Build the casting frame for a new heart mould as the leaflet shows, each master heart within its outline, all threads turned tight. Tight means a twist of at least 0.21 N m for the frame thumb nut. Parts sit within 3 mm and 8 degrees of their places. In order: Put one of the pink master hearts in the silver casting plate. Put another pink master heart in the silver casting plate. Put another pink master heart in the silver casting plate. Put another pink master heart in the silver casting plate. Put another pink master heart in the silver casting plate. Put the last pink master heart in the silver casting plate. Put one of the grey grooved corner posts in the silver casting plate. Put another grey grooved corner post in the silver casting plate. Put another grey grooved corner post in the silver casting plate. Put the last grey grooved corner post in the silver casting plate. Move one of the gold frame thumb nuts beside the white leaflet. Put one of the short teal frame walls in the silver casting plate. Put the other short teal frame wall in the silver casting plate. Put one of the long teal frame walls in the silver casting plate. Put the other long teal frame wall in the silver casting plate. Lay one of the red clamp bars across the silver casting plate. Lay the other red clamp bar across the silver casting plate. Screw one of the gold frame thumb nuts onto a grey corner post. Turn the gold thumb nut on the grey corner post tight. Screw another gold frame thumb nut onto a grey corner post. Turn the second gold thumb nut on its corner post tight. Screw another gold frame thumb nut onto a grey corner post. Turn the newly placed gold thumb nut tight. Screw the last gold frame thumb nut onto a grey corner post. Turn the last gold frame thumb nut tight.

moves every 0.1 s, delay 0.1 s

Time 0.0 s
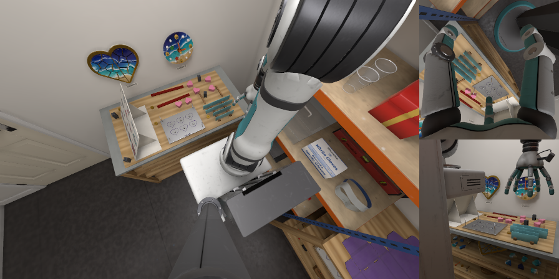C569 R557660360500600500410500457158t500410647i585472647m553573647r447573647l415472647e532525293

hold
R495500501t500504500i496501500m498497500r502497500l504501500
R486500503500501500500t500507500i493502500m496494500r504494500l507502500
R471500506500503500500t500510500i491503500m494492500r506492500l509503500
R457501509500505500500t500510500i490503500m494491500r506491500l510503500
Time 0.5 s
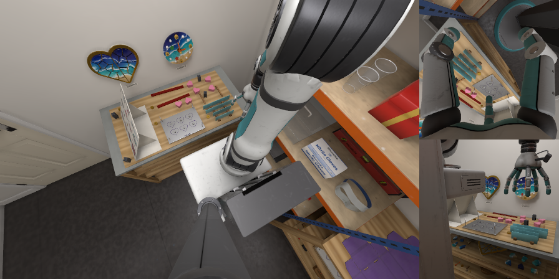C569 R550660362500600500409500459149t500417647i579474647m549567647r451567647l421474647e531525293

R447502510500508500500t500509500i490504500m494491500r506491500l510504500
R442502510500510501500t500506500i490504500m494491500r506491500l510504500
R441501509500510501500t500505500i490504500m493491500r507491500l510504500
R441501509501510501500t500505500i490503500m493491500r507491500l510503500
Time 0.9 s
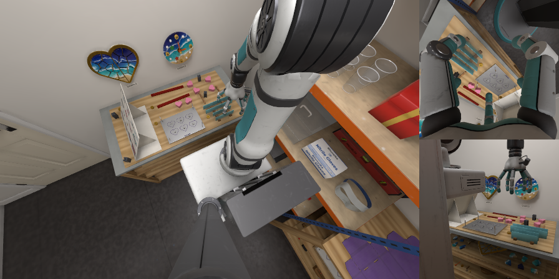C569 R526661366501600499404501472126t500427647i567479647m541556647r459556647l433479647e528525296

R440501508501510501500t500507500i489503500m493491500r507491500l510503500
R440501506500510501500t500508500i489503500m493491500r507491500l511503500
R443504505500510502500t500508500i489503500m493491500r507491500l511503500
R447510503500510502500t500508500i489503500m493491500r507491500l511503500
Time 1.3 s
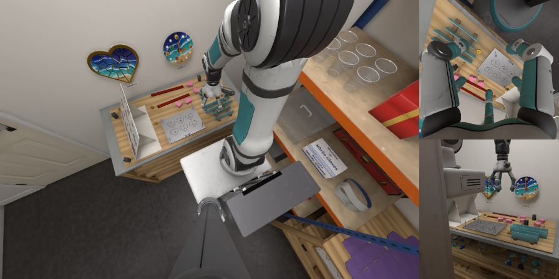C569 R497663370501600500401501489099t500437647i553483647m532545647r468545647l447483647e522527303

R458514502500507501500t500509500i489504500m493491500r507491500l511504500
R473514502500504501500t500509500i494502500m497496500r503496500l510503500
R487510501t500509500i495502500m497495500r503495500l505502500
R496504500t500509500i496501500l504501500
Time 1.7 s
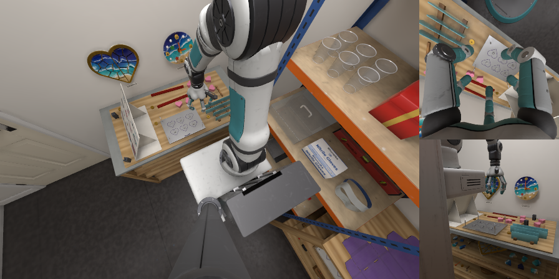C569 R487668371501600500400501494083t500446647i545485647m528539647r472539647l456486647e516529310

Rt500505500
Rt500506500
Rt500503499i496501499m498497499r502497499l503501499
Rt500507498i490503497m494492497r506492497l509503497
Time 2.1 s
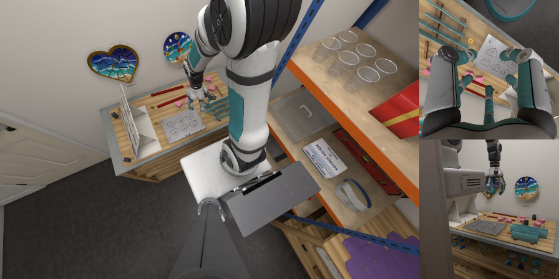C569 R486668371500600500400500494074t500453647i542486647m526536647r474536647l458486647e515530310

R501500499t500502500i500500499m500500499r500500499l499500500
Ri503499500m501502500r499502500
Rt500499501l495499501
hold
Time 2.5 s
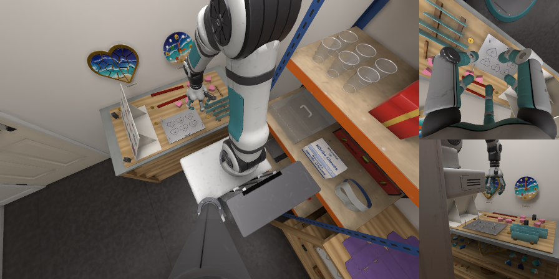C569 R486669371500600500400500494071t500456647i541486646m525535646r475535646l459487647e515530310

hold
R503498499
hold
hold
hold
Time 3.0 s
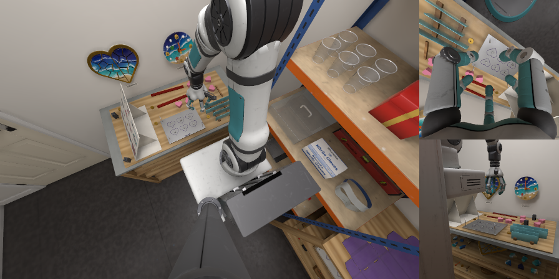C569 R486668371500600500400500494071t500456647i542486646m526535646r474535646l458487646e516529310

B501499500
B508492500
B518481500
B526471501
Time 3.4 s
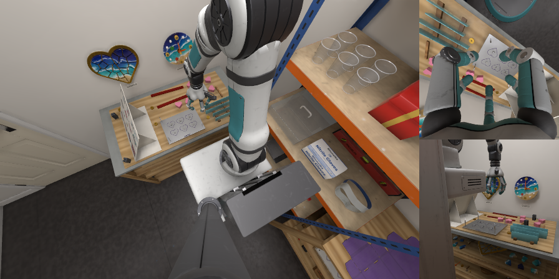C568 R487668372500600500400500494071t500456647i542486646m526535646r475535646l458487646e516529310

B529468501
B525472500
B516483500
hold
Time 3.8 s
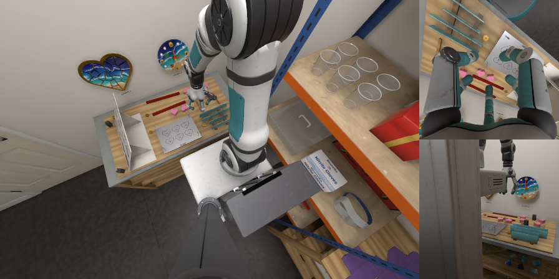C569 R486669370500600499400500494072t500456647i542486646m526535646r474535646l458487646e515530307

hold
hold
hold
hold
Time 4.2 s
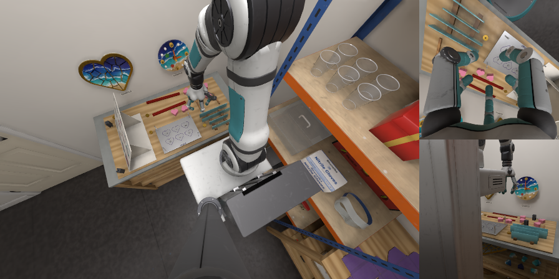C568 R486668371500600500400500494072t500456647i542486646m526535646r474535646l458487646e516529311

hold
hold
hold
hold
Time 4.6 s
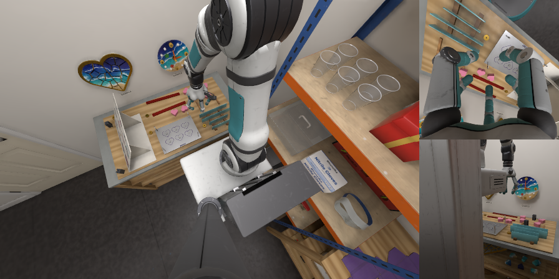C569 R486668371500600500400500494072t500456647i542486646m526535646r474535646l458487646e516529310

R501500499
R501505500e500506500
R502512500e500513500
R502518499e500518500
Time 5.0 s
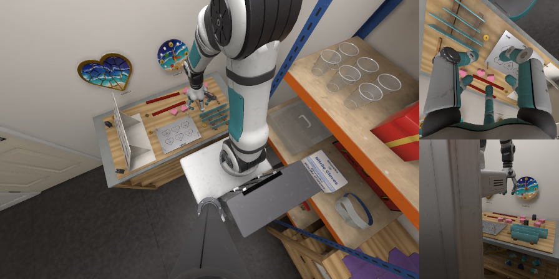C569 R486669371500600500400500494072t500456647i542486646m526535646r474535646l458487646e516530310

R501522499e499521502
R501525499e498522504
R501522500e499521502
R502519500e500520500
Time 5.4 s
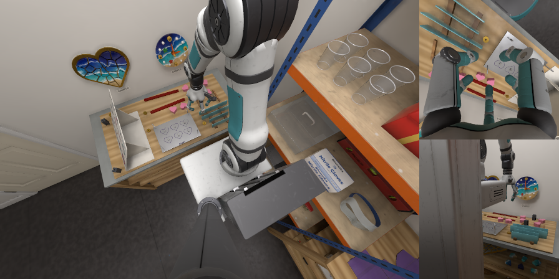C569 R486670371500600500400500494072t500456647i542486646m526535646r474535646l458487646e515530311

R502518499e500520499
R501519499e500520499
R501519500e500520499
R501518500e501520499
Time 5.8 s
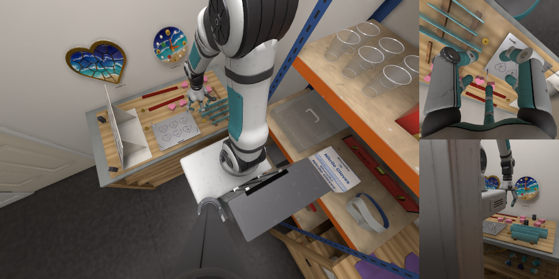C569 R486670371500600500400500494072t500456647i542486646m526535646r474535646l458487646e515530311

R501518499e501520499
R501519499e500520500
R502519499e500520500
R502518500e501520499
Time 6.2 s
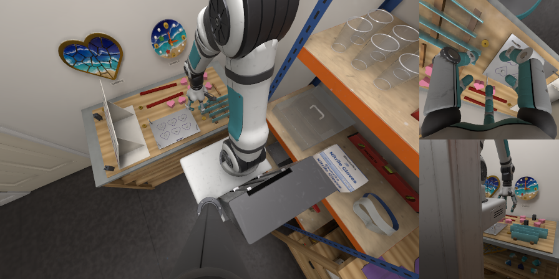C569 R486670371500600500400500494072t500456647i542486646m526535646r474535646l458487646e515530311

R501514500e502519496
R501507499e502512496
hold
hold
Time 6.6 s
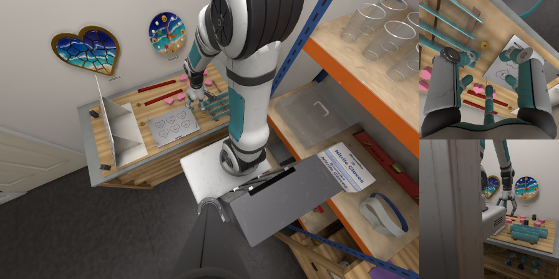C569 R486668371500600500400500494072t500456647i542486646m526535646r474535646l458487646e516529309

R501500500
hold
hold
R499502508
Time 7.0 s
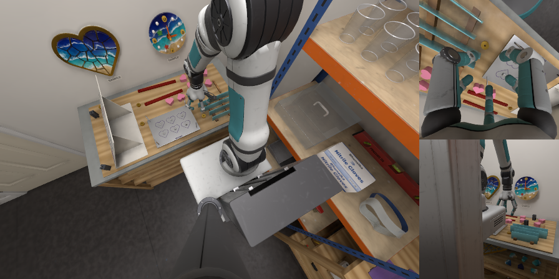C569 R486668371500600500400500494072t500456647i542486646m526535646r474535646l458487646e516529310

R496505518500501500500
R491509531500503500500
R488511543500505500500
R486513550500507500500
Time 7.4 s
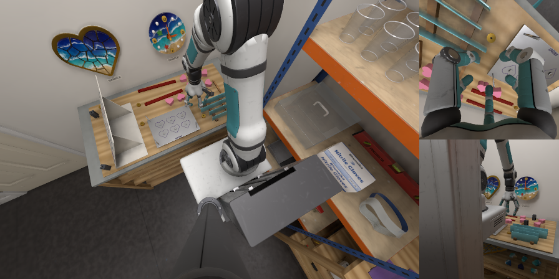C569 R482672384500600499400500498072t500456647i542486646m526535646r474535646l458487646e511535321

R485514553501507500500
R485513553501507501500
R485513553501508501500
R485513553501508500500
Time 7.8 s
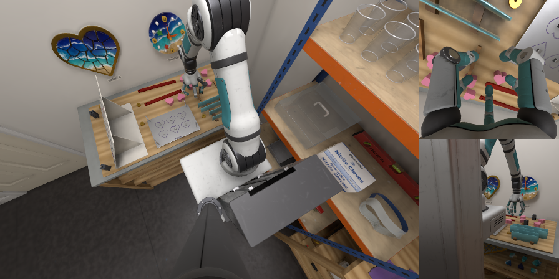C569 R476678408500600499400500510072t500456647i542486646m526535646r474535646l458487646e505547338

R485514552501507500500
R487519548501507501500
R489523542501507501500
R492521529
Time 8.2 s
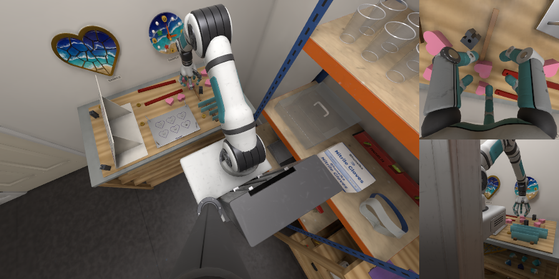C569 R470688431500600499402500521072t500456647i542486646m525535646r474535646l458487646e501565352

R495515516501502500500
R498507507
R500502502
hold
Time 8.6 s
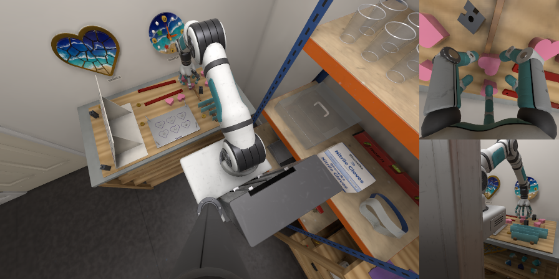C569 R469691434500600500403500523072t500456647i542486646m525535646r474535646l458487646e500571355

hold
hold
R501503497500492500500
R501507495500484500500
R500511495500482501500
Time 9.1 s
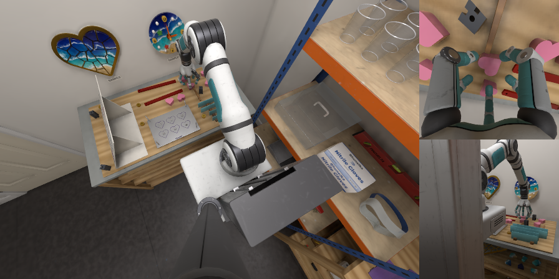C569 R469693433500600500401500511072t500456647i542486646m525535646r474535646l458487646e500572356

R500512496500484501500
R501512498500491500500
R501510499500497500500
R501506499
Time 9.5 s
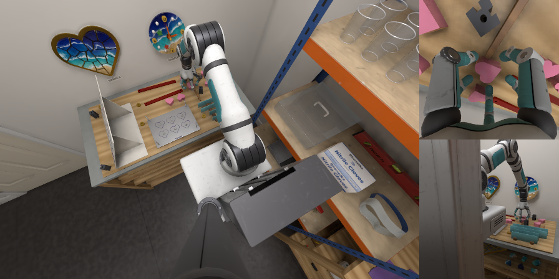C569 R468699432500600500400500495072t500456647i542486646m525535646r474535646l458487646e499574357

hold
hold
R501499500
hold
hold
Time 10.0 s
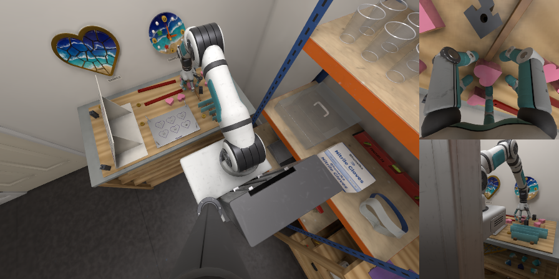C569 R468699433500600500400500495072t500456647i542486646m526535646r474535646l458487646e499575357

Rt500502500i499501501m500499501r500499501l501500500
R501499499500499500500t500505500i496502501m498497501r502497501l505501500
Rt500505500
Rt500505500i495502500m497496500r503496500
Rt500505500i494502500m497495500r504495500l504501500
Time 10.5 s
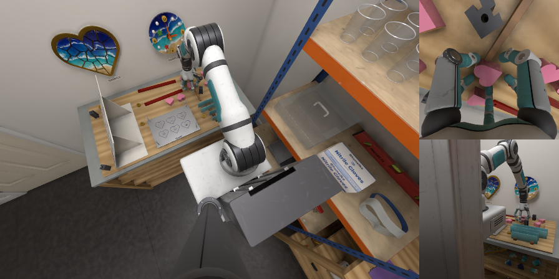C569 R468699432500600500400500494064t500461647i538488647m524533647r476533647l462488646e499575357

Rt500505500i494502500m497495500r504495500l504502500
Rt500505500i494502500m497495500r503495500l504502500
Rt500501500i494502500m496495500r501499500l504502500
Ri494502499m496495499l504501500
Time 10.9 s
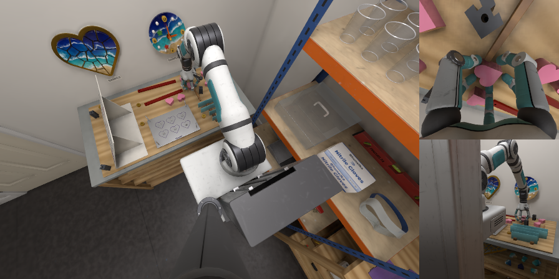C569 R468699432500600500400500494054t500464647i531490647m520526647r479530647l467490646e499575357

Ri494502499m496495499l504501500
Ri495502500m497496500r500499499l505501500
Ri496501500m497496500
Ri496501500m497497500l504501500
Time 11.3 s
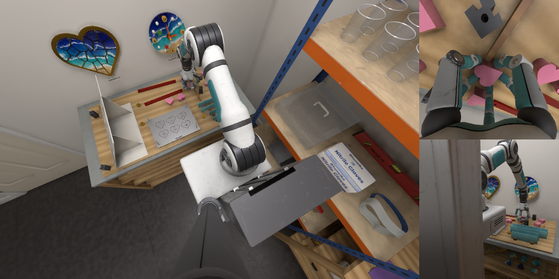C569 R468699432500600500400500494050t500464647i525492647m516522647r479530647l472491646e499575357

Ri495501500m497496500l504501500
Ri495501500m497496500l504502500
R501497499t500502500i499500500m500499500l501500500
R501490498t500507498i493502497m496494497r505493498l507502497
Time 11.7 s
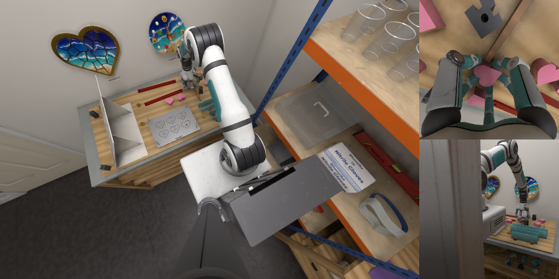C569 R468699432500600500400500494049t500464647i523492647m515520647r478530647l473491647e499574357

R500481496t500512496i487505493m492488493r510487495l514504493
R498469486500496500500t500515494i482506489m489484489r512483492l519506490
R497461474500491500500m489485490l518506491
R495463461500487500500
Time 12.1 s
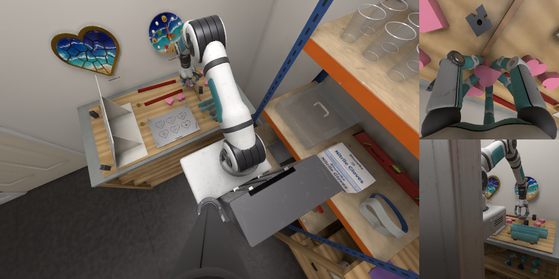C569 R467687426500600500401500488046t500466647i522492646m513519646r479529646l475492646e500564350

R493471451500484500500i484506491
R492476446500483500500m491486491
R492479445499483500500
R492483444499483500500
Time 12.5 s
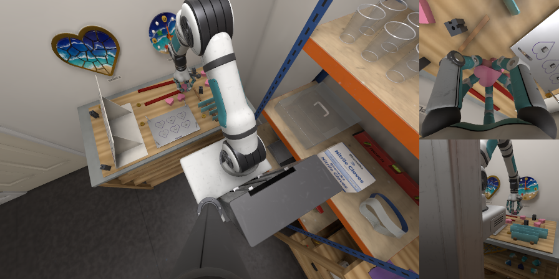C569 R463676404500600500407500463046t500466647i522493646m513519646r479529646l475492646e500547335

R491489443499483500500
R491502444499483500500
R492515448500483500500
R495530459500485500500
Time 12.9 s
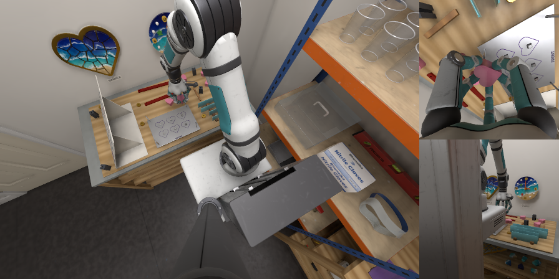C569 R458677380500600501420500440046t500466647i522493646m513519646r479529646l475492646e499539323

R497538472499488500500
R499533485499493500500
R501522493
R501510497
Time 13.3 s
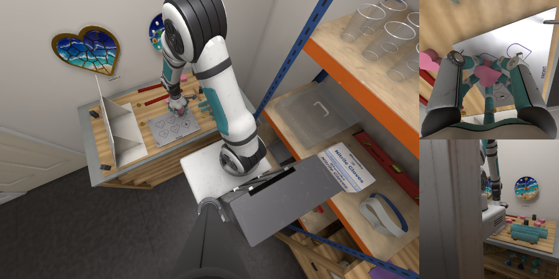C569 R457691372500600500427500431046t500466647i522493646m513519646r479529646l475492646e494544326

R501502499i485507492
hold
hold
hold
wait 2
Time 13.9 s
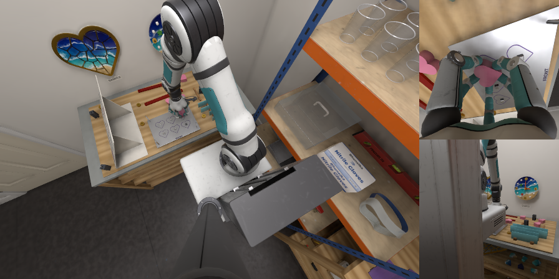C569 R457692372500600500427500431046t500466647i522493646m513520646r479529646l475492646e493545327

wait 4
R501500499
R501501499501499500500
R501502498
R501503499
R501504500
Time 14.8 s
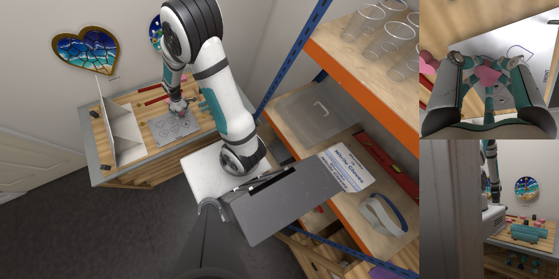C569 R457693371500600500428501431046t500466647i522493646m514520646r479529646l475492646e493545327

R501504500
R501503499
R501503499
R502503500
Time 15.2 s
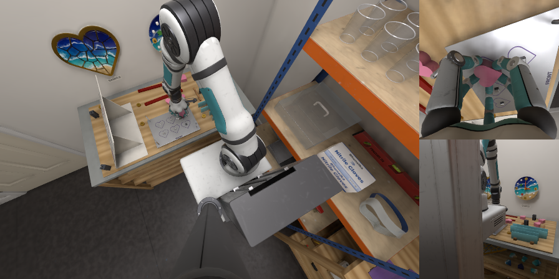C569 R457695371500600501428501431046t500466646i522493646m514520646r479529646l475492646e492546328

R502502500
hold
R501500499m492485492l517504491
hold
hold
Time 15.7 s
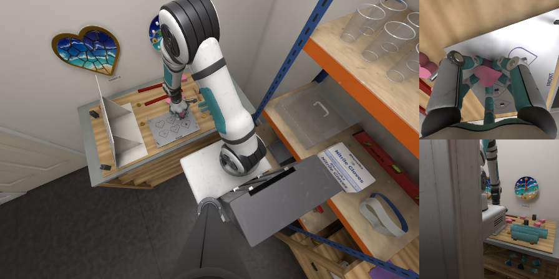C569 R457696371500600501428500431046t500466646i522493646m514519646r479529646l475492646e491547329

R501499500500499501500t500510496i488506494m493489494r508487494l513503494
Rt500503499i496502498m498496498r503496498l505501498
Rt500499500i501500500m500501500r500501500l499500500
hold
Rt500499500m501500500r499500500
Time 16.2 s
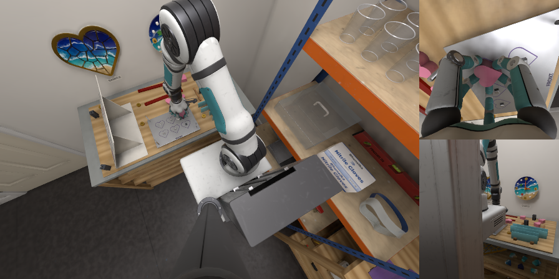C569 R457696371499600501428500430051t500463647i524492646m515521647r478530647l473491646e492547329

Rt500499500i501500500m501500500r499500500l499500500
Rt500497500i503499500m502502500r498502500l497499500
Rt500493500i509497500m506508500r496505500l491497500
Rt500493500i514496500m509512500r496506500l488496500
Rt500496500i513496500r497504500l491497500
Rt500502500i507498500m504505500r501499500l497499500
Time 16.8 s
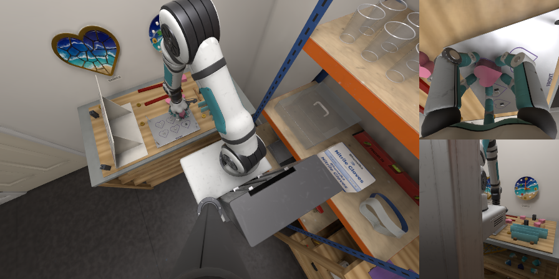C569 R457696371499600501428500430068t500457647i537488646m523532647r474536647l462488646e492547329

R502494499t500499500i505498500m503504500r499501500l497499500
R502484499i504499500m502503500l497499500
R499472503500504500500t500498500r499501500
R494462508500510500500i502499500l498499500
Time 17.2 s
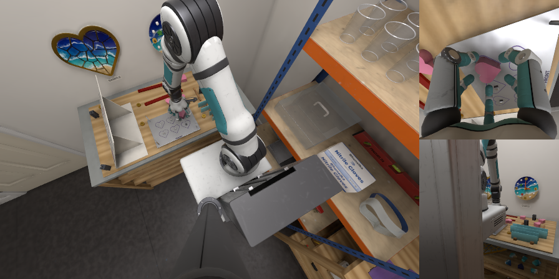C569 R456689372499600501427500432071t500456647i540487646m525535647r474536647l460487646e494543326

R487464516499518500500r501499500
R479475525499526500500
R473492533499530499500
R470506537500531499500
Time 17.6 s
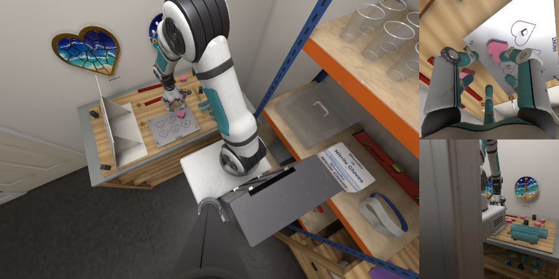C569 R446680385501600500405500468071t500456647i541487646m525535647r474535647l459487646e493544327

R471516536500531500500
R474521531500529501500
R481521524500522501500
R489518515501512501500
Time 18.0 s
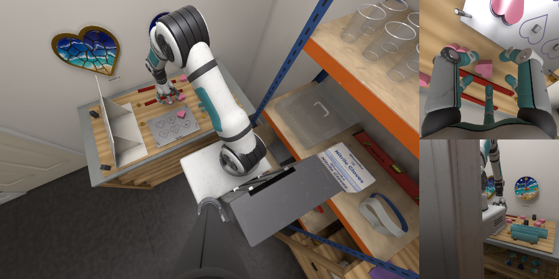C569 R436689397501600499400501505071t500456647i541487646m525535647r475535647l459487646e485558337

R495511507501505501500
R499504503
hold
hold
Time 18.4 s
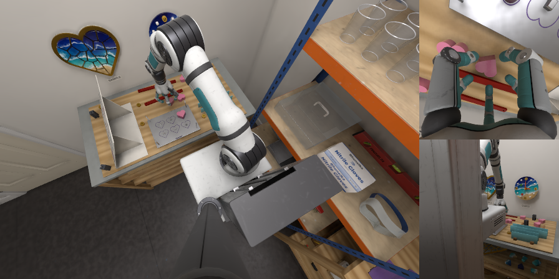C569 R435691399500600500400500508071t500456647i541486646m525535647r475535647l459487646e484561339

R501499499
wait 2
R501500500
R501505500
R501510501
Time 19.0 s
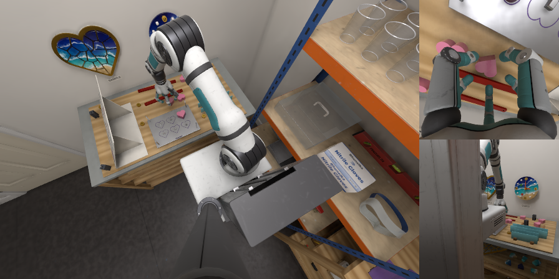C569 R434692399500600500400500508071t500456647i541486646m525535647r475535647l459487646e483562339

R501512501500501500500
R501512500
R501510499501500500500
R501507500
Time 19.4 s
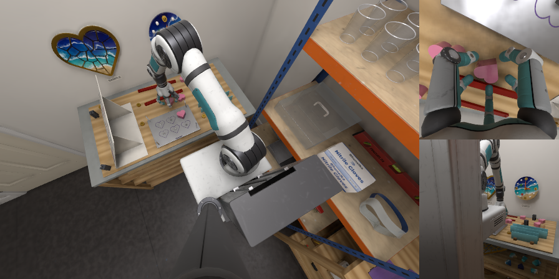C569 R434698399500600500400500508071t500456647i541486646m525535647r475535647l459487646e482565341

R501504500
hold
hold
R501499499
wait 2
Rt500502500i499501500m499499500r501498500l501500500
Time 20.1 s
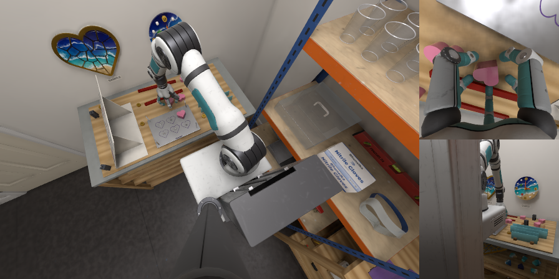C569 R434699399500600500400500508071t500456647i541487646m525535647r475535647l459487646e481566341

R502499499500499500500t500505500i496502500m497496500r503496500l504501500
Rt500505500r503496500
Rt500505500i495501500m497496500r503496500l504501500
Rt500505500i495501500m497496500r503496500l504501500
R501499500t500505500i495501500m497496500r503496500l504501500
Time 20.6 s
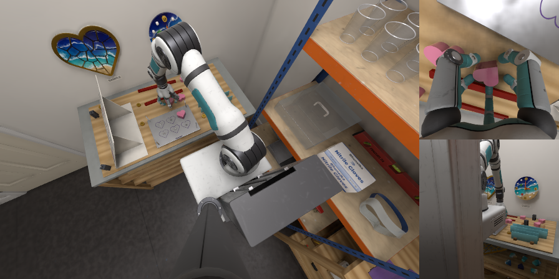C569 R434699399500600500400500507059t500463647i536488646m522531647r478530647l463488646e481566341

Rt500505500i496501500m497496500r503496500l504502500
Rt500505500i496502500m497496500r503496500l504502500
Rt500505500i496502500m497496500r503496500l504502500
Rt500505500i500501500m497496500r500499500l502500500
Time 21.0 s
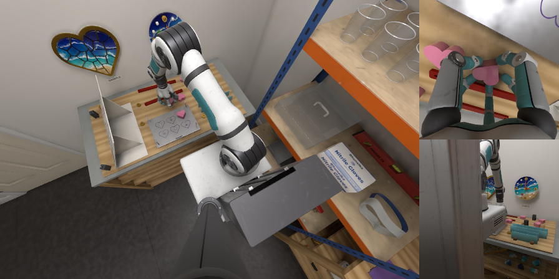C569 R434699399500600500400500507048t500469647i533490647m519526647r480527647l467490647e481566341

Rt500501500m497496500l500499500
Ri500499500m497496500
Rt500499499m497496500
R501497499m497496500r501499499
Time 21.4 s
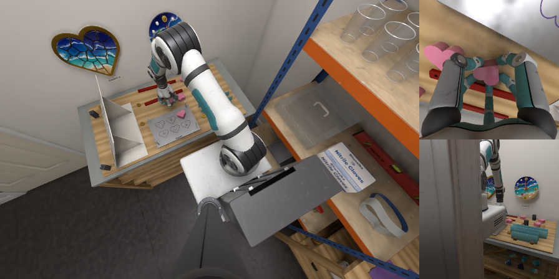C569 R434699399500600500400500507046t500469647i533489647m516522647r479527647l466489647e481566341

R502489498t500505498i495502498m498497498r504496498l505502498
R502480493t500511496i488504495m494492495r508490495l512504495
R504473479500497500500t500515494i482506492m491487491r512485492l518506492
R507470464500493500500t500514494i482505492m489486491r512483491l519506492
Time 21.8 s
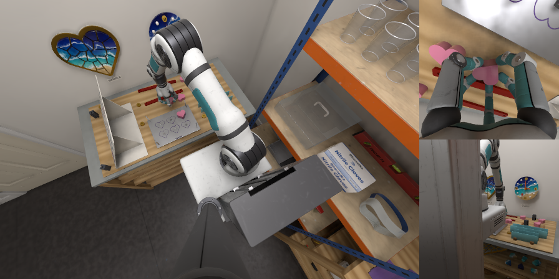C569 R435692395500600500400500506042t500471646i531490646m515520646r481526646l468490646e483560337

R509476452500492500500i483505493r512484492l519505493
R511487445499492500500r511484492l518504493
R511497445499491500500
R509505451500491500500
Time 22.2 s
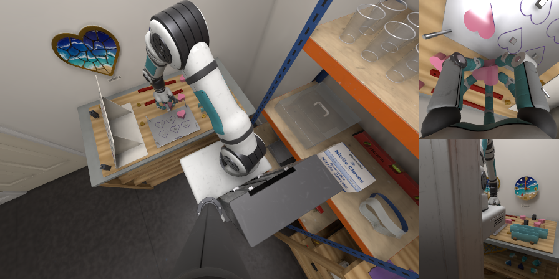C569 R438685375500600500400500494041t500471646i531490646m515520646r481526646l468491646e487547324

R506512468500494500500
R504516485
R503511495
R502504498499500500500
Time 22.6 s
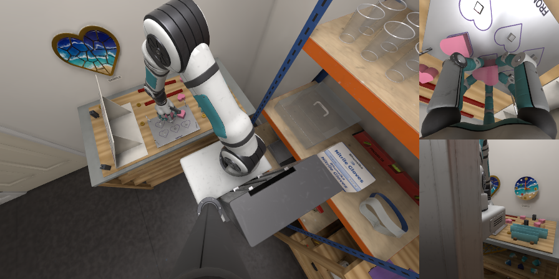C569 R440691363500600501401500487041t500471646i531490646m515520646r481526646l468491646e485546322

Ri483504493m488488492l519503492
hold
hold
hold
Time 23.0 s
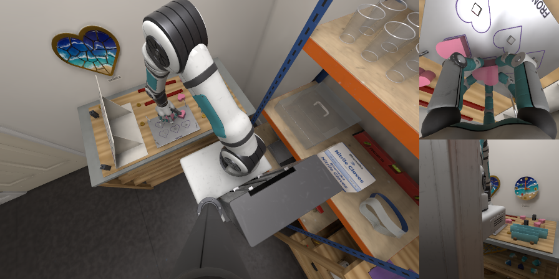C569 R440692363500600500401500487041t500471646i531490646m515520646r481526646l468490646e485547323

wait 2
R500499500
R499501501501499500500
R499502501
R500503500i483503493m488489492l519503492
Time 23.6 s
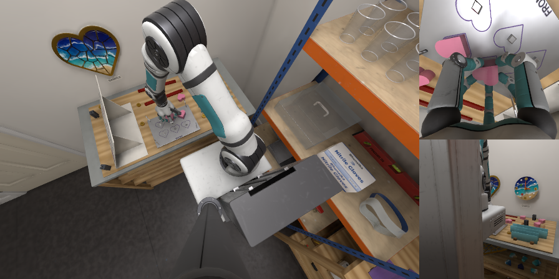C569 R439692364500600501401501486041t500471646i531490646m515520646r481526646l468490646e484547323

R500503499
R501503499
R501503500
R501504500
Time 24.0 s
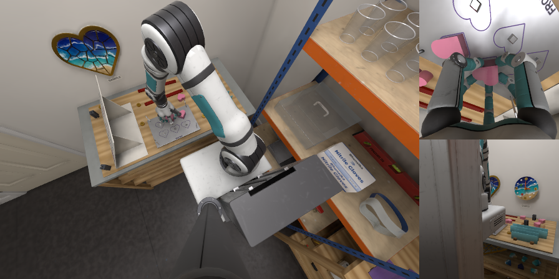C569 R439695364500600501401501486041t500471646i531490646m514520646r481526646l468490646e483549324

R501503500
R501501500
R501500500
hold
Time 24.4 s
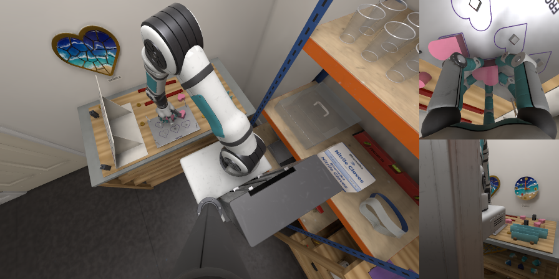C569 R439696364500600501401501486041t500471646i531490646m514520646r481526646l468490646e483549324

R502499499
hold
Ri483502493l520502492
R501499500t500507498i491501498m494494497r506492497l510501497
R501499500500499500500t500501500i500501500m500499500r500499500l500501500
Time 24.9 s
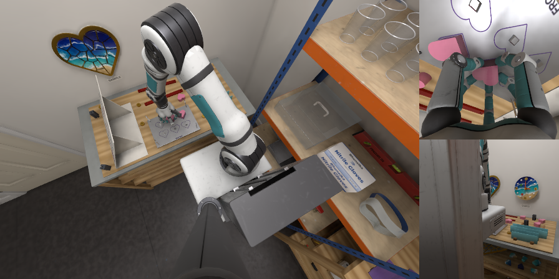C569 R439696363500600501401500486041t500470646i531490646m515520646r480526646l468490646e483549324

Rt500499500i501500500m500501500r500501500l499500500
Rm500501500r500501500
Rt500499499i501500499m500501499r500500499l500499499
Ri501499500r500501500l500499500
Rt500495500i505498500m503505500r497504500l496498500
Rt500489500i508497500m508512500r495508500l491496500
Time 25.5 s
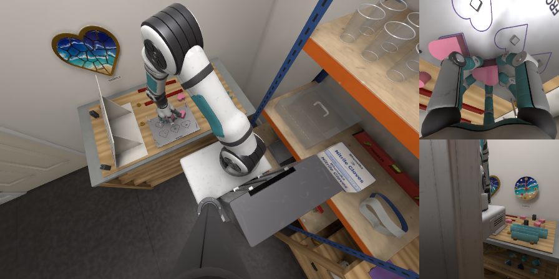C569 R439696364501600501401501485047t500467646i534489646m516522646r479528646l465489646e483549324

Rm508511501
Rt500495500i504499501r498503500l496498500
R501498499t500499500
R501492500t500499500i502499500m502503500r500501500l499500500
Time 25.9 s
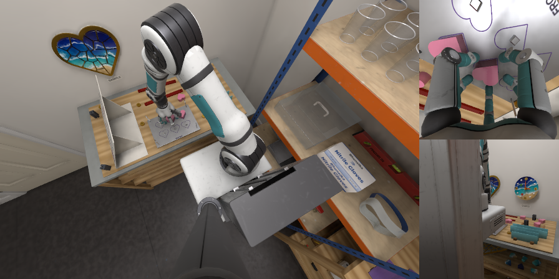C569 R439696363501600501401501485066t500458646i540487646m523532646r475534646l458486646e483549324

R501483501i501500500l500501500
R503473505500506501500t500498500
R505466510500513500500m501501500l501500500
R506470517499523500500
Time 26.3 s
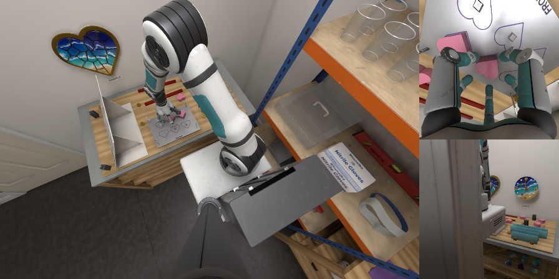C569 R439687365500600501400500492070t500457646i541487647m525535646r475535646l458487646e488544321

R507479522499531500500
R508487528500535500500
R509493532500536500500
R511497535500535500500
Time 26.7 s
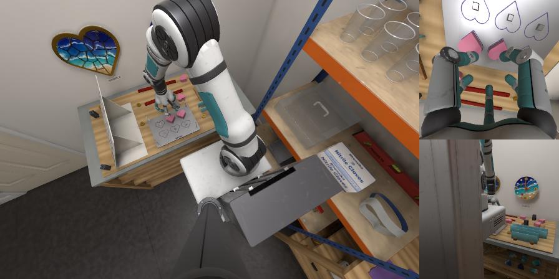C569 R443679378500600500411500545070t500456646i542487647m525535646r475535646l459486646e491544324

R511499536500535500500
R510502536500536500500
R510504535501536500500
R510507534501535501500
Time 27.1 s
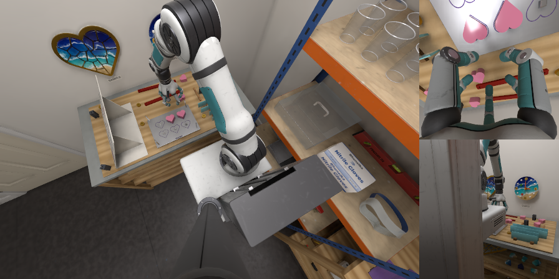C569 R447679392500600500442501581070t500456646i542487647m525535646r475535646l459486646e492549333

R510510532501535501500
R509515529500534500500
R507519524500530500500
R506518518501520500500
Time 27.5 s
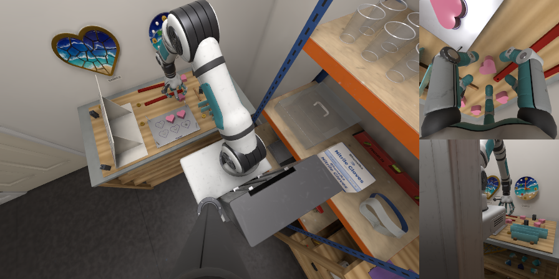C569 R451687407500600499495501600070t500456646i542487647m525535646r475535646l459486646e492557341

R505514512501510500500
R503507506
R502502502
hold
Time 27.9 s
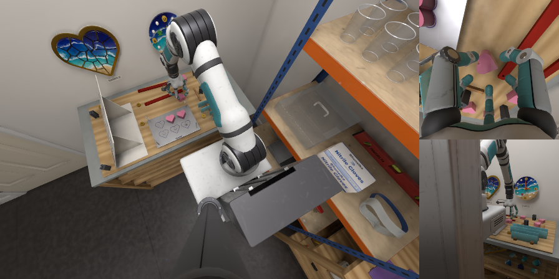C569 R452691410500600500504500600070t500456646i542487647m525535646r475535646l459486646e492561344

hold
hold
R502504498
R503510496500499501500
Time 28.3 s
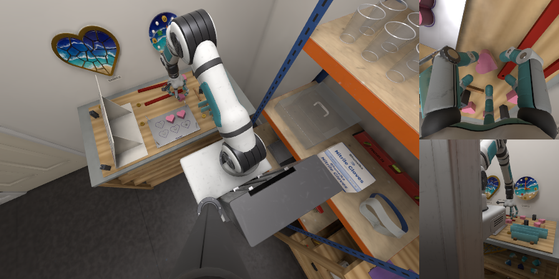C569 R452692410500600500504500600070t500456646i542487647m525535646r475535646l459486646e492561344

R503513496
R502512498
R501510499
R501508499
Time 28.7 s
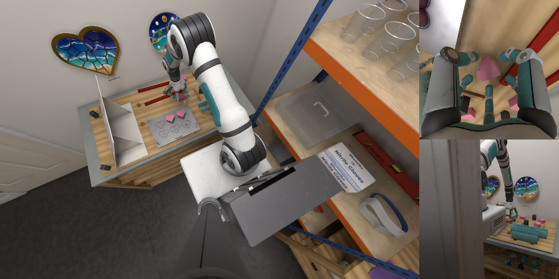C569 R452698409500600500503500600070t500456646i542487647m525535646r475535646l459486646e491564346

R501504499
R501501500
hold
hold
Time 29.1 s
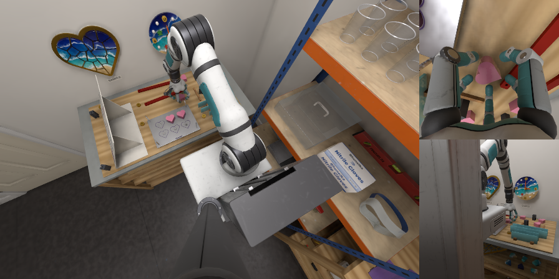C569 R452699409500600500503500600070t500456646i542487647m525535646r475535646l459486646e490565346

hold
R502499499500499500500t500503500i497501500m498498500r502497500l503501500
Rt500504500i495501500m497496500r503496500l504502500
R501499500t500504500
Rt500504500i495501500m497496500r503496500l504501500
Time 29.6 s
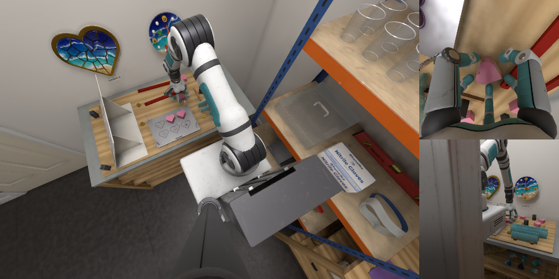C569 R452699409500600500502500600063t500460646i538488647m523532646r477532646l462488646e490565347

Rt500504500i495501500m497496500r502496500l504501500
Rt500504500i495502500r502496500l504501500
Rt500504500i495502500m497496500r503496500l504501500
Rt500504500i495502500m497496500r503496500l504501500
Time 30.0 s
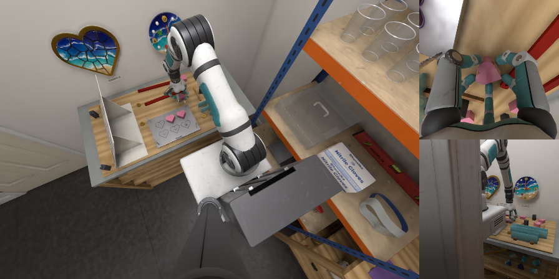C569 R452699409500600500502500600054t500464646i533489647m520528646r480528646l466489646e490565347

Rt500504500i495502500r503496500l504501500
Rt500499500i495502500m500501500r503496500l499500500
Ri495502500r503496500
Ri495501500r503496500
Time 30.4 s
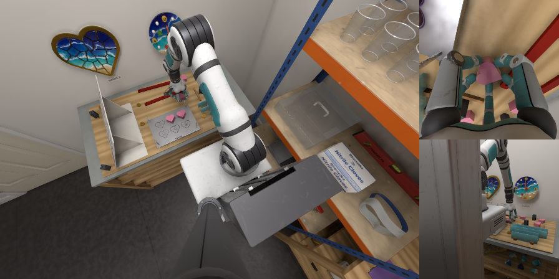C569 R452699409500600500502500600050t500464647i528491647m520528647r483524647l466489647e490565347

Rt500501499i498500499m499498499r501499499l502501499
R501497499t500507498i492502496m495492497r505494496l509503497
R501491498t500512496i486505493m491486494r509488493l516505494
R501482497500498500500t500514495i482506491m489484492r511485491l519506493
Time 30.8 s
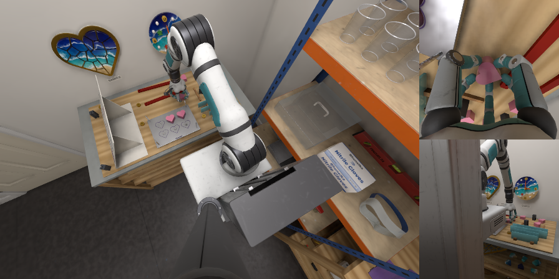C569 R452697409500600500502500600046t500466646i525492646m519526646r485522646l468489646e491564346

R501472492500487500500r510485492l517506493
R501466486500475500500r509486492
R500467481500465500500
R500472477500457500500
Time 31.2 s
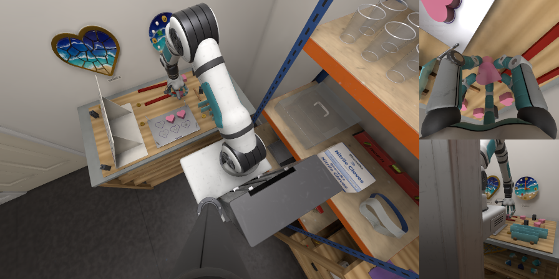C569 R452683402500600500460499592046t500466646i525492646m519526646r485522646l468489646e493554339

R499478473500454500500
R499483469500455500500
R500488466499455500500
R500492465499454500500
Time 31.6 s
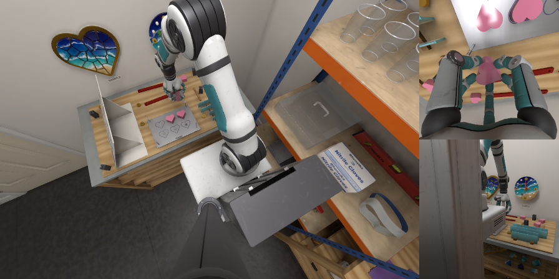C569 R451677388499600500410499544045t500466646i525492646m519526646r485522646l468489646e495545329

R499496464500454500500
R499499463500454500500i483504492r508486493l516507493
R499502462500454500500
R499504462500455500500
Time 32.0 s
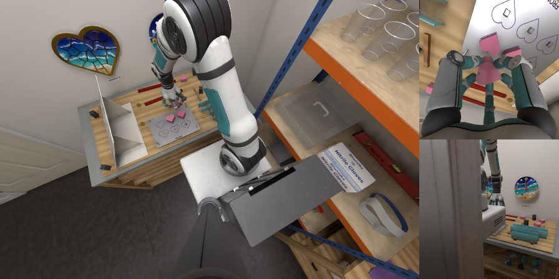C569 R449677372500600500403500476046t500466646i525492646m519526646r485522646l468489646e496540321

R499504462500455500500
R499505463500454500500
R500507465500454500500
R500510468500455500500
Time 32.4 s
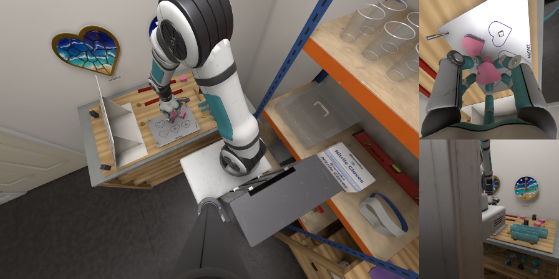C569 R448680356500600500442500419046t500466646i525492646m519526646r485522646l468489646e495537315

R499516472500459500500
R500522476499466500500
R501522484499479500500
R501518492500492500500
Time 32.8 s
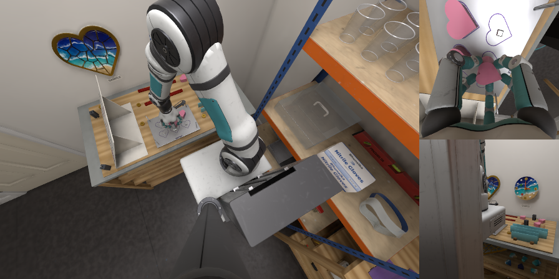C569 R448689348501600499479500402046t500466646i525492646m519526646r485522646l468489646e490540314

R501509497500498500500
R501502499i484504492m489485492r507486493l516508493
hold
hold
hold
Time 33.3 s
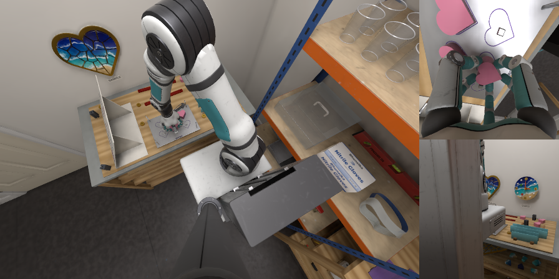C569 R448691347501600499481500402046t500466646i525492646m519526646r485522646l468489646e488541315

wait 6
R501500499
R500502499502501500500
R500503500502502500500
R501504500
R501504500
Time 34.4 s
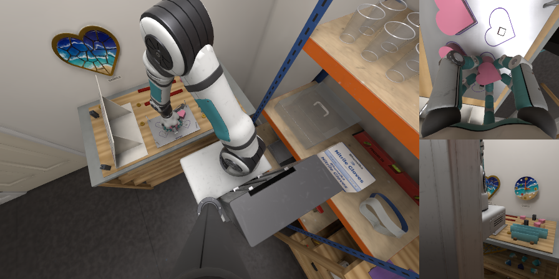C569 R447693347501600501480501402046t500466646i525492646m519526646r485522646l468489646e487542316

R501504499t500513495i484503493r506486494
R501503499
R502503499
R502503499
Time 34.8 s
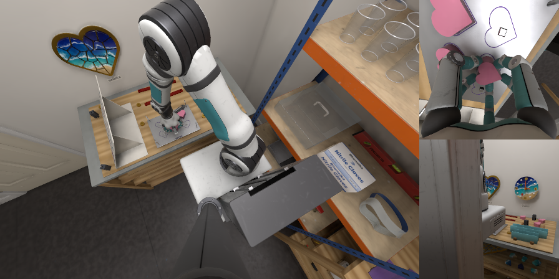C569 R447695347501600501480501402046t500466646i525492646m519526646r484522646l468489646e486543316

R502502500
R501501500
R501500499
hold
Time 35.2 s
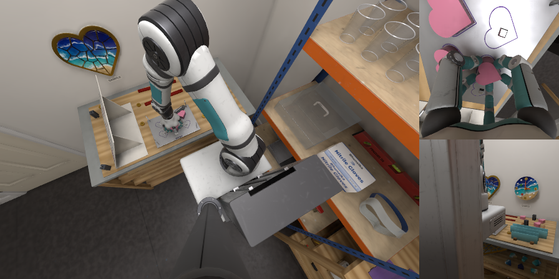C569 R447696347501600501479501402045t500466646i525492646m519526646r484522646l468489646e485543317

hold
Rt500507498i492501497m494493497r503493497l509505497
R501500499500499500500t500500499i499500500m500499500r500499500l501500500
Rt500499500i501500500m500501500r500501500l499500500
Rm500501500r499501500
Rt500499500i501500500m500501500l499501500
Rm501501500r499501500l499500500
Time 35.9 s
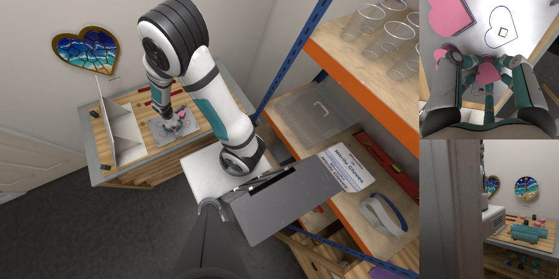C569 R447696347501600501480501402050t500463646i527492646m520528646r483524646l466488646e485543317

Rt500495500i505498500m503504500r497504500l495499500
Rt500493500i511496500m505506500r493508500l492498500
R502499500t500494500i512496500m504505500r493509500
Rt500498500l497500500
R501496500t500499500i505498500m502502500r497505500l499500500
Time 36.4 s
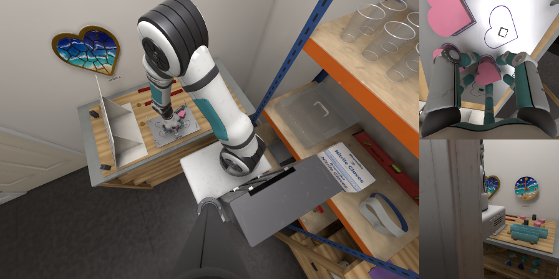C569 R447696347501600501480501402065t500457646i537488647m524533646r478531646l459486646e485543317

R501490500i503499500m502502500r498503500
R501481502500501501500i502499500
R502468507500504501500
R503462517500513500500r499501500
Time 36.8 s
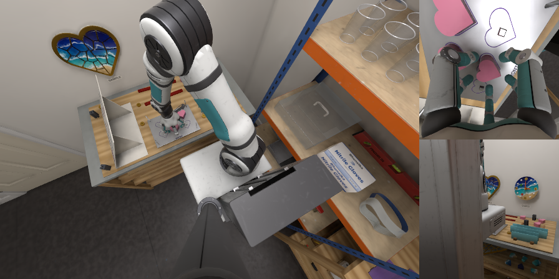C569 R447690348500600501479501402070t500457646i541487647m525535646r475535646l459487646e491539314

R503467532500528500500
R503477544500539500500
R504486550500544500500
R504492551500546500500
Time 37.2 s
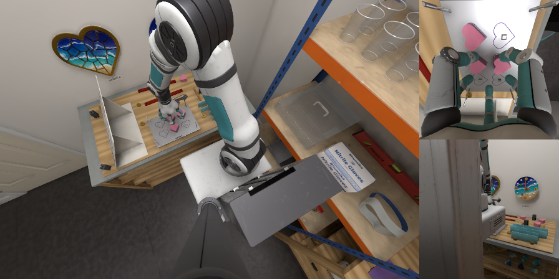C569 R449677366500600501431501428071t500457646i541487647m526535646r475535646l459487646e496538317

R504494550500546500500
R504495550500546500500
R505497551500547500500
R505500551501547500500
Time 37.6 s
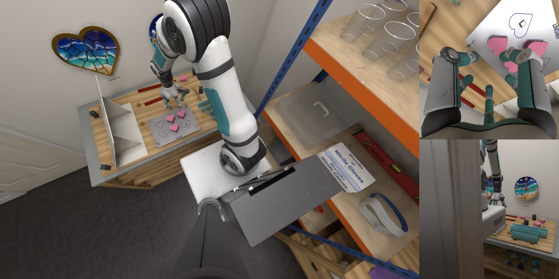C569 R450675389501600499400501491071t500457646i541487647m526535646r474535646l459487646e495544328

R504503550501546500500
R504505550501546500500
R504507550501547501500
R504508550501547501500
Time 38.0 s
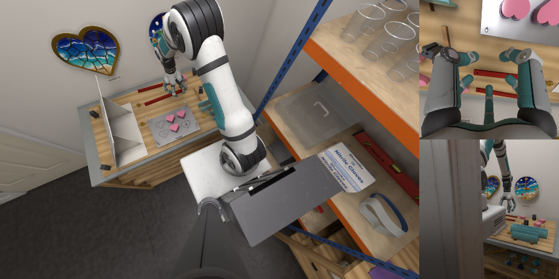C569 R452677409501600500414501551071t500457646i541487647m526535646r474535646l459487646e494555341

R505508550501546500500
R505508550501546500500
R504509551501546500500
R504511549501543500500
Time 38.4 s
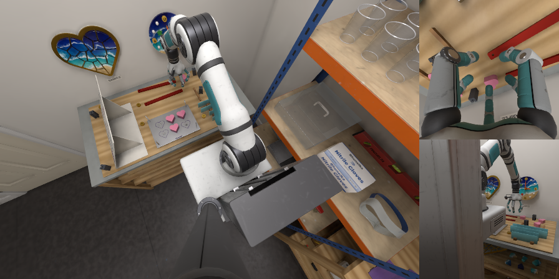C569 R454682434501600499477501597071t500457646i541487647m526535646r474535646l459487646e494572353

R504516542501534500500
R503518534501523501500
R502515522501512501500
R502510512501504500500
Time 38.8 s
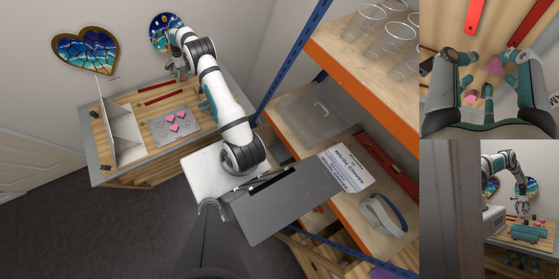C569 R455689448501600499514501599071t500457646i541487647m526535646r474535646l459487646e494592361

R501504505501501500500
hold
hold
R501499499
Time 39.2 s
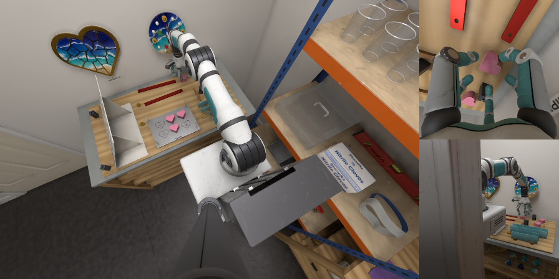C569 R456691451501600499516500599071t500457646i541487647m526535646r474535646l459487646e494595362

hold
hold
R501505499
R501511498501499501500
R501513498
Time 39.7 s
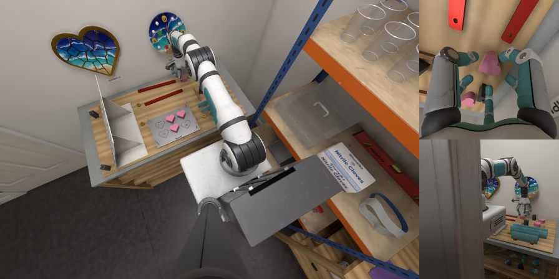C569 R455694450500600500515500599071t500457646i541487647m526535646r474535646l459487646e494596362

R502512499
R502510500
R501507500
R501503499
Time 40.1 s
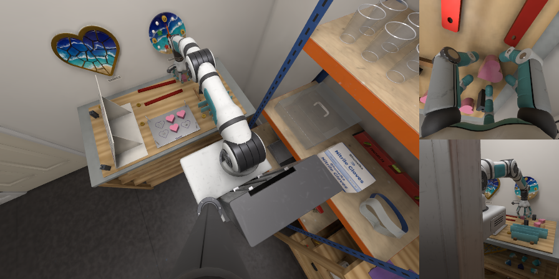C569 R456699451500600500515500599071t500457646i541487647m526535646r474535646l459487646e494599363

R501502498
R501500499
hold
hold
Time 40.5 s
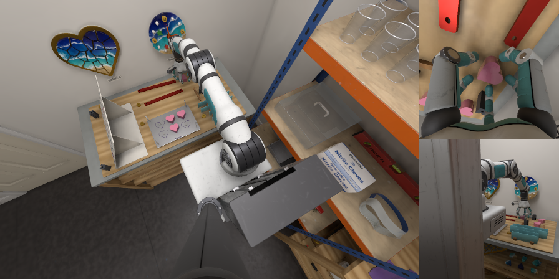C569 R456699451500600500515500599071t500457646i541487647m526535646r474535646l459487646e494599363

hold
R501499499500499500500t500503500i497501500m498498500r502498500l503501500
Rt500504500i495501500m497497500r502496500l504501500
Rt500504500r502496500l504501500
Rt500504500i495502500m498497500r502496500l504501500
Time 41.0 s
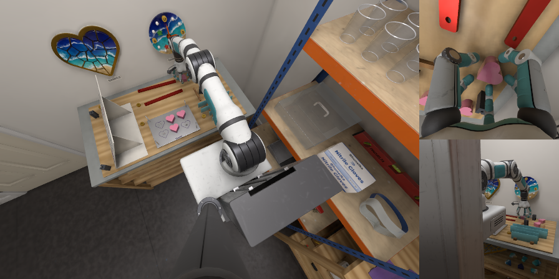C569 R456699451500600500514500599064t500460646i537488647m523533646r476532646l462488646e494599363

Rt500504500i495502500m498497500r503497500l504501500
Rt500504500i495502500m498497500r503497500l504501500
Rt500504500i495502500m498497500r503497500l504501500
Rt500504500i495502500m498497500r502497500l504501500
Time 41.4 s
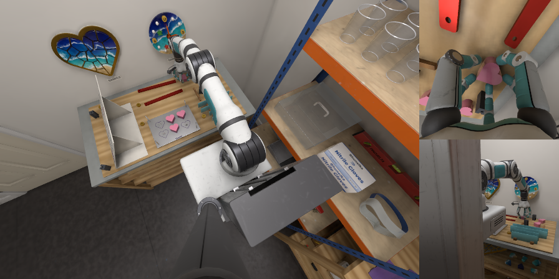C569 R456699451500600500514500599054t500465646i532490647m521529646r479529646l466489646e494599363

Rt500504500i495502500m498497500r502497500l504502500
Rt500504500i500500499m498497500r502497500l499500500
Rt500504500m501500500r502497500l499500500
Rt500504500i502499500m501501500r499500500
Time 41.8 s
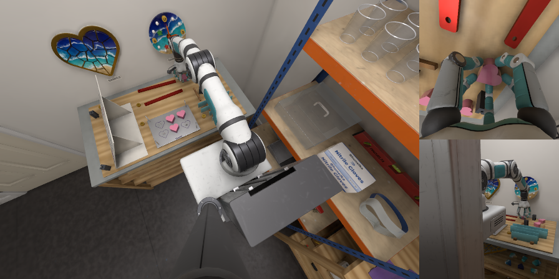C569 R456699451500600500514500599049t500470646i530490646m520527646r481526647l467489647e494599363

Rt500504500r499501500
R501498499t500501499i497501499m497498499r502497499l504501499
R501491498t500505497i490503496m493491496r507491496l511504496
R502483495500501501500t500509495i484505493m489485493r511485493l517506493
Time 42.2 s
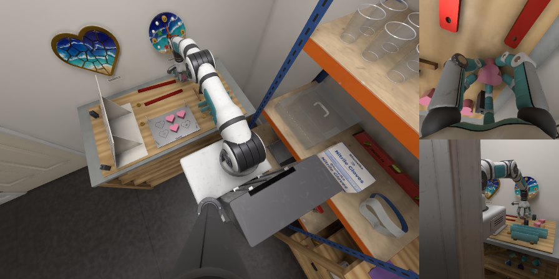C569 R456697450500600500514500599045t500473645i529490646m520527646r481525646l469489646e494598363

R503472487500503501500t500511495i483505493m489485493r512485492l517506493
R504465477500504500500m488486493
R504468466500506500500t500509496m488487493l513507494
R506477456500509500500i484505493l511507494
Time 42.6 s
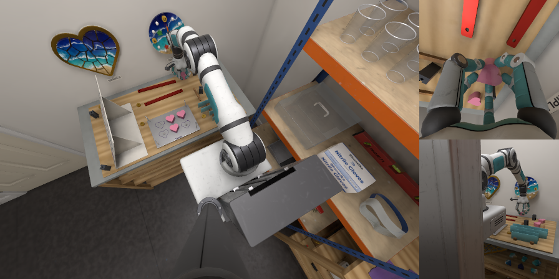C569 R457684438499600501522499597043t500474645i529491645m520526646r482524646l472489645e495578357

R507482450500510500500
R507484447499511500500l511508495
R507486446499511500500
R507486446499511500500
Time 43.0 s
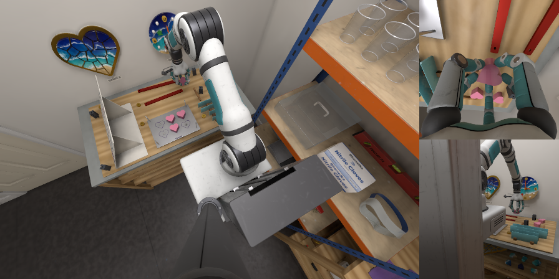C569 R458679418499600501536499593043t500474645i529491645m520526646r482524646l472489645e497557344

R507486445499511499500
R508487445499511499500
R507490445499511500500
R507493445499511500500
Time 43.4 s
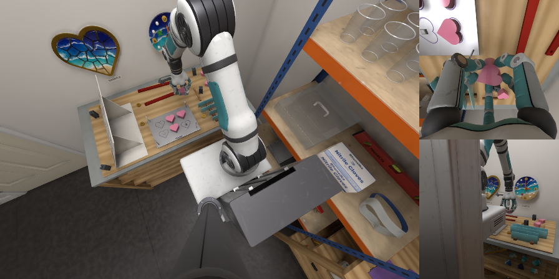C569 R461673394500600501552499586043t500474645i529491645m520526646r482524646l472489645e501542329

R508499445499511500500l510509495
R508506445499510500500
R507513446499510500500
R507518449500511500500
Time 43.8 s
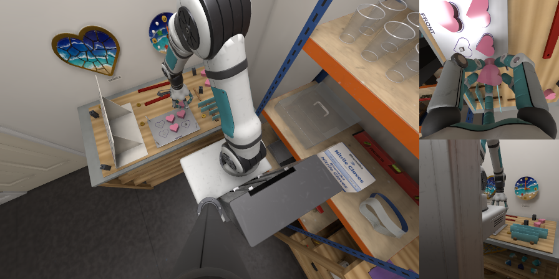C569 R463676370500600501565499576043t500474645i528491645m520526646r482524646l472489645e503535317

R506526458500509500500
R505532468499506500500
R503528481499504501500
R502520491
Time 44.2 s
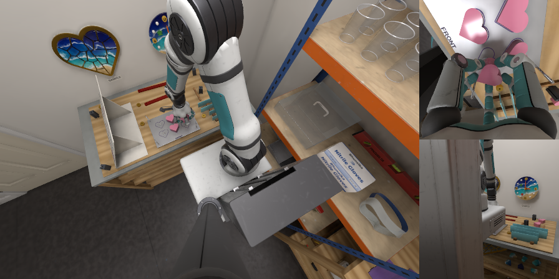C569 R464688356500600501573499569043t500474645i528491645m520526646r482524646l472489645e498537318

R502510497
R502503499m487487493r512486492l510510495
hold
R501499499
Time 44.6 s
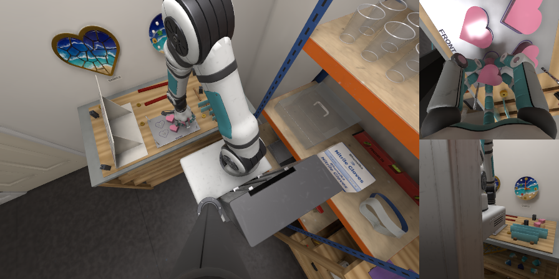C569 R464692355500600500573500569043t500474645i528491645m520526646r482525646l472490645e496539319

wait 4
R501499500
hold
hold
Rt501508497m486487492l509510495
hold
hold
R500500500501501500500
R498501501502504499500
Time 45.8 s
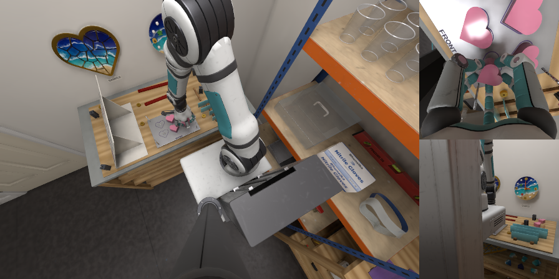C569 R464692355500600501573499568043t500474645i528491645m520526646r482525646l472490645e496539319

R498502501502506499500
R499503500
R501503499500501500500
R501504499
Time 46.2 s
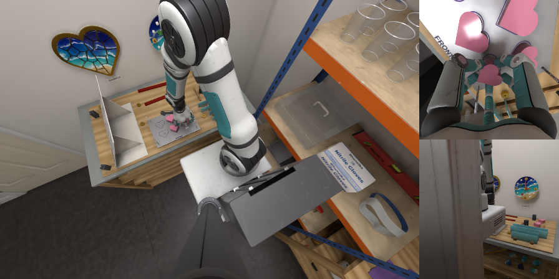C569 R463694355501600502577498564043t500474645i528491645m520526646r482525646l472490645e494540320

R501504500
R501504500
R502503500
R502502499t501507497m485487492l509510496
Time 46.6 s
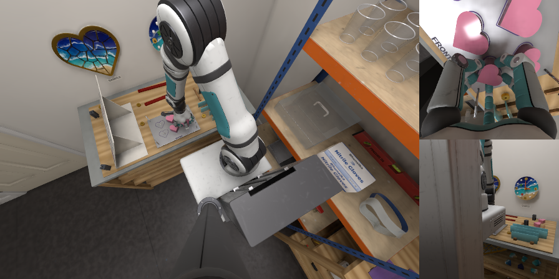C569 R463695355501600502577498564043t500474645i528491645m520526646r482525646l472490645e493541321

R502501499
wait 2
Rt501505498i489504495m489490494r509489494l507506497
Rt500501500i497501499m497497499r503497499l502502500
Rt500499500i501500500m500501500r500501500l499500500
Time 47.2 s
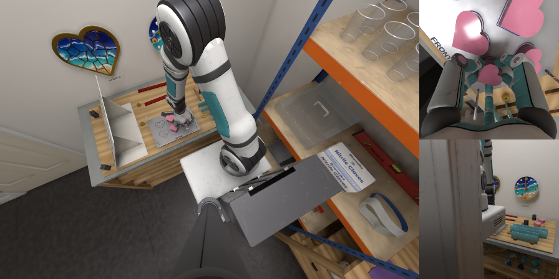C569 R463696355501600502577498564044t500474645i529491646m521526646r482525646l472489646e493541321

hold
Rt500499500m500501500r500501500l499500500
Rt500499500i500499500r499501500l498500500
Rt500496500i503499500m501503500r498503500l496500500
Rt500489500i508497500m504507500r495506500l491499500
Rt500488501i510497500m505509500r495507500l490498501
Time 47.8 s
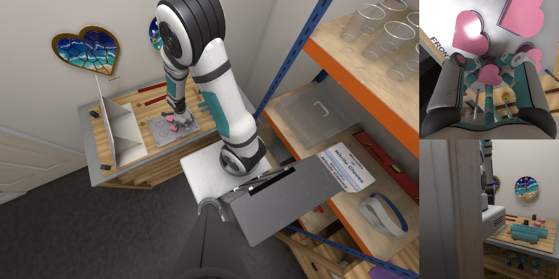C569 R463696355501600502577498564054t500468645i533489646m523530646r479529646l467488646e493541321

Ri507498501m503506500r497505500l493499501
Ri503499501m501502500
R501497500m499499500
R501491500t500499500
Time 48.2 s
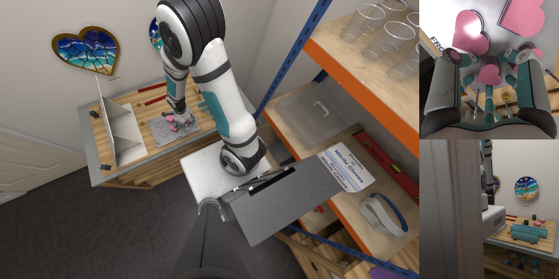C569 R463696355501600502577498564067t500460646i540487647m526535646r476533646l461487647e493541321

R502481502m499498500
R503468507
R506462516
R510465532500499500500
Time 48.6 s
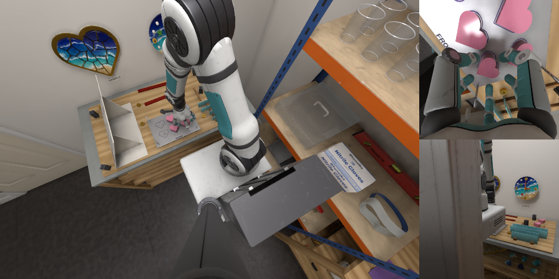C569 R464686358501600503577498564066t500459646i540487647m525534646r476533646l461487647e501535316

R513474544
R514484551499499500500
R515492553
R516497554500499500500
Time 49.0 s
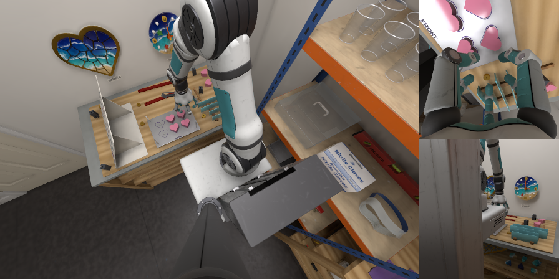C569 R470676380501600501576499565066t500459646i540487647m525533646r476533646l461487647e505537322

R516500554
R516503554r499500500
R516505553501499500500
R516506553
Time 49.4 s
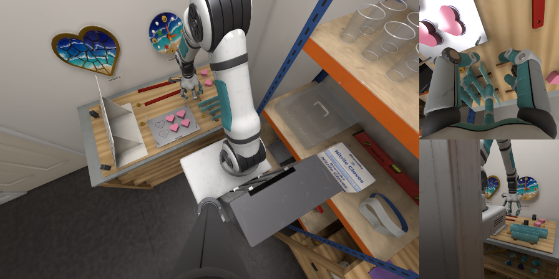C569 R477677404500600501575499566066t500459646i540487647m525533646r476533646l461487647e506545335

R516506553500499500500
R516506553
R516506553
R516506553501499500500
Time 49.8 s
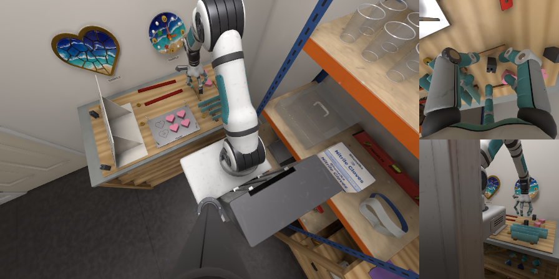C569 R484680425500600500574500567067t500459646i540487647m525533646r475533646l461487647e508557349

R515506553
R515506553500499501500
R515509550
R513514544
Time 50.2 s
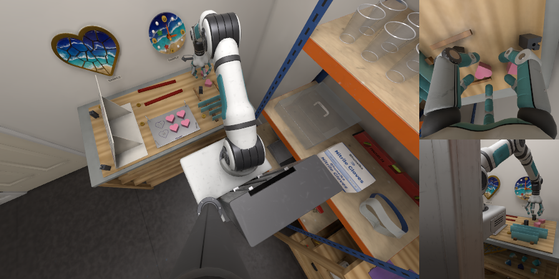C569 R491683448500600499573501568067t500459646i540487647m525533646r475533646l461487647e511577362

R510517536
R507514524
R504509513
R501504505
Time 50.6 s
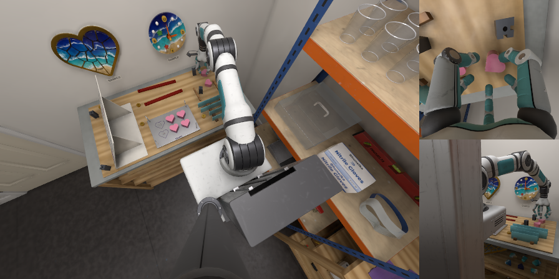C569 R495690462500600499573501568067t500459646i540487647m525533646r475533646l461487647e513594367

R500501501
hold
hold
hold
hold
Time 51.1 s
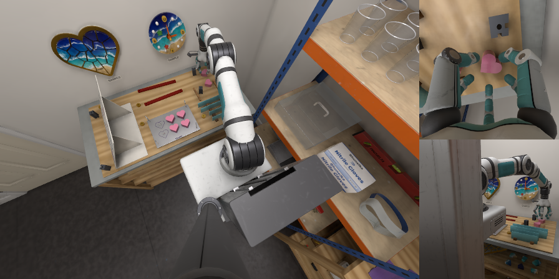C569 R495691463500600500573500568067t500459646i540487647m525533646r475533646l461487647e513595368

hold
hold
R500498499
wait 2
R501505498500499500500t500499500i501500500m500501500r500501500l499499500
R501511498500498499500t500497500i503499500m502503500r498503500l497499500
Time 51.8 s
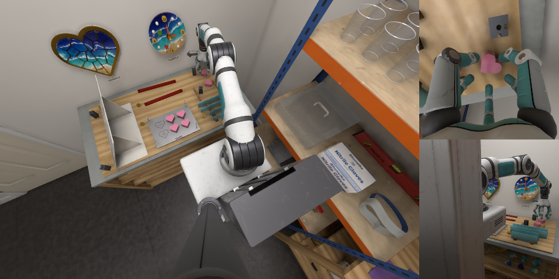C569 R495692463500600500573500568067t500459646i540487647m525533646r475533646l461487647e513596368

R501514498
R500513498500499500500
R500510499
R501507499
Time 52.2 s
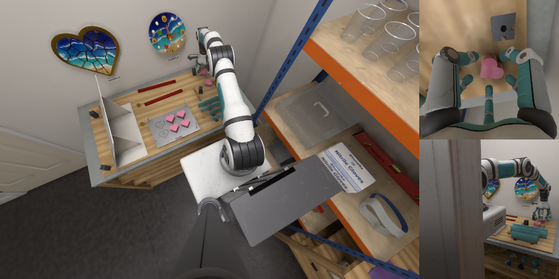C569 R495698463500600500572500570073t500456646i542486647m527536646r474536646l458486647e512600369

R501504499
R500501499
hold
hold
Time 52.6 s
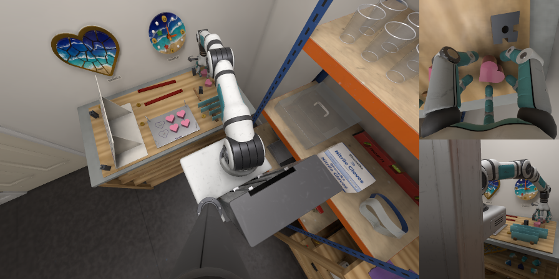C569 R495699463500600500572500570073t500456646i542486647m527536646r474536646l458486647e512601369

hold
Rt500503500i496501500m498498500r502498500l503501500
Rt500504500i495502500m497497500r503496500l505502500
Rt500504500i495502500m497497500
Rt500504500i495502500m498497500r503496500l505502500
Rt500504500i495501500m498496500r503496500l505501500
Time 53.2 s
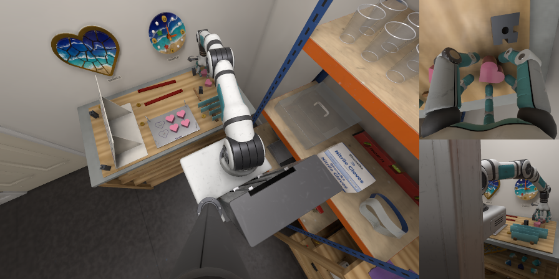C569 R495699463500600500572500570064t500460646i537488647m524533646r476533646l463488647e512601369

Rt500504500i495501500m498496500l505501500
Rt500504500i495501500m498497500r503496500l505501500
R501499499500499500500t500504500i495502500m497497500r503496500l505502500
Rt500504500i495502500m497497500l505502500
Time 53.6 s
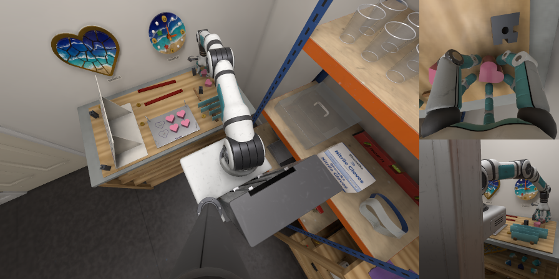C569 R495699463500600500572500570056t500465646i532489647m522530646r479529646l467489647e512601369

Rt500504500i495502500m497497500r503496500l505502500
Rt500499500i494502500m501500500r503496500l505502500
Ri499500499l501500500
Rr503496500
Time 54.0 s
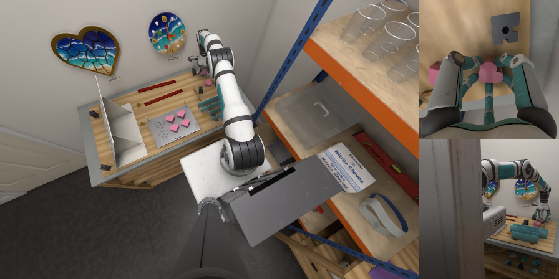C569 R495699463500600500571500570051t500466647i529491648m521530647r482525646l471491647e512601369

Rr503496500
hold
R500498498m499500500r500499500l501501499
R500492497t500505499i493502498m495494498r504495497l508503497
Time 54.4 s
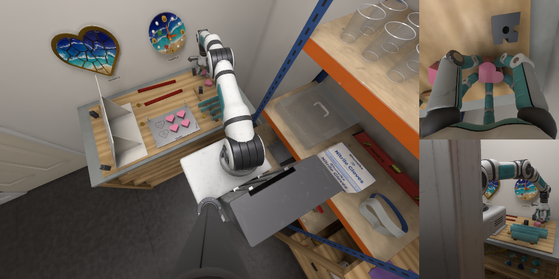C569 R495699463500600500571500570050t500465646i529491646m522530647r485521647l472490647e512601369

R498484495501501500500t500510497i486504495m491488495r508489494l515505494
R493473488501502500500t500514495i482506492m488484493r511485491l518506492
R487467477500502500500m489485493r510486492
R479473465500502500500r509487492
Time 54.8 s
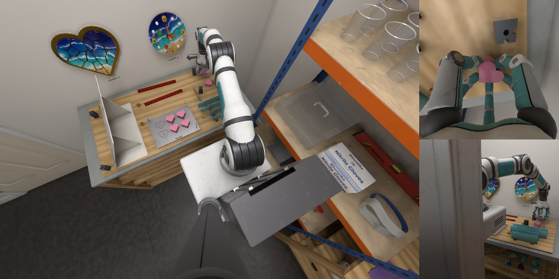C569 R491689458500600501573499569045t500467646i526492646m521528646r486520646l475491646e511586365

R473483456500503500500i484504492
R470490451499504500500
R470492451499505500500i485501493m488486493
R470493451499505500500
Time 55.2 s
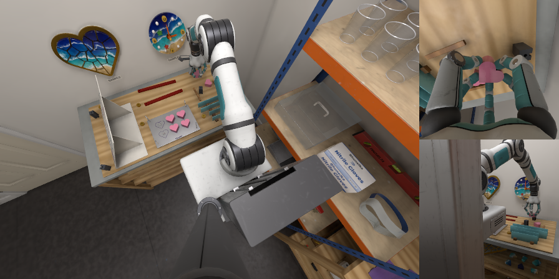C569 R480684440501600501576499565045t500467646i526494645m521528646r486520646l475491646e505567355

R470493451500505500500
R470494451500504500500
R470493451499504501500
R470493452499504501500
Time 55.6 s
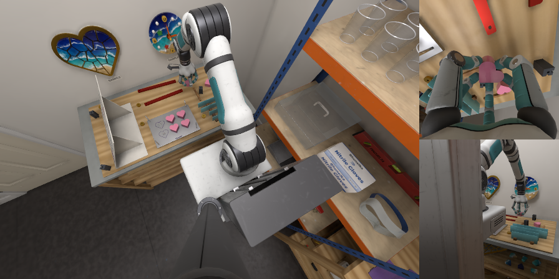C569 R466682419501600501580499560045t500467646i526494645m521528646r486520646l475491646e499556344

R471493452499504500500i485500494m488487493l515507493
R471494451500505500500
R471495451500505500500
R470497451499504501500
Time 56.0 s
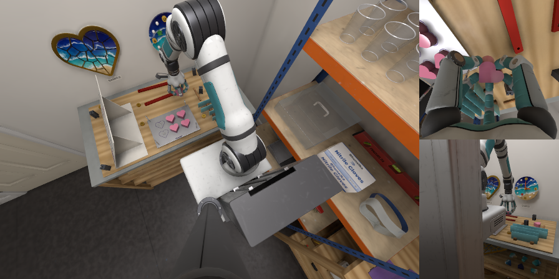C569 R452679398501600501584499554045t500467646i526493645m521528646r486520646l475491646e494548332

R470499452499504501500i485499493m487487493r508487493l515507492
R471500452499505500500
R471501451499505500500
R471503451500504501500
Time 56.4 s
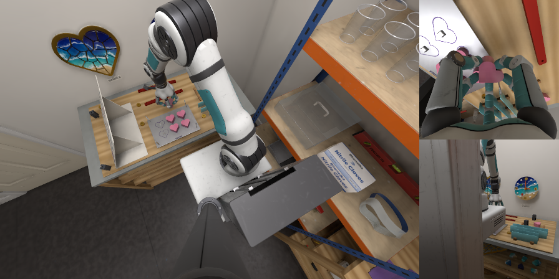C569 R437679377501600500588499548045t500467646i525493645m521528646r486520646l475491646e488545323

R472506453500503501500
R476516460499503500500
R482525470i485498494
R490523482500501501500
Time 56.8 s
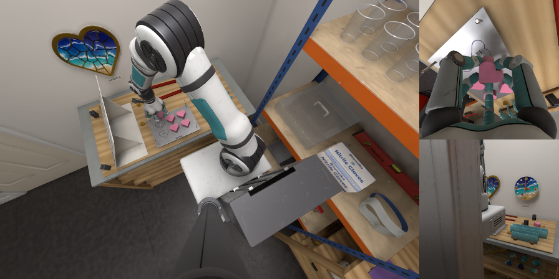C569 R425685359501600500590499543045t500467646i525493645m521528646r486520646l475491646e480548318

R496516491
R500508497
hold
R501499500t500513494i484497493m487488493r508488493l515508492
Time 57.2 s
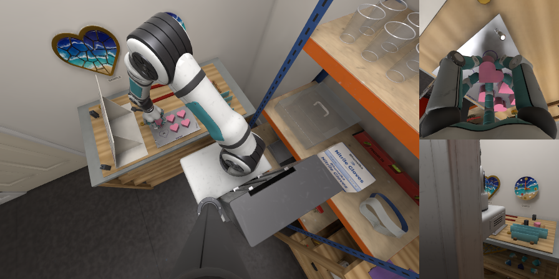C569 R423692355500600500590499543045t500466646i525493645m521528646r486520646l475491646e477550318

R501499499
hold
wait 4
R502499500
hold
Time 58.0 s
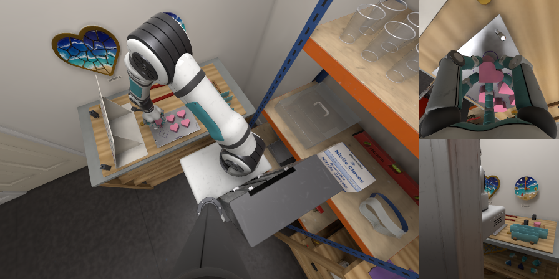C569 R423692355500600500590500543045t500466646i525493645m521528646r486520646l475492646e477550318

R502498500
Rt500513495i484496493m486488493
hold
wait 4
R501500500500502500500
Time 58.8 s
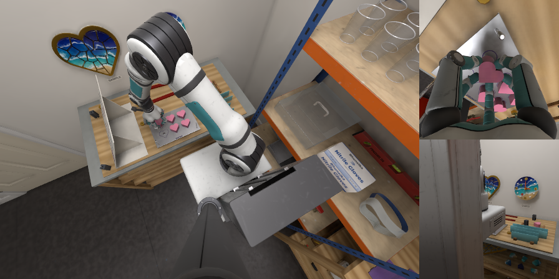C569 R423692355500600500590500543045t500466646i525493645m521528646r486520646l475491646e477550318

R501500501501505501500
R501500501501507501500
R501500501501507501500i484495493m486489493
R500501501501505501500
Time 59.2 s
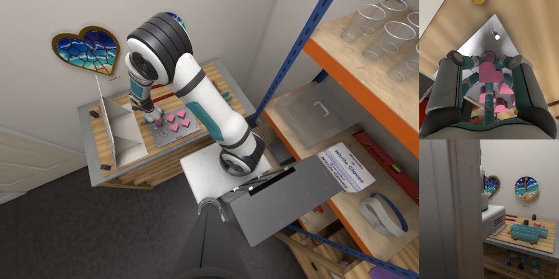C569 R423692356499600502594500534045t500466646i525493645m520528646r486520646l474491646e477550318

R501502500
R501503500
R502504500
R501504500l516509491
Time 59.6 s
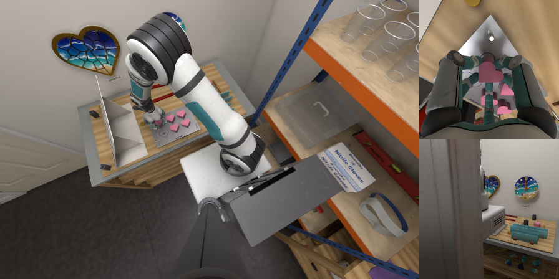C569 R423694356499600502595500533045t500466646i525493645m520528646r486520646l474491646e476551319

R501503499
R501502499
R502501499
R501500500
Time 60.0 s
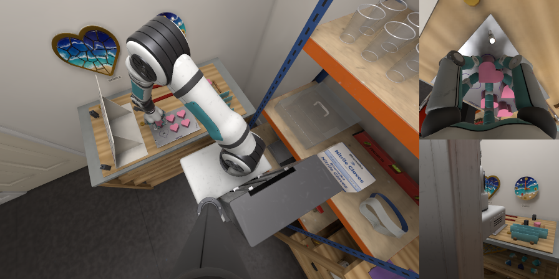C569 R423696356499600502594500533045t500466646i525493645m520528646r486520646l474492646e476552319

R501500500
hold
Ri485494494l515509492
hold
Rt500507497i493499497m493495497r504494497l508505496
Rt500501500i500501500m500500501r500499500l501500500
Rt500499500i501500500m500501500r500501500l499500500
Rr500501500
Rt500499500i500499500m500500499r499501500l499500500
Rt500499500i501499500m500501500l499500500
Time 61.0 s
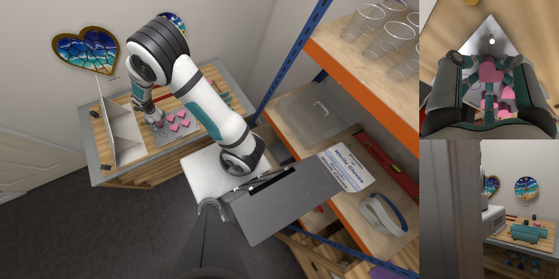C569 R423696356499600502594500533049t500464646i527493646m522529646r485521646l473491646e475552320

Rt500495500i505497500m503504500r497504500l495499500
Rt500490500i514493500m506508500r492510500l486496500
Rt500492500m505507500r491512500l487496500
Rt500496500i509496501m502504500l491497500
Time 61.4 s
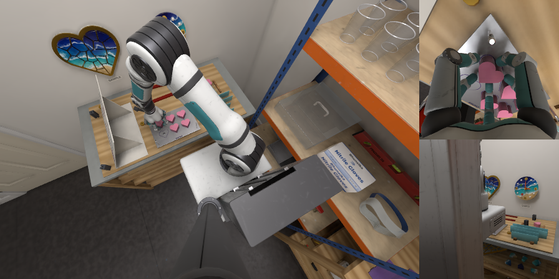C569 R423696356499600502594500533066t500456646i537488646m526535646r479529646l463488646e475552320

Rt500501500m500500501
R501493499t500502500m499499500
R502485500m499498500
R505473503500499500500
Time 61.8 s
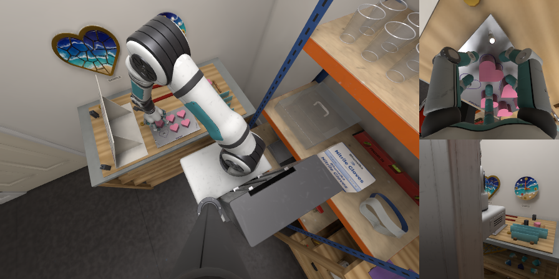C569 R423692356499600502594500533069t500457646i541486647m526535646r475534646l460487646e477551319

R509463508500497500500
R519464519500491500500
R530472531500485500500
R536482539500482500500
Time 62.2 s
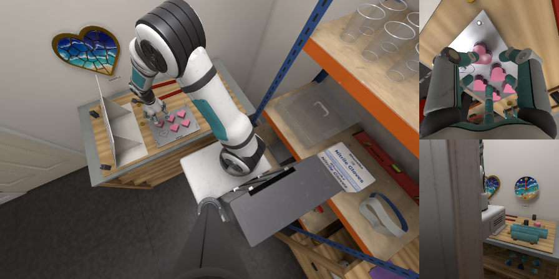C569 R433678367498600502588501548069t500457646i541486647m525535646r475534646l459487646e487543318

R538489541500480499500
R539492541500479499500
R539492542500478500500
R539494542500478500500
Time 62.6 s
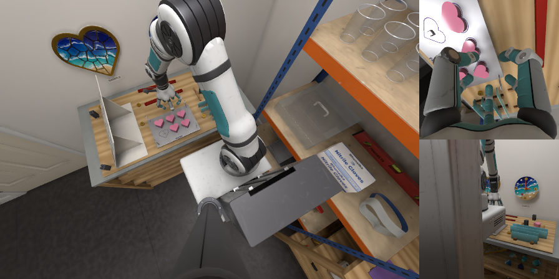C569 R448675382498600501571501571069t500457646i541486647m525535646r475534646l459487646e496542324

R539497542501479499500
R539500541501479499500
R539502541500478499500
R539505541500478499500
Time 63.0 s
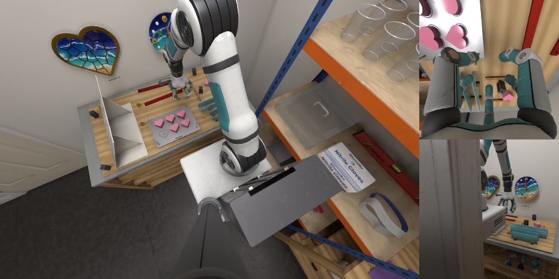C569 R467675403499600500540501592069t500457646i541486647m525535646r475534646l459487646e502545333

R538508541501479499500
R538509541501479500500
R538510541501478500500
R538510541501479499500
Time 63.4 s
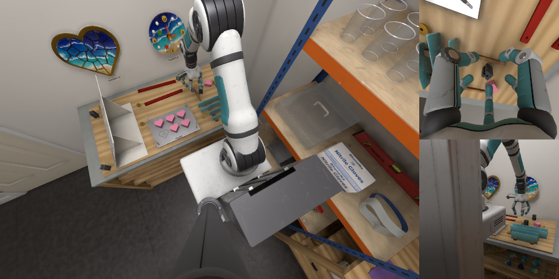C569 R482679419499600500512500599069t500457646i541486647m525535646r475534646l459487646e508552344

R538511540500480499500
R535515536500483500500
R530520531501487500500
R521519522501492499500
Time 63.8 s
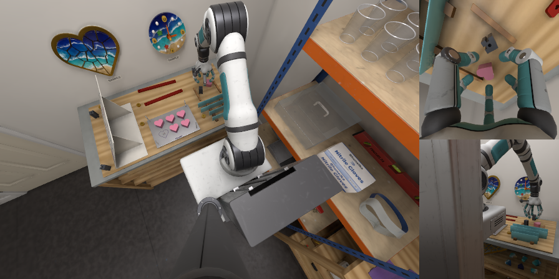C569 R497686434499600499486501599069t500457646i541486647m525535646r475534646l459487646e514563354

R512514512
R505507505
R502502501501500500500
hold
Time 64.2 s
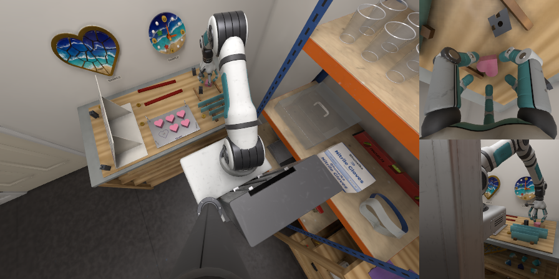C569 R500691438500600500483500599069t500457646i541486647m525535646r475534646l459487646e515567357

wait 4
R500499499
hold
R500499499
hold
hold
R500506499
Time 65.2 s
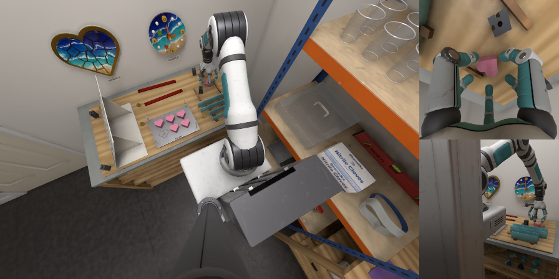C569 R500691438500600500484500599069t500457646i541486647m525535646r475534646l459487646e515567357

R500512500500501500500
R500514500
R500512500
R500510499
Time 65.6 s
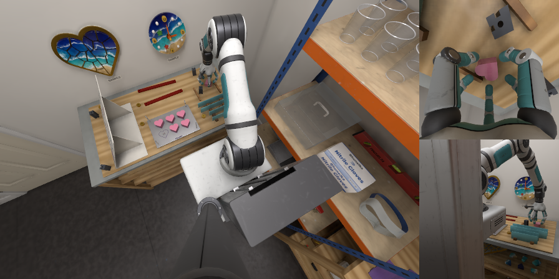C569 R500697438500600500484500599069t500457646i541486647m525535646r475534646l459487646e514571359

R500508499
R501504499
R501501499
hold
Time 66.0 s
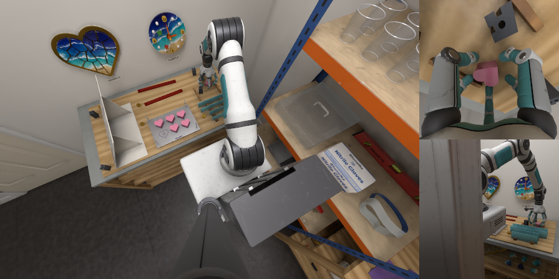C569 R500699438500600500484500599069t500457646i541486647m525535646r475534646l459487646e514572360

hold
Rt500503500i497501500m498498500r501498500l503501500
Rt500505500i495502500m497497500r502497500l504502500
R500499500500499500500m497497500
Rt500505500i495502500m497496500r502497500l504501500
R501499499t500505500i495502500m498496500r502497500l504501500
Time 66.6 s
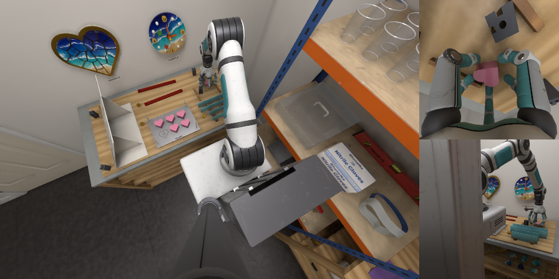C569 R500699438500600500484500599060t500462646i536488647m523531646r477531646l463488646e514572360

Ri495502500m498496500r502497500l504501500
Rt500505500i495502500m497496500r502497500l504501500
Rt500504500i495501500m497497500r502497500l504501500
Rt500504500i499500500m497497500r500501500l499500500
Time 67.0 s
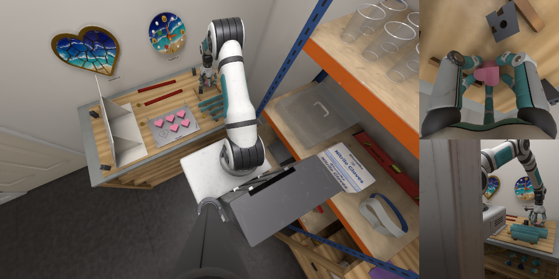C569 R500699438500600500484500599051t500468646i532490647m520527646r479529646l467489647e514572360

Rt500505500i500500499m497496500l499500500
Ri500500499
R500498499t500505500m498496500
R500492498t500499500m497496500
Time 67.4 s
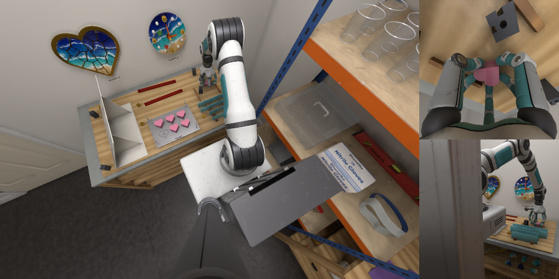C569 R500699438500600500484500599047t500472647i532490647m517524646r478530646l466489647e514572360

R499484497t500501500m500499500l501500500
R495472492501498500500t500505498i493502498m496495497r504493498l508502498
R490464484500495500500t500511495i486504494m492489493r508488495l515505494
R483465472500489500500t500514494i482506492m489485491r511484493l519506492
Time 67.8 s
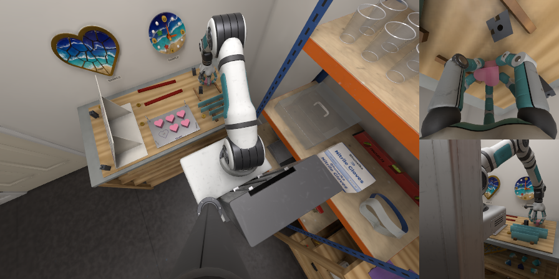C569 R497688435500600500480500598043t500474646i530490646m516522646r479529646l467489647e514564355

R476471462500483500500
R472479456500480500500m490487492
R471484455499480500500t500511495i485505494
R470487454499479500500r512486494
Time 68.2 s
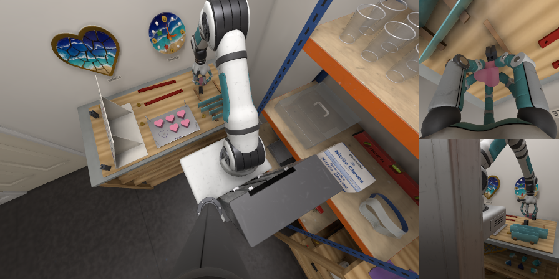C569 R485679417500600500453500588042t500475646i529490645m516521646r479529646l467490646e509550342

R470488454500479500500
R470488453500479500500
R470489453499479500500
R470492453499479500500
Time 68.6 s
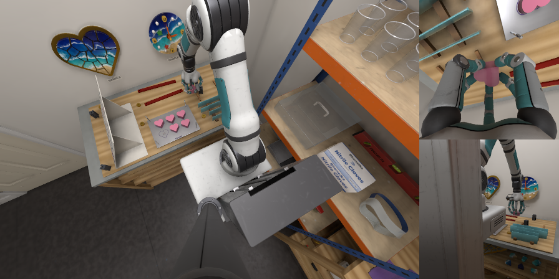C569 R473674399500600501430499572042t500475646i529490645m516521646r479529646l467490646e505542330

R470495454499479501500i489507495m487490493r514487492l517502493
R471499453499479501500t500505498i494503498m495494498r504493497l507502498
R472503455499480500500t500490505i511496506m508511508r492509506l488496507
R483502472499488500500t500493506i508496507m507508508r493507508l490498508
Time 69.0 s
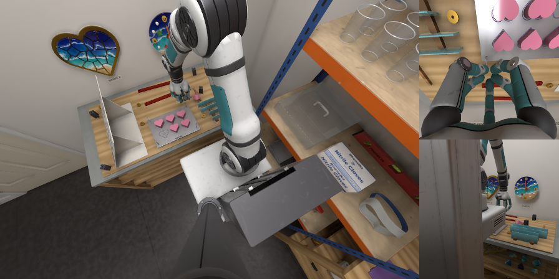C569 R457673377500600500409500542014t500485642i516495641m507510640r489515641l483494641e500538320

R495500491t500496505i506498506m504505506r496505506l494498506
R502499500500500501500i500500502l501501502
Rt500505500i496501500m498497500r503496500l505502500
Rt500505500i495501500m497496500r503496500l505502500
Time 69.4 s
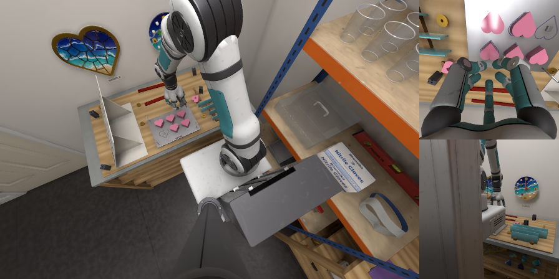C569 R455674375500600500408500539026t500481647i522493646m511515646r485521647l477493647e500537319

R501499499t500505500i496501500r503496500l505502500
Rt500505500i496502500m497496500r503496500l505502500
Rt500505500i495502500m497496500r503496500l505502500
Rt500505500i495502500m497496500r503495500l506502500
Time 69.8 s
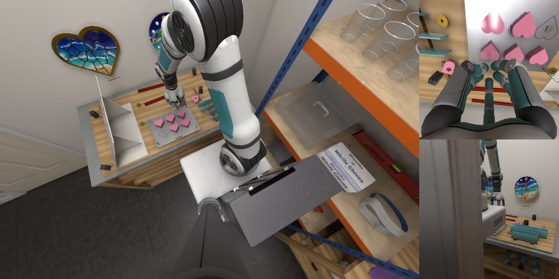C569 R455674375500600500408500539014t500488647i517495647m508511647r488516647l483495647e500537319

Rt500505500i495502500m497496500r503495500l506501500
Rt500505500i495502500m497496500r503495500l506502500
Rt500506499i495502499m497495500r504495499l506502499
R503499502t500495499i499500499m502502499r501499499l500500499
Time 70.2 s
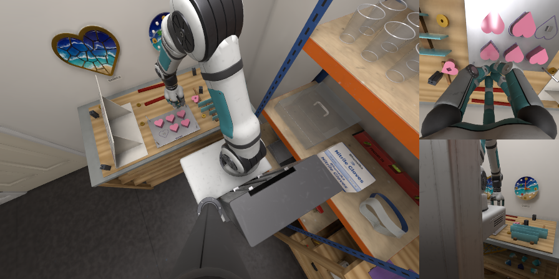C569 R455674375500600500408500539006t500492647i513496648m506508647r491512647l487497648e500537319

R507499508501500499500t500491499i503498499m505506499r499503499l496498499
R513499515503501498500t500486501i507497499m507509499r496506499l493497499
R519499523505502495500t500487500i509497499m508510500r494508500l490496499
R524500530508503492500t500488500i511496500m508510500r493509500l489496500
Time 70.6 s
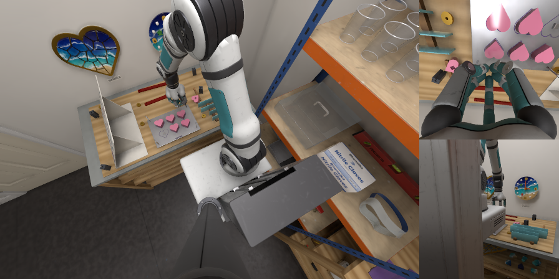C569 R459674380502600503408501540018t500482647i516495646m510513646r490514646l484495647e501538321

R528504534510504490500t500489499i512496500m507510500r493510500l488496500
R527510534511504490500t500489499i512496500m507510500r493510500l488496500
R524517530511504491500t500489500i512496500m507511500r493510500l488496500
R518521522509503492500t500489500i511497500m507510500r493510500l489496500
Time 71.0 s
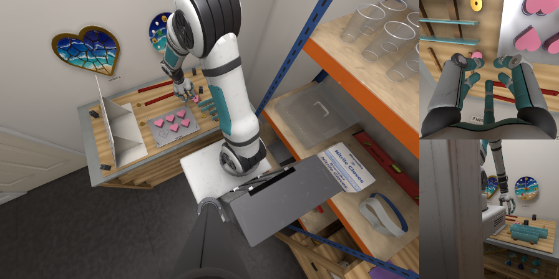C569 R472678396519597518412509547049t500467646i531490646m519526646r481526646l469490646e499542327

R511519513506502495500
R506514506503501498500
R504506502
R503501501501500500500
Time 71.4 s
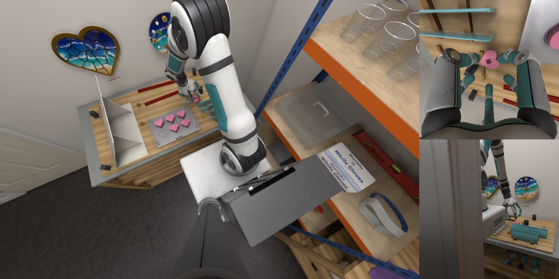C569 R476684400524595522413510549065t500459646i538488646m524533646r476533646l462487646e497546332

hold
hold
hold
R501499499
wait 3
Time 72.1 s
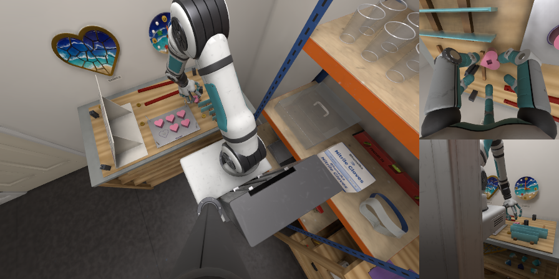C569 R476684400524594523413510549066t500459646i538488646m524533646r476533646l461487646e497546332

hold
hold
R502499500
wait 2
R503507502t500498500i502499500m501501500r499501500l498500500
R505516504i503499500m502502500r499502500l497499500
R506520505t500498500
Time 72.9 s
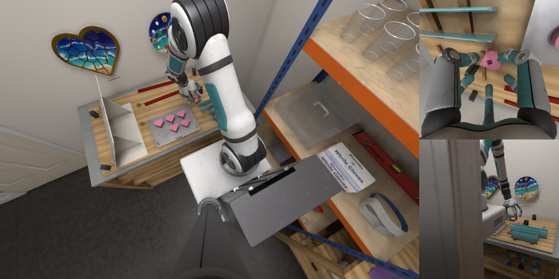C569 R476687401524594523413510549067t500458646i539487646m524533646r476534646l461487646e496548334

R506520505
R505516503
R505510502500500500500
R504507501
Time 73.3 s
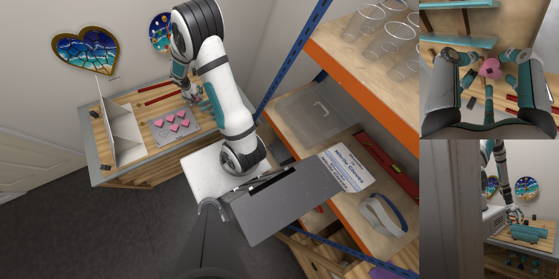C569 R479695403524594522413510549070t500457646i541487646m526535646r475535646l459486646e495553338

R503506501
R502503501
hold
hold
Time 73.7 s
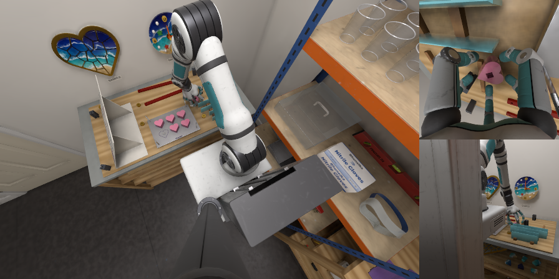C569 R479697403524594523413510549070t500457646i541487646m526535646r475535646l459486646e494554340

Rt500501500i499500500m499499500r500499500l501501500
Rt500505500i496501500m497497500r502496500l504502500
R501499500500499500500
Rt500505500i496501500m498497500r503497500l505501500
Rt500505500i496501500m498497500r503497500l505501500
Rt500505500i496501500m498497500r503497500l505501500
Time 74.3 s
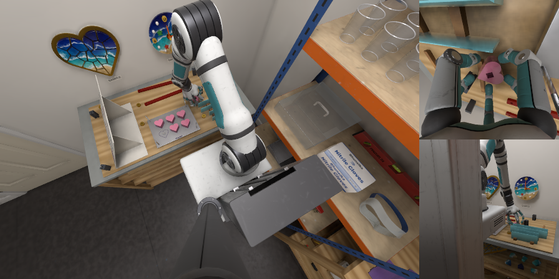C569 R479697403524594523413510548061t500462646i537488646m523532646r477532646l463488646e494554339

Rt500505500i496501500m498497500r502497500l504501500
Rt500504500i496502500m498497500r502496500l504502500
Rt500504500i496502500m498497500r502497500l504502500
Rt500504500i496502500m498497500r502497500l505502500
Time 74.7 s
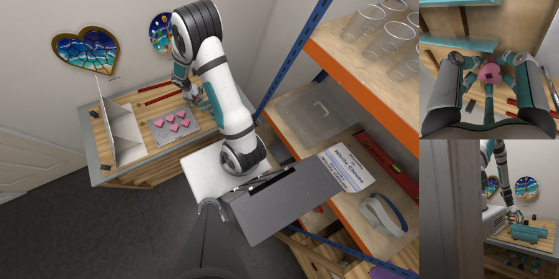C569 R479697403524594523413510548052t500468646i533489646m521529646r480528646l467489647e494554339

Rt500504500i501500500m501500500r502497500l500499500
Rt500504500m501501500r502497500
Rt500504500r502497500l500500499
Rt500504500r503497500
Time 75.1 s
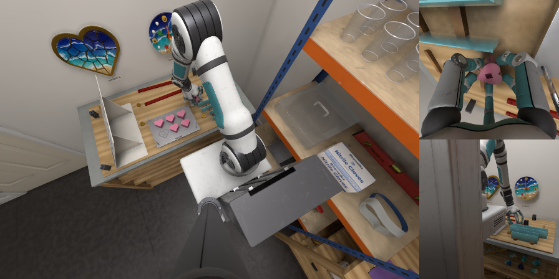C569 R479697403524594523413510548047t500473646i534489647m522529647r482525646l467489647e494554339

Rt500500499i499500500m499499500r500501500l501501500
Rt500504498i492502498m495493498r504495498l508503498
R501496499t500509496i485504495m491488495r508489494l514505495
R501493499500501500500t500513494i482506492m488484492r511484491l518506492
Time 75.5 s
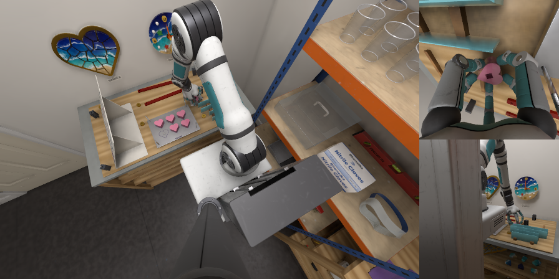C569 R479697403524594523413510548044t500474646i533490646m521529647r483524646l469490646e494554339

R501491500500501501500
R501491500499500502500t500511495
R502491500495500505500t500510495m489486493r510487492
R503492500491500509500i483504493
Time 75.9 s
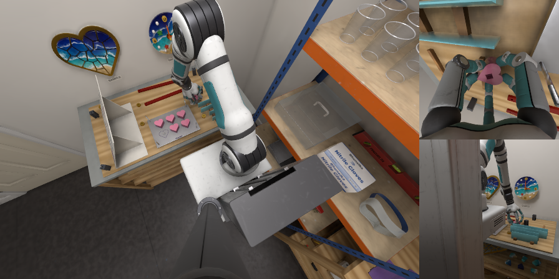C569 R479693403521596519413509549042t500476645i532490646m521528646r483522646l471490646e497551338

R503493501489500511500
R502493501489500511500
R502493501491500510500
R502493501492500508500
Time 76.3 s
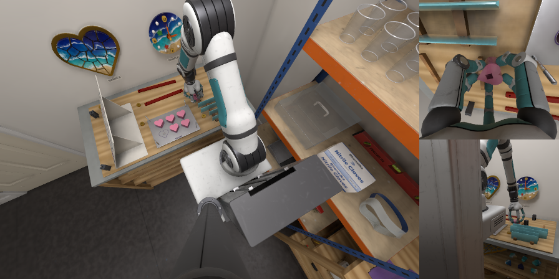C569 R479691403505600505412502548042t500476645i532490646m521528646r483522645l471490646e503550340

R501496500495500505500
R500498499
Rm488486493r511488493l515507493
hold
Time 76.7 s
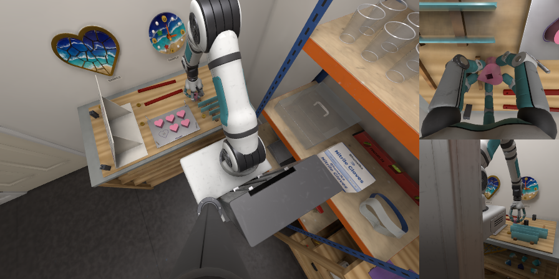C569 R479690403500600500412500548042t500476645i532490646m521528646r483522645l470490646e505550341

hold
hold
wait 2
R504494506500497501500
R507488514500493501500
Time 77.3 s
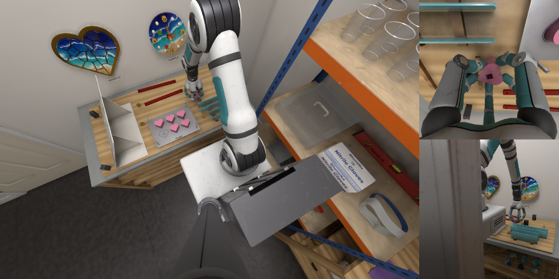C569 R479689404500600500411500546042t500476645i532490646m521528646r483522646l470490646e505550341

R510484522500482500500
R511484528500470500500
R512487532500464501500
R513490533501462501500
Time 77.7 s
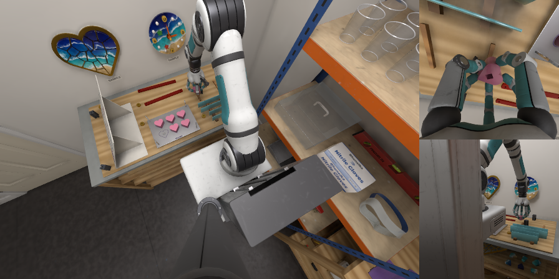C569 R484683416499600500400499508042t500476645i532490646m521528646r483522646l470490646e508552344

R514494535501462501500
R514498535501462501500
R514502536500462501500
R513504535500461501500
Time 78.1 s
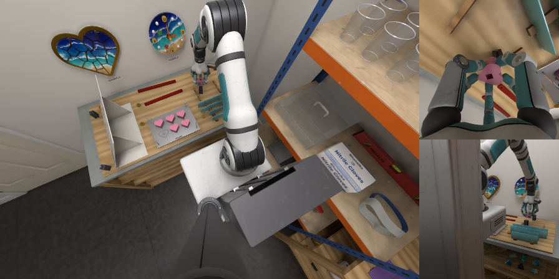C569 R490682434498600498416497446042t500476645i532490646m521528646r483522646l470490646e511560352

R512507533501461501500
R512510530501462501500
R510516524500463500500
R508522519500467500500
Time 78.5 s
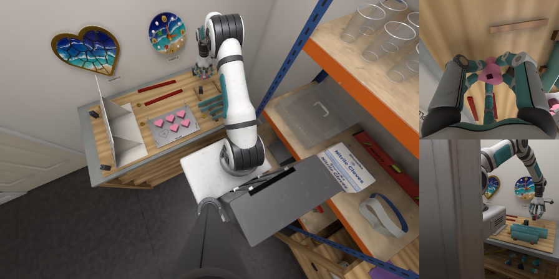C569 R495687445498600497453496412042t500476645i532490646m521528646r483522646l470490646e513573360

R505522513500478500500
R503518507501490500500
R502510502t500509496i482503493m487487493r512488493l515508493
R501503500
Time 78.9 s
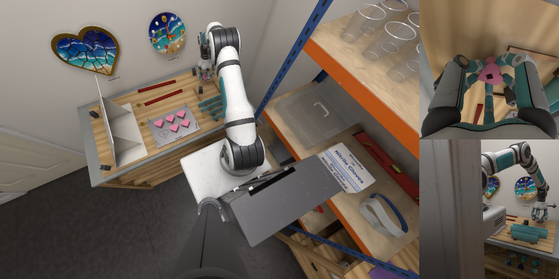C569 R496696449498600496473496404042t500476645i532490646m521528646r483523646l470490646e514581364

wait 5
R500499499
hold
R500498499
R500498499i483505493m486487493r511487492l516506493
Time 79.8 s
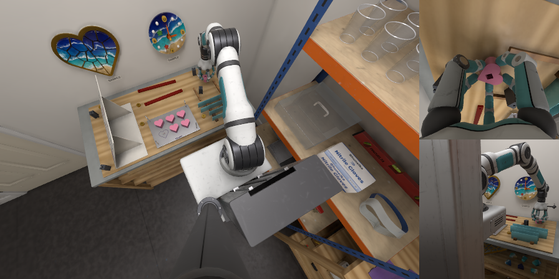C569 R496696449498600497473496404042t500476645i532490646m521528646r484523646l470491646e513582364

hold
R500500499
R501503499500500501500
R501506499
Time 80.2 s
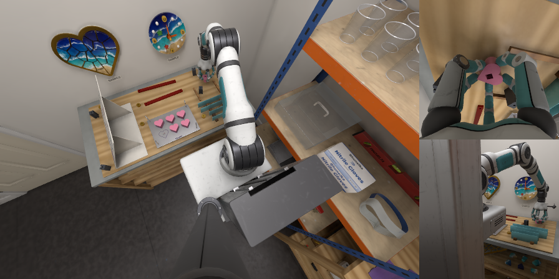C569 R496696449498600497473496404042t500476645i532490646m520528646r483523646l470490646e513582364

R501507499
R500506499
R500503499
hold
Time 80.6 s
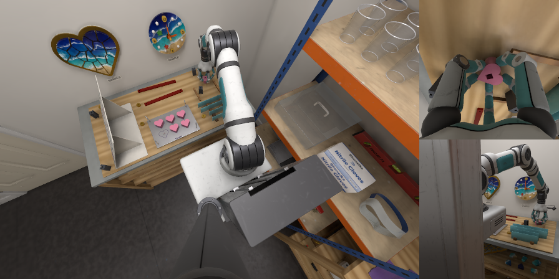C569 R496699449498600497473496404042t500476645i532490646m521528646r483523646l470490646e513584365

R501499499
hold
Ri482504493l515508493
hold
Rt500505498i491502497m493493497r506493497l508504497
R501500499500499500500t500499500i500501500m500499500r500499500l500499500
Ri501500500m500501500r500501500
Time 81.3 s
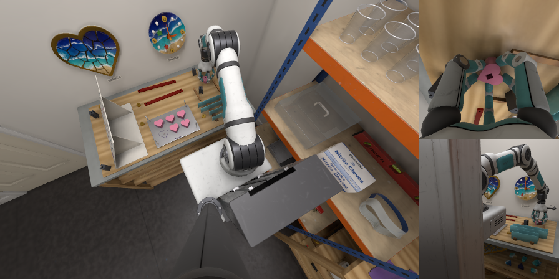C569 R496699449497600497473496404043t500475646i533490646m521529646r483523646l470490646e513584365

Rt500499500r500501500l499500500
Ri500499500m500501500
Rt500499500i501499500m500501500r500501500l499500500
Rt500494500i505498500m503504500r497504500l496499500
R500499499t500485500i509497500m506508500r494509500l491497500
Ri509497500m506508500r494509500l491497500
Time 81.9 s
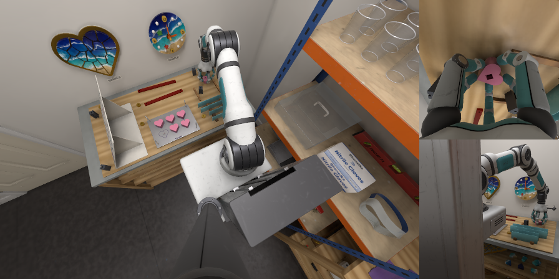C569 R496700449498600497473496404051t500471646i536489646m523532647r481526646l467489646e513584365

Rt500491501i505498500m503504500l494498500
R501497499i501499500r498503500l498500500
R501489499i498500500m499498500l501500500
R501481499500502501500m498498500
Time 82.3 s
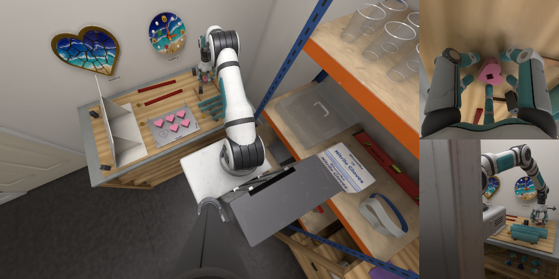C569 R496699449498600497473496404069t500459647i542486646m527537647r476533646l460487646e514583364

R500480499500511500500i497501500m498497500
R500484498500522499500m498497500
R499490497501529499500
R498493498501531499500
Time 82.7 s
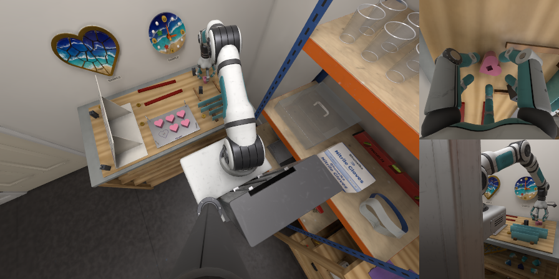C569 R496691449497600498452497412067t500459647i540487646m525534647r475534646l461487646e514577362

R497494497500532499500
R496494496500532499500
R496494496501532499500
R497495496501532499500
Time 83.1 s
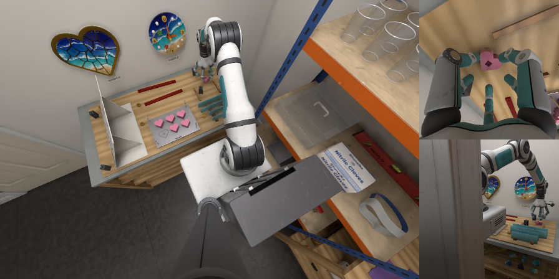C569 R494689448498600500416498445066t500459647i539487646m524533647r475534646l461487646e513575361

R497496496500528499500
R497496496500523500500
R498497497500514500500
hold
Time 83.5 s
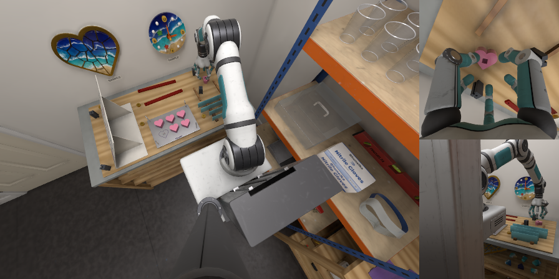C569 R493688447500600501401500483066t500459647i539487646m524533647r475534646l461487646e512573360

hold
R500500499500500500500
hold
hold
hold
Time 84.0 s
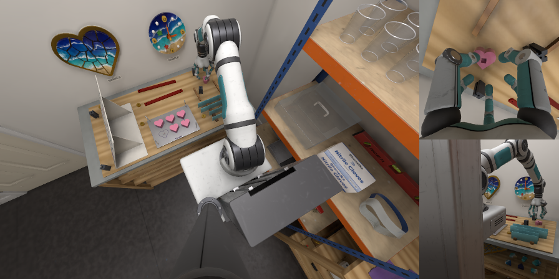C569 R492688447500600501401500483066t500459647i539487646m524533647r475534646l461487646e512573360

Rt500504502i502499500m498498500r502498500l499500500
Rt500506501
Rt500506501
Rt500515494
Rt500515494
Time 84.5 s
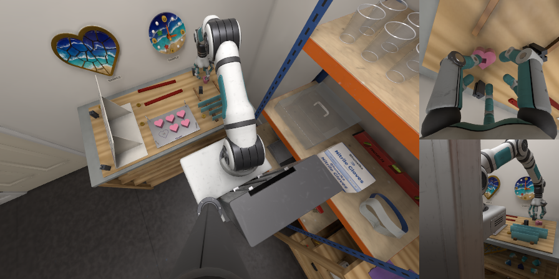C569 R492688446500600501401500483058t500467647i541487646m523532647r477532646l460487646e512573360

Rt500514494
Rt500510496
Rt500509497
Rt500509497
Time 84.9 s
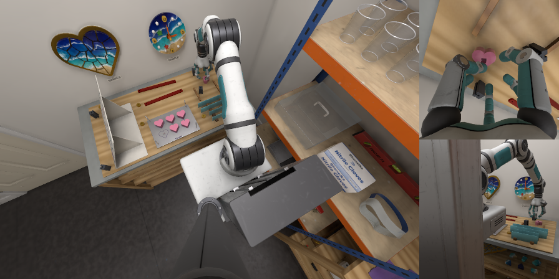C569 R492688446500600501401500483046t500485640i541486646m523531647r477532646l460487646e512573360

Rt500508497
Rt500508496
Rt500508496
Rt500508496
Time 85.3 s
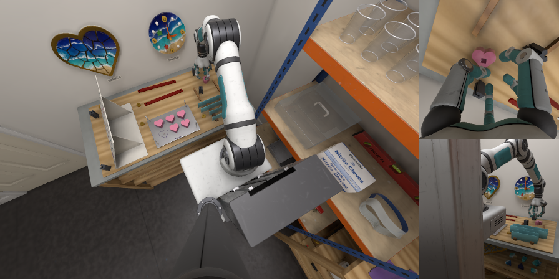C569 R492688446500600501401500483039t500495636i541486646m523531647r477532646l460487646e512573360

Rt500508496
Rt500508496
Rt500508495
Rt500509491
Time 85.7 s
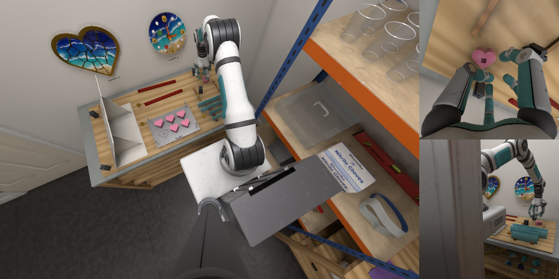C569 R492688447500600501401500483038t500504632i541486646m523531647r477532646l460487646e512573360

Rt500509492
Rt500509492
Rt500508491
Rt500508491
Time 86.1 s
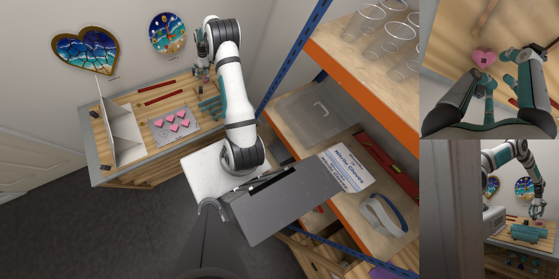C569 R492688446500600501401500483046t500516619i541486646m523531647r477532646l460487646e512573360

Rt500508491
Rt500507491
Rt500507490
Rt500506491
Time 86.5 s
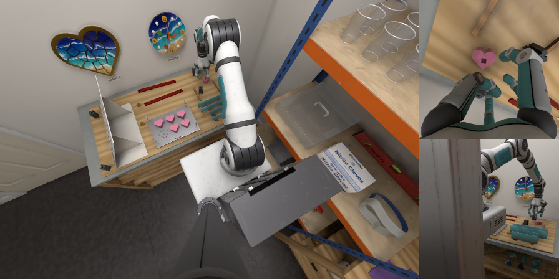C569 R492688446500600501401500483052t500525608i541486646m523531647r477532646l460487646e512573360

Rt500504493
Rt500502495
hold
Rt500501497
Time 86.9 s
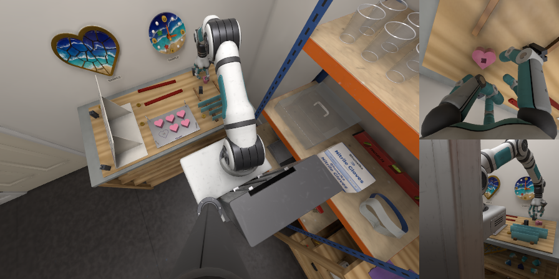C569 R492688446500600501401500483054t500528602i541486646m523531647r477532646l460487646e512573360

hold
R501499499500500501500
R502501499498500506500
R503503500497500512500
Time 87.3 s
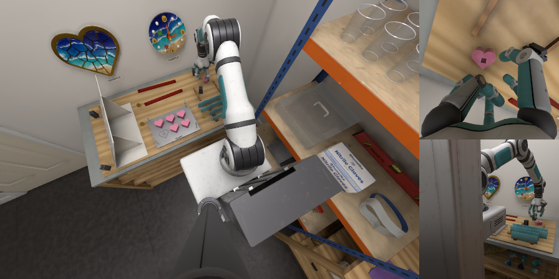C569 R493688446496600499401496483055t500529600i541486646m523531647r477532646l460487646e513573360

R504503500497500516500
R504502500497500518500t500500501
R504502500497500518500
R504503500497500518500t500499500
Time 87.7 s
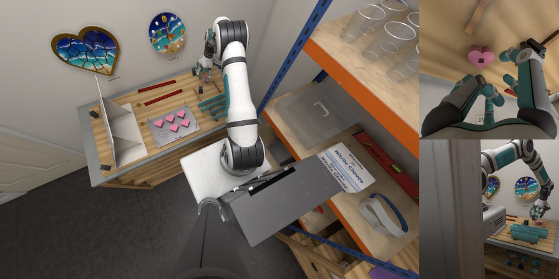C569 R493690447471596495406471484054t500528601i541486646m523531647r477532646l460487646e520576363

R504503500496500518500
R504503500496500518500t500500499
R504504500497500518500
R504504499497500518500
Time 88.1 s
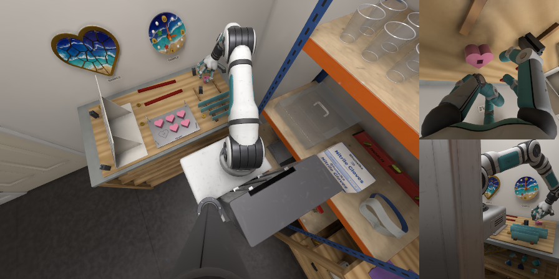C569 R494691447443582490419443487054t500528600i541486646m523531647r477532646l460487646e528584366

R503504499497500517500t500500501
R503505500497500515500
R502503499498500510500t500499500
R501501499t500500499
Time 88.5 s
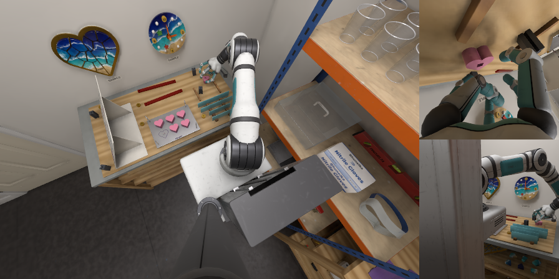C569 R494693447430570488431429489054t500528601i541486646m523531647r477532646l460487646e533593369

hold
hold
hold
Rt500500501
hold
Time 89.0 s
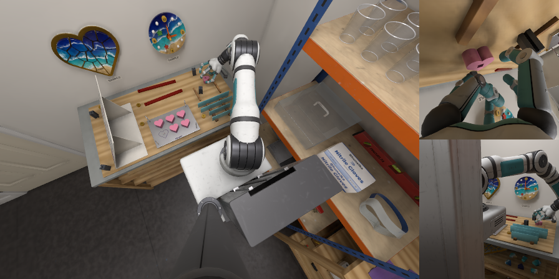C569 R494693447429570488431428489054t500528600i541486646m523531647r477532646l460487646e533594369

hold
hold
Rt500500499
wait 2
Rt500500501
hold
Rt500499500
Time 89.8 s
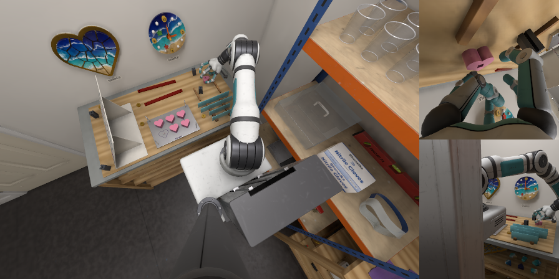C569 R494693447429570488431428489054t500528601i541486646m523531647r477532646l460487646e533594369

R499502499t500500499
R499506498501500501500
R499509498
R500509499
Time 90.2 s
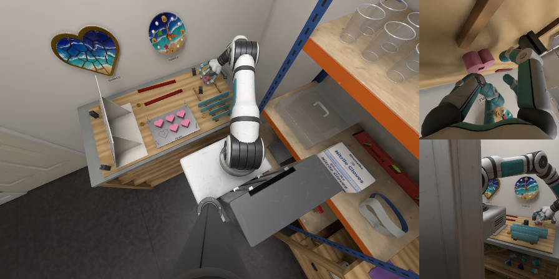C569 R494696447429569488432428488054t500528600i541486646m523531647r477532646l460487646e534595369

R500507499t500500502
R500505499
R500503499t500499500
R500502499t500500499
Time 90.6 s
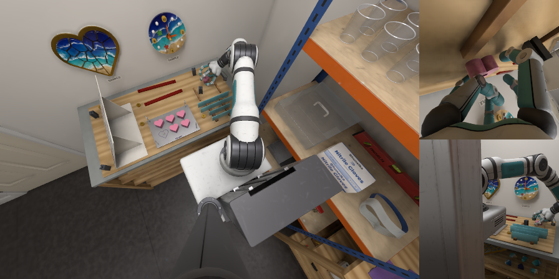C569 R494699447429569488432428488054t500528601i541486646m523531647r477532646l460487646e534598370

hold
hold
R500499499
Rt500500501
hold
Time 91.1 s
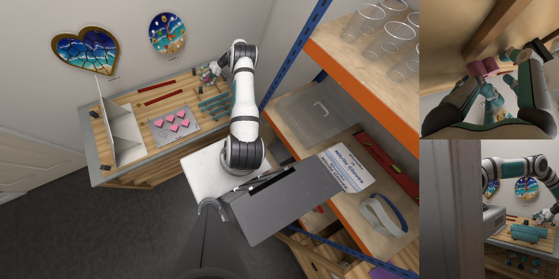C569 R494699447429569488432428488054t500528600i541486646m523531647r477532646l460487646e533598370

Rt500500499
Rt500500499i497501501l503501501
hold
Ri497501501l503501501
Ri497501501l503501501
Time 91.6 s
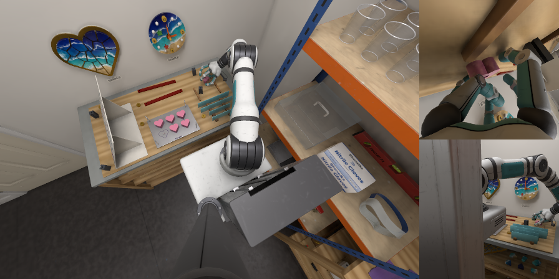C569 R494699447429569488432428488054t500528600i539487647m523531647r477532646l462488647e533598370

Rt500500501i496501500l504501500
Ri496502500l504502500
Rt500500499i495502500l505502500
Rt500500499i495502499l505502499
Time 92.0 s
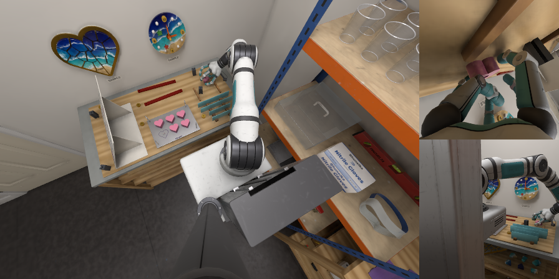C569 R494699447429569488432428488054t500528600i534489648m523531647r477532646l467490648e533598370

Ri495502499l505501499
Ri495502499l505501499
Ri495501499l505501499
Rt500500501
Ri495500499l505501499
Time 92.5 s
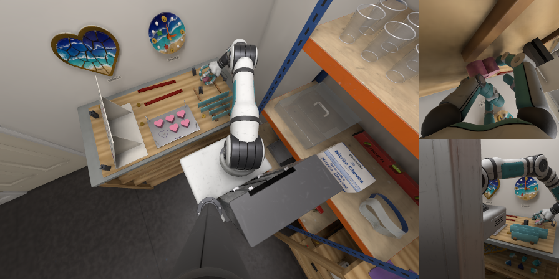C569 R494699447429569488432428488054t500528600i531490647m523531647r477532646l470490647e534598370

R500498499500500499500i494500499l506501499
R501496499501500497500
R501493499501500495500t500500499i493500498l507501498
R499493498502500489500
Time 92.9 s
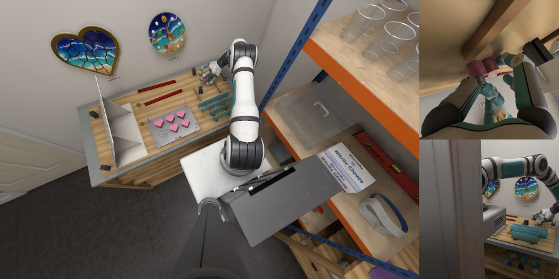C569 R494698447432572489429431488054t500528600i531490648m523531647r477532646l470491648e533595369

R497495498503500482500
R496496498504500478500
R495497498505500476500
R495497498505500475500
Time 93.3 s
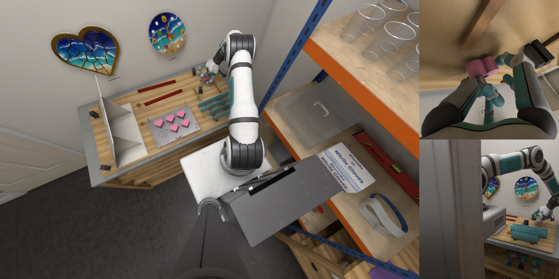C569 R494697447453588492413452485054t500528600i531489648m523531647r477532646l470491648e524584366

R495497498505500474500
R496498498505500474500
R496500498505500474500
R496500498505500474500
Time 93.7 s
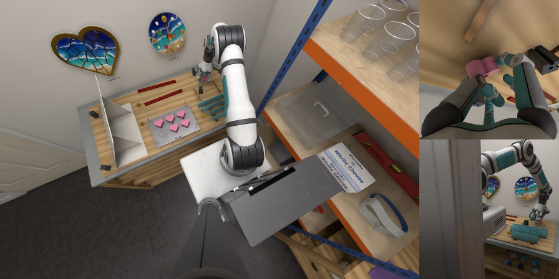C569 R493697446490599498402490483054t500528600i531489648m523531647r477532646l470491648e513579363

R496501499505500476500
R498502499503500485500
R500503499
R502502499
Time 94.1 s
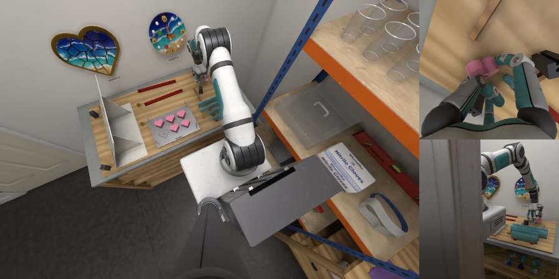C569 R492698447518598503403518483054t500528600i531489648m523531647r477532646l470491648e506581362

R501502499
R499501499500500501500
R497500498500500502500
R496499498499500504500
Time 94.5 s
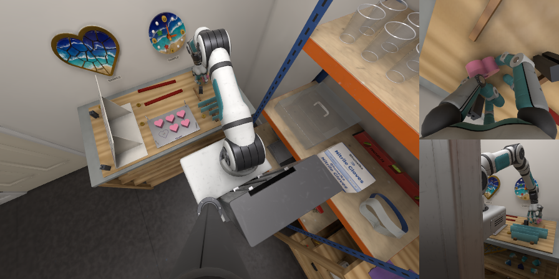C569 R492699446517599503403517483054t500528600i531489648m523531647r477532646l470491648e505581362

R496500499499500505500
R497501499499500506500
R498501498499500506500
hold
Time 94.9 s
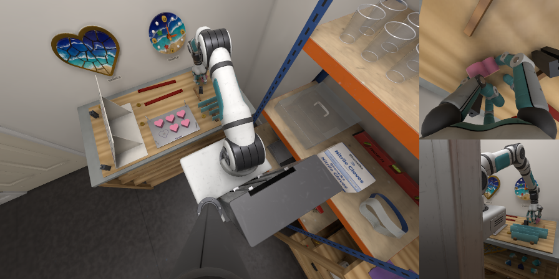C569 R489700446508600502402508483054t500528600i531489648m523531647r477532646l470491648e507581362

hold
hold
hold
hold
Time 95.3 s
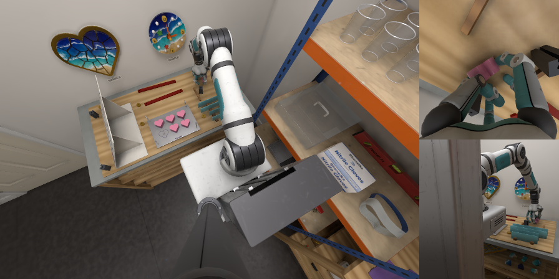C569 R489700446508600502402508483054t500528600i531489648m523531647r477532646l470491648e507581362

Ri504499500l496499500
Ri503499499l497499499
Ri503499499l497499499
Ri504499499l497499499
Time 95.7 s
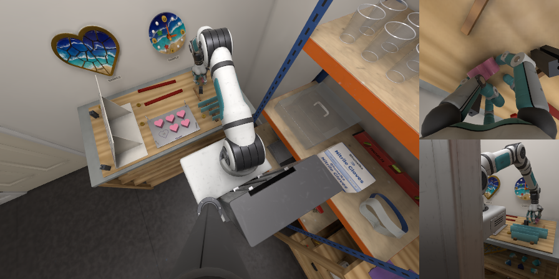C569 R489700446508600502402508483054t500528600i534488647m523531647r477532646l468490647e507581362

Rt500500501i505499500l496498500
Rt500500502i505499500l495498500
Ri505499500l495498500
Rt500500499i503499500l495498500
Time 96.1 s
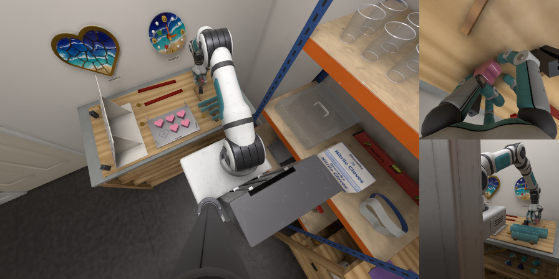C569 R489700446508600502402508483054t500528601i539487647m523531647r477532646l463488647e507581362

Rt500500499
hold
hold
hold
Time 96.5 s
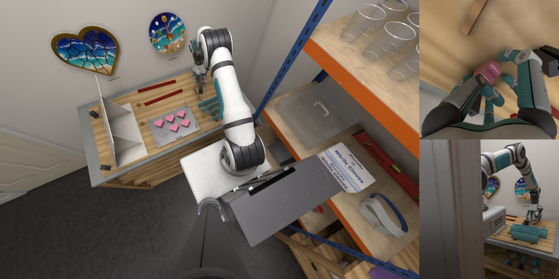C569 R489700446508600502402508483054t500528600i540487647m523531647r477532646l460487647e507581362

R501492499500500502500t500500501
R501484499499500503500
R501479500499500503500t500500499
R501478500499500504500t500500499
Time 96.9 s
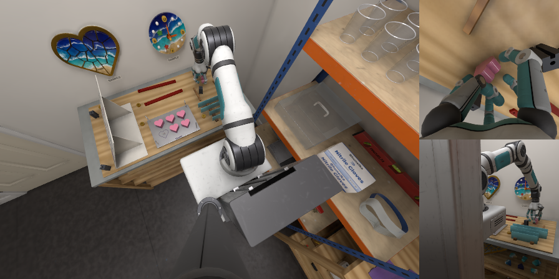C569 R489693446503600501401504483054t500528600i540487647m523531647r477532646l460487647e508577361

R501480499499500504500
R501482499500500503500
R501489499
Rt500500502
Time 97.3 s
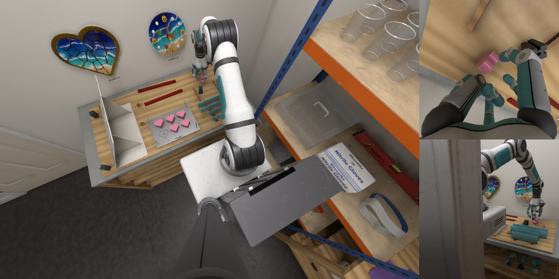C569 R489687446500600501401500483054t500528600i540487647m523531647r477532646l460487647e510573360

R501499499t500500501
Rt500500499
Rt500500499
hold
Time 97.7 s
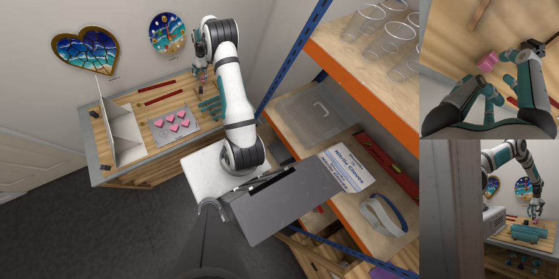C569 R490687446500600501401500483054t500528600i540487647m523531647r477532646l460487647e510573360

hold
hold
R499495498500498500500t500500501
R498491497499496500500
R499492498t500500499
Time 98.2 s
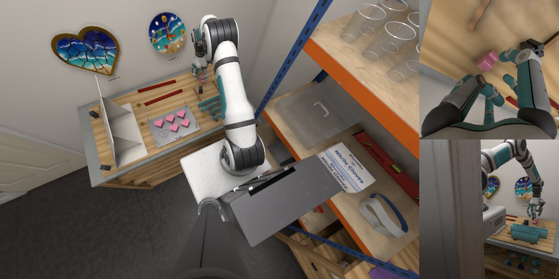C569 R489686445500600500402500480054t500528601i540487647m523531647r477532646l460487647e510572359

R500496499500499500500
hold
hold
Rt500500501
Rt500500502
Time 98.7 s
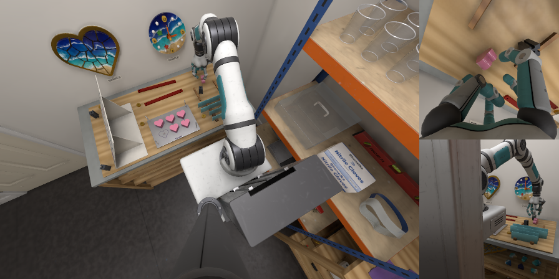C569 R489685445500600500402500479054t500528600i540487647m523531647r477532646l460487647e510572359

hold
Rt500500499
Ri498501500l502501500
hold
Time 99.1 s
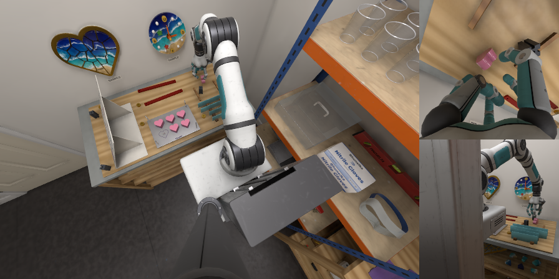C569 R489685445500600500402500479054t500529600i540487647m523531647r477532646l460487647e510572359

hold
Rt500500501
Rt500500502
hold
Rt500500499
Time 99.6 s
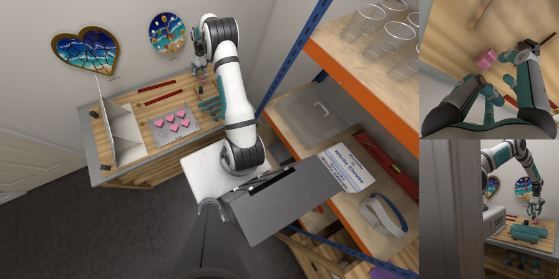C569 R489685445500600500402500479054t500528601i538488647m523531647r477532646l462488647e510572359

hold
hold
hold
R501501500499500506500t500500501
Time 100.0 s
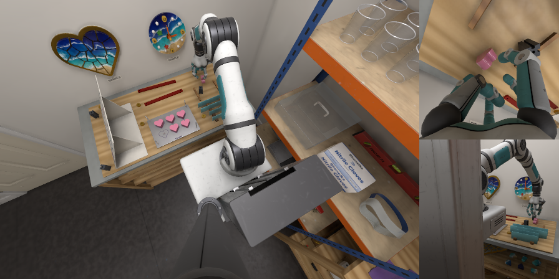C569 R489685445500600500402500479054t500529600i538488647m523531647r477532646l462488647e510572359

R502504500498500511500t500500502
R504505500497500514500
R503504499496500515500t500499499
R503503499496500516500
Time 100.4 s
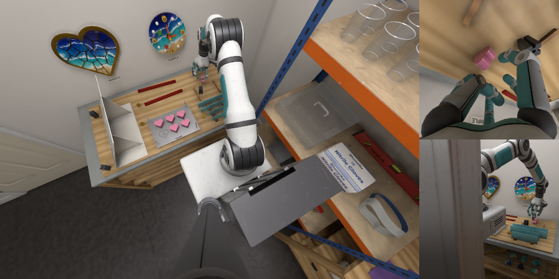C569 R489687445478597495405477480054t500528600i538488647m523531647r477532646l462488647e515574361

R503503500497500516500
R504503500497500516500
R503504499497500516500
R503504500497500516500t500501502
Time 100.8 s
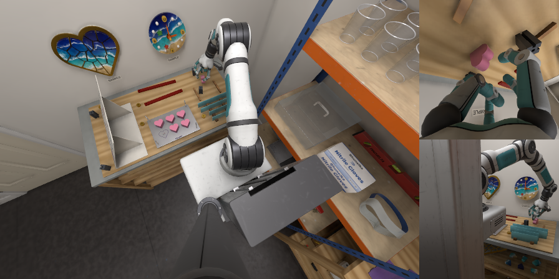C569 R489689445458590491412457481054t500528600i538488647m523531647r477532646l462488647e522578364

R503504500496500515500
R503504500496500515500t500501500
R503505500497500515500t500500499
R503505499498500514500
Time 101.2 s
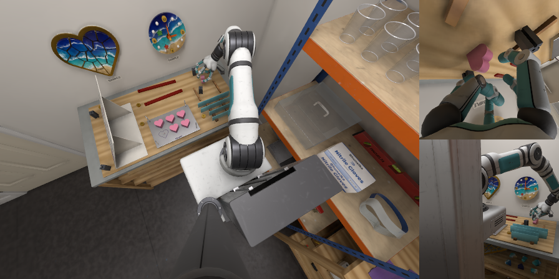C569 R490691446436576487426435484054t500529600i538488647m523531647r477532646l462488647e528587367

R502505499498500512500
R501504499498500507500
R501502499499500503500t500500501
R500499499
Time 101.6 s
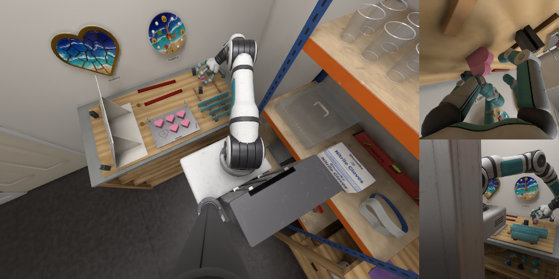C569 R490692446430569485432428486054t500528600i538488647m523531647r477532646l462488647e531593369

Rt500500499
Rt500500499
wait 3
Rt500500502
hold
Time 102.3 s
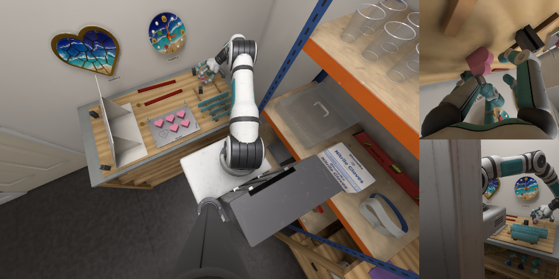C569 R490692446429569485432428486054t500528600i538488647m523531647r477532646l462488647e531594369

Rt500500499
Rt500500499
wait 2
R500503499
R500507499500500499500t500500501
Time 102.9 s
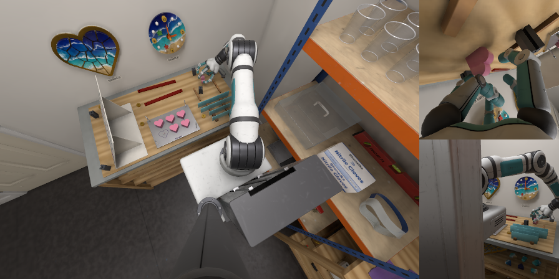C569 R490693446429569485432428485054t500528600i538488647m523531647r477532646l462488647e531594369

R500509499
R500508499t500500499
R500507499
R500505499
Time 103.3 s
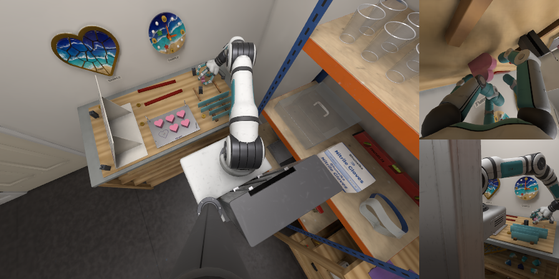C569 R490697446430570485432428486054t500528600i538488647m523531647r477532646l462488647e531597370

R500503499
R500502499t500500501
Rt500500502
hold
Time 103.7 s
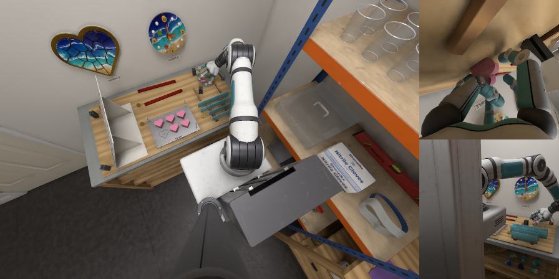C569 R490699446430570485432428486054t500528601i538488647m523531647r477532646l462488647e531598370

Rt500500499
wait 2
Ri497501501l503501501
Rt500500501
Rt500500502i497501501l503501501
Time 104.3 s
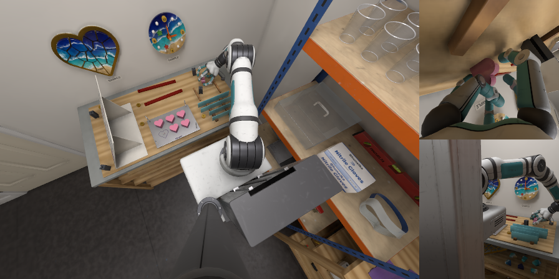C569 R490699446430570485432428486054t500529600i538488647m523531647r477532646l462488647e531598370

Ri497501501l503501501
Rt500500499i496501500l503501500
Ri496501500l504501500
Ri495502500l505501500
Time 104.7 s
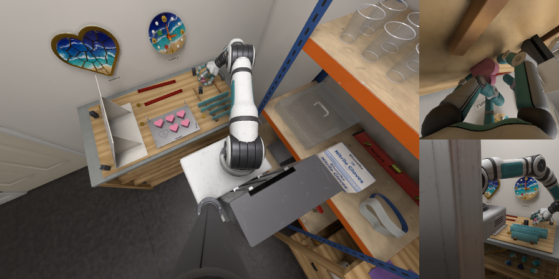C569 R490699446430570485432428486054t500529600i533489648m523531647r477532646l466489648e531598370

Ri495502500l504501500
Ri495502499l505502499
Rt500500502i494502498l505502499
Ri494501498l506502499
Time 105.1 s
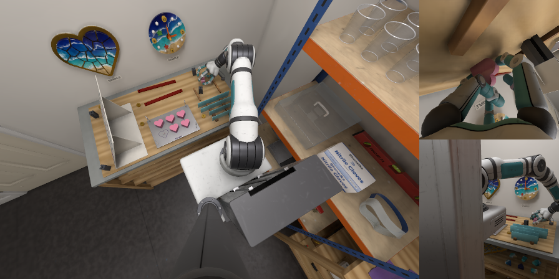C569 R490699446430570485432428486054t500528600i531491648m523531647r477532646l469490648e531598370

Rt500499500l505501499
hold
R500495499501500498500
R500492499502500495500
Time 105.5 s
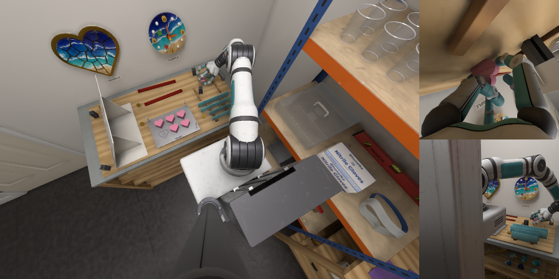C569 R490699446430570485431429486054t500528600i530491648m523531647r477532646l469491649e531597370

R499493498503500489500
R498497497504500483500
R496497498505500478500
R495497498505500476500
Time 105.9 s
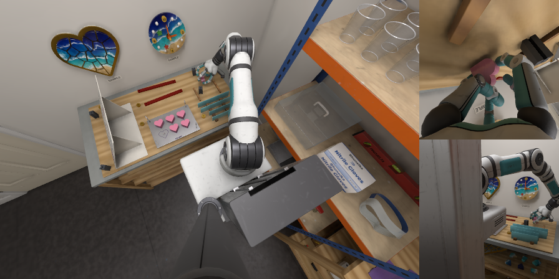C569 R490697445446583489419444483054t500527600i530491648m523531647r477532646l469491649e525586367

R495497498505500475500
R496498498506500475500
R496499498506500475500
R496500497506500475500
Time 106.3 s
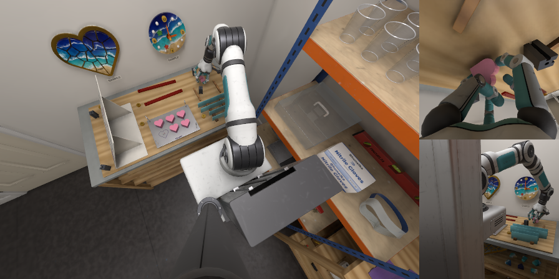C569 R489697445480598496404480480054t500528600i530491648m523531647r477532646l469491649e514579363

R496502498506500475500
R496502499505500477500
R498502499503500486500
R500502499502500495500
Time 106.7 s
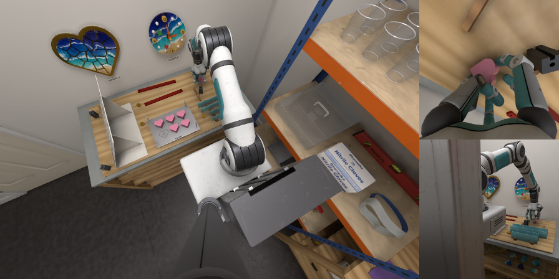C569 R488698445514599503403514479054t500527600i530491648m523531647r477532646l469491649e504580361

R502503499
R501503499
R499502498499500502500
R498501498499500504500
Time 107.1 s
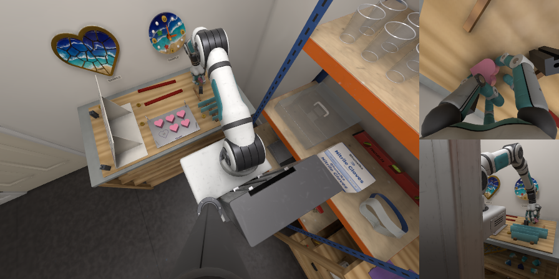C569 R488699445516599504403516479054t500528600i530491648m523531647r477532646l469491649e504581361

R498501498498500506500
R498501498498500508500
R498501499498500508500
R498501499498500508500
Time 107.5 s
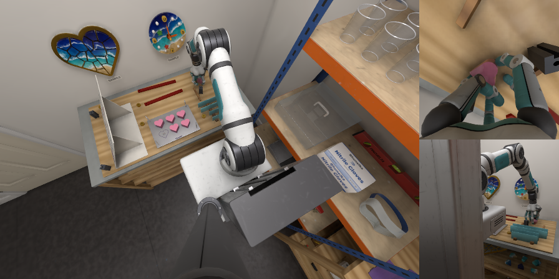C569 R486700445506600501402506479054t500528600i530491648m523531647r477532646l469491649e506581362

hold
R501499499500500502500
hold
hold
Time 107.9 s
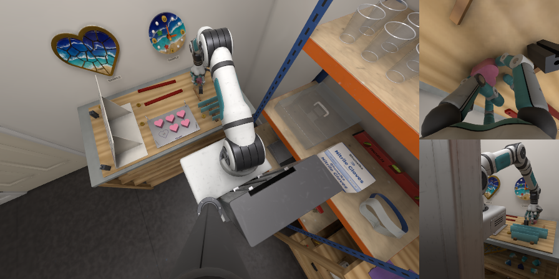C569 R486701445500600500402500479054t500528600i530491648m523531647r477532646l469491649e507581362

hold
Ri504499500l496499500
Ri503499499l497499499
Ri503499499l497499499
Ri503499499l496499499
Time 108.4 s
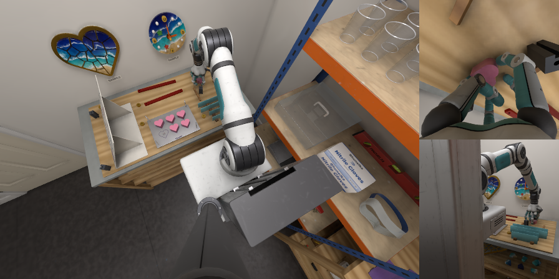C569 R486701445500600500402500479054t500528600i533490647m523531647r477532646l466490648e507581362

Rt500501501i504498499l496498499
Ri504498500
Rt500500499i504498500l497498499
Rt500500499
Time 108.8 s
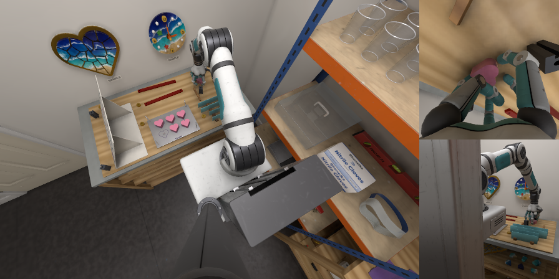C569 R486701445500600500402500479054t500528601i537488647m523531647r477532646l463488647e507581362

Ri502499500
hold
hold
Rt500500502
R501498499t500500501
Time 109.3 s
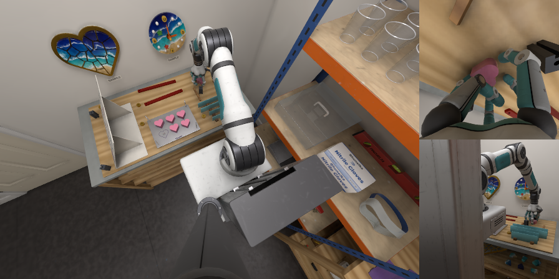C569 R486701445500600500402500479054t500528600i539488647m523531647r477532646l461488646e507581362

R501492499t500500499
R501484500t500500499
R500478500
R500476499
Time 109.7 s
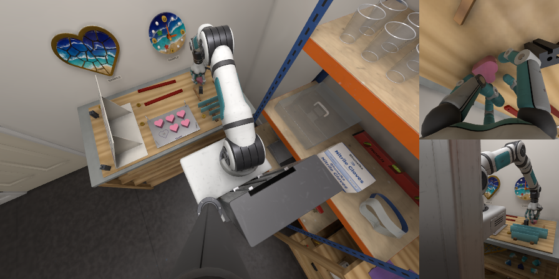C569 R486694445500600500402500479054t500528600i539487647m523531647r477532646l461488646e508577361

R501479499
R501482499t500500501
R501489499
Rt500500499
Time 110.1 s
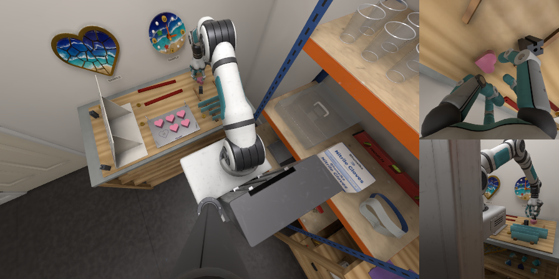C569 R486688445500600500402500479054t500528601i539487647m523531647r477532646l461488646e508573359

Rt500500499
hold
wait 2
Rt500500502
Rt500500501
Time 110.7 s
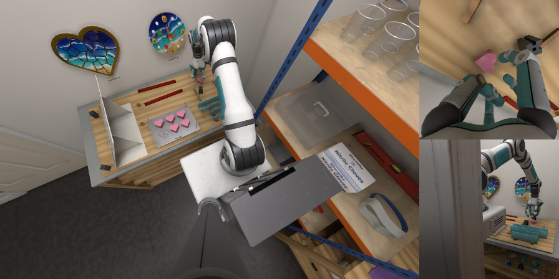C569 R486688445500600500402500479054t500528600i539487647m523531647r477532646l461488646e508573359

Rt500490516i487504499m493490500r507490500l513504500
Rt500459539i490503499m495493500r505493500l510503500
Rt500441542i495502500m498497500r502497500l505501500
R501498499500499500500t500448529i504499500m503504500r497504500l496499500
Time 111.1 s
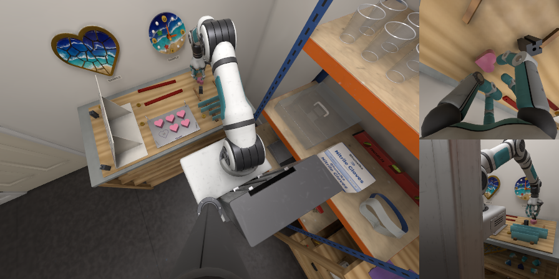C569 R486688445500600500402500479028t500496636i530490646m518525647r482525646l470490647e508573359

Rt500470510i508498500m505507500r495507500l492498500
R500499500t500485502l494498500
hold
Rt500495501
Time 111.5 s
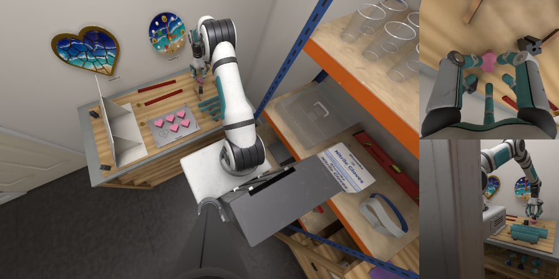C569 R486688445500600500402500478060t500463646i537488646m523532647r477532647l463488647e508573359

R501499499
hold
hold
R502501500500508500500t500498500i501499500m501501500r499501500l498500500
R503503502500516500500t500496500i504498500m503503500r498503500l496499500
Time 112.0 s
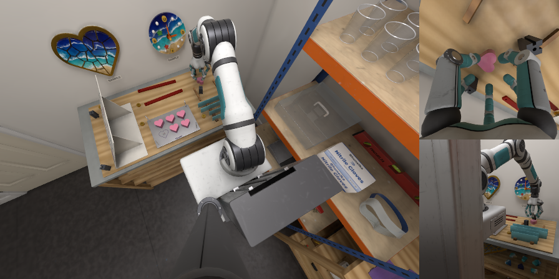C569 R486688445500600500401500483063t500460647i538488646m523532647r477532647l462488647e508573359

R503504503500521500500
R503503503500522500500m502502500r498502500
R503503502500521501500
R502504501500517501500
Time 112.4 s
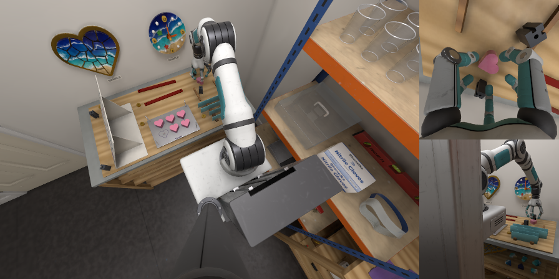C569 R487690446500600500401500515070t500457647i541486646m526535647r475535647l459487647e509576361

R502502500500510500500
R501500500
R501499499501501500500
hold
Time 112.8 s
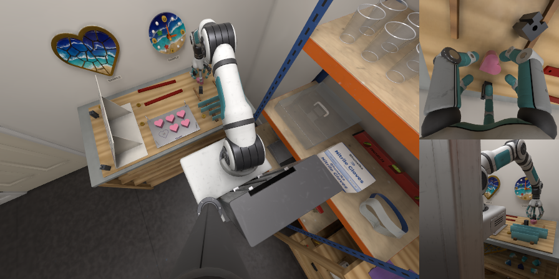C569 R487691446500600500403500524070t500457647i542486646m526535647r474535647l459487647e509576361

hold
R500499499
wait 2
R500505500
R500511500499499500500
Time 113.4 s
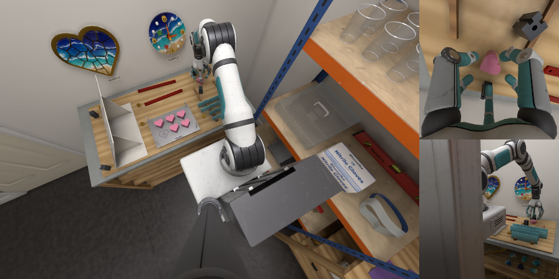C569 R487692447500600500403500524070t500457647i542486646m526535647r474535647l459487647e509577361

R500514500
R501513499
R501510499
R501507499
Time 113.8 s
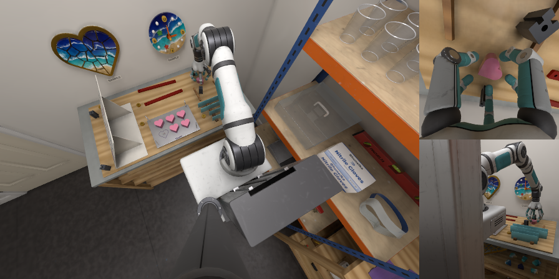C569 R487697447500600499403500524070t500457647i542486646m526535647r474535647l459487647e508581363

R501504499
R500501499
hold
hold
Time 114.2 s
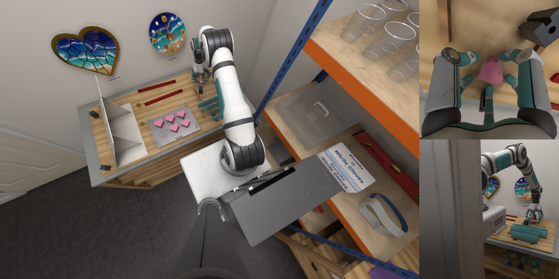C569 R487699447500600499403500524070t500457647i542486646m526535647r474535647l459487647e508582363

R501499500
hold
R501499499t500502500i499501500m498498500r501499500l502500500
Rt500506500i496502500m497496500r503496500l505501500
R501499499500499500500m497496500
Rt500506500i496501500m497496500r503496500l505502500
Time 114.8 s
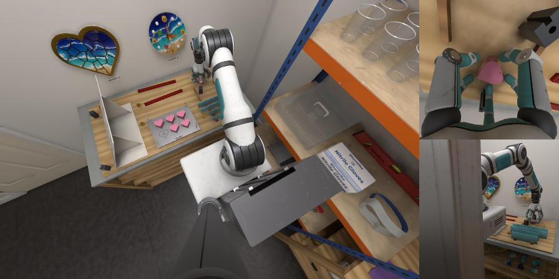C569 R487699447500600499403500523063t500461647i539488646m523532647r476532647l462487647e508582363

Rt500506500i495501500m497496500r503496500l505502500
Rt500505500m497496500r503496500l505502500
Rt500505500i496501500m497495500r503496500l505502500
Rt500505500i496501500m497495500r503496500l505502500
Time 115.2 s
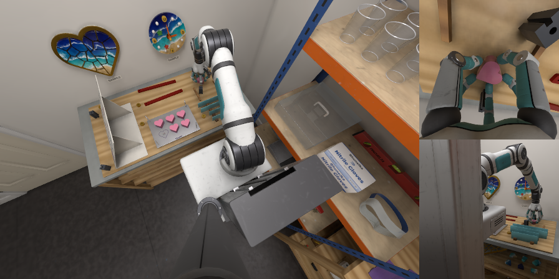C569 R487699447500600499403500523050t500468647i534489647m520528647r480527647l467489647e508582363

Rt500505500i496502500m499499500r503496500l501500500
Rt500505500i500501500r503496500
Rt500500499i501500500r503496500
Rr503496500
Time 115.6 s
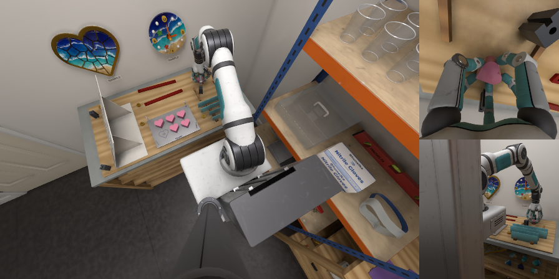C569 R487699447500600499403500523046t500471647i535490647m520528647r483524647l467489647e508582363

R500498499t500504499i496500499m497496499r502498499l504501499
R500492498t500510497i488503496m493490495r506492495l511504495
R499484497501501500500t500514495i482505493m488485492r509487492l518506492
R496474490501505500500t500515494i480506492m487483491r511485491l519506492
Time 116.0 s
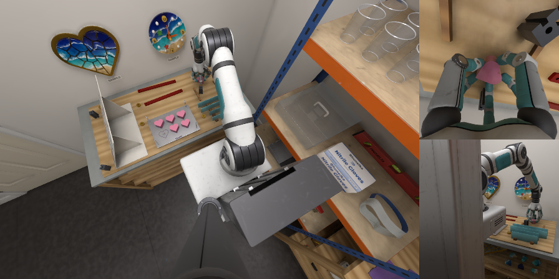C569 R486695445500600500403500524041t500472647i533491646m519526646r483521646l470492646e508579362

R491466481500509500500r511487492
R485468468499516500500t500515493i480503492m489486493r513490493l514500495
R480475458499523500500i480497492m488489493r514495494l509495497
R477481452500527500500i482491494m487490493r514498496l507493498
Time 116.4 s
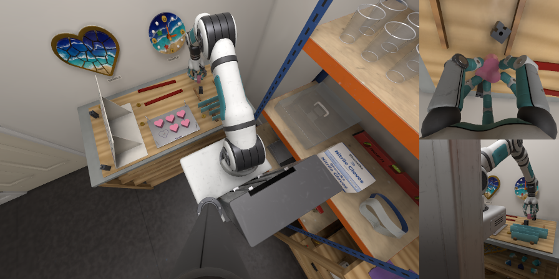C569 R478682431500600500414500551038t500470648i529500643m520522646r484515643l477496643e506564353

R477483451500529500500i486488497m486491493r513500497
R477485451499529501500i487486497r512500497
R477485451499529501500
R477486451499530500500t500519491i486485496m485492493r513501496l506494498
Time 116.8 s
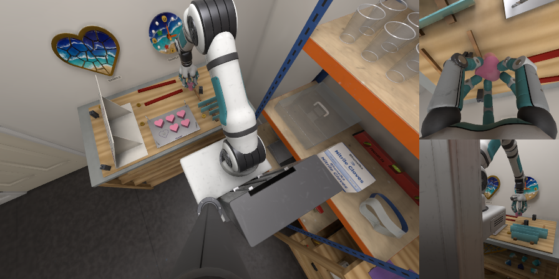C569 R467676410500600500444500583038t500469648i528499644m520522646r485516644l477495644e502550339

R477487451499530500500
R477491450499529500500m484493493r513502497l506493499
R476494450500529500500
R476499450500530501500
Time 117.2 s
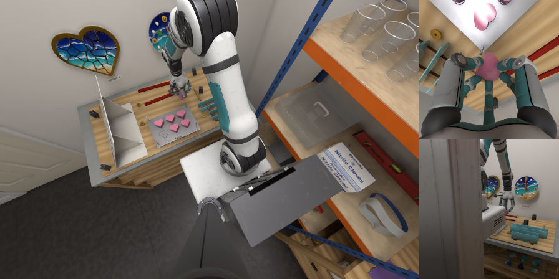C569 R456673388500600501486499599036t500469648i530497645m514523645r492520643l476493644e499542327

R477504450499530501500t500520490i483488494m492490494r507498497l506495498
R477506451499530500500m497488495r499497500l507497498
R476507451499530500500t500519491i481490493m500494498r499487495l507498497
R477508450499529501500r499492497l506495498
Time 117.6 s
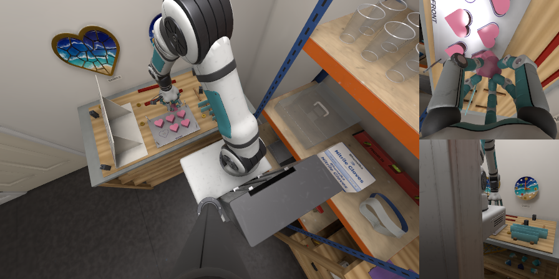C569 R446676369501600500526500597026t500472646i531496646m509512640r493518643l477495644e495539318

R477508450500529501500r502496497l505493498
R477509451500528501500i479490492r503503500l505491499
R478512453499526501500
R482520461499520501500i480491492r499495498l507493498
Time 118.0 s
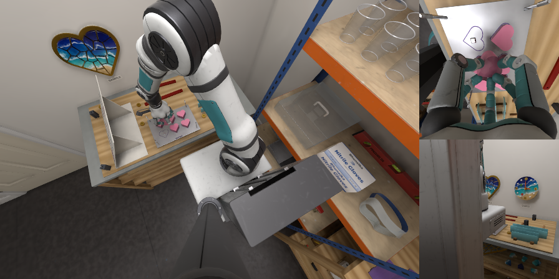C569 R434682346500600500566500575023t500472646i532496646m509512639r495516641l477495644e489539311

R488527471500514500500
R494524484500507500500
R497516493l506494499
R500508498
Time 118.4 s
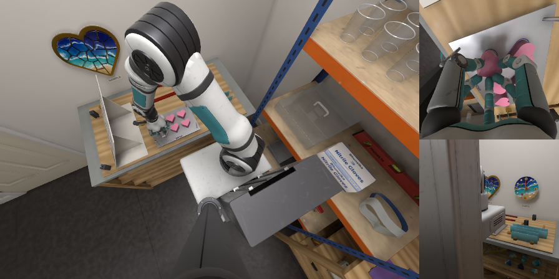C569 R431691340501600501572499569020t500472646i532496646m508512639r493510639l477495644e481544311

Ri479490492r499504503l505492499
hold
hold
R502502499
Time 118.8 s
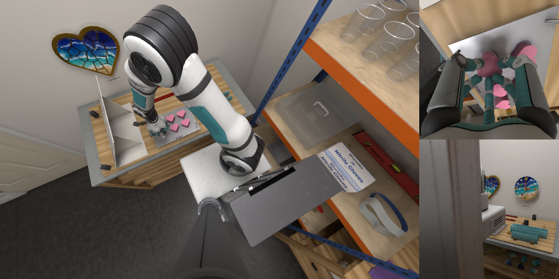C569 R430691340500600501572500569020t500472646i532496646m508512639r493510638l477495644e480544311

Rt501517492r500505503
R502502499499500500500
hold
hold
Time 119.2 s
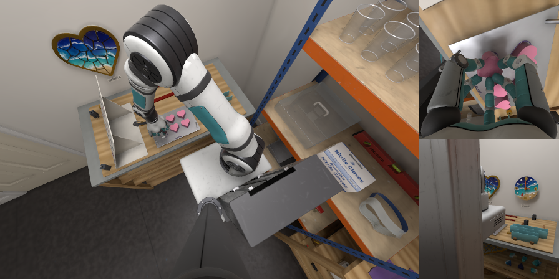C569 R430691339500600500572500569020t500472646i532497646m509512639r495511638l477495644e480544311

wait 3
R506500500502501506500
R510499500504503512500
R511500500504503513500t501516493r500503502l505493499
R510501500504502511500
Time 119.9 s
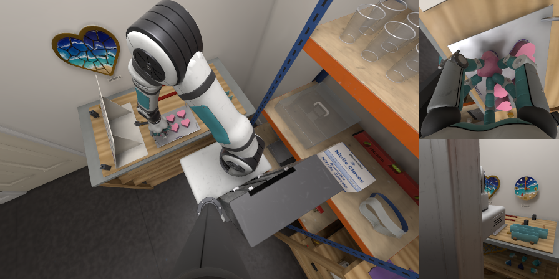C569 R432691339489599505574505567021t500473646i532496646m509512639r494512640l476495644e485541310

R506501501503501507500
Rt501516493r501501500
R501500500500500501500
hold
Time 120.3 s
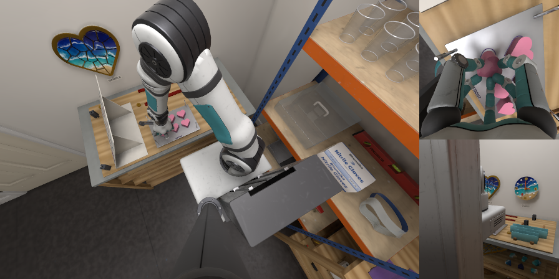C569 R433691340481598508574509566021t500473646i532496646m509512639r495513640l476495644e486540310

hold
Rt501516493i479491492r498497500l506495499
Rt501516492i479490491r497501501l505494499
R502499500
R502500500t501516493i479490492r499502502l505493499
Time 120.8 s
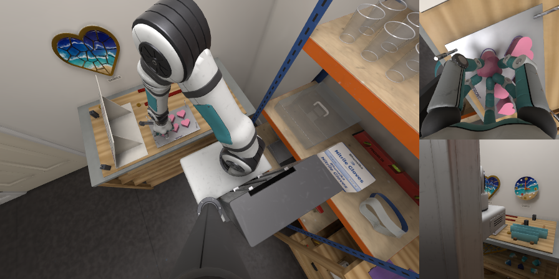C569 R433691340480598508574509566021t500473646i532497646m509512639r494512640l476495644e486540310

R502500500t501516493r501502501
hold
hold
Rt501516493r502501500
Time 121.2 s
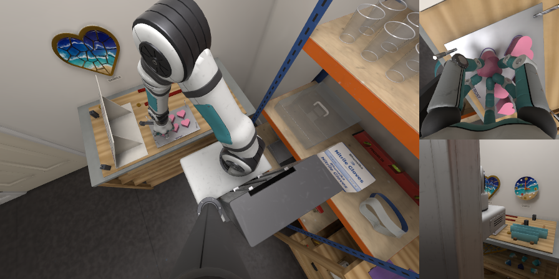C569 R434692340480598508574509566021t500473646i532496646m509512639r494513640l476495645e486540310

hold
hold
R501499499500500501500t501516493i479491492r499496499l506495498
R501499499502500502500
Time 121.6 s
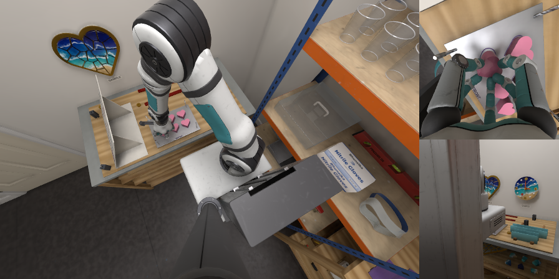C569 R434692340480598509574510566021t500473646i532497646m509512639r494513640l476495644e486540310

R502500499502500503500t501516492i479490491r498500500l506494498
R501502499t501516492r499503501
R501504500
R501505500t501516493r500503502l505493499
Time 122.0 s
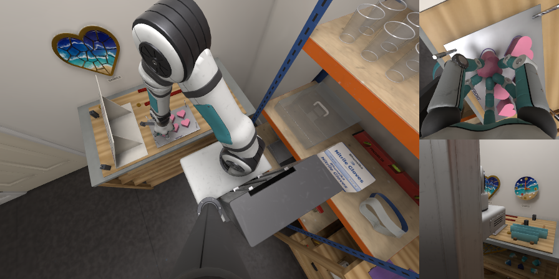C569 R433692340477597510574510566020t500473646i532496646m509512639r494512639l477495644e486540310

R501505500
R502506500t501516492r500505503
R502506500
R502506500t501518491i478491492m499502501r500507505l504493499
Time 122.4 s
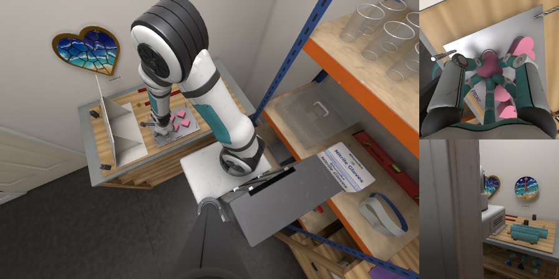C568 R433694340477597511574510566020t500470647i532494646m509511639r495510637l477494644e485541311

R501499500
Rt500517493i482501493m500501502r497500503l510502495
R501500501t500516493m499500500r497498501l511502494
R501501500500500500500
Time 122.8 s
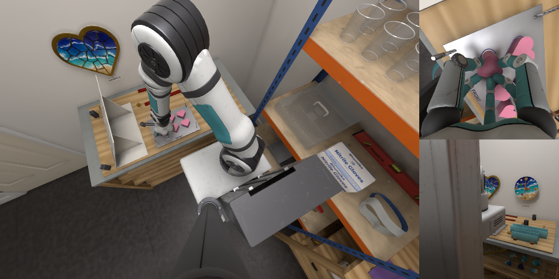C569 R433693340477597510574510567020t500472647i532498645m509512640r495510638l477495643e486540310

hold
Rt500514494i482495494r499500501l510499496
R502500501i484492495
R502497501i486490496r500502502
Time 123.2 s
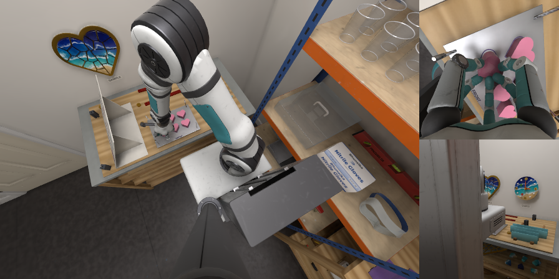C569 R433693340477597510574510567018t500472647i528501644m509511639r495508637l478496643e486540310

R502494501
R502494501i486488496r500501501
hold
R501499499i484488494r500501500l509497496
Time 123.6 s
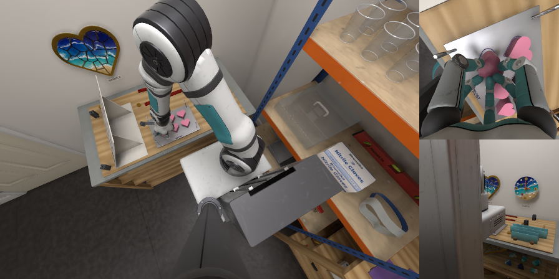C569 R434691340478597510574510567018t500473647i529500645m509512640r496509638l479498643e487539309

R501499499
Rl507495497
Rr497501502l508496497
hold
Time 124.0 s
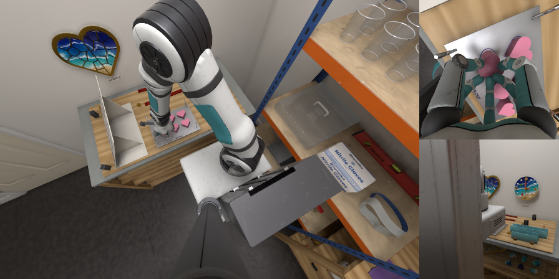C569 R434691340478597510574510567019t500473647i529500645m509512640r496509637l479498642e487539309

Rr498502503l508495497
hold
Ri483488494r499503502
hold
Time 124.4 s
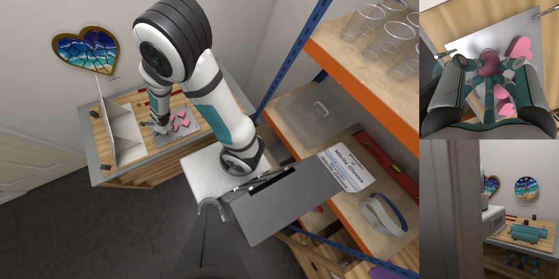C569 R434691340478597510574510567019t500473647i529499645m509512640r495509638l479498643e487539309

hold
hold
R502499499499503499500i482487493r500503501l508494497
R502500499498504499500
R501501500
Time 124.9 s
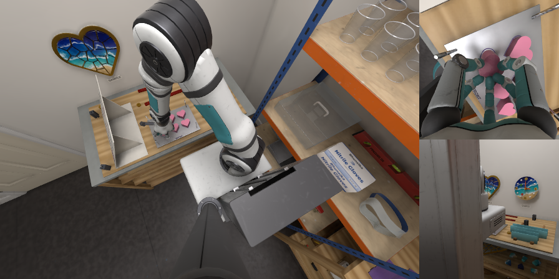C569 R434692339479597509576510564019t500473647i529499645m509512640r495510638l479498643e487539309

R501503500500501500500
R501504499
R501505500i482488493r501502501l507493498
R501506500r498503502l508493497
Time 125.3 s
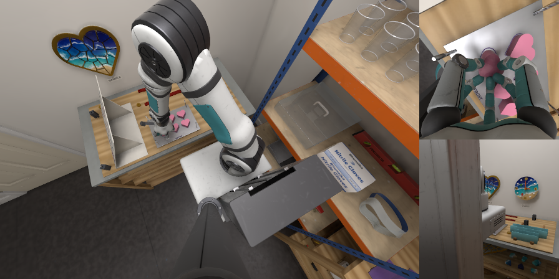C569 R434693340479597510577510563020t500472647i529499645m509512640r496510638l479497643e485540310

R500507500
R501499500500500500500i483487494m500502500l508493497
R501499500i485496495m499500500r497500503l508499497
hold
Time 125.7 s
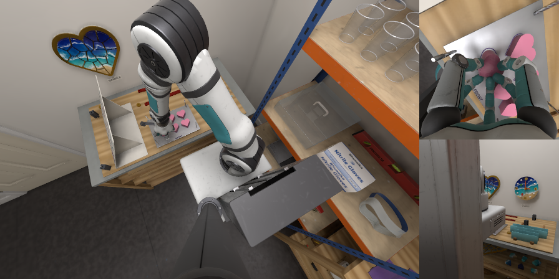C569 R434693339479597510577510563021t500472647i529499645m509513640r495511638l479496643e486540310

hold
Rr499499501l508499496
hold
hold
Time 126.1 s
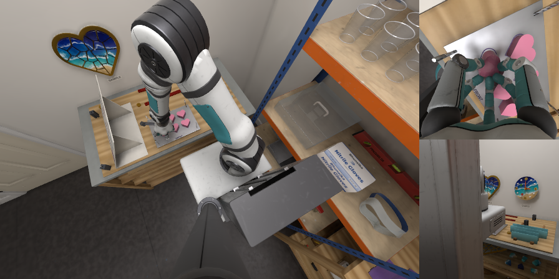C569 R434693339479597510577510563018t500473647i528501645m509512640r495508638l479497643e486540310

R501498501
R501495501i486493495r499502502
R501494500500500500500
R501495500i486492494r500502501l509497496
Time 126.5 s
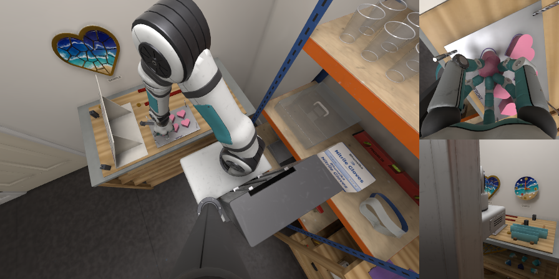C569 R434691339479597510577510563018t500474646i528501645m509512640r495509638l479498642e487539309

hold
hold
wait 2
Ri485491494r501502501l509496496
hold
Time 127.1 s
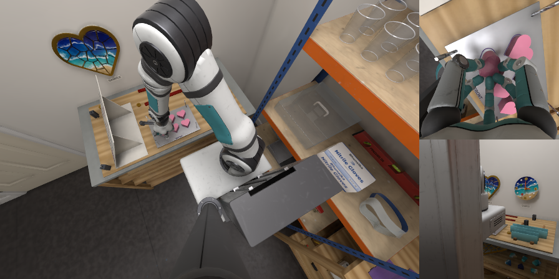C569 R434691339479597510577510563018t500474646i529501644m509512640r495509637l479498642e487539309

hold
R501499500499500500500
R501500499498499500500
R501501499
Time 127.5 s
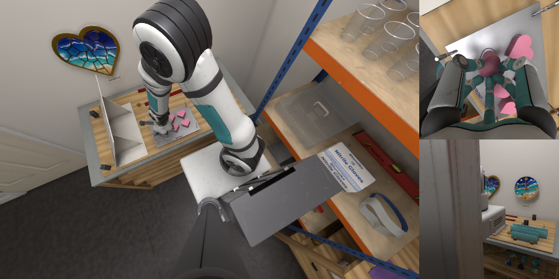C569 R434691339479598508576511564018t500474646i529501644m509512640r496509637l479498642e487539310

R501502499i484490495r501502501l509495497
R501502499
R501501500
hold
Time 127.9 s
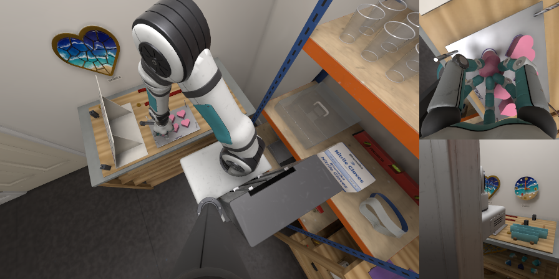C569 R433692339479598508576511564018t500473646i529501644m509512640r496509637l479498642e486540310

Rr497502502l509495496
hold
R501499500500500500500
R501500500
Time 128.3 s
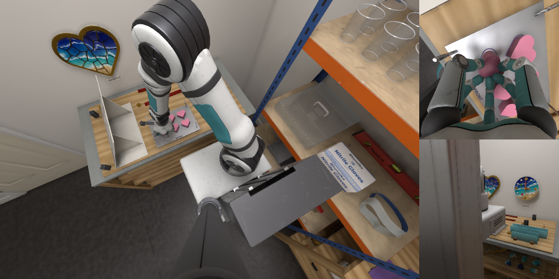C569 R434692339479598508576511564018t500473647i529501644m509512640r495509637l479498643e486540310

R501501499
R500502500
R501502500
Ri484489494r499503503l510495496
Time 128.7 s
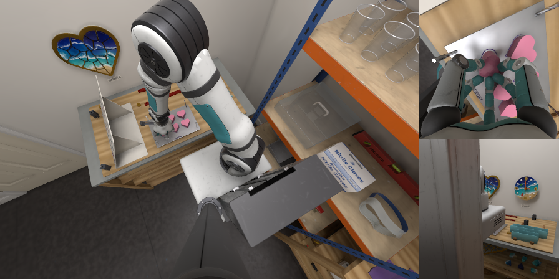C569 R433693340479598508576511564018t500473647i529501644m509512640r495509637l479498642e485541311

hold
R501500500
hold
R501500501
R502499500
R502498499
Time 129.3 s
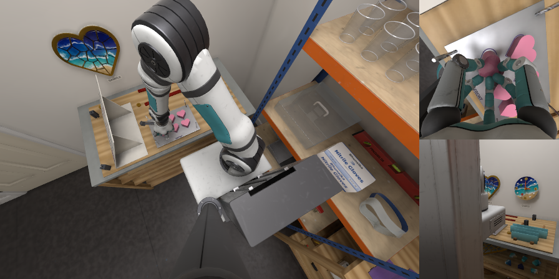C569 R434693339480598508576511564018t500473647i529501644m509512640r495509638l479497642e486540310

R501500499i483488494r499504502
hold
R501501500
R501502499
hold
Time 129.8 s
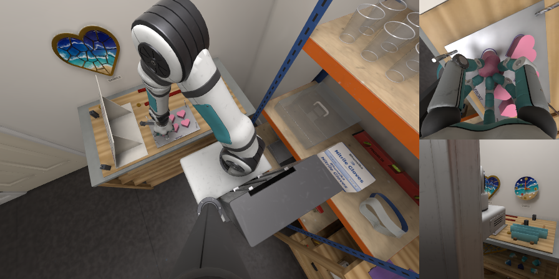C569 R433693339479598508576511564018t500473647i529501644m509512640r495509637l479497642e485541310

R501501499
R500500498
Ri483487494m499501500r500504502
R500499499
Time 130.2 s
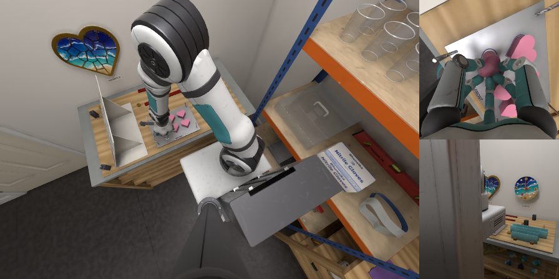C569 R433693339479598508576511564019t500473647i529501644m509512640r495509637l479498642e485540310

R500498499
hold
R500500500
R500501500
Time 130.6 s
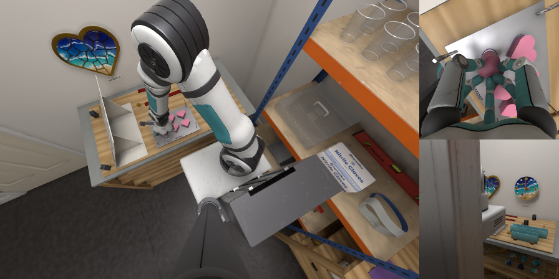C569 R433693339480598508576511564019t500473647i529501644m509513640r496510637l479497642e485541310

R500502500
hold
R499501500
R500500501
R500500502
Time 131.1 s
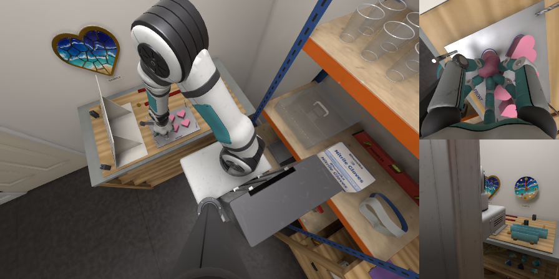C569 R433693340480598508576511564019t500473647i529501644m509513640r496510637l479497642e485541311

R500499502m500499500r500504503l511495495
R501498501i483486494m500501501r500503503
R501499501i483487494m500499500
R500501501
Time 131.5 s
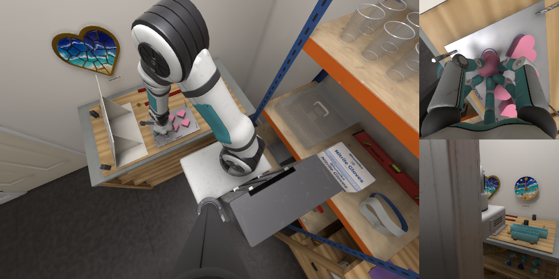C569 R434693340480598507576511564020t500473647i529500645m509513640r496510638l479497642e486540311

Ri483487494m499500500r499503502
R500502501
R500502500
R500502501
R502501501
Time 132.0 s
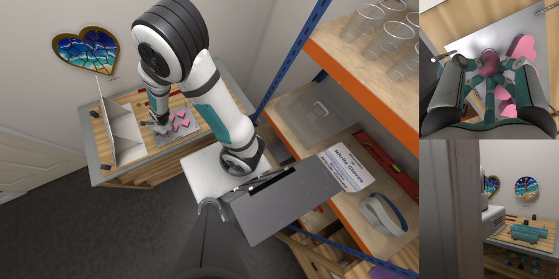C569 R433693340480598508576511564019t500472647i529500645m509512640r496510637l479497642e485541311

R502501500
R501500500
R502499498
R502500498
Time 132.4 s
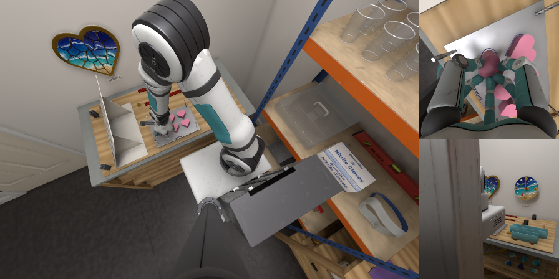C569 R434693340479598508576511564020t500472647i529500645m509513640r496510638l479497642e486540310

R502499498i483488494m499499499
R501498497m499500500l510495496
R501499497m499499499l510496496
R501501498t500515493
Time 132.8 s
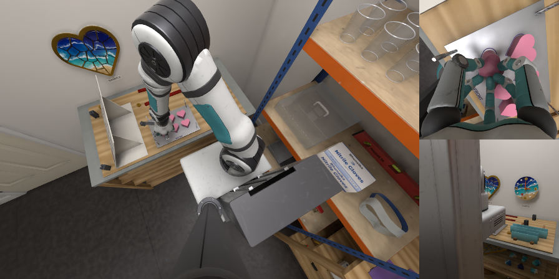C569 R434693339479598508576511564020t500472647i529500645m509513640r496510638l479497642e486540310

R501502499
R501502500
R501503499t500514494r499502502
R501503499
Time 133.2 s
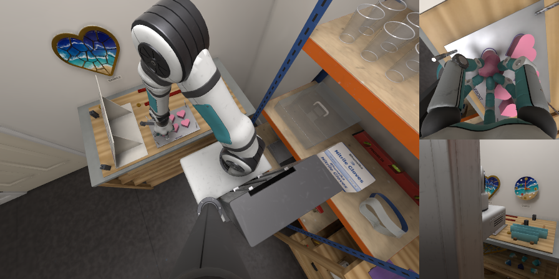C569 R433693339479597508577511563020t500473647i529500645m509512640r496510638l479497642e485540310

R501502500
R501501499
R500500497
R499500497
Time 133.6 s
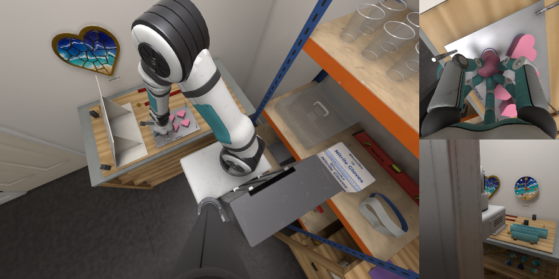C569 R433693339479598508576511563020t500473647i529500645m509512640r496510638l479497642e485540310

R499499497t500515493m499501500
R500498499
R501499500r498501502
R500500500t500514494m499499500
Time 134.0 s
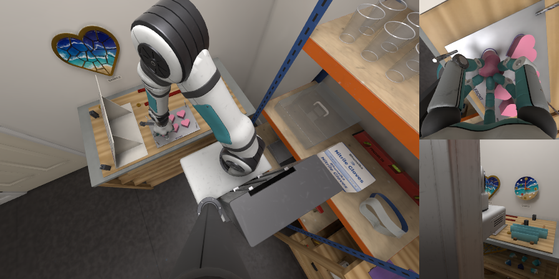C569 R434693339480598508577511563020t500473647i529500644m509513640r496510638l479497642e485540310

R500501500
Rm500500501
hold
R499500500
R497499500
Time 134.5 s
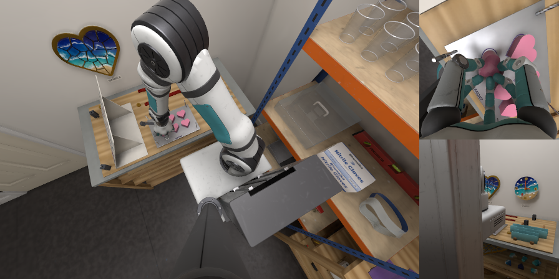C569 R433693339480598508576511563020t500472647i529500644m509513640r496510638l479497642e485541310

hold
R497497500
R499498501
R500499502
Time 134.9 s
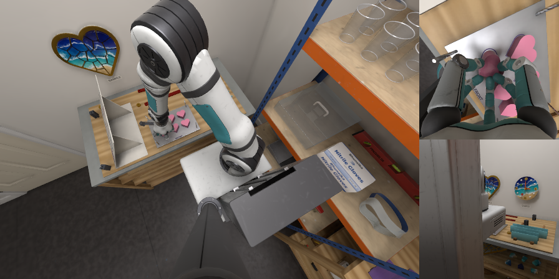C569 R433693339480598507577511563020t500472647i528500645m509513640r495510638l479497643e485541310

R500500501
hold
R499501501
hold
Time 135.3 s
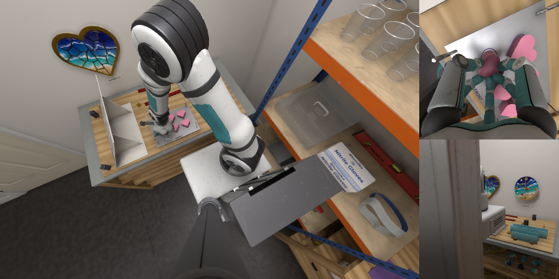C569 R433693340480598507576511564020t500472647i528500645m509512640r495510638l479496643e485541311

R499499502
R498499503i484487494m500501501r499501501l510497496
R497499503
R499497503500500501500
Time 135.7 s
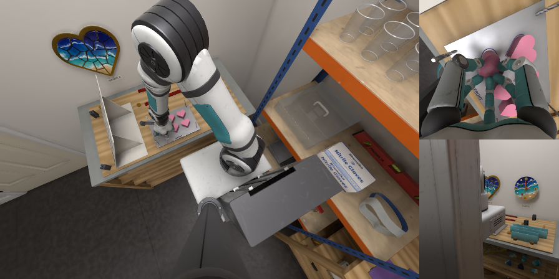C569 R433693340480598507576511564020t500472647i528500644m509512640r495510638l479496643e485541311

R500498502
R500500501
R500501501
R500502501
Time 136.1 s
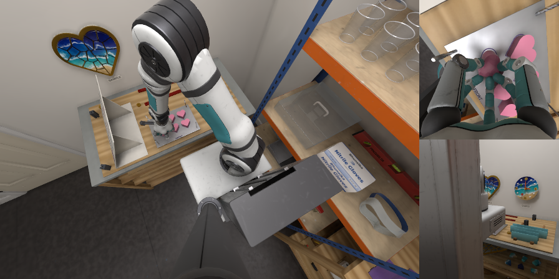C569 R433693340480598507576511564020t500472647i528500644m509513640r495510638l479496643e485541311

hold
hold
R501500502
R501500503
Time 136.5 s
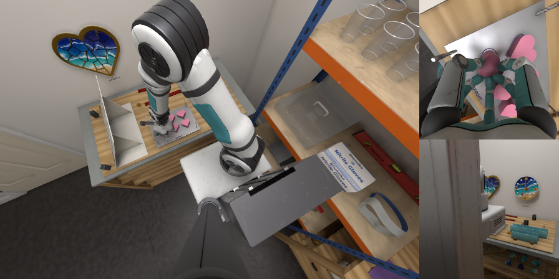C569 R433693340480598507576511564020t500472647i528500644m509512640r495509638l479496643e485541311

R501499503
R502499501
R501500500
R501501500
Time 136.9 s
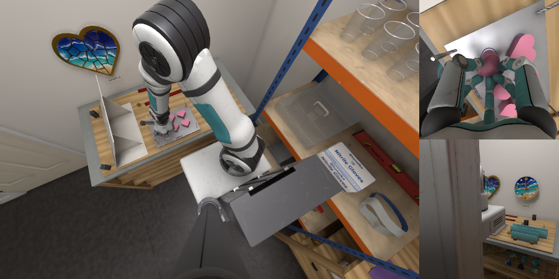C569 R434693340480598507576511564020t500472647i529500645m509513641r495510638l479496643e486540311

hold
R501502500
hold
R502501501
R503501500m499501500l509498496
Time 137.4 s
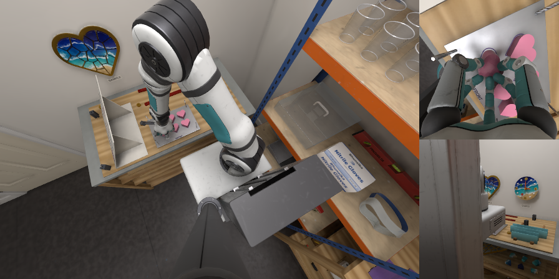C569 R434693340479598507576511564020t500472647i529499645m509513641r495510638l479496643e486540311

hold
R503499499
R503500498r500500501
R503500498i483489494m499498499r498500501l509500496
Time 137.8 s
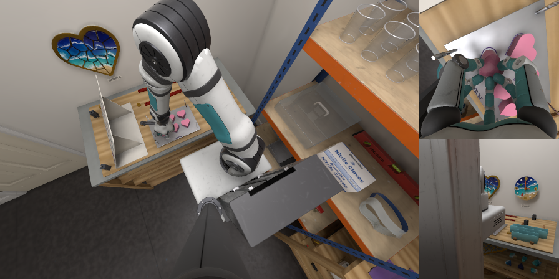C569 R434693339479598507576512564021t500472647i529499645m509513641r495510638l480496642e486540310

R503499497i483488494r499501501l508499496
R501500497
R501501497t500516492i482489494r499500500l508498496
R502501499r501501500l507496497
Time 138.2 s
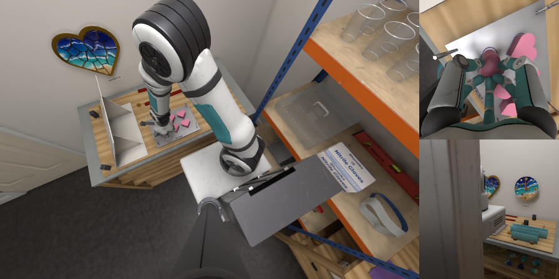C569 R434693339479597508576511564019t500473647i530499645m509512640r494510639l481498642e486540310

R502502500
Rt500513494l507496498
R501503499
hold
R501502499
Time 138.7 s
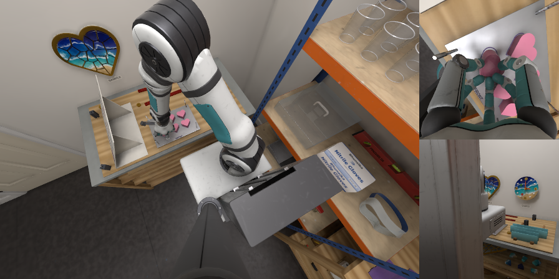C569 R434693339479597508576511564020t500473647i530499645m509512640r494510639l481498642e486540310

R501501498
R500500497r501501501l506495498
R500500497t500515493
R499499497t500514493i484496494r499499500l506497497
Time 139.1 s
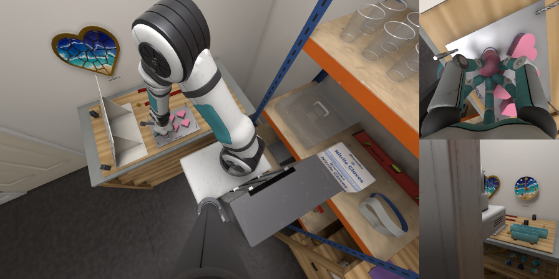C569 R434693339479598508577511563019t500473647i530500645m509512640r494511639l481498642e486540310

R500499498
R501500500
Rt500514494i482494494m499498499r502497499l509498497
R501500500
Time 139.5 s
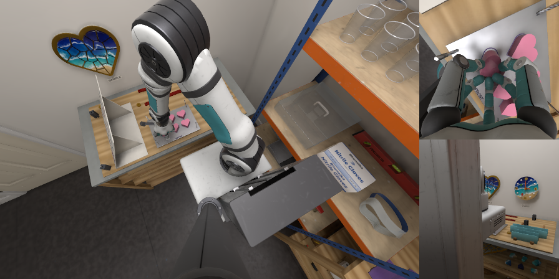C569 R434693339480598507576511564018t500475646i530502644m508511640r493510639l480498642e486540310

R501501500i482493494r502498500
R500501500
R500501499
hold
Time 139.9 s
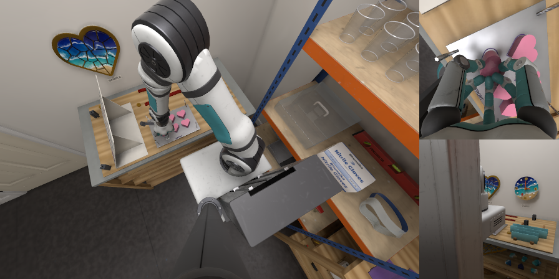C569 R434693339479598507576511564015t500475646i530502644m508510639r494508638l481499642e486540310

R499499500
Ri482491495l509496497
R499498500
R498497501
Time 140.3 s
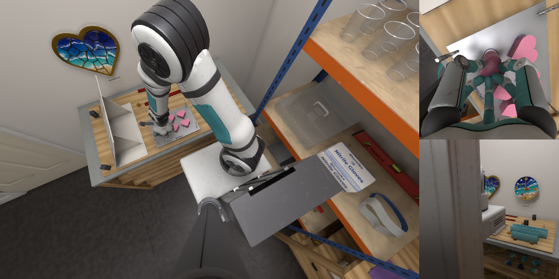C569 R433692339480598507576511564015t500476646i529503645m508510639r494508639l480500642e486540310

R497498501i482489494l510495496
R498500501
R500501500
R500501500
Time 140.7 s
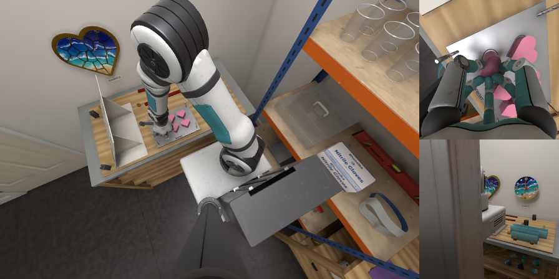C569 R433693339480598507576511564015t500475646i529503645m509510639r495507638l480500642e485541310

R500502500
Ri482488494r499502502
R500502500
R500502500501500500500
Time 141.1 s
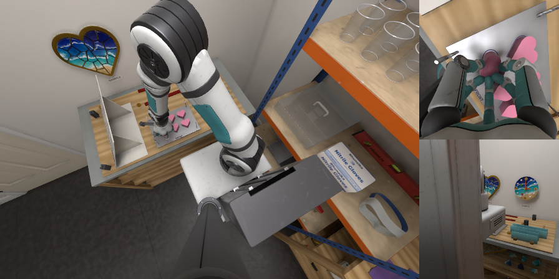C569 R433693339480598507576511564015t500475647i529503645m509510639r495507638l480500642e485541310

R500502500502500499500
hold
R501502500501500500500i481487493r499504503
R501501500501500500500
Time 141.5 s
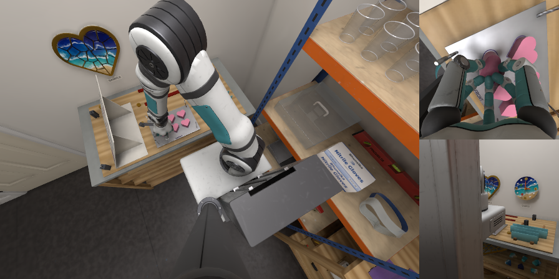C569 R433693339481598510576509564015t500475647i529502645m508509639r495507637l480499642e484541310

R501501500501500500500
R501500501
Rr499505503l511495495
R501500500
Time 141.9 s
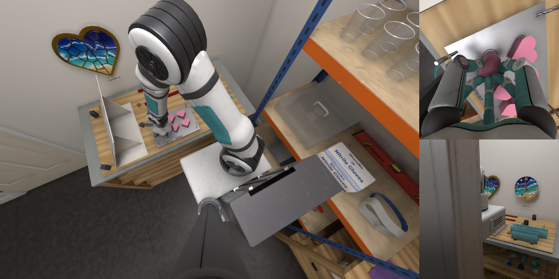C569 R433693339481598511576508564015t500474647i529502645m509510639r495507638l480499642e484541309

R501499499
R500498500
R499499500
R499501500
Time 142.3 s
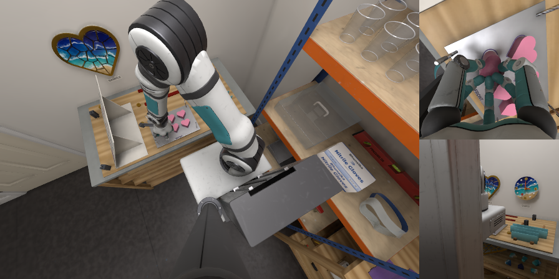C569 R433693339481598511576508564016t500474647i529502645m509510639r495508638l481499642e484541309

R499501500i481486493
R499501500
Rt500515493r498505504
R498499501m499502501l511494496
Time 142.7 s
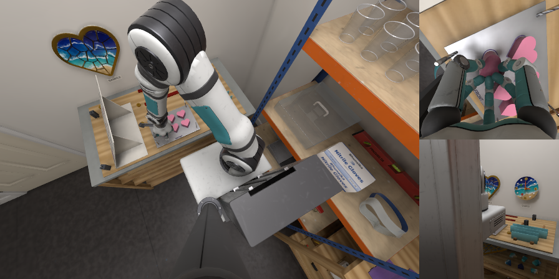C569 R433693339482598511576507564016t500474647i529502645m509510639r495508638l480499642e484541309

R500499500
R500500500m499500500
R500501500m499501500l512494495
R500502500
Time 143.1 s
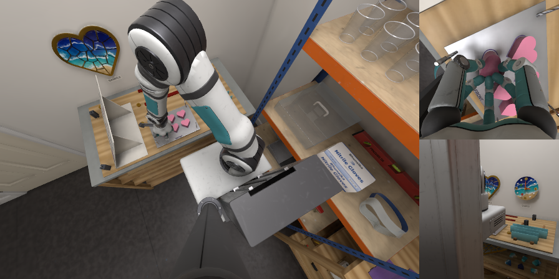C569 R433693339482598511576507564016t500474647i529502645m508510639r495508638l480499642e484541309

hold
R500501501
R501500501
Rm499500500r498506504
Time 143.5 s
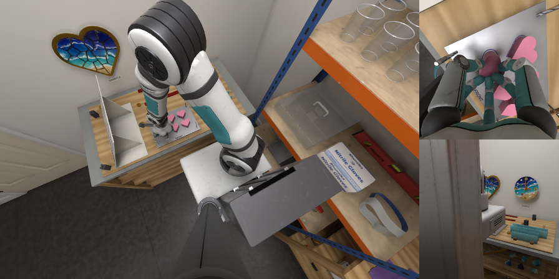C569 R433693339481598511576507564016t500474647i529502645m508510639r495507638l481499642e484541309

R501501500
R500502500
Rm499501501r497505504l512494495
hold
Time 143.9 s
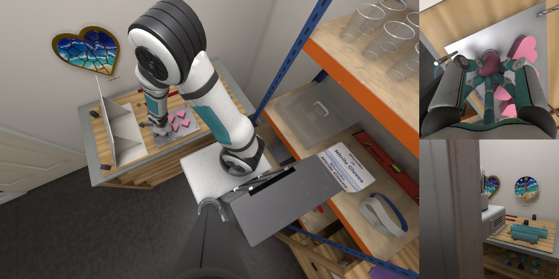C569 R433693339481598511576508564016t500474647i529502645m508510639r495507638l481499642e484541309

R501501501
R502501501
R501500501
R501500500
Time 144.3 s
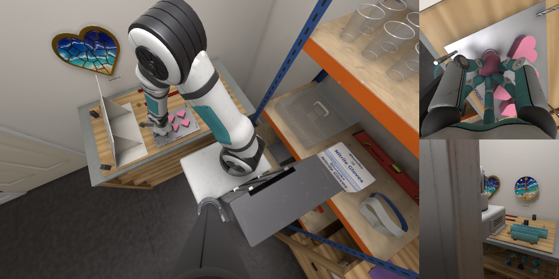C569 R433693339481598511576508564016t500474647i529501645m508510640r495508638l481498642e485541309

R502499499
hold
R500499498t500516492m499499499r498505504
R499499498500500500500m499501500
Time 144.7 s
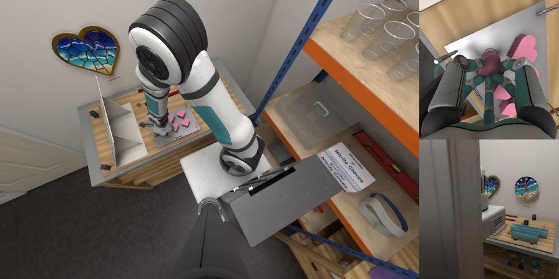C569 R433693338481598511576507564017t500474647i529502645m508511640r495508639l481498642e485540309

Rm499499499
hold
hold
R500495499
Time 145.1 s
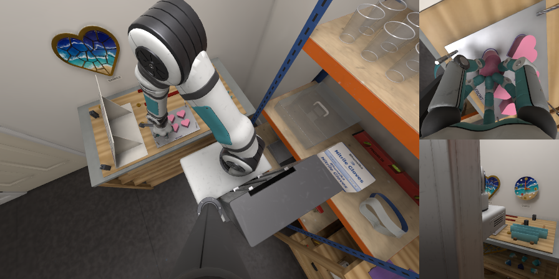C569 R433693338482598511577507564017t500474647i529502645m508511640r494509639l481498642e484540309

R500492498
R499493498
R499496499
Ri481488493r498502501l512495495
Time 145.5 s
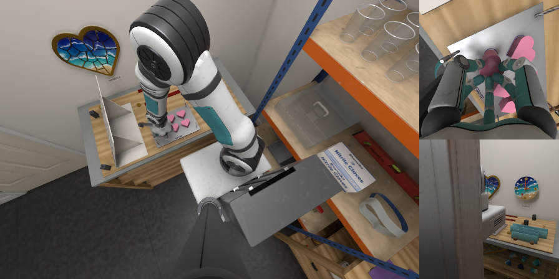C569 R433691338482598511576507564018t500474647i529501645m508511640r494511641l481498642e486539308

R501499500r500499499l511495495
Rr502495496
hold
hold
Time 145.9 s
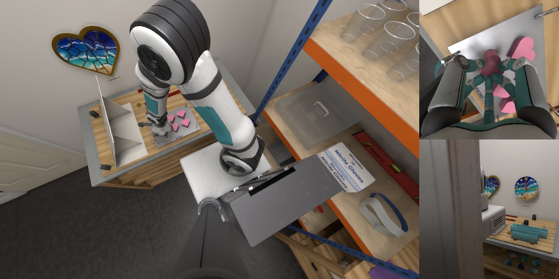C569 R433691338481598511576508564016t500474647i530501645m508510640r494508639l481498642e486539308

Rr501499499
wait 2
R502499501499500499500
R503499503496500498500
R504500504494500497500
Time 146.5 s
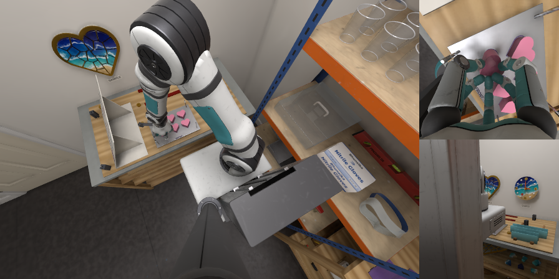C569 R433691339483598508576508564016t500474647i530501645m508510640r494508639l481498642e486540309

R503502503
R502502501
R501501499l509495497
Rl510495496
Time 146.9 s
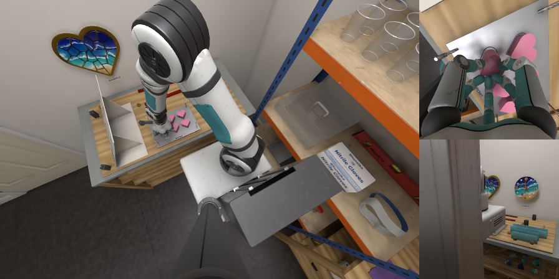C569 R434692339485599505577509564016t500474647i530501645m508510640r494508639l481499642e485540310

R501501500
hold
R501499500500500500500
R501500500
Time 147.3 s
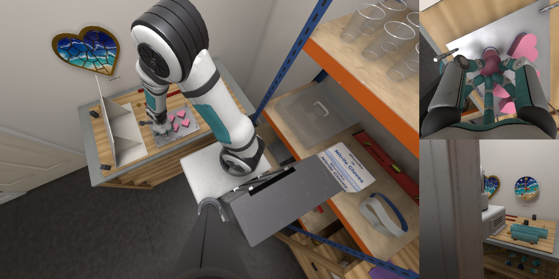C569 R434692339485599505577509564016t500474647i530501645m508510640r494508639l481499642e485541311

R501501500
R501501500
hold
R501502500
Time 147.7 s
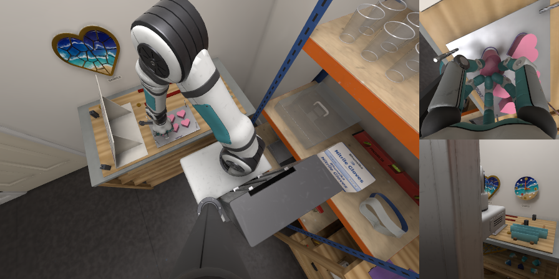C569 R434692339485599505577509564016t500474647i530501645m508510640r494508639l481499642e485541311

R501501500
R502500501
hold
R502499500
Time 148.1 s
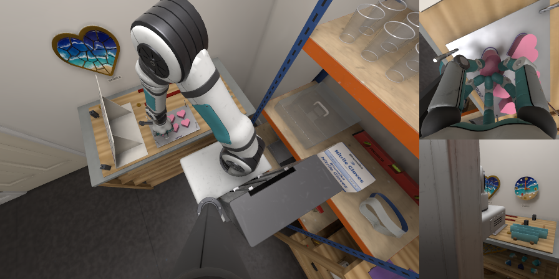C569 R434692339485599505577509564016t500474647i530501645m508510640r494508639l481499642e485541311

R503498499
R502499499
R501501499
R501502499
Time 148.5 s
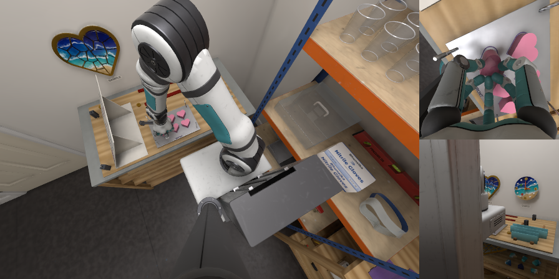C569 R434692339485599505577509564016t500474647i530501645m508510640r494508639l481499642e485541310

R501502499
hold
R502501498
R501500498
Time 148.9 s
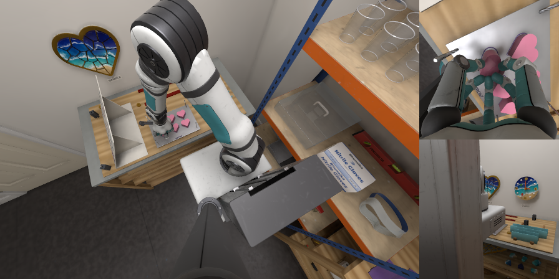C569 R434692339485599505577509564016t500474647i530501645m508510640r494508639l482499641e485541310

R501500499
R501499499i480489493l509494497
R501498500
R500499500
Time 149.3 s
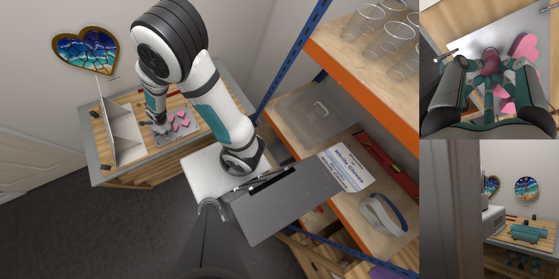C569 R434692339485599505577509564016t500474647i530501645m508510640r494508639l481499642e485541310

R500501499
R500502499
hold
R500502500
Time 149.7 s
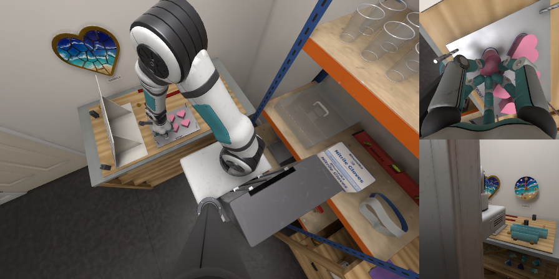C569 R433692339485599505577509564016t500474647i530501645m508510640r494508639l481499642e485541310

hold
R501502500
R501502500
R501503500
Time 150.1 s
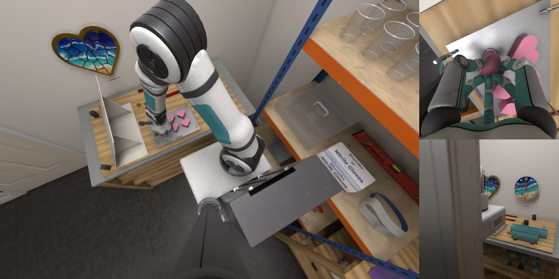C569 R433693339485599505577509564016t500474647i529501645m508510640r494508638l481499642e484541311

hold
R501503500501500500500i480488493r500504503
R501503500502501501500
R501502500502501501500
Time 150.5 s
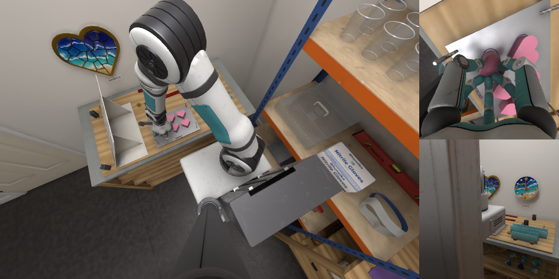C569 R433693339484599507577508563016t500474647i529501645m508510640r494507638l481499642e484541310

R501502500502500500500
R501502500502500500500
R501501501
R502500501
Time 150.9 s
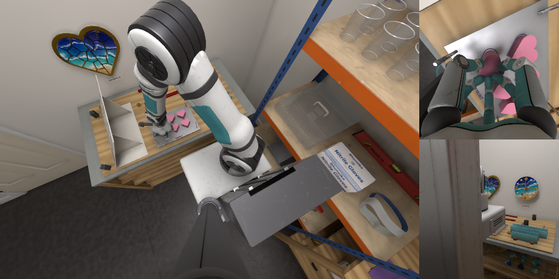C569 R433693339484598509577506564016t500474647i529501645m508510640r494507638l481498642e484541310

hold
R501499501
R500499500
R500500500
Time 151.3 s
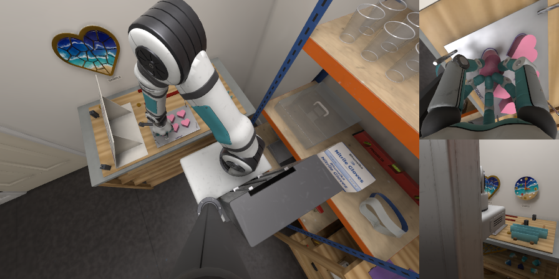C569 R433693339485598509577506563017t500474647i529501645m508510640r495508639l481498642e484541309

hold
R500501500
R500502500r499502501
hold
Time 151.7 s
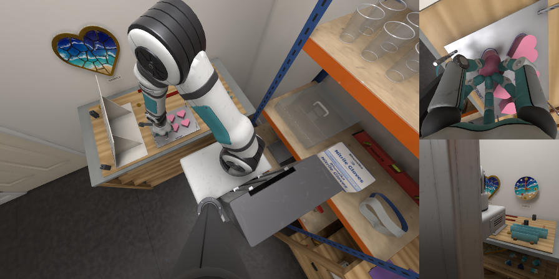C569 R433693339485598509577506563017t500473647i529501645m508510640r495508639l481498642e484541309

R500501501
R499499502
hold
R500499501500500501500
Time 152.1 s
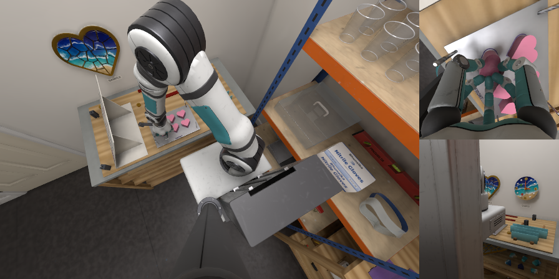C569 R433693339485598509577506564017t500473647i529501645m508510640r494508639l481498642e484541310

R501498502
R500499502
R500501501
hold
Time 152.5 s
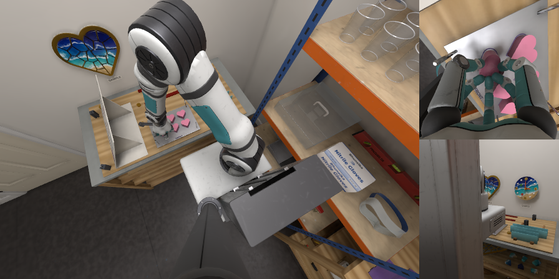C569 R433693339485598509577506563017t500473647i529501645m508510640r494508639l481498642e484541310

R501502500
hold
R501501501i481488493r498502502
R503500501
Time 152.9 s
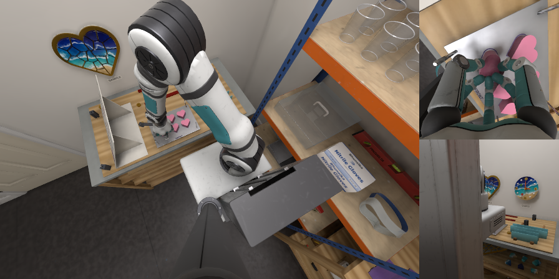C569 R433693339484598509577506564017t500473647i529501645m508510640r494508639l481498642e484541310

hold
R502500500
R502499500
R502500500
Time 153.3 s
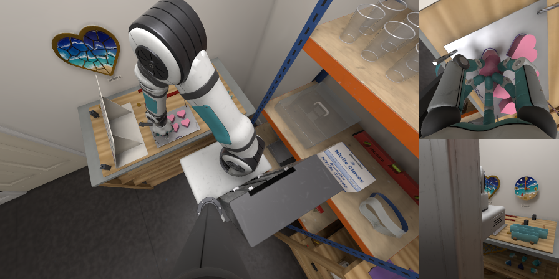C569 R434693339484598509577506563017t500473647i529501645m508510640r493508639l481498642e485541309

R501501500
R501502500r499501501l509496496
R501502500
R501502499
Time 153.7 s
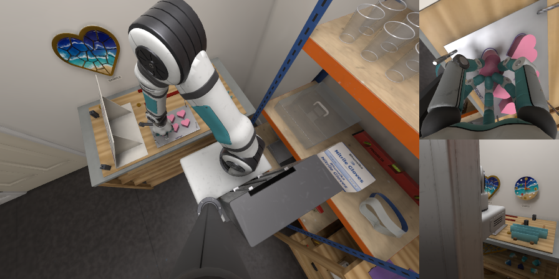C569 R433693339484598509577506563017t500473647i529501645m508510640r494508639l481498642e484541310

R501501498
hold
R501500498
R500498498
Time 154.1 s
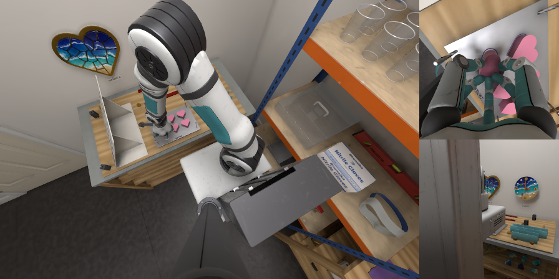C569 R433693339484598510577506563017t500473647i529501645m508510640r494509639l481498642e484541309

R500499498
R500501499
hold
R501502500
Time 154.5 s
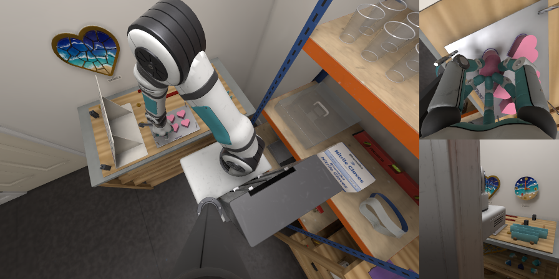C569 R433693339484598510577506563017t500473647i529501645m508510640r494508639l481498642e484541309

hold
R501503499
hold
R501503499501500500500t500517492i481487494m500502501r498501502l509496497
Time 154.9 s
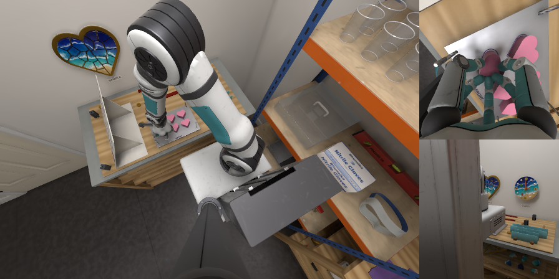C569 R433693339484598510577506563016t500473647i529501645m508510639r494507638l481498642e484541309

R501502499503501500500
R501502499503501499500
R501502500503500499500
R501501500
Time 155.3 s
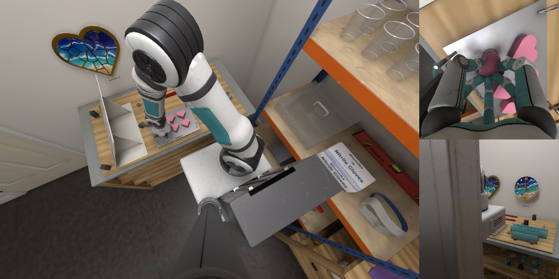C569 R433693339486598515578502563017t500473647i529501645m508510640r494507638l481498642e483541308

R502500500
hold
hold
R501499500
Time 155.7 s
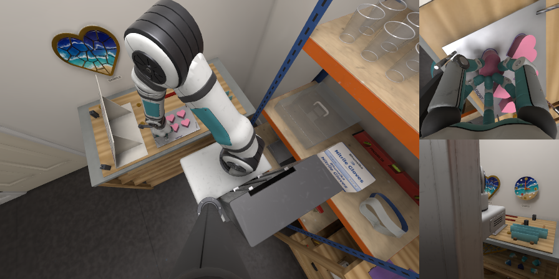C569 R433693339486598515578502563017t500473647i529501645m508511640r494507638l481498642e483541308

R500499500
R500499501m499498499r498502502l509497496
R500498501
R500499501
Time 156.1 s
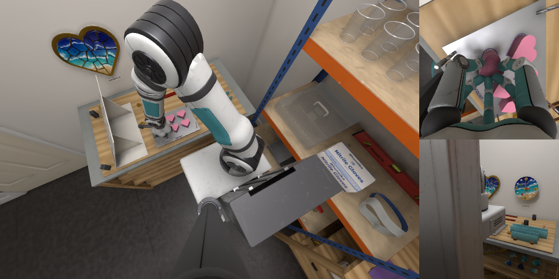C569 R433693339486598515577502563017t500473647i529501645m508511640r493508639l481499642e483541308

R499500502
R499501502
hold
R500501501
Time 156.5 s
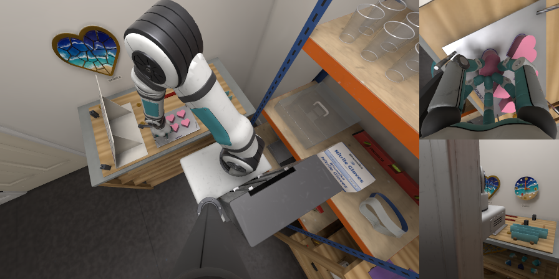C568 R433693339486598515577502563017t500473647i529501645m508510640r493507638l481499642e483541308

R500502501
hold
Rm500502501l509495497
R501501500
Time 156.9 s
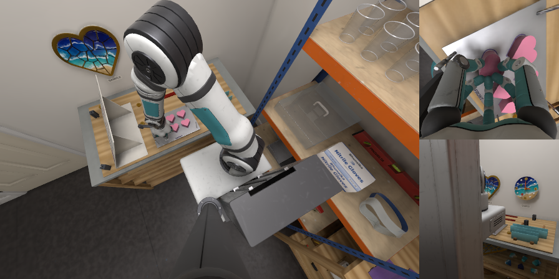C569 R433693339486598515577502563016t500473647i529501645m508510640r494507638l481499642e483541308

R501502500
hold
hold
hold
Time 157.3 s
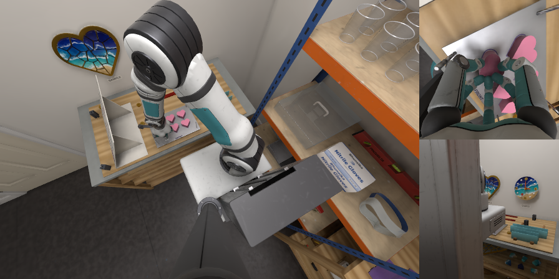C569 R433694339486598515577501563016t500473647i529501645m508510640r494507638l481499642e483541308

R501500502t500518491r498503503
R502500501
R502501500
hold
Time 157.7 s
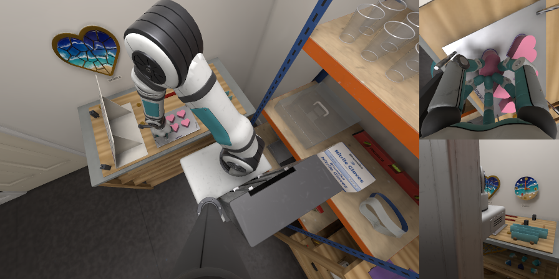C569 R433693339486598515577502563017t500473647i529501645m508511640r494507638l481499642e483541308

R502502500
R502503501
hold
R503501501i481488493r498504503
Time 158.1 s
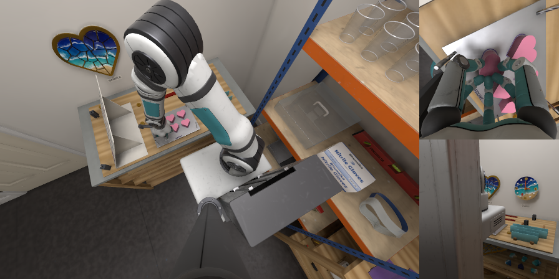C568 R433693339485598515577502563017t500473647i529501645m508511640r494507638l481499642e483541308

R504501501
hold
R504500500
R503500499500501500500
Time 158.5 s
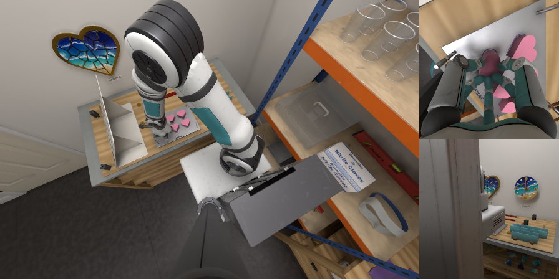C569 R434693339485598515578502563018t500473647i529501645m508512641r494508639l482498642e484541308

R502502499m499498499r498504503
hold
R502503500m500501500r498503503
Rm499499499
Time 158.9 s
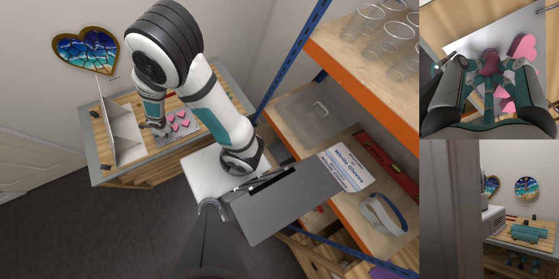C569 R433693339485598516578502563017t500473647i529501645m508511640r494508639l482499642e483541308

R502501499
hold
R502501499
R501500498
R500499498
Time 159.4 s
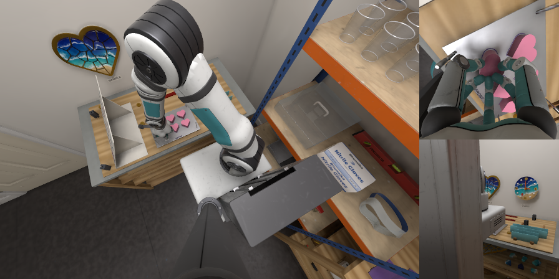C569 R433693338486598516578501563017t500474647i529501645m508511640r494508639l482499642e483541307

hold
R500498499
R499498499
R500500499
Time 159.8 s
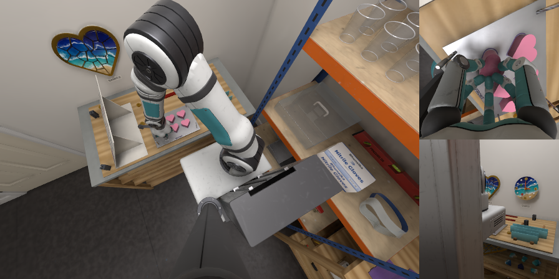C569 R433693338486598515578501562017t500474647i529501645m508511640r494509639l482499642e483541307

R501501500
R501502500
hold
R501503500
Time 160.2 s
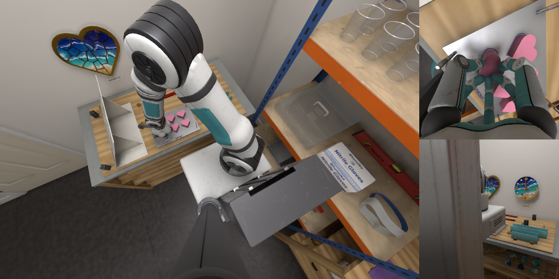C569 R433693338486598516578501563017t500474647i529501645m508511640r494508639l482499642e483541307

R500503500
R500501501
R500500501
R501501500
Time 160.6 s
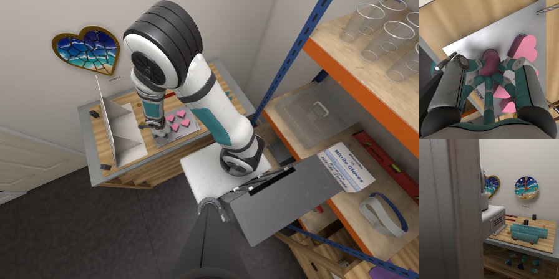C569 R433693339486598515578501563017t500474647i529501645m508510640r494508639l482499642e483541308

hold
R501502500
hold
R500502501
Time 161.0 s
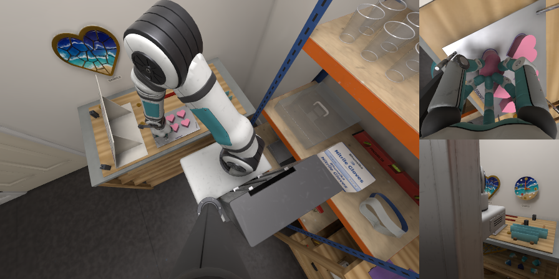C569 R433693338486598516578501563016t500474647i529501645m508510640r494508638l482499642e483541308

R500501502
R501500501
R501501501
R501502501
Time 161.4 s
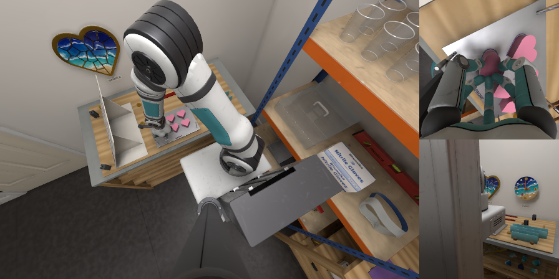C569 R433693339486598515578501563016t500474647i529501645m508510640r494508638l482499642e483541308

hold
Rr496504504l509495496
hold
R502500502
hold
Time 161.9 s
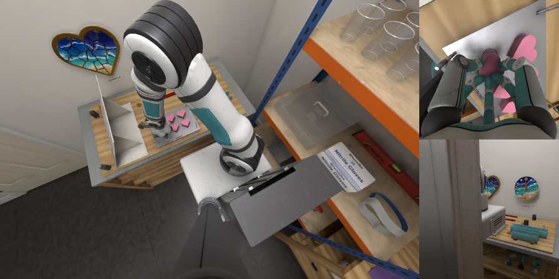C569 R433693339486598515578501563016t500474647i529501645m508510640r494507638l481499642e483541308

R501501501
R501502500
hold
R501503501
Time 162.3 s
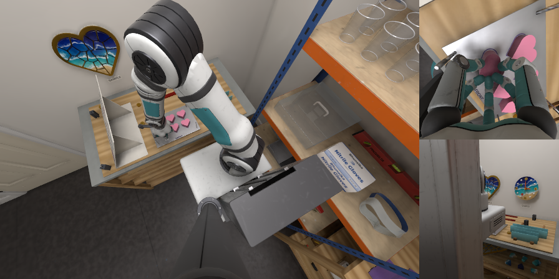C569 R433693339486598515578502563016t500474647i529501645m508510640r494507638l481499642e483541308

R502502502
R502500502
R502501501
R501502500
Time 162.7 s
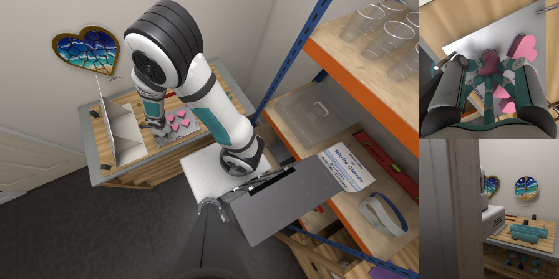C568 R433693339486598515578502563016t500473647i529501645m508510640r494507638l481499642e483541308

hold
hold
hold
R503501501
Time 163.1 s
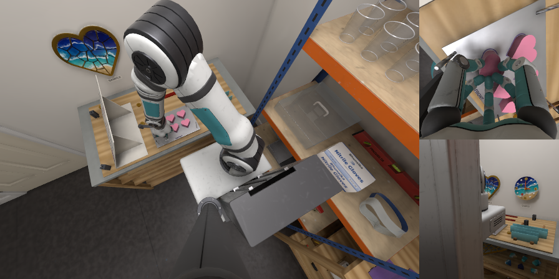C569 R433693339486598515578502563016t500473647i529501645m508510640r494507638l481499642e483541308

R504500502
hold
R504500502
R503500500
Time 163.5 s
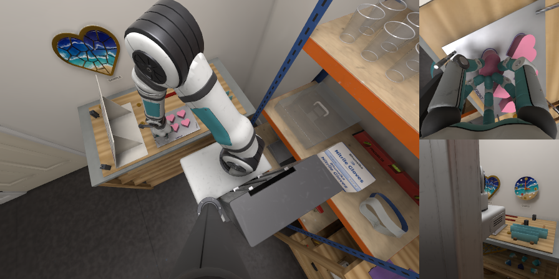C568 R434693339485598515578502563017t500473647i529501645m508510640r494507639l481498642e484541308

R502501499
hold
R502502500
hold
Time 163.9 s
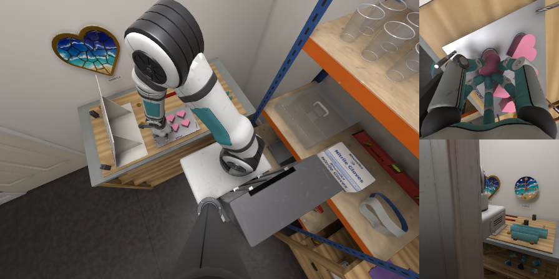C569 R433693339485598515578502563017t500473647i529500645m508510640r494508639l482498642e483541308

hold
R502502500500500499500
R501503499500501497500
R501503499500502496500
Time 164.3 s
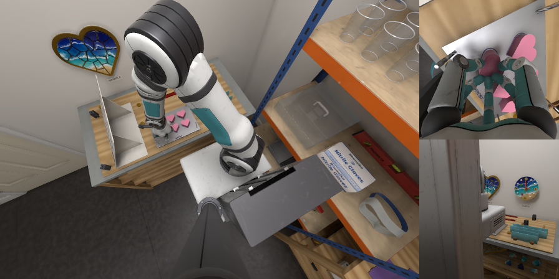C569 R433693339486598516578501563017t500473647i529500645m508510640r494508639l482498642e483541307

R501503499501502495500
R501503499501502495500
R501502499501502495500
R501502499501502496500
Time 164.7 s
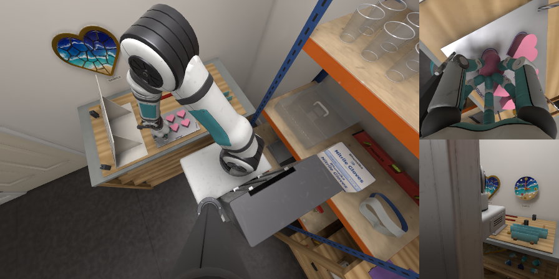C569 R433694338495598518580493560017t500473647i529500645m508510640r494508639l482499642e480542306

hold
Ri480490492l508495497
hold
hold
R501499500
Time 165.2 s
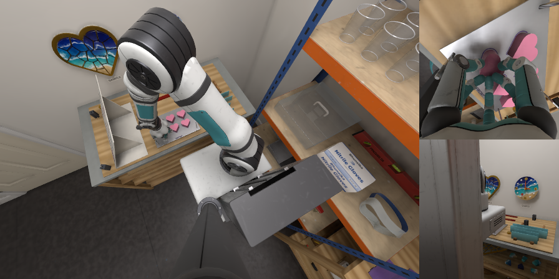C569 R433694338497598518580492559017t500474647i529500645m508510640r494508639l482499642e480543306

hold
hold
hold
R501499500
hold
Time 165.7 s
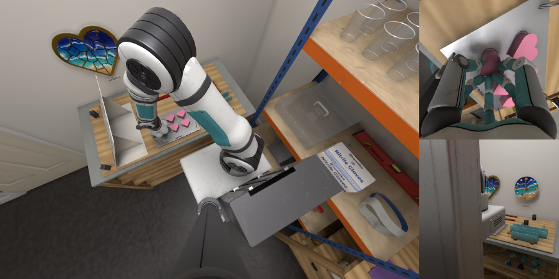C569 R433693338497598518580492559017t500474647i529501645m508510640r493508640l482499642e480542306

hold
Rr498502502
R501500500t500512494i486493495r498501501l505498498
R502502500t500504499i496498499r500500501l502499500
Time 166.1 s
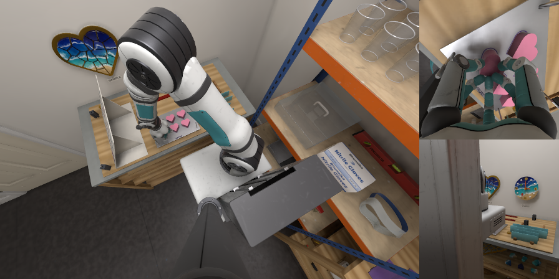C569 R433693338497598518580492559017t500473647i529501645m508510640r493509639l482499642e480542306

R502503500t500499500i501500500m500501500r500501500l499500500
R503503500m501501500r499501500
Rt500499499i501499500r498502501l498499500
R502501500i501499500m501501500l498499500
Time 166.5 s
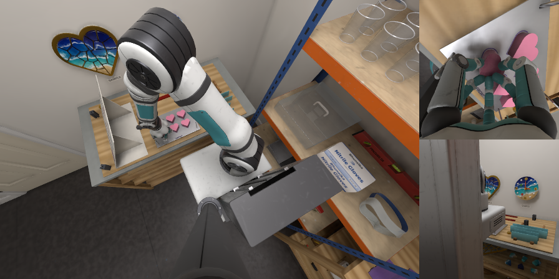C569 R433694338496598518580492559019t500471647i530500645m509511640r494508638l481498642e480543306

R502500500t500497499i504499500m502503500r496505502l496499500
R502499500t500496500i506498501m502504501r494507503l496499501
R502498500t500496500i506498500
R501495499i502497501m503505503r495506503l496497502
R501493499t500499500i498494501m505507504r495508504l495495503
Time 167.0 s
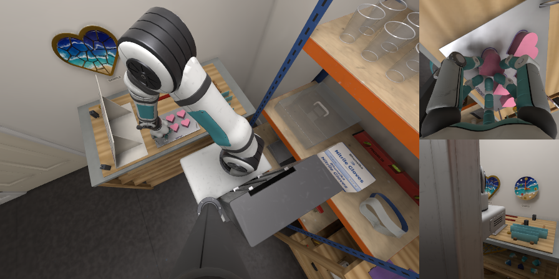C569 R433693338497598518580492559030t500467647i536498645m511515641r489514641l477497643e481542306

R501492499t500501500i496494501m506508504r494509504l494495503
R502492500i496495501m505508504r495508504l495496503
R502492500i497497500m504506502l497497501
R501493500i498498500m503504502l498498501
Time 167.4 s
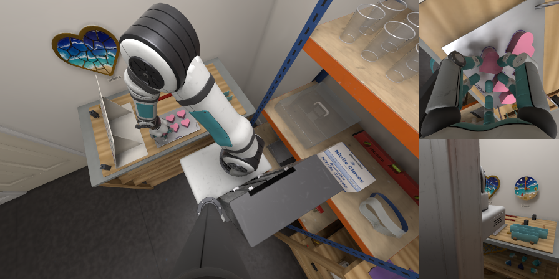C569 R433690338497598518580492559045t500468647i532491647m517524646r482524646l471492646e483540305

R501494499r499502501
hold
hold
R501499500
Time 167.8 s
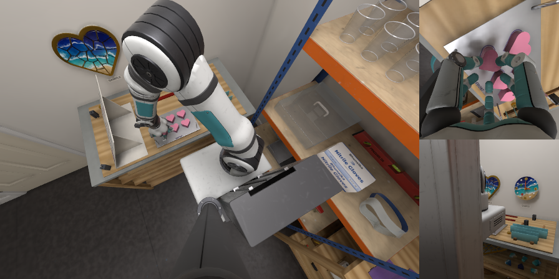C569 R433688338497598518580492559048t500468647i531490647m519526647r482526647l470491647e484540304

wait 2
R502498500
R502491498
R501483495
R500471485499499500500
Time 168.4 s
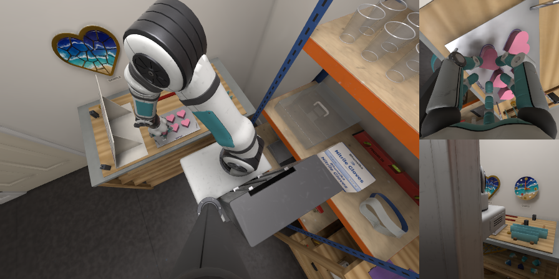C569 R433683336497598518580492559048t500468647i531490647m519526647r482526647l470491647e486538303

R499465473
R497471457498498500500
R495483446497497500500
R491492442497496499500
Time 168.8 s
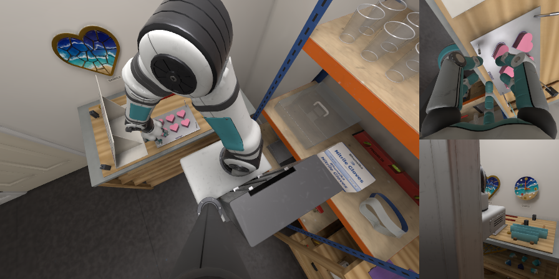C569 R431673320496599516578493562048t500468647i531490647m519526647r482526647l470491647e495532293

R488497441497496499500
R484500442497496499500
R480500444496496499500
R473500447496496499500
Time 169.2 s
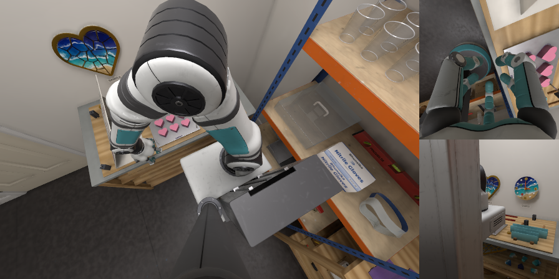C568 R422672292497599511573495568048t500468647i531490647m519526647r482526647l470491647e492532285

R466500451497497500500
R458500459497496500500
R451500468496496499500
R446500480496496499500
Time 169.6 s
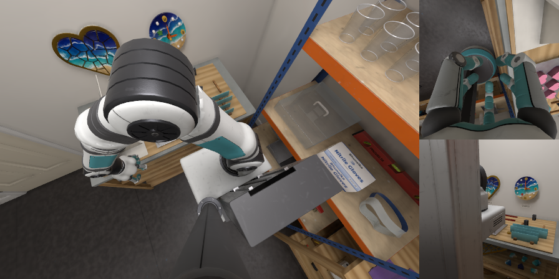C568 R404672277498600508570496571048t500468647i531490647m519526647r482526647l470491647e480539279

R443500491497496500500
R442501502497497500500
R442504511497496500500
R443507518497496500500
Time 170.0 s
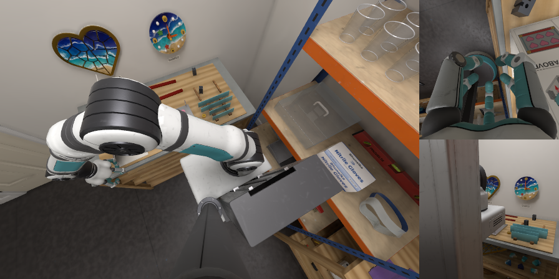C568 R379674277499600503565498576048t500468647i531490647m519526647r482526647l470491647e464553280

R446509522497497500500
R453515523498497500500
R461520521
R473519515500499501500
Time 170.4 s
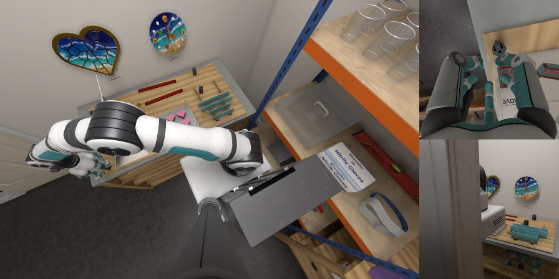C569 R356682287501600500562500578048t500468647i531490647m519526647r482526647l470491647e450573285

R485514509
R495506504500500501500
R500501500
R501499499
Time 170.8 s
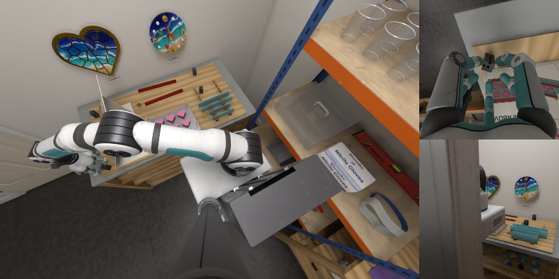C568 R353685289500600500562500578048t500468647i531490647m519526647r482526647l470491647e447580286

hold
hold
hold
R503505499500502500500
R504513499500504500500
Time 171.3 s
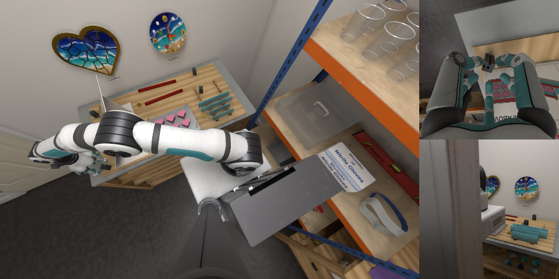C568 R354687289500600500564500577048t500468647i531490647m519526647r482526647l470491647e447580286

R503517499500504501500
R502516499500503501500
R501512499
R501508499
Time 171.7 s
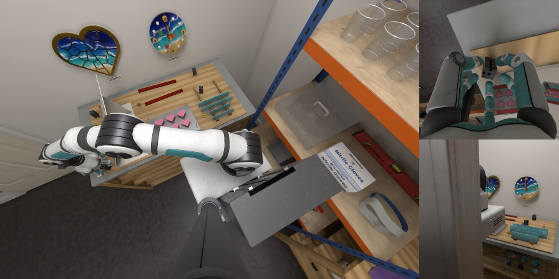C568 R354694288500600500566500575048t500468647i531490647m519526647r482526647l470491647e446584286

R502504500
hold
hold
hold
R501499499
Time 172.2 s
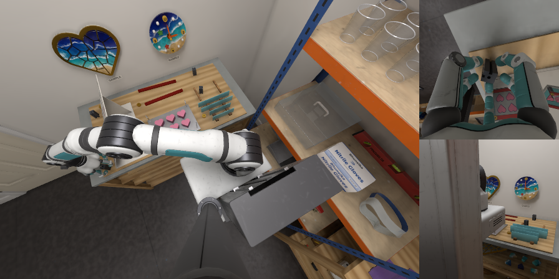C568 R354695288500600500566500575047t500468647i531490647m519526647r482526647l470491647e445584286

Rt500502500i498500500m499499500r501498500l502500500
Rt500505500i495501500m497496500r503496500l505501500
R502499500500499500500t500505500
Rt500505500i495502500m497496500r503495500l505502500
Rt500505500i495502500m497496500r503495500l505502500
Rt500505500i495502500m497496500r503495500l505502500
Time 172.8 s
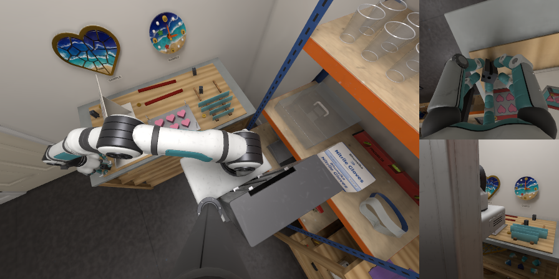C568 R354695288500600500566500575037t500474647i526492647m516522647r485521647l475492647e445585286

Rt500505500i495502500m497496500r503495500l505502500
Rt500505500i495501500m497496500r504495500l505502500
Rt500505500i495501500m497496500r504495500l505501500
Rt500501500i497501500m500500499r504495500l501500500
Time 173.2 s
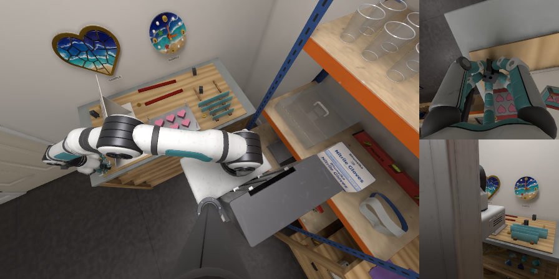C568 R354695288500600500566500575026t500479647i521493647m513518648r488516648l480494647e445585286

R501497500t500505497i493502496m495494496r504494496l507502496
R502492499t500510494i486505492m491488492r508489491l514505492
R504484498t500514492i481506488m488483489r511485487l519507488
R510473493500494500500t500512494r511485489l517507490
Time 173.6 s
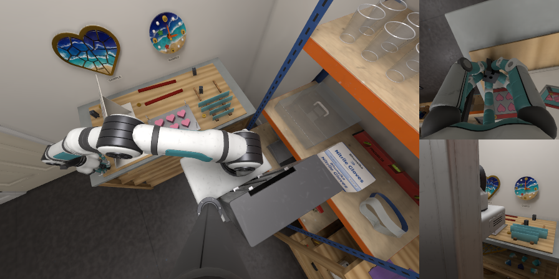C569 R354691288500600500566500575023t500481646i519494646m513517646r489514646l483493646e446582286

R519466488500485500500r511486490l515507491
R531470480501471500500i483507490
R540479475501459500500l514508491
R545487473500453500500
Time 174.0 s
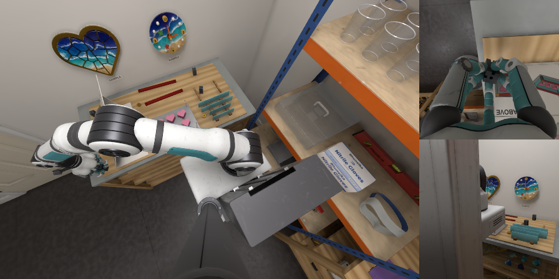C569 R364681281499600500538500593022t500482646i519493646m513517646r489514646l483493646e455564282

R546490475500452499500
R547490479500451499500
R548489484500451499500
R550489490500451499500
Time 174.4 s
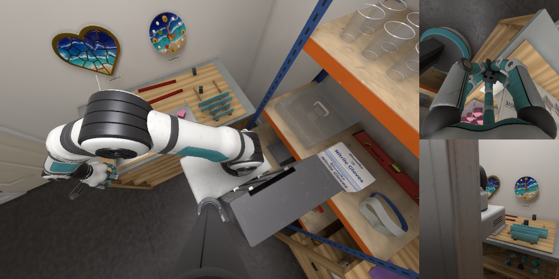C568 R384676271499600500465500594022t500482646i519494646m513517646r489514646l483494646e467550278

R550488496500451500500
R547487507500451500500i483507490m490484490r512487490l514509492
R544487516500452499500
R537488524500454499500
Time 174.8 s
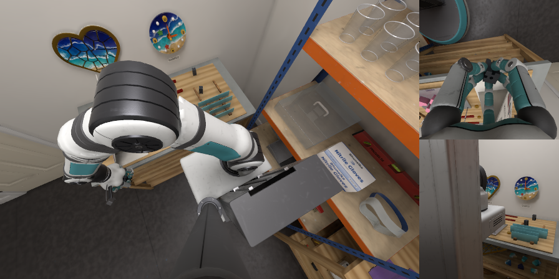C568 R407670272499600500407499536022t500482646i519493646m513517646r489514646l483494646e482538279

R530488530500456499500
R524489535500458499500
R520491537501458499500
R516491539501459500500i483508490m489483490l513509492
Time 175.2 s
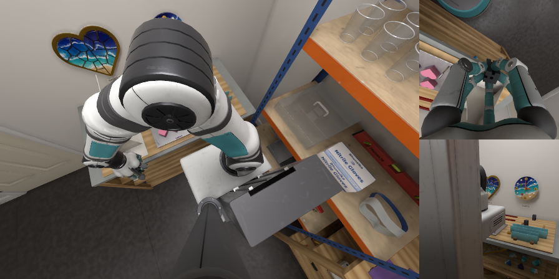C568 R418666286500600499404500472022t500482646i519493646m513517646r490515646l483494646e492532285

R512492541501459500500
R509492542501459500500
R507493543501459499500
R506494544501460499500
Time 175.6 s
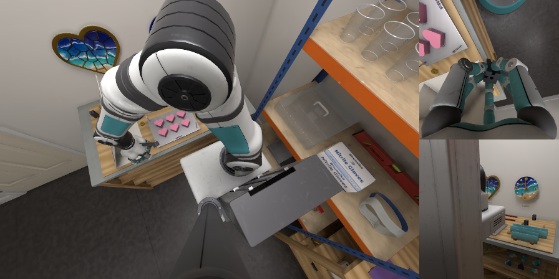C569 R422663302500600500433500426022t500482646i519494646m513518647r490515646l483495646e496531290

R505502542500464500500
R503513538500470500500t500509495i483509489m489483489r511486489
R502519529501480500500
R502518515501491500500
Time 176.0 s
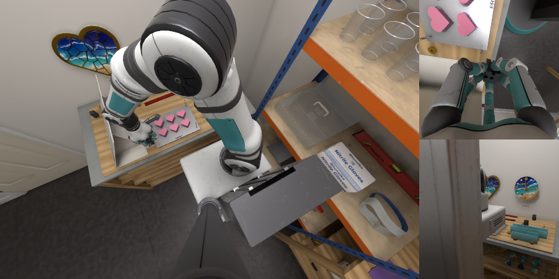C569 R424667321501600499478500402022t500482646i519494646m513518647r490515646l483495646e492533296

R501512505501497501500
R501505501
hold
hold
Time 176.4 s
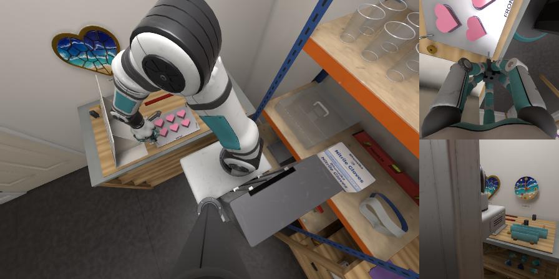C569 R424671322500600500481500402022t500482646i519494646m513518647r489515646l483495646e490534298

hold
hold
hold
hold
Ri483510489r512485489l512509492
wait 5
R501500501499500499500t501508496i483511489m489482488l511509493
R500501503497499498500
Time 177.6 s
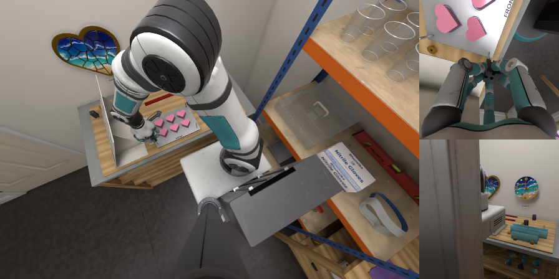C569 R424671323501600500481500402022t500482645i519494646m513518647r489515646l483495646e490535298

R498502504496498498500
R499502502
R501503500
R502503500
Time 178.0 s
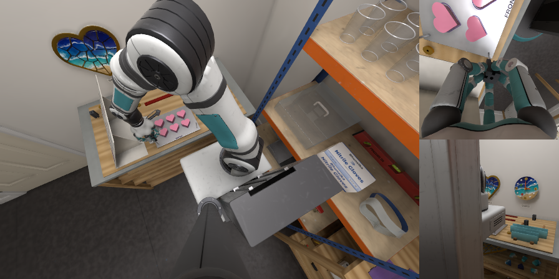C569 R424673323503600496483497402023t500482646i519494646m513518646r489515646l483495646e488536300

R501503500
R501503500
R501503499
hold
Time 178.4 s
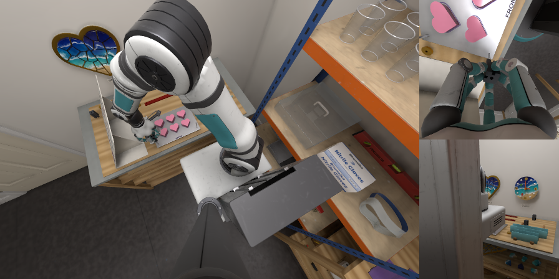C569 R423674324503600496483497402023t500482646i519494646m513518646r489515646l483495646e487537300

R502500500
hold
hold
R501499499
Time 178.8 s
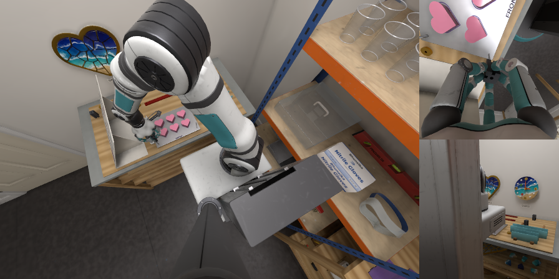C569 R424675324503600496483497402023t500482646i519494646m513518646r489515646l483495646e486537300

hold
R501500500t501507496i484512489l510509494
R501505500
R501511499
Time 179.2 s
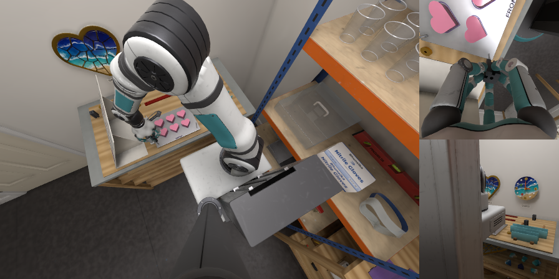C569 R423677324503600496483497402023t500482645i519494646m513518646r489515646l483495646e486538301

R501515499
R501517499501501501500
R501517500
R502517500
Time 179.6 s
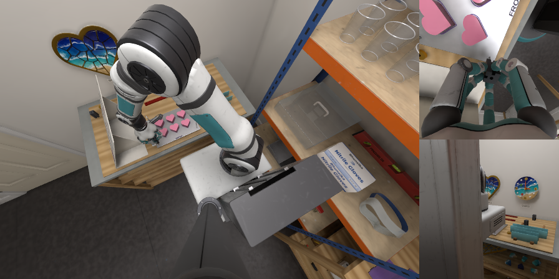C569 R423685323502600497482497402023t500482645i519494646m513518646r489515646l483495646e481541302

R501516500500500500500
R501514499t501507497m489481488
R501510499
R502506500
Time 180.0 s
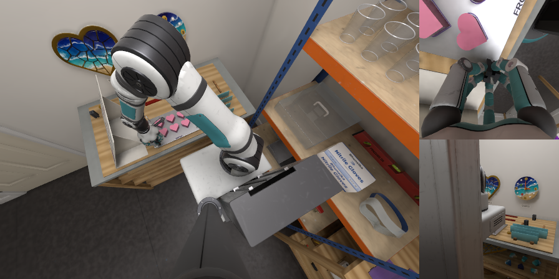C569 R423690323502600497482497402023t500482646i519494646m513518646r489515646l482495646e477544304

R502503500
hold
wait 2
Rt501503498i492506495m494490495r506492495l505505497
R501499500500499500500t500501500i499500500m500499500r500499500l501500500
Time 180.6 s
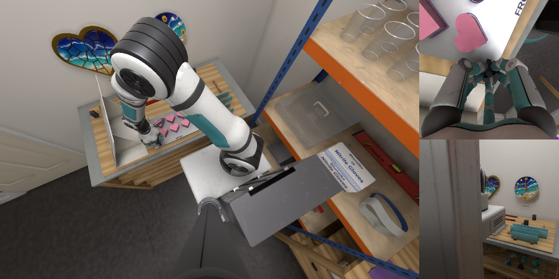C569 R424691323502600497482497402023t500482646i519494646m513518646r489515646l482495646e476545304

Rt500499500i501500500m500501500r500501500l499500500
hold
Rt500499499i501500499m500500499r500500499l499500499
Rt500499499r499500499l498500499
Rt500494500i505499500m503503500r497504500l494499500
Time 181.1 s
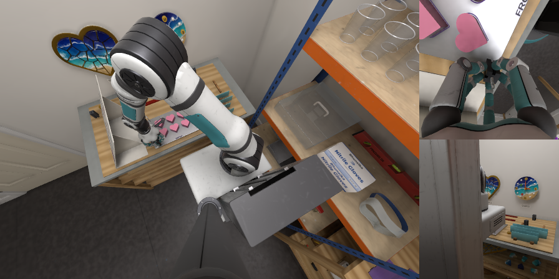C569 R423691324502600497483497402027t500480645i521493646m514520647r488517646l481494646e476545304

Rt500491501i509497501m506507500r494509500l489497501
Rt500491501m506507500r494508500l491497501
Ri505498500m503504500r496505500
Rm500501500l498499500
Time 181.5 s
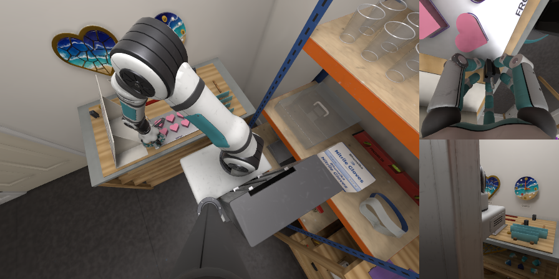C569 R423691324502600497483497402045t500470646i529490647m519526647r482524646l471491647e476545304

R501495499t500497500i502500500m500501500r499502500l498499500
R501488499m499500500r499502500l498499500
R502476500m501500500
R503461502m500499500
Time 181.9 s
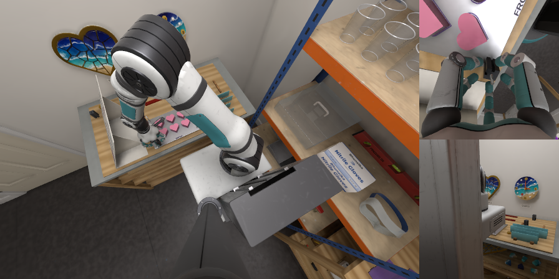C569 R424686323502600497483497402048t500468646i531490647m519526647r481526646l470490647e480542303

R509456512500502500500m500499500
R519462527500506500500m499500500
R526476540500509500500m500501500
R530491547501511500500
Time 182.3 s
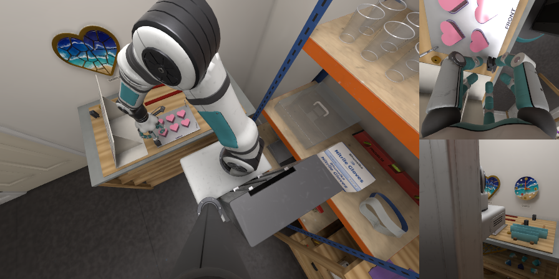C569 R432670337501600497473497404048t500468646i531490647m519526647r481526646l469490647e492535303

R532501550501512500500
R533504550501512500500
R533503550501512500500
R533503551501513500500
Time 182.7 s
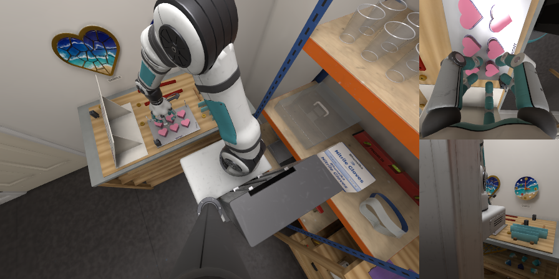C569 R447672359500600497455498411049t500468646i531490647m519527647r481526646l469490647e497535311

R533503551501513500500
R533503550501512500500
R532503550502512500500
R532504550502513500500
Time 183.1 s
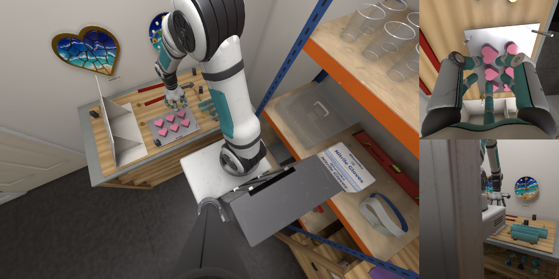C569 R461673381500600498439498421049t500468646i531490647m519527647r481526646l469490647e501538321

R532504550502513500500
R533504550501512499500
R533505549501512499500
R533506549501512500500
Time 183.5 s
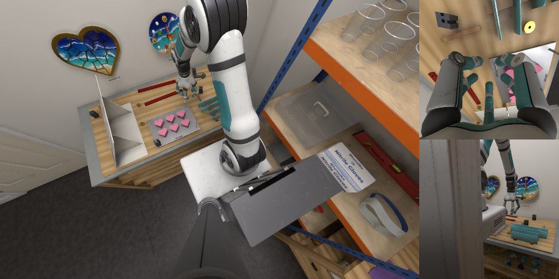C569 R474676400500600499427499432049t500468646i531490647m519527647r481526646l469490647e505544333

R531510547502511500500
R528516542502509500500
R521518532501506500500
R513515520
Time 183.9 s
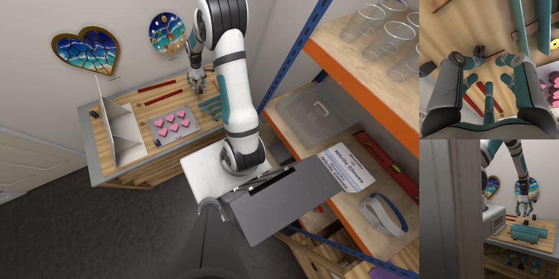C569 R486682418499600500418499443049t500468646i531490647m519527647r481526646l469490647e509553345

R507509510
R503504503
R501501500
hold
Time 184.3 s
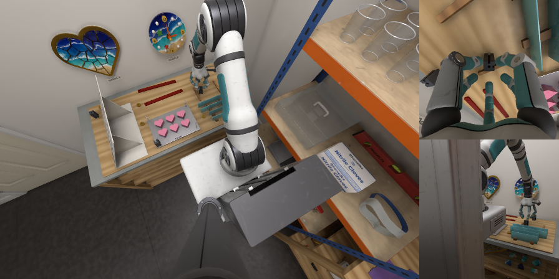C569 R487685421500600500418500443049t500468646i531490647m519527647r481526646l469490647e510555347

hold
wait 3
R500498498
hold
hold
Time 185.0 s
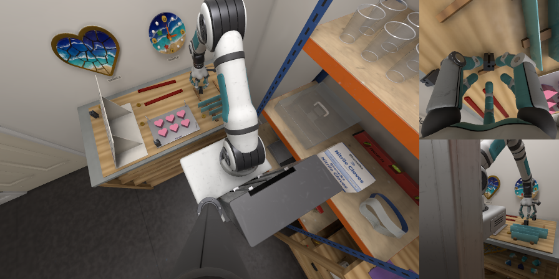C569 R487685421500600500418500443049t500468646i531490647m519527647r481526646l469490647e509555347

hold
R501507500
R501514500
R500517500
R500516499500500499500
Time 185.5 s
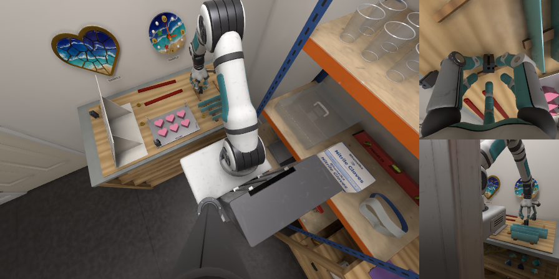C569 R487689421500600500418500443049t500468646i531490647m519527647r481526646l469490647e509558349

R501513499
R501509499
R501504500
R501501500
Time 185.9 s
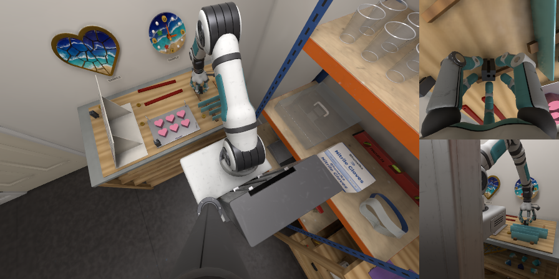C569 R487695421501600500418501443049t500468646i531490647m519527647r481526646l469490647e508560351

hold
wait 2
Rt500503500i497501500m498497500r502498500l503501500
Rt500505500i495501500m497496500r502496500l505502500
Rm497496500r502496500
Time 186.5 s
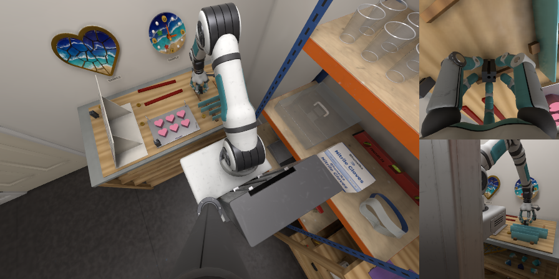C569 R487695421501600500418501443045t500470646i529491647m518525647r482525646l471491647e508561351

Rt500505500i495501500m497496500r502496500l505502500
Rt500504500i495502500m497496500r503496500l505501500
Rt500504500i495502500m497496500l505501500
Rt500505500i495502500m497496500r503496500l505501500
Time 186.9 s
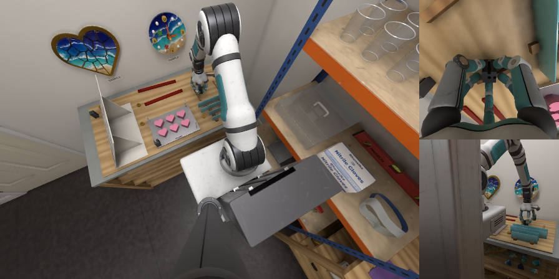C569 R487695421501600500418501443033t500476646i523493647m514520647r485520646l477492647e508561351

Rt500505500i495502500m497496500r503496500l505502500
Rt500505500i495502500m497495500r503496500l505502500
Rt500501500i494502500m497495500r501500500l505502500
Rt500499500i499500500m500499500l503501500
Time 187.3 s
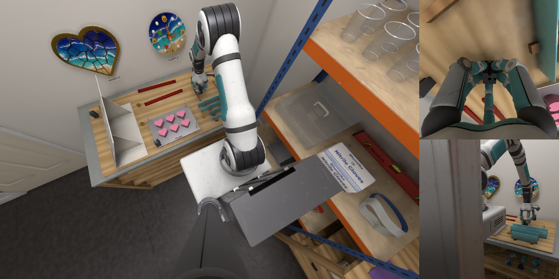C569 R487695421501600500418501443027t500479647i519494648m513517648r486518647l481494647e508561351

R501498499t500505497i492503496m495493496r505493496l507502496
R500492498t500511495i486505491m491488491r510487492l514505491
R499483496500502501500t500514493i481507488m488484488r512483489l519506488
R495473492500510501500
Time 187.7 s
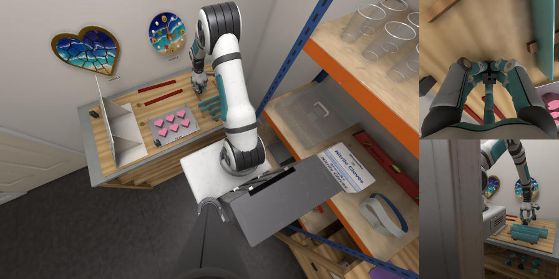C569 R487691420500600500417500444024t500482646i517494646m512516646r487518646l482494647e508558349

R491466486500518500500t500511494i484506490
R485467478500524500500m489486490
R480470471500529500500
R477473466499531500500i485507491m488488491
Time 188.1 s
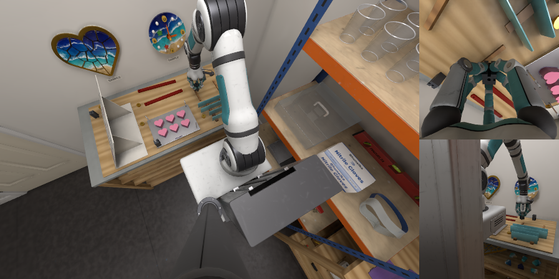C569 R479676410500600501402500482023t500482646i516494646m512514646r487517646l482494646e507548339

R476475464499531500500
R476477464500531500500
R476479465500530500500
R479488469499529501500
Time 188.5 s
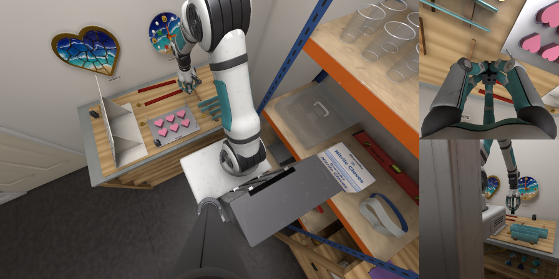C569 R469667397501600501403501523023t500482646i516494646m512515646r487517646l482494646e505540327

R483499474499527501500i486507492m487489491r512484489l518507489
R489509483499517500500
R494513491499507500500
R499509496
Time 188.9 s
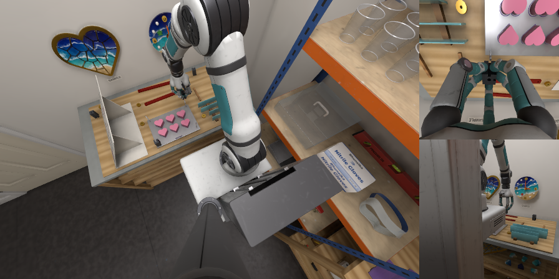C569 R462670389501600500412501548023t500482645i516494646m512515646r487518646l482494646e503539325

R501503498t500507497i492505496m490493495r510488493l513505493
hold
Rm489493494
Ri491505495r510486491
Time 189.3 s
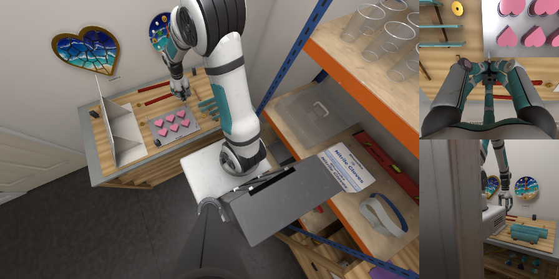C569 R462671388501600499412501548024t500482646i517494646m512516646r487518647l482494647e502540325

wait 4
R502499500
hold
R502499500
Ri492505495r512486490
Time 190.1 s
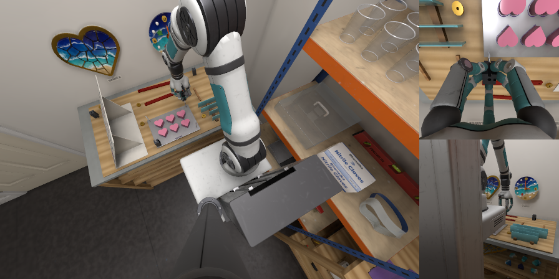C569 R463671389501600499412501548024t500482646i517494646m512516646r487518647l482494647e502540325

hold
Rm488493494r511487491
hold
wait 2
R502499498501499500500i493505496r512486490l514505492
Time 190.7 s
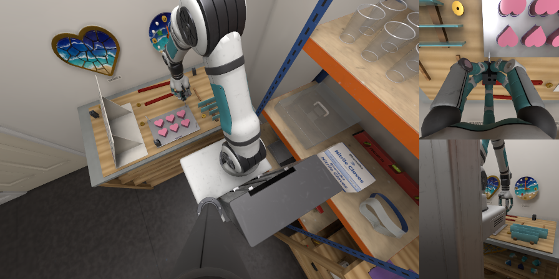C569 R463671389501600499412501548024t500482646i517494646m512516647r486518647l482494647e502540325

R503500496503498500500
R504501496503497501500
R503502498
R502503500
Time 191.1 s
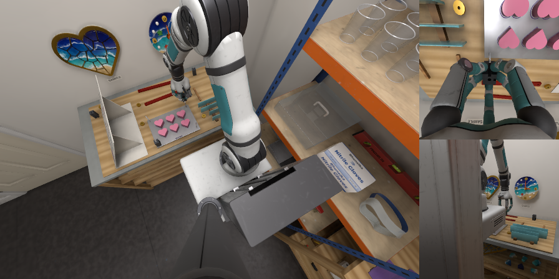C569 R463672388500600502411499545024t500482646i517495646m512516647r487518646l482494647e503539324

R501503500
R501503499
R501503499
R501502500
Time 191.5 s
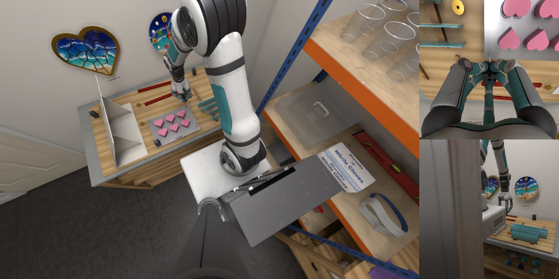C569 R463674387500600502411499545024t500482646i517495646m512516647r487518646l482494647e502539325

Ri494504497
R502500500
hold
hold
R501506499
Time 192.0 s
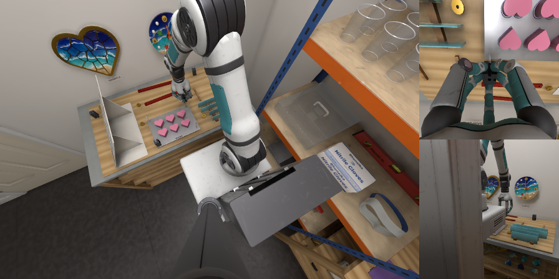C569 R463675388500600502411499545024t500482646i517494646m512516647r487518646l482494647e502540325

R500512499500500499500
R501516499
R501517500m488493493l513506492
R502518499
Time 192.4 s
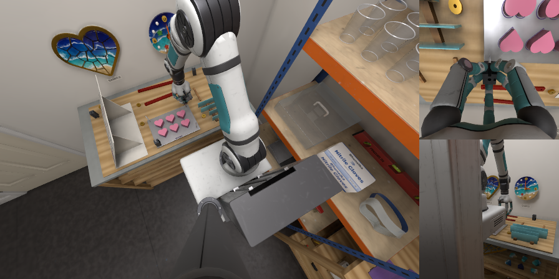C569 R463682388501600502411500545024t500482646i517494646m512516647r487518646l482494646e499543329

R501516500
R501516500
R501515499
R501511499
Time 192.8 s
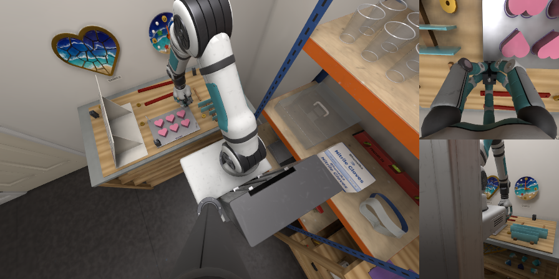C569 R463688388501600502411500545024t500482646i517494646m512516646r487518646l482494646e497547333

R502506499
R502503500
hold
hold
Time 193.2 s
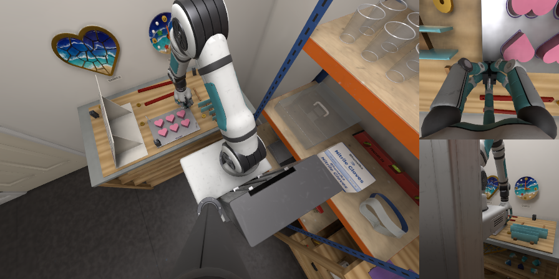C569 R463691388501600502411500545024t500482646i517494646m512516646r487518646l482494646e496548334

R501500499500499500500t499506497i495503497m491493495r510489493l510505494
Rt500502499i498501499m497498498r503496498l504502498
Rt500499500i501500500m500501500r500501500l499500500
Rm500501500
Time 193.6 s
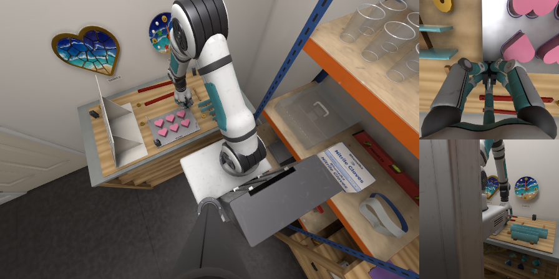C569 R463691388501600502410500544026t500481646i517494646m512516646r486519647l481494647e496548334

Rt500499500i501500500m500501500r500501500
Rt500499500i501500500m500501500l499500500
R501499500t500497500i504499500m502503500r499502500l497499500
R501499500t500492500i508498500m504506499r496505499l492497499
Rt500490500i510497500m505508499r494508499l491497499
Rm504506500r496505500l493497500
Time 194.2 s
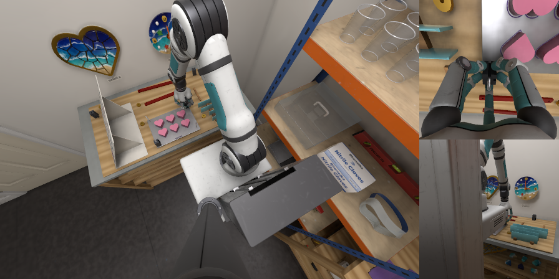C569 R463691387501600502410500544035t500475646i522493646m515520646r484522646l476493646e496548334

Rr499502501
R501496499r501499501
R501488499r501498500
R502476500
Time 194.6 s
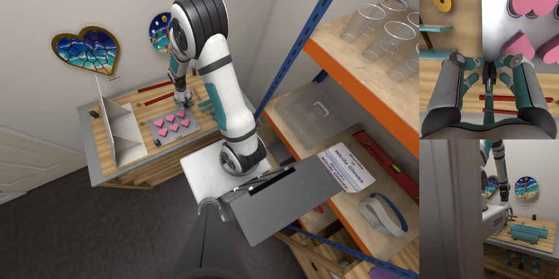C569 R463689387501600502410500544045t500470646i529491646m518525646r481526647l471490646e497547332

R502461502
R503455512500501501500
R505463530500505501500
R507478547499508501500
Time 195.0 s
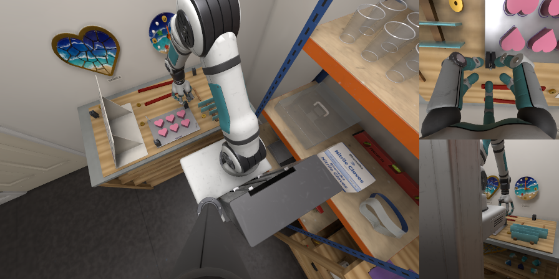C569 R464673394500600503412499547045t500470646i529491646m518525646r482525647l471490646e502541328

R508494556499508501500
R509504558500508502500
R509507558501509502500
R510506558501509502500
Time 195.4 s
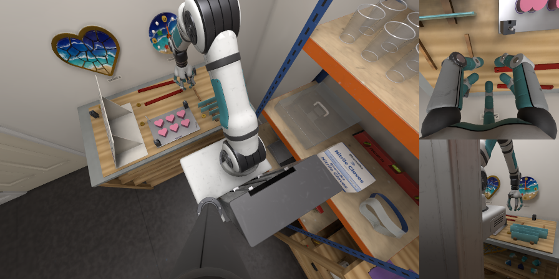C569 R468673419498600502419498559045t500470646i529491646m518525646r482525647l471490646e503552341

R509506559501509502500
R509506558501509502500
R508506555502508502500
R507507552502508501500
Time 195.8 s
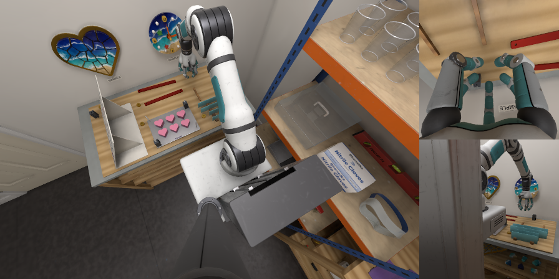C569 R472676445496600502427495569045t500470646i529491646m518525646r482525647l471490646e504569356

R506510544501507501500
R505513538501505501500
R505513531502504501500
R504513522
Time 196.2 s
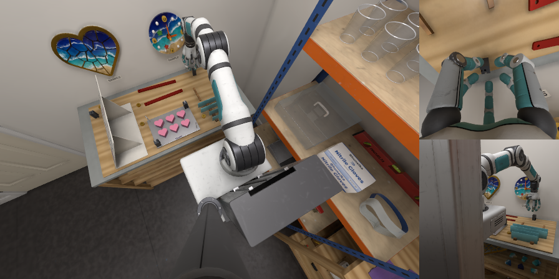C569 R474682462495600503434494575045t500470646i529491646m518525646r482525647l471490646e505591365

R502510513501501501500
R501505505
R501500501
hold
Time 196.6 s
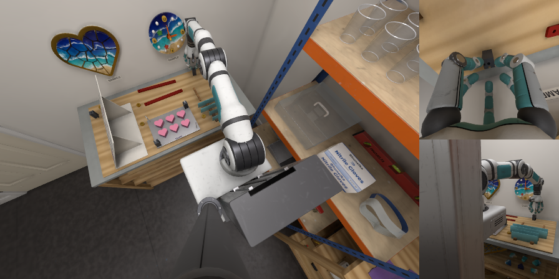C569 R475685466494600504435493575045t500470646i529491646m518525646r482525647l471490646e505600367

R501499499
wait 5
R500499498
hold
R501498498
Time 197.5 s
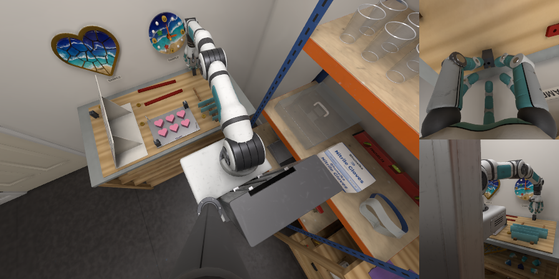C569 R474685466494600504435493575045t500470646i529491646m518525646r482525647l471490646e505600367

hold
R501499498
R501500498500501500500i499500500r501499500l501501500
R501504496500504500500t500501500i497501499m499498499r502498499l502501499
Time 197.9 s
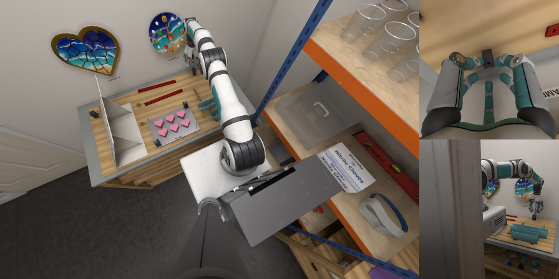C569 R475685466494600504435493576045t500470646i529491646m518525646r482525647l471490646e505600367

R502510494499508500500t500505498i492503497m495494497r506493497l508503497
R502514495499508501500t500501500i499500500m499499500r501499500l501500500
R501516497499506501500t500503499i496501498m497496499r503496498l505501498
R501514498500504500500t500498502i504499502m502503502r498503502l497499502
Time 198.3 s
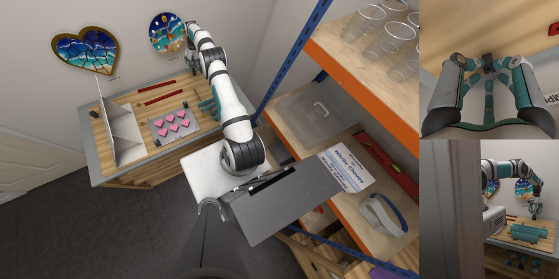C569 R475690464494600504443494582037t500472645i524492645m516522645r485521645l475492645e505601367

R501510498t500499501m501502501
R501504498
R501501499
hold
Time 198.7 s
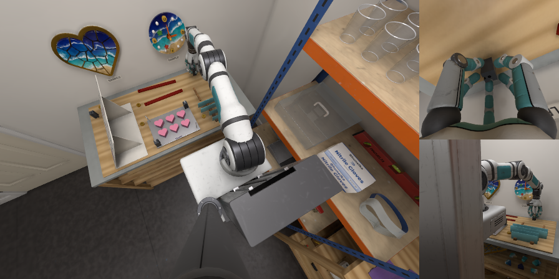C569 R475694464494600504445494583041t500471646i527491647m517523646r483523647l473491647e505602367

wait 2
Rt500503500i497501500m499498501r502497500l503501500
R501499498500499500500t500505500i495501500m498497501r503495500l505502500
Rm498496500
Rt500505501i495502500m497495500r504495500l505502500
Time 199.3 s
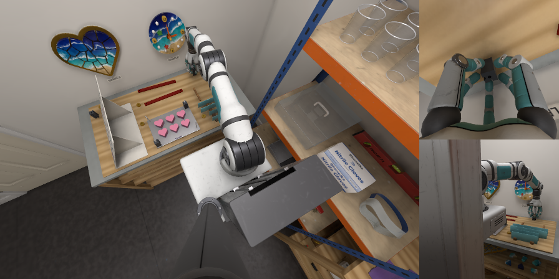C569 R475694464494600504444494583036t500474646i525492647m516522647r485521647l476492647e505602367

Rt500505501i495502500m497495500r504495500l505502500
Rt500505500i495502500m497496500r504495500l505502500
Rt500506499i494502499m496495499r504494499l506502499
R501498499t500504498i495501498m497496498r503495497l505501498
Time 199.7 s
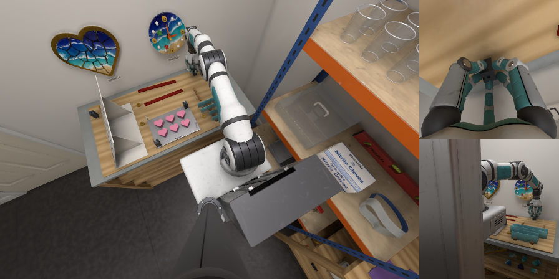C569 R475694464494600504444494583026t500479648i521494648m513518647r488517648l480494648e505602367

R501492498t500509496i489503494m493491494r507489493l511503494
R501484495t500513492i482505489m489486489r511484488l518506489
R501473486500497501500t500514492i482505489m488485489r512483488l519506488
R502466476500492500500m489487491
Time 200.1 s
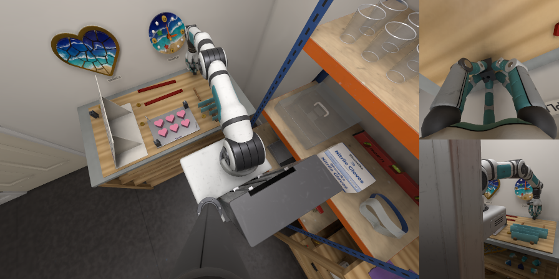C569 R475690462494600504444494582022t500481647i519495646m512515646r489515647l481494647e505593365

R503471467500487500500i484504491m489488492r511484489l518506489
R504481460500483500500
R504487455499480500500i484503491m489489492
R504488449499477500500
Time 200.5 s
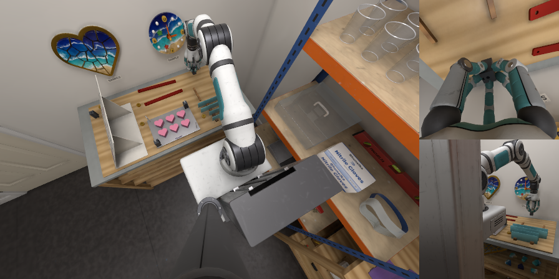C569 R476679448493600503427493568022t500481646i518495646m512515646r489515647l481494647e506569356

R505488445499476500500
R506488443500475500500
R505489443500475499500
R505489443499475499500
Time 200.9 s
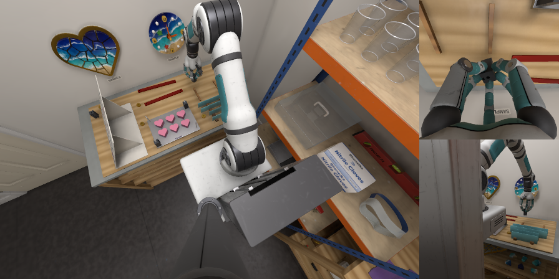C569 R477674424493600501407493536022t500481646i518495646m512515646r489515647l481494647e508550342

R505489444499475500500
R505489444499475500500
R505489443499475500500i484502491m488490492r510483489
R505488444499475500500
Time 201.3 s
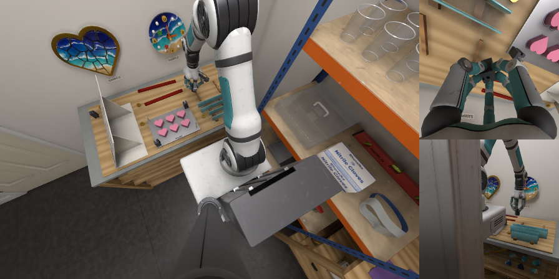C569 R478669399493600498400493499022t500481646i518495646m512515646r489515647l481494647e511538327

R505488444499474499500
R506489444499474499500
R505489444499475500500
R505489444499476500500
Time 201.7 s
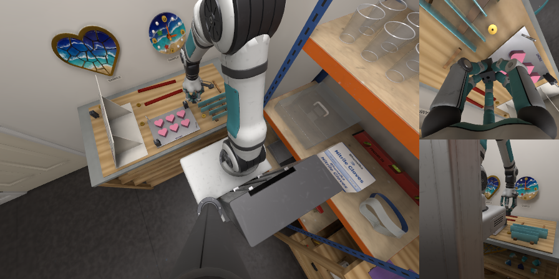C569 R480664371496600495410494456022t500481646i518495646m512515646r489515647l481494647e515529309

R505496447499479500500i484501492m488490492
R505508454499483500500
R504516467499489500500
R502517482499495500500
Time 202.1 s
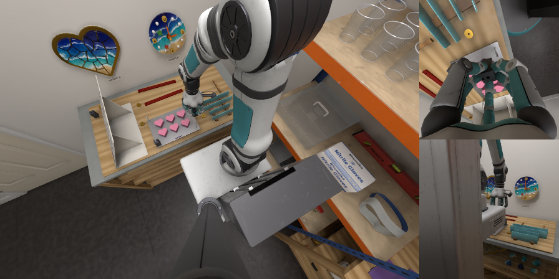C568 R481665353497600494424494435022t500481646i518495646m512515646r489515647l481494647e518526300

R501513493
R501507498
Ri484500492m488491493l519507489
hold
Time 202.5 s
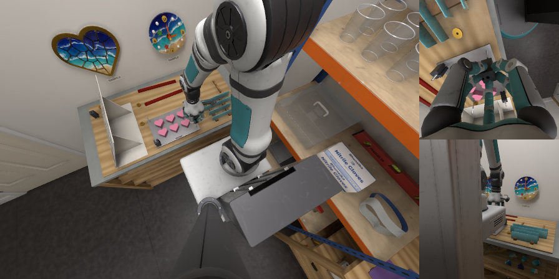C569 R481670349497600493426494433022t500481646i518495646m512515646r489515647l481494647e517527301

hold
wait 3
R501500501
hold
R502500501
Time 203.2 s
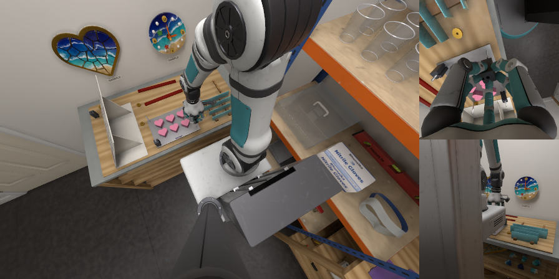C569 R481671349497600493426494434022t500481646i518495646m512515646r489515647l481494647e517527302

hold
R501499500
hold
hold
Ri484499492m488492493r511483488l519507488
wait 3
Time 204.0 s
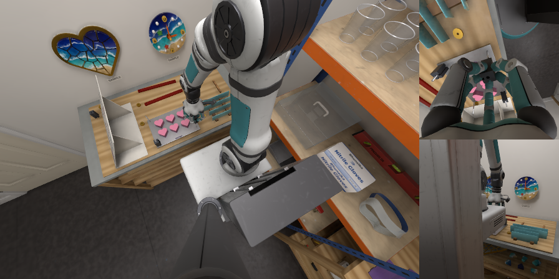C569 R481671350497600493426494434022t500481646i518494646m512515646r489515647l481494646e517527302

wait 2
R502500499502500501500
R502501497504499501500
R502502496504498501500i485499493m487493494l520507488
R502503498
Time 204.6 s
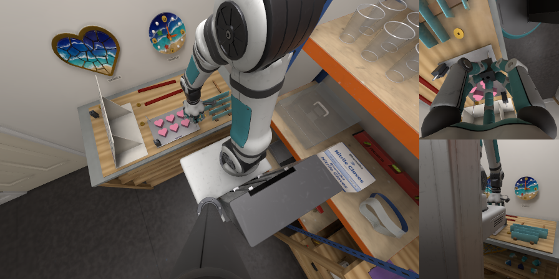C569 R481671349497600497426495432022t500481646i518494646m512515646r489515647l481494646e517527300

R502503499
R502504500
R501503500
R501503500
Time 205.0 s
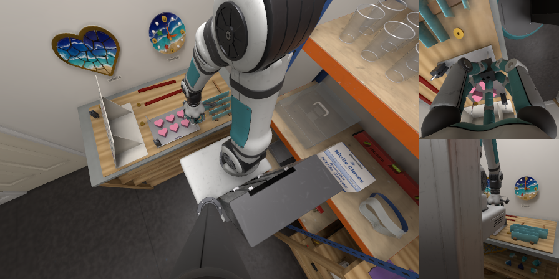C569 R481673349496600498427496432022t500481646i519494646m512516646r489515647l481494646e516527301

R501502500
R501501500
hold
R502500499
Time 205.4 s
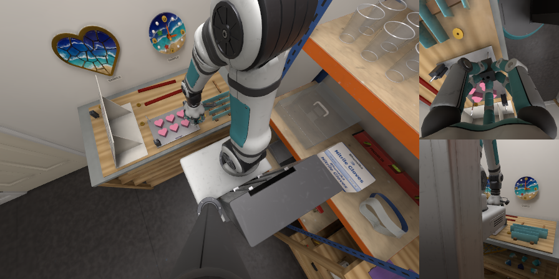C569 R481674349496600498427496432022t500481646i519494646m512516646r489515647l481494646e516527302

hold
R501499500
R501499500
R501503500i485498493r510482488l520508487
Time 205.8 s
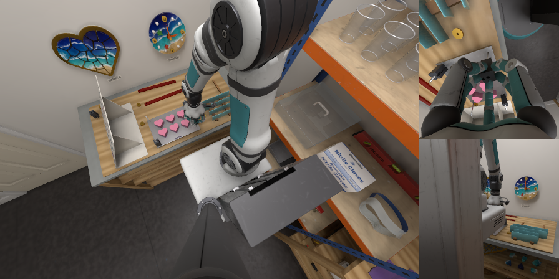C569 R481674349496600498427496432022t500481646i519494646m512516646r489515647l481494646e516527302

R501509500
R500514501500501500500
R500517501
R501517500
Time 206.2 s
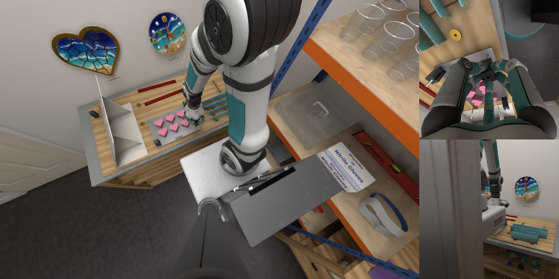C569 R481680349496600498426496433022t500481646i518494646m512516646r489515647l481494646e512529308

R501518500500500500500i483505490m489486490r511484489l518506490
R501517500
R501516500
R501513500
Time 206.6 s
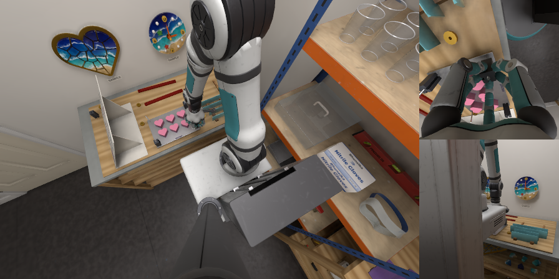C569 R481688349497600497426496433022t500481646i518495646m512515646r489515647l481494646e507533315

R501508500
R501504500
R501502500
Ri483503491m488488491
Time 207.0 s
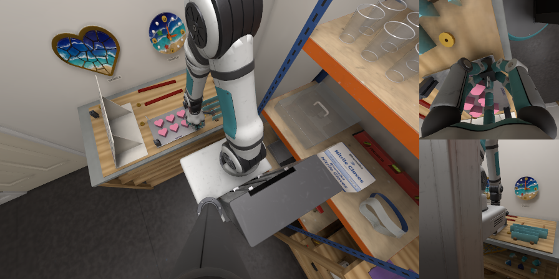C569 R481691349497600498426496433022t500481646i518495646m512515646r489516647l481494646e506534317

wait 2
Rt500507497i491501496m494494496r506491495l510503495
R501500500499499500500t500501500i499500500m500499500r500499500l501500500
Rt500499500i501500500m500501500r500501500l499500500
Rm500501500r500501500
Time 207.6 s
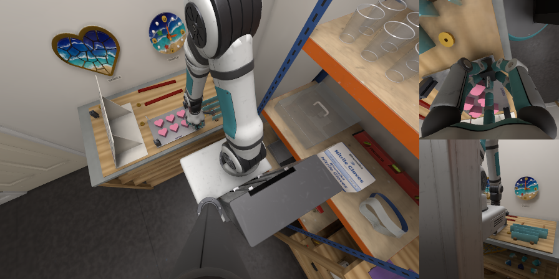C569 R481691349497600497427495432025t500480647i520495647m514515647r488517647l480494647e506534317

Rt500499499i500500499m500501499r500500499l499500499
Ri501499499r499500499
Rt500495500i504498500m502504500r497504500l495498500
Rt500491500i509496500m504508500r494508499l492497500
Rm504508500
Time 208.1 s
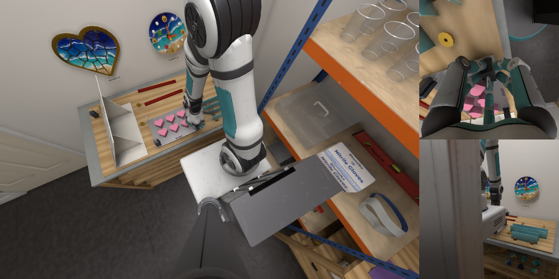C569 R481691349497600497427495432037t500473646i525493646m516521646r485522646l474492646e506535318

R502499499t500496500i504497500m502505500r497504500l496499500
Ri501499501m500502501r499501501
R502495500t500497500i503499501m502503501r498502501l497499500
R501488500r498502500
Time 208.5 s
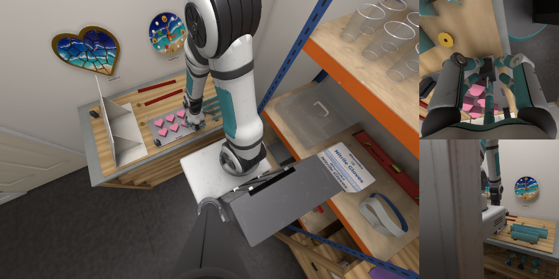C569 R481689349497600497427495432045t500469646i529491647m518525647r482525647l471491646e506534317

R500476500
R499462501i501499500
R493454506500503500500
R483453514501508500500
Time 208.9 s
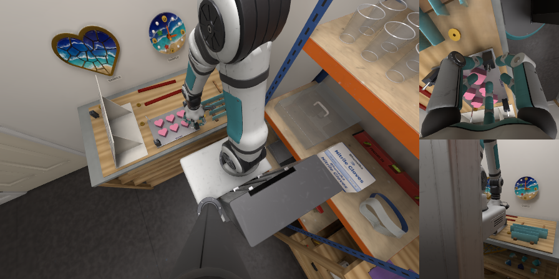C569 R478673351496600498424496435049t500467646i531490647m519526647r481526646l469490646e514528305

R473458522500511500500
R466466528500514499500
R462473532500515499500
R460475533500516500500
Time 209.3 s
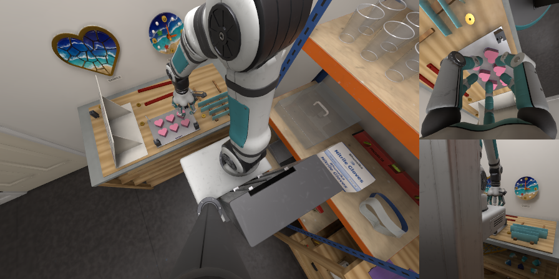C569 R463658364497600499412497452049t500467646i531490647m519526647r481526646l469490646e513528303

R460474533500516500500
R460474532501515500500
R461475532501515500500
R461475532500516500500
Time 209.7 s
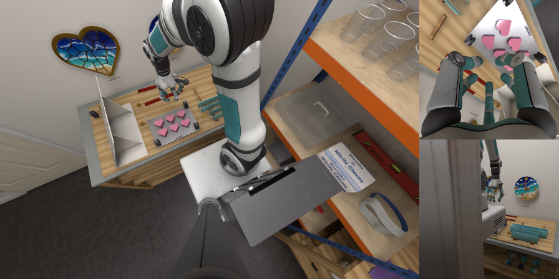C569 R447648377498600500404498472049t500467646i531490647m519526647r481526646l469490646e505532311

R461474532500516500500
R461474532501515500500
R461474532501515500500
R461474532500515500500
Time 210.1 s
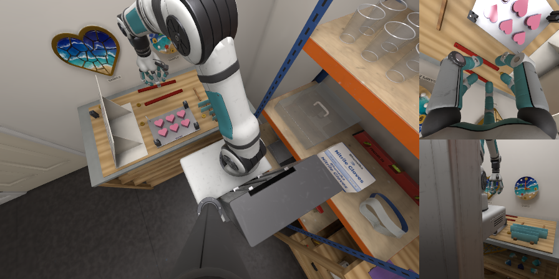C569 R427636394500600500400500499049t500467646i531490647m519526647r481526646l469490646e495540321

R462477532500514500500
R463482530501512500500
R469489525501508500500
R479498518501504500500
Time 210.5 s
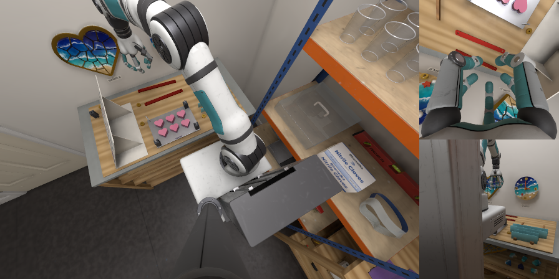C569 R414630405501600500401501514049t500467646i531490647m519526647r481526646l469490646e483554331

R488503510
R496502504500500501500
R500499501
hold
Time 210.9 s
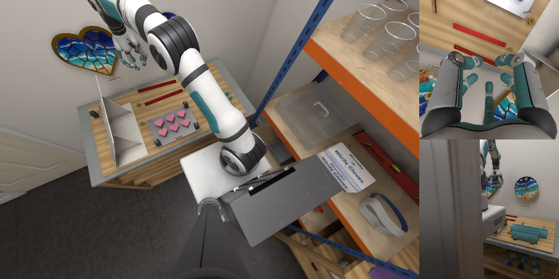C569 R410631408501600500401501515049t500467646i531490647m519526647r481526646l469490646e480560334

hold
hold
B500502500
B500507500
R501499499 B500515500
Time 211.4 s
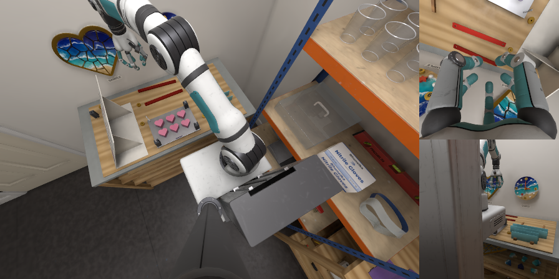C569 R410631408500600500401500515049t500467646i531490647m519526647r481526646l469490646e480560334

B500524500
B500533500
B500540499
B499546499
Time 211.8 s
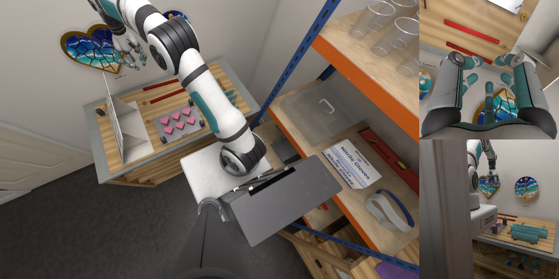C569 R410631408500600500401500515049t500467646i531490647m519526647r481526646l469490646e480560334

B499552500
B500556500
B500559499
B499561499
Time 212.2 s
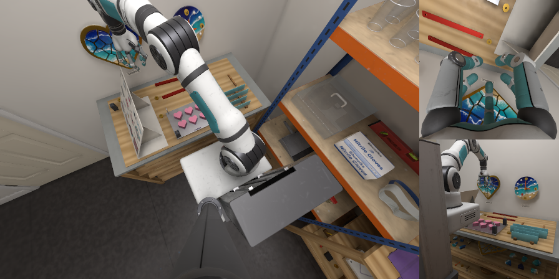C569 R410631408501600500401500515049t500467646i531490647m519526647r481526646l469490646e483560336

B499562499
B500562500
B500561500
B500558499
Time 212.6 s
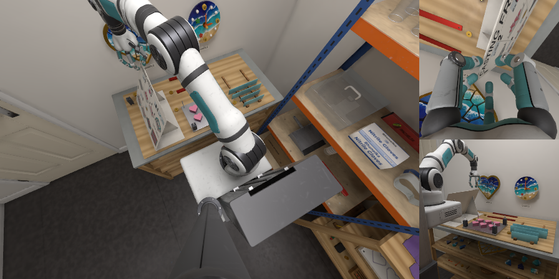C569 R410631408501600500401500515049t500467646i531490647m519526647r481526646l469490646e480559334

B500553499
B499548500
B499543500
B500536499
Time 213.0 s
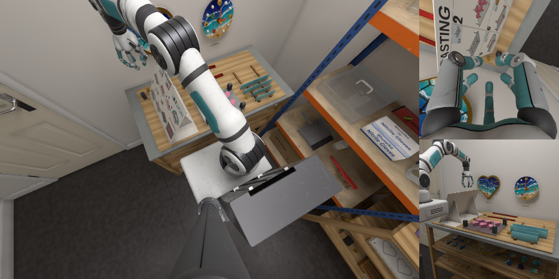C569 R411631409501600500401500515049t500467646i531490647m519526647r481526646l469490646e483559335

B500529499
B500521500
B500512500
hold
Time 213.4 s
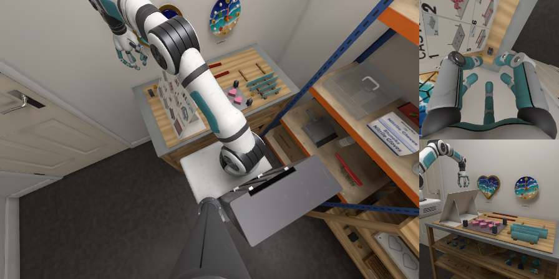C569 R411631409501600500401501515049t500467646i531490647m519526647r481526646l469490646e482559335

hold
hold
hold
hold
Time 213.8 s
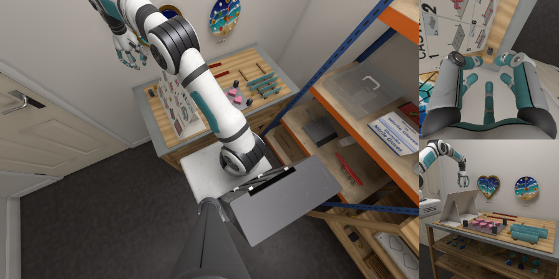C569 R410631408500600500401500515049t500467646i531490647m519526647r481526646l469490646e480559334

hold
hold
hold
R500507501
R498518502
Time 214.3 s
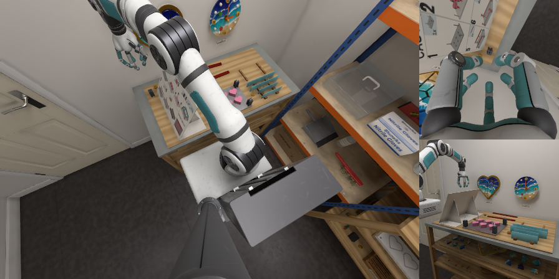C569 R410632409500600500401500515049t500467646i531490647m519526647r481526646l469490646e480560335

R496531504
R495541506
R493548507
R493552508
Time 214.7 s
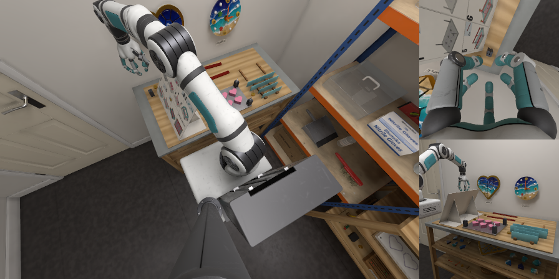C569 R407647411501600500401501515049t500467646i531490647m519526647r481526646l469490646e476568339

R493553508500499501500
R493552508
R493549507
R493544506
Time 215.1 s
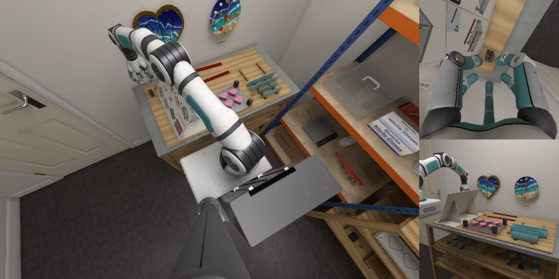C569 R404671415500600500401500514049t500467646i531490647m519526647r481526646l469490646e471584344

R496533504
R499521502
R500509501
R501503500
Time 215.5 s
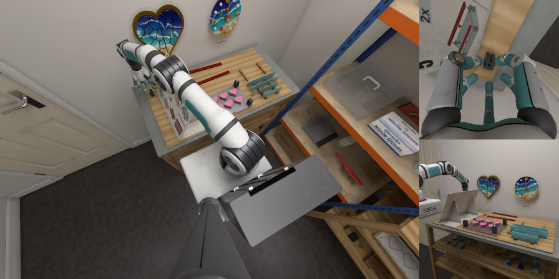C569 R402685416500600500401500514049t500467646i531490647m519526647r481526646l469490646e470593345

hold
hold
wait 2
R502498499
hold
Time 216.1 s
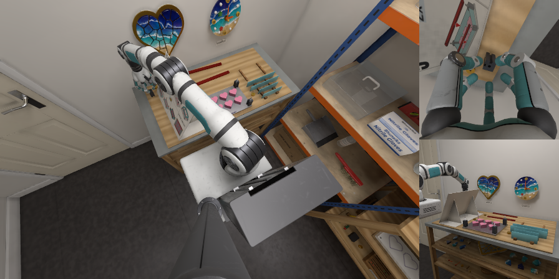C569 R402685417500600500401500514049t500467646i531490647m519526647r481526646l469490646e470593345

R502498498
hold
R502498499
hold
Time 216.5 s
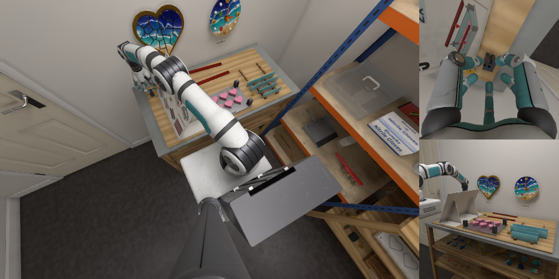C569 R402685416500600500401500514049t500467646i531490647m519526647r481526646l469490646e470592345

R502500500
R501506499500501500500
R501512499500502500500
R501516499
R501516500
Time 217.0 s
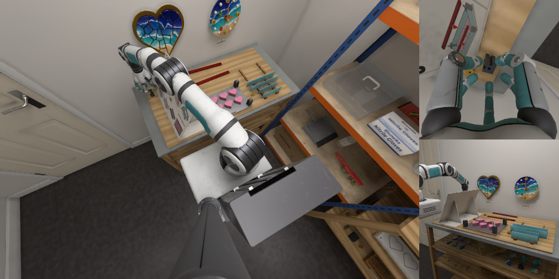C569 R402689416500600500401500516049t500467646i531490647m519526647r481526646l469490646e469596346

R501513500
R502509499500501500500
R502504499
hold
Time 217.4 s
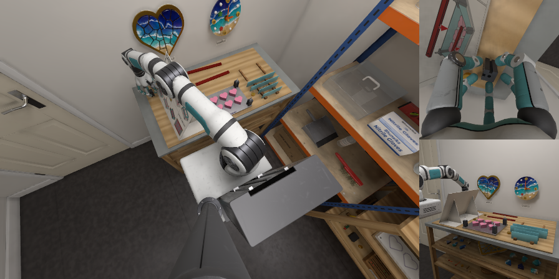C569 R402694416500600500401500517049t500467646i531490647m519526647r481526646l469490646e469599346

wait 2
Rt500503500i496501500m497497500r502497500l503501500
R501499499500499501500t500505500i495502500m497496500r503496500l504501500
Ri495502500m497496500l504501500
Rt500505500i495502500m497495500r503496500l504501500
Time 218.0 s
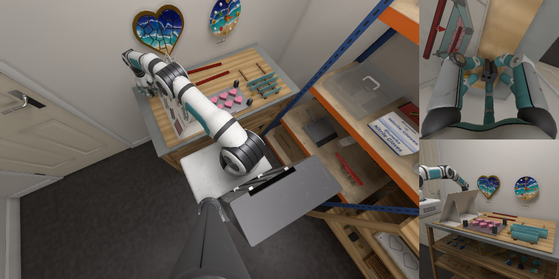C569 R401695416500600500401500516043t500471646i528491647m517524647r483524647l471491646e469599346

Rt500504500i495502500m497495500r503496500l504501500
Rt500504500i495502500m497495500r503496500l504501500
Rt500505500i494502500m496495500r503496500l504501500
Ri494502500m496495500r503496500l504502500
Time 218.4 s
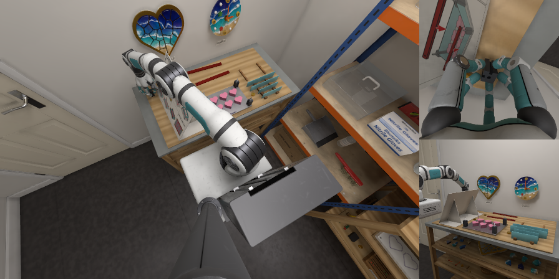C569 R401695416500600500401500516032t500476646i522493647m514519647r486520647l476492646e469599346

Rt500505500i494502500m496495500r503496500l504502500
Rt500499500i494502500m499499499r500499500l505502500
Rt500503498i495501497m496495496r503496497l504501498
R502498500t500508496i489503494m492489493r507490494l510503495
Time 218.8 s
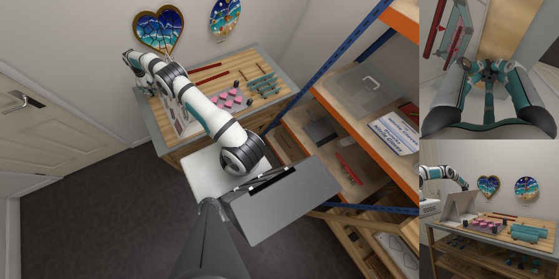C569 R401694416500600500401500516028t500477647i518494648m512517648r487518648l478493647e469599346

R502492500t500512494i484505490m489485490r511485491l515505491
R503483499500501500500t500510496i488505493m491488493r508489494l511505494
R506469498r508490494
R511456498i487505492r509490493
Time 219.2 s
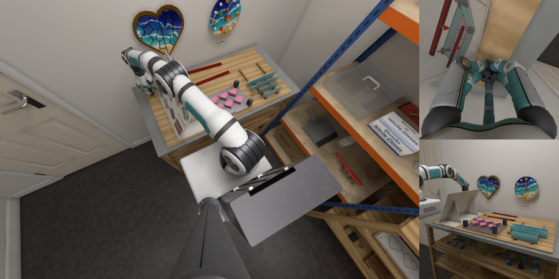C569 R402690416500600500401500517025t500479646i517494647m512516647r487517646l480492646e470593345

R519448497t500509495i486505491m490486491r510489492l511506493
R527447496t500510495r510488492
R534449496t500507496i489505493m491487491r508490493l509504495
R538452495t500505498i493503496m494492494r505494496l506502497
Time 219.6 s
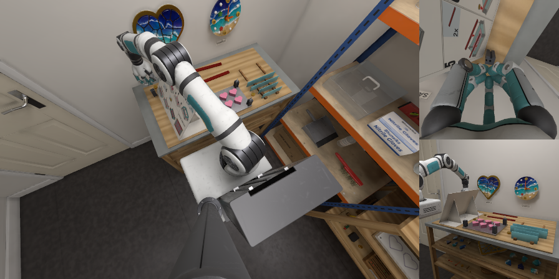C569 R413665415499600500401499517006t500487642i508497641m506508642r494508641l489496641e478571342

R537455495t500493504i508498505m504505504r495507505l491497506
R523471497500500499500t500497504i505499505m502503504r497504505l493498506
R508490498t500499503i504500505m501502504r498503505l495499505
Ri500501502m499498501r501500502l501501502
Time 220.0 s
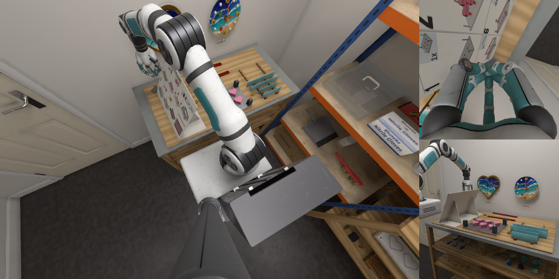C569 R422653414500600500401500517015t500483646i513495646m508511646r490513646l483494646e484559338

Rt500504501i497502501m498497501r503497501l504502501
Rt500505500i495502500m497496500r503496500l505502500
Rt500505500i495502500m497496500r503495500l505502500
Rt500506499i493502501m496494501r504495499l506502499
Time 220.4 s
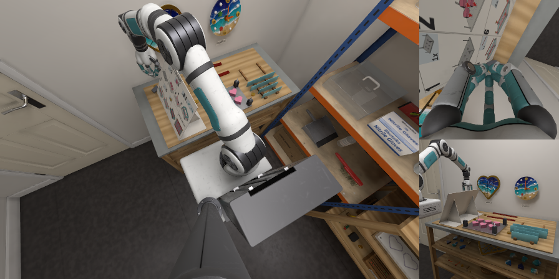C569 R423653413500600500401500517008t500487647i511496648m506509648r492510647l487496647e484559338

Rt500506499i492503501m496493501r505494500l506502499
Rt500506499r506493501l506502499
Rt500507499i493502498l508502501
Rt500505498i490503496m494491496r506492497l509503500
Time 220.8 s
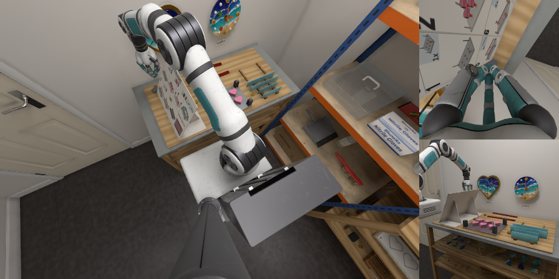C569 R422653413500600500401500517005t500490648i510497652m506509652r493509652l489497648e484559338

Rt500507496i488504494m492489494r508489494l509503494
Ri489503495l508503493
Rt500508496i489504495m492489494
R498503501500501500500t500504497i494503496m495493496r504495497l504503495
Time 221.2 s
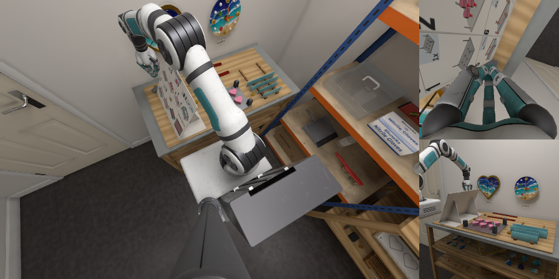C569 R422653413500600500401500517002t500490648i509497652m506508652r495506651l490496649e484559338

R493509505501503501500t500489499i508498499m504506499r494508500l491498498
R488514508502506501500t500476499i522494497m513517497r485520498l477494498
R486516508503509501500t500475499i528492497m516521497r482524498l474493499
R485517508504511501500t500481499i528492498m517522498r483524499l480494500
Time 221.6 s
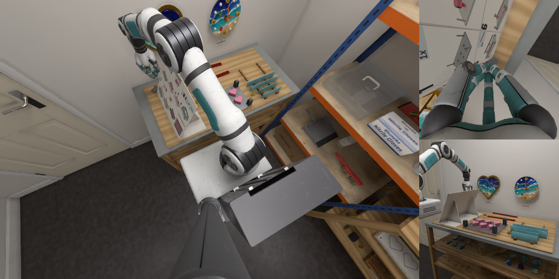C569 R418658416500600502403499523024t500475648i517495650m511515650r489513650l478493647e481566340

R485517509504512502500i515495498m509512498r491513498
R485517510504512502500i506498498
R486517510504512501500m500501498
R485517509504512501500r500501499
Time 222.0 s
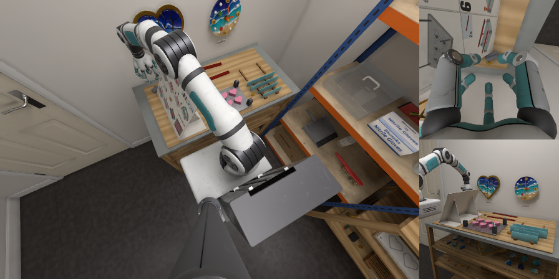C569 R410667421499600509410496543060t500462647i537489647m523530647r477530647l463488647e476575343

R485518509505512501500i499500500l501500500
R487519508505513501500
R490521507505513501500
R495523506504511500500
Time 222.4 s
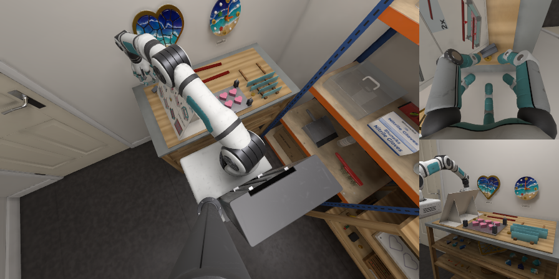C569 R405675425501599515418492557060t500461647i536489647m522531647r477531647l464488647e471586344

R500524504503508500500
R503523503
R504519502501501501500
R504513501
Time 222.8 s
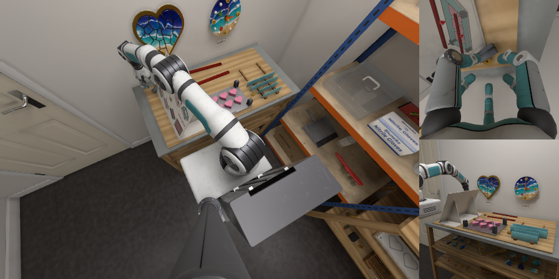C569 R404687427502598518424490565060t500461647i536489647m522531647r477531647l464488647e470593346

R503505500500500500500
hold
hold
hold
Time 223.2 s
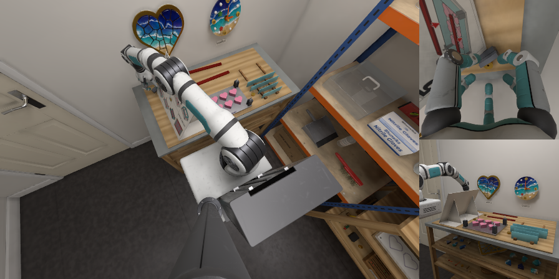C569 R405688428502598518424490565060t500462647i536489647m522531647r477531647l464488647e470594346

Rt500504502i503499500m500501500r500501500l497499500
Rt500506501
Rt500506501
Rt500514495
Rt500515494
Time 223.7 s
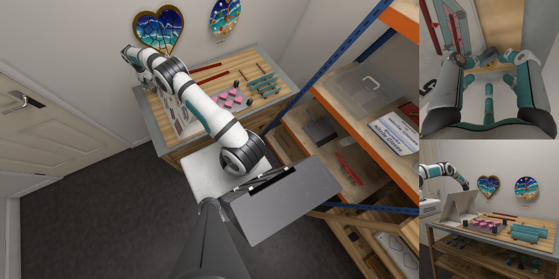C569 R405688428502598518424490565056t500469647i539488647m522531647r477531647l461487647e470593346

Rt500514494
Rt500511495
Rt500510496
Rt500509496
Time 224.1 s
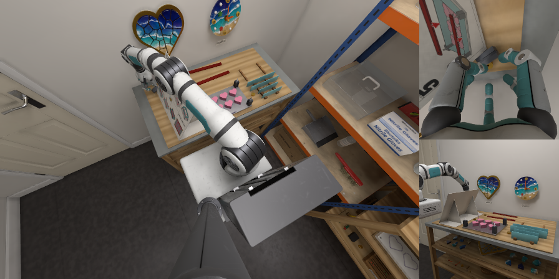C569 R405688428502598518424490565045t500486640i539488647m522531647r477531647l461487647e470593346

Rt500509496
Rt500509496
Rt500508496
Rt500508495
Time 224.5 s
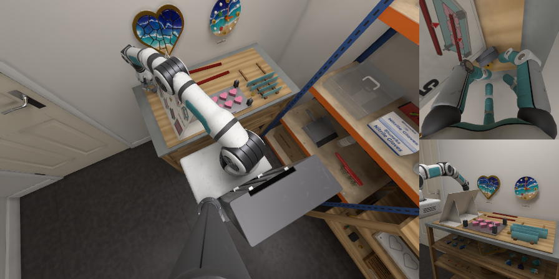C569 R405688428502598518424490565037t500497635i539488647m522531647r477531647l461487647e470593346

Rt500508495
Rt500509493
Rt500510490
Rt500509492
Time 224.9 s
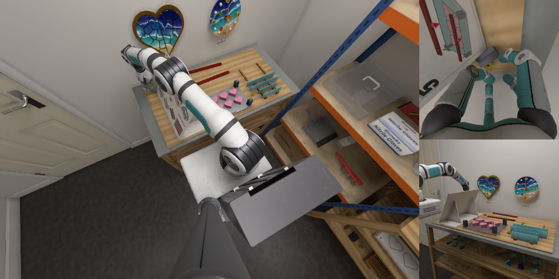C569 R405688428502598518424490565041t500508627i539488647m522531647r477531647l461487647e470593346

Rt500505497
Rt500508492
Rt500508491
Rt500508491
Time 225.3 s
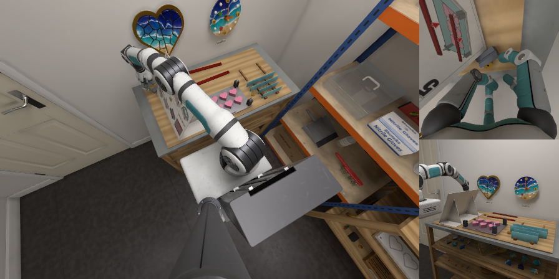C569 R405688428502598518424490565047t500517618i539488647m522531647r477531647l461487647e470593346

Rt500507491
Rt500507491
Rt500505492
Rt500503494
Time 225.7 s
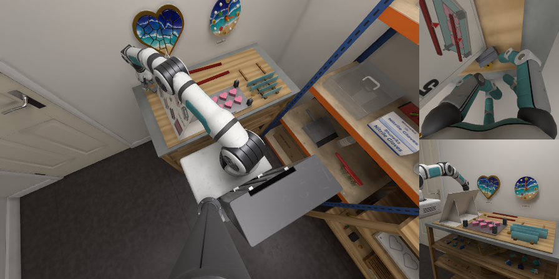C569 R405688428502598518424490565053t500526607i539488647m522531647r477531647l461487647e470593346

Rt500502496
Rt500501496
Rt500501497
Rt500501497
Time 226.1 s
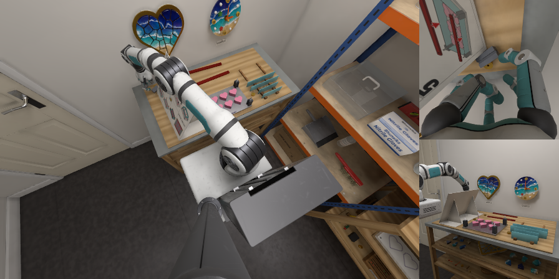C569 R405688428502598518424490565054t500528602i539488647m522531647r477531647l461487647e470593346

Rt500500498
hold
Rt500500499
hold
hold
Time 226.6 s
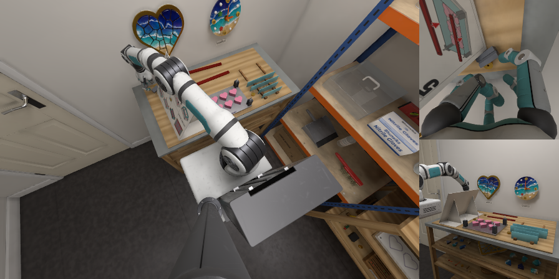C569 R405688428502598518424490565054t500528600i539488647m522531647r477531647l461487647e470593346

Rt500500501
hold
Rt500500499
R501500499t500500499
R502505499499499502500
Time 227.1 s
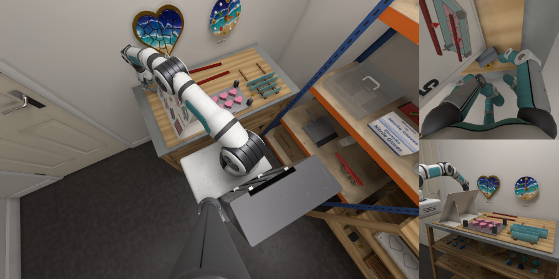C569 R404689427502598518424490564054t500528600i539488647m522531647r477531647l461487647e470594346

R502510499498498503500
R502513499498498504500
R502514499498498504500t500500502
R502511499t500500501
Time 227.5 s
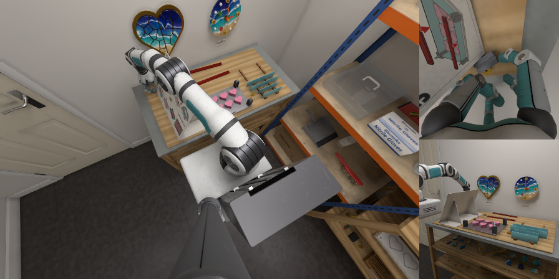C569 R405695427497599515423488563054t500528601i539488647m522531647r477531647l461487647e471595347

R501509500
R501507500t500500499
R502507499
hold
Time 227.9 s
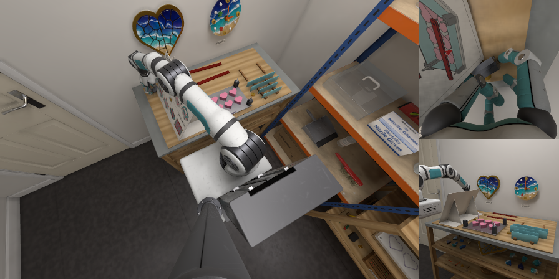C569 R404699427496599515423488563054t500528600i539488647m522531647r477531647l461487647e470598348

hold
Rt500500501
hold
Rt500500499
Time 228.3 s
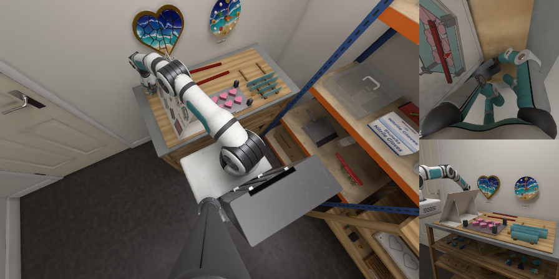C569 R404699427496599515423488563054t500528600i539488647m522531647r477531647l461487647e470598348

Rt500500499
Ri495501500l505502500
Ri496501501l504501501
hold
Rt500500501i496501501l504501501
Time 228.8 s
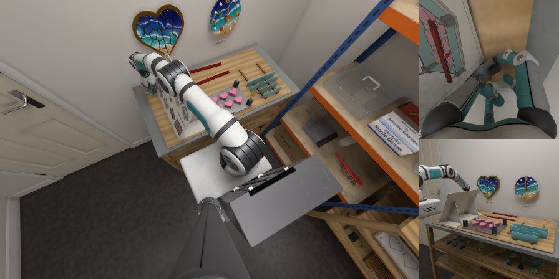C569 R404699427496599515423488563054t500528600i535489648m522531647r477531647l465488648e470598348

Ri496501500l504502500
Ri495502500l505502500
Ri495502500l506502500
Rt500500499i495502499l506502499
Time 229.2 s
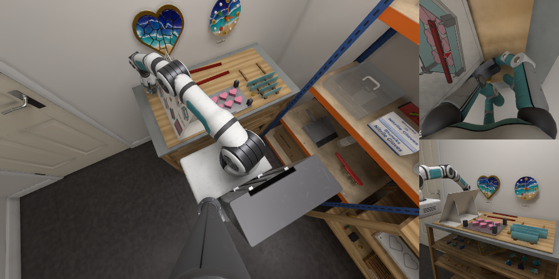C569 R404699427496599515423488563054t500528601i532490648m522531647r477531647l469490649e470598348

Ri494501499l506502499
Ri493501499l507502498
Rt500500501
Rl506501498
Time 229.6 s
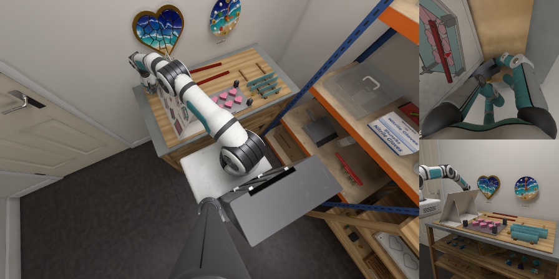C569 R404699427496599515423488563054t500528600i531491649m522531647r477531647l469491649e470598348

hold
Rt500500499
R501496500
R501492500
R500489499
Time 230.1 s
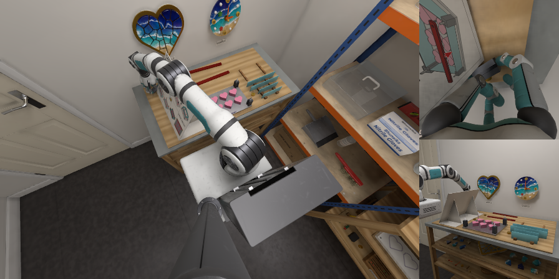C569 R404698427496599515423488563054t500528600i531491649m522531647r477531647l469491649e471597348

R499487498
R498484497
R498483497
R499487498
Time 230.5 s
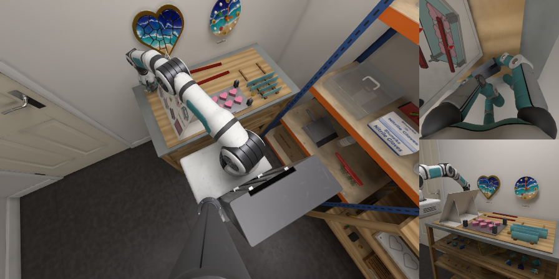C569 R403691427496599515423488563054t500528600i531491649m522531647r477531647l469491649e470594347

R500494498500499500500
R501498499
hold
hold
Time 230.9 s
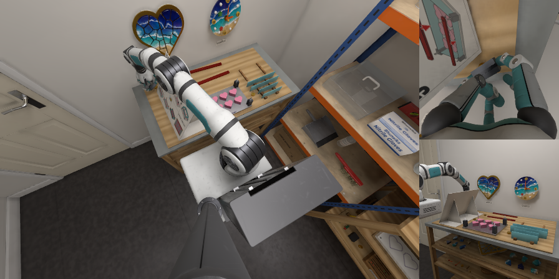C569 R403690426496599515422488562054t500528600i531491649m522531647r477531647l469491649e470593346

R502493499
R503486498
R504476497
R505468495
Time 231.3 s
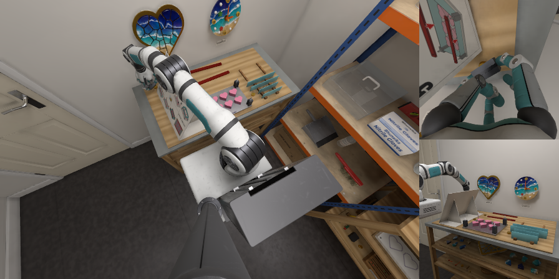C569 R403685426496599515422488562054t500528600i531491649m522531647r477531647l469491649e471589345

R508459495499501500500
R513454496499502500500
R518453497499502500500
R521454498499503499500
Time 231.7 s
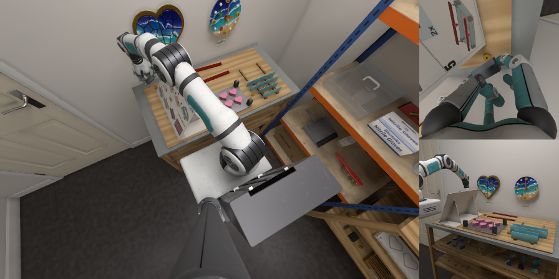C569 R408666424496599514424488564054t500528600i531491649m522531647r477531647l469491649e476574342

R522455499498504499500
R523455498498504500500
R524455498498503500500
R524455499498503499500
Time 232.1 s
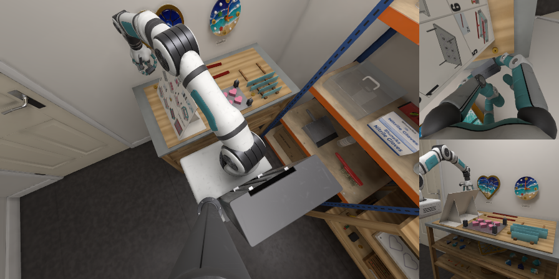C569 R416649424497599512427490568054t500528600i531491649m522531647r477531647l469491649e483562339

R526457500498504499500
R530460500498504499500
R535464501497504499500
R538468502498504500500
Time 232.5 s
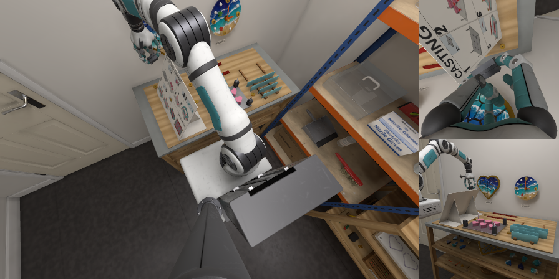C569 R430629424499600509431493573054t500528600i531491649m522531647r477531647l469491649e490553336

R542474503498504500500
R545481504498504499500
R547494507498504499500
R548505509498503500500
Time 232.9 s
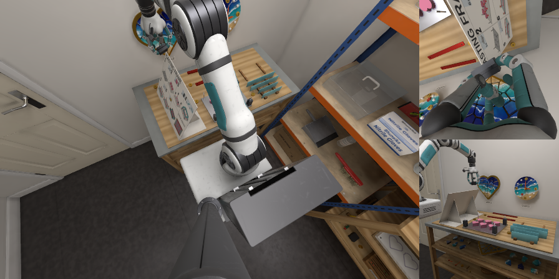C569 R449622425500600506436495577054t500528600i531491649m522531647r477531647l469491649e500546334

R546514510498503500500
R544519509498504499500
R541525509498504499500
R538530509498504500500
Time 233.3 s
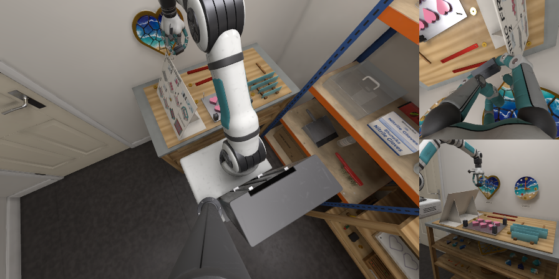C569 R468630429500600503440498580054t500528600i531491649m522531647r477531647l469491649e507545336

R536533508498504500500
R535533508498504500500
R534533508498504500500
R534533508499503500500
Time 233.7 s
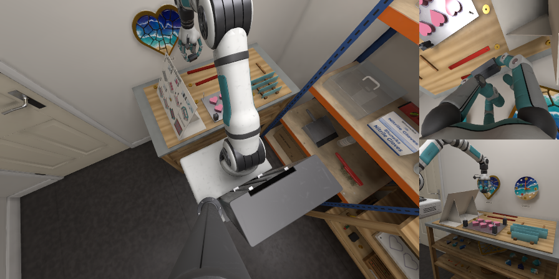C569 R483645433500600499445501584054t500528600i531491649m522531647r477531647l469491649e511548341

R535534508499503500500
R535534508498504500500
R534534508498504500500
R534533508499503500500
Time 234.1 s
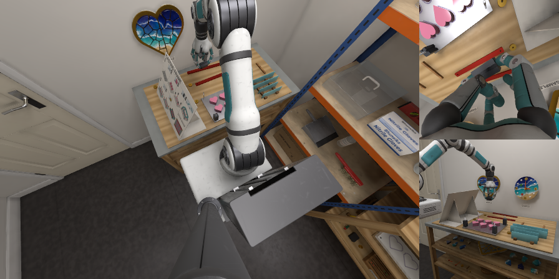C569 R497659436500600496449503586054t500528600i531491649m522531647r477531647l469491649e516554348

R534533508499503500500
R534533508499503500500
R532535507499502499500
R529537507500502499500
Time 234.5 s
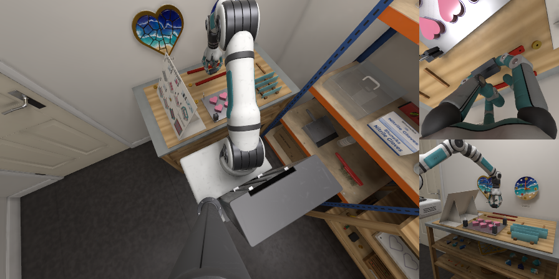C569 R513677440499600494454505588054t500528600i531491649m522531647r477531647l469491649e522563355

R523537505
R516535503
R508527501
R504519500
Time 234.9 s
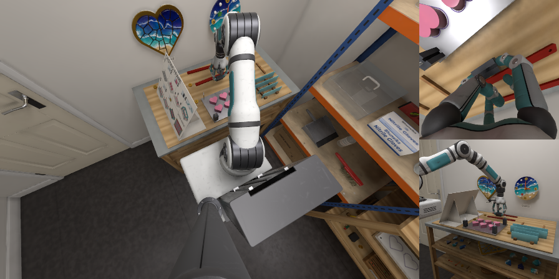C569 R520691441500600494454505589054t500528600i531491649m522531647r477531647l469491649e524572361

R502513499
R501509499
R501505499
hold
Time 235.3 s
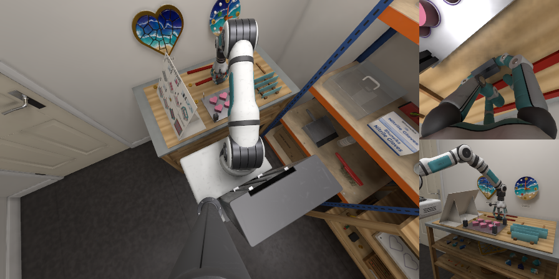C569 R521697441500600494454505589054t500528600i531491649m522531647r477531647l469491649e525574362

hold
hold
hold
hold
hold
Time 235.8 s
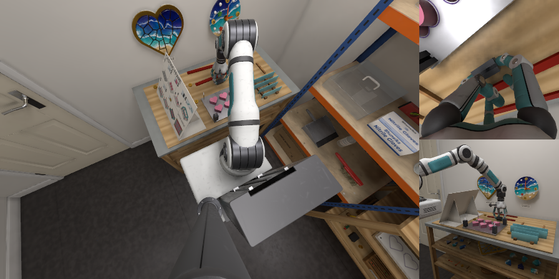C569 R521697441500600494454505589054t500528600i531491649m522531647r477531647l469491649e525574362

R500499499
hold
R499500499
hold
R499499499
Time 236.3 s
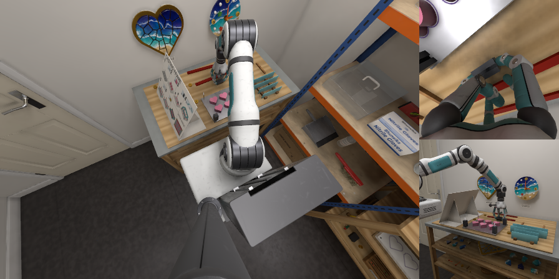C569 R521697441500600494454505589054t500528600i531491649m522531647r477531647l469491649e525575362

hold
hold
R500501499
R500503499
R501503499
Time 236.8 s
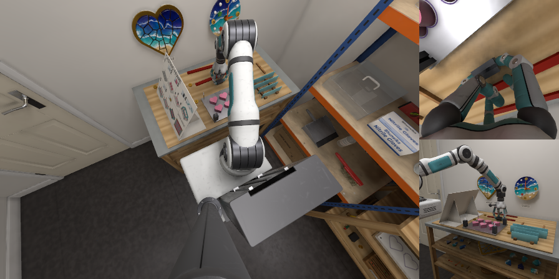C569 R520698441500600494454505589054t500528600i531491649m522531647r477531647l469491649e524575363

R501503499
R500502501
R499501502
R498501502
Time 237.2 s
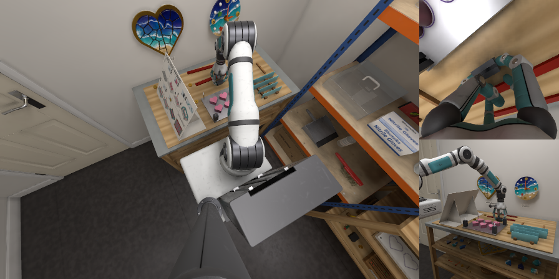C569 R520700442500600494454505589054t500528600i531491649m522531647r477531647l469491649e524576363

R498501501
hold
hold
hold
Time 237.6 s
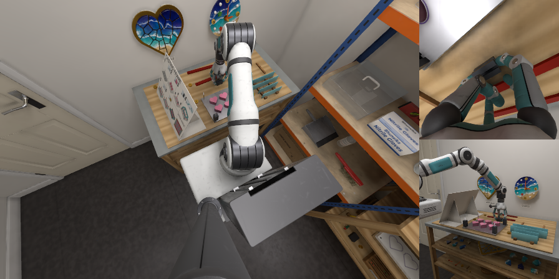C569 R520700443500600494454505589054t500528600i531491649m522531647r477531647l469491648e524577364

Ri505499500l495499500
Ri504499499l496499499
Rt500500501
Ri504498499l496498499
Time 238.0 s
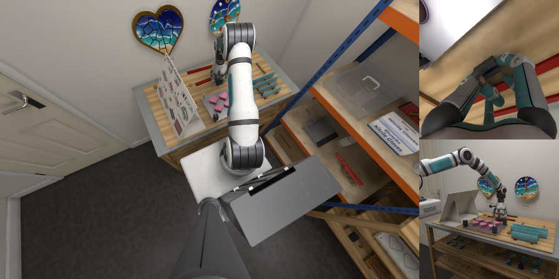C569 R520700443500600494454505589054t500528600i534490648m522531647r477531647l466490648e524577364

Ri504498499l496498500
Rl496498500
Ri503499499
Rl498499499
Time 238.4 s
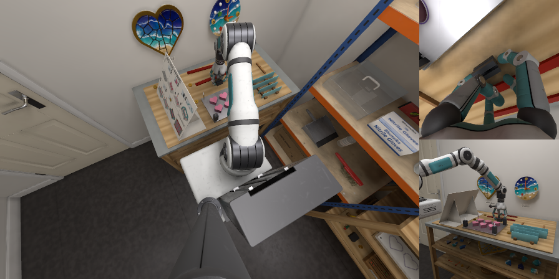C569 R520700443500600494454505589054t500528601i538488647m522531647r477531647l462488647e524577364

Ri501499499
Rt500500501
hold
Rt500500499
R500498500
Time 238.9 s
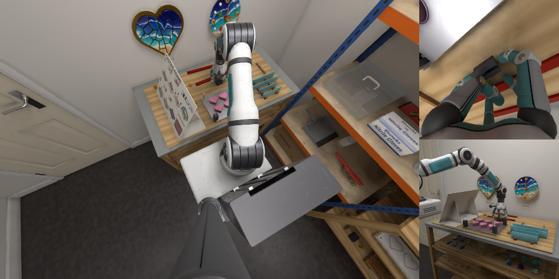C569 R520700443500600494454505589054t500528601i539487647m522531647r477531647l461488647e524577364

R500491500
R500481498500499501500
R496470496500493501500
R492465493500484500500t500500501
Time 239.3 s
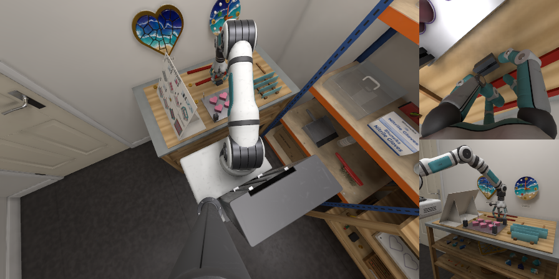C569 R518691442499600495448504585054t500528600i539487647m522531647r477531647l461488647e524572361

R486470490501475500500
R482479487501468500500
R478486484501465500500t500500499
R475490482501464500500
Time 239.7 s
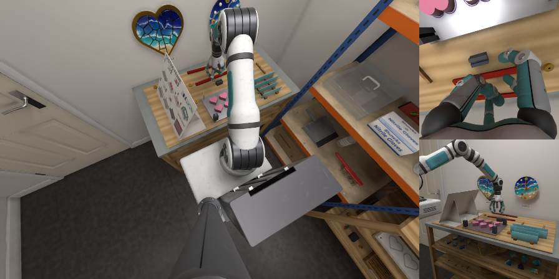C569 R511683437501600496417503556054t500528601i539487647m522531647r477531647l461488647e520563355

R473492481501465501500
R473492480501465501500
R473492480501464501500t500500502
R473493480500464501500t500500501
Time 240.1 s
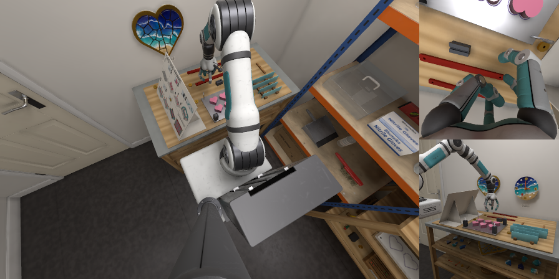C569 R499679429502600499400502505054t500528600i539487647m522531647r477531647l461488647e515556349

R475498482500465502500
R478502484500467502500t500500499
R483506487500477501500
R487508491500487501500
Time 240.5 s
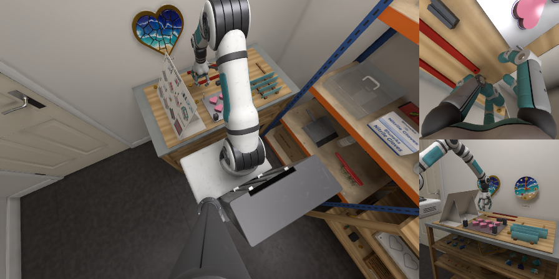C569 R488681423500600500410500457054t500528600i539487647m522531647r477531647l461488647e511554346

R493506494500494501500
Rt500500501
R501499499500500500500
Rt500499500
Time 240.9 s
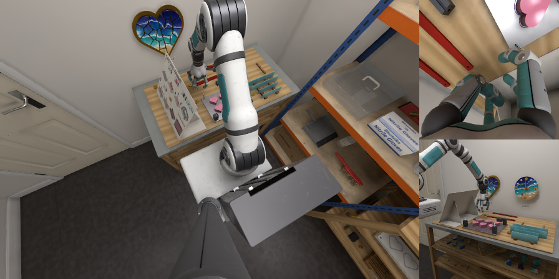C569 R487682422500600499411500454054t500528600i539487647m522531647r477531647l461488647e510554346

Rt500500499
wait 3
Rt500500501
R502499500
hold
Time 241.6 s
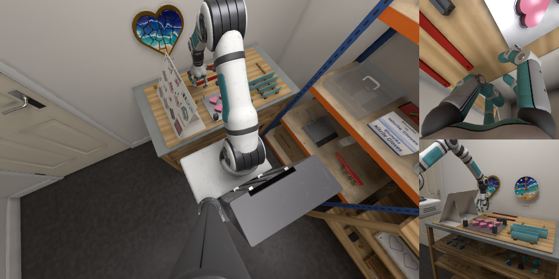C569 R487682422500600499411500454054t500528601i539487647m522531647r477531647l461488647e510554346

hold
Rt500500499
hold
B500496500
Rt500500501 B501485500
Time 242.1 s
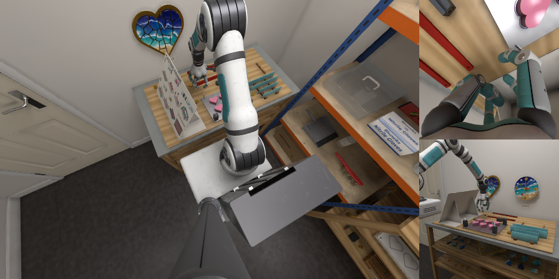C569 R487682422500600499411500454054t500528600i539487647m522531647r477531647l461488647e510554347

B502470501
Rt500499500 B503457501
Rt500500499 B503448501
B503444501
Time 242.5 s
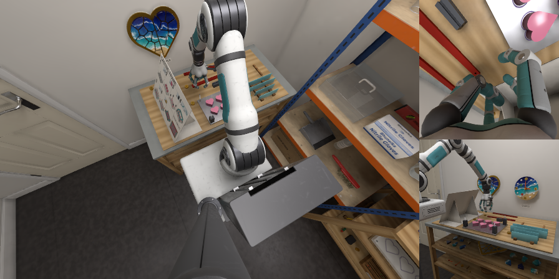C569 R488682422500600499411500454054t500528600i539487647m522531647r477531647l461488647e510554347

B503446501
B503454501
Rt500500501 B502466501
B501480500
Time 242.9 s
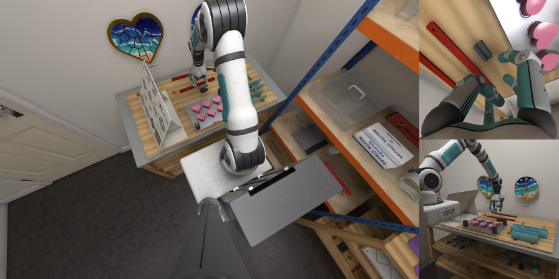C569 R486682422500600499411499454054t500528600i539487647m522531647r477531647l461488647e510554346

hold
hold
Rt500500499
hold
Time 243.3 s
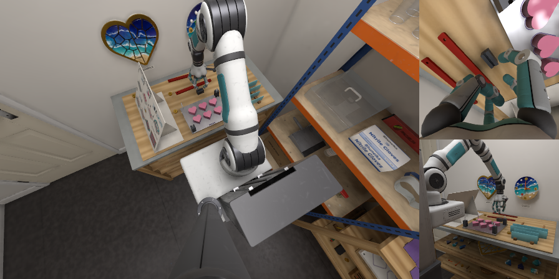C569 R487682422500600499411500454054t500528601i539487647m522531647r477531647l461488647e510554346

hold
Rt500500501
hold
Rt500499500
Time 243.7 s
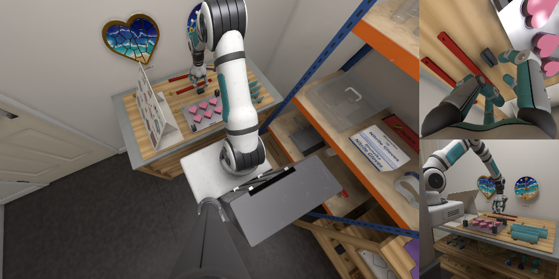C569 R487682422500600499411500454054t500528600i539487647m522531647r477531647l461488647e510554346

Rt500500499
hold
Ri496501501l504501501
hold
Rt500500501
Ri495502500l505501500
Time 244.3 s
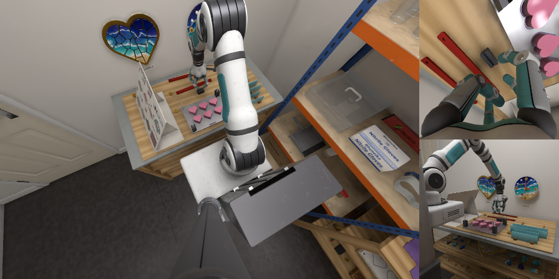C569 R487682422500600499411500454054t500528600i535488647m522531647r477531647l464489647e510554346

Ri495502500l506502500
Ri494502500
Rt500500499i494502499l506502499
hold
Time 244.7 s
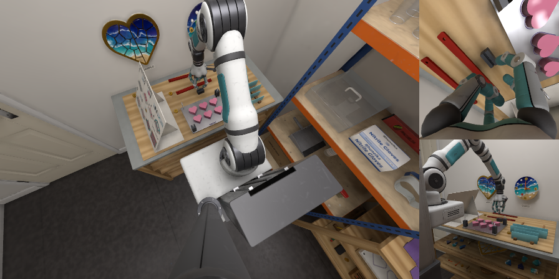C569 R487682422500600499411500454054t500528600i530490647m522531647r477531647l470490647e510554346

hold
Rt500500502
Rt500500501
hold
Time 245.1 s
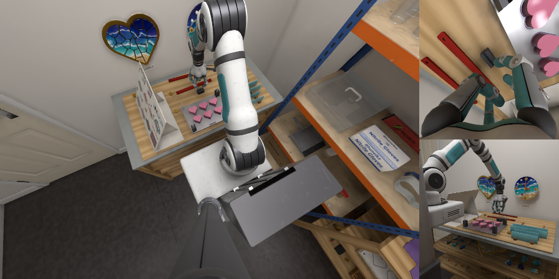C569 R487682422500600499411500454054t500528601i527491647m522531647r477531647l473491647e510554346

Rt500500499
R501500499499500502500
R501504500497500506500
R502507500495500510500
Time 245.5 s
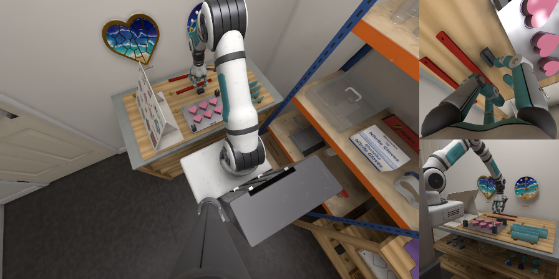C569 R487683422496600497411495454054t500529600i527491647m522531647r477531647l473491647e511555348

R503507500493500513500t500500501
R504506501493500514500
R503506501493500514500t500499500
R503506500492500514500t500500499
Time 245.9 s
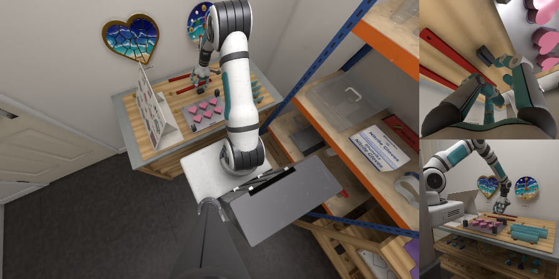C569 R487686422476596487414473456054t500528601i527491647m522531647r477531647l473491647e516560353

R503507500492500515500
R502507500493500515500
R502507500493500514500
R503507500492500514500t500500501
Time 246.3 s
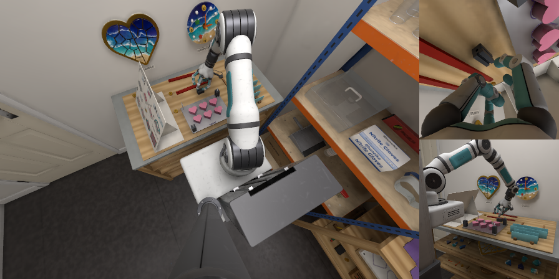C569 R487689422456587477423450460054t500528600i527491647m522531647r477531647l473491647e522568359

R503507500492500515500
R502508500493500514500t500499500
R502509500494500512500t500500499
R501508499496500508500
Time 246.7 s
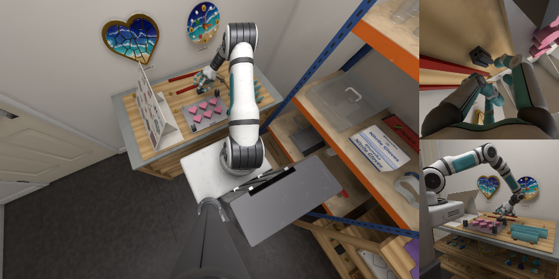C569 R487693422439573468436431467054t500528600i527491647m522531647r477531647l473491647e527580365

R501504499498500504500
R500500499
Rt500500501
hold
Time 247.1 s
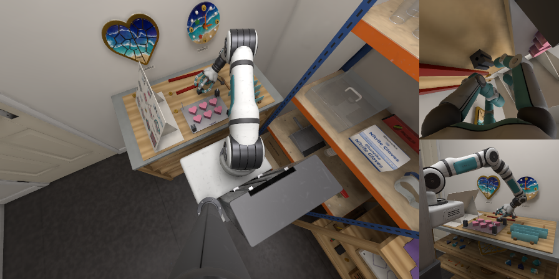C569 R487694422437570467438428468054t500528601i527491647m522531647r477531647l473491647e528583366

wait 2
Rt500500499
R500499499
hold
Rt500500501
hold
R500499499t500499500
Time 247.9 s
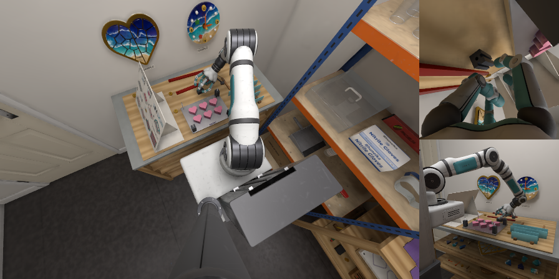C569 R487694422437570467438428468054t500528600i527491647m522531647r477531647l473491647e528583366

Rt500500499
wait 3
Rt500500501
hold
hold
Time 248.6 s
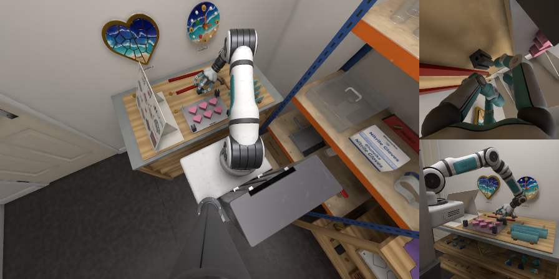C569 R487694422437570467438428468054t500529600i527491647m522531647r477531647l473491647e528583366

hold
Rt500500499
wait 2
Rt500500501
hold
R500500499t500499500
R500503499
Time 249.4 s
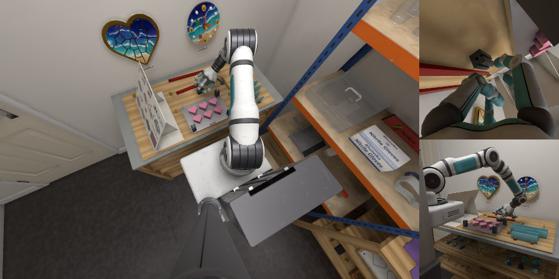C569 R487694422437570467438428468054t500528600i527491647m522531647r477531647l473491647e528583366

R500507498500501501500
R500509498
R501509499
R500507500t500501501
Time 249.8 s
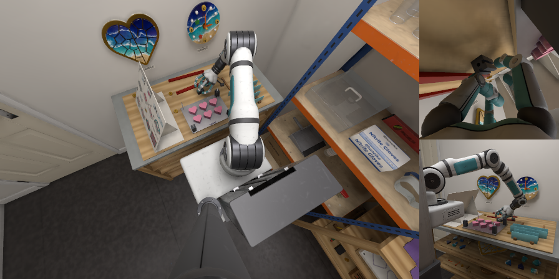C569 R487698422436569467438428468054t500528600i527491647m522531647r477531647l473491647e528585367

R500505499
R500504499t500501500
R501502499t500500499
hold
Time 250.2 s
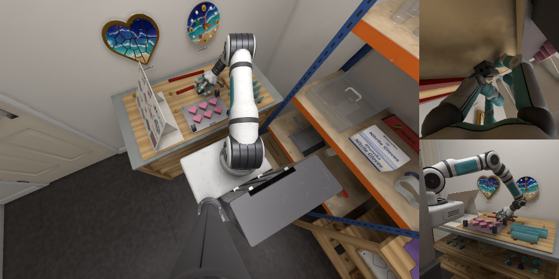C569 R487700422436569467438428468054t500529600i527491647m522531647r477531647l473491647e528587367

R500499499
hold
Rt500500502
hold
Rt500499500
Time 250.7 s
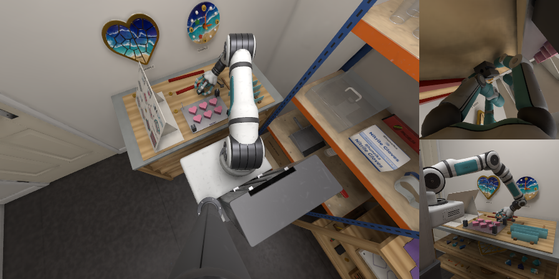C569 R487700422436569467438428468054t500528601i527491647m522531647r477531647l473491647e528587367

Rt500500499i497501501l503501501
hold
hold
Ri497501500l503501500
Rt500500501i497501500l503501500
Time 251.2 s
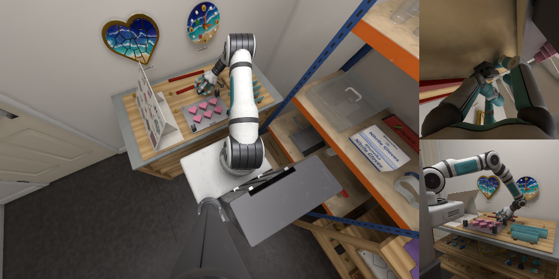C569 R487700422436569467438428468054t500528600i524492648m522531647r477531647l476492648e528587367

Ri497501500l503501500
Rt500500499i497501500l503501500
Rt500500499i497501500l503501500
Ri497501500l503501500
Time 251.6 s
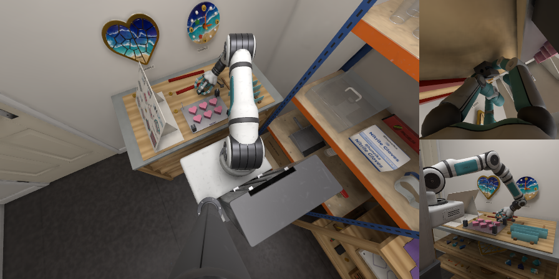C569 R487700422436569467438428468054t500528600i520494648m522531647r477531647l480494648e528587367

Ri497501500l503501500
Ri497501500l503501500
Rt500500501i497501500l503501500
Ri497501500l503501500
Rt500500499i496500500l504500500
R501496499501500498500t500500499
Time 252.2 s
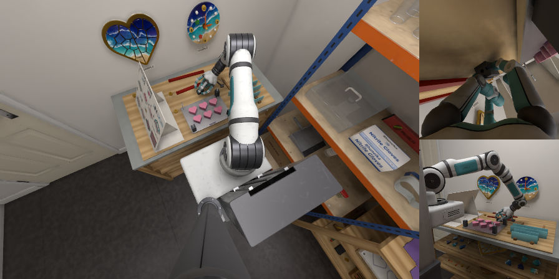C569 R487700422436569467438428468054t500528601i519494649m522531647r477531647l480494649e528587367

R501493499503500495500i496499500l504499500
R499492498505500491500i495500499l506499499
R498493498507500487500
R497493498509499483500
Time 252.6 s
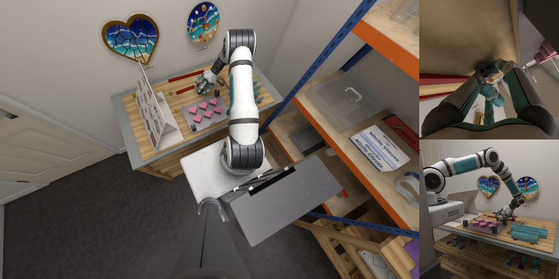C569 R487698422443577471431436465054t500528600i519493650m522531647r477531647l481493650e525578364

R497493497511500481500
R497493497511500480500
R497494497510500480500
R497495497510500480500
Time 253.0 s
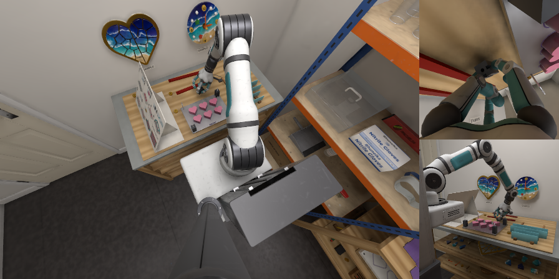C569 R487696421472595486416469456054t500528600i519493650m522531647r477531647l481493650e516566357

R497496497511500480500
R497497497511500480500
R497498497511500481500
R497498498511500481500
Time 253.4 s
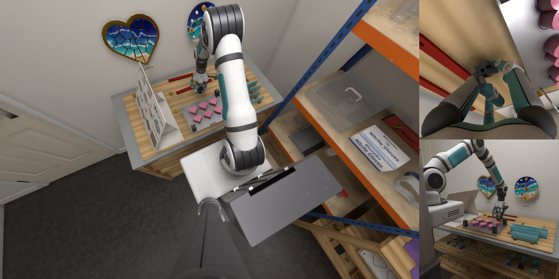C569 R486695421502600502411502454054t500528600i520493650m522531647r477531647l481493650e507560351

R497499498510500480500
R498500498510500480500
R499501498510500481500
R500502498507500488500
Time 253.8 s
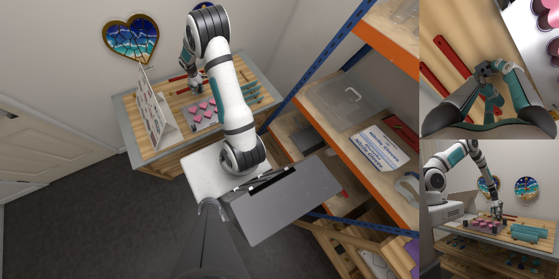C569 R486695421527595514416531456054t500528600i520493650m522531647r477531647l481493650e497562348

R500502499
R502502500
R502502500
R499502498
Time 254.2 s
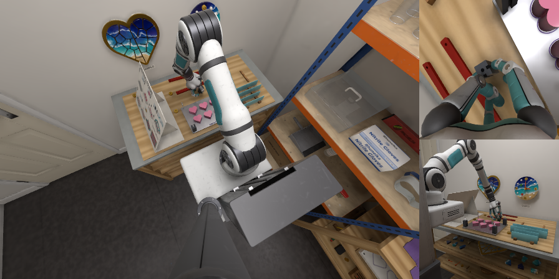C569 R486696421534592518418539457054t500528600i519493650m522531647r477531647l481493650e496563348

R497501497
R497501497
R497501497
R497501497
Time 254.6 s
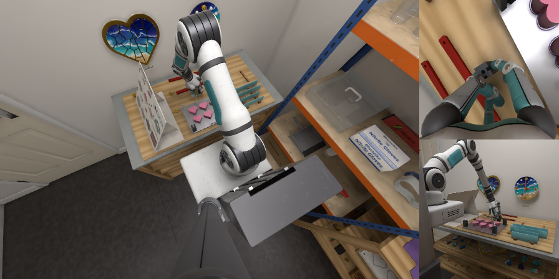C569 R484697420534592518418539457054t500528600i519493650m522531647r477531647l481492650e494563348

R498501497
R499501498
hold
hold
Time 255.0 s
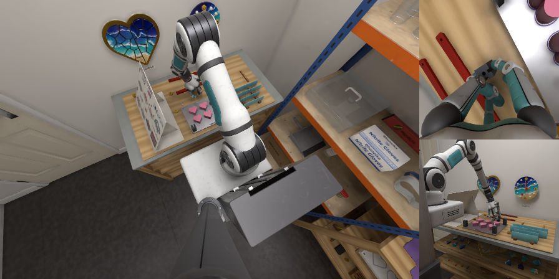C569 R483697420534592518418539457054t500528600i519493650m522531647r477531647l481492650e494563348

hold
Ri503499500l497499500
hold
Rt500500502i503499500l497499500
Rt500500501i503499500l496499500
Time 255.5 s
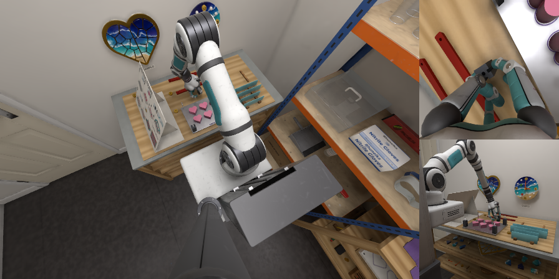C569 R483697419534592518418539457054t500528601i522492650m522531647r477531647l479491650e494564348

Rt500500499i503499500l496500500
Rt500500499i504500500l496500500
Ri504500500l496500500
Rl496500500
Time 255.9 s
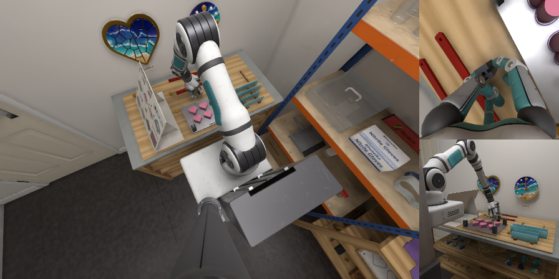C569 R483697419534592518418539457054t500528600i525492650m522531647r477531647l475491650e494564348

Ri503499500
Rt500500502i503499500l497499500
Rt500500501i503499500l497499500
Rt500500499i503499500l497499500
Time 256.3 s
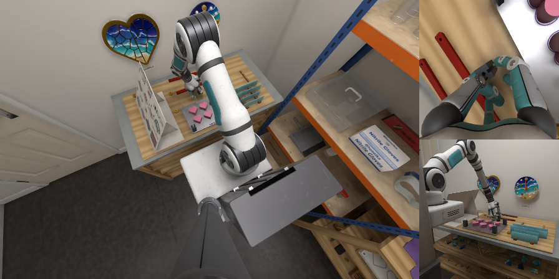C569 R483697419534592518418539457054t500528601i529491650m522531647r477531647l471490650e494564348

Ri503499500
Rt500500499i502499499l498500499
R502499500l499500499
Ri500500499l500500499
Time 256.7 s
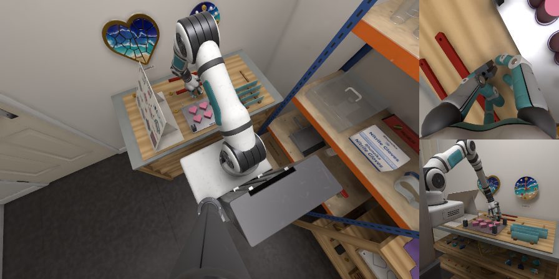C569 R483697419534592518418539457054t500528600i531490649m522531647r477531647l469490650e494564348

Rt500500502i498501499l501500499
Ri498501499l502501499
Rt500500499i498501499l502501499
Rt500500499i498500499l502501499
Ri498500499l502500499
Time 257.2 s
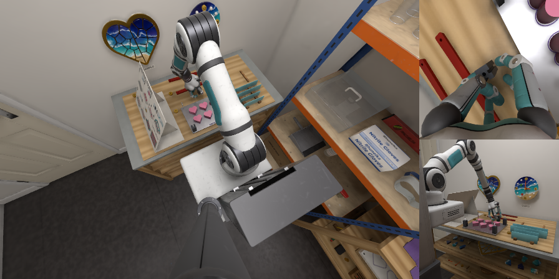C569 R483697420534592518418539457054t500528601i529491648m522531647r477531647l471491648e494564348

Ri498500499l502500499
Ri499501499l501500499
Rt500500501
hold
R502496500499500502500t500500499
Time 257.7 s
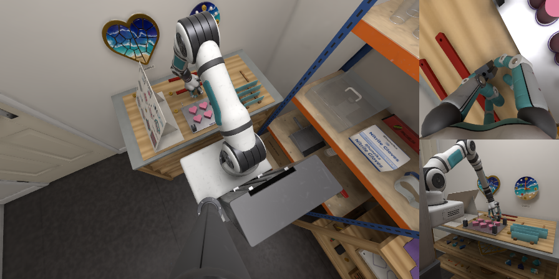C569 R483697420534592518418539457054t500528601i527491647m522531647r477531647l473491647e494564348

R502489500498500505500
R503483500495500509500
R503480500493500512500
R503480500492500514500t500500501
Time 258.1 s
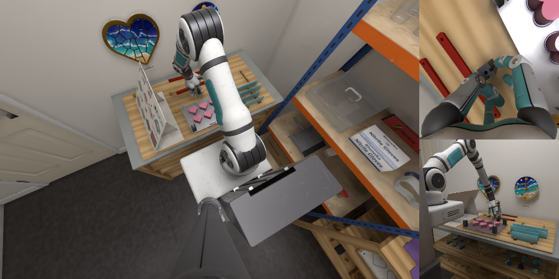C569 R483691420522597512414525455054t500528600i527492647m522531647r477531647l473491647e500558346

R503480501492500514500t500500502
R503480501493500513500
R502482501494500511500t500500499
R502486500496500508500
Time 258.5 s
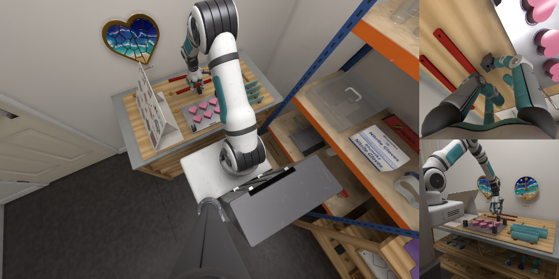C569 R483684420505600503411506454054t500528601i527492647m522531647r477531647l473491647e507554345

R501493499498500504500
hold
Rt500500501
Rt500500502
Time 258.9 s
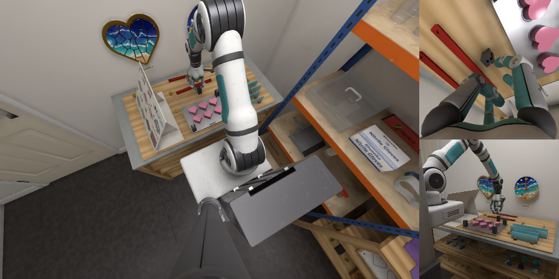C569 R483682420500600500411500454054t500528600i527492647m522531647r477531647l473491647e508553345

hold
Rt500500499
hold
hold
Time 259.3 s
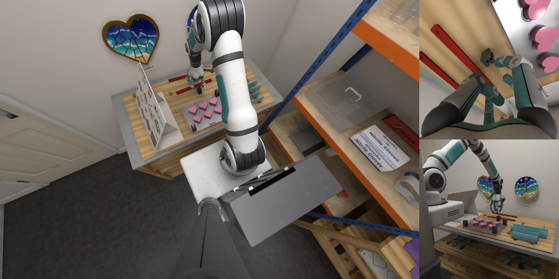C569 R483682420500600500411500454054t500529600i527492647m522531647r477531647l473491647e508553345

Rt500478530i496501500m492488500r508489500l504501500
Rt500451545i499500500m494491500r506491500l501500500
R501499499500499500500t500454539
Rt500468519
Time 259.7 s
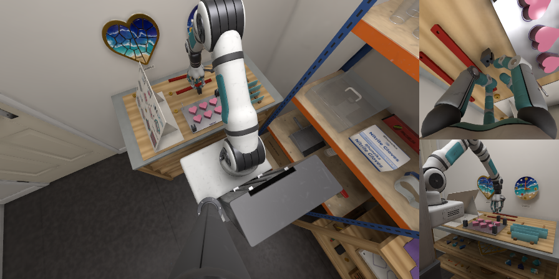C569 R483682420500600500412500453032t500485642i526492647m517523647r483523647l474491647e508553345

Rt500481507r501499500
R501499500
hold
Rt500498500
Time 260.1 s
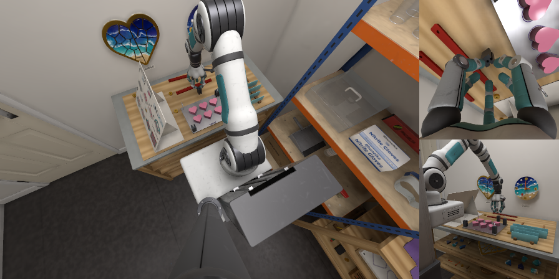C569 R483682420500600500412500453040t500472647i526492647m517523647r483522647l474491647e508553345

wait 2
R503502500500509500500t500499500i502499500m501501500r499501500l498500500
R505505500500518500500t500495500i505498500m503504500r497504500l495499500
R505506501500520500500
R504505501500519500500t500497500r498503500
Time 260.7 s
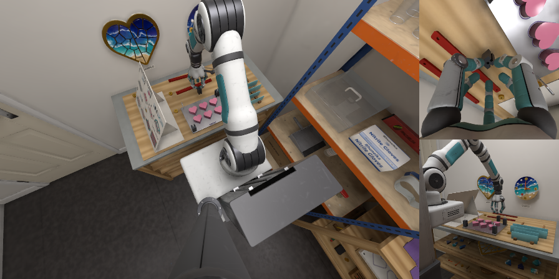C569 R484684420500600500404500472046t500468647i530490647m518525647r482525647l471490647e508554346

R503503500500512500500
hold
R501500499500501500500
hold
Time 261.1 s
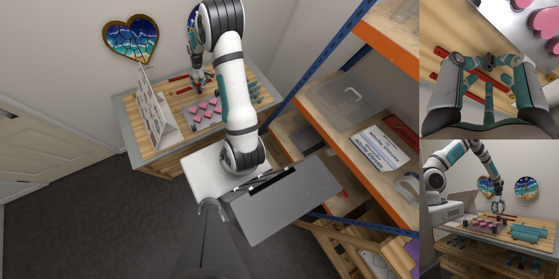C569 R485685420500600500401500483049t500468647i531490647m519527647r481526647l469490647e508555347

R501499500
hold
hold
hold
R501506499
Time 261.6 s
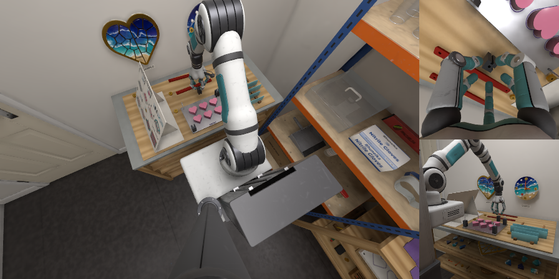C569 R485685420500600500401500484049t500468647i531490647m519527647r481526647l469490647e508555347

R500513499
R500517500500499501500
R501516500
R502512500
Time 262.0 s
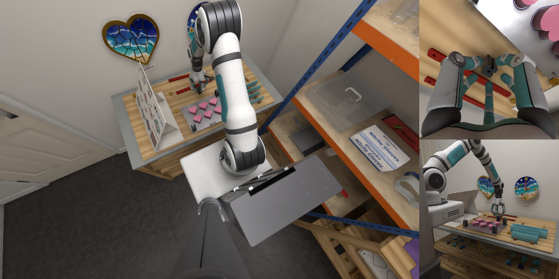C569 R485692420499600500402499483049t500468647i531490647m519527647r481526647l469490647e508559350

R501508499
R501505499
hold
hold
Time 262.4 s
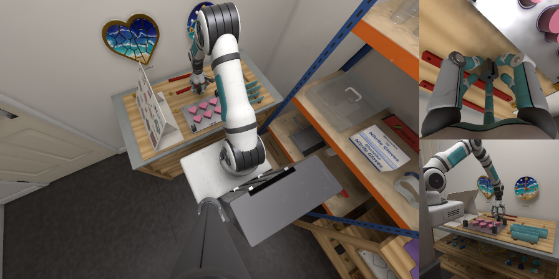C569 R485695420499600500402499483049t500468647i531490647m519527647r481526647l469490647e507560351

hold
Rt500504500i496501500m498497500r503497500l504501500
Rt500505500i494502500m497496500r503496500l506502500
R500499499500499500500t500505500m497496500r503495500
Rt500505500i494502500m497496500r503495500l506502500
Rt500505500i494502500m497496500r503495500l506502500
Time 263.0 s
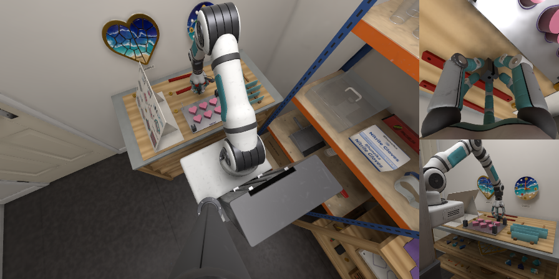C569 R485694420499600500402499482038t500473647i525492647m517523647r484522647l475492647e507560351

Rt500505500i494502500m497496500r504495500l506502500
Rt500505500i494502500m497496500r504495500l506502500
Rt500505500i494502499m497495500r504495499l506502499
Rt500505500i498501499m497495500r502497499l502501499
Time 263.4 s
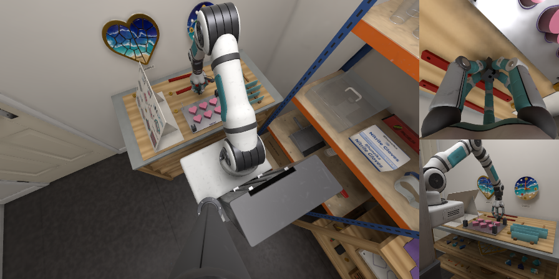C569 R485694420499600500402499482027t500479647i521493648m513518647r487517648l480494648e507560351

Rt500503500m496495500r501499499l501500499
R501500500t500503498i492502496m497496497r504495497l507502497
Rt500508495i485505493m493491493r509489493l514504493
Rt500512493i479507489m490485489r512484489l520506489
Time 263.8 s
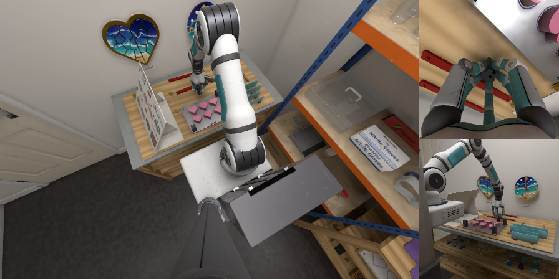C569 R485695420499600500402499482024t500481647i520494647m512517647r488516647l481495647e507560351

R501498499t500513493i479507488m489485489r512484489l520505489
R500491498
R499482497500499500500i480506489r512487491l518503490
R496472492500490500500r512488491
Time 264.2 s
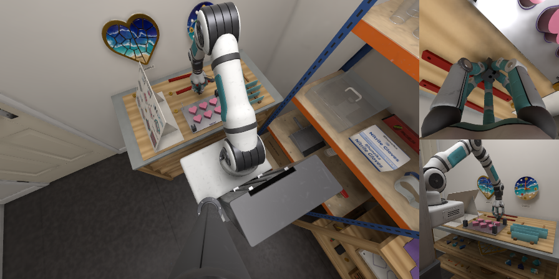C569 R484691420499600500402499481021t500481646i520494647m511516646r488514646l482496646e508558349

R492467486500479500500
R487469480500471500500
R484473476500467500500
R481477472500466500500
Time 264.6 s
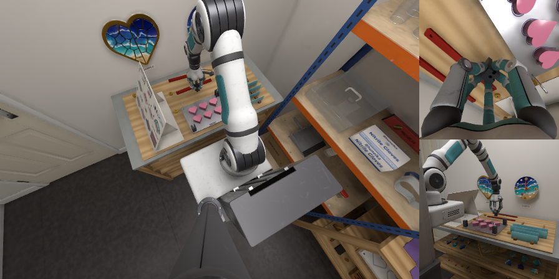C569 R479678412500600500417500444021t500481646i520494647m511516646r488514646l482496646e507549340

R479479469500466500500i479506488m491485490r513489491l519502490
R478480467500466500500
R478480467500466500500
R479481468499465500500
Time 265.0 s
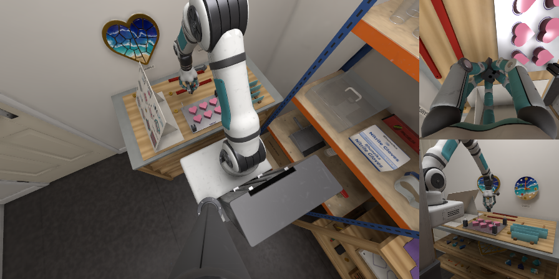C569 R469669398500600500457500410021t500481646i520494647m512516646r489514646l483496646e505541329

R480484470499466500500l519501490
R482494473500467500500
R485504477500470501500
R491512484499481501500
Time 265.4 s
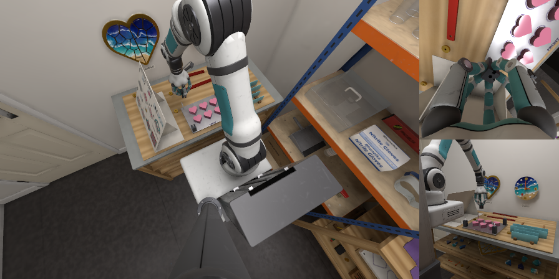C569 R461666388500600500501500400021t500481646i520494647m512516646r489514646l483495646e503538322

R496514492499492500500
R499510497i479506488r513490491l519500490
hold
R501499499
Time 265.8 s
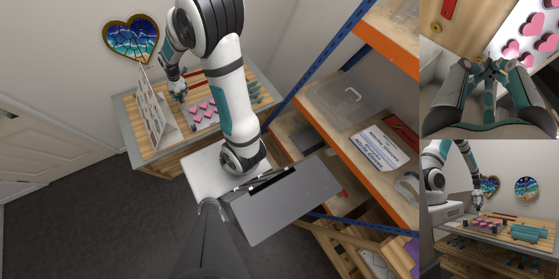C569 R458671385500600499513499401021t500481646i520494647m512516646r489514646l483495646e501539323

hold
hold
Rt500513493r513491492l519499490
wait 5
R501500499501500500500i478506488r513492493l518498491
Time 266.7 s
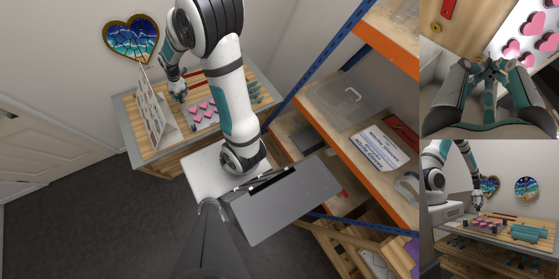C569 R458671385500600499513499401021t500481646i520493647m512516646r489514646l483495646e501539323

R500501498503500499500
R499502498503501499500
R500502498502501499500
R502503499
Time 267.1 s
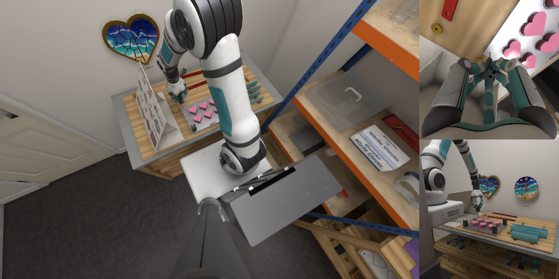C569 R458672384502600503512503401021t500481646i520493647m512516646r489514646l483495646e500539323

R502503500
R502503500
R501503499
R501502499
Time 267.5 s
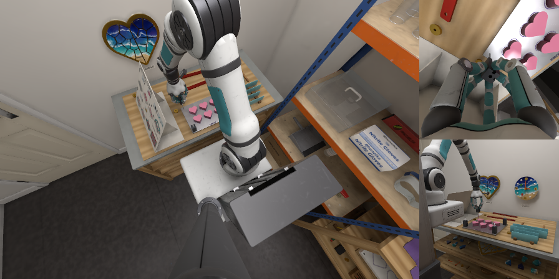C569 R458674384502600503512503401021t500481646i520493647m512516646r489514646l483495646e500540323

R501501499t500514492i478506487l518497491
hold
hold
R502499500
hold
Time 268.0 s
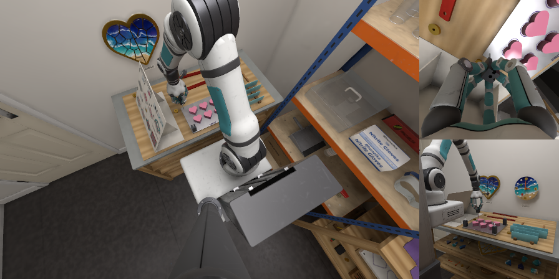C569 R458674384502600503512503401021t500481646i520493647m512516646r489514646l483495646e499540324

Rr513493493l518496491
R501503499
R501509499
R501514500
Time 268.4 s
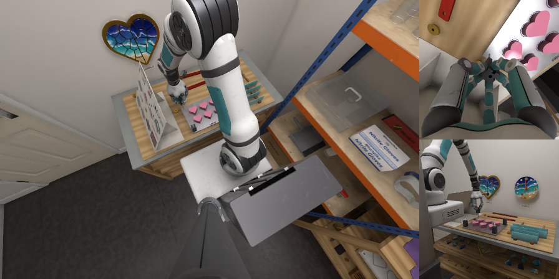C569 R458677384502600503512503401021t500481646i520493647m512516646r489514646l483495646e499541325

R501516500
R501517499
R501517499
R502517500
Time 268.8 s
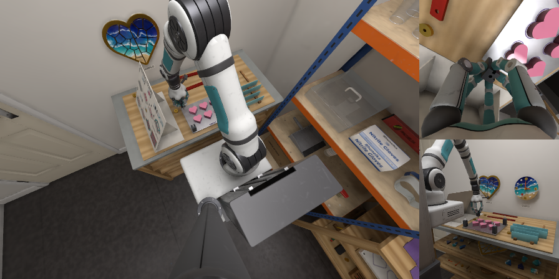C569 R458686384502600503512503401021t500481646i520493647m512516646r489514646l483495646e496544328

R502516500
R501513499i477506487m490485490r513494494l518496492
R501508500
R501504500
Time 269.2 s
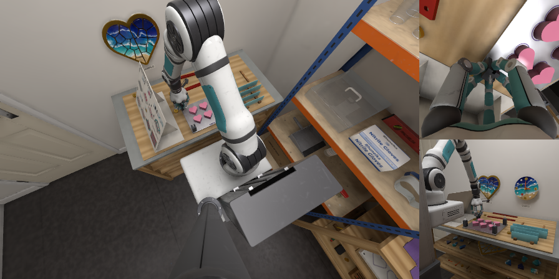C569 R458691384502600503512503401021t500481646i520493647m512516646r489514646l483495647e494547331

R501501500
R501500499
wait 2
Rt500507496i488503494m495492495r506497497l509499496
R502500500499499500500t500501500i499500500m500499500r500499500l501500500
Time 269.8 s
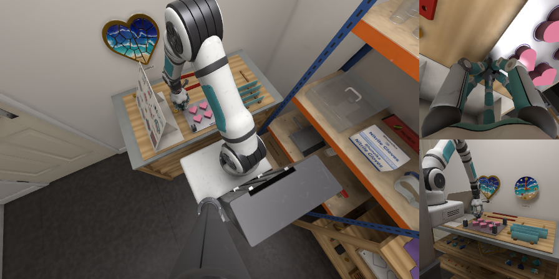C569 R458691384502600503512503401022t500481646i520493647m512516646r489514646l482495647e493548332

Rt500499500i501500500m500501500r500501500l499500500
R501500499500500500500m500501500r500501500
Rt500499499i500500499l499499499
Ri500500499m501501500r500502500l499499500
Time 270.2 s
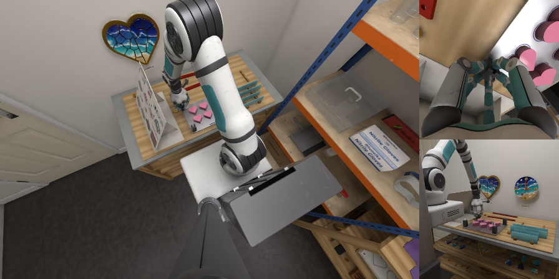C569 R458691384502600502512502401025t500479646i522493648m513517647r488515647l481495647e493548332

Rt500495500i504498500m503504500r497505500l495497500
Rt500491500i508497499m506508500r494510500l489495500
Ri509497499l490496500
Ri505499499m503504500l494498500
hold
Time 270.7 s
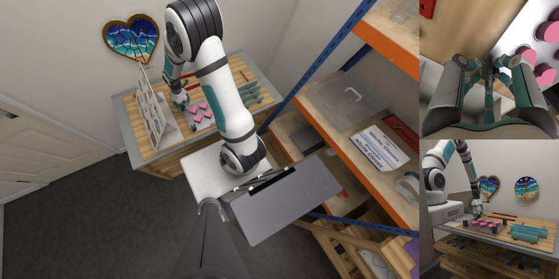C569 R458691384502600502512502401043t500471646i529490646m518524646r483523646l472491647e493548332

R502494500i499500500
R502484500i499500500
R501472499500501500500
R500462499500502500500
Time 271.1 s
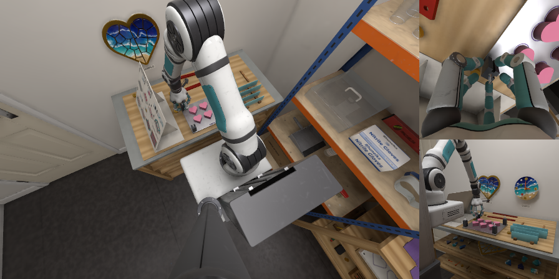C569 R458685384502600502512502401045t500470646i529490646m518525646r482525647l471491647e496545329

R497465499500510500500
R494480498499523501500
R491493497499531501500
R488499497499533501500
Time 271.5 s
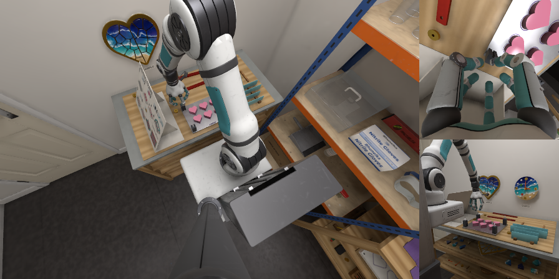C569 R455675384502600501482502402045t500470646i529490646m518525646r482525647l471491647e498541324

R487502497500534501500
R487503496500534501500
R488504497500533501500
R490506498500533501500
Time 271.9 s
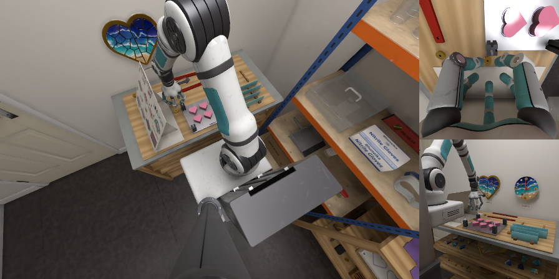C569 R448677382501600501436501423045t500470646i529490646m518525646r482525647l471491647e494543325

R493510497500527501500
R496514498500517501500
R499513499500508501500
hold
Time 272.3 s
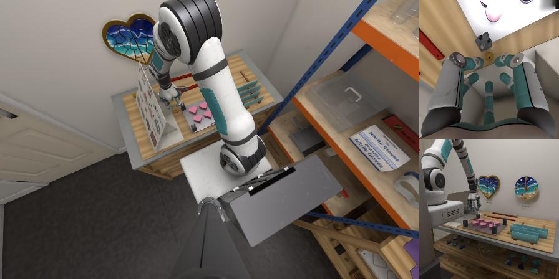C569 R446683382500600500417500445045t500470646i529490646m518525646r482525647l471491647e491546327

R501500500
R501499499500500500500
hold
hold
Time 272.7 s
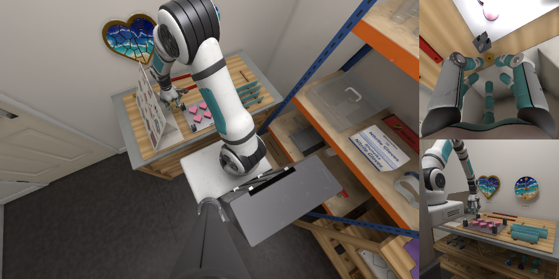C569 R446683382500600500416500445045t500470646i529490646m518525646r482525647l471491647e491546328

R502499500
hold
hold
Rt500505501i497501500m497497500r502497500l504501500
Rt500506500
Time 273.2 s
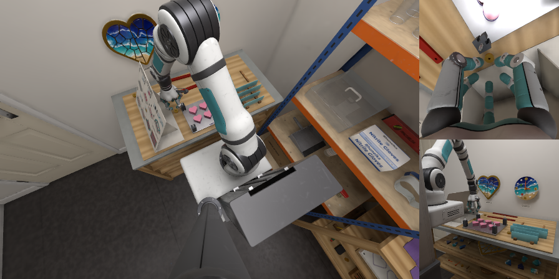C569 R446683382500600500416500445045t500470646i529490646m518525646r482525647l471491647e491546328

Rt500510497i497501500r502497500
Rt500514493i498501500
Rt500514493r501499500
Rt500512494
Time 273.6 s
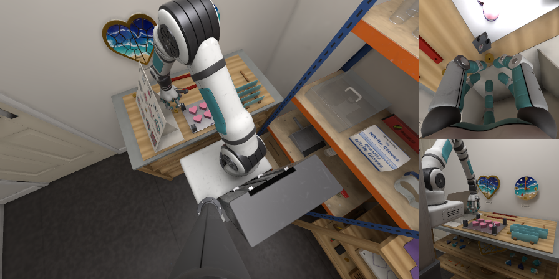C569 R446683382500600500416500445029t500485641i526492646m516522646r484522647l475492647e491546328

Rt500510495
Rt500509495
Rt500509495
Rt500509495
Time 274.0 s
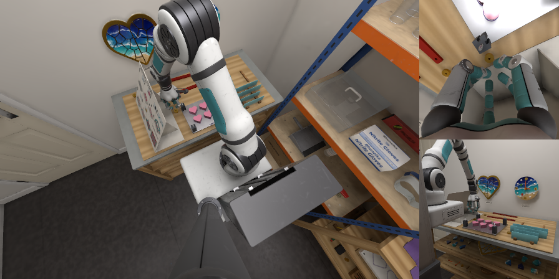C569 R446683382500600500416500445022t500496636i525492646m516522646r484522647l475492647e491546328

Rt500508495
Rt500508494
R501500500t500508493
R501507500500502500500t500509489
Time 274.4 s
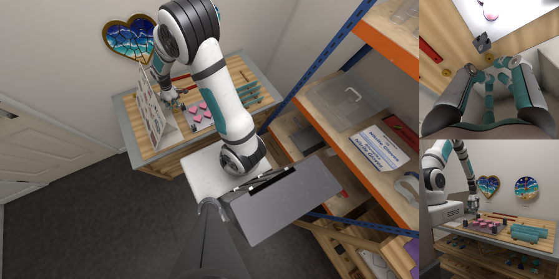C569 R446683382500600500416500445024t500506629i525492646m516522646r484522647l475492647e491546328

R501515500500505500500t500509492
R501524499500510501500t500508491
R501529500500513501500t500508491
R502527500500511500500t500508491
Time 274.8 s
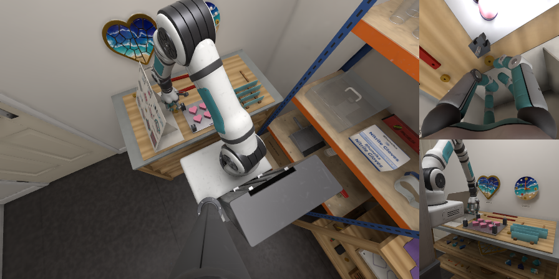C569 R446693382500600500410500457031t500518617i525492646m516522646r484522647l475492647e488552332

R501521499500506500500t500507490
R501515499t500506490
R501510499500501501500t500504493
R501504500t500503494
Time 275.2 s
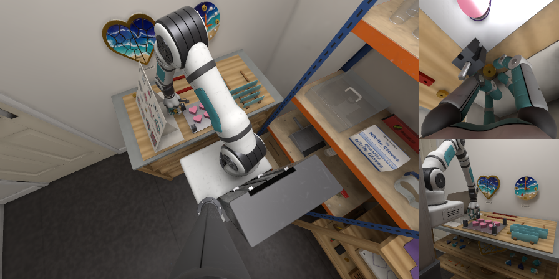C569 R446700382500600500407500462036t500525606i525492646m516522646r484522647l475492647e485556335

R501501500t500502494
hold
hold
hold
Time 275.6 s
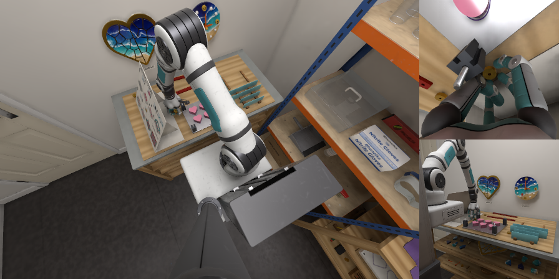C569 R446701382500600500407500463038t500528600i525492646m516522646r484522647l475492647e485556335

Rt500500501
Ri497501500m498497500r502497500l503501500
Rl504501500
Rt500500501i497501500
Rt500499502i496501500m498497500r502497500l505502499
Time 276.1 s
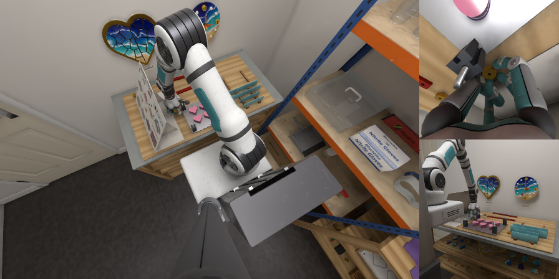C569 R446701382500600500407500463034t500528600i523492646m514519646r486519647l478493647e485556335

Rt500500503i496501500m498497500r502497500l505502499
Ri496501499r502497500l505502498
Rt500500501i495502499m498497500r502497500l505502498
Rt500500498i495502498m498497500l506502498
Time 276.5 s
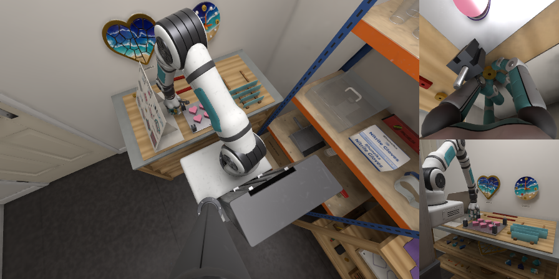C569 R446701382500600500407500463030t500528603i520493646m512517647r488517647l481494646e485556335

Rt500500497i495502498r502498500
Rt500500497m498497500r503497499
Rm497496499r504496498
Rt500499499m497495498r504495498
Rt500499499m496494497r504495497
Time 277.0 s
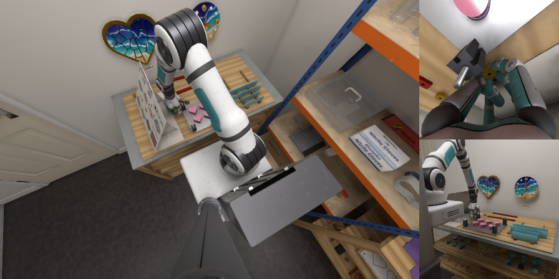C569 R446701382499600500407499463028t500528599i520493647m512516648r489515647l482494647e485556335

R502498500
R502491500
R501481502
R498474514
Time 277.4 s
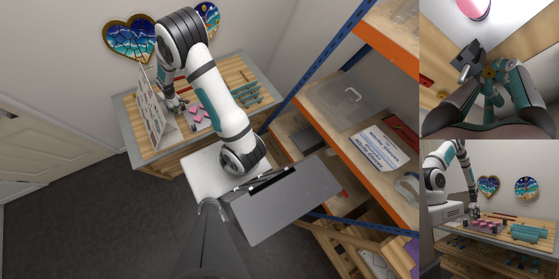C569 R446696383499600500407499463026t500527598i520493647m512515647r489514647l482493647e486554334

R495474528
R493488537
R494506537
R496516525
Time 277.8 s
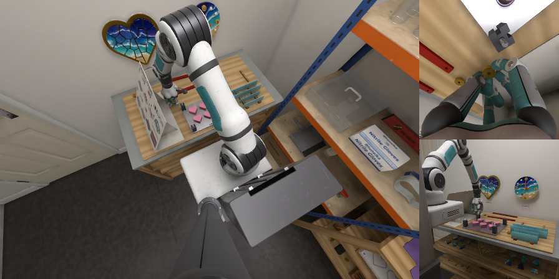C569 R443693397500600500407499463026t500527599i520493647m512515647r489514647l482493647e487558339

R499516511
R501509503501500500500
hold
R501499500
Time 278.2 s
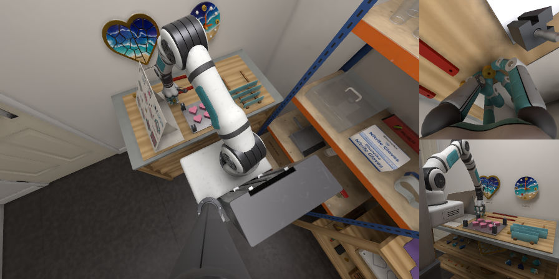C569 R443698400500600500407500463026t500527598i520493647m512515647r489514647l482493647e486563342

hold
hold
R501499499
hold
hold
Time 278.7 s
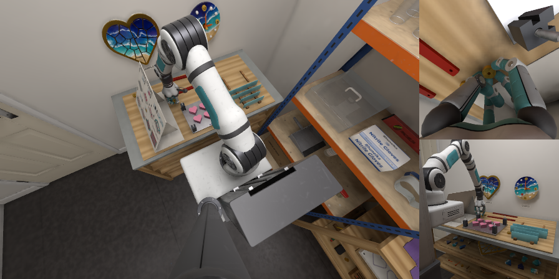C569 R442698400500600500407500463026t500527599i520493647m512515647r489514647l482493647e486563342

R501502500
R501506500
R501507499
R501506499
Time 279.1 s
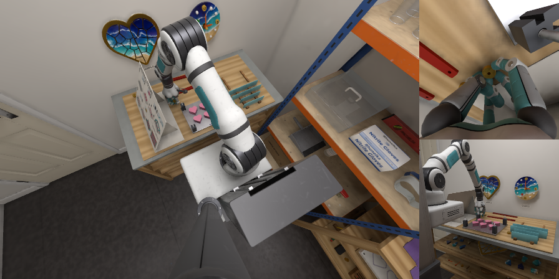C569 R442701400500600500407500463026t500527598i520493647m512515647r489514647l482493647e485564342

R501503500
hold
hold
hold
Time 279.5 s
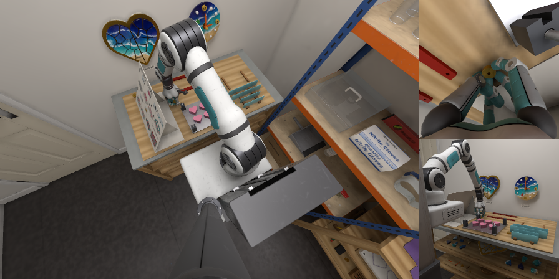C569 R442701400500600500407500463026t500527599i520493647m511514647r489514647l482493647e485565343

Rt500501502i503499500m502503500r498503500l497499500
Rt500500499
Ri503499500l497499500
Ri504499500m502503500r498503500l497499500
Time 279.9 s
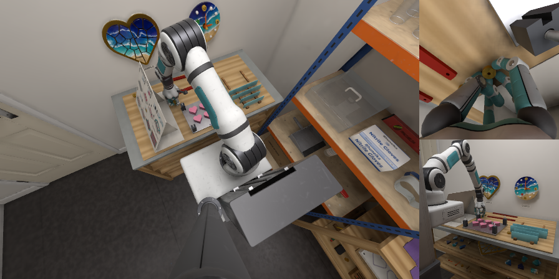C569 R442701400500600500407500463030t500527598i522492647m513517647r487516647l480493647e485565343

Ri503500500m502503500r498503500l496499500
Ri501500500m502503500r498503500
Rt500501501m501503500r498504500
Rt500501502l498500500
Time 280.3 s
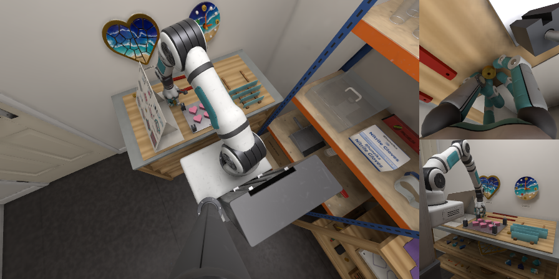C569 R442701400500600500407500463035t500527598i525492647m515520647r485519647l476492647e485565343

Rt500501502i501500500
Ri501500500
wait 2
R502492499
R503482499
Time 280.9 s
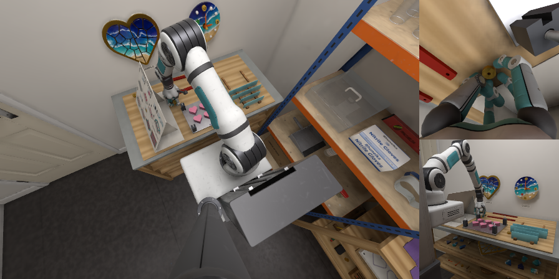C569 R442701400500600500407500463038t500528600i525492647m515521647r484521647l475492647e485564342

R507469500500503500500
R515460499500508500500
R531460499500518500500
R546468498500529500500
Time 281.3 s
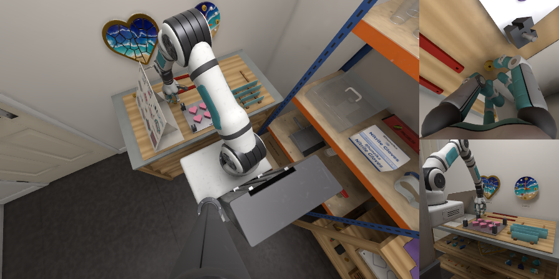C569 R447687400500600501404500471038t500528600i525492647m515521647r484522647l475492647e492553337

R556480498499537500500
R559490499499542500500
R560496499500543500500
R561498498500542500500
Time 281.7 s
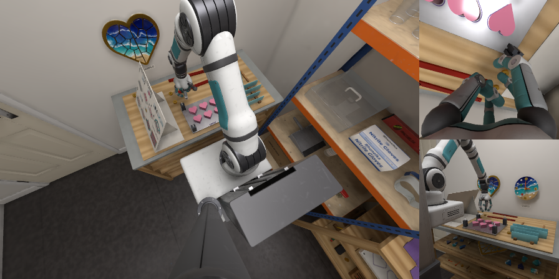C569 R474680399499600500407499537038t500528600i525492647m515521647r484522647l475492647e505544333

R561498498500542499500
R561498498499543499500
R560499498500543500500
R560499498500542500500
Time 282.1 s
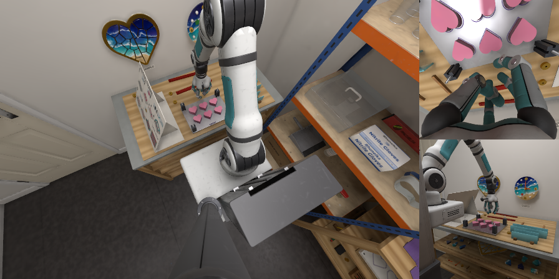C569 R501679397499600500449499586038t500528600i525492647m515521647r484522647l475492647e517540331

R561499498500542499500
R561499498500542499500
R560498499500542499500
R560499498500543500500
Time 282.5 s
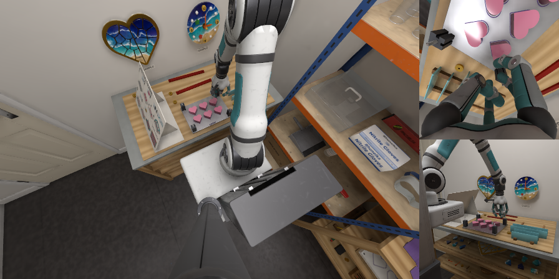C569 R524679396500600501503499600038t500528600i525492647m515521647r484522647l475492647e528538330

R560499498500543500500
R560499498499542499500
R560499498499541499500
R559500498500538499500
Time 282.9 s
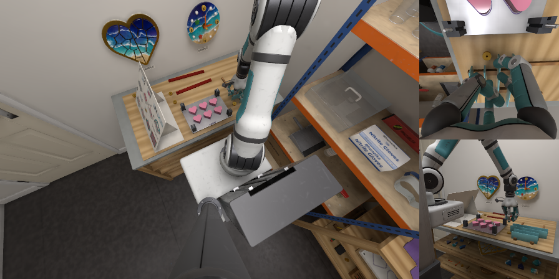C569 R550679395500600500564501577038t500528600i525492647m515521647r484522647l475492647e539539330

R554505498500530499500
R547511498500521499500
R533512499500512499500
R519511499501505499500
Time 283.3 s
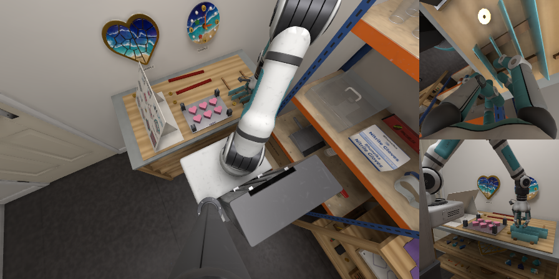C569 R573682394500600499589500545038t500528600i525492647m515521647r484522647l475492647e549543333

R508506499
R502501499
hold
hold
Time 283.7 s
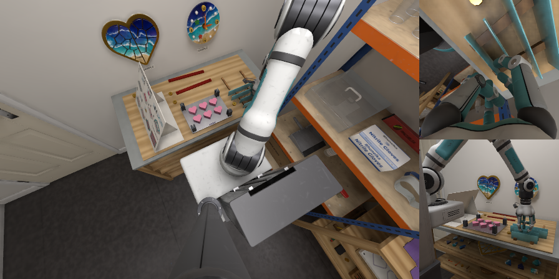C569 R576685394500600500590500543038t500528600i525492647m515521647r484522647l475492647e550544334

hold
hold
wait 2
R499499499
R498499499
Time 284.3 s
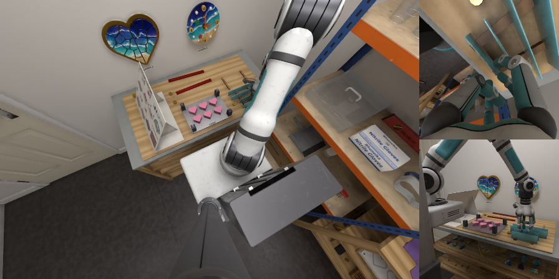C569 R576685394501600500590499543038t500528600i525492647m515521647r484522647l475492647e550544334

hold
hold
hold
Ri493502500m499499499r501498500l507502500
hold
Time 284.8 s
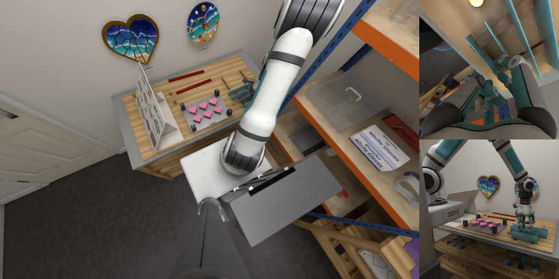C569 R576685394501600500590499543037t500528600i525492647m515521647r484521647l476492647e550544334

Ri493502500
Ri494502500r501499500l506502500
hold
hold
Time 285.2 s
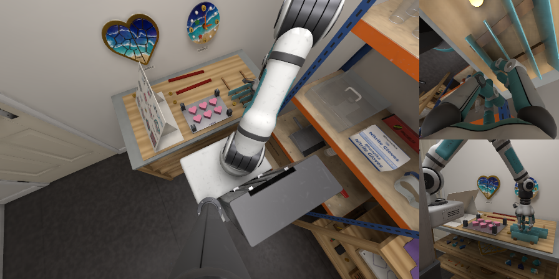C569 R576685394501600500590499543035t500528600i516494647m514520646r485520647l484495647e550544334

hold
hold
hold
hold
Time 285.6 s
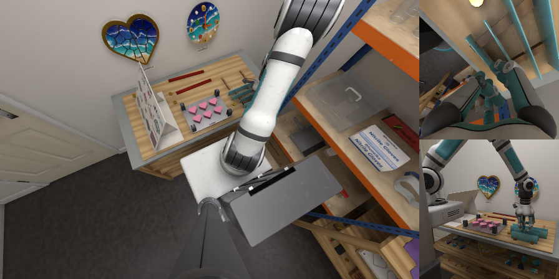C569 R576685394501600500590499543035t500528600i516495647m514520646r486520647l485495647e550544334

hold
R500506498
R500513497500500501500
R500515498
R500514499
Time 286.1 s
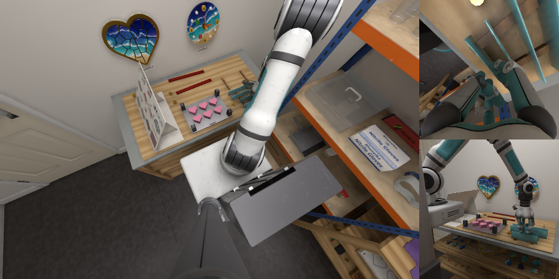C569 R576689394500600500590500543035t500528600i516495647m514520646r486520647l485495647e551546336

R500511499
R500508498
R500504499500500500500
R499502499
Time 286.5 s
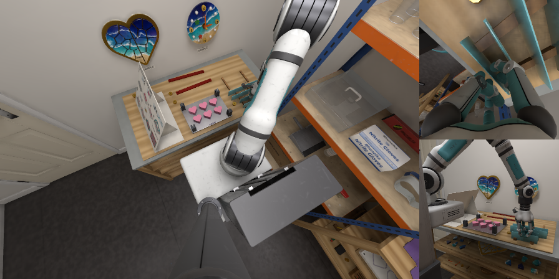C569 R576693394500600500590500543035t500528600i516495647m514520646r486520647l485495647e552548338

hold
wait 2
Ri487505493m496494500r504494500l513504493
Ri486505492m491488493r509488493l514505492
Ri486505491m491488492l514505491
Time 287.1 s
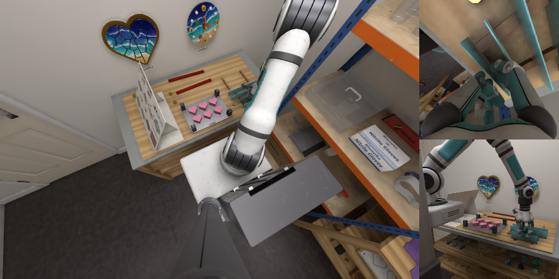C569 R576694394500600500590500543032t500528600i510497645m513518646r487517647l490497644e552549339

Ri487504490m492488492r509488492l513504490
Ri486503490m492489491r509489491
Rm491489491l513504491
hold
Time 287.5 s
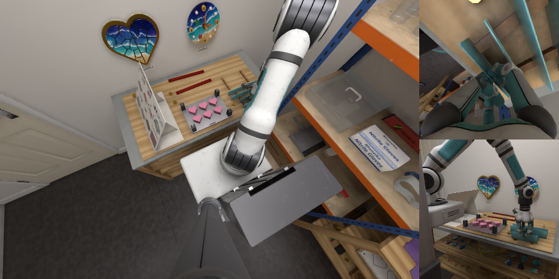C569 R576694394500600500590501543020t500528600i508497643m509510642r492510642l492497642e552549339

Rm492492492
Rm492493493r509492493
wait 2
R500492499
R499484499
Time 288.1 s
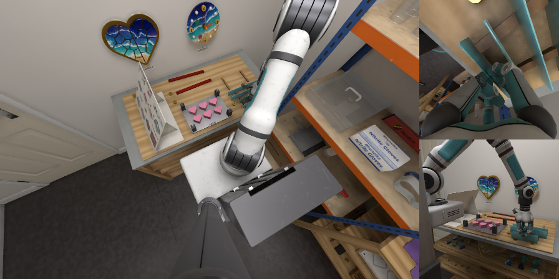C569 R576693394499600500590501543019t500528600i508496643m508509641r492509642l492496643e552548338

R496473498500496500500
R490464498500490500500
R481464498500479500500
R473470497499469501500
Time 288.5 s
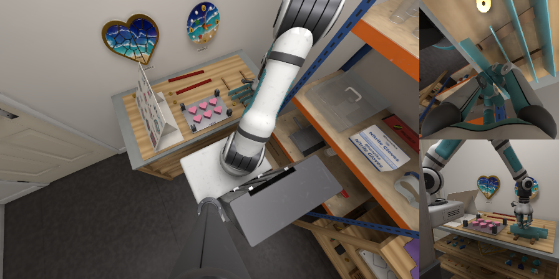C569 R569678393500600500578501563019t500528600i508496643m508509641r492509642l492496643e546540330

R465477497499465501500
R460482496499465501500
R457484496498465501500
R456484496498465501500
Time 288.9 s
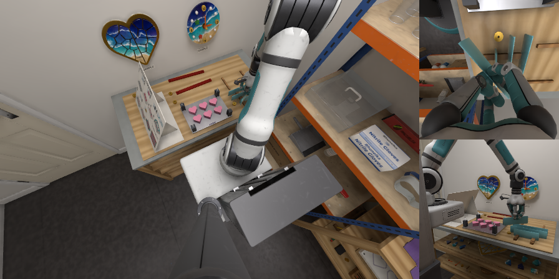C569 R554671393499600497540503592019t500528600i508496643m508509641r492509642l492496643e538535325

R456484496499465501500
R456486496499465501500
R459491496498465500500
R464497497498466500500
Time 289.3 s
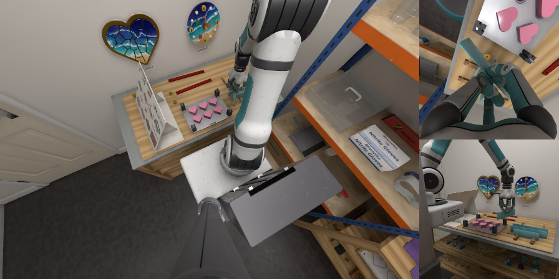C569 R533665391502600495480505598019t500528600i508496643m508509641r492509642l492496643e530533320

R472513497499473500500
R479526498500481501500
R489527499500490501500
R497519499
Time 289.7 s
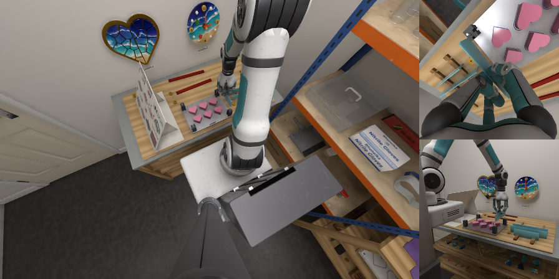C569 R525675391503600494457506590019t500528600i508496643m508509641r492509642l492496643e527536326

R501510499
hold
R501500499
hold
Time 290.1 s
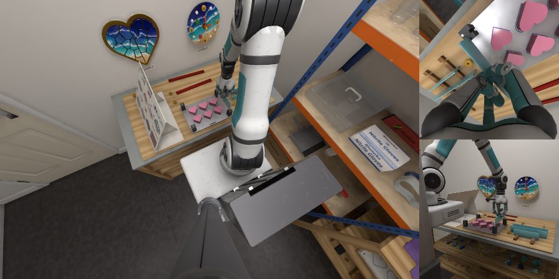C569 R525677391503600495457506590019t500528600i508496643m508509641r492509642l492496643e526537328

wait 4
R501499499
hold
hold
R501499499
hold
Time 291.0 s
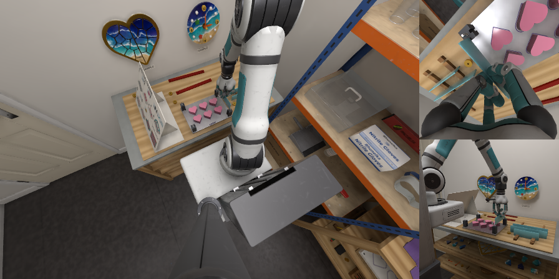C569 R525677391503600495458506590019t500528600i508496643m508509641r492509642l492496643e526537328

hold
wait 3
R500500500500500499500
R498500500500500498500
R498500499501500498500
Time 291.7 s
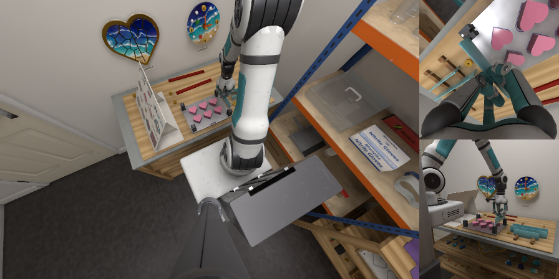C569 R525677391504600495458507590019t500528600i508496643m508509641r492509642l492496643e526537328

R500501499
R501502499
R501503499
R501502500
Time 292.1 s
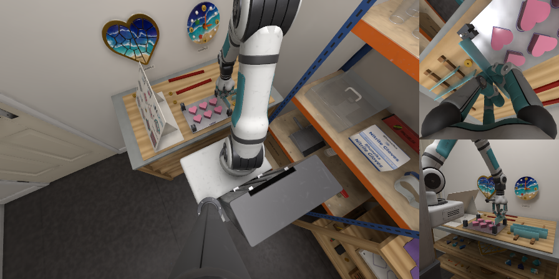C569 R525678391505600495458506590019t500528600i508496643m508509641r492509642l492496643e526537329

R502501500
R502501500
R502501499
R501501499
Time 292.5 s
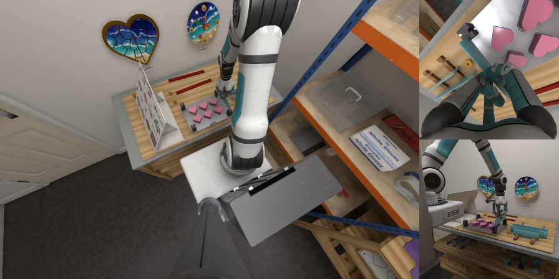C569 R525679391505600495458506590019t500528600i508496643m508509641r492509642l492496643e526538330

R500502499
R499502499
R500503499
R501503499
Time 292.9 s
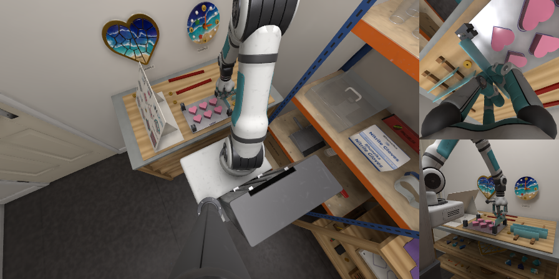C569 R525680391505600495458506590019t500528600i508496643m508509641r492509642l492496643e526538330

R501502499
hold
hold
hold
hold
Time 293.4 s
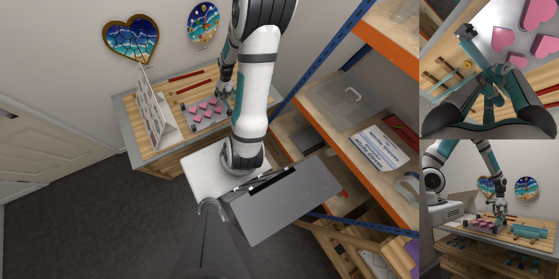C569 R525681391505600495458506590019t500528600i508496643m508509641r492509642l492496643e526539331

R501504499
R501510499
R500512499
R500511499
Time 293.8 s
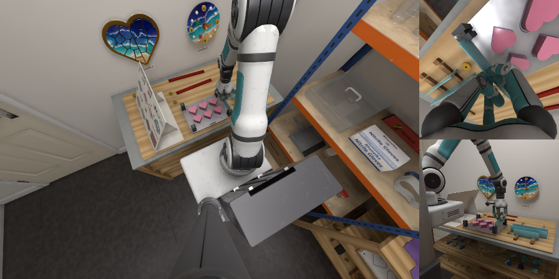C569 R525686391505600495458506590019t500528600i508496643m508509641r492509642l492496643e525540333

R501511499
R501510499
R501509499
R500507500
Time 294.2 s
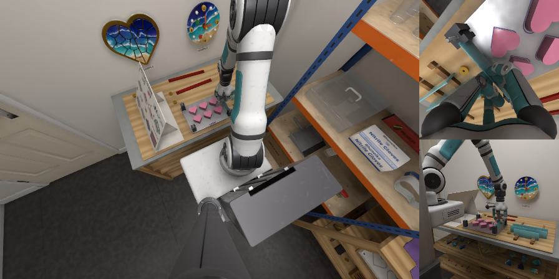C569 R525690391505600495458506590019t500528600i508496643m508509641r492509642l492496643e525543337

R500504500
hold
hold
hold
hold
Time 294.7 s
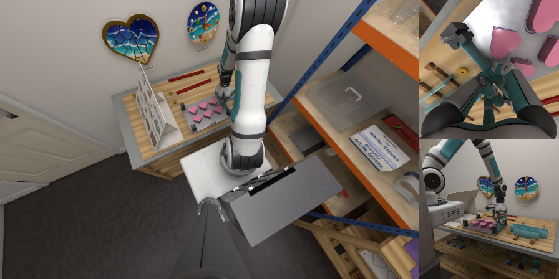C569 R525691391505600495458506590019t500528600i508496643m508509641r492509642l492496643e525543338

R501500499i507498500m504506500r496506500l493498500
Rm503506500
Ri507499500m503507499l493499500
Ri509498502m503506499r497506499l491498502
Ri504499503m505508503r495508502l496499503
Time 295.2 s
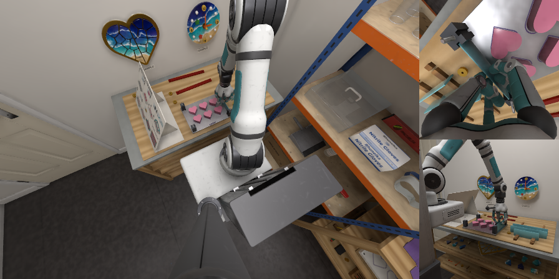C569 R525691391505600495458506590028t500528600i515495643m512515640r488515641l485495642e525543338

Ri500500502m503504504r497506504l500500502
Ri497501501m500500503r499502503l503501501
Ri498501501m499499502r501499502l503501501
Ri499500502m499499502r501499502l501500502
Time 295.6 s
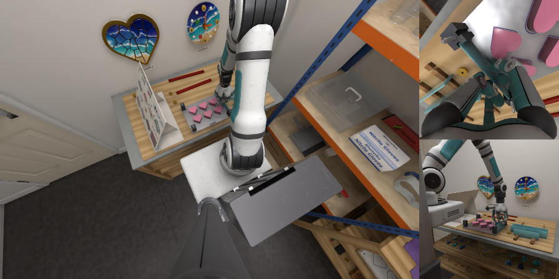C569 R525691391505600495458506590034t500528600i516495646m514519644r486519645l485495646e525543338

Ri500500502m500501503l500500502
hold
hold
R500491499
R501480499500501500500
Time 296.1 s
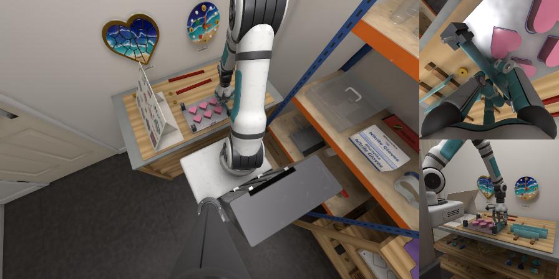C569 R525690391505600495458506590035t500528600i516495647m514520647r486520647l485495647e525543337

R507469501500507500500
R515465503500515501500
R522472506501525501500
R527484508501533501500
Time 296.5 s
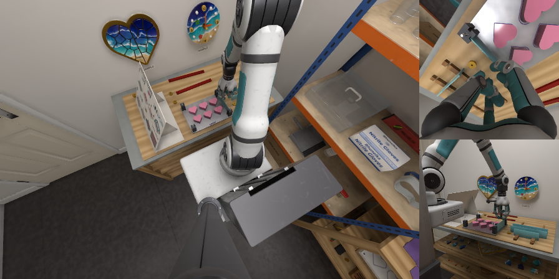C569 R531677393503600495479505598035t500528600i516495647m514520647r486520647l485495647e529537329

R533495510501536501500
R538501511501536500500
R541502511502536500500
R541503511502536500500
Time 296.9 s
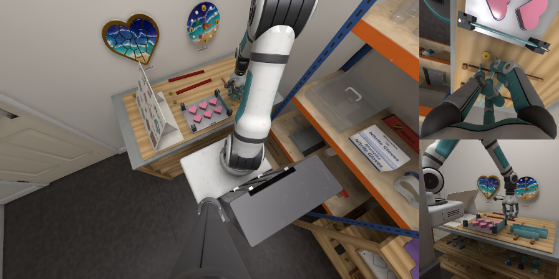C569 R547676397500600497534503594035t500528600i516495647m514520647r486520647l485495647e536539331

R540504511502536500500
R539505511501536499500
R535510509501535499500
R530514507502532499500
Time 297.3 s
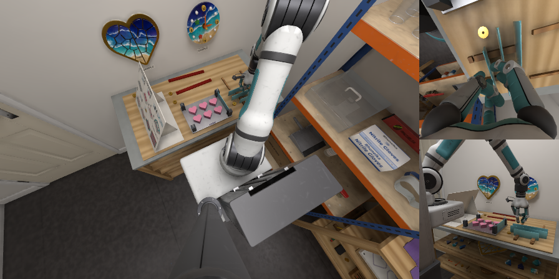C569 R563679402499600499578502562035t500528600i516495647m514520647r486520647l485495647e544543335

R523514506501522499500
R516512504501511499500
R508507501501504499500
R502502500
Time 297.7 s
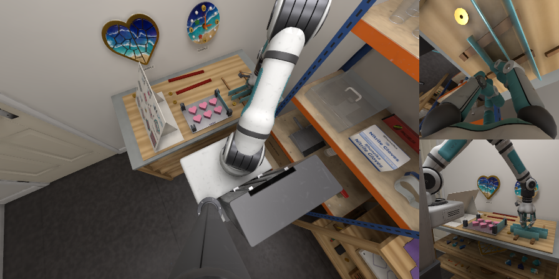C569 R571685404500600500590500543035t500528600i516495647m514520647r486520647l485495647e548547339

R500499499
R500499499500500500500
hold
hold
R499499498
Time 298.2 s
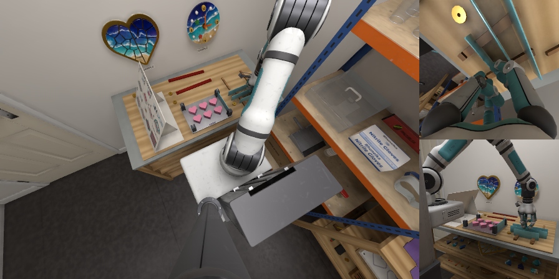C569 R571685404500600500590500543035t500528600i516495647m514520647r486520647l485495647e548548339

hold
hold
R499505499
R499511498
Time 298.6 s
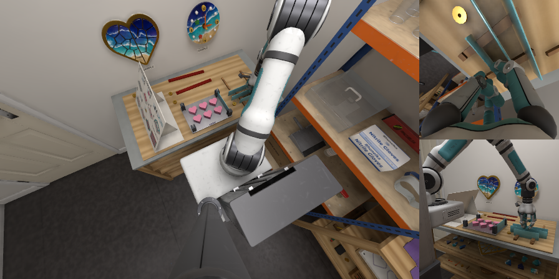C569 R571685404500600500590500543035t500528600i516495647m514520647r486520647l485495647e548548339

R499514498
R500514498
R500511499
R500508499
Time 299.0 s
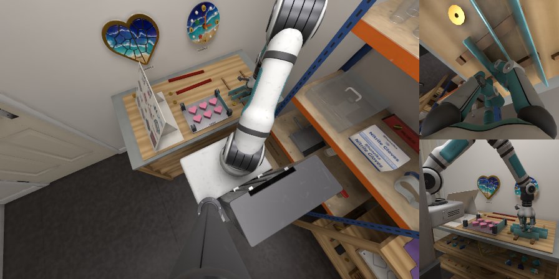C569 R571692404500600500590500543035t500528600i516495647m514520647r486520647l485495647e549551342

R500504499
R500501499
hold
hold
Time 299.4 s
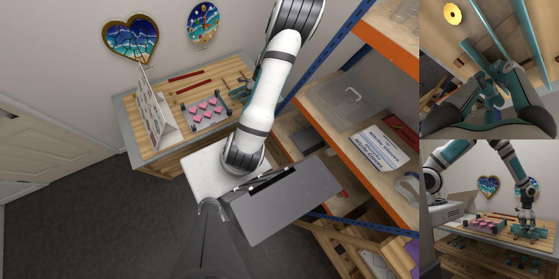C569 R571694404500600500590500543035t500528600i516495647m514520647r486520647l485495647e549552343

hold
hold
R499499498
hold
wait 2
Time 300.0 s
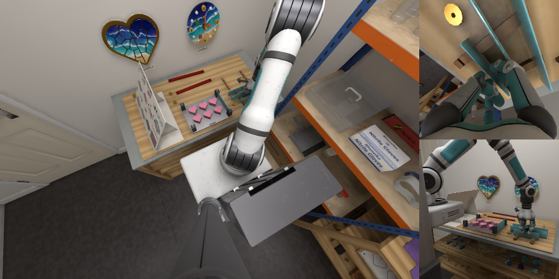C569 R570694404500600500590500543035t500528600i516495647m514520647r486520647l485495647e549552343

Ri493502499m496494500r504494500l507502499
Ri486505491m493490495r507490495l514505491
Ri486505492m491488493r509488493l514505492
Ri486505491m492488492r509488492l514505491
Ri487504490m492489491r509489491l513504490
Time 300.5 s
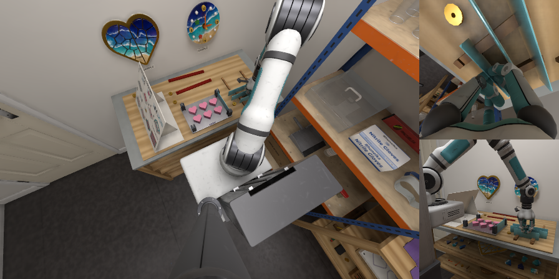C569 R570694404500600500590500543022t500528600i508497643m509511643r491511643l492497643e549552343

Rm491489491r509489491
Ri487504490
Ri487505491m491491493r509491493l513505491
Rm492492493r509492493
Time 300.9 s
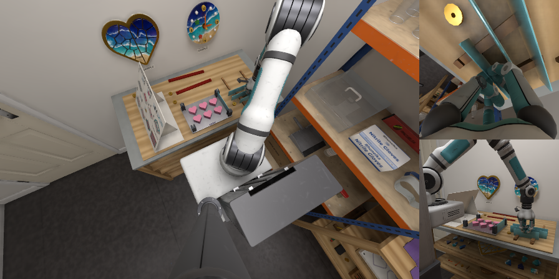C569 R570694404500600500590500543019t500528600i508496643m508509642r492509642l492496643e549552343

hold
hold
R500491499
R499482498
R493470496500499500500
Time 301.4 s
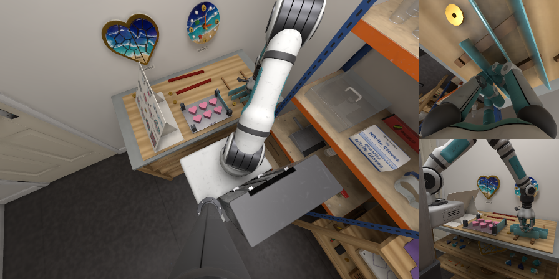C569 R570689403500600500590500543019t500528600i508496643m508509642r492509642l492496643e548550341

R485461493500495500500
R472460487500488500500
R459467482500481500500
R452475479499477501500
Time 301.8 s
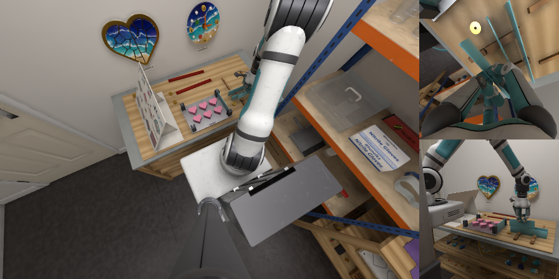C569 R556673398500600500579500562019t500528600i508496643m508509642r492509642l492496643e540539330

R449481478499476501500
R447485477499475501500
R446487477499474501500
R446490477499475501500
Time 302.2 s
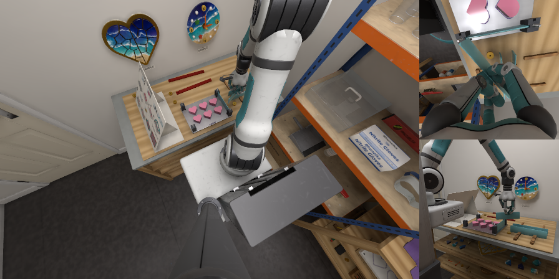C569 R532667389500600499550501587019t500528600i508496643m508509642r492509642l492496643e531532319

R446493476499475501500
R446494476498475501500
R446494477498475501500
R445495477499475501500
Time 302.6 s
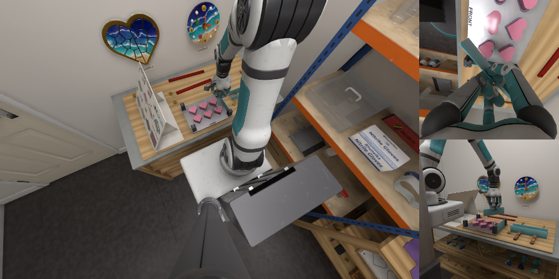C569 R511664381500600497518503598019t500528600i508496643m508509642r492509642l492496643e523529312

R445495477499475501500
R446495477498475501500
R446495477498475501500
R446499478499476501500
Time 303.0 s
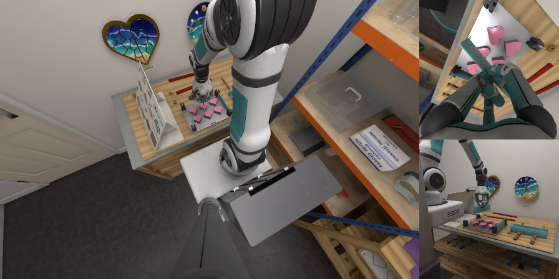C569 R484662370502600496476505597019t500528600i508496643m508509642r492509642l492496643e517529307

R449506478499479501500
R461521483499485501500
R475533490499492501500
R488530496
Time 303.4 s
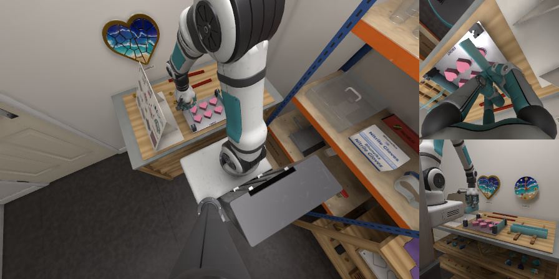C569 R469672364503600495458506590019t500528600i508496643m508509642r492509642l492496643e508532312

R497519499500499501500
R501509499
R502503499
hold
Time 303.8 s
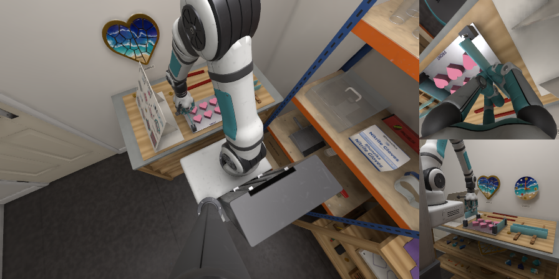C569 R468676364502600495457505590019t500528600i508496643m508509642r492509642l492496643e505534315

hold
hold
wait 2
R503499500
hold
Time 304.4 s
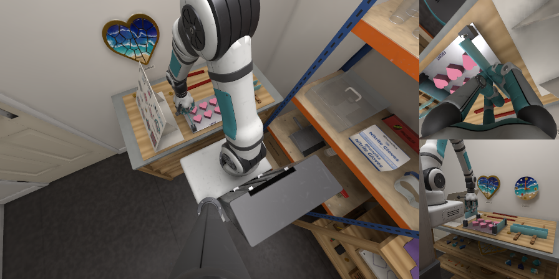C569 R468676364502600495457505590019t500528600i508496643m508509642r492509642l492496643e505534316

hold
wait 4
R501500499
R500501499501500500500
R500503499
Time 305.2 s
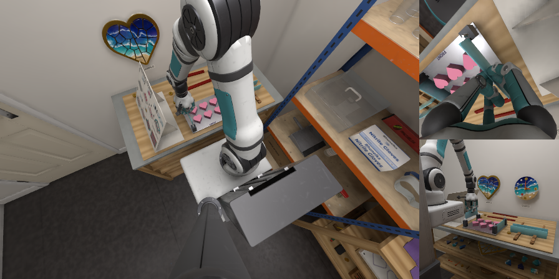C569 R468677364502600495457505590019t500528600i508496643m508509642r492509642l492496643e504534316

R502503500
R503503501
hold
R502501500
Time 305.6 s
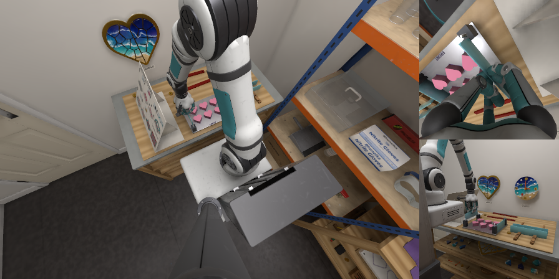C569 R468679364502600496457505590019t500528600i508496643m508509642r492509642l492496643e504535317

R502501500500501500500
R502501499
R501501499
R500502499
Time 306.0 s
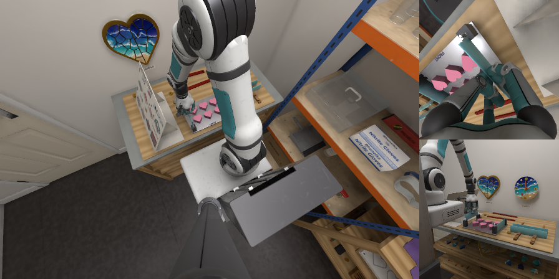C569 R468679364502600496458505591019t500528600i508496643m508509642r492509642l492496643e503535317

R501503499
R502503499
hold
R502500500
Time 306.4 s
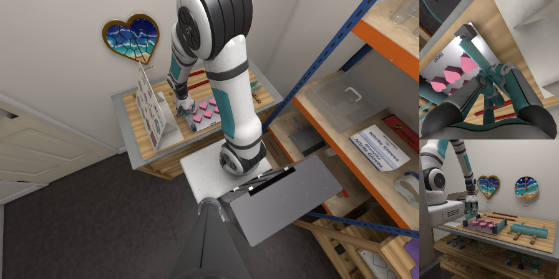C569 R468681364502600496458505591019t500528600i508496643m508509642r492509642l492496643e503536318

hold
hold
hold
R501504500
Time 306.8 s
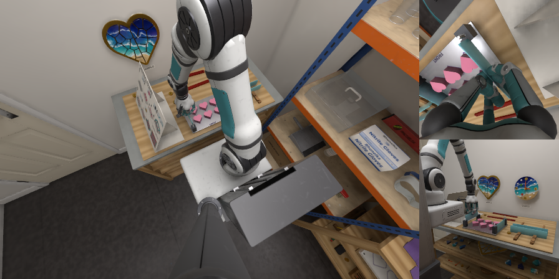C569 R468681364502600496458505591019t500528600i508496643m508509642r492509642l492496643e503536318

R500509500
R500511500
R501511499501500500500
R502511499
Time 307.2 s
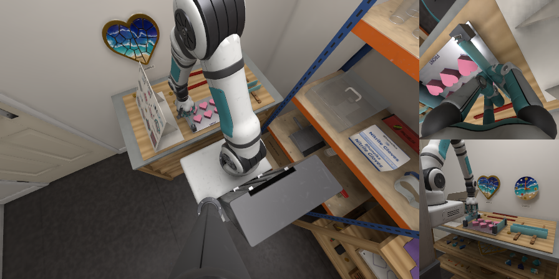C569 R468687364503600496458504591019t500528600i508496643m508509642r492509642l492496643e500538321

R502511499
R501509500
R501506500
R501504499
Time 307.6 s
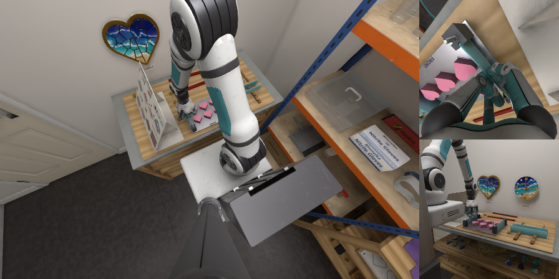C569 R468691364503600496458504591019t500528600i508496643m508509642r492509642l492496643e498540324

hold
hold
hold
hold
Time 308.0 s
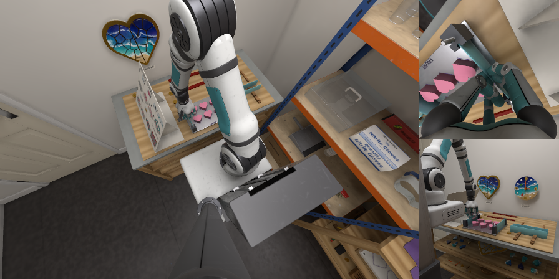C569 R468691364503600496458504591019t500528600i508496643m508509642r492509642l492496643e498541324

hold
Ri503499499m504505499r497505499l497499499
Ri507498500m504506500r496506500l493498500
Rm503506500
Ri507498500m503506499r496506499l493498500
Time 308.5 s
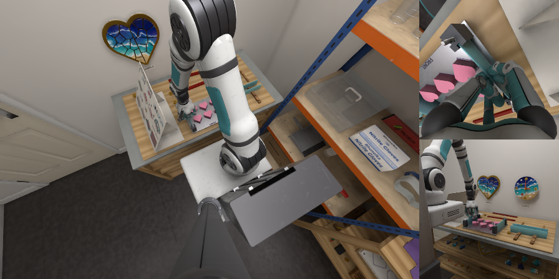C569 R468691364503600496458504591027t500528600i513495643m512514642r488514642l487495642e498541324

Ri506499503m505509502r495508502l494499503
Ri502500503m504506504r496506504l498500503
Ri498501501m501502503r499502503l502501501
Ri498501501m499499502r501500502l502501501
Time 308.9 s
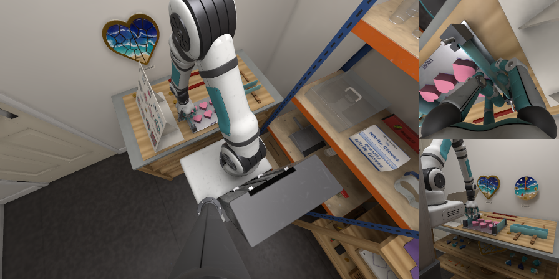C569 R468691364503600496458504591037t500528600i517494645m516521644r484520645l483494645e498541324

Ri499501501m499499502r501500502l501501501
hold
Rl500500501
hold
R502498500
R502492500
R502483500
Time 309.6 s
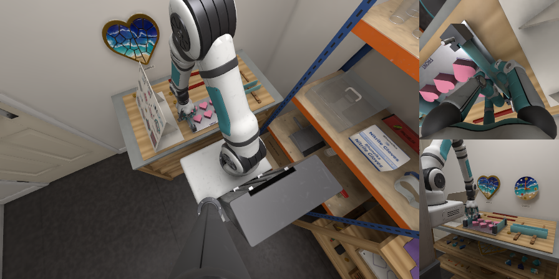C569 R468689364502600497458504591036t500528600i516495646m515520646r485520647l484495646e499540323

R508471503500502500500
R516463507500505500500
R531470515500513501500
R544483523500521501500
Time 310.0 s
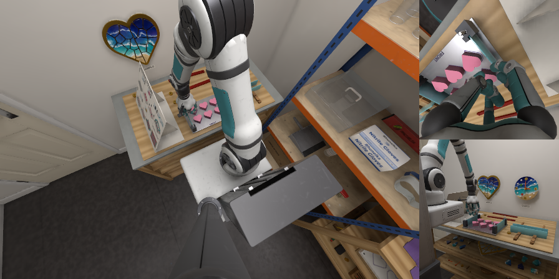C569 R475676368501600497467503594036t500528600i516495646m515520646r485520647l484495646e508533317

R551494527500525500500
R552500528501526499500
R552502527501526499500
R553502527501526500500
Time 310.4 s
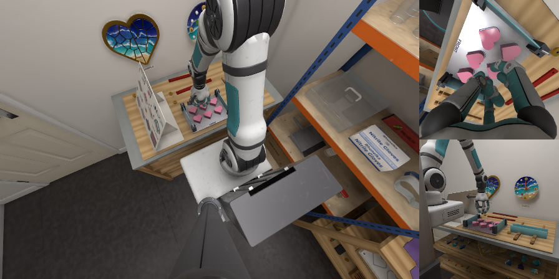C569 R498675379500600497506503600036t500528600i516495646m515520646r485520647l484495646e517533320

R553502528501526500500
R553502528501526499500
R552502527501526499500
R552502527501527499500
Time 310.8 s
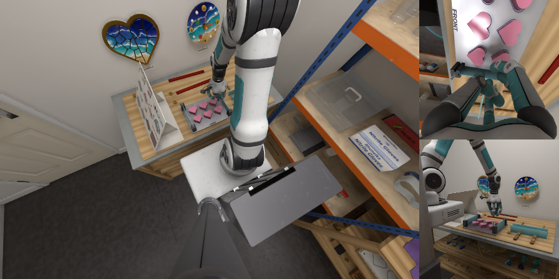C569 R518676390499600498540503592036t500528600i516495646m515520646r485520647l484495646e526536327

R552503527501527499500
R552503527501526499500
R551502527501526498500
R550502526501525498500
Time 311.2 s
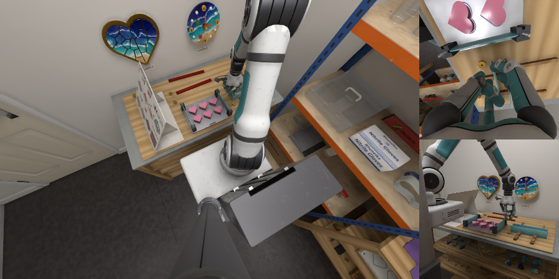C569 R544678403499600499577501564036t500528600i516495646m515520646r485520647l484495646e535541334

R547508524501521499500
R541514521501516499500
R528514515501509499500
R516511508
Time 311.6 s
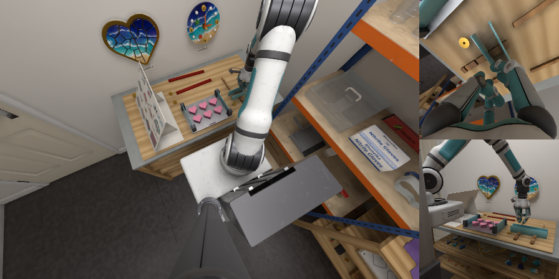C569 R560682411500600500590501544036t500528600i516495646m515520646r485520647l484495646e543549342

R507506502
hold
R500499499
hold
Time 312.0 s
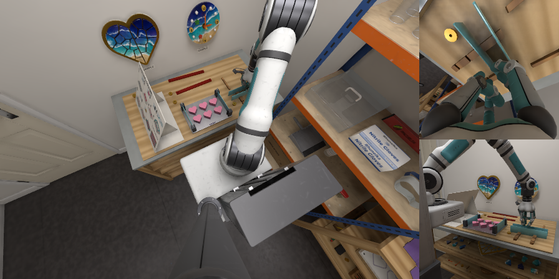C569 R563685413500600500590500543036t500528600i516495646m515520646r485520647l484495646e544550343

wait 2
R499499499500501500500
R498499499
R498499498500500500500
hold
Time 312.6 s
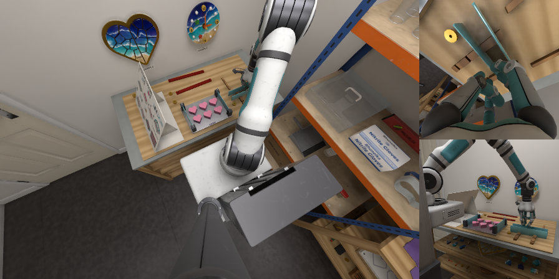C569 R563685413500600500590500543036t500528600i516495646m515520646r485520647l484495646e544550343

hold
hold
R500506499
R499512498
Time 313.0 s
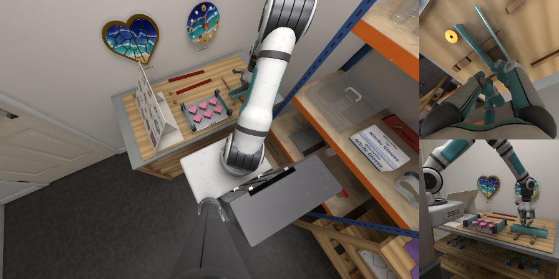C569 R563686413500600500590500543036t500528600i516495646m515520646r485520647l484495646e544551344

R499515498
R500513499
R500511499
R500508499
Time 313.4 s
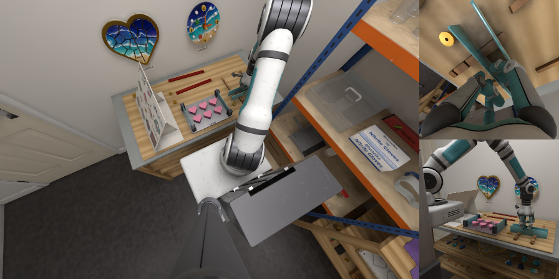C569 R563692413500600500590500543036t500528600i516495646m515520646r485520647l484495646e545554346

R500504499
hold
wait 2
Ri488504494m495494501r504494501l512504495
Ri486504492m491488493r509488493l514505492
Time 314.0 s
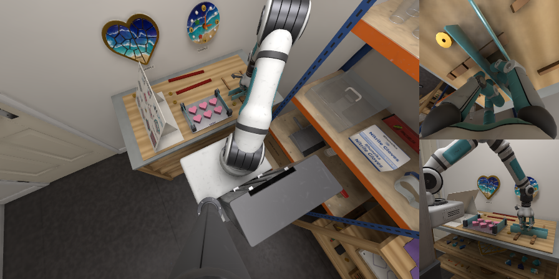C569 R563694413500600500590500543035t500528600i514495645m514519647r486520647l486495646e545554347

Ri486504492m491488493r509488493l514505492
Ri487504490m491488492r509488492l513504490
Ri487504490m491489491r509489491l513503490
Rm491490491
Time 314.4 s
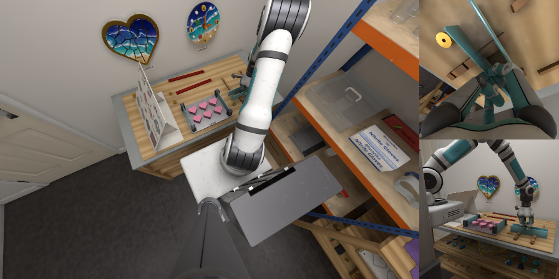C569 R563694413500600500590500543021t500528600i508497642m509510643r491511643l492497643e545554347

Rl513504491
Rl513505491
Rm492493493r509492493
hold
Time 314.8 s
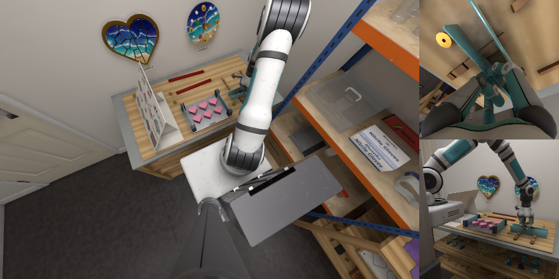C569 R563694413500600500590500543019t500528600i508496641m508509642r492509642l492496642e545554347

hold
R500493499
R499484498
R495471497
R487461496
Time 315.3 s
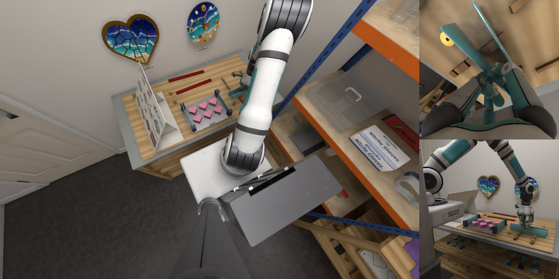C569 R561685412500600500590500543018t500528600i507497641m508509641r492508642l492496642e544551343

R473461493500500501500
R459466490l511505492
R450475488499500501500l512505491
R446483487i489505492
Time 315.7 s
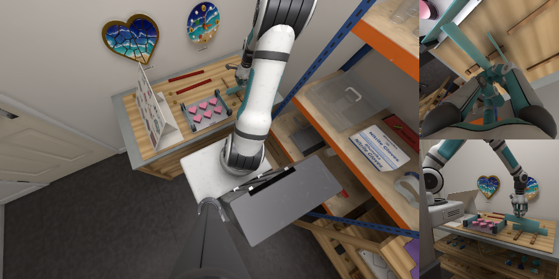C569 R542672409499600500590501543018t500528600i507497641m508509641r492508642l493496642e535541334

R445487486499500501500
R445488486499500502500
R445489486
R445489486
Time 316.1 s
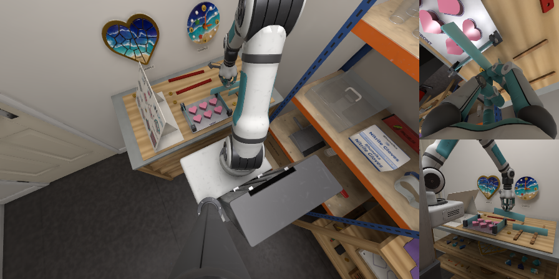C569 R521668404498600499590502543018t500528600i507497641m508509641r492508642l493496642e526537328

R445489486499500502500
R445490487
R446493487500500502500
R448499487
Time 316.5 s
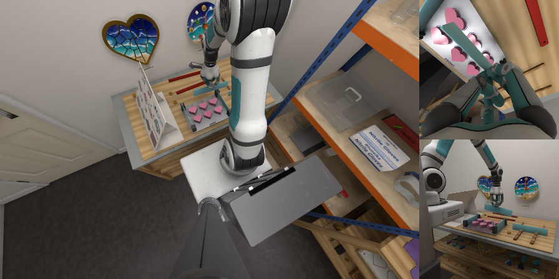C569 R493664398496600499590504543018t500528600i507497641m508509641r492508642l493496642e518535324

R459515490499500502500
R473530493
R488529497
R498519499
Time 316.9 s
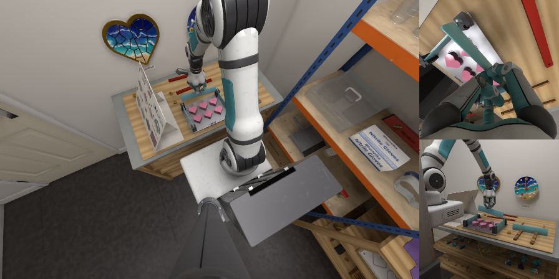C569 R482675395495600497590505543018t500528600i507497641m508509641r492508642l493496642e511539329

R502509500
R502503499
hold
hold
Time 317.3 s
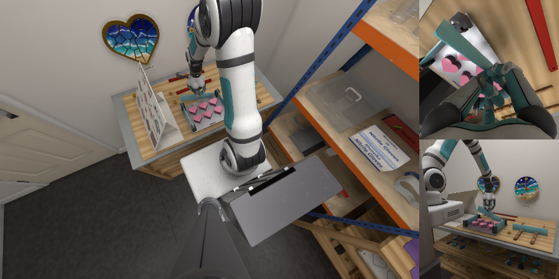C569 R482676396495600498590506543017t500528600i507496641m507509641r493508641l493496642e511540331

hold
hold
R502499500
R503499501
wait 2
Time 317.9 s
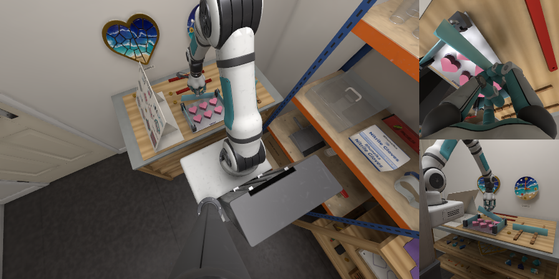C569 R483676396495600498590506543017t500528600i507496641m507509641r493508641l493496642e511540331

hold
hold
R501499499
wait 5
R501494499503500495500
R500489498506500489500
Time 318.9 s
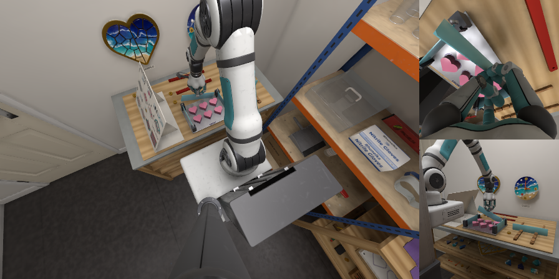C569 R483676396496600498590504543017t500528600i507496641m506509641r494508641l493496642e510540330

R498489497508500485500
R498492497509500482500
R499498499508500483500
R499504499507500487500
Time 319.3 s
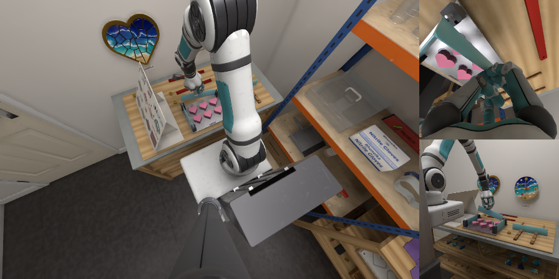C569 R483673396522597511587475542016t500528600i507496641m506508640r494508641l493496642e504539326

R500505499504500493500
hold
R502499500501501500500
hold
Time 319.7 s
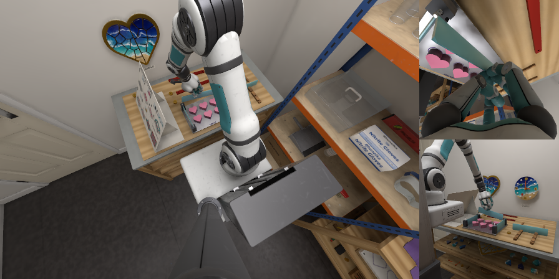C569 R483674396529595514586468541016t500528600i507496641m506508640r494508641l494496642e502541327

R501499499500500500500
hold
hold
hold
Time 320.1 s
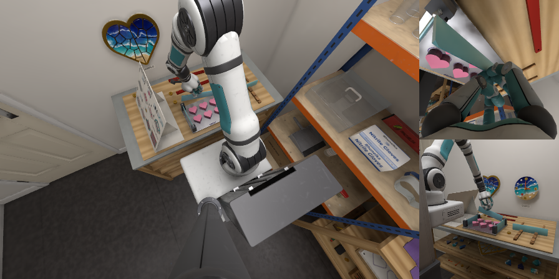C569 R483674396529595515586468540016t500528600i507496641m506508640r494508641l494496642e502541327

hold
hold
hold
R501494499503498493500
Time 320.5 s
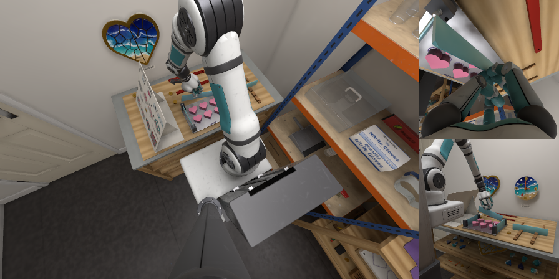C569 R483674396529595514586468540016t500528600i507496641m506508640r494508641l494496642e502541327

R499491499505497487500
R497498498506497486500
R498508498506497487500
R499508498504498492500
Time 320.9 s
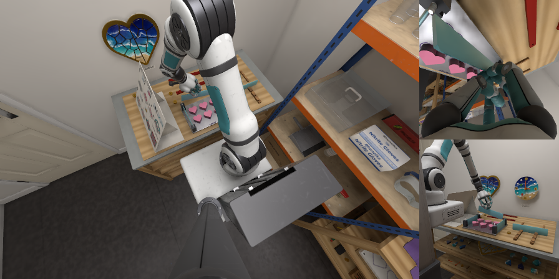C569 R482673396544587522577451541016t500528600i507497641m506508640r494508641l494496642e495544327

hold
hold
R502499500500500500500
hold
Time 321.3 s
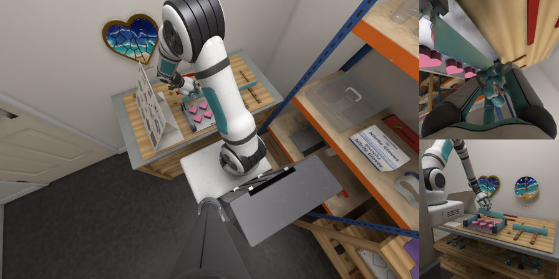C569 R482674395548584525574446540016t500528600i507496641m506508640r494508641l494496642e494545327

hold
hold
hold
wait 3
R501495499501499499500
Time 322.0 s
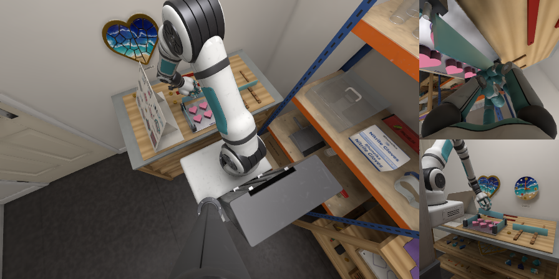C569 R482675395548584525574446540016t500528600i507496641m506508640r494508641l494496642e494545327

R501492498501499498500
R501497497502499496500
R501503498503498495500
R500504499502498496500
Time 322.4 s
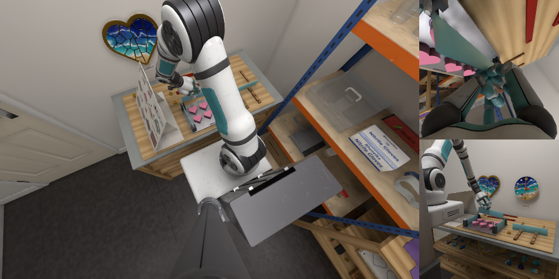C569 R482673395551581527571442540016t500528600i507497641m506508640r494508641l494496642e492545327

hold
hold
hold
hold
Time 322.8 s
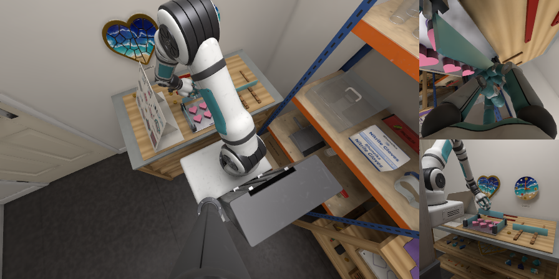C569 R482674395553580529569440541016t500528600i507497641m506508640r494508641l494496642e491546327

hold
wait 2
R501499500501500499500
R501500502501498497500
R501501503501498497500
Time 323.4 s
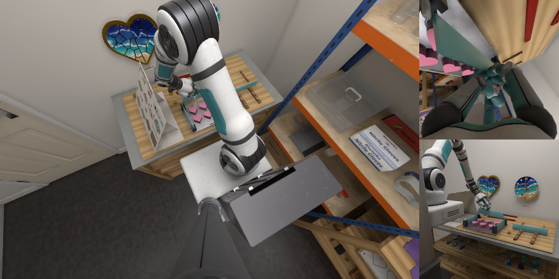C569 R482674395555578530567438541016t500528600i507497641m506508640r494508641l494496642e490546327

R501501501
R501501499
R502502498
R502503498
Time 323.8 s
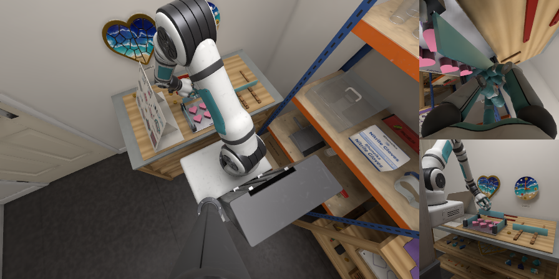C569 R482675396555577531566437541016t500528600i507497641m506508640r494508641l494496642e490547328

R502502499
R502501499
R502501499
R501501499
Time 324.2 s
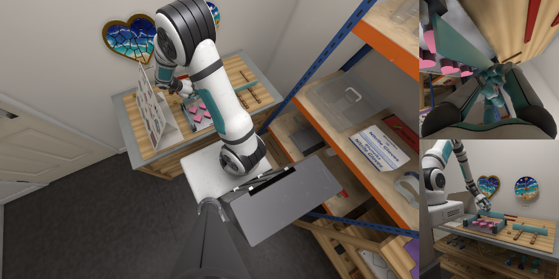C569 R482677395555577531566437541016t500528600i507497641m506508640r494508641l494496642e489548328

R501501500
R501502501
R501503500
R501503499
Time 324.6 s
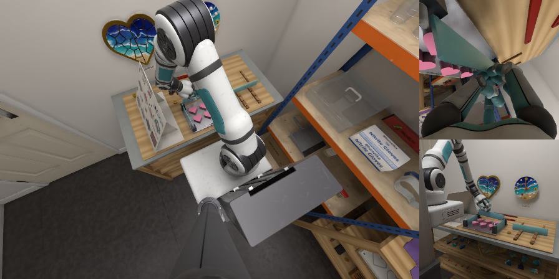C569 R482678396555577531566437541016t500528600i507497641m506508640r494508641l494496642e489549329

hold
hold
hold
hold
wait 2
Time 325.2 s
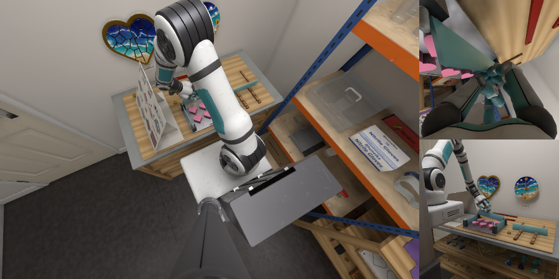C569 R482678395555577531566437541016t500528600i507497641m506508640r494508641l494496642e489549329

R501495500
R502491500
R502488499
R501487499
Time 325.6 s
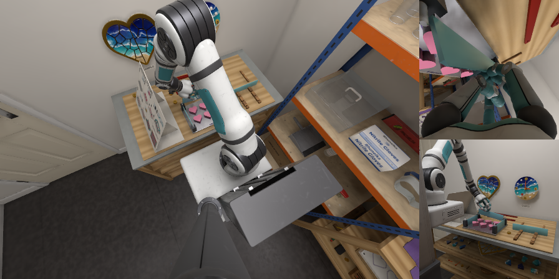C569 R482675395555577531566437541016t500528600i507497641m506508640r494508641l494496642e490547328

R501488500
R501490500
hold
R501497499
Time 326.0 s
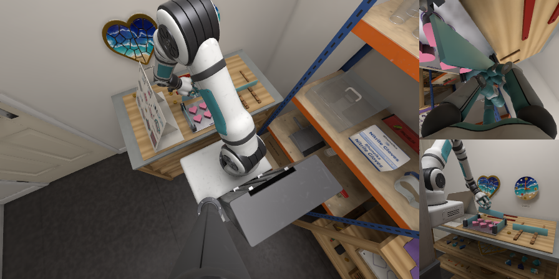C569 R482672396555577531566437541016t500528600i507497641m506508640r494508641l494495642e491545326

R502498499500500499500
hold
R501499500
hold
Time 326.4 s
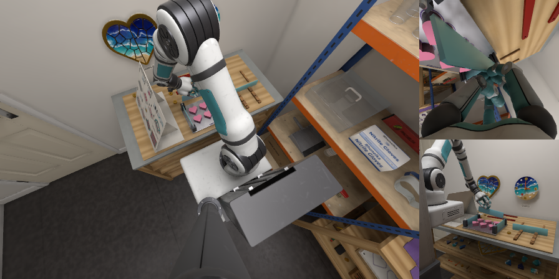C569 R482671395556577531565436541016t500528600i507497641m506508640r494508641l494495642e491545326

hold
hold
hold
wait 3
R501502499501499498500
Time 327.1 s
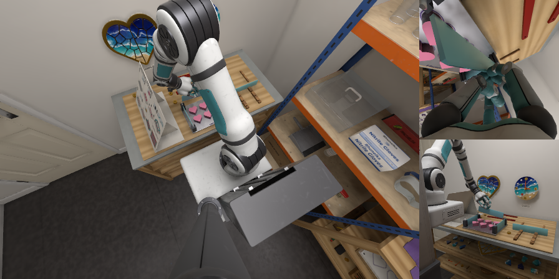C569 R482671395556577531565436541016t500528600i507497641m506508640r494508641l494495642e491545326

R501505499502499495500
R501506499503499494500
R502506499502499495500
R502503499501499497500
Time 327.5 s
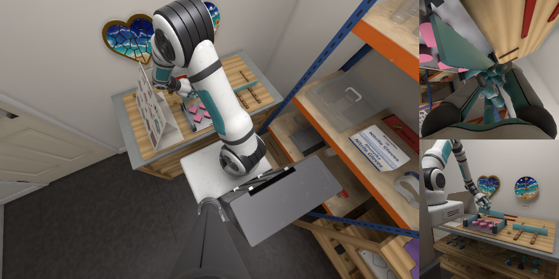C569 R482674395561572534560431540016t500528600i507497641m506508640r494508641l494495642e487549328

R502501499
hold
R501499499
hold
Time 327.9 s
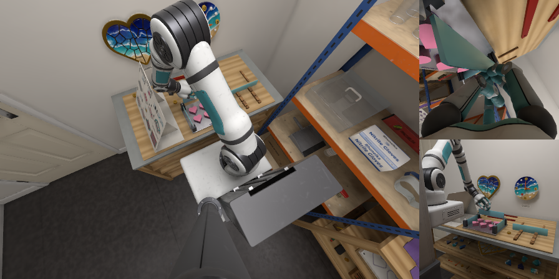C569 R482674395562571534558429540016t500528600i507497641m506508640r494508641l494495642e487549328

hold
hold
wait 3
R501499500501500499500
R500500501501500498500
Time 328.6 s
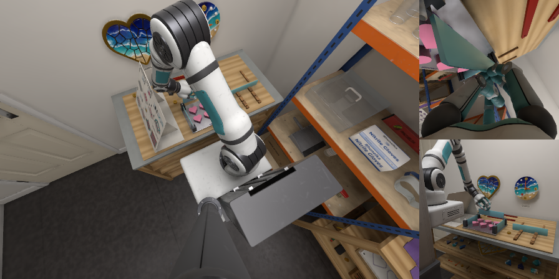C569 R482674395563570535558429540016t500528600i507497641m506508640r494508641l494495642e486549328

R500502501
R501503500
R502502499
R502502499
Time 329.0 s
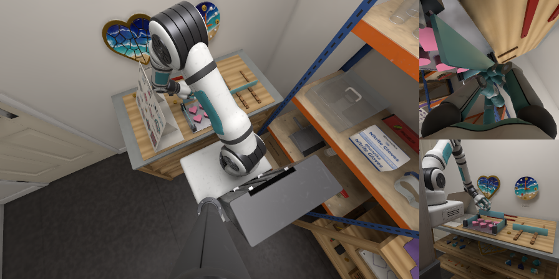C569 R482676395563569535557428540016t500528600i507497641m506508640r494508641l494495642e485551329

R502501499
R502501498
R502501499
R501501501
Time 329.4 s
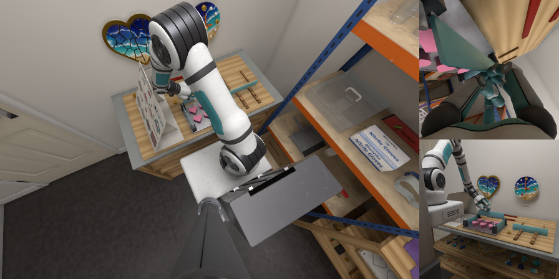C569 R482677395563569535557428540016t500528600i507497641m506508640r494508641l494495642e485551329

R500502501
R501503500
R501503499
hold
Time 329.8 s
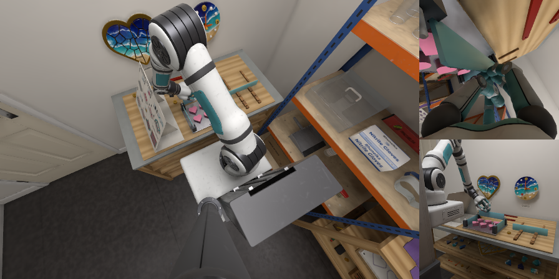C569 R482678396563569535557428540016t500528600i507497641m506508640r494508641l494495642e484552330

R501500499
hold
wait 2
R502500500499500501500
R502502500499500503500
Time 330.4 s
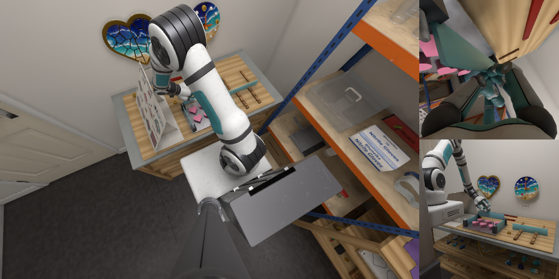C569 R482679396562570534558429540016t500528600i507497641m506508640r494508641l494495642e485552330

R502504500498500504500
R502504500498500504500
R502504500498500504500
R502504500498500505500
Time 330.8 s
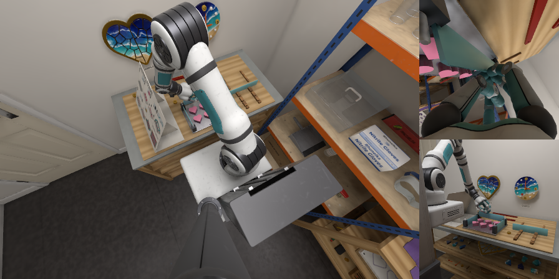C569 R482681396558574533562433542016t500528600i507497641m506508640r494508641l494495642e486552331

R502504500498500505500
R502504499498500505500
R501504499497500505500
R501504500497500505500
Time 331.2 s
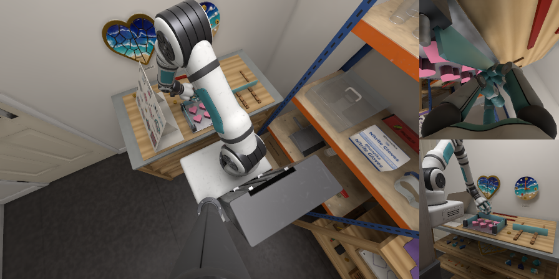C569 R482683395553580530566440544016t500528600i507497641m506509640r494508641l494496642e488551331

R502504500498500505500
R502504500498500504500
R501505500498500504500
R502505500498500505500
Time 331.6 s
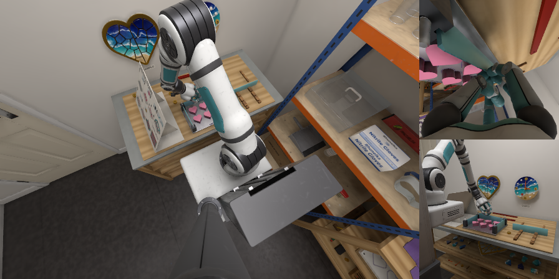C569 R482686396547584527570446546016t500528600i507497641m506508640r494508641l494496642e490550332

R502504500498500504500
R502504499499500503500
R502504499
hold
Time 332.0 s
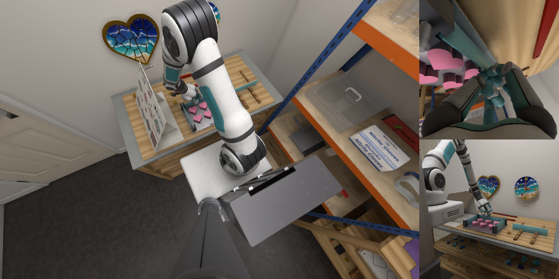C569 R482688396543586526573449547016t500528600i507497641m506509640r494508641l494496641e491550333

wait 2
Ri507498500m508511506r492511505l493498500
hold
Rr492511505
Ri508497503l489497504
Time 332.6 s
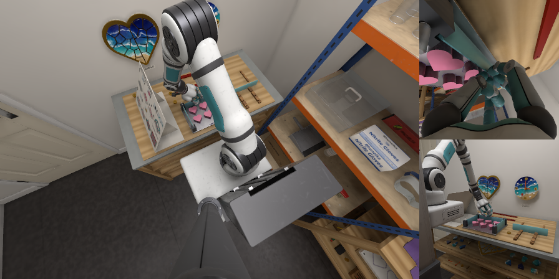C569 R483688396543586526573449547033t500528600i513495641m513518646r487518645l488494641e491550333

Ri503499504r498503502l495500504
Ri499501502l499501502
Ri497501501l503502501
Ri499501502l502501502
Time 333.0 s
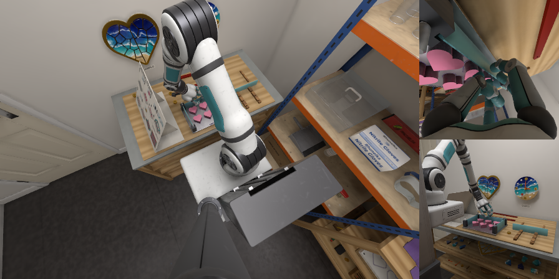C569 R483688396544586526572449547035t500528600i514495644m514519646r486520647l485495644e491550333

hold
Rl499500502
hold
hold
R501491500
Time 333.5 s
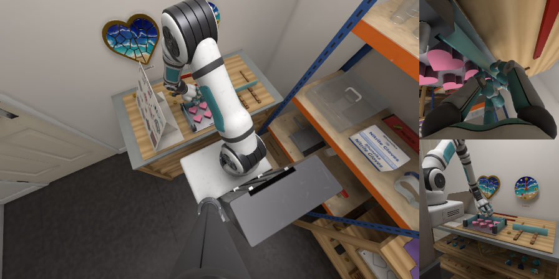C569 R483688396544586526572449547035t500528600i515495646m514519646r486520647l484495647e491550333

R503482500
R511471503499500502500
R522465508497501504500
R537472513496502506500
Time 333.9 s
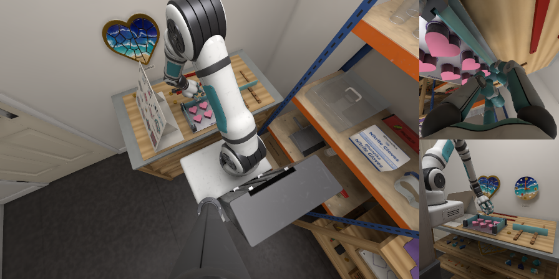C569 R489676398540589523575454548035t500528600i515495646m514519646r486520647l484495647e498543328

R549485518495502508500
R554494521494503510500
R555498521494503510500
R554501520495502509500
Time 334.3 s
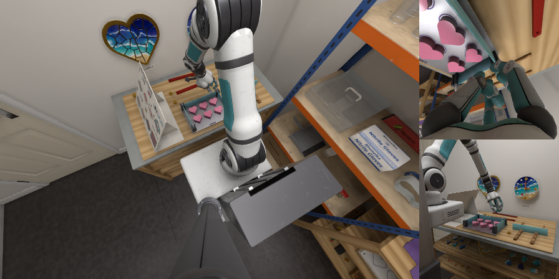C569 R512674406527595514583470548035t500528600i515495646m514519646r486520647l484495647e513539330

R554502520495502509500
R555503520495503509500
R555504521495503509500
R554505520496502510500
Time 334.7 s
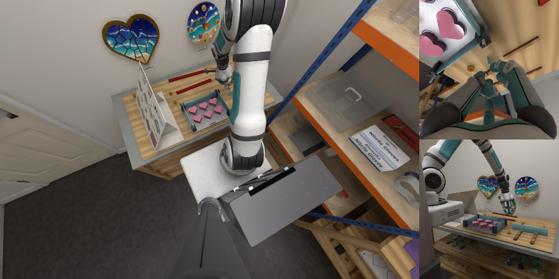C569 R533675414515599506588484546035t500528600i515495646m514519646r486520647l484495647e526543337

R553506519496502510500
R549512518496502508500
R542517515497502506500
R529517510498501504500
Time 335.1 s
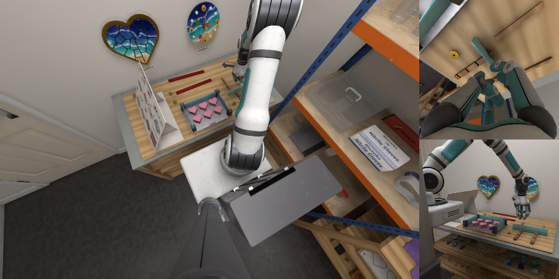C569 R555682422500600500590500543035t500528600i515495646m514519646r486520647l484495647e539551345

R517512505
R507506502
R502501500
hold
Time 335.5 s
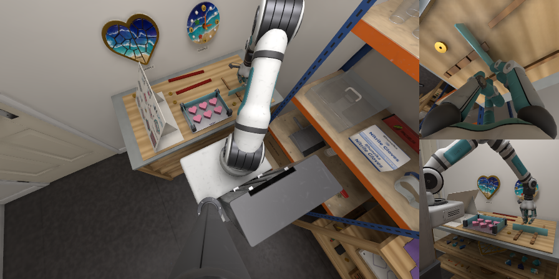C569 R558685423500600499590500543035t500528600i515495646m514519646r486520647l484495647e542555348

hold
hold
hold
hold
R499499498
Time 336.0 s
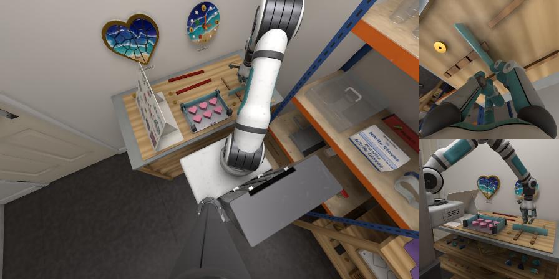C569 R558685423500600499590500543035t500528600i515495646m514519646r486520647l484495647e542555348

R498499498
hold
hold
hold
R500506499
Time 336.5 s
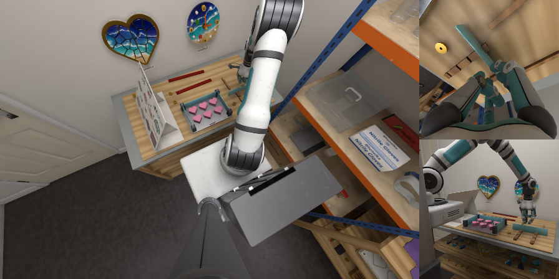C569 R558685423500600499590500543035t500528600i515495646m514519646r486520647l484495647e542555348

R500512499
R500515499
R500514499501500500500
R500511498
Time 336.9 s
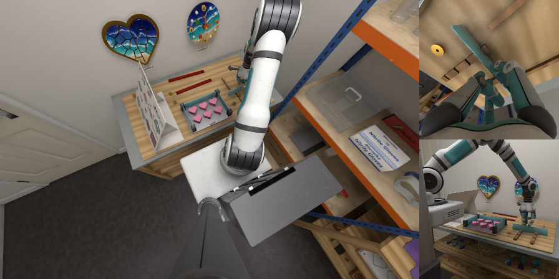C569 R558690423500600499590500543035t500528600i515495646m514519646r486520647l484495647e542558351

R500507498
R500504499
R500502499
R500500499
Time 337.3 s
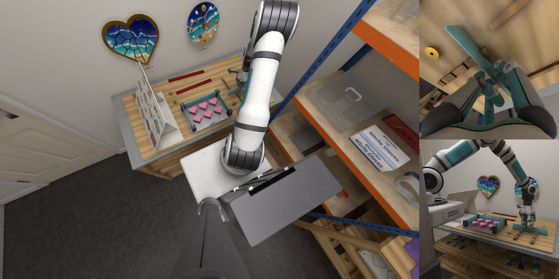C569 R558694423500600500590500543035t500528600i515495646m514519646r486520647l484495647e543559351

hold
hold
Ri487504493m496494500r504494500l512504493
Ri486504492m492488493r509488493l514505492
Ri486504491m491488492r509488492l514505491
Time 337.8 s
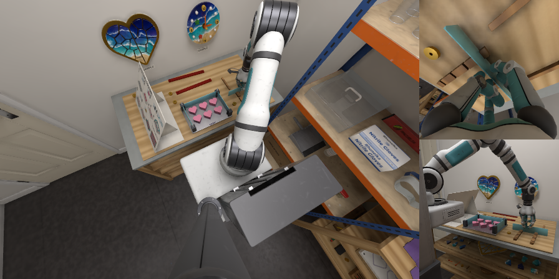C569 R558694423500600500590500543032t500528600i510497644m512517646r487518647l489496644e543559352

Ri487504490m492488492r509488492l513504490
Ri487503490m492489491r509489491l513504490
Rm491489491l513504491
Rm491491491
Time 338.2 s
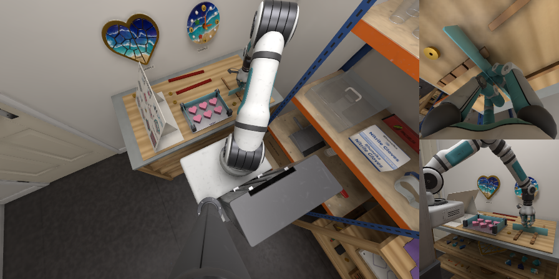C569 R558694423500600500590500543019t500528600i507497642m508509641r491510642l492496642e543559352

Ri487505490m492492492
Rl513506491
hold
hold
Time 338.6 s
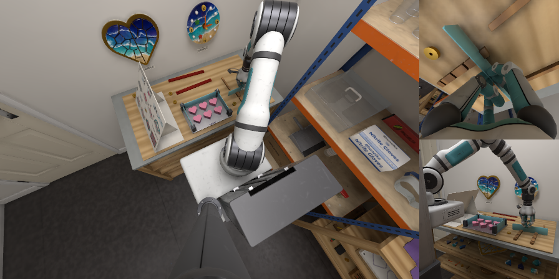C569 R558694423500600500590500543019t500528600i507496641m508509641r491509642l492496642e543559352

hold
R500492499
R499483498
R496470494
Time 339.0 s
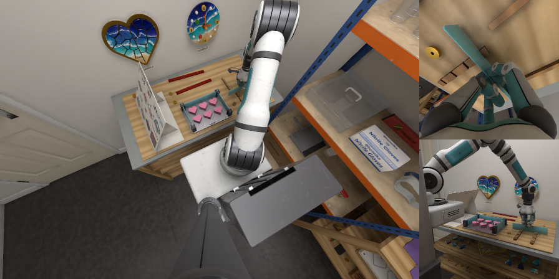C569 R558691422500600500590500543019t500528600i507496641m508509641r491509642l492496642e542557350

R490460488500500501500
R480460475
R471467464
R465476457499500501500
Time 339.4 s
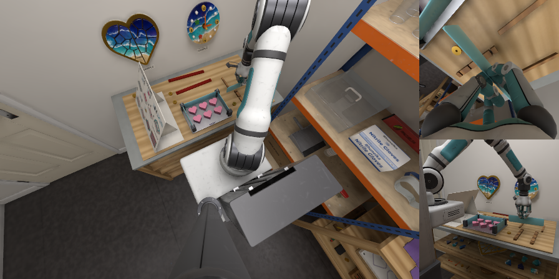C569 R547673411499600500590501543019t500528600i507496641m508509641r491509642l492496642e537544337

R463483455
R463488454499501501500
R462489453
R462489453499500502500
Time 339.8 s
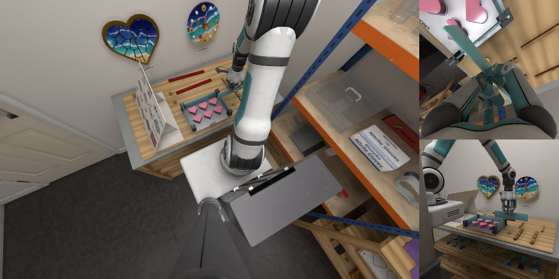C569 R530668391498600500591502542019t500528600i507496641m508509641r491509642l492496642e530533322

R462489453
R463490454499500502500
R463490454
R462493454498500502500
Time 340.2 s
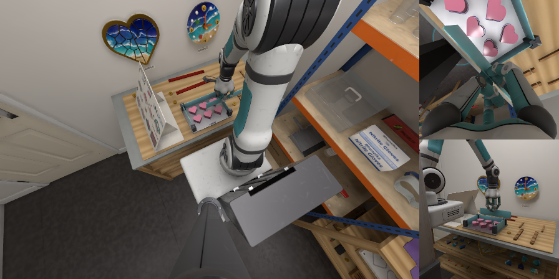C569 R515664373496600499590503543019t500528600i507496641m508509641r491509642l492496642e526527305

R464498455
R471515464
R480530475
R490530488
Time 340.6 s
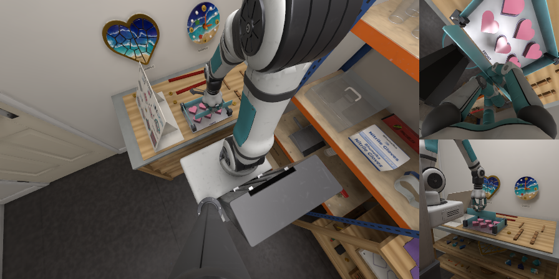C568 R502670358496600498590505543019t500528600i507496641m508509641r491509642l492496642e523526301

R498521497
R501510500
R501503500
hold
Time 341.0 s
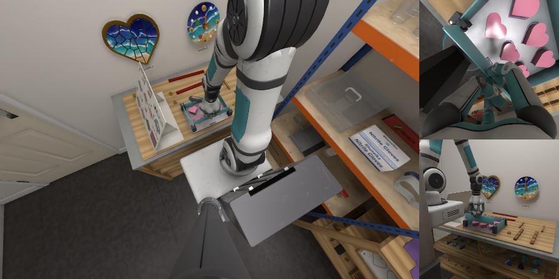C569 R501676357495600498590505542019t500528600i507496641m508509641r491509642l492496642e521528306

hold
hold
hold
hold
R502500500
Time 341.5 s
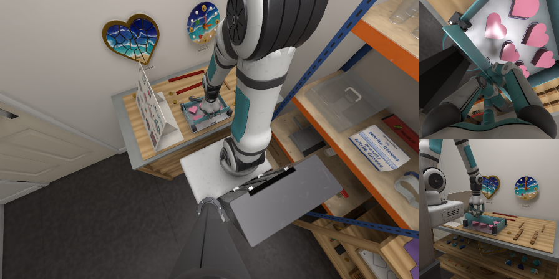C569 R501676357495600498590505542019t500528600i507496641m508509641r491509642l492496642e521528306

hold
hold
R501499500
hold
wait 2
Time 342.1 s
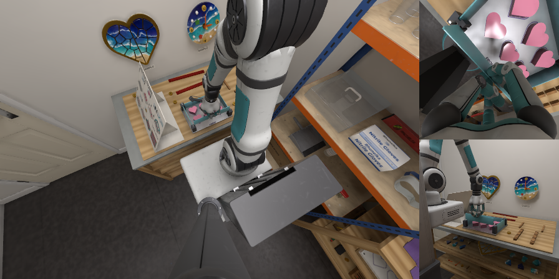C569 R501677357495600498590505542019t500528600i507496641m508509641r491509642l492496642e521528307

hold
hold
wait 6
R501499500500500499500
R500500500499500497500
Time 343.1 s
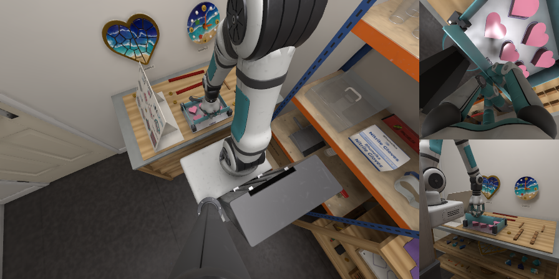C569 R501677357496600498590505542019t500528600i507496641m508509641r491509642l492496642e521528307

R500500501499500496500
R500501501
R501502499
R502502498
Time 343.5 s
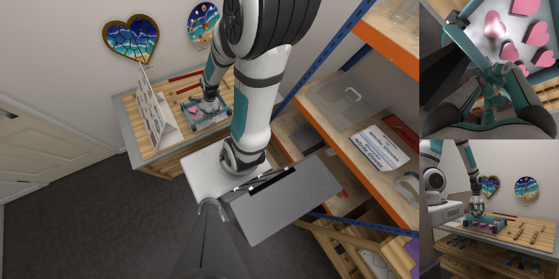C569 R501677358499600497591502542019t500528600i507496641m508509641r491509642l492496642e520528308

R502502498
R502502499
R501502499
R501501498
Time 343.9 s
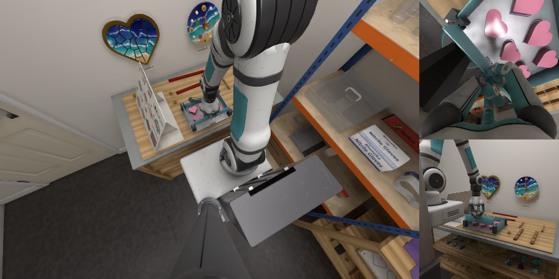C569 R501678357499600497591502542019t500528600i507496641m508509641r491509642l492496642e519529309

R501501499
R501502501
R501503501
R501503500
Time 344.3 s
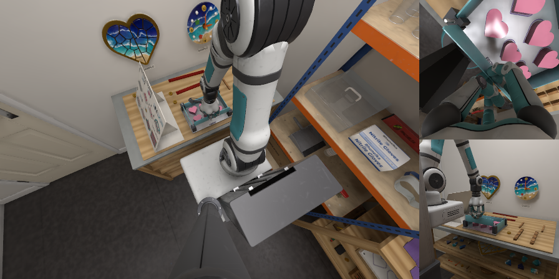C569 R501680357499600497591502542019t500528600i507496641m508509641r491509642l492496642e519529311

R501502499
R501501499
hold
R501500500
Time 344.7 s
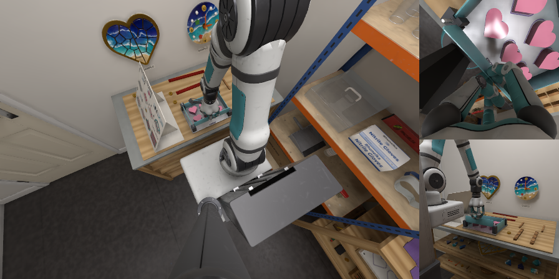C569 R501681357499600497591502542019t500528600i507496641m508509641r491509642l492496642e519530311

hold
hold
hold
R501504499
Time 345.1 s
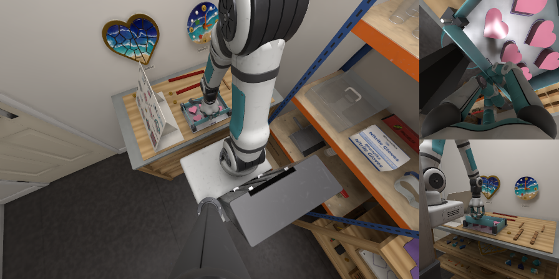C569 R501681357499600497591502542019t500528600i507496641m508509641r491509642l492496642e518530312

R501509499
R501512499
R501512499
R501511499
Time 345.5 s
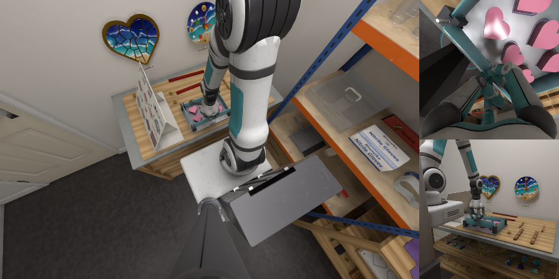C569 R501685357499600497591502542019t500528600i507496641m508509641r491509642l492496642e517532317

R501510500501499500500
R501509500
R501507499500500500500
R501503499
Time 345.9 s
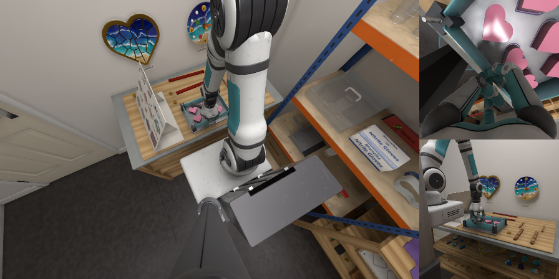C569 R501690357499600497590502543019t500528600i507496641m508509641r491509642l492496642e515534321

R501501500
hold
hold
hold
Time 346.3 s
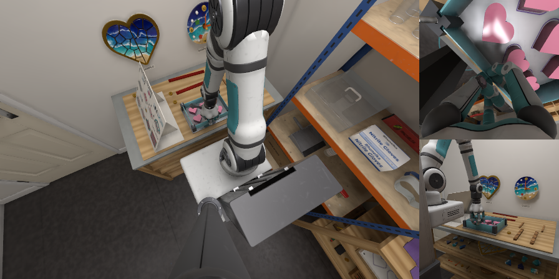C569 R501691357499600497590502543019t500528600i507496641m508509641r491509642l492496642e515534321

Ri507498500m504506500r496506500l493498500
Rr497506500
Ri507499500m503506499r497506499l493499500
Ri510498502m503506499r497506499l491497502
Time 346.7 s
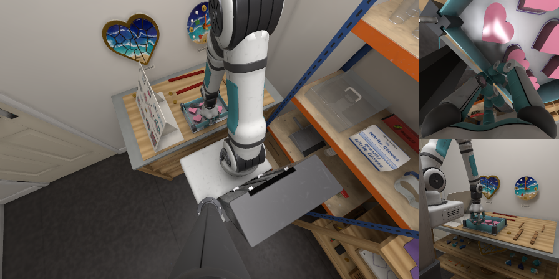C569 R501691357499600497590502543026t500528600i513495641m511514640r489514641l486495642e515534321

Ri504499504m505508504r495508503l496499504
Ri499500502m503505504r497505504l501501502
Ri495502501m500501503r500501503l504502501
Ri497501501m499499502r501499502l502501501
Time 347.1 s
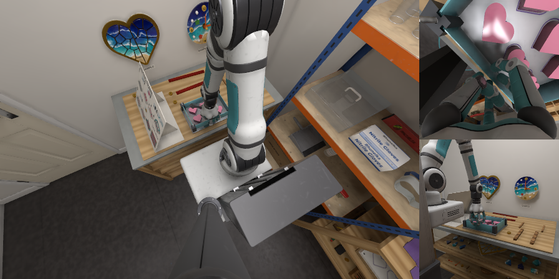C569 R501691357499600497590502543035t500528600i515495644m514519644r486520644l485495645e515534321

Ri499500502m499499502r500500502
Ri501500502m500501502
Ri501500502m501501502l500500501
Rr500500501
R501498499m500500501
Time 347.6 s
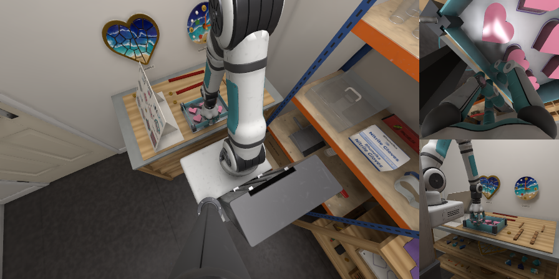C569 R501691357499600497590502543036t500528600i516495647m515520646r485520647l484495647e515534321

R501489499
R500480500500499500500
R498477506501491500500
R497480512502483500500
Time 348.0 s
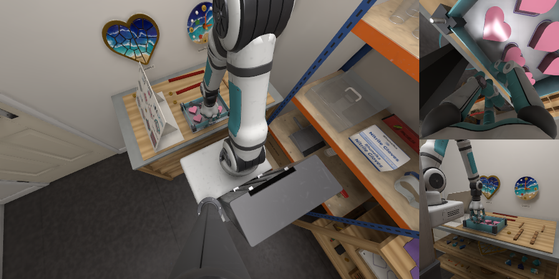C569 R501684358500600498588501548036t500528600i516495647m514520647r485520647l484495647e517531315

R495488515502481500500
R495496514502483500500
R498499509501490500500
R500499503
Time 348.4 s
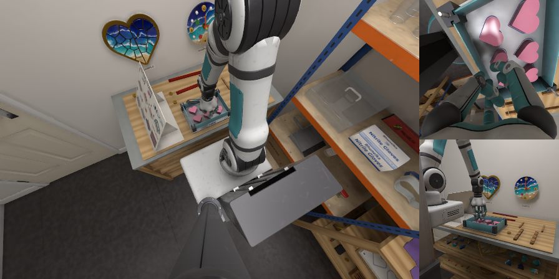C569 R499681364500600500574500567036t500528600i516495647m514520647r485520647l484495647e517531314

R501499500500499500500
hold
R501500499
hold
hold
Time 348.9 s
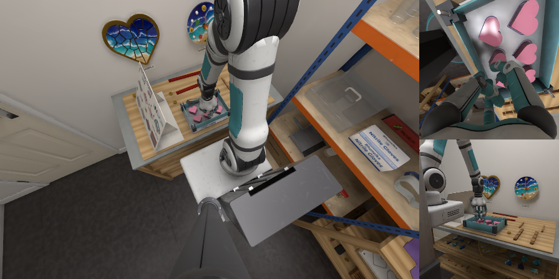C569 R499681364500600500573500568036t500528600i516495647m514520647r485520647l484495647e517531315

hold
Rt500497507i505498502m502503501r498502501l495498502
Rt500479529i529491507m511515505r489515505l475492507
Rt500437550i556482505m524533505r476533505l442481504
Rt500406543i585472485m530541501r468544500l416473486
Rt500411521i571477478m529540495r472539495l433478483
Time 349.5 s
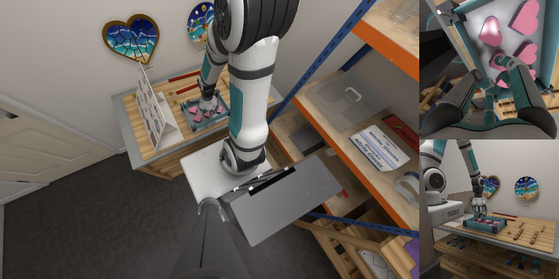C569 R499681364500600500573500568054t500493640i551484655m529539652r471540653l450484654e517531315

Rt500442501r482526494l459487482
Rt500468494i518494487l484495490
Rt500485495i509497492l492497493
Rl493498494
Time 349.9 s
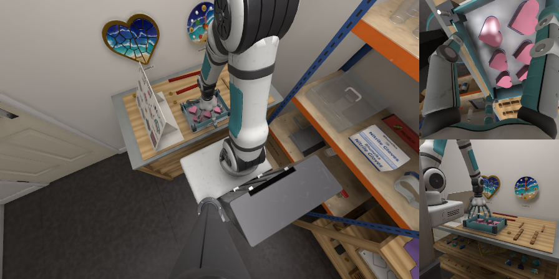C569 R499681364500600500573500568158t500413648i610464632m552572647r448572647l394466635e517531314

R499499504t500504499i503499497m498497500r501498500l493498494
R496498510500499500500t500509500m496494500r504494500
R492496520500494500500t500512500m494492500r505492500
R487495531500487500500t500510499m494491499r506492499
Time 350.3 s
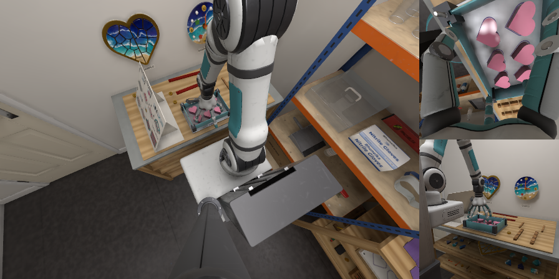C569 R497680367500600500572500569151t500418647i613463629m549568647r450569647l387464629e516532317

R483494541500481500500t500507499m494491499r506492499
R481493547500475501500t500505500m494491500r506492500
R480493549500471501500t500504500m494491500r506491500
R480494549500470500500t500505500m493491500r506491500
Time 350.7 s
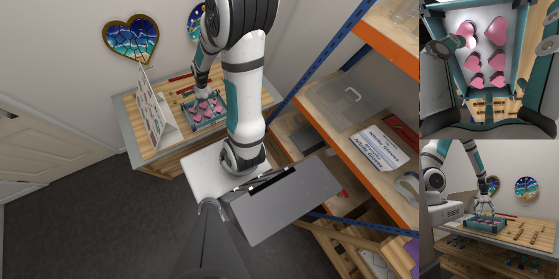C569 R488678389500600499541501591125t500428647i613463629m541556646r458557647l387463629e512538327

R479495549501470500500t500506500m493491500r506491500
R479496549501471500500t500508500m493491500r507491500
R479496549501471500500t500508500m493490500r507491500
R479496549500470501500t500508500m493490500r507491500
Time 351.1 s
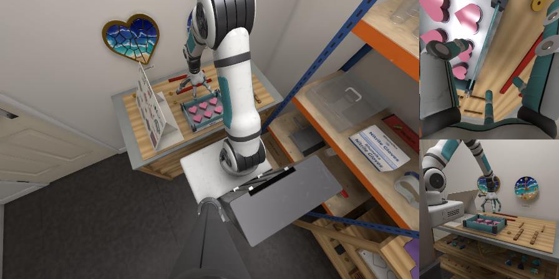C569 R480676408500600499502501600105t500435647i613463629m534546646r465548647l387464629e507547339

R481500546500472501500t500508500m493490500r507491500
R483507541501475500500t500508500m493491496r507490498
R486510532501481500500t500509500m493491492r507490494
R491511521501490501500t500509500m493491490r507490491
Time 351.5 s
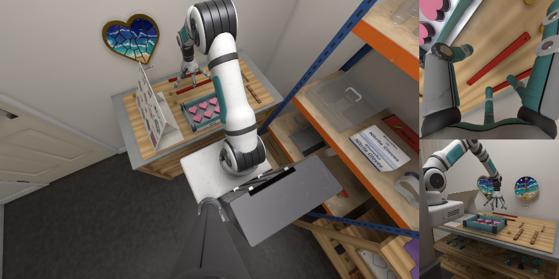C569 R472679429501600499459501591076t500446647i613463629m524533643r474535645l387464629e503561349

R496508511t500510499m494492490r506491489
R499503505t500511495m497496494r506492491
R501500501501500500500t500512491m498497496r502497494
Rt500511489m498498498r502497497
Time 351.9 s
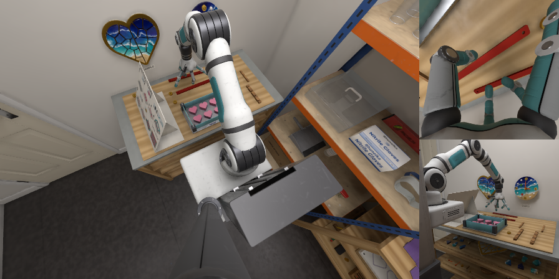C569 R470681433500600500457500590053t500460642i613463629m519526633r481525633l387464629e502564352

R501500499t500509491r501498499
Rt500504496
R501501499t500502497
Rt500502498m500499500
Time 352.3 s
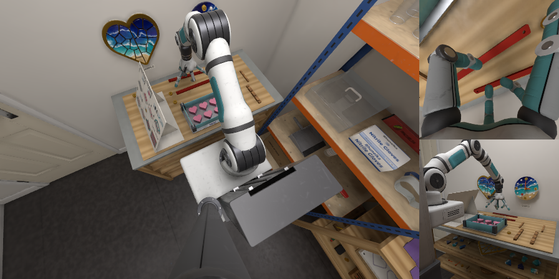C569 R470682433500600500457500590045t500468634i613463629m517524632r482524632l387464629e502564352

R501500499t500502499m501500500
R501500500i499500501m498497499r502498499l501500501
Rt500499500i501500500m500500501r500500501l501500500
R501500499t500499500m499500500r501500500
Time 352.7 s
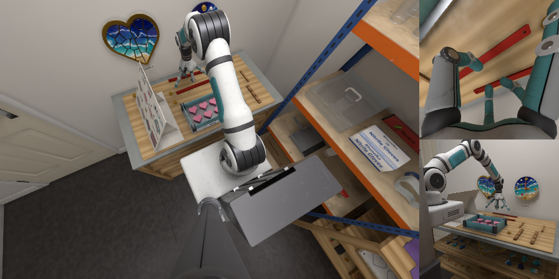C569 R470682433500600500457500590042t500470633i613463629m517523632r483523632l387464629e502565352

R501501499t500503498i497501503m498498499r502498499l501500501
Rt500501500i499500500m500501500r500501500l498499498
R501500499t500499500m500499500r499500500
R501500499t500502499i500500499m499498499r501499499l499500499
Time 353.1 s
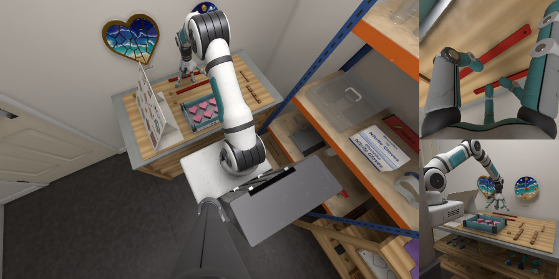C569 R470683433500600500457500590041t500470632i610464632m516523632r484523632l390464632e502565352

R501500499t500501501i504499496m501501501r499501501l497499497
R501501500i504499496
Ri504499496
R501500499i504499496m501501500
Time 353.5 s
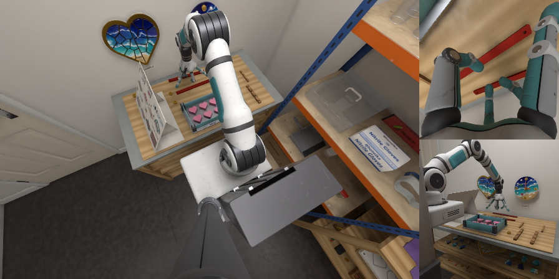C569 R470683433500600500457500590042t500471633i609465633m517523633r483523633l389464631e502565352

R501500499
Ri504499496
hold
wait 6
R503508500
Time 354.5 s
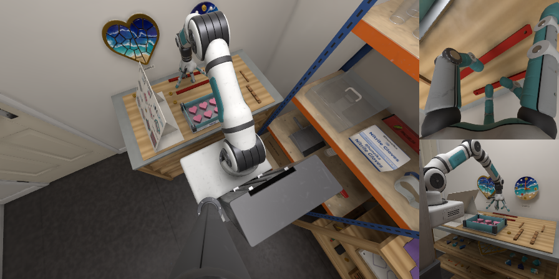C569 R470684433500600500457500590042t500471633i609465633m517524633r483524633l389464631e502566353

R506518502
R509529504
R511536505
R509534503
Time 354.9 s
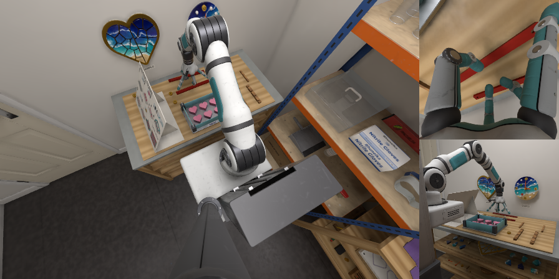C569 R473694434500600500457500590042t500471633i609465633m517524633r483524633l389464631e502573357

R506526502
R503518500
R501512499
R501505499
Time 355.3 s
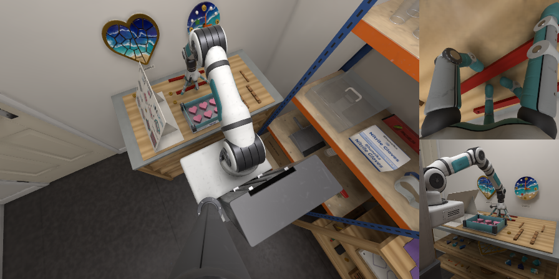C569 R475705435500600500457500590042t500471633i609465633m517524633r483524633l389464631e501578360

R501501499
hold
Rt500499500
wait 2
Rt500504500i504498496m498497500r502497500
R501500499500499500500t500505500m497496500r503496500
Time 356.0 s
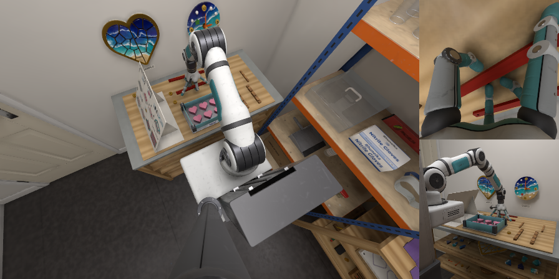C569 R475706435500600500457500590041t500471633i609465633m517523632r483523633l389464631e501579360

Rt500505500
Rt500504500m497496500r503496500
Rt500504500m497496500r503496500
Rt500504500m497496500r503496500
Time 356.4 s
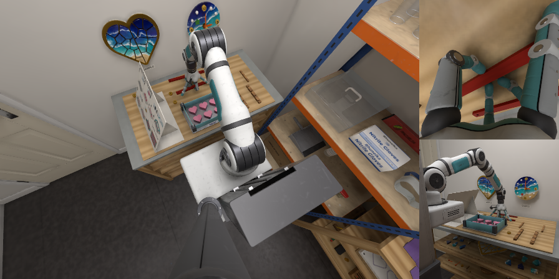C569 R475706435500600500456500590030t500477632i610464632m514519632r487519632l389464631e501579360

Rt500504500m497496500r503496500
Rt500501500m497496500r503496500
Rt500501499m499499499r501499499l499500499
Rt500504497i500500499m498497497r502497497l501500501
Rt500507494i497501502m497495495r503495495l504501503
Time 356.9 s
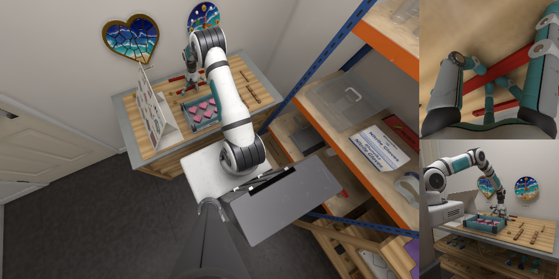C569 R475706435500600500456500590024t500479632i610464632m512516632r489516632l389464631e501579360

Rt500508495i495502505l506502505
Ri494502505m497494496r503494496l507502506
R501499500i494502505l506502505
R501496500i493502505l506502505
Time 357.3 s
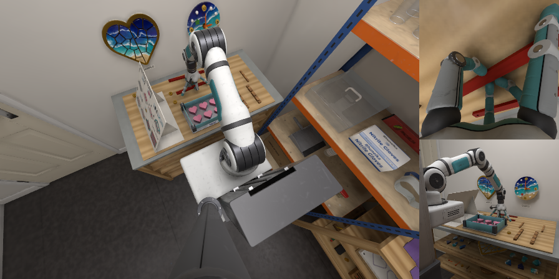C569 R475706435500600499456500590023t500480631i607465634m511517632r489517632l392465634e501579360

R501493500501501500500i493502505l507502505
R500491500l506502505
R500490499i494502504r502493496
R501485498i494502504m498493496l505502503
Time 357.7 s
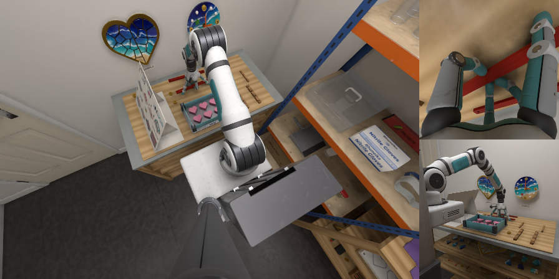C569 R475703435500600500457500590023t500480632i600467639m511517632r489516632l399467639e502576359

R503478495l503501502
R505469487
R508463478l503501502
R512465467l502501501
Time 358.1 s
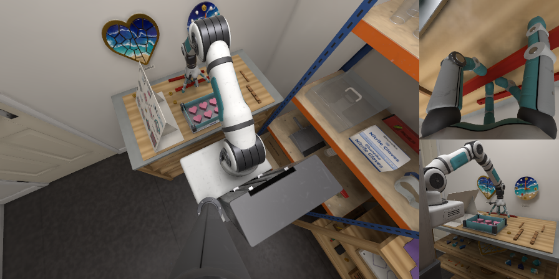C569 R477690429500600501457499590023t500480632i595469643m511516632r489516632l402468641e504565353

R515471459
R516474456
R516476455499500500500l502501501
R516484457
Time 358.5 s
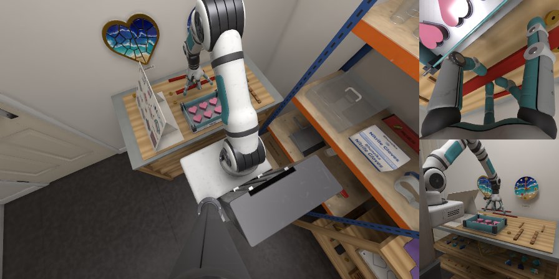C569 R483679411500600501457499590023t500480632i595469643m511516632r489516632l405469642e508547339

R514495462
R509506475m499493496r501492496l503501501
R505511488
R502509496
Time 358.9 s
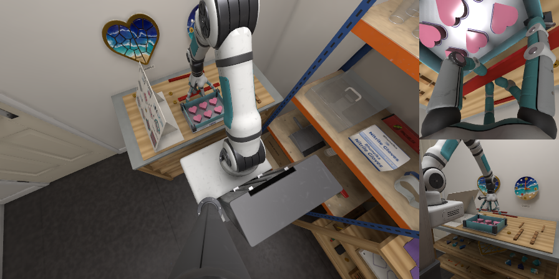C569 R486680400500600500457500590023t500480632i595469643m511516632r489516632l408470644e510543334

R502503498l503501501
hold
hold
hold
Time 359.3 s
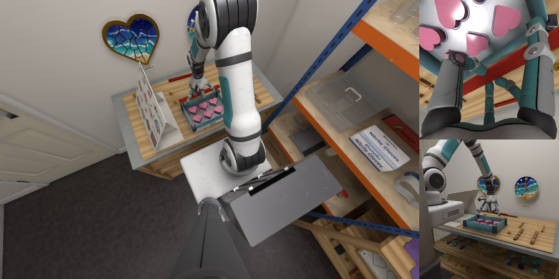C569 R487681399500600500457500590023t500480632i595469643m511516632r489516632l411471645e510543334

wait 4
Rt500507496m500492496r501492495
hold
hold
R501500499
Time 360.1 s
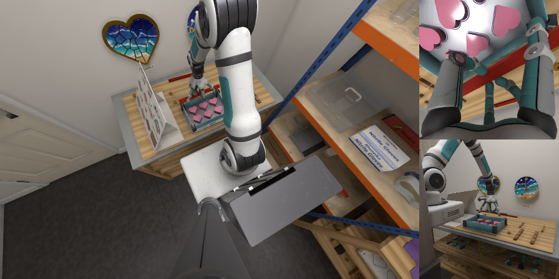C569 R487681399500600500457500590023t500480632i595469643m511516632r489516632l411471645e510543334

R501501499
R501503498501500499500
R501503499
R501503499r500492495
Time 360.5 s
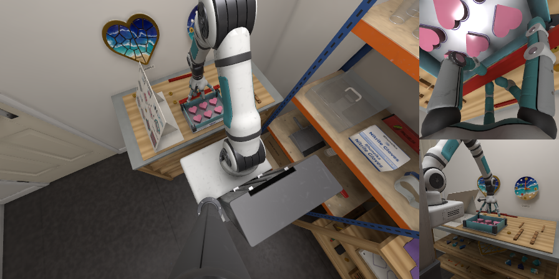C569 R487683399501600501457500590023t500480632i595469643m511516632r489516632l411471645e510544335

R501503499
R501504499
R501504500
R501503500
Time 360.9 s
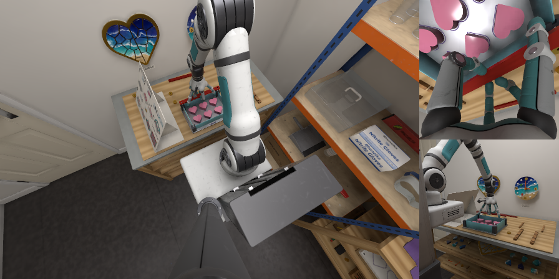C569 R487685399501600501457500590023t500480632i595469643m511516632r489516632l411471645e509545336

hold
R501500499
hold
hold
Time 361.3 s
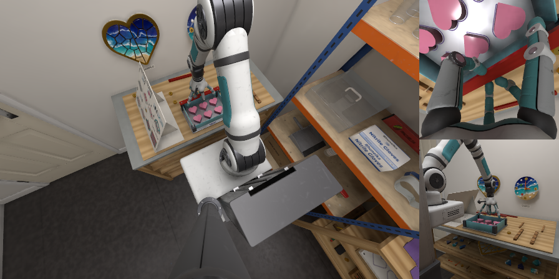C569 R487686399501600501457500590023t500480632i595469643m511516632r489516632l411471645e509545336

Rm501492496r499492495
hold
hold
R501499499
R501501499
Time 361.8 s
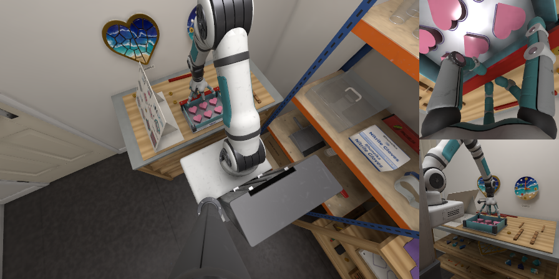C569 R487686399501600501457500590023t500479633i595469643m512515632r489515632l411471645e509545336

R502503499
R502503499
R501503499500500501500
R501503499
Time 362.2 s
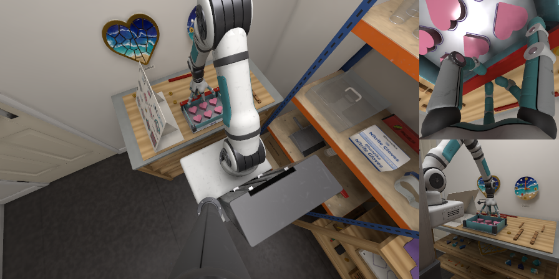C569 R487688399500600501457499590023t500479633i595469643m512515632r489516632l411471645e509546337

R501503500
R501502499t500508494r499492496
R501501499
R501501499
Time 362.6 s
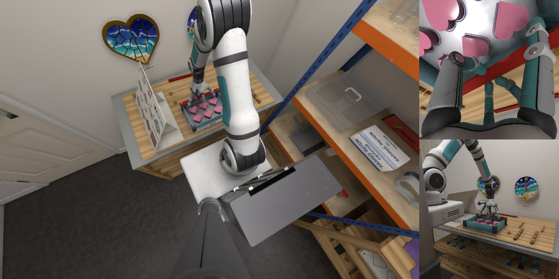C569 R487689399500600501457499590023t500479632i595469643m512515632r488515632l411471645e509547338

hold
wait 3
Rt500504497m500496498r500496498
Rt500499500m500499500r500499500
Rm500501500r500501500
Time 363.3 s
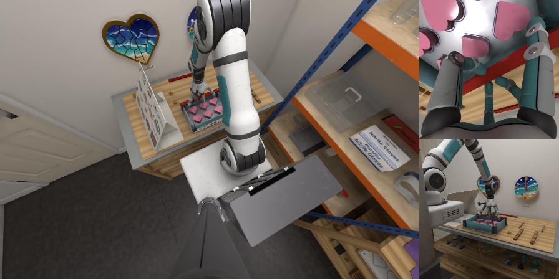C569 R487689399500600501457499590024t500479632i595469643m512515632r488515632l411471645e509547338

Rt500499500m501501500r499501500
Rt500499500m501501500r499501500
Ri501500499m502502500r498502500l498499499
Rt500495500i502499499m504505500r497504500l497499499
Rt500492500i510497493m505507500r495507500l487496493
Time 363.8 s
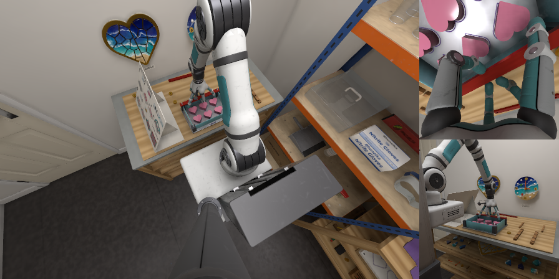C569 R487689398500600501457499590032t500475633i597468642m514519632r486519632l409470644e508547338

Rt500492500i511496492m506508501r494508501l484495490
Ri511496491l485495490
R501498500i509497493l489496491
R501492500i507498494r499502501l492497493
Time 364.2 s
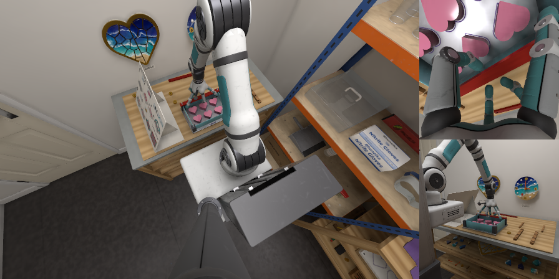C569 R487689399500600501457500590047t500468633i609464632m519526633r481525633l392465633e509547338

R499483502
R495474510
R490469520500501500500l498499499
R483477533500502501500i501500499
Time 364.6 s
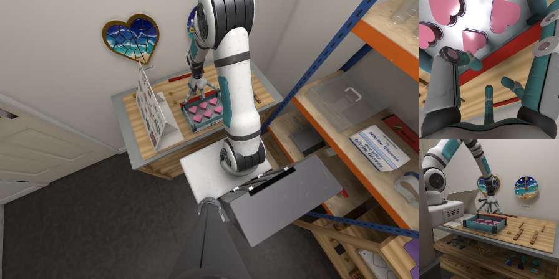C569 R483678406500600501458499591048t500468633i612464630m519526633r481526633l387463629e509544336

R477489543501503501500
R475497548501503501500
R475499548502502501500
R475500547502502501500
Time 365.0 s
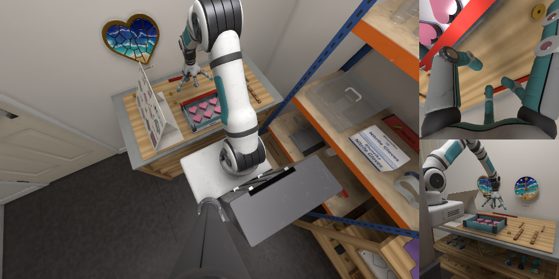C569 R472677427499600502461498592048t500468633i613464629m519526633r481526633l387463629e505555345

R475500546502503501500
R476500545502503501500
R476500544502502501500
R479504539502502501500
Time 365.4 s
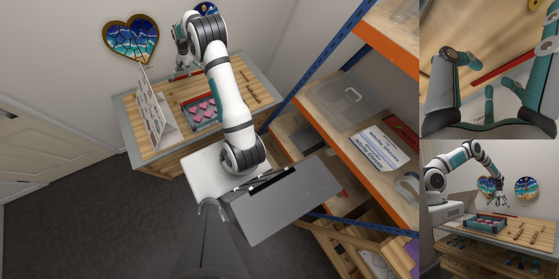C569 R463677445499600503465496593048t500468633i613464629m519526633r481526633l387463629e499573356

R483509534
R486511528502501501500
R490511520
R494508512
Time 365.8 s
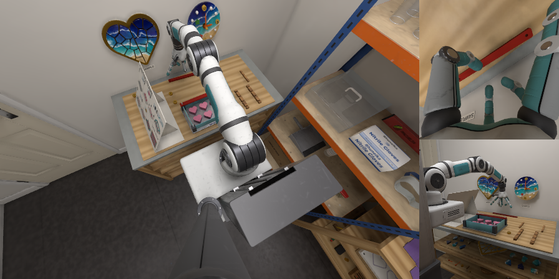C569 R456683458498600505466495594048t500468633i613464629m519526633r481526633l387463629e496594362

R498504505
hold
hold
hold
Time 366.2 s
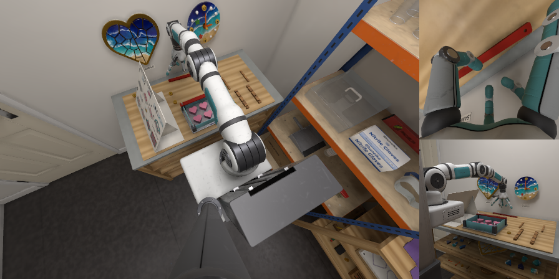C569 R456684459498600505466494594048t500468633i613464629m519526633r481526633l387463629e495598363

hold
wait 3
R502498498
hold
hold
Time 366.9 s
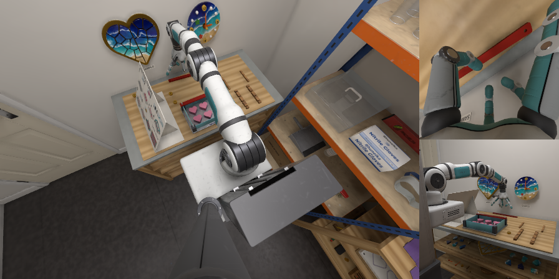C569 R456683458498600506466494594048t500468633i613464629m519526633r481526633l387463629e495597363

hold
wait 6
R503508500t500503500m498498500r502498500
R506518501500501500500t500501500i499500501m499499499r501499499
R509530502i500499500
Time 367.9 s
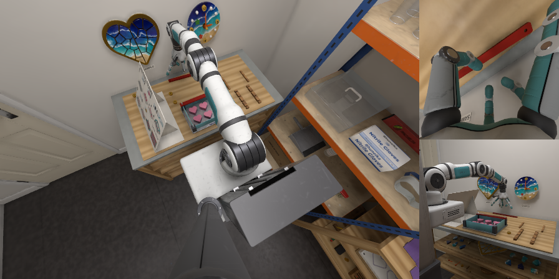C569 R457688459498600505467494594045t500470633i613464629m518525633r482525633l387463629e496600364

R511537503t500499500i500499500m499499499r501499499
R509535502t500502499i498501502m498497498r502496498l501501501
R505526501t500499500i500501500m499499500r500499500l500500499
R503517500l500500499
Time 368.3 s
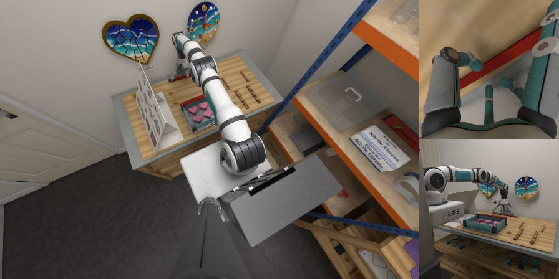C569 R460702460498600505467495594041t500470632i612464630m517523631r483523632l388464630e497611365

R502511499t500502499i499500501m499498500r501498500l501501501
R501505499t500499500i501499499m500500501r500501501l499500499
R501502498t500499500r501500500l499500500
Rt500502499i499500501m498498499r502498499l502500502
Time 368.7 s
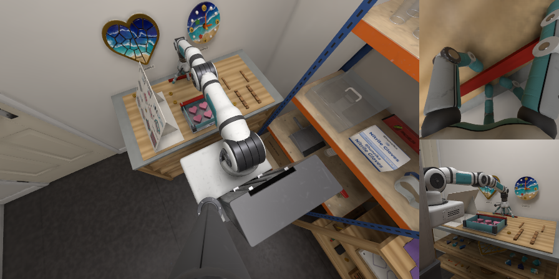C569 R460706460498600505467494594041t500470631i613463629m517523632r483523632l388464630e497614365

Rt500505498i495502505m497496497r503495497l505501505
Ri492503507l506502505
Rt500499502i504499496m502502501r498502501l498500498
Rt500498503i502499498m501501502r499501502
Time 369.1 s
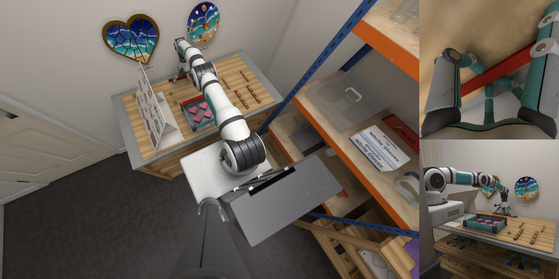C569 R460706460498600505467495594033t500474630i610464632m514520630r486519630l389464631e497614365

Rt500502503m499499503r501499503l498499498
hold
Rt500504501m497497500r503497500
Rt500504501m497496500r503496500
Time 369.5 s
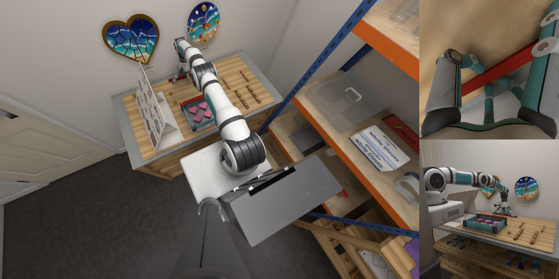C569 R460706460498600505467495594032t500476632i613463629m514520633r486519633l387463629e497614366

Rt500504501m497496500r503496500
Rt500503501m497496500r503496500
Rt500498501m497495500r500500499
Rt500501499m499498498r501498498l501500501
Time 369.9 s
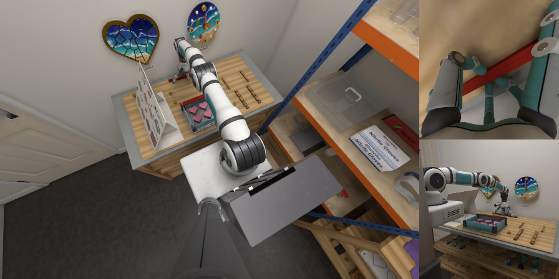C569 R460705460498600505467495594024t500479632i613463629m511516634r489516633l387463629e497614366

Rt500504497i497501503m498496496r503495496l506502505
Rt500508495i493503506m497495494r504493495
Rt500507496i493503506r504494496l506502505
R501499499i493502506m497495496l506502505
R501496499i494502505
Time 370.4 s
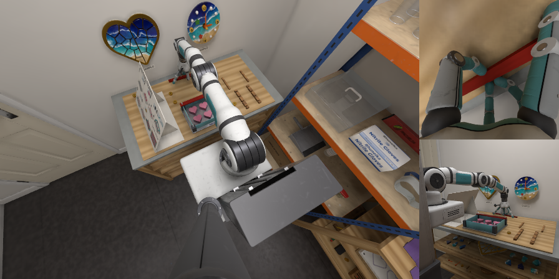C569 R460706460498600505467495594022t500479631i610464632m510515632r490515632l391464632e497614365

R501493499t500507496m498494497r502494496l506502505
R501490499i492503506m499494497l506502505
R501487498i495502504r502493496l506502504
R503477495l506502504
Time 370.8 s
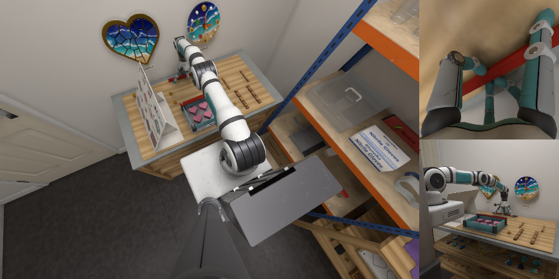C569 R460703460498600505467494594022t500479631i600468640m510515632r490515632l396466637e497610365

R505469491l506502504
R509469483r501493496l507502504
R512475475l507502504
R514478472m500494497l506502503
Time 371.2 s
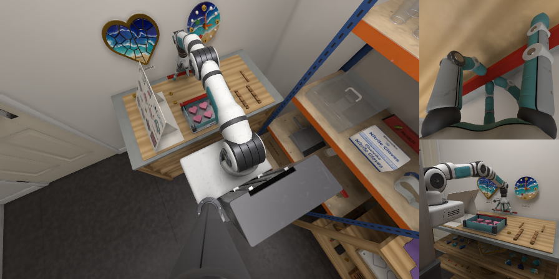C569 R462692454498600506467494594022t500479632i600468640m510515632r490515632l404469642e498587362

R517483466499499500500l505502503
R520488460
R522489455498498499500
R524488451
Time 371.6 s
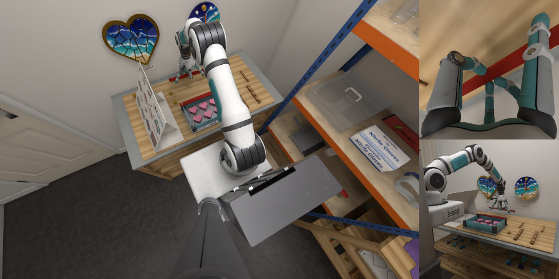C569 R470685439498600505466494594022t500479632i600468640m510515632r490515632l409471645e502566353

R525488449499498499500
R526488448m501493497r500492495l501500500
R525489448498499500500
R525489448498498500500
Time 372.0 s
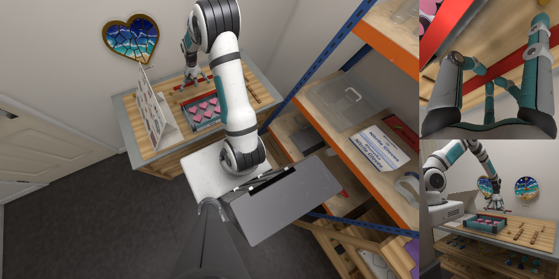C569 R480680417499600505464495593022t500479632i600468640m510515632r490515632l411471645e508548340

R525490448498498499500
R525490448498498499500
R525491449
R525491448498499499500
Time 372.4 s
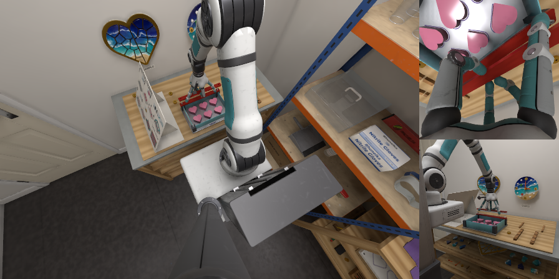C569 R491676391499600503461497592022t500479632i600468640m510515632r490515632l411471645e514536325

R525491448498498499500
R526491449t500508495m502493498r499492496
R524499452499499500500
R520512458499499500500
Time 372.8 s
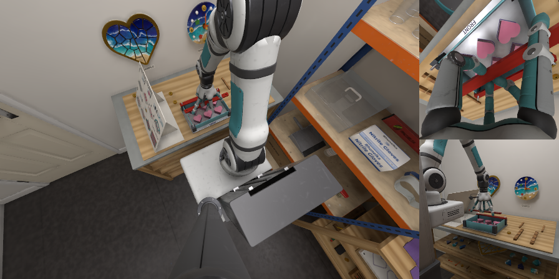C569 R500673371499600502459498591022t500479632i600468640m511515633r490515632l411471645e520529310

R515518470499499499500
R508518485
R503513495
R502506498
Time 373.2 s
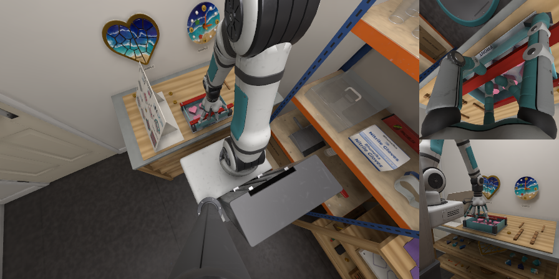C569 R505681360500600501458499591023t500478632i600468640m512514633r489515632l411471645e520529311

hold
hold
hold
hold
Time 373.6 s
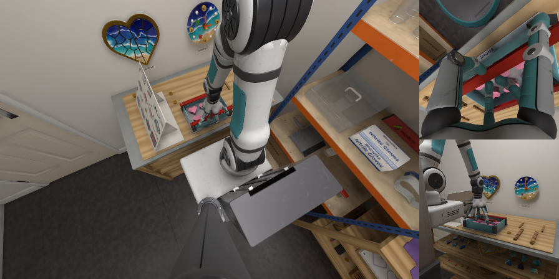C569 R505681360500600501458499591023t500478632i600468640m512514633r489515632l411471645e520530312

hold
hold
R500500500
Rt500509493m499494496r499492496
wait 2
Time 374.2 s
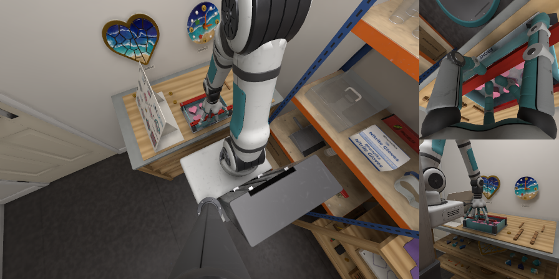C569 R505682360500600501458499591023t500478632i600468640m512515633r489515632l411471645e519530312

hold
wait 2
R501498500499499501500
R502497501499499503500
R502498501499499503500
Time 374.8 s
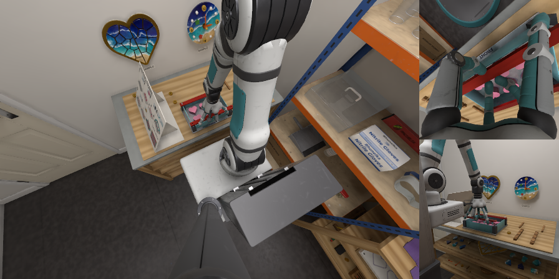C569 R505681360499600500457500590023t500478632i600468640m511515633r489515632l411471645e520530312

R502500499
R501501499
R501503499
R501504500
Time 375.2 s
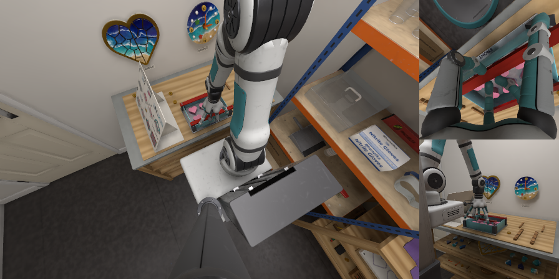C569 R505682360497600499456499590023t500478632i600468640m511515633r489515632l411471645e520530313

R501504500
R501503500
R501504499
R501503499
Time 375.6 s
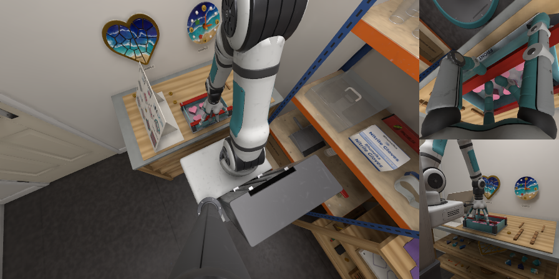C569 R505684360497600499456499590023t500478632i600468640m511515633r489515632l411471645e519531316

R501501499m500494496r499493497
R501500500
hold
hold
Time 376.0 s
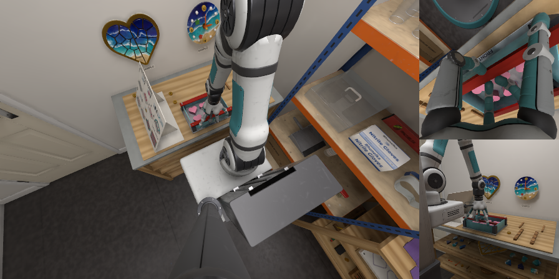C569 R505685360497600499456499590023t500479632i600468640m512515633r489515633l411471645e519531316

hold
R501500499
R501502499
R501503498
R501503499500500499500
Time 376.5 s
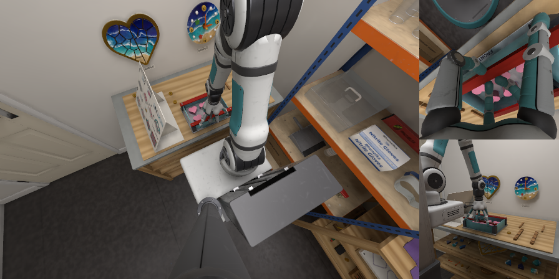C569 R505686360497600499456499590023t500479632i600468640m512515633r489515633l411471645e519532317

R501503499
R501504499
R501503499
R501503499
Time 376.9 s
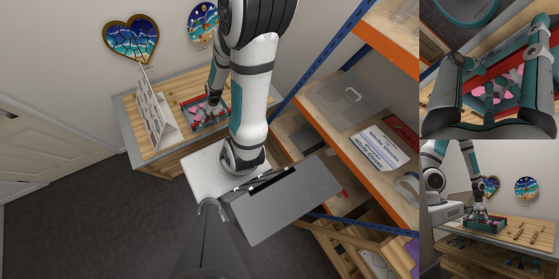C569 R505688360498600499456500590023t500479632i600468640m512515633r489515633l411471645e518533319

R501502499
R501501499
hold
hold
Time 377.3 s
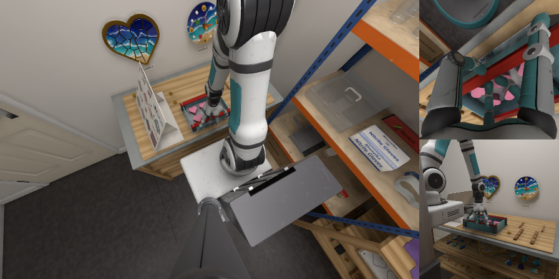C569 R505689360498600499456500590023t500479632i600468640m512515633r489515633l411471645e518533320

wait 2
R501500499500499500500t500505497m500497499r499496499
Rt500499500m500499500r500499500
Rm501500500r500501500
Rm501501500r499501500
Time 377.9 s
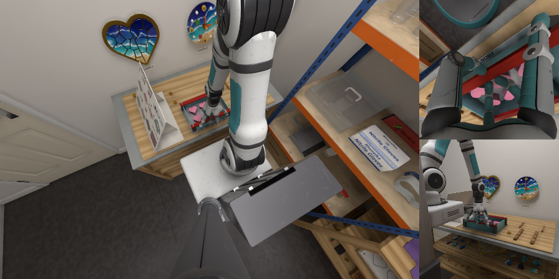C569 R505689360498600499456500590024t500478632i600468640m511515633r489515633l411471645e518533320

R501500499t500499500r499502500
Rt500498500m501502500
Rt500494500i501500499m504505500r497504500l498500499
Rt500492500i506498495m506509500r494508500l488496493
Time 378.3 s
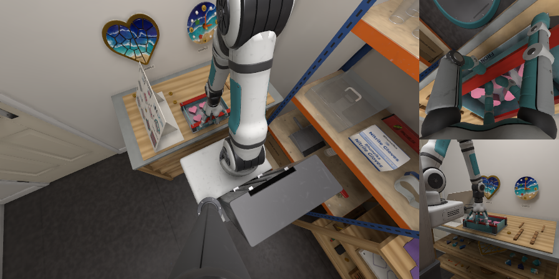C569 R505689360498600499456500590029t500475632i600468640m513517633r488517633l411471645e518533320

Rt500491502i505498496m506509500r493509500l484495491
Rt500495502i512496490r495507501l484495490
R501498500t500498501l488496491
R501490500501499500500i508497493
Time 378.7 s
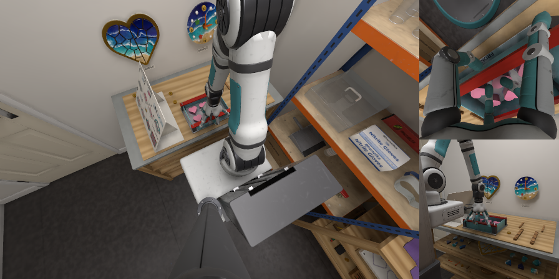C569 R505689360498600499456500590048t500467634i605466636m519526633r481525633l394466635e518533320

R503482501501497500500
R508476504500489500500
R512474509500481499500
R513479511501481499500
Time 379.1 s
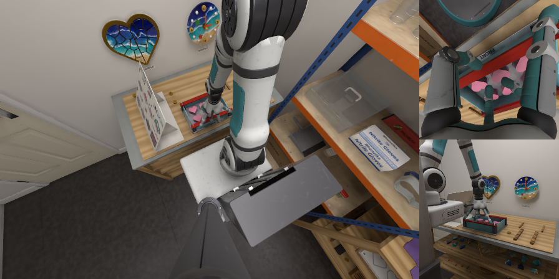C569 R507681361498600500445499584048t500468634i607465635m519526633r481526633l393465635e522529311

R511486509501486499500
R506493505500493499500
R502498502
R501500500500499500500
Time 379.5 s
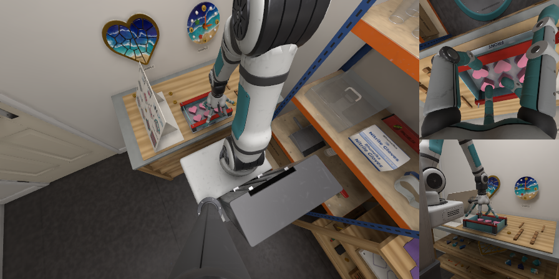C569 R511676365500600500431500573048t500468634i607465635m519526633r481526633l393465635e523528309

hold
hold
R501499500
Ri506498495r500501500l493498494
Rt500493505i502499498m504506506r496506505l497499497
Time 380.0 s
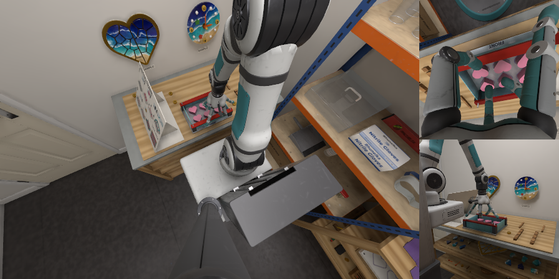C569 R511676365500600500431499572048t500468634i607465635m519526633r481526633l393465635e523528309

Rt500478513i493502505m515520514r485520514l506502505
Rt500459515i483506511m524533515r476533515l518506512
Rt500455509i480507511m529539508r471539508l521507512
Rt500465501m519527501r481527501l517505508
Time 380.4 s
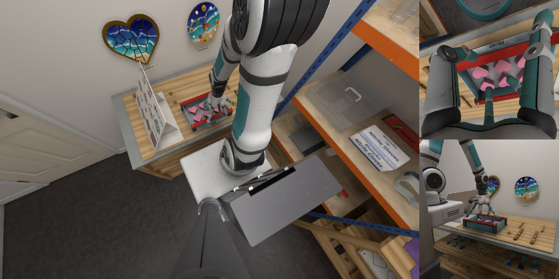C569 R511676365500600500431499572107t500438649i595469643m536550648r464550649l402468641e523528309

Rt500480497m512517497r488517497
Rl503501501
hold
hold
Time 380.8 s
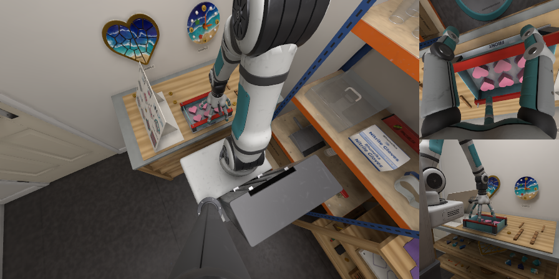C569 R511676365500600500431499572158t500410647i586472646m552572647r448572647l414472646e523528309

R508499505500498500500t500505500i498501500m499498500r501499500l502501500
R515498512500495500500t500508500i494502500m497495500r503496500l506502500
R523496520500486500500t500511500i492503500m495493500r505493500l509503500
R529496526500476500500t500510500i490503500m494492500r506492500l510503500
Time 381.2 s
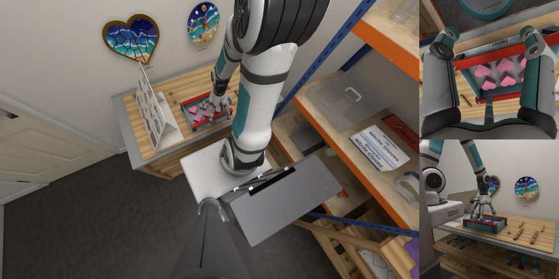C569 R515675368499600500426499568154t500416647i582474647m550569647r449570647l418473647e525529311

R533497529500471500500t500508500i490503500m494492500r506491500l510503500
R535498530501469499500t500506500i490503500m494491500r506491500l510503500
R535499531501468499500t500504500i490503500m493491500r506491500l510503500
R533501530500469500500t500504500i489503500m493491500r506491500l511504500
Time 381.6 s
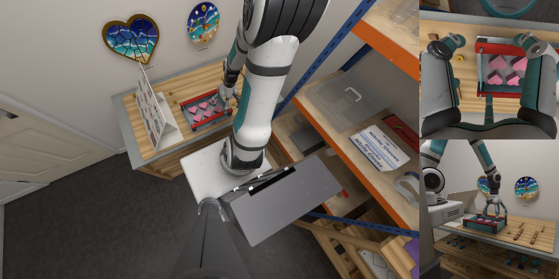C569 R532674383499600500403499523128t500427647i568478647m542558647r458558647l432478647e530532319

R530506527500469500500t500505500i489504500m493491500r506491500l511504500
R526510522501471499500t500507500i489504500m493491500r507491500l511504500
R519512516501480499500t500508500i489504500m493491500r507491500l511504500
R513511511501490499500t500508500i489504500m493490500r507491500l511504500
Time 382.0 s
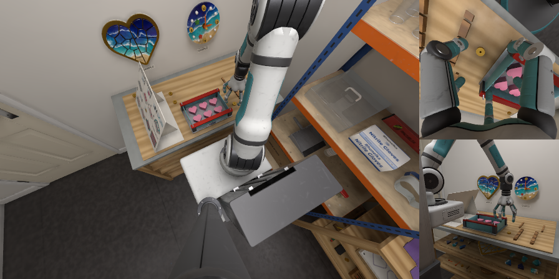C569 R543678393499600499401499483105t500435647i556482647m534547647r465547647l445482647e534537328

R507507505501496500500t500508500i489504500m493490500r507491500l511504500
R502502501t500509500i489504500m493490500r507491500l511503500
R500502499t500509500i488503500m493490500r507490500l512503500
R500504499t500510500i488503500m493490500r507490500l512503500
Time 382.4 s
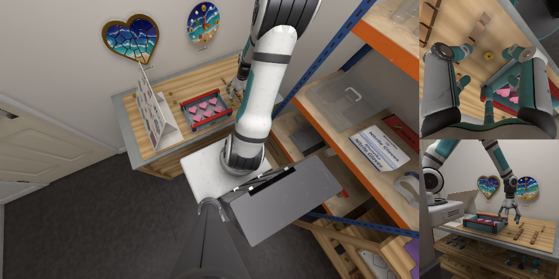C569 R545681394499600500402499479080t500445647i543486647m526536647r473537647l457486647e536539331

R500505499t500510500i488503500m493490500r507490500l512504500
R500504499t500511500i489504500m493490500r507490500l511504500
R500504499t500511500i495502500m497495500r504495500l505502500
R500505499t500511500i495502500m497496500r504495500l505502500
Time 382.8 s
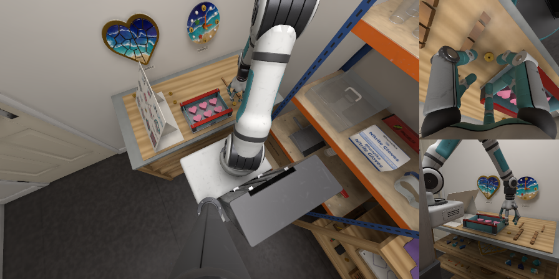C569 R545683394499600500402499480054t500458647i531490647m518525647r481526647l470490647e536540332

R501505499t500511500i497501500
R501505499t500502499i498501499m498498499r502497499l502501499
R500505499t500505498i492503497m495493497r505493497l508503497
R500504499t500502500i499500500m500499500r500499500l501500500
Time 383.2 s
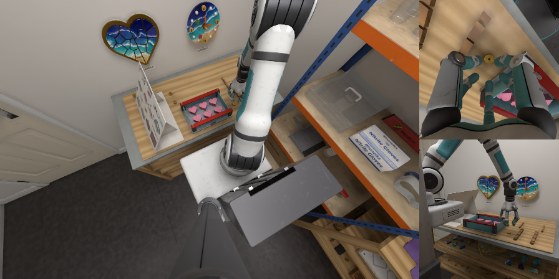C569 R545686394499600500402499480044t500466646i527491646m516522646r484523646l473492646e536541334

R500504499t500504501
R500505499t500503501m502503501
R500505499t500503498i496501498m498497498r502497498l504501498
R501505499t500502500i501500500m500501500r500501500l499500500
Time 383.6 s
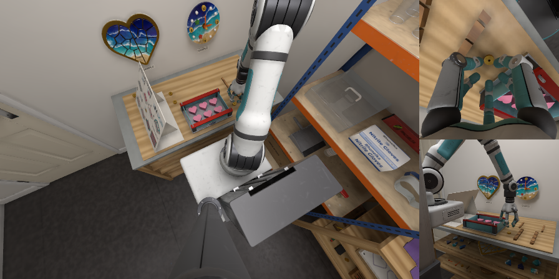C569 R545688395499600500402499480041t500470647i527491647m517523647r483522647l474491646e536542336

R501505499t500501500
R500504499
R500504499
R500503498
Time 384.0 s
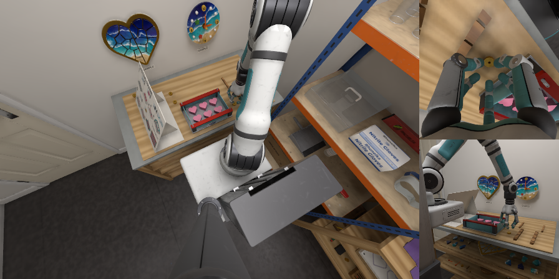C569 R545691395499600500402499480040t500471646i527491646m516523646r484523647l473491646e537544337

R501503498
R501503499
R500504499
R500506499
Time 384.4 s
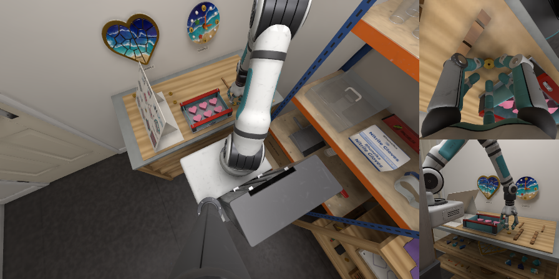C569 R545692394499600500402499480040t500471646i527491646m517523646r483523647l473491646e537545339

R500505499
hold
R500500499
hold
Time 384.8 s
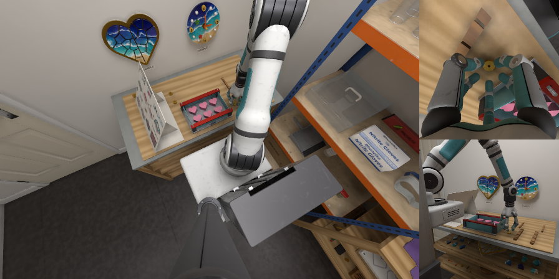C569 R545694394499600500402499480040t500471646i527491646m517523646r483523647l473491646e537546340

hold
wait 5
R500507499500500499500
R500515499
R501516499500501499500
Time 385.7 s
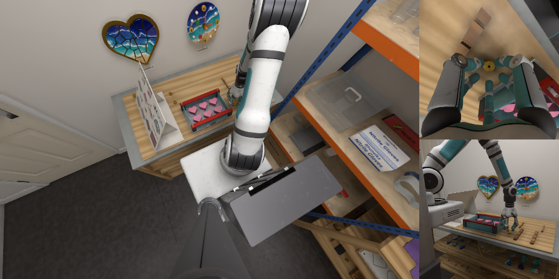C569 R545698394500600500402500479040t500471646i527491646m517523646r483523647l473491646e537548342

R501511499500501500500
R500506499
R500502499
hold
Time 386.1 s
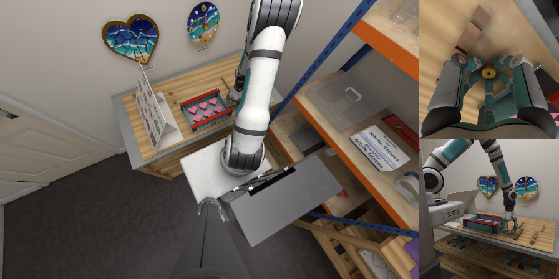C569 R545701394500600500402500480040t500471646i527491646m517523646r483523647l473491646e537550344

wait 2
Rt500503500i497501500m498497500r502497500l503501500
R501499499500499500500t500505500i496501500m497496500r503496500l504501500
Rr503496500l504501500
Rt500505500i496501500m497496500r503495500l504501500
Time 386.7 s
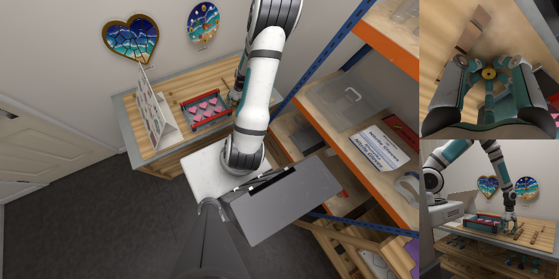C569 R545701394500600500402500479033t500476646i524492646m514520647r486520647l476492646e537550344

Rt500505500i496502500m497496500r503495500l504501500
Rt500505500i496502500m497496500r503495500l504501500
Rt500505500i495502500m497496500r504495500l505502500
Rt500500499i495501500m500499500r501499499l505502500
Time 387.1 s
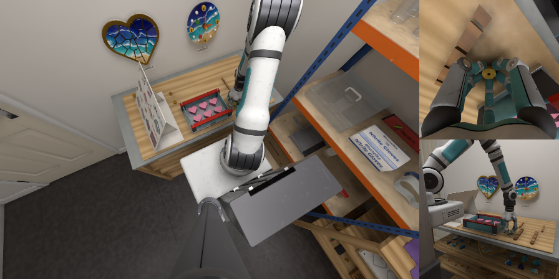C569 R545701394500600500402500479024t500480647i519494647m512517647r488516648l481494647e537550344

Rt500499499i495501500l505502500
R500498499t500504498i497501498m497496497r504495497l503501498
R499490498500499500500t500510496i491503494m492490494r508489494l509503494
R499480497500496500500t500514494i484505490m489485490r512484490l516505490
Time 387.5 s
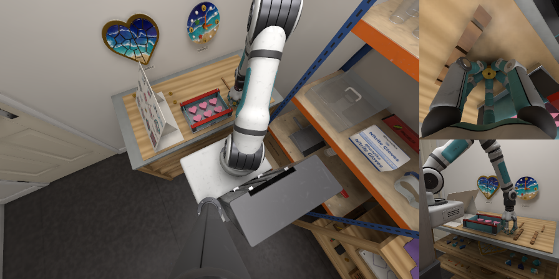C569 R545698394500600500402500478022t500481646i518494646m512516647r489515647l482494646e537549343

R497472492500486500500t500514493i482506489m488483489r512482488l518506489
R495468487500474500500t500514493
R492468482500468500500r511483489l516507490
R490471478500467500500i482505490l516507491
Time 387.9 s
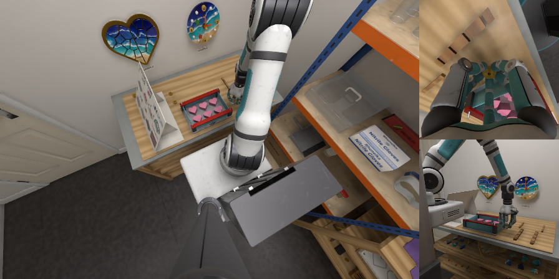C569 R542687389500600500415500447021t500481646i518494646m511516646r490515647l483494646e535540332

R489473475500466500500
R489476474500466500500
R488480473500466500500
R489486474499468500500
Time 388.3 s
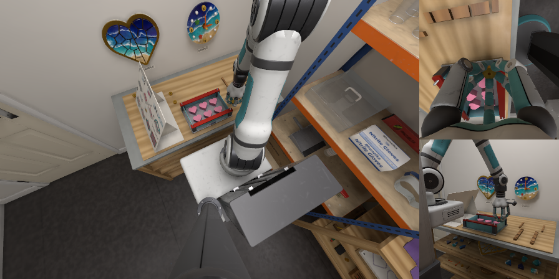C569 R537676378501600501452501412021t500481646i518494646m511516646r490515647l483494646e531531318

R492499480499477500500
R495510487500487500500i483505490m490483490l515507491
R498509494
R500503499500499501500
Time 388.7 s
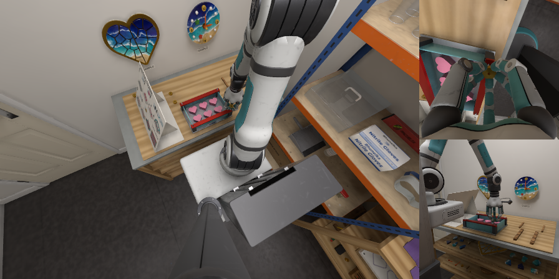C569 R534678372501600500475501403021t500481646i518494646m511515647r490515647l483494646e530530315

hold
R500499499500500500500
R500499499
hold
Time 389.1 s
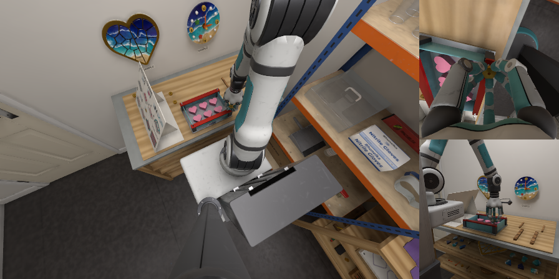C569 R534678372500600500475500403021t500481646i518494646m511515647r490515647l483494646e530531315

hold
Rt500515492m491482489l515508491
hold
hold
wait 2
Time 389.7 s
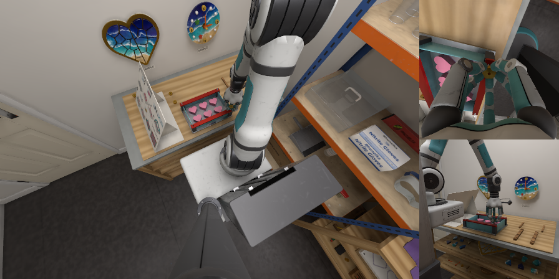C569 R534678372500600500475500403021t500481646i518494646m512515647r490515647l483494646e530531315

R500500500
R500501500
R500503500499499500500i483505491l514507492
R500504500
R500504500
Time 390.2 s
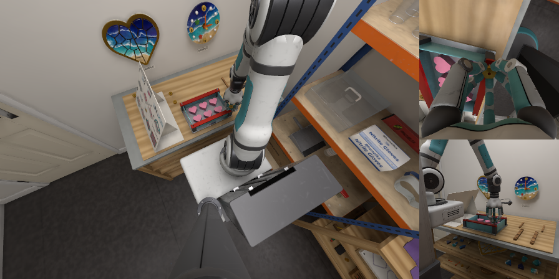C569 R534679372500600499475499403021t500481646i518494646m512515647r490515647l483494646e530531317

R501504499
R501504499
R501504499r510482488l514506492
R500503499
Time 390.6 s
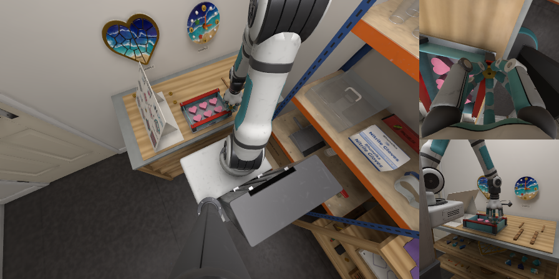C569 R534681372500600499476499403021t500481646i518494646m512515647r490515647l483494646e530532319

R500502499
R501501499
hold
hold
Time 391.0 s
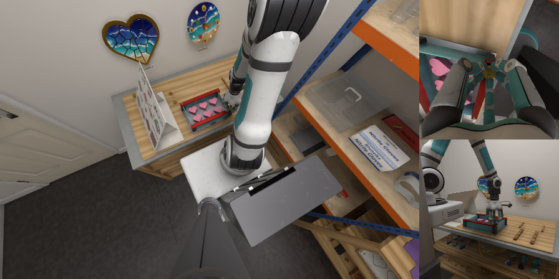C569 R534682372500600500476500403021t500481646i518494646m512515647r490515647l483494646e531532320

R501500500500509500500
R501500500500519500500
R501500500500530501500
R501500499500541501500
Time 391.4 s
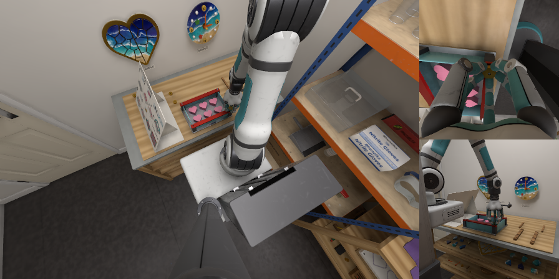C569 R534682373500600500450500413021t500481646i518494646m512515647r490515647l483494646e531532320

R501500499500548500500t501516491i484506490m489483488r510481488l513506492
R501500499500550500500
R501500499500551500500
R501500499500552500500
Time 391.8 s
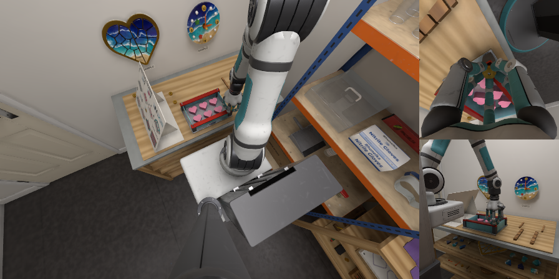C569 R534682372500600500402500480021t500481646i518494646m511515647r490515647l483494646e531532320

R501500499500552500500i485505492m490482489
R501500499500552500500
R501500499500552500500
R501500499500551501500
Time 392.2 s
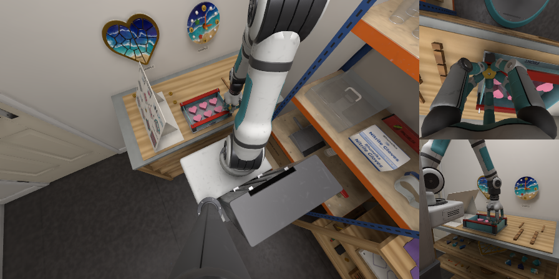C569 R534682373500600500417500556021t500481646i518494646m511515647r490515647l483494646e531532320

R501500499500551501500
R501501499500552500500
R500501499500552500500t501516491l513505493
R500500499500552500500
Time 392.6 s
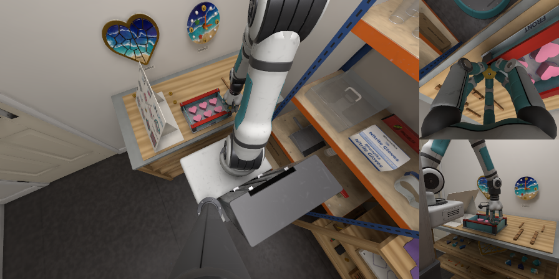C569 R534682373500600500481500598021t500481646i518494646m511515647r490515647l483494646e531532320

R501500499500552500500
R500501499500552500500
R500501499500552500500
R500500499500551500500
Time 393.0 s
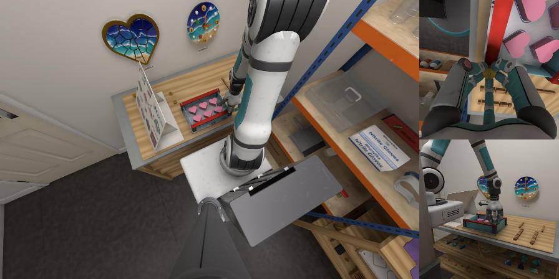C569 R534682372500600500557500582021t500481646i518494646m511515647r490515647l483494646e530532320

R500500499500551500500
R500501499501552500500
R500501499501552500500
R500500499500552500500t501516491m491481488r511481487l512506494
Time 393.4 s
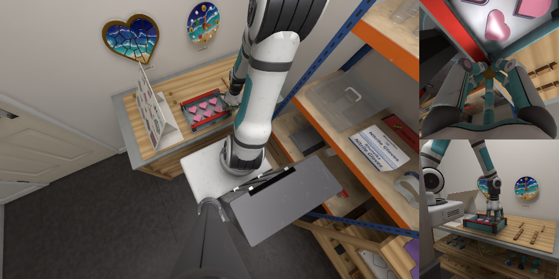C569 R534682372500600500598500517021t500481646i518494646m512515647r490515647l483494646e530532320

R500501500500552501500
R500501500500551500500
R500500500500551500500
R500501500500552500500
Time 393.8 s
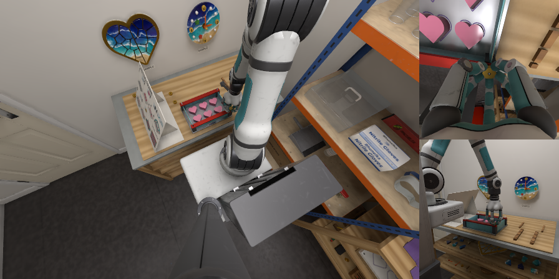C569 R534682372500600500587500451021t500481646i518494646m512515647r490515647l483494647e530532320

R501501500500552500500
R501501500500552500500
R501501500500545500500
R501501500500533500500
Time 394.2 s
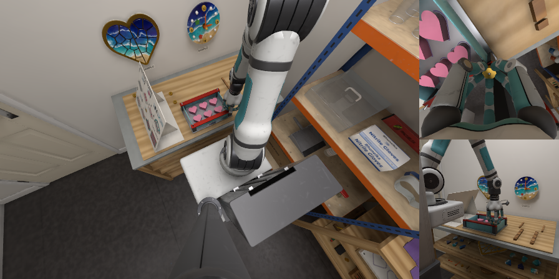C569 R534682372500600500530500405021t500481646i518494646m512515647r490515647l483494647e531533320

R501501500500520500500
R501501500500508500500
hold
hold
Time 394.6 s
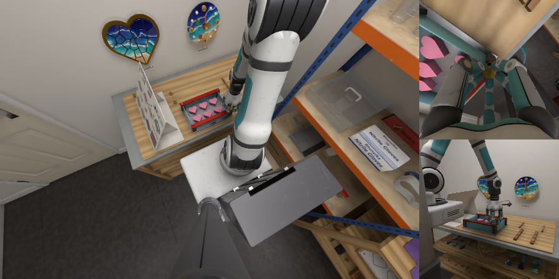C569 R534682372500600499512499401021t500481646i518494646m512515647r490515647l483494647e531533320

R501499500500500500500
hold
hold
Rt501517491i485505492m489482488r510480487l512505493
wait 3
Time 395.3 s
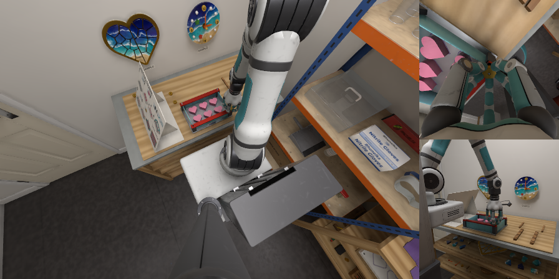C569 R534682372500600499512499401021t500481646i518494646m512515647r490514647l483494647e531532320

hold
R501500499t501515491i487504493m491483489r510482488l511505494
R501501499500499500500t500507497i494502498m496492496r505491496l505502498
R501501500500497500500t500499500i500500501m500500501r500500501l500501500
R501501500500494500500i501500500m500501500r500501500l499500500
R501501499500490500500m501500499r500500499
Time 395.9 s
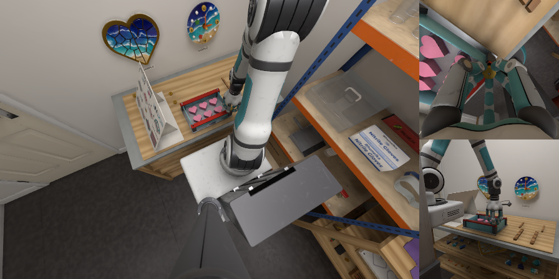C569 R534682373500600500517500401024t500480647i519494647m512517648r489516648l481493647e531533320

R501501499500485500500t500499500i501499499m501500499r500500499l499500500
R501501499500475500500t500498499i502499499m502501499r499501499l498500499
R500500499500464500500t500495499i505498499m503503499r498504499l496500499
R500500499500456500500t500497500i504498500m502503500r498504499l496500499
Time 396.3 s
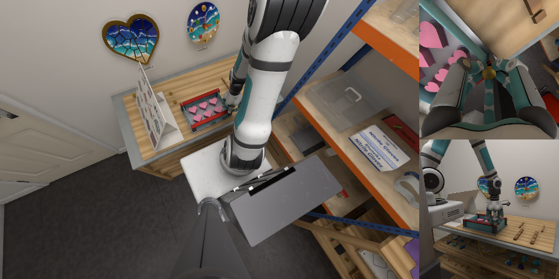C569 R534683372500600500552500415028t500477646i521494646m514518646r487517647l479493647e531533320

R501499499500451500500i502499500l497499500
R501499500500448500500r498502500
R501500500500448500500
R501500499500448500500
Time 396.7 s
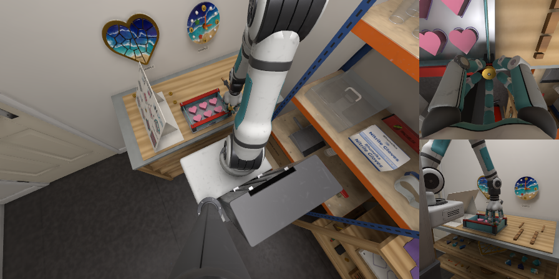C569 R534683372500600500594500466033t500476646i523492646m515520647r486520646l477492646e531533320

R501500499500448500500
R501499500500448500500
R500499500500448500500
R500500499500448500500
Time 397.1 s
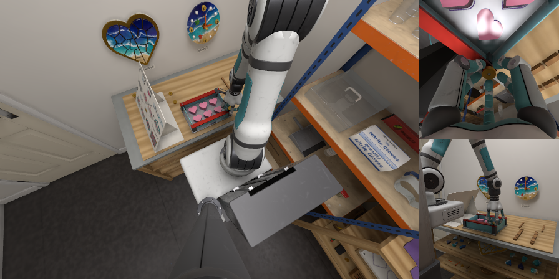C569 R534683373501600500590500543033t500476646i523492646m515520647r485520646l477492646e531533320

R500500499500448500500
R501500500499448500500
R501499500499448500500
R501500499500447500500
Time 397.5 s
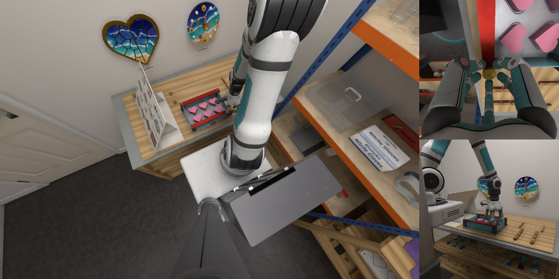C569 R534683373500600499522500597033t500476646i523492646m515520647r485520646l477492646e531533321

R500500499500447500500
R500500499500448500500
R500499500500448500500
R501499499500448500500
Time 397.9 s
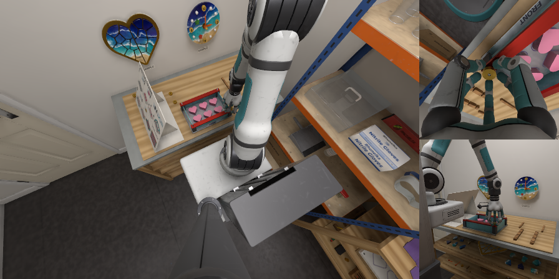C569 R534683373500600500445500584033t500476646i523492646m515520647r485520646l477492646e531533321

R501500499500449500500
R500500499500450500500
R500499500500450500500
R500499500500450500500
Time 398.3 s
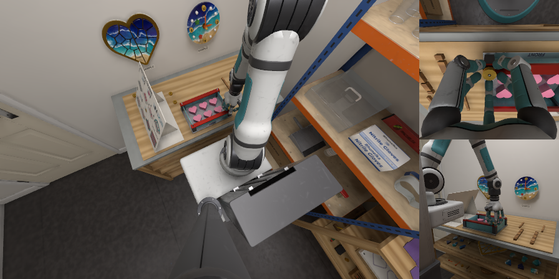C569 R534683373500600500402500521033t500476646i523492646m515520647r485520646l477492646e531533321

R501500499501450500500
R501500499501450500500
R501499499500450500500
R500499500500450500500
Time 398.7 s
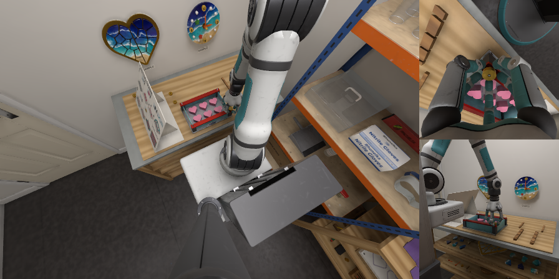C569 R534683373500600500415500448033t500476646i523492646m515520647r485520646l477492646e531533321

R500500499500450500500
R501500499500454500500
R501500499500464500500
R501499500500476500500
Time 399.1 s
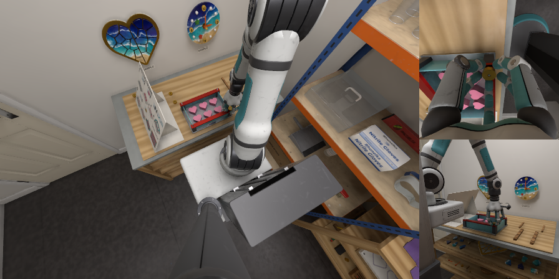C569 R534683372500600500461500408033t500476646i523492646m515520647r485520646l477492646e531533321

R500499499500489500500
hold
R500500499501500500500
hold
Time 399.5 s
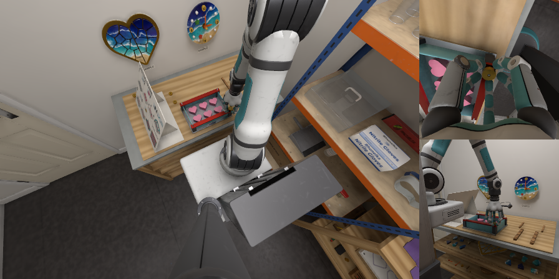C569 R534683372500600500475500403033t500476646i523492646m515520647r485520646l477492646e531533321

R501499500500500500500
R501499500
hold
Rt500502500i499500500m498498500r501499500l502501500
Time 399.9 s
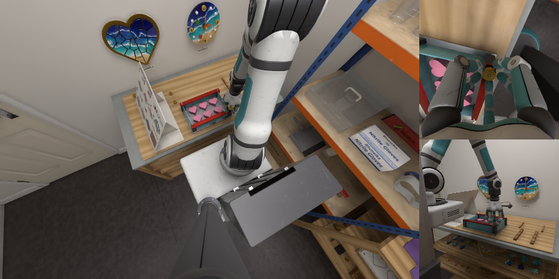C569 R534683373500600500475500403033t500476646i523492646m515520647r485520646l477492646e531533321

R500500499500501500500t500505500i496501500m497496500r503497500l504502500
R500500499500502500500
R501499499500503500500t500505500i496501500m497496500r503496500l505502500
R501499499500506500500t500505500i496501500m497496500r503496500l505502500
R501499499500511500500t500500499i496501500m498498500r503496500l501500500
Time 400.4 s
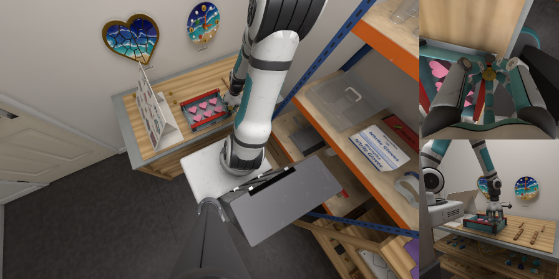C569 R534683372500600500470500405024t500481647i520493647m512516647r488517647l480494647e531533321

R501499499500517500500t500502499i499501500m498498499r501498499l503500499
R501500499500527500500t500507496i492503495m493492494r505493495l510502494
R500500499500537500500t500512494i486505491m490487490r508487491l517504490
R500499499500544500500t500514493i483506490m488484489r511485490l520505489
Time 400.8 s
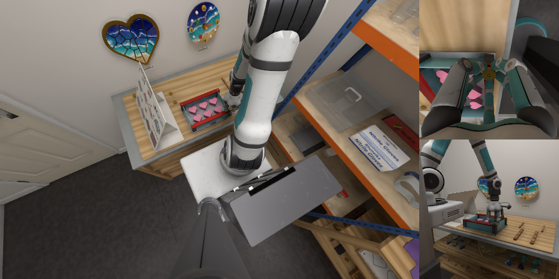C569 R534683372500600500441500419022t500481646i518493646m511515647r489516646l481494647e531533321

R501499499500549500500m488486489r510486490
R501499499500551500500i485506491m488486490
R500498499500551500500
R500498499500550500500l519503489
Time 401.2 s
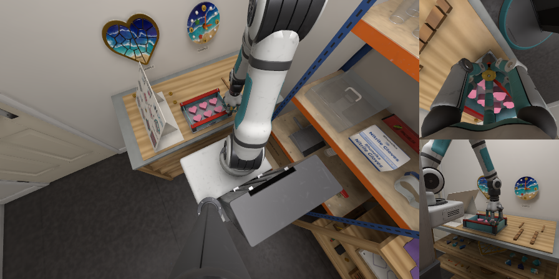C569 R534684372500600500402500480020t500482646i518494646m511514646r489515646l481495646e531533321

R500498499500550500500
R500498499500551500500
R500498499500551500500
R500498499501551500500
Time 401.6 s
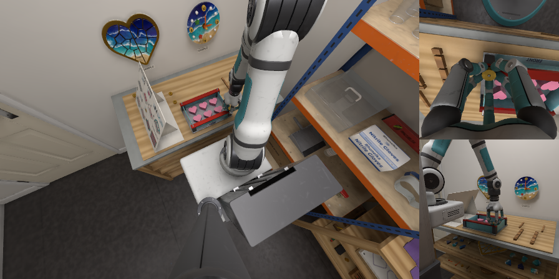C569 R534684372501600500416501554020t500482646i518494646m511514646r489515646l481495646e530533321

R500498499501551500500
R500498499500551501500
R500498499500551501500
R500498499500550500500
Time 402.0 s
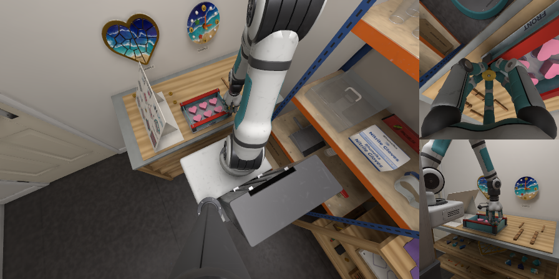C569 R534684372500600500478500598020t500482646i518494646m511514646r489515646l481495646e530533321

R500498499500550500500
R500498499500551500500i484504491l519502489
R500498499500553500500
R500498499500553500500
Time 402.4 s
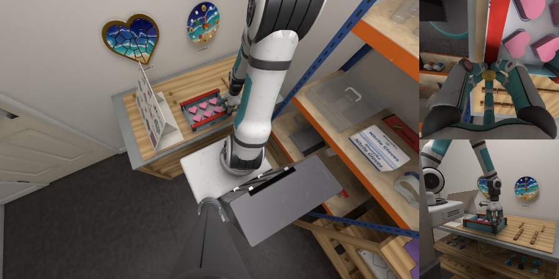C569 R534684372501600499562500579021t500482646i518494646m511515646r489516646l481495646e530533321

R500498499501553500500
R500497499501553500500
R500497499500553501500
R501498499500554501500
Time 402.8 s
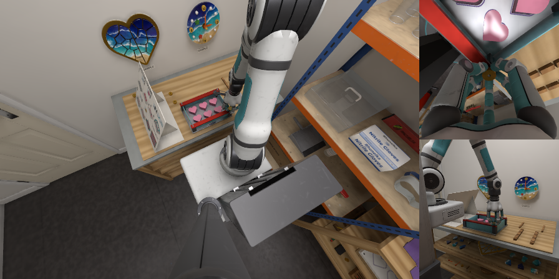C569 R534684372500600499600500510021t500482646i518494646m511515647r489516646l482495646e531533321

R501497499500554500500m487486489l519501489
R500497499500553500500
R500497499500551500500
R500497499500551500500
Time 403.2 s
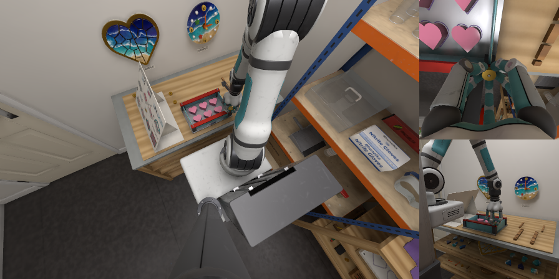C569 R534684372499600500582500443021t500482646i518494646m511515647r489515646l482495646e531533321

R500497499500551500500
R501497499500546500500
R501497499500535500500
R500497499500522500500
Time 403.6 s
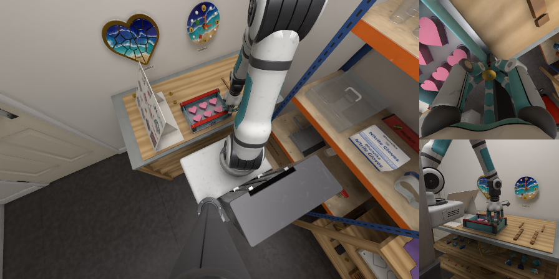C569 R534684372499600500524500403020t500482646i518494646m511515646r489515646l482494646e531533321

R500497500500510500500
hold
hold
Rt500508496i490503495m492491494r507492495l512501494
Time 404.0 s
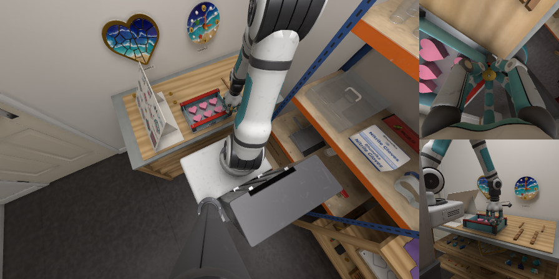C569 R534684372499600500510500401021t500482646i518494646m511515647r489515646l482494646e531533321

R500497499500499500500t500501499i498501499m499498499r501499499l502500499
R500497499500497500500t500499500i501500500m500501500r500501500l499500500
R500497499500495500500
R500498499500490500500t500499500m500500499r500500499
R501499499500484500500i500499499m500500499r500500499l499499499
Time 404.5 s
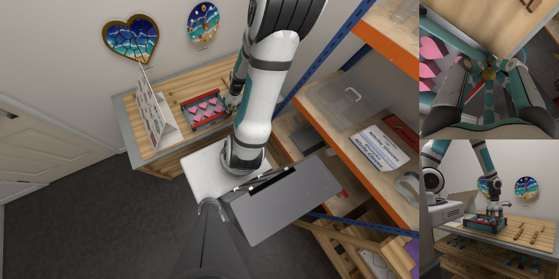C569 R534683373500600500519500402025t500480647i520494646m512517647r487517646l480494647e531533321

R501499499500475500500t500496499i503498499m502503499r498503499l496499499
R500499499500465500500t500496500i504498500m503503500r498504500l496499500
R500500499500456500500t500496499i503499500r498503500l497499500
R500500499500451500500t500498500
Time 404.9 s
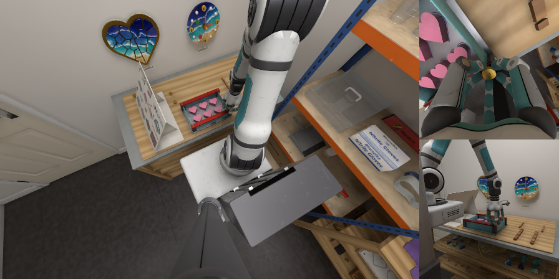C569 R534683373500600500565500424032t500476646i523492646m514519647r485520646l477493646e531533321

R500499499500449500500i500500501r500500501
R500499499500448500500l500500501
R500499499500447500500i501500501
R501500499500448500500
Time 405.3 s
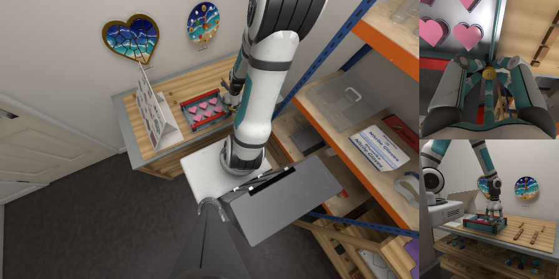C569 R534683372500600499600500493033t500475646i523492647m515520647r485520647l476493647e530533321

R501500499500448500500
R501499499500448500500
R500499500500448500500
R500499500500448500500
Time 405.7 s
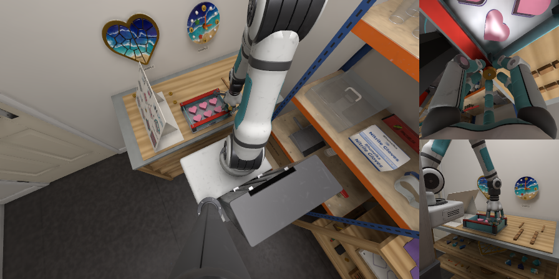C569 R534683372500600500581500559033t500475646i524492647m515520647r485520647l476493647e530533321

R501499499500448500500
R501499499500448500500
R501499499500448500500
R501499499500448500500
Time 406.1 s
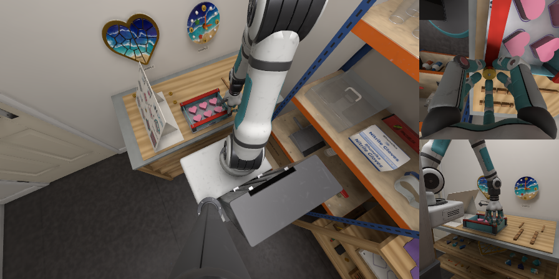C569 R534683372500600500505500600033t500475646i524492647m515520647r485520647l476493647e530533320

R501499499500448500500
R500500500500447500500
R500500500500447500500
R500499500500448500500
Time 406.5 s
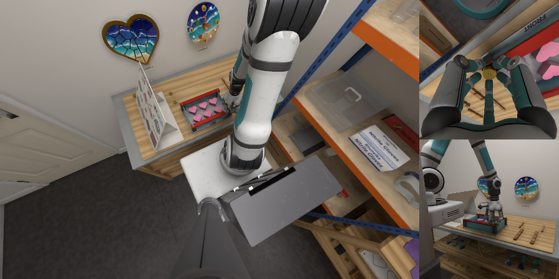C569 R534683372500600500439500579033t500475646i524492647m515520647r485520647l476493647e531533320

R501499499500448500500
R501499499500448500500
R500499499500448500500
R500499500500448500500
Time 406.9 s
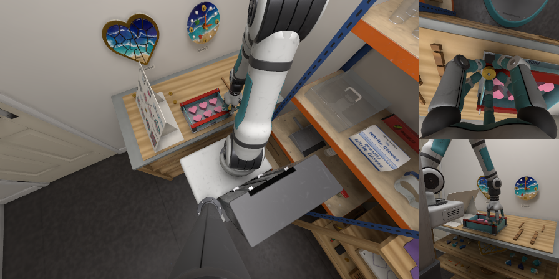C569 R534683372500600500400500502033t500475646i524492647m515520647r485520647l476493647e531533320

R501499500500448500500
R501500499500448500500
R501500499500448500500
R500499499501448500500
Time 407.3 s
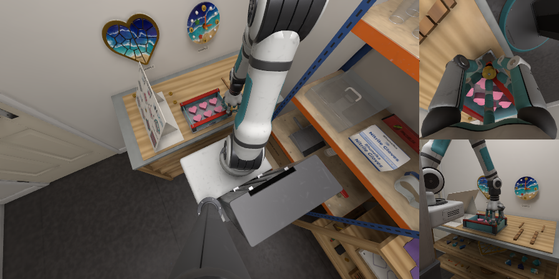C569 R534683372500600499429499430033t500475646i524492647m515520647r485520647l476493647e531533321

R500499499501456500500
R500499499500468500500
R501499500500481500500
hold
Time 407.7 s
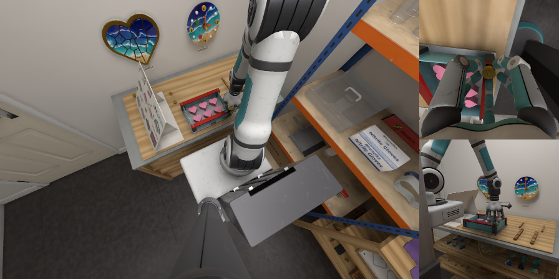C569 R534683372500600500472500404033t500475646i524492647m515520647r485520647l476493647e531533320

R501500499500499500500
hold
Ri499501500m499500500r501499500l501500500
R500499500t500503501i496502500m497497500r503496500l505501500
R500499500500501500500t500504501i495502500m497496500l506501500
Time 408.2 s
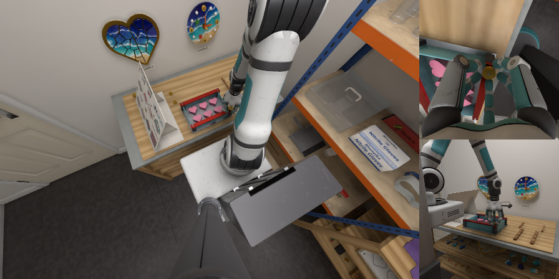C569 R534683372500600500473500404033t500475646i523492647m514520647r486520647l477493647e531533320

R500499499500503500500t500505500i495502500m497496500r503495500l506502500
R501499499500504500500t500506500i494502500m497495500r504495500l506502500
R501499499500508500500t500502499i494502499m499499499r504495499l501501499
R501500499500513500500t500504498i495502497m497495497r503495497l506502497
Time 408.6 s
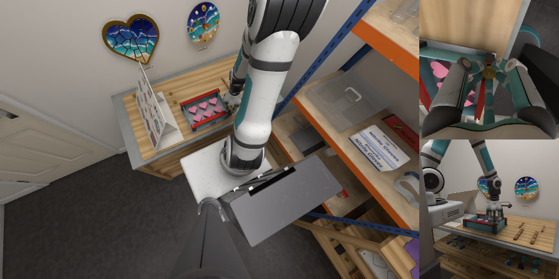C569 R534683372500600500466500406024t500479648i519494648m512516648r489516648l481494648e531533320

R500500499500521500500t500509495i489504493m492490493r507489492l513504492
R500500499500531500500t500512493i485506490m490486491r510486490l518505490
R501500499500541500500t500510494i487505492m492490493r507489492l514504492
R501499499500548500500t500510495m492489493r507488492l514504492
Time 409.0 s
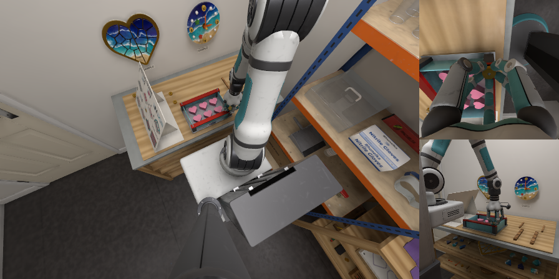C569 R534683372500600500428500430022t500480646i518494646m511515646r490515647l483494647e531533320

R500499499500551500500t500512494i485506491m491487491r509486490l517505490
R500499499500552500500t500513493i483506490m490486490r510484489l519505489
R500499499500552500500r509484490
R500499499500552500500i483507490
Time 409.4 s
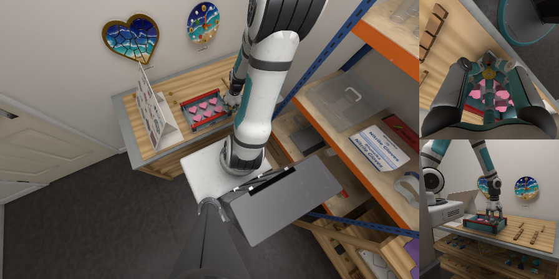C569 R534683372500600500400500492021t500480646i517494646m511515646r490515646l483494647e530533320

R500499499500552500500m490486491
R500499499500552500500
R500499499500552500500
R500499499500552500500
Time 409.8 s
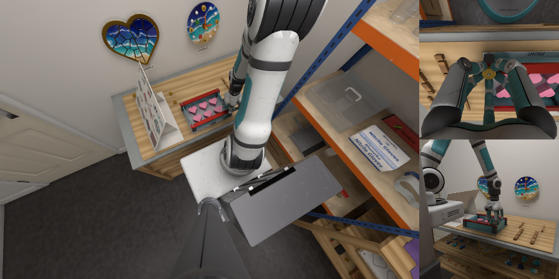C569 R534683372500600500424500565021t500480646i517494646m510515646r489515646l483494647e530533321

R500499499500552500500
R500499499500552501500
R500499499501553501500
R500499499500553500500
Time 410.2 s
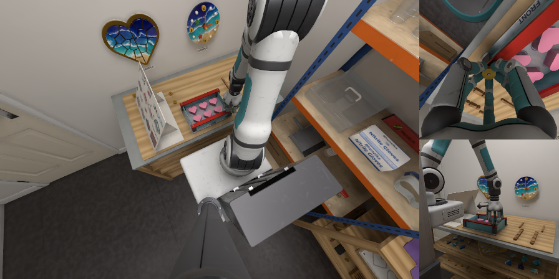C569 R534683372500600500494500600021t500480646i517494646m510515646r489515646l483494647e530533320

R500499500500552500500i483506490m492485491l518507489
R500499500500552500500
R500499500500552500500
R500499500500552500500
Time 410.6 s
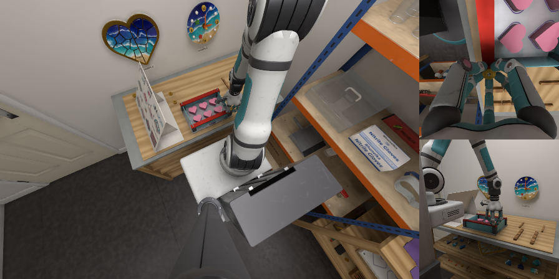C569 R534683373500600500574500567021t500481646i517494646m511515646r489515646l483495647e530533321

R500499500501552500500
R500499500501552500500
R500499500500552500500
R500499500500553501500r508483490l519505489
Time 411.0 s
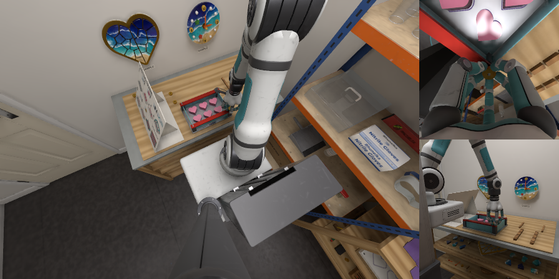C569 R534683373500600500600500494021t500481646i517494646m511515646r490515646l483495647e530533321

R500499500501553500500
R500499500500552500500
R500499500500552500500
R501499500500552500500
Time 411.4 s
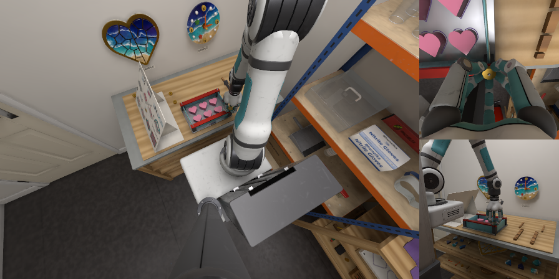C569 R534683373500600499572500431021t500481646i517494646m511515646r489515646l483494647e530533321

R501499500501548500500
R500499500501537500500
R501499500500524500500
R501499500500512500500
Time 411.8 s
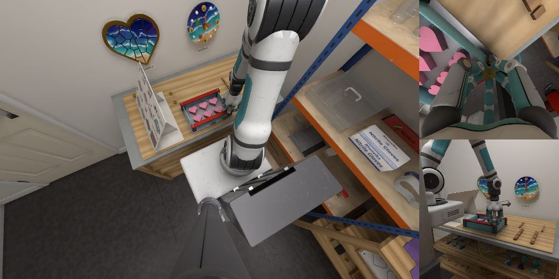C569 R534683373500600500517500401021t500481646i517494646m511515646r489515646l483494647e531533321

Rt500511495i486506492m492487492r507485491l517505491
Rt500512494i484507490m491485491r508483490l519505489
Ri483507490
Rt500508496i489504494m494490494r506489494l513504493
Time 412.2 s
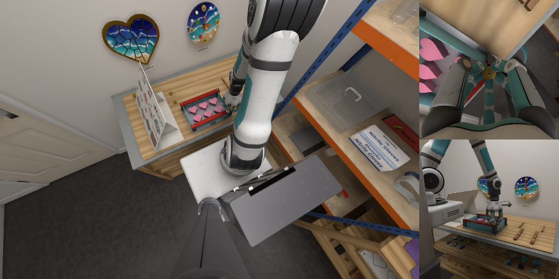C569 R534683372500600500511500401021t500481646i518495646m510515646r489515646l483494647e531533321

R501499500500499500500t500502499i497501499m499497499r502497499l503501499
R501499500500498500500t500499500i500499500m501500500r500501500l499500500
R501499499500497500500i501499500m501500500
R500500499500494500500t500499499m501500499r500501499l499500499
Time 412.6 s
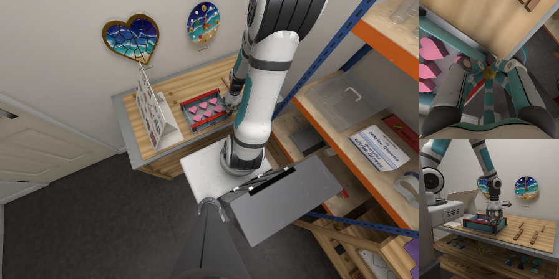C569 R534683372500600500513500401025t500479647i519494647m511517647r488516647l481493647e531533321

R500500500500489500500i501500499m501500499r500501499
R501499500500483500500t500496500i503499500m503502500r498503500l497500500
R501499499500473500500t500497501i503499500m503502500r498503500l496499500
R500500499500463500500t500498500
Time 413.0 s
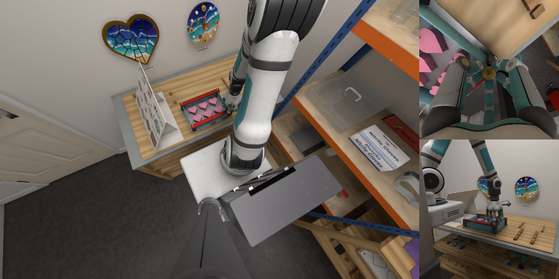C569 R534683373500600500533500406029t500477646i521494646m513518646r487518646l479493647e531533321

R500500499500455500500i502499500m501501500
R501499499500451500500
R501499499500450500500
R500499499500450500500t500499501
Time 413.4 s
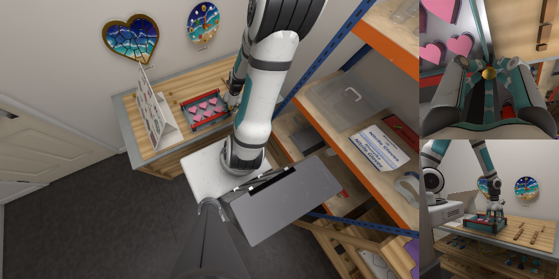C569 R534683372500600500586500449032t500476646i523493647m514519646r486519646l477492647e531533320

R500500500500449500500
R501500500500449500500
R501499499500450500500m500501500
R500499499500450500500
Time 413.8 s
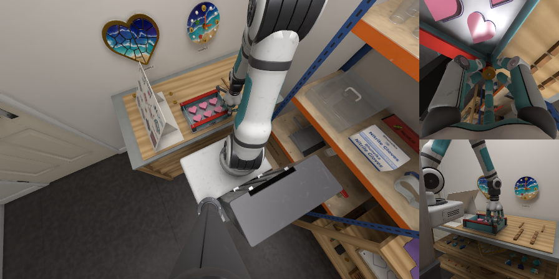C569 R534683373500600500597500524033t500475647i523493647m514519646r486519646l477492647e531533320

R500499499500449500500
R500500499500449500500
R501500499500449500500
R501499500500449500500
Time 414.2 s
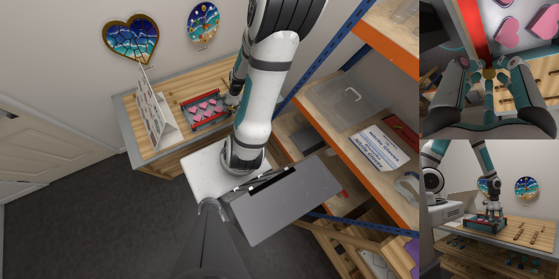C569 R534683372500600500544500590033t500475647i523493647m514520646r486519646l477492647e531533320

R501499500500450500500
R500499499500450500500
R500500499500449500500
R500500499500449500500
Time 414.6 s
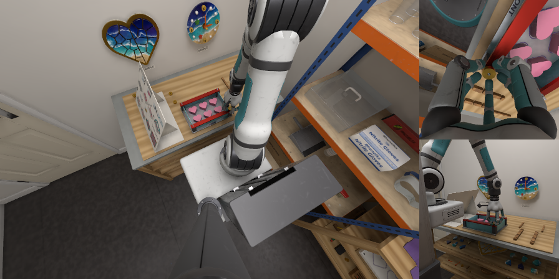C569 R534683372500600500478500598033t500475647i523493647m514520646r486519646l477492647e531533321

R501499500500450499500
R501499500500449499500
R500499499500449500500
R500500499500450500500
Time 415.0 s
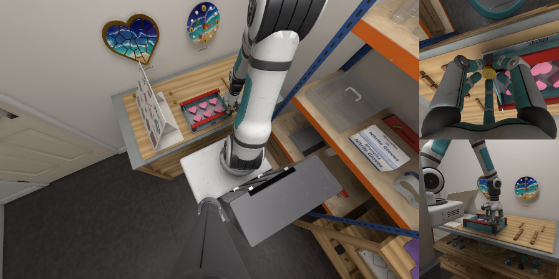C569 R534683372500600500411500546033t500475647i523493647m514520646r486519646l477492647e531533321

R501500499500450500500
R501499499500449500500
R501499499500449500500
R500499499500449500500
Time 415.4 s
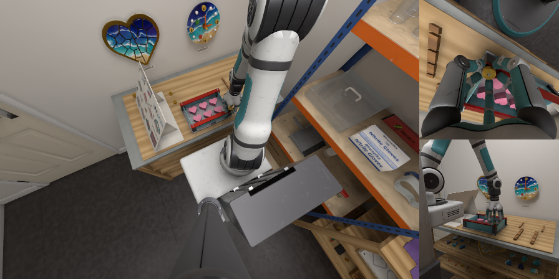C569 R534683372500600500402500480033t500475647i523493647m514520646r486519646l477492647e531533321

R500499500500450500500
R500499500500450500500
R501500499500451500500
R501500499501460500500
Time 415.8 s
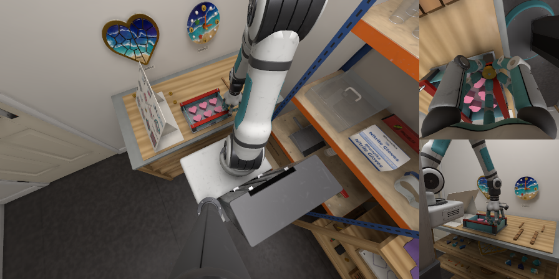C569 R534683372500600500444500417033t500475647i523493647m514520646r486519646l477492647e531533321

R501500499501472500500
R500499499500485500500
hold
hold
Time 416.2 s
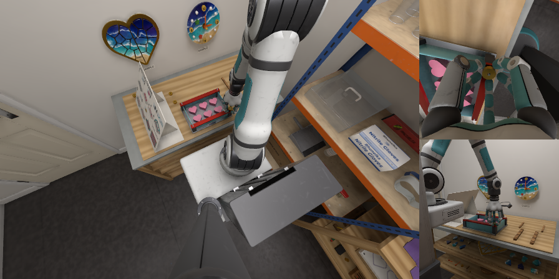C569 R534683372500600500477500403033t500475647i523493647m514520646r486519646l477492647e530533321

R501499500500501500500t500502500i499500500m500499500r501499500l501501500
R501499500500502500500t500506500i495501500m498496500r503496500l505502500
R501500499500503500500
R500500499500505500500t500506500i495502500m497496500r503496500l505502500
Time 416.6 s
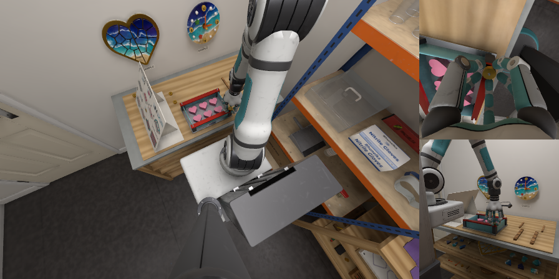C569 R534683373500600500474500403028t500478647i521493647m514519647r487518647l479493647e531533321

R500499499500510500500t500506500i495502500m497496500r503496500l505502500
R501499499500515500500t500501500i500501500m497496500r500500499l501500500
R501500499500525500500t500504497i494502497m497496497r503496497l506501497
R500500499500536500500t500509495i488505493m493491494r507490494l513503493
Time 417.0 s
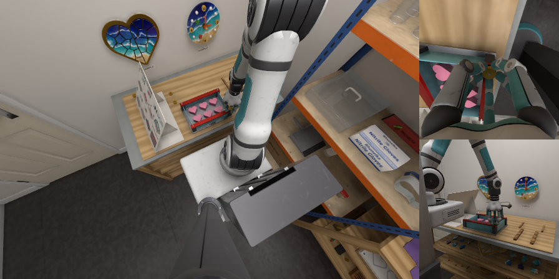C569 R534683372500600500457500410023t500481648i520493648m512516648r488517647l480494648e531533320

R500500499500544500500t500514492i482506489m490487490r511485490l519505489
R500499499500549500500t500514492i481507489m489486490r511485490l519505489
R500499499500552500500
R500499499500553500500
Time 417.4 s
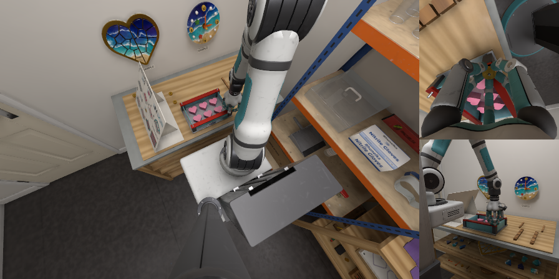C569 R534683372500600500409500458020t500482647i518494647m512515646r489515646l482495647e530533321

R500499499500552500500i482505490l518503490
R500499499500552500500
R500499499501553500500
R500499499501553500500
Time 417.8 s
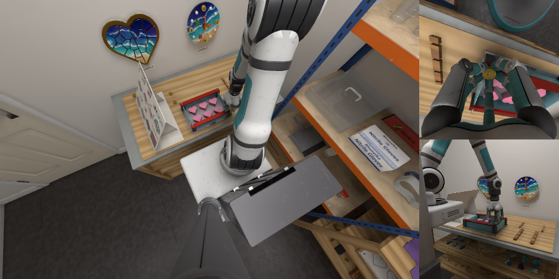C569 R534683372501600500411500546020t500482646i518494646m512515646r489515646l482495647e530533321

R500499499500552501500
R500499500500552501500m488488490l519503489
R500499500500552500500
R500498500500552500500
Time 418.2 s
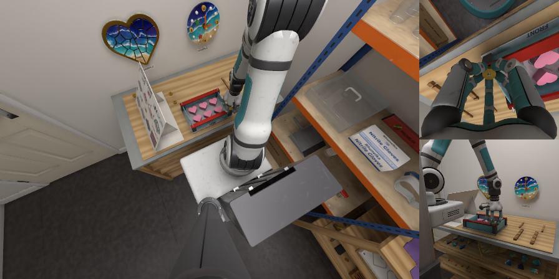C569 R534683372500600500461500592020t500482646i518494646m511515646r489515646l482495647e530533321

R500498500500553500500
R500499500500553500500
R500498500501552500500
R500498500501552500500
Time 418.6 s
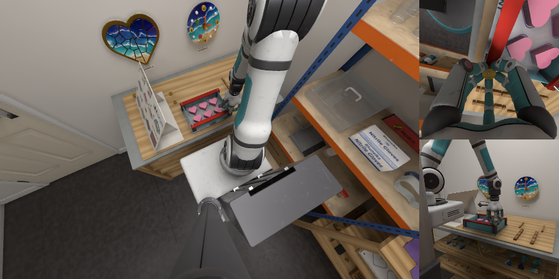C569 R534683372500600500548500588020t500482646i518494646m511515646r489514646l482495647e530533321

R500499500500552501500t500513493m489488491r511487491l519502489
R501498500500553501500
R501498500500553500500
R500498499500552500500
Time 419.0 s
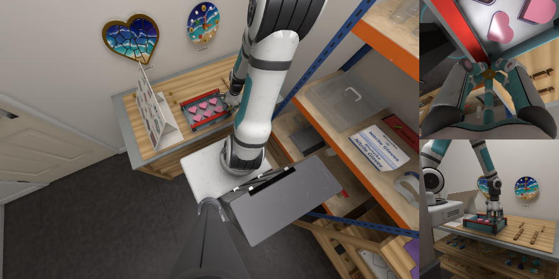C569 R534683372500600499596500526020t500482647i518494646m511515646r489514646l482494647e531533321

R500498499501552500500
R501498499501553500500i482504490l520502489
R500498500500553500500
R500498500500552500500
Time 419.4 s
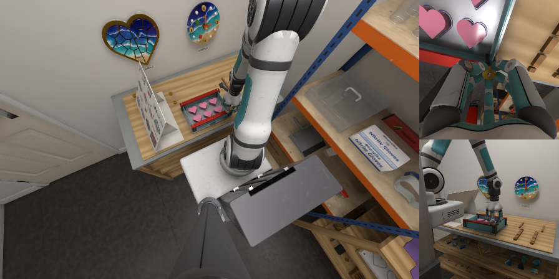C569 R534683372500600500586500449020t500482646i518494646m511515646r489515646l482494647e531533321

R501498499500552500500
R501498499500552500500
R500498499500544500500
R500498499500532500500
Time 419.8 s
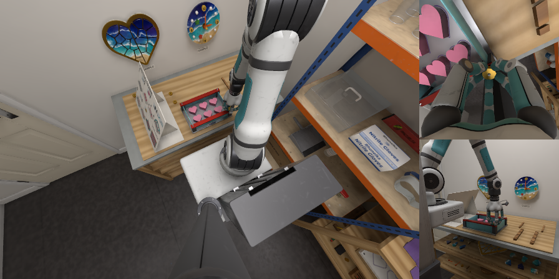C569 R534683372500600500535500406020t500482646i518494646m511515646r489515646l482494647e531533321

R501498499500519500500
hold
hold
R501498499500500500500t500511494i484503491m491489492r510489492l517502490
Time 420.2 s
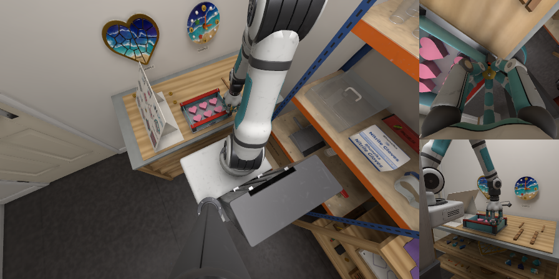C569 R534683372500600500512500401021t500481647i518493647m511515646r489515646l482494647e531533321

hold
Rt500507497i490501495m495494496r506494496l510501495
Rt500502499i497501499m498498499r502498499l503500499
R500498499500499500500t500500499i500501500m500501500r500501500l500500501
R500498499500497500500t500500499i501500500l499500500
R501499500500494500500t500500499m500501499r500501499
R501499499500490500500t500499500i500500499r500501499
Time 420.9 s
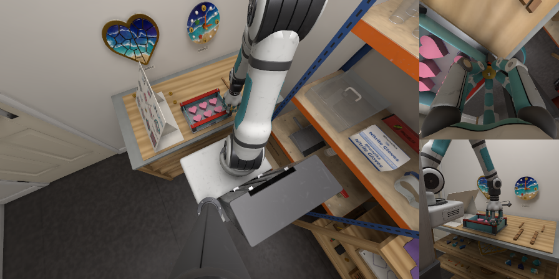C569 R534683373500600500519500402025t500480646i520493647m512517646r487517646l480494647e531533321

R500499499501484500500t500497500i503499499m502502499r498502499l497499499
R500499499501473500500t500495500m503503500r498503500l496498499
R501500499500463500500t500496500i503499500r498503500l497499500
R501500499500456500500l498499500
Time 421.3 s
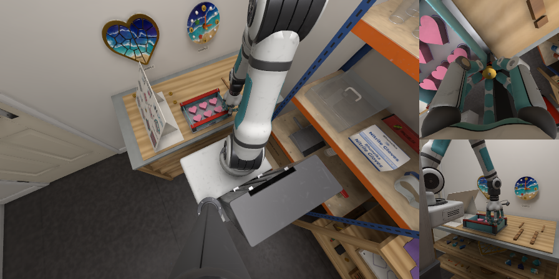C569 R534683372500600500560500420032t500475647i523493646m514520646r485519646l477493646e531533321

R500499500500451500500r500501500
R500499500500449500500
R501499499500448500500m500500501
R501500499500448500500
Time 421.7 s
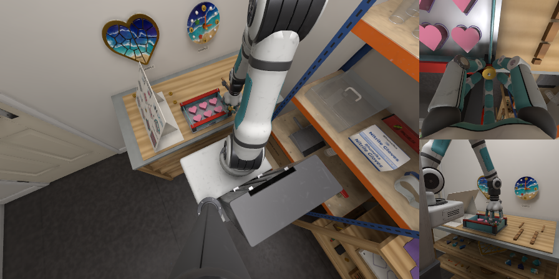C569 R534683372500600500597500476033t500475647i523492646m515520646r485520646l477492646e531533320

R500500499500448500500
R500499500500448500500
R501499500500448500500
R501499499500448500500
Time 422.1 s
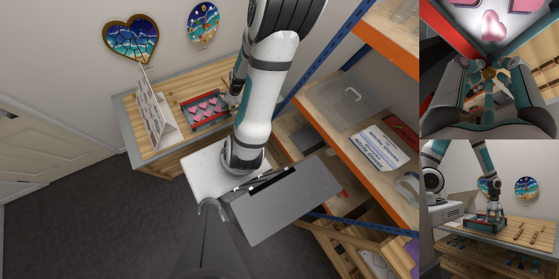C569 R534683373500600500579500561033t500475647i523492646m515520647r485520646l476492646e531533321

R501499499500448500500
R500499499500448500500
R500500500500448500500
R500500500500448500500
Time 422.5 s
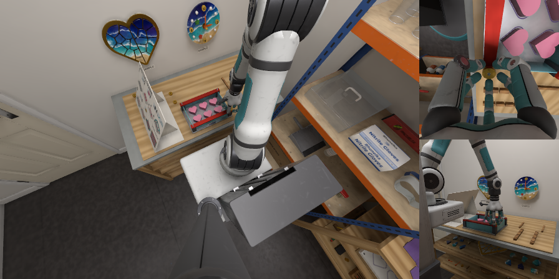C569 R534683373500600500521500598033t500475647i523492646m515520647r485520646l476492646e531533321

R501499499500449500500
R501499499500449499500
R501500499500448500500
R500500499500448500500
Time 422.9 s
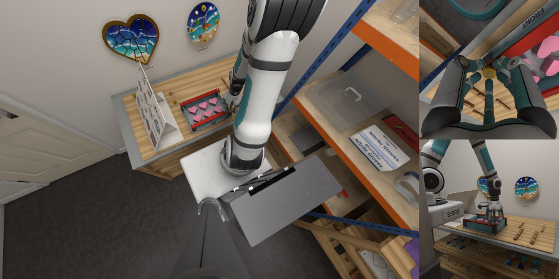C569 R534683372500600500446500584033t500475647i523492646m515520647r485520646l476492646e531533321

R500499500501448500500
R500499500500448500500
R501499499500448500500
R501499499500448500500
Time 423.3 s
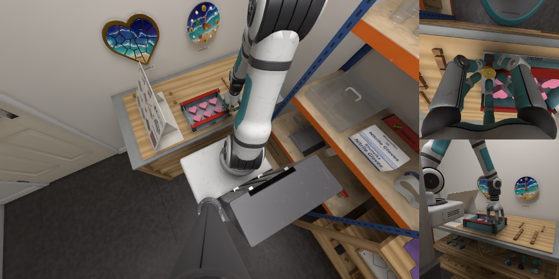C569 R534683373500600500402500520033t500475647i523492646m515520647r485520646l476492646e531533321

R501499499500448500500
R500500499500448500500
R500500499500449500500
R500499500500449500500
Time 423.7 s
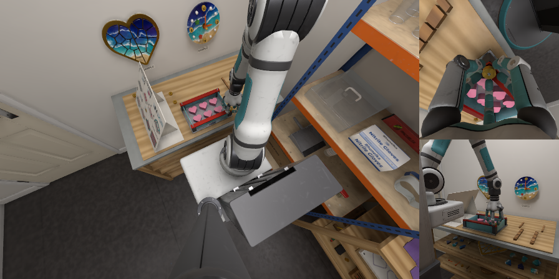C569 R534683372500600500417500444033t500475647i523492646m515520647r485520646l476492646e531533321

R501499500501448500500
R501500499501457500500
R501500499500470500500
R500499499500483500500
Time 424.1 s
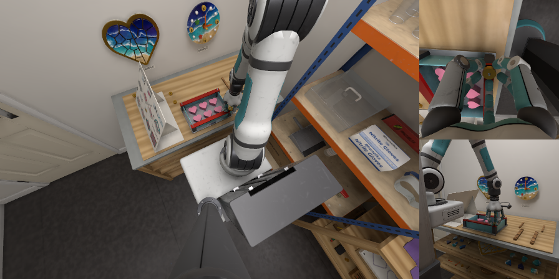C569 R534683373500600500467500406033t500475647i523492646m515520647r485520646l476492646e531533321

R500499499500494500500
R500499499500499500500
hold
Rt500501500m499499500
Rt500504500i496501500m497496500r502498501l504501500
R501500500500501500500t500505500r502497501
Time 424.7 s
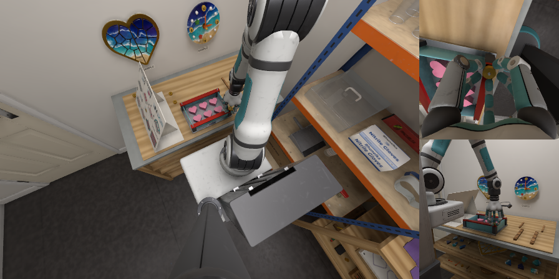C569 R534683372500600500472500404032t500476647i523493647m514519647r486520646l477493646e531533320

R501500500500503500500t500505500i495502500m497495500r503497500l504501500
R501499499500504500500t500505500i495502500m497495500r503495500l505502500
R501499499500508500500t500501500i495502500m499499499r503495500
R500500499500513500500i499500500m500500499r500499500l505502500
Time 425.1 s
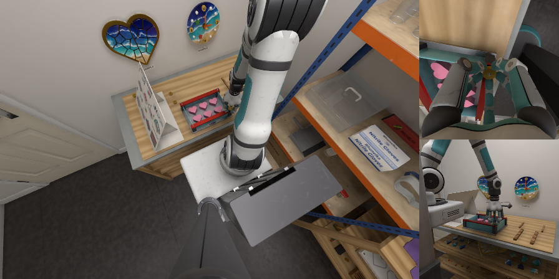C569 R534683372500600500467500406025t500480647i519494647m512516648r488517647l481494647e531533321

R500500499500522500500t500508496i490504495m492490494r506491494l509503495
R500500499500533500500t500518490i478508485m485479485r514481485l521506486
R501500499500542500500t500523486i471511478m481474479r517475479l527508479
R501499500500548500500t500521488i474511481m483477482r515477482l526507482
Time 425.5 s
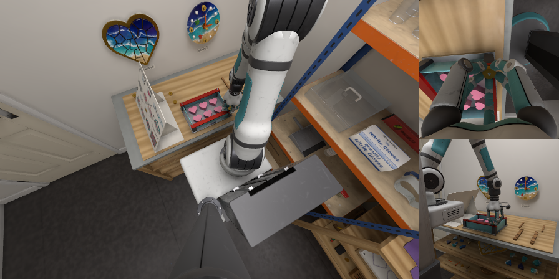C569 R534683372500600500426500433021t500482646i516493646m511515646r490516646l483495646e531533321

R500499500500550500500t500522486i472512479m482475479r516474479l528507479
R500499500501551500500t500524484i470513476m480472475r517472476l531508476
R500499500501552500500r517471476
R500499500500552501500
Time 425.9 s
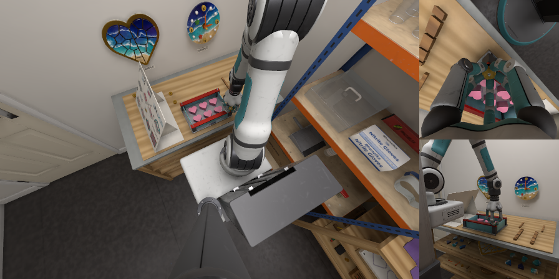C569 R534683372500600500400500504020t500482646i516493646m510514646r491516646l483495646e530533321

R500499500500551501500i470514476
R500499500500552500500r516471477
R500499500500552500500l532507477
R500499500500551500500
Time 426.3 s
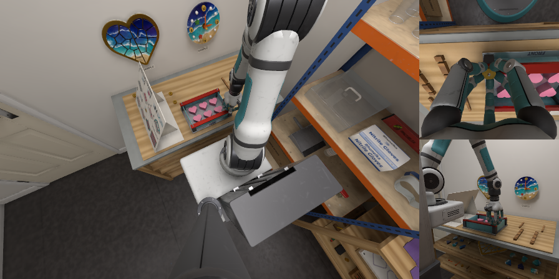C569 R534683372500600500426500567020t500482646i516493646m510514646r491516646l483495646e531533321

R501499500500552500500
R501499500500552500500
R501499500500552500500i470515476m481472476r515470476l532507476
R501499500500552500500
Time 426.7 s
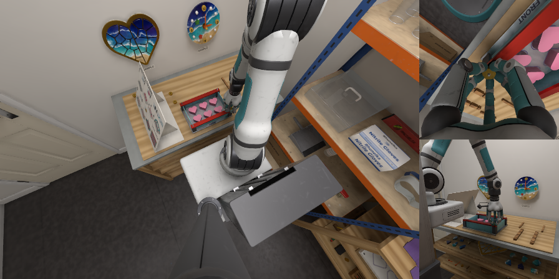C569 R534683373500600500495500600020t500482646i516493646m510514646r491516646l483495646e531533321

R500499499500551500500
R500499499501551500500
R501499499500548500500i471516475r514470476l533506475
R500499499500544500500i471519475m479474476r514469476l533504475
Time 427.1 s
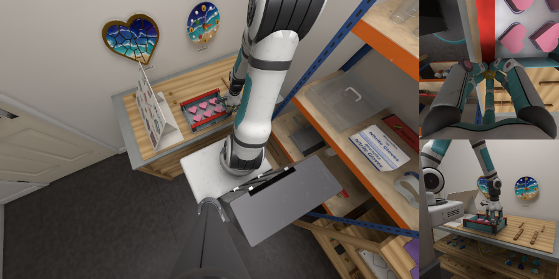C569 R534684372500600500566500575020t500482646i515491646m513512646r491516646l482497646e531533321

R500499500500537500500i472522475m475476476r514471477l533499477
R500498500500530500500t500523485i472523475m474477476l533496477
R500498500500522500500
R500499500500513500500i473524475m473477476l534495477
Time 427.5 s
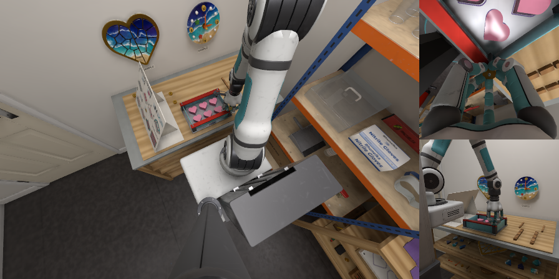C569 R534684372500600500595500530019t500483646i515490646m514512646r489514645l483499645e531533321

R500499499500494500500
Ri473526475m472478476r516473478l534493476
hold
hold
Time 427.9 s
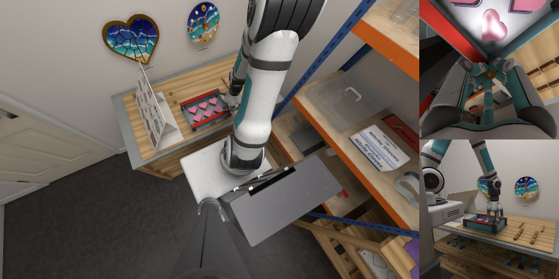C569 R534684372500600500593500536019t500483646i516491646m513513646r488513645l483497645e530533321

Ri473525474m473477475l535494475
R501499499500503500500
R501499499500507500500r518474477l535493475
R501499499500512500500
R501499499500515500500i473526474m472478475r519475478l535492475
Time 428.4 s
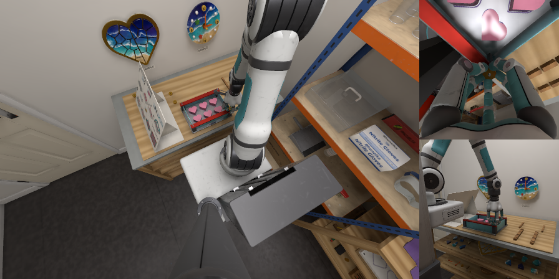C569 R534684372500600500595500530019t500483646i516491646m513513646r488513645l483496645e531533321

R501499500500517500500
R501499499500518501500
R501500499499516501500t500522487r519473477l525509482
R502500497499511500500t500519488i477524476m473476473r519470475l520523481
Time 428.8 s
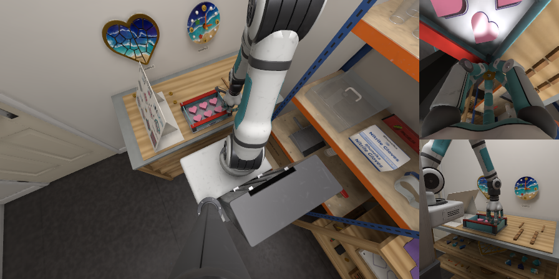C569 R534684373500600500600500505020t500484645i513492645m512513646r488517646l492484642e531533321

R503500497500508500500t500518489i477525477m473476474
R503500497500507500500
R503500497500506501500t500521486i479525479m472477475l522516482
R503500497500506501500r517467474l523515481
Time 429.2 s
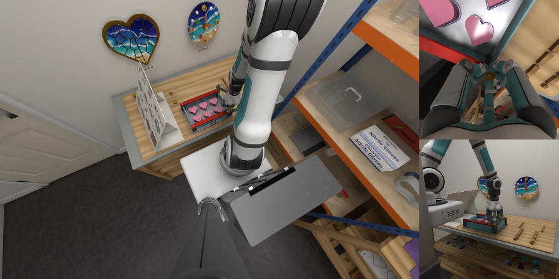C569 R534683373500600500600500496020t500485645i513492645m513513646r488518647l490487643e531533321

R504500497500507500500i480525479m471478475l523514481
R503500496499507500500i478513481m471478473l523517480
R503500495499506501500i477510482m472480475r518468474l524518480
Ri470500478m472482477r519469474l523521480
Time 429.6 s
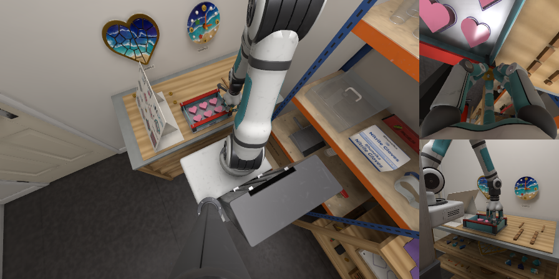C569 R534683373500600500599500487019t500484645i515504644m510512646r488518647l491485642e531533321

R502500495500502500500l523523479
hold
R502501494i474502481m473482478r519468474
hold
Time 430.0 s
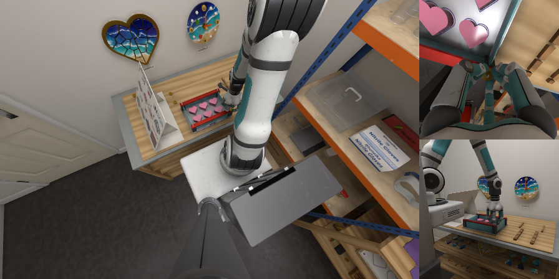C569 R534683373500600500599500486019t500485645i513501643m510512646r488518647l491485643e531533320

Rt500520486i475504482l522523479
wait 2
R502501494499504500500l523524478
R502501494499508500500
R502501494499511500500t500520487i476506482r518467473
R502501494499514500500m473483478r517466473l522523479
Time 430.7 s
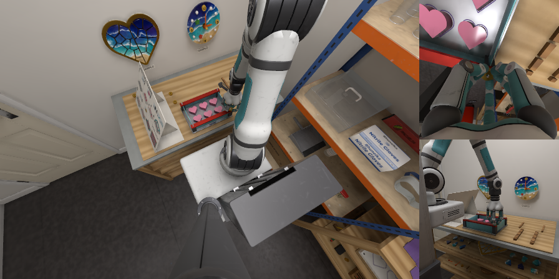C569 R534683373500600500597500477019t500486644i513500643m510512646r489519647l490486643e531533320

R502501494499515500500t500518488i477507483l523522478
R502502493499515500500
R502502493499515499500i478510483m471484477r514463472l525520477
R502502493499515499500t500515490i479511483m470485477r513462472
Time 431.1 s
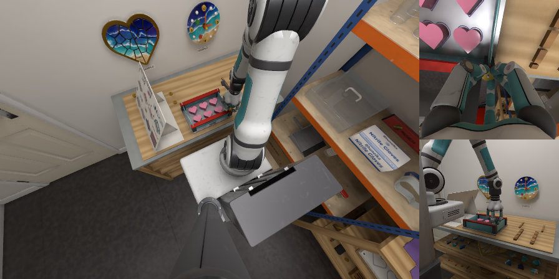C569 R534683373499600501590501457016t500491641i511499642m512511646r491521647l488488644e531533320

R501503493499512500500t500514491i476506482m478476475r518467474l525518479
R501503493498508500500
R501503493498505499500
Rt500515489i475508480m476480477r510467477l527517477
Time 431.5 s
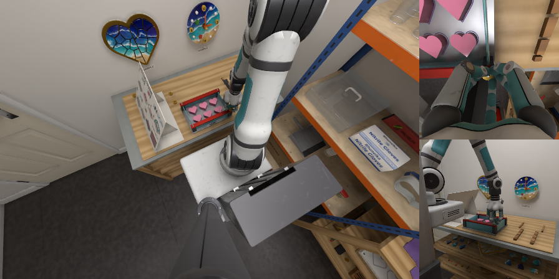C569 R534682373499600501584501446013t500490642i511496643m513507645r498520645l487488644e531533320

Rt500515490m477480477r511468478l526518478
hold
hold
R501504494499502500500
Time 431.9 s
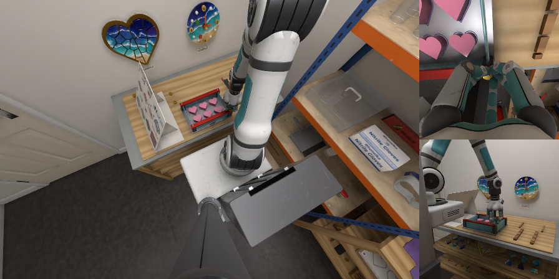C569 R534682373500600501584500445013t500490642i511496643m513507645r498520645l487488644e531533320

R501504494499505500500
R501504494498510500500
R501504494498514500500
R501504494499516500500
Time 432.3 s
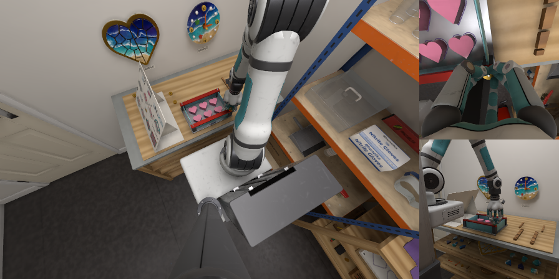C569 R534682373500600501575501434014t500490642i511495643m514505645r501520645l487490644e531533320

R501504494499517500500
R501504495498518500500
R501504495498518500500
R501504494499518500500l527513479
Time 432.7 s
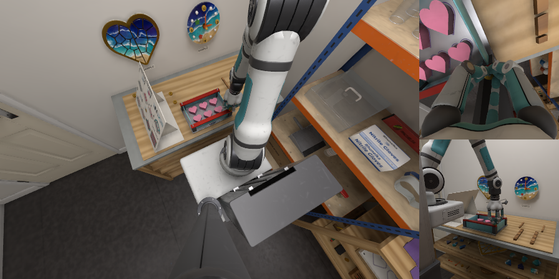C569 R534682374499600501553501415014t500491642i510493643m516503644r506520643l486494644e531533320

R501504494499518500500
R501504494498518500500r502469480
R501504494498518500500l528509479
R501504494499518499500
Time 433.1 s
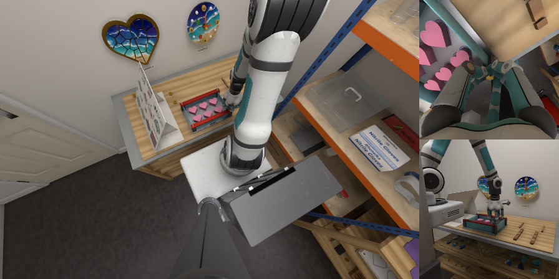C569 R534682374499600501532501405013t500492641i510492643m516501643r509519642l485497644e531533320

R501504493499517499500
R501504493498513499500t500512491
R501504494498508499500r497471483
Rm475488480
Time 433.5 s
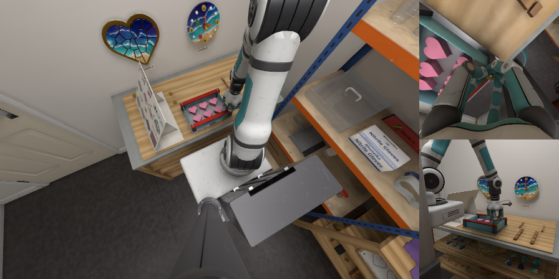C569 R534682374499600502513502401013t500493641i509491643m516499642r512517640l485500643e531533320

Rl529504480
hold
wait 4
R501499499500500500500
hold
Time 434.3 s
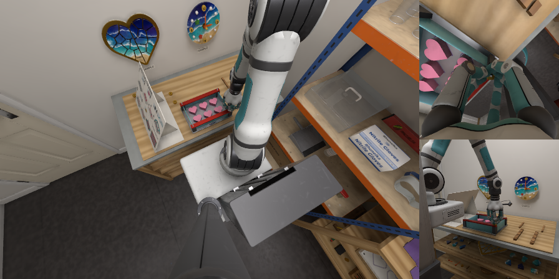C569 R534682374498600502513502401013t500493640i509492643m516500642r511517640l485500644e531532320

hold
hold
R500499499500500500500
hold
hold
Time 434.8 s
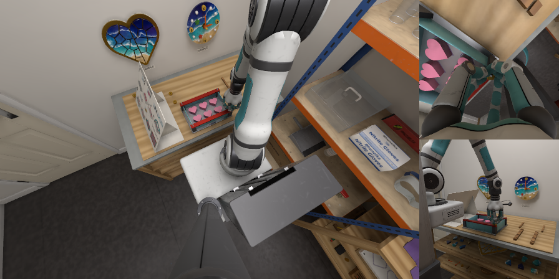C569 R534682374498600502513502401013t500493640i509492643m516500642r512517640l485500644e531533320

Ri475513480m476487480
R500500499t500511492i475511481m480485481r500474484l528504480
R501502496499500499500t500503496i483508489m486492488r496480490l519502488
R501503494498499498500t500491502i498503499m497505498r487493500l503497498
R501503493498498498500t500483505i508499504m506516504r480504506l492494503
R501503494498495499500t500485504i509499503m507517505r476508508l490493503
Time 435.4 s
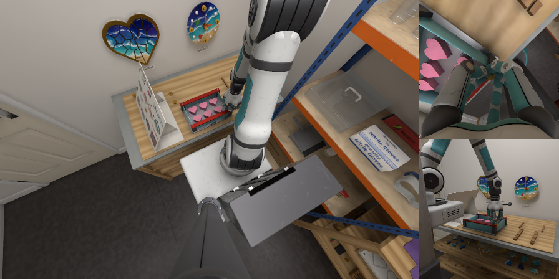C569 R534682373499600501514501401015t500485642i512490644m518504642r505513639l485496643e531532320

R501504496499490499500t500489503i508500502m506515505r479513508l489494504
R500504498500484500500t500496501i507501501m499511503r480515509l491496503
R499503498500473500500t500499501i505503500m495506501r478516510l497499501
R499503497500464500500i503502500r476517511l501501500
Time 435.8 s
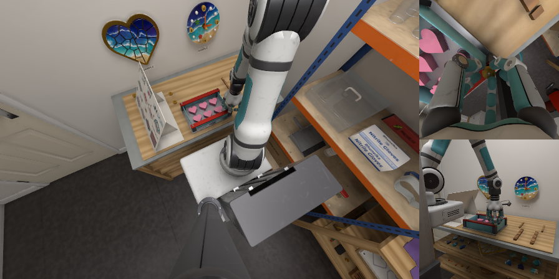C569 R534683373499600500533501406029t500475645i520490646m521519647r497514639l474491647e531533320

R499503497500461500500t500500501m497500500r475517511
R499504497500460499500r473518511
R500505496500459499500i501500500m498500500r474519511
R500505496499459500500r475521511
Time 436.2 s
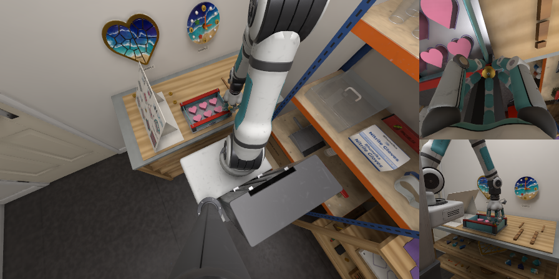C569 R534682373500600501580500440030t500475646i522492646m517520647r488514641l476492647e530532320

R500505496499460500500m499500500r476523511
R500506497500461501500r486518508
R500500500501468501500i501500500m499500500r512495498
R501499499500477500500r519488495
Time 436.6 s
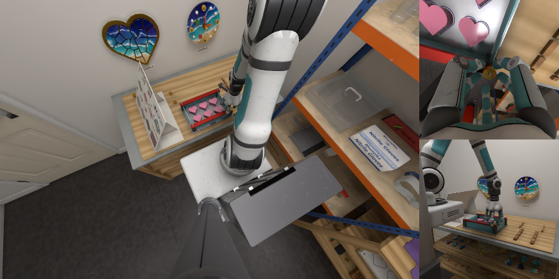C569 R534683372500600500600500500048t500475646i523492646m516520647r469533652l476492647e531533321

R501499499500488500500m499500500r516488495
Rt500501500r508493496
hold
R500499500500500500500r502498499
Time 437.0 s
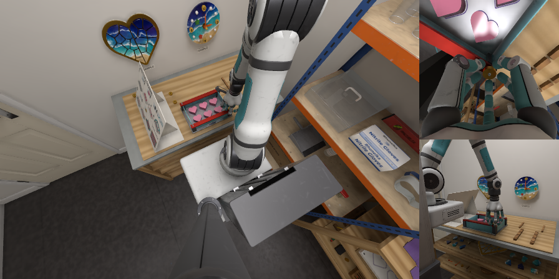C569 R534683372500600500599500511035t500475646i523492646m515520647r484521647l476492647e531533321

Rt500501500i499501500m499498500r502498500l502501500
R501500499t500504500i496502500m497496500r503496500l505502500
R501500499500502500500m497496500
R500500499500504500500t500504500i496501500m497496500r503496500l505502500
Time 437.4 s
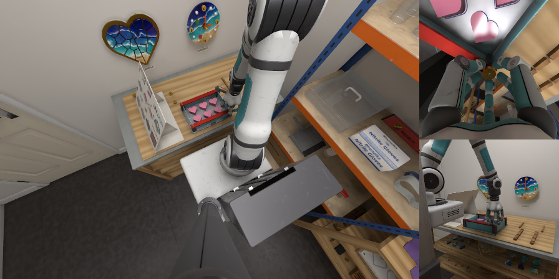C569 R534683372500600500600500510028t500478646i521493646m513518647r487518647l479493647e531533321

R500499499500506500500t500504500i496501500m497496500r503496500l505502500
R501499499500510500500t500504500i496501500m500499499r503496500l501500499
R501500499500514500500t500501500i499500500m498498499r501499500l502500499
R500500499500516500500t500510495i486505492m489487491r508488492l516504491
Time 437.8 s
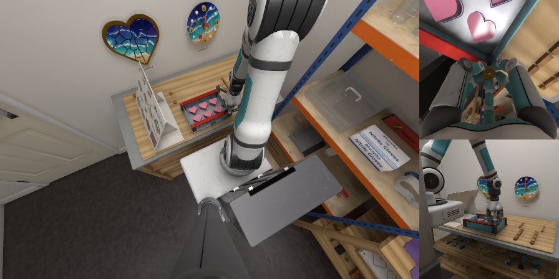C569 R534683372500600500600500498024t500480647i519493647m513516647r489516647l481494647e531533321

R500500500500518500500t500519488i474510482m481477482r515478482l527508482
R501500500500518500500t500524483i468512474m477471473r519471474l533510475
R501499500501518500500i469513476r517471476l531509477
R501498500501519500500m477473474r514471476l531507477
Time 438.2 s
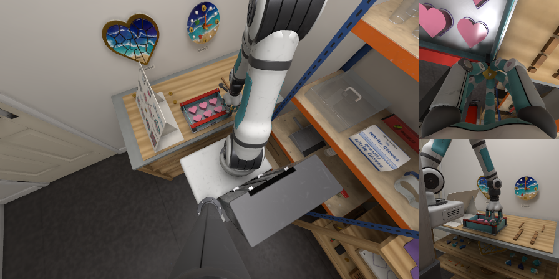C569 R534684372500600500595500468020t500482646i516491645m513514646r493517646l483497645e531533321

R501498500500519500500t500523485i472516477m477475475r513470476l531505478
R501498499500518500500m476476476r511469477l532503478
R501498499500518500500i474519477m475477476r510468476l533500477
R501498499500519500500i475521478m474479477r508467477l534498478
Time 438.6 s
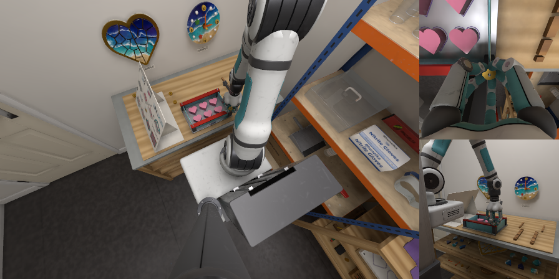C569 R534684372500600500582500443020t500483645i513488645m515511645r496518645l483500645e531533321

R500498499500518500500i476523478m473480477r507466477l534496478
R500498499501513500500i477525478m472481477r505465476l535494477
R501499499500495500500t501522485i478526478m470482477r503463476l535491477
Rt501522485i479528478m469483477r501462476l535489477
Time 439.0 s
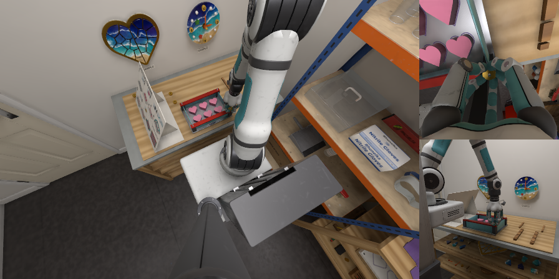C569 R534684372500600500573500431020t500483645i513488644m516509645r498518645l483502645e531533321

hold
Rt501522485i479529477m470483477r501462475l536489476
Rt501523485i479530477m470484477l536488476
R500499499500501500500t501513493i487518489m484487489r501476488l523496488
Rt500501499i499502499m499499499r500498499l503500499
R500499499500501500500t500499500i500499500m501500500r500501500l500501500
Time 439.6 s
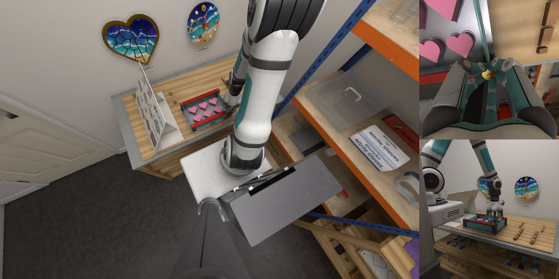C569 R534684372500600499578500437020t500482645i513488645m514510646r496518645l482499646e531533321

Ri501500500
Rt500500499m499500500r499500500l500499500
Rt500499500i501501500m499501500l499498500
Rt500496499i504500499m501504499r496502499l496497499
Rt500492500i509501500m502509499r492504500l493493499
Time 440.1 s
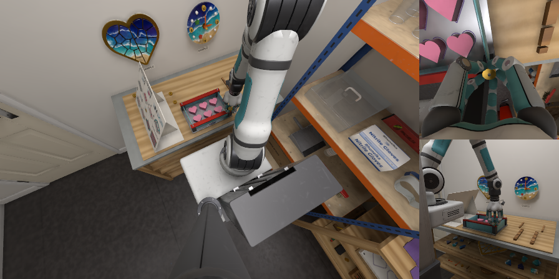C569 R534684372500600499577500437027t500478645i516486645m517513646r495521645l479499645e531533321

Rt500493501i511504501m501511500r490505500l493492500
Rt500497501i508504502m500507501r491501501l496494501
Rt500500501m499503501r494499501
R501496499i501502501r497498501
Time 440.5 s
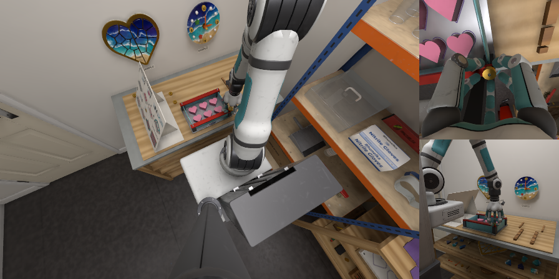C569 R534684372500600499577500437038t500473646i526490646m517522646r485523646l474492646e531533321

R500488499
R495479501501496500500
R485469504501487500500
R474470507500475500500
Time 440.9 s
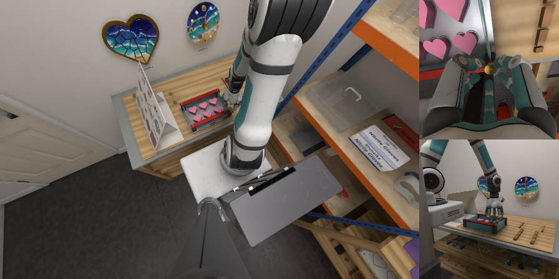C569 R531675373500600500583500444038t500473646i526491647m517521646r484522646l474492646e529530313

R463482510500461500500
R457494511500452500500
R455500513500449500500
R455503513499449501500
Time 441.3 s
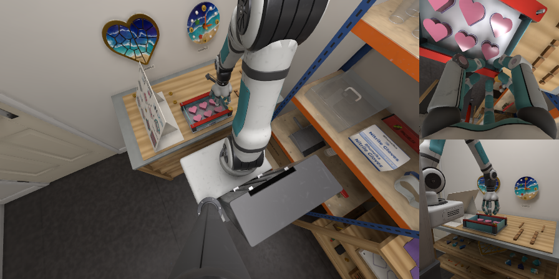C569 R510671379501600500598499518038t500473646i526492647m517521646r484522646l474492646e523530314

R455503512499449501500
R455503512500449501500
R456503512500449501500
R456503512500449501500
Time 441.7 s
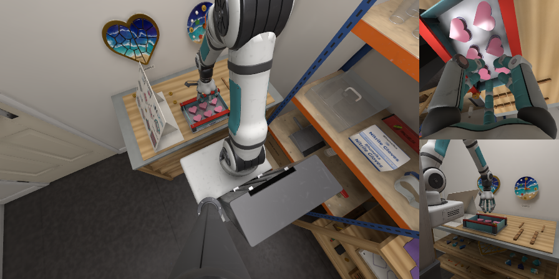C569 R490672386501600499556500583038t500473646i526492647m517521646r484522646l474492646e515534321

R455503512500449501500
R456503512500449501500
R456503512500449501500
R456504512500449501500
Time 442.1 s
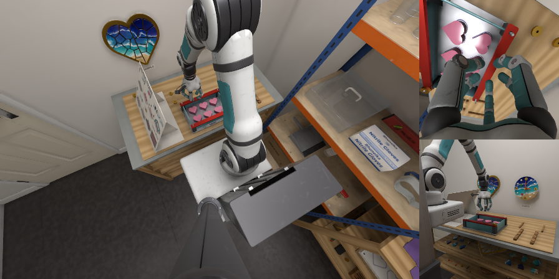C569 R470674391501600499482501598038t500473646i526492647m517521646r484522646l474492646e506539327

R457507512500449501500
R460512511500449501500
R462517510500449501500
R465523509500453501500
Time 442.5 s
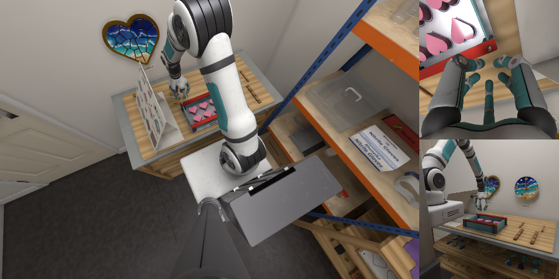C569 R452681397501600499418501557038t500473646i526492647m517521646r484522646l474492646e495548334

R471531508500461501500
R479532506501472501500
R487524504501486501500
R493513502500495501500
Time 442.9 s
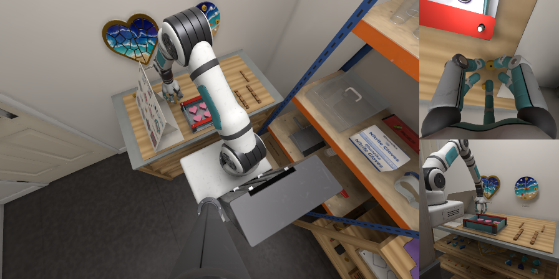C569 R444693399501600499403501526038t500473646i526492647m517521646r484522646l474492646e487559340

R498505500
hold
hold
hold
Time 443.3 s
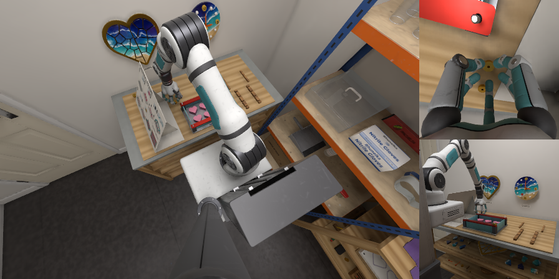C569 R443694400500600499403500525038t500473646i526492647m517521646r484522646l474492646e487561341

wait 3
R502499500
hold
R502499500
hold
hold
R501507500501500500500t500498500i502500500m500502500r499501500l499499500
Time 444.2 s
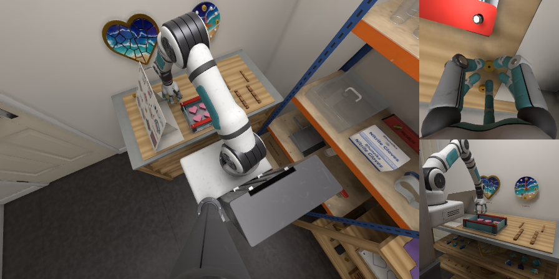C569 R443694400500600499403500525038t500473646i526492647m517521646r484522646l474492646e487561341

R501515500
R501516500501500500500
R501511500
R501506499
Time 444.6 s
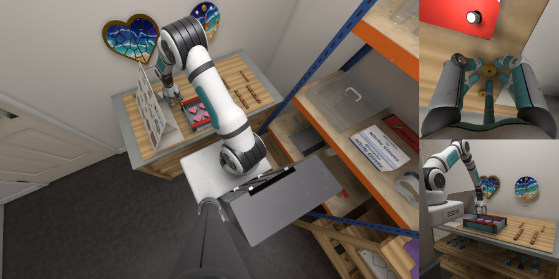C569 R443701400501600500403500525041t500472646i527491647m516523646r483523646l473491646e485564342

hold
R501499500
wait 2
Rt500503500i496501500m499498500r502497500l502501500
Rt500505500i495501500m498496500r503496500l504501500
Ri495501500
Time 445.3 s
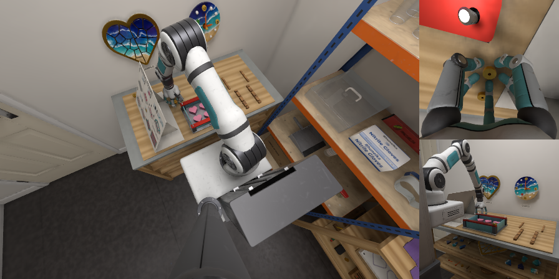C569 R443701400500600500403500525039t500473646i526492647m516523646r484522646l473491646e485565343

Rt500505500i495501500m497497500r503496500l504501500
Rt500505500i495502500m497497500r503496500l504501500
Ri495502500m497497500r503496500l504502500
Rt500505500i495502500m498496500r503496500l504502500
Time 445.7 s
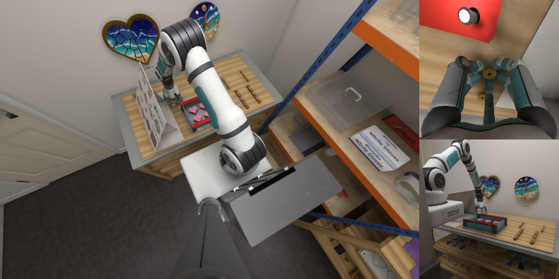C569 R443701400500600500403500525026t500480647i520494647m513518646r488517647l479493646e485565343

Rt500505500i499500500m498496500r500499500l504502500
Rt500499500m497496500l504501500
R501498500t500499499m500500499r500500499l504501500
R502492499t500504498i494502498m498496498r503495498l503501499
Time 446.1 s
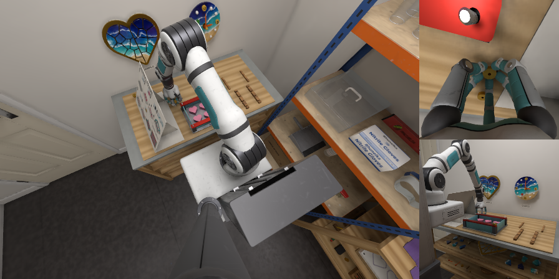C569 R443701400500600500403500525025t500480647i520493648m512516647r487517647l482494647e485564343

R503483497500498500500t500511496i488504494m494491495r507490495l509503495
R505470494500490500500t500512495i484505492m491488493r509487492l513504492
R508462489500480500500i486505492r509488492
R511461484500470500500m491488492
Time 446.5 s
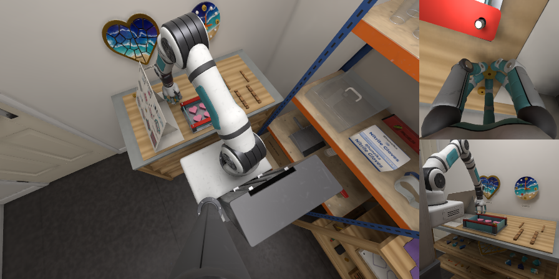C569 R444692398500600501401500515022t500482647i518494647m512516647r488516647l483495646e489556337

R514465479500462500500t500510495i486506492r510488492
R518471474500459500500t500512494i484506491m490486491r511486491l514503492
R521476470500459500500t500513493i482507490m489485490r512485490l516504491
R523482466499459500500t500514493i482507489m488484489r512484489l517504490
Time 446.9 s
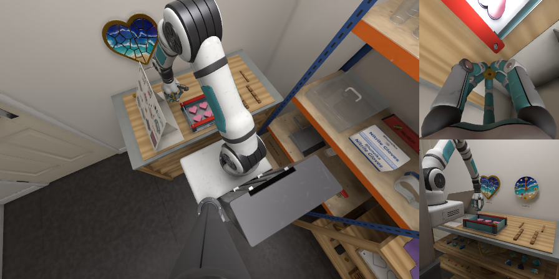C569 R451677386499600501413500451021t500483647i517494647m511516646r488516646l483495646e496543327

R524486464499459500500
R525489464500459499500
R526491463500459499500
R526493462499459500500
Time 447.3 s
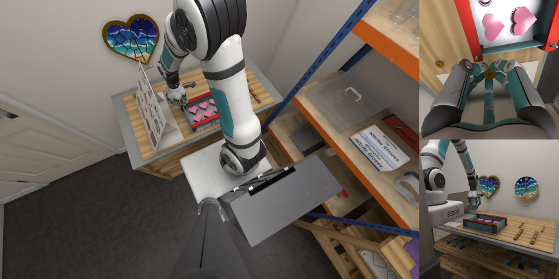C569 R460672372500600501451500413021t500483647i517494647m511516646r488515646l483495646e504534315

R525493463500459500500
R525494464500459500500
R524497465500459500500i482508489r513485489l516503491
R522506468499463500500
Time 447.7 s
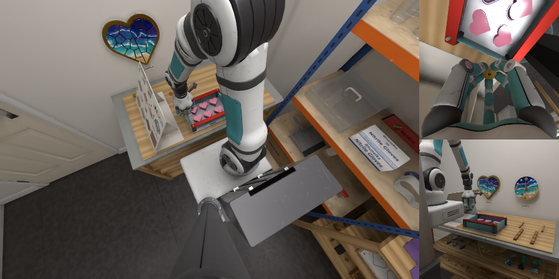C569 R470670356499600500512500401021t500483647i517494647m511516646r488515646l483495646e513528303

R518515473499469499500
R512519483500481499500
R506517492500493500500
R503510497t500512494i485507491m489487491r512487491l513502493
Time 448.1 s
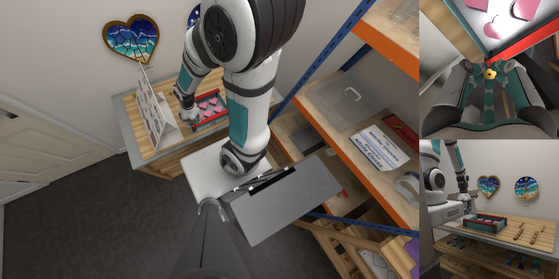C569 R477676346500600500548500412021t500483647i517494647m511516646r488516646l483495646e512528304

Rt500510495i488507493m490489493r510490493l511501495
R502499500500500500500
Rr511489493
Rm491488492r511489492l511502494
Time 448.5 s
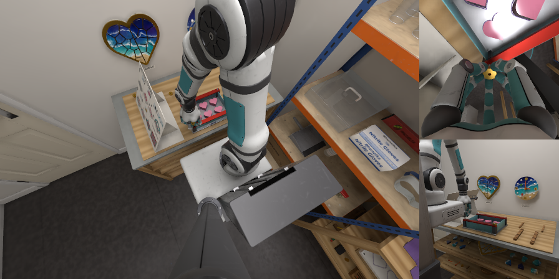C569 R477678346500600500548500413022t500483647i518495647m511516647r488516647l483495646e511529304

hold
hold
hold
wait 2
R501500500
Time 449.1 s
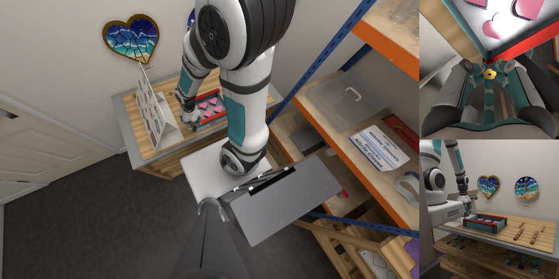C569 R477678346500600500548500412022t500483647i518495647m511516647r488516647l483495646e511529304

R501502500500499500500
R501503500
R501503500
R501504500
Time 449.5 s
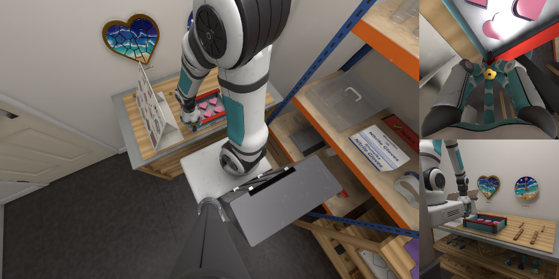C569 R477679346500600500549500413022t500483647i518495647m511516647r488516647l483495646e510529306

R501504500
R501504500i488505493r512489492l510503495
R501504499
R501503499
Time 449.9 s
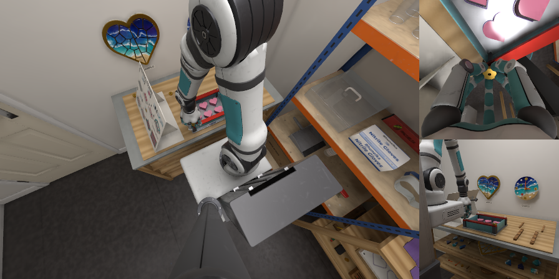C569 R477682346500600500549500413022t500483647i518494647m511516647r488516647l483495646e509530307

R502502500
Rt499511493i486507492m489488491r512488491
R501501499t499512493i485507491m489486490r513487490l512502493
Rt499514492i483508490m487485489r514485489l514503492
Rt499514492m487484488r514485488l515503492
Rm487485489r514485489l514503493
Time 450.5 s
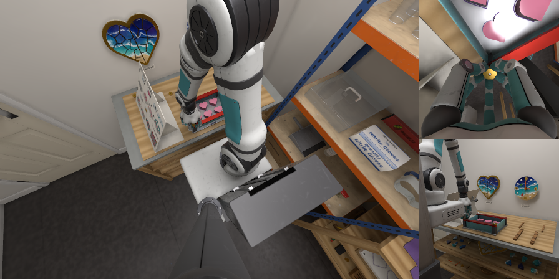C569 R477682346500600500549500413021t500483646i518494647m511516646r489516647l483495646e508530308

R502500499500504500500
R502500500500512500500
R502500500500524500500
R502500499500536500500
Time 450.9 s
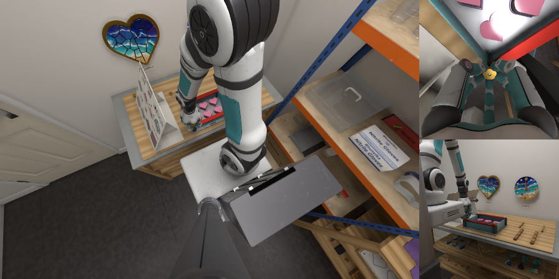C569 R477682346500600500531500405021t500483646i517494647m511516646r489516646l483496646e508530308

R502500499500545500500
R502500499500550500500
R502500499500552500500i483509490l514502493
R502500499500552500500
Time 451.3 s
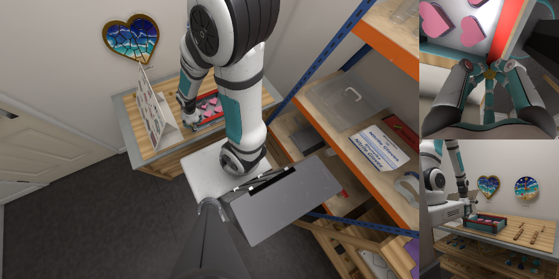C569 R477682346500600500451500413021t500483646i517494647m511516646r489516646l483496646e508530308

R502501499500552500500
R502501499500552500500
R502500499500552500500
R502500499500552500500
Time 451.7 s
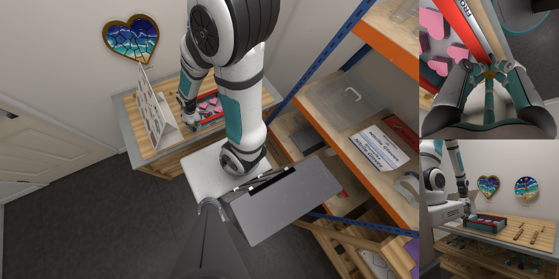C569 R477682346500600500403500474021t500483646i517494647m511516646r489516647l483496646e508530308

R501501499500552500500t499514493i484510490l514501493
R501501499500552500500
R501500499500552500500
R501501499500552500500
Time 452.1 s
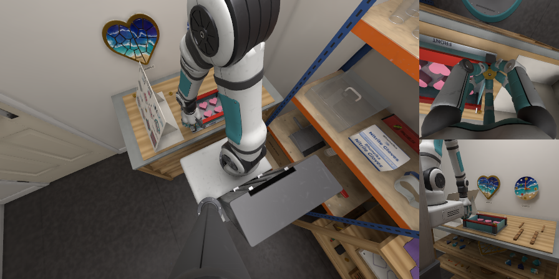C569 R477682345501600500409500542021t500483646i518495647m511516646r488516647l483495646e508530308

R501501499500551500500
R501500499500551501500
R501501499500552501500
R501501499500552500500
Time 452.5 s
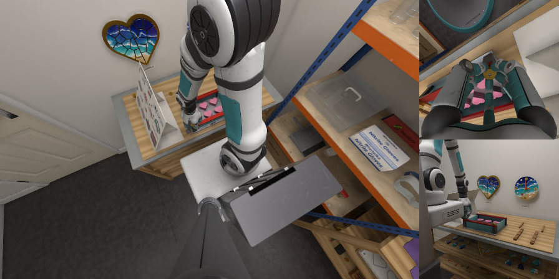C569 R477682345500600500466500594021t500483646i518495647m511516646r488516647l483495646e508530308

R501501499500552500500
R501501500500552500500
R501501500499552501500
R501501500500552501500
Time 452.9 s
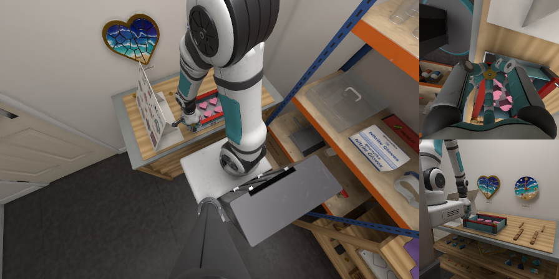C569 R477682345500600500543500590021t500483646i518495647m511516646r488516647l483495646e508530308

R501501500500552500500
R501501500500552500500
R501501500500552500500
R501501500500552500500
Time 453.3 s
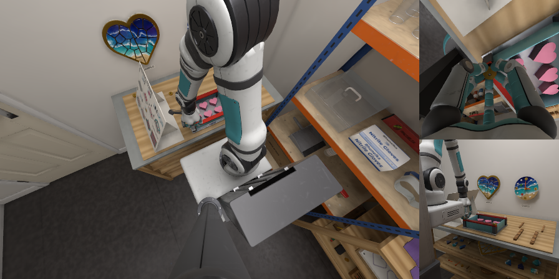C569 R477682345500600500597500523021t500483646i518495647m511516646r488516647l483495646e508530308

R501501500500552501500
R501501500500552501500
R502501500500549500500
R502501500500539500500t499514492m486485488r515485488l513502494
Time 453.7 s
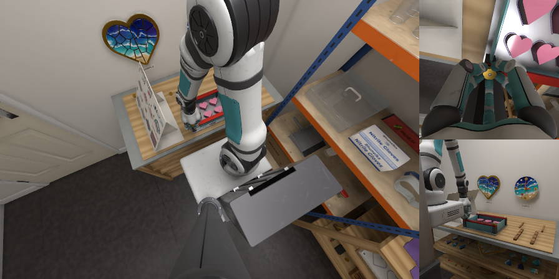C569 R476682346500600500590500457021t500483646i518495647m511516646r488516647l483495646e508530308

R501501500500527500500
R501501499500514500500
hold
hold
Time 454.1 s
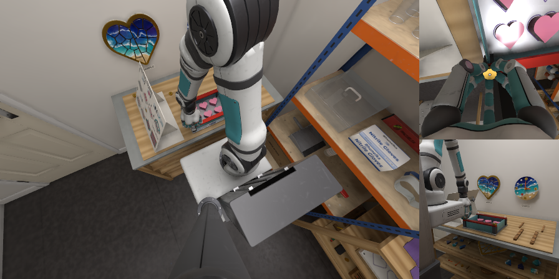C569 R476682346500600500576500435021t500483646i518495647m511516646r489516647l483495646e508530308

R501499500500500500500
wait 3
R501500499500499500500t499511494i487508492m489487491r513488491l510501495
R501501499500498500500t500504498i495503497m496495497r505495497l504500498
R501501499500497500500t500499500i500499500m500501500r499500500l499500500
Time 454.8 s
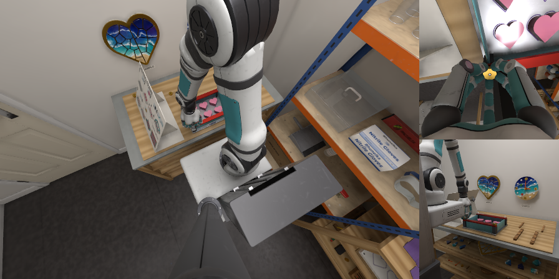C569 R476682346500600500577500436021t500483646i518495647m511517646r488516647l483495646e508530308

R501501499500495500500
R501501499500490500500t500499500i501500500m500501500r500501500l499500500
R501501499500484500500r500501500l499500500
R502500499500475500500t500498500i502500500m502501500r499503500l497499500
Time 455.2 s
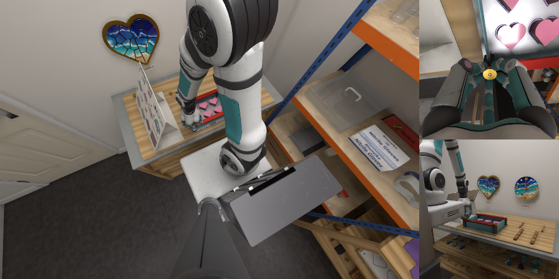C569 R476683345500600500586500448026t500481647i520494647m512519647r487518647l481495646e508530308

R502500499500465500500t500494499i505498499m504503499r498505499l495498500
R501499499500456500500t500493499m505503499r498503499
R501499499500450500500t500496500i503498500m503502500r499501500
R502499500500448501500i501499500m500500501
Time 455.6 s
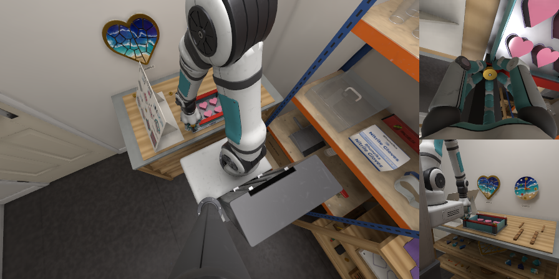C569 R477683345500600500600500500035t500475646i524493646m515521646r485521646l477493646e508530308

R502500500500448501500m499499500
R502500500500448500500l500499500
R502500499500448500500
R502499499500448500500
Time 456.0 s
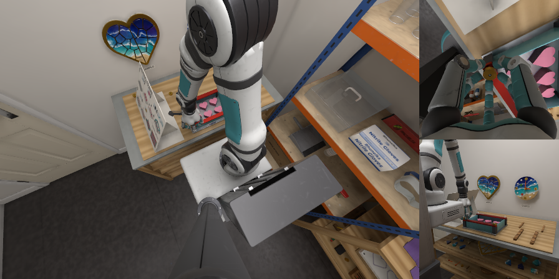C569 R477683345500600500570500571034t500475647i524492647m515521646r485520647l477493647e508530308

R502499500500448500500
R501499500500447500500
R501500500500447500500
R502500500500448500500
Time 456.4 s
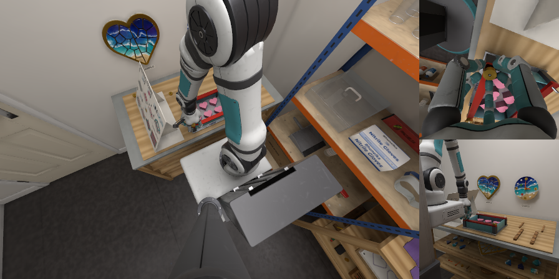C569 R477683345500600500497500600034t500475647i524492647m515520646r485520647l477492647e508530308

R502499500500448500500
R501499500500448500500
R501499500500448500500
R501500500500448500500
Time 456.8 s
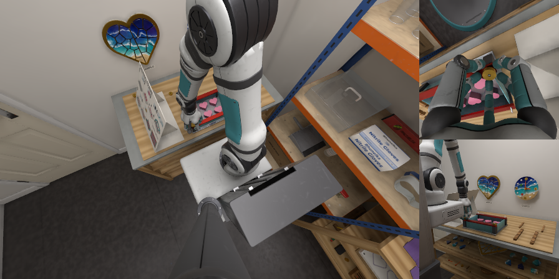C569 R477683345500600500427500568034t500475647i524492647m515520646r485520647l477492647e508530308

R501500500500448500500
R501499500500448500500
R502499500500448500500
R502499500500447500500
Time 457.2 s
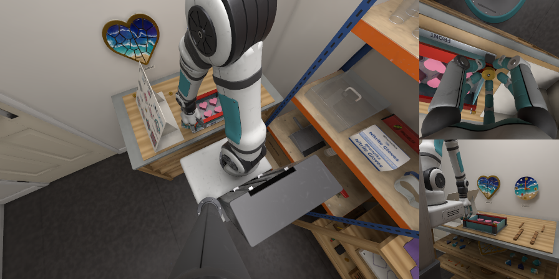C569 R477683345501600500400501495034t500475647i524492647m515520646r485520647l477492647e508531308

R501500500500448500500
R501500500500449500500
R501499500500450500500
R501499500501450500500
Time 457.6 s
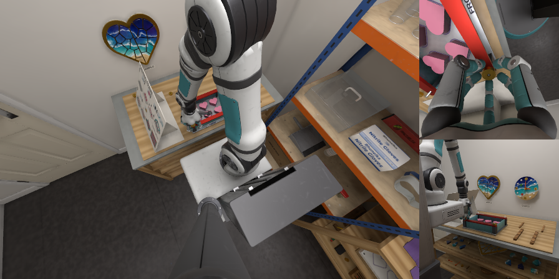C569 R477683345501600500433500425034t500475647i524492647m515520646r485520647l477492647e508531308

R501499499501450501500
R502500499500450500500
R502500500500450500500
R501499500500454500500
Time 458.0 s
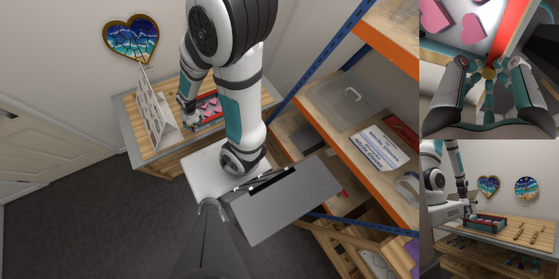C569 R477683345500600501504501400034t500475647i524492647m515520646r485520647l477492647e508531308

R502499500500465500500
R502499500500478500500
R501500500500490500500
hold
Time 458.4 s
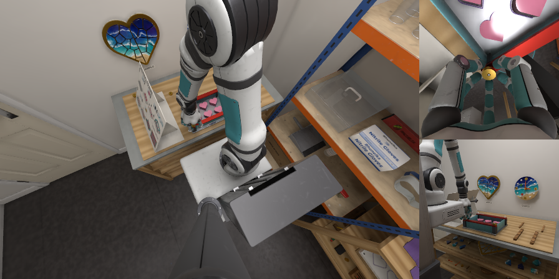C569 R477683345500600500548500412034t500475647i524492647m515520646r485520647l477492647e508531308

hold
hold
Rt500503500i497501500m499498500r502497500l502501500
R502499500500502501500t500505500i495502500m497497500r503496500l504502500
R502499500500503501500t500505500r503495500l505502500
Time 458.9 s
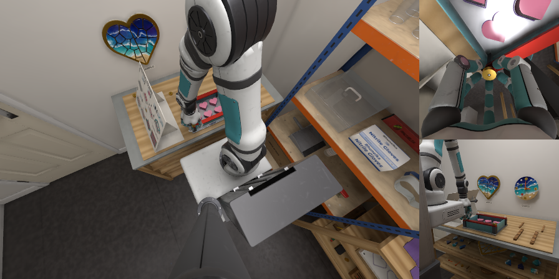C569 R477683345500600500547501412030t500477647i522493647m514519646r486519647l478493647e508531308

R501499499500505500500t500505500i495502500m497497500r503495500l505502500
R501499499500510500500t500505500i495501500m498496500r503495500l505501500
R501499499500515500500t500500499i499500500m498496501r504495500l500500499
R502500500500525500500t500504498i495502497m497496498r503495497l505501497
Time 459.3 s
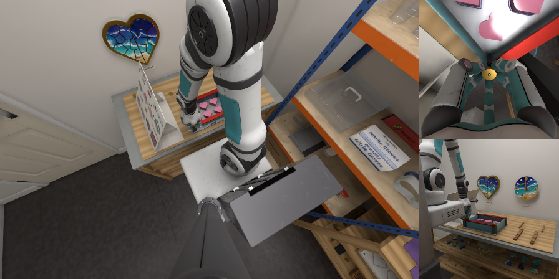C569 R477683345500600501529501404024t500479647i519493648m512516648r489515648l481494647e508530308

R502500500500535500500t500509495i488505493m493491494r507490493l512504494
R501500500500543500500t500515492i482507489m490487489r510485488l518506490
R501499500500548500500m490486490l518506490
R502499500500550500500r510485489l517505490
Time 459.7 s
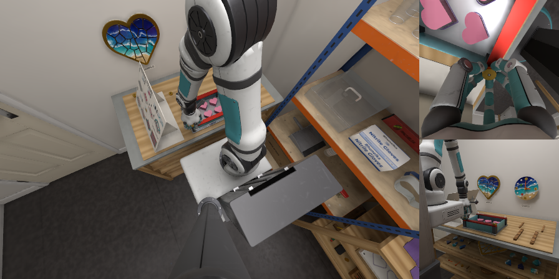C569 R477683345500600501463501407021t500481646i518494646m511516646r490515646l483494646e508531308

R502498499500550500500t500513493
R502498499500550500500
R502498499500551501500
R501498499500552501500
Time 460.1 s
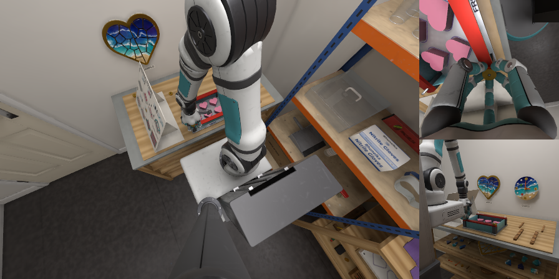C569 R477683345500600501413501450021t500481646i518494646m511516646r490515646l483494646e508531308

R501498499500552500500
R501498499499552500500
R501498499499553500500m492486491r509484490
R501498499500553500500
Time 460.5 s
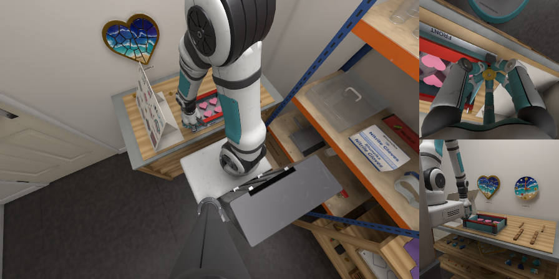C569 R477683345501600500404501528021t500481646i518494646m511516646r490515646l483494646e507531309

R501498499500552500500
R501498499500552501500
R501498499500552501500
R501497499500552500500
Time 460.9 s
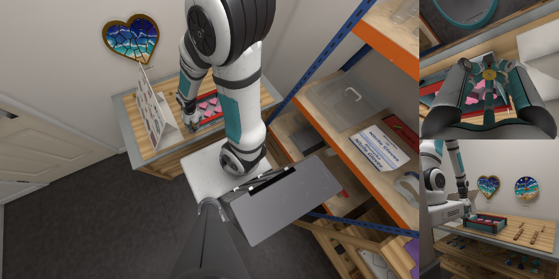C569 R477683345500600500462501592021t500481646i518494646m511516646r490515647l483494646e507531309

R501497499500552500500
R501498499500552500500m492485490r509484489l516506491
R501497500500553501500
R501497500500553501500
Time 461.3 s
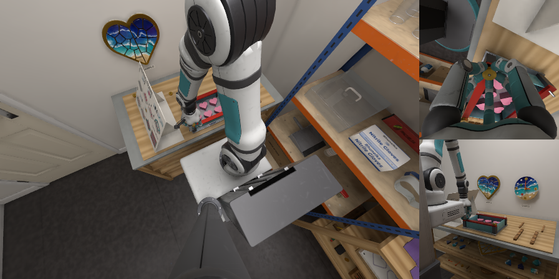C569 R477683345500600499540501592021t500481646i518494646m511516646r490515646l483494646e508531309

R501497500500552500500
R501497500500552500500
R501497500501552500500
R501497500501551500500
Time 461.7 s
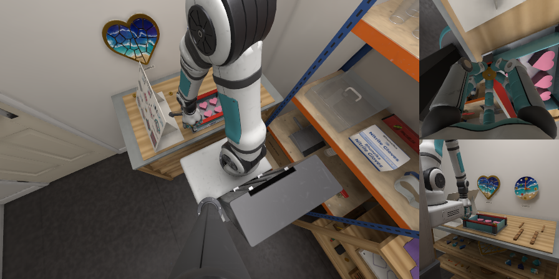C569 R477683345500600500589500545021t500481646i518494646m511516646r490515646l483494646e508531309

R501497500500550501500
R501497500500550501500
R501497500500550500500
R501497500500547500500
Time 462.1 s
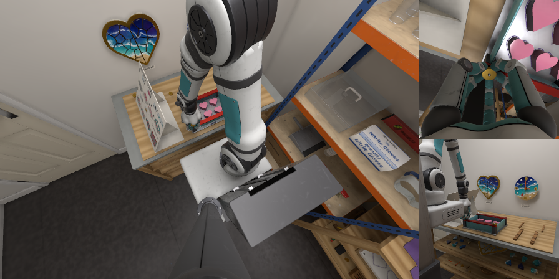C569 R477683345499600500593500462021t500481646i518494646m511516646r490515646l483494646e508531309

R501497500500536500500
R501497500500523500500
R501497500500511500500r508483490l516505491
hold
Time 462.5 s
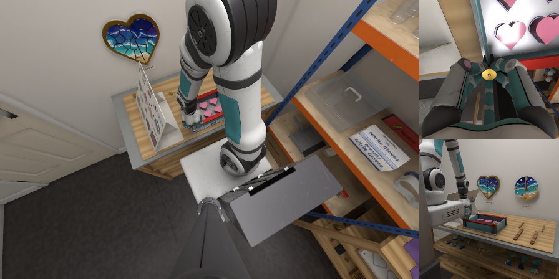C569 R477683345499600500577500437021t500481646i518494646m511516646r490515646l483494646e508531309

hold
Rt500508496i488504494m495490494r505489493l511503494
R502497500500499500500t500502499i497501499m499497499r502497499l503501499
R502497500500497500500t500499500i501500500m500501500r500501500l499500500
R501497500500495500500
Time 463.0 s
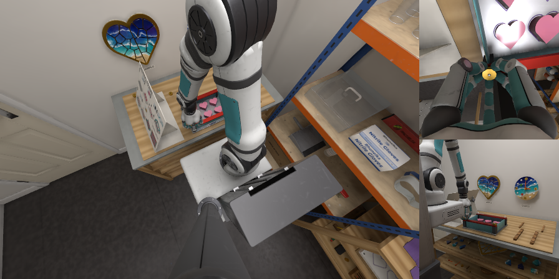C569 R477683345499600500579500438024t500480647i519494647m512517647r489516647l481494647e508531309

R501498499501490500500t500499499i501500499m500500499r500500499l500500499
R502499499501484500500m501500499r500500499l500500499
R502499499500475500500t500496500i503498500m503502499r498502499l497499499
R502499500499465500500i504498500r498503500l496500500
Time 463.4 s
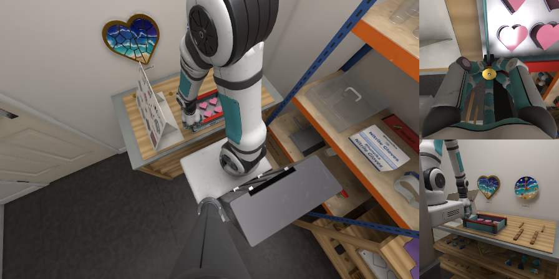C569 R477683345500600501589501454026t500479646i520494646m512518646r488516647l480493647e508530308

R501499500500456500500t500498500m502502500r498503500l497500500
R501499500500451500500t500499500i502499500m500500501r498503500
R502499500500449500500m500500501l499499500
R502500500500448500500r499501500
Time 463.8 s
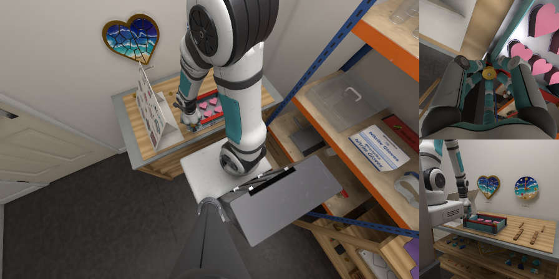C569 R477683345500600500595500530032t500476646i524492646m514520646r486520646l477493646e508530308

R501500499500448500500
R501499500500448500500
R501499500500448500500
R501499500500448500500
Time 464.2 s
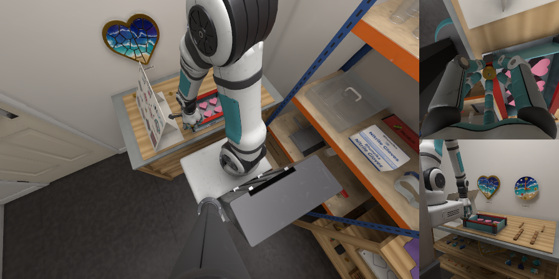C569 R477683345500600500554500584033t500476646i524492646m514520646r485520647l477492646e508530308

R501499500500448500500
R501499500500448500500
R501499499500448500500
R502499499500448500500
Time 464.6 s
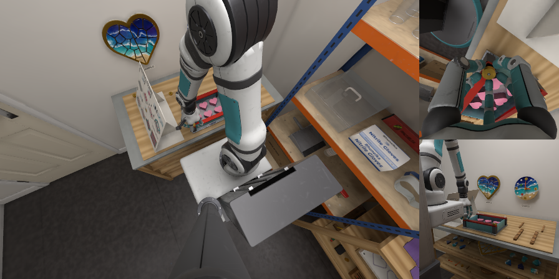C569 R477683345500600500477500597033t500476646i524492646m514520646r485520647l477492646e508530308

R502499500500448500500
R501499500500449500500
R501499500500449500500
R501499500500448500500
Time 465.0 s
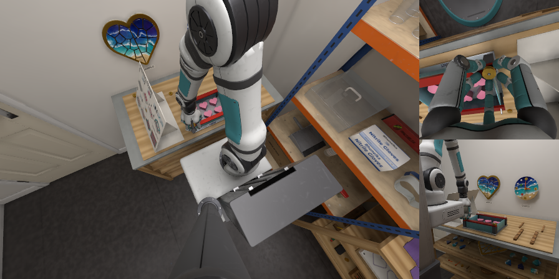C569 R477683345501600500415500552033t500476646i524492646m514520646r485520647l477492646e508530308

R501499500500448500500
R501499499500448500500
R502499499500449500500
R502499500500450500500
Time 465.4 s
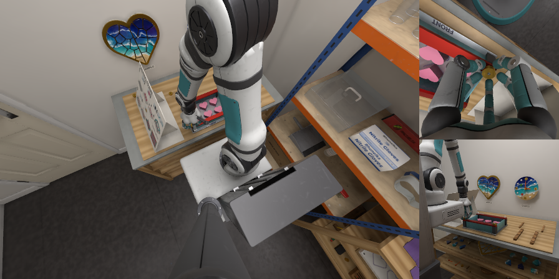C569 R477683345501600500406501467033t500476646i524492646m514520646r485520647l477492646e508530308

R502499500500451501500
R501500500500451501500
R501500500501450500500
R501499500501450500500
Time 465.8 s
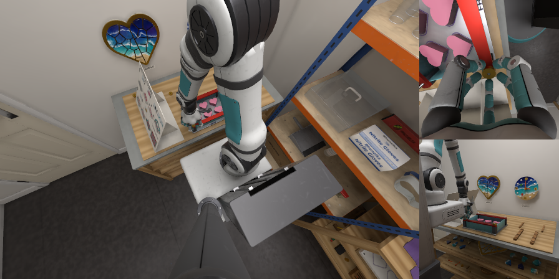C569 R477683345500600500446500416033t500476646i524492646m514520646r485520647l477492646e508530308

R501499499500451500500
R502499500500451500500
R502499500500454500500
R501499500500464500500
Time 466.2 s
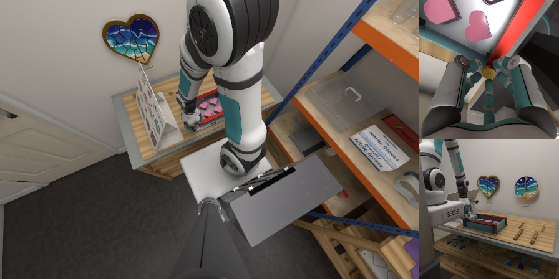C569 R477683345500600500526500403033t500476646i524492646m514520646r485520647l477492646e508530308

R501499500500476500500
R501499499500488500500
hold
hold
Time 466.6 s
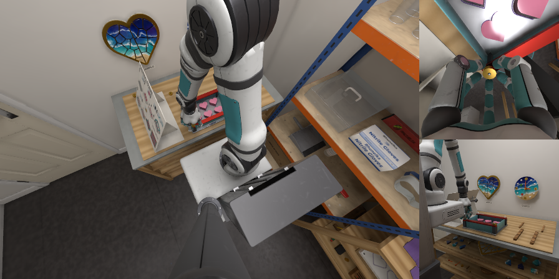C569 R477683345500600500547500412033t500476646i524492646m514520647r485520647l477492646e508530308

R502500500500501501500
R502500500500502501500t500503500i496501500m498497500r502497500l503501500
R502499500500503500500t500504500m497496500r503496500l504502500
R501499500500505500500t500504500i496502500m497496500r503496500
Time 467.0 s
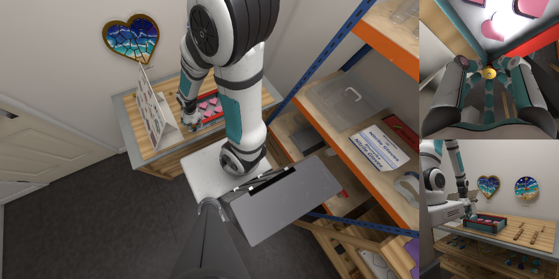C569 R477683345499600500545500411030t500477646i523492647m514519647r486519647l478492646e508530308

R501499500500510500500t500504500i495502500m497496500r503496500l504502500
R501499500500516500500t500504500i495502500m497496500r503496500l504501500
R501499500500525500500t500499500i500500499m500500499r502498500l500499500
R501500500500535500500t500504498i493502496m495494496r504494496l507501496
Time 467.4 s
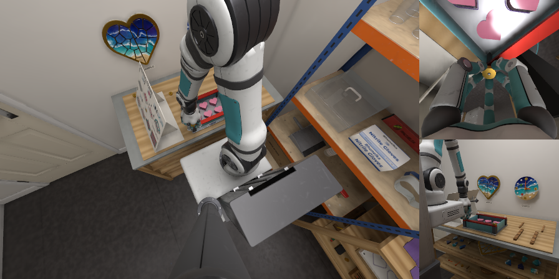C569 R477682345500600500527500404023t500480647i520493648m512516648r489516648l481494647e508530308

R501500500500543500500t500509495i487505492m491488492r508488492l514503492
R501500500500548500500t500513493i482506490m487485489r510484489l518505489
R501499500500549500500
R501499501500550500500r510486490l517504491
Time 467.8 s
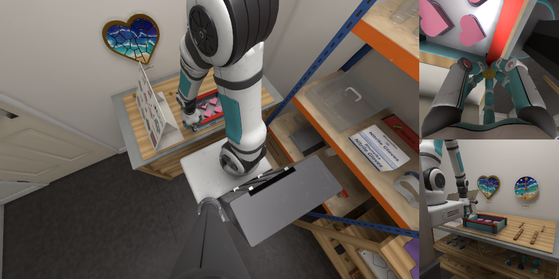C569 R477683345500600500453500412020t500481646i518494646m511514646r489514646l482495646e508530308

R502499501500550500500m488487490
R502499500500550501500l517503491
R502499500500550501500
R502499500500551500500
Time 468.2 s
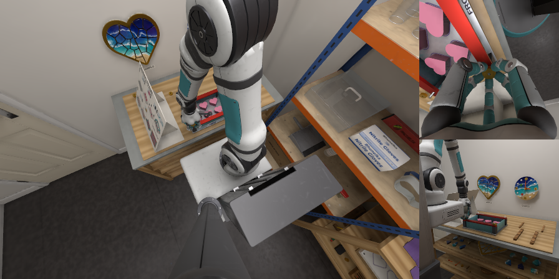C569 R477683346500600500405500469020t500481646i518495646m511514646r489514646l482495646e508530308

R502499500500552500500
R502499500500552500500
R502499500500552500500
R502499500500552500500
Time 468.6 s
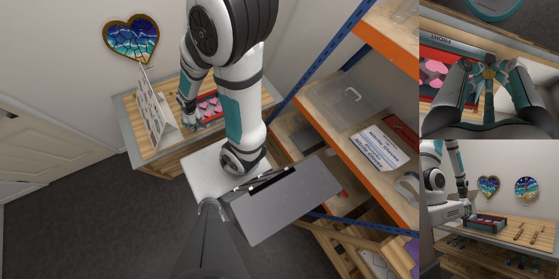C569 R477683346500600500411500546020t500481646i518495646m511514646r489514646l482495646e508530308

R502499500500552500500
R502499500500552500500
R502499500500552500500
R502499499500552500500i483503491m487487490l517502491
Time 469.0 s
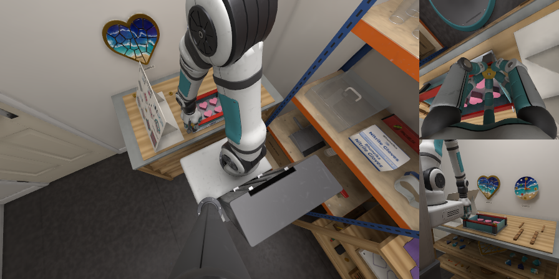C569 R477683346501600500461500592020t500481646i518494646m511514646r489514646l482495646e508531308

R502500499500552500500
R502500499500552501500
R502499499500552501500
R502500499500552500500
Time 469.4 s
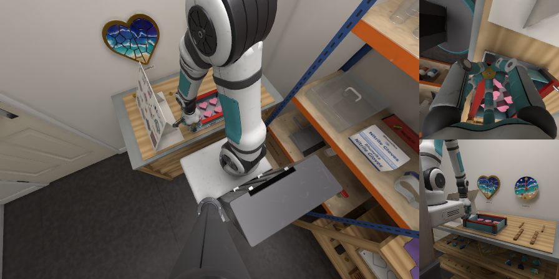C569 R477683346500600500539500592020t500481646i518494646m511514646r489514646l482495646e508530308

R501500499500553500500
R501500499500553500500
R501500499500552500500
R501500499500552500500
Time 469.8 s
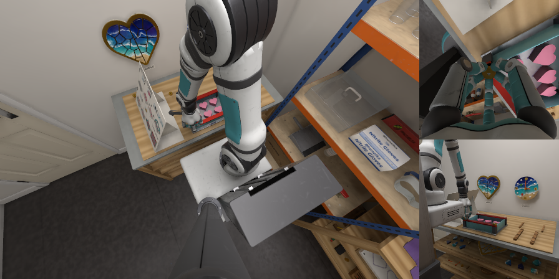C569 R477683345500600500593500536020t500481646i518494646m511514646r489514646l482495646e508531308

R501500499500552501500
R501500500500552501500
R501500500500547500500
R500500500500536500500
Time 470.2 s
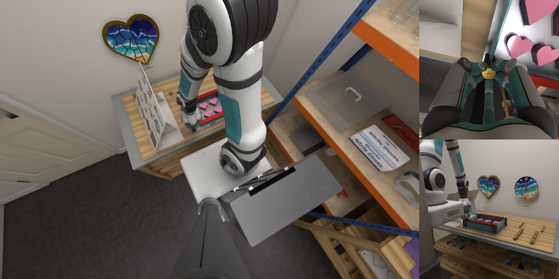C569 R477683345500600500591500460020t500481646i518494646m511514646r489514646l482495646e508531308

R500500500500523500500
R501500500500510500500
hold
hold
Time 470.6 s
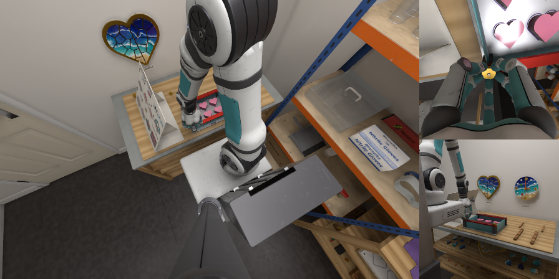C569 R477683345500600500576500435020t500481646i518494646m511514646r489514646l482495646e508531308

Rt500507496i490502495m492493495r507492495l511501495
R501500500500499500500t500501499i498500499m499499499r501499499l502500499
R501500500500497500500t500499500i501500500m500501500r500501500l499500500
R500500500500494500500m500501500
R501500500500490500500t500499500m500501500r500500499l499500500
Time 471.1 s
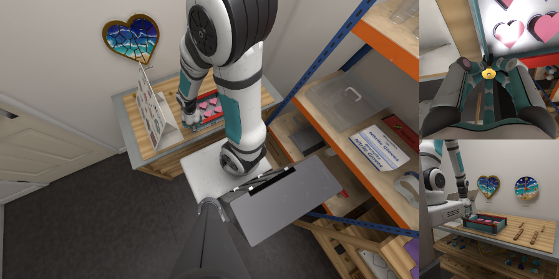C569 R477683345500600500579500439024t500480646i520494646m512516647r488516647l480494646e508531308

R501500500500485501500t500499500i500499500m501500500r500500499
R501500500500475501500t500497500i502498500m502502500r499502500l497499500
R501500500500464500500i502498499m502502499r499503500l498499500
R501499500500456500500
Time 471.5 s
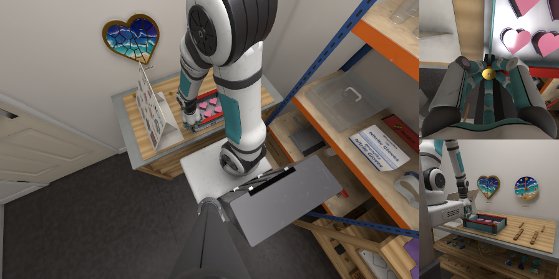C569 R477683345500600500596500472028t500477646i521493646m513518646r487517646l478494646e508531309

R502499500500450500500i501500500
R502499500500448500500m501501500r499501500
R502499500500448500500i501500501m501501501r499501500l499499500
R501499500500448500500t500499500r499501500
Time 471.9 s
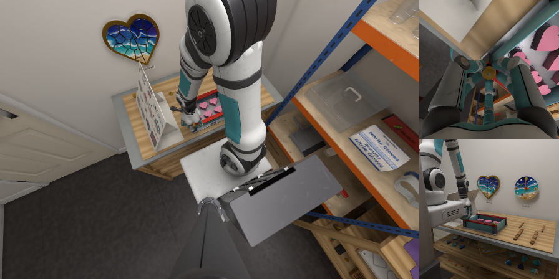C569 R477683346500600500583500556031t500476646i523493646m514519646r486519646l478493646e508531309

R501499499500448500500
R501499499500448500500m500501500l499500500
R502499500500448500500r500501500
R502499500500448500500
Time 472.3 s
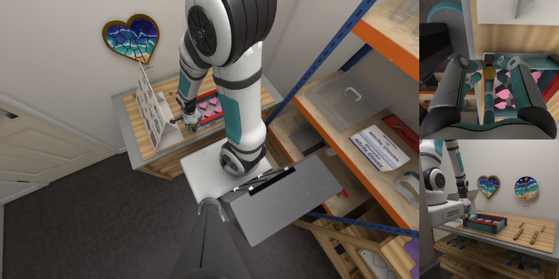C569 R477683345501600500527500596033t500476646i523492647m514520647r485519646l477493646e508531308

R501500500500448500500
R501500500500448500500
R501499500500448500500
R501499500500448500500
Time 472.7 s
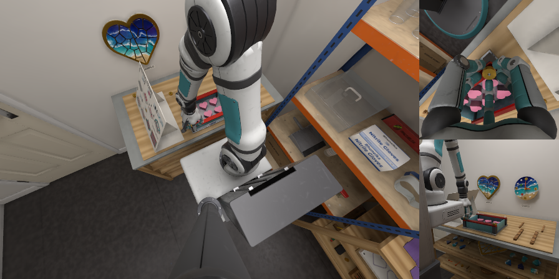C569 R477683346501600500442500582033t500476646i523492647m514520646r486520646l477493646e508531308

R501499500500447500500
R502499500500447500500
R502499500500449500500
R501499499500450500500
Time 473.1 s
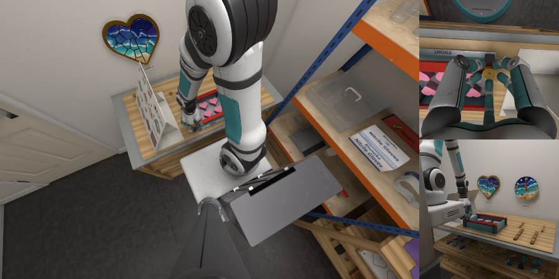C569 R477683346500600500401500516033t500476646i523492647m514520646r486520646l477493646e508530308

R501499499500450500500
R501499500500450500500
R501500500500450500500
R502500500500450500500
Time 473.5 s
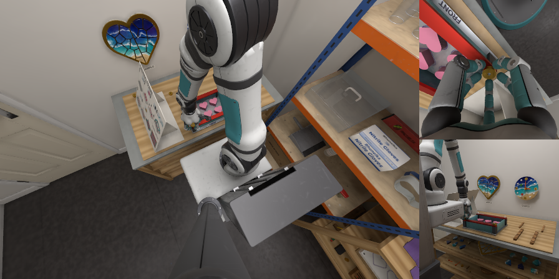C569 R477683346500600500413500451033t500476646i523492647m514520646r486520646l477493646e508530308

R502499500500450500500
R501499500500450500500
R501499499500450500500
R501499499500450500500
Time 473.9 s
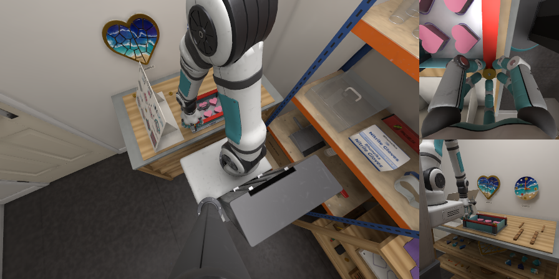C569 R477683345500600500471500404033t500476646i523492647m514520646r486520646l477493646e508530308

R501499500500450500500
R501499500500453501500
R502499500500464501500
R502499500500475500500
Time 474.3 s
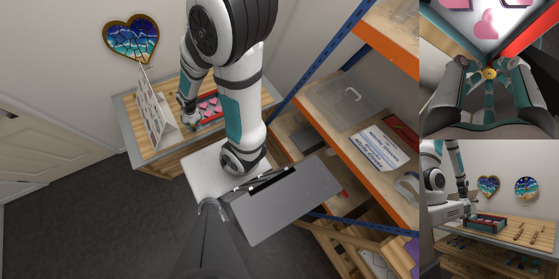C569 R477683345500600500541500409033t500476646i523492647m514520646r486520646l477493646e508530308

R502500500500487500500
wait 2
Rt500499500
Rt500503500i497501500m498497500r502498500l503501500
R501499500500502500500i495502500m497496500r502497500l504501500
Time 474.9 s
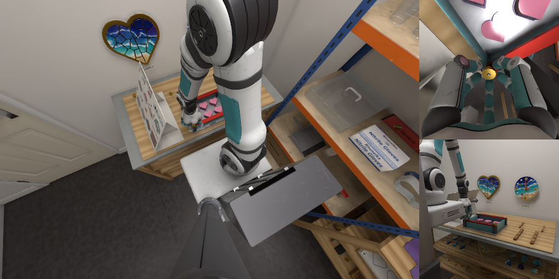C569 R477683346500600500548500412033t500475646i523492647m514520646r486520646l477493646e508531308

R501499500500504500500t500504500
R501499499500505500500t500504500i495502500m497496500r502497500l504501500
R501499499500509500500t500504500i495501500m497496500r502497500l504501500
R501499499500515500500t500499500i499500500m500499500r502496500l504501500
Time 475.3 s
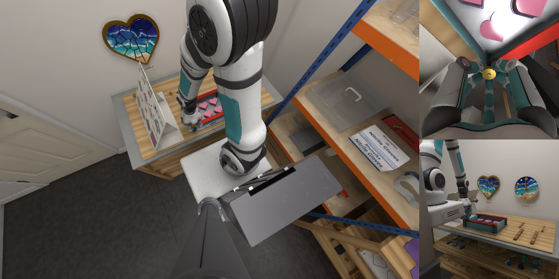C569 R477683345500600500542500409025t500479646i519494647m512517647r488517646l481494647e508530308

R501500499500525500500t500502499i496502498m497497498r501497499l503501499
R501500500500535500500t500507497i489505494m493491494r505492495l510503495
R502500500500543500500t500510495i486506491m491489492r507490493l512504492
R502499500500549500500t500511494i484507490m490487491r508488491l515504491
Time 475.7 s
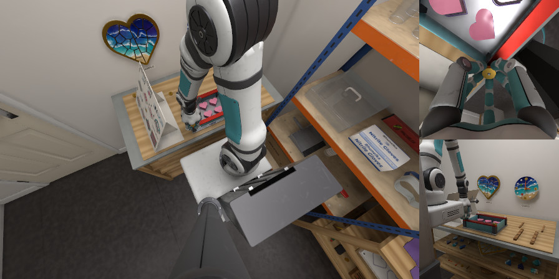C569 R477683345500600500499500400023t500480646i518493647m511515647r489516646l482494647e508530308

R501499499500551500500t500511494i483507489m490486490r509486491l516504490
R501499499501551500500t500511494m490485490r509485490l517504490
R501498499501551500500i483508490r508485491
R501498500500551501500
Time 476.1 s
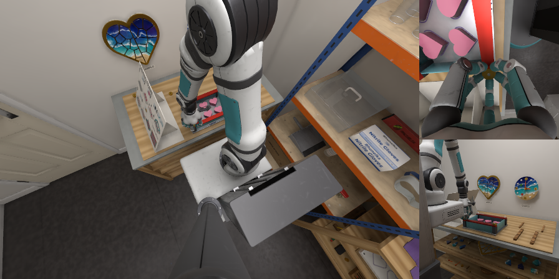C569 R477683345500600501430501429021t500481646i517494646m510515646r489516646l482495646e508530308

R501498500500550501500
R501498500500550500500
R501498500500551500500
R501498500500551500500
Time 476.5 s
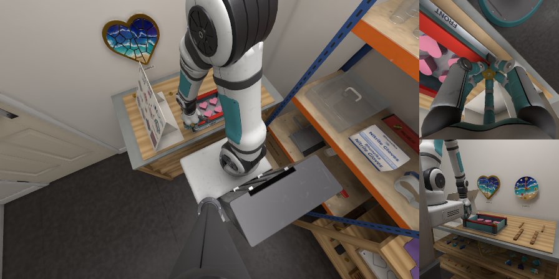C569 R477683345501600501400501508021t500481646i517494646m510515646r489516646l482494646e508531308

R501498500500551501500
R501498500500551501500
R501498500500551500500
R501498500500551500500
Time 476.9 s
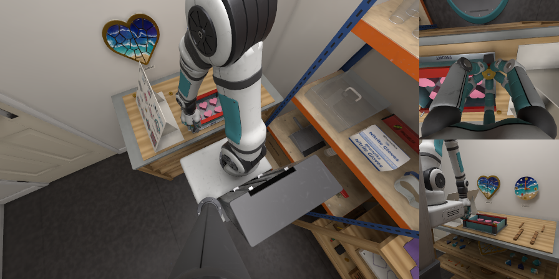C569 R477683345501600500435500576021t500481646i517494646m510515646r489516646l482494646e508531308

R501498500500551500500
R501498500500552501500
R501498500500553501500
R501498500500553500500i484509490m491486491r508485491l518504490
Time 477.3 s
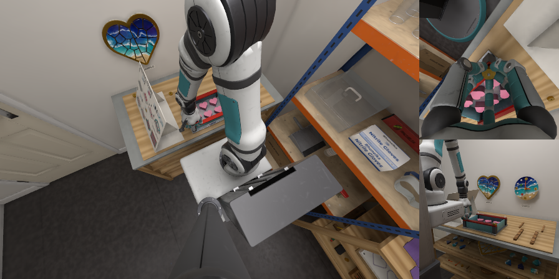C569 R477683345500600500498500600021t500481646i517494646m510515646r489516646l482494646e508531309

R502498500500553500500
R502498500500553500500
R502498500500553500500
R502498500500553500500
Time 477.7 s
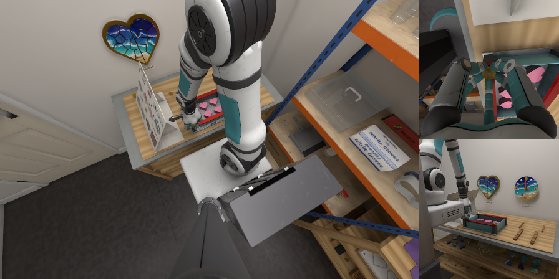C569 R477683346500600499571500570021t500481646i517494646m510515646r489516646l482494646e508531309

R501498499500553500500
R501498499500552500500
R502498499500551500500
R502498499501551500500m492485491r508484491
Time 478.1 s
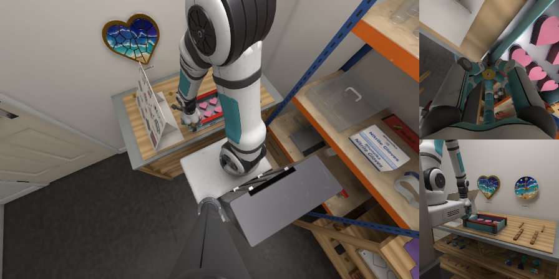C569 R477683345500600499599500488021t500481646i517494646m510515646r489516646l482494646e508531309

R502498499500548500500
R501498499500537501500
R501498499500525500500
R501498499500513500500t500509495i486508491m494487492r506486492l515504491
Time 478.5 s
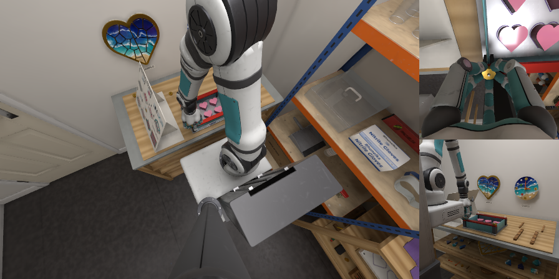C569 R477683345499600500579500439021t500481646i517494646m510515646r489516646l482494646e508531308

Rt500510495i484508490m493486492r507485491l517504490
Rt500511494m492485491r508484490l518504490
hold
Rt500508496i488506493m494489494r505489494l513503493
Rt500502499i496502498m498497498r502497498l504501498
R501498500500498500500t500499500i501500500m500501500r500501500l499500500
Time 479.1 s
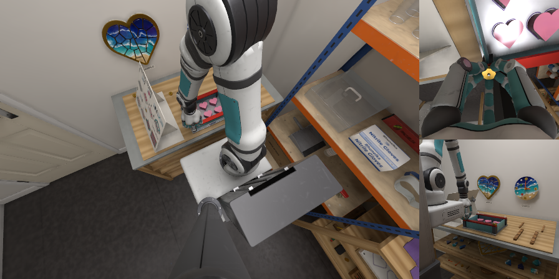C569 R477683345500600500575500433022t500481646i517494647m511515646r489516646l482494646e508531308

R501498500500496500500
R501498499500494500500t500499500i501500500m501500500r499500500l499500500
R501499499500490500500m501500500r499500500
R502499500500484500500t500497499i502499499m502501499r498502499l497499499
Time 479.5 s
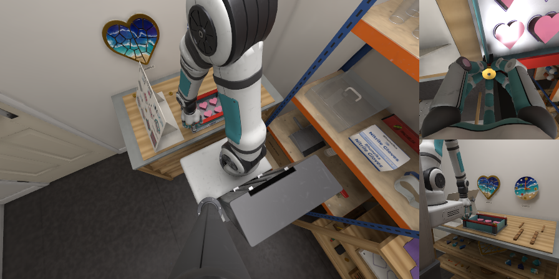C569 R477683345500600500579500439026t500479646i519494647m511517647r488517646l480494646e508531308

R501499500500474500500i502499499m502502499
R501499500500464501500l498499500
R501500500500456501500t500500501m501501500r500501500
R502499500500452500500t500500501i503499501m501501501r500501501l499500501
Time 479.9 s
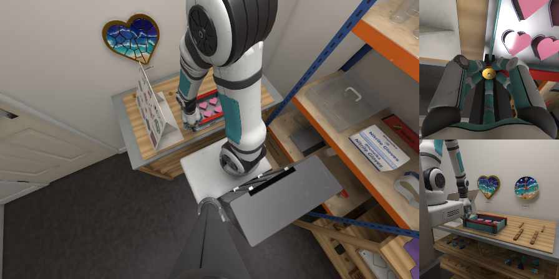C569 R477683346500600500599500489031t500476645i521493646m513519646r486519645l478493646e508531309

R501499499500450500500
R501499499500449500500t500499500l499500500
R501500500500449500500i501500500
R501499500500450500500m501500500
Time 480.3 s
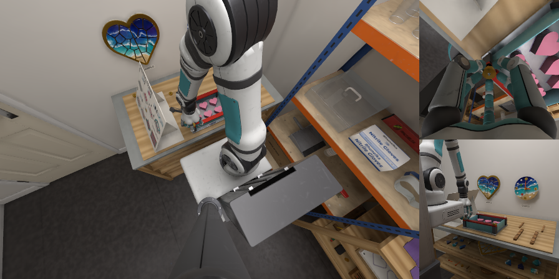C569 R477683346500600499579500562032t500476646i523492647m514520647r486520646l477493646e508531309

R501499500500450500500
R502499499500449501500r499500500
R502500499500449501500
R501499500500450500500
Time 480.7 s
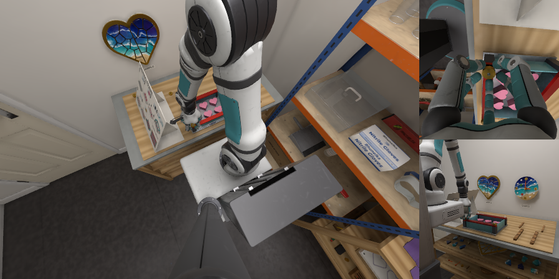C569 R477683345500600500513500599033t500476646i524492647m515520647r485520646l477493646e508530308

R501499500500450500500
R501499500500449500500
R502499500500449500500
R502499500500449500500
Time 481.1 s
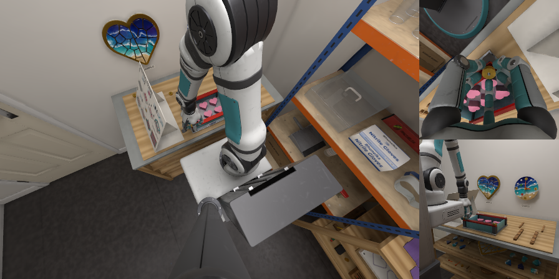C569 R477683345500600500448500585033t500476646i524492647m515520647r485520646l477493646e508531308

R501500499500450500500
R501500499500450500500
R501499500500449500500
R502499500500449500500
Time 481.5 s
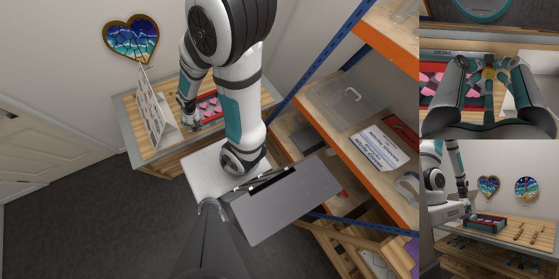C569 R477683345501600500403501525033t500476646i524492647m515520647r485520646l477493646e508531308

R502499500500450500500
R501499500500450500500
R501499500500449500500
R501500500500449500500
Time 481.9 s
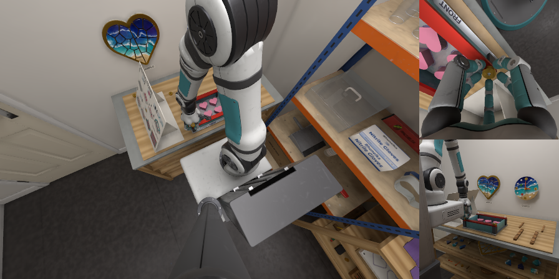C569 R477683345501600500419501442033t500476646i524492647m515520647r485520646l477493646e508531308

R502500500500449500500
R502499499500449500500
R501499499500450500500
R501499500500450500500
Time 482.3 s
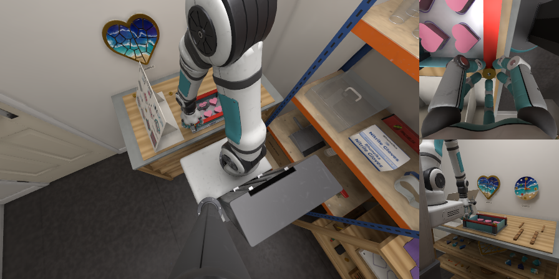C569 R477683345501600500483500401033t500476646i524492647m515520647r485520646l477493646e508531308

R501499500500450501500
R502499500500459501500
R502499500500471500500
R501499500500484500500
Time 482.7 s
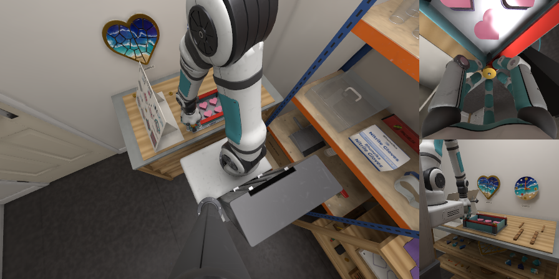C569 R477683346500600500543500410033t500476646i524492647m515520647r485520646l477493646e508530308

hold
hold
Ri499500500m499499500r501500500
R502500499500502500500t500504500i495501500m497496500r503497500l504501500
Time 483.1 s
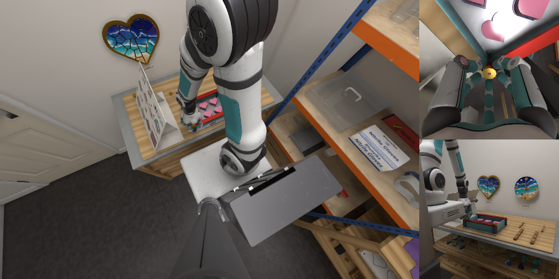C569 R477683346500600500547500412033t500476646i524492647m515520647r485520646l477493646e508530308

R502500499500503500500m496496500r503496500
R501499500500505500500i495502499m496496499r503496500l504501500
R501499500500510500500t500504500i495502499m496495499r503496500l504501500
R501499500500516500500t500504501i499501500m499499500r503496500l505501500
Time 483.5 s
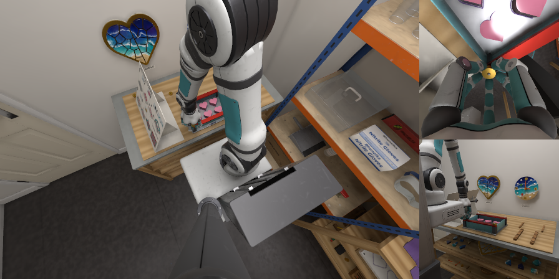C569 R477683345500600500541500409025t500479646i520493647m512516647r488517647l480493647e508530308

R501499500500525500500t500499500i499501499m498498499r501499499l501500499
R501500500500535500500t500508495i486505492m490488491r508488492l514504492
R502500500500543500500t500516489i476508484m484479483r514480484l523507484
R501499500501549500500t500519488i473509481m482476480r516477481l527509481
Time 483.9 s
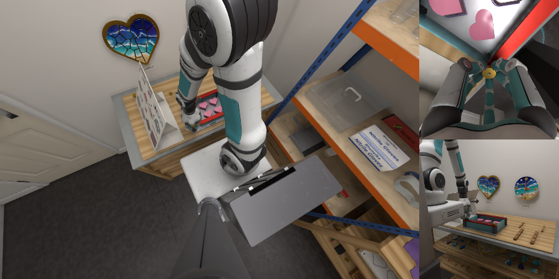C569 R477683345501600500489500401021t500481646i517495646m512515646r489515646l482494646e508531308

R501499500501551500500t500520487i471509479m480475478r517475479l529510479
R501499500500551501500t500522486i469509477m478474475r519473476l530511477
R501498500500551501500m478474476
R501498500500551500500r519474477l529512478
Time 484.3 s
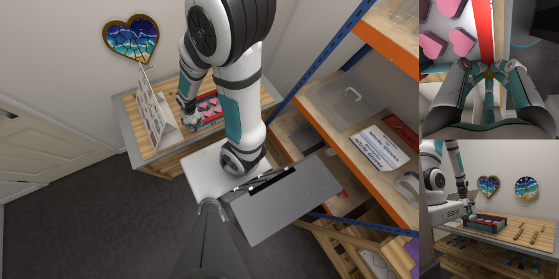C569 R477683345500600500422500437020t500482645i517495645m512514646r490514645l483493645e508531308

R501499500500551500500
R502499499500551500500
R502499499500551500500
R501499499500551500500
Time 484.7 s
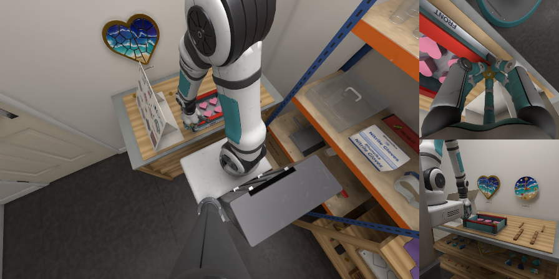C569 R477683345501600500400501510020t500482645i517495645m512514646r490515646l483494645e507531309

R501499499500552500500
R502499500500552500500
R502499500500551501500
R501499499500551501500i469508478m477475476l529512478
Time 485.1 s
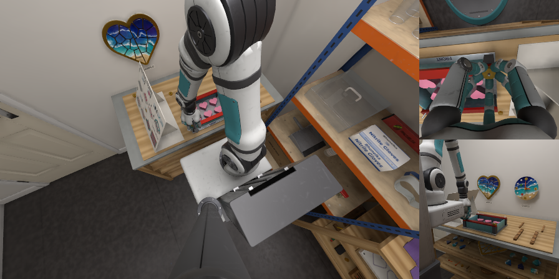C569 R477683345500600500429501571020t500482645i517495645m512513646r490515645l483494645e508531309

R501499499500551500500t500517490i474507483m479480481r515477482l525511483
R501499499500551500500t500515492i478506487m481483485r513480486l521509487
R501499499500551500500i478506486r512480485
R501499500500552500500t500518489i474508482m478479480r515475481l526508482
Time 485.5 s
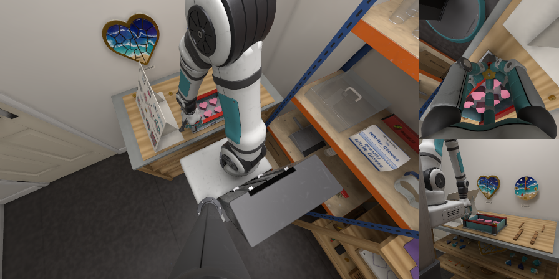C569 R477683345500600500509500600021t500482645i517493646m513513646r491516646l482496645e508531308

R501500500500552500500t500521487i471510479m475477476r515472478l529508479
R502500499500547500500t500522485i472514478m473478474r514470476l532504477
R502499499500532501500i476518480m474480476r510468477l534499478
R502499499500519501500i479521481m472482477r506467478l534493479
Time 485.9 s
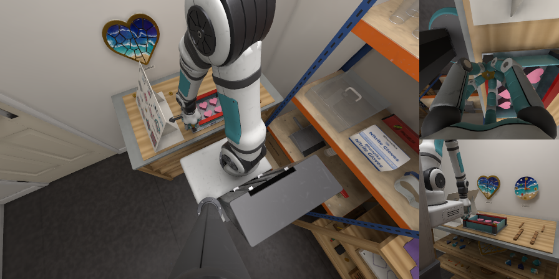C569 R477684345500600500565500576019t500482645i510487644m514509645r498518644l481504644e508531309

R502498499500514500500i481524481m471483477r504466478l534489478
R502498499500514500500t501521486i481525481m470484477r503465477l535488478
R502498499500514500500t501521486i481526480r502464477l535487478
R501499499500496500500t501521486i481527480m469485477r501464477l535486478
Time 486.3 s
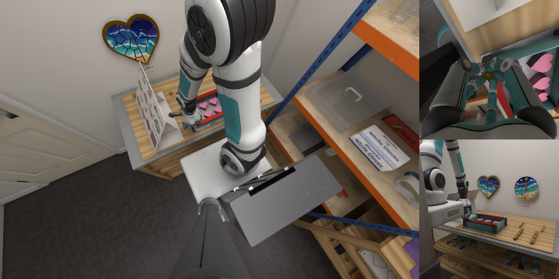C569 R477684346500600500581500558019t500482645i511487644m514509645r498518644l481502645e508531309

Rt501522486i481529480r501463477l535485477
hold
Rt501522486i481528480m474482478r503463476l536494476
Rt501522486m479479479r506464475l536503476
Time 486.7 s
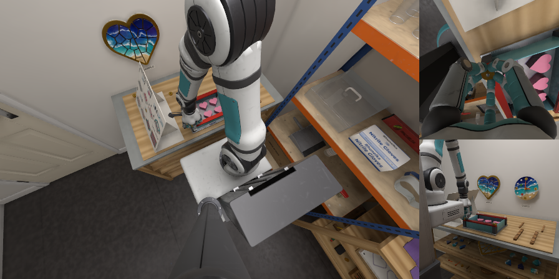C569 R476684346500600500576500565019t500482645i514495645m503515644r490516646l482488646e507531309

Rt501522486i483509486m486477481r510465474l520527482
R501499499500500500500i481493488m494477486r513467475l519529482
Rt501522485m496473482
Rt501522485m494471480r514468475
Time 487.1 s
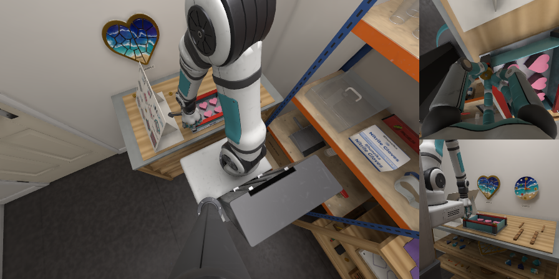C569 R476683347500600501575500566020t500482645i507510638m498517643r487514646l490481642e507531309

Ri483494489r513468475
hold
R501499500500500500500
hold
Rm493472480l519528481
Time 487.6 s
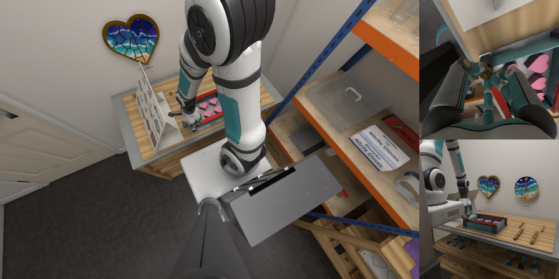C569 R476683347500600500575500566020t500481646i507510638m498516643r486514646l490480642e507531309

Ri483495488m493473481
R501499500500500500500r514469475
Rl519528481
Ri484495488m493473481l518528481
Rt500522485m492473481r514470475
R501499499t500516490i490498491m492481487r511478484l513521487
R502500496t500504498i499499498m496494497r501493497l501507498
R503501494500502500500t500499500i503500500m497500500r498500500l495501500
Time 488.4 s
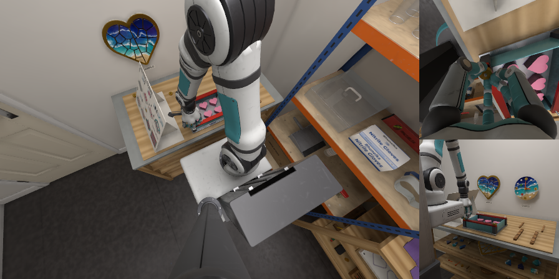C569 R476683347500600501575500567021t500481645i508509637m498516643r486514646l489480641e507531309

Rt500498500i503500501m498500500r497500500l495500501
Rt500498500i503499501m497500499l496500501
Rm498499498r499500499
Rt500497500i503497501m501500498r499502499l497499500
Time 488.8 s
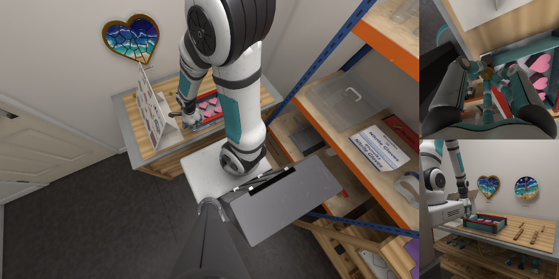C569 R477683346500600501576500565027t500478646i511511637m497519644r483515647l484480642e507531309

Rt500495500i511493505m506505499r498505500l494503502
Rt500496501i515485508m514505501r499506500l492507503
Rt500497501i519482510m517505502r500505501l493508504
Ri511485507m512501503r501503501l495507503
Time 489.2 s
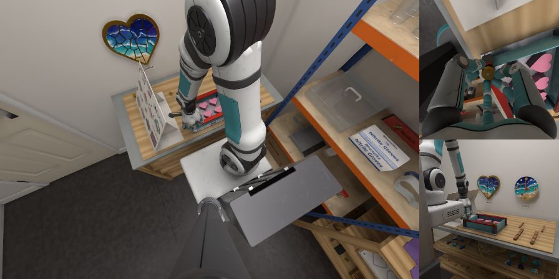C569 R477684346500600500576500565034t500474646i521502643m505523644r482519646l478485645e507531309

R501497500i503493502m506499502r502502500l497505501
R501491500i498498500m502498501r502502500
R501483502500499501500m501498501
R500472508500496501500i498500500l500501500
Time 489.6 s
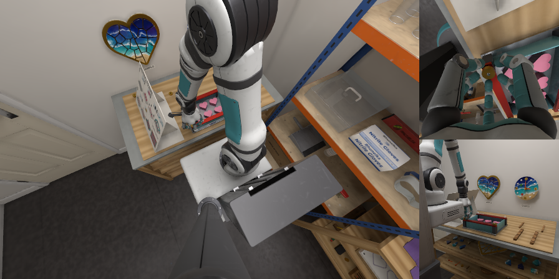C569 R477680346500600500575500566037t500473647i527492647m514522646r484522646l474491646e510529306

R497467518500490500500m502500500
R492476534500479500500m501500500
R486490546499469500500
R482500551499465499500
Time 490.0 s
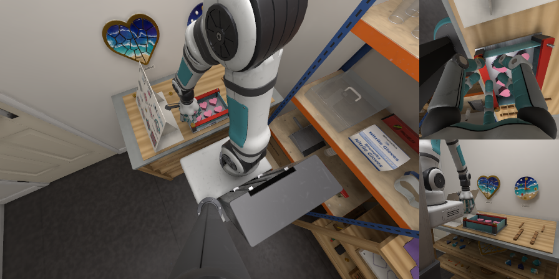C568 R474670357499600500558500581038t500473647i526492647m515522647r484522646l474492646e511529307

R478504551500464499500
R476505549501465500500
R473505547501465501500
R471507545501465501500
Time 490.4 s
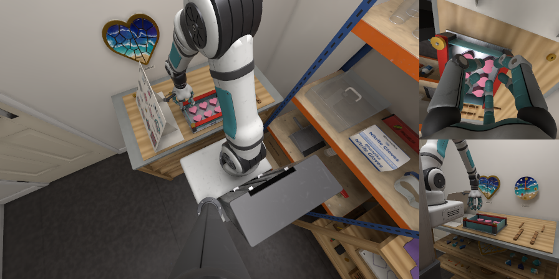C569 R464672379500600499508501600038t500473647i526492647m516522647r484522646l474492646e503538322

R470510544501465500500
R469514542500465500500
R468517540500465501500
R468519538501464501500
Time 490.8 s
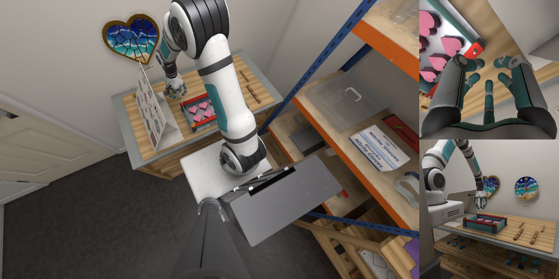C569 R450678399501600498455502589038t500473647i526492647m516522647r484522646l474492646e493552336

R469522536501466501500
R473525531501472501500
R479526524501480501500
R486521515501489500500
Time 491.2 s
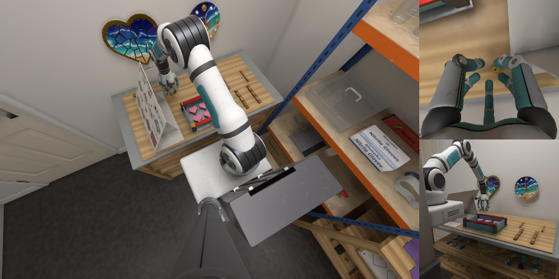C569 R437689414501600499420501560038t500473647i526492647m516522647r484522646l474492646e485570346

R493514509501496500500
R497506504501499501500
hold
hold
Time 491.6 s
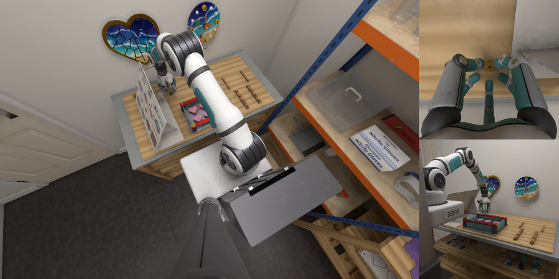C569 R434694418501600500416501554038t500473647i526492647m516522647r484522646l474492646e483575348

hold
hold
R501508500t500498500i501499500m501501500r499501500l499499500
R501515500
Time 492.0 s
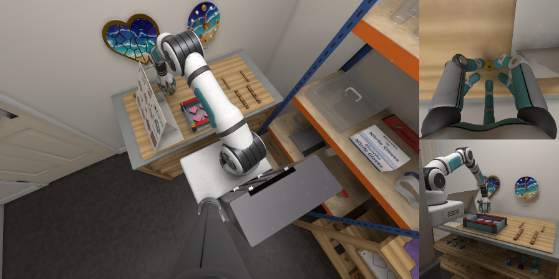C569 R434696418500600500416500554038t500473647i526492647m516522647r484522646l474492646e483576349

R501516499
R501511499i501500500
R502506499
hold
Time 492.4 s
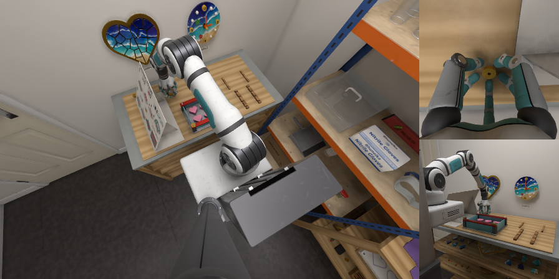C569 R434701418500600500416501554041t500471647i527491647m516523647r483523646l473491646e482579350

R501499500
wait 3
Rt500504500i496501500m498497500r502498500l503501500
R502499500500499501500t500505500i495502500m497496500r503496500l504502500
Rt500505500i495502500m497496500
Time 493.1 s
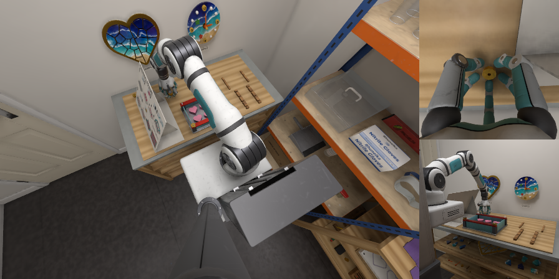C569 R434702418500600500416500554036t500474647i525492647m515521647r484522646l475492646e482579350

Rt500505500i495502500m497495500r503496500l504502500
R501498499t500505500i495502500m497495500r503496500l504501500
Rt500505500i495502500m497495500r503496500l504501500
Rt500505500i494502500m497495500r503496500l505501500
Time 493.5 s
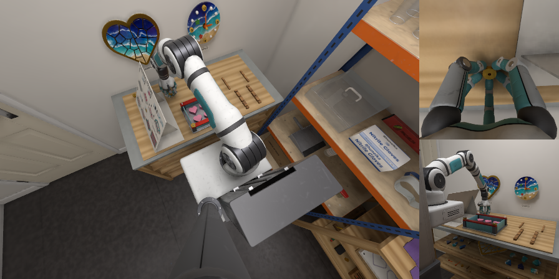C569 R434701418500600500415500553025t500480647i520494647m512516647r488517647l479493647e482579350

Ri499500499m499499499r500499500l505501500
Rt500500499l505502500
R501498499t500506497i491503496m495493496r505493496l506502497
R503491499t500510494i485505492m491487492r509488492l511504492
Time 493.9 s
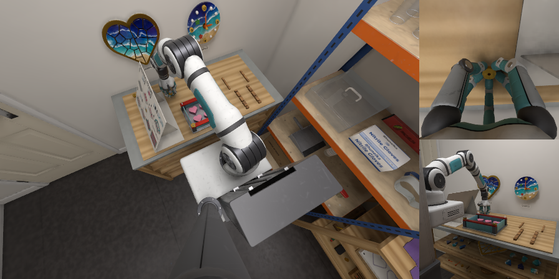C569 R434701418500600500415500553024t500481647i519494647m512516647r487517647l481494648e482579350

R506481499500498500500i485505492m490486492r510488492l512504492
R517470499500490500500i486505493
R528464498500479500500t500509496r509489493l511503494
R541469497500469500500i487506493
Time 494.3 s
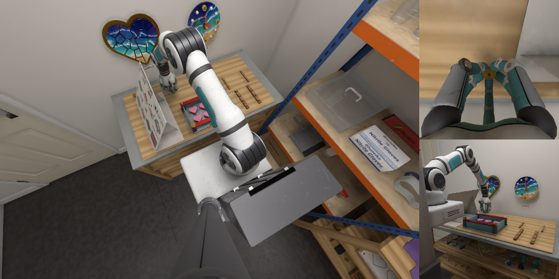C569 R443688417500600500406500533021t500482646i517494647m511515647r488516646l482495646e487568347

R551477497500462500500t500510495i485507492m490486491r511488492l513503493
R556482497500458500500t500512494i483507490m489485490r512487491l515504492
R558484496500458499500t500513493i482508489m488483489r513485490l517504491
R558484496500459499500
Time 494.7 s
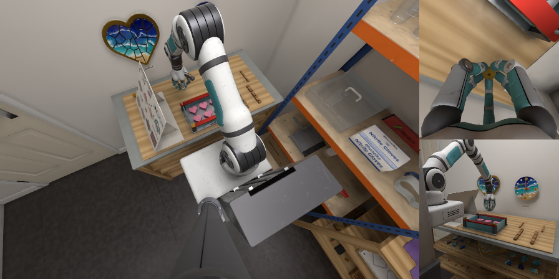C569 R464681416500600500402500479021t500482646i517494647m511515647r488516646l482495646e499555343

R556484496500459500500
R556485497500459500500m488483488
R556485496500460499500
R556485496500460499500
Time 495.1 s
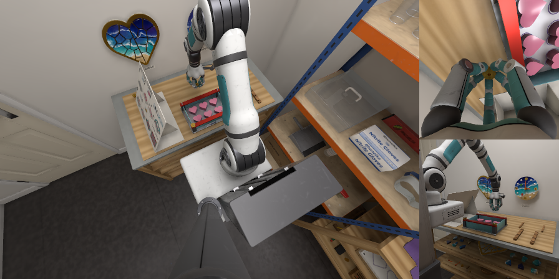C569 R488675414499600500432500426021t500482646i517494647m511515647r488515647l482495646e512546339

R555485496500460499500
R552493497500463499500
R547505497500467500500
R533514498500477500500
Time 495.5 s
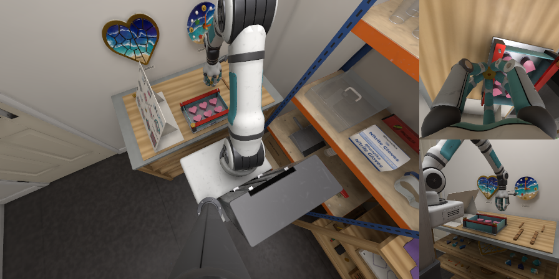C569 R513674412499600500486500401021t500482646i517494647m511515647r488515647l482495646e521543336

R517517499500489499500i482509489r514486489
R507513498t500512494i483509490m489484489r513487490l516503491
R502505499t500509496i488507493m492487492r511491493l511502494
hold
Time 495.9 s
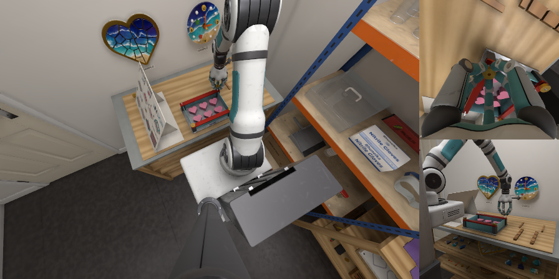C569 R516678412500600500492500400021t500482646i517494647m511515647r488516647l482494646e523544339

R500499499m491487492
Ri487508492
hold
hold
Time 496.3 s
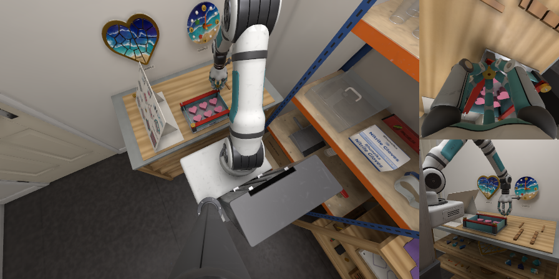C569 R515678412500600500491500400021t500482647i518494647m511515647r488516647l482494646e523544339

hold
hold
R500499499
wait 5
R500500499
R500501499501500501500
R501502499
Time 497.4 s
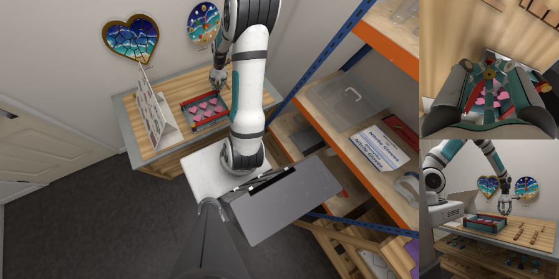C569 R515679412500600500491500400021t500482647i518494647m511515647r488516647l482494646e523545339

R501503499
R501504499
R500504499m490486491l511501495
R500504499
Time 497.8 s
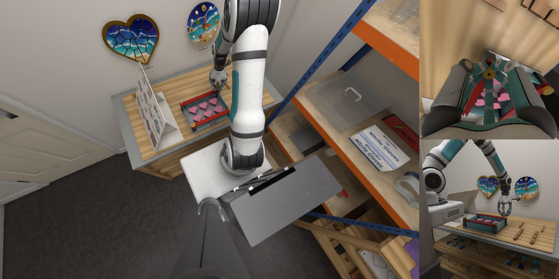C569 R515681411500600500491500400021t500482647i518494647m511515647r488516647l482494646e523545340

R500504499
R500503499
R500502499
R500501499t500510495i486508492m490486490r512490492l512502494
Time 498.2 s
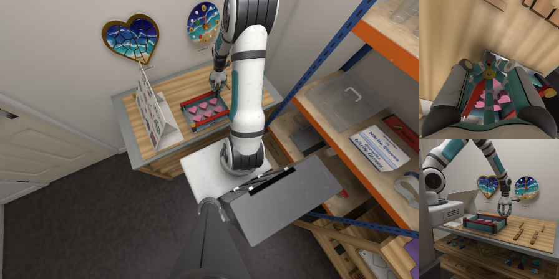C569 R515682412500600500491500400021t500482647i518494647m511515647r488516647l482494646e522546341

R500500499t500511494i484509491m489484489r513489491l513503493
Rt500513493i483510489m488483488r514487490l515504491
Ri482510489l516504491
Rr514487489
R500500499500504500500t500513493
R500500499500512500500
R500500499500524500500
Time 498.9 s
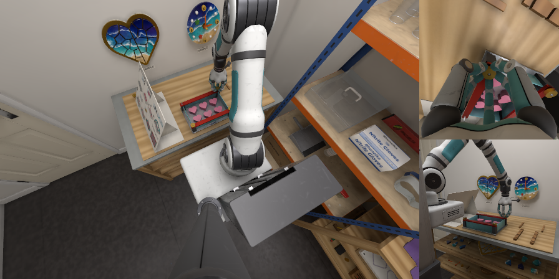C569 R515682412500600500483500401021t500482647i518494647m511515647r489516646l482495646e522546341

R500500499500536501500
R500500499500544501500
R500500499500549500500
R499500499500551500500
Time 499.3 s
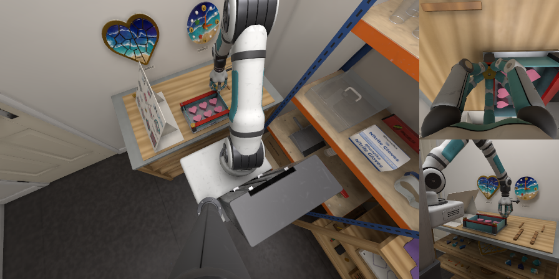C569 R515683412500600500435500424021t500482647i518494647m511514647r489516646l482495646e522546341

R499500499500552500500
R499500500500552500500
R500500500500552500500i482511489m487484488r513487490l516502492
R500500500501552500500
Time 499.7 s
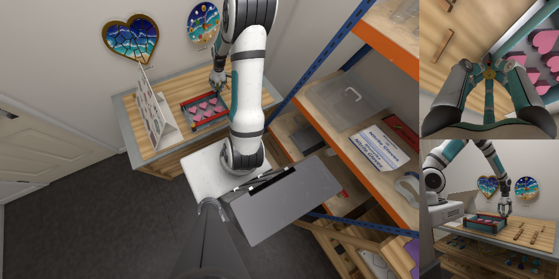C569 R515683412501600500400501493021t500482647i518494647m511514647r489516646l482495646e522546341

R500500500501552500500
R500500500501552501500
R500500500500552501500
R500500501500552500500
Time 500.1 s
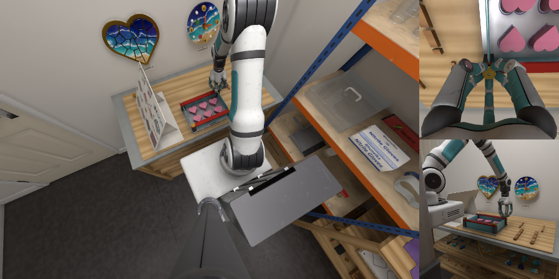C569 R515683412500600500432500573021t500482647i518494647m511514647r489515646l482494646e522546341

R500500501500552500500
R500500501501552500500
R500500501501552500500
R501500501501552500500
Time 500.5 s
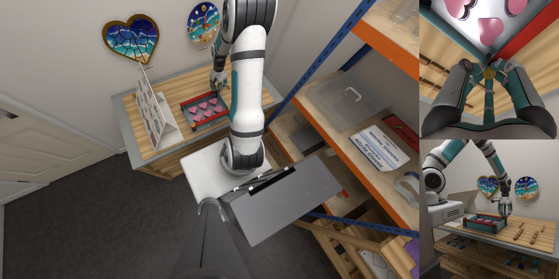C569 R515683412501600499495501600020t500482647i518494647m511514647r488515646l482494646e522547342

R501500501500552500500
R501500500500552500500
R501500500501552500500
R501500500501552500500
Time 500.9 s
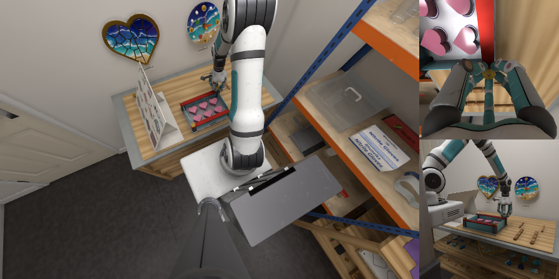C569 R515683412501600499568500574021t500482647i517494647m511515647r488515646l482494646e522547341

R501500500500552501500
R501500500500552501500
R501500500500552500500
R501500499500551500500
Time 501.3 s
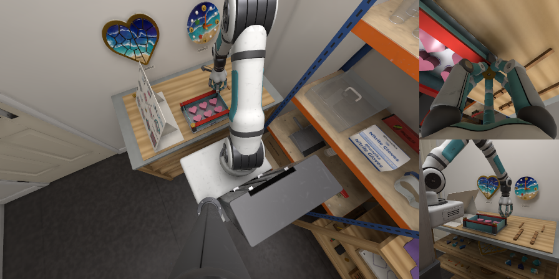C569 R515683412499600499600501503021t500482647i517494647m510515647r488516646l482494646e523547342

R501500499500551500500
R501500499500552500500
R501500499500552500500
R501500499500549500500
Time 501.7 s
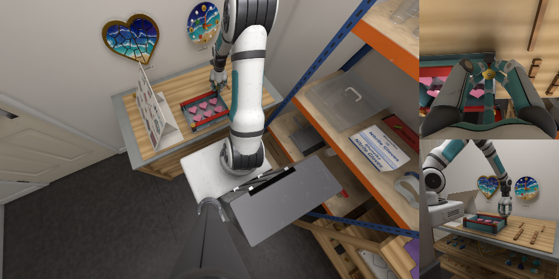C569 R515683412499600500566500425021t500482647i517494647m510515647r488516646l482494646e523546341

R500500499500539500500
R500500499500527500500
R500500499500514500500r515488490l516503491
hold
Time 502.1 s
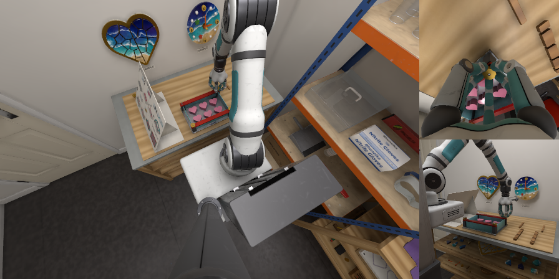C569 R515683412499600500529500404021t500482647i517494647m511515647r488516646l482494646e523546341

hold
Rt500509495i487507492m492488492r510491493l511502494
R500500499500499500500t500503498i496502498m497496498r503497498l503501498
R500500499500497500500t500499500i501500500m500501500r499500500l499500500
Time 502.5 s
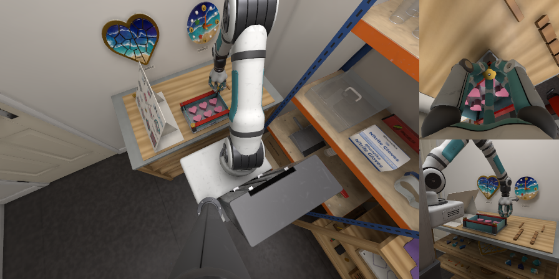C569 R515683412500600500528500404022t500482646i518494647m511515647r488516646l482494646e523546341

R501500499500495500500
R501500499500490500500t500499500m500500499r500501500l499499500
R500500499500484500500t500499500i501500500m501500500
R500500499500475500500t500497500i503499500m502502500r499503500l497499500
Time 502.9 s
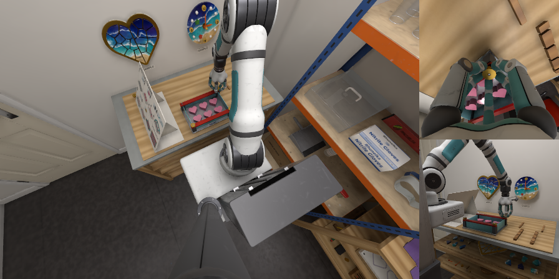C569 R515683412500600500543500409026t500480647i520494647m511517647r487517647l480493646e523547341

R501500499500465500500t500495499i506498499m504504499r497505499l495499500
R501499500500456500500t500495499i504498499m504504499r498504499l496499500
R501499500500450500500t500497500m502502500r499502500
R500499499500448500500r500500501
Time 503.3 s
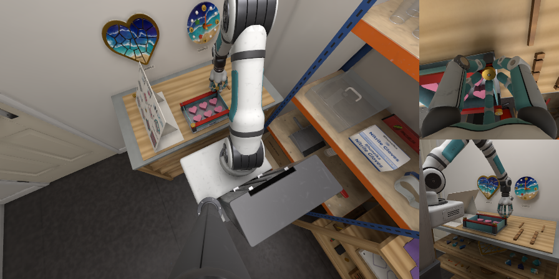C569 R515683412500600499593500462035t500474646i524492646m515521647r485521646l476492646e523547341

R500499499500448500500t500501500
R500499500500448501500t500501500
R501500500500448501500
R501500499500448500500
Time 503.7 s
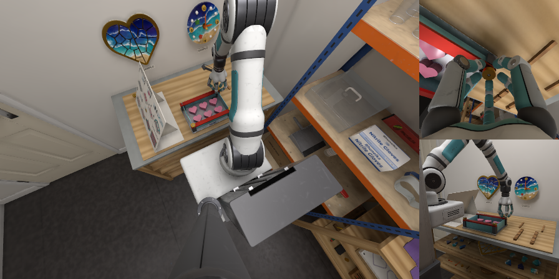C569 R515683412500600499592500540034t500475647i524492646m515521647r485521647l476492646e523547341

R500499499500448500500
R500499499500448500500
R501499499501448500500
R501499499501448500500
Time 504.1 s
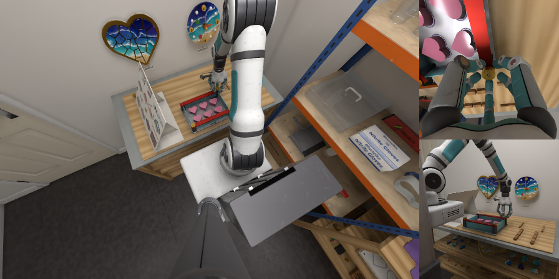C569 R515683412500600500545500589034t500475647i524492646m515521647r485521647l476492646e522547341

R501499499500448500500
R500500499500448500500
R500500499500448500500
R500499499500448500500
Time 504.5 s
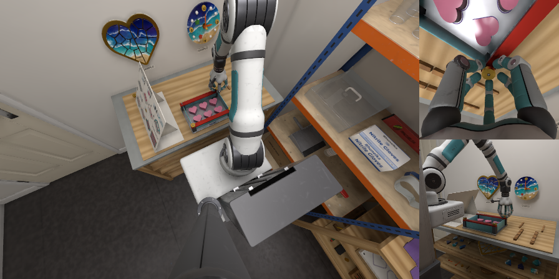C569 R515683412500600500468500595034t500475647i524492646m515521647r485521647l476492646e522547341

R501499499500448500500
R501499499500448500500
R501499499500448500500
R500499500500448500500
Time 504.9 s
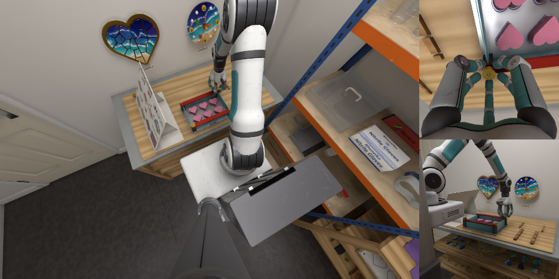C569 R515683411500600500410500543034t500475647i524492646m515521647r485521647l476492646e523547341

R500500500500448500500
R501500499501448500500
R501499499501448500500
R501499499500448500500
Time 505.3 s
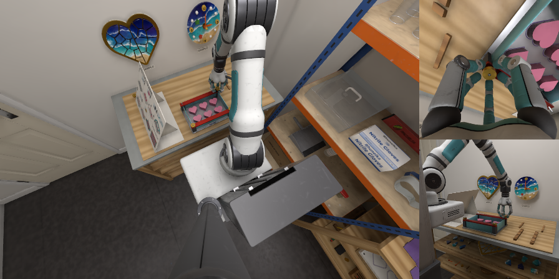C569 R515683412500600500406500465034t500475647i524492646m515521647r485521647l476492646e523547341

R500499499500447500500
R500499499500448500500
R500499499500448500500
R501499499500456500500
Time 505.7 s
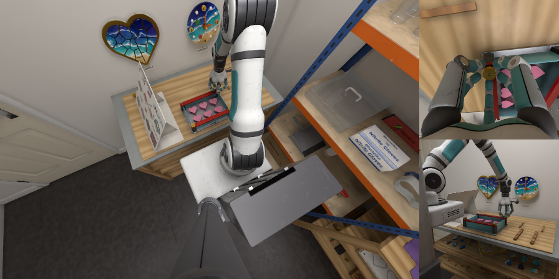C569 R515683412500600499467499405034t500475647i524492646m515521647r485521647l476492646e522547341

R501499499501468500500
R501499499501481500500
hold
hold
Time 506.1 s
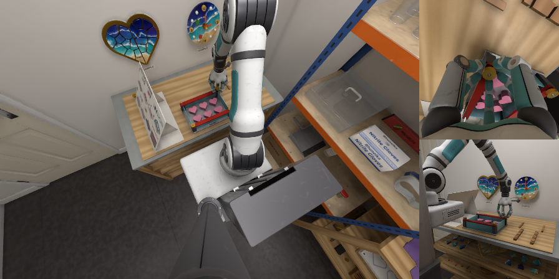C569 R515683412500600500491500400034t500475647i524492646m515521647r485521647l476492646e522547341

Rr501499499
Rt500504500i497501500m497496499r503496499l503501500
R500500500500501500500t500505500i496502500m497495500r503495500l504501500
R500499500500503500500t500505500i496502500m497496500
R501499499500506500500t500505500i495502500m499498500r503496500l504501500
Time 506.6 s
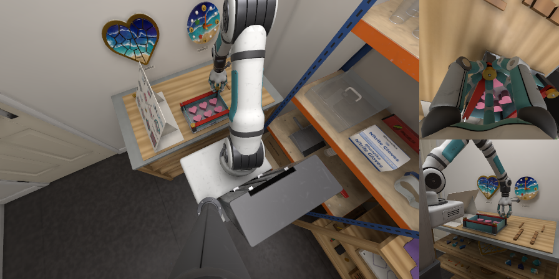C569 R515683412500600500488500401026t500480647i521493647m513518647r488517647l479493646e522547341

R501499499500510500500t500505500i495501500m500500499r503496500l504501500
R501499499500515500500t500500499i495501500r501499499l504501500
R500500499500525500500t500499499i500500499l504502500
R500500499500535500500t500503498i497501498m498498499r502496498l501501499
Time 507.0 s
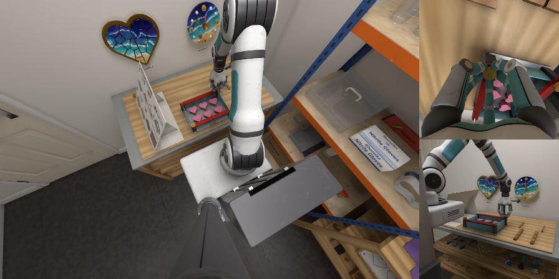C569 R515683412500600500464500407026t500480647i519493648m513518646r489517647l482494647e522547341

R501500499500544500500t500509497i491504495m494493496r506490495l507502496
R501499499500550500500t500514494i484507491m490488492r509485491l513503492
R501499499500552500500t500516493i480508489m489485491r511482489l517505490
R500499499500552501500i481507489
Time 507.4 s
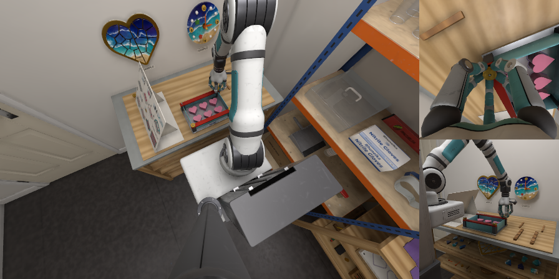C569 R515683412500600500411500454022t500482647i518494646m511517646r489516647l484494646e522547341

R500499499500552501500m492485491
R500499499500552500500l515506491
R500499499500552500500t500514492m492484491
R500499499500552500500
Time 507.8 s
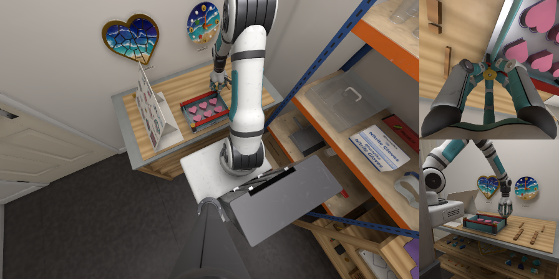C569 R516683412500600500409500541021t500482647i518494647m511517646r489515647l484494646e522547341

R500499499500553500500
R499499500500553500500
R500499500500552500500
R500499500501552500500m493484490r511484489
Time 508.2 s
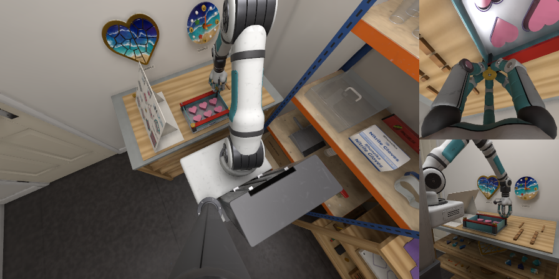C569 R516683412501600499466501594021t500482647i518494647m511516646r489515647l484494646e522547342

R500499500501552500500
R500499500501552501500
R500498500500552501500
R500498500500553500500
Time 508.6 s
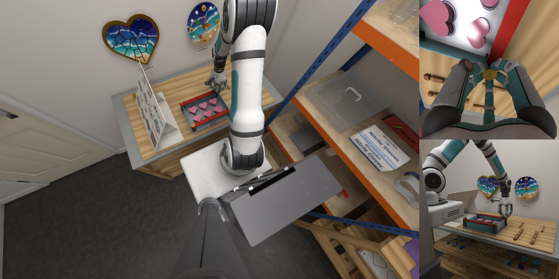C569 R516683411500600499543501590021t500482647i518494647m511516646r490515647l484494646e522547342

R500499500501553500500
R500498500501552500500
R500498501500552500500
R500499501500552500500t500515492m493484491
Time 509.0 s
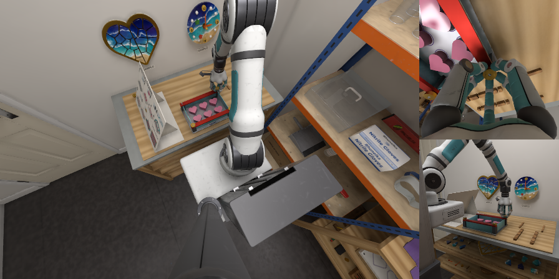C569 R515683411500600499591500541021t500482647i518494647m511516646r490515647l484494646e522547342

R500498501501552500500
R501498501501552500500
R501498501501552500500
R501498500500553500500
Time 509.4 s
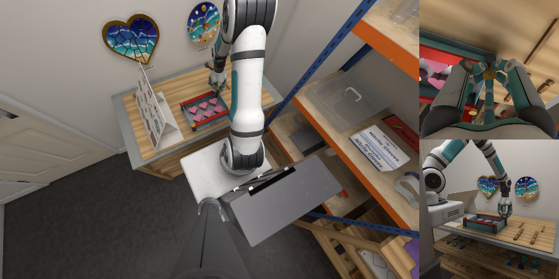C569 R515683411500600500593500464021t500482647i518494647m512516646r490515647l484495646e522547342

R501498500500553500500i482508489m494483490r510483490
R501498500500552500500
R501498500500544500500
R501498500500532500500
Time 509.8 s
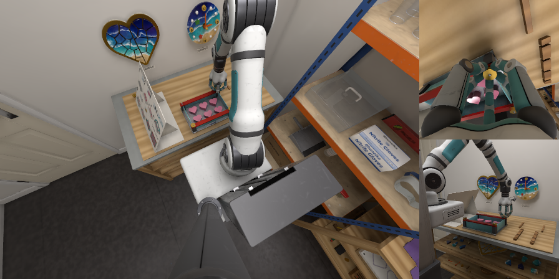C569 R515683411500600499543499410022t500482647i518494647m512516646r490516647l484495646e523547341

R501498500501519500500
hold
R501498499500501500500
hold
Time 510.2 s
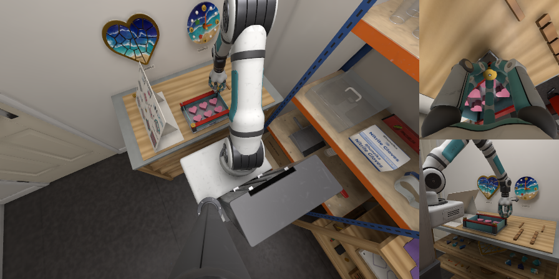C569 R515683411500600500527500404022t500482647i518494647m512516646r490516647l484495646e523547341

Ri483508490m492485491r508483490l514504492
Rt500507497i491504496m497492496r504492496l507502497
R501498500500499500500t500499500i499500500m500499500r501500500l500501500
R501499500500497500500i500499500m501500500r500501500l499500500
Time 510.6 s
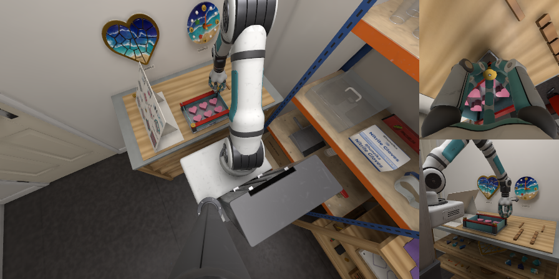C569 R515683412500600500528500404023t500481647i519494647m512517646r489516648l483494646e523547341

R501499499500496500500i501500500m501500500
R501499499500493500500t500499499i501500499m501500499r500501499l500500499
R501499499500487500500i501499499m502500499r500501499l499500499
R501499499500478500500t500494499i505498499m504504499r497505499l495499499
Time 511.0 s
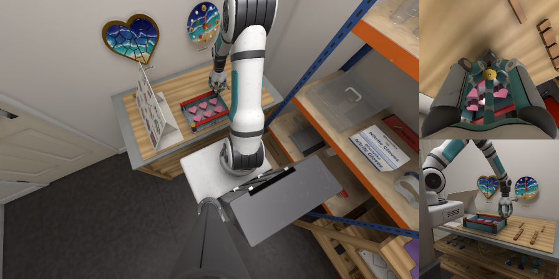C569 R515683412500600500543500410027t500479647i520493647m513518646r488518647l481493646e522547341

R501499499500469500500t500495500i504498500m504505500l494499500
R501499499500460500500i503499500m502504501r497502500l494499500
R500499499500452500500t500499500m500501501l497499501
R500499499500449500500m499499501l500500501
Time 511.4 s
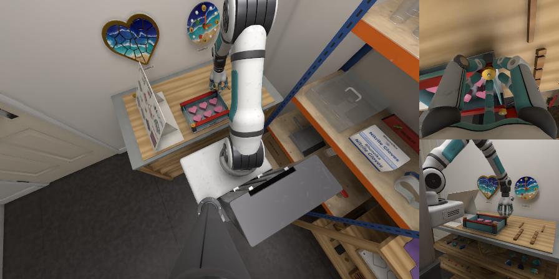C569 R515683411500600499589499455036t500475647i524492646m516522647r485521647l475492646e522547341

R501499499500448500500m498498500
R501500499500448500500
R501500499500448500500
R500499499500447501500
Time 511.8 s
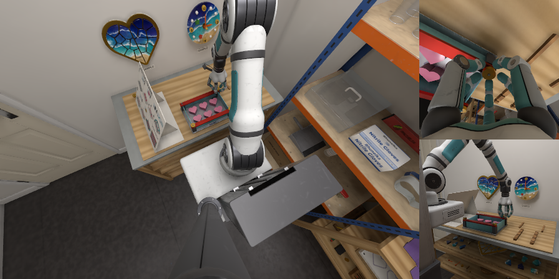C569 R515683411501600500595500532034t500475646i524492646m515520647r485520647l476492647e522547341

R500499500500447501500
R501499500500448500500
R501499499500448500500
R500499499500448500500
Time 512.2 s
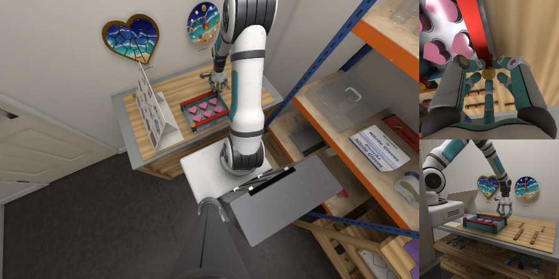C569 R515683412500600500543500590034t500475646i524492646m514520647r485520647l476492647e522547341

R501499499500448500500
R501499499500448500500
R501499499500448500500
R500499500500447500500
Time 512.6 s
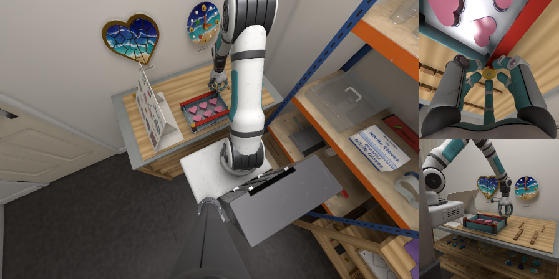C569 R515683412500600500465500594034t500475646i524492646m514520647r485520647l476492647e522547341

R500499500500447500500
R500499499500448500500
R501499499500448500500
R501499499501448500500
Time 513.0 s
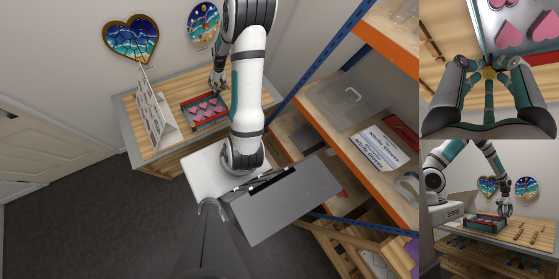C569 R515683412500600500413500549034t500475646i524492646m514520647r485520647l476492647e522547341

R501499499500448500500
R500499499500448500500
R500499499500448500500
R501499499500447500500
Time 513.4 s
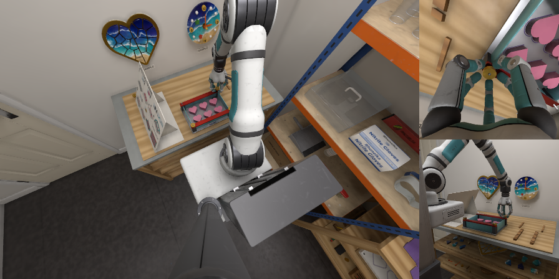C569 R515683412500600500404500472034t500475646i524492646m514520647r485520647l476492647e522547341

R501499499500447500500
R500499499500448500500
R500499499500448500500
R501499500500452500500
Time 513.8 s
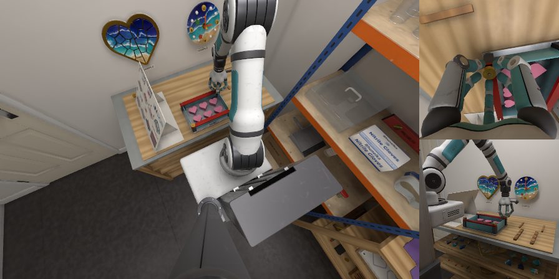C569 R515683412500600499462500407034t500475646i524492646m514520647r485520647l476492647e522547341

R501499500500463500500
R501499499500476500500
R500499499501489500500
R500499499501497501500
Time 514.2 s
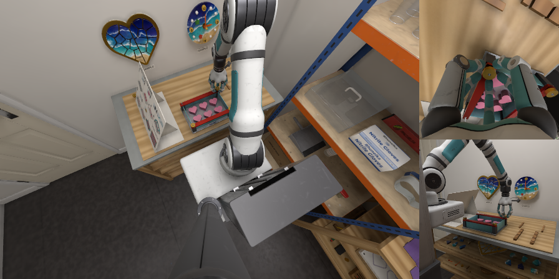C569 R515683412500600500492500400034t500475646i524492646m514520647r485520647l476492647e522547341

hold
hold
R501500499500501500500t500502500i498501500m499498500r502498500l503501500
Rt500505500i496502500m497496500r503495500l505502500
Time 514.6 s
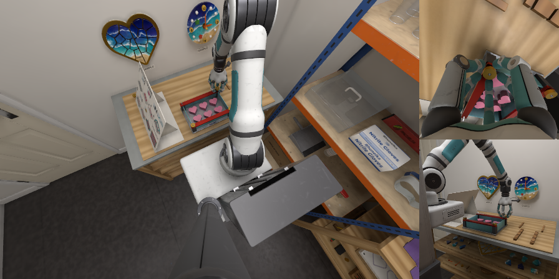C569 R515683412500600500492500400034t500475646i523492646m514520647r485520647l477493647e523547341

R501499499500503500500r504495500l505502500
R500499499500506500500t500505500i496502500m497496500r504495500l506502500
R500499499500510500500t500505500i495501500m497496500r504495499l506502499
R501499500500515500500t500505500i499500500m500499500r501499499l501500499
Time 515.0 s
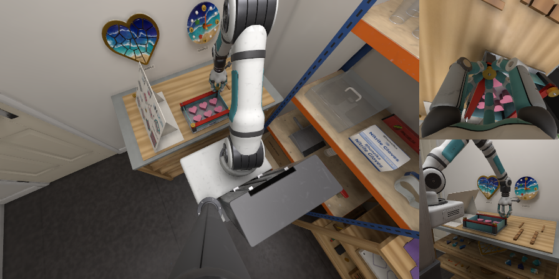C569 R515683412500600500482500402024t500481647i520493647m512517647r489516648l481494648e523547341

R501499500500525500500t500502499i496501498m497497498r503495497l505501497
R501500499500535500500t500506496i489504494m492491493r507489493l513503493
R501500499500543500500t500510493i483506490m488485489r511483489l519505489
R501499499500548500500t500512493i482507489m487484489r512482488l520506489
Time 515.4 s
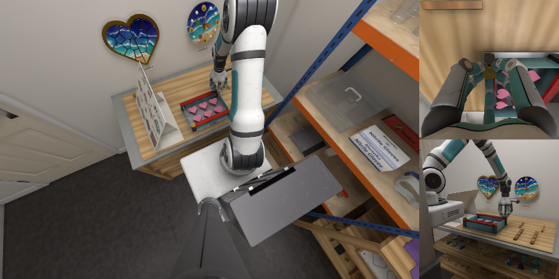C569 R515683412500600500430500428021t500482646i519494646m512515646r489515647l482495647e523547341

R501499499500550500500m488485490r512484489
R501498499500551500500m488486490l519505489
R501498499500551500500
R501499499500551500500i483505490
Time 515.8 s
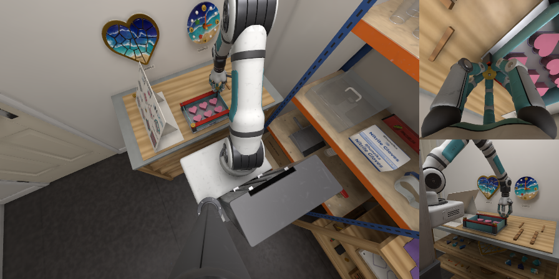C569 R516683411500600500400500498020t500482646i519494646m512515646r490515647l482495647e523547341

R501499499500551500500
R501499499500551501500
R501499499500551501500
R500499499500550500500
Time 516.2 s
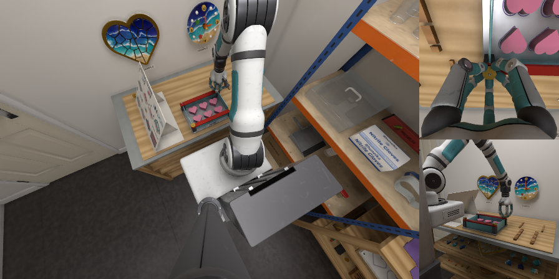C569 R516683411500600500421500561020t500482646i519494646m512515646r490515647l482495646e523547341

R500499499500550500500
R500499499500551500500m486487490
R500499499500551500500
R500499499500551500500
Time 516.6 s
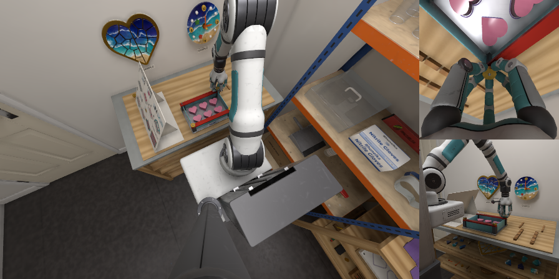C569 R515683411500600500486500599020t500482646i519494646m512515646r489515647l482495647e522547341

R500499499500551501500
R500499499500550501500
R500499499500550500500
R500499499500551500500l519504490
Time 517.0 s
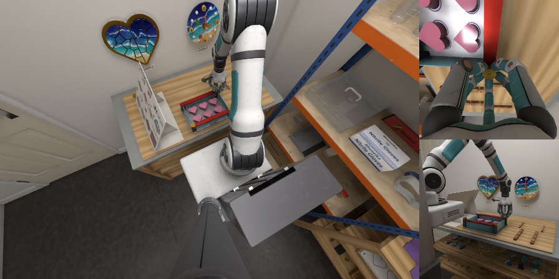C569 R515683411500600500559500581020t500482646i519494646m511515646r489515647l482495647e522547341

R500499499500551500500
R500499500500551500500
R500499500500551500500
R500499500501551500500
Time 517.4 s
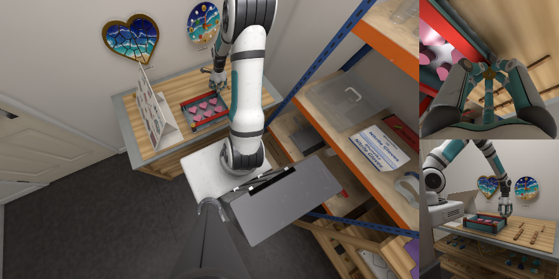C569 R515683411500600499599500516020t500482646i519494646m511515646r489515647l482495647e522547342

R500499500501551500500
R500499500501550500500
R500499500500550500500
R500499500500551501500
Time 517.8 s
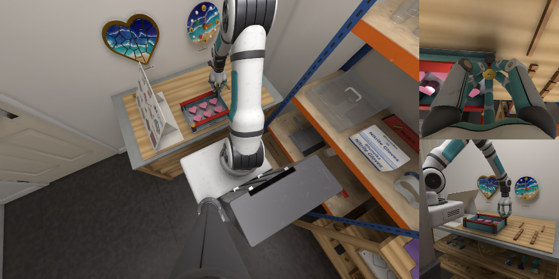C569 R515683411500600499576499435020t500482646i519494646m511515646r489515647l482495647e522547342

R501499500501551500500
R501499500501542500500
R500499500500530500500
R501499500500517500500
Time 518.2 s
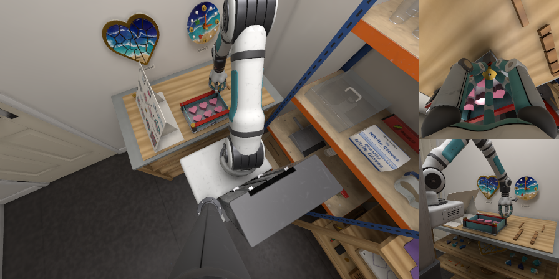C569 R515683412500600499529500404020t500482646i519494646m511515646r489515647l482495647e522547342

R501499500500506500500
Rr513486490l519504489
hold
Rt500510495i484504492m488488491r512487491l517504491
Rt500505497i493502496m494494496r505494496l508502496
Rt500499500i501500500m500499500r500499500l500500501
R501499500501497500500m500501500r499500500l499500500
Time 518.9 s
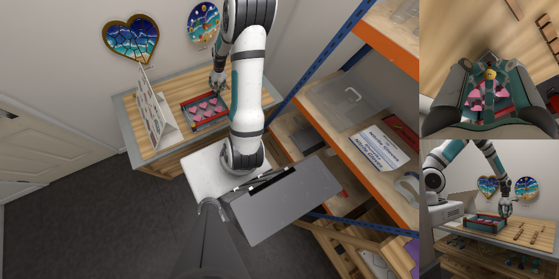C569 R515683412500600499527499404022t500482646i519494646m512516647r488515647l482494647e523547342

R500499499500495500500t500499500r500500499
R500500499500492500500t500499500i501500500m500500499r500500499l500500499
R501500499500487500500t500498499i501499499m501501499r500501499l499499499
R501499499500477500500t500496499i504498499m503503499r498503499l496498499
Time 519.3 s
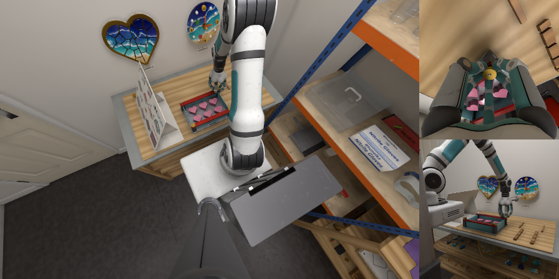C569 R515683412500600500539500408025t500480646i521494646m512518647r487516647l480494647e522547342

R501499499500467500500t500497500i503498500r498504500
R500499499500459500500i502499500m502502500l497499500
R500499499500453500500l498499501
R501499499500450500500t500499501i500500501
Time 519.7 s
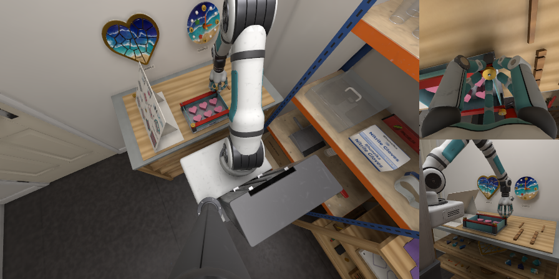C569 R515683412500600500589499455032t500477646i523493646m515520646r485520647l477492647e522547341

R501499499500450500500l499500500
R501499499500450500500
R501499499500450500500t500499500
R501500499500449500500
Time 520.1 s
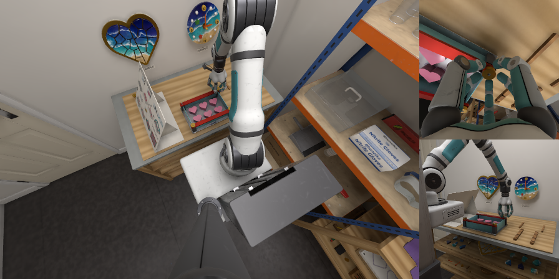C569 R515683412501600500598499520033t500476647i524493647m515520646r485520647l476492647e522547341

R501500499500449501500
R501499499500450501500
R501499499500450500500
R500499499500449500500
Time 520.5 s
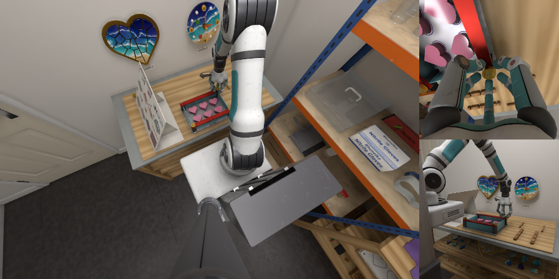C569 R515683411500600500547500588034t500475646i524493647m515520646r485520647l476492647e522547341

R500499499500449500500
R501499499501450500500
R501499499500450500500
R501499499500449500500
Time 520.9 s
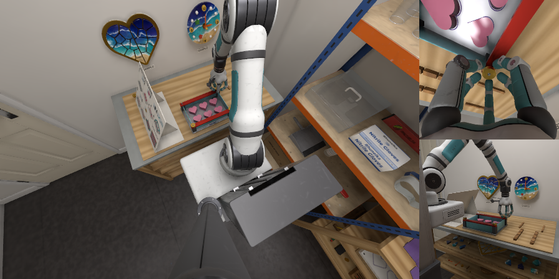C569 R516683411500600500482500598034t500475646i524493647m515520646r485520647l476492647e523547341

R500500500500449500500
R500500499500450500500
R500499499500450500500
R501499499500449500500
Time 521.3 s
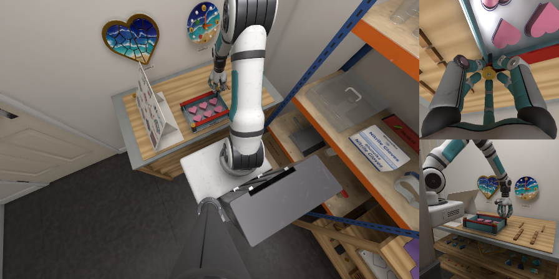C569 R515683411500600500418500558034t500475646i524493647m515520646r485520647l476492647e523547341

R501499500500449500500
R501499500500449500500
R500499499500450500500
R500499499501450500500
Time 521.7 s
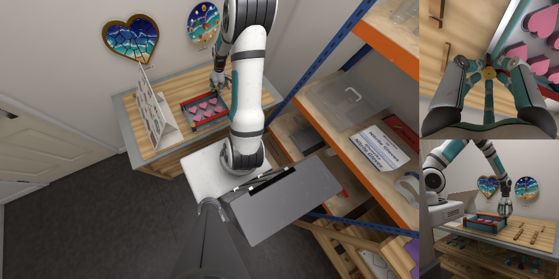C569 R515683412500600499401500484034t500475646i524493647m515520646r485520647l476492647e523547342

R500499499501449500500
R501499499500449500500
R501499499500450500500
R501499499500450500500
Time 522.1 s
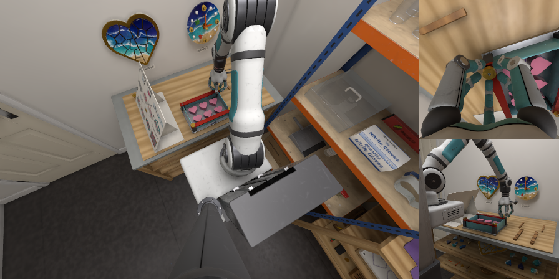C569 R515683412500600499441500419034t500475646i524493647m515520646r485520647l476492647e523547341

R500499499500455500500
R500499499500466500500
R501500499500479500500
R501499499500491500500
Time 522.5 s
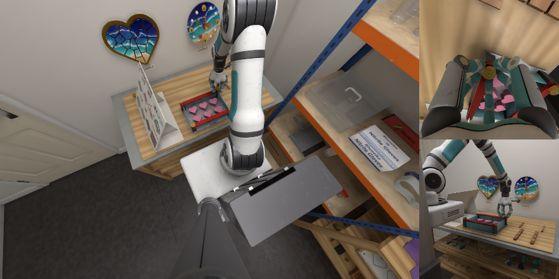C569 R515683411500600499489499401034t500475646i524493647m515520646r485520647l476492647e522547342

hold
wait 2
Rt500503500i496501500m499499501r502497500l503501500
R500500500501501500500t500505500i495502500m498497501r503496500l505501500
R501500500501503500500i494502500r504496500
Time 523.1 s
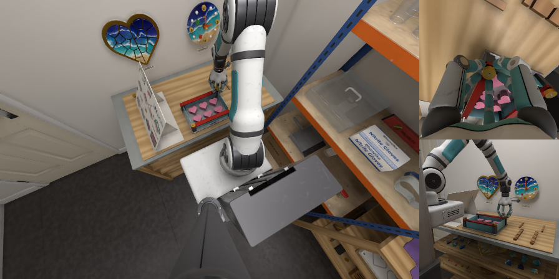C569 R515683411500600499491499400032t500476646i522493647m515520647r486519647l477493647e522547341

R501499499500505500500t500505500i494502500m497496500r504495500l505501500
R501499499500510500500t500505500i494502499m496495499r501499499l505502500
R500499499500516500500t500500499i499500499l505502500
R500499499500525500500t500503498i494502497m497496498r504494497l504501498
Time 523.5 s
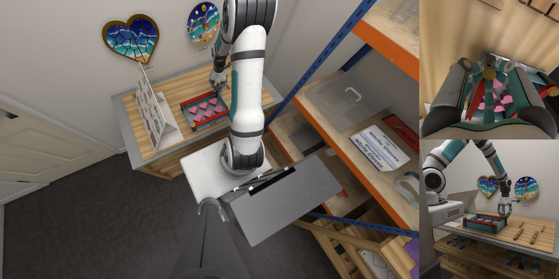C569 R515683412501600500475500403025t500480647i518494648m512516648r488518647l482494648e522547341

R500500499500535500500t500508496i487505493m493491494r508487494l510503494
R501499499500544501500t500513494i481508489m489486490r511483490l516505490
R501499499500550501500t500513493i480508488m488485489r512483489l518505489
R500499499500552500500t500513493r511483489
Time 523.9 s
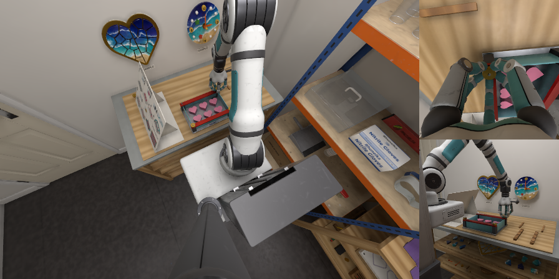C569 R516683411500600500429500430022t500481646i517493647m512515647r489516647l482495647e523547341

R500499499500552500500m489486490l518504489
R500499499500552500500i482509488
R500498499500552500500
R499498499500552500500
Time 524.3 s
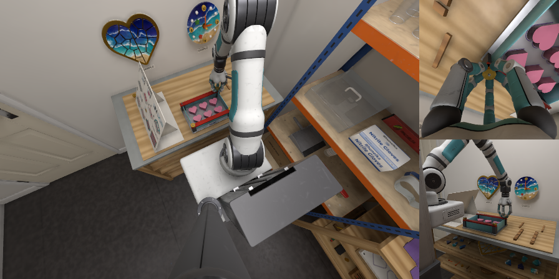C569 R515683411500600500400500501021t500482646i517493647m511515646r489516647l483495646e523547341

R499499499500552500500r510482488
R499498500500552500500
R500498500500553500500
R500498500500553501500i482510489r510482489l518504489
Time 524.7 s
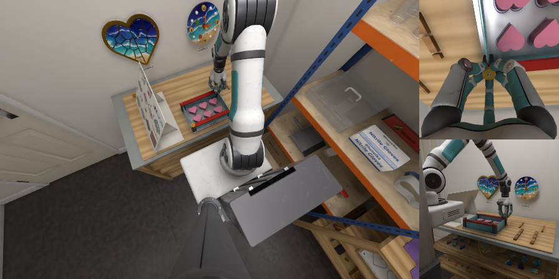C569 R515684411500600500431500573021t500481646i516493647m511515646r489516647l482494646e522547341

R500498500500552501500
R500498500500552500500
R500498500500552500500
R500498500501552500500
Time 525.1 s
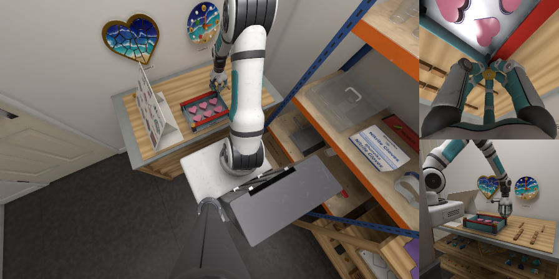C569 R515684411500600500504500600021t500481646i516494647m511515646r489516647l482494646e522547341

R500498500501553500500
R500498500500553500500
R501498500500552501500
R501498500500552501500
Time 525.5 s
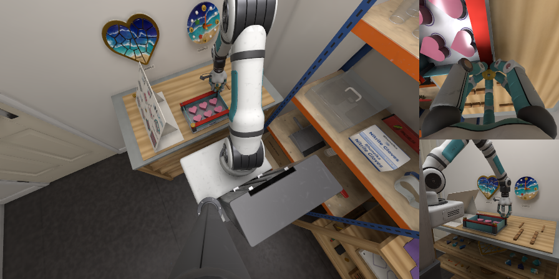C569 R515684412500600500575500567021t500482646i516494647m510515646r488516647l482494646e522547341

R501498500500552500500
R501498500500552500500
R501498499501552500500
R501498499501553500500i483509489m492486491r510482489l519505489
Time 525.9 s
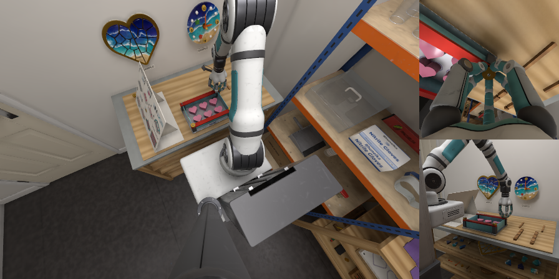C569 R515684412500600500599500483021t500482646i516494647m510515646r488516647l482494646e522547341

R501498499500553500500
R501498499500552500500
R501498499500552500500
R500498499500544500500
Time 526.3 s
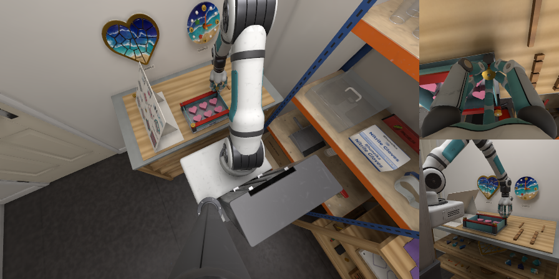C569 R516684411500600500557500418021t500482646i516494647m511515646r488516647l482494646e522547341

R500498499500532500500
R500498499500519500500
hold
Ri483510489r507480489
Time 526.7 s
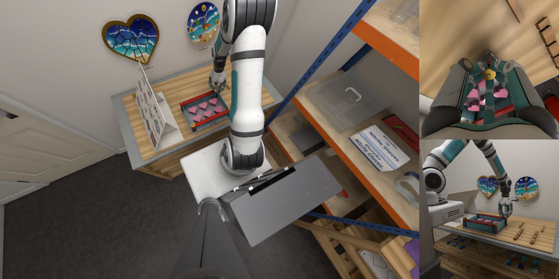C569 R515684411500600499528499404022t500482646i516494647m511515646r490517647l482494646e522547342

R501498499501500500500
hold
Rt500512494i483509490r508481489l518504489
Rt500506497i492505495m496494496r503490495l509502495
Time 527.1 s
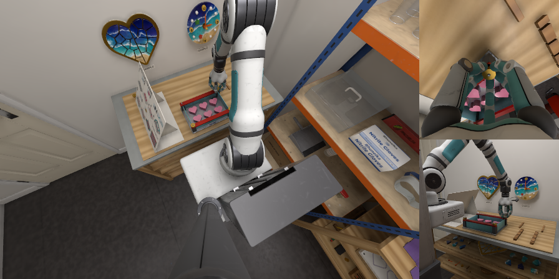C569 R516684411500600500528499404022t500481646i517494647m511515646r490517647l482494646e522547341

R500498499500499500500t500500499i499500500m500500501r500500501l500500501
R500498499500498500500t500499500i501500500m500501500r500501500l499500500
R500498499500497500500r500501500
R501499499500493500500t500499500i500500499m500500499r500501499l499500499
R501499499501487500500i501500499m501501499r499501499l499499499
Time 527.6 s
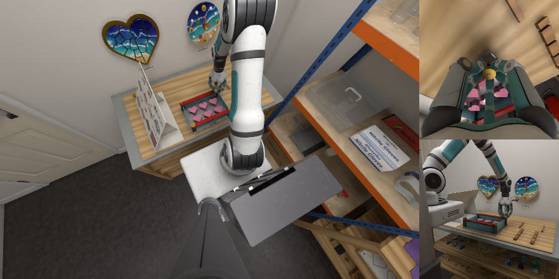C569 R515683412501600499534499406026t500479647i518493648m512517647r489518648l480494647e522547342

R500499499501479500500t500496499i504499499m503503499r497503499l496498499
R500499499500469500500l496499500
R501500500500459500500i503499500l497499500
R501500500500452500500t500499500i503499500
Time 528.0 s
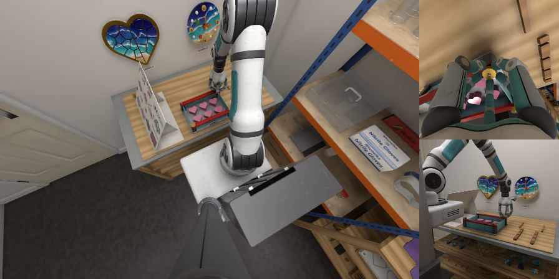C569 R515683412501600500566500425032t500476646i521492647m514519646r487521647l477492646e522547341

R500499499500449500500i502500500r499500500
R500499499500448500500t500500501m500500501r499499500
R500499499500448500500
R501499499500448500500
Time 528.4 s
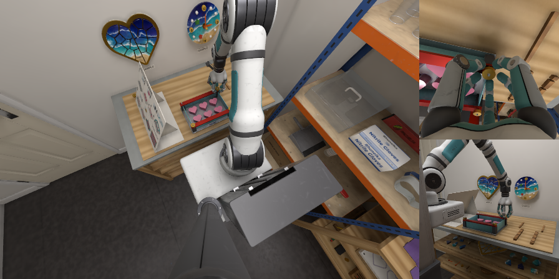C569 R515683412500600500600500493034t500475646i523492647m515520646r486521647l476492646e522547341

R501499499500448500500
R501499499499448500500
R500499499499447500500
R500499499500447500500
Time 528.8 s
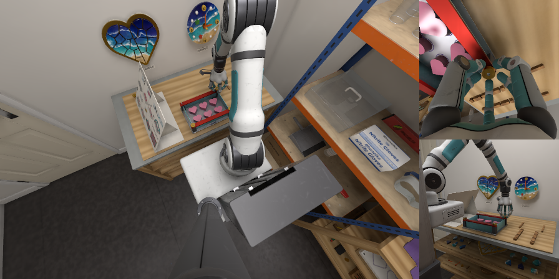C569 R515683412500600500574500567033t500475647i524492647m515520647r485520647l476492646e522547342

R500499499500448500500
R501499499500448500500
R501500499500448500500
R501500499500448500500
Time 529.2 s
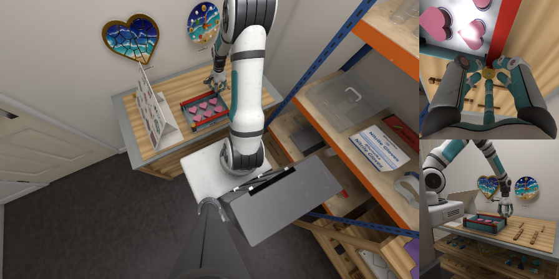C569 R515683412500600500504500600033t500475647i524492647m515520647r485520647l476492646e522547341

R500499499500448500500
R500499499500448500500
R501499499500448500500
R501499499500448500500
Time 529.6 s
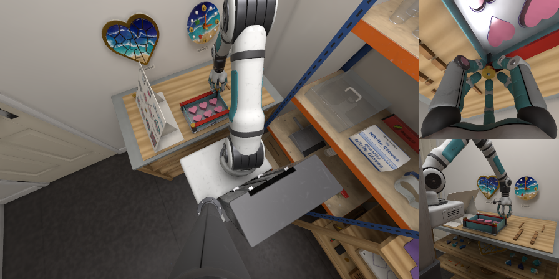C569 R515683411500600500424500565033t500475647i524492647m515520647r485520647l476492646e522547341

R501499500500448500500
R500499500500448500500
R500499499501448500500
R500499499501449500500
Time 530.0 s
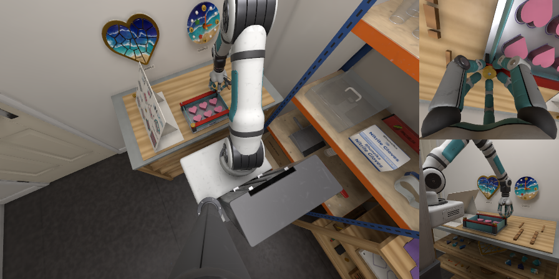C569 R515683412500600500400500491033t500475647i524492647m515520647r485520647l476492646e522547341

R501499499500450500500
R501499499500450500500
R501499499500450500500
R501499499500450500500
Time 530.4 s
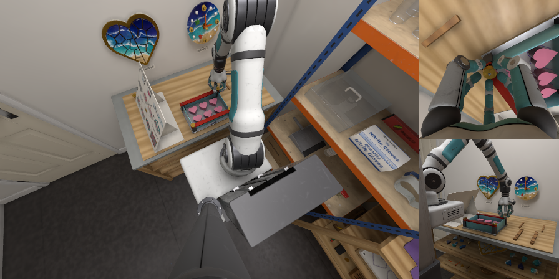C569 R515683412500600500434500425033t500475647i524492647m515520647r485520647l476492646e523547341

R500500499501452500500
R500500499501461500500
R501499499500472500500
R501499499500485500500
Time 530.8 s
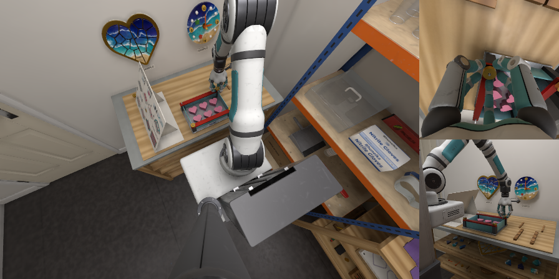C569 R515683412500600501484500401033t500475647i524492647m515520647r485520647l476492646e523547341

hold
hold
Rt500502500i499501500m499498500r501499500
R500499500500502500500t500505500i495502500m497496500r503496500l504501501
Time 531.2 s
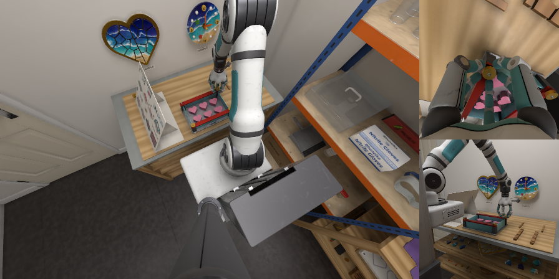C569 R515683412500600500491500400032t500476647i523493647m514519647r486520647l476492646e523547341

R500499500500503500500t500505500m496495500
R501499499500505500500t500505500i495501500m496495500r503496500l504502500
R501499499500510500500t500505500i495502500m499499500r503496500l506502500
R500499499500516500500t500501500i500500499m500500499r503496500l506502500
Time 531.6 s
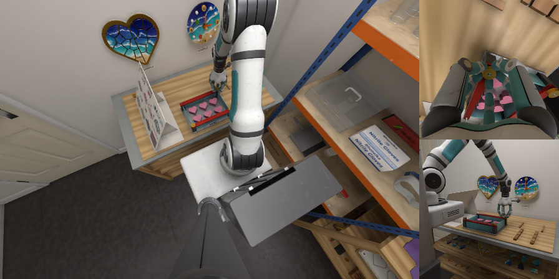C569 R515683412500600500479500402024t500481648i519494648m513517648r488517647l481494648e522547341

R500499499500525500500t500502499i498501499m497497498r501498499l502501499
R500500499500535500500t500511494i485505492m488485491r508487492l513504492
R501500499500544500500t500519489i475508484m482477483r513480484l522507484
R501499499500549500500t500522487i471510481m480474480r516476481l526509481
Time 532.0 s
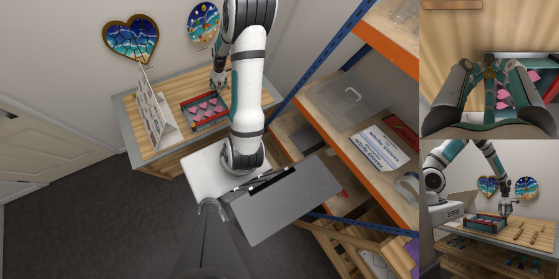C569 R515683411500600500429500429020t500482647i517495646m512515647r489515646l483494646e522547341

R500499499500551500500t500523485i470510478m479473477r518475478l528510479
R500498499500552500500t500525484i468510476m477472474r519473476l530512477
R500498499500552500500t500525483l530512476
R500498499501552500500i468509476
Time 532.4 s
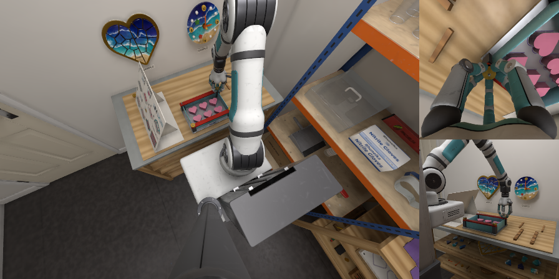C569 R515684411501600500400501490020t500483646i517495646m512514647r489514646l483493646e522547341

R500498500501552500500
R500498500500552500500
R500498500500552500500
R500498500500552500500
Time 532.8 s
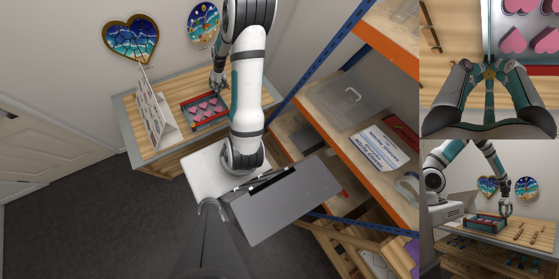C569 R515684411501600499430501571020t500483646i517493646m514513647r491516646l483496646e522547342

R500498500500552500500
R499498500501552500500i468512476m473476475l530508478
R499498500501553500500
R500498500500553500500
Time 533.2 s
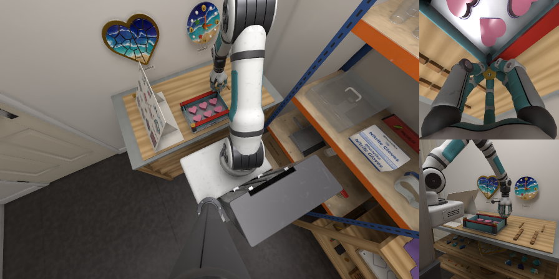C569 R515684411500600499492501600020t500483646i517494646m514513647r491516646l483495646e522547342

R500498500500552500500
R500498500501552500500t501524484m472476474r517471476l530508477
R500498500501553500500
R500498501500545500500t501525484i470513476m470478474r514469476l531505478
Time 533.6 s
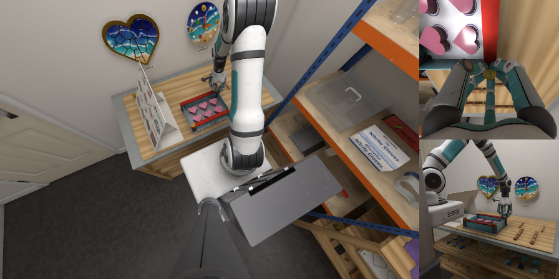C569 R515684411500600500565500576019t500483646i513490645m515509646r494518646l481500646e522547342

R501497499500530500500t501524484i474517478m469482475r512467475l534499476
R502497499500518500500t501523484i477520479m468485476r509465474l536493476
R502497499500514501500t501524484i479522480m466486476r507464475l537490476
R502497499501514501500t501524484i480524480m466486476r505463475l537488476
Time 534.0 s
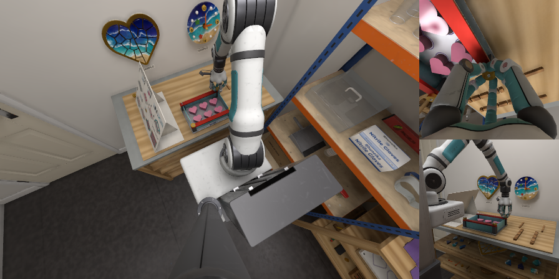C569 R515684411500600499587501550019t500483646i510488644m516508645r498519645l481503645e523547342

R501499499500497500500t501524484i480525480m465486476r504463476l537487476
Rt501524484i481527480m466486476r503462476l537485476
Rt501524484i481528480m466486476r503462475
Rt501525484i481528479r503462475l538489474
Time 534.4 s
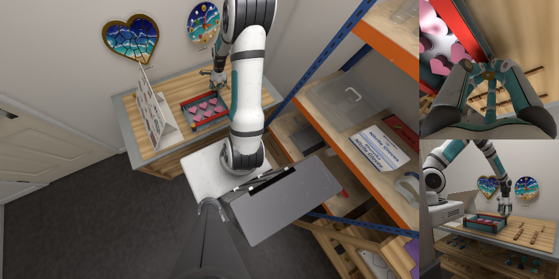C569 R515684412500600499585501553018t500483646i511489645m510512646r495518645l481496646e522547342

Rt501525484i481529479m470482476r503462474l538493474
R501499497500502500500t501525483m476479477l537499474
R502499496500505500500t501523484i481519482m483475478r509462473l523526479
R501500496499508500500t501525483i478494486m490477483r513465473
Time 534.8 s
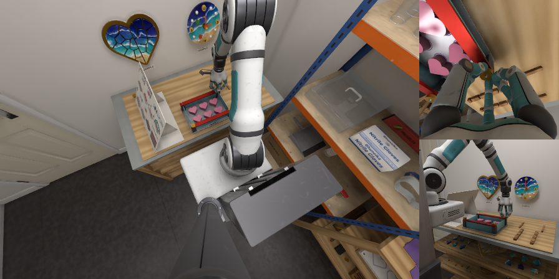C569 R515684412500600500587500550022t500482646i507512637m496518644r486515647l489481644e522547341

R500500497499511500500t501525483i481492488m494469478r515467474
R500500497500514500500t501525483i482493489r514465473
R500500497500515500500t501525483m494470479r513465473
R500501498499514500500
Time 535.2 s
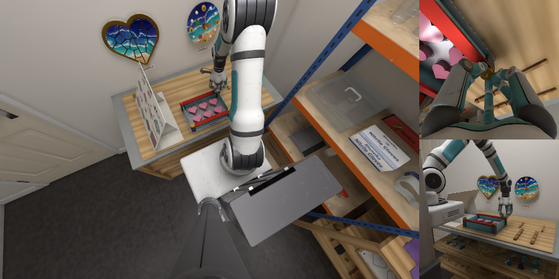C569 R515683412500600499594500534021t500482646i509511638m498517644r482511646l488482644e522547342

R500501498499511501500t501526483i480494487m493471480
R500501499500507501500i478494486m491470478r522474476l525524477
R499501499500505500500
Ri478493486r524475477l526523478
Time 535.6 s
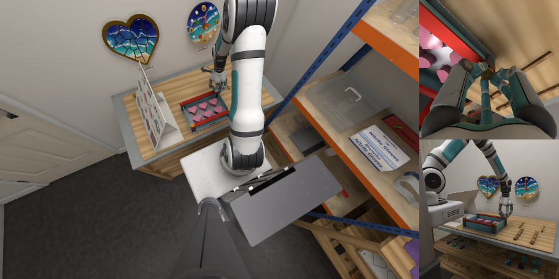C569 R515683412500600499596500527022t500482646i509511638m498517644r481510646l489483644e522547342

Rm490470477r525475476l526522477
R500501499
Rt500525484i477493485r526476476l526521478
hold
R501499499500500500500i476493484m489471477r527478476l526520477
hold
Rr528479477l526519478
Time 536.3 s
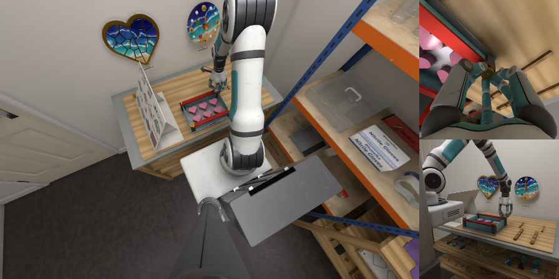C569 R516683412501600500596499528021t500482646i510511639m497517643r483511646l489482644e522547342

hold
Rt500520488i479495486m490477483r524481481l523514483
R500500500t500508496i492499496m497490495r510493495l509506495
R499501500499502501500t500499500i500500499m501500501r499500500l500501500
Ri501500500m502500501l499500500
Rt500499499m502500500r500500499l499500499
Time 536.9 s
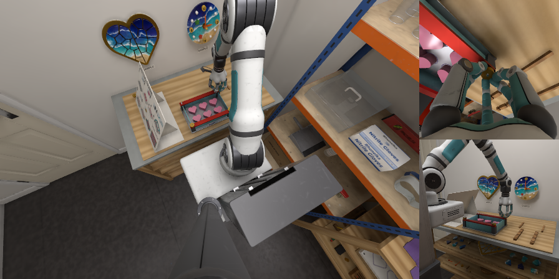C569 R515683412500600499596500527025t500480647i510511638m498519644r481512647l487481645e522547342

R500501499i502499500r500501499l499501499
Rt500498499i503499501m503501499r499502499l498500499
Rt500495500i511493504m509505501r499506500l494502501
Rt500494501i516485508m514507502r500509501l493504502
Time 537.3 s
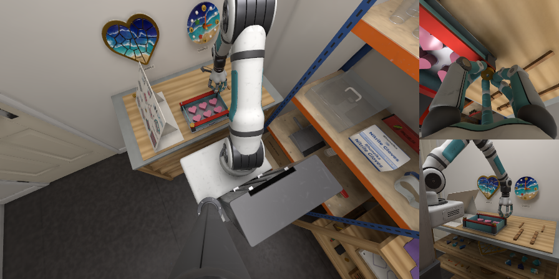C569 R515684412500600499597500526030t500477646i515508640m503521644r480516646l483482645e522547342

Ri519483508m515504503r502507501l492507502
Ri511485506m510500502r503504501l493508502
R501498499t500497500i503493502m505498501r503501500l495506501
R500492499t500497500i498497500
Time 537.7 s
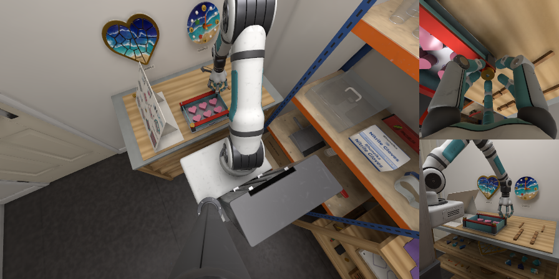C569 R515684412500600499597501526038t500474647i528492647m515523646r483522647l476490647e522547342

R499483499501499500500t500499500i497500500m501499500r501500500
R495471500500492500500i498500500l499501500
R489461502500482500500
R482462504500468500500
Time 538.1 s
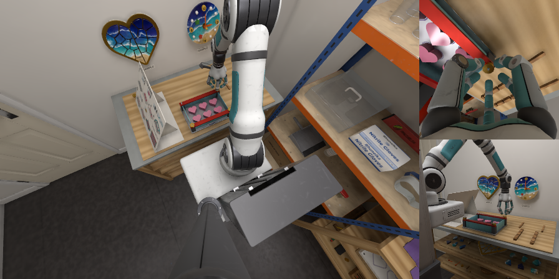C569 R513672412500600499592500539038t500473647i526492647m516522646r484522647l474491647e522542336

R477469505500456500500
R474476506499451500500
R471479507499449500500
R470481507500449500500
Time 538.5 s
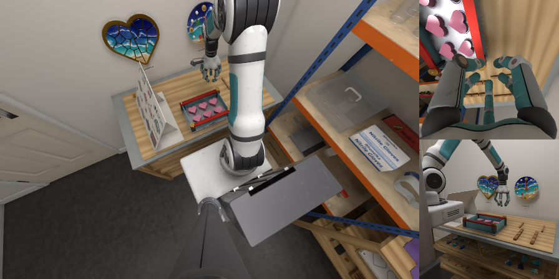C569 R501660415501600499543501590038t500473647i526492647m516522646r484522647l474492647e518541333

R470482507500450500500
R469482507500450500500
R469482507499449500500
R470481507499449500500
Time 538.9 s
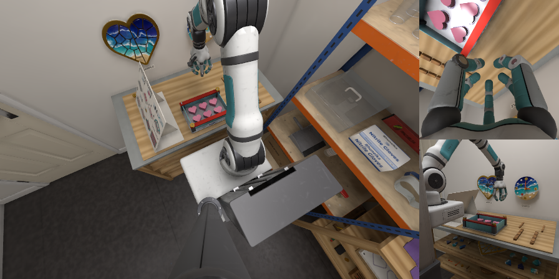C569 R487653419502600499468501595038t500473647i526492647m516522646r484522647l474492647e513542334

R470481507500449500500
R470481507500449500500
R470482507500450500500
R470482507500450500500
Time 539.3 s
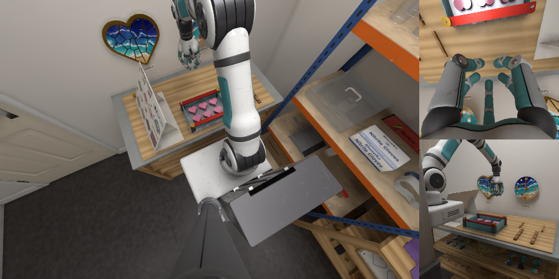C569 R472644423503600500407502536038t500473647i526492647m516522646r484522647l474492647e508544335

R469481506500449500500
R470481507500449501500
R470481507501450501500
R470482507501450500500
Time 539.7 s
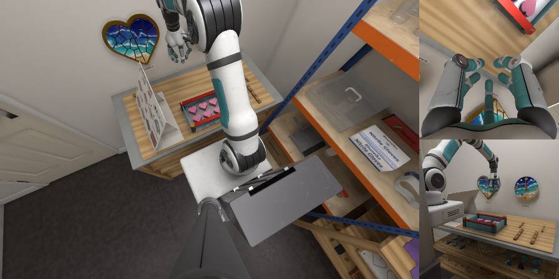C569 R459636427501600502405502469038t500473647i526492647m516522646r484522647l474492647e502548336

R470481507501450500500
R468484508500452500500
R467487508500457500500
R472496506500471501500
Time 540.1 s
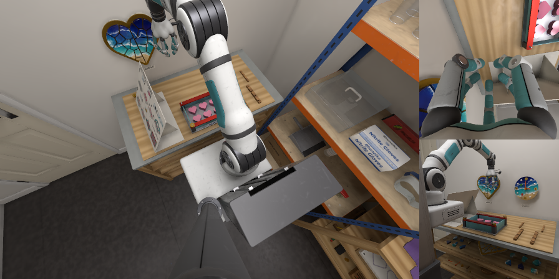C569 R445630431500600502449502414038t500473647i526492647m516522646r484522647l474492647e495555341

R480502504501485501500
R490503502501494501500
R498500501
hold
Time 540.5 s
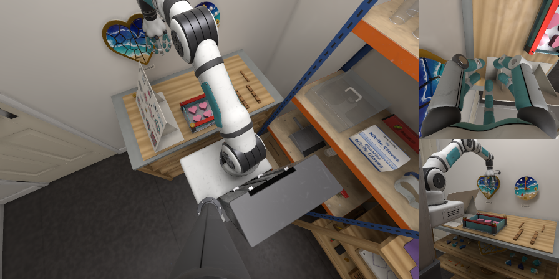C569 R439631432499600503461502408038t500473647i526492647m516522646r484522647l474492647e493559343

hold
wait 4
R503499499
hold
hold
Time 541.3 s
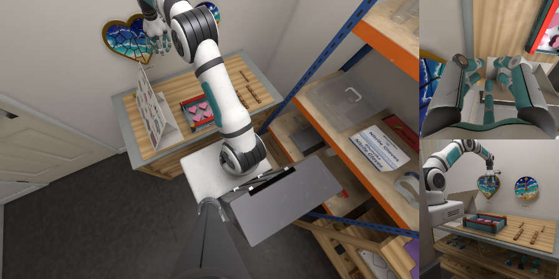C569 R439631432499600503461502408038t500473647i526492647m516522646r484522647l474492647e493559343

hold
B500502500
B500510500
B499521500
R498499498 B499532500
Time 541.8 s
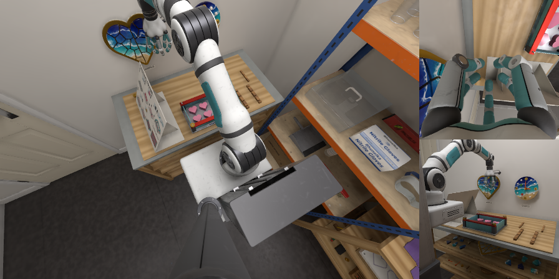C569 R439631432498600503461502408038t500473647i526492647m516522646r484522647l474492647e490559341

B499542501
B499551501
B499556501
B499559501
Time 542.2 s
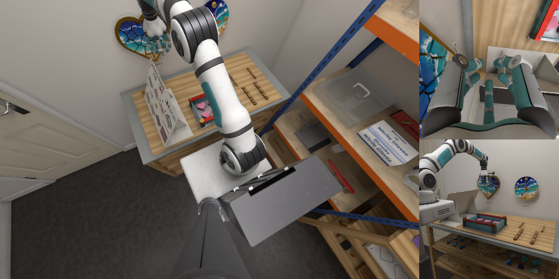C569 R439631432499600503461502408038t500473647i526492647m516522646r484522647l474492647e492559343

B499560501
B499559500
B499556500
B499551501
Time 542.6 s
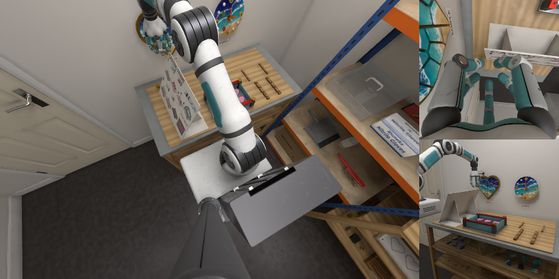C569 R439631432499600503461503408038t500473647i526492647m516522646r484522647l474492647e493559343

B499543501
B499533500
B499522500
B500511500
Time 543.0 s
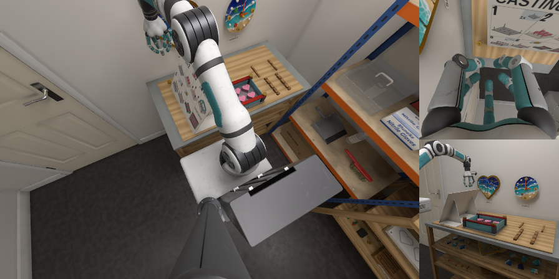C569 R440631433499600503461503408038t500473647i526492647m516522646r484522647l474492647e493559343

hold
hold
hold
hold
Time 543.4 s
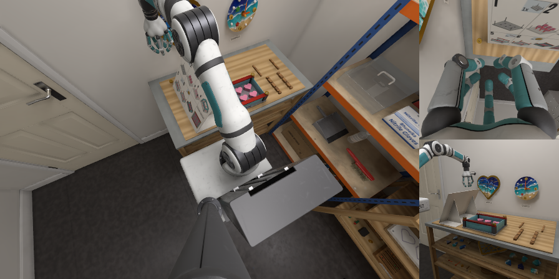C569 R439631432499600503461502408038t500473647i526492647m516522646r484522647l474492647e492559343

hold
hold
hold
R502500500t500501500r501499500l501500500
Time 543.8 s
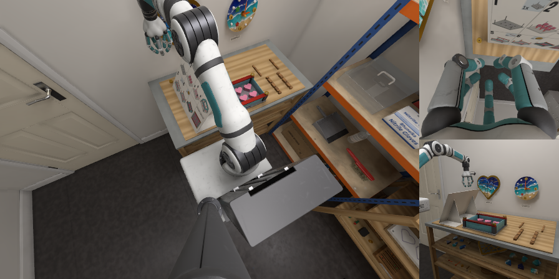C569 R439631432499600503461502408038t500473647i526492647m516522646r484522647l474492647e493559343

R500506501500502500500i499500499m500499499r502499499l502501499
R499515503500507500500t500505498i494502497m496495497r505494497l507502497
R498523506500518500500t500502500i499500500m500499500r501499500l501500500
R498528507499529500500t500502499i498500499m499499499r501498499l502501499
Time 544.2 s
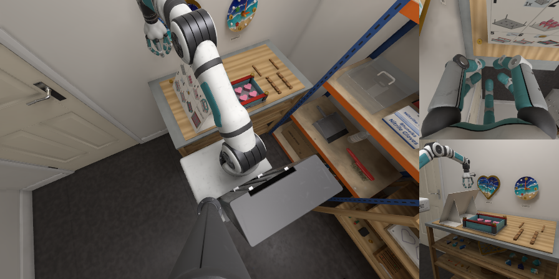C569 R438639434500600503444502417031t500476646i523493645m514520645r487519646l478493645e491562345

R497530507499536500500t500505498i494502498m497495498r503495498l506502498
R497530507499540500500t500499500i501500501m500500501r499502501l499500501
R498529507499541501500t500498501
R498529507499542501500r497504502
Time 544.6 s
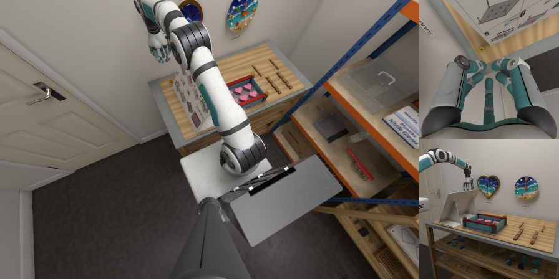C569 R436653438501600501407501464032t500476646i523493646m514519646r486519646l478493646e488572350

R498528507499542501500
R497529507499541501500
R497529508499541501500
R497529507500541501500
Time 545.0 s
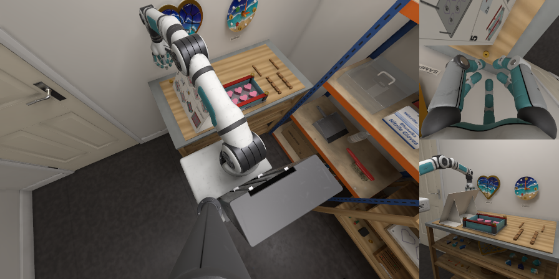C569 R434664441500600499402500519033t500475646i524493646m514520646r485520647l477493646e486584355

R498529507500541501500
R498529507500541502500
R498530506500542502500
R498529505500541501500
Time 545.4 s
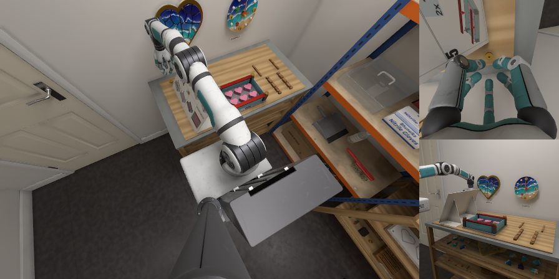C569 R433678444498600500433499574033t500475646i524493646m514520646r485520647l477493646e485595358

R499530504500538501500
R500531503501533501500
R501526501501522501500
R501518500501510501500
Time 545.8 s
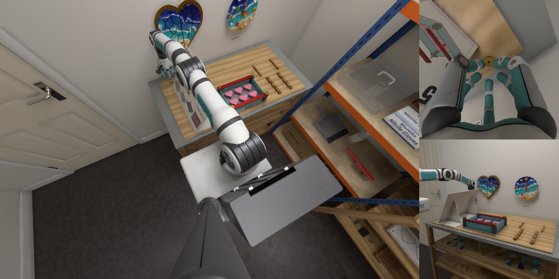C569 R432692446497600501476498597033t500475646i524493646m514520646r485520647l477493646e484605359

R501508499
R501502499
R501499499500500500500
hold
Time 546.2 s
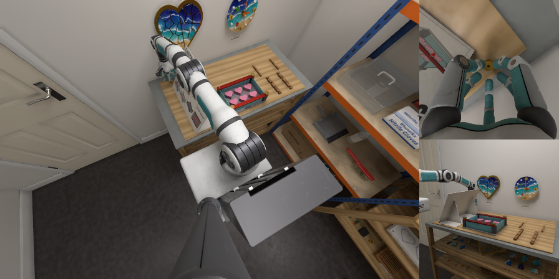C569 R432694446497600502477498597033t500475646i524493646m514520646r485520647l477493646e484607359

hold
hold
R502507499
R503515499501500500500
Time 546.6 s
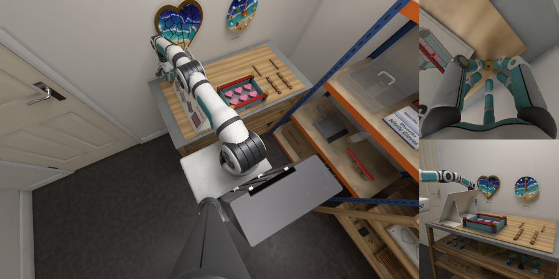C569 R432695446497600502477498597033t500475646i524493646m514520646r485520647l477493646e484608359

R503517498
R501511498
R501506499
hold
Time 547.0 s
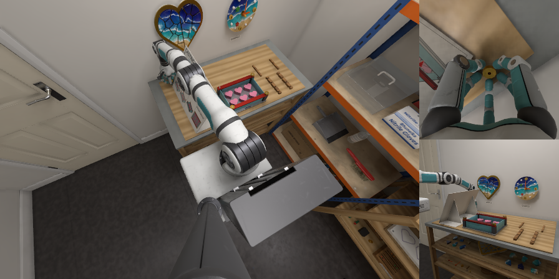C569 R432701446497600502477497597033t500475646i524493646m514520646r485520647l477493646e484612359

R502499499
hold
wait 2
Rt500503500i497501500m499498500r502497500l503501500
R502498499501499500500t500504500i496501500m498497500r503496500l504501500
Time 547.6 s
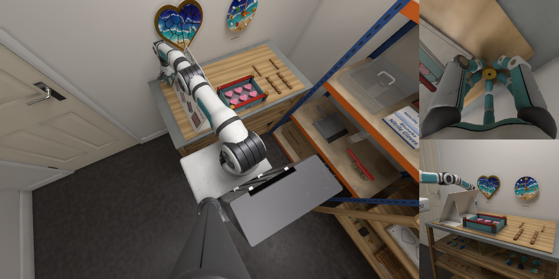C569 R432701446497600503477497597033t500475646i524493646m514520646r485520647l477493647e484612359

Rt500505500i496501500l505501500
Rt500505500i495501500m497497500r503496500l505501500
Rt500505500i496501500m497497500r503496500l505502500
Rt500499500i495501500m500501500r500499500l505502500
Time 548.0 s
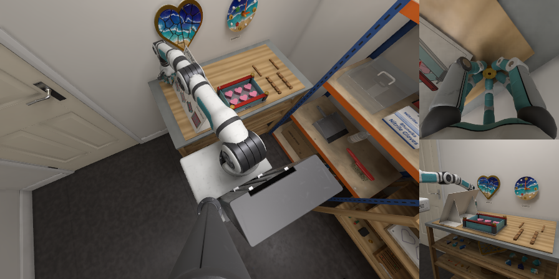C569 R432701446497600503476496597025t500480647i520494647m512517647r488517647l482494647e484610359

Rt500503498i496501498m498497498r503496497l504502498
Rt500508496i490503494m494491494r507490493l510503494
R502494499t500513494i484505490m490485491r511485490l516505490
R501485499t500513493i482506489m489485490r511484489l517505489
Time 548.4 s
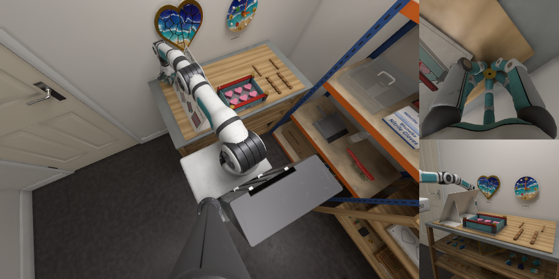C569 R432700446497600503476496597022t500481646i518494646m511516646r489515646l484494646e484610359

R501470498500501501500m490485491l516506490
R502458497500500501500r510485490
R504448497500497500500m491485491
R505444495500493500500
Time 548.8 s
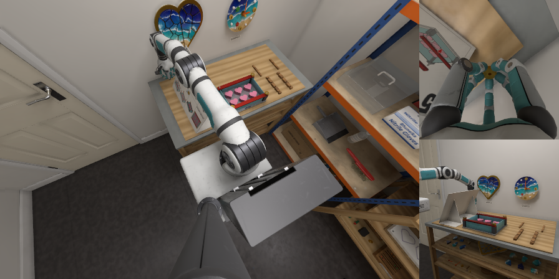C569 R432684445497600503475496597021t500482646i518495646m511516646r489515646l484494646e485596358

R506442493500485500500
R510443491499477500500
R519446490499471500500
R527449488500467500500i482504490m492484491r510486491l515508491
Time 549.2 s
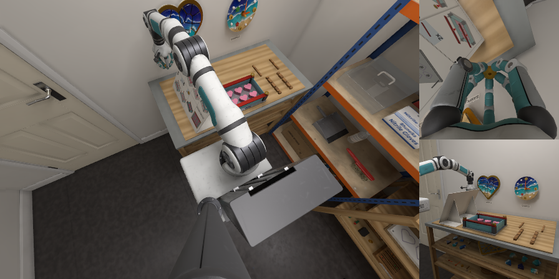C569 R438657441496600502440496580021t500482646i519495646m510517646r489515646l484493646e489577353

R531451487500466500500
R533454487500466499500
R537457487500465499500
R540459486500465500500m493483491
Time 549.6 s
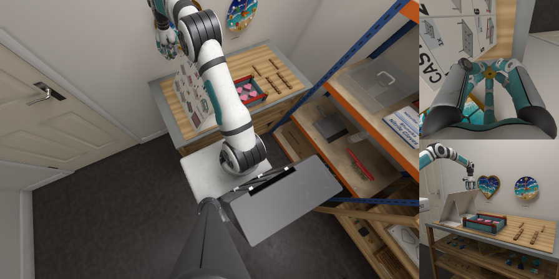C569 R451639436496600500410496544021t500482646i519495646m511516646r490515646l484494646e498558345

R544465485499465500500
R548471485499465499500m493483490r509486491l514509490
R552478485500465499500
R554484485500465500500
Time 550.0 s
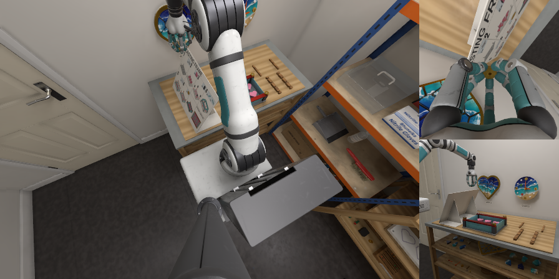C569 R474626428496600497401496486021t500482646i519494646m512516646r490515646l485495646e509545336

R554495485500465500500
R554506486500465499500
R553516486500465499500
R550523486500464499500
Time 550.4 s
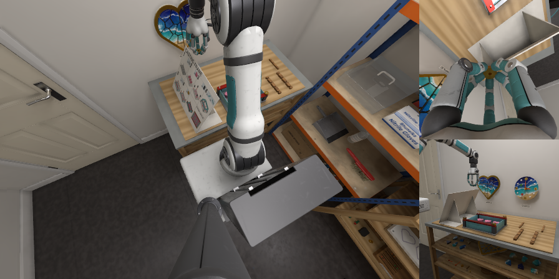C569 R494629422498600496418496443021t500482646i519494646m512516646r490515646l485495646e518538329

R543532488500464499500
R536540490500465500500
R532546491500466500500i481505489r507485492l513508492
R529548492500468499500
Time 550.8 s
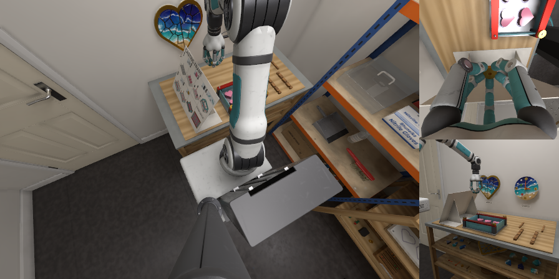C569 R513649417500600495465496407021t500482646i519494646m512516646r490515646l484494646e522538330

R524550493500474499500
R518551494501482500500
R511548496501490500500
R506542498500496500500
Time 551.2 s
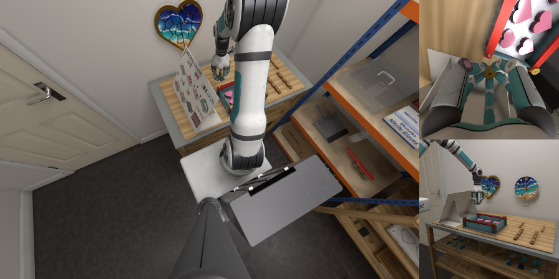C569 R519669415502600496487496401021t500482646i519494646m512516646r490515646l484494646e524543337

R503530499
R501516499501500500500
R500506498
hold
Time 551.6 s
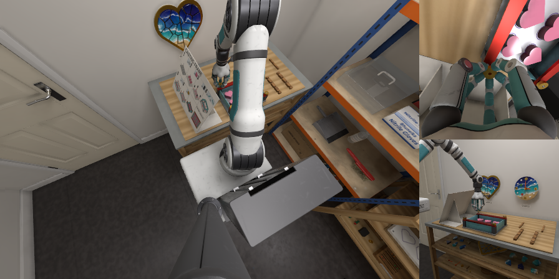C569 R519678415502600496488496401021t500482646i519494646m512516646r490515646l484494646e524547342

hold
R501499500t501511494i481505488m493482489
hold
hold
R500499499
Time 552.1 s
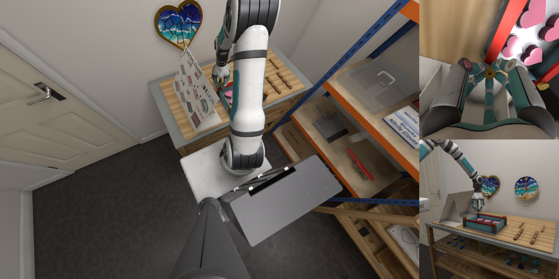C569 R520678415502600496488496401021t500481646i518494646m512516646r490515646l484494646e524547342

hold
hold
hold
R500499499
hold
R500499499
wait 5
R500500499
R499501500501499500500
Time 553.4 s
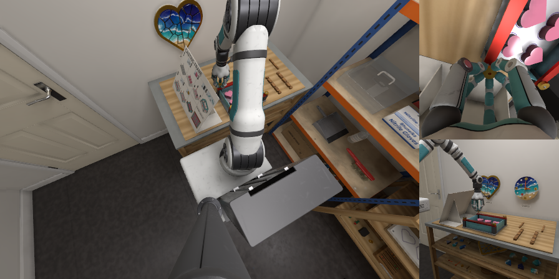C569 R519678415502600496488496401021t500481646i518494646m512516646r490515646l484494646e524547342

R499502500
R500503499
R500504499
R500504499
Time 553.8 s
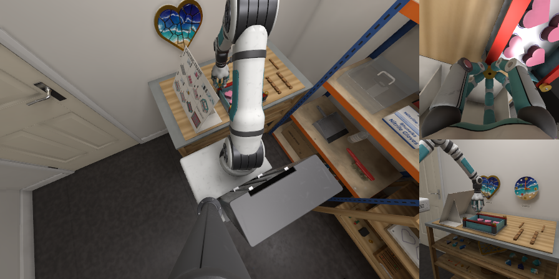C569 R519680415502600497489497401021t500481646i518494646m512516646r490515646l484494646e524548343

R501504499t501512494i481506489m493483490r507486492l513507492
R501504499
R501503499
R500502499t501512494
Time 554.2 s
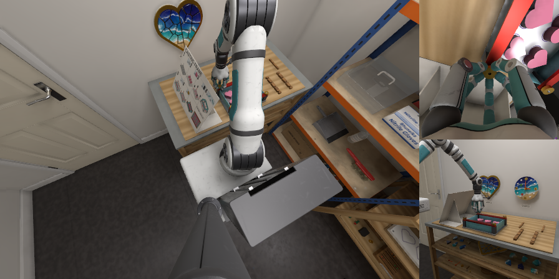C569 R519682415502600497489497401021t500481646i519494646m512516646r490515646l484494646e524549343

R500501499t501512494
Rt501512494
Rt501512494r506486492
Rt501512494m494483490l513508492
Rt501512494
R501500499500505500500t501512494
R501500499500513500500t501512494
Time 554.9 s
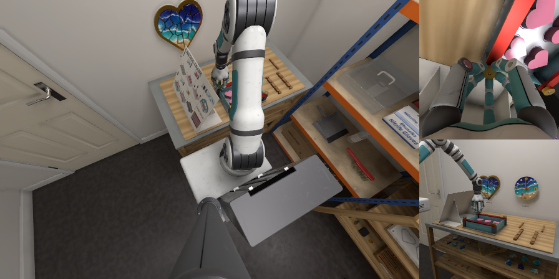C569 R519682415502600497488497401021t500481646i519494646m512515646r490515646l484494646e523549344

R501500499500524500500t501512494
R501500499500536500500t501512494
R501500499500545500500t501512493
R501500499500551500500t501513493
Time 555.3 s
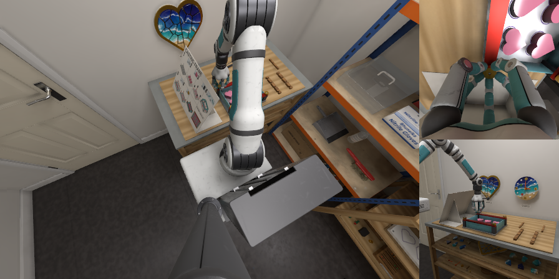C569 R519682415500600497440498420021t500481646i518494646m512515646r489515646l484494646e524549344

R501500499500553500500t501513493
R501500499500554500500t501512493
R501500498500554500500t501512493i481506488
R501500498500553501500t502512493
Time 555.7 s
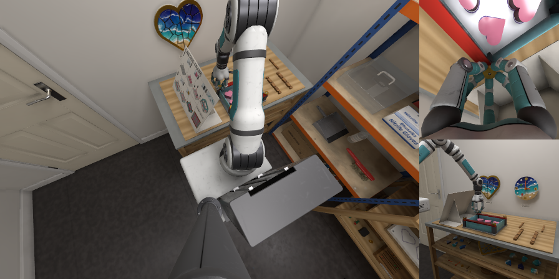C569 R519682415498600498401498490021t500481646i518494646m512515646r489515646l484494646e525549344

R501500498500552501500t502512494
R501500498500551500500t502513494
R500500498500551500500t502512494
R500500498500551500500t502512494
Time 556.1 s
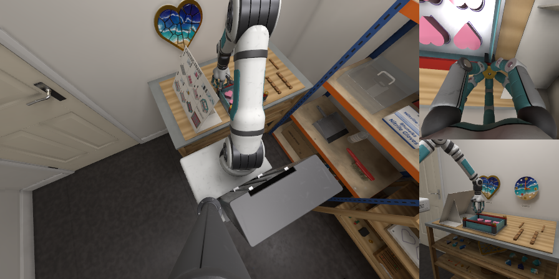C569 R519682415497600500423497563021t500481646i518494646m512515646r489515646l484494646e525548343

R500500498500550500500t502513493
R500500498500549501500t502513493
R500500498500549501500t502513493
R500500498500549500500t502512493
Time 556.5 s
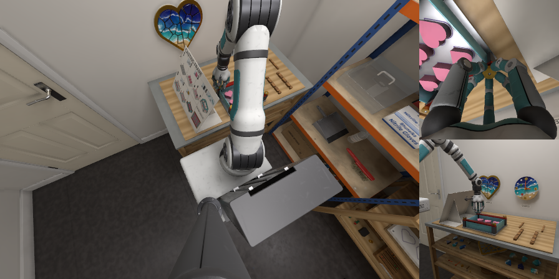C569 R519683415497600502478497598021t500481646i518494646m512515646r489515646l484494646e525547342

R499500498500549500500t502512493
R499500498500550501500t502512494i481506489
R499500498500550501500t502512494
R499500499500549500500t502512494
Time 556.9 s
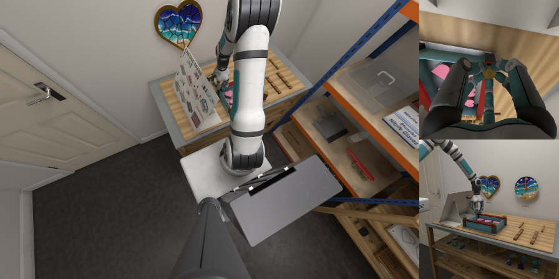C569 R519683415499600503551498586021t500481646i518494646m512515646r489515646l484494646e524547342

R499500499500549500500t502513493
R499500499500549500500t502512493
R499500499500549500500t502512493
R499500499500549500500t502512494
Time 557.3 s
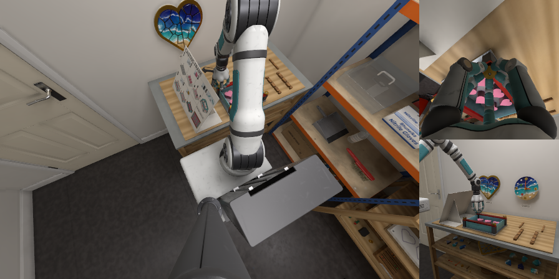C569 R519683415502600502596497528021t500481646i518494646m512515646r489515646l484494646e523547342

R499500499500550500500t502512494
R499500500500550500500t502512494
R500500500501551500500t502513493l513507491
R500500500501552500500t502512493
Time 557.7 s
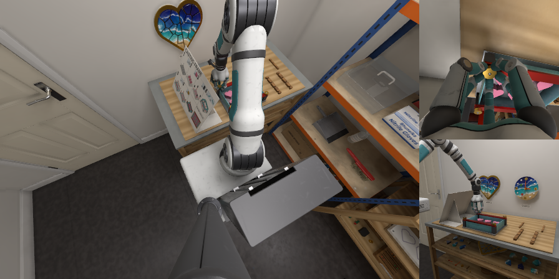C569 R519683415503600500588497453021t500481646i518494646m512515646r490515646l484494646e523548343

R500500500500551500500t502512494i481507489m493483490l513506492
R500500500500543500500t502512494r505486492
R500500500500532500500t502512494
R500500499500519500500t502512493
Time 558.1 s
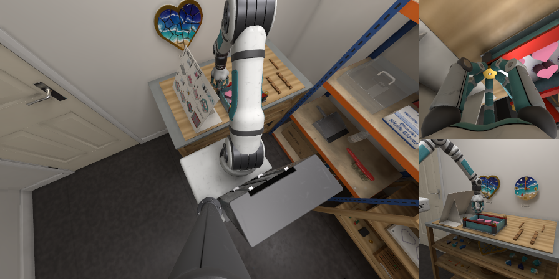C569 R519683415503600498538497407021t500481646i519494646m512515646r490515646l484494646e523549344

Rt502513493l513507492
Rt502512494i481506488
R500500499500500500500t502512494
Rt502512494
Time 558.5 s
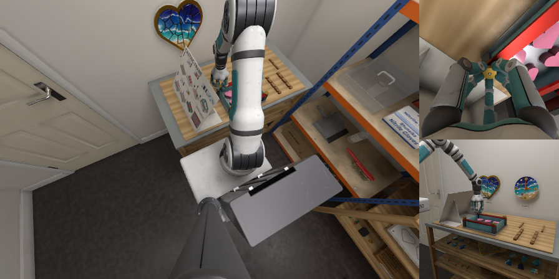C569 R519683415503600498527497404021t500481646i519494646m512515646r489514646l484494646e523549344

Rt502511495i482506490m493485492r505488494l511507494
Rt501505497i492503496m497493496r502494497l505503497
R501500499500498500500t500500499i500500501m500500501r499500500l500500499
R501500499500497500500t500499500i501500500m501500500l499500500
R500500499500495500500m501500500r500501500
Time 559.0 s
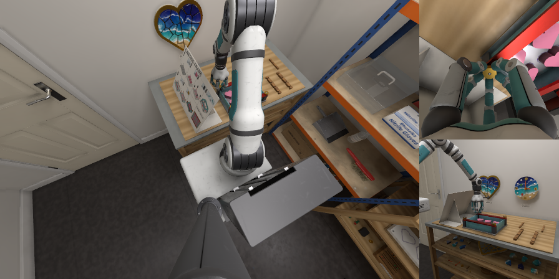C569 R519683415503600498529497404024t500479646i520494647m512517646r489516646l483493646e523549344

R500500499500491500500t500499500i501500499m501500499r500501500l499500500
R501500499500487500500t500498500i501499500m502501500r499502500l498500500
R501500499500478501500t500497499i502499499m502502499r498502499l497499499
R500499499500467501500t500498500r498502500
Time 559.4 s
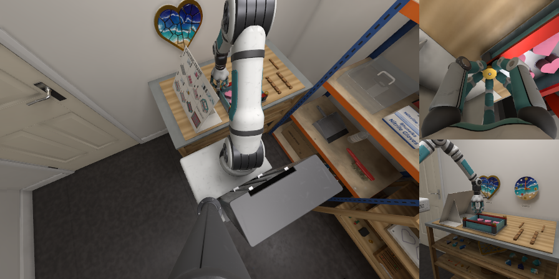C569 R519683415503600498548497413028t500478646i522493646m514518646r488517646l481493646e523549343

R501499499501458500500r499501500l499500500
R501499499501453500500m500499500
R501499499500451500500i500500501m500500501r499501500l498500501
R501499499500451501500t500499500r499502500l497500501
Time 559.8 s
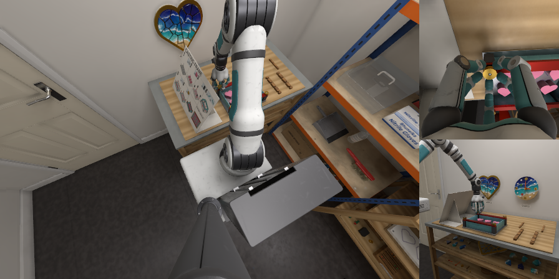C569 R519683415503600501596498472030t500476646i523493646m514519646r487518646l479492646e523548343

R501499499500451501500i500500501m500501501
R501499499500451500500
R501499499500452500500i501500500
R501499500499452500500l499500500
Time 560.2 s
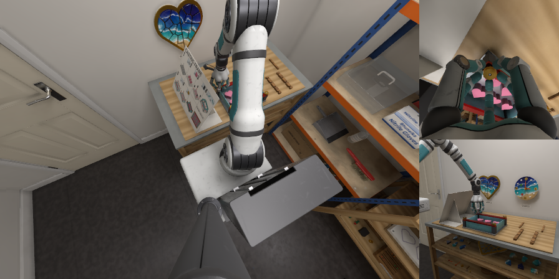C569 R519683415501600502593498536032t500476646i523493647m514520647r486520646l477492646e524547342

R501500500499451500500
R501500500500450500500
R501499499500450500500
R501499499499450500500
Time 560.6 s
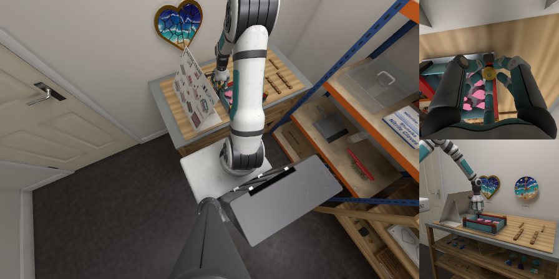C569 R519683415500600501534499594032t500476646i524493647m514520647r486520646l477492646e524548342

R500499500499449500500
R500500500500449500500
R500499499500449500500
R501499499500449499500
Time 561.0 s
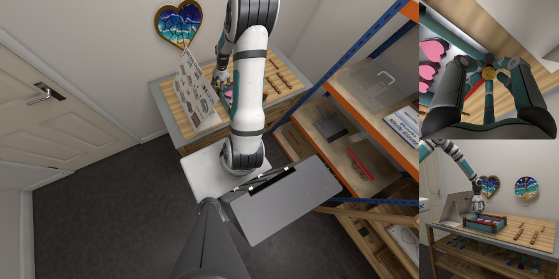C569 R519683415499600500458500591032t500476646i524493647m514520647r486520646l477492646e524548343

R500499499500449499500
R500500499500449500500
R500500499500448500500
R501499499500448499500
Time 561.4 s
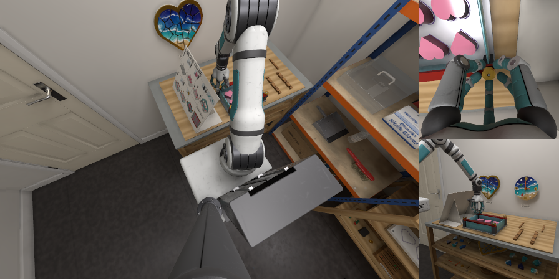C569 R519683415500600500406500534032t500476646i524493647m514520647r486520646l477492646e524548343

R500499499501448499500
R500499500501449500500
R501499499500450500500
R501499499500450500500
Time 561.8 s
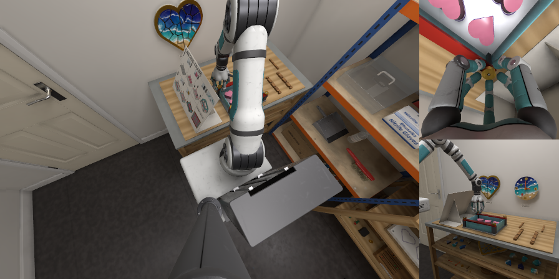C569 R519683415500600500406500467032t500476646i524493647m514520647r486520646l477492646e524548343

R500499499500449500500
R500499499500449500500
R501500499500449500500
R501500499500453500500
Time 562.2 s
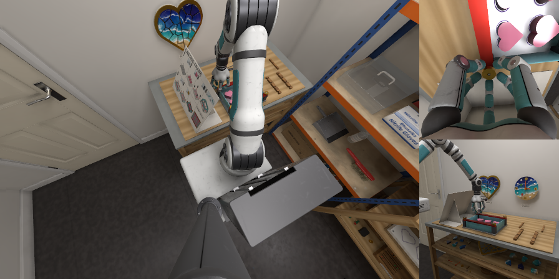C569 R519683415500600500456500410032t500476646i524493647m514520647r486520646l477492646e524548343

R501499499500464500500
R500499499500476500500
R500499499500489500500
hold
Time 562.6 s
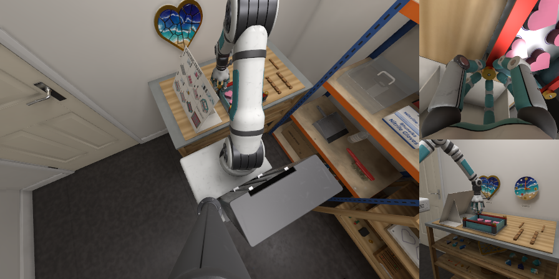C569 R519683415500600500493500400032t500476646i524493647m514520647r486520646l477492646e524548343

R501499500501500500500
hold
hold
Rt500501500i498500500m499498500r500499500l502501500
R500499499500501500500t500504500i495501500m497496500r502497500l504502500
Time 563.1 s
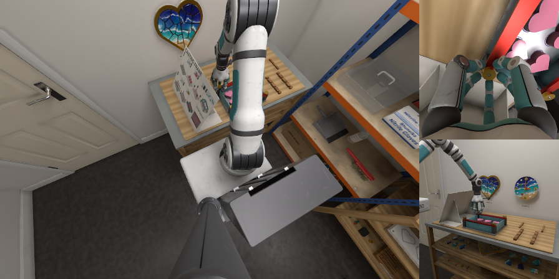C569 R519683415500600500493501400032t500476646i524493647m514519647r486520646l477492646e524548343

R500499499500503500500
R500499499500506500500t500504501i495502500m497496500r502497501l505501500
R501499499500510500500t500504501i499500500m497496500r502497501l505501500
R500499499500515501500t500504500m500500499r503496500l505501500
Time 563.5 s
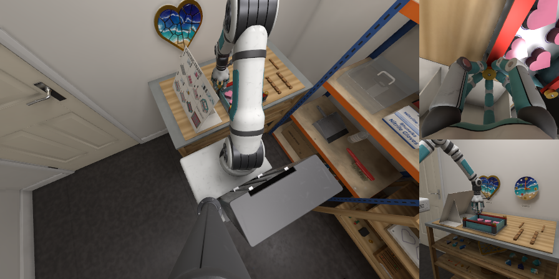C569 R519683415500600500481500402024t500480647i520493647m512516648r488516647l481494647e524548343

R500500499500525501500t500500499m500500499r503495499l500500499
R500500499500535500500t500503499i497502499m497497499r501498499l503501499
R500500499500543500500t500508496i490504495m492491495r505493495l510502495
R501499500500549500500t500513494i484506492m489486492r508489492l516504492
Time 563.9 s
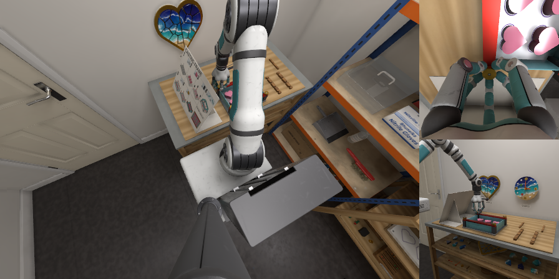C569 R519683415500600500431500427021t500481647i519494647m512515647r490515647l482495647e524548343

R501499500500551500500t500515492i480507489m486483488r510485490l520505489
R500499500500551500500i481506489
R500499500500551500500
R501499500500551500500i482505490m487484489
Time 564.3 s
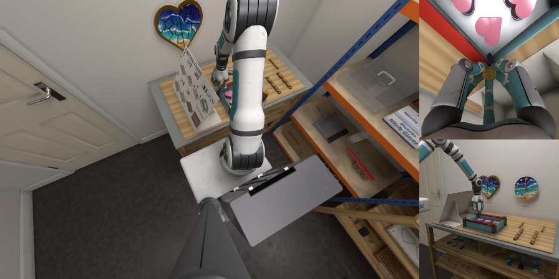C569 R519683415501600500400501497020t500481647i519495647m512514647r490514646l482496647e524548343

R501498500500551500500l519503490
R501498500500551501500
R501498500500551501500
R501498500500551500500
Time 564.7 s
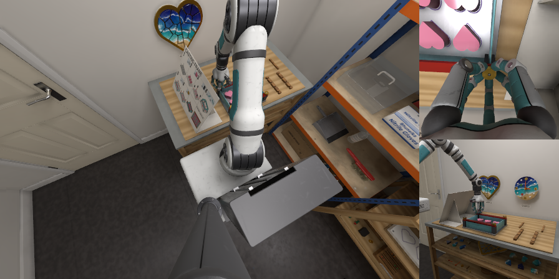C569 R519683415500600500420500561020t500481647i519494647m512514647r490514646l482495647e524548343

R501498500500551500500i481504489r511487490l519503489
R501498500500551500500
R501498500500551500500
R501498500501551500500
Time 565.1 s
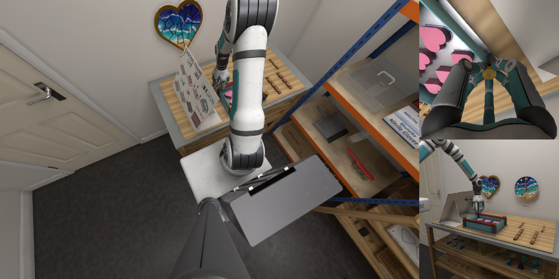C569 R519683415500600499496501600020t500481647i519494647m512514647r490514646l482495647e524549344

R501498499501551500500
R501498499500551500500
R501498499500551500500
R501498499500551500500r510488491l519502489
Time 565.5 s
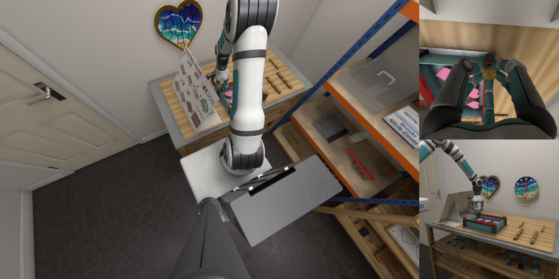C569 R520683415500600499567500574020t500481647i519494647m512514647r490514646l482495647e524549343

R501498499501551500500
R501498499501551500500
R501498499500551500500
R501497500500551500500
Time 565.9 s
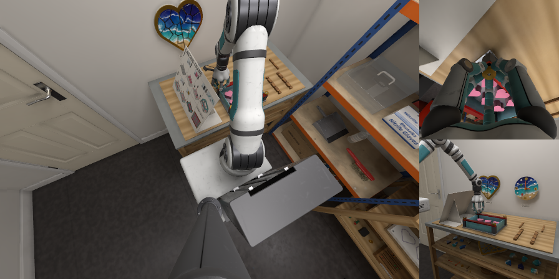C569 R520683415500600499600500505020t500481647i519494647m512514647r490514646l482495647e524548343

R500497499500551500500
R500497499501551500500
R500497500501551500500i481504489m486485488l520501488
R500497500500551500500
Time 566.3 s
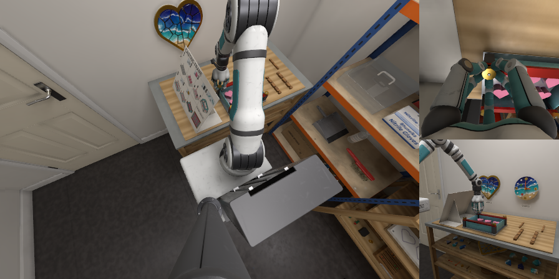C569 R519683415500600500575500434020t500481647i519494647m511514647r490514646l482495647e524548343

R500497500500551500500
R501497500500543500500
R501497500501530500500
R501497500501517500500
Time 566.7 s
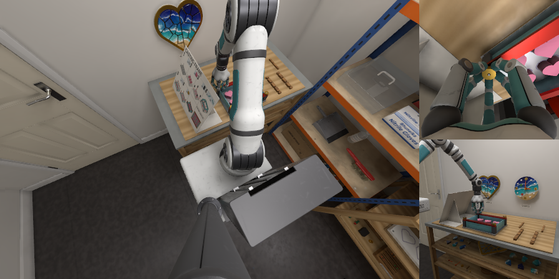C569 R519683415500600500528500404020t500481647i518494647m511514647r489514646l482494647e524548343

hold
R501497500500501500500i481502490m488485489l520502489
hold
R501499499500500500500
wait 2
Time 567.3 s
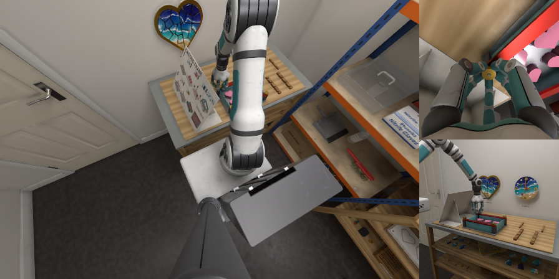C569 R519684415500600500524500403020t500481647i518494647m511514647r489514646l482494647e524548343

hold
hold
Rt500515492r511489492
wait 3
R501498499t500509495i488501494m492490494r507493495l513501494
R501497500500498500500t500502499i498500499m499498499r501499499l502500499
R501497500500496500500t500499500i501500500m500501500r500501500l499500500
R501497500500495500500r500501500
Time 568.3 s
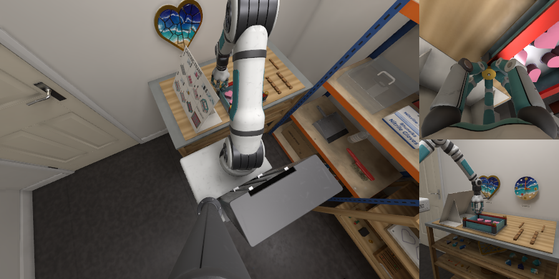C569 R519683415500600500527500404022t500480647i519494647m511515647r488515647l481494647e524548343

R500498499500491500500t500499500i500499500m501500500
R500499499500485500500i501499499m501500499r500500499l500500499
R501499499500474500500t500496499i504498499m503503499r498503499l497499499
R501499499500464500500t500496499i505498499m503504499r498505499l496498499
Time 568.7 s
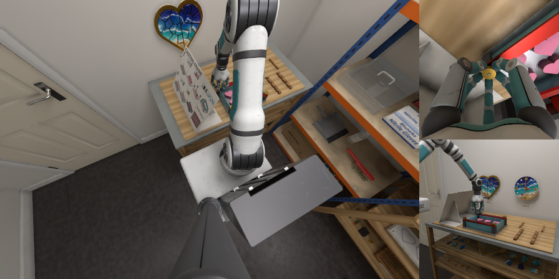C569 R519683415500600500545500410025t500479647i521493647m512516647r487516647l480494647e524548343

R501499499500456500500i503499500r498505500
R501499499500451500500r499503500l498499500
R501499500500449500500m500501500
R501499500500448500500
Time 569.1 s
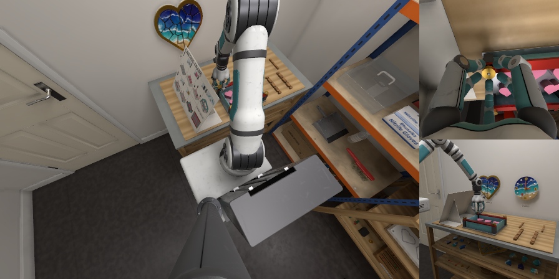C569 R519683415500600500591500459034t500475646i524492646m515520646r485520646l477493646e524548343

R500499499500448500500
R500499499500448500500
R500499500500447500500
R501499500500447500500
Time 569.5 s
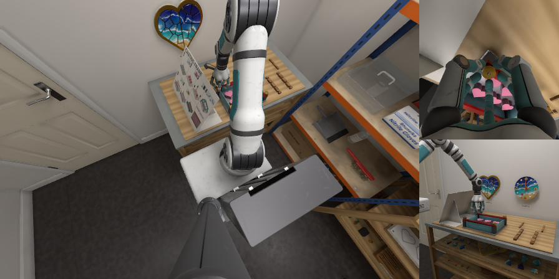C569 R519683415500600500593500537034t500475646i524492646m515520646r485520646l477493646e524548343

R501499499500448500500
R500499499500448500500
R500499499500448500500
R500499499500448500500
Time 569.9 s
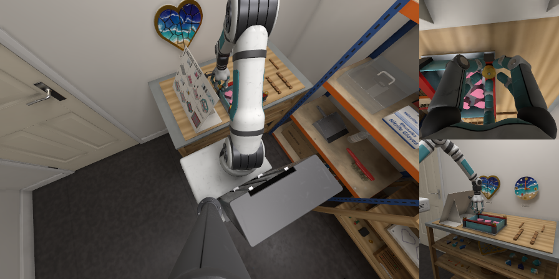C569 R519683415500600500538500593034t500475646i524492646m515520646r485520646l477493646e524548343

R500499499500448500500
R500499500500448500500
R501499500500448500500
R501499499500448500500
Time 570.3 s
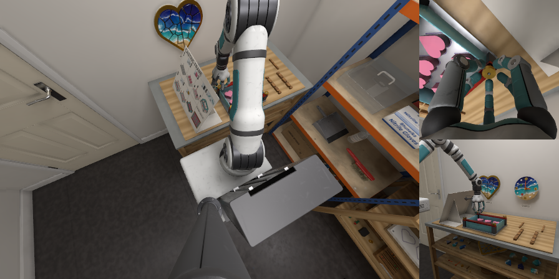C569 R519683416500600500460500592034t500475646i524492646m515520646r485520646l477493646e524548343

R500499498500448500500
R500499499500448500500
R500499499500449500500
R501499499501449500500
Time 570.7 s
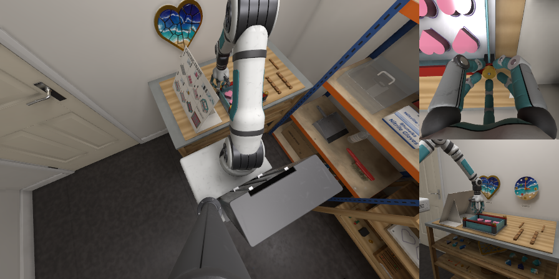C569 R519683415500600500407500536034t500475646i524492646m515520646r485520646l477493646e524548343

R501499499501449500500
R501499499500449500500
R500499499500448500500
R500499499500447500500
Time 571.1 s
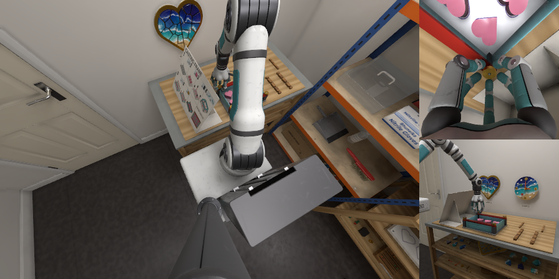C569 R519683415500600500408500460034t500475646i524492646m515520646r485520646l477493646e524548343

R500499499500448500500
R501499500500448500500
R501499500501454500500
R501499499501467500500
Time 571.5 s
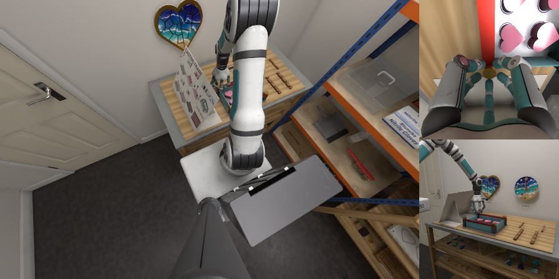C569 R519683416500600500464499407034t500475646i524492646m515520646r485520646l477493646e524548343

R500499498500481500500
R500499499500492500500
hold
hold
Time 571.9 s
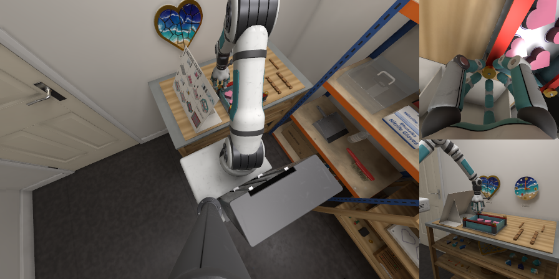C569 R519683415500600500489500401034t500475646i524492646m515520646r485520646l477493646e524548343

hold
Rt500503500i497501500m498498500r501498500l502501500
R501499499500501500500t500504500i496502500m497496500r502497500l504501500
R501499499500503500500t500504500
R500499499500506500500t500504500i496502500m497496500r502497500l504501500
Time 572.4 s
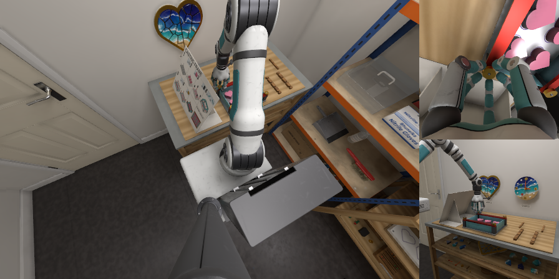C569 R519683415500600500485500401027t500479646i521494646m512517647r487518646l480493646e524548343

R500499499500510500500t500504500i496501500m497496500r502497500l504501500
R500500499500515500500t500502500i496501500m500499500r502497500l504501500
R501500500500525500500t500499500m500500499r500501500l500500501
R500500500500535500500t500505498i494503497m495494496r503495497l506502497
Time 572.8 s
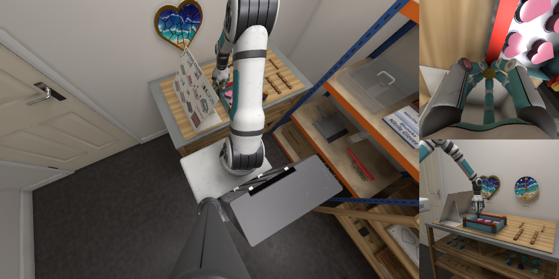C569 R519683415500600500462500407025t500480647i519494647m513516647r488518647l481494647e524548343

R500500499500543500500t500510495i487505492m490488492r507489493l513504492
R500499499500548500500t500513493i482506489m487484489r511484490l518505489
R500499499500550500500
R500499500501551500500i484507490r510486491
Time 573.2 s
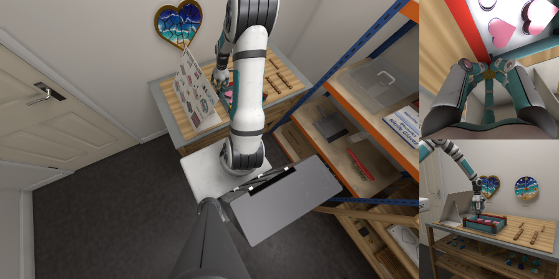C569 R519683415500600500407500463021t500482646i517493646m512515646r489516646l482495646e524548343

R500499500501551500500r510487491
R500499500500551500500i484508490
R500499500500551501500
R500499500500551501500
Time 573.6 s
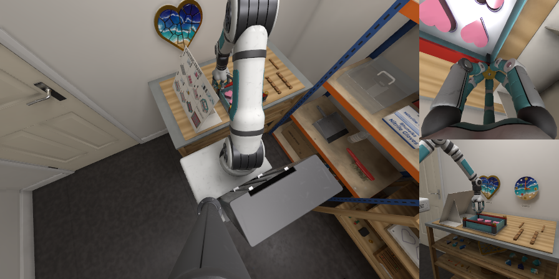C569 R519683415500600500408500539021t500482646i517493646m512514646r489516645l482495646e524548343

R500499500500550500500
R500499500500550500500
R500499500501551500500i485509490l516503491
R501499501500551500500
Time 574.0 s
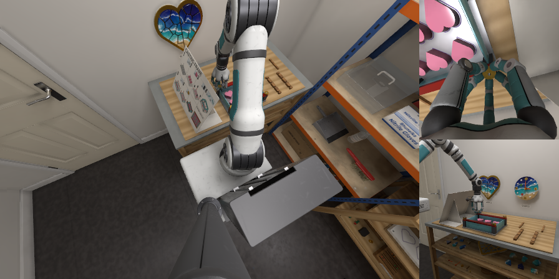C569 R519683415500600500453500588021t500482646i517493646m512514646r489516645l482495646e524548343

R501499501500551500500
R501499501500551500500
R501499500501551500500
R501499500501551500500
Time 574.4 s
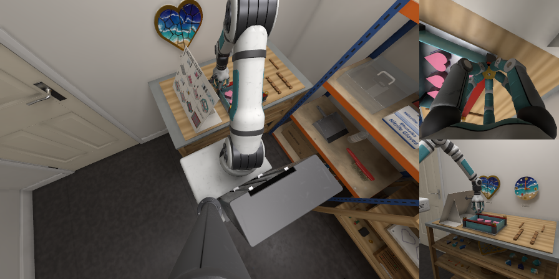C569 R519683415500600500528500596021t500482646i517493646m512514646r489516645l482495646e524548343

R501499500500550500500
R501499500500550500500
R501499500500551500500
R502499500500551500500
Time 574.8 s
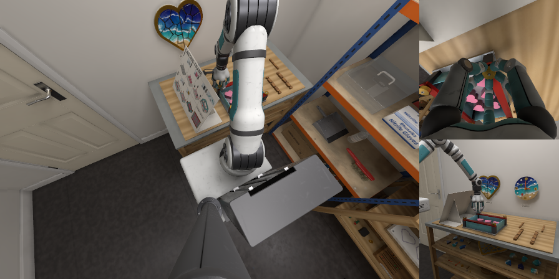C569 R519683415500600499591500541021t500482646i517493646m511514646r488515645l482495646e524548343

R502499500501551500500i485509491r511488492l517503491
R501499500501551500500
R501499500500550500500
R501499499500550500500
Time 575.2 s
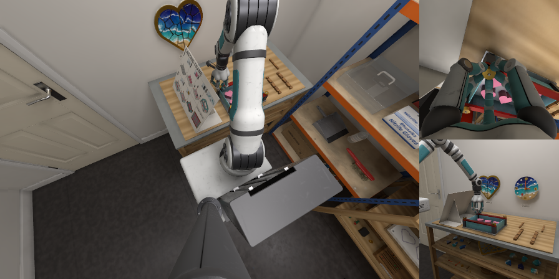C569 R519683415500600499594500465021t500482646i517493646m511515646r488516646l482494646e524548343

R501499499500551500500
R501499499500551500500
R501499499500550500500
R501499499500542500500
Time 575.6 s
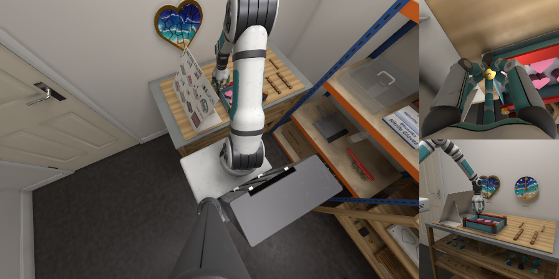C569 R519683415500600499551499414021t500482646i517493646m511515646r488516646l482494646e524548343

R501499499500530500500i486509491r512488491
R501499499501517500500m489486490r512489491l516503491
R501499499501507500500t500507496i491507494m492489493r509492494l512501494
Rt500508496m491489493
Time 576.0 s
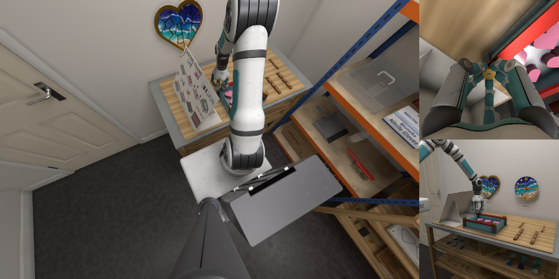C569 R519683415500600500523500403021t500482646i517493646m511515646r489516646l482494646e524548343

hold
Rt500507497i491506495m492490494r508493495l510501495
R501499499500499500500t500503498i496503498m496495497r504497498l505501498
Rt500500499i500500501m500500499r500500501l500501500
R501499499500497500500t500499500i501500500m500501500r500501500l499500500
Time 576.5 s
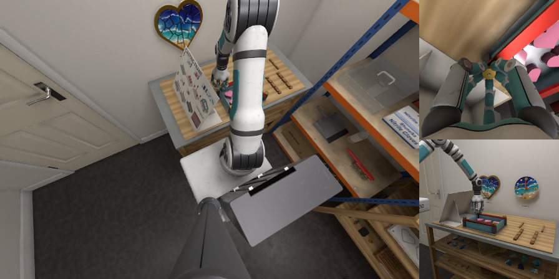C569 R519683415500600500525500403024t500480646i518493647m512516646r488517647l481494647e524548343

R501499499500495500500m500501500r500501500
R501500499500492500500t500499500i501500499m501500500r500501499l499500499
R500500499500487500500t500498499i502500499m502501499r499501499l499499499
R500499499500478500500t500497500i503499500m502502500r498503500l497499500
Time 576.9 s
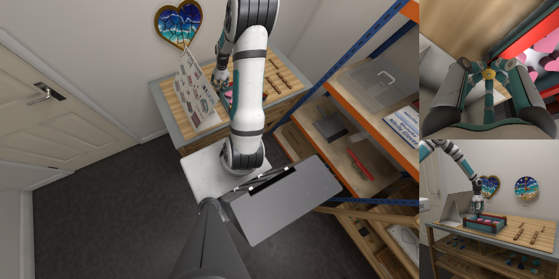C569 R519683415500600500537500407026t500479646i519493646m513516646r487518646l480493646e524548343

R500499499500468500500t500497500r499502500
R501499500500459500500t500499500r500501500
R501499500500453500500t500499500i502500500m501502500
R501499499500450500500r499500500
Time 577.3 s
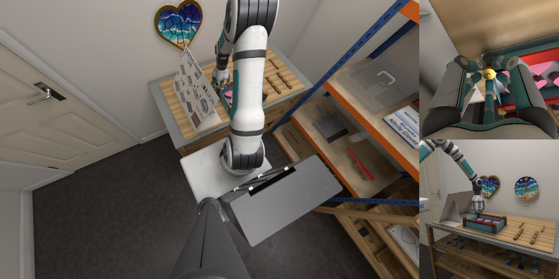C569 R519683415500600500588499452031t500477646i522492646m514518646r486520646l477493646e524548343

R500499499500449500500l499500500
R500499499500450500500
R500499499500450500500t500499500
R501499499500449500500
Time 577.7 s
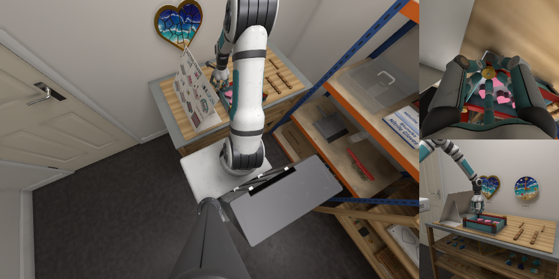C569 R519683415501600500598499517032t500476646i523492646m515519646r485520646l477493646e524548343

R501499500500449500500
R501499500500450501500
R500500499500450500500
R500500499500449500500
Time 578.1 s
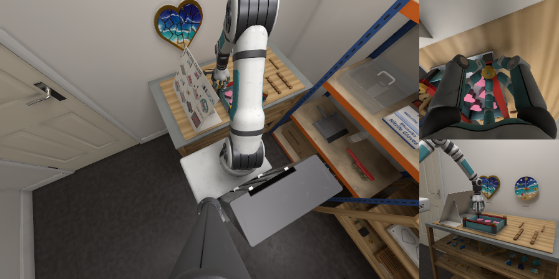C569 R519683415500600500558500581033t500475646i523492646m515519646r485520646l477493646e524548343

R500499499500449500500
R501499499500450500500
R501499499500450500500
R501499499500449500500
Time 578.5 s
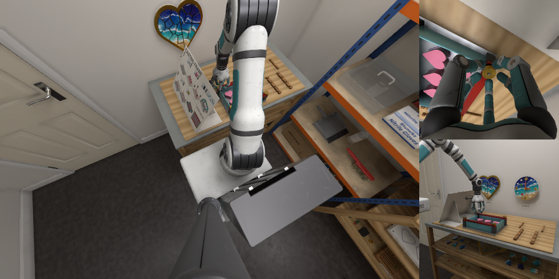C569 R519683415500600500485500599033t500475646i523492646m515519646r485520646l477493646e524548343

R500499499500449500500
R500499499500449500500
R500499499500449500500
R501499499500450500500
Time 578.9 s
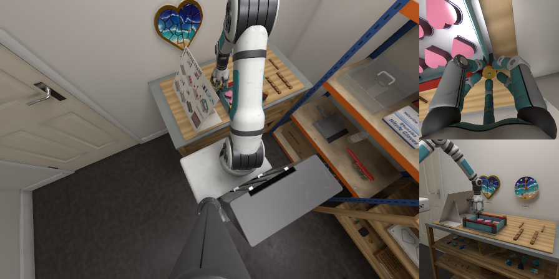C569 R519683415500600500414500551033t500475646i523492646m515519646r485520646l477493646e524548343

R501499500500450500500
R500499500500449500500
R500499499500449500500
R500499499501450500500
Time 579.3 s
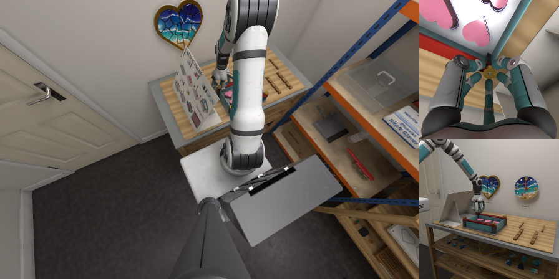C569 R519683416500600500401500486033t500475646i523492646m515519646r485520646l477493646e524548343

R501499499501450500500
R501499499500449500500
R501499499500449500500
R500500499500450500500
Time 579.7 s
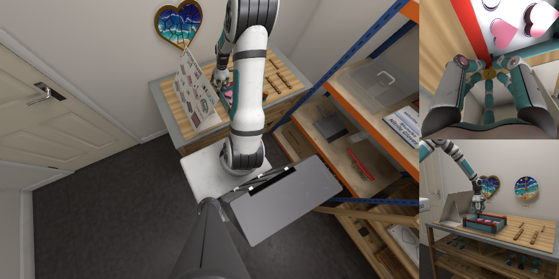C569 R519683416500600500439500421033t500475646i523492646m515519646r485520646l477493646e524548343

R500500499500455500500
R500499499500466500500
R501499499501479500500
R501499499501491500500
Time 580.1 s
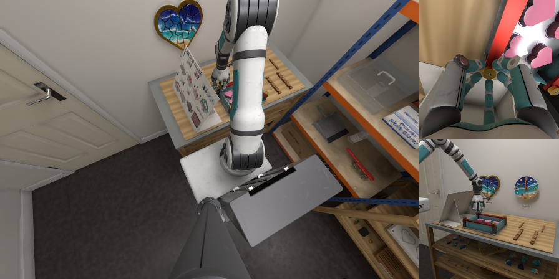C569 R519683415500600500488500401033t500475646i523492646m515519646r485520646l477493646e524548343

hold
hold
Rm499500500l501500500
R500499499500502500500t500503500i497502500m497497500r503497500l504501500
R500499499500503500500
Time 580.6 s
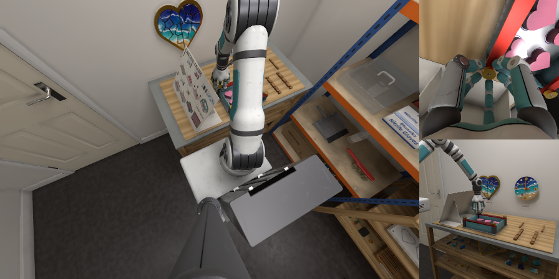C569 R519683415500600500488500401032t500476646i522492646m514519646r486519646l477493647e524548343

R501499499500505500500t500504500m498497500l505501500
R501499499500510500500t500504500i496501500m497496500r503496500l505502500
R500499499500515500500t500503501m501500500l505502500
R500499500500525500500i496501501r499500500l500500499
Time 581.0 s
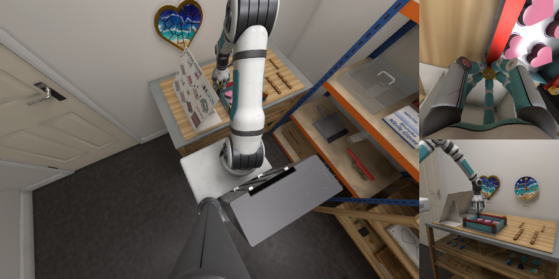C569 R519683415500600500473500404025t500480647i519494646m513517647r489517647l481494647e524548343

R501500500500535500500t500501500i499500500m498498499r500498499l503500499
R501500499500543500500t500505497i493503496m493492496r504492496l509502496
R501499499500549500500t500509494i487505492m489487492r509486492l516505492
R501499499500551500500t500512493i483507489m488484489r512483489l520506488
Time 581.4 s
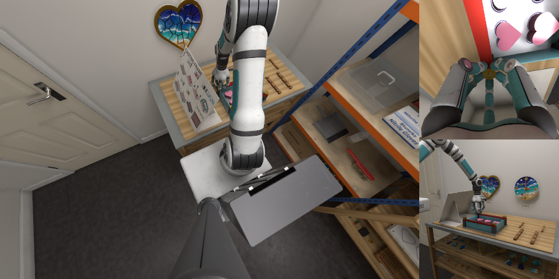C569 R519683415500600500421500438023t500481646i517493646m512515646r489517647l482495647e524548343

R501499499500550500500l519506489
R500499499500550500500
R500498499500551500500m488486490l518505489
R500498499500551500500r510484489
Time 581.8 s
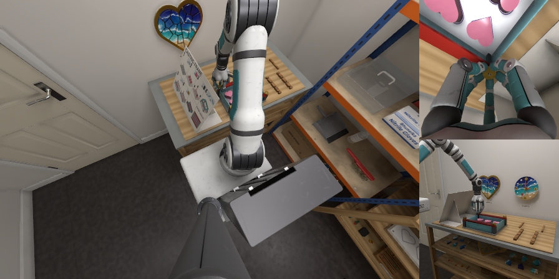C569 R519683415500600500402500520021t500482645i517492646m512514646r490517646l483495646e524548343

R500498499500551500500i485508490l519504489
R500498499500551500500
R500498499500550500500
R500498499500550500500
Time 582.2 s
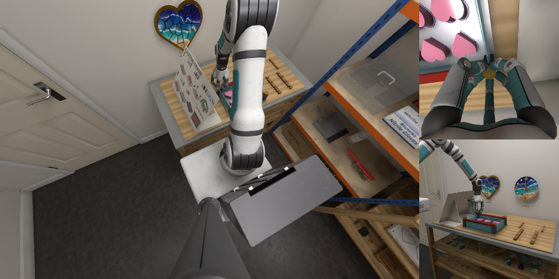C569 R519683415500600500436500577021t500482646i517492646m512514646r490516646l483495646e524548343

R500498499500551500500
R500498499500551500500t500510495i485509491r509484490
R500498499501551500500
R500498500501551500500
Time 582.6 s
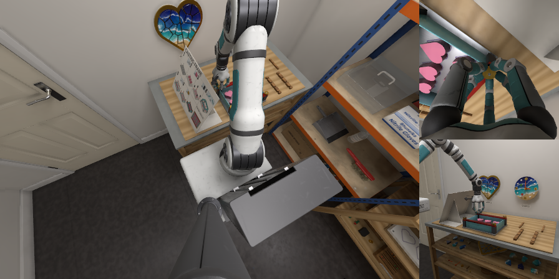C569 R519683415500600500509500600021t500482646i517492646m512514646r489516646l483495646e524548343

R500498500500550501500
R500498500500550501500
R500498500500551500500
R500498500500551500500
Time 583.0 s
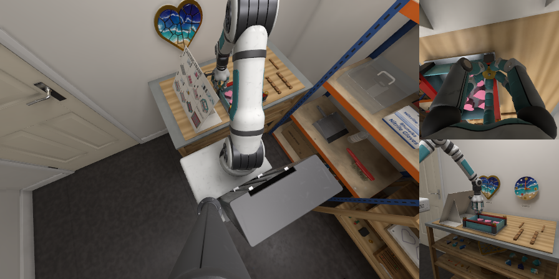C569 R519683415500600500576500565021t500481646i517492646m512514646r489516646l483494646e524548343

R500498500500551500500
R500498500501551500500
R500498500501550500500
R501498500500550500500
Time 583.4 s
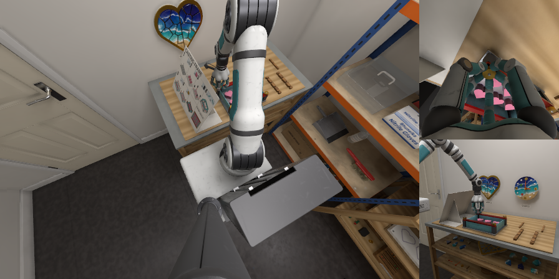C569 R519683415500600500600500494021t500482646i517493646m512515646r489516646l483494646e524548343

R501498500500551500500
R501498500501551500500
R501498500501551500500i486509491l520504488
R501498500500550500500
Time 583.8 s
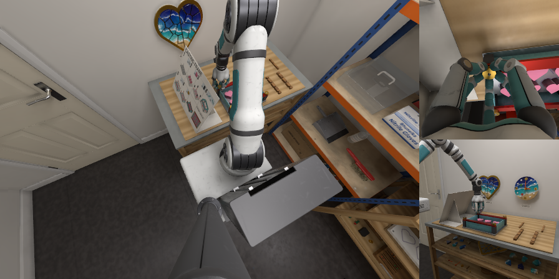C569 R519683415500600500559500419021t500482646i517493646m512515646r489516646l483494646e524548343

R501498500500542500500
R501498500500530500500
R501498500501517500500
hold
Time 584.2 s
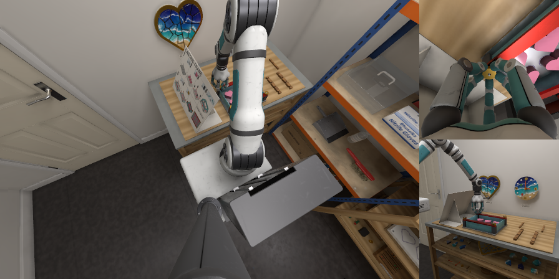C569 R519683415500600500524500403021t500482646i517493646m512515646r489516646l483494646e524548343

R501498500500501500500
hold
Rt500509495i487507492m490487491r510486491l518504489
Rt500504498i494504497m495494496r505494496l508502496
Rt500499500i501500500m500500501r500499500l500500501
R501498500500497500500m500501500r499500500l499500500
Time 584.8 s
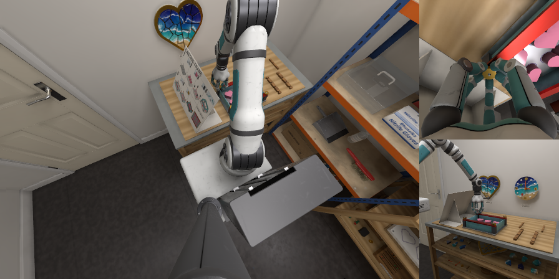C569 R519683415500600500524500403023t500481646i517493646m512515646r489517647l483494647e524548343

R501498499500495500500t500499500i501500500
R501499499501491500500t500499500m500500499r500500499l500499499
R501499499500486500500t500498500i502499500m501501499r500501499l499499499
R501499499500477500500t500497500i503499500m503502499r499502499l497499499
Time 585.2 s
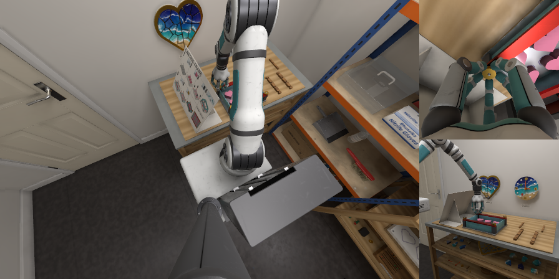C569 R519683415500600500534500406026t500479646i519493646m512517647r487518647l481493647e524548343

R500499499500468500500r499502499
R500499499500459500500l498500500
R500499499500453500500i502500500r499501500l498499500
R501500499500450500500t500499500m500501501
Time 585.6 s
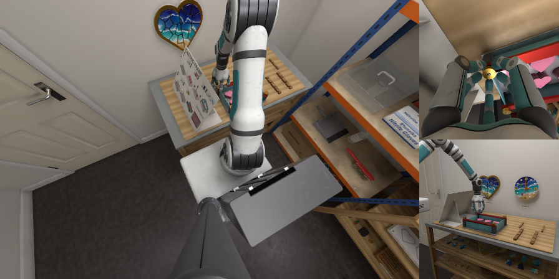C569 R519683416500600500583500444031t500477646i522492646m515519646r486520646l478493646e524548343

R500500499500449500500
R500499499500449500500i501500500l499500500
R500499499500449500500t500499500
R501499498500449500500
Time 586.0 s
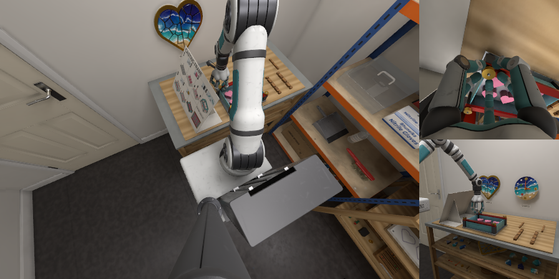C569 R519683416500600500600500509032t500476646i523492646m515520647r486520646l477492646e524548343

R501499498500450500500
R501499499500450500500
R501499500500449500500
R501499500500449500500
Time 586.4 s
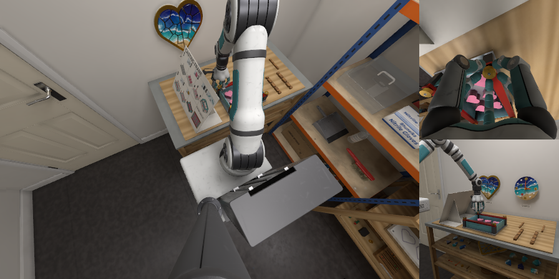C569 R519683415500600500565500576033t500475646i523492646m515520647r486520646l477492646e524548343

R500499499500449500500
R500499499500449500500
R501499499500450500500
R501499499500450500500
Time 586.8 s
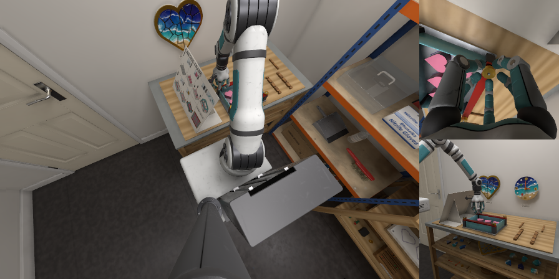C569 R519683415500600500484500599033t500475646i523492646m515520647r486520646l477492646e524548343

R500499499500449500500
R500499499500449500500
R501499499500449500500
R501499499500449500500
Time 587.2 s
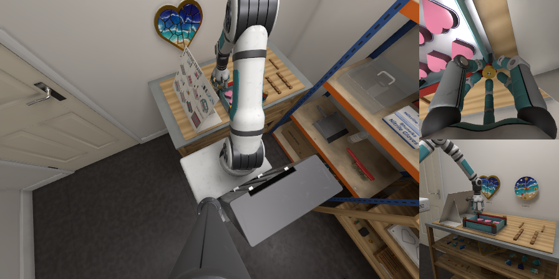C569 R519683415500600500419500559033t500475646i523492646m515520647r486520646l477492646e524548343

R500499499500450500500
R500500500500450500500
R501500500500449500500
R501499499500449500500
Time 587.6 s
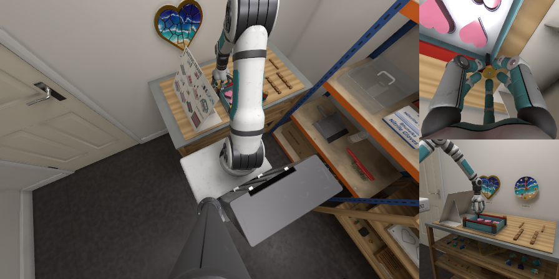C569 R519683415500600499401500485033t500475646i523492646m515520647r486520646l477492646e524548343

R500499499501449500500
R500499499501449500500
R500499499500449500500
R501499499500454500500
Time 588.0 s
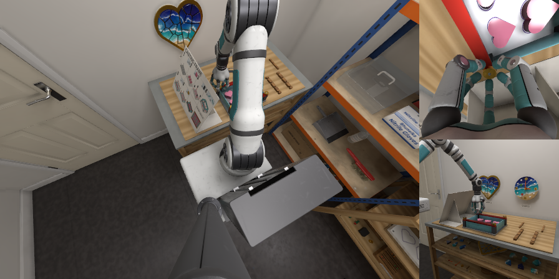C569 R519683415500600500433500426033t500475646i523492646m515520647r486520646l477492646e524548343

R501499499500465500500
R501499499500478500500
R500499499500490500500
hold
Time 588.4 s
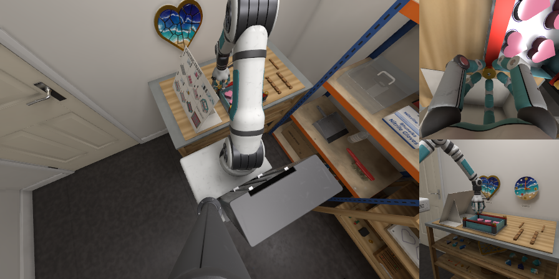C569 R519683415500600500473500404033t500475646i523492646m515520647r486520646l477492646e524548343

hold
Ri500501500m499499500
R501499499500502500500t500503500i496502500m497497500r502497500l504501500
R501499499500504500500t500504500m497496500
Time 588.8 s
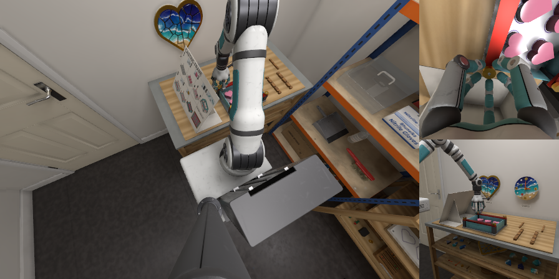C569 R519683415500600500471500404030t500477646i522493646m514518647r486519646l478493646e524548343

R501499499500505500500i496501500m497496500l504502500
R500499500500509500500t500504500i495502500m497496500r502497500l504502500
R500499500500515500500t500504500m499499499r502497500l504502500
R500500499501525500500t500500501i495502500m499500499r499500500l505501500
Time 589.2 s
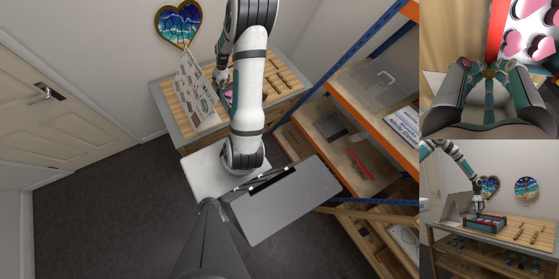C569 R519683415500600499458499409025t500480647i518494647m512516648r488517647l481494647e524548343

R500500499501536500500t500504498i493502496m494493496r503494497l507502497
R500500499500544500500t500513492i481507487m486481487r511483488l519505488
R500500499500549501500t500522486i470510477m480473478r518474479l529509478
R501499499500551501500t500523485i468512475m479472475r519473477l532509475
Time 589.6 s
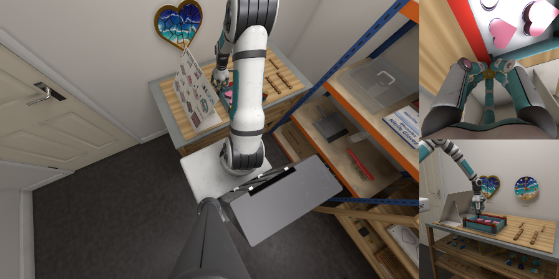C569 R519683415500600500412500452021t500481646i516493646m511515646r490516645l483495646e524548343

R501499500500551500500r517473478
R500498500500551500500i470514476m480473476
R500498500500552500500r515472478
R501498500500552500500l532507476
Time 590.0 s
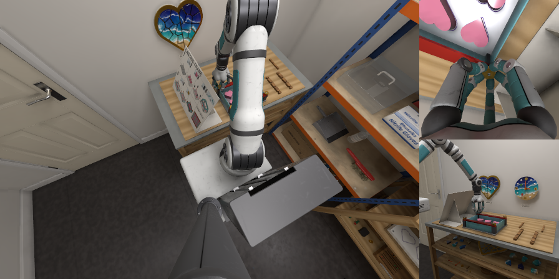C569 R519683415500600500404500528020t500482645i516493646m511514646r491516645l483496646e524548343

R501498500500551500500
R501498500500551500500
R501498499500552500500i470515476r514472478
R501498499501550500500
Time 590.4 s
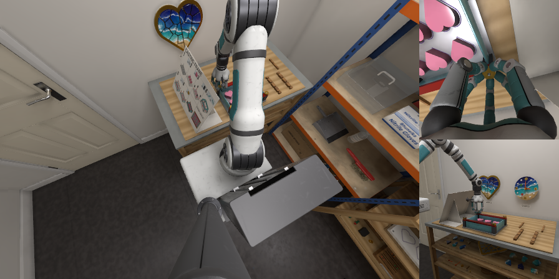C569 R519683415500600500461500592020t500482645i516493646m511514646r491516645l483495646e524548343

R501498499501537500500
R501498500500524500500
R501498500500518500500i471516476r514471478
R501498499500517500500
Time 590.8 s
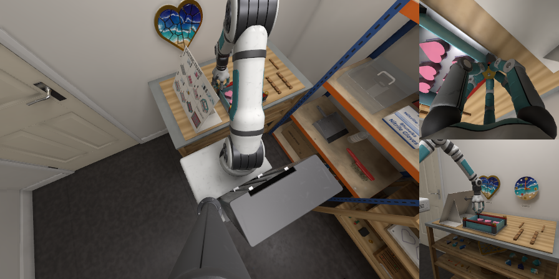C569 R519683415500600500498500600020t500482645i516493646m511514646r491516645l483495646e524548343

R501498499500517500500
R501499500500517500500
R501499499500517500500
R501498499500517500500i471517475m481473477r513471478l532507475
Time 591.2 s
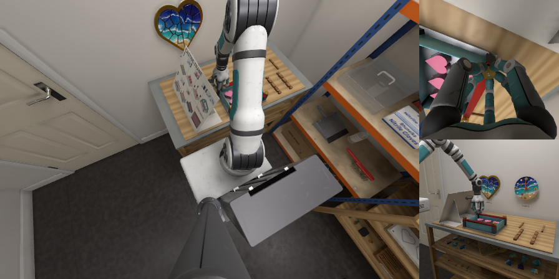C569 R519683415500600500521500598020t500482645i516493646m511514646r490516645l483495646e524548343

R501498499500517500500
R501499499500517500500
R501499499501517500500
R501499499500499500500
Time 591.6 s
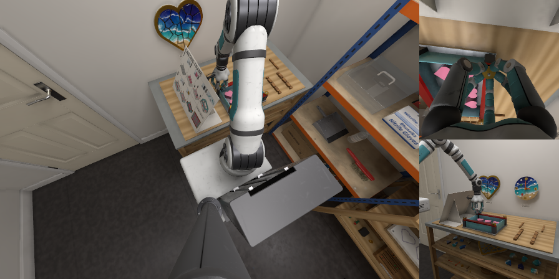C569 R519683415501600500545499590020t500482645i516494646m511514646r490516645l483495646e524548343

hold
hold
R501499499
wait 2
R501499499500503500500
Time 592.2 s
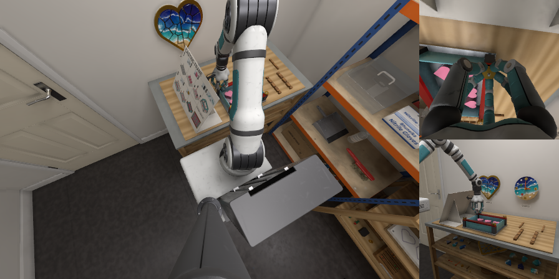C569 R519683415501600500538500592020t500482645i516494646m510515646r489515645l483494646e524548343

R501499499500507500500
R501499499500512500500
R501499499500515500500
R501499499500516500500m482473478r513470478l533507475
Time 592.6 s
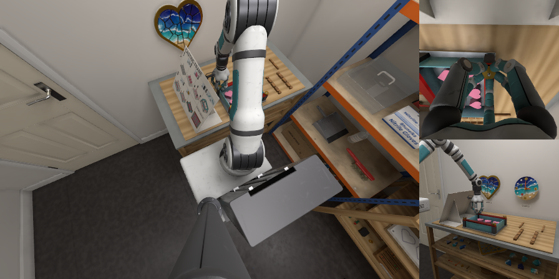C569 R519683415501600500552500585020t500482645i516494646m511514646r490516645l483495646e524548343

R501499499500517500500
R501499499500517500500
R501499499500516500500
R501499499500512500500
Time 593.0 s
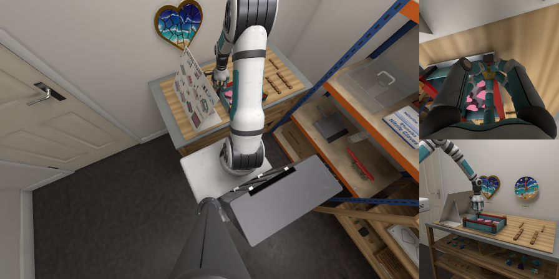C569 R519683415501600499572500570020t500482645i516493646m511514646r490516645l483495646e524548343

R501499499500507500500i471518476r512470478
R501499499500504500500
hold
R501499499500502500500
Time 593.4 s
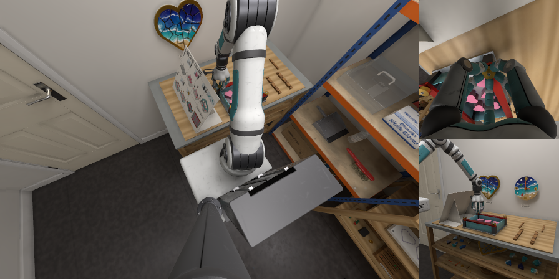C569 R519683415501600499576500564020t500482645i516494646m511514646r490516645l483495646e524549343

R501499499500503500500
hold
Ri472519475r511469477
hold
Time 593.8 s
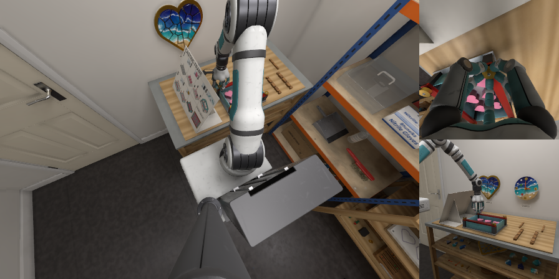C569 R519683415501600499578500563020t500482645i516494646m511514646r490516645l483495646e524549343

hold
R501499499500503500500
R501499499500506501500
R501499499500510501500
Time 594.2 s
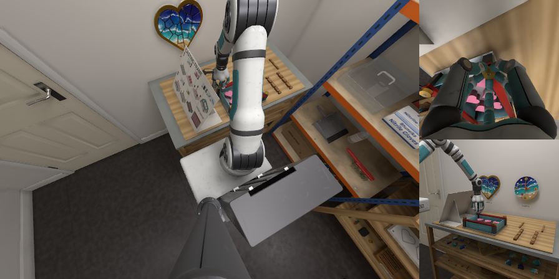C569 R519683415500600499580500560020t500482645i516494646m510514646r489515645l483494646e524549343

R501499499500514500500
R501499499500517500500
R501499499500518500500
R501499499500518500500
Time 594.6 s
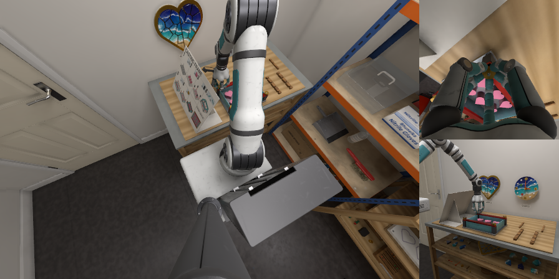C569 R519683415500600499592500540020t500482645i516494646m511514646r489515645l483495646e524549343

R501499500500518500500
R501499500500519500500
R501499500500518500500m483474479l534506474
R501499500500513500500
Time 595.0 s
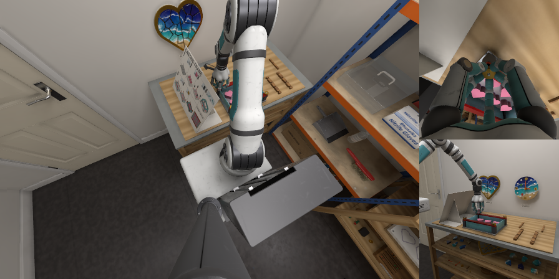C569 R519683415500600499599500514020t500482645i516493646m512513646r489515645l483496646e524549344

R501499500501509500500
R501499500501507500500i472521475m479475478r517477480l534503474
R501499500500506500500m479476478r519479481
R501499500500506500500
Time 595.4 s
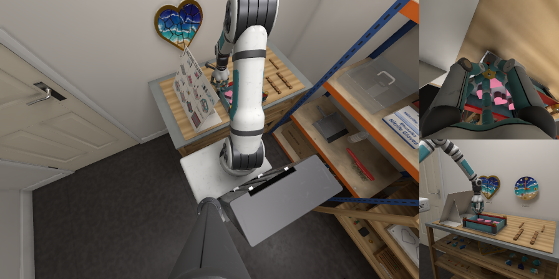C569 R519683415500600500600500504020t500483645i516492646m513513646r485510644l483496645e524549344

R501499500500507500500m478476478r520479481l534501475
R502499500500507500500
R502499500500506500500i472522475r521480480l534500474
R502499500500506500500
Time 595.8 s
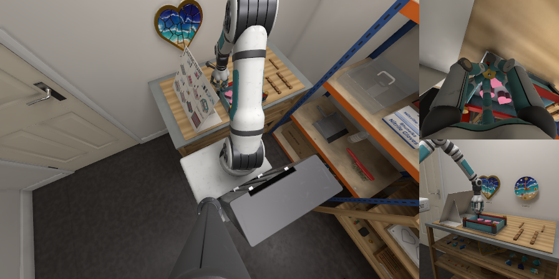C569 R519683415500600500600500495019t500483645i516492646m513513646r486510644l483497645e524548344

R502499501500507501500
R501499499500499500500i472523474m476477478r521480480l534498475
hold
Rr522481480l534497475
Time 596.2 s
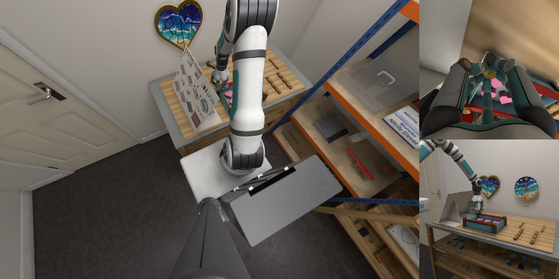C569 R519683415501600500600499494019t500483645i516493646m513513647r486511644l484496645e524548343

hold
Rm475477477r523482480
hold
R502499500500503500500r524482480l533499476
R502499500500506500500
R501499500500511501500
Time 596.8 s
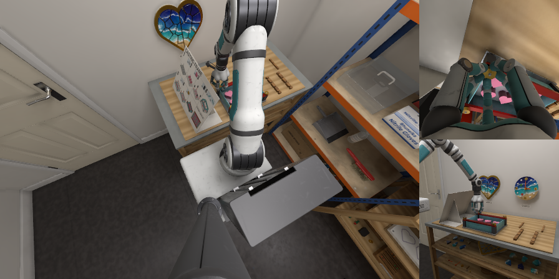C569 R519683415501600500600499491019t500483645i517492646m513514647r487512645l484495645e524548343

R502499500500515501500t500520487m474477476r525482479l533498476
R502499500500518500500
R501499500500517500500
R502499500500512500500
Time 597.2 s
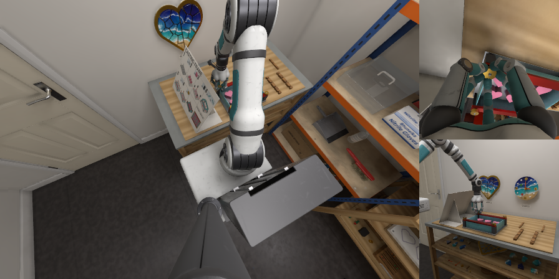C569 R519683415501600500595499468019t500483645i517492646m514513647r488513645l484495645e524548343

R502499501500509500500i471524473m472478476r524481479l533497476
R503500499499507501500t500517488i471523472l520512484
R503500498500507501500t500515491i472521474r525478478l520521482
R503500498500507500500
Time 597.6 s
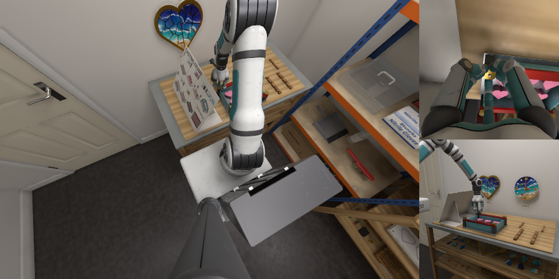C569 R519683416500600500591500458020t500485644i514493645m514514647r487516646l491487642e524548343

R503500498500508500500t500518488i474520475m473477475r523476477
R503500498500512500500i475520476m472477475
R503501497500516500500r523474476l522518481
R504502497499517500500t500512492i479522479m471478474r524474476l523512482
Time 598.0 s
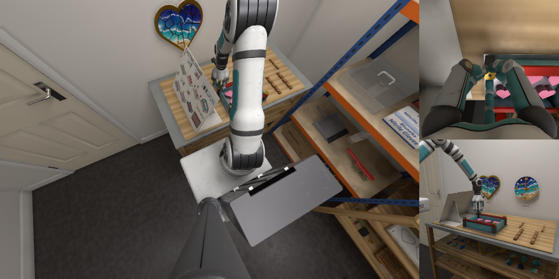C569 R519683416500600501582501443019t500489642i511493643m514514647r489520647l489490643e524548343

R504502496499518500500t500513490i475511479m476473473r519469475l524515479
R504502496499518499500t500511492l525514479
R504502497499518499500
R503503497499517499500i476515480m473483480r516468476
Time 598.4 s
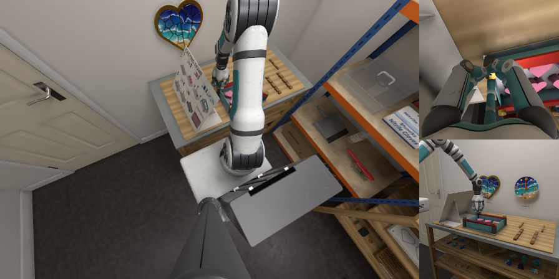C569 R519683416500600500565501424016t500490641i511490643m517505644r493520646l488492644e524548343

R503503498499516499500i476516479m472486480r513468477l527512477
R503503498499512500500i475515479m473483478r513470478l526513478
R503503497499507500500
hold
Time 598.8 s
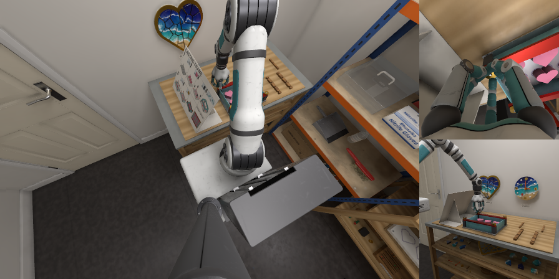C569 R519682416499600500551500414016t500490641i510490643m517503644r496520645l487493644e524548343

hold
hold
R503503497500502500500
R503503497500505500500
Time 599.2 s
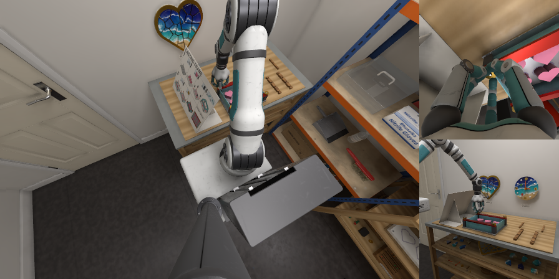C569 R519682416500600500550500413016t500490641i510490643m518503644r496520645l487494644e525548343

R503503498499510499500
R502503498499513499500
R502503497499514500500l527510479
R503503497499513500500m473486479
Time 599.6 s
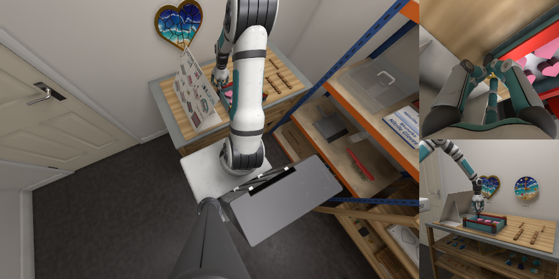C569 R519682416499600500533500406016t500491640i510489643m518501643r499521644l487496644e524548343

R503503497499509499500
R503503497500504499500
R503503497500502500500
R503503497499502500500
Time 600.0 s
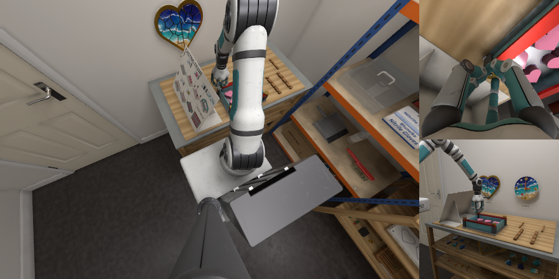C569 R519682416499600501525501403017t500491640i510489643m518500643r501522644l487497643e524548343

R503503497499502500500
R503503497499502499500
hold
Rl526506480
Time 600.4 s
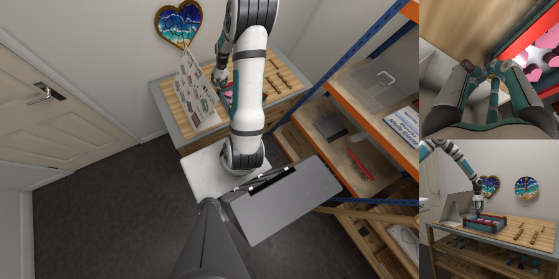C569 R519682416500600500522500403017t500491640i510489643m518500642r501522644l487498643e524548343

hold
hold
R501499499500500500500
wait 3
R501499499500500500500
hold
hold
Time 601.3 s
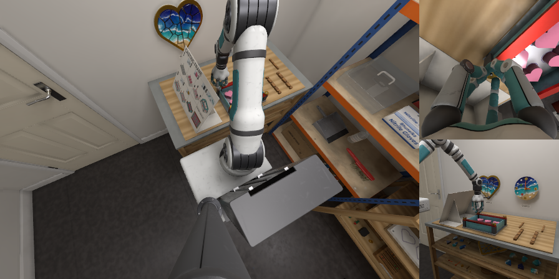C569 R518682416499600500523500403017t500491640i510489643m518500642r501522644l487498643e524548343

Ri477516480
hold
Ri478516480
hold
Ri479516481
Ri479513481m476485480r510470480
R502501498t500506495i486511487m480489485r507474484l519504486
R503503497500499499500t500494501i501505498m489502496r499486495l504499497
R503503497499497499500t500485505i515501504m499514503r491498502l491496503
R503503497499495500500t500485505i517501505m502519505r488502503l489495504
R502503498500491500500m502521506r487503504l488496504
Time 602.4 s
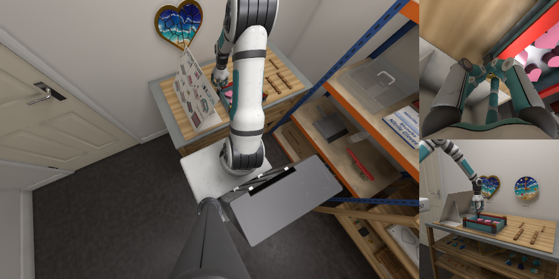C569 R519683416500600499527500404024t500479644i520490645m518506643r497521644l482494645e524548344

R500503498500486500500i508503502m502518505r488503503l490497503
R499500499500476500500t500499501i502503501m497508501r491499501l496499501
R500499499501466500500i499502500m496501500r496498500l500501500
R501499499501461500500i498500500r500497500
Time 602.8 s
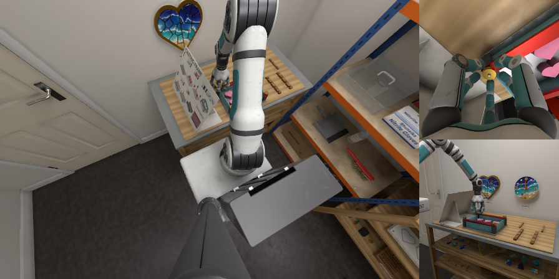C569 R519683416500600499553499415038t500475645i527493647m518523647r484522647l474491647e524549343

R501499498500459500500i497500499l502501499
R501499499500457500500
R501499499500457501500i499500500
R501499499500458501500t500500501
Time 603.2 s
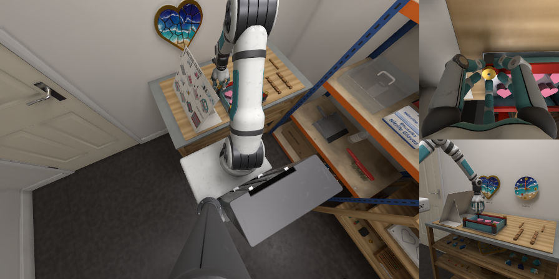C569 R519683415500600500596500471034t500475646i524493647m515520647r485520647l476492646e524548343

R501499500500459500500
R501499500500465500500
R500500499500474500500i499500499
R500500499500486500500
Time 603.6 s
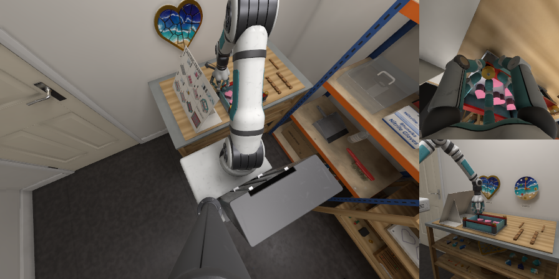C569 R519683415500600500598500519034t500475647i525493647m515520647r485520647l476492646e524549344

R500499499500495500500
hold
R501499499
Rt500502500m499498500r502498500l501500501
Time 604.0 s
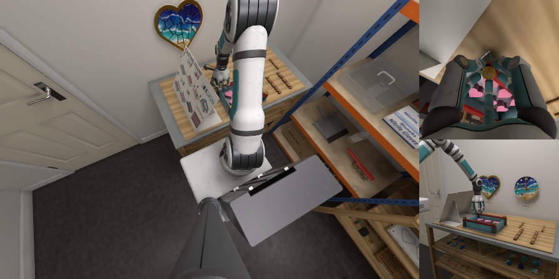C569 R519683415500600499596500527034t500475647i524493646m515520647r486520647l476492646e524549344

Rt500505500i496501501m497496500r504495500l504501501
R500499499500501500500t500505500m496496500l505501500
R500499499500503500500t500505500i495501500m496495500r504495499l506502499
R501499499501505500500t500505499i494501499m496495499r504495499l506502499
R501499499501510500500t500500499i494502499m499499499r501498499l501500499
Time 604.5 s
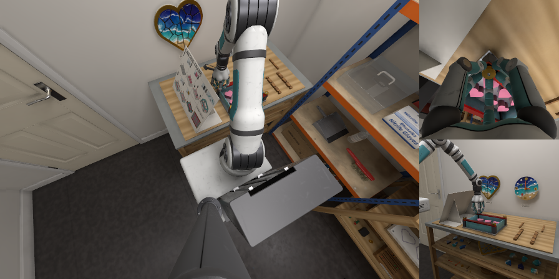C569 R519683415500600499597500524024t500479647i520494647m512517647r489516647l480493647e524548343

R501499500500514500500t500502499i499500499m498498499r501497499l502501499
R501499500500516500500t500511495i487505493m490488492r508487492l513504493
R501499499500517500500t500521489i476509484m484478484r515477483l526508484
R500499499500514500500t500527483i468512475m480472475r520470473l534510474
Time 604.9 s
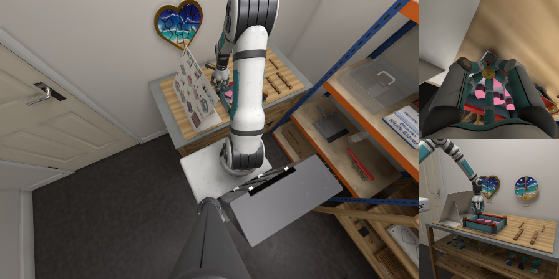C569 R520684415500600500600500500020t500480647i517493646m511514646r492516647l481495646e524548343

R500499499500509500500t500525485i471512478m481475478r516471476l531507478
R501498499500506500500t500518489i479511485m485482485r510476483l525504485
R501498499500506500500l525502485
R501498499500506500500t500519489i478513484m483481484r509474482l526502484
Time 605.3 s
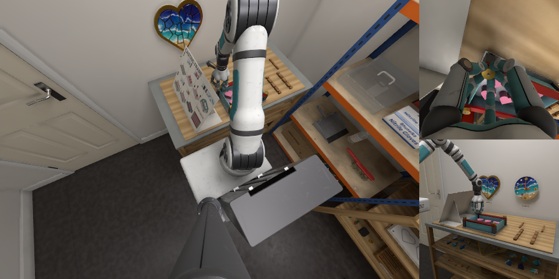C569 R519684415500600500599500489019t500481646i516492646m511513646r493516646l482497646e524549343

R501498499500507500500t500522487i475515481m481479481r511471479l530503481
R500498499500511500500t500524485i473517478m479477478r512468476l533503477
R500498499500516500500t500525484i472518476m478477477r512467474l534502476
R501498499500514500500i472519476m477477477r511466474l535501476
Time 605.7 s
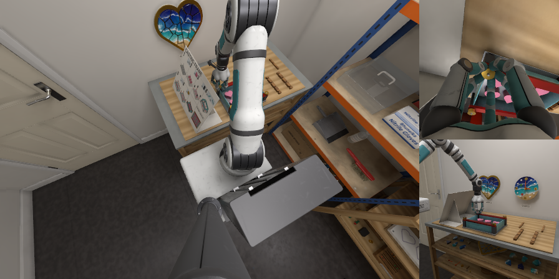C569 R519684415500600500597500476019t500481646i515490646m512511646r495516646l482498646e524549343

R501498499501509500500i473521476m476479477r509465475l535499476
R500498499501507500500r508465475l535497476
R500499499500499500500i474523477m475480478r507464475l536496476
Ri475524476r506464474l536495475
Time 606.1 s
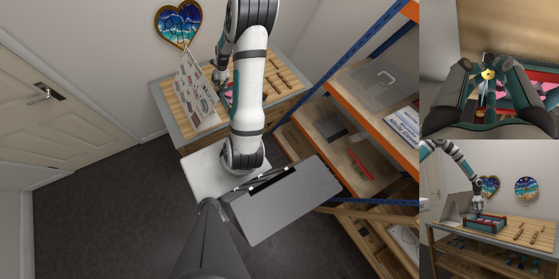C569 R519684415500600500594500466018t500481646i514489645m513510646r496516646l482498646e524549343

Ri475525476m474481477r506463474l536494475
hold
Ri475526476m474481478r505463474l537493475
R500499499500501500500t500517490i482519486m485485487r508473482l527497484
Rt500504498i496505497m496497497r501493497l507499497
R500499499500501500500t500499500i500499500m501500500r500501500l500501500
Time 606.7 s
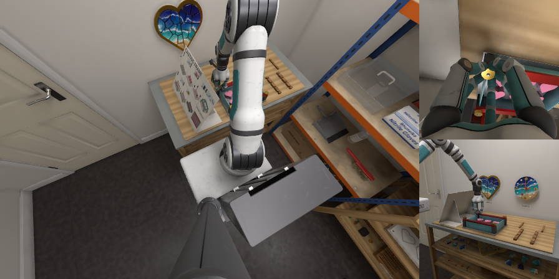C569 R519684415500600500595500468019t500481646i515490646m513511646r496517646l481498646e524549344

Rm500501500r499500500l499500500
Rt500499500i501500500r499500500
Rm499501500l500498500
R501500499500500500500t500497499i504500499m501503499r497501499l497497499
Rt500493500i509501500m503509500r491505500l494494500
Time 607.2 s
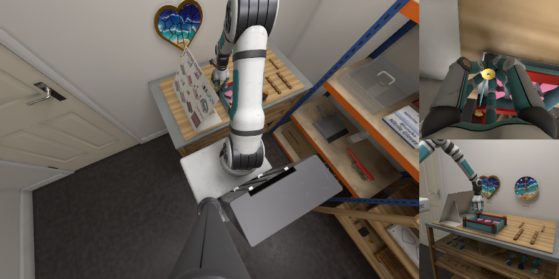C569 R520684415500600500595500468025t500478646i518488646m514514646r494519646l478497646e524549344

Rt500493500i510501500m503510500r490506500l493493500
Rt500496500i507502501m502507501r491503500l497496501
Ri503502501m500503501
R500496499t500498500i503501501m501504501r497501500l498499500
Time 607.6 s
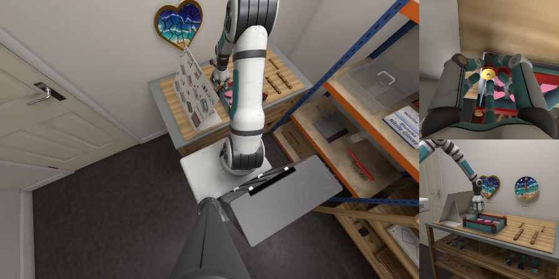C569 R520684415500600500595500468039t500472646i526491646m516521646r484523646l474492647e524549344

R500488499t500494500i505499500m504507500r496504500l495498500
R502476499t500491500i508498500m505508500r495507501l492497500
R507463498t500489500i511497500m506509500r493508501l490496500
R513455496t500489500i512497500m507509500r493509500l489496500
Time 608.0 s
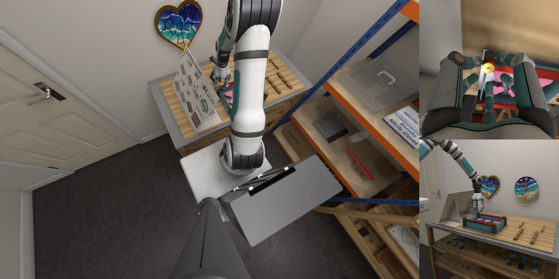C569 R521674415500600500595500468055t500464646i533489646m521529647r480528647l467489647e525544338

R519452494t500489500i512496500m507509500r493510500l488496500
R522456494t500489500i512496500m507510500r493510500l488496500
R518468495t500489500i512496500m507510500r493510500l488496500
R513481497t500489500i511497500m507510500r493510500l489496500
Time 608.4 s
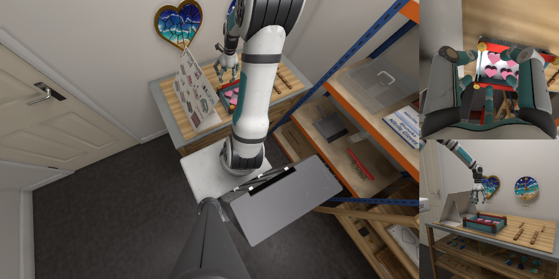C569 R529656413500600500595500468082t500450646i547485647m529540647r472539647l454485647e528537328

R506491499r495507500
R502497499m503504500
Ri502499500
Rl499500500
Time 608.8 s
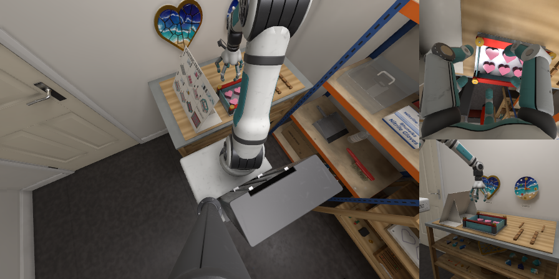C569 R530654413500600500595500468098t500443646i554483647m533546647r467546647l446482647e529536327

R501499499
hold
hold
hold
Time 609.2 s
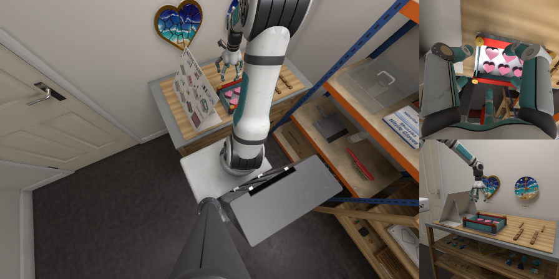C569 R530654413500600500595500468098t500443646i554482647m533546647r467546647l446482647e529536327

hold
hold
hold
hold
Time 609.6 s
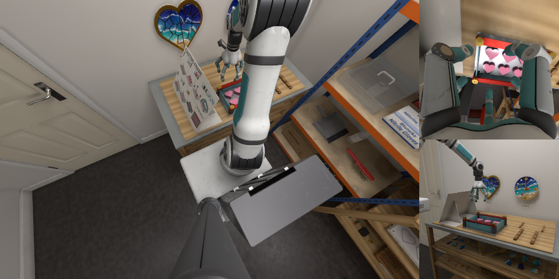C569 R530654413500600500595500468098t500443646i554482647m533546647r467546647l446482647e529536327

done
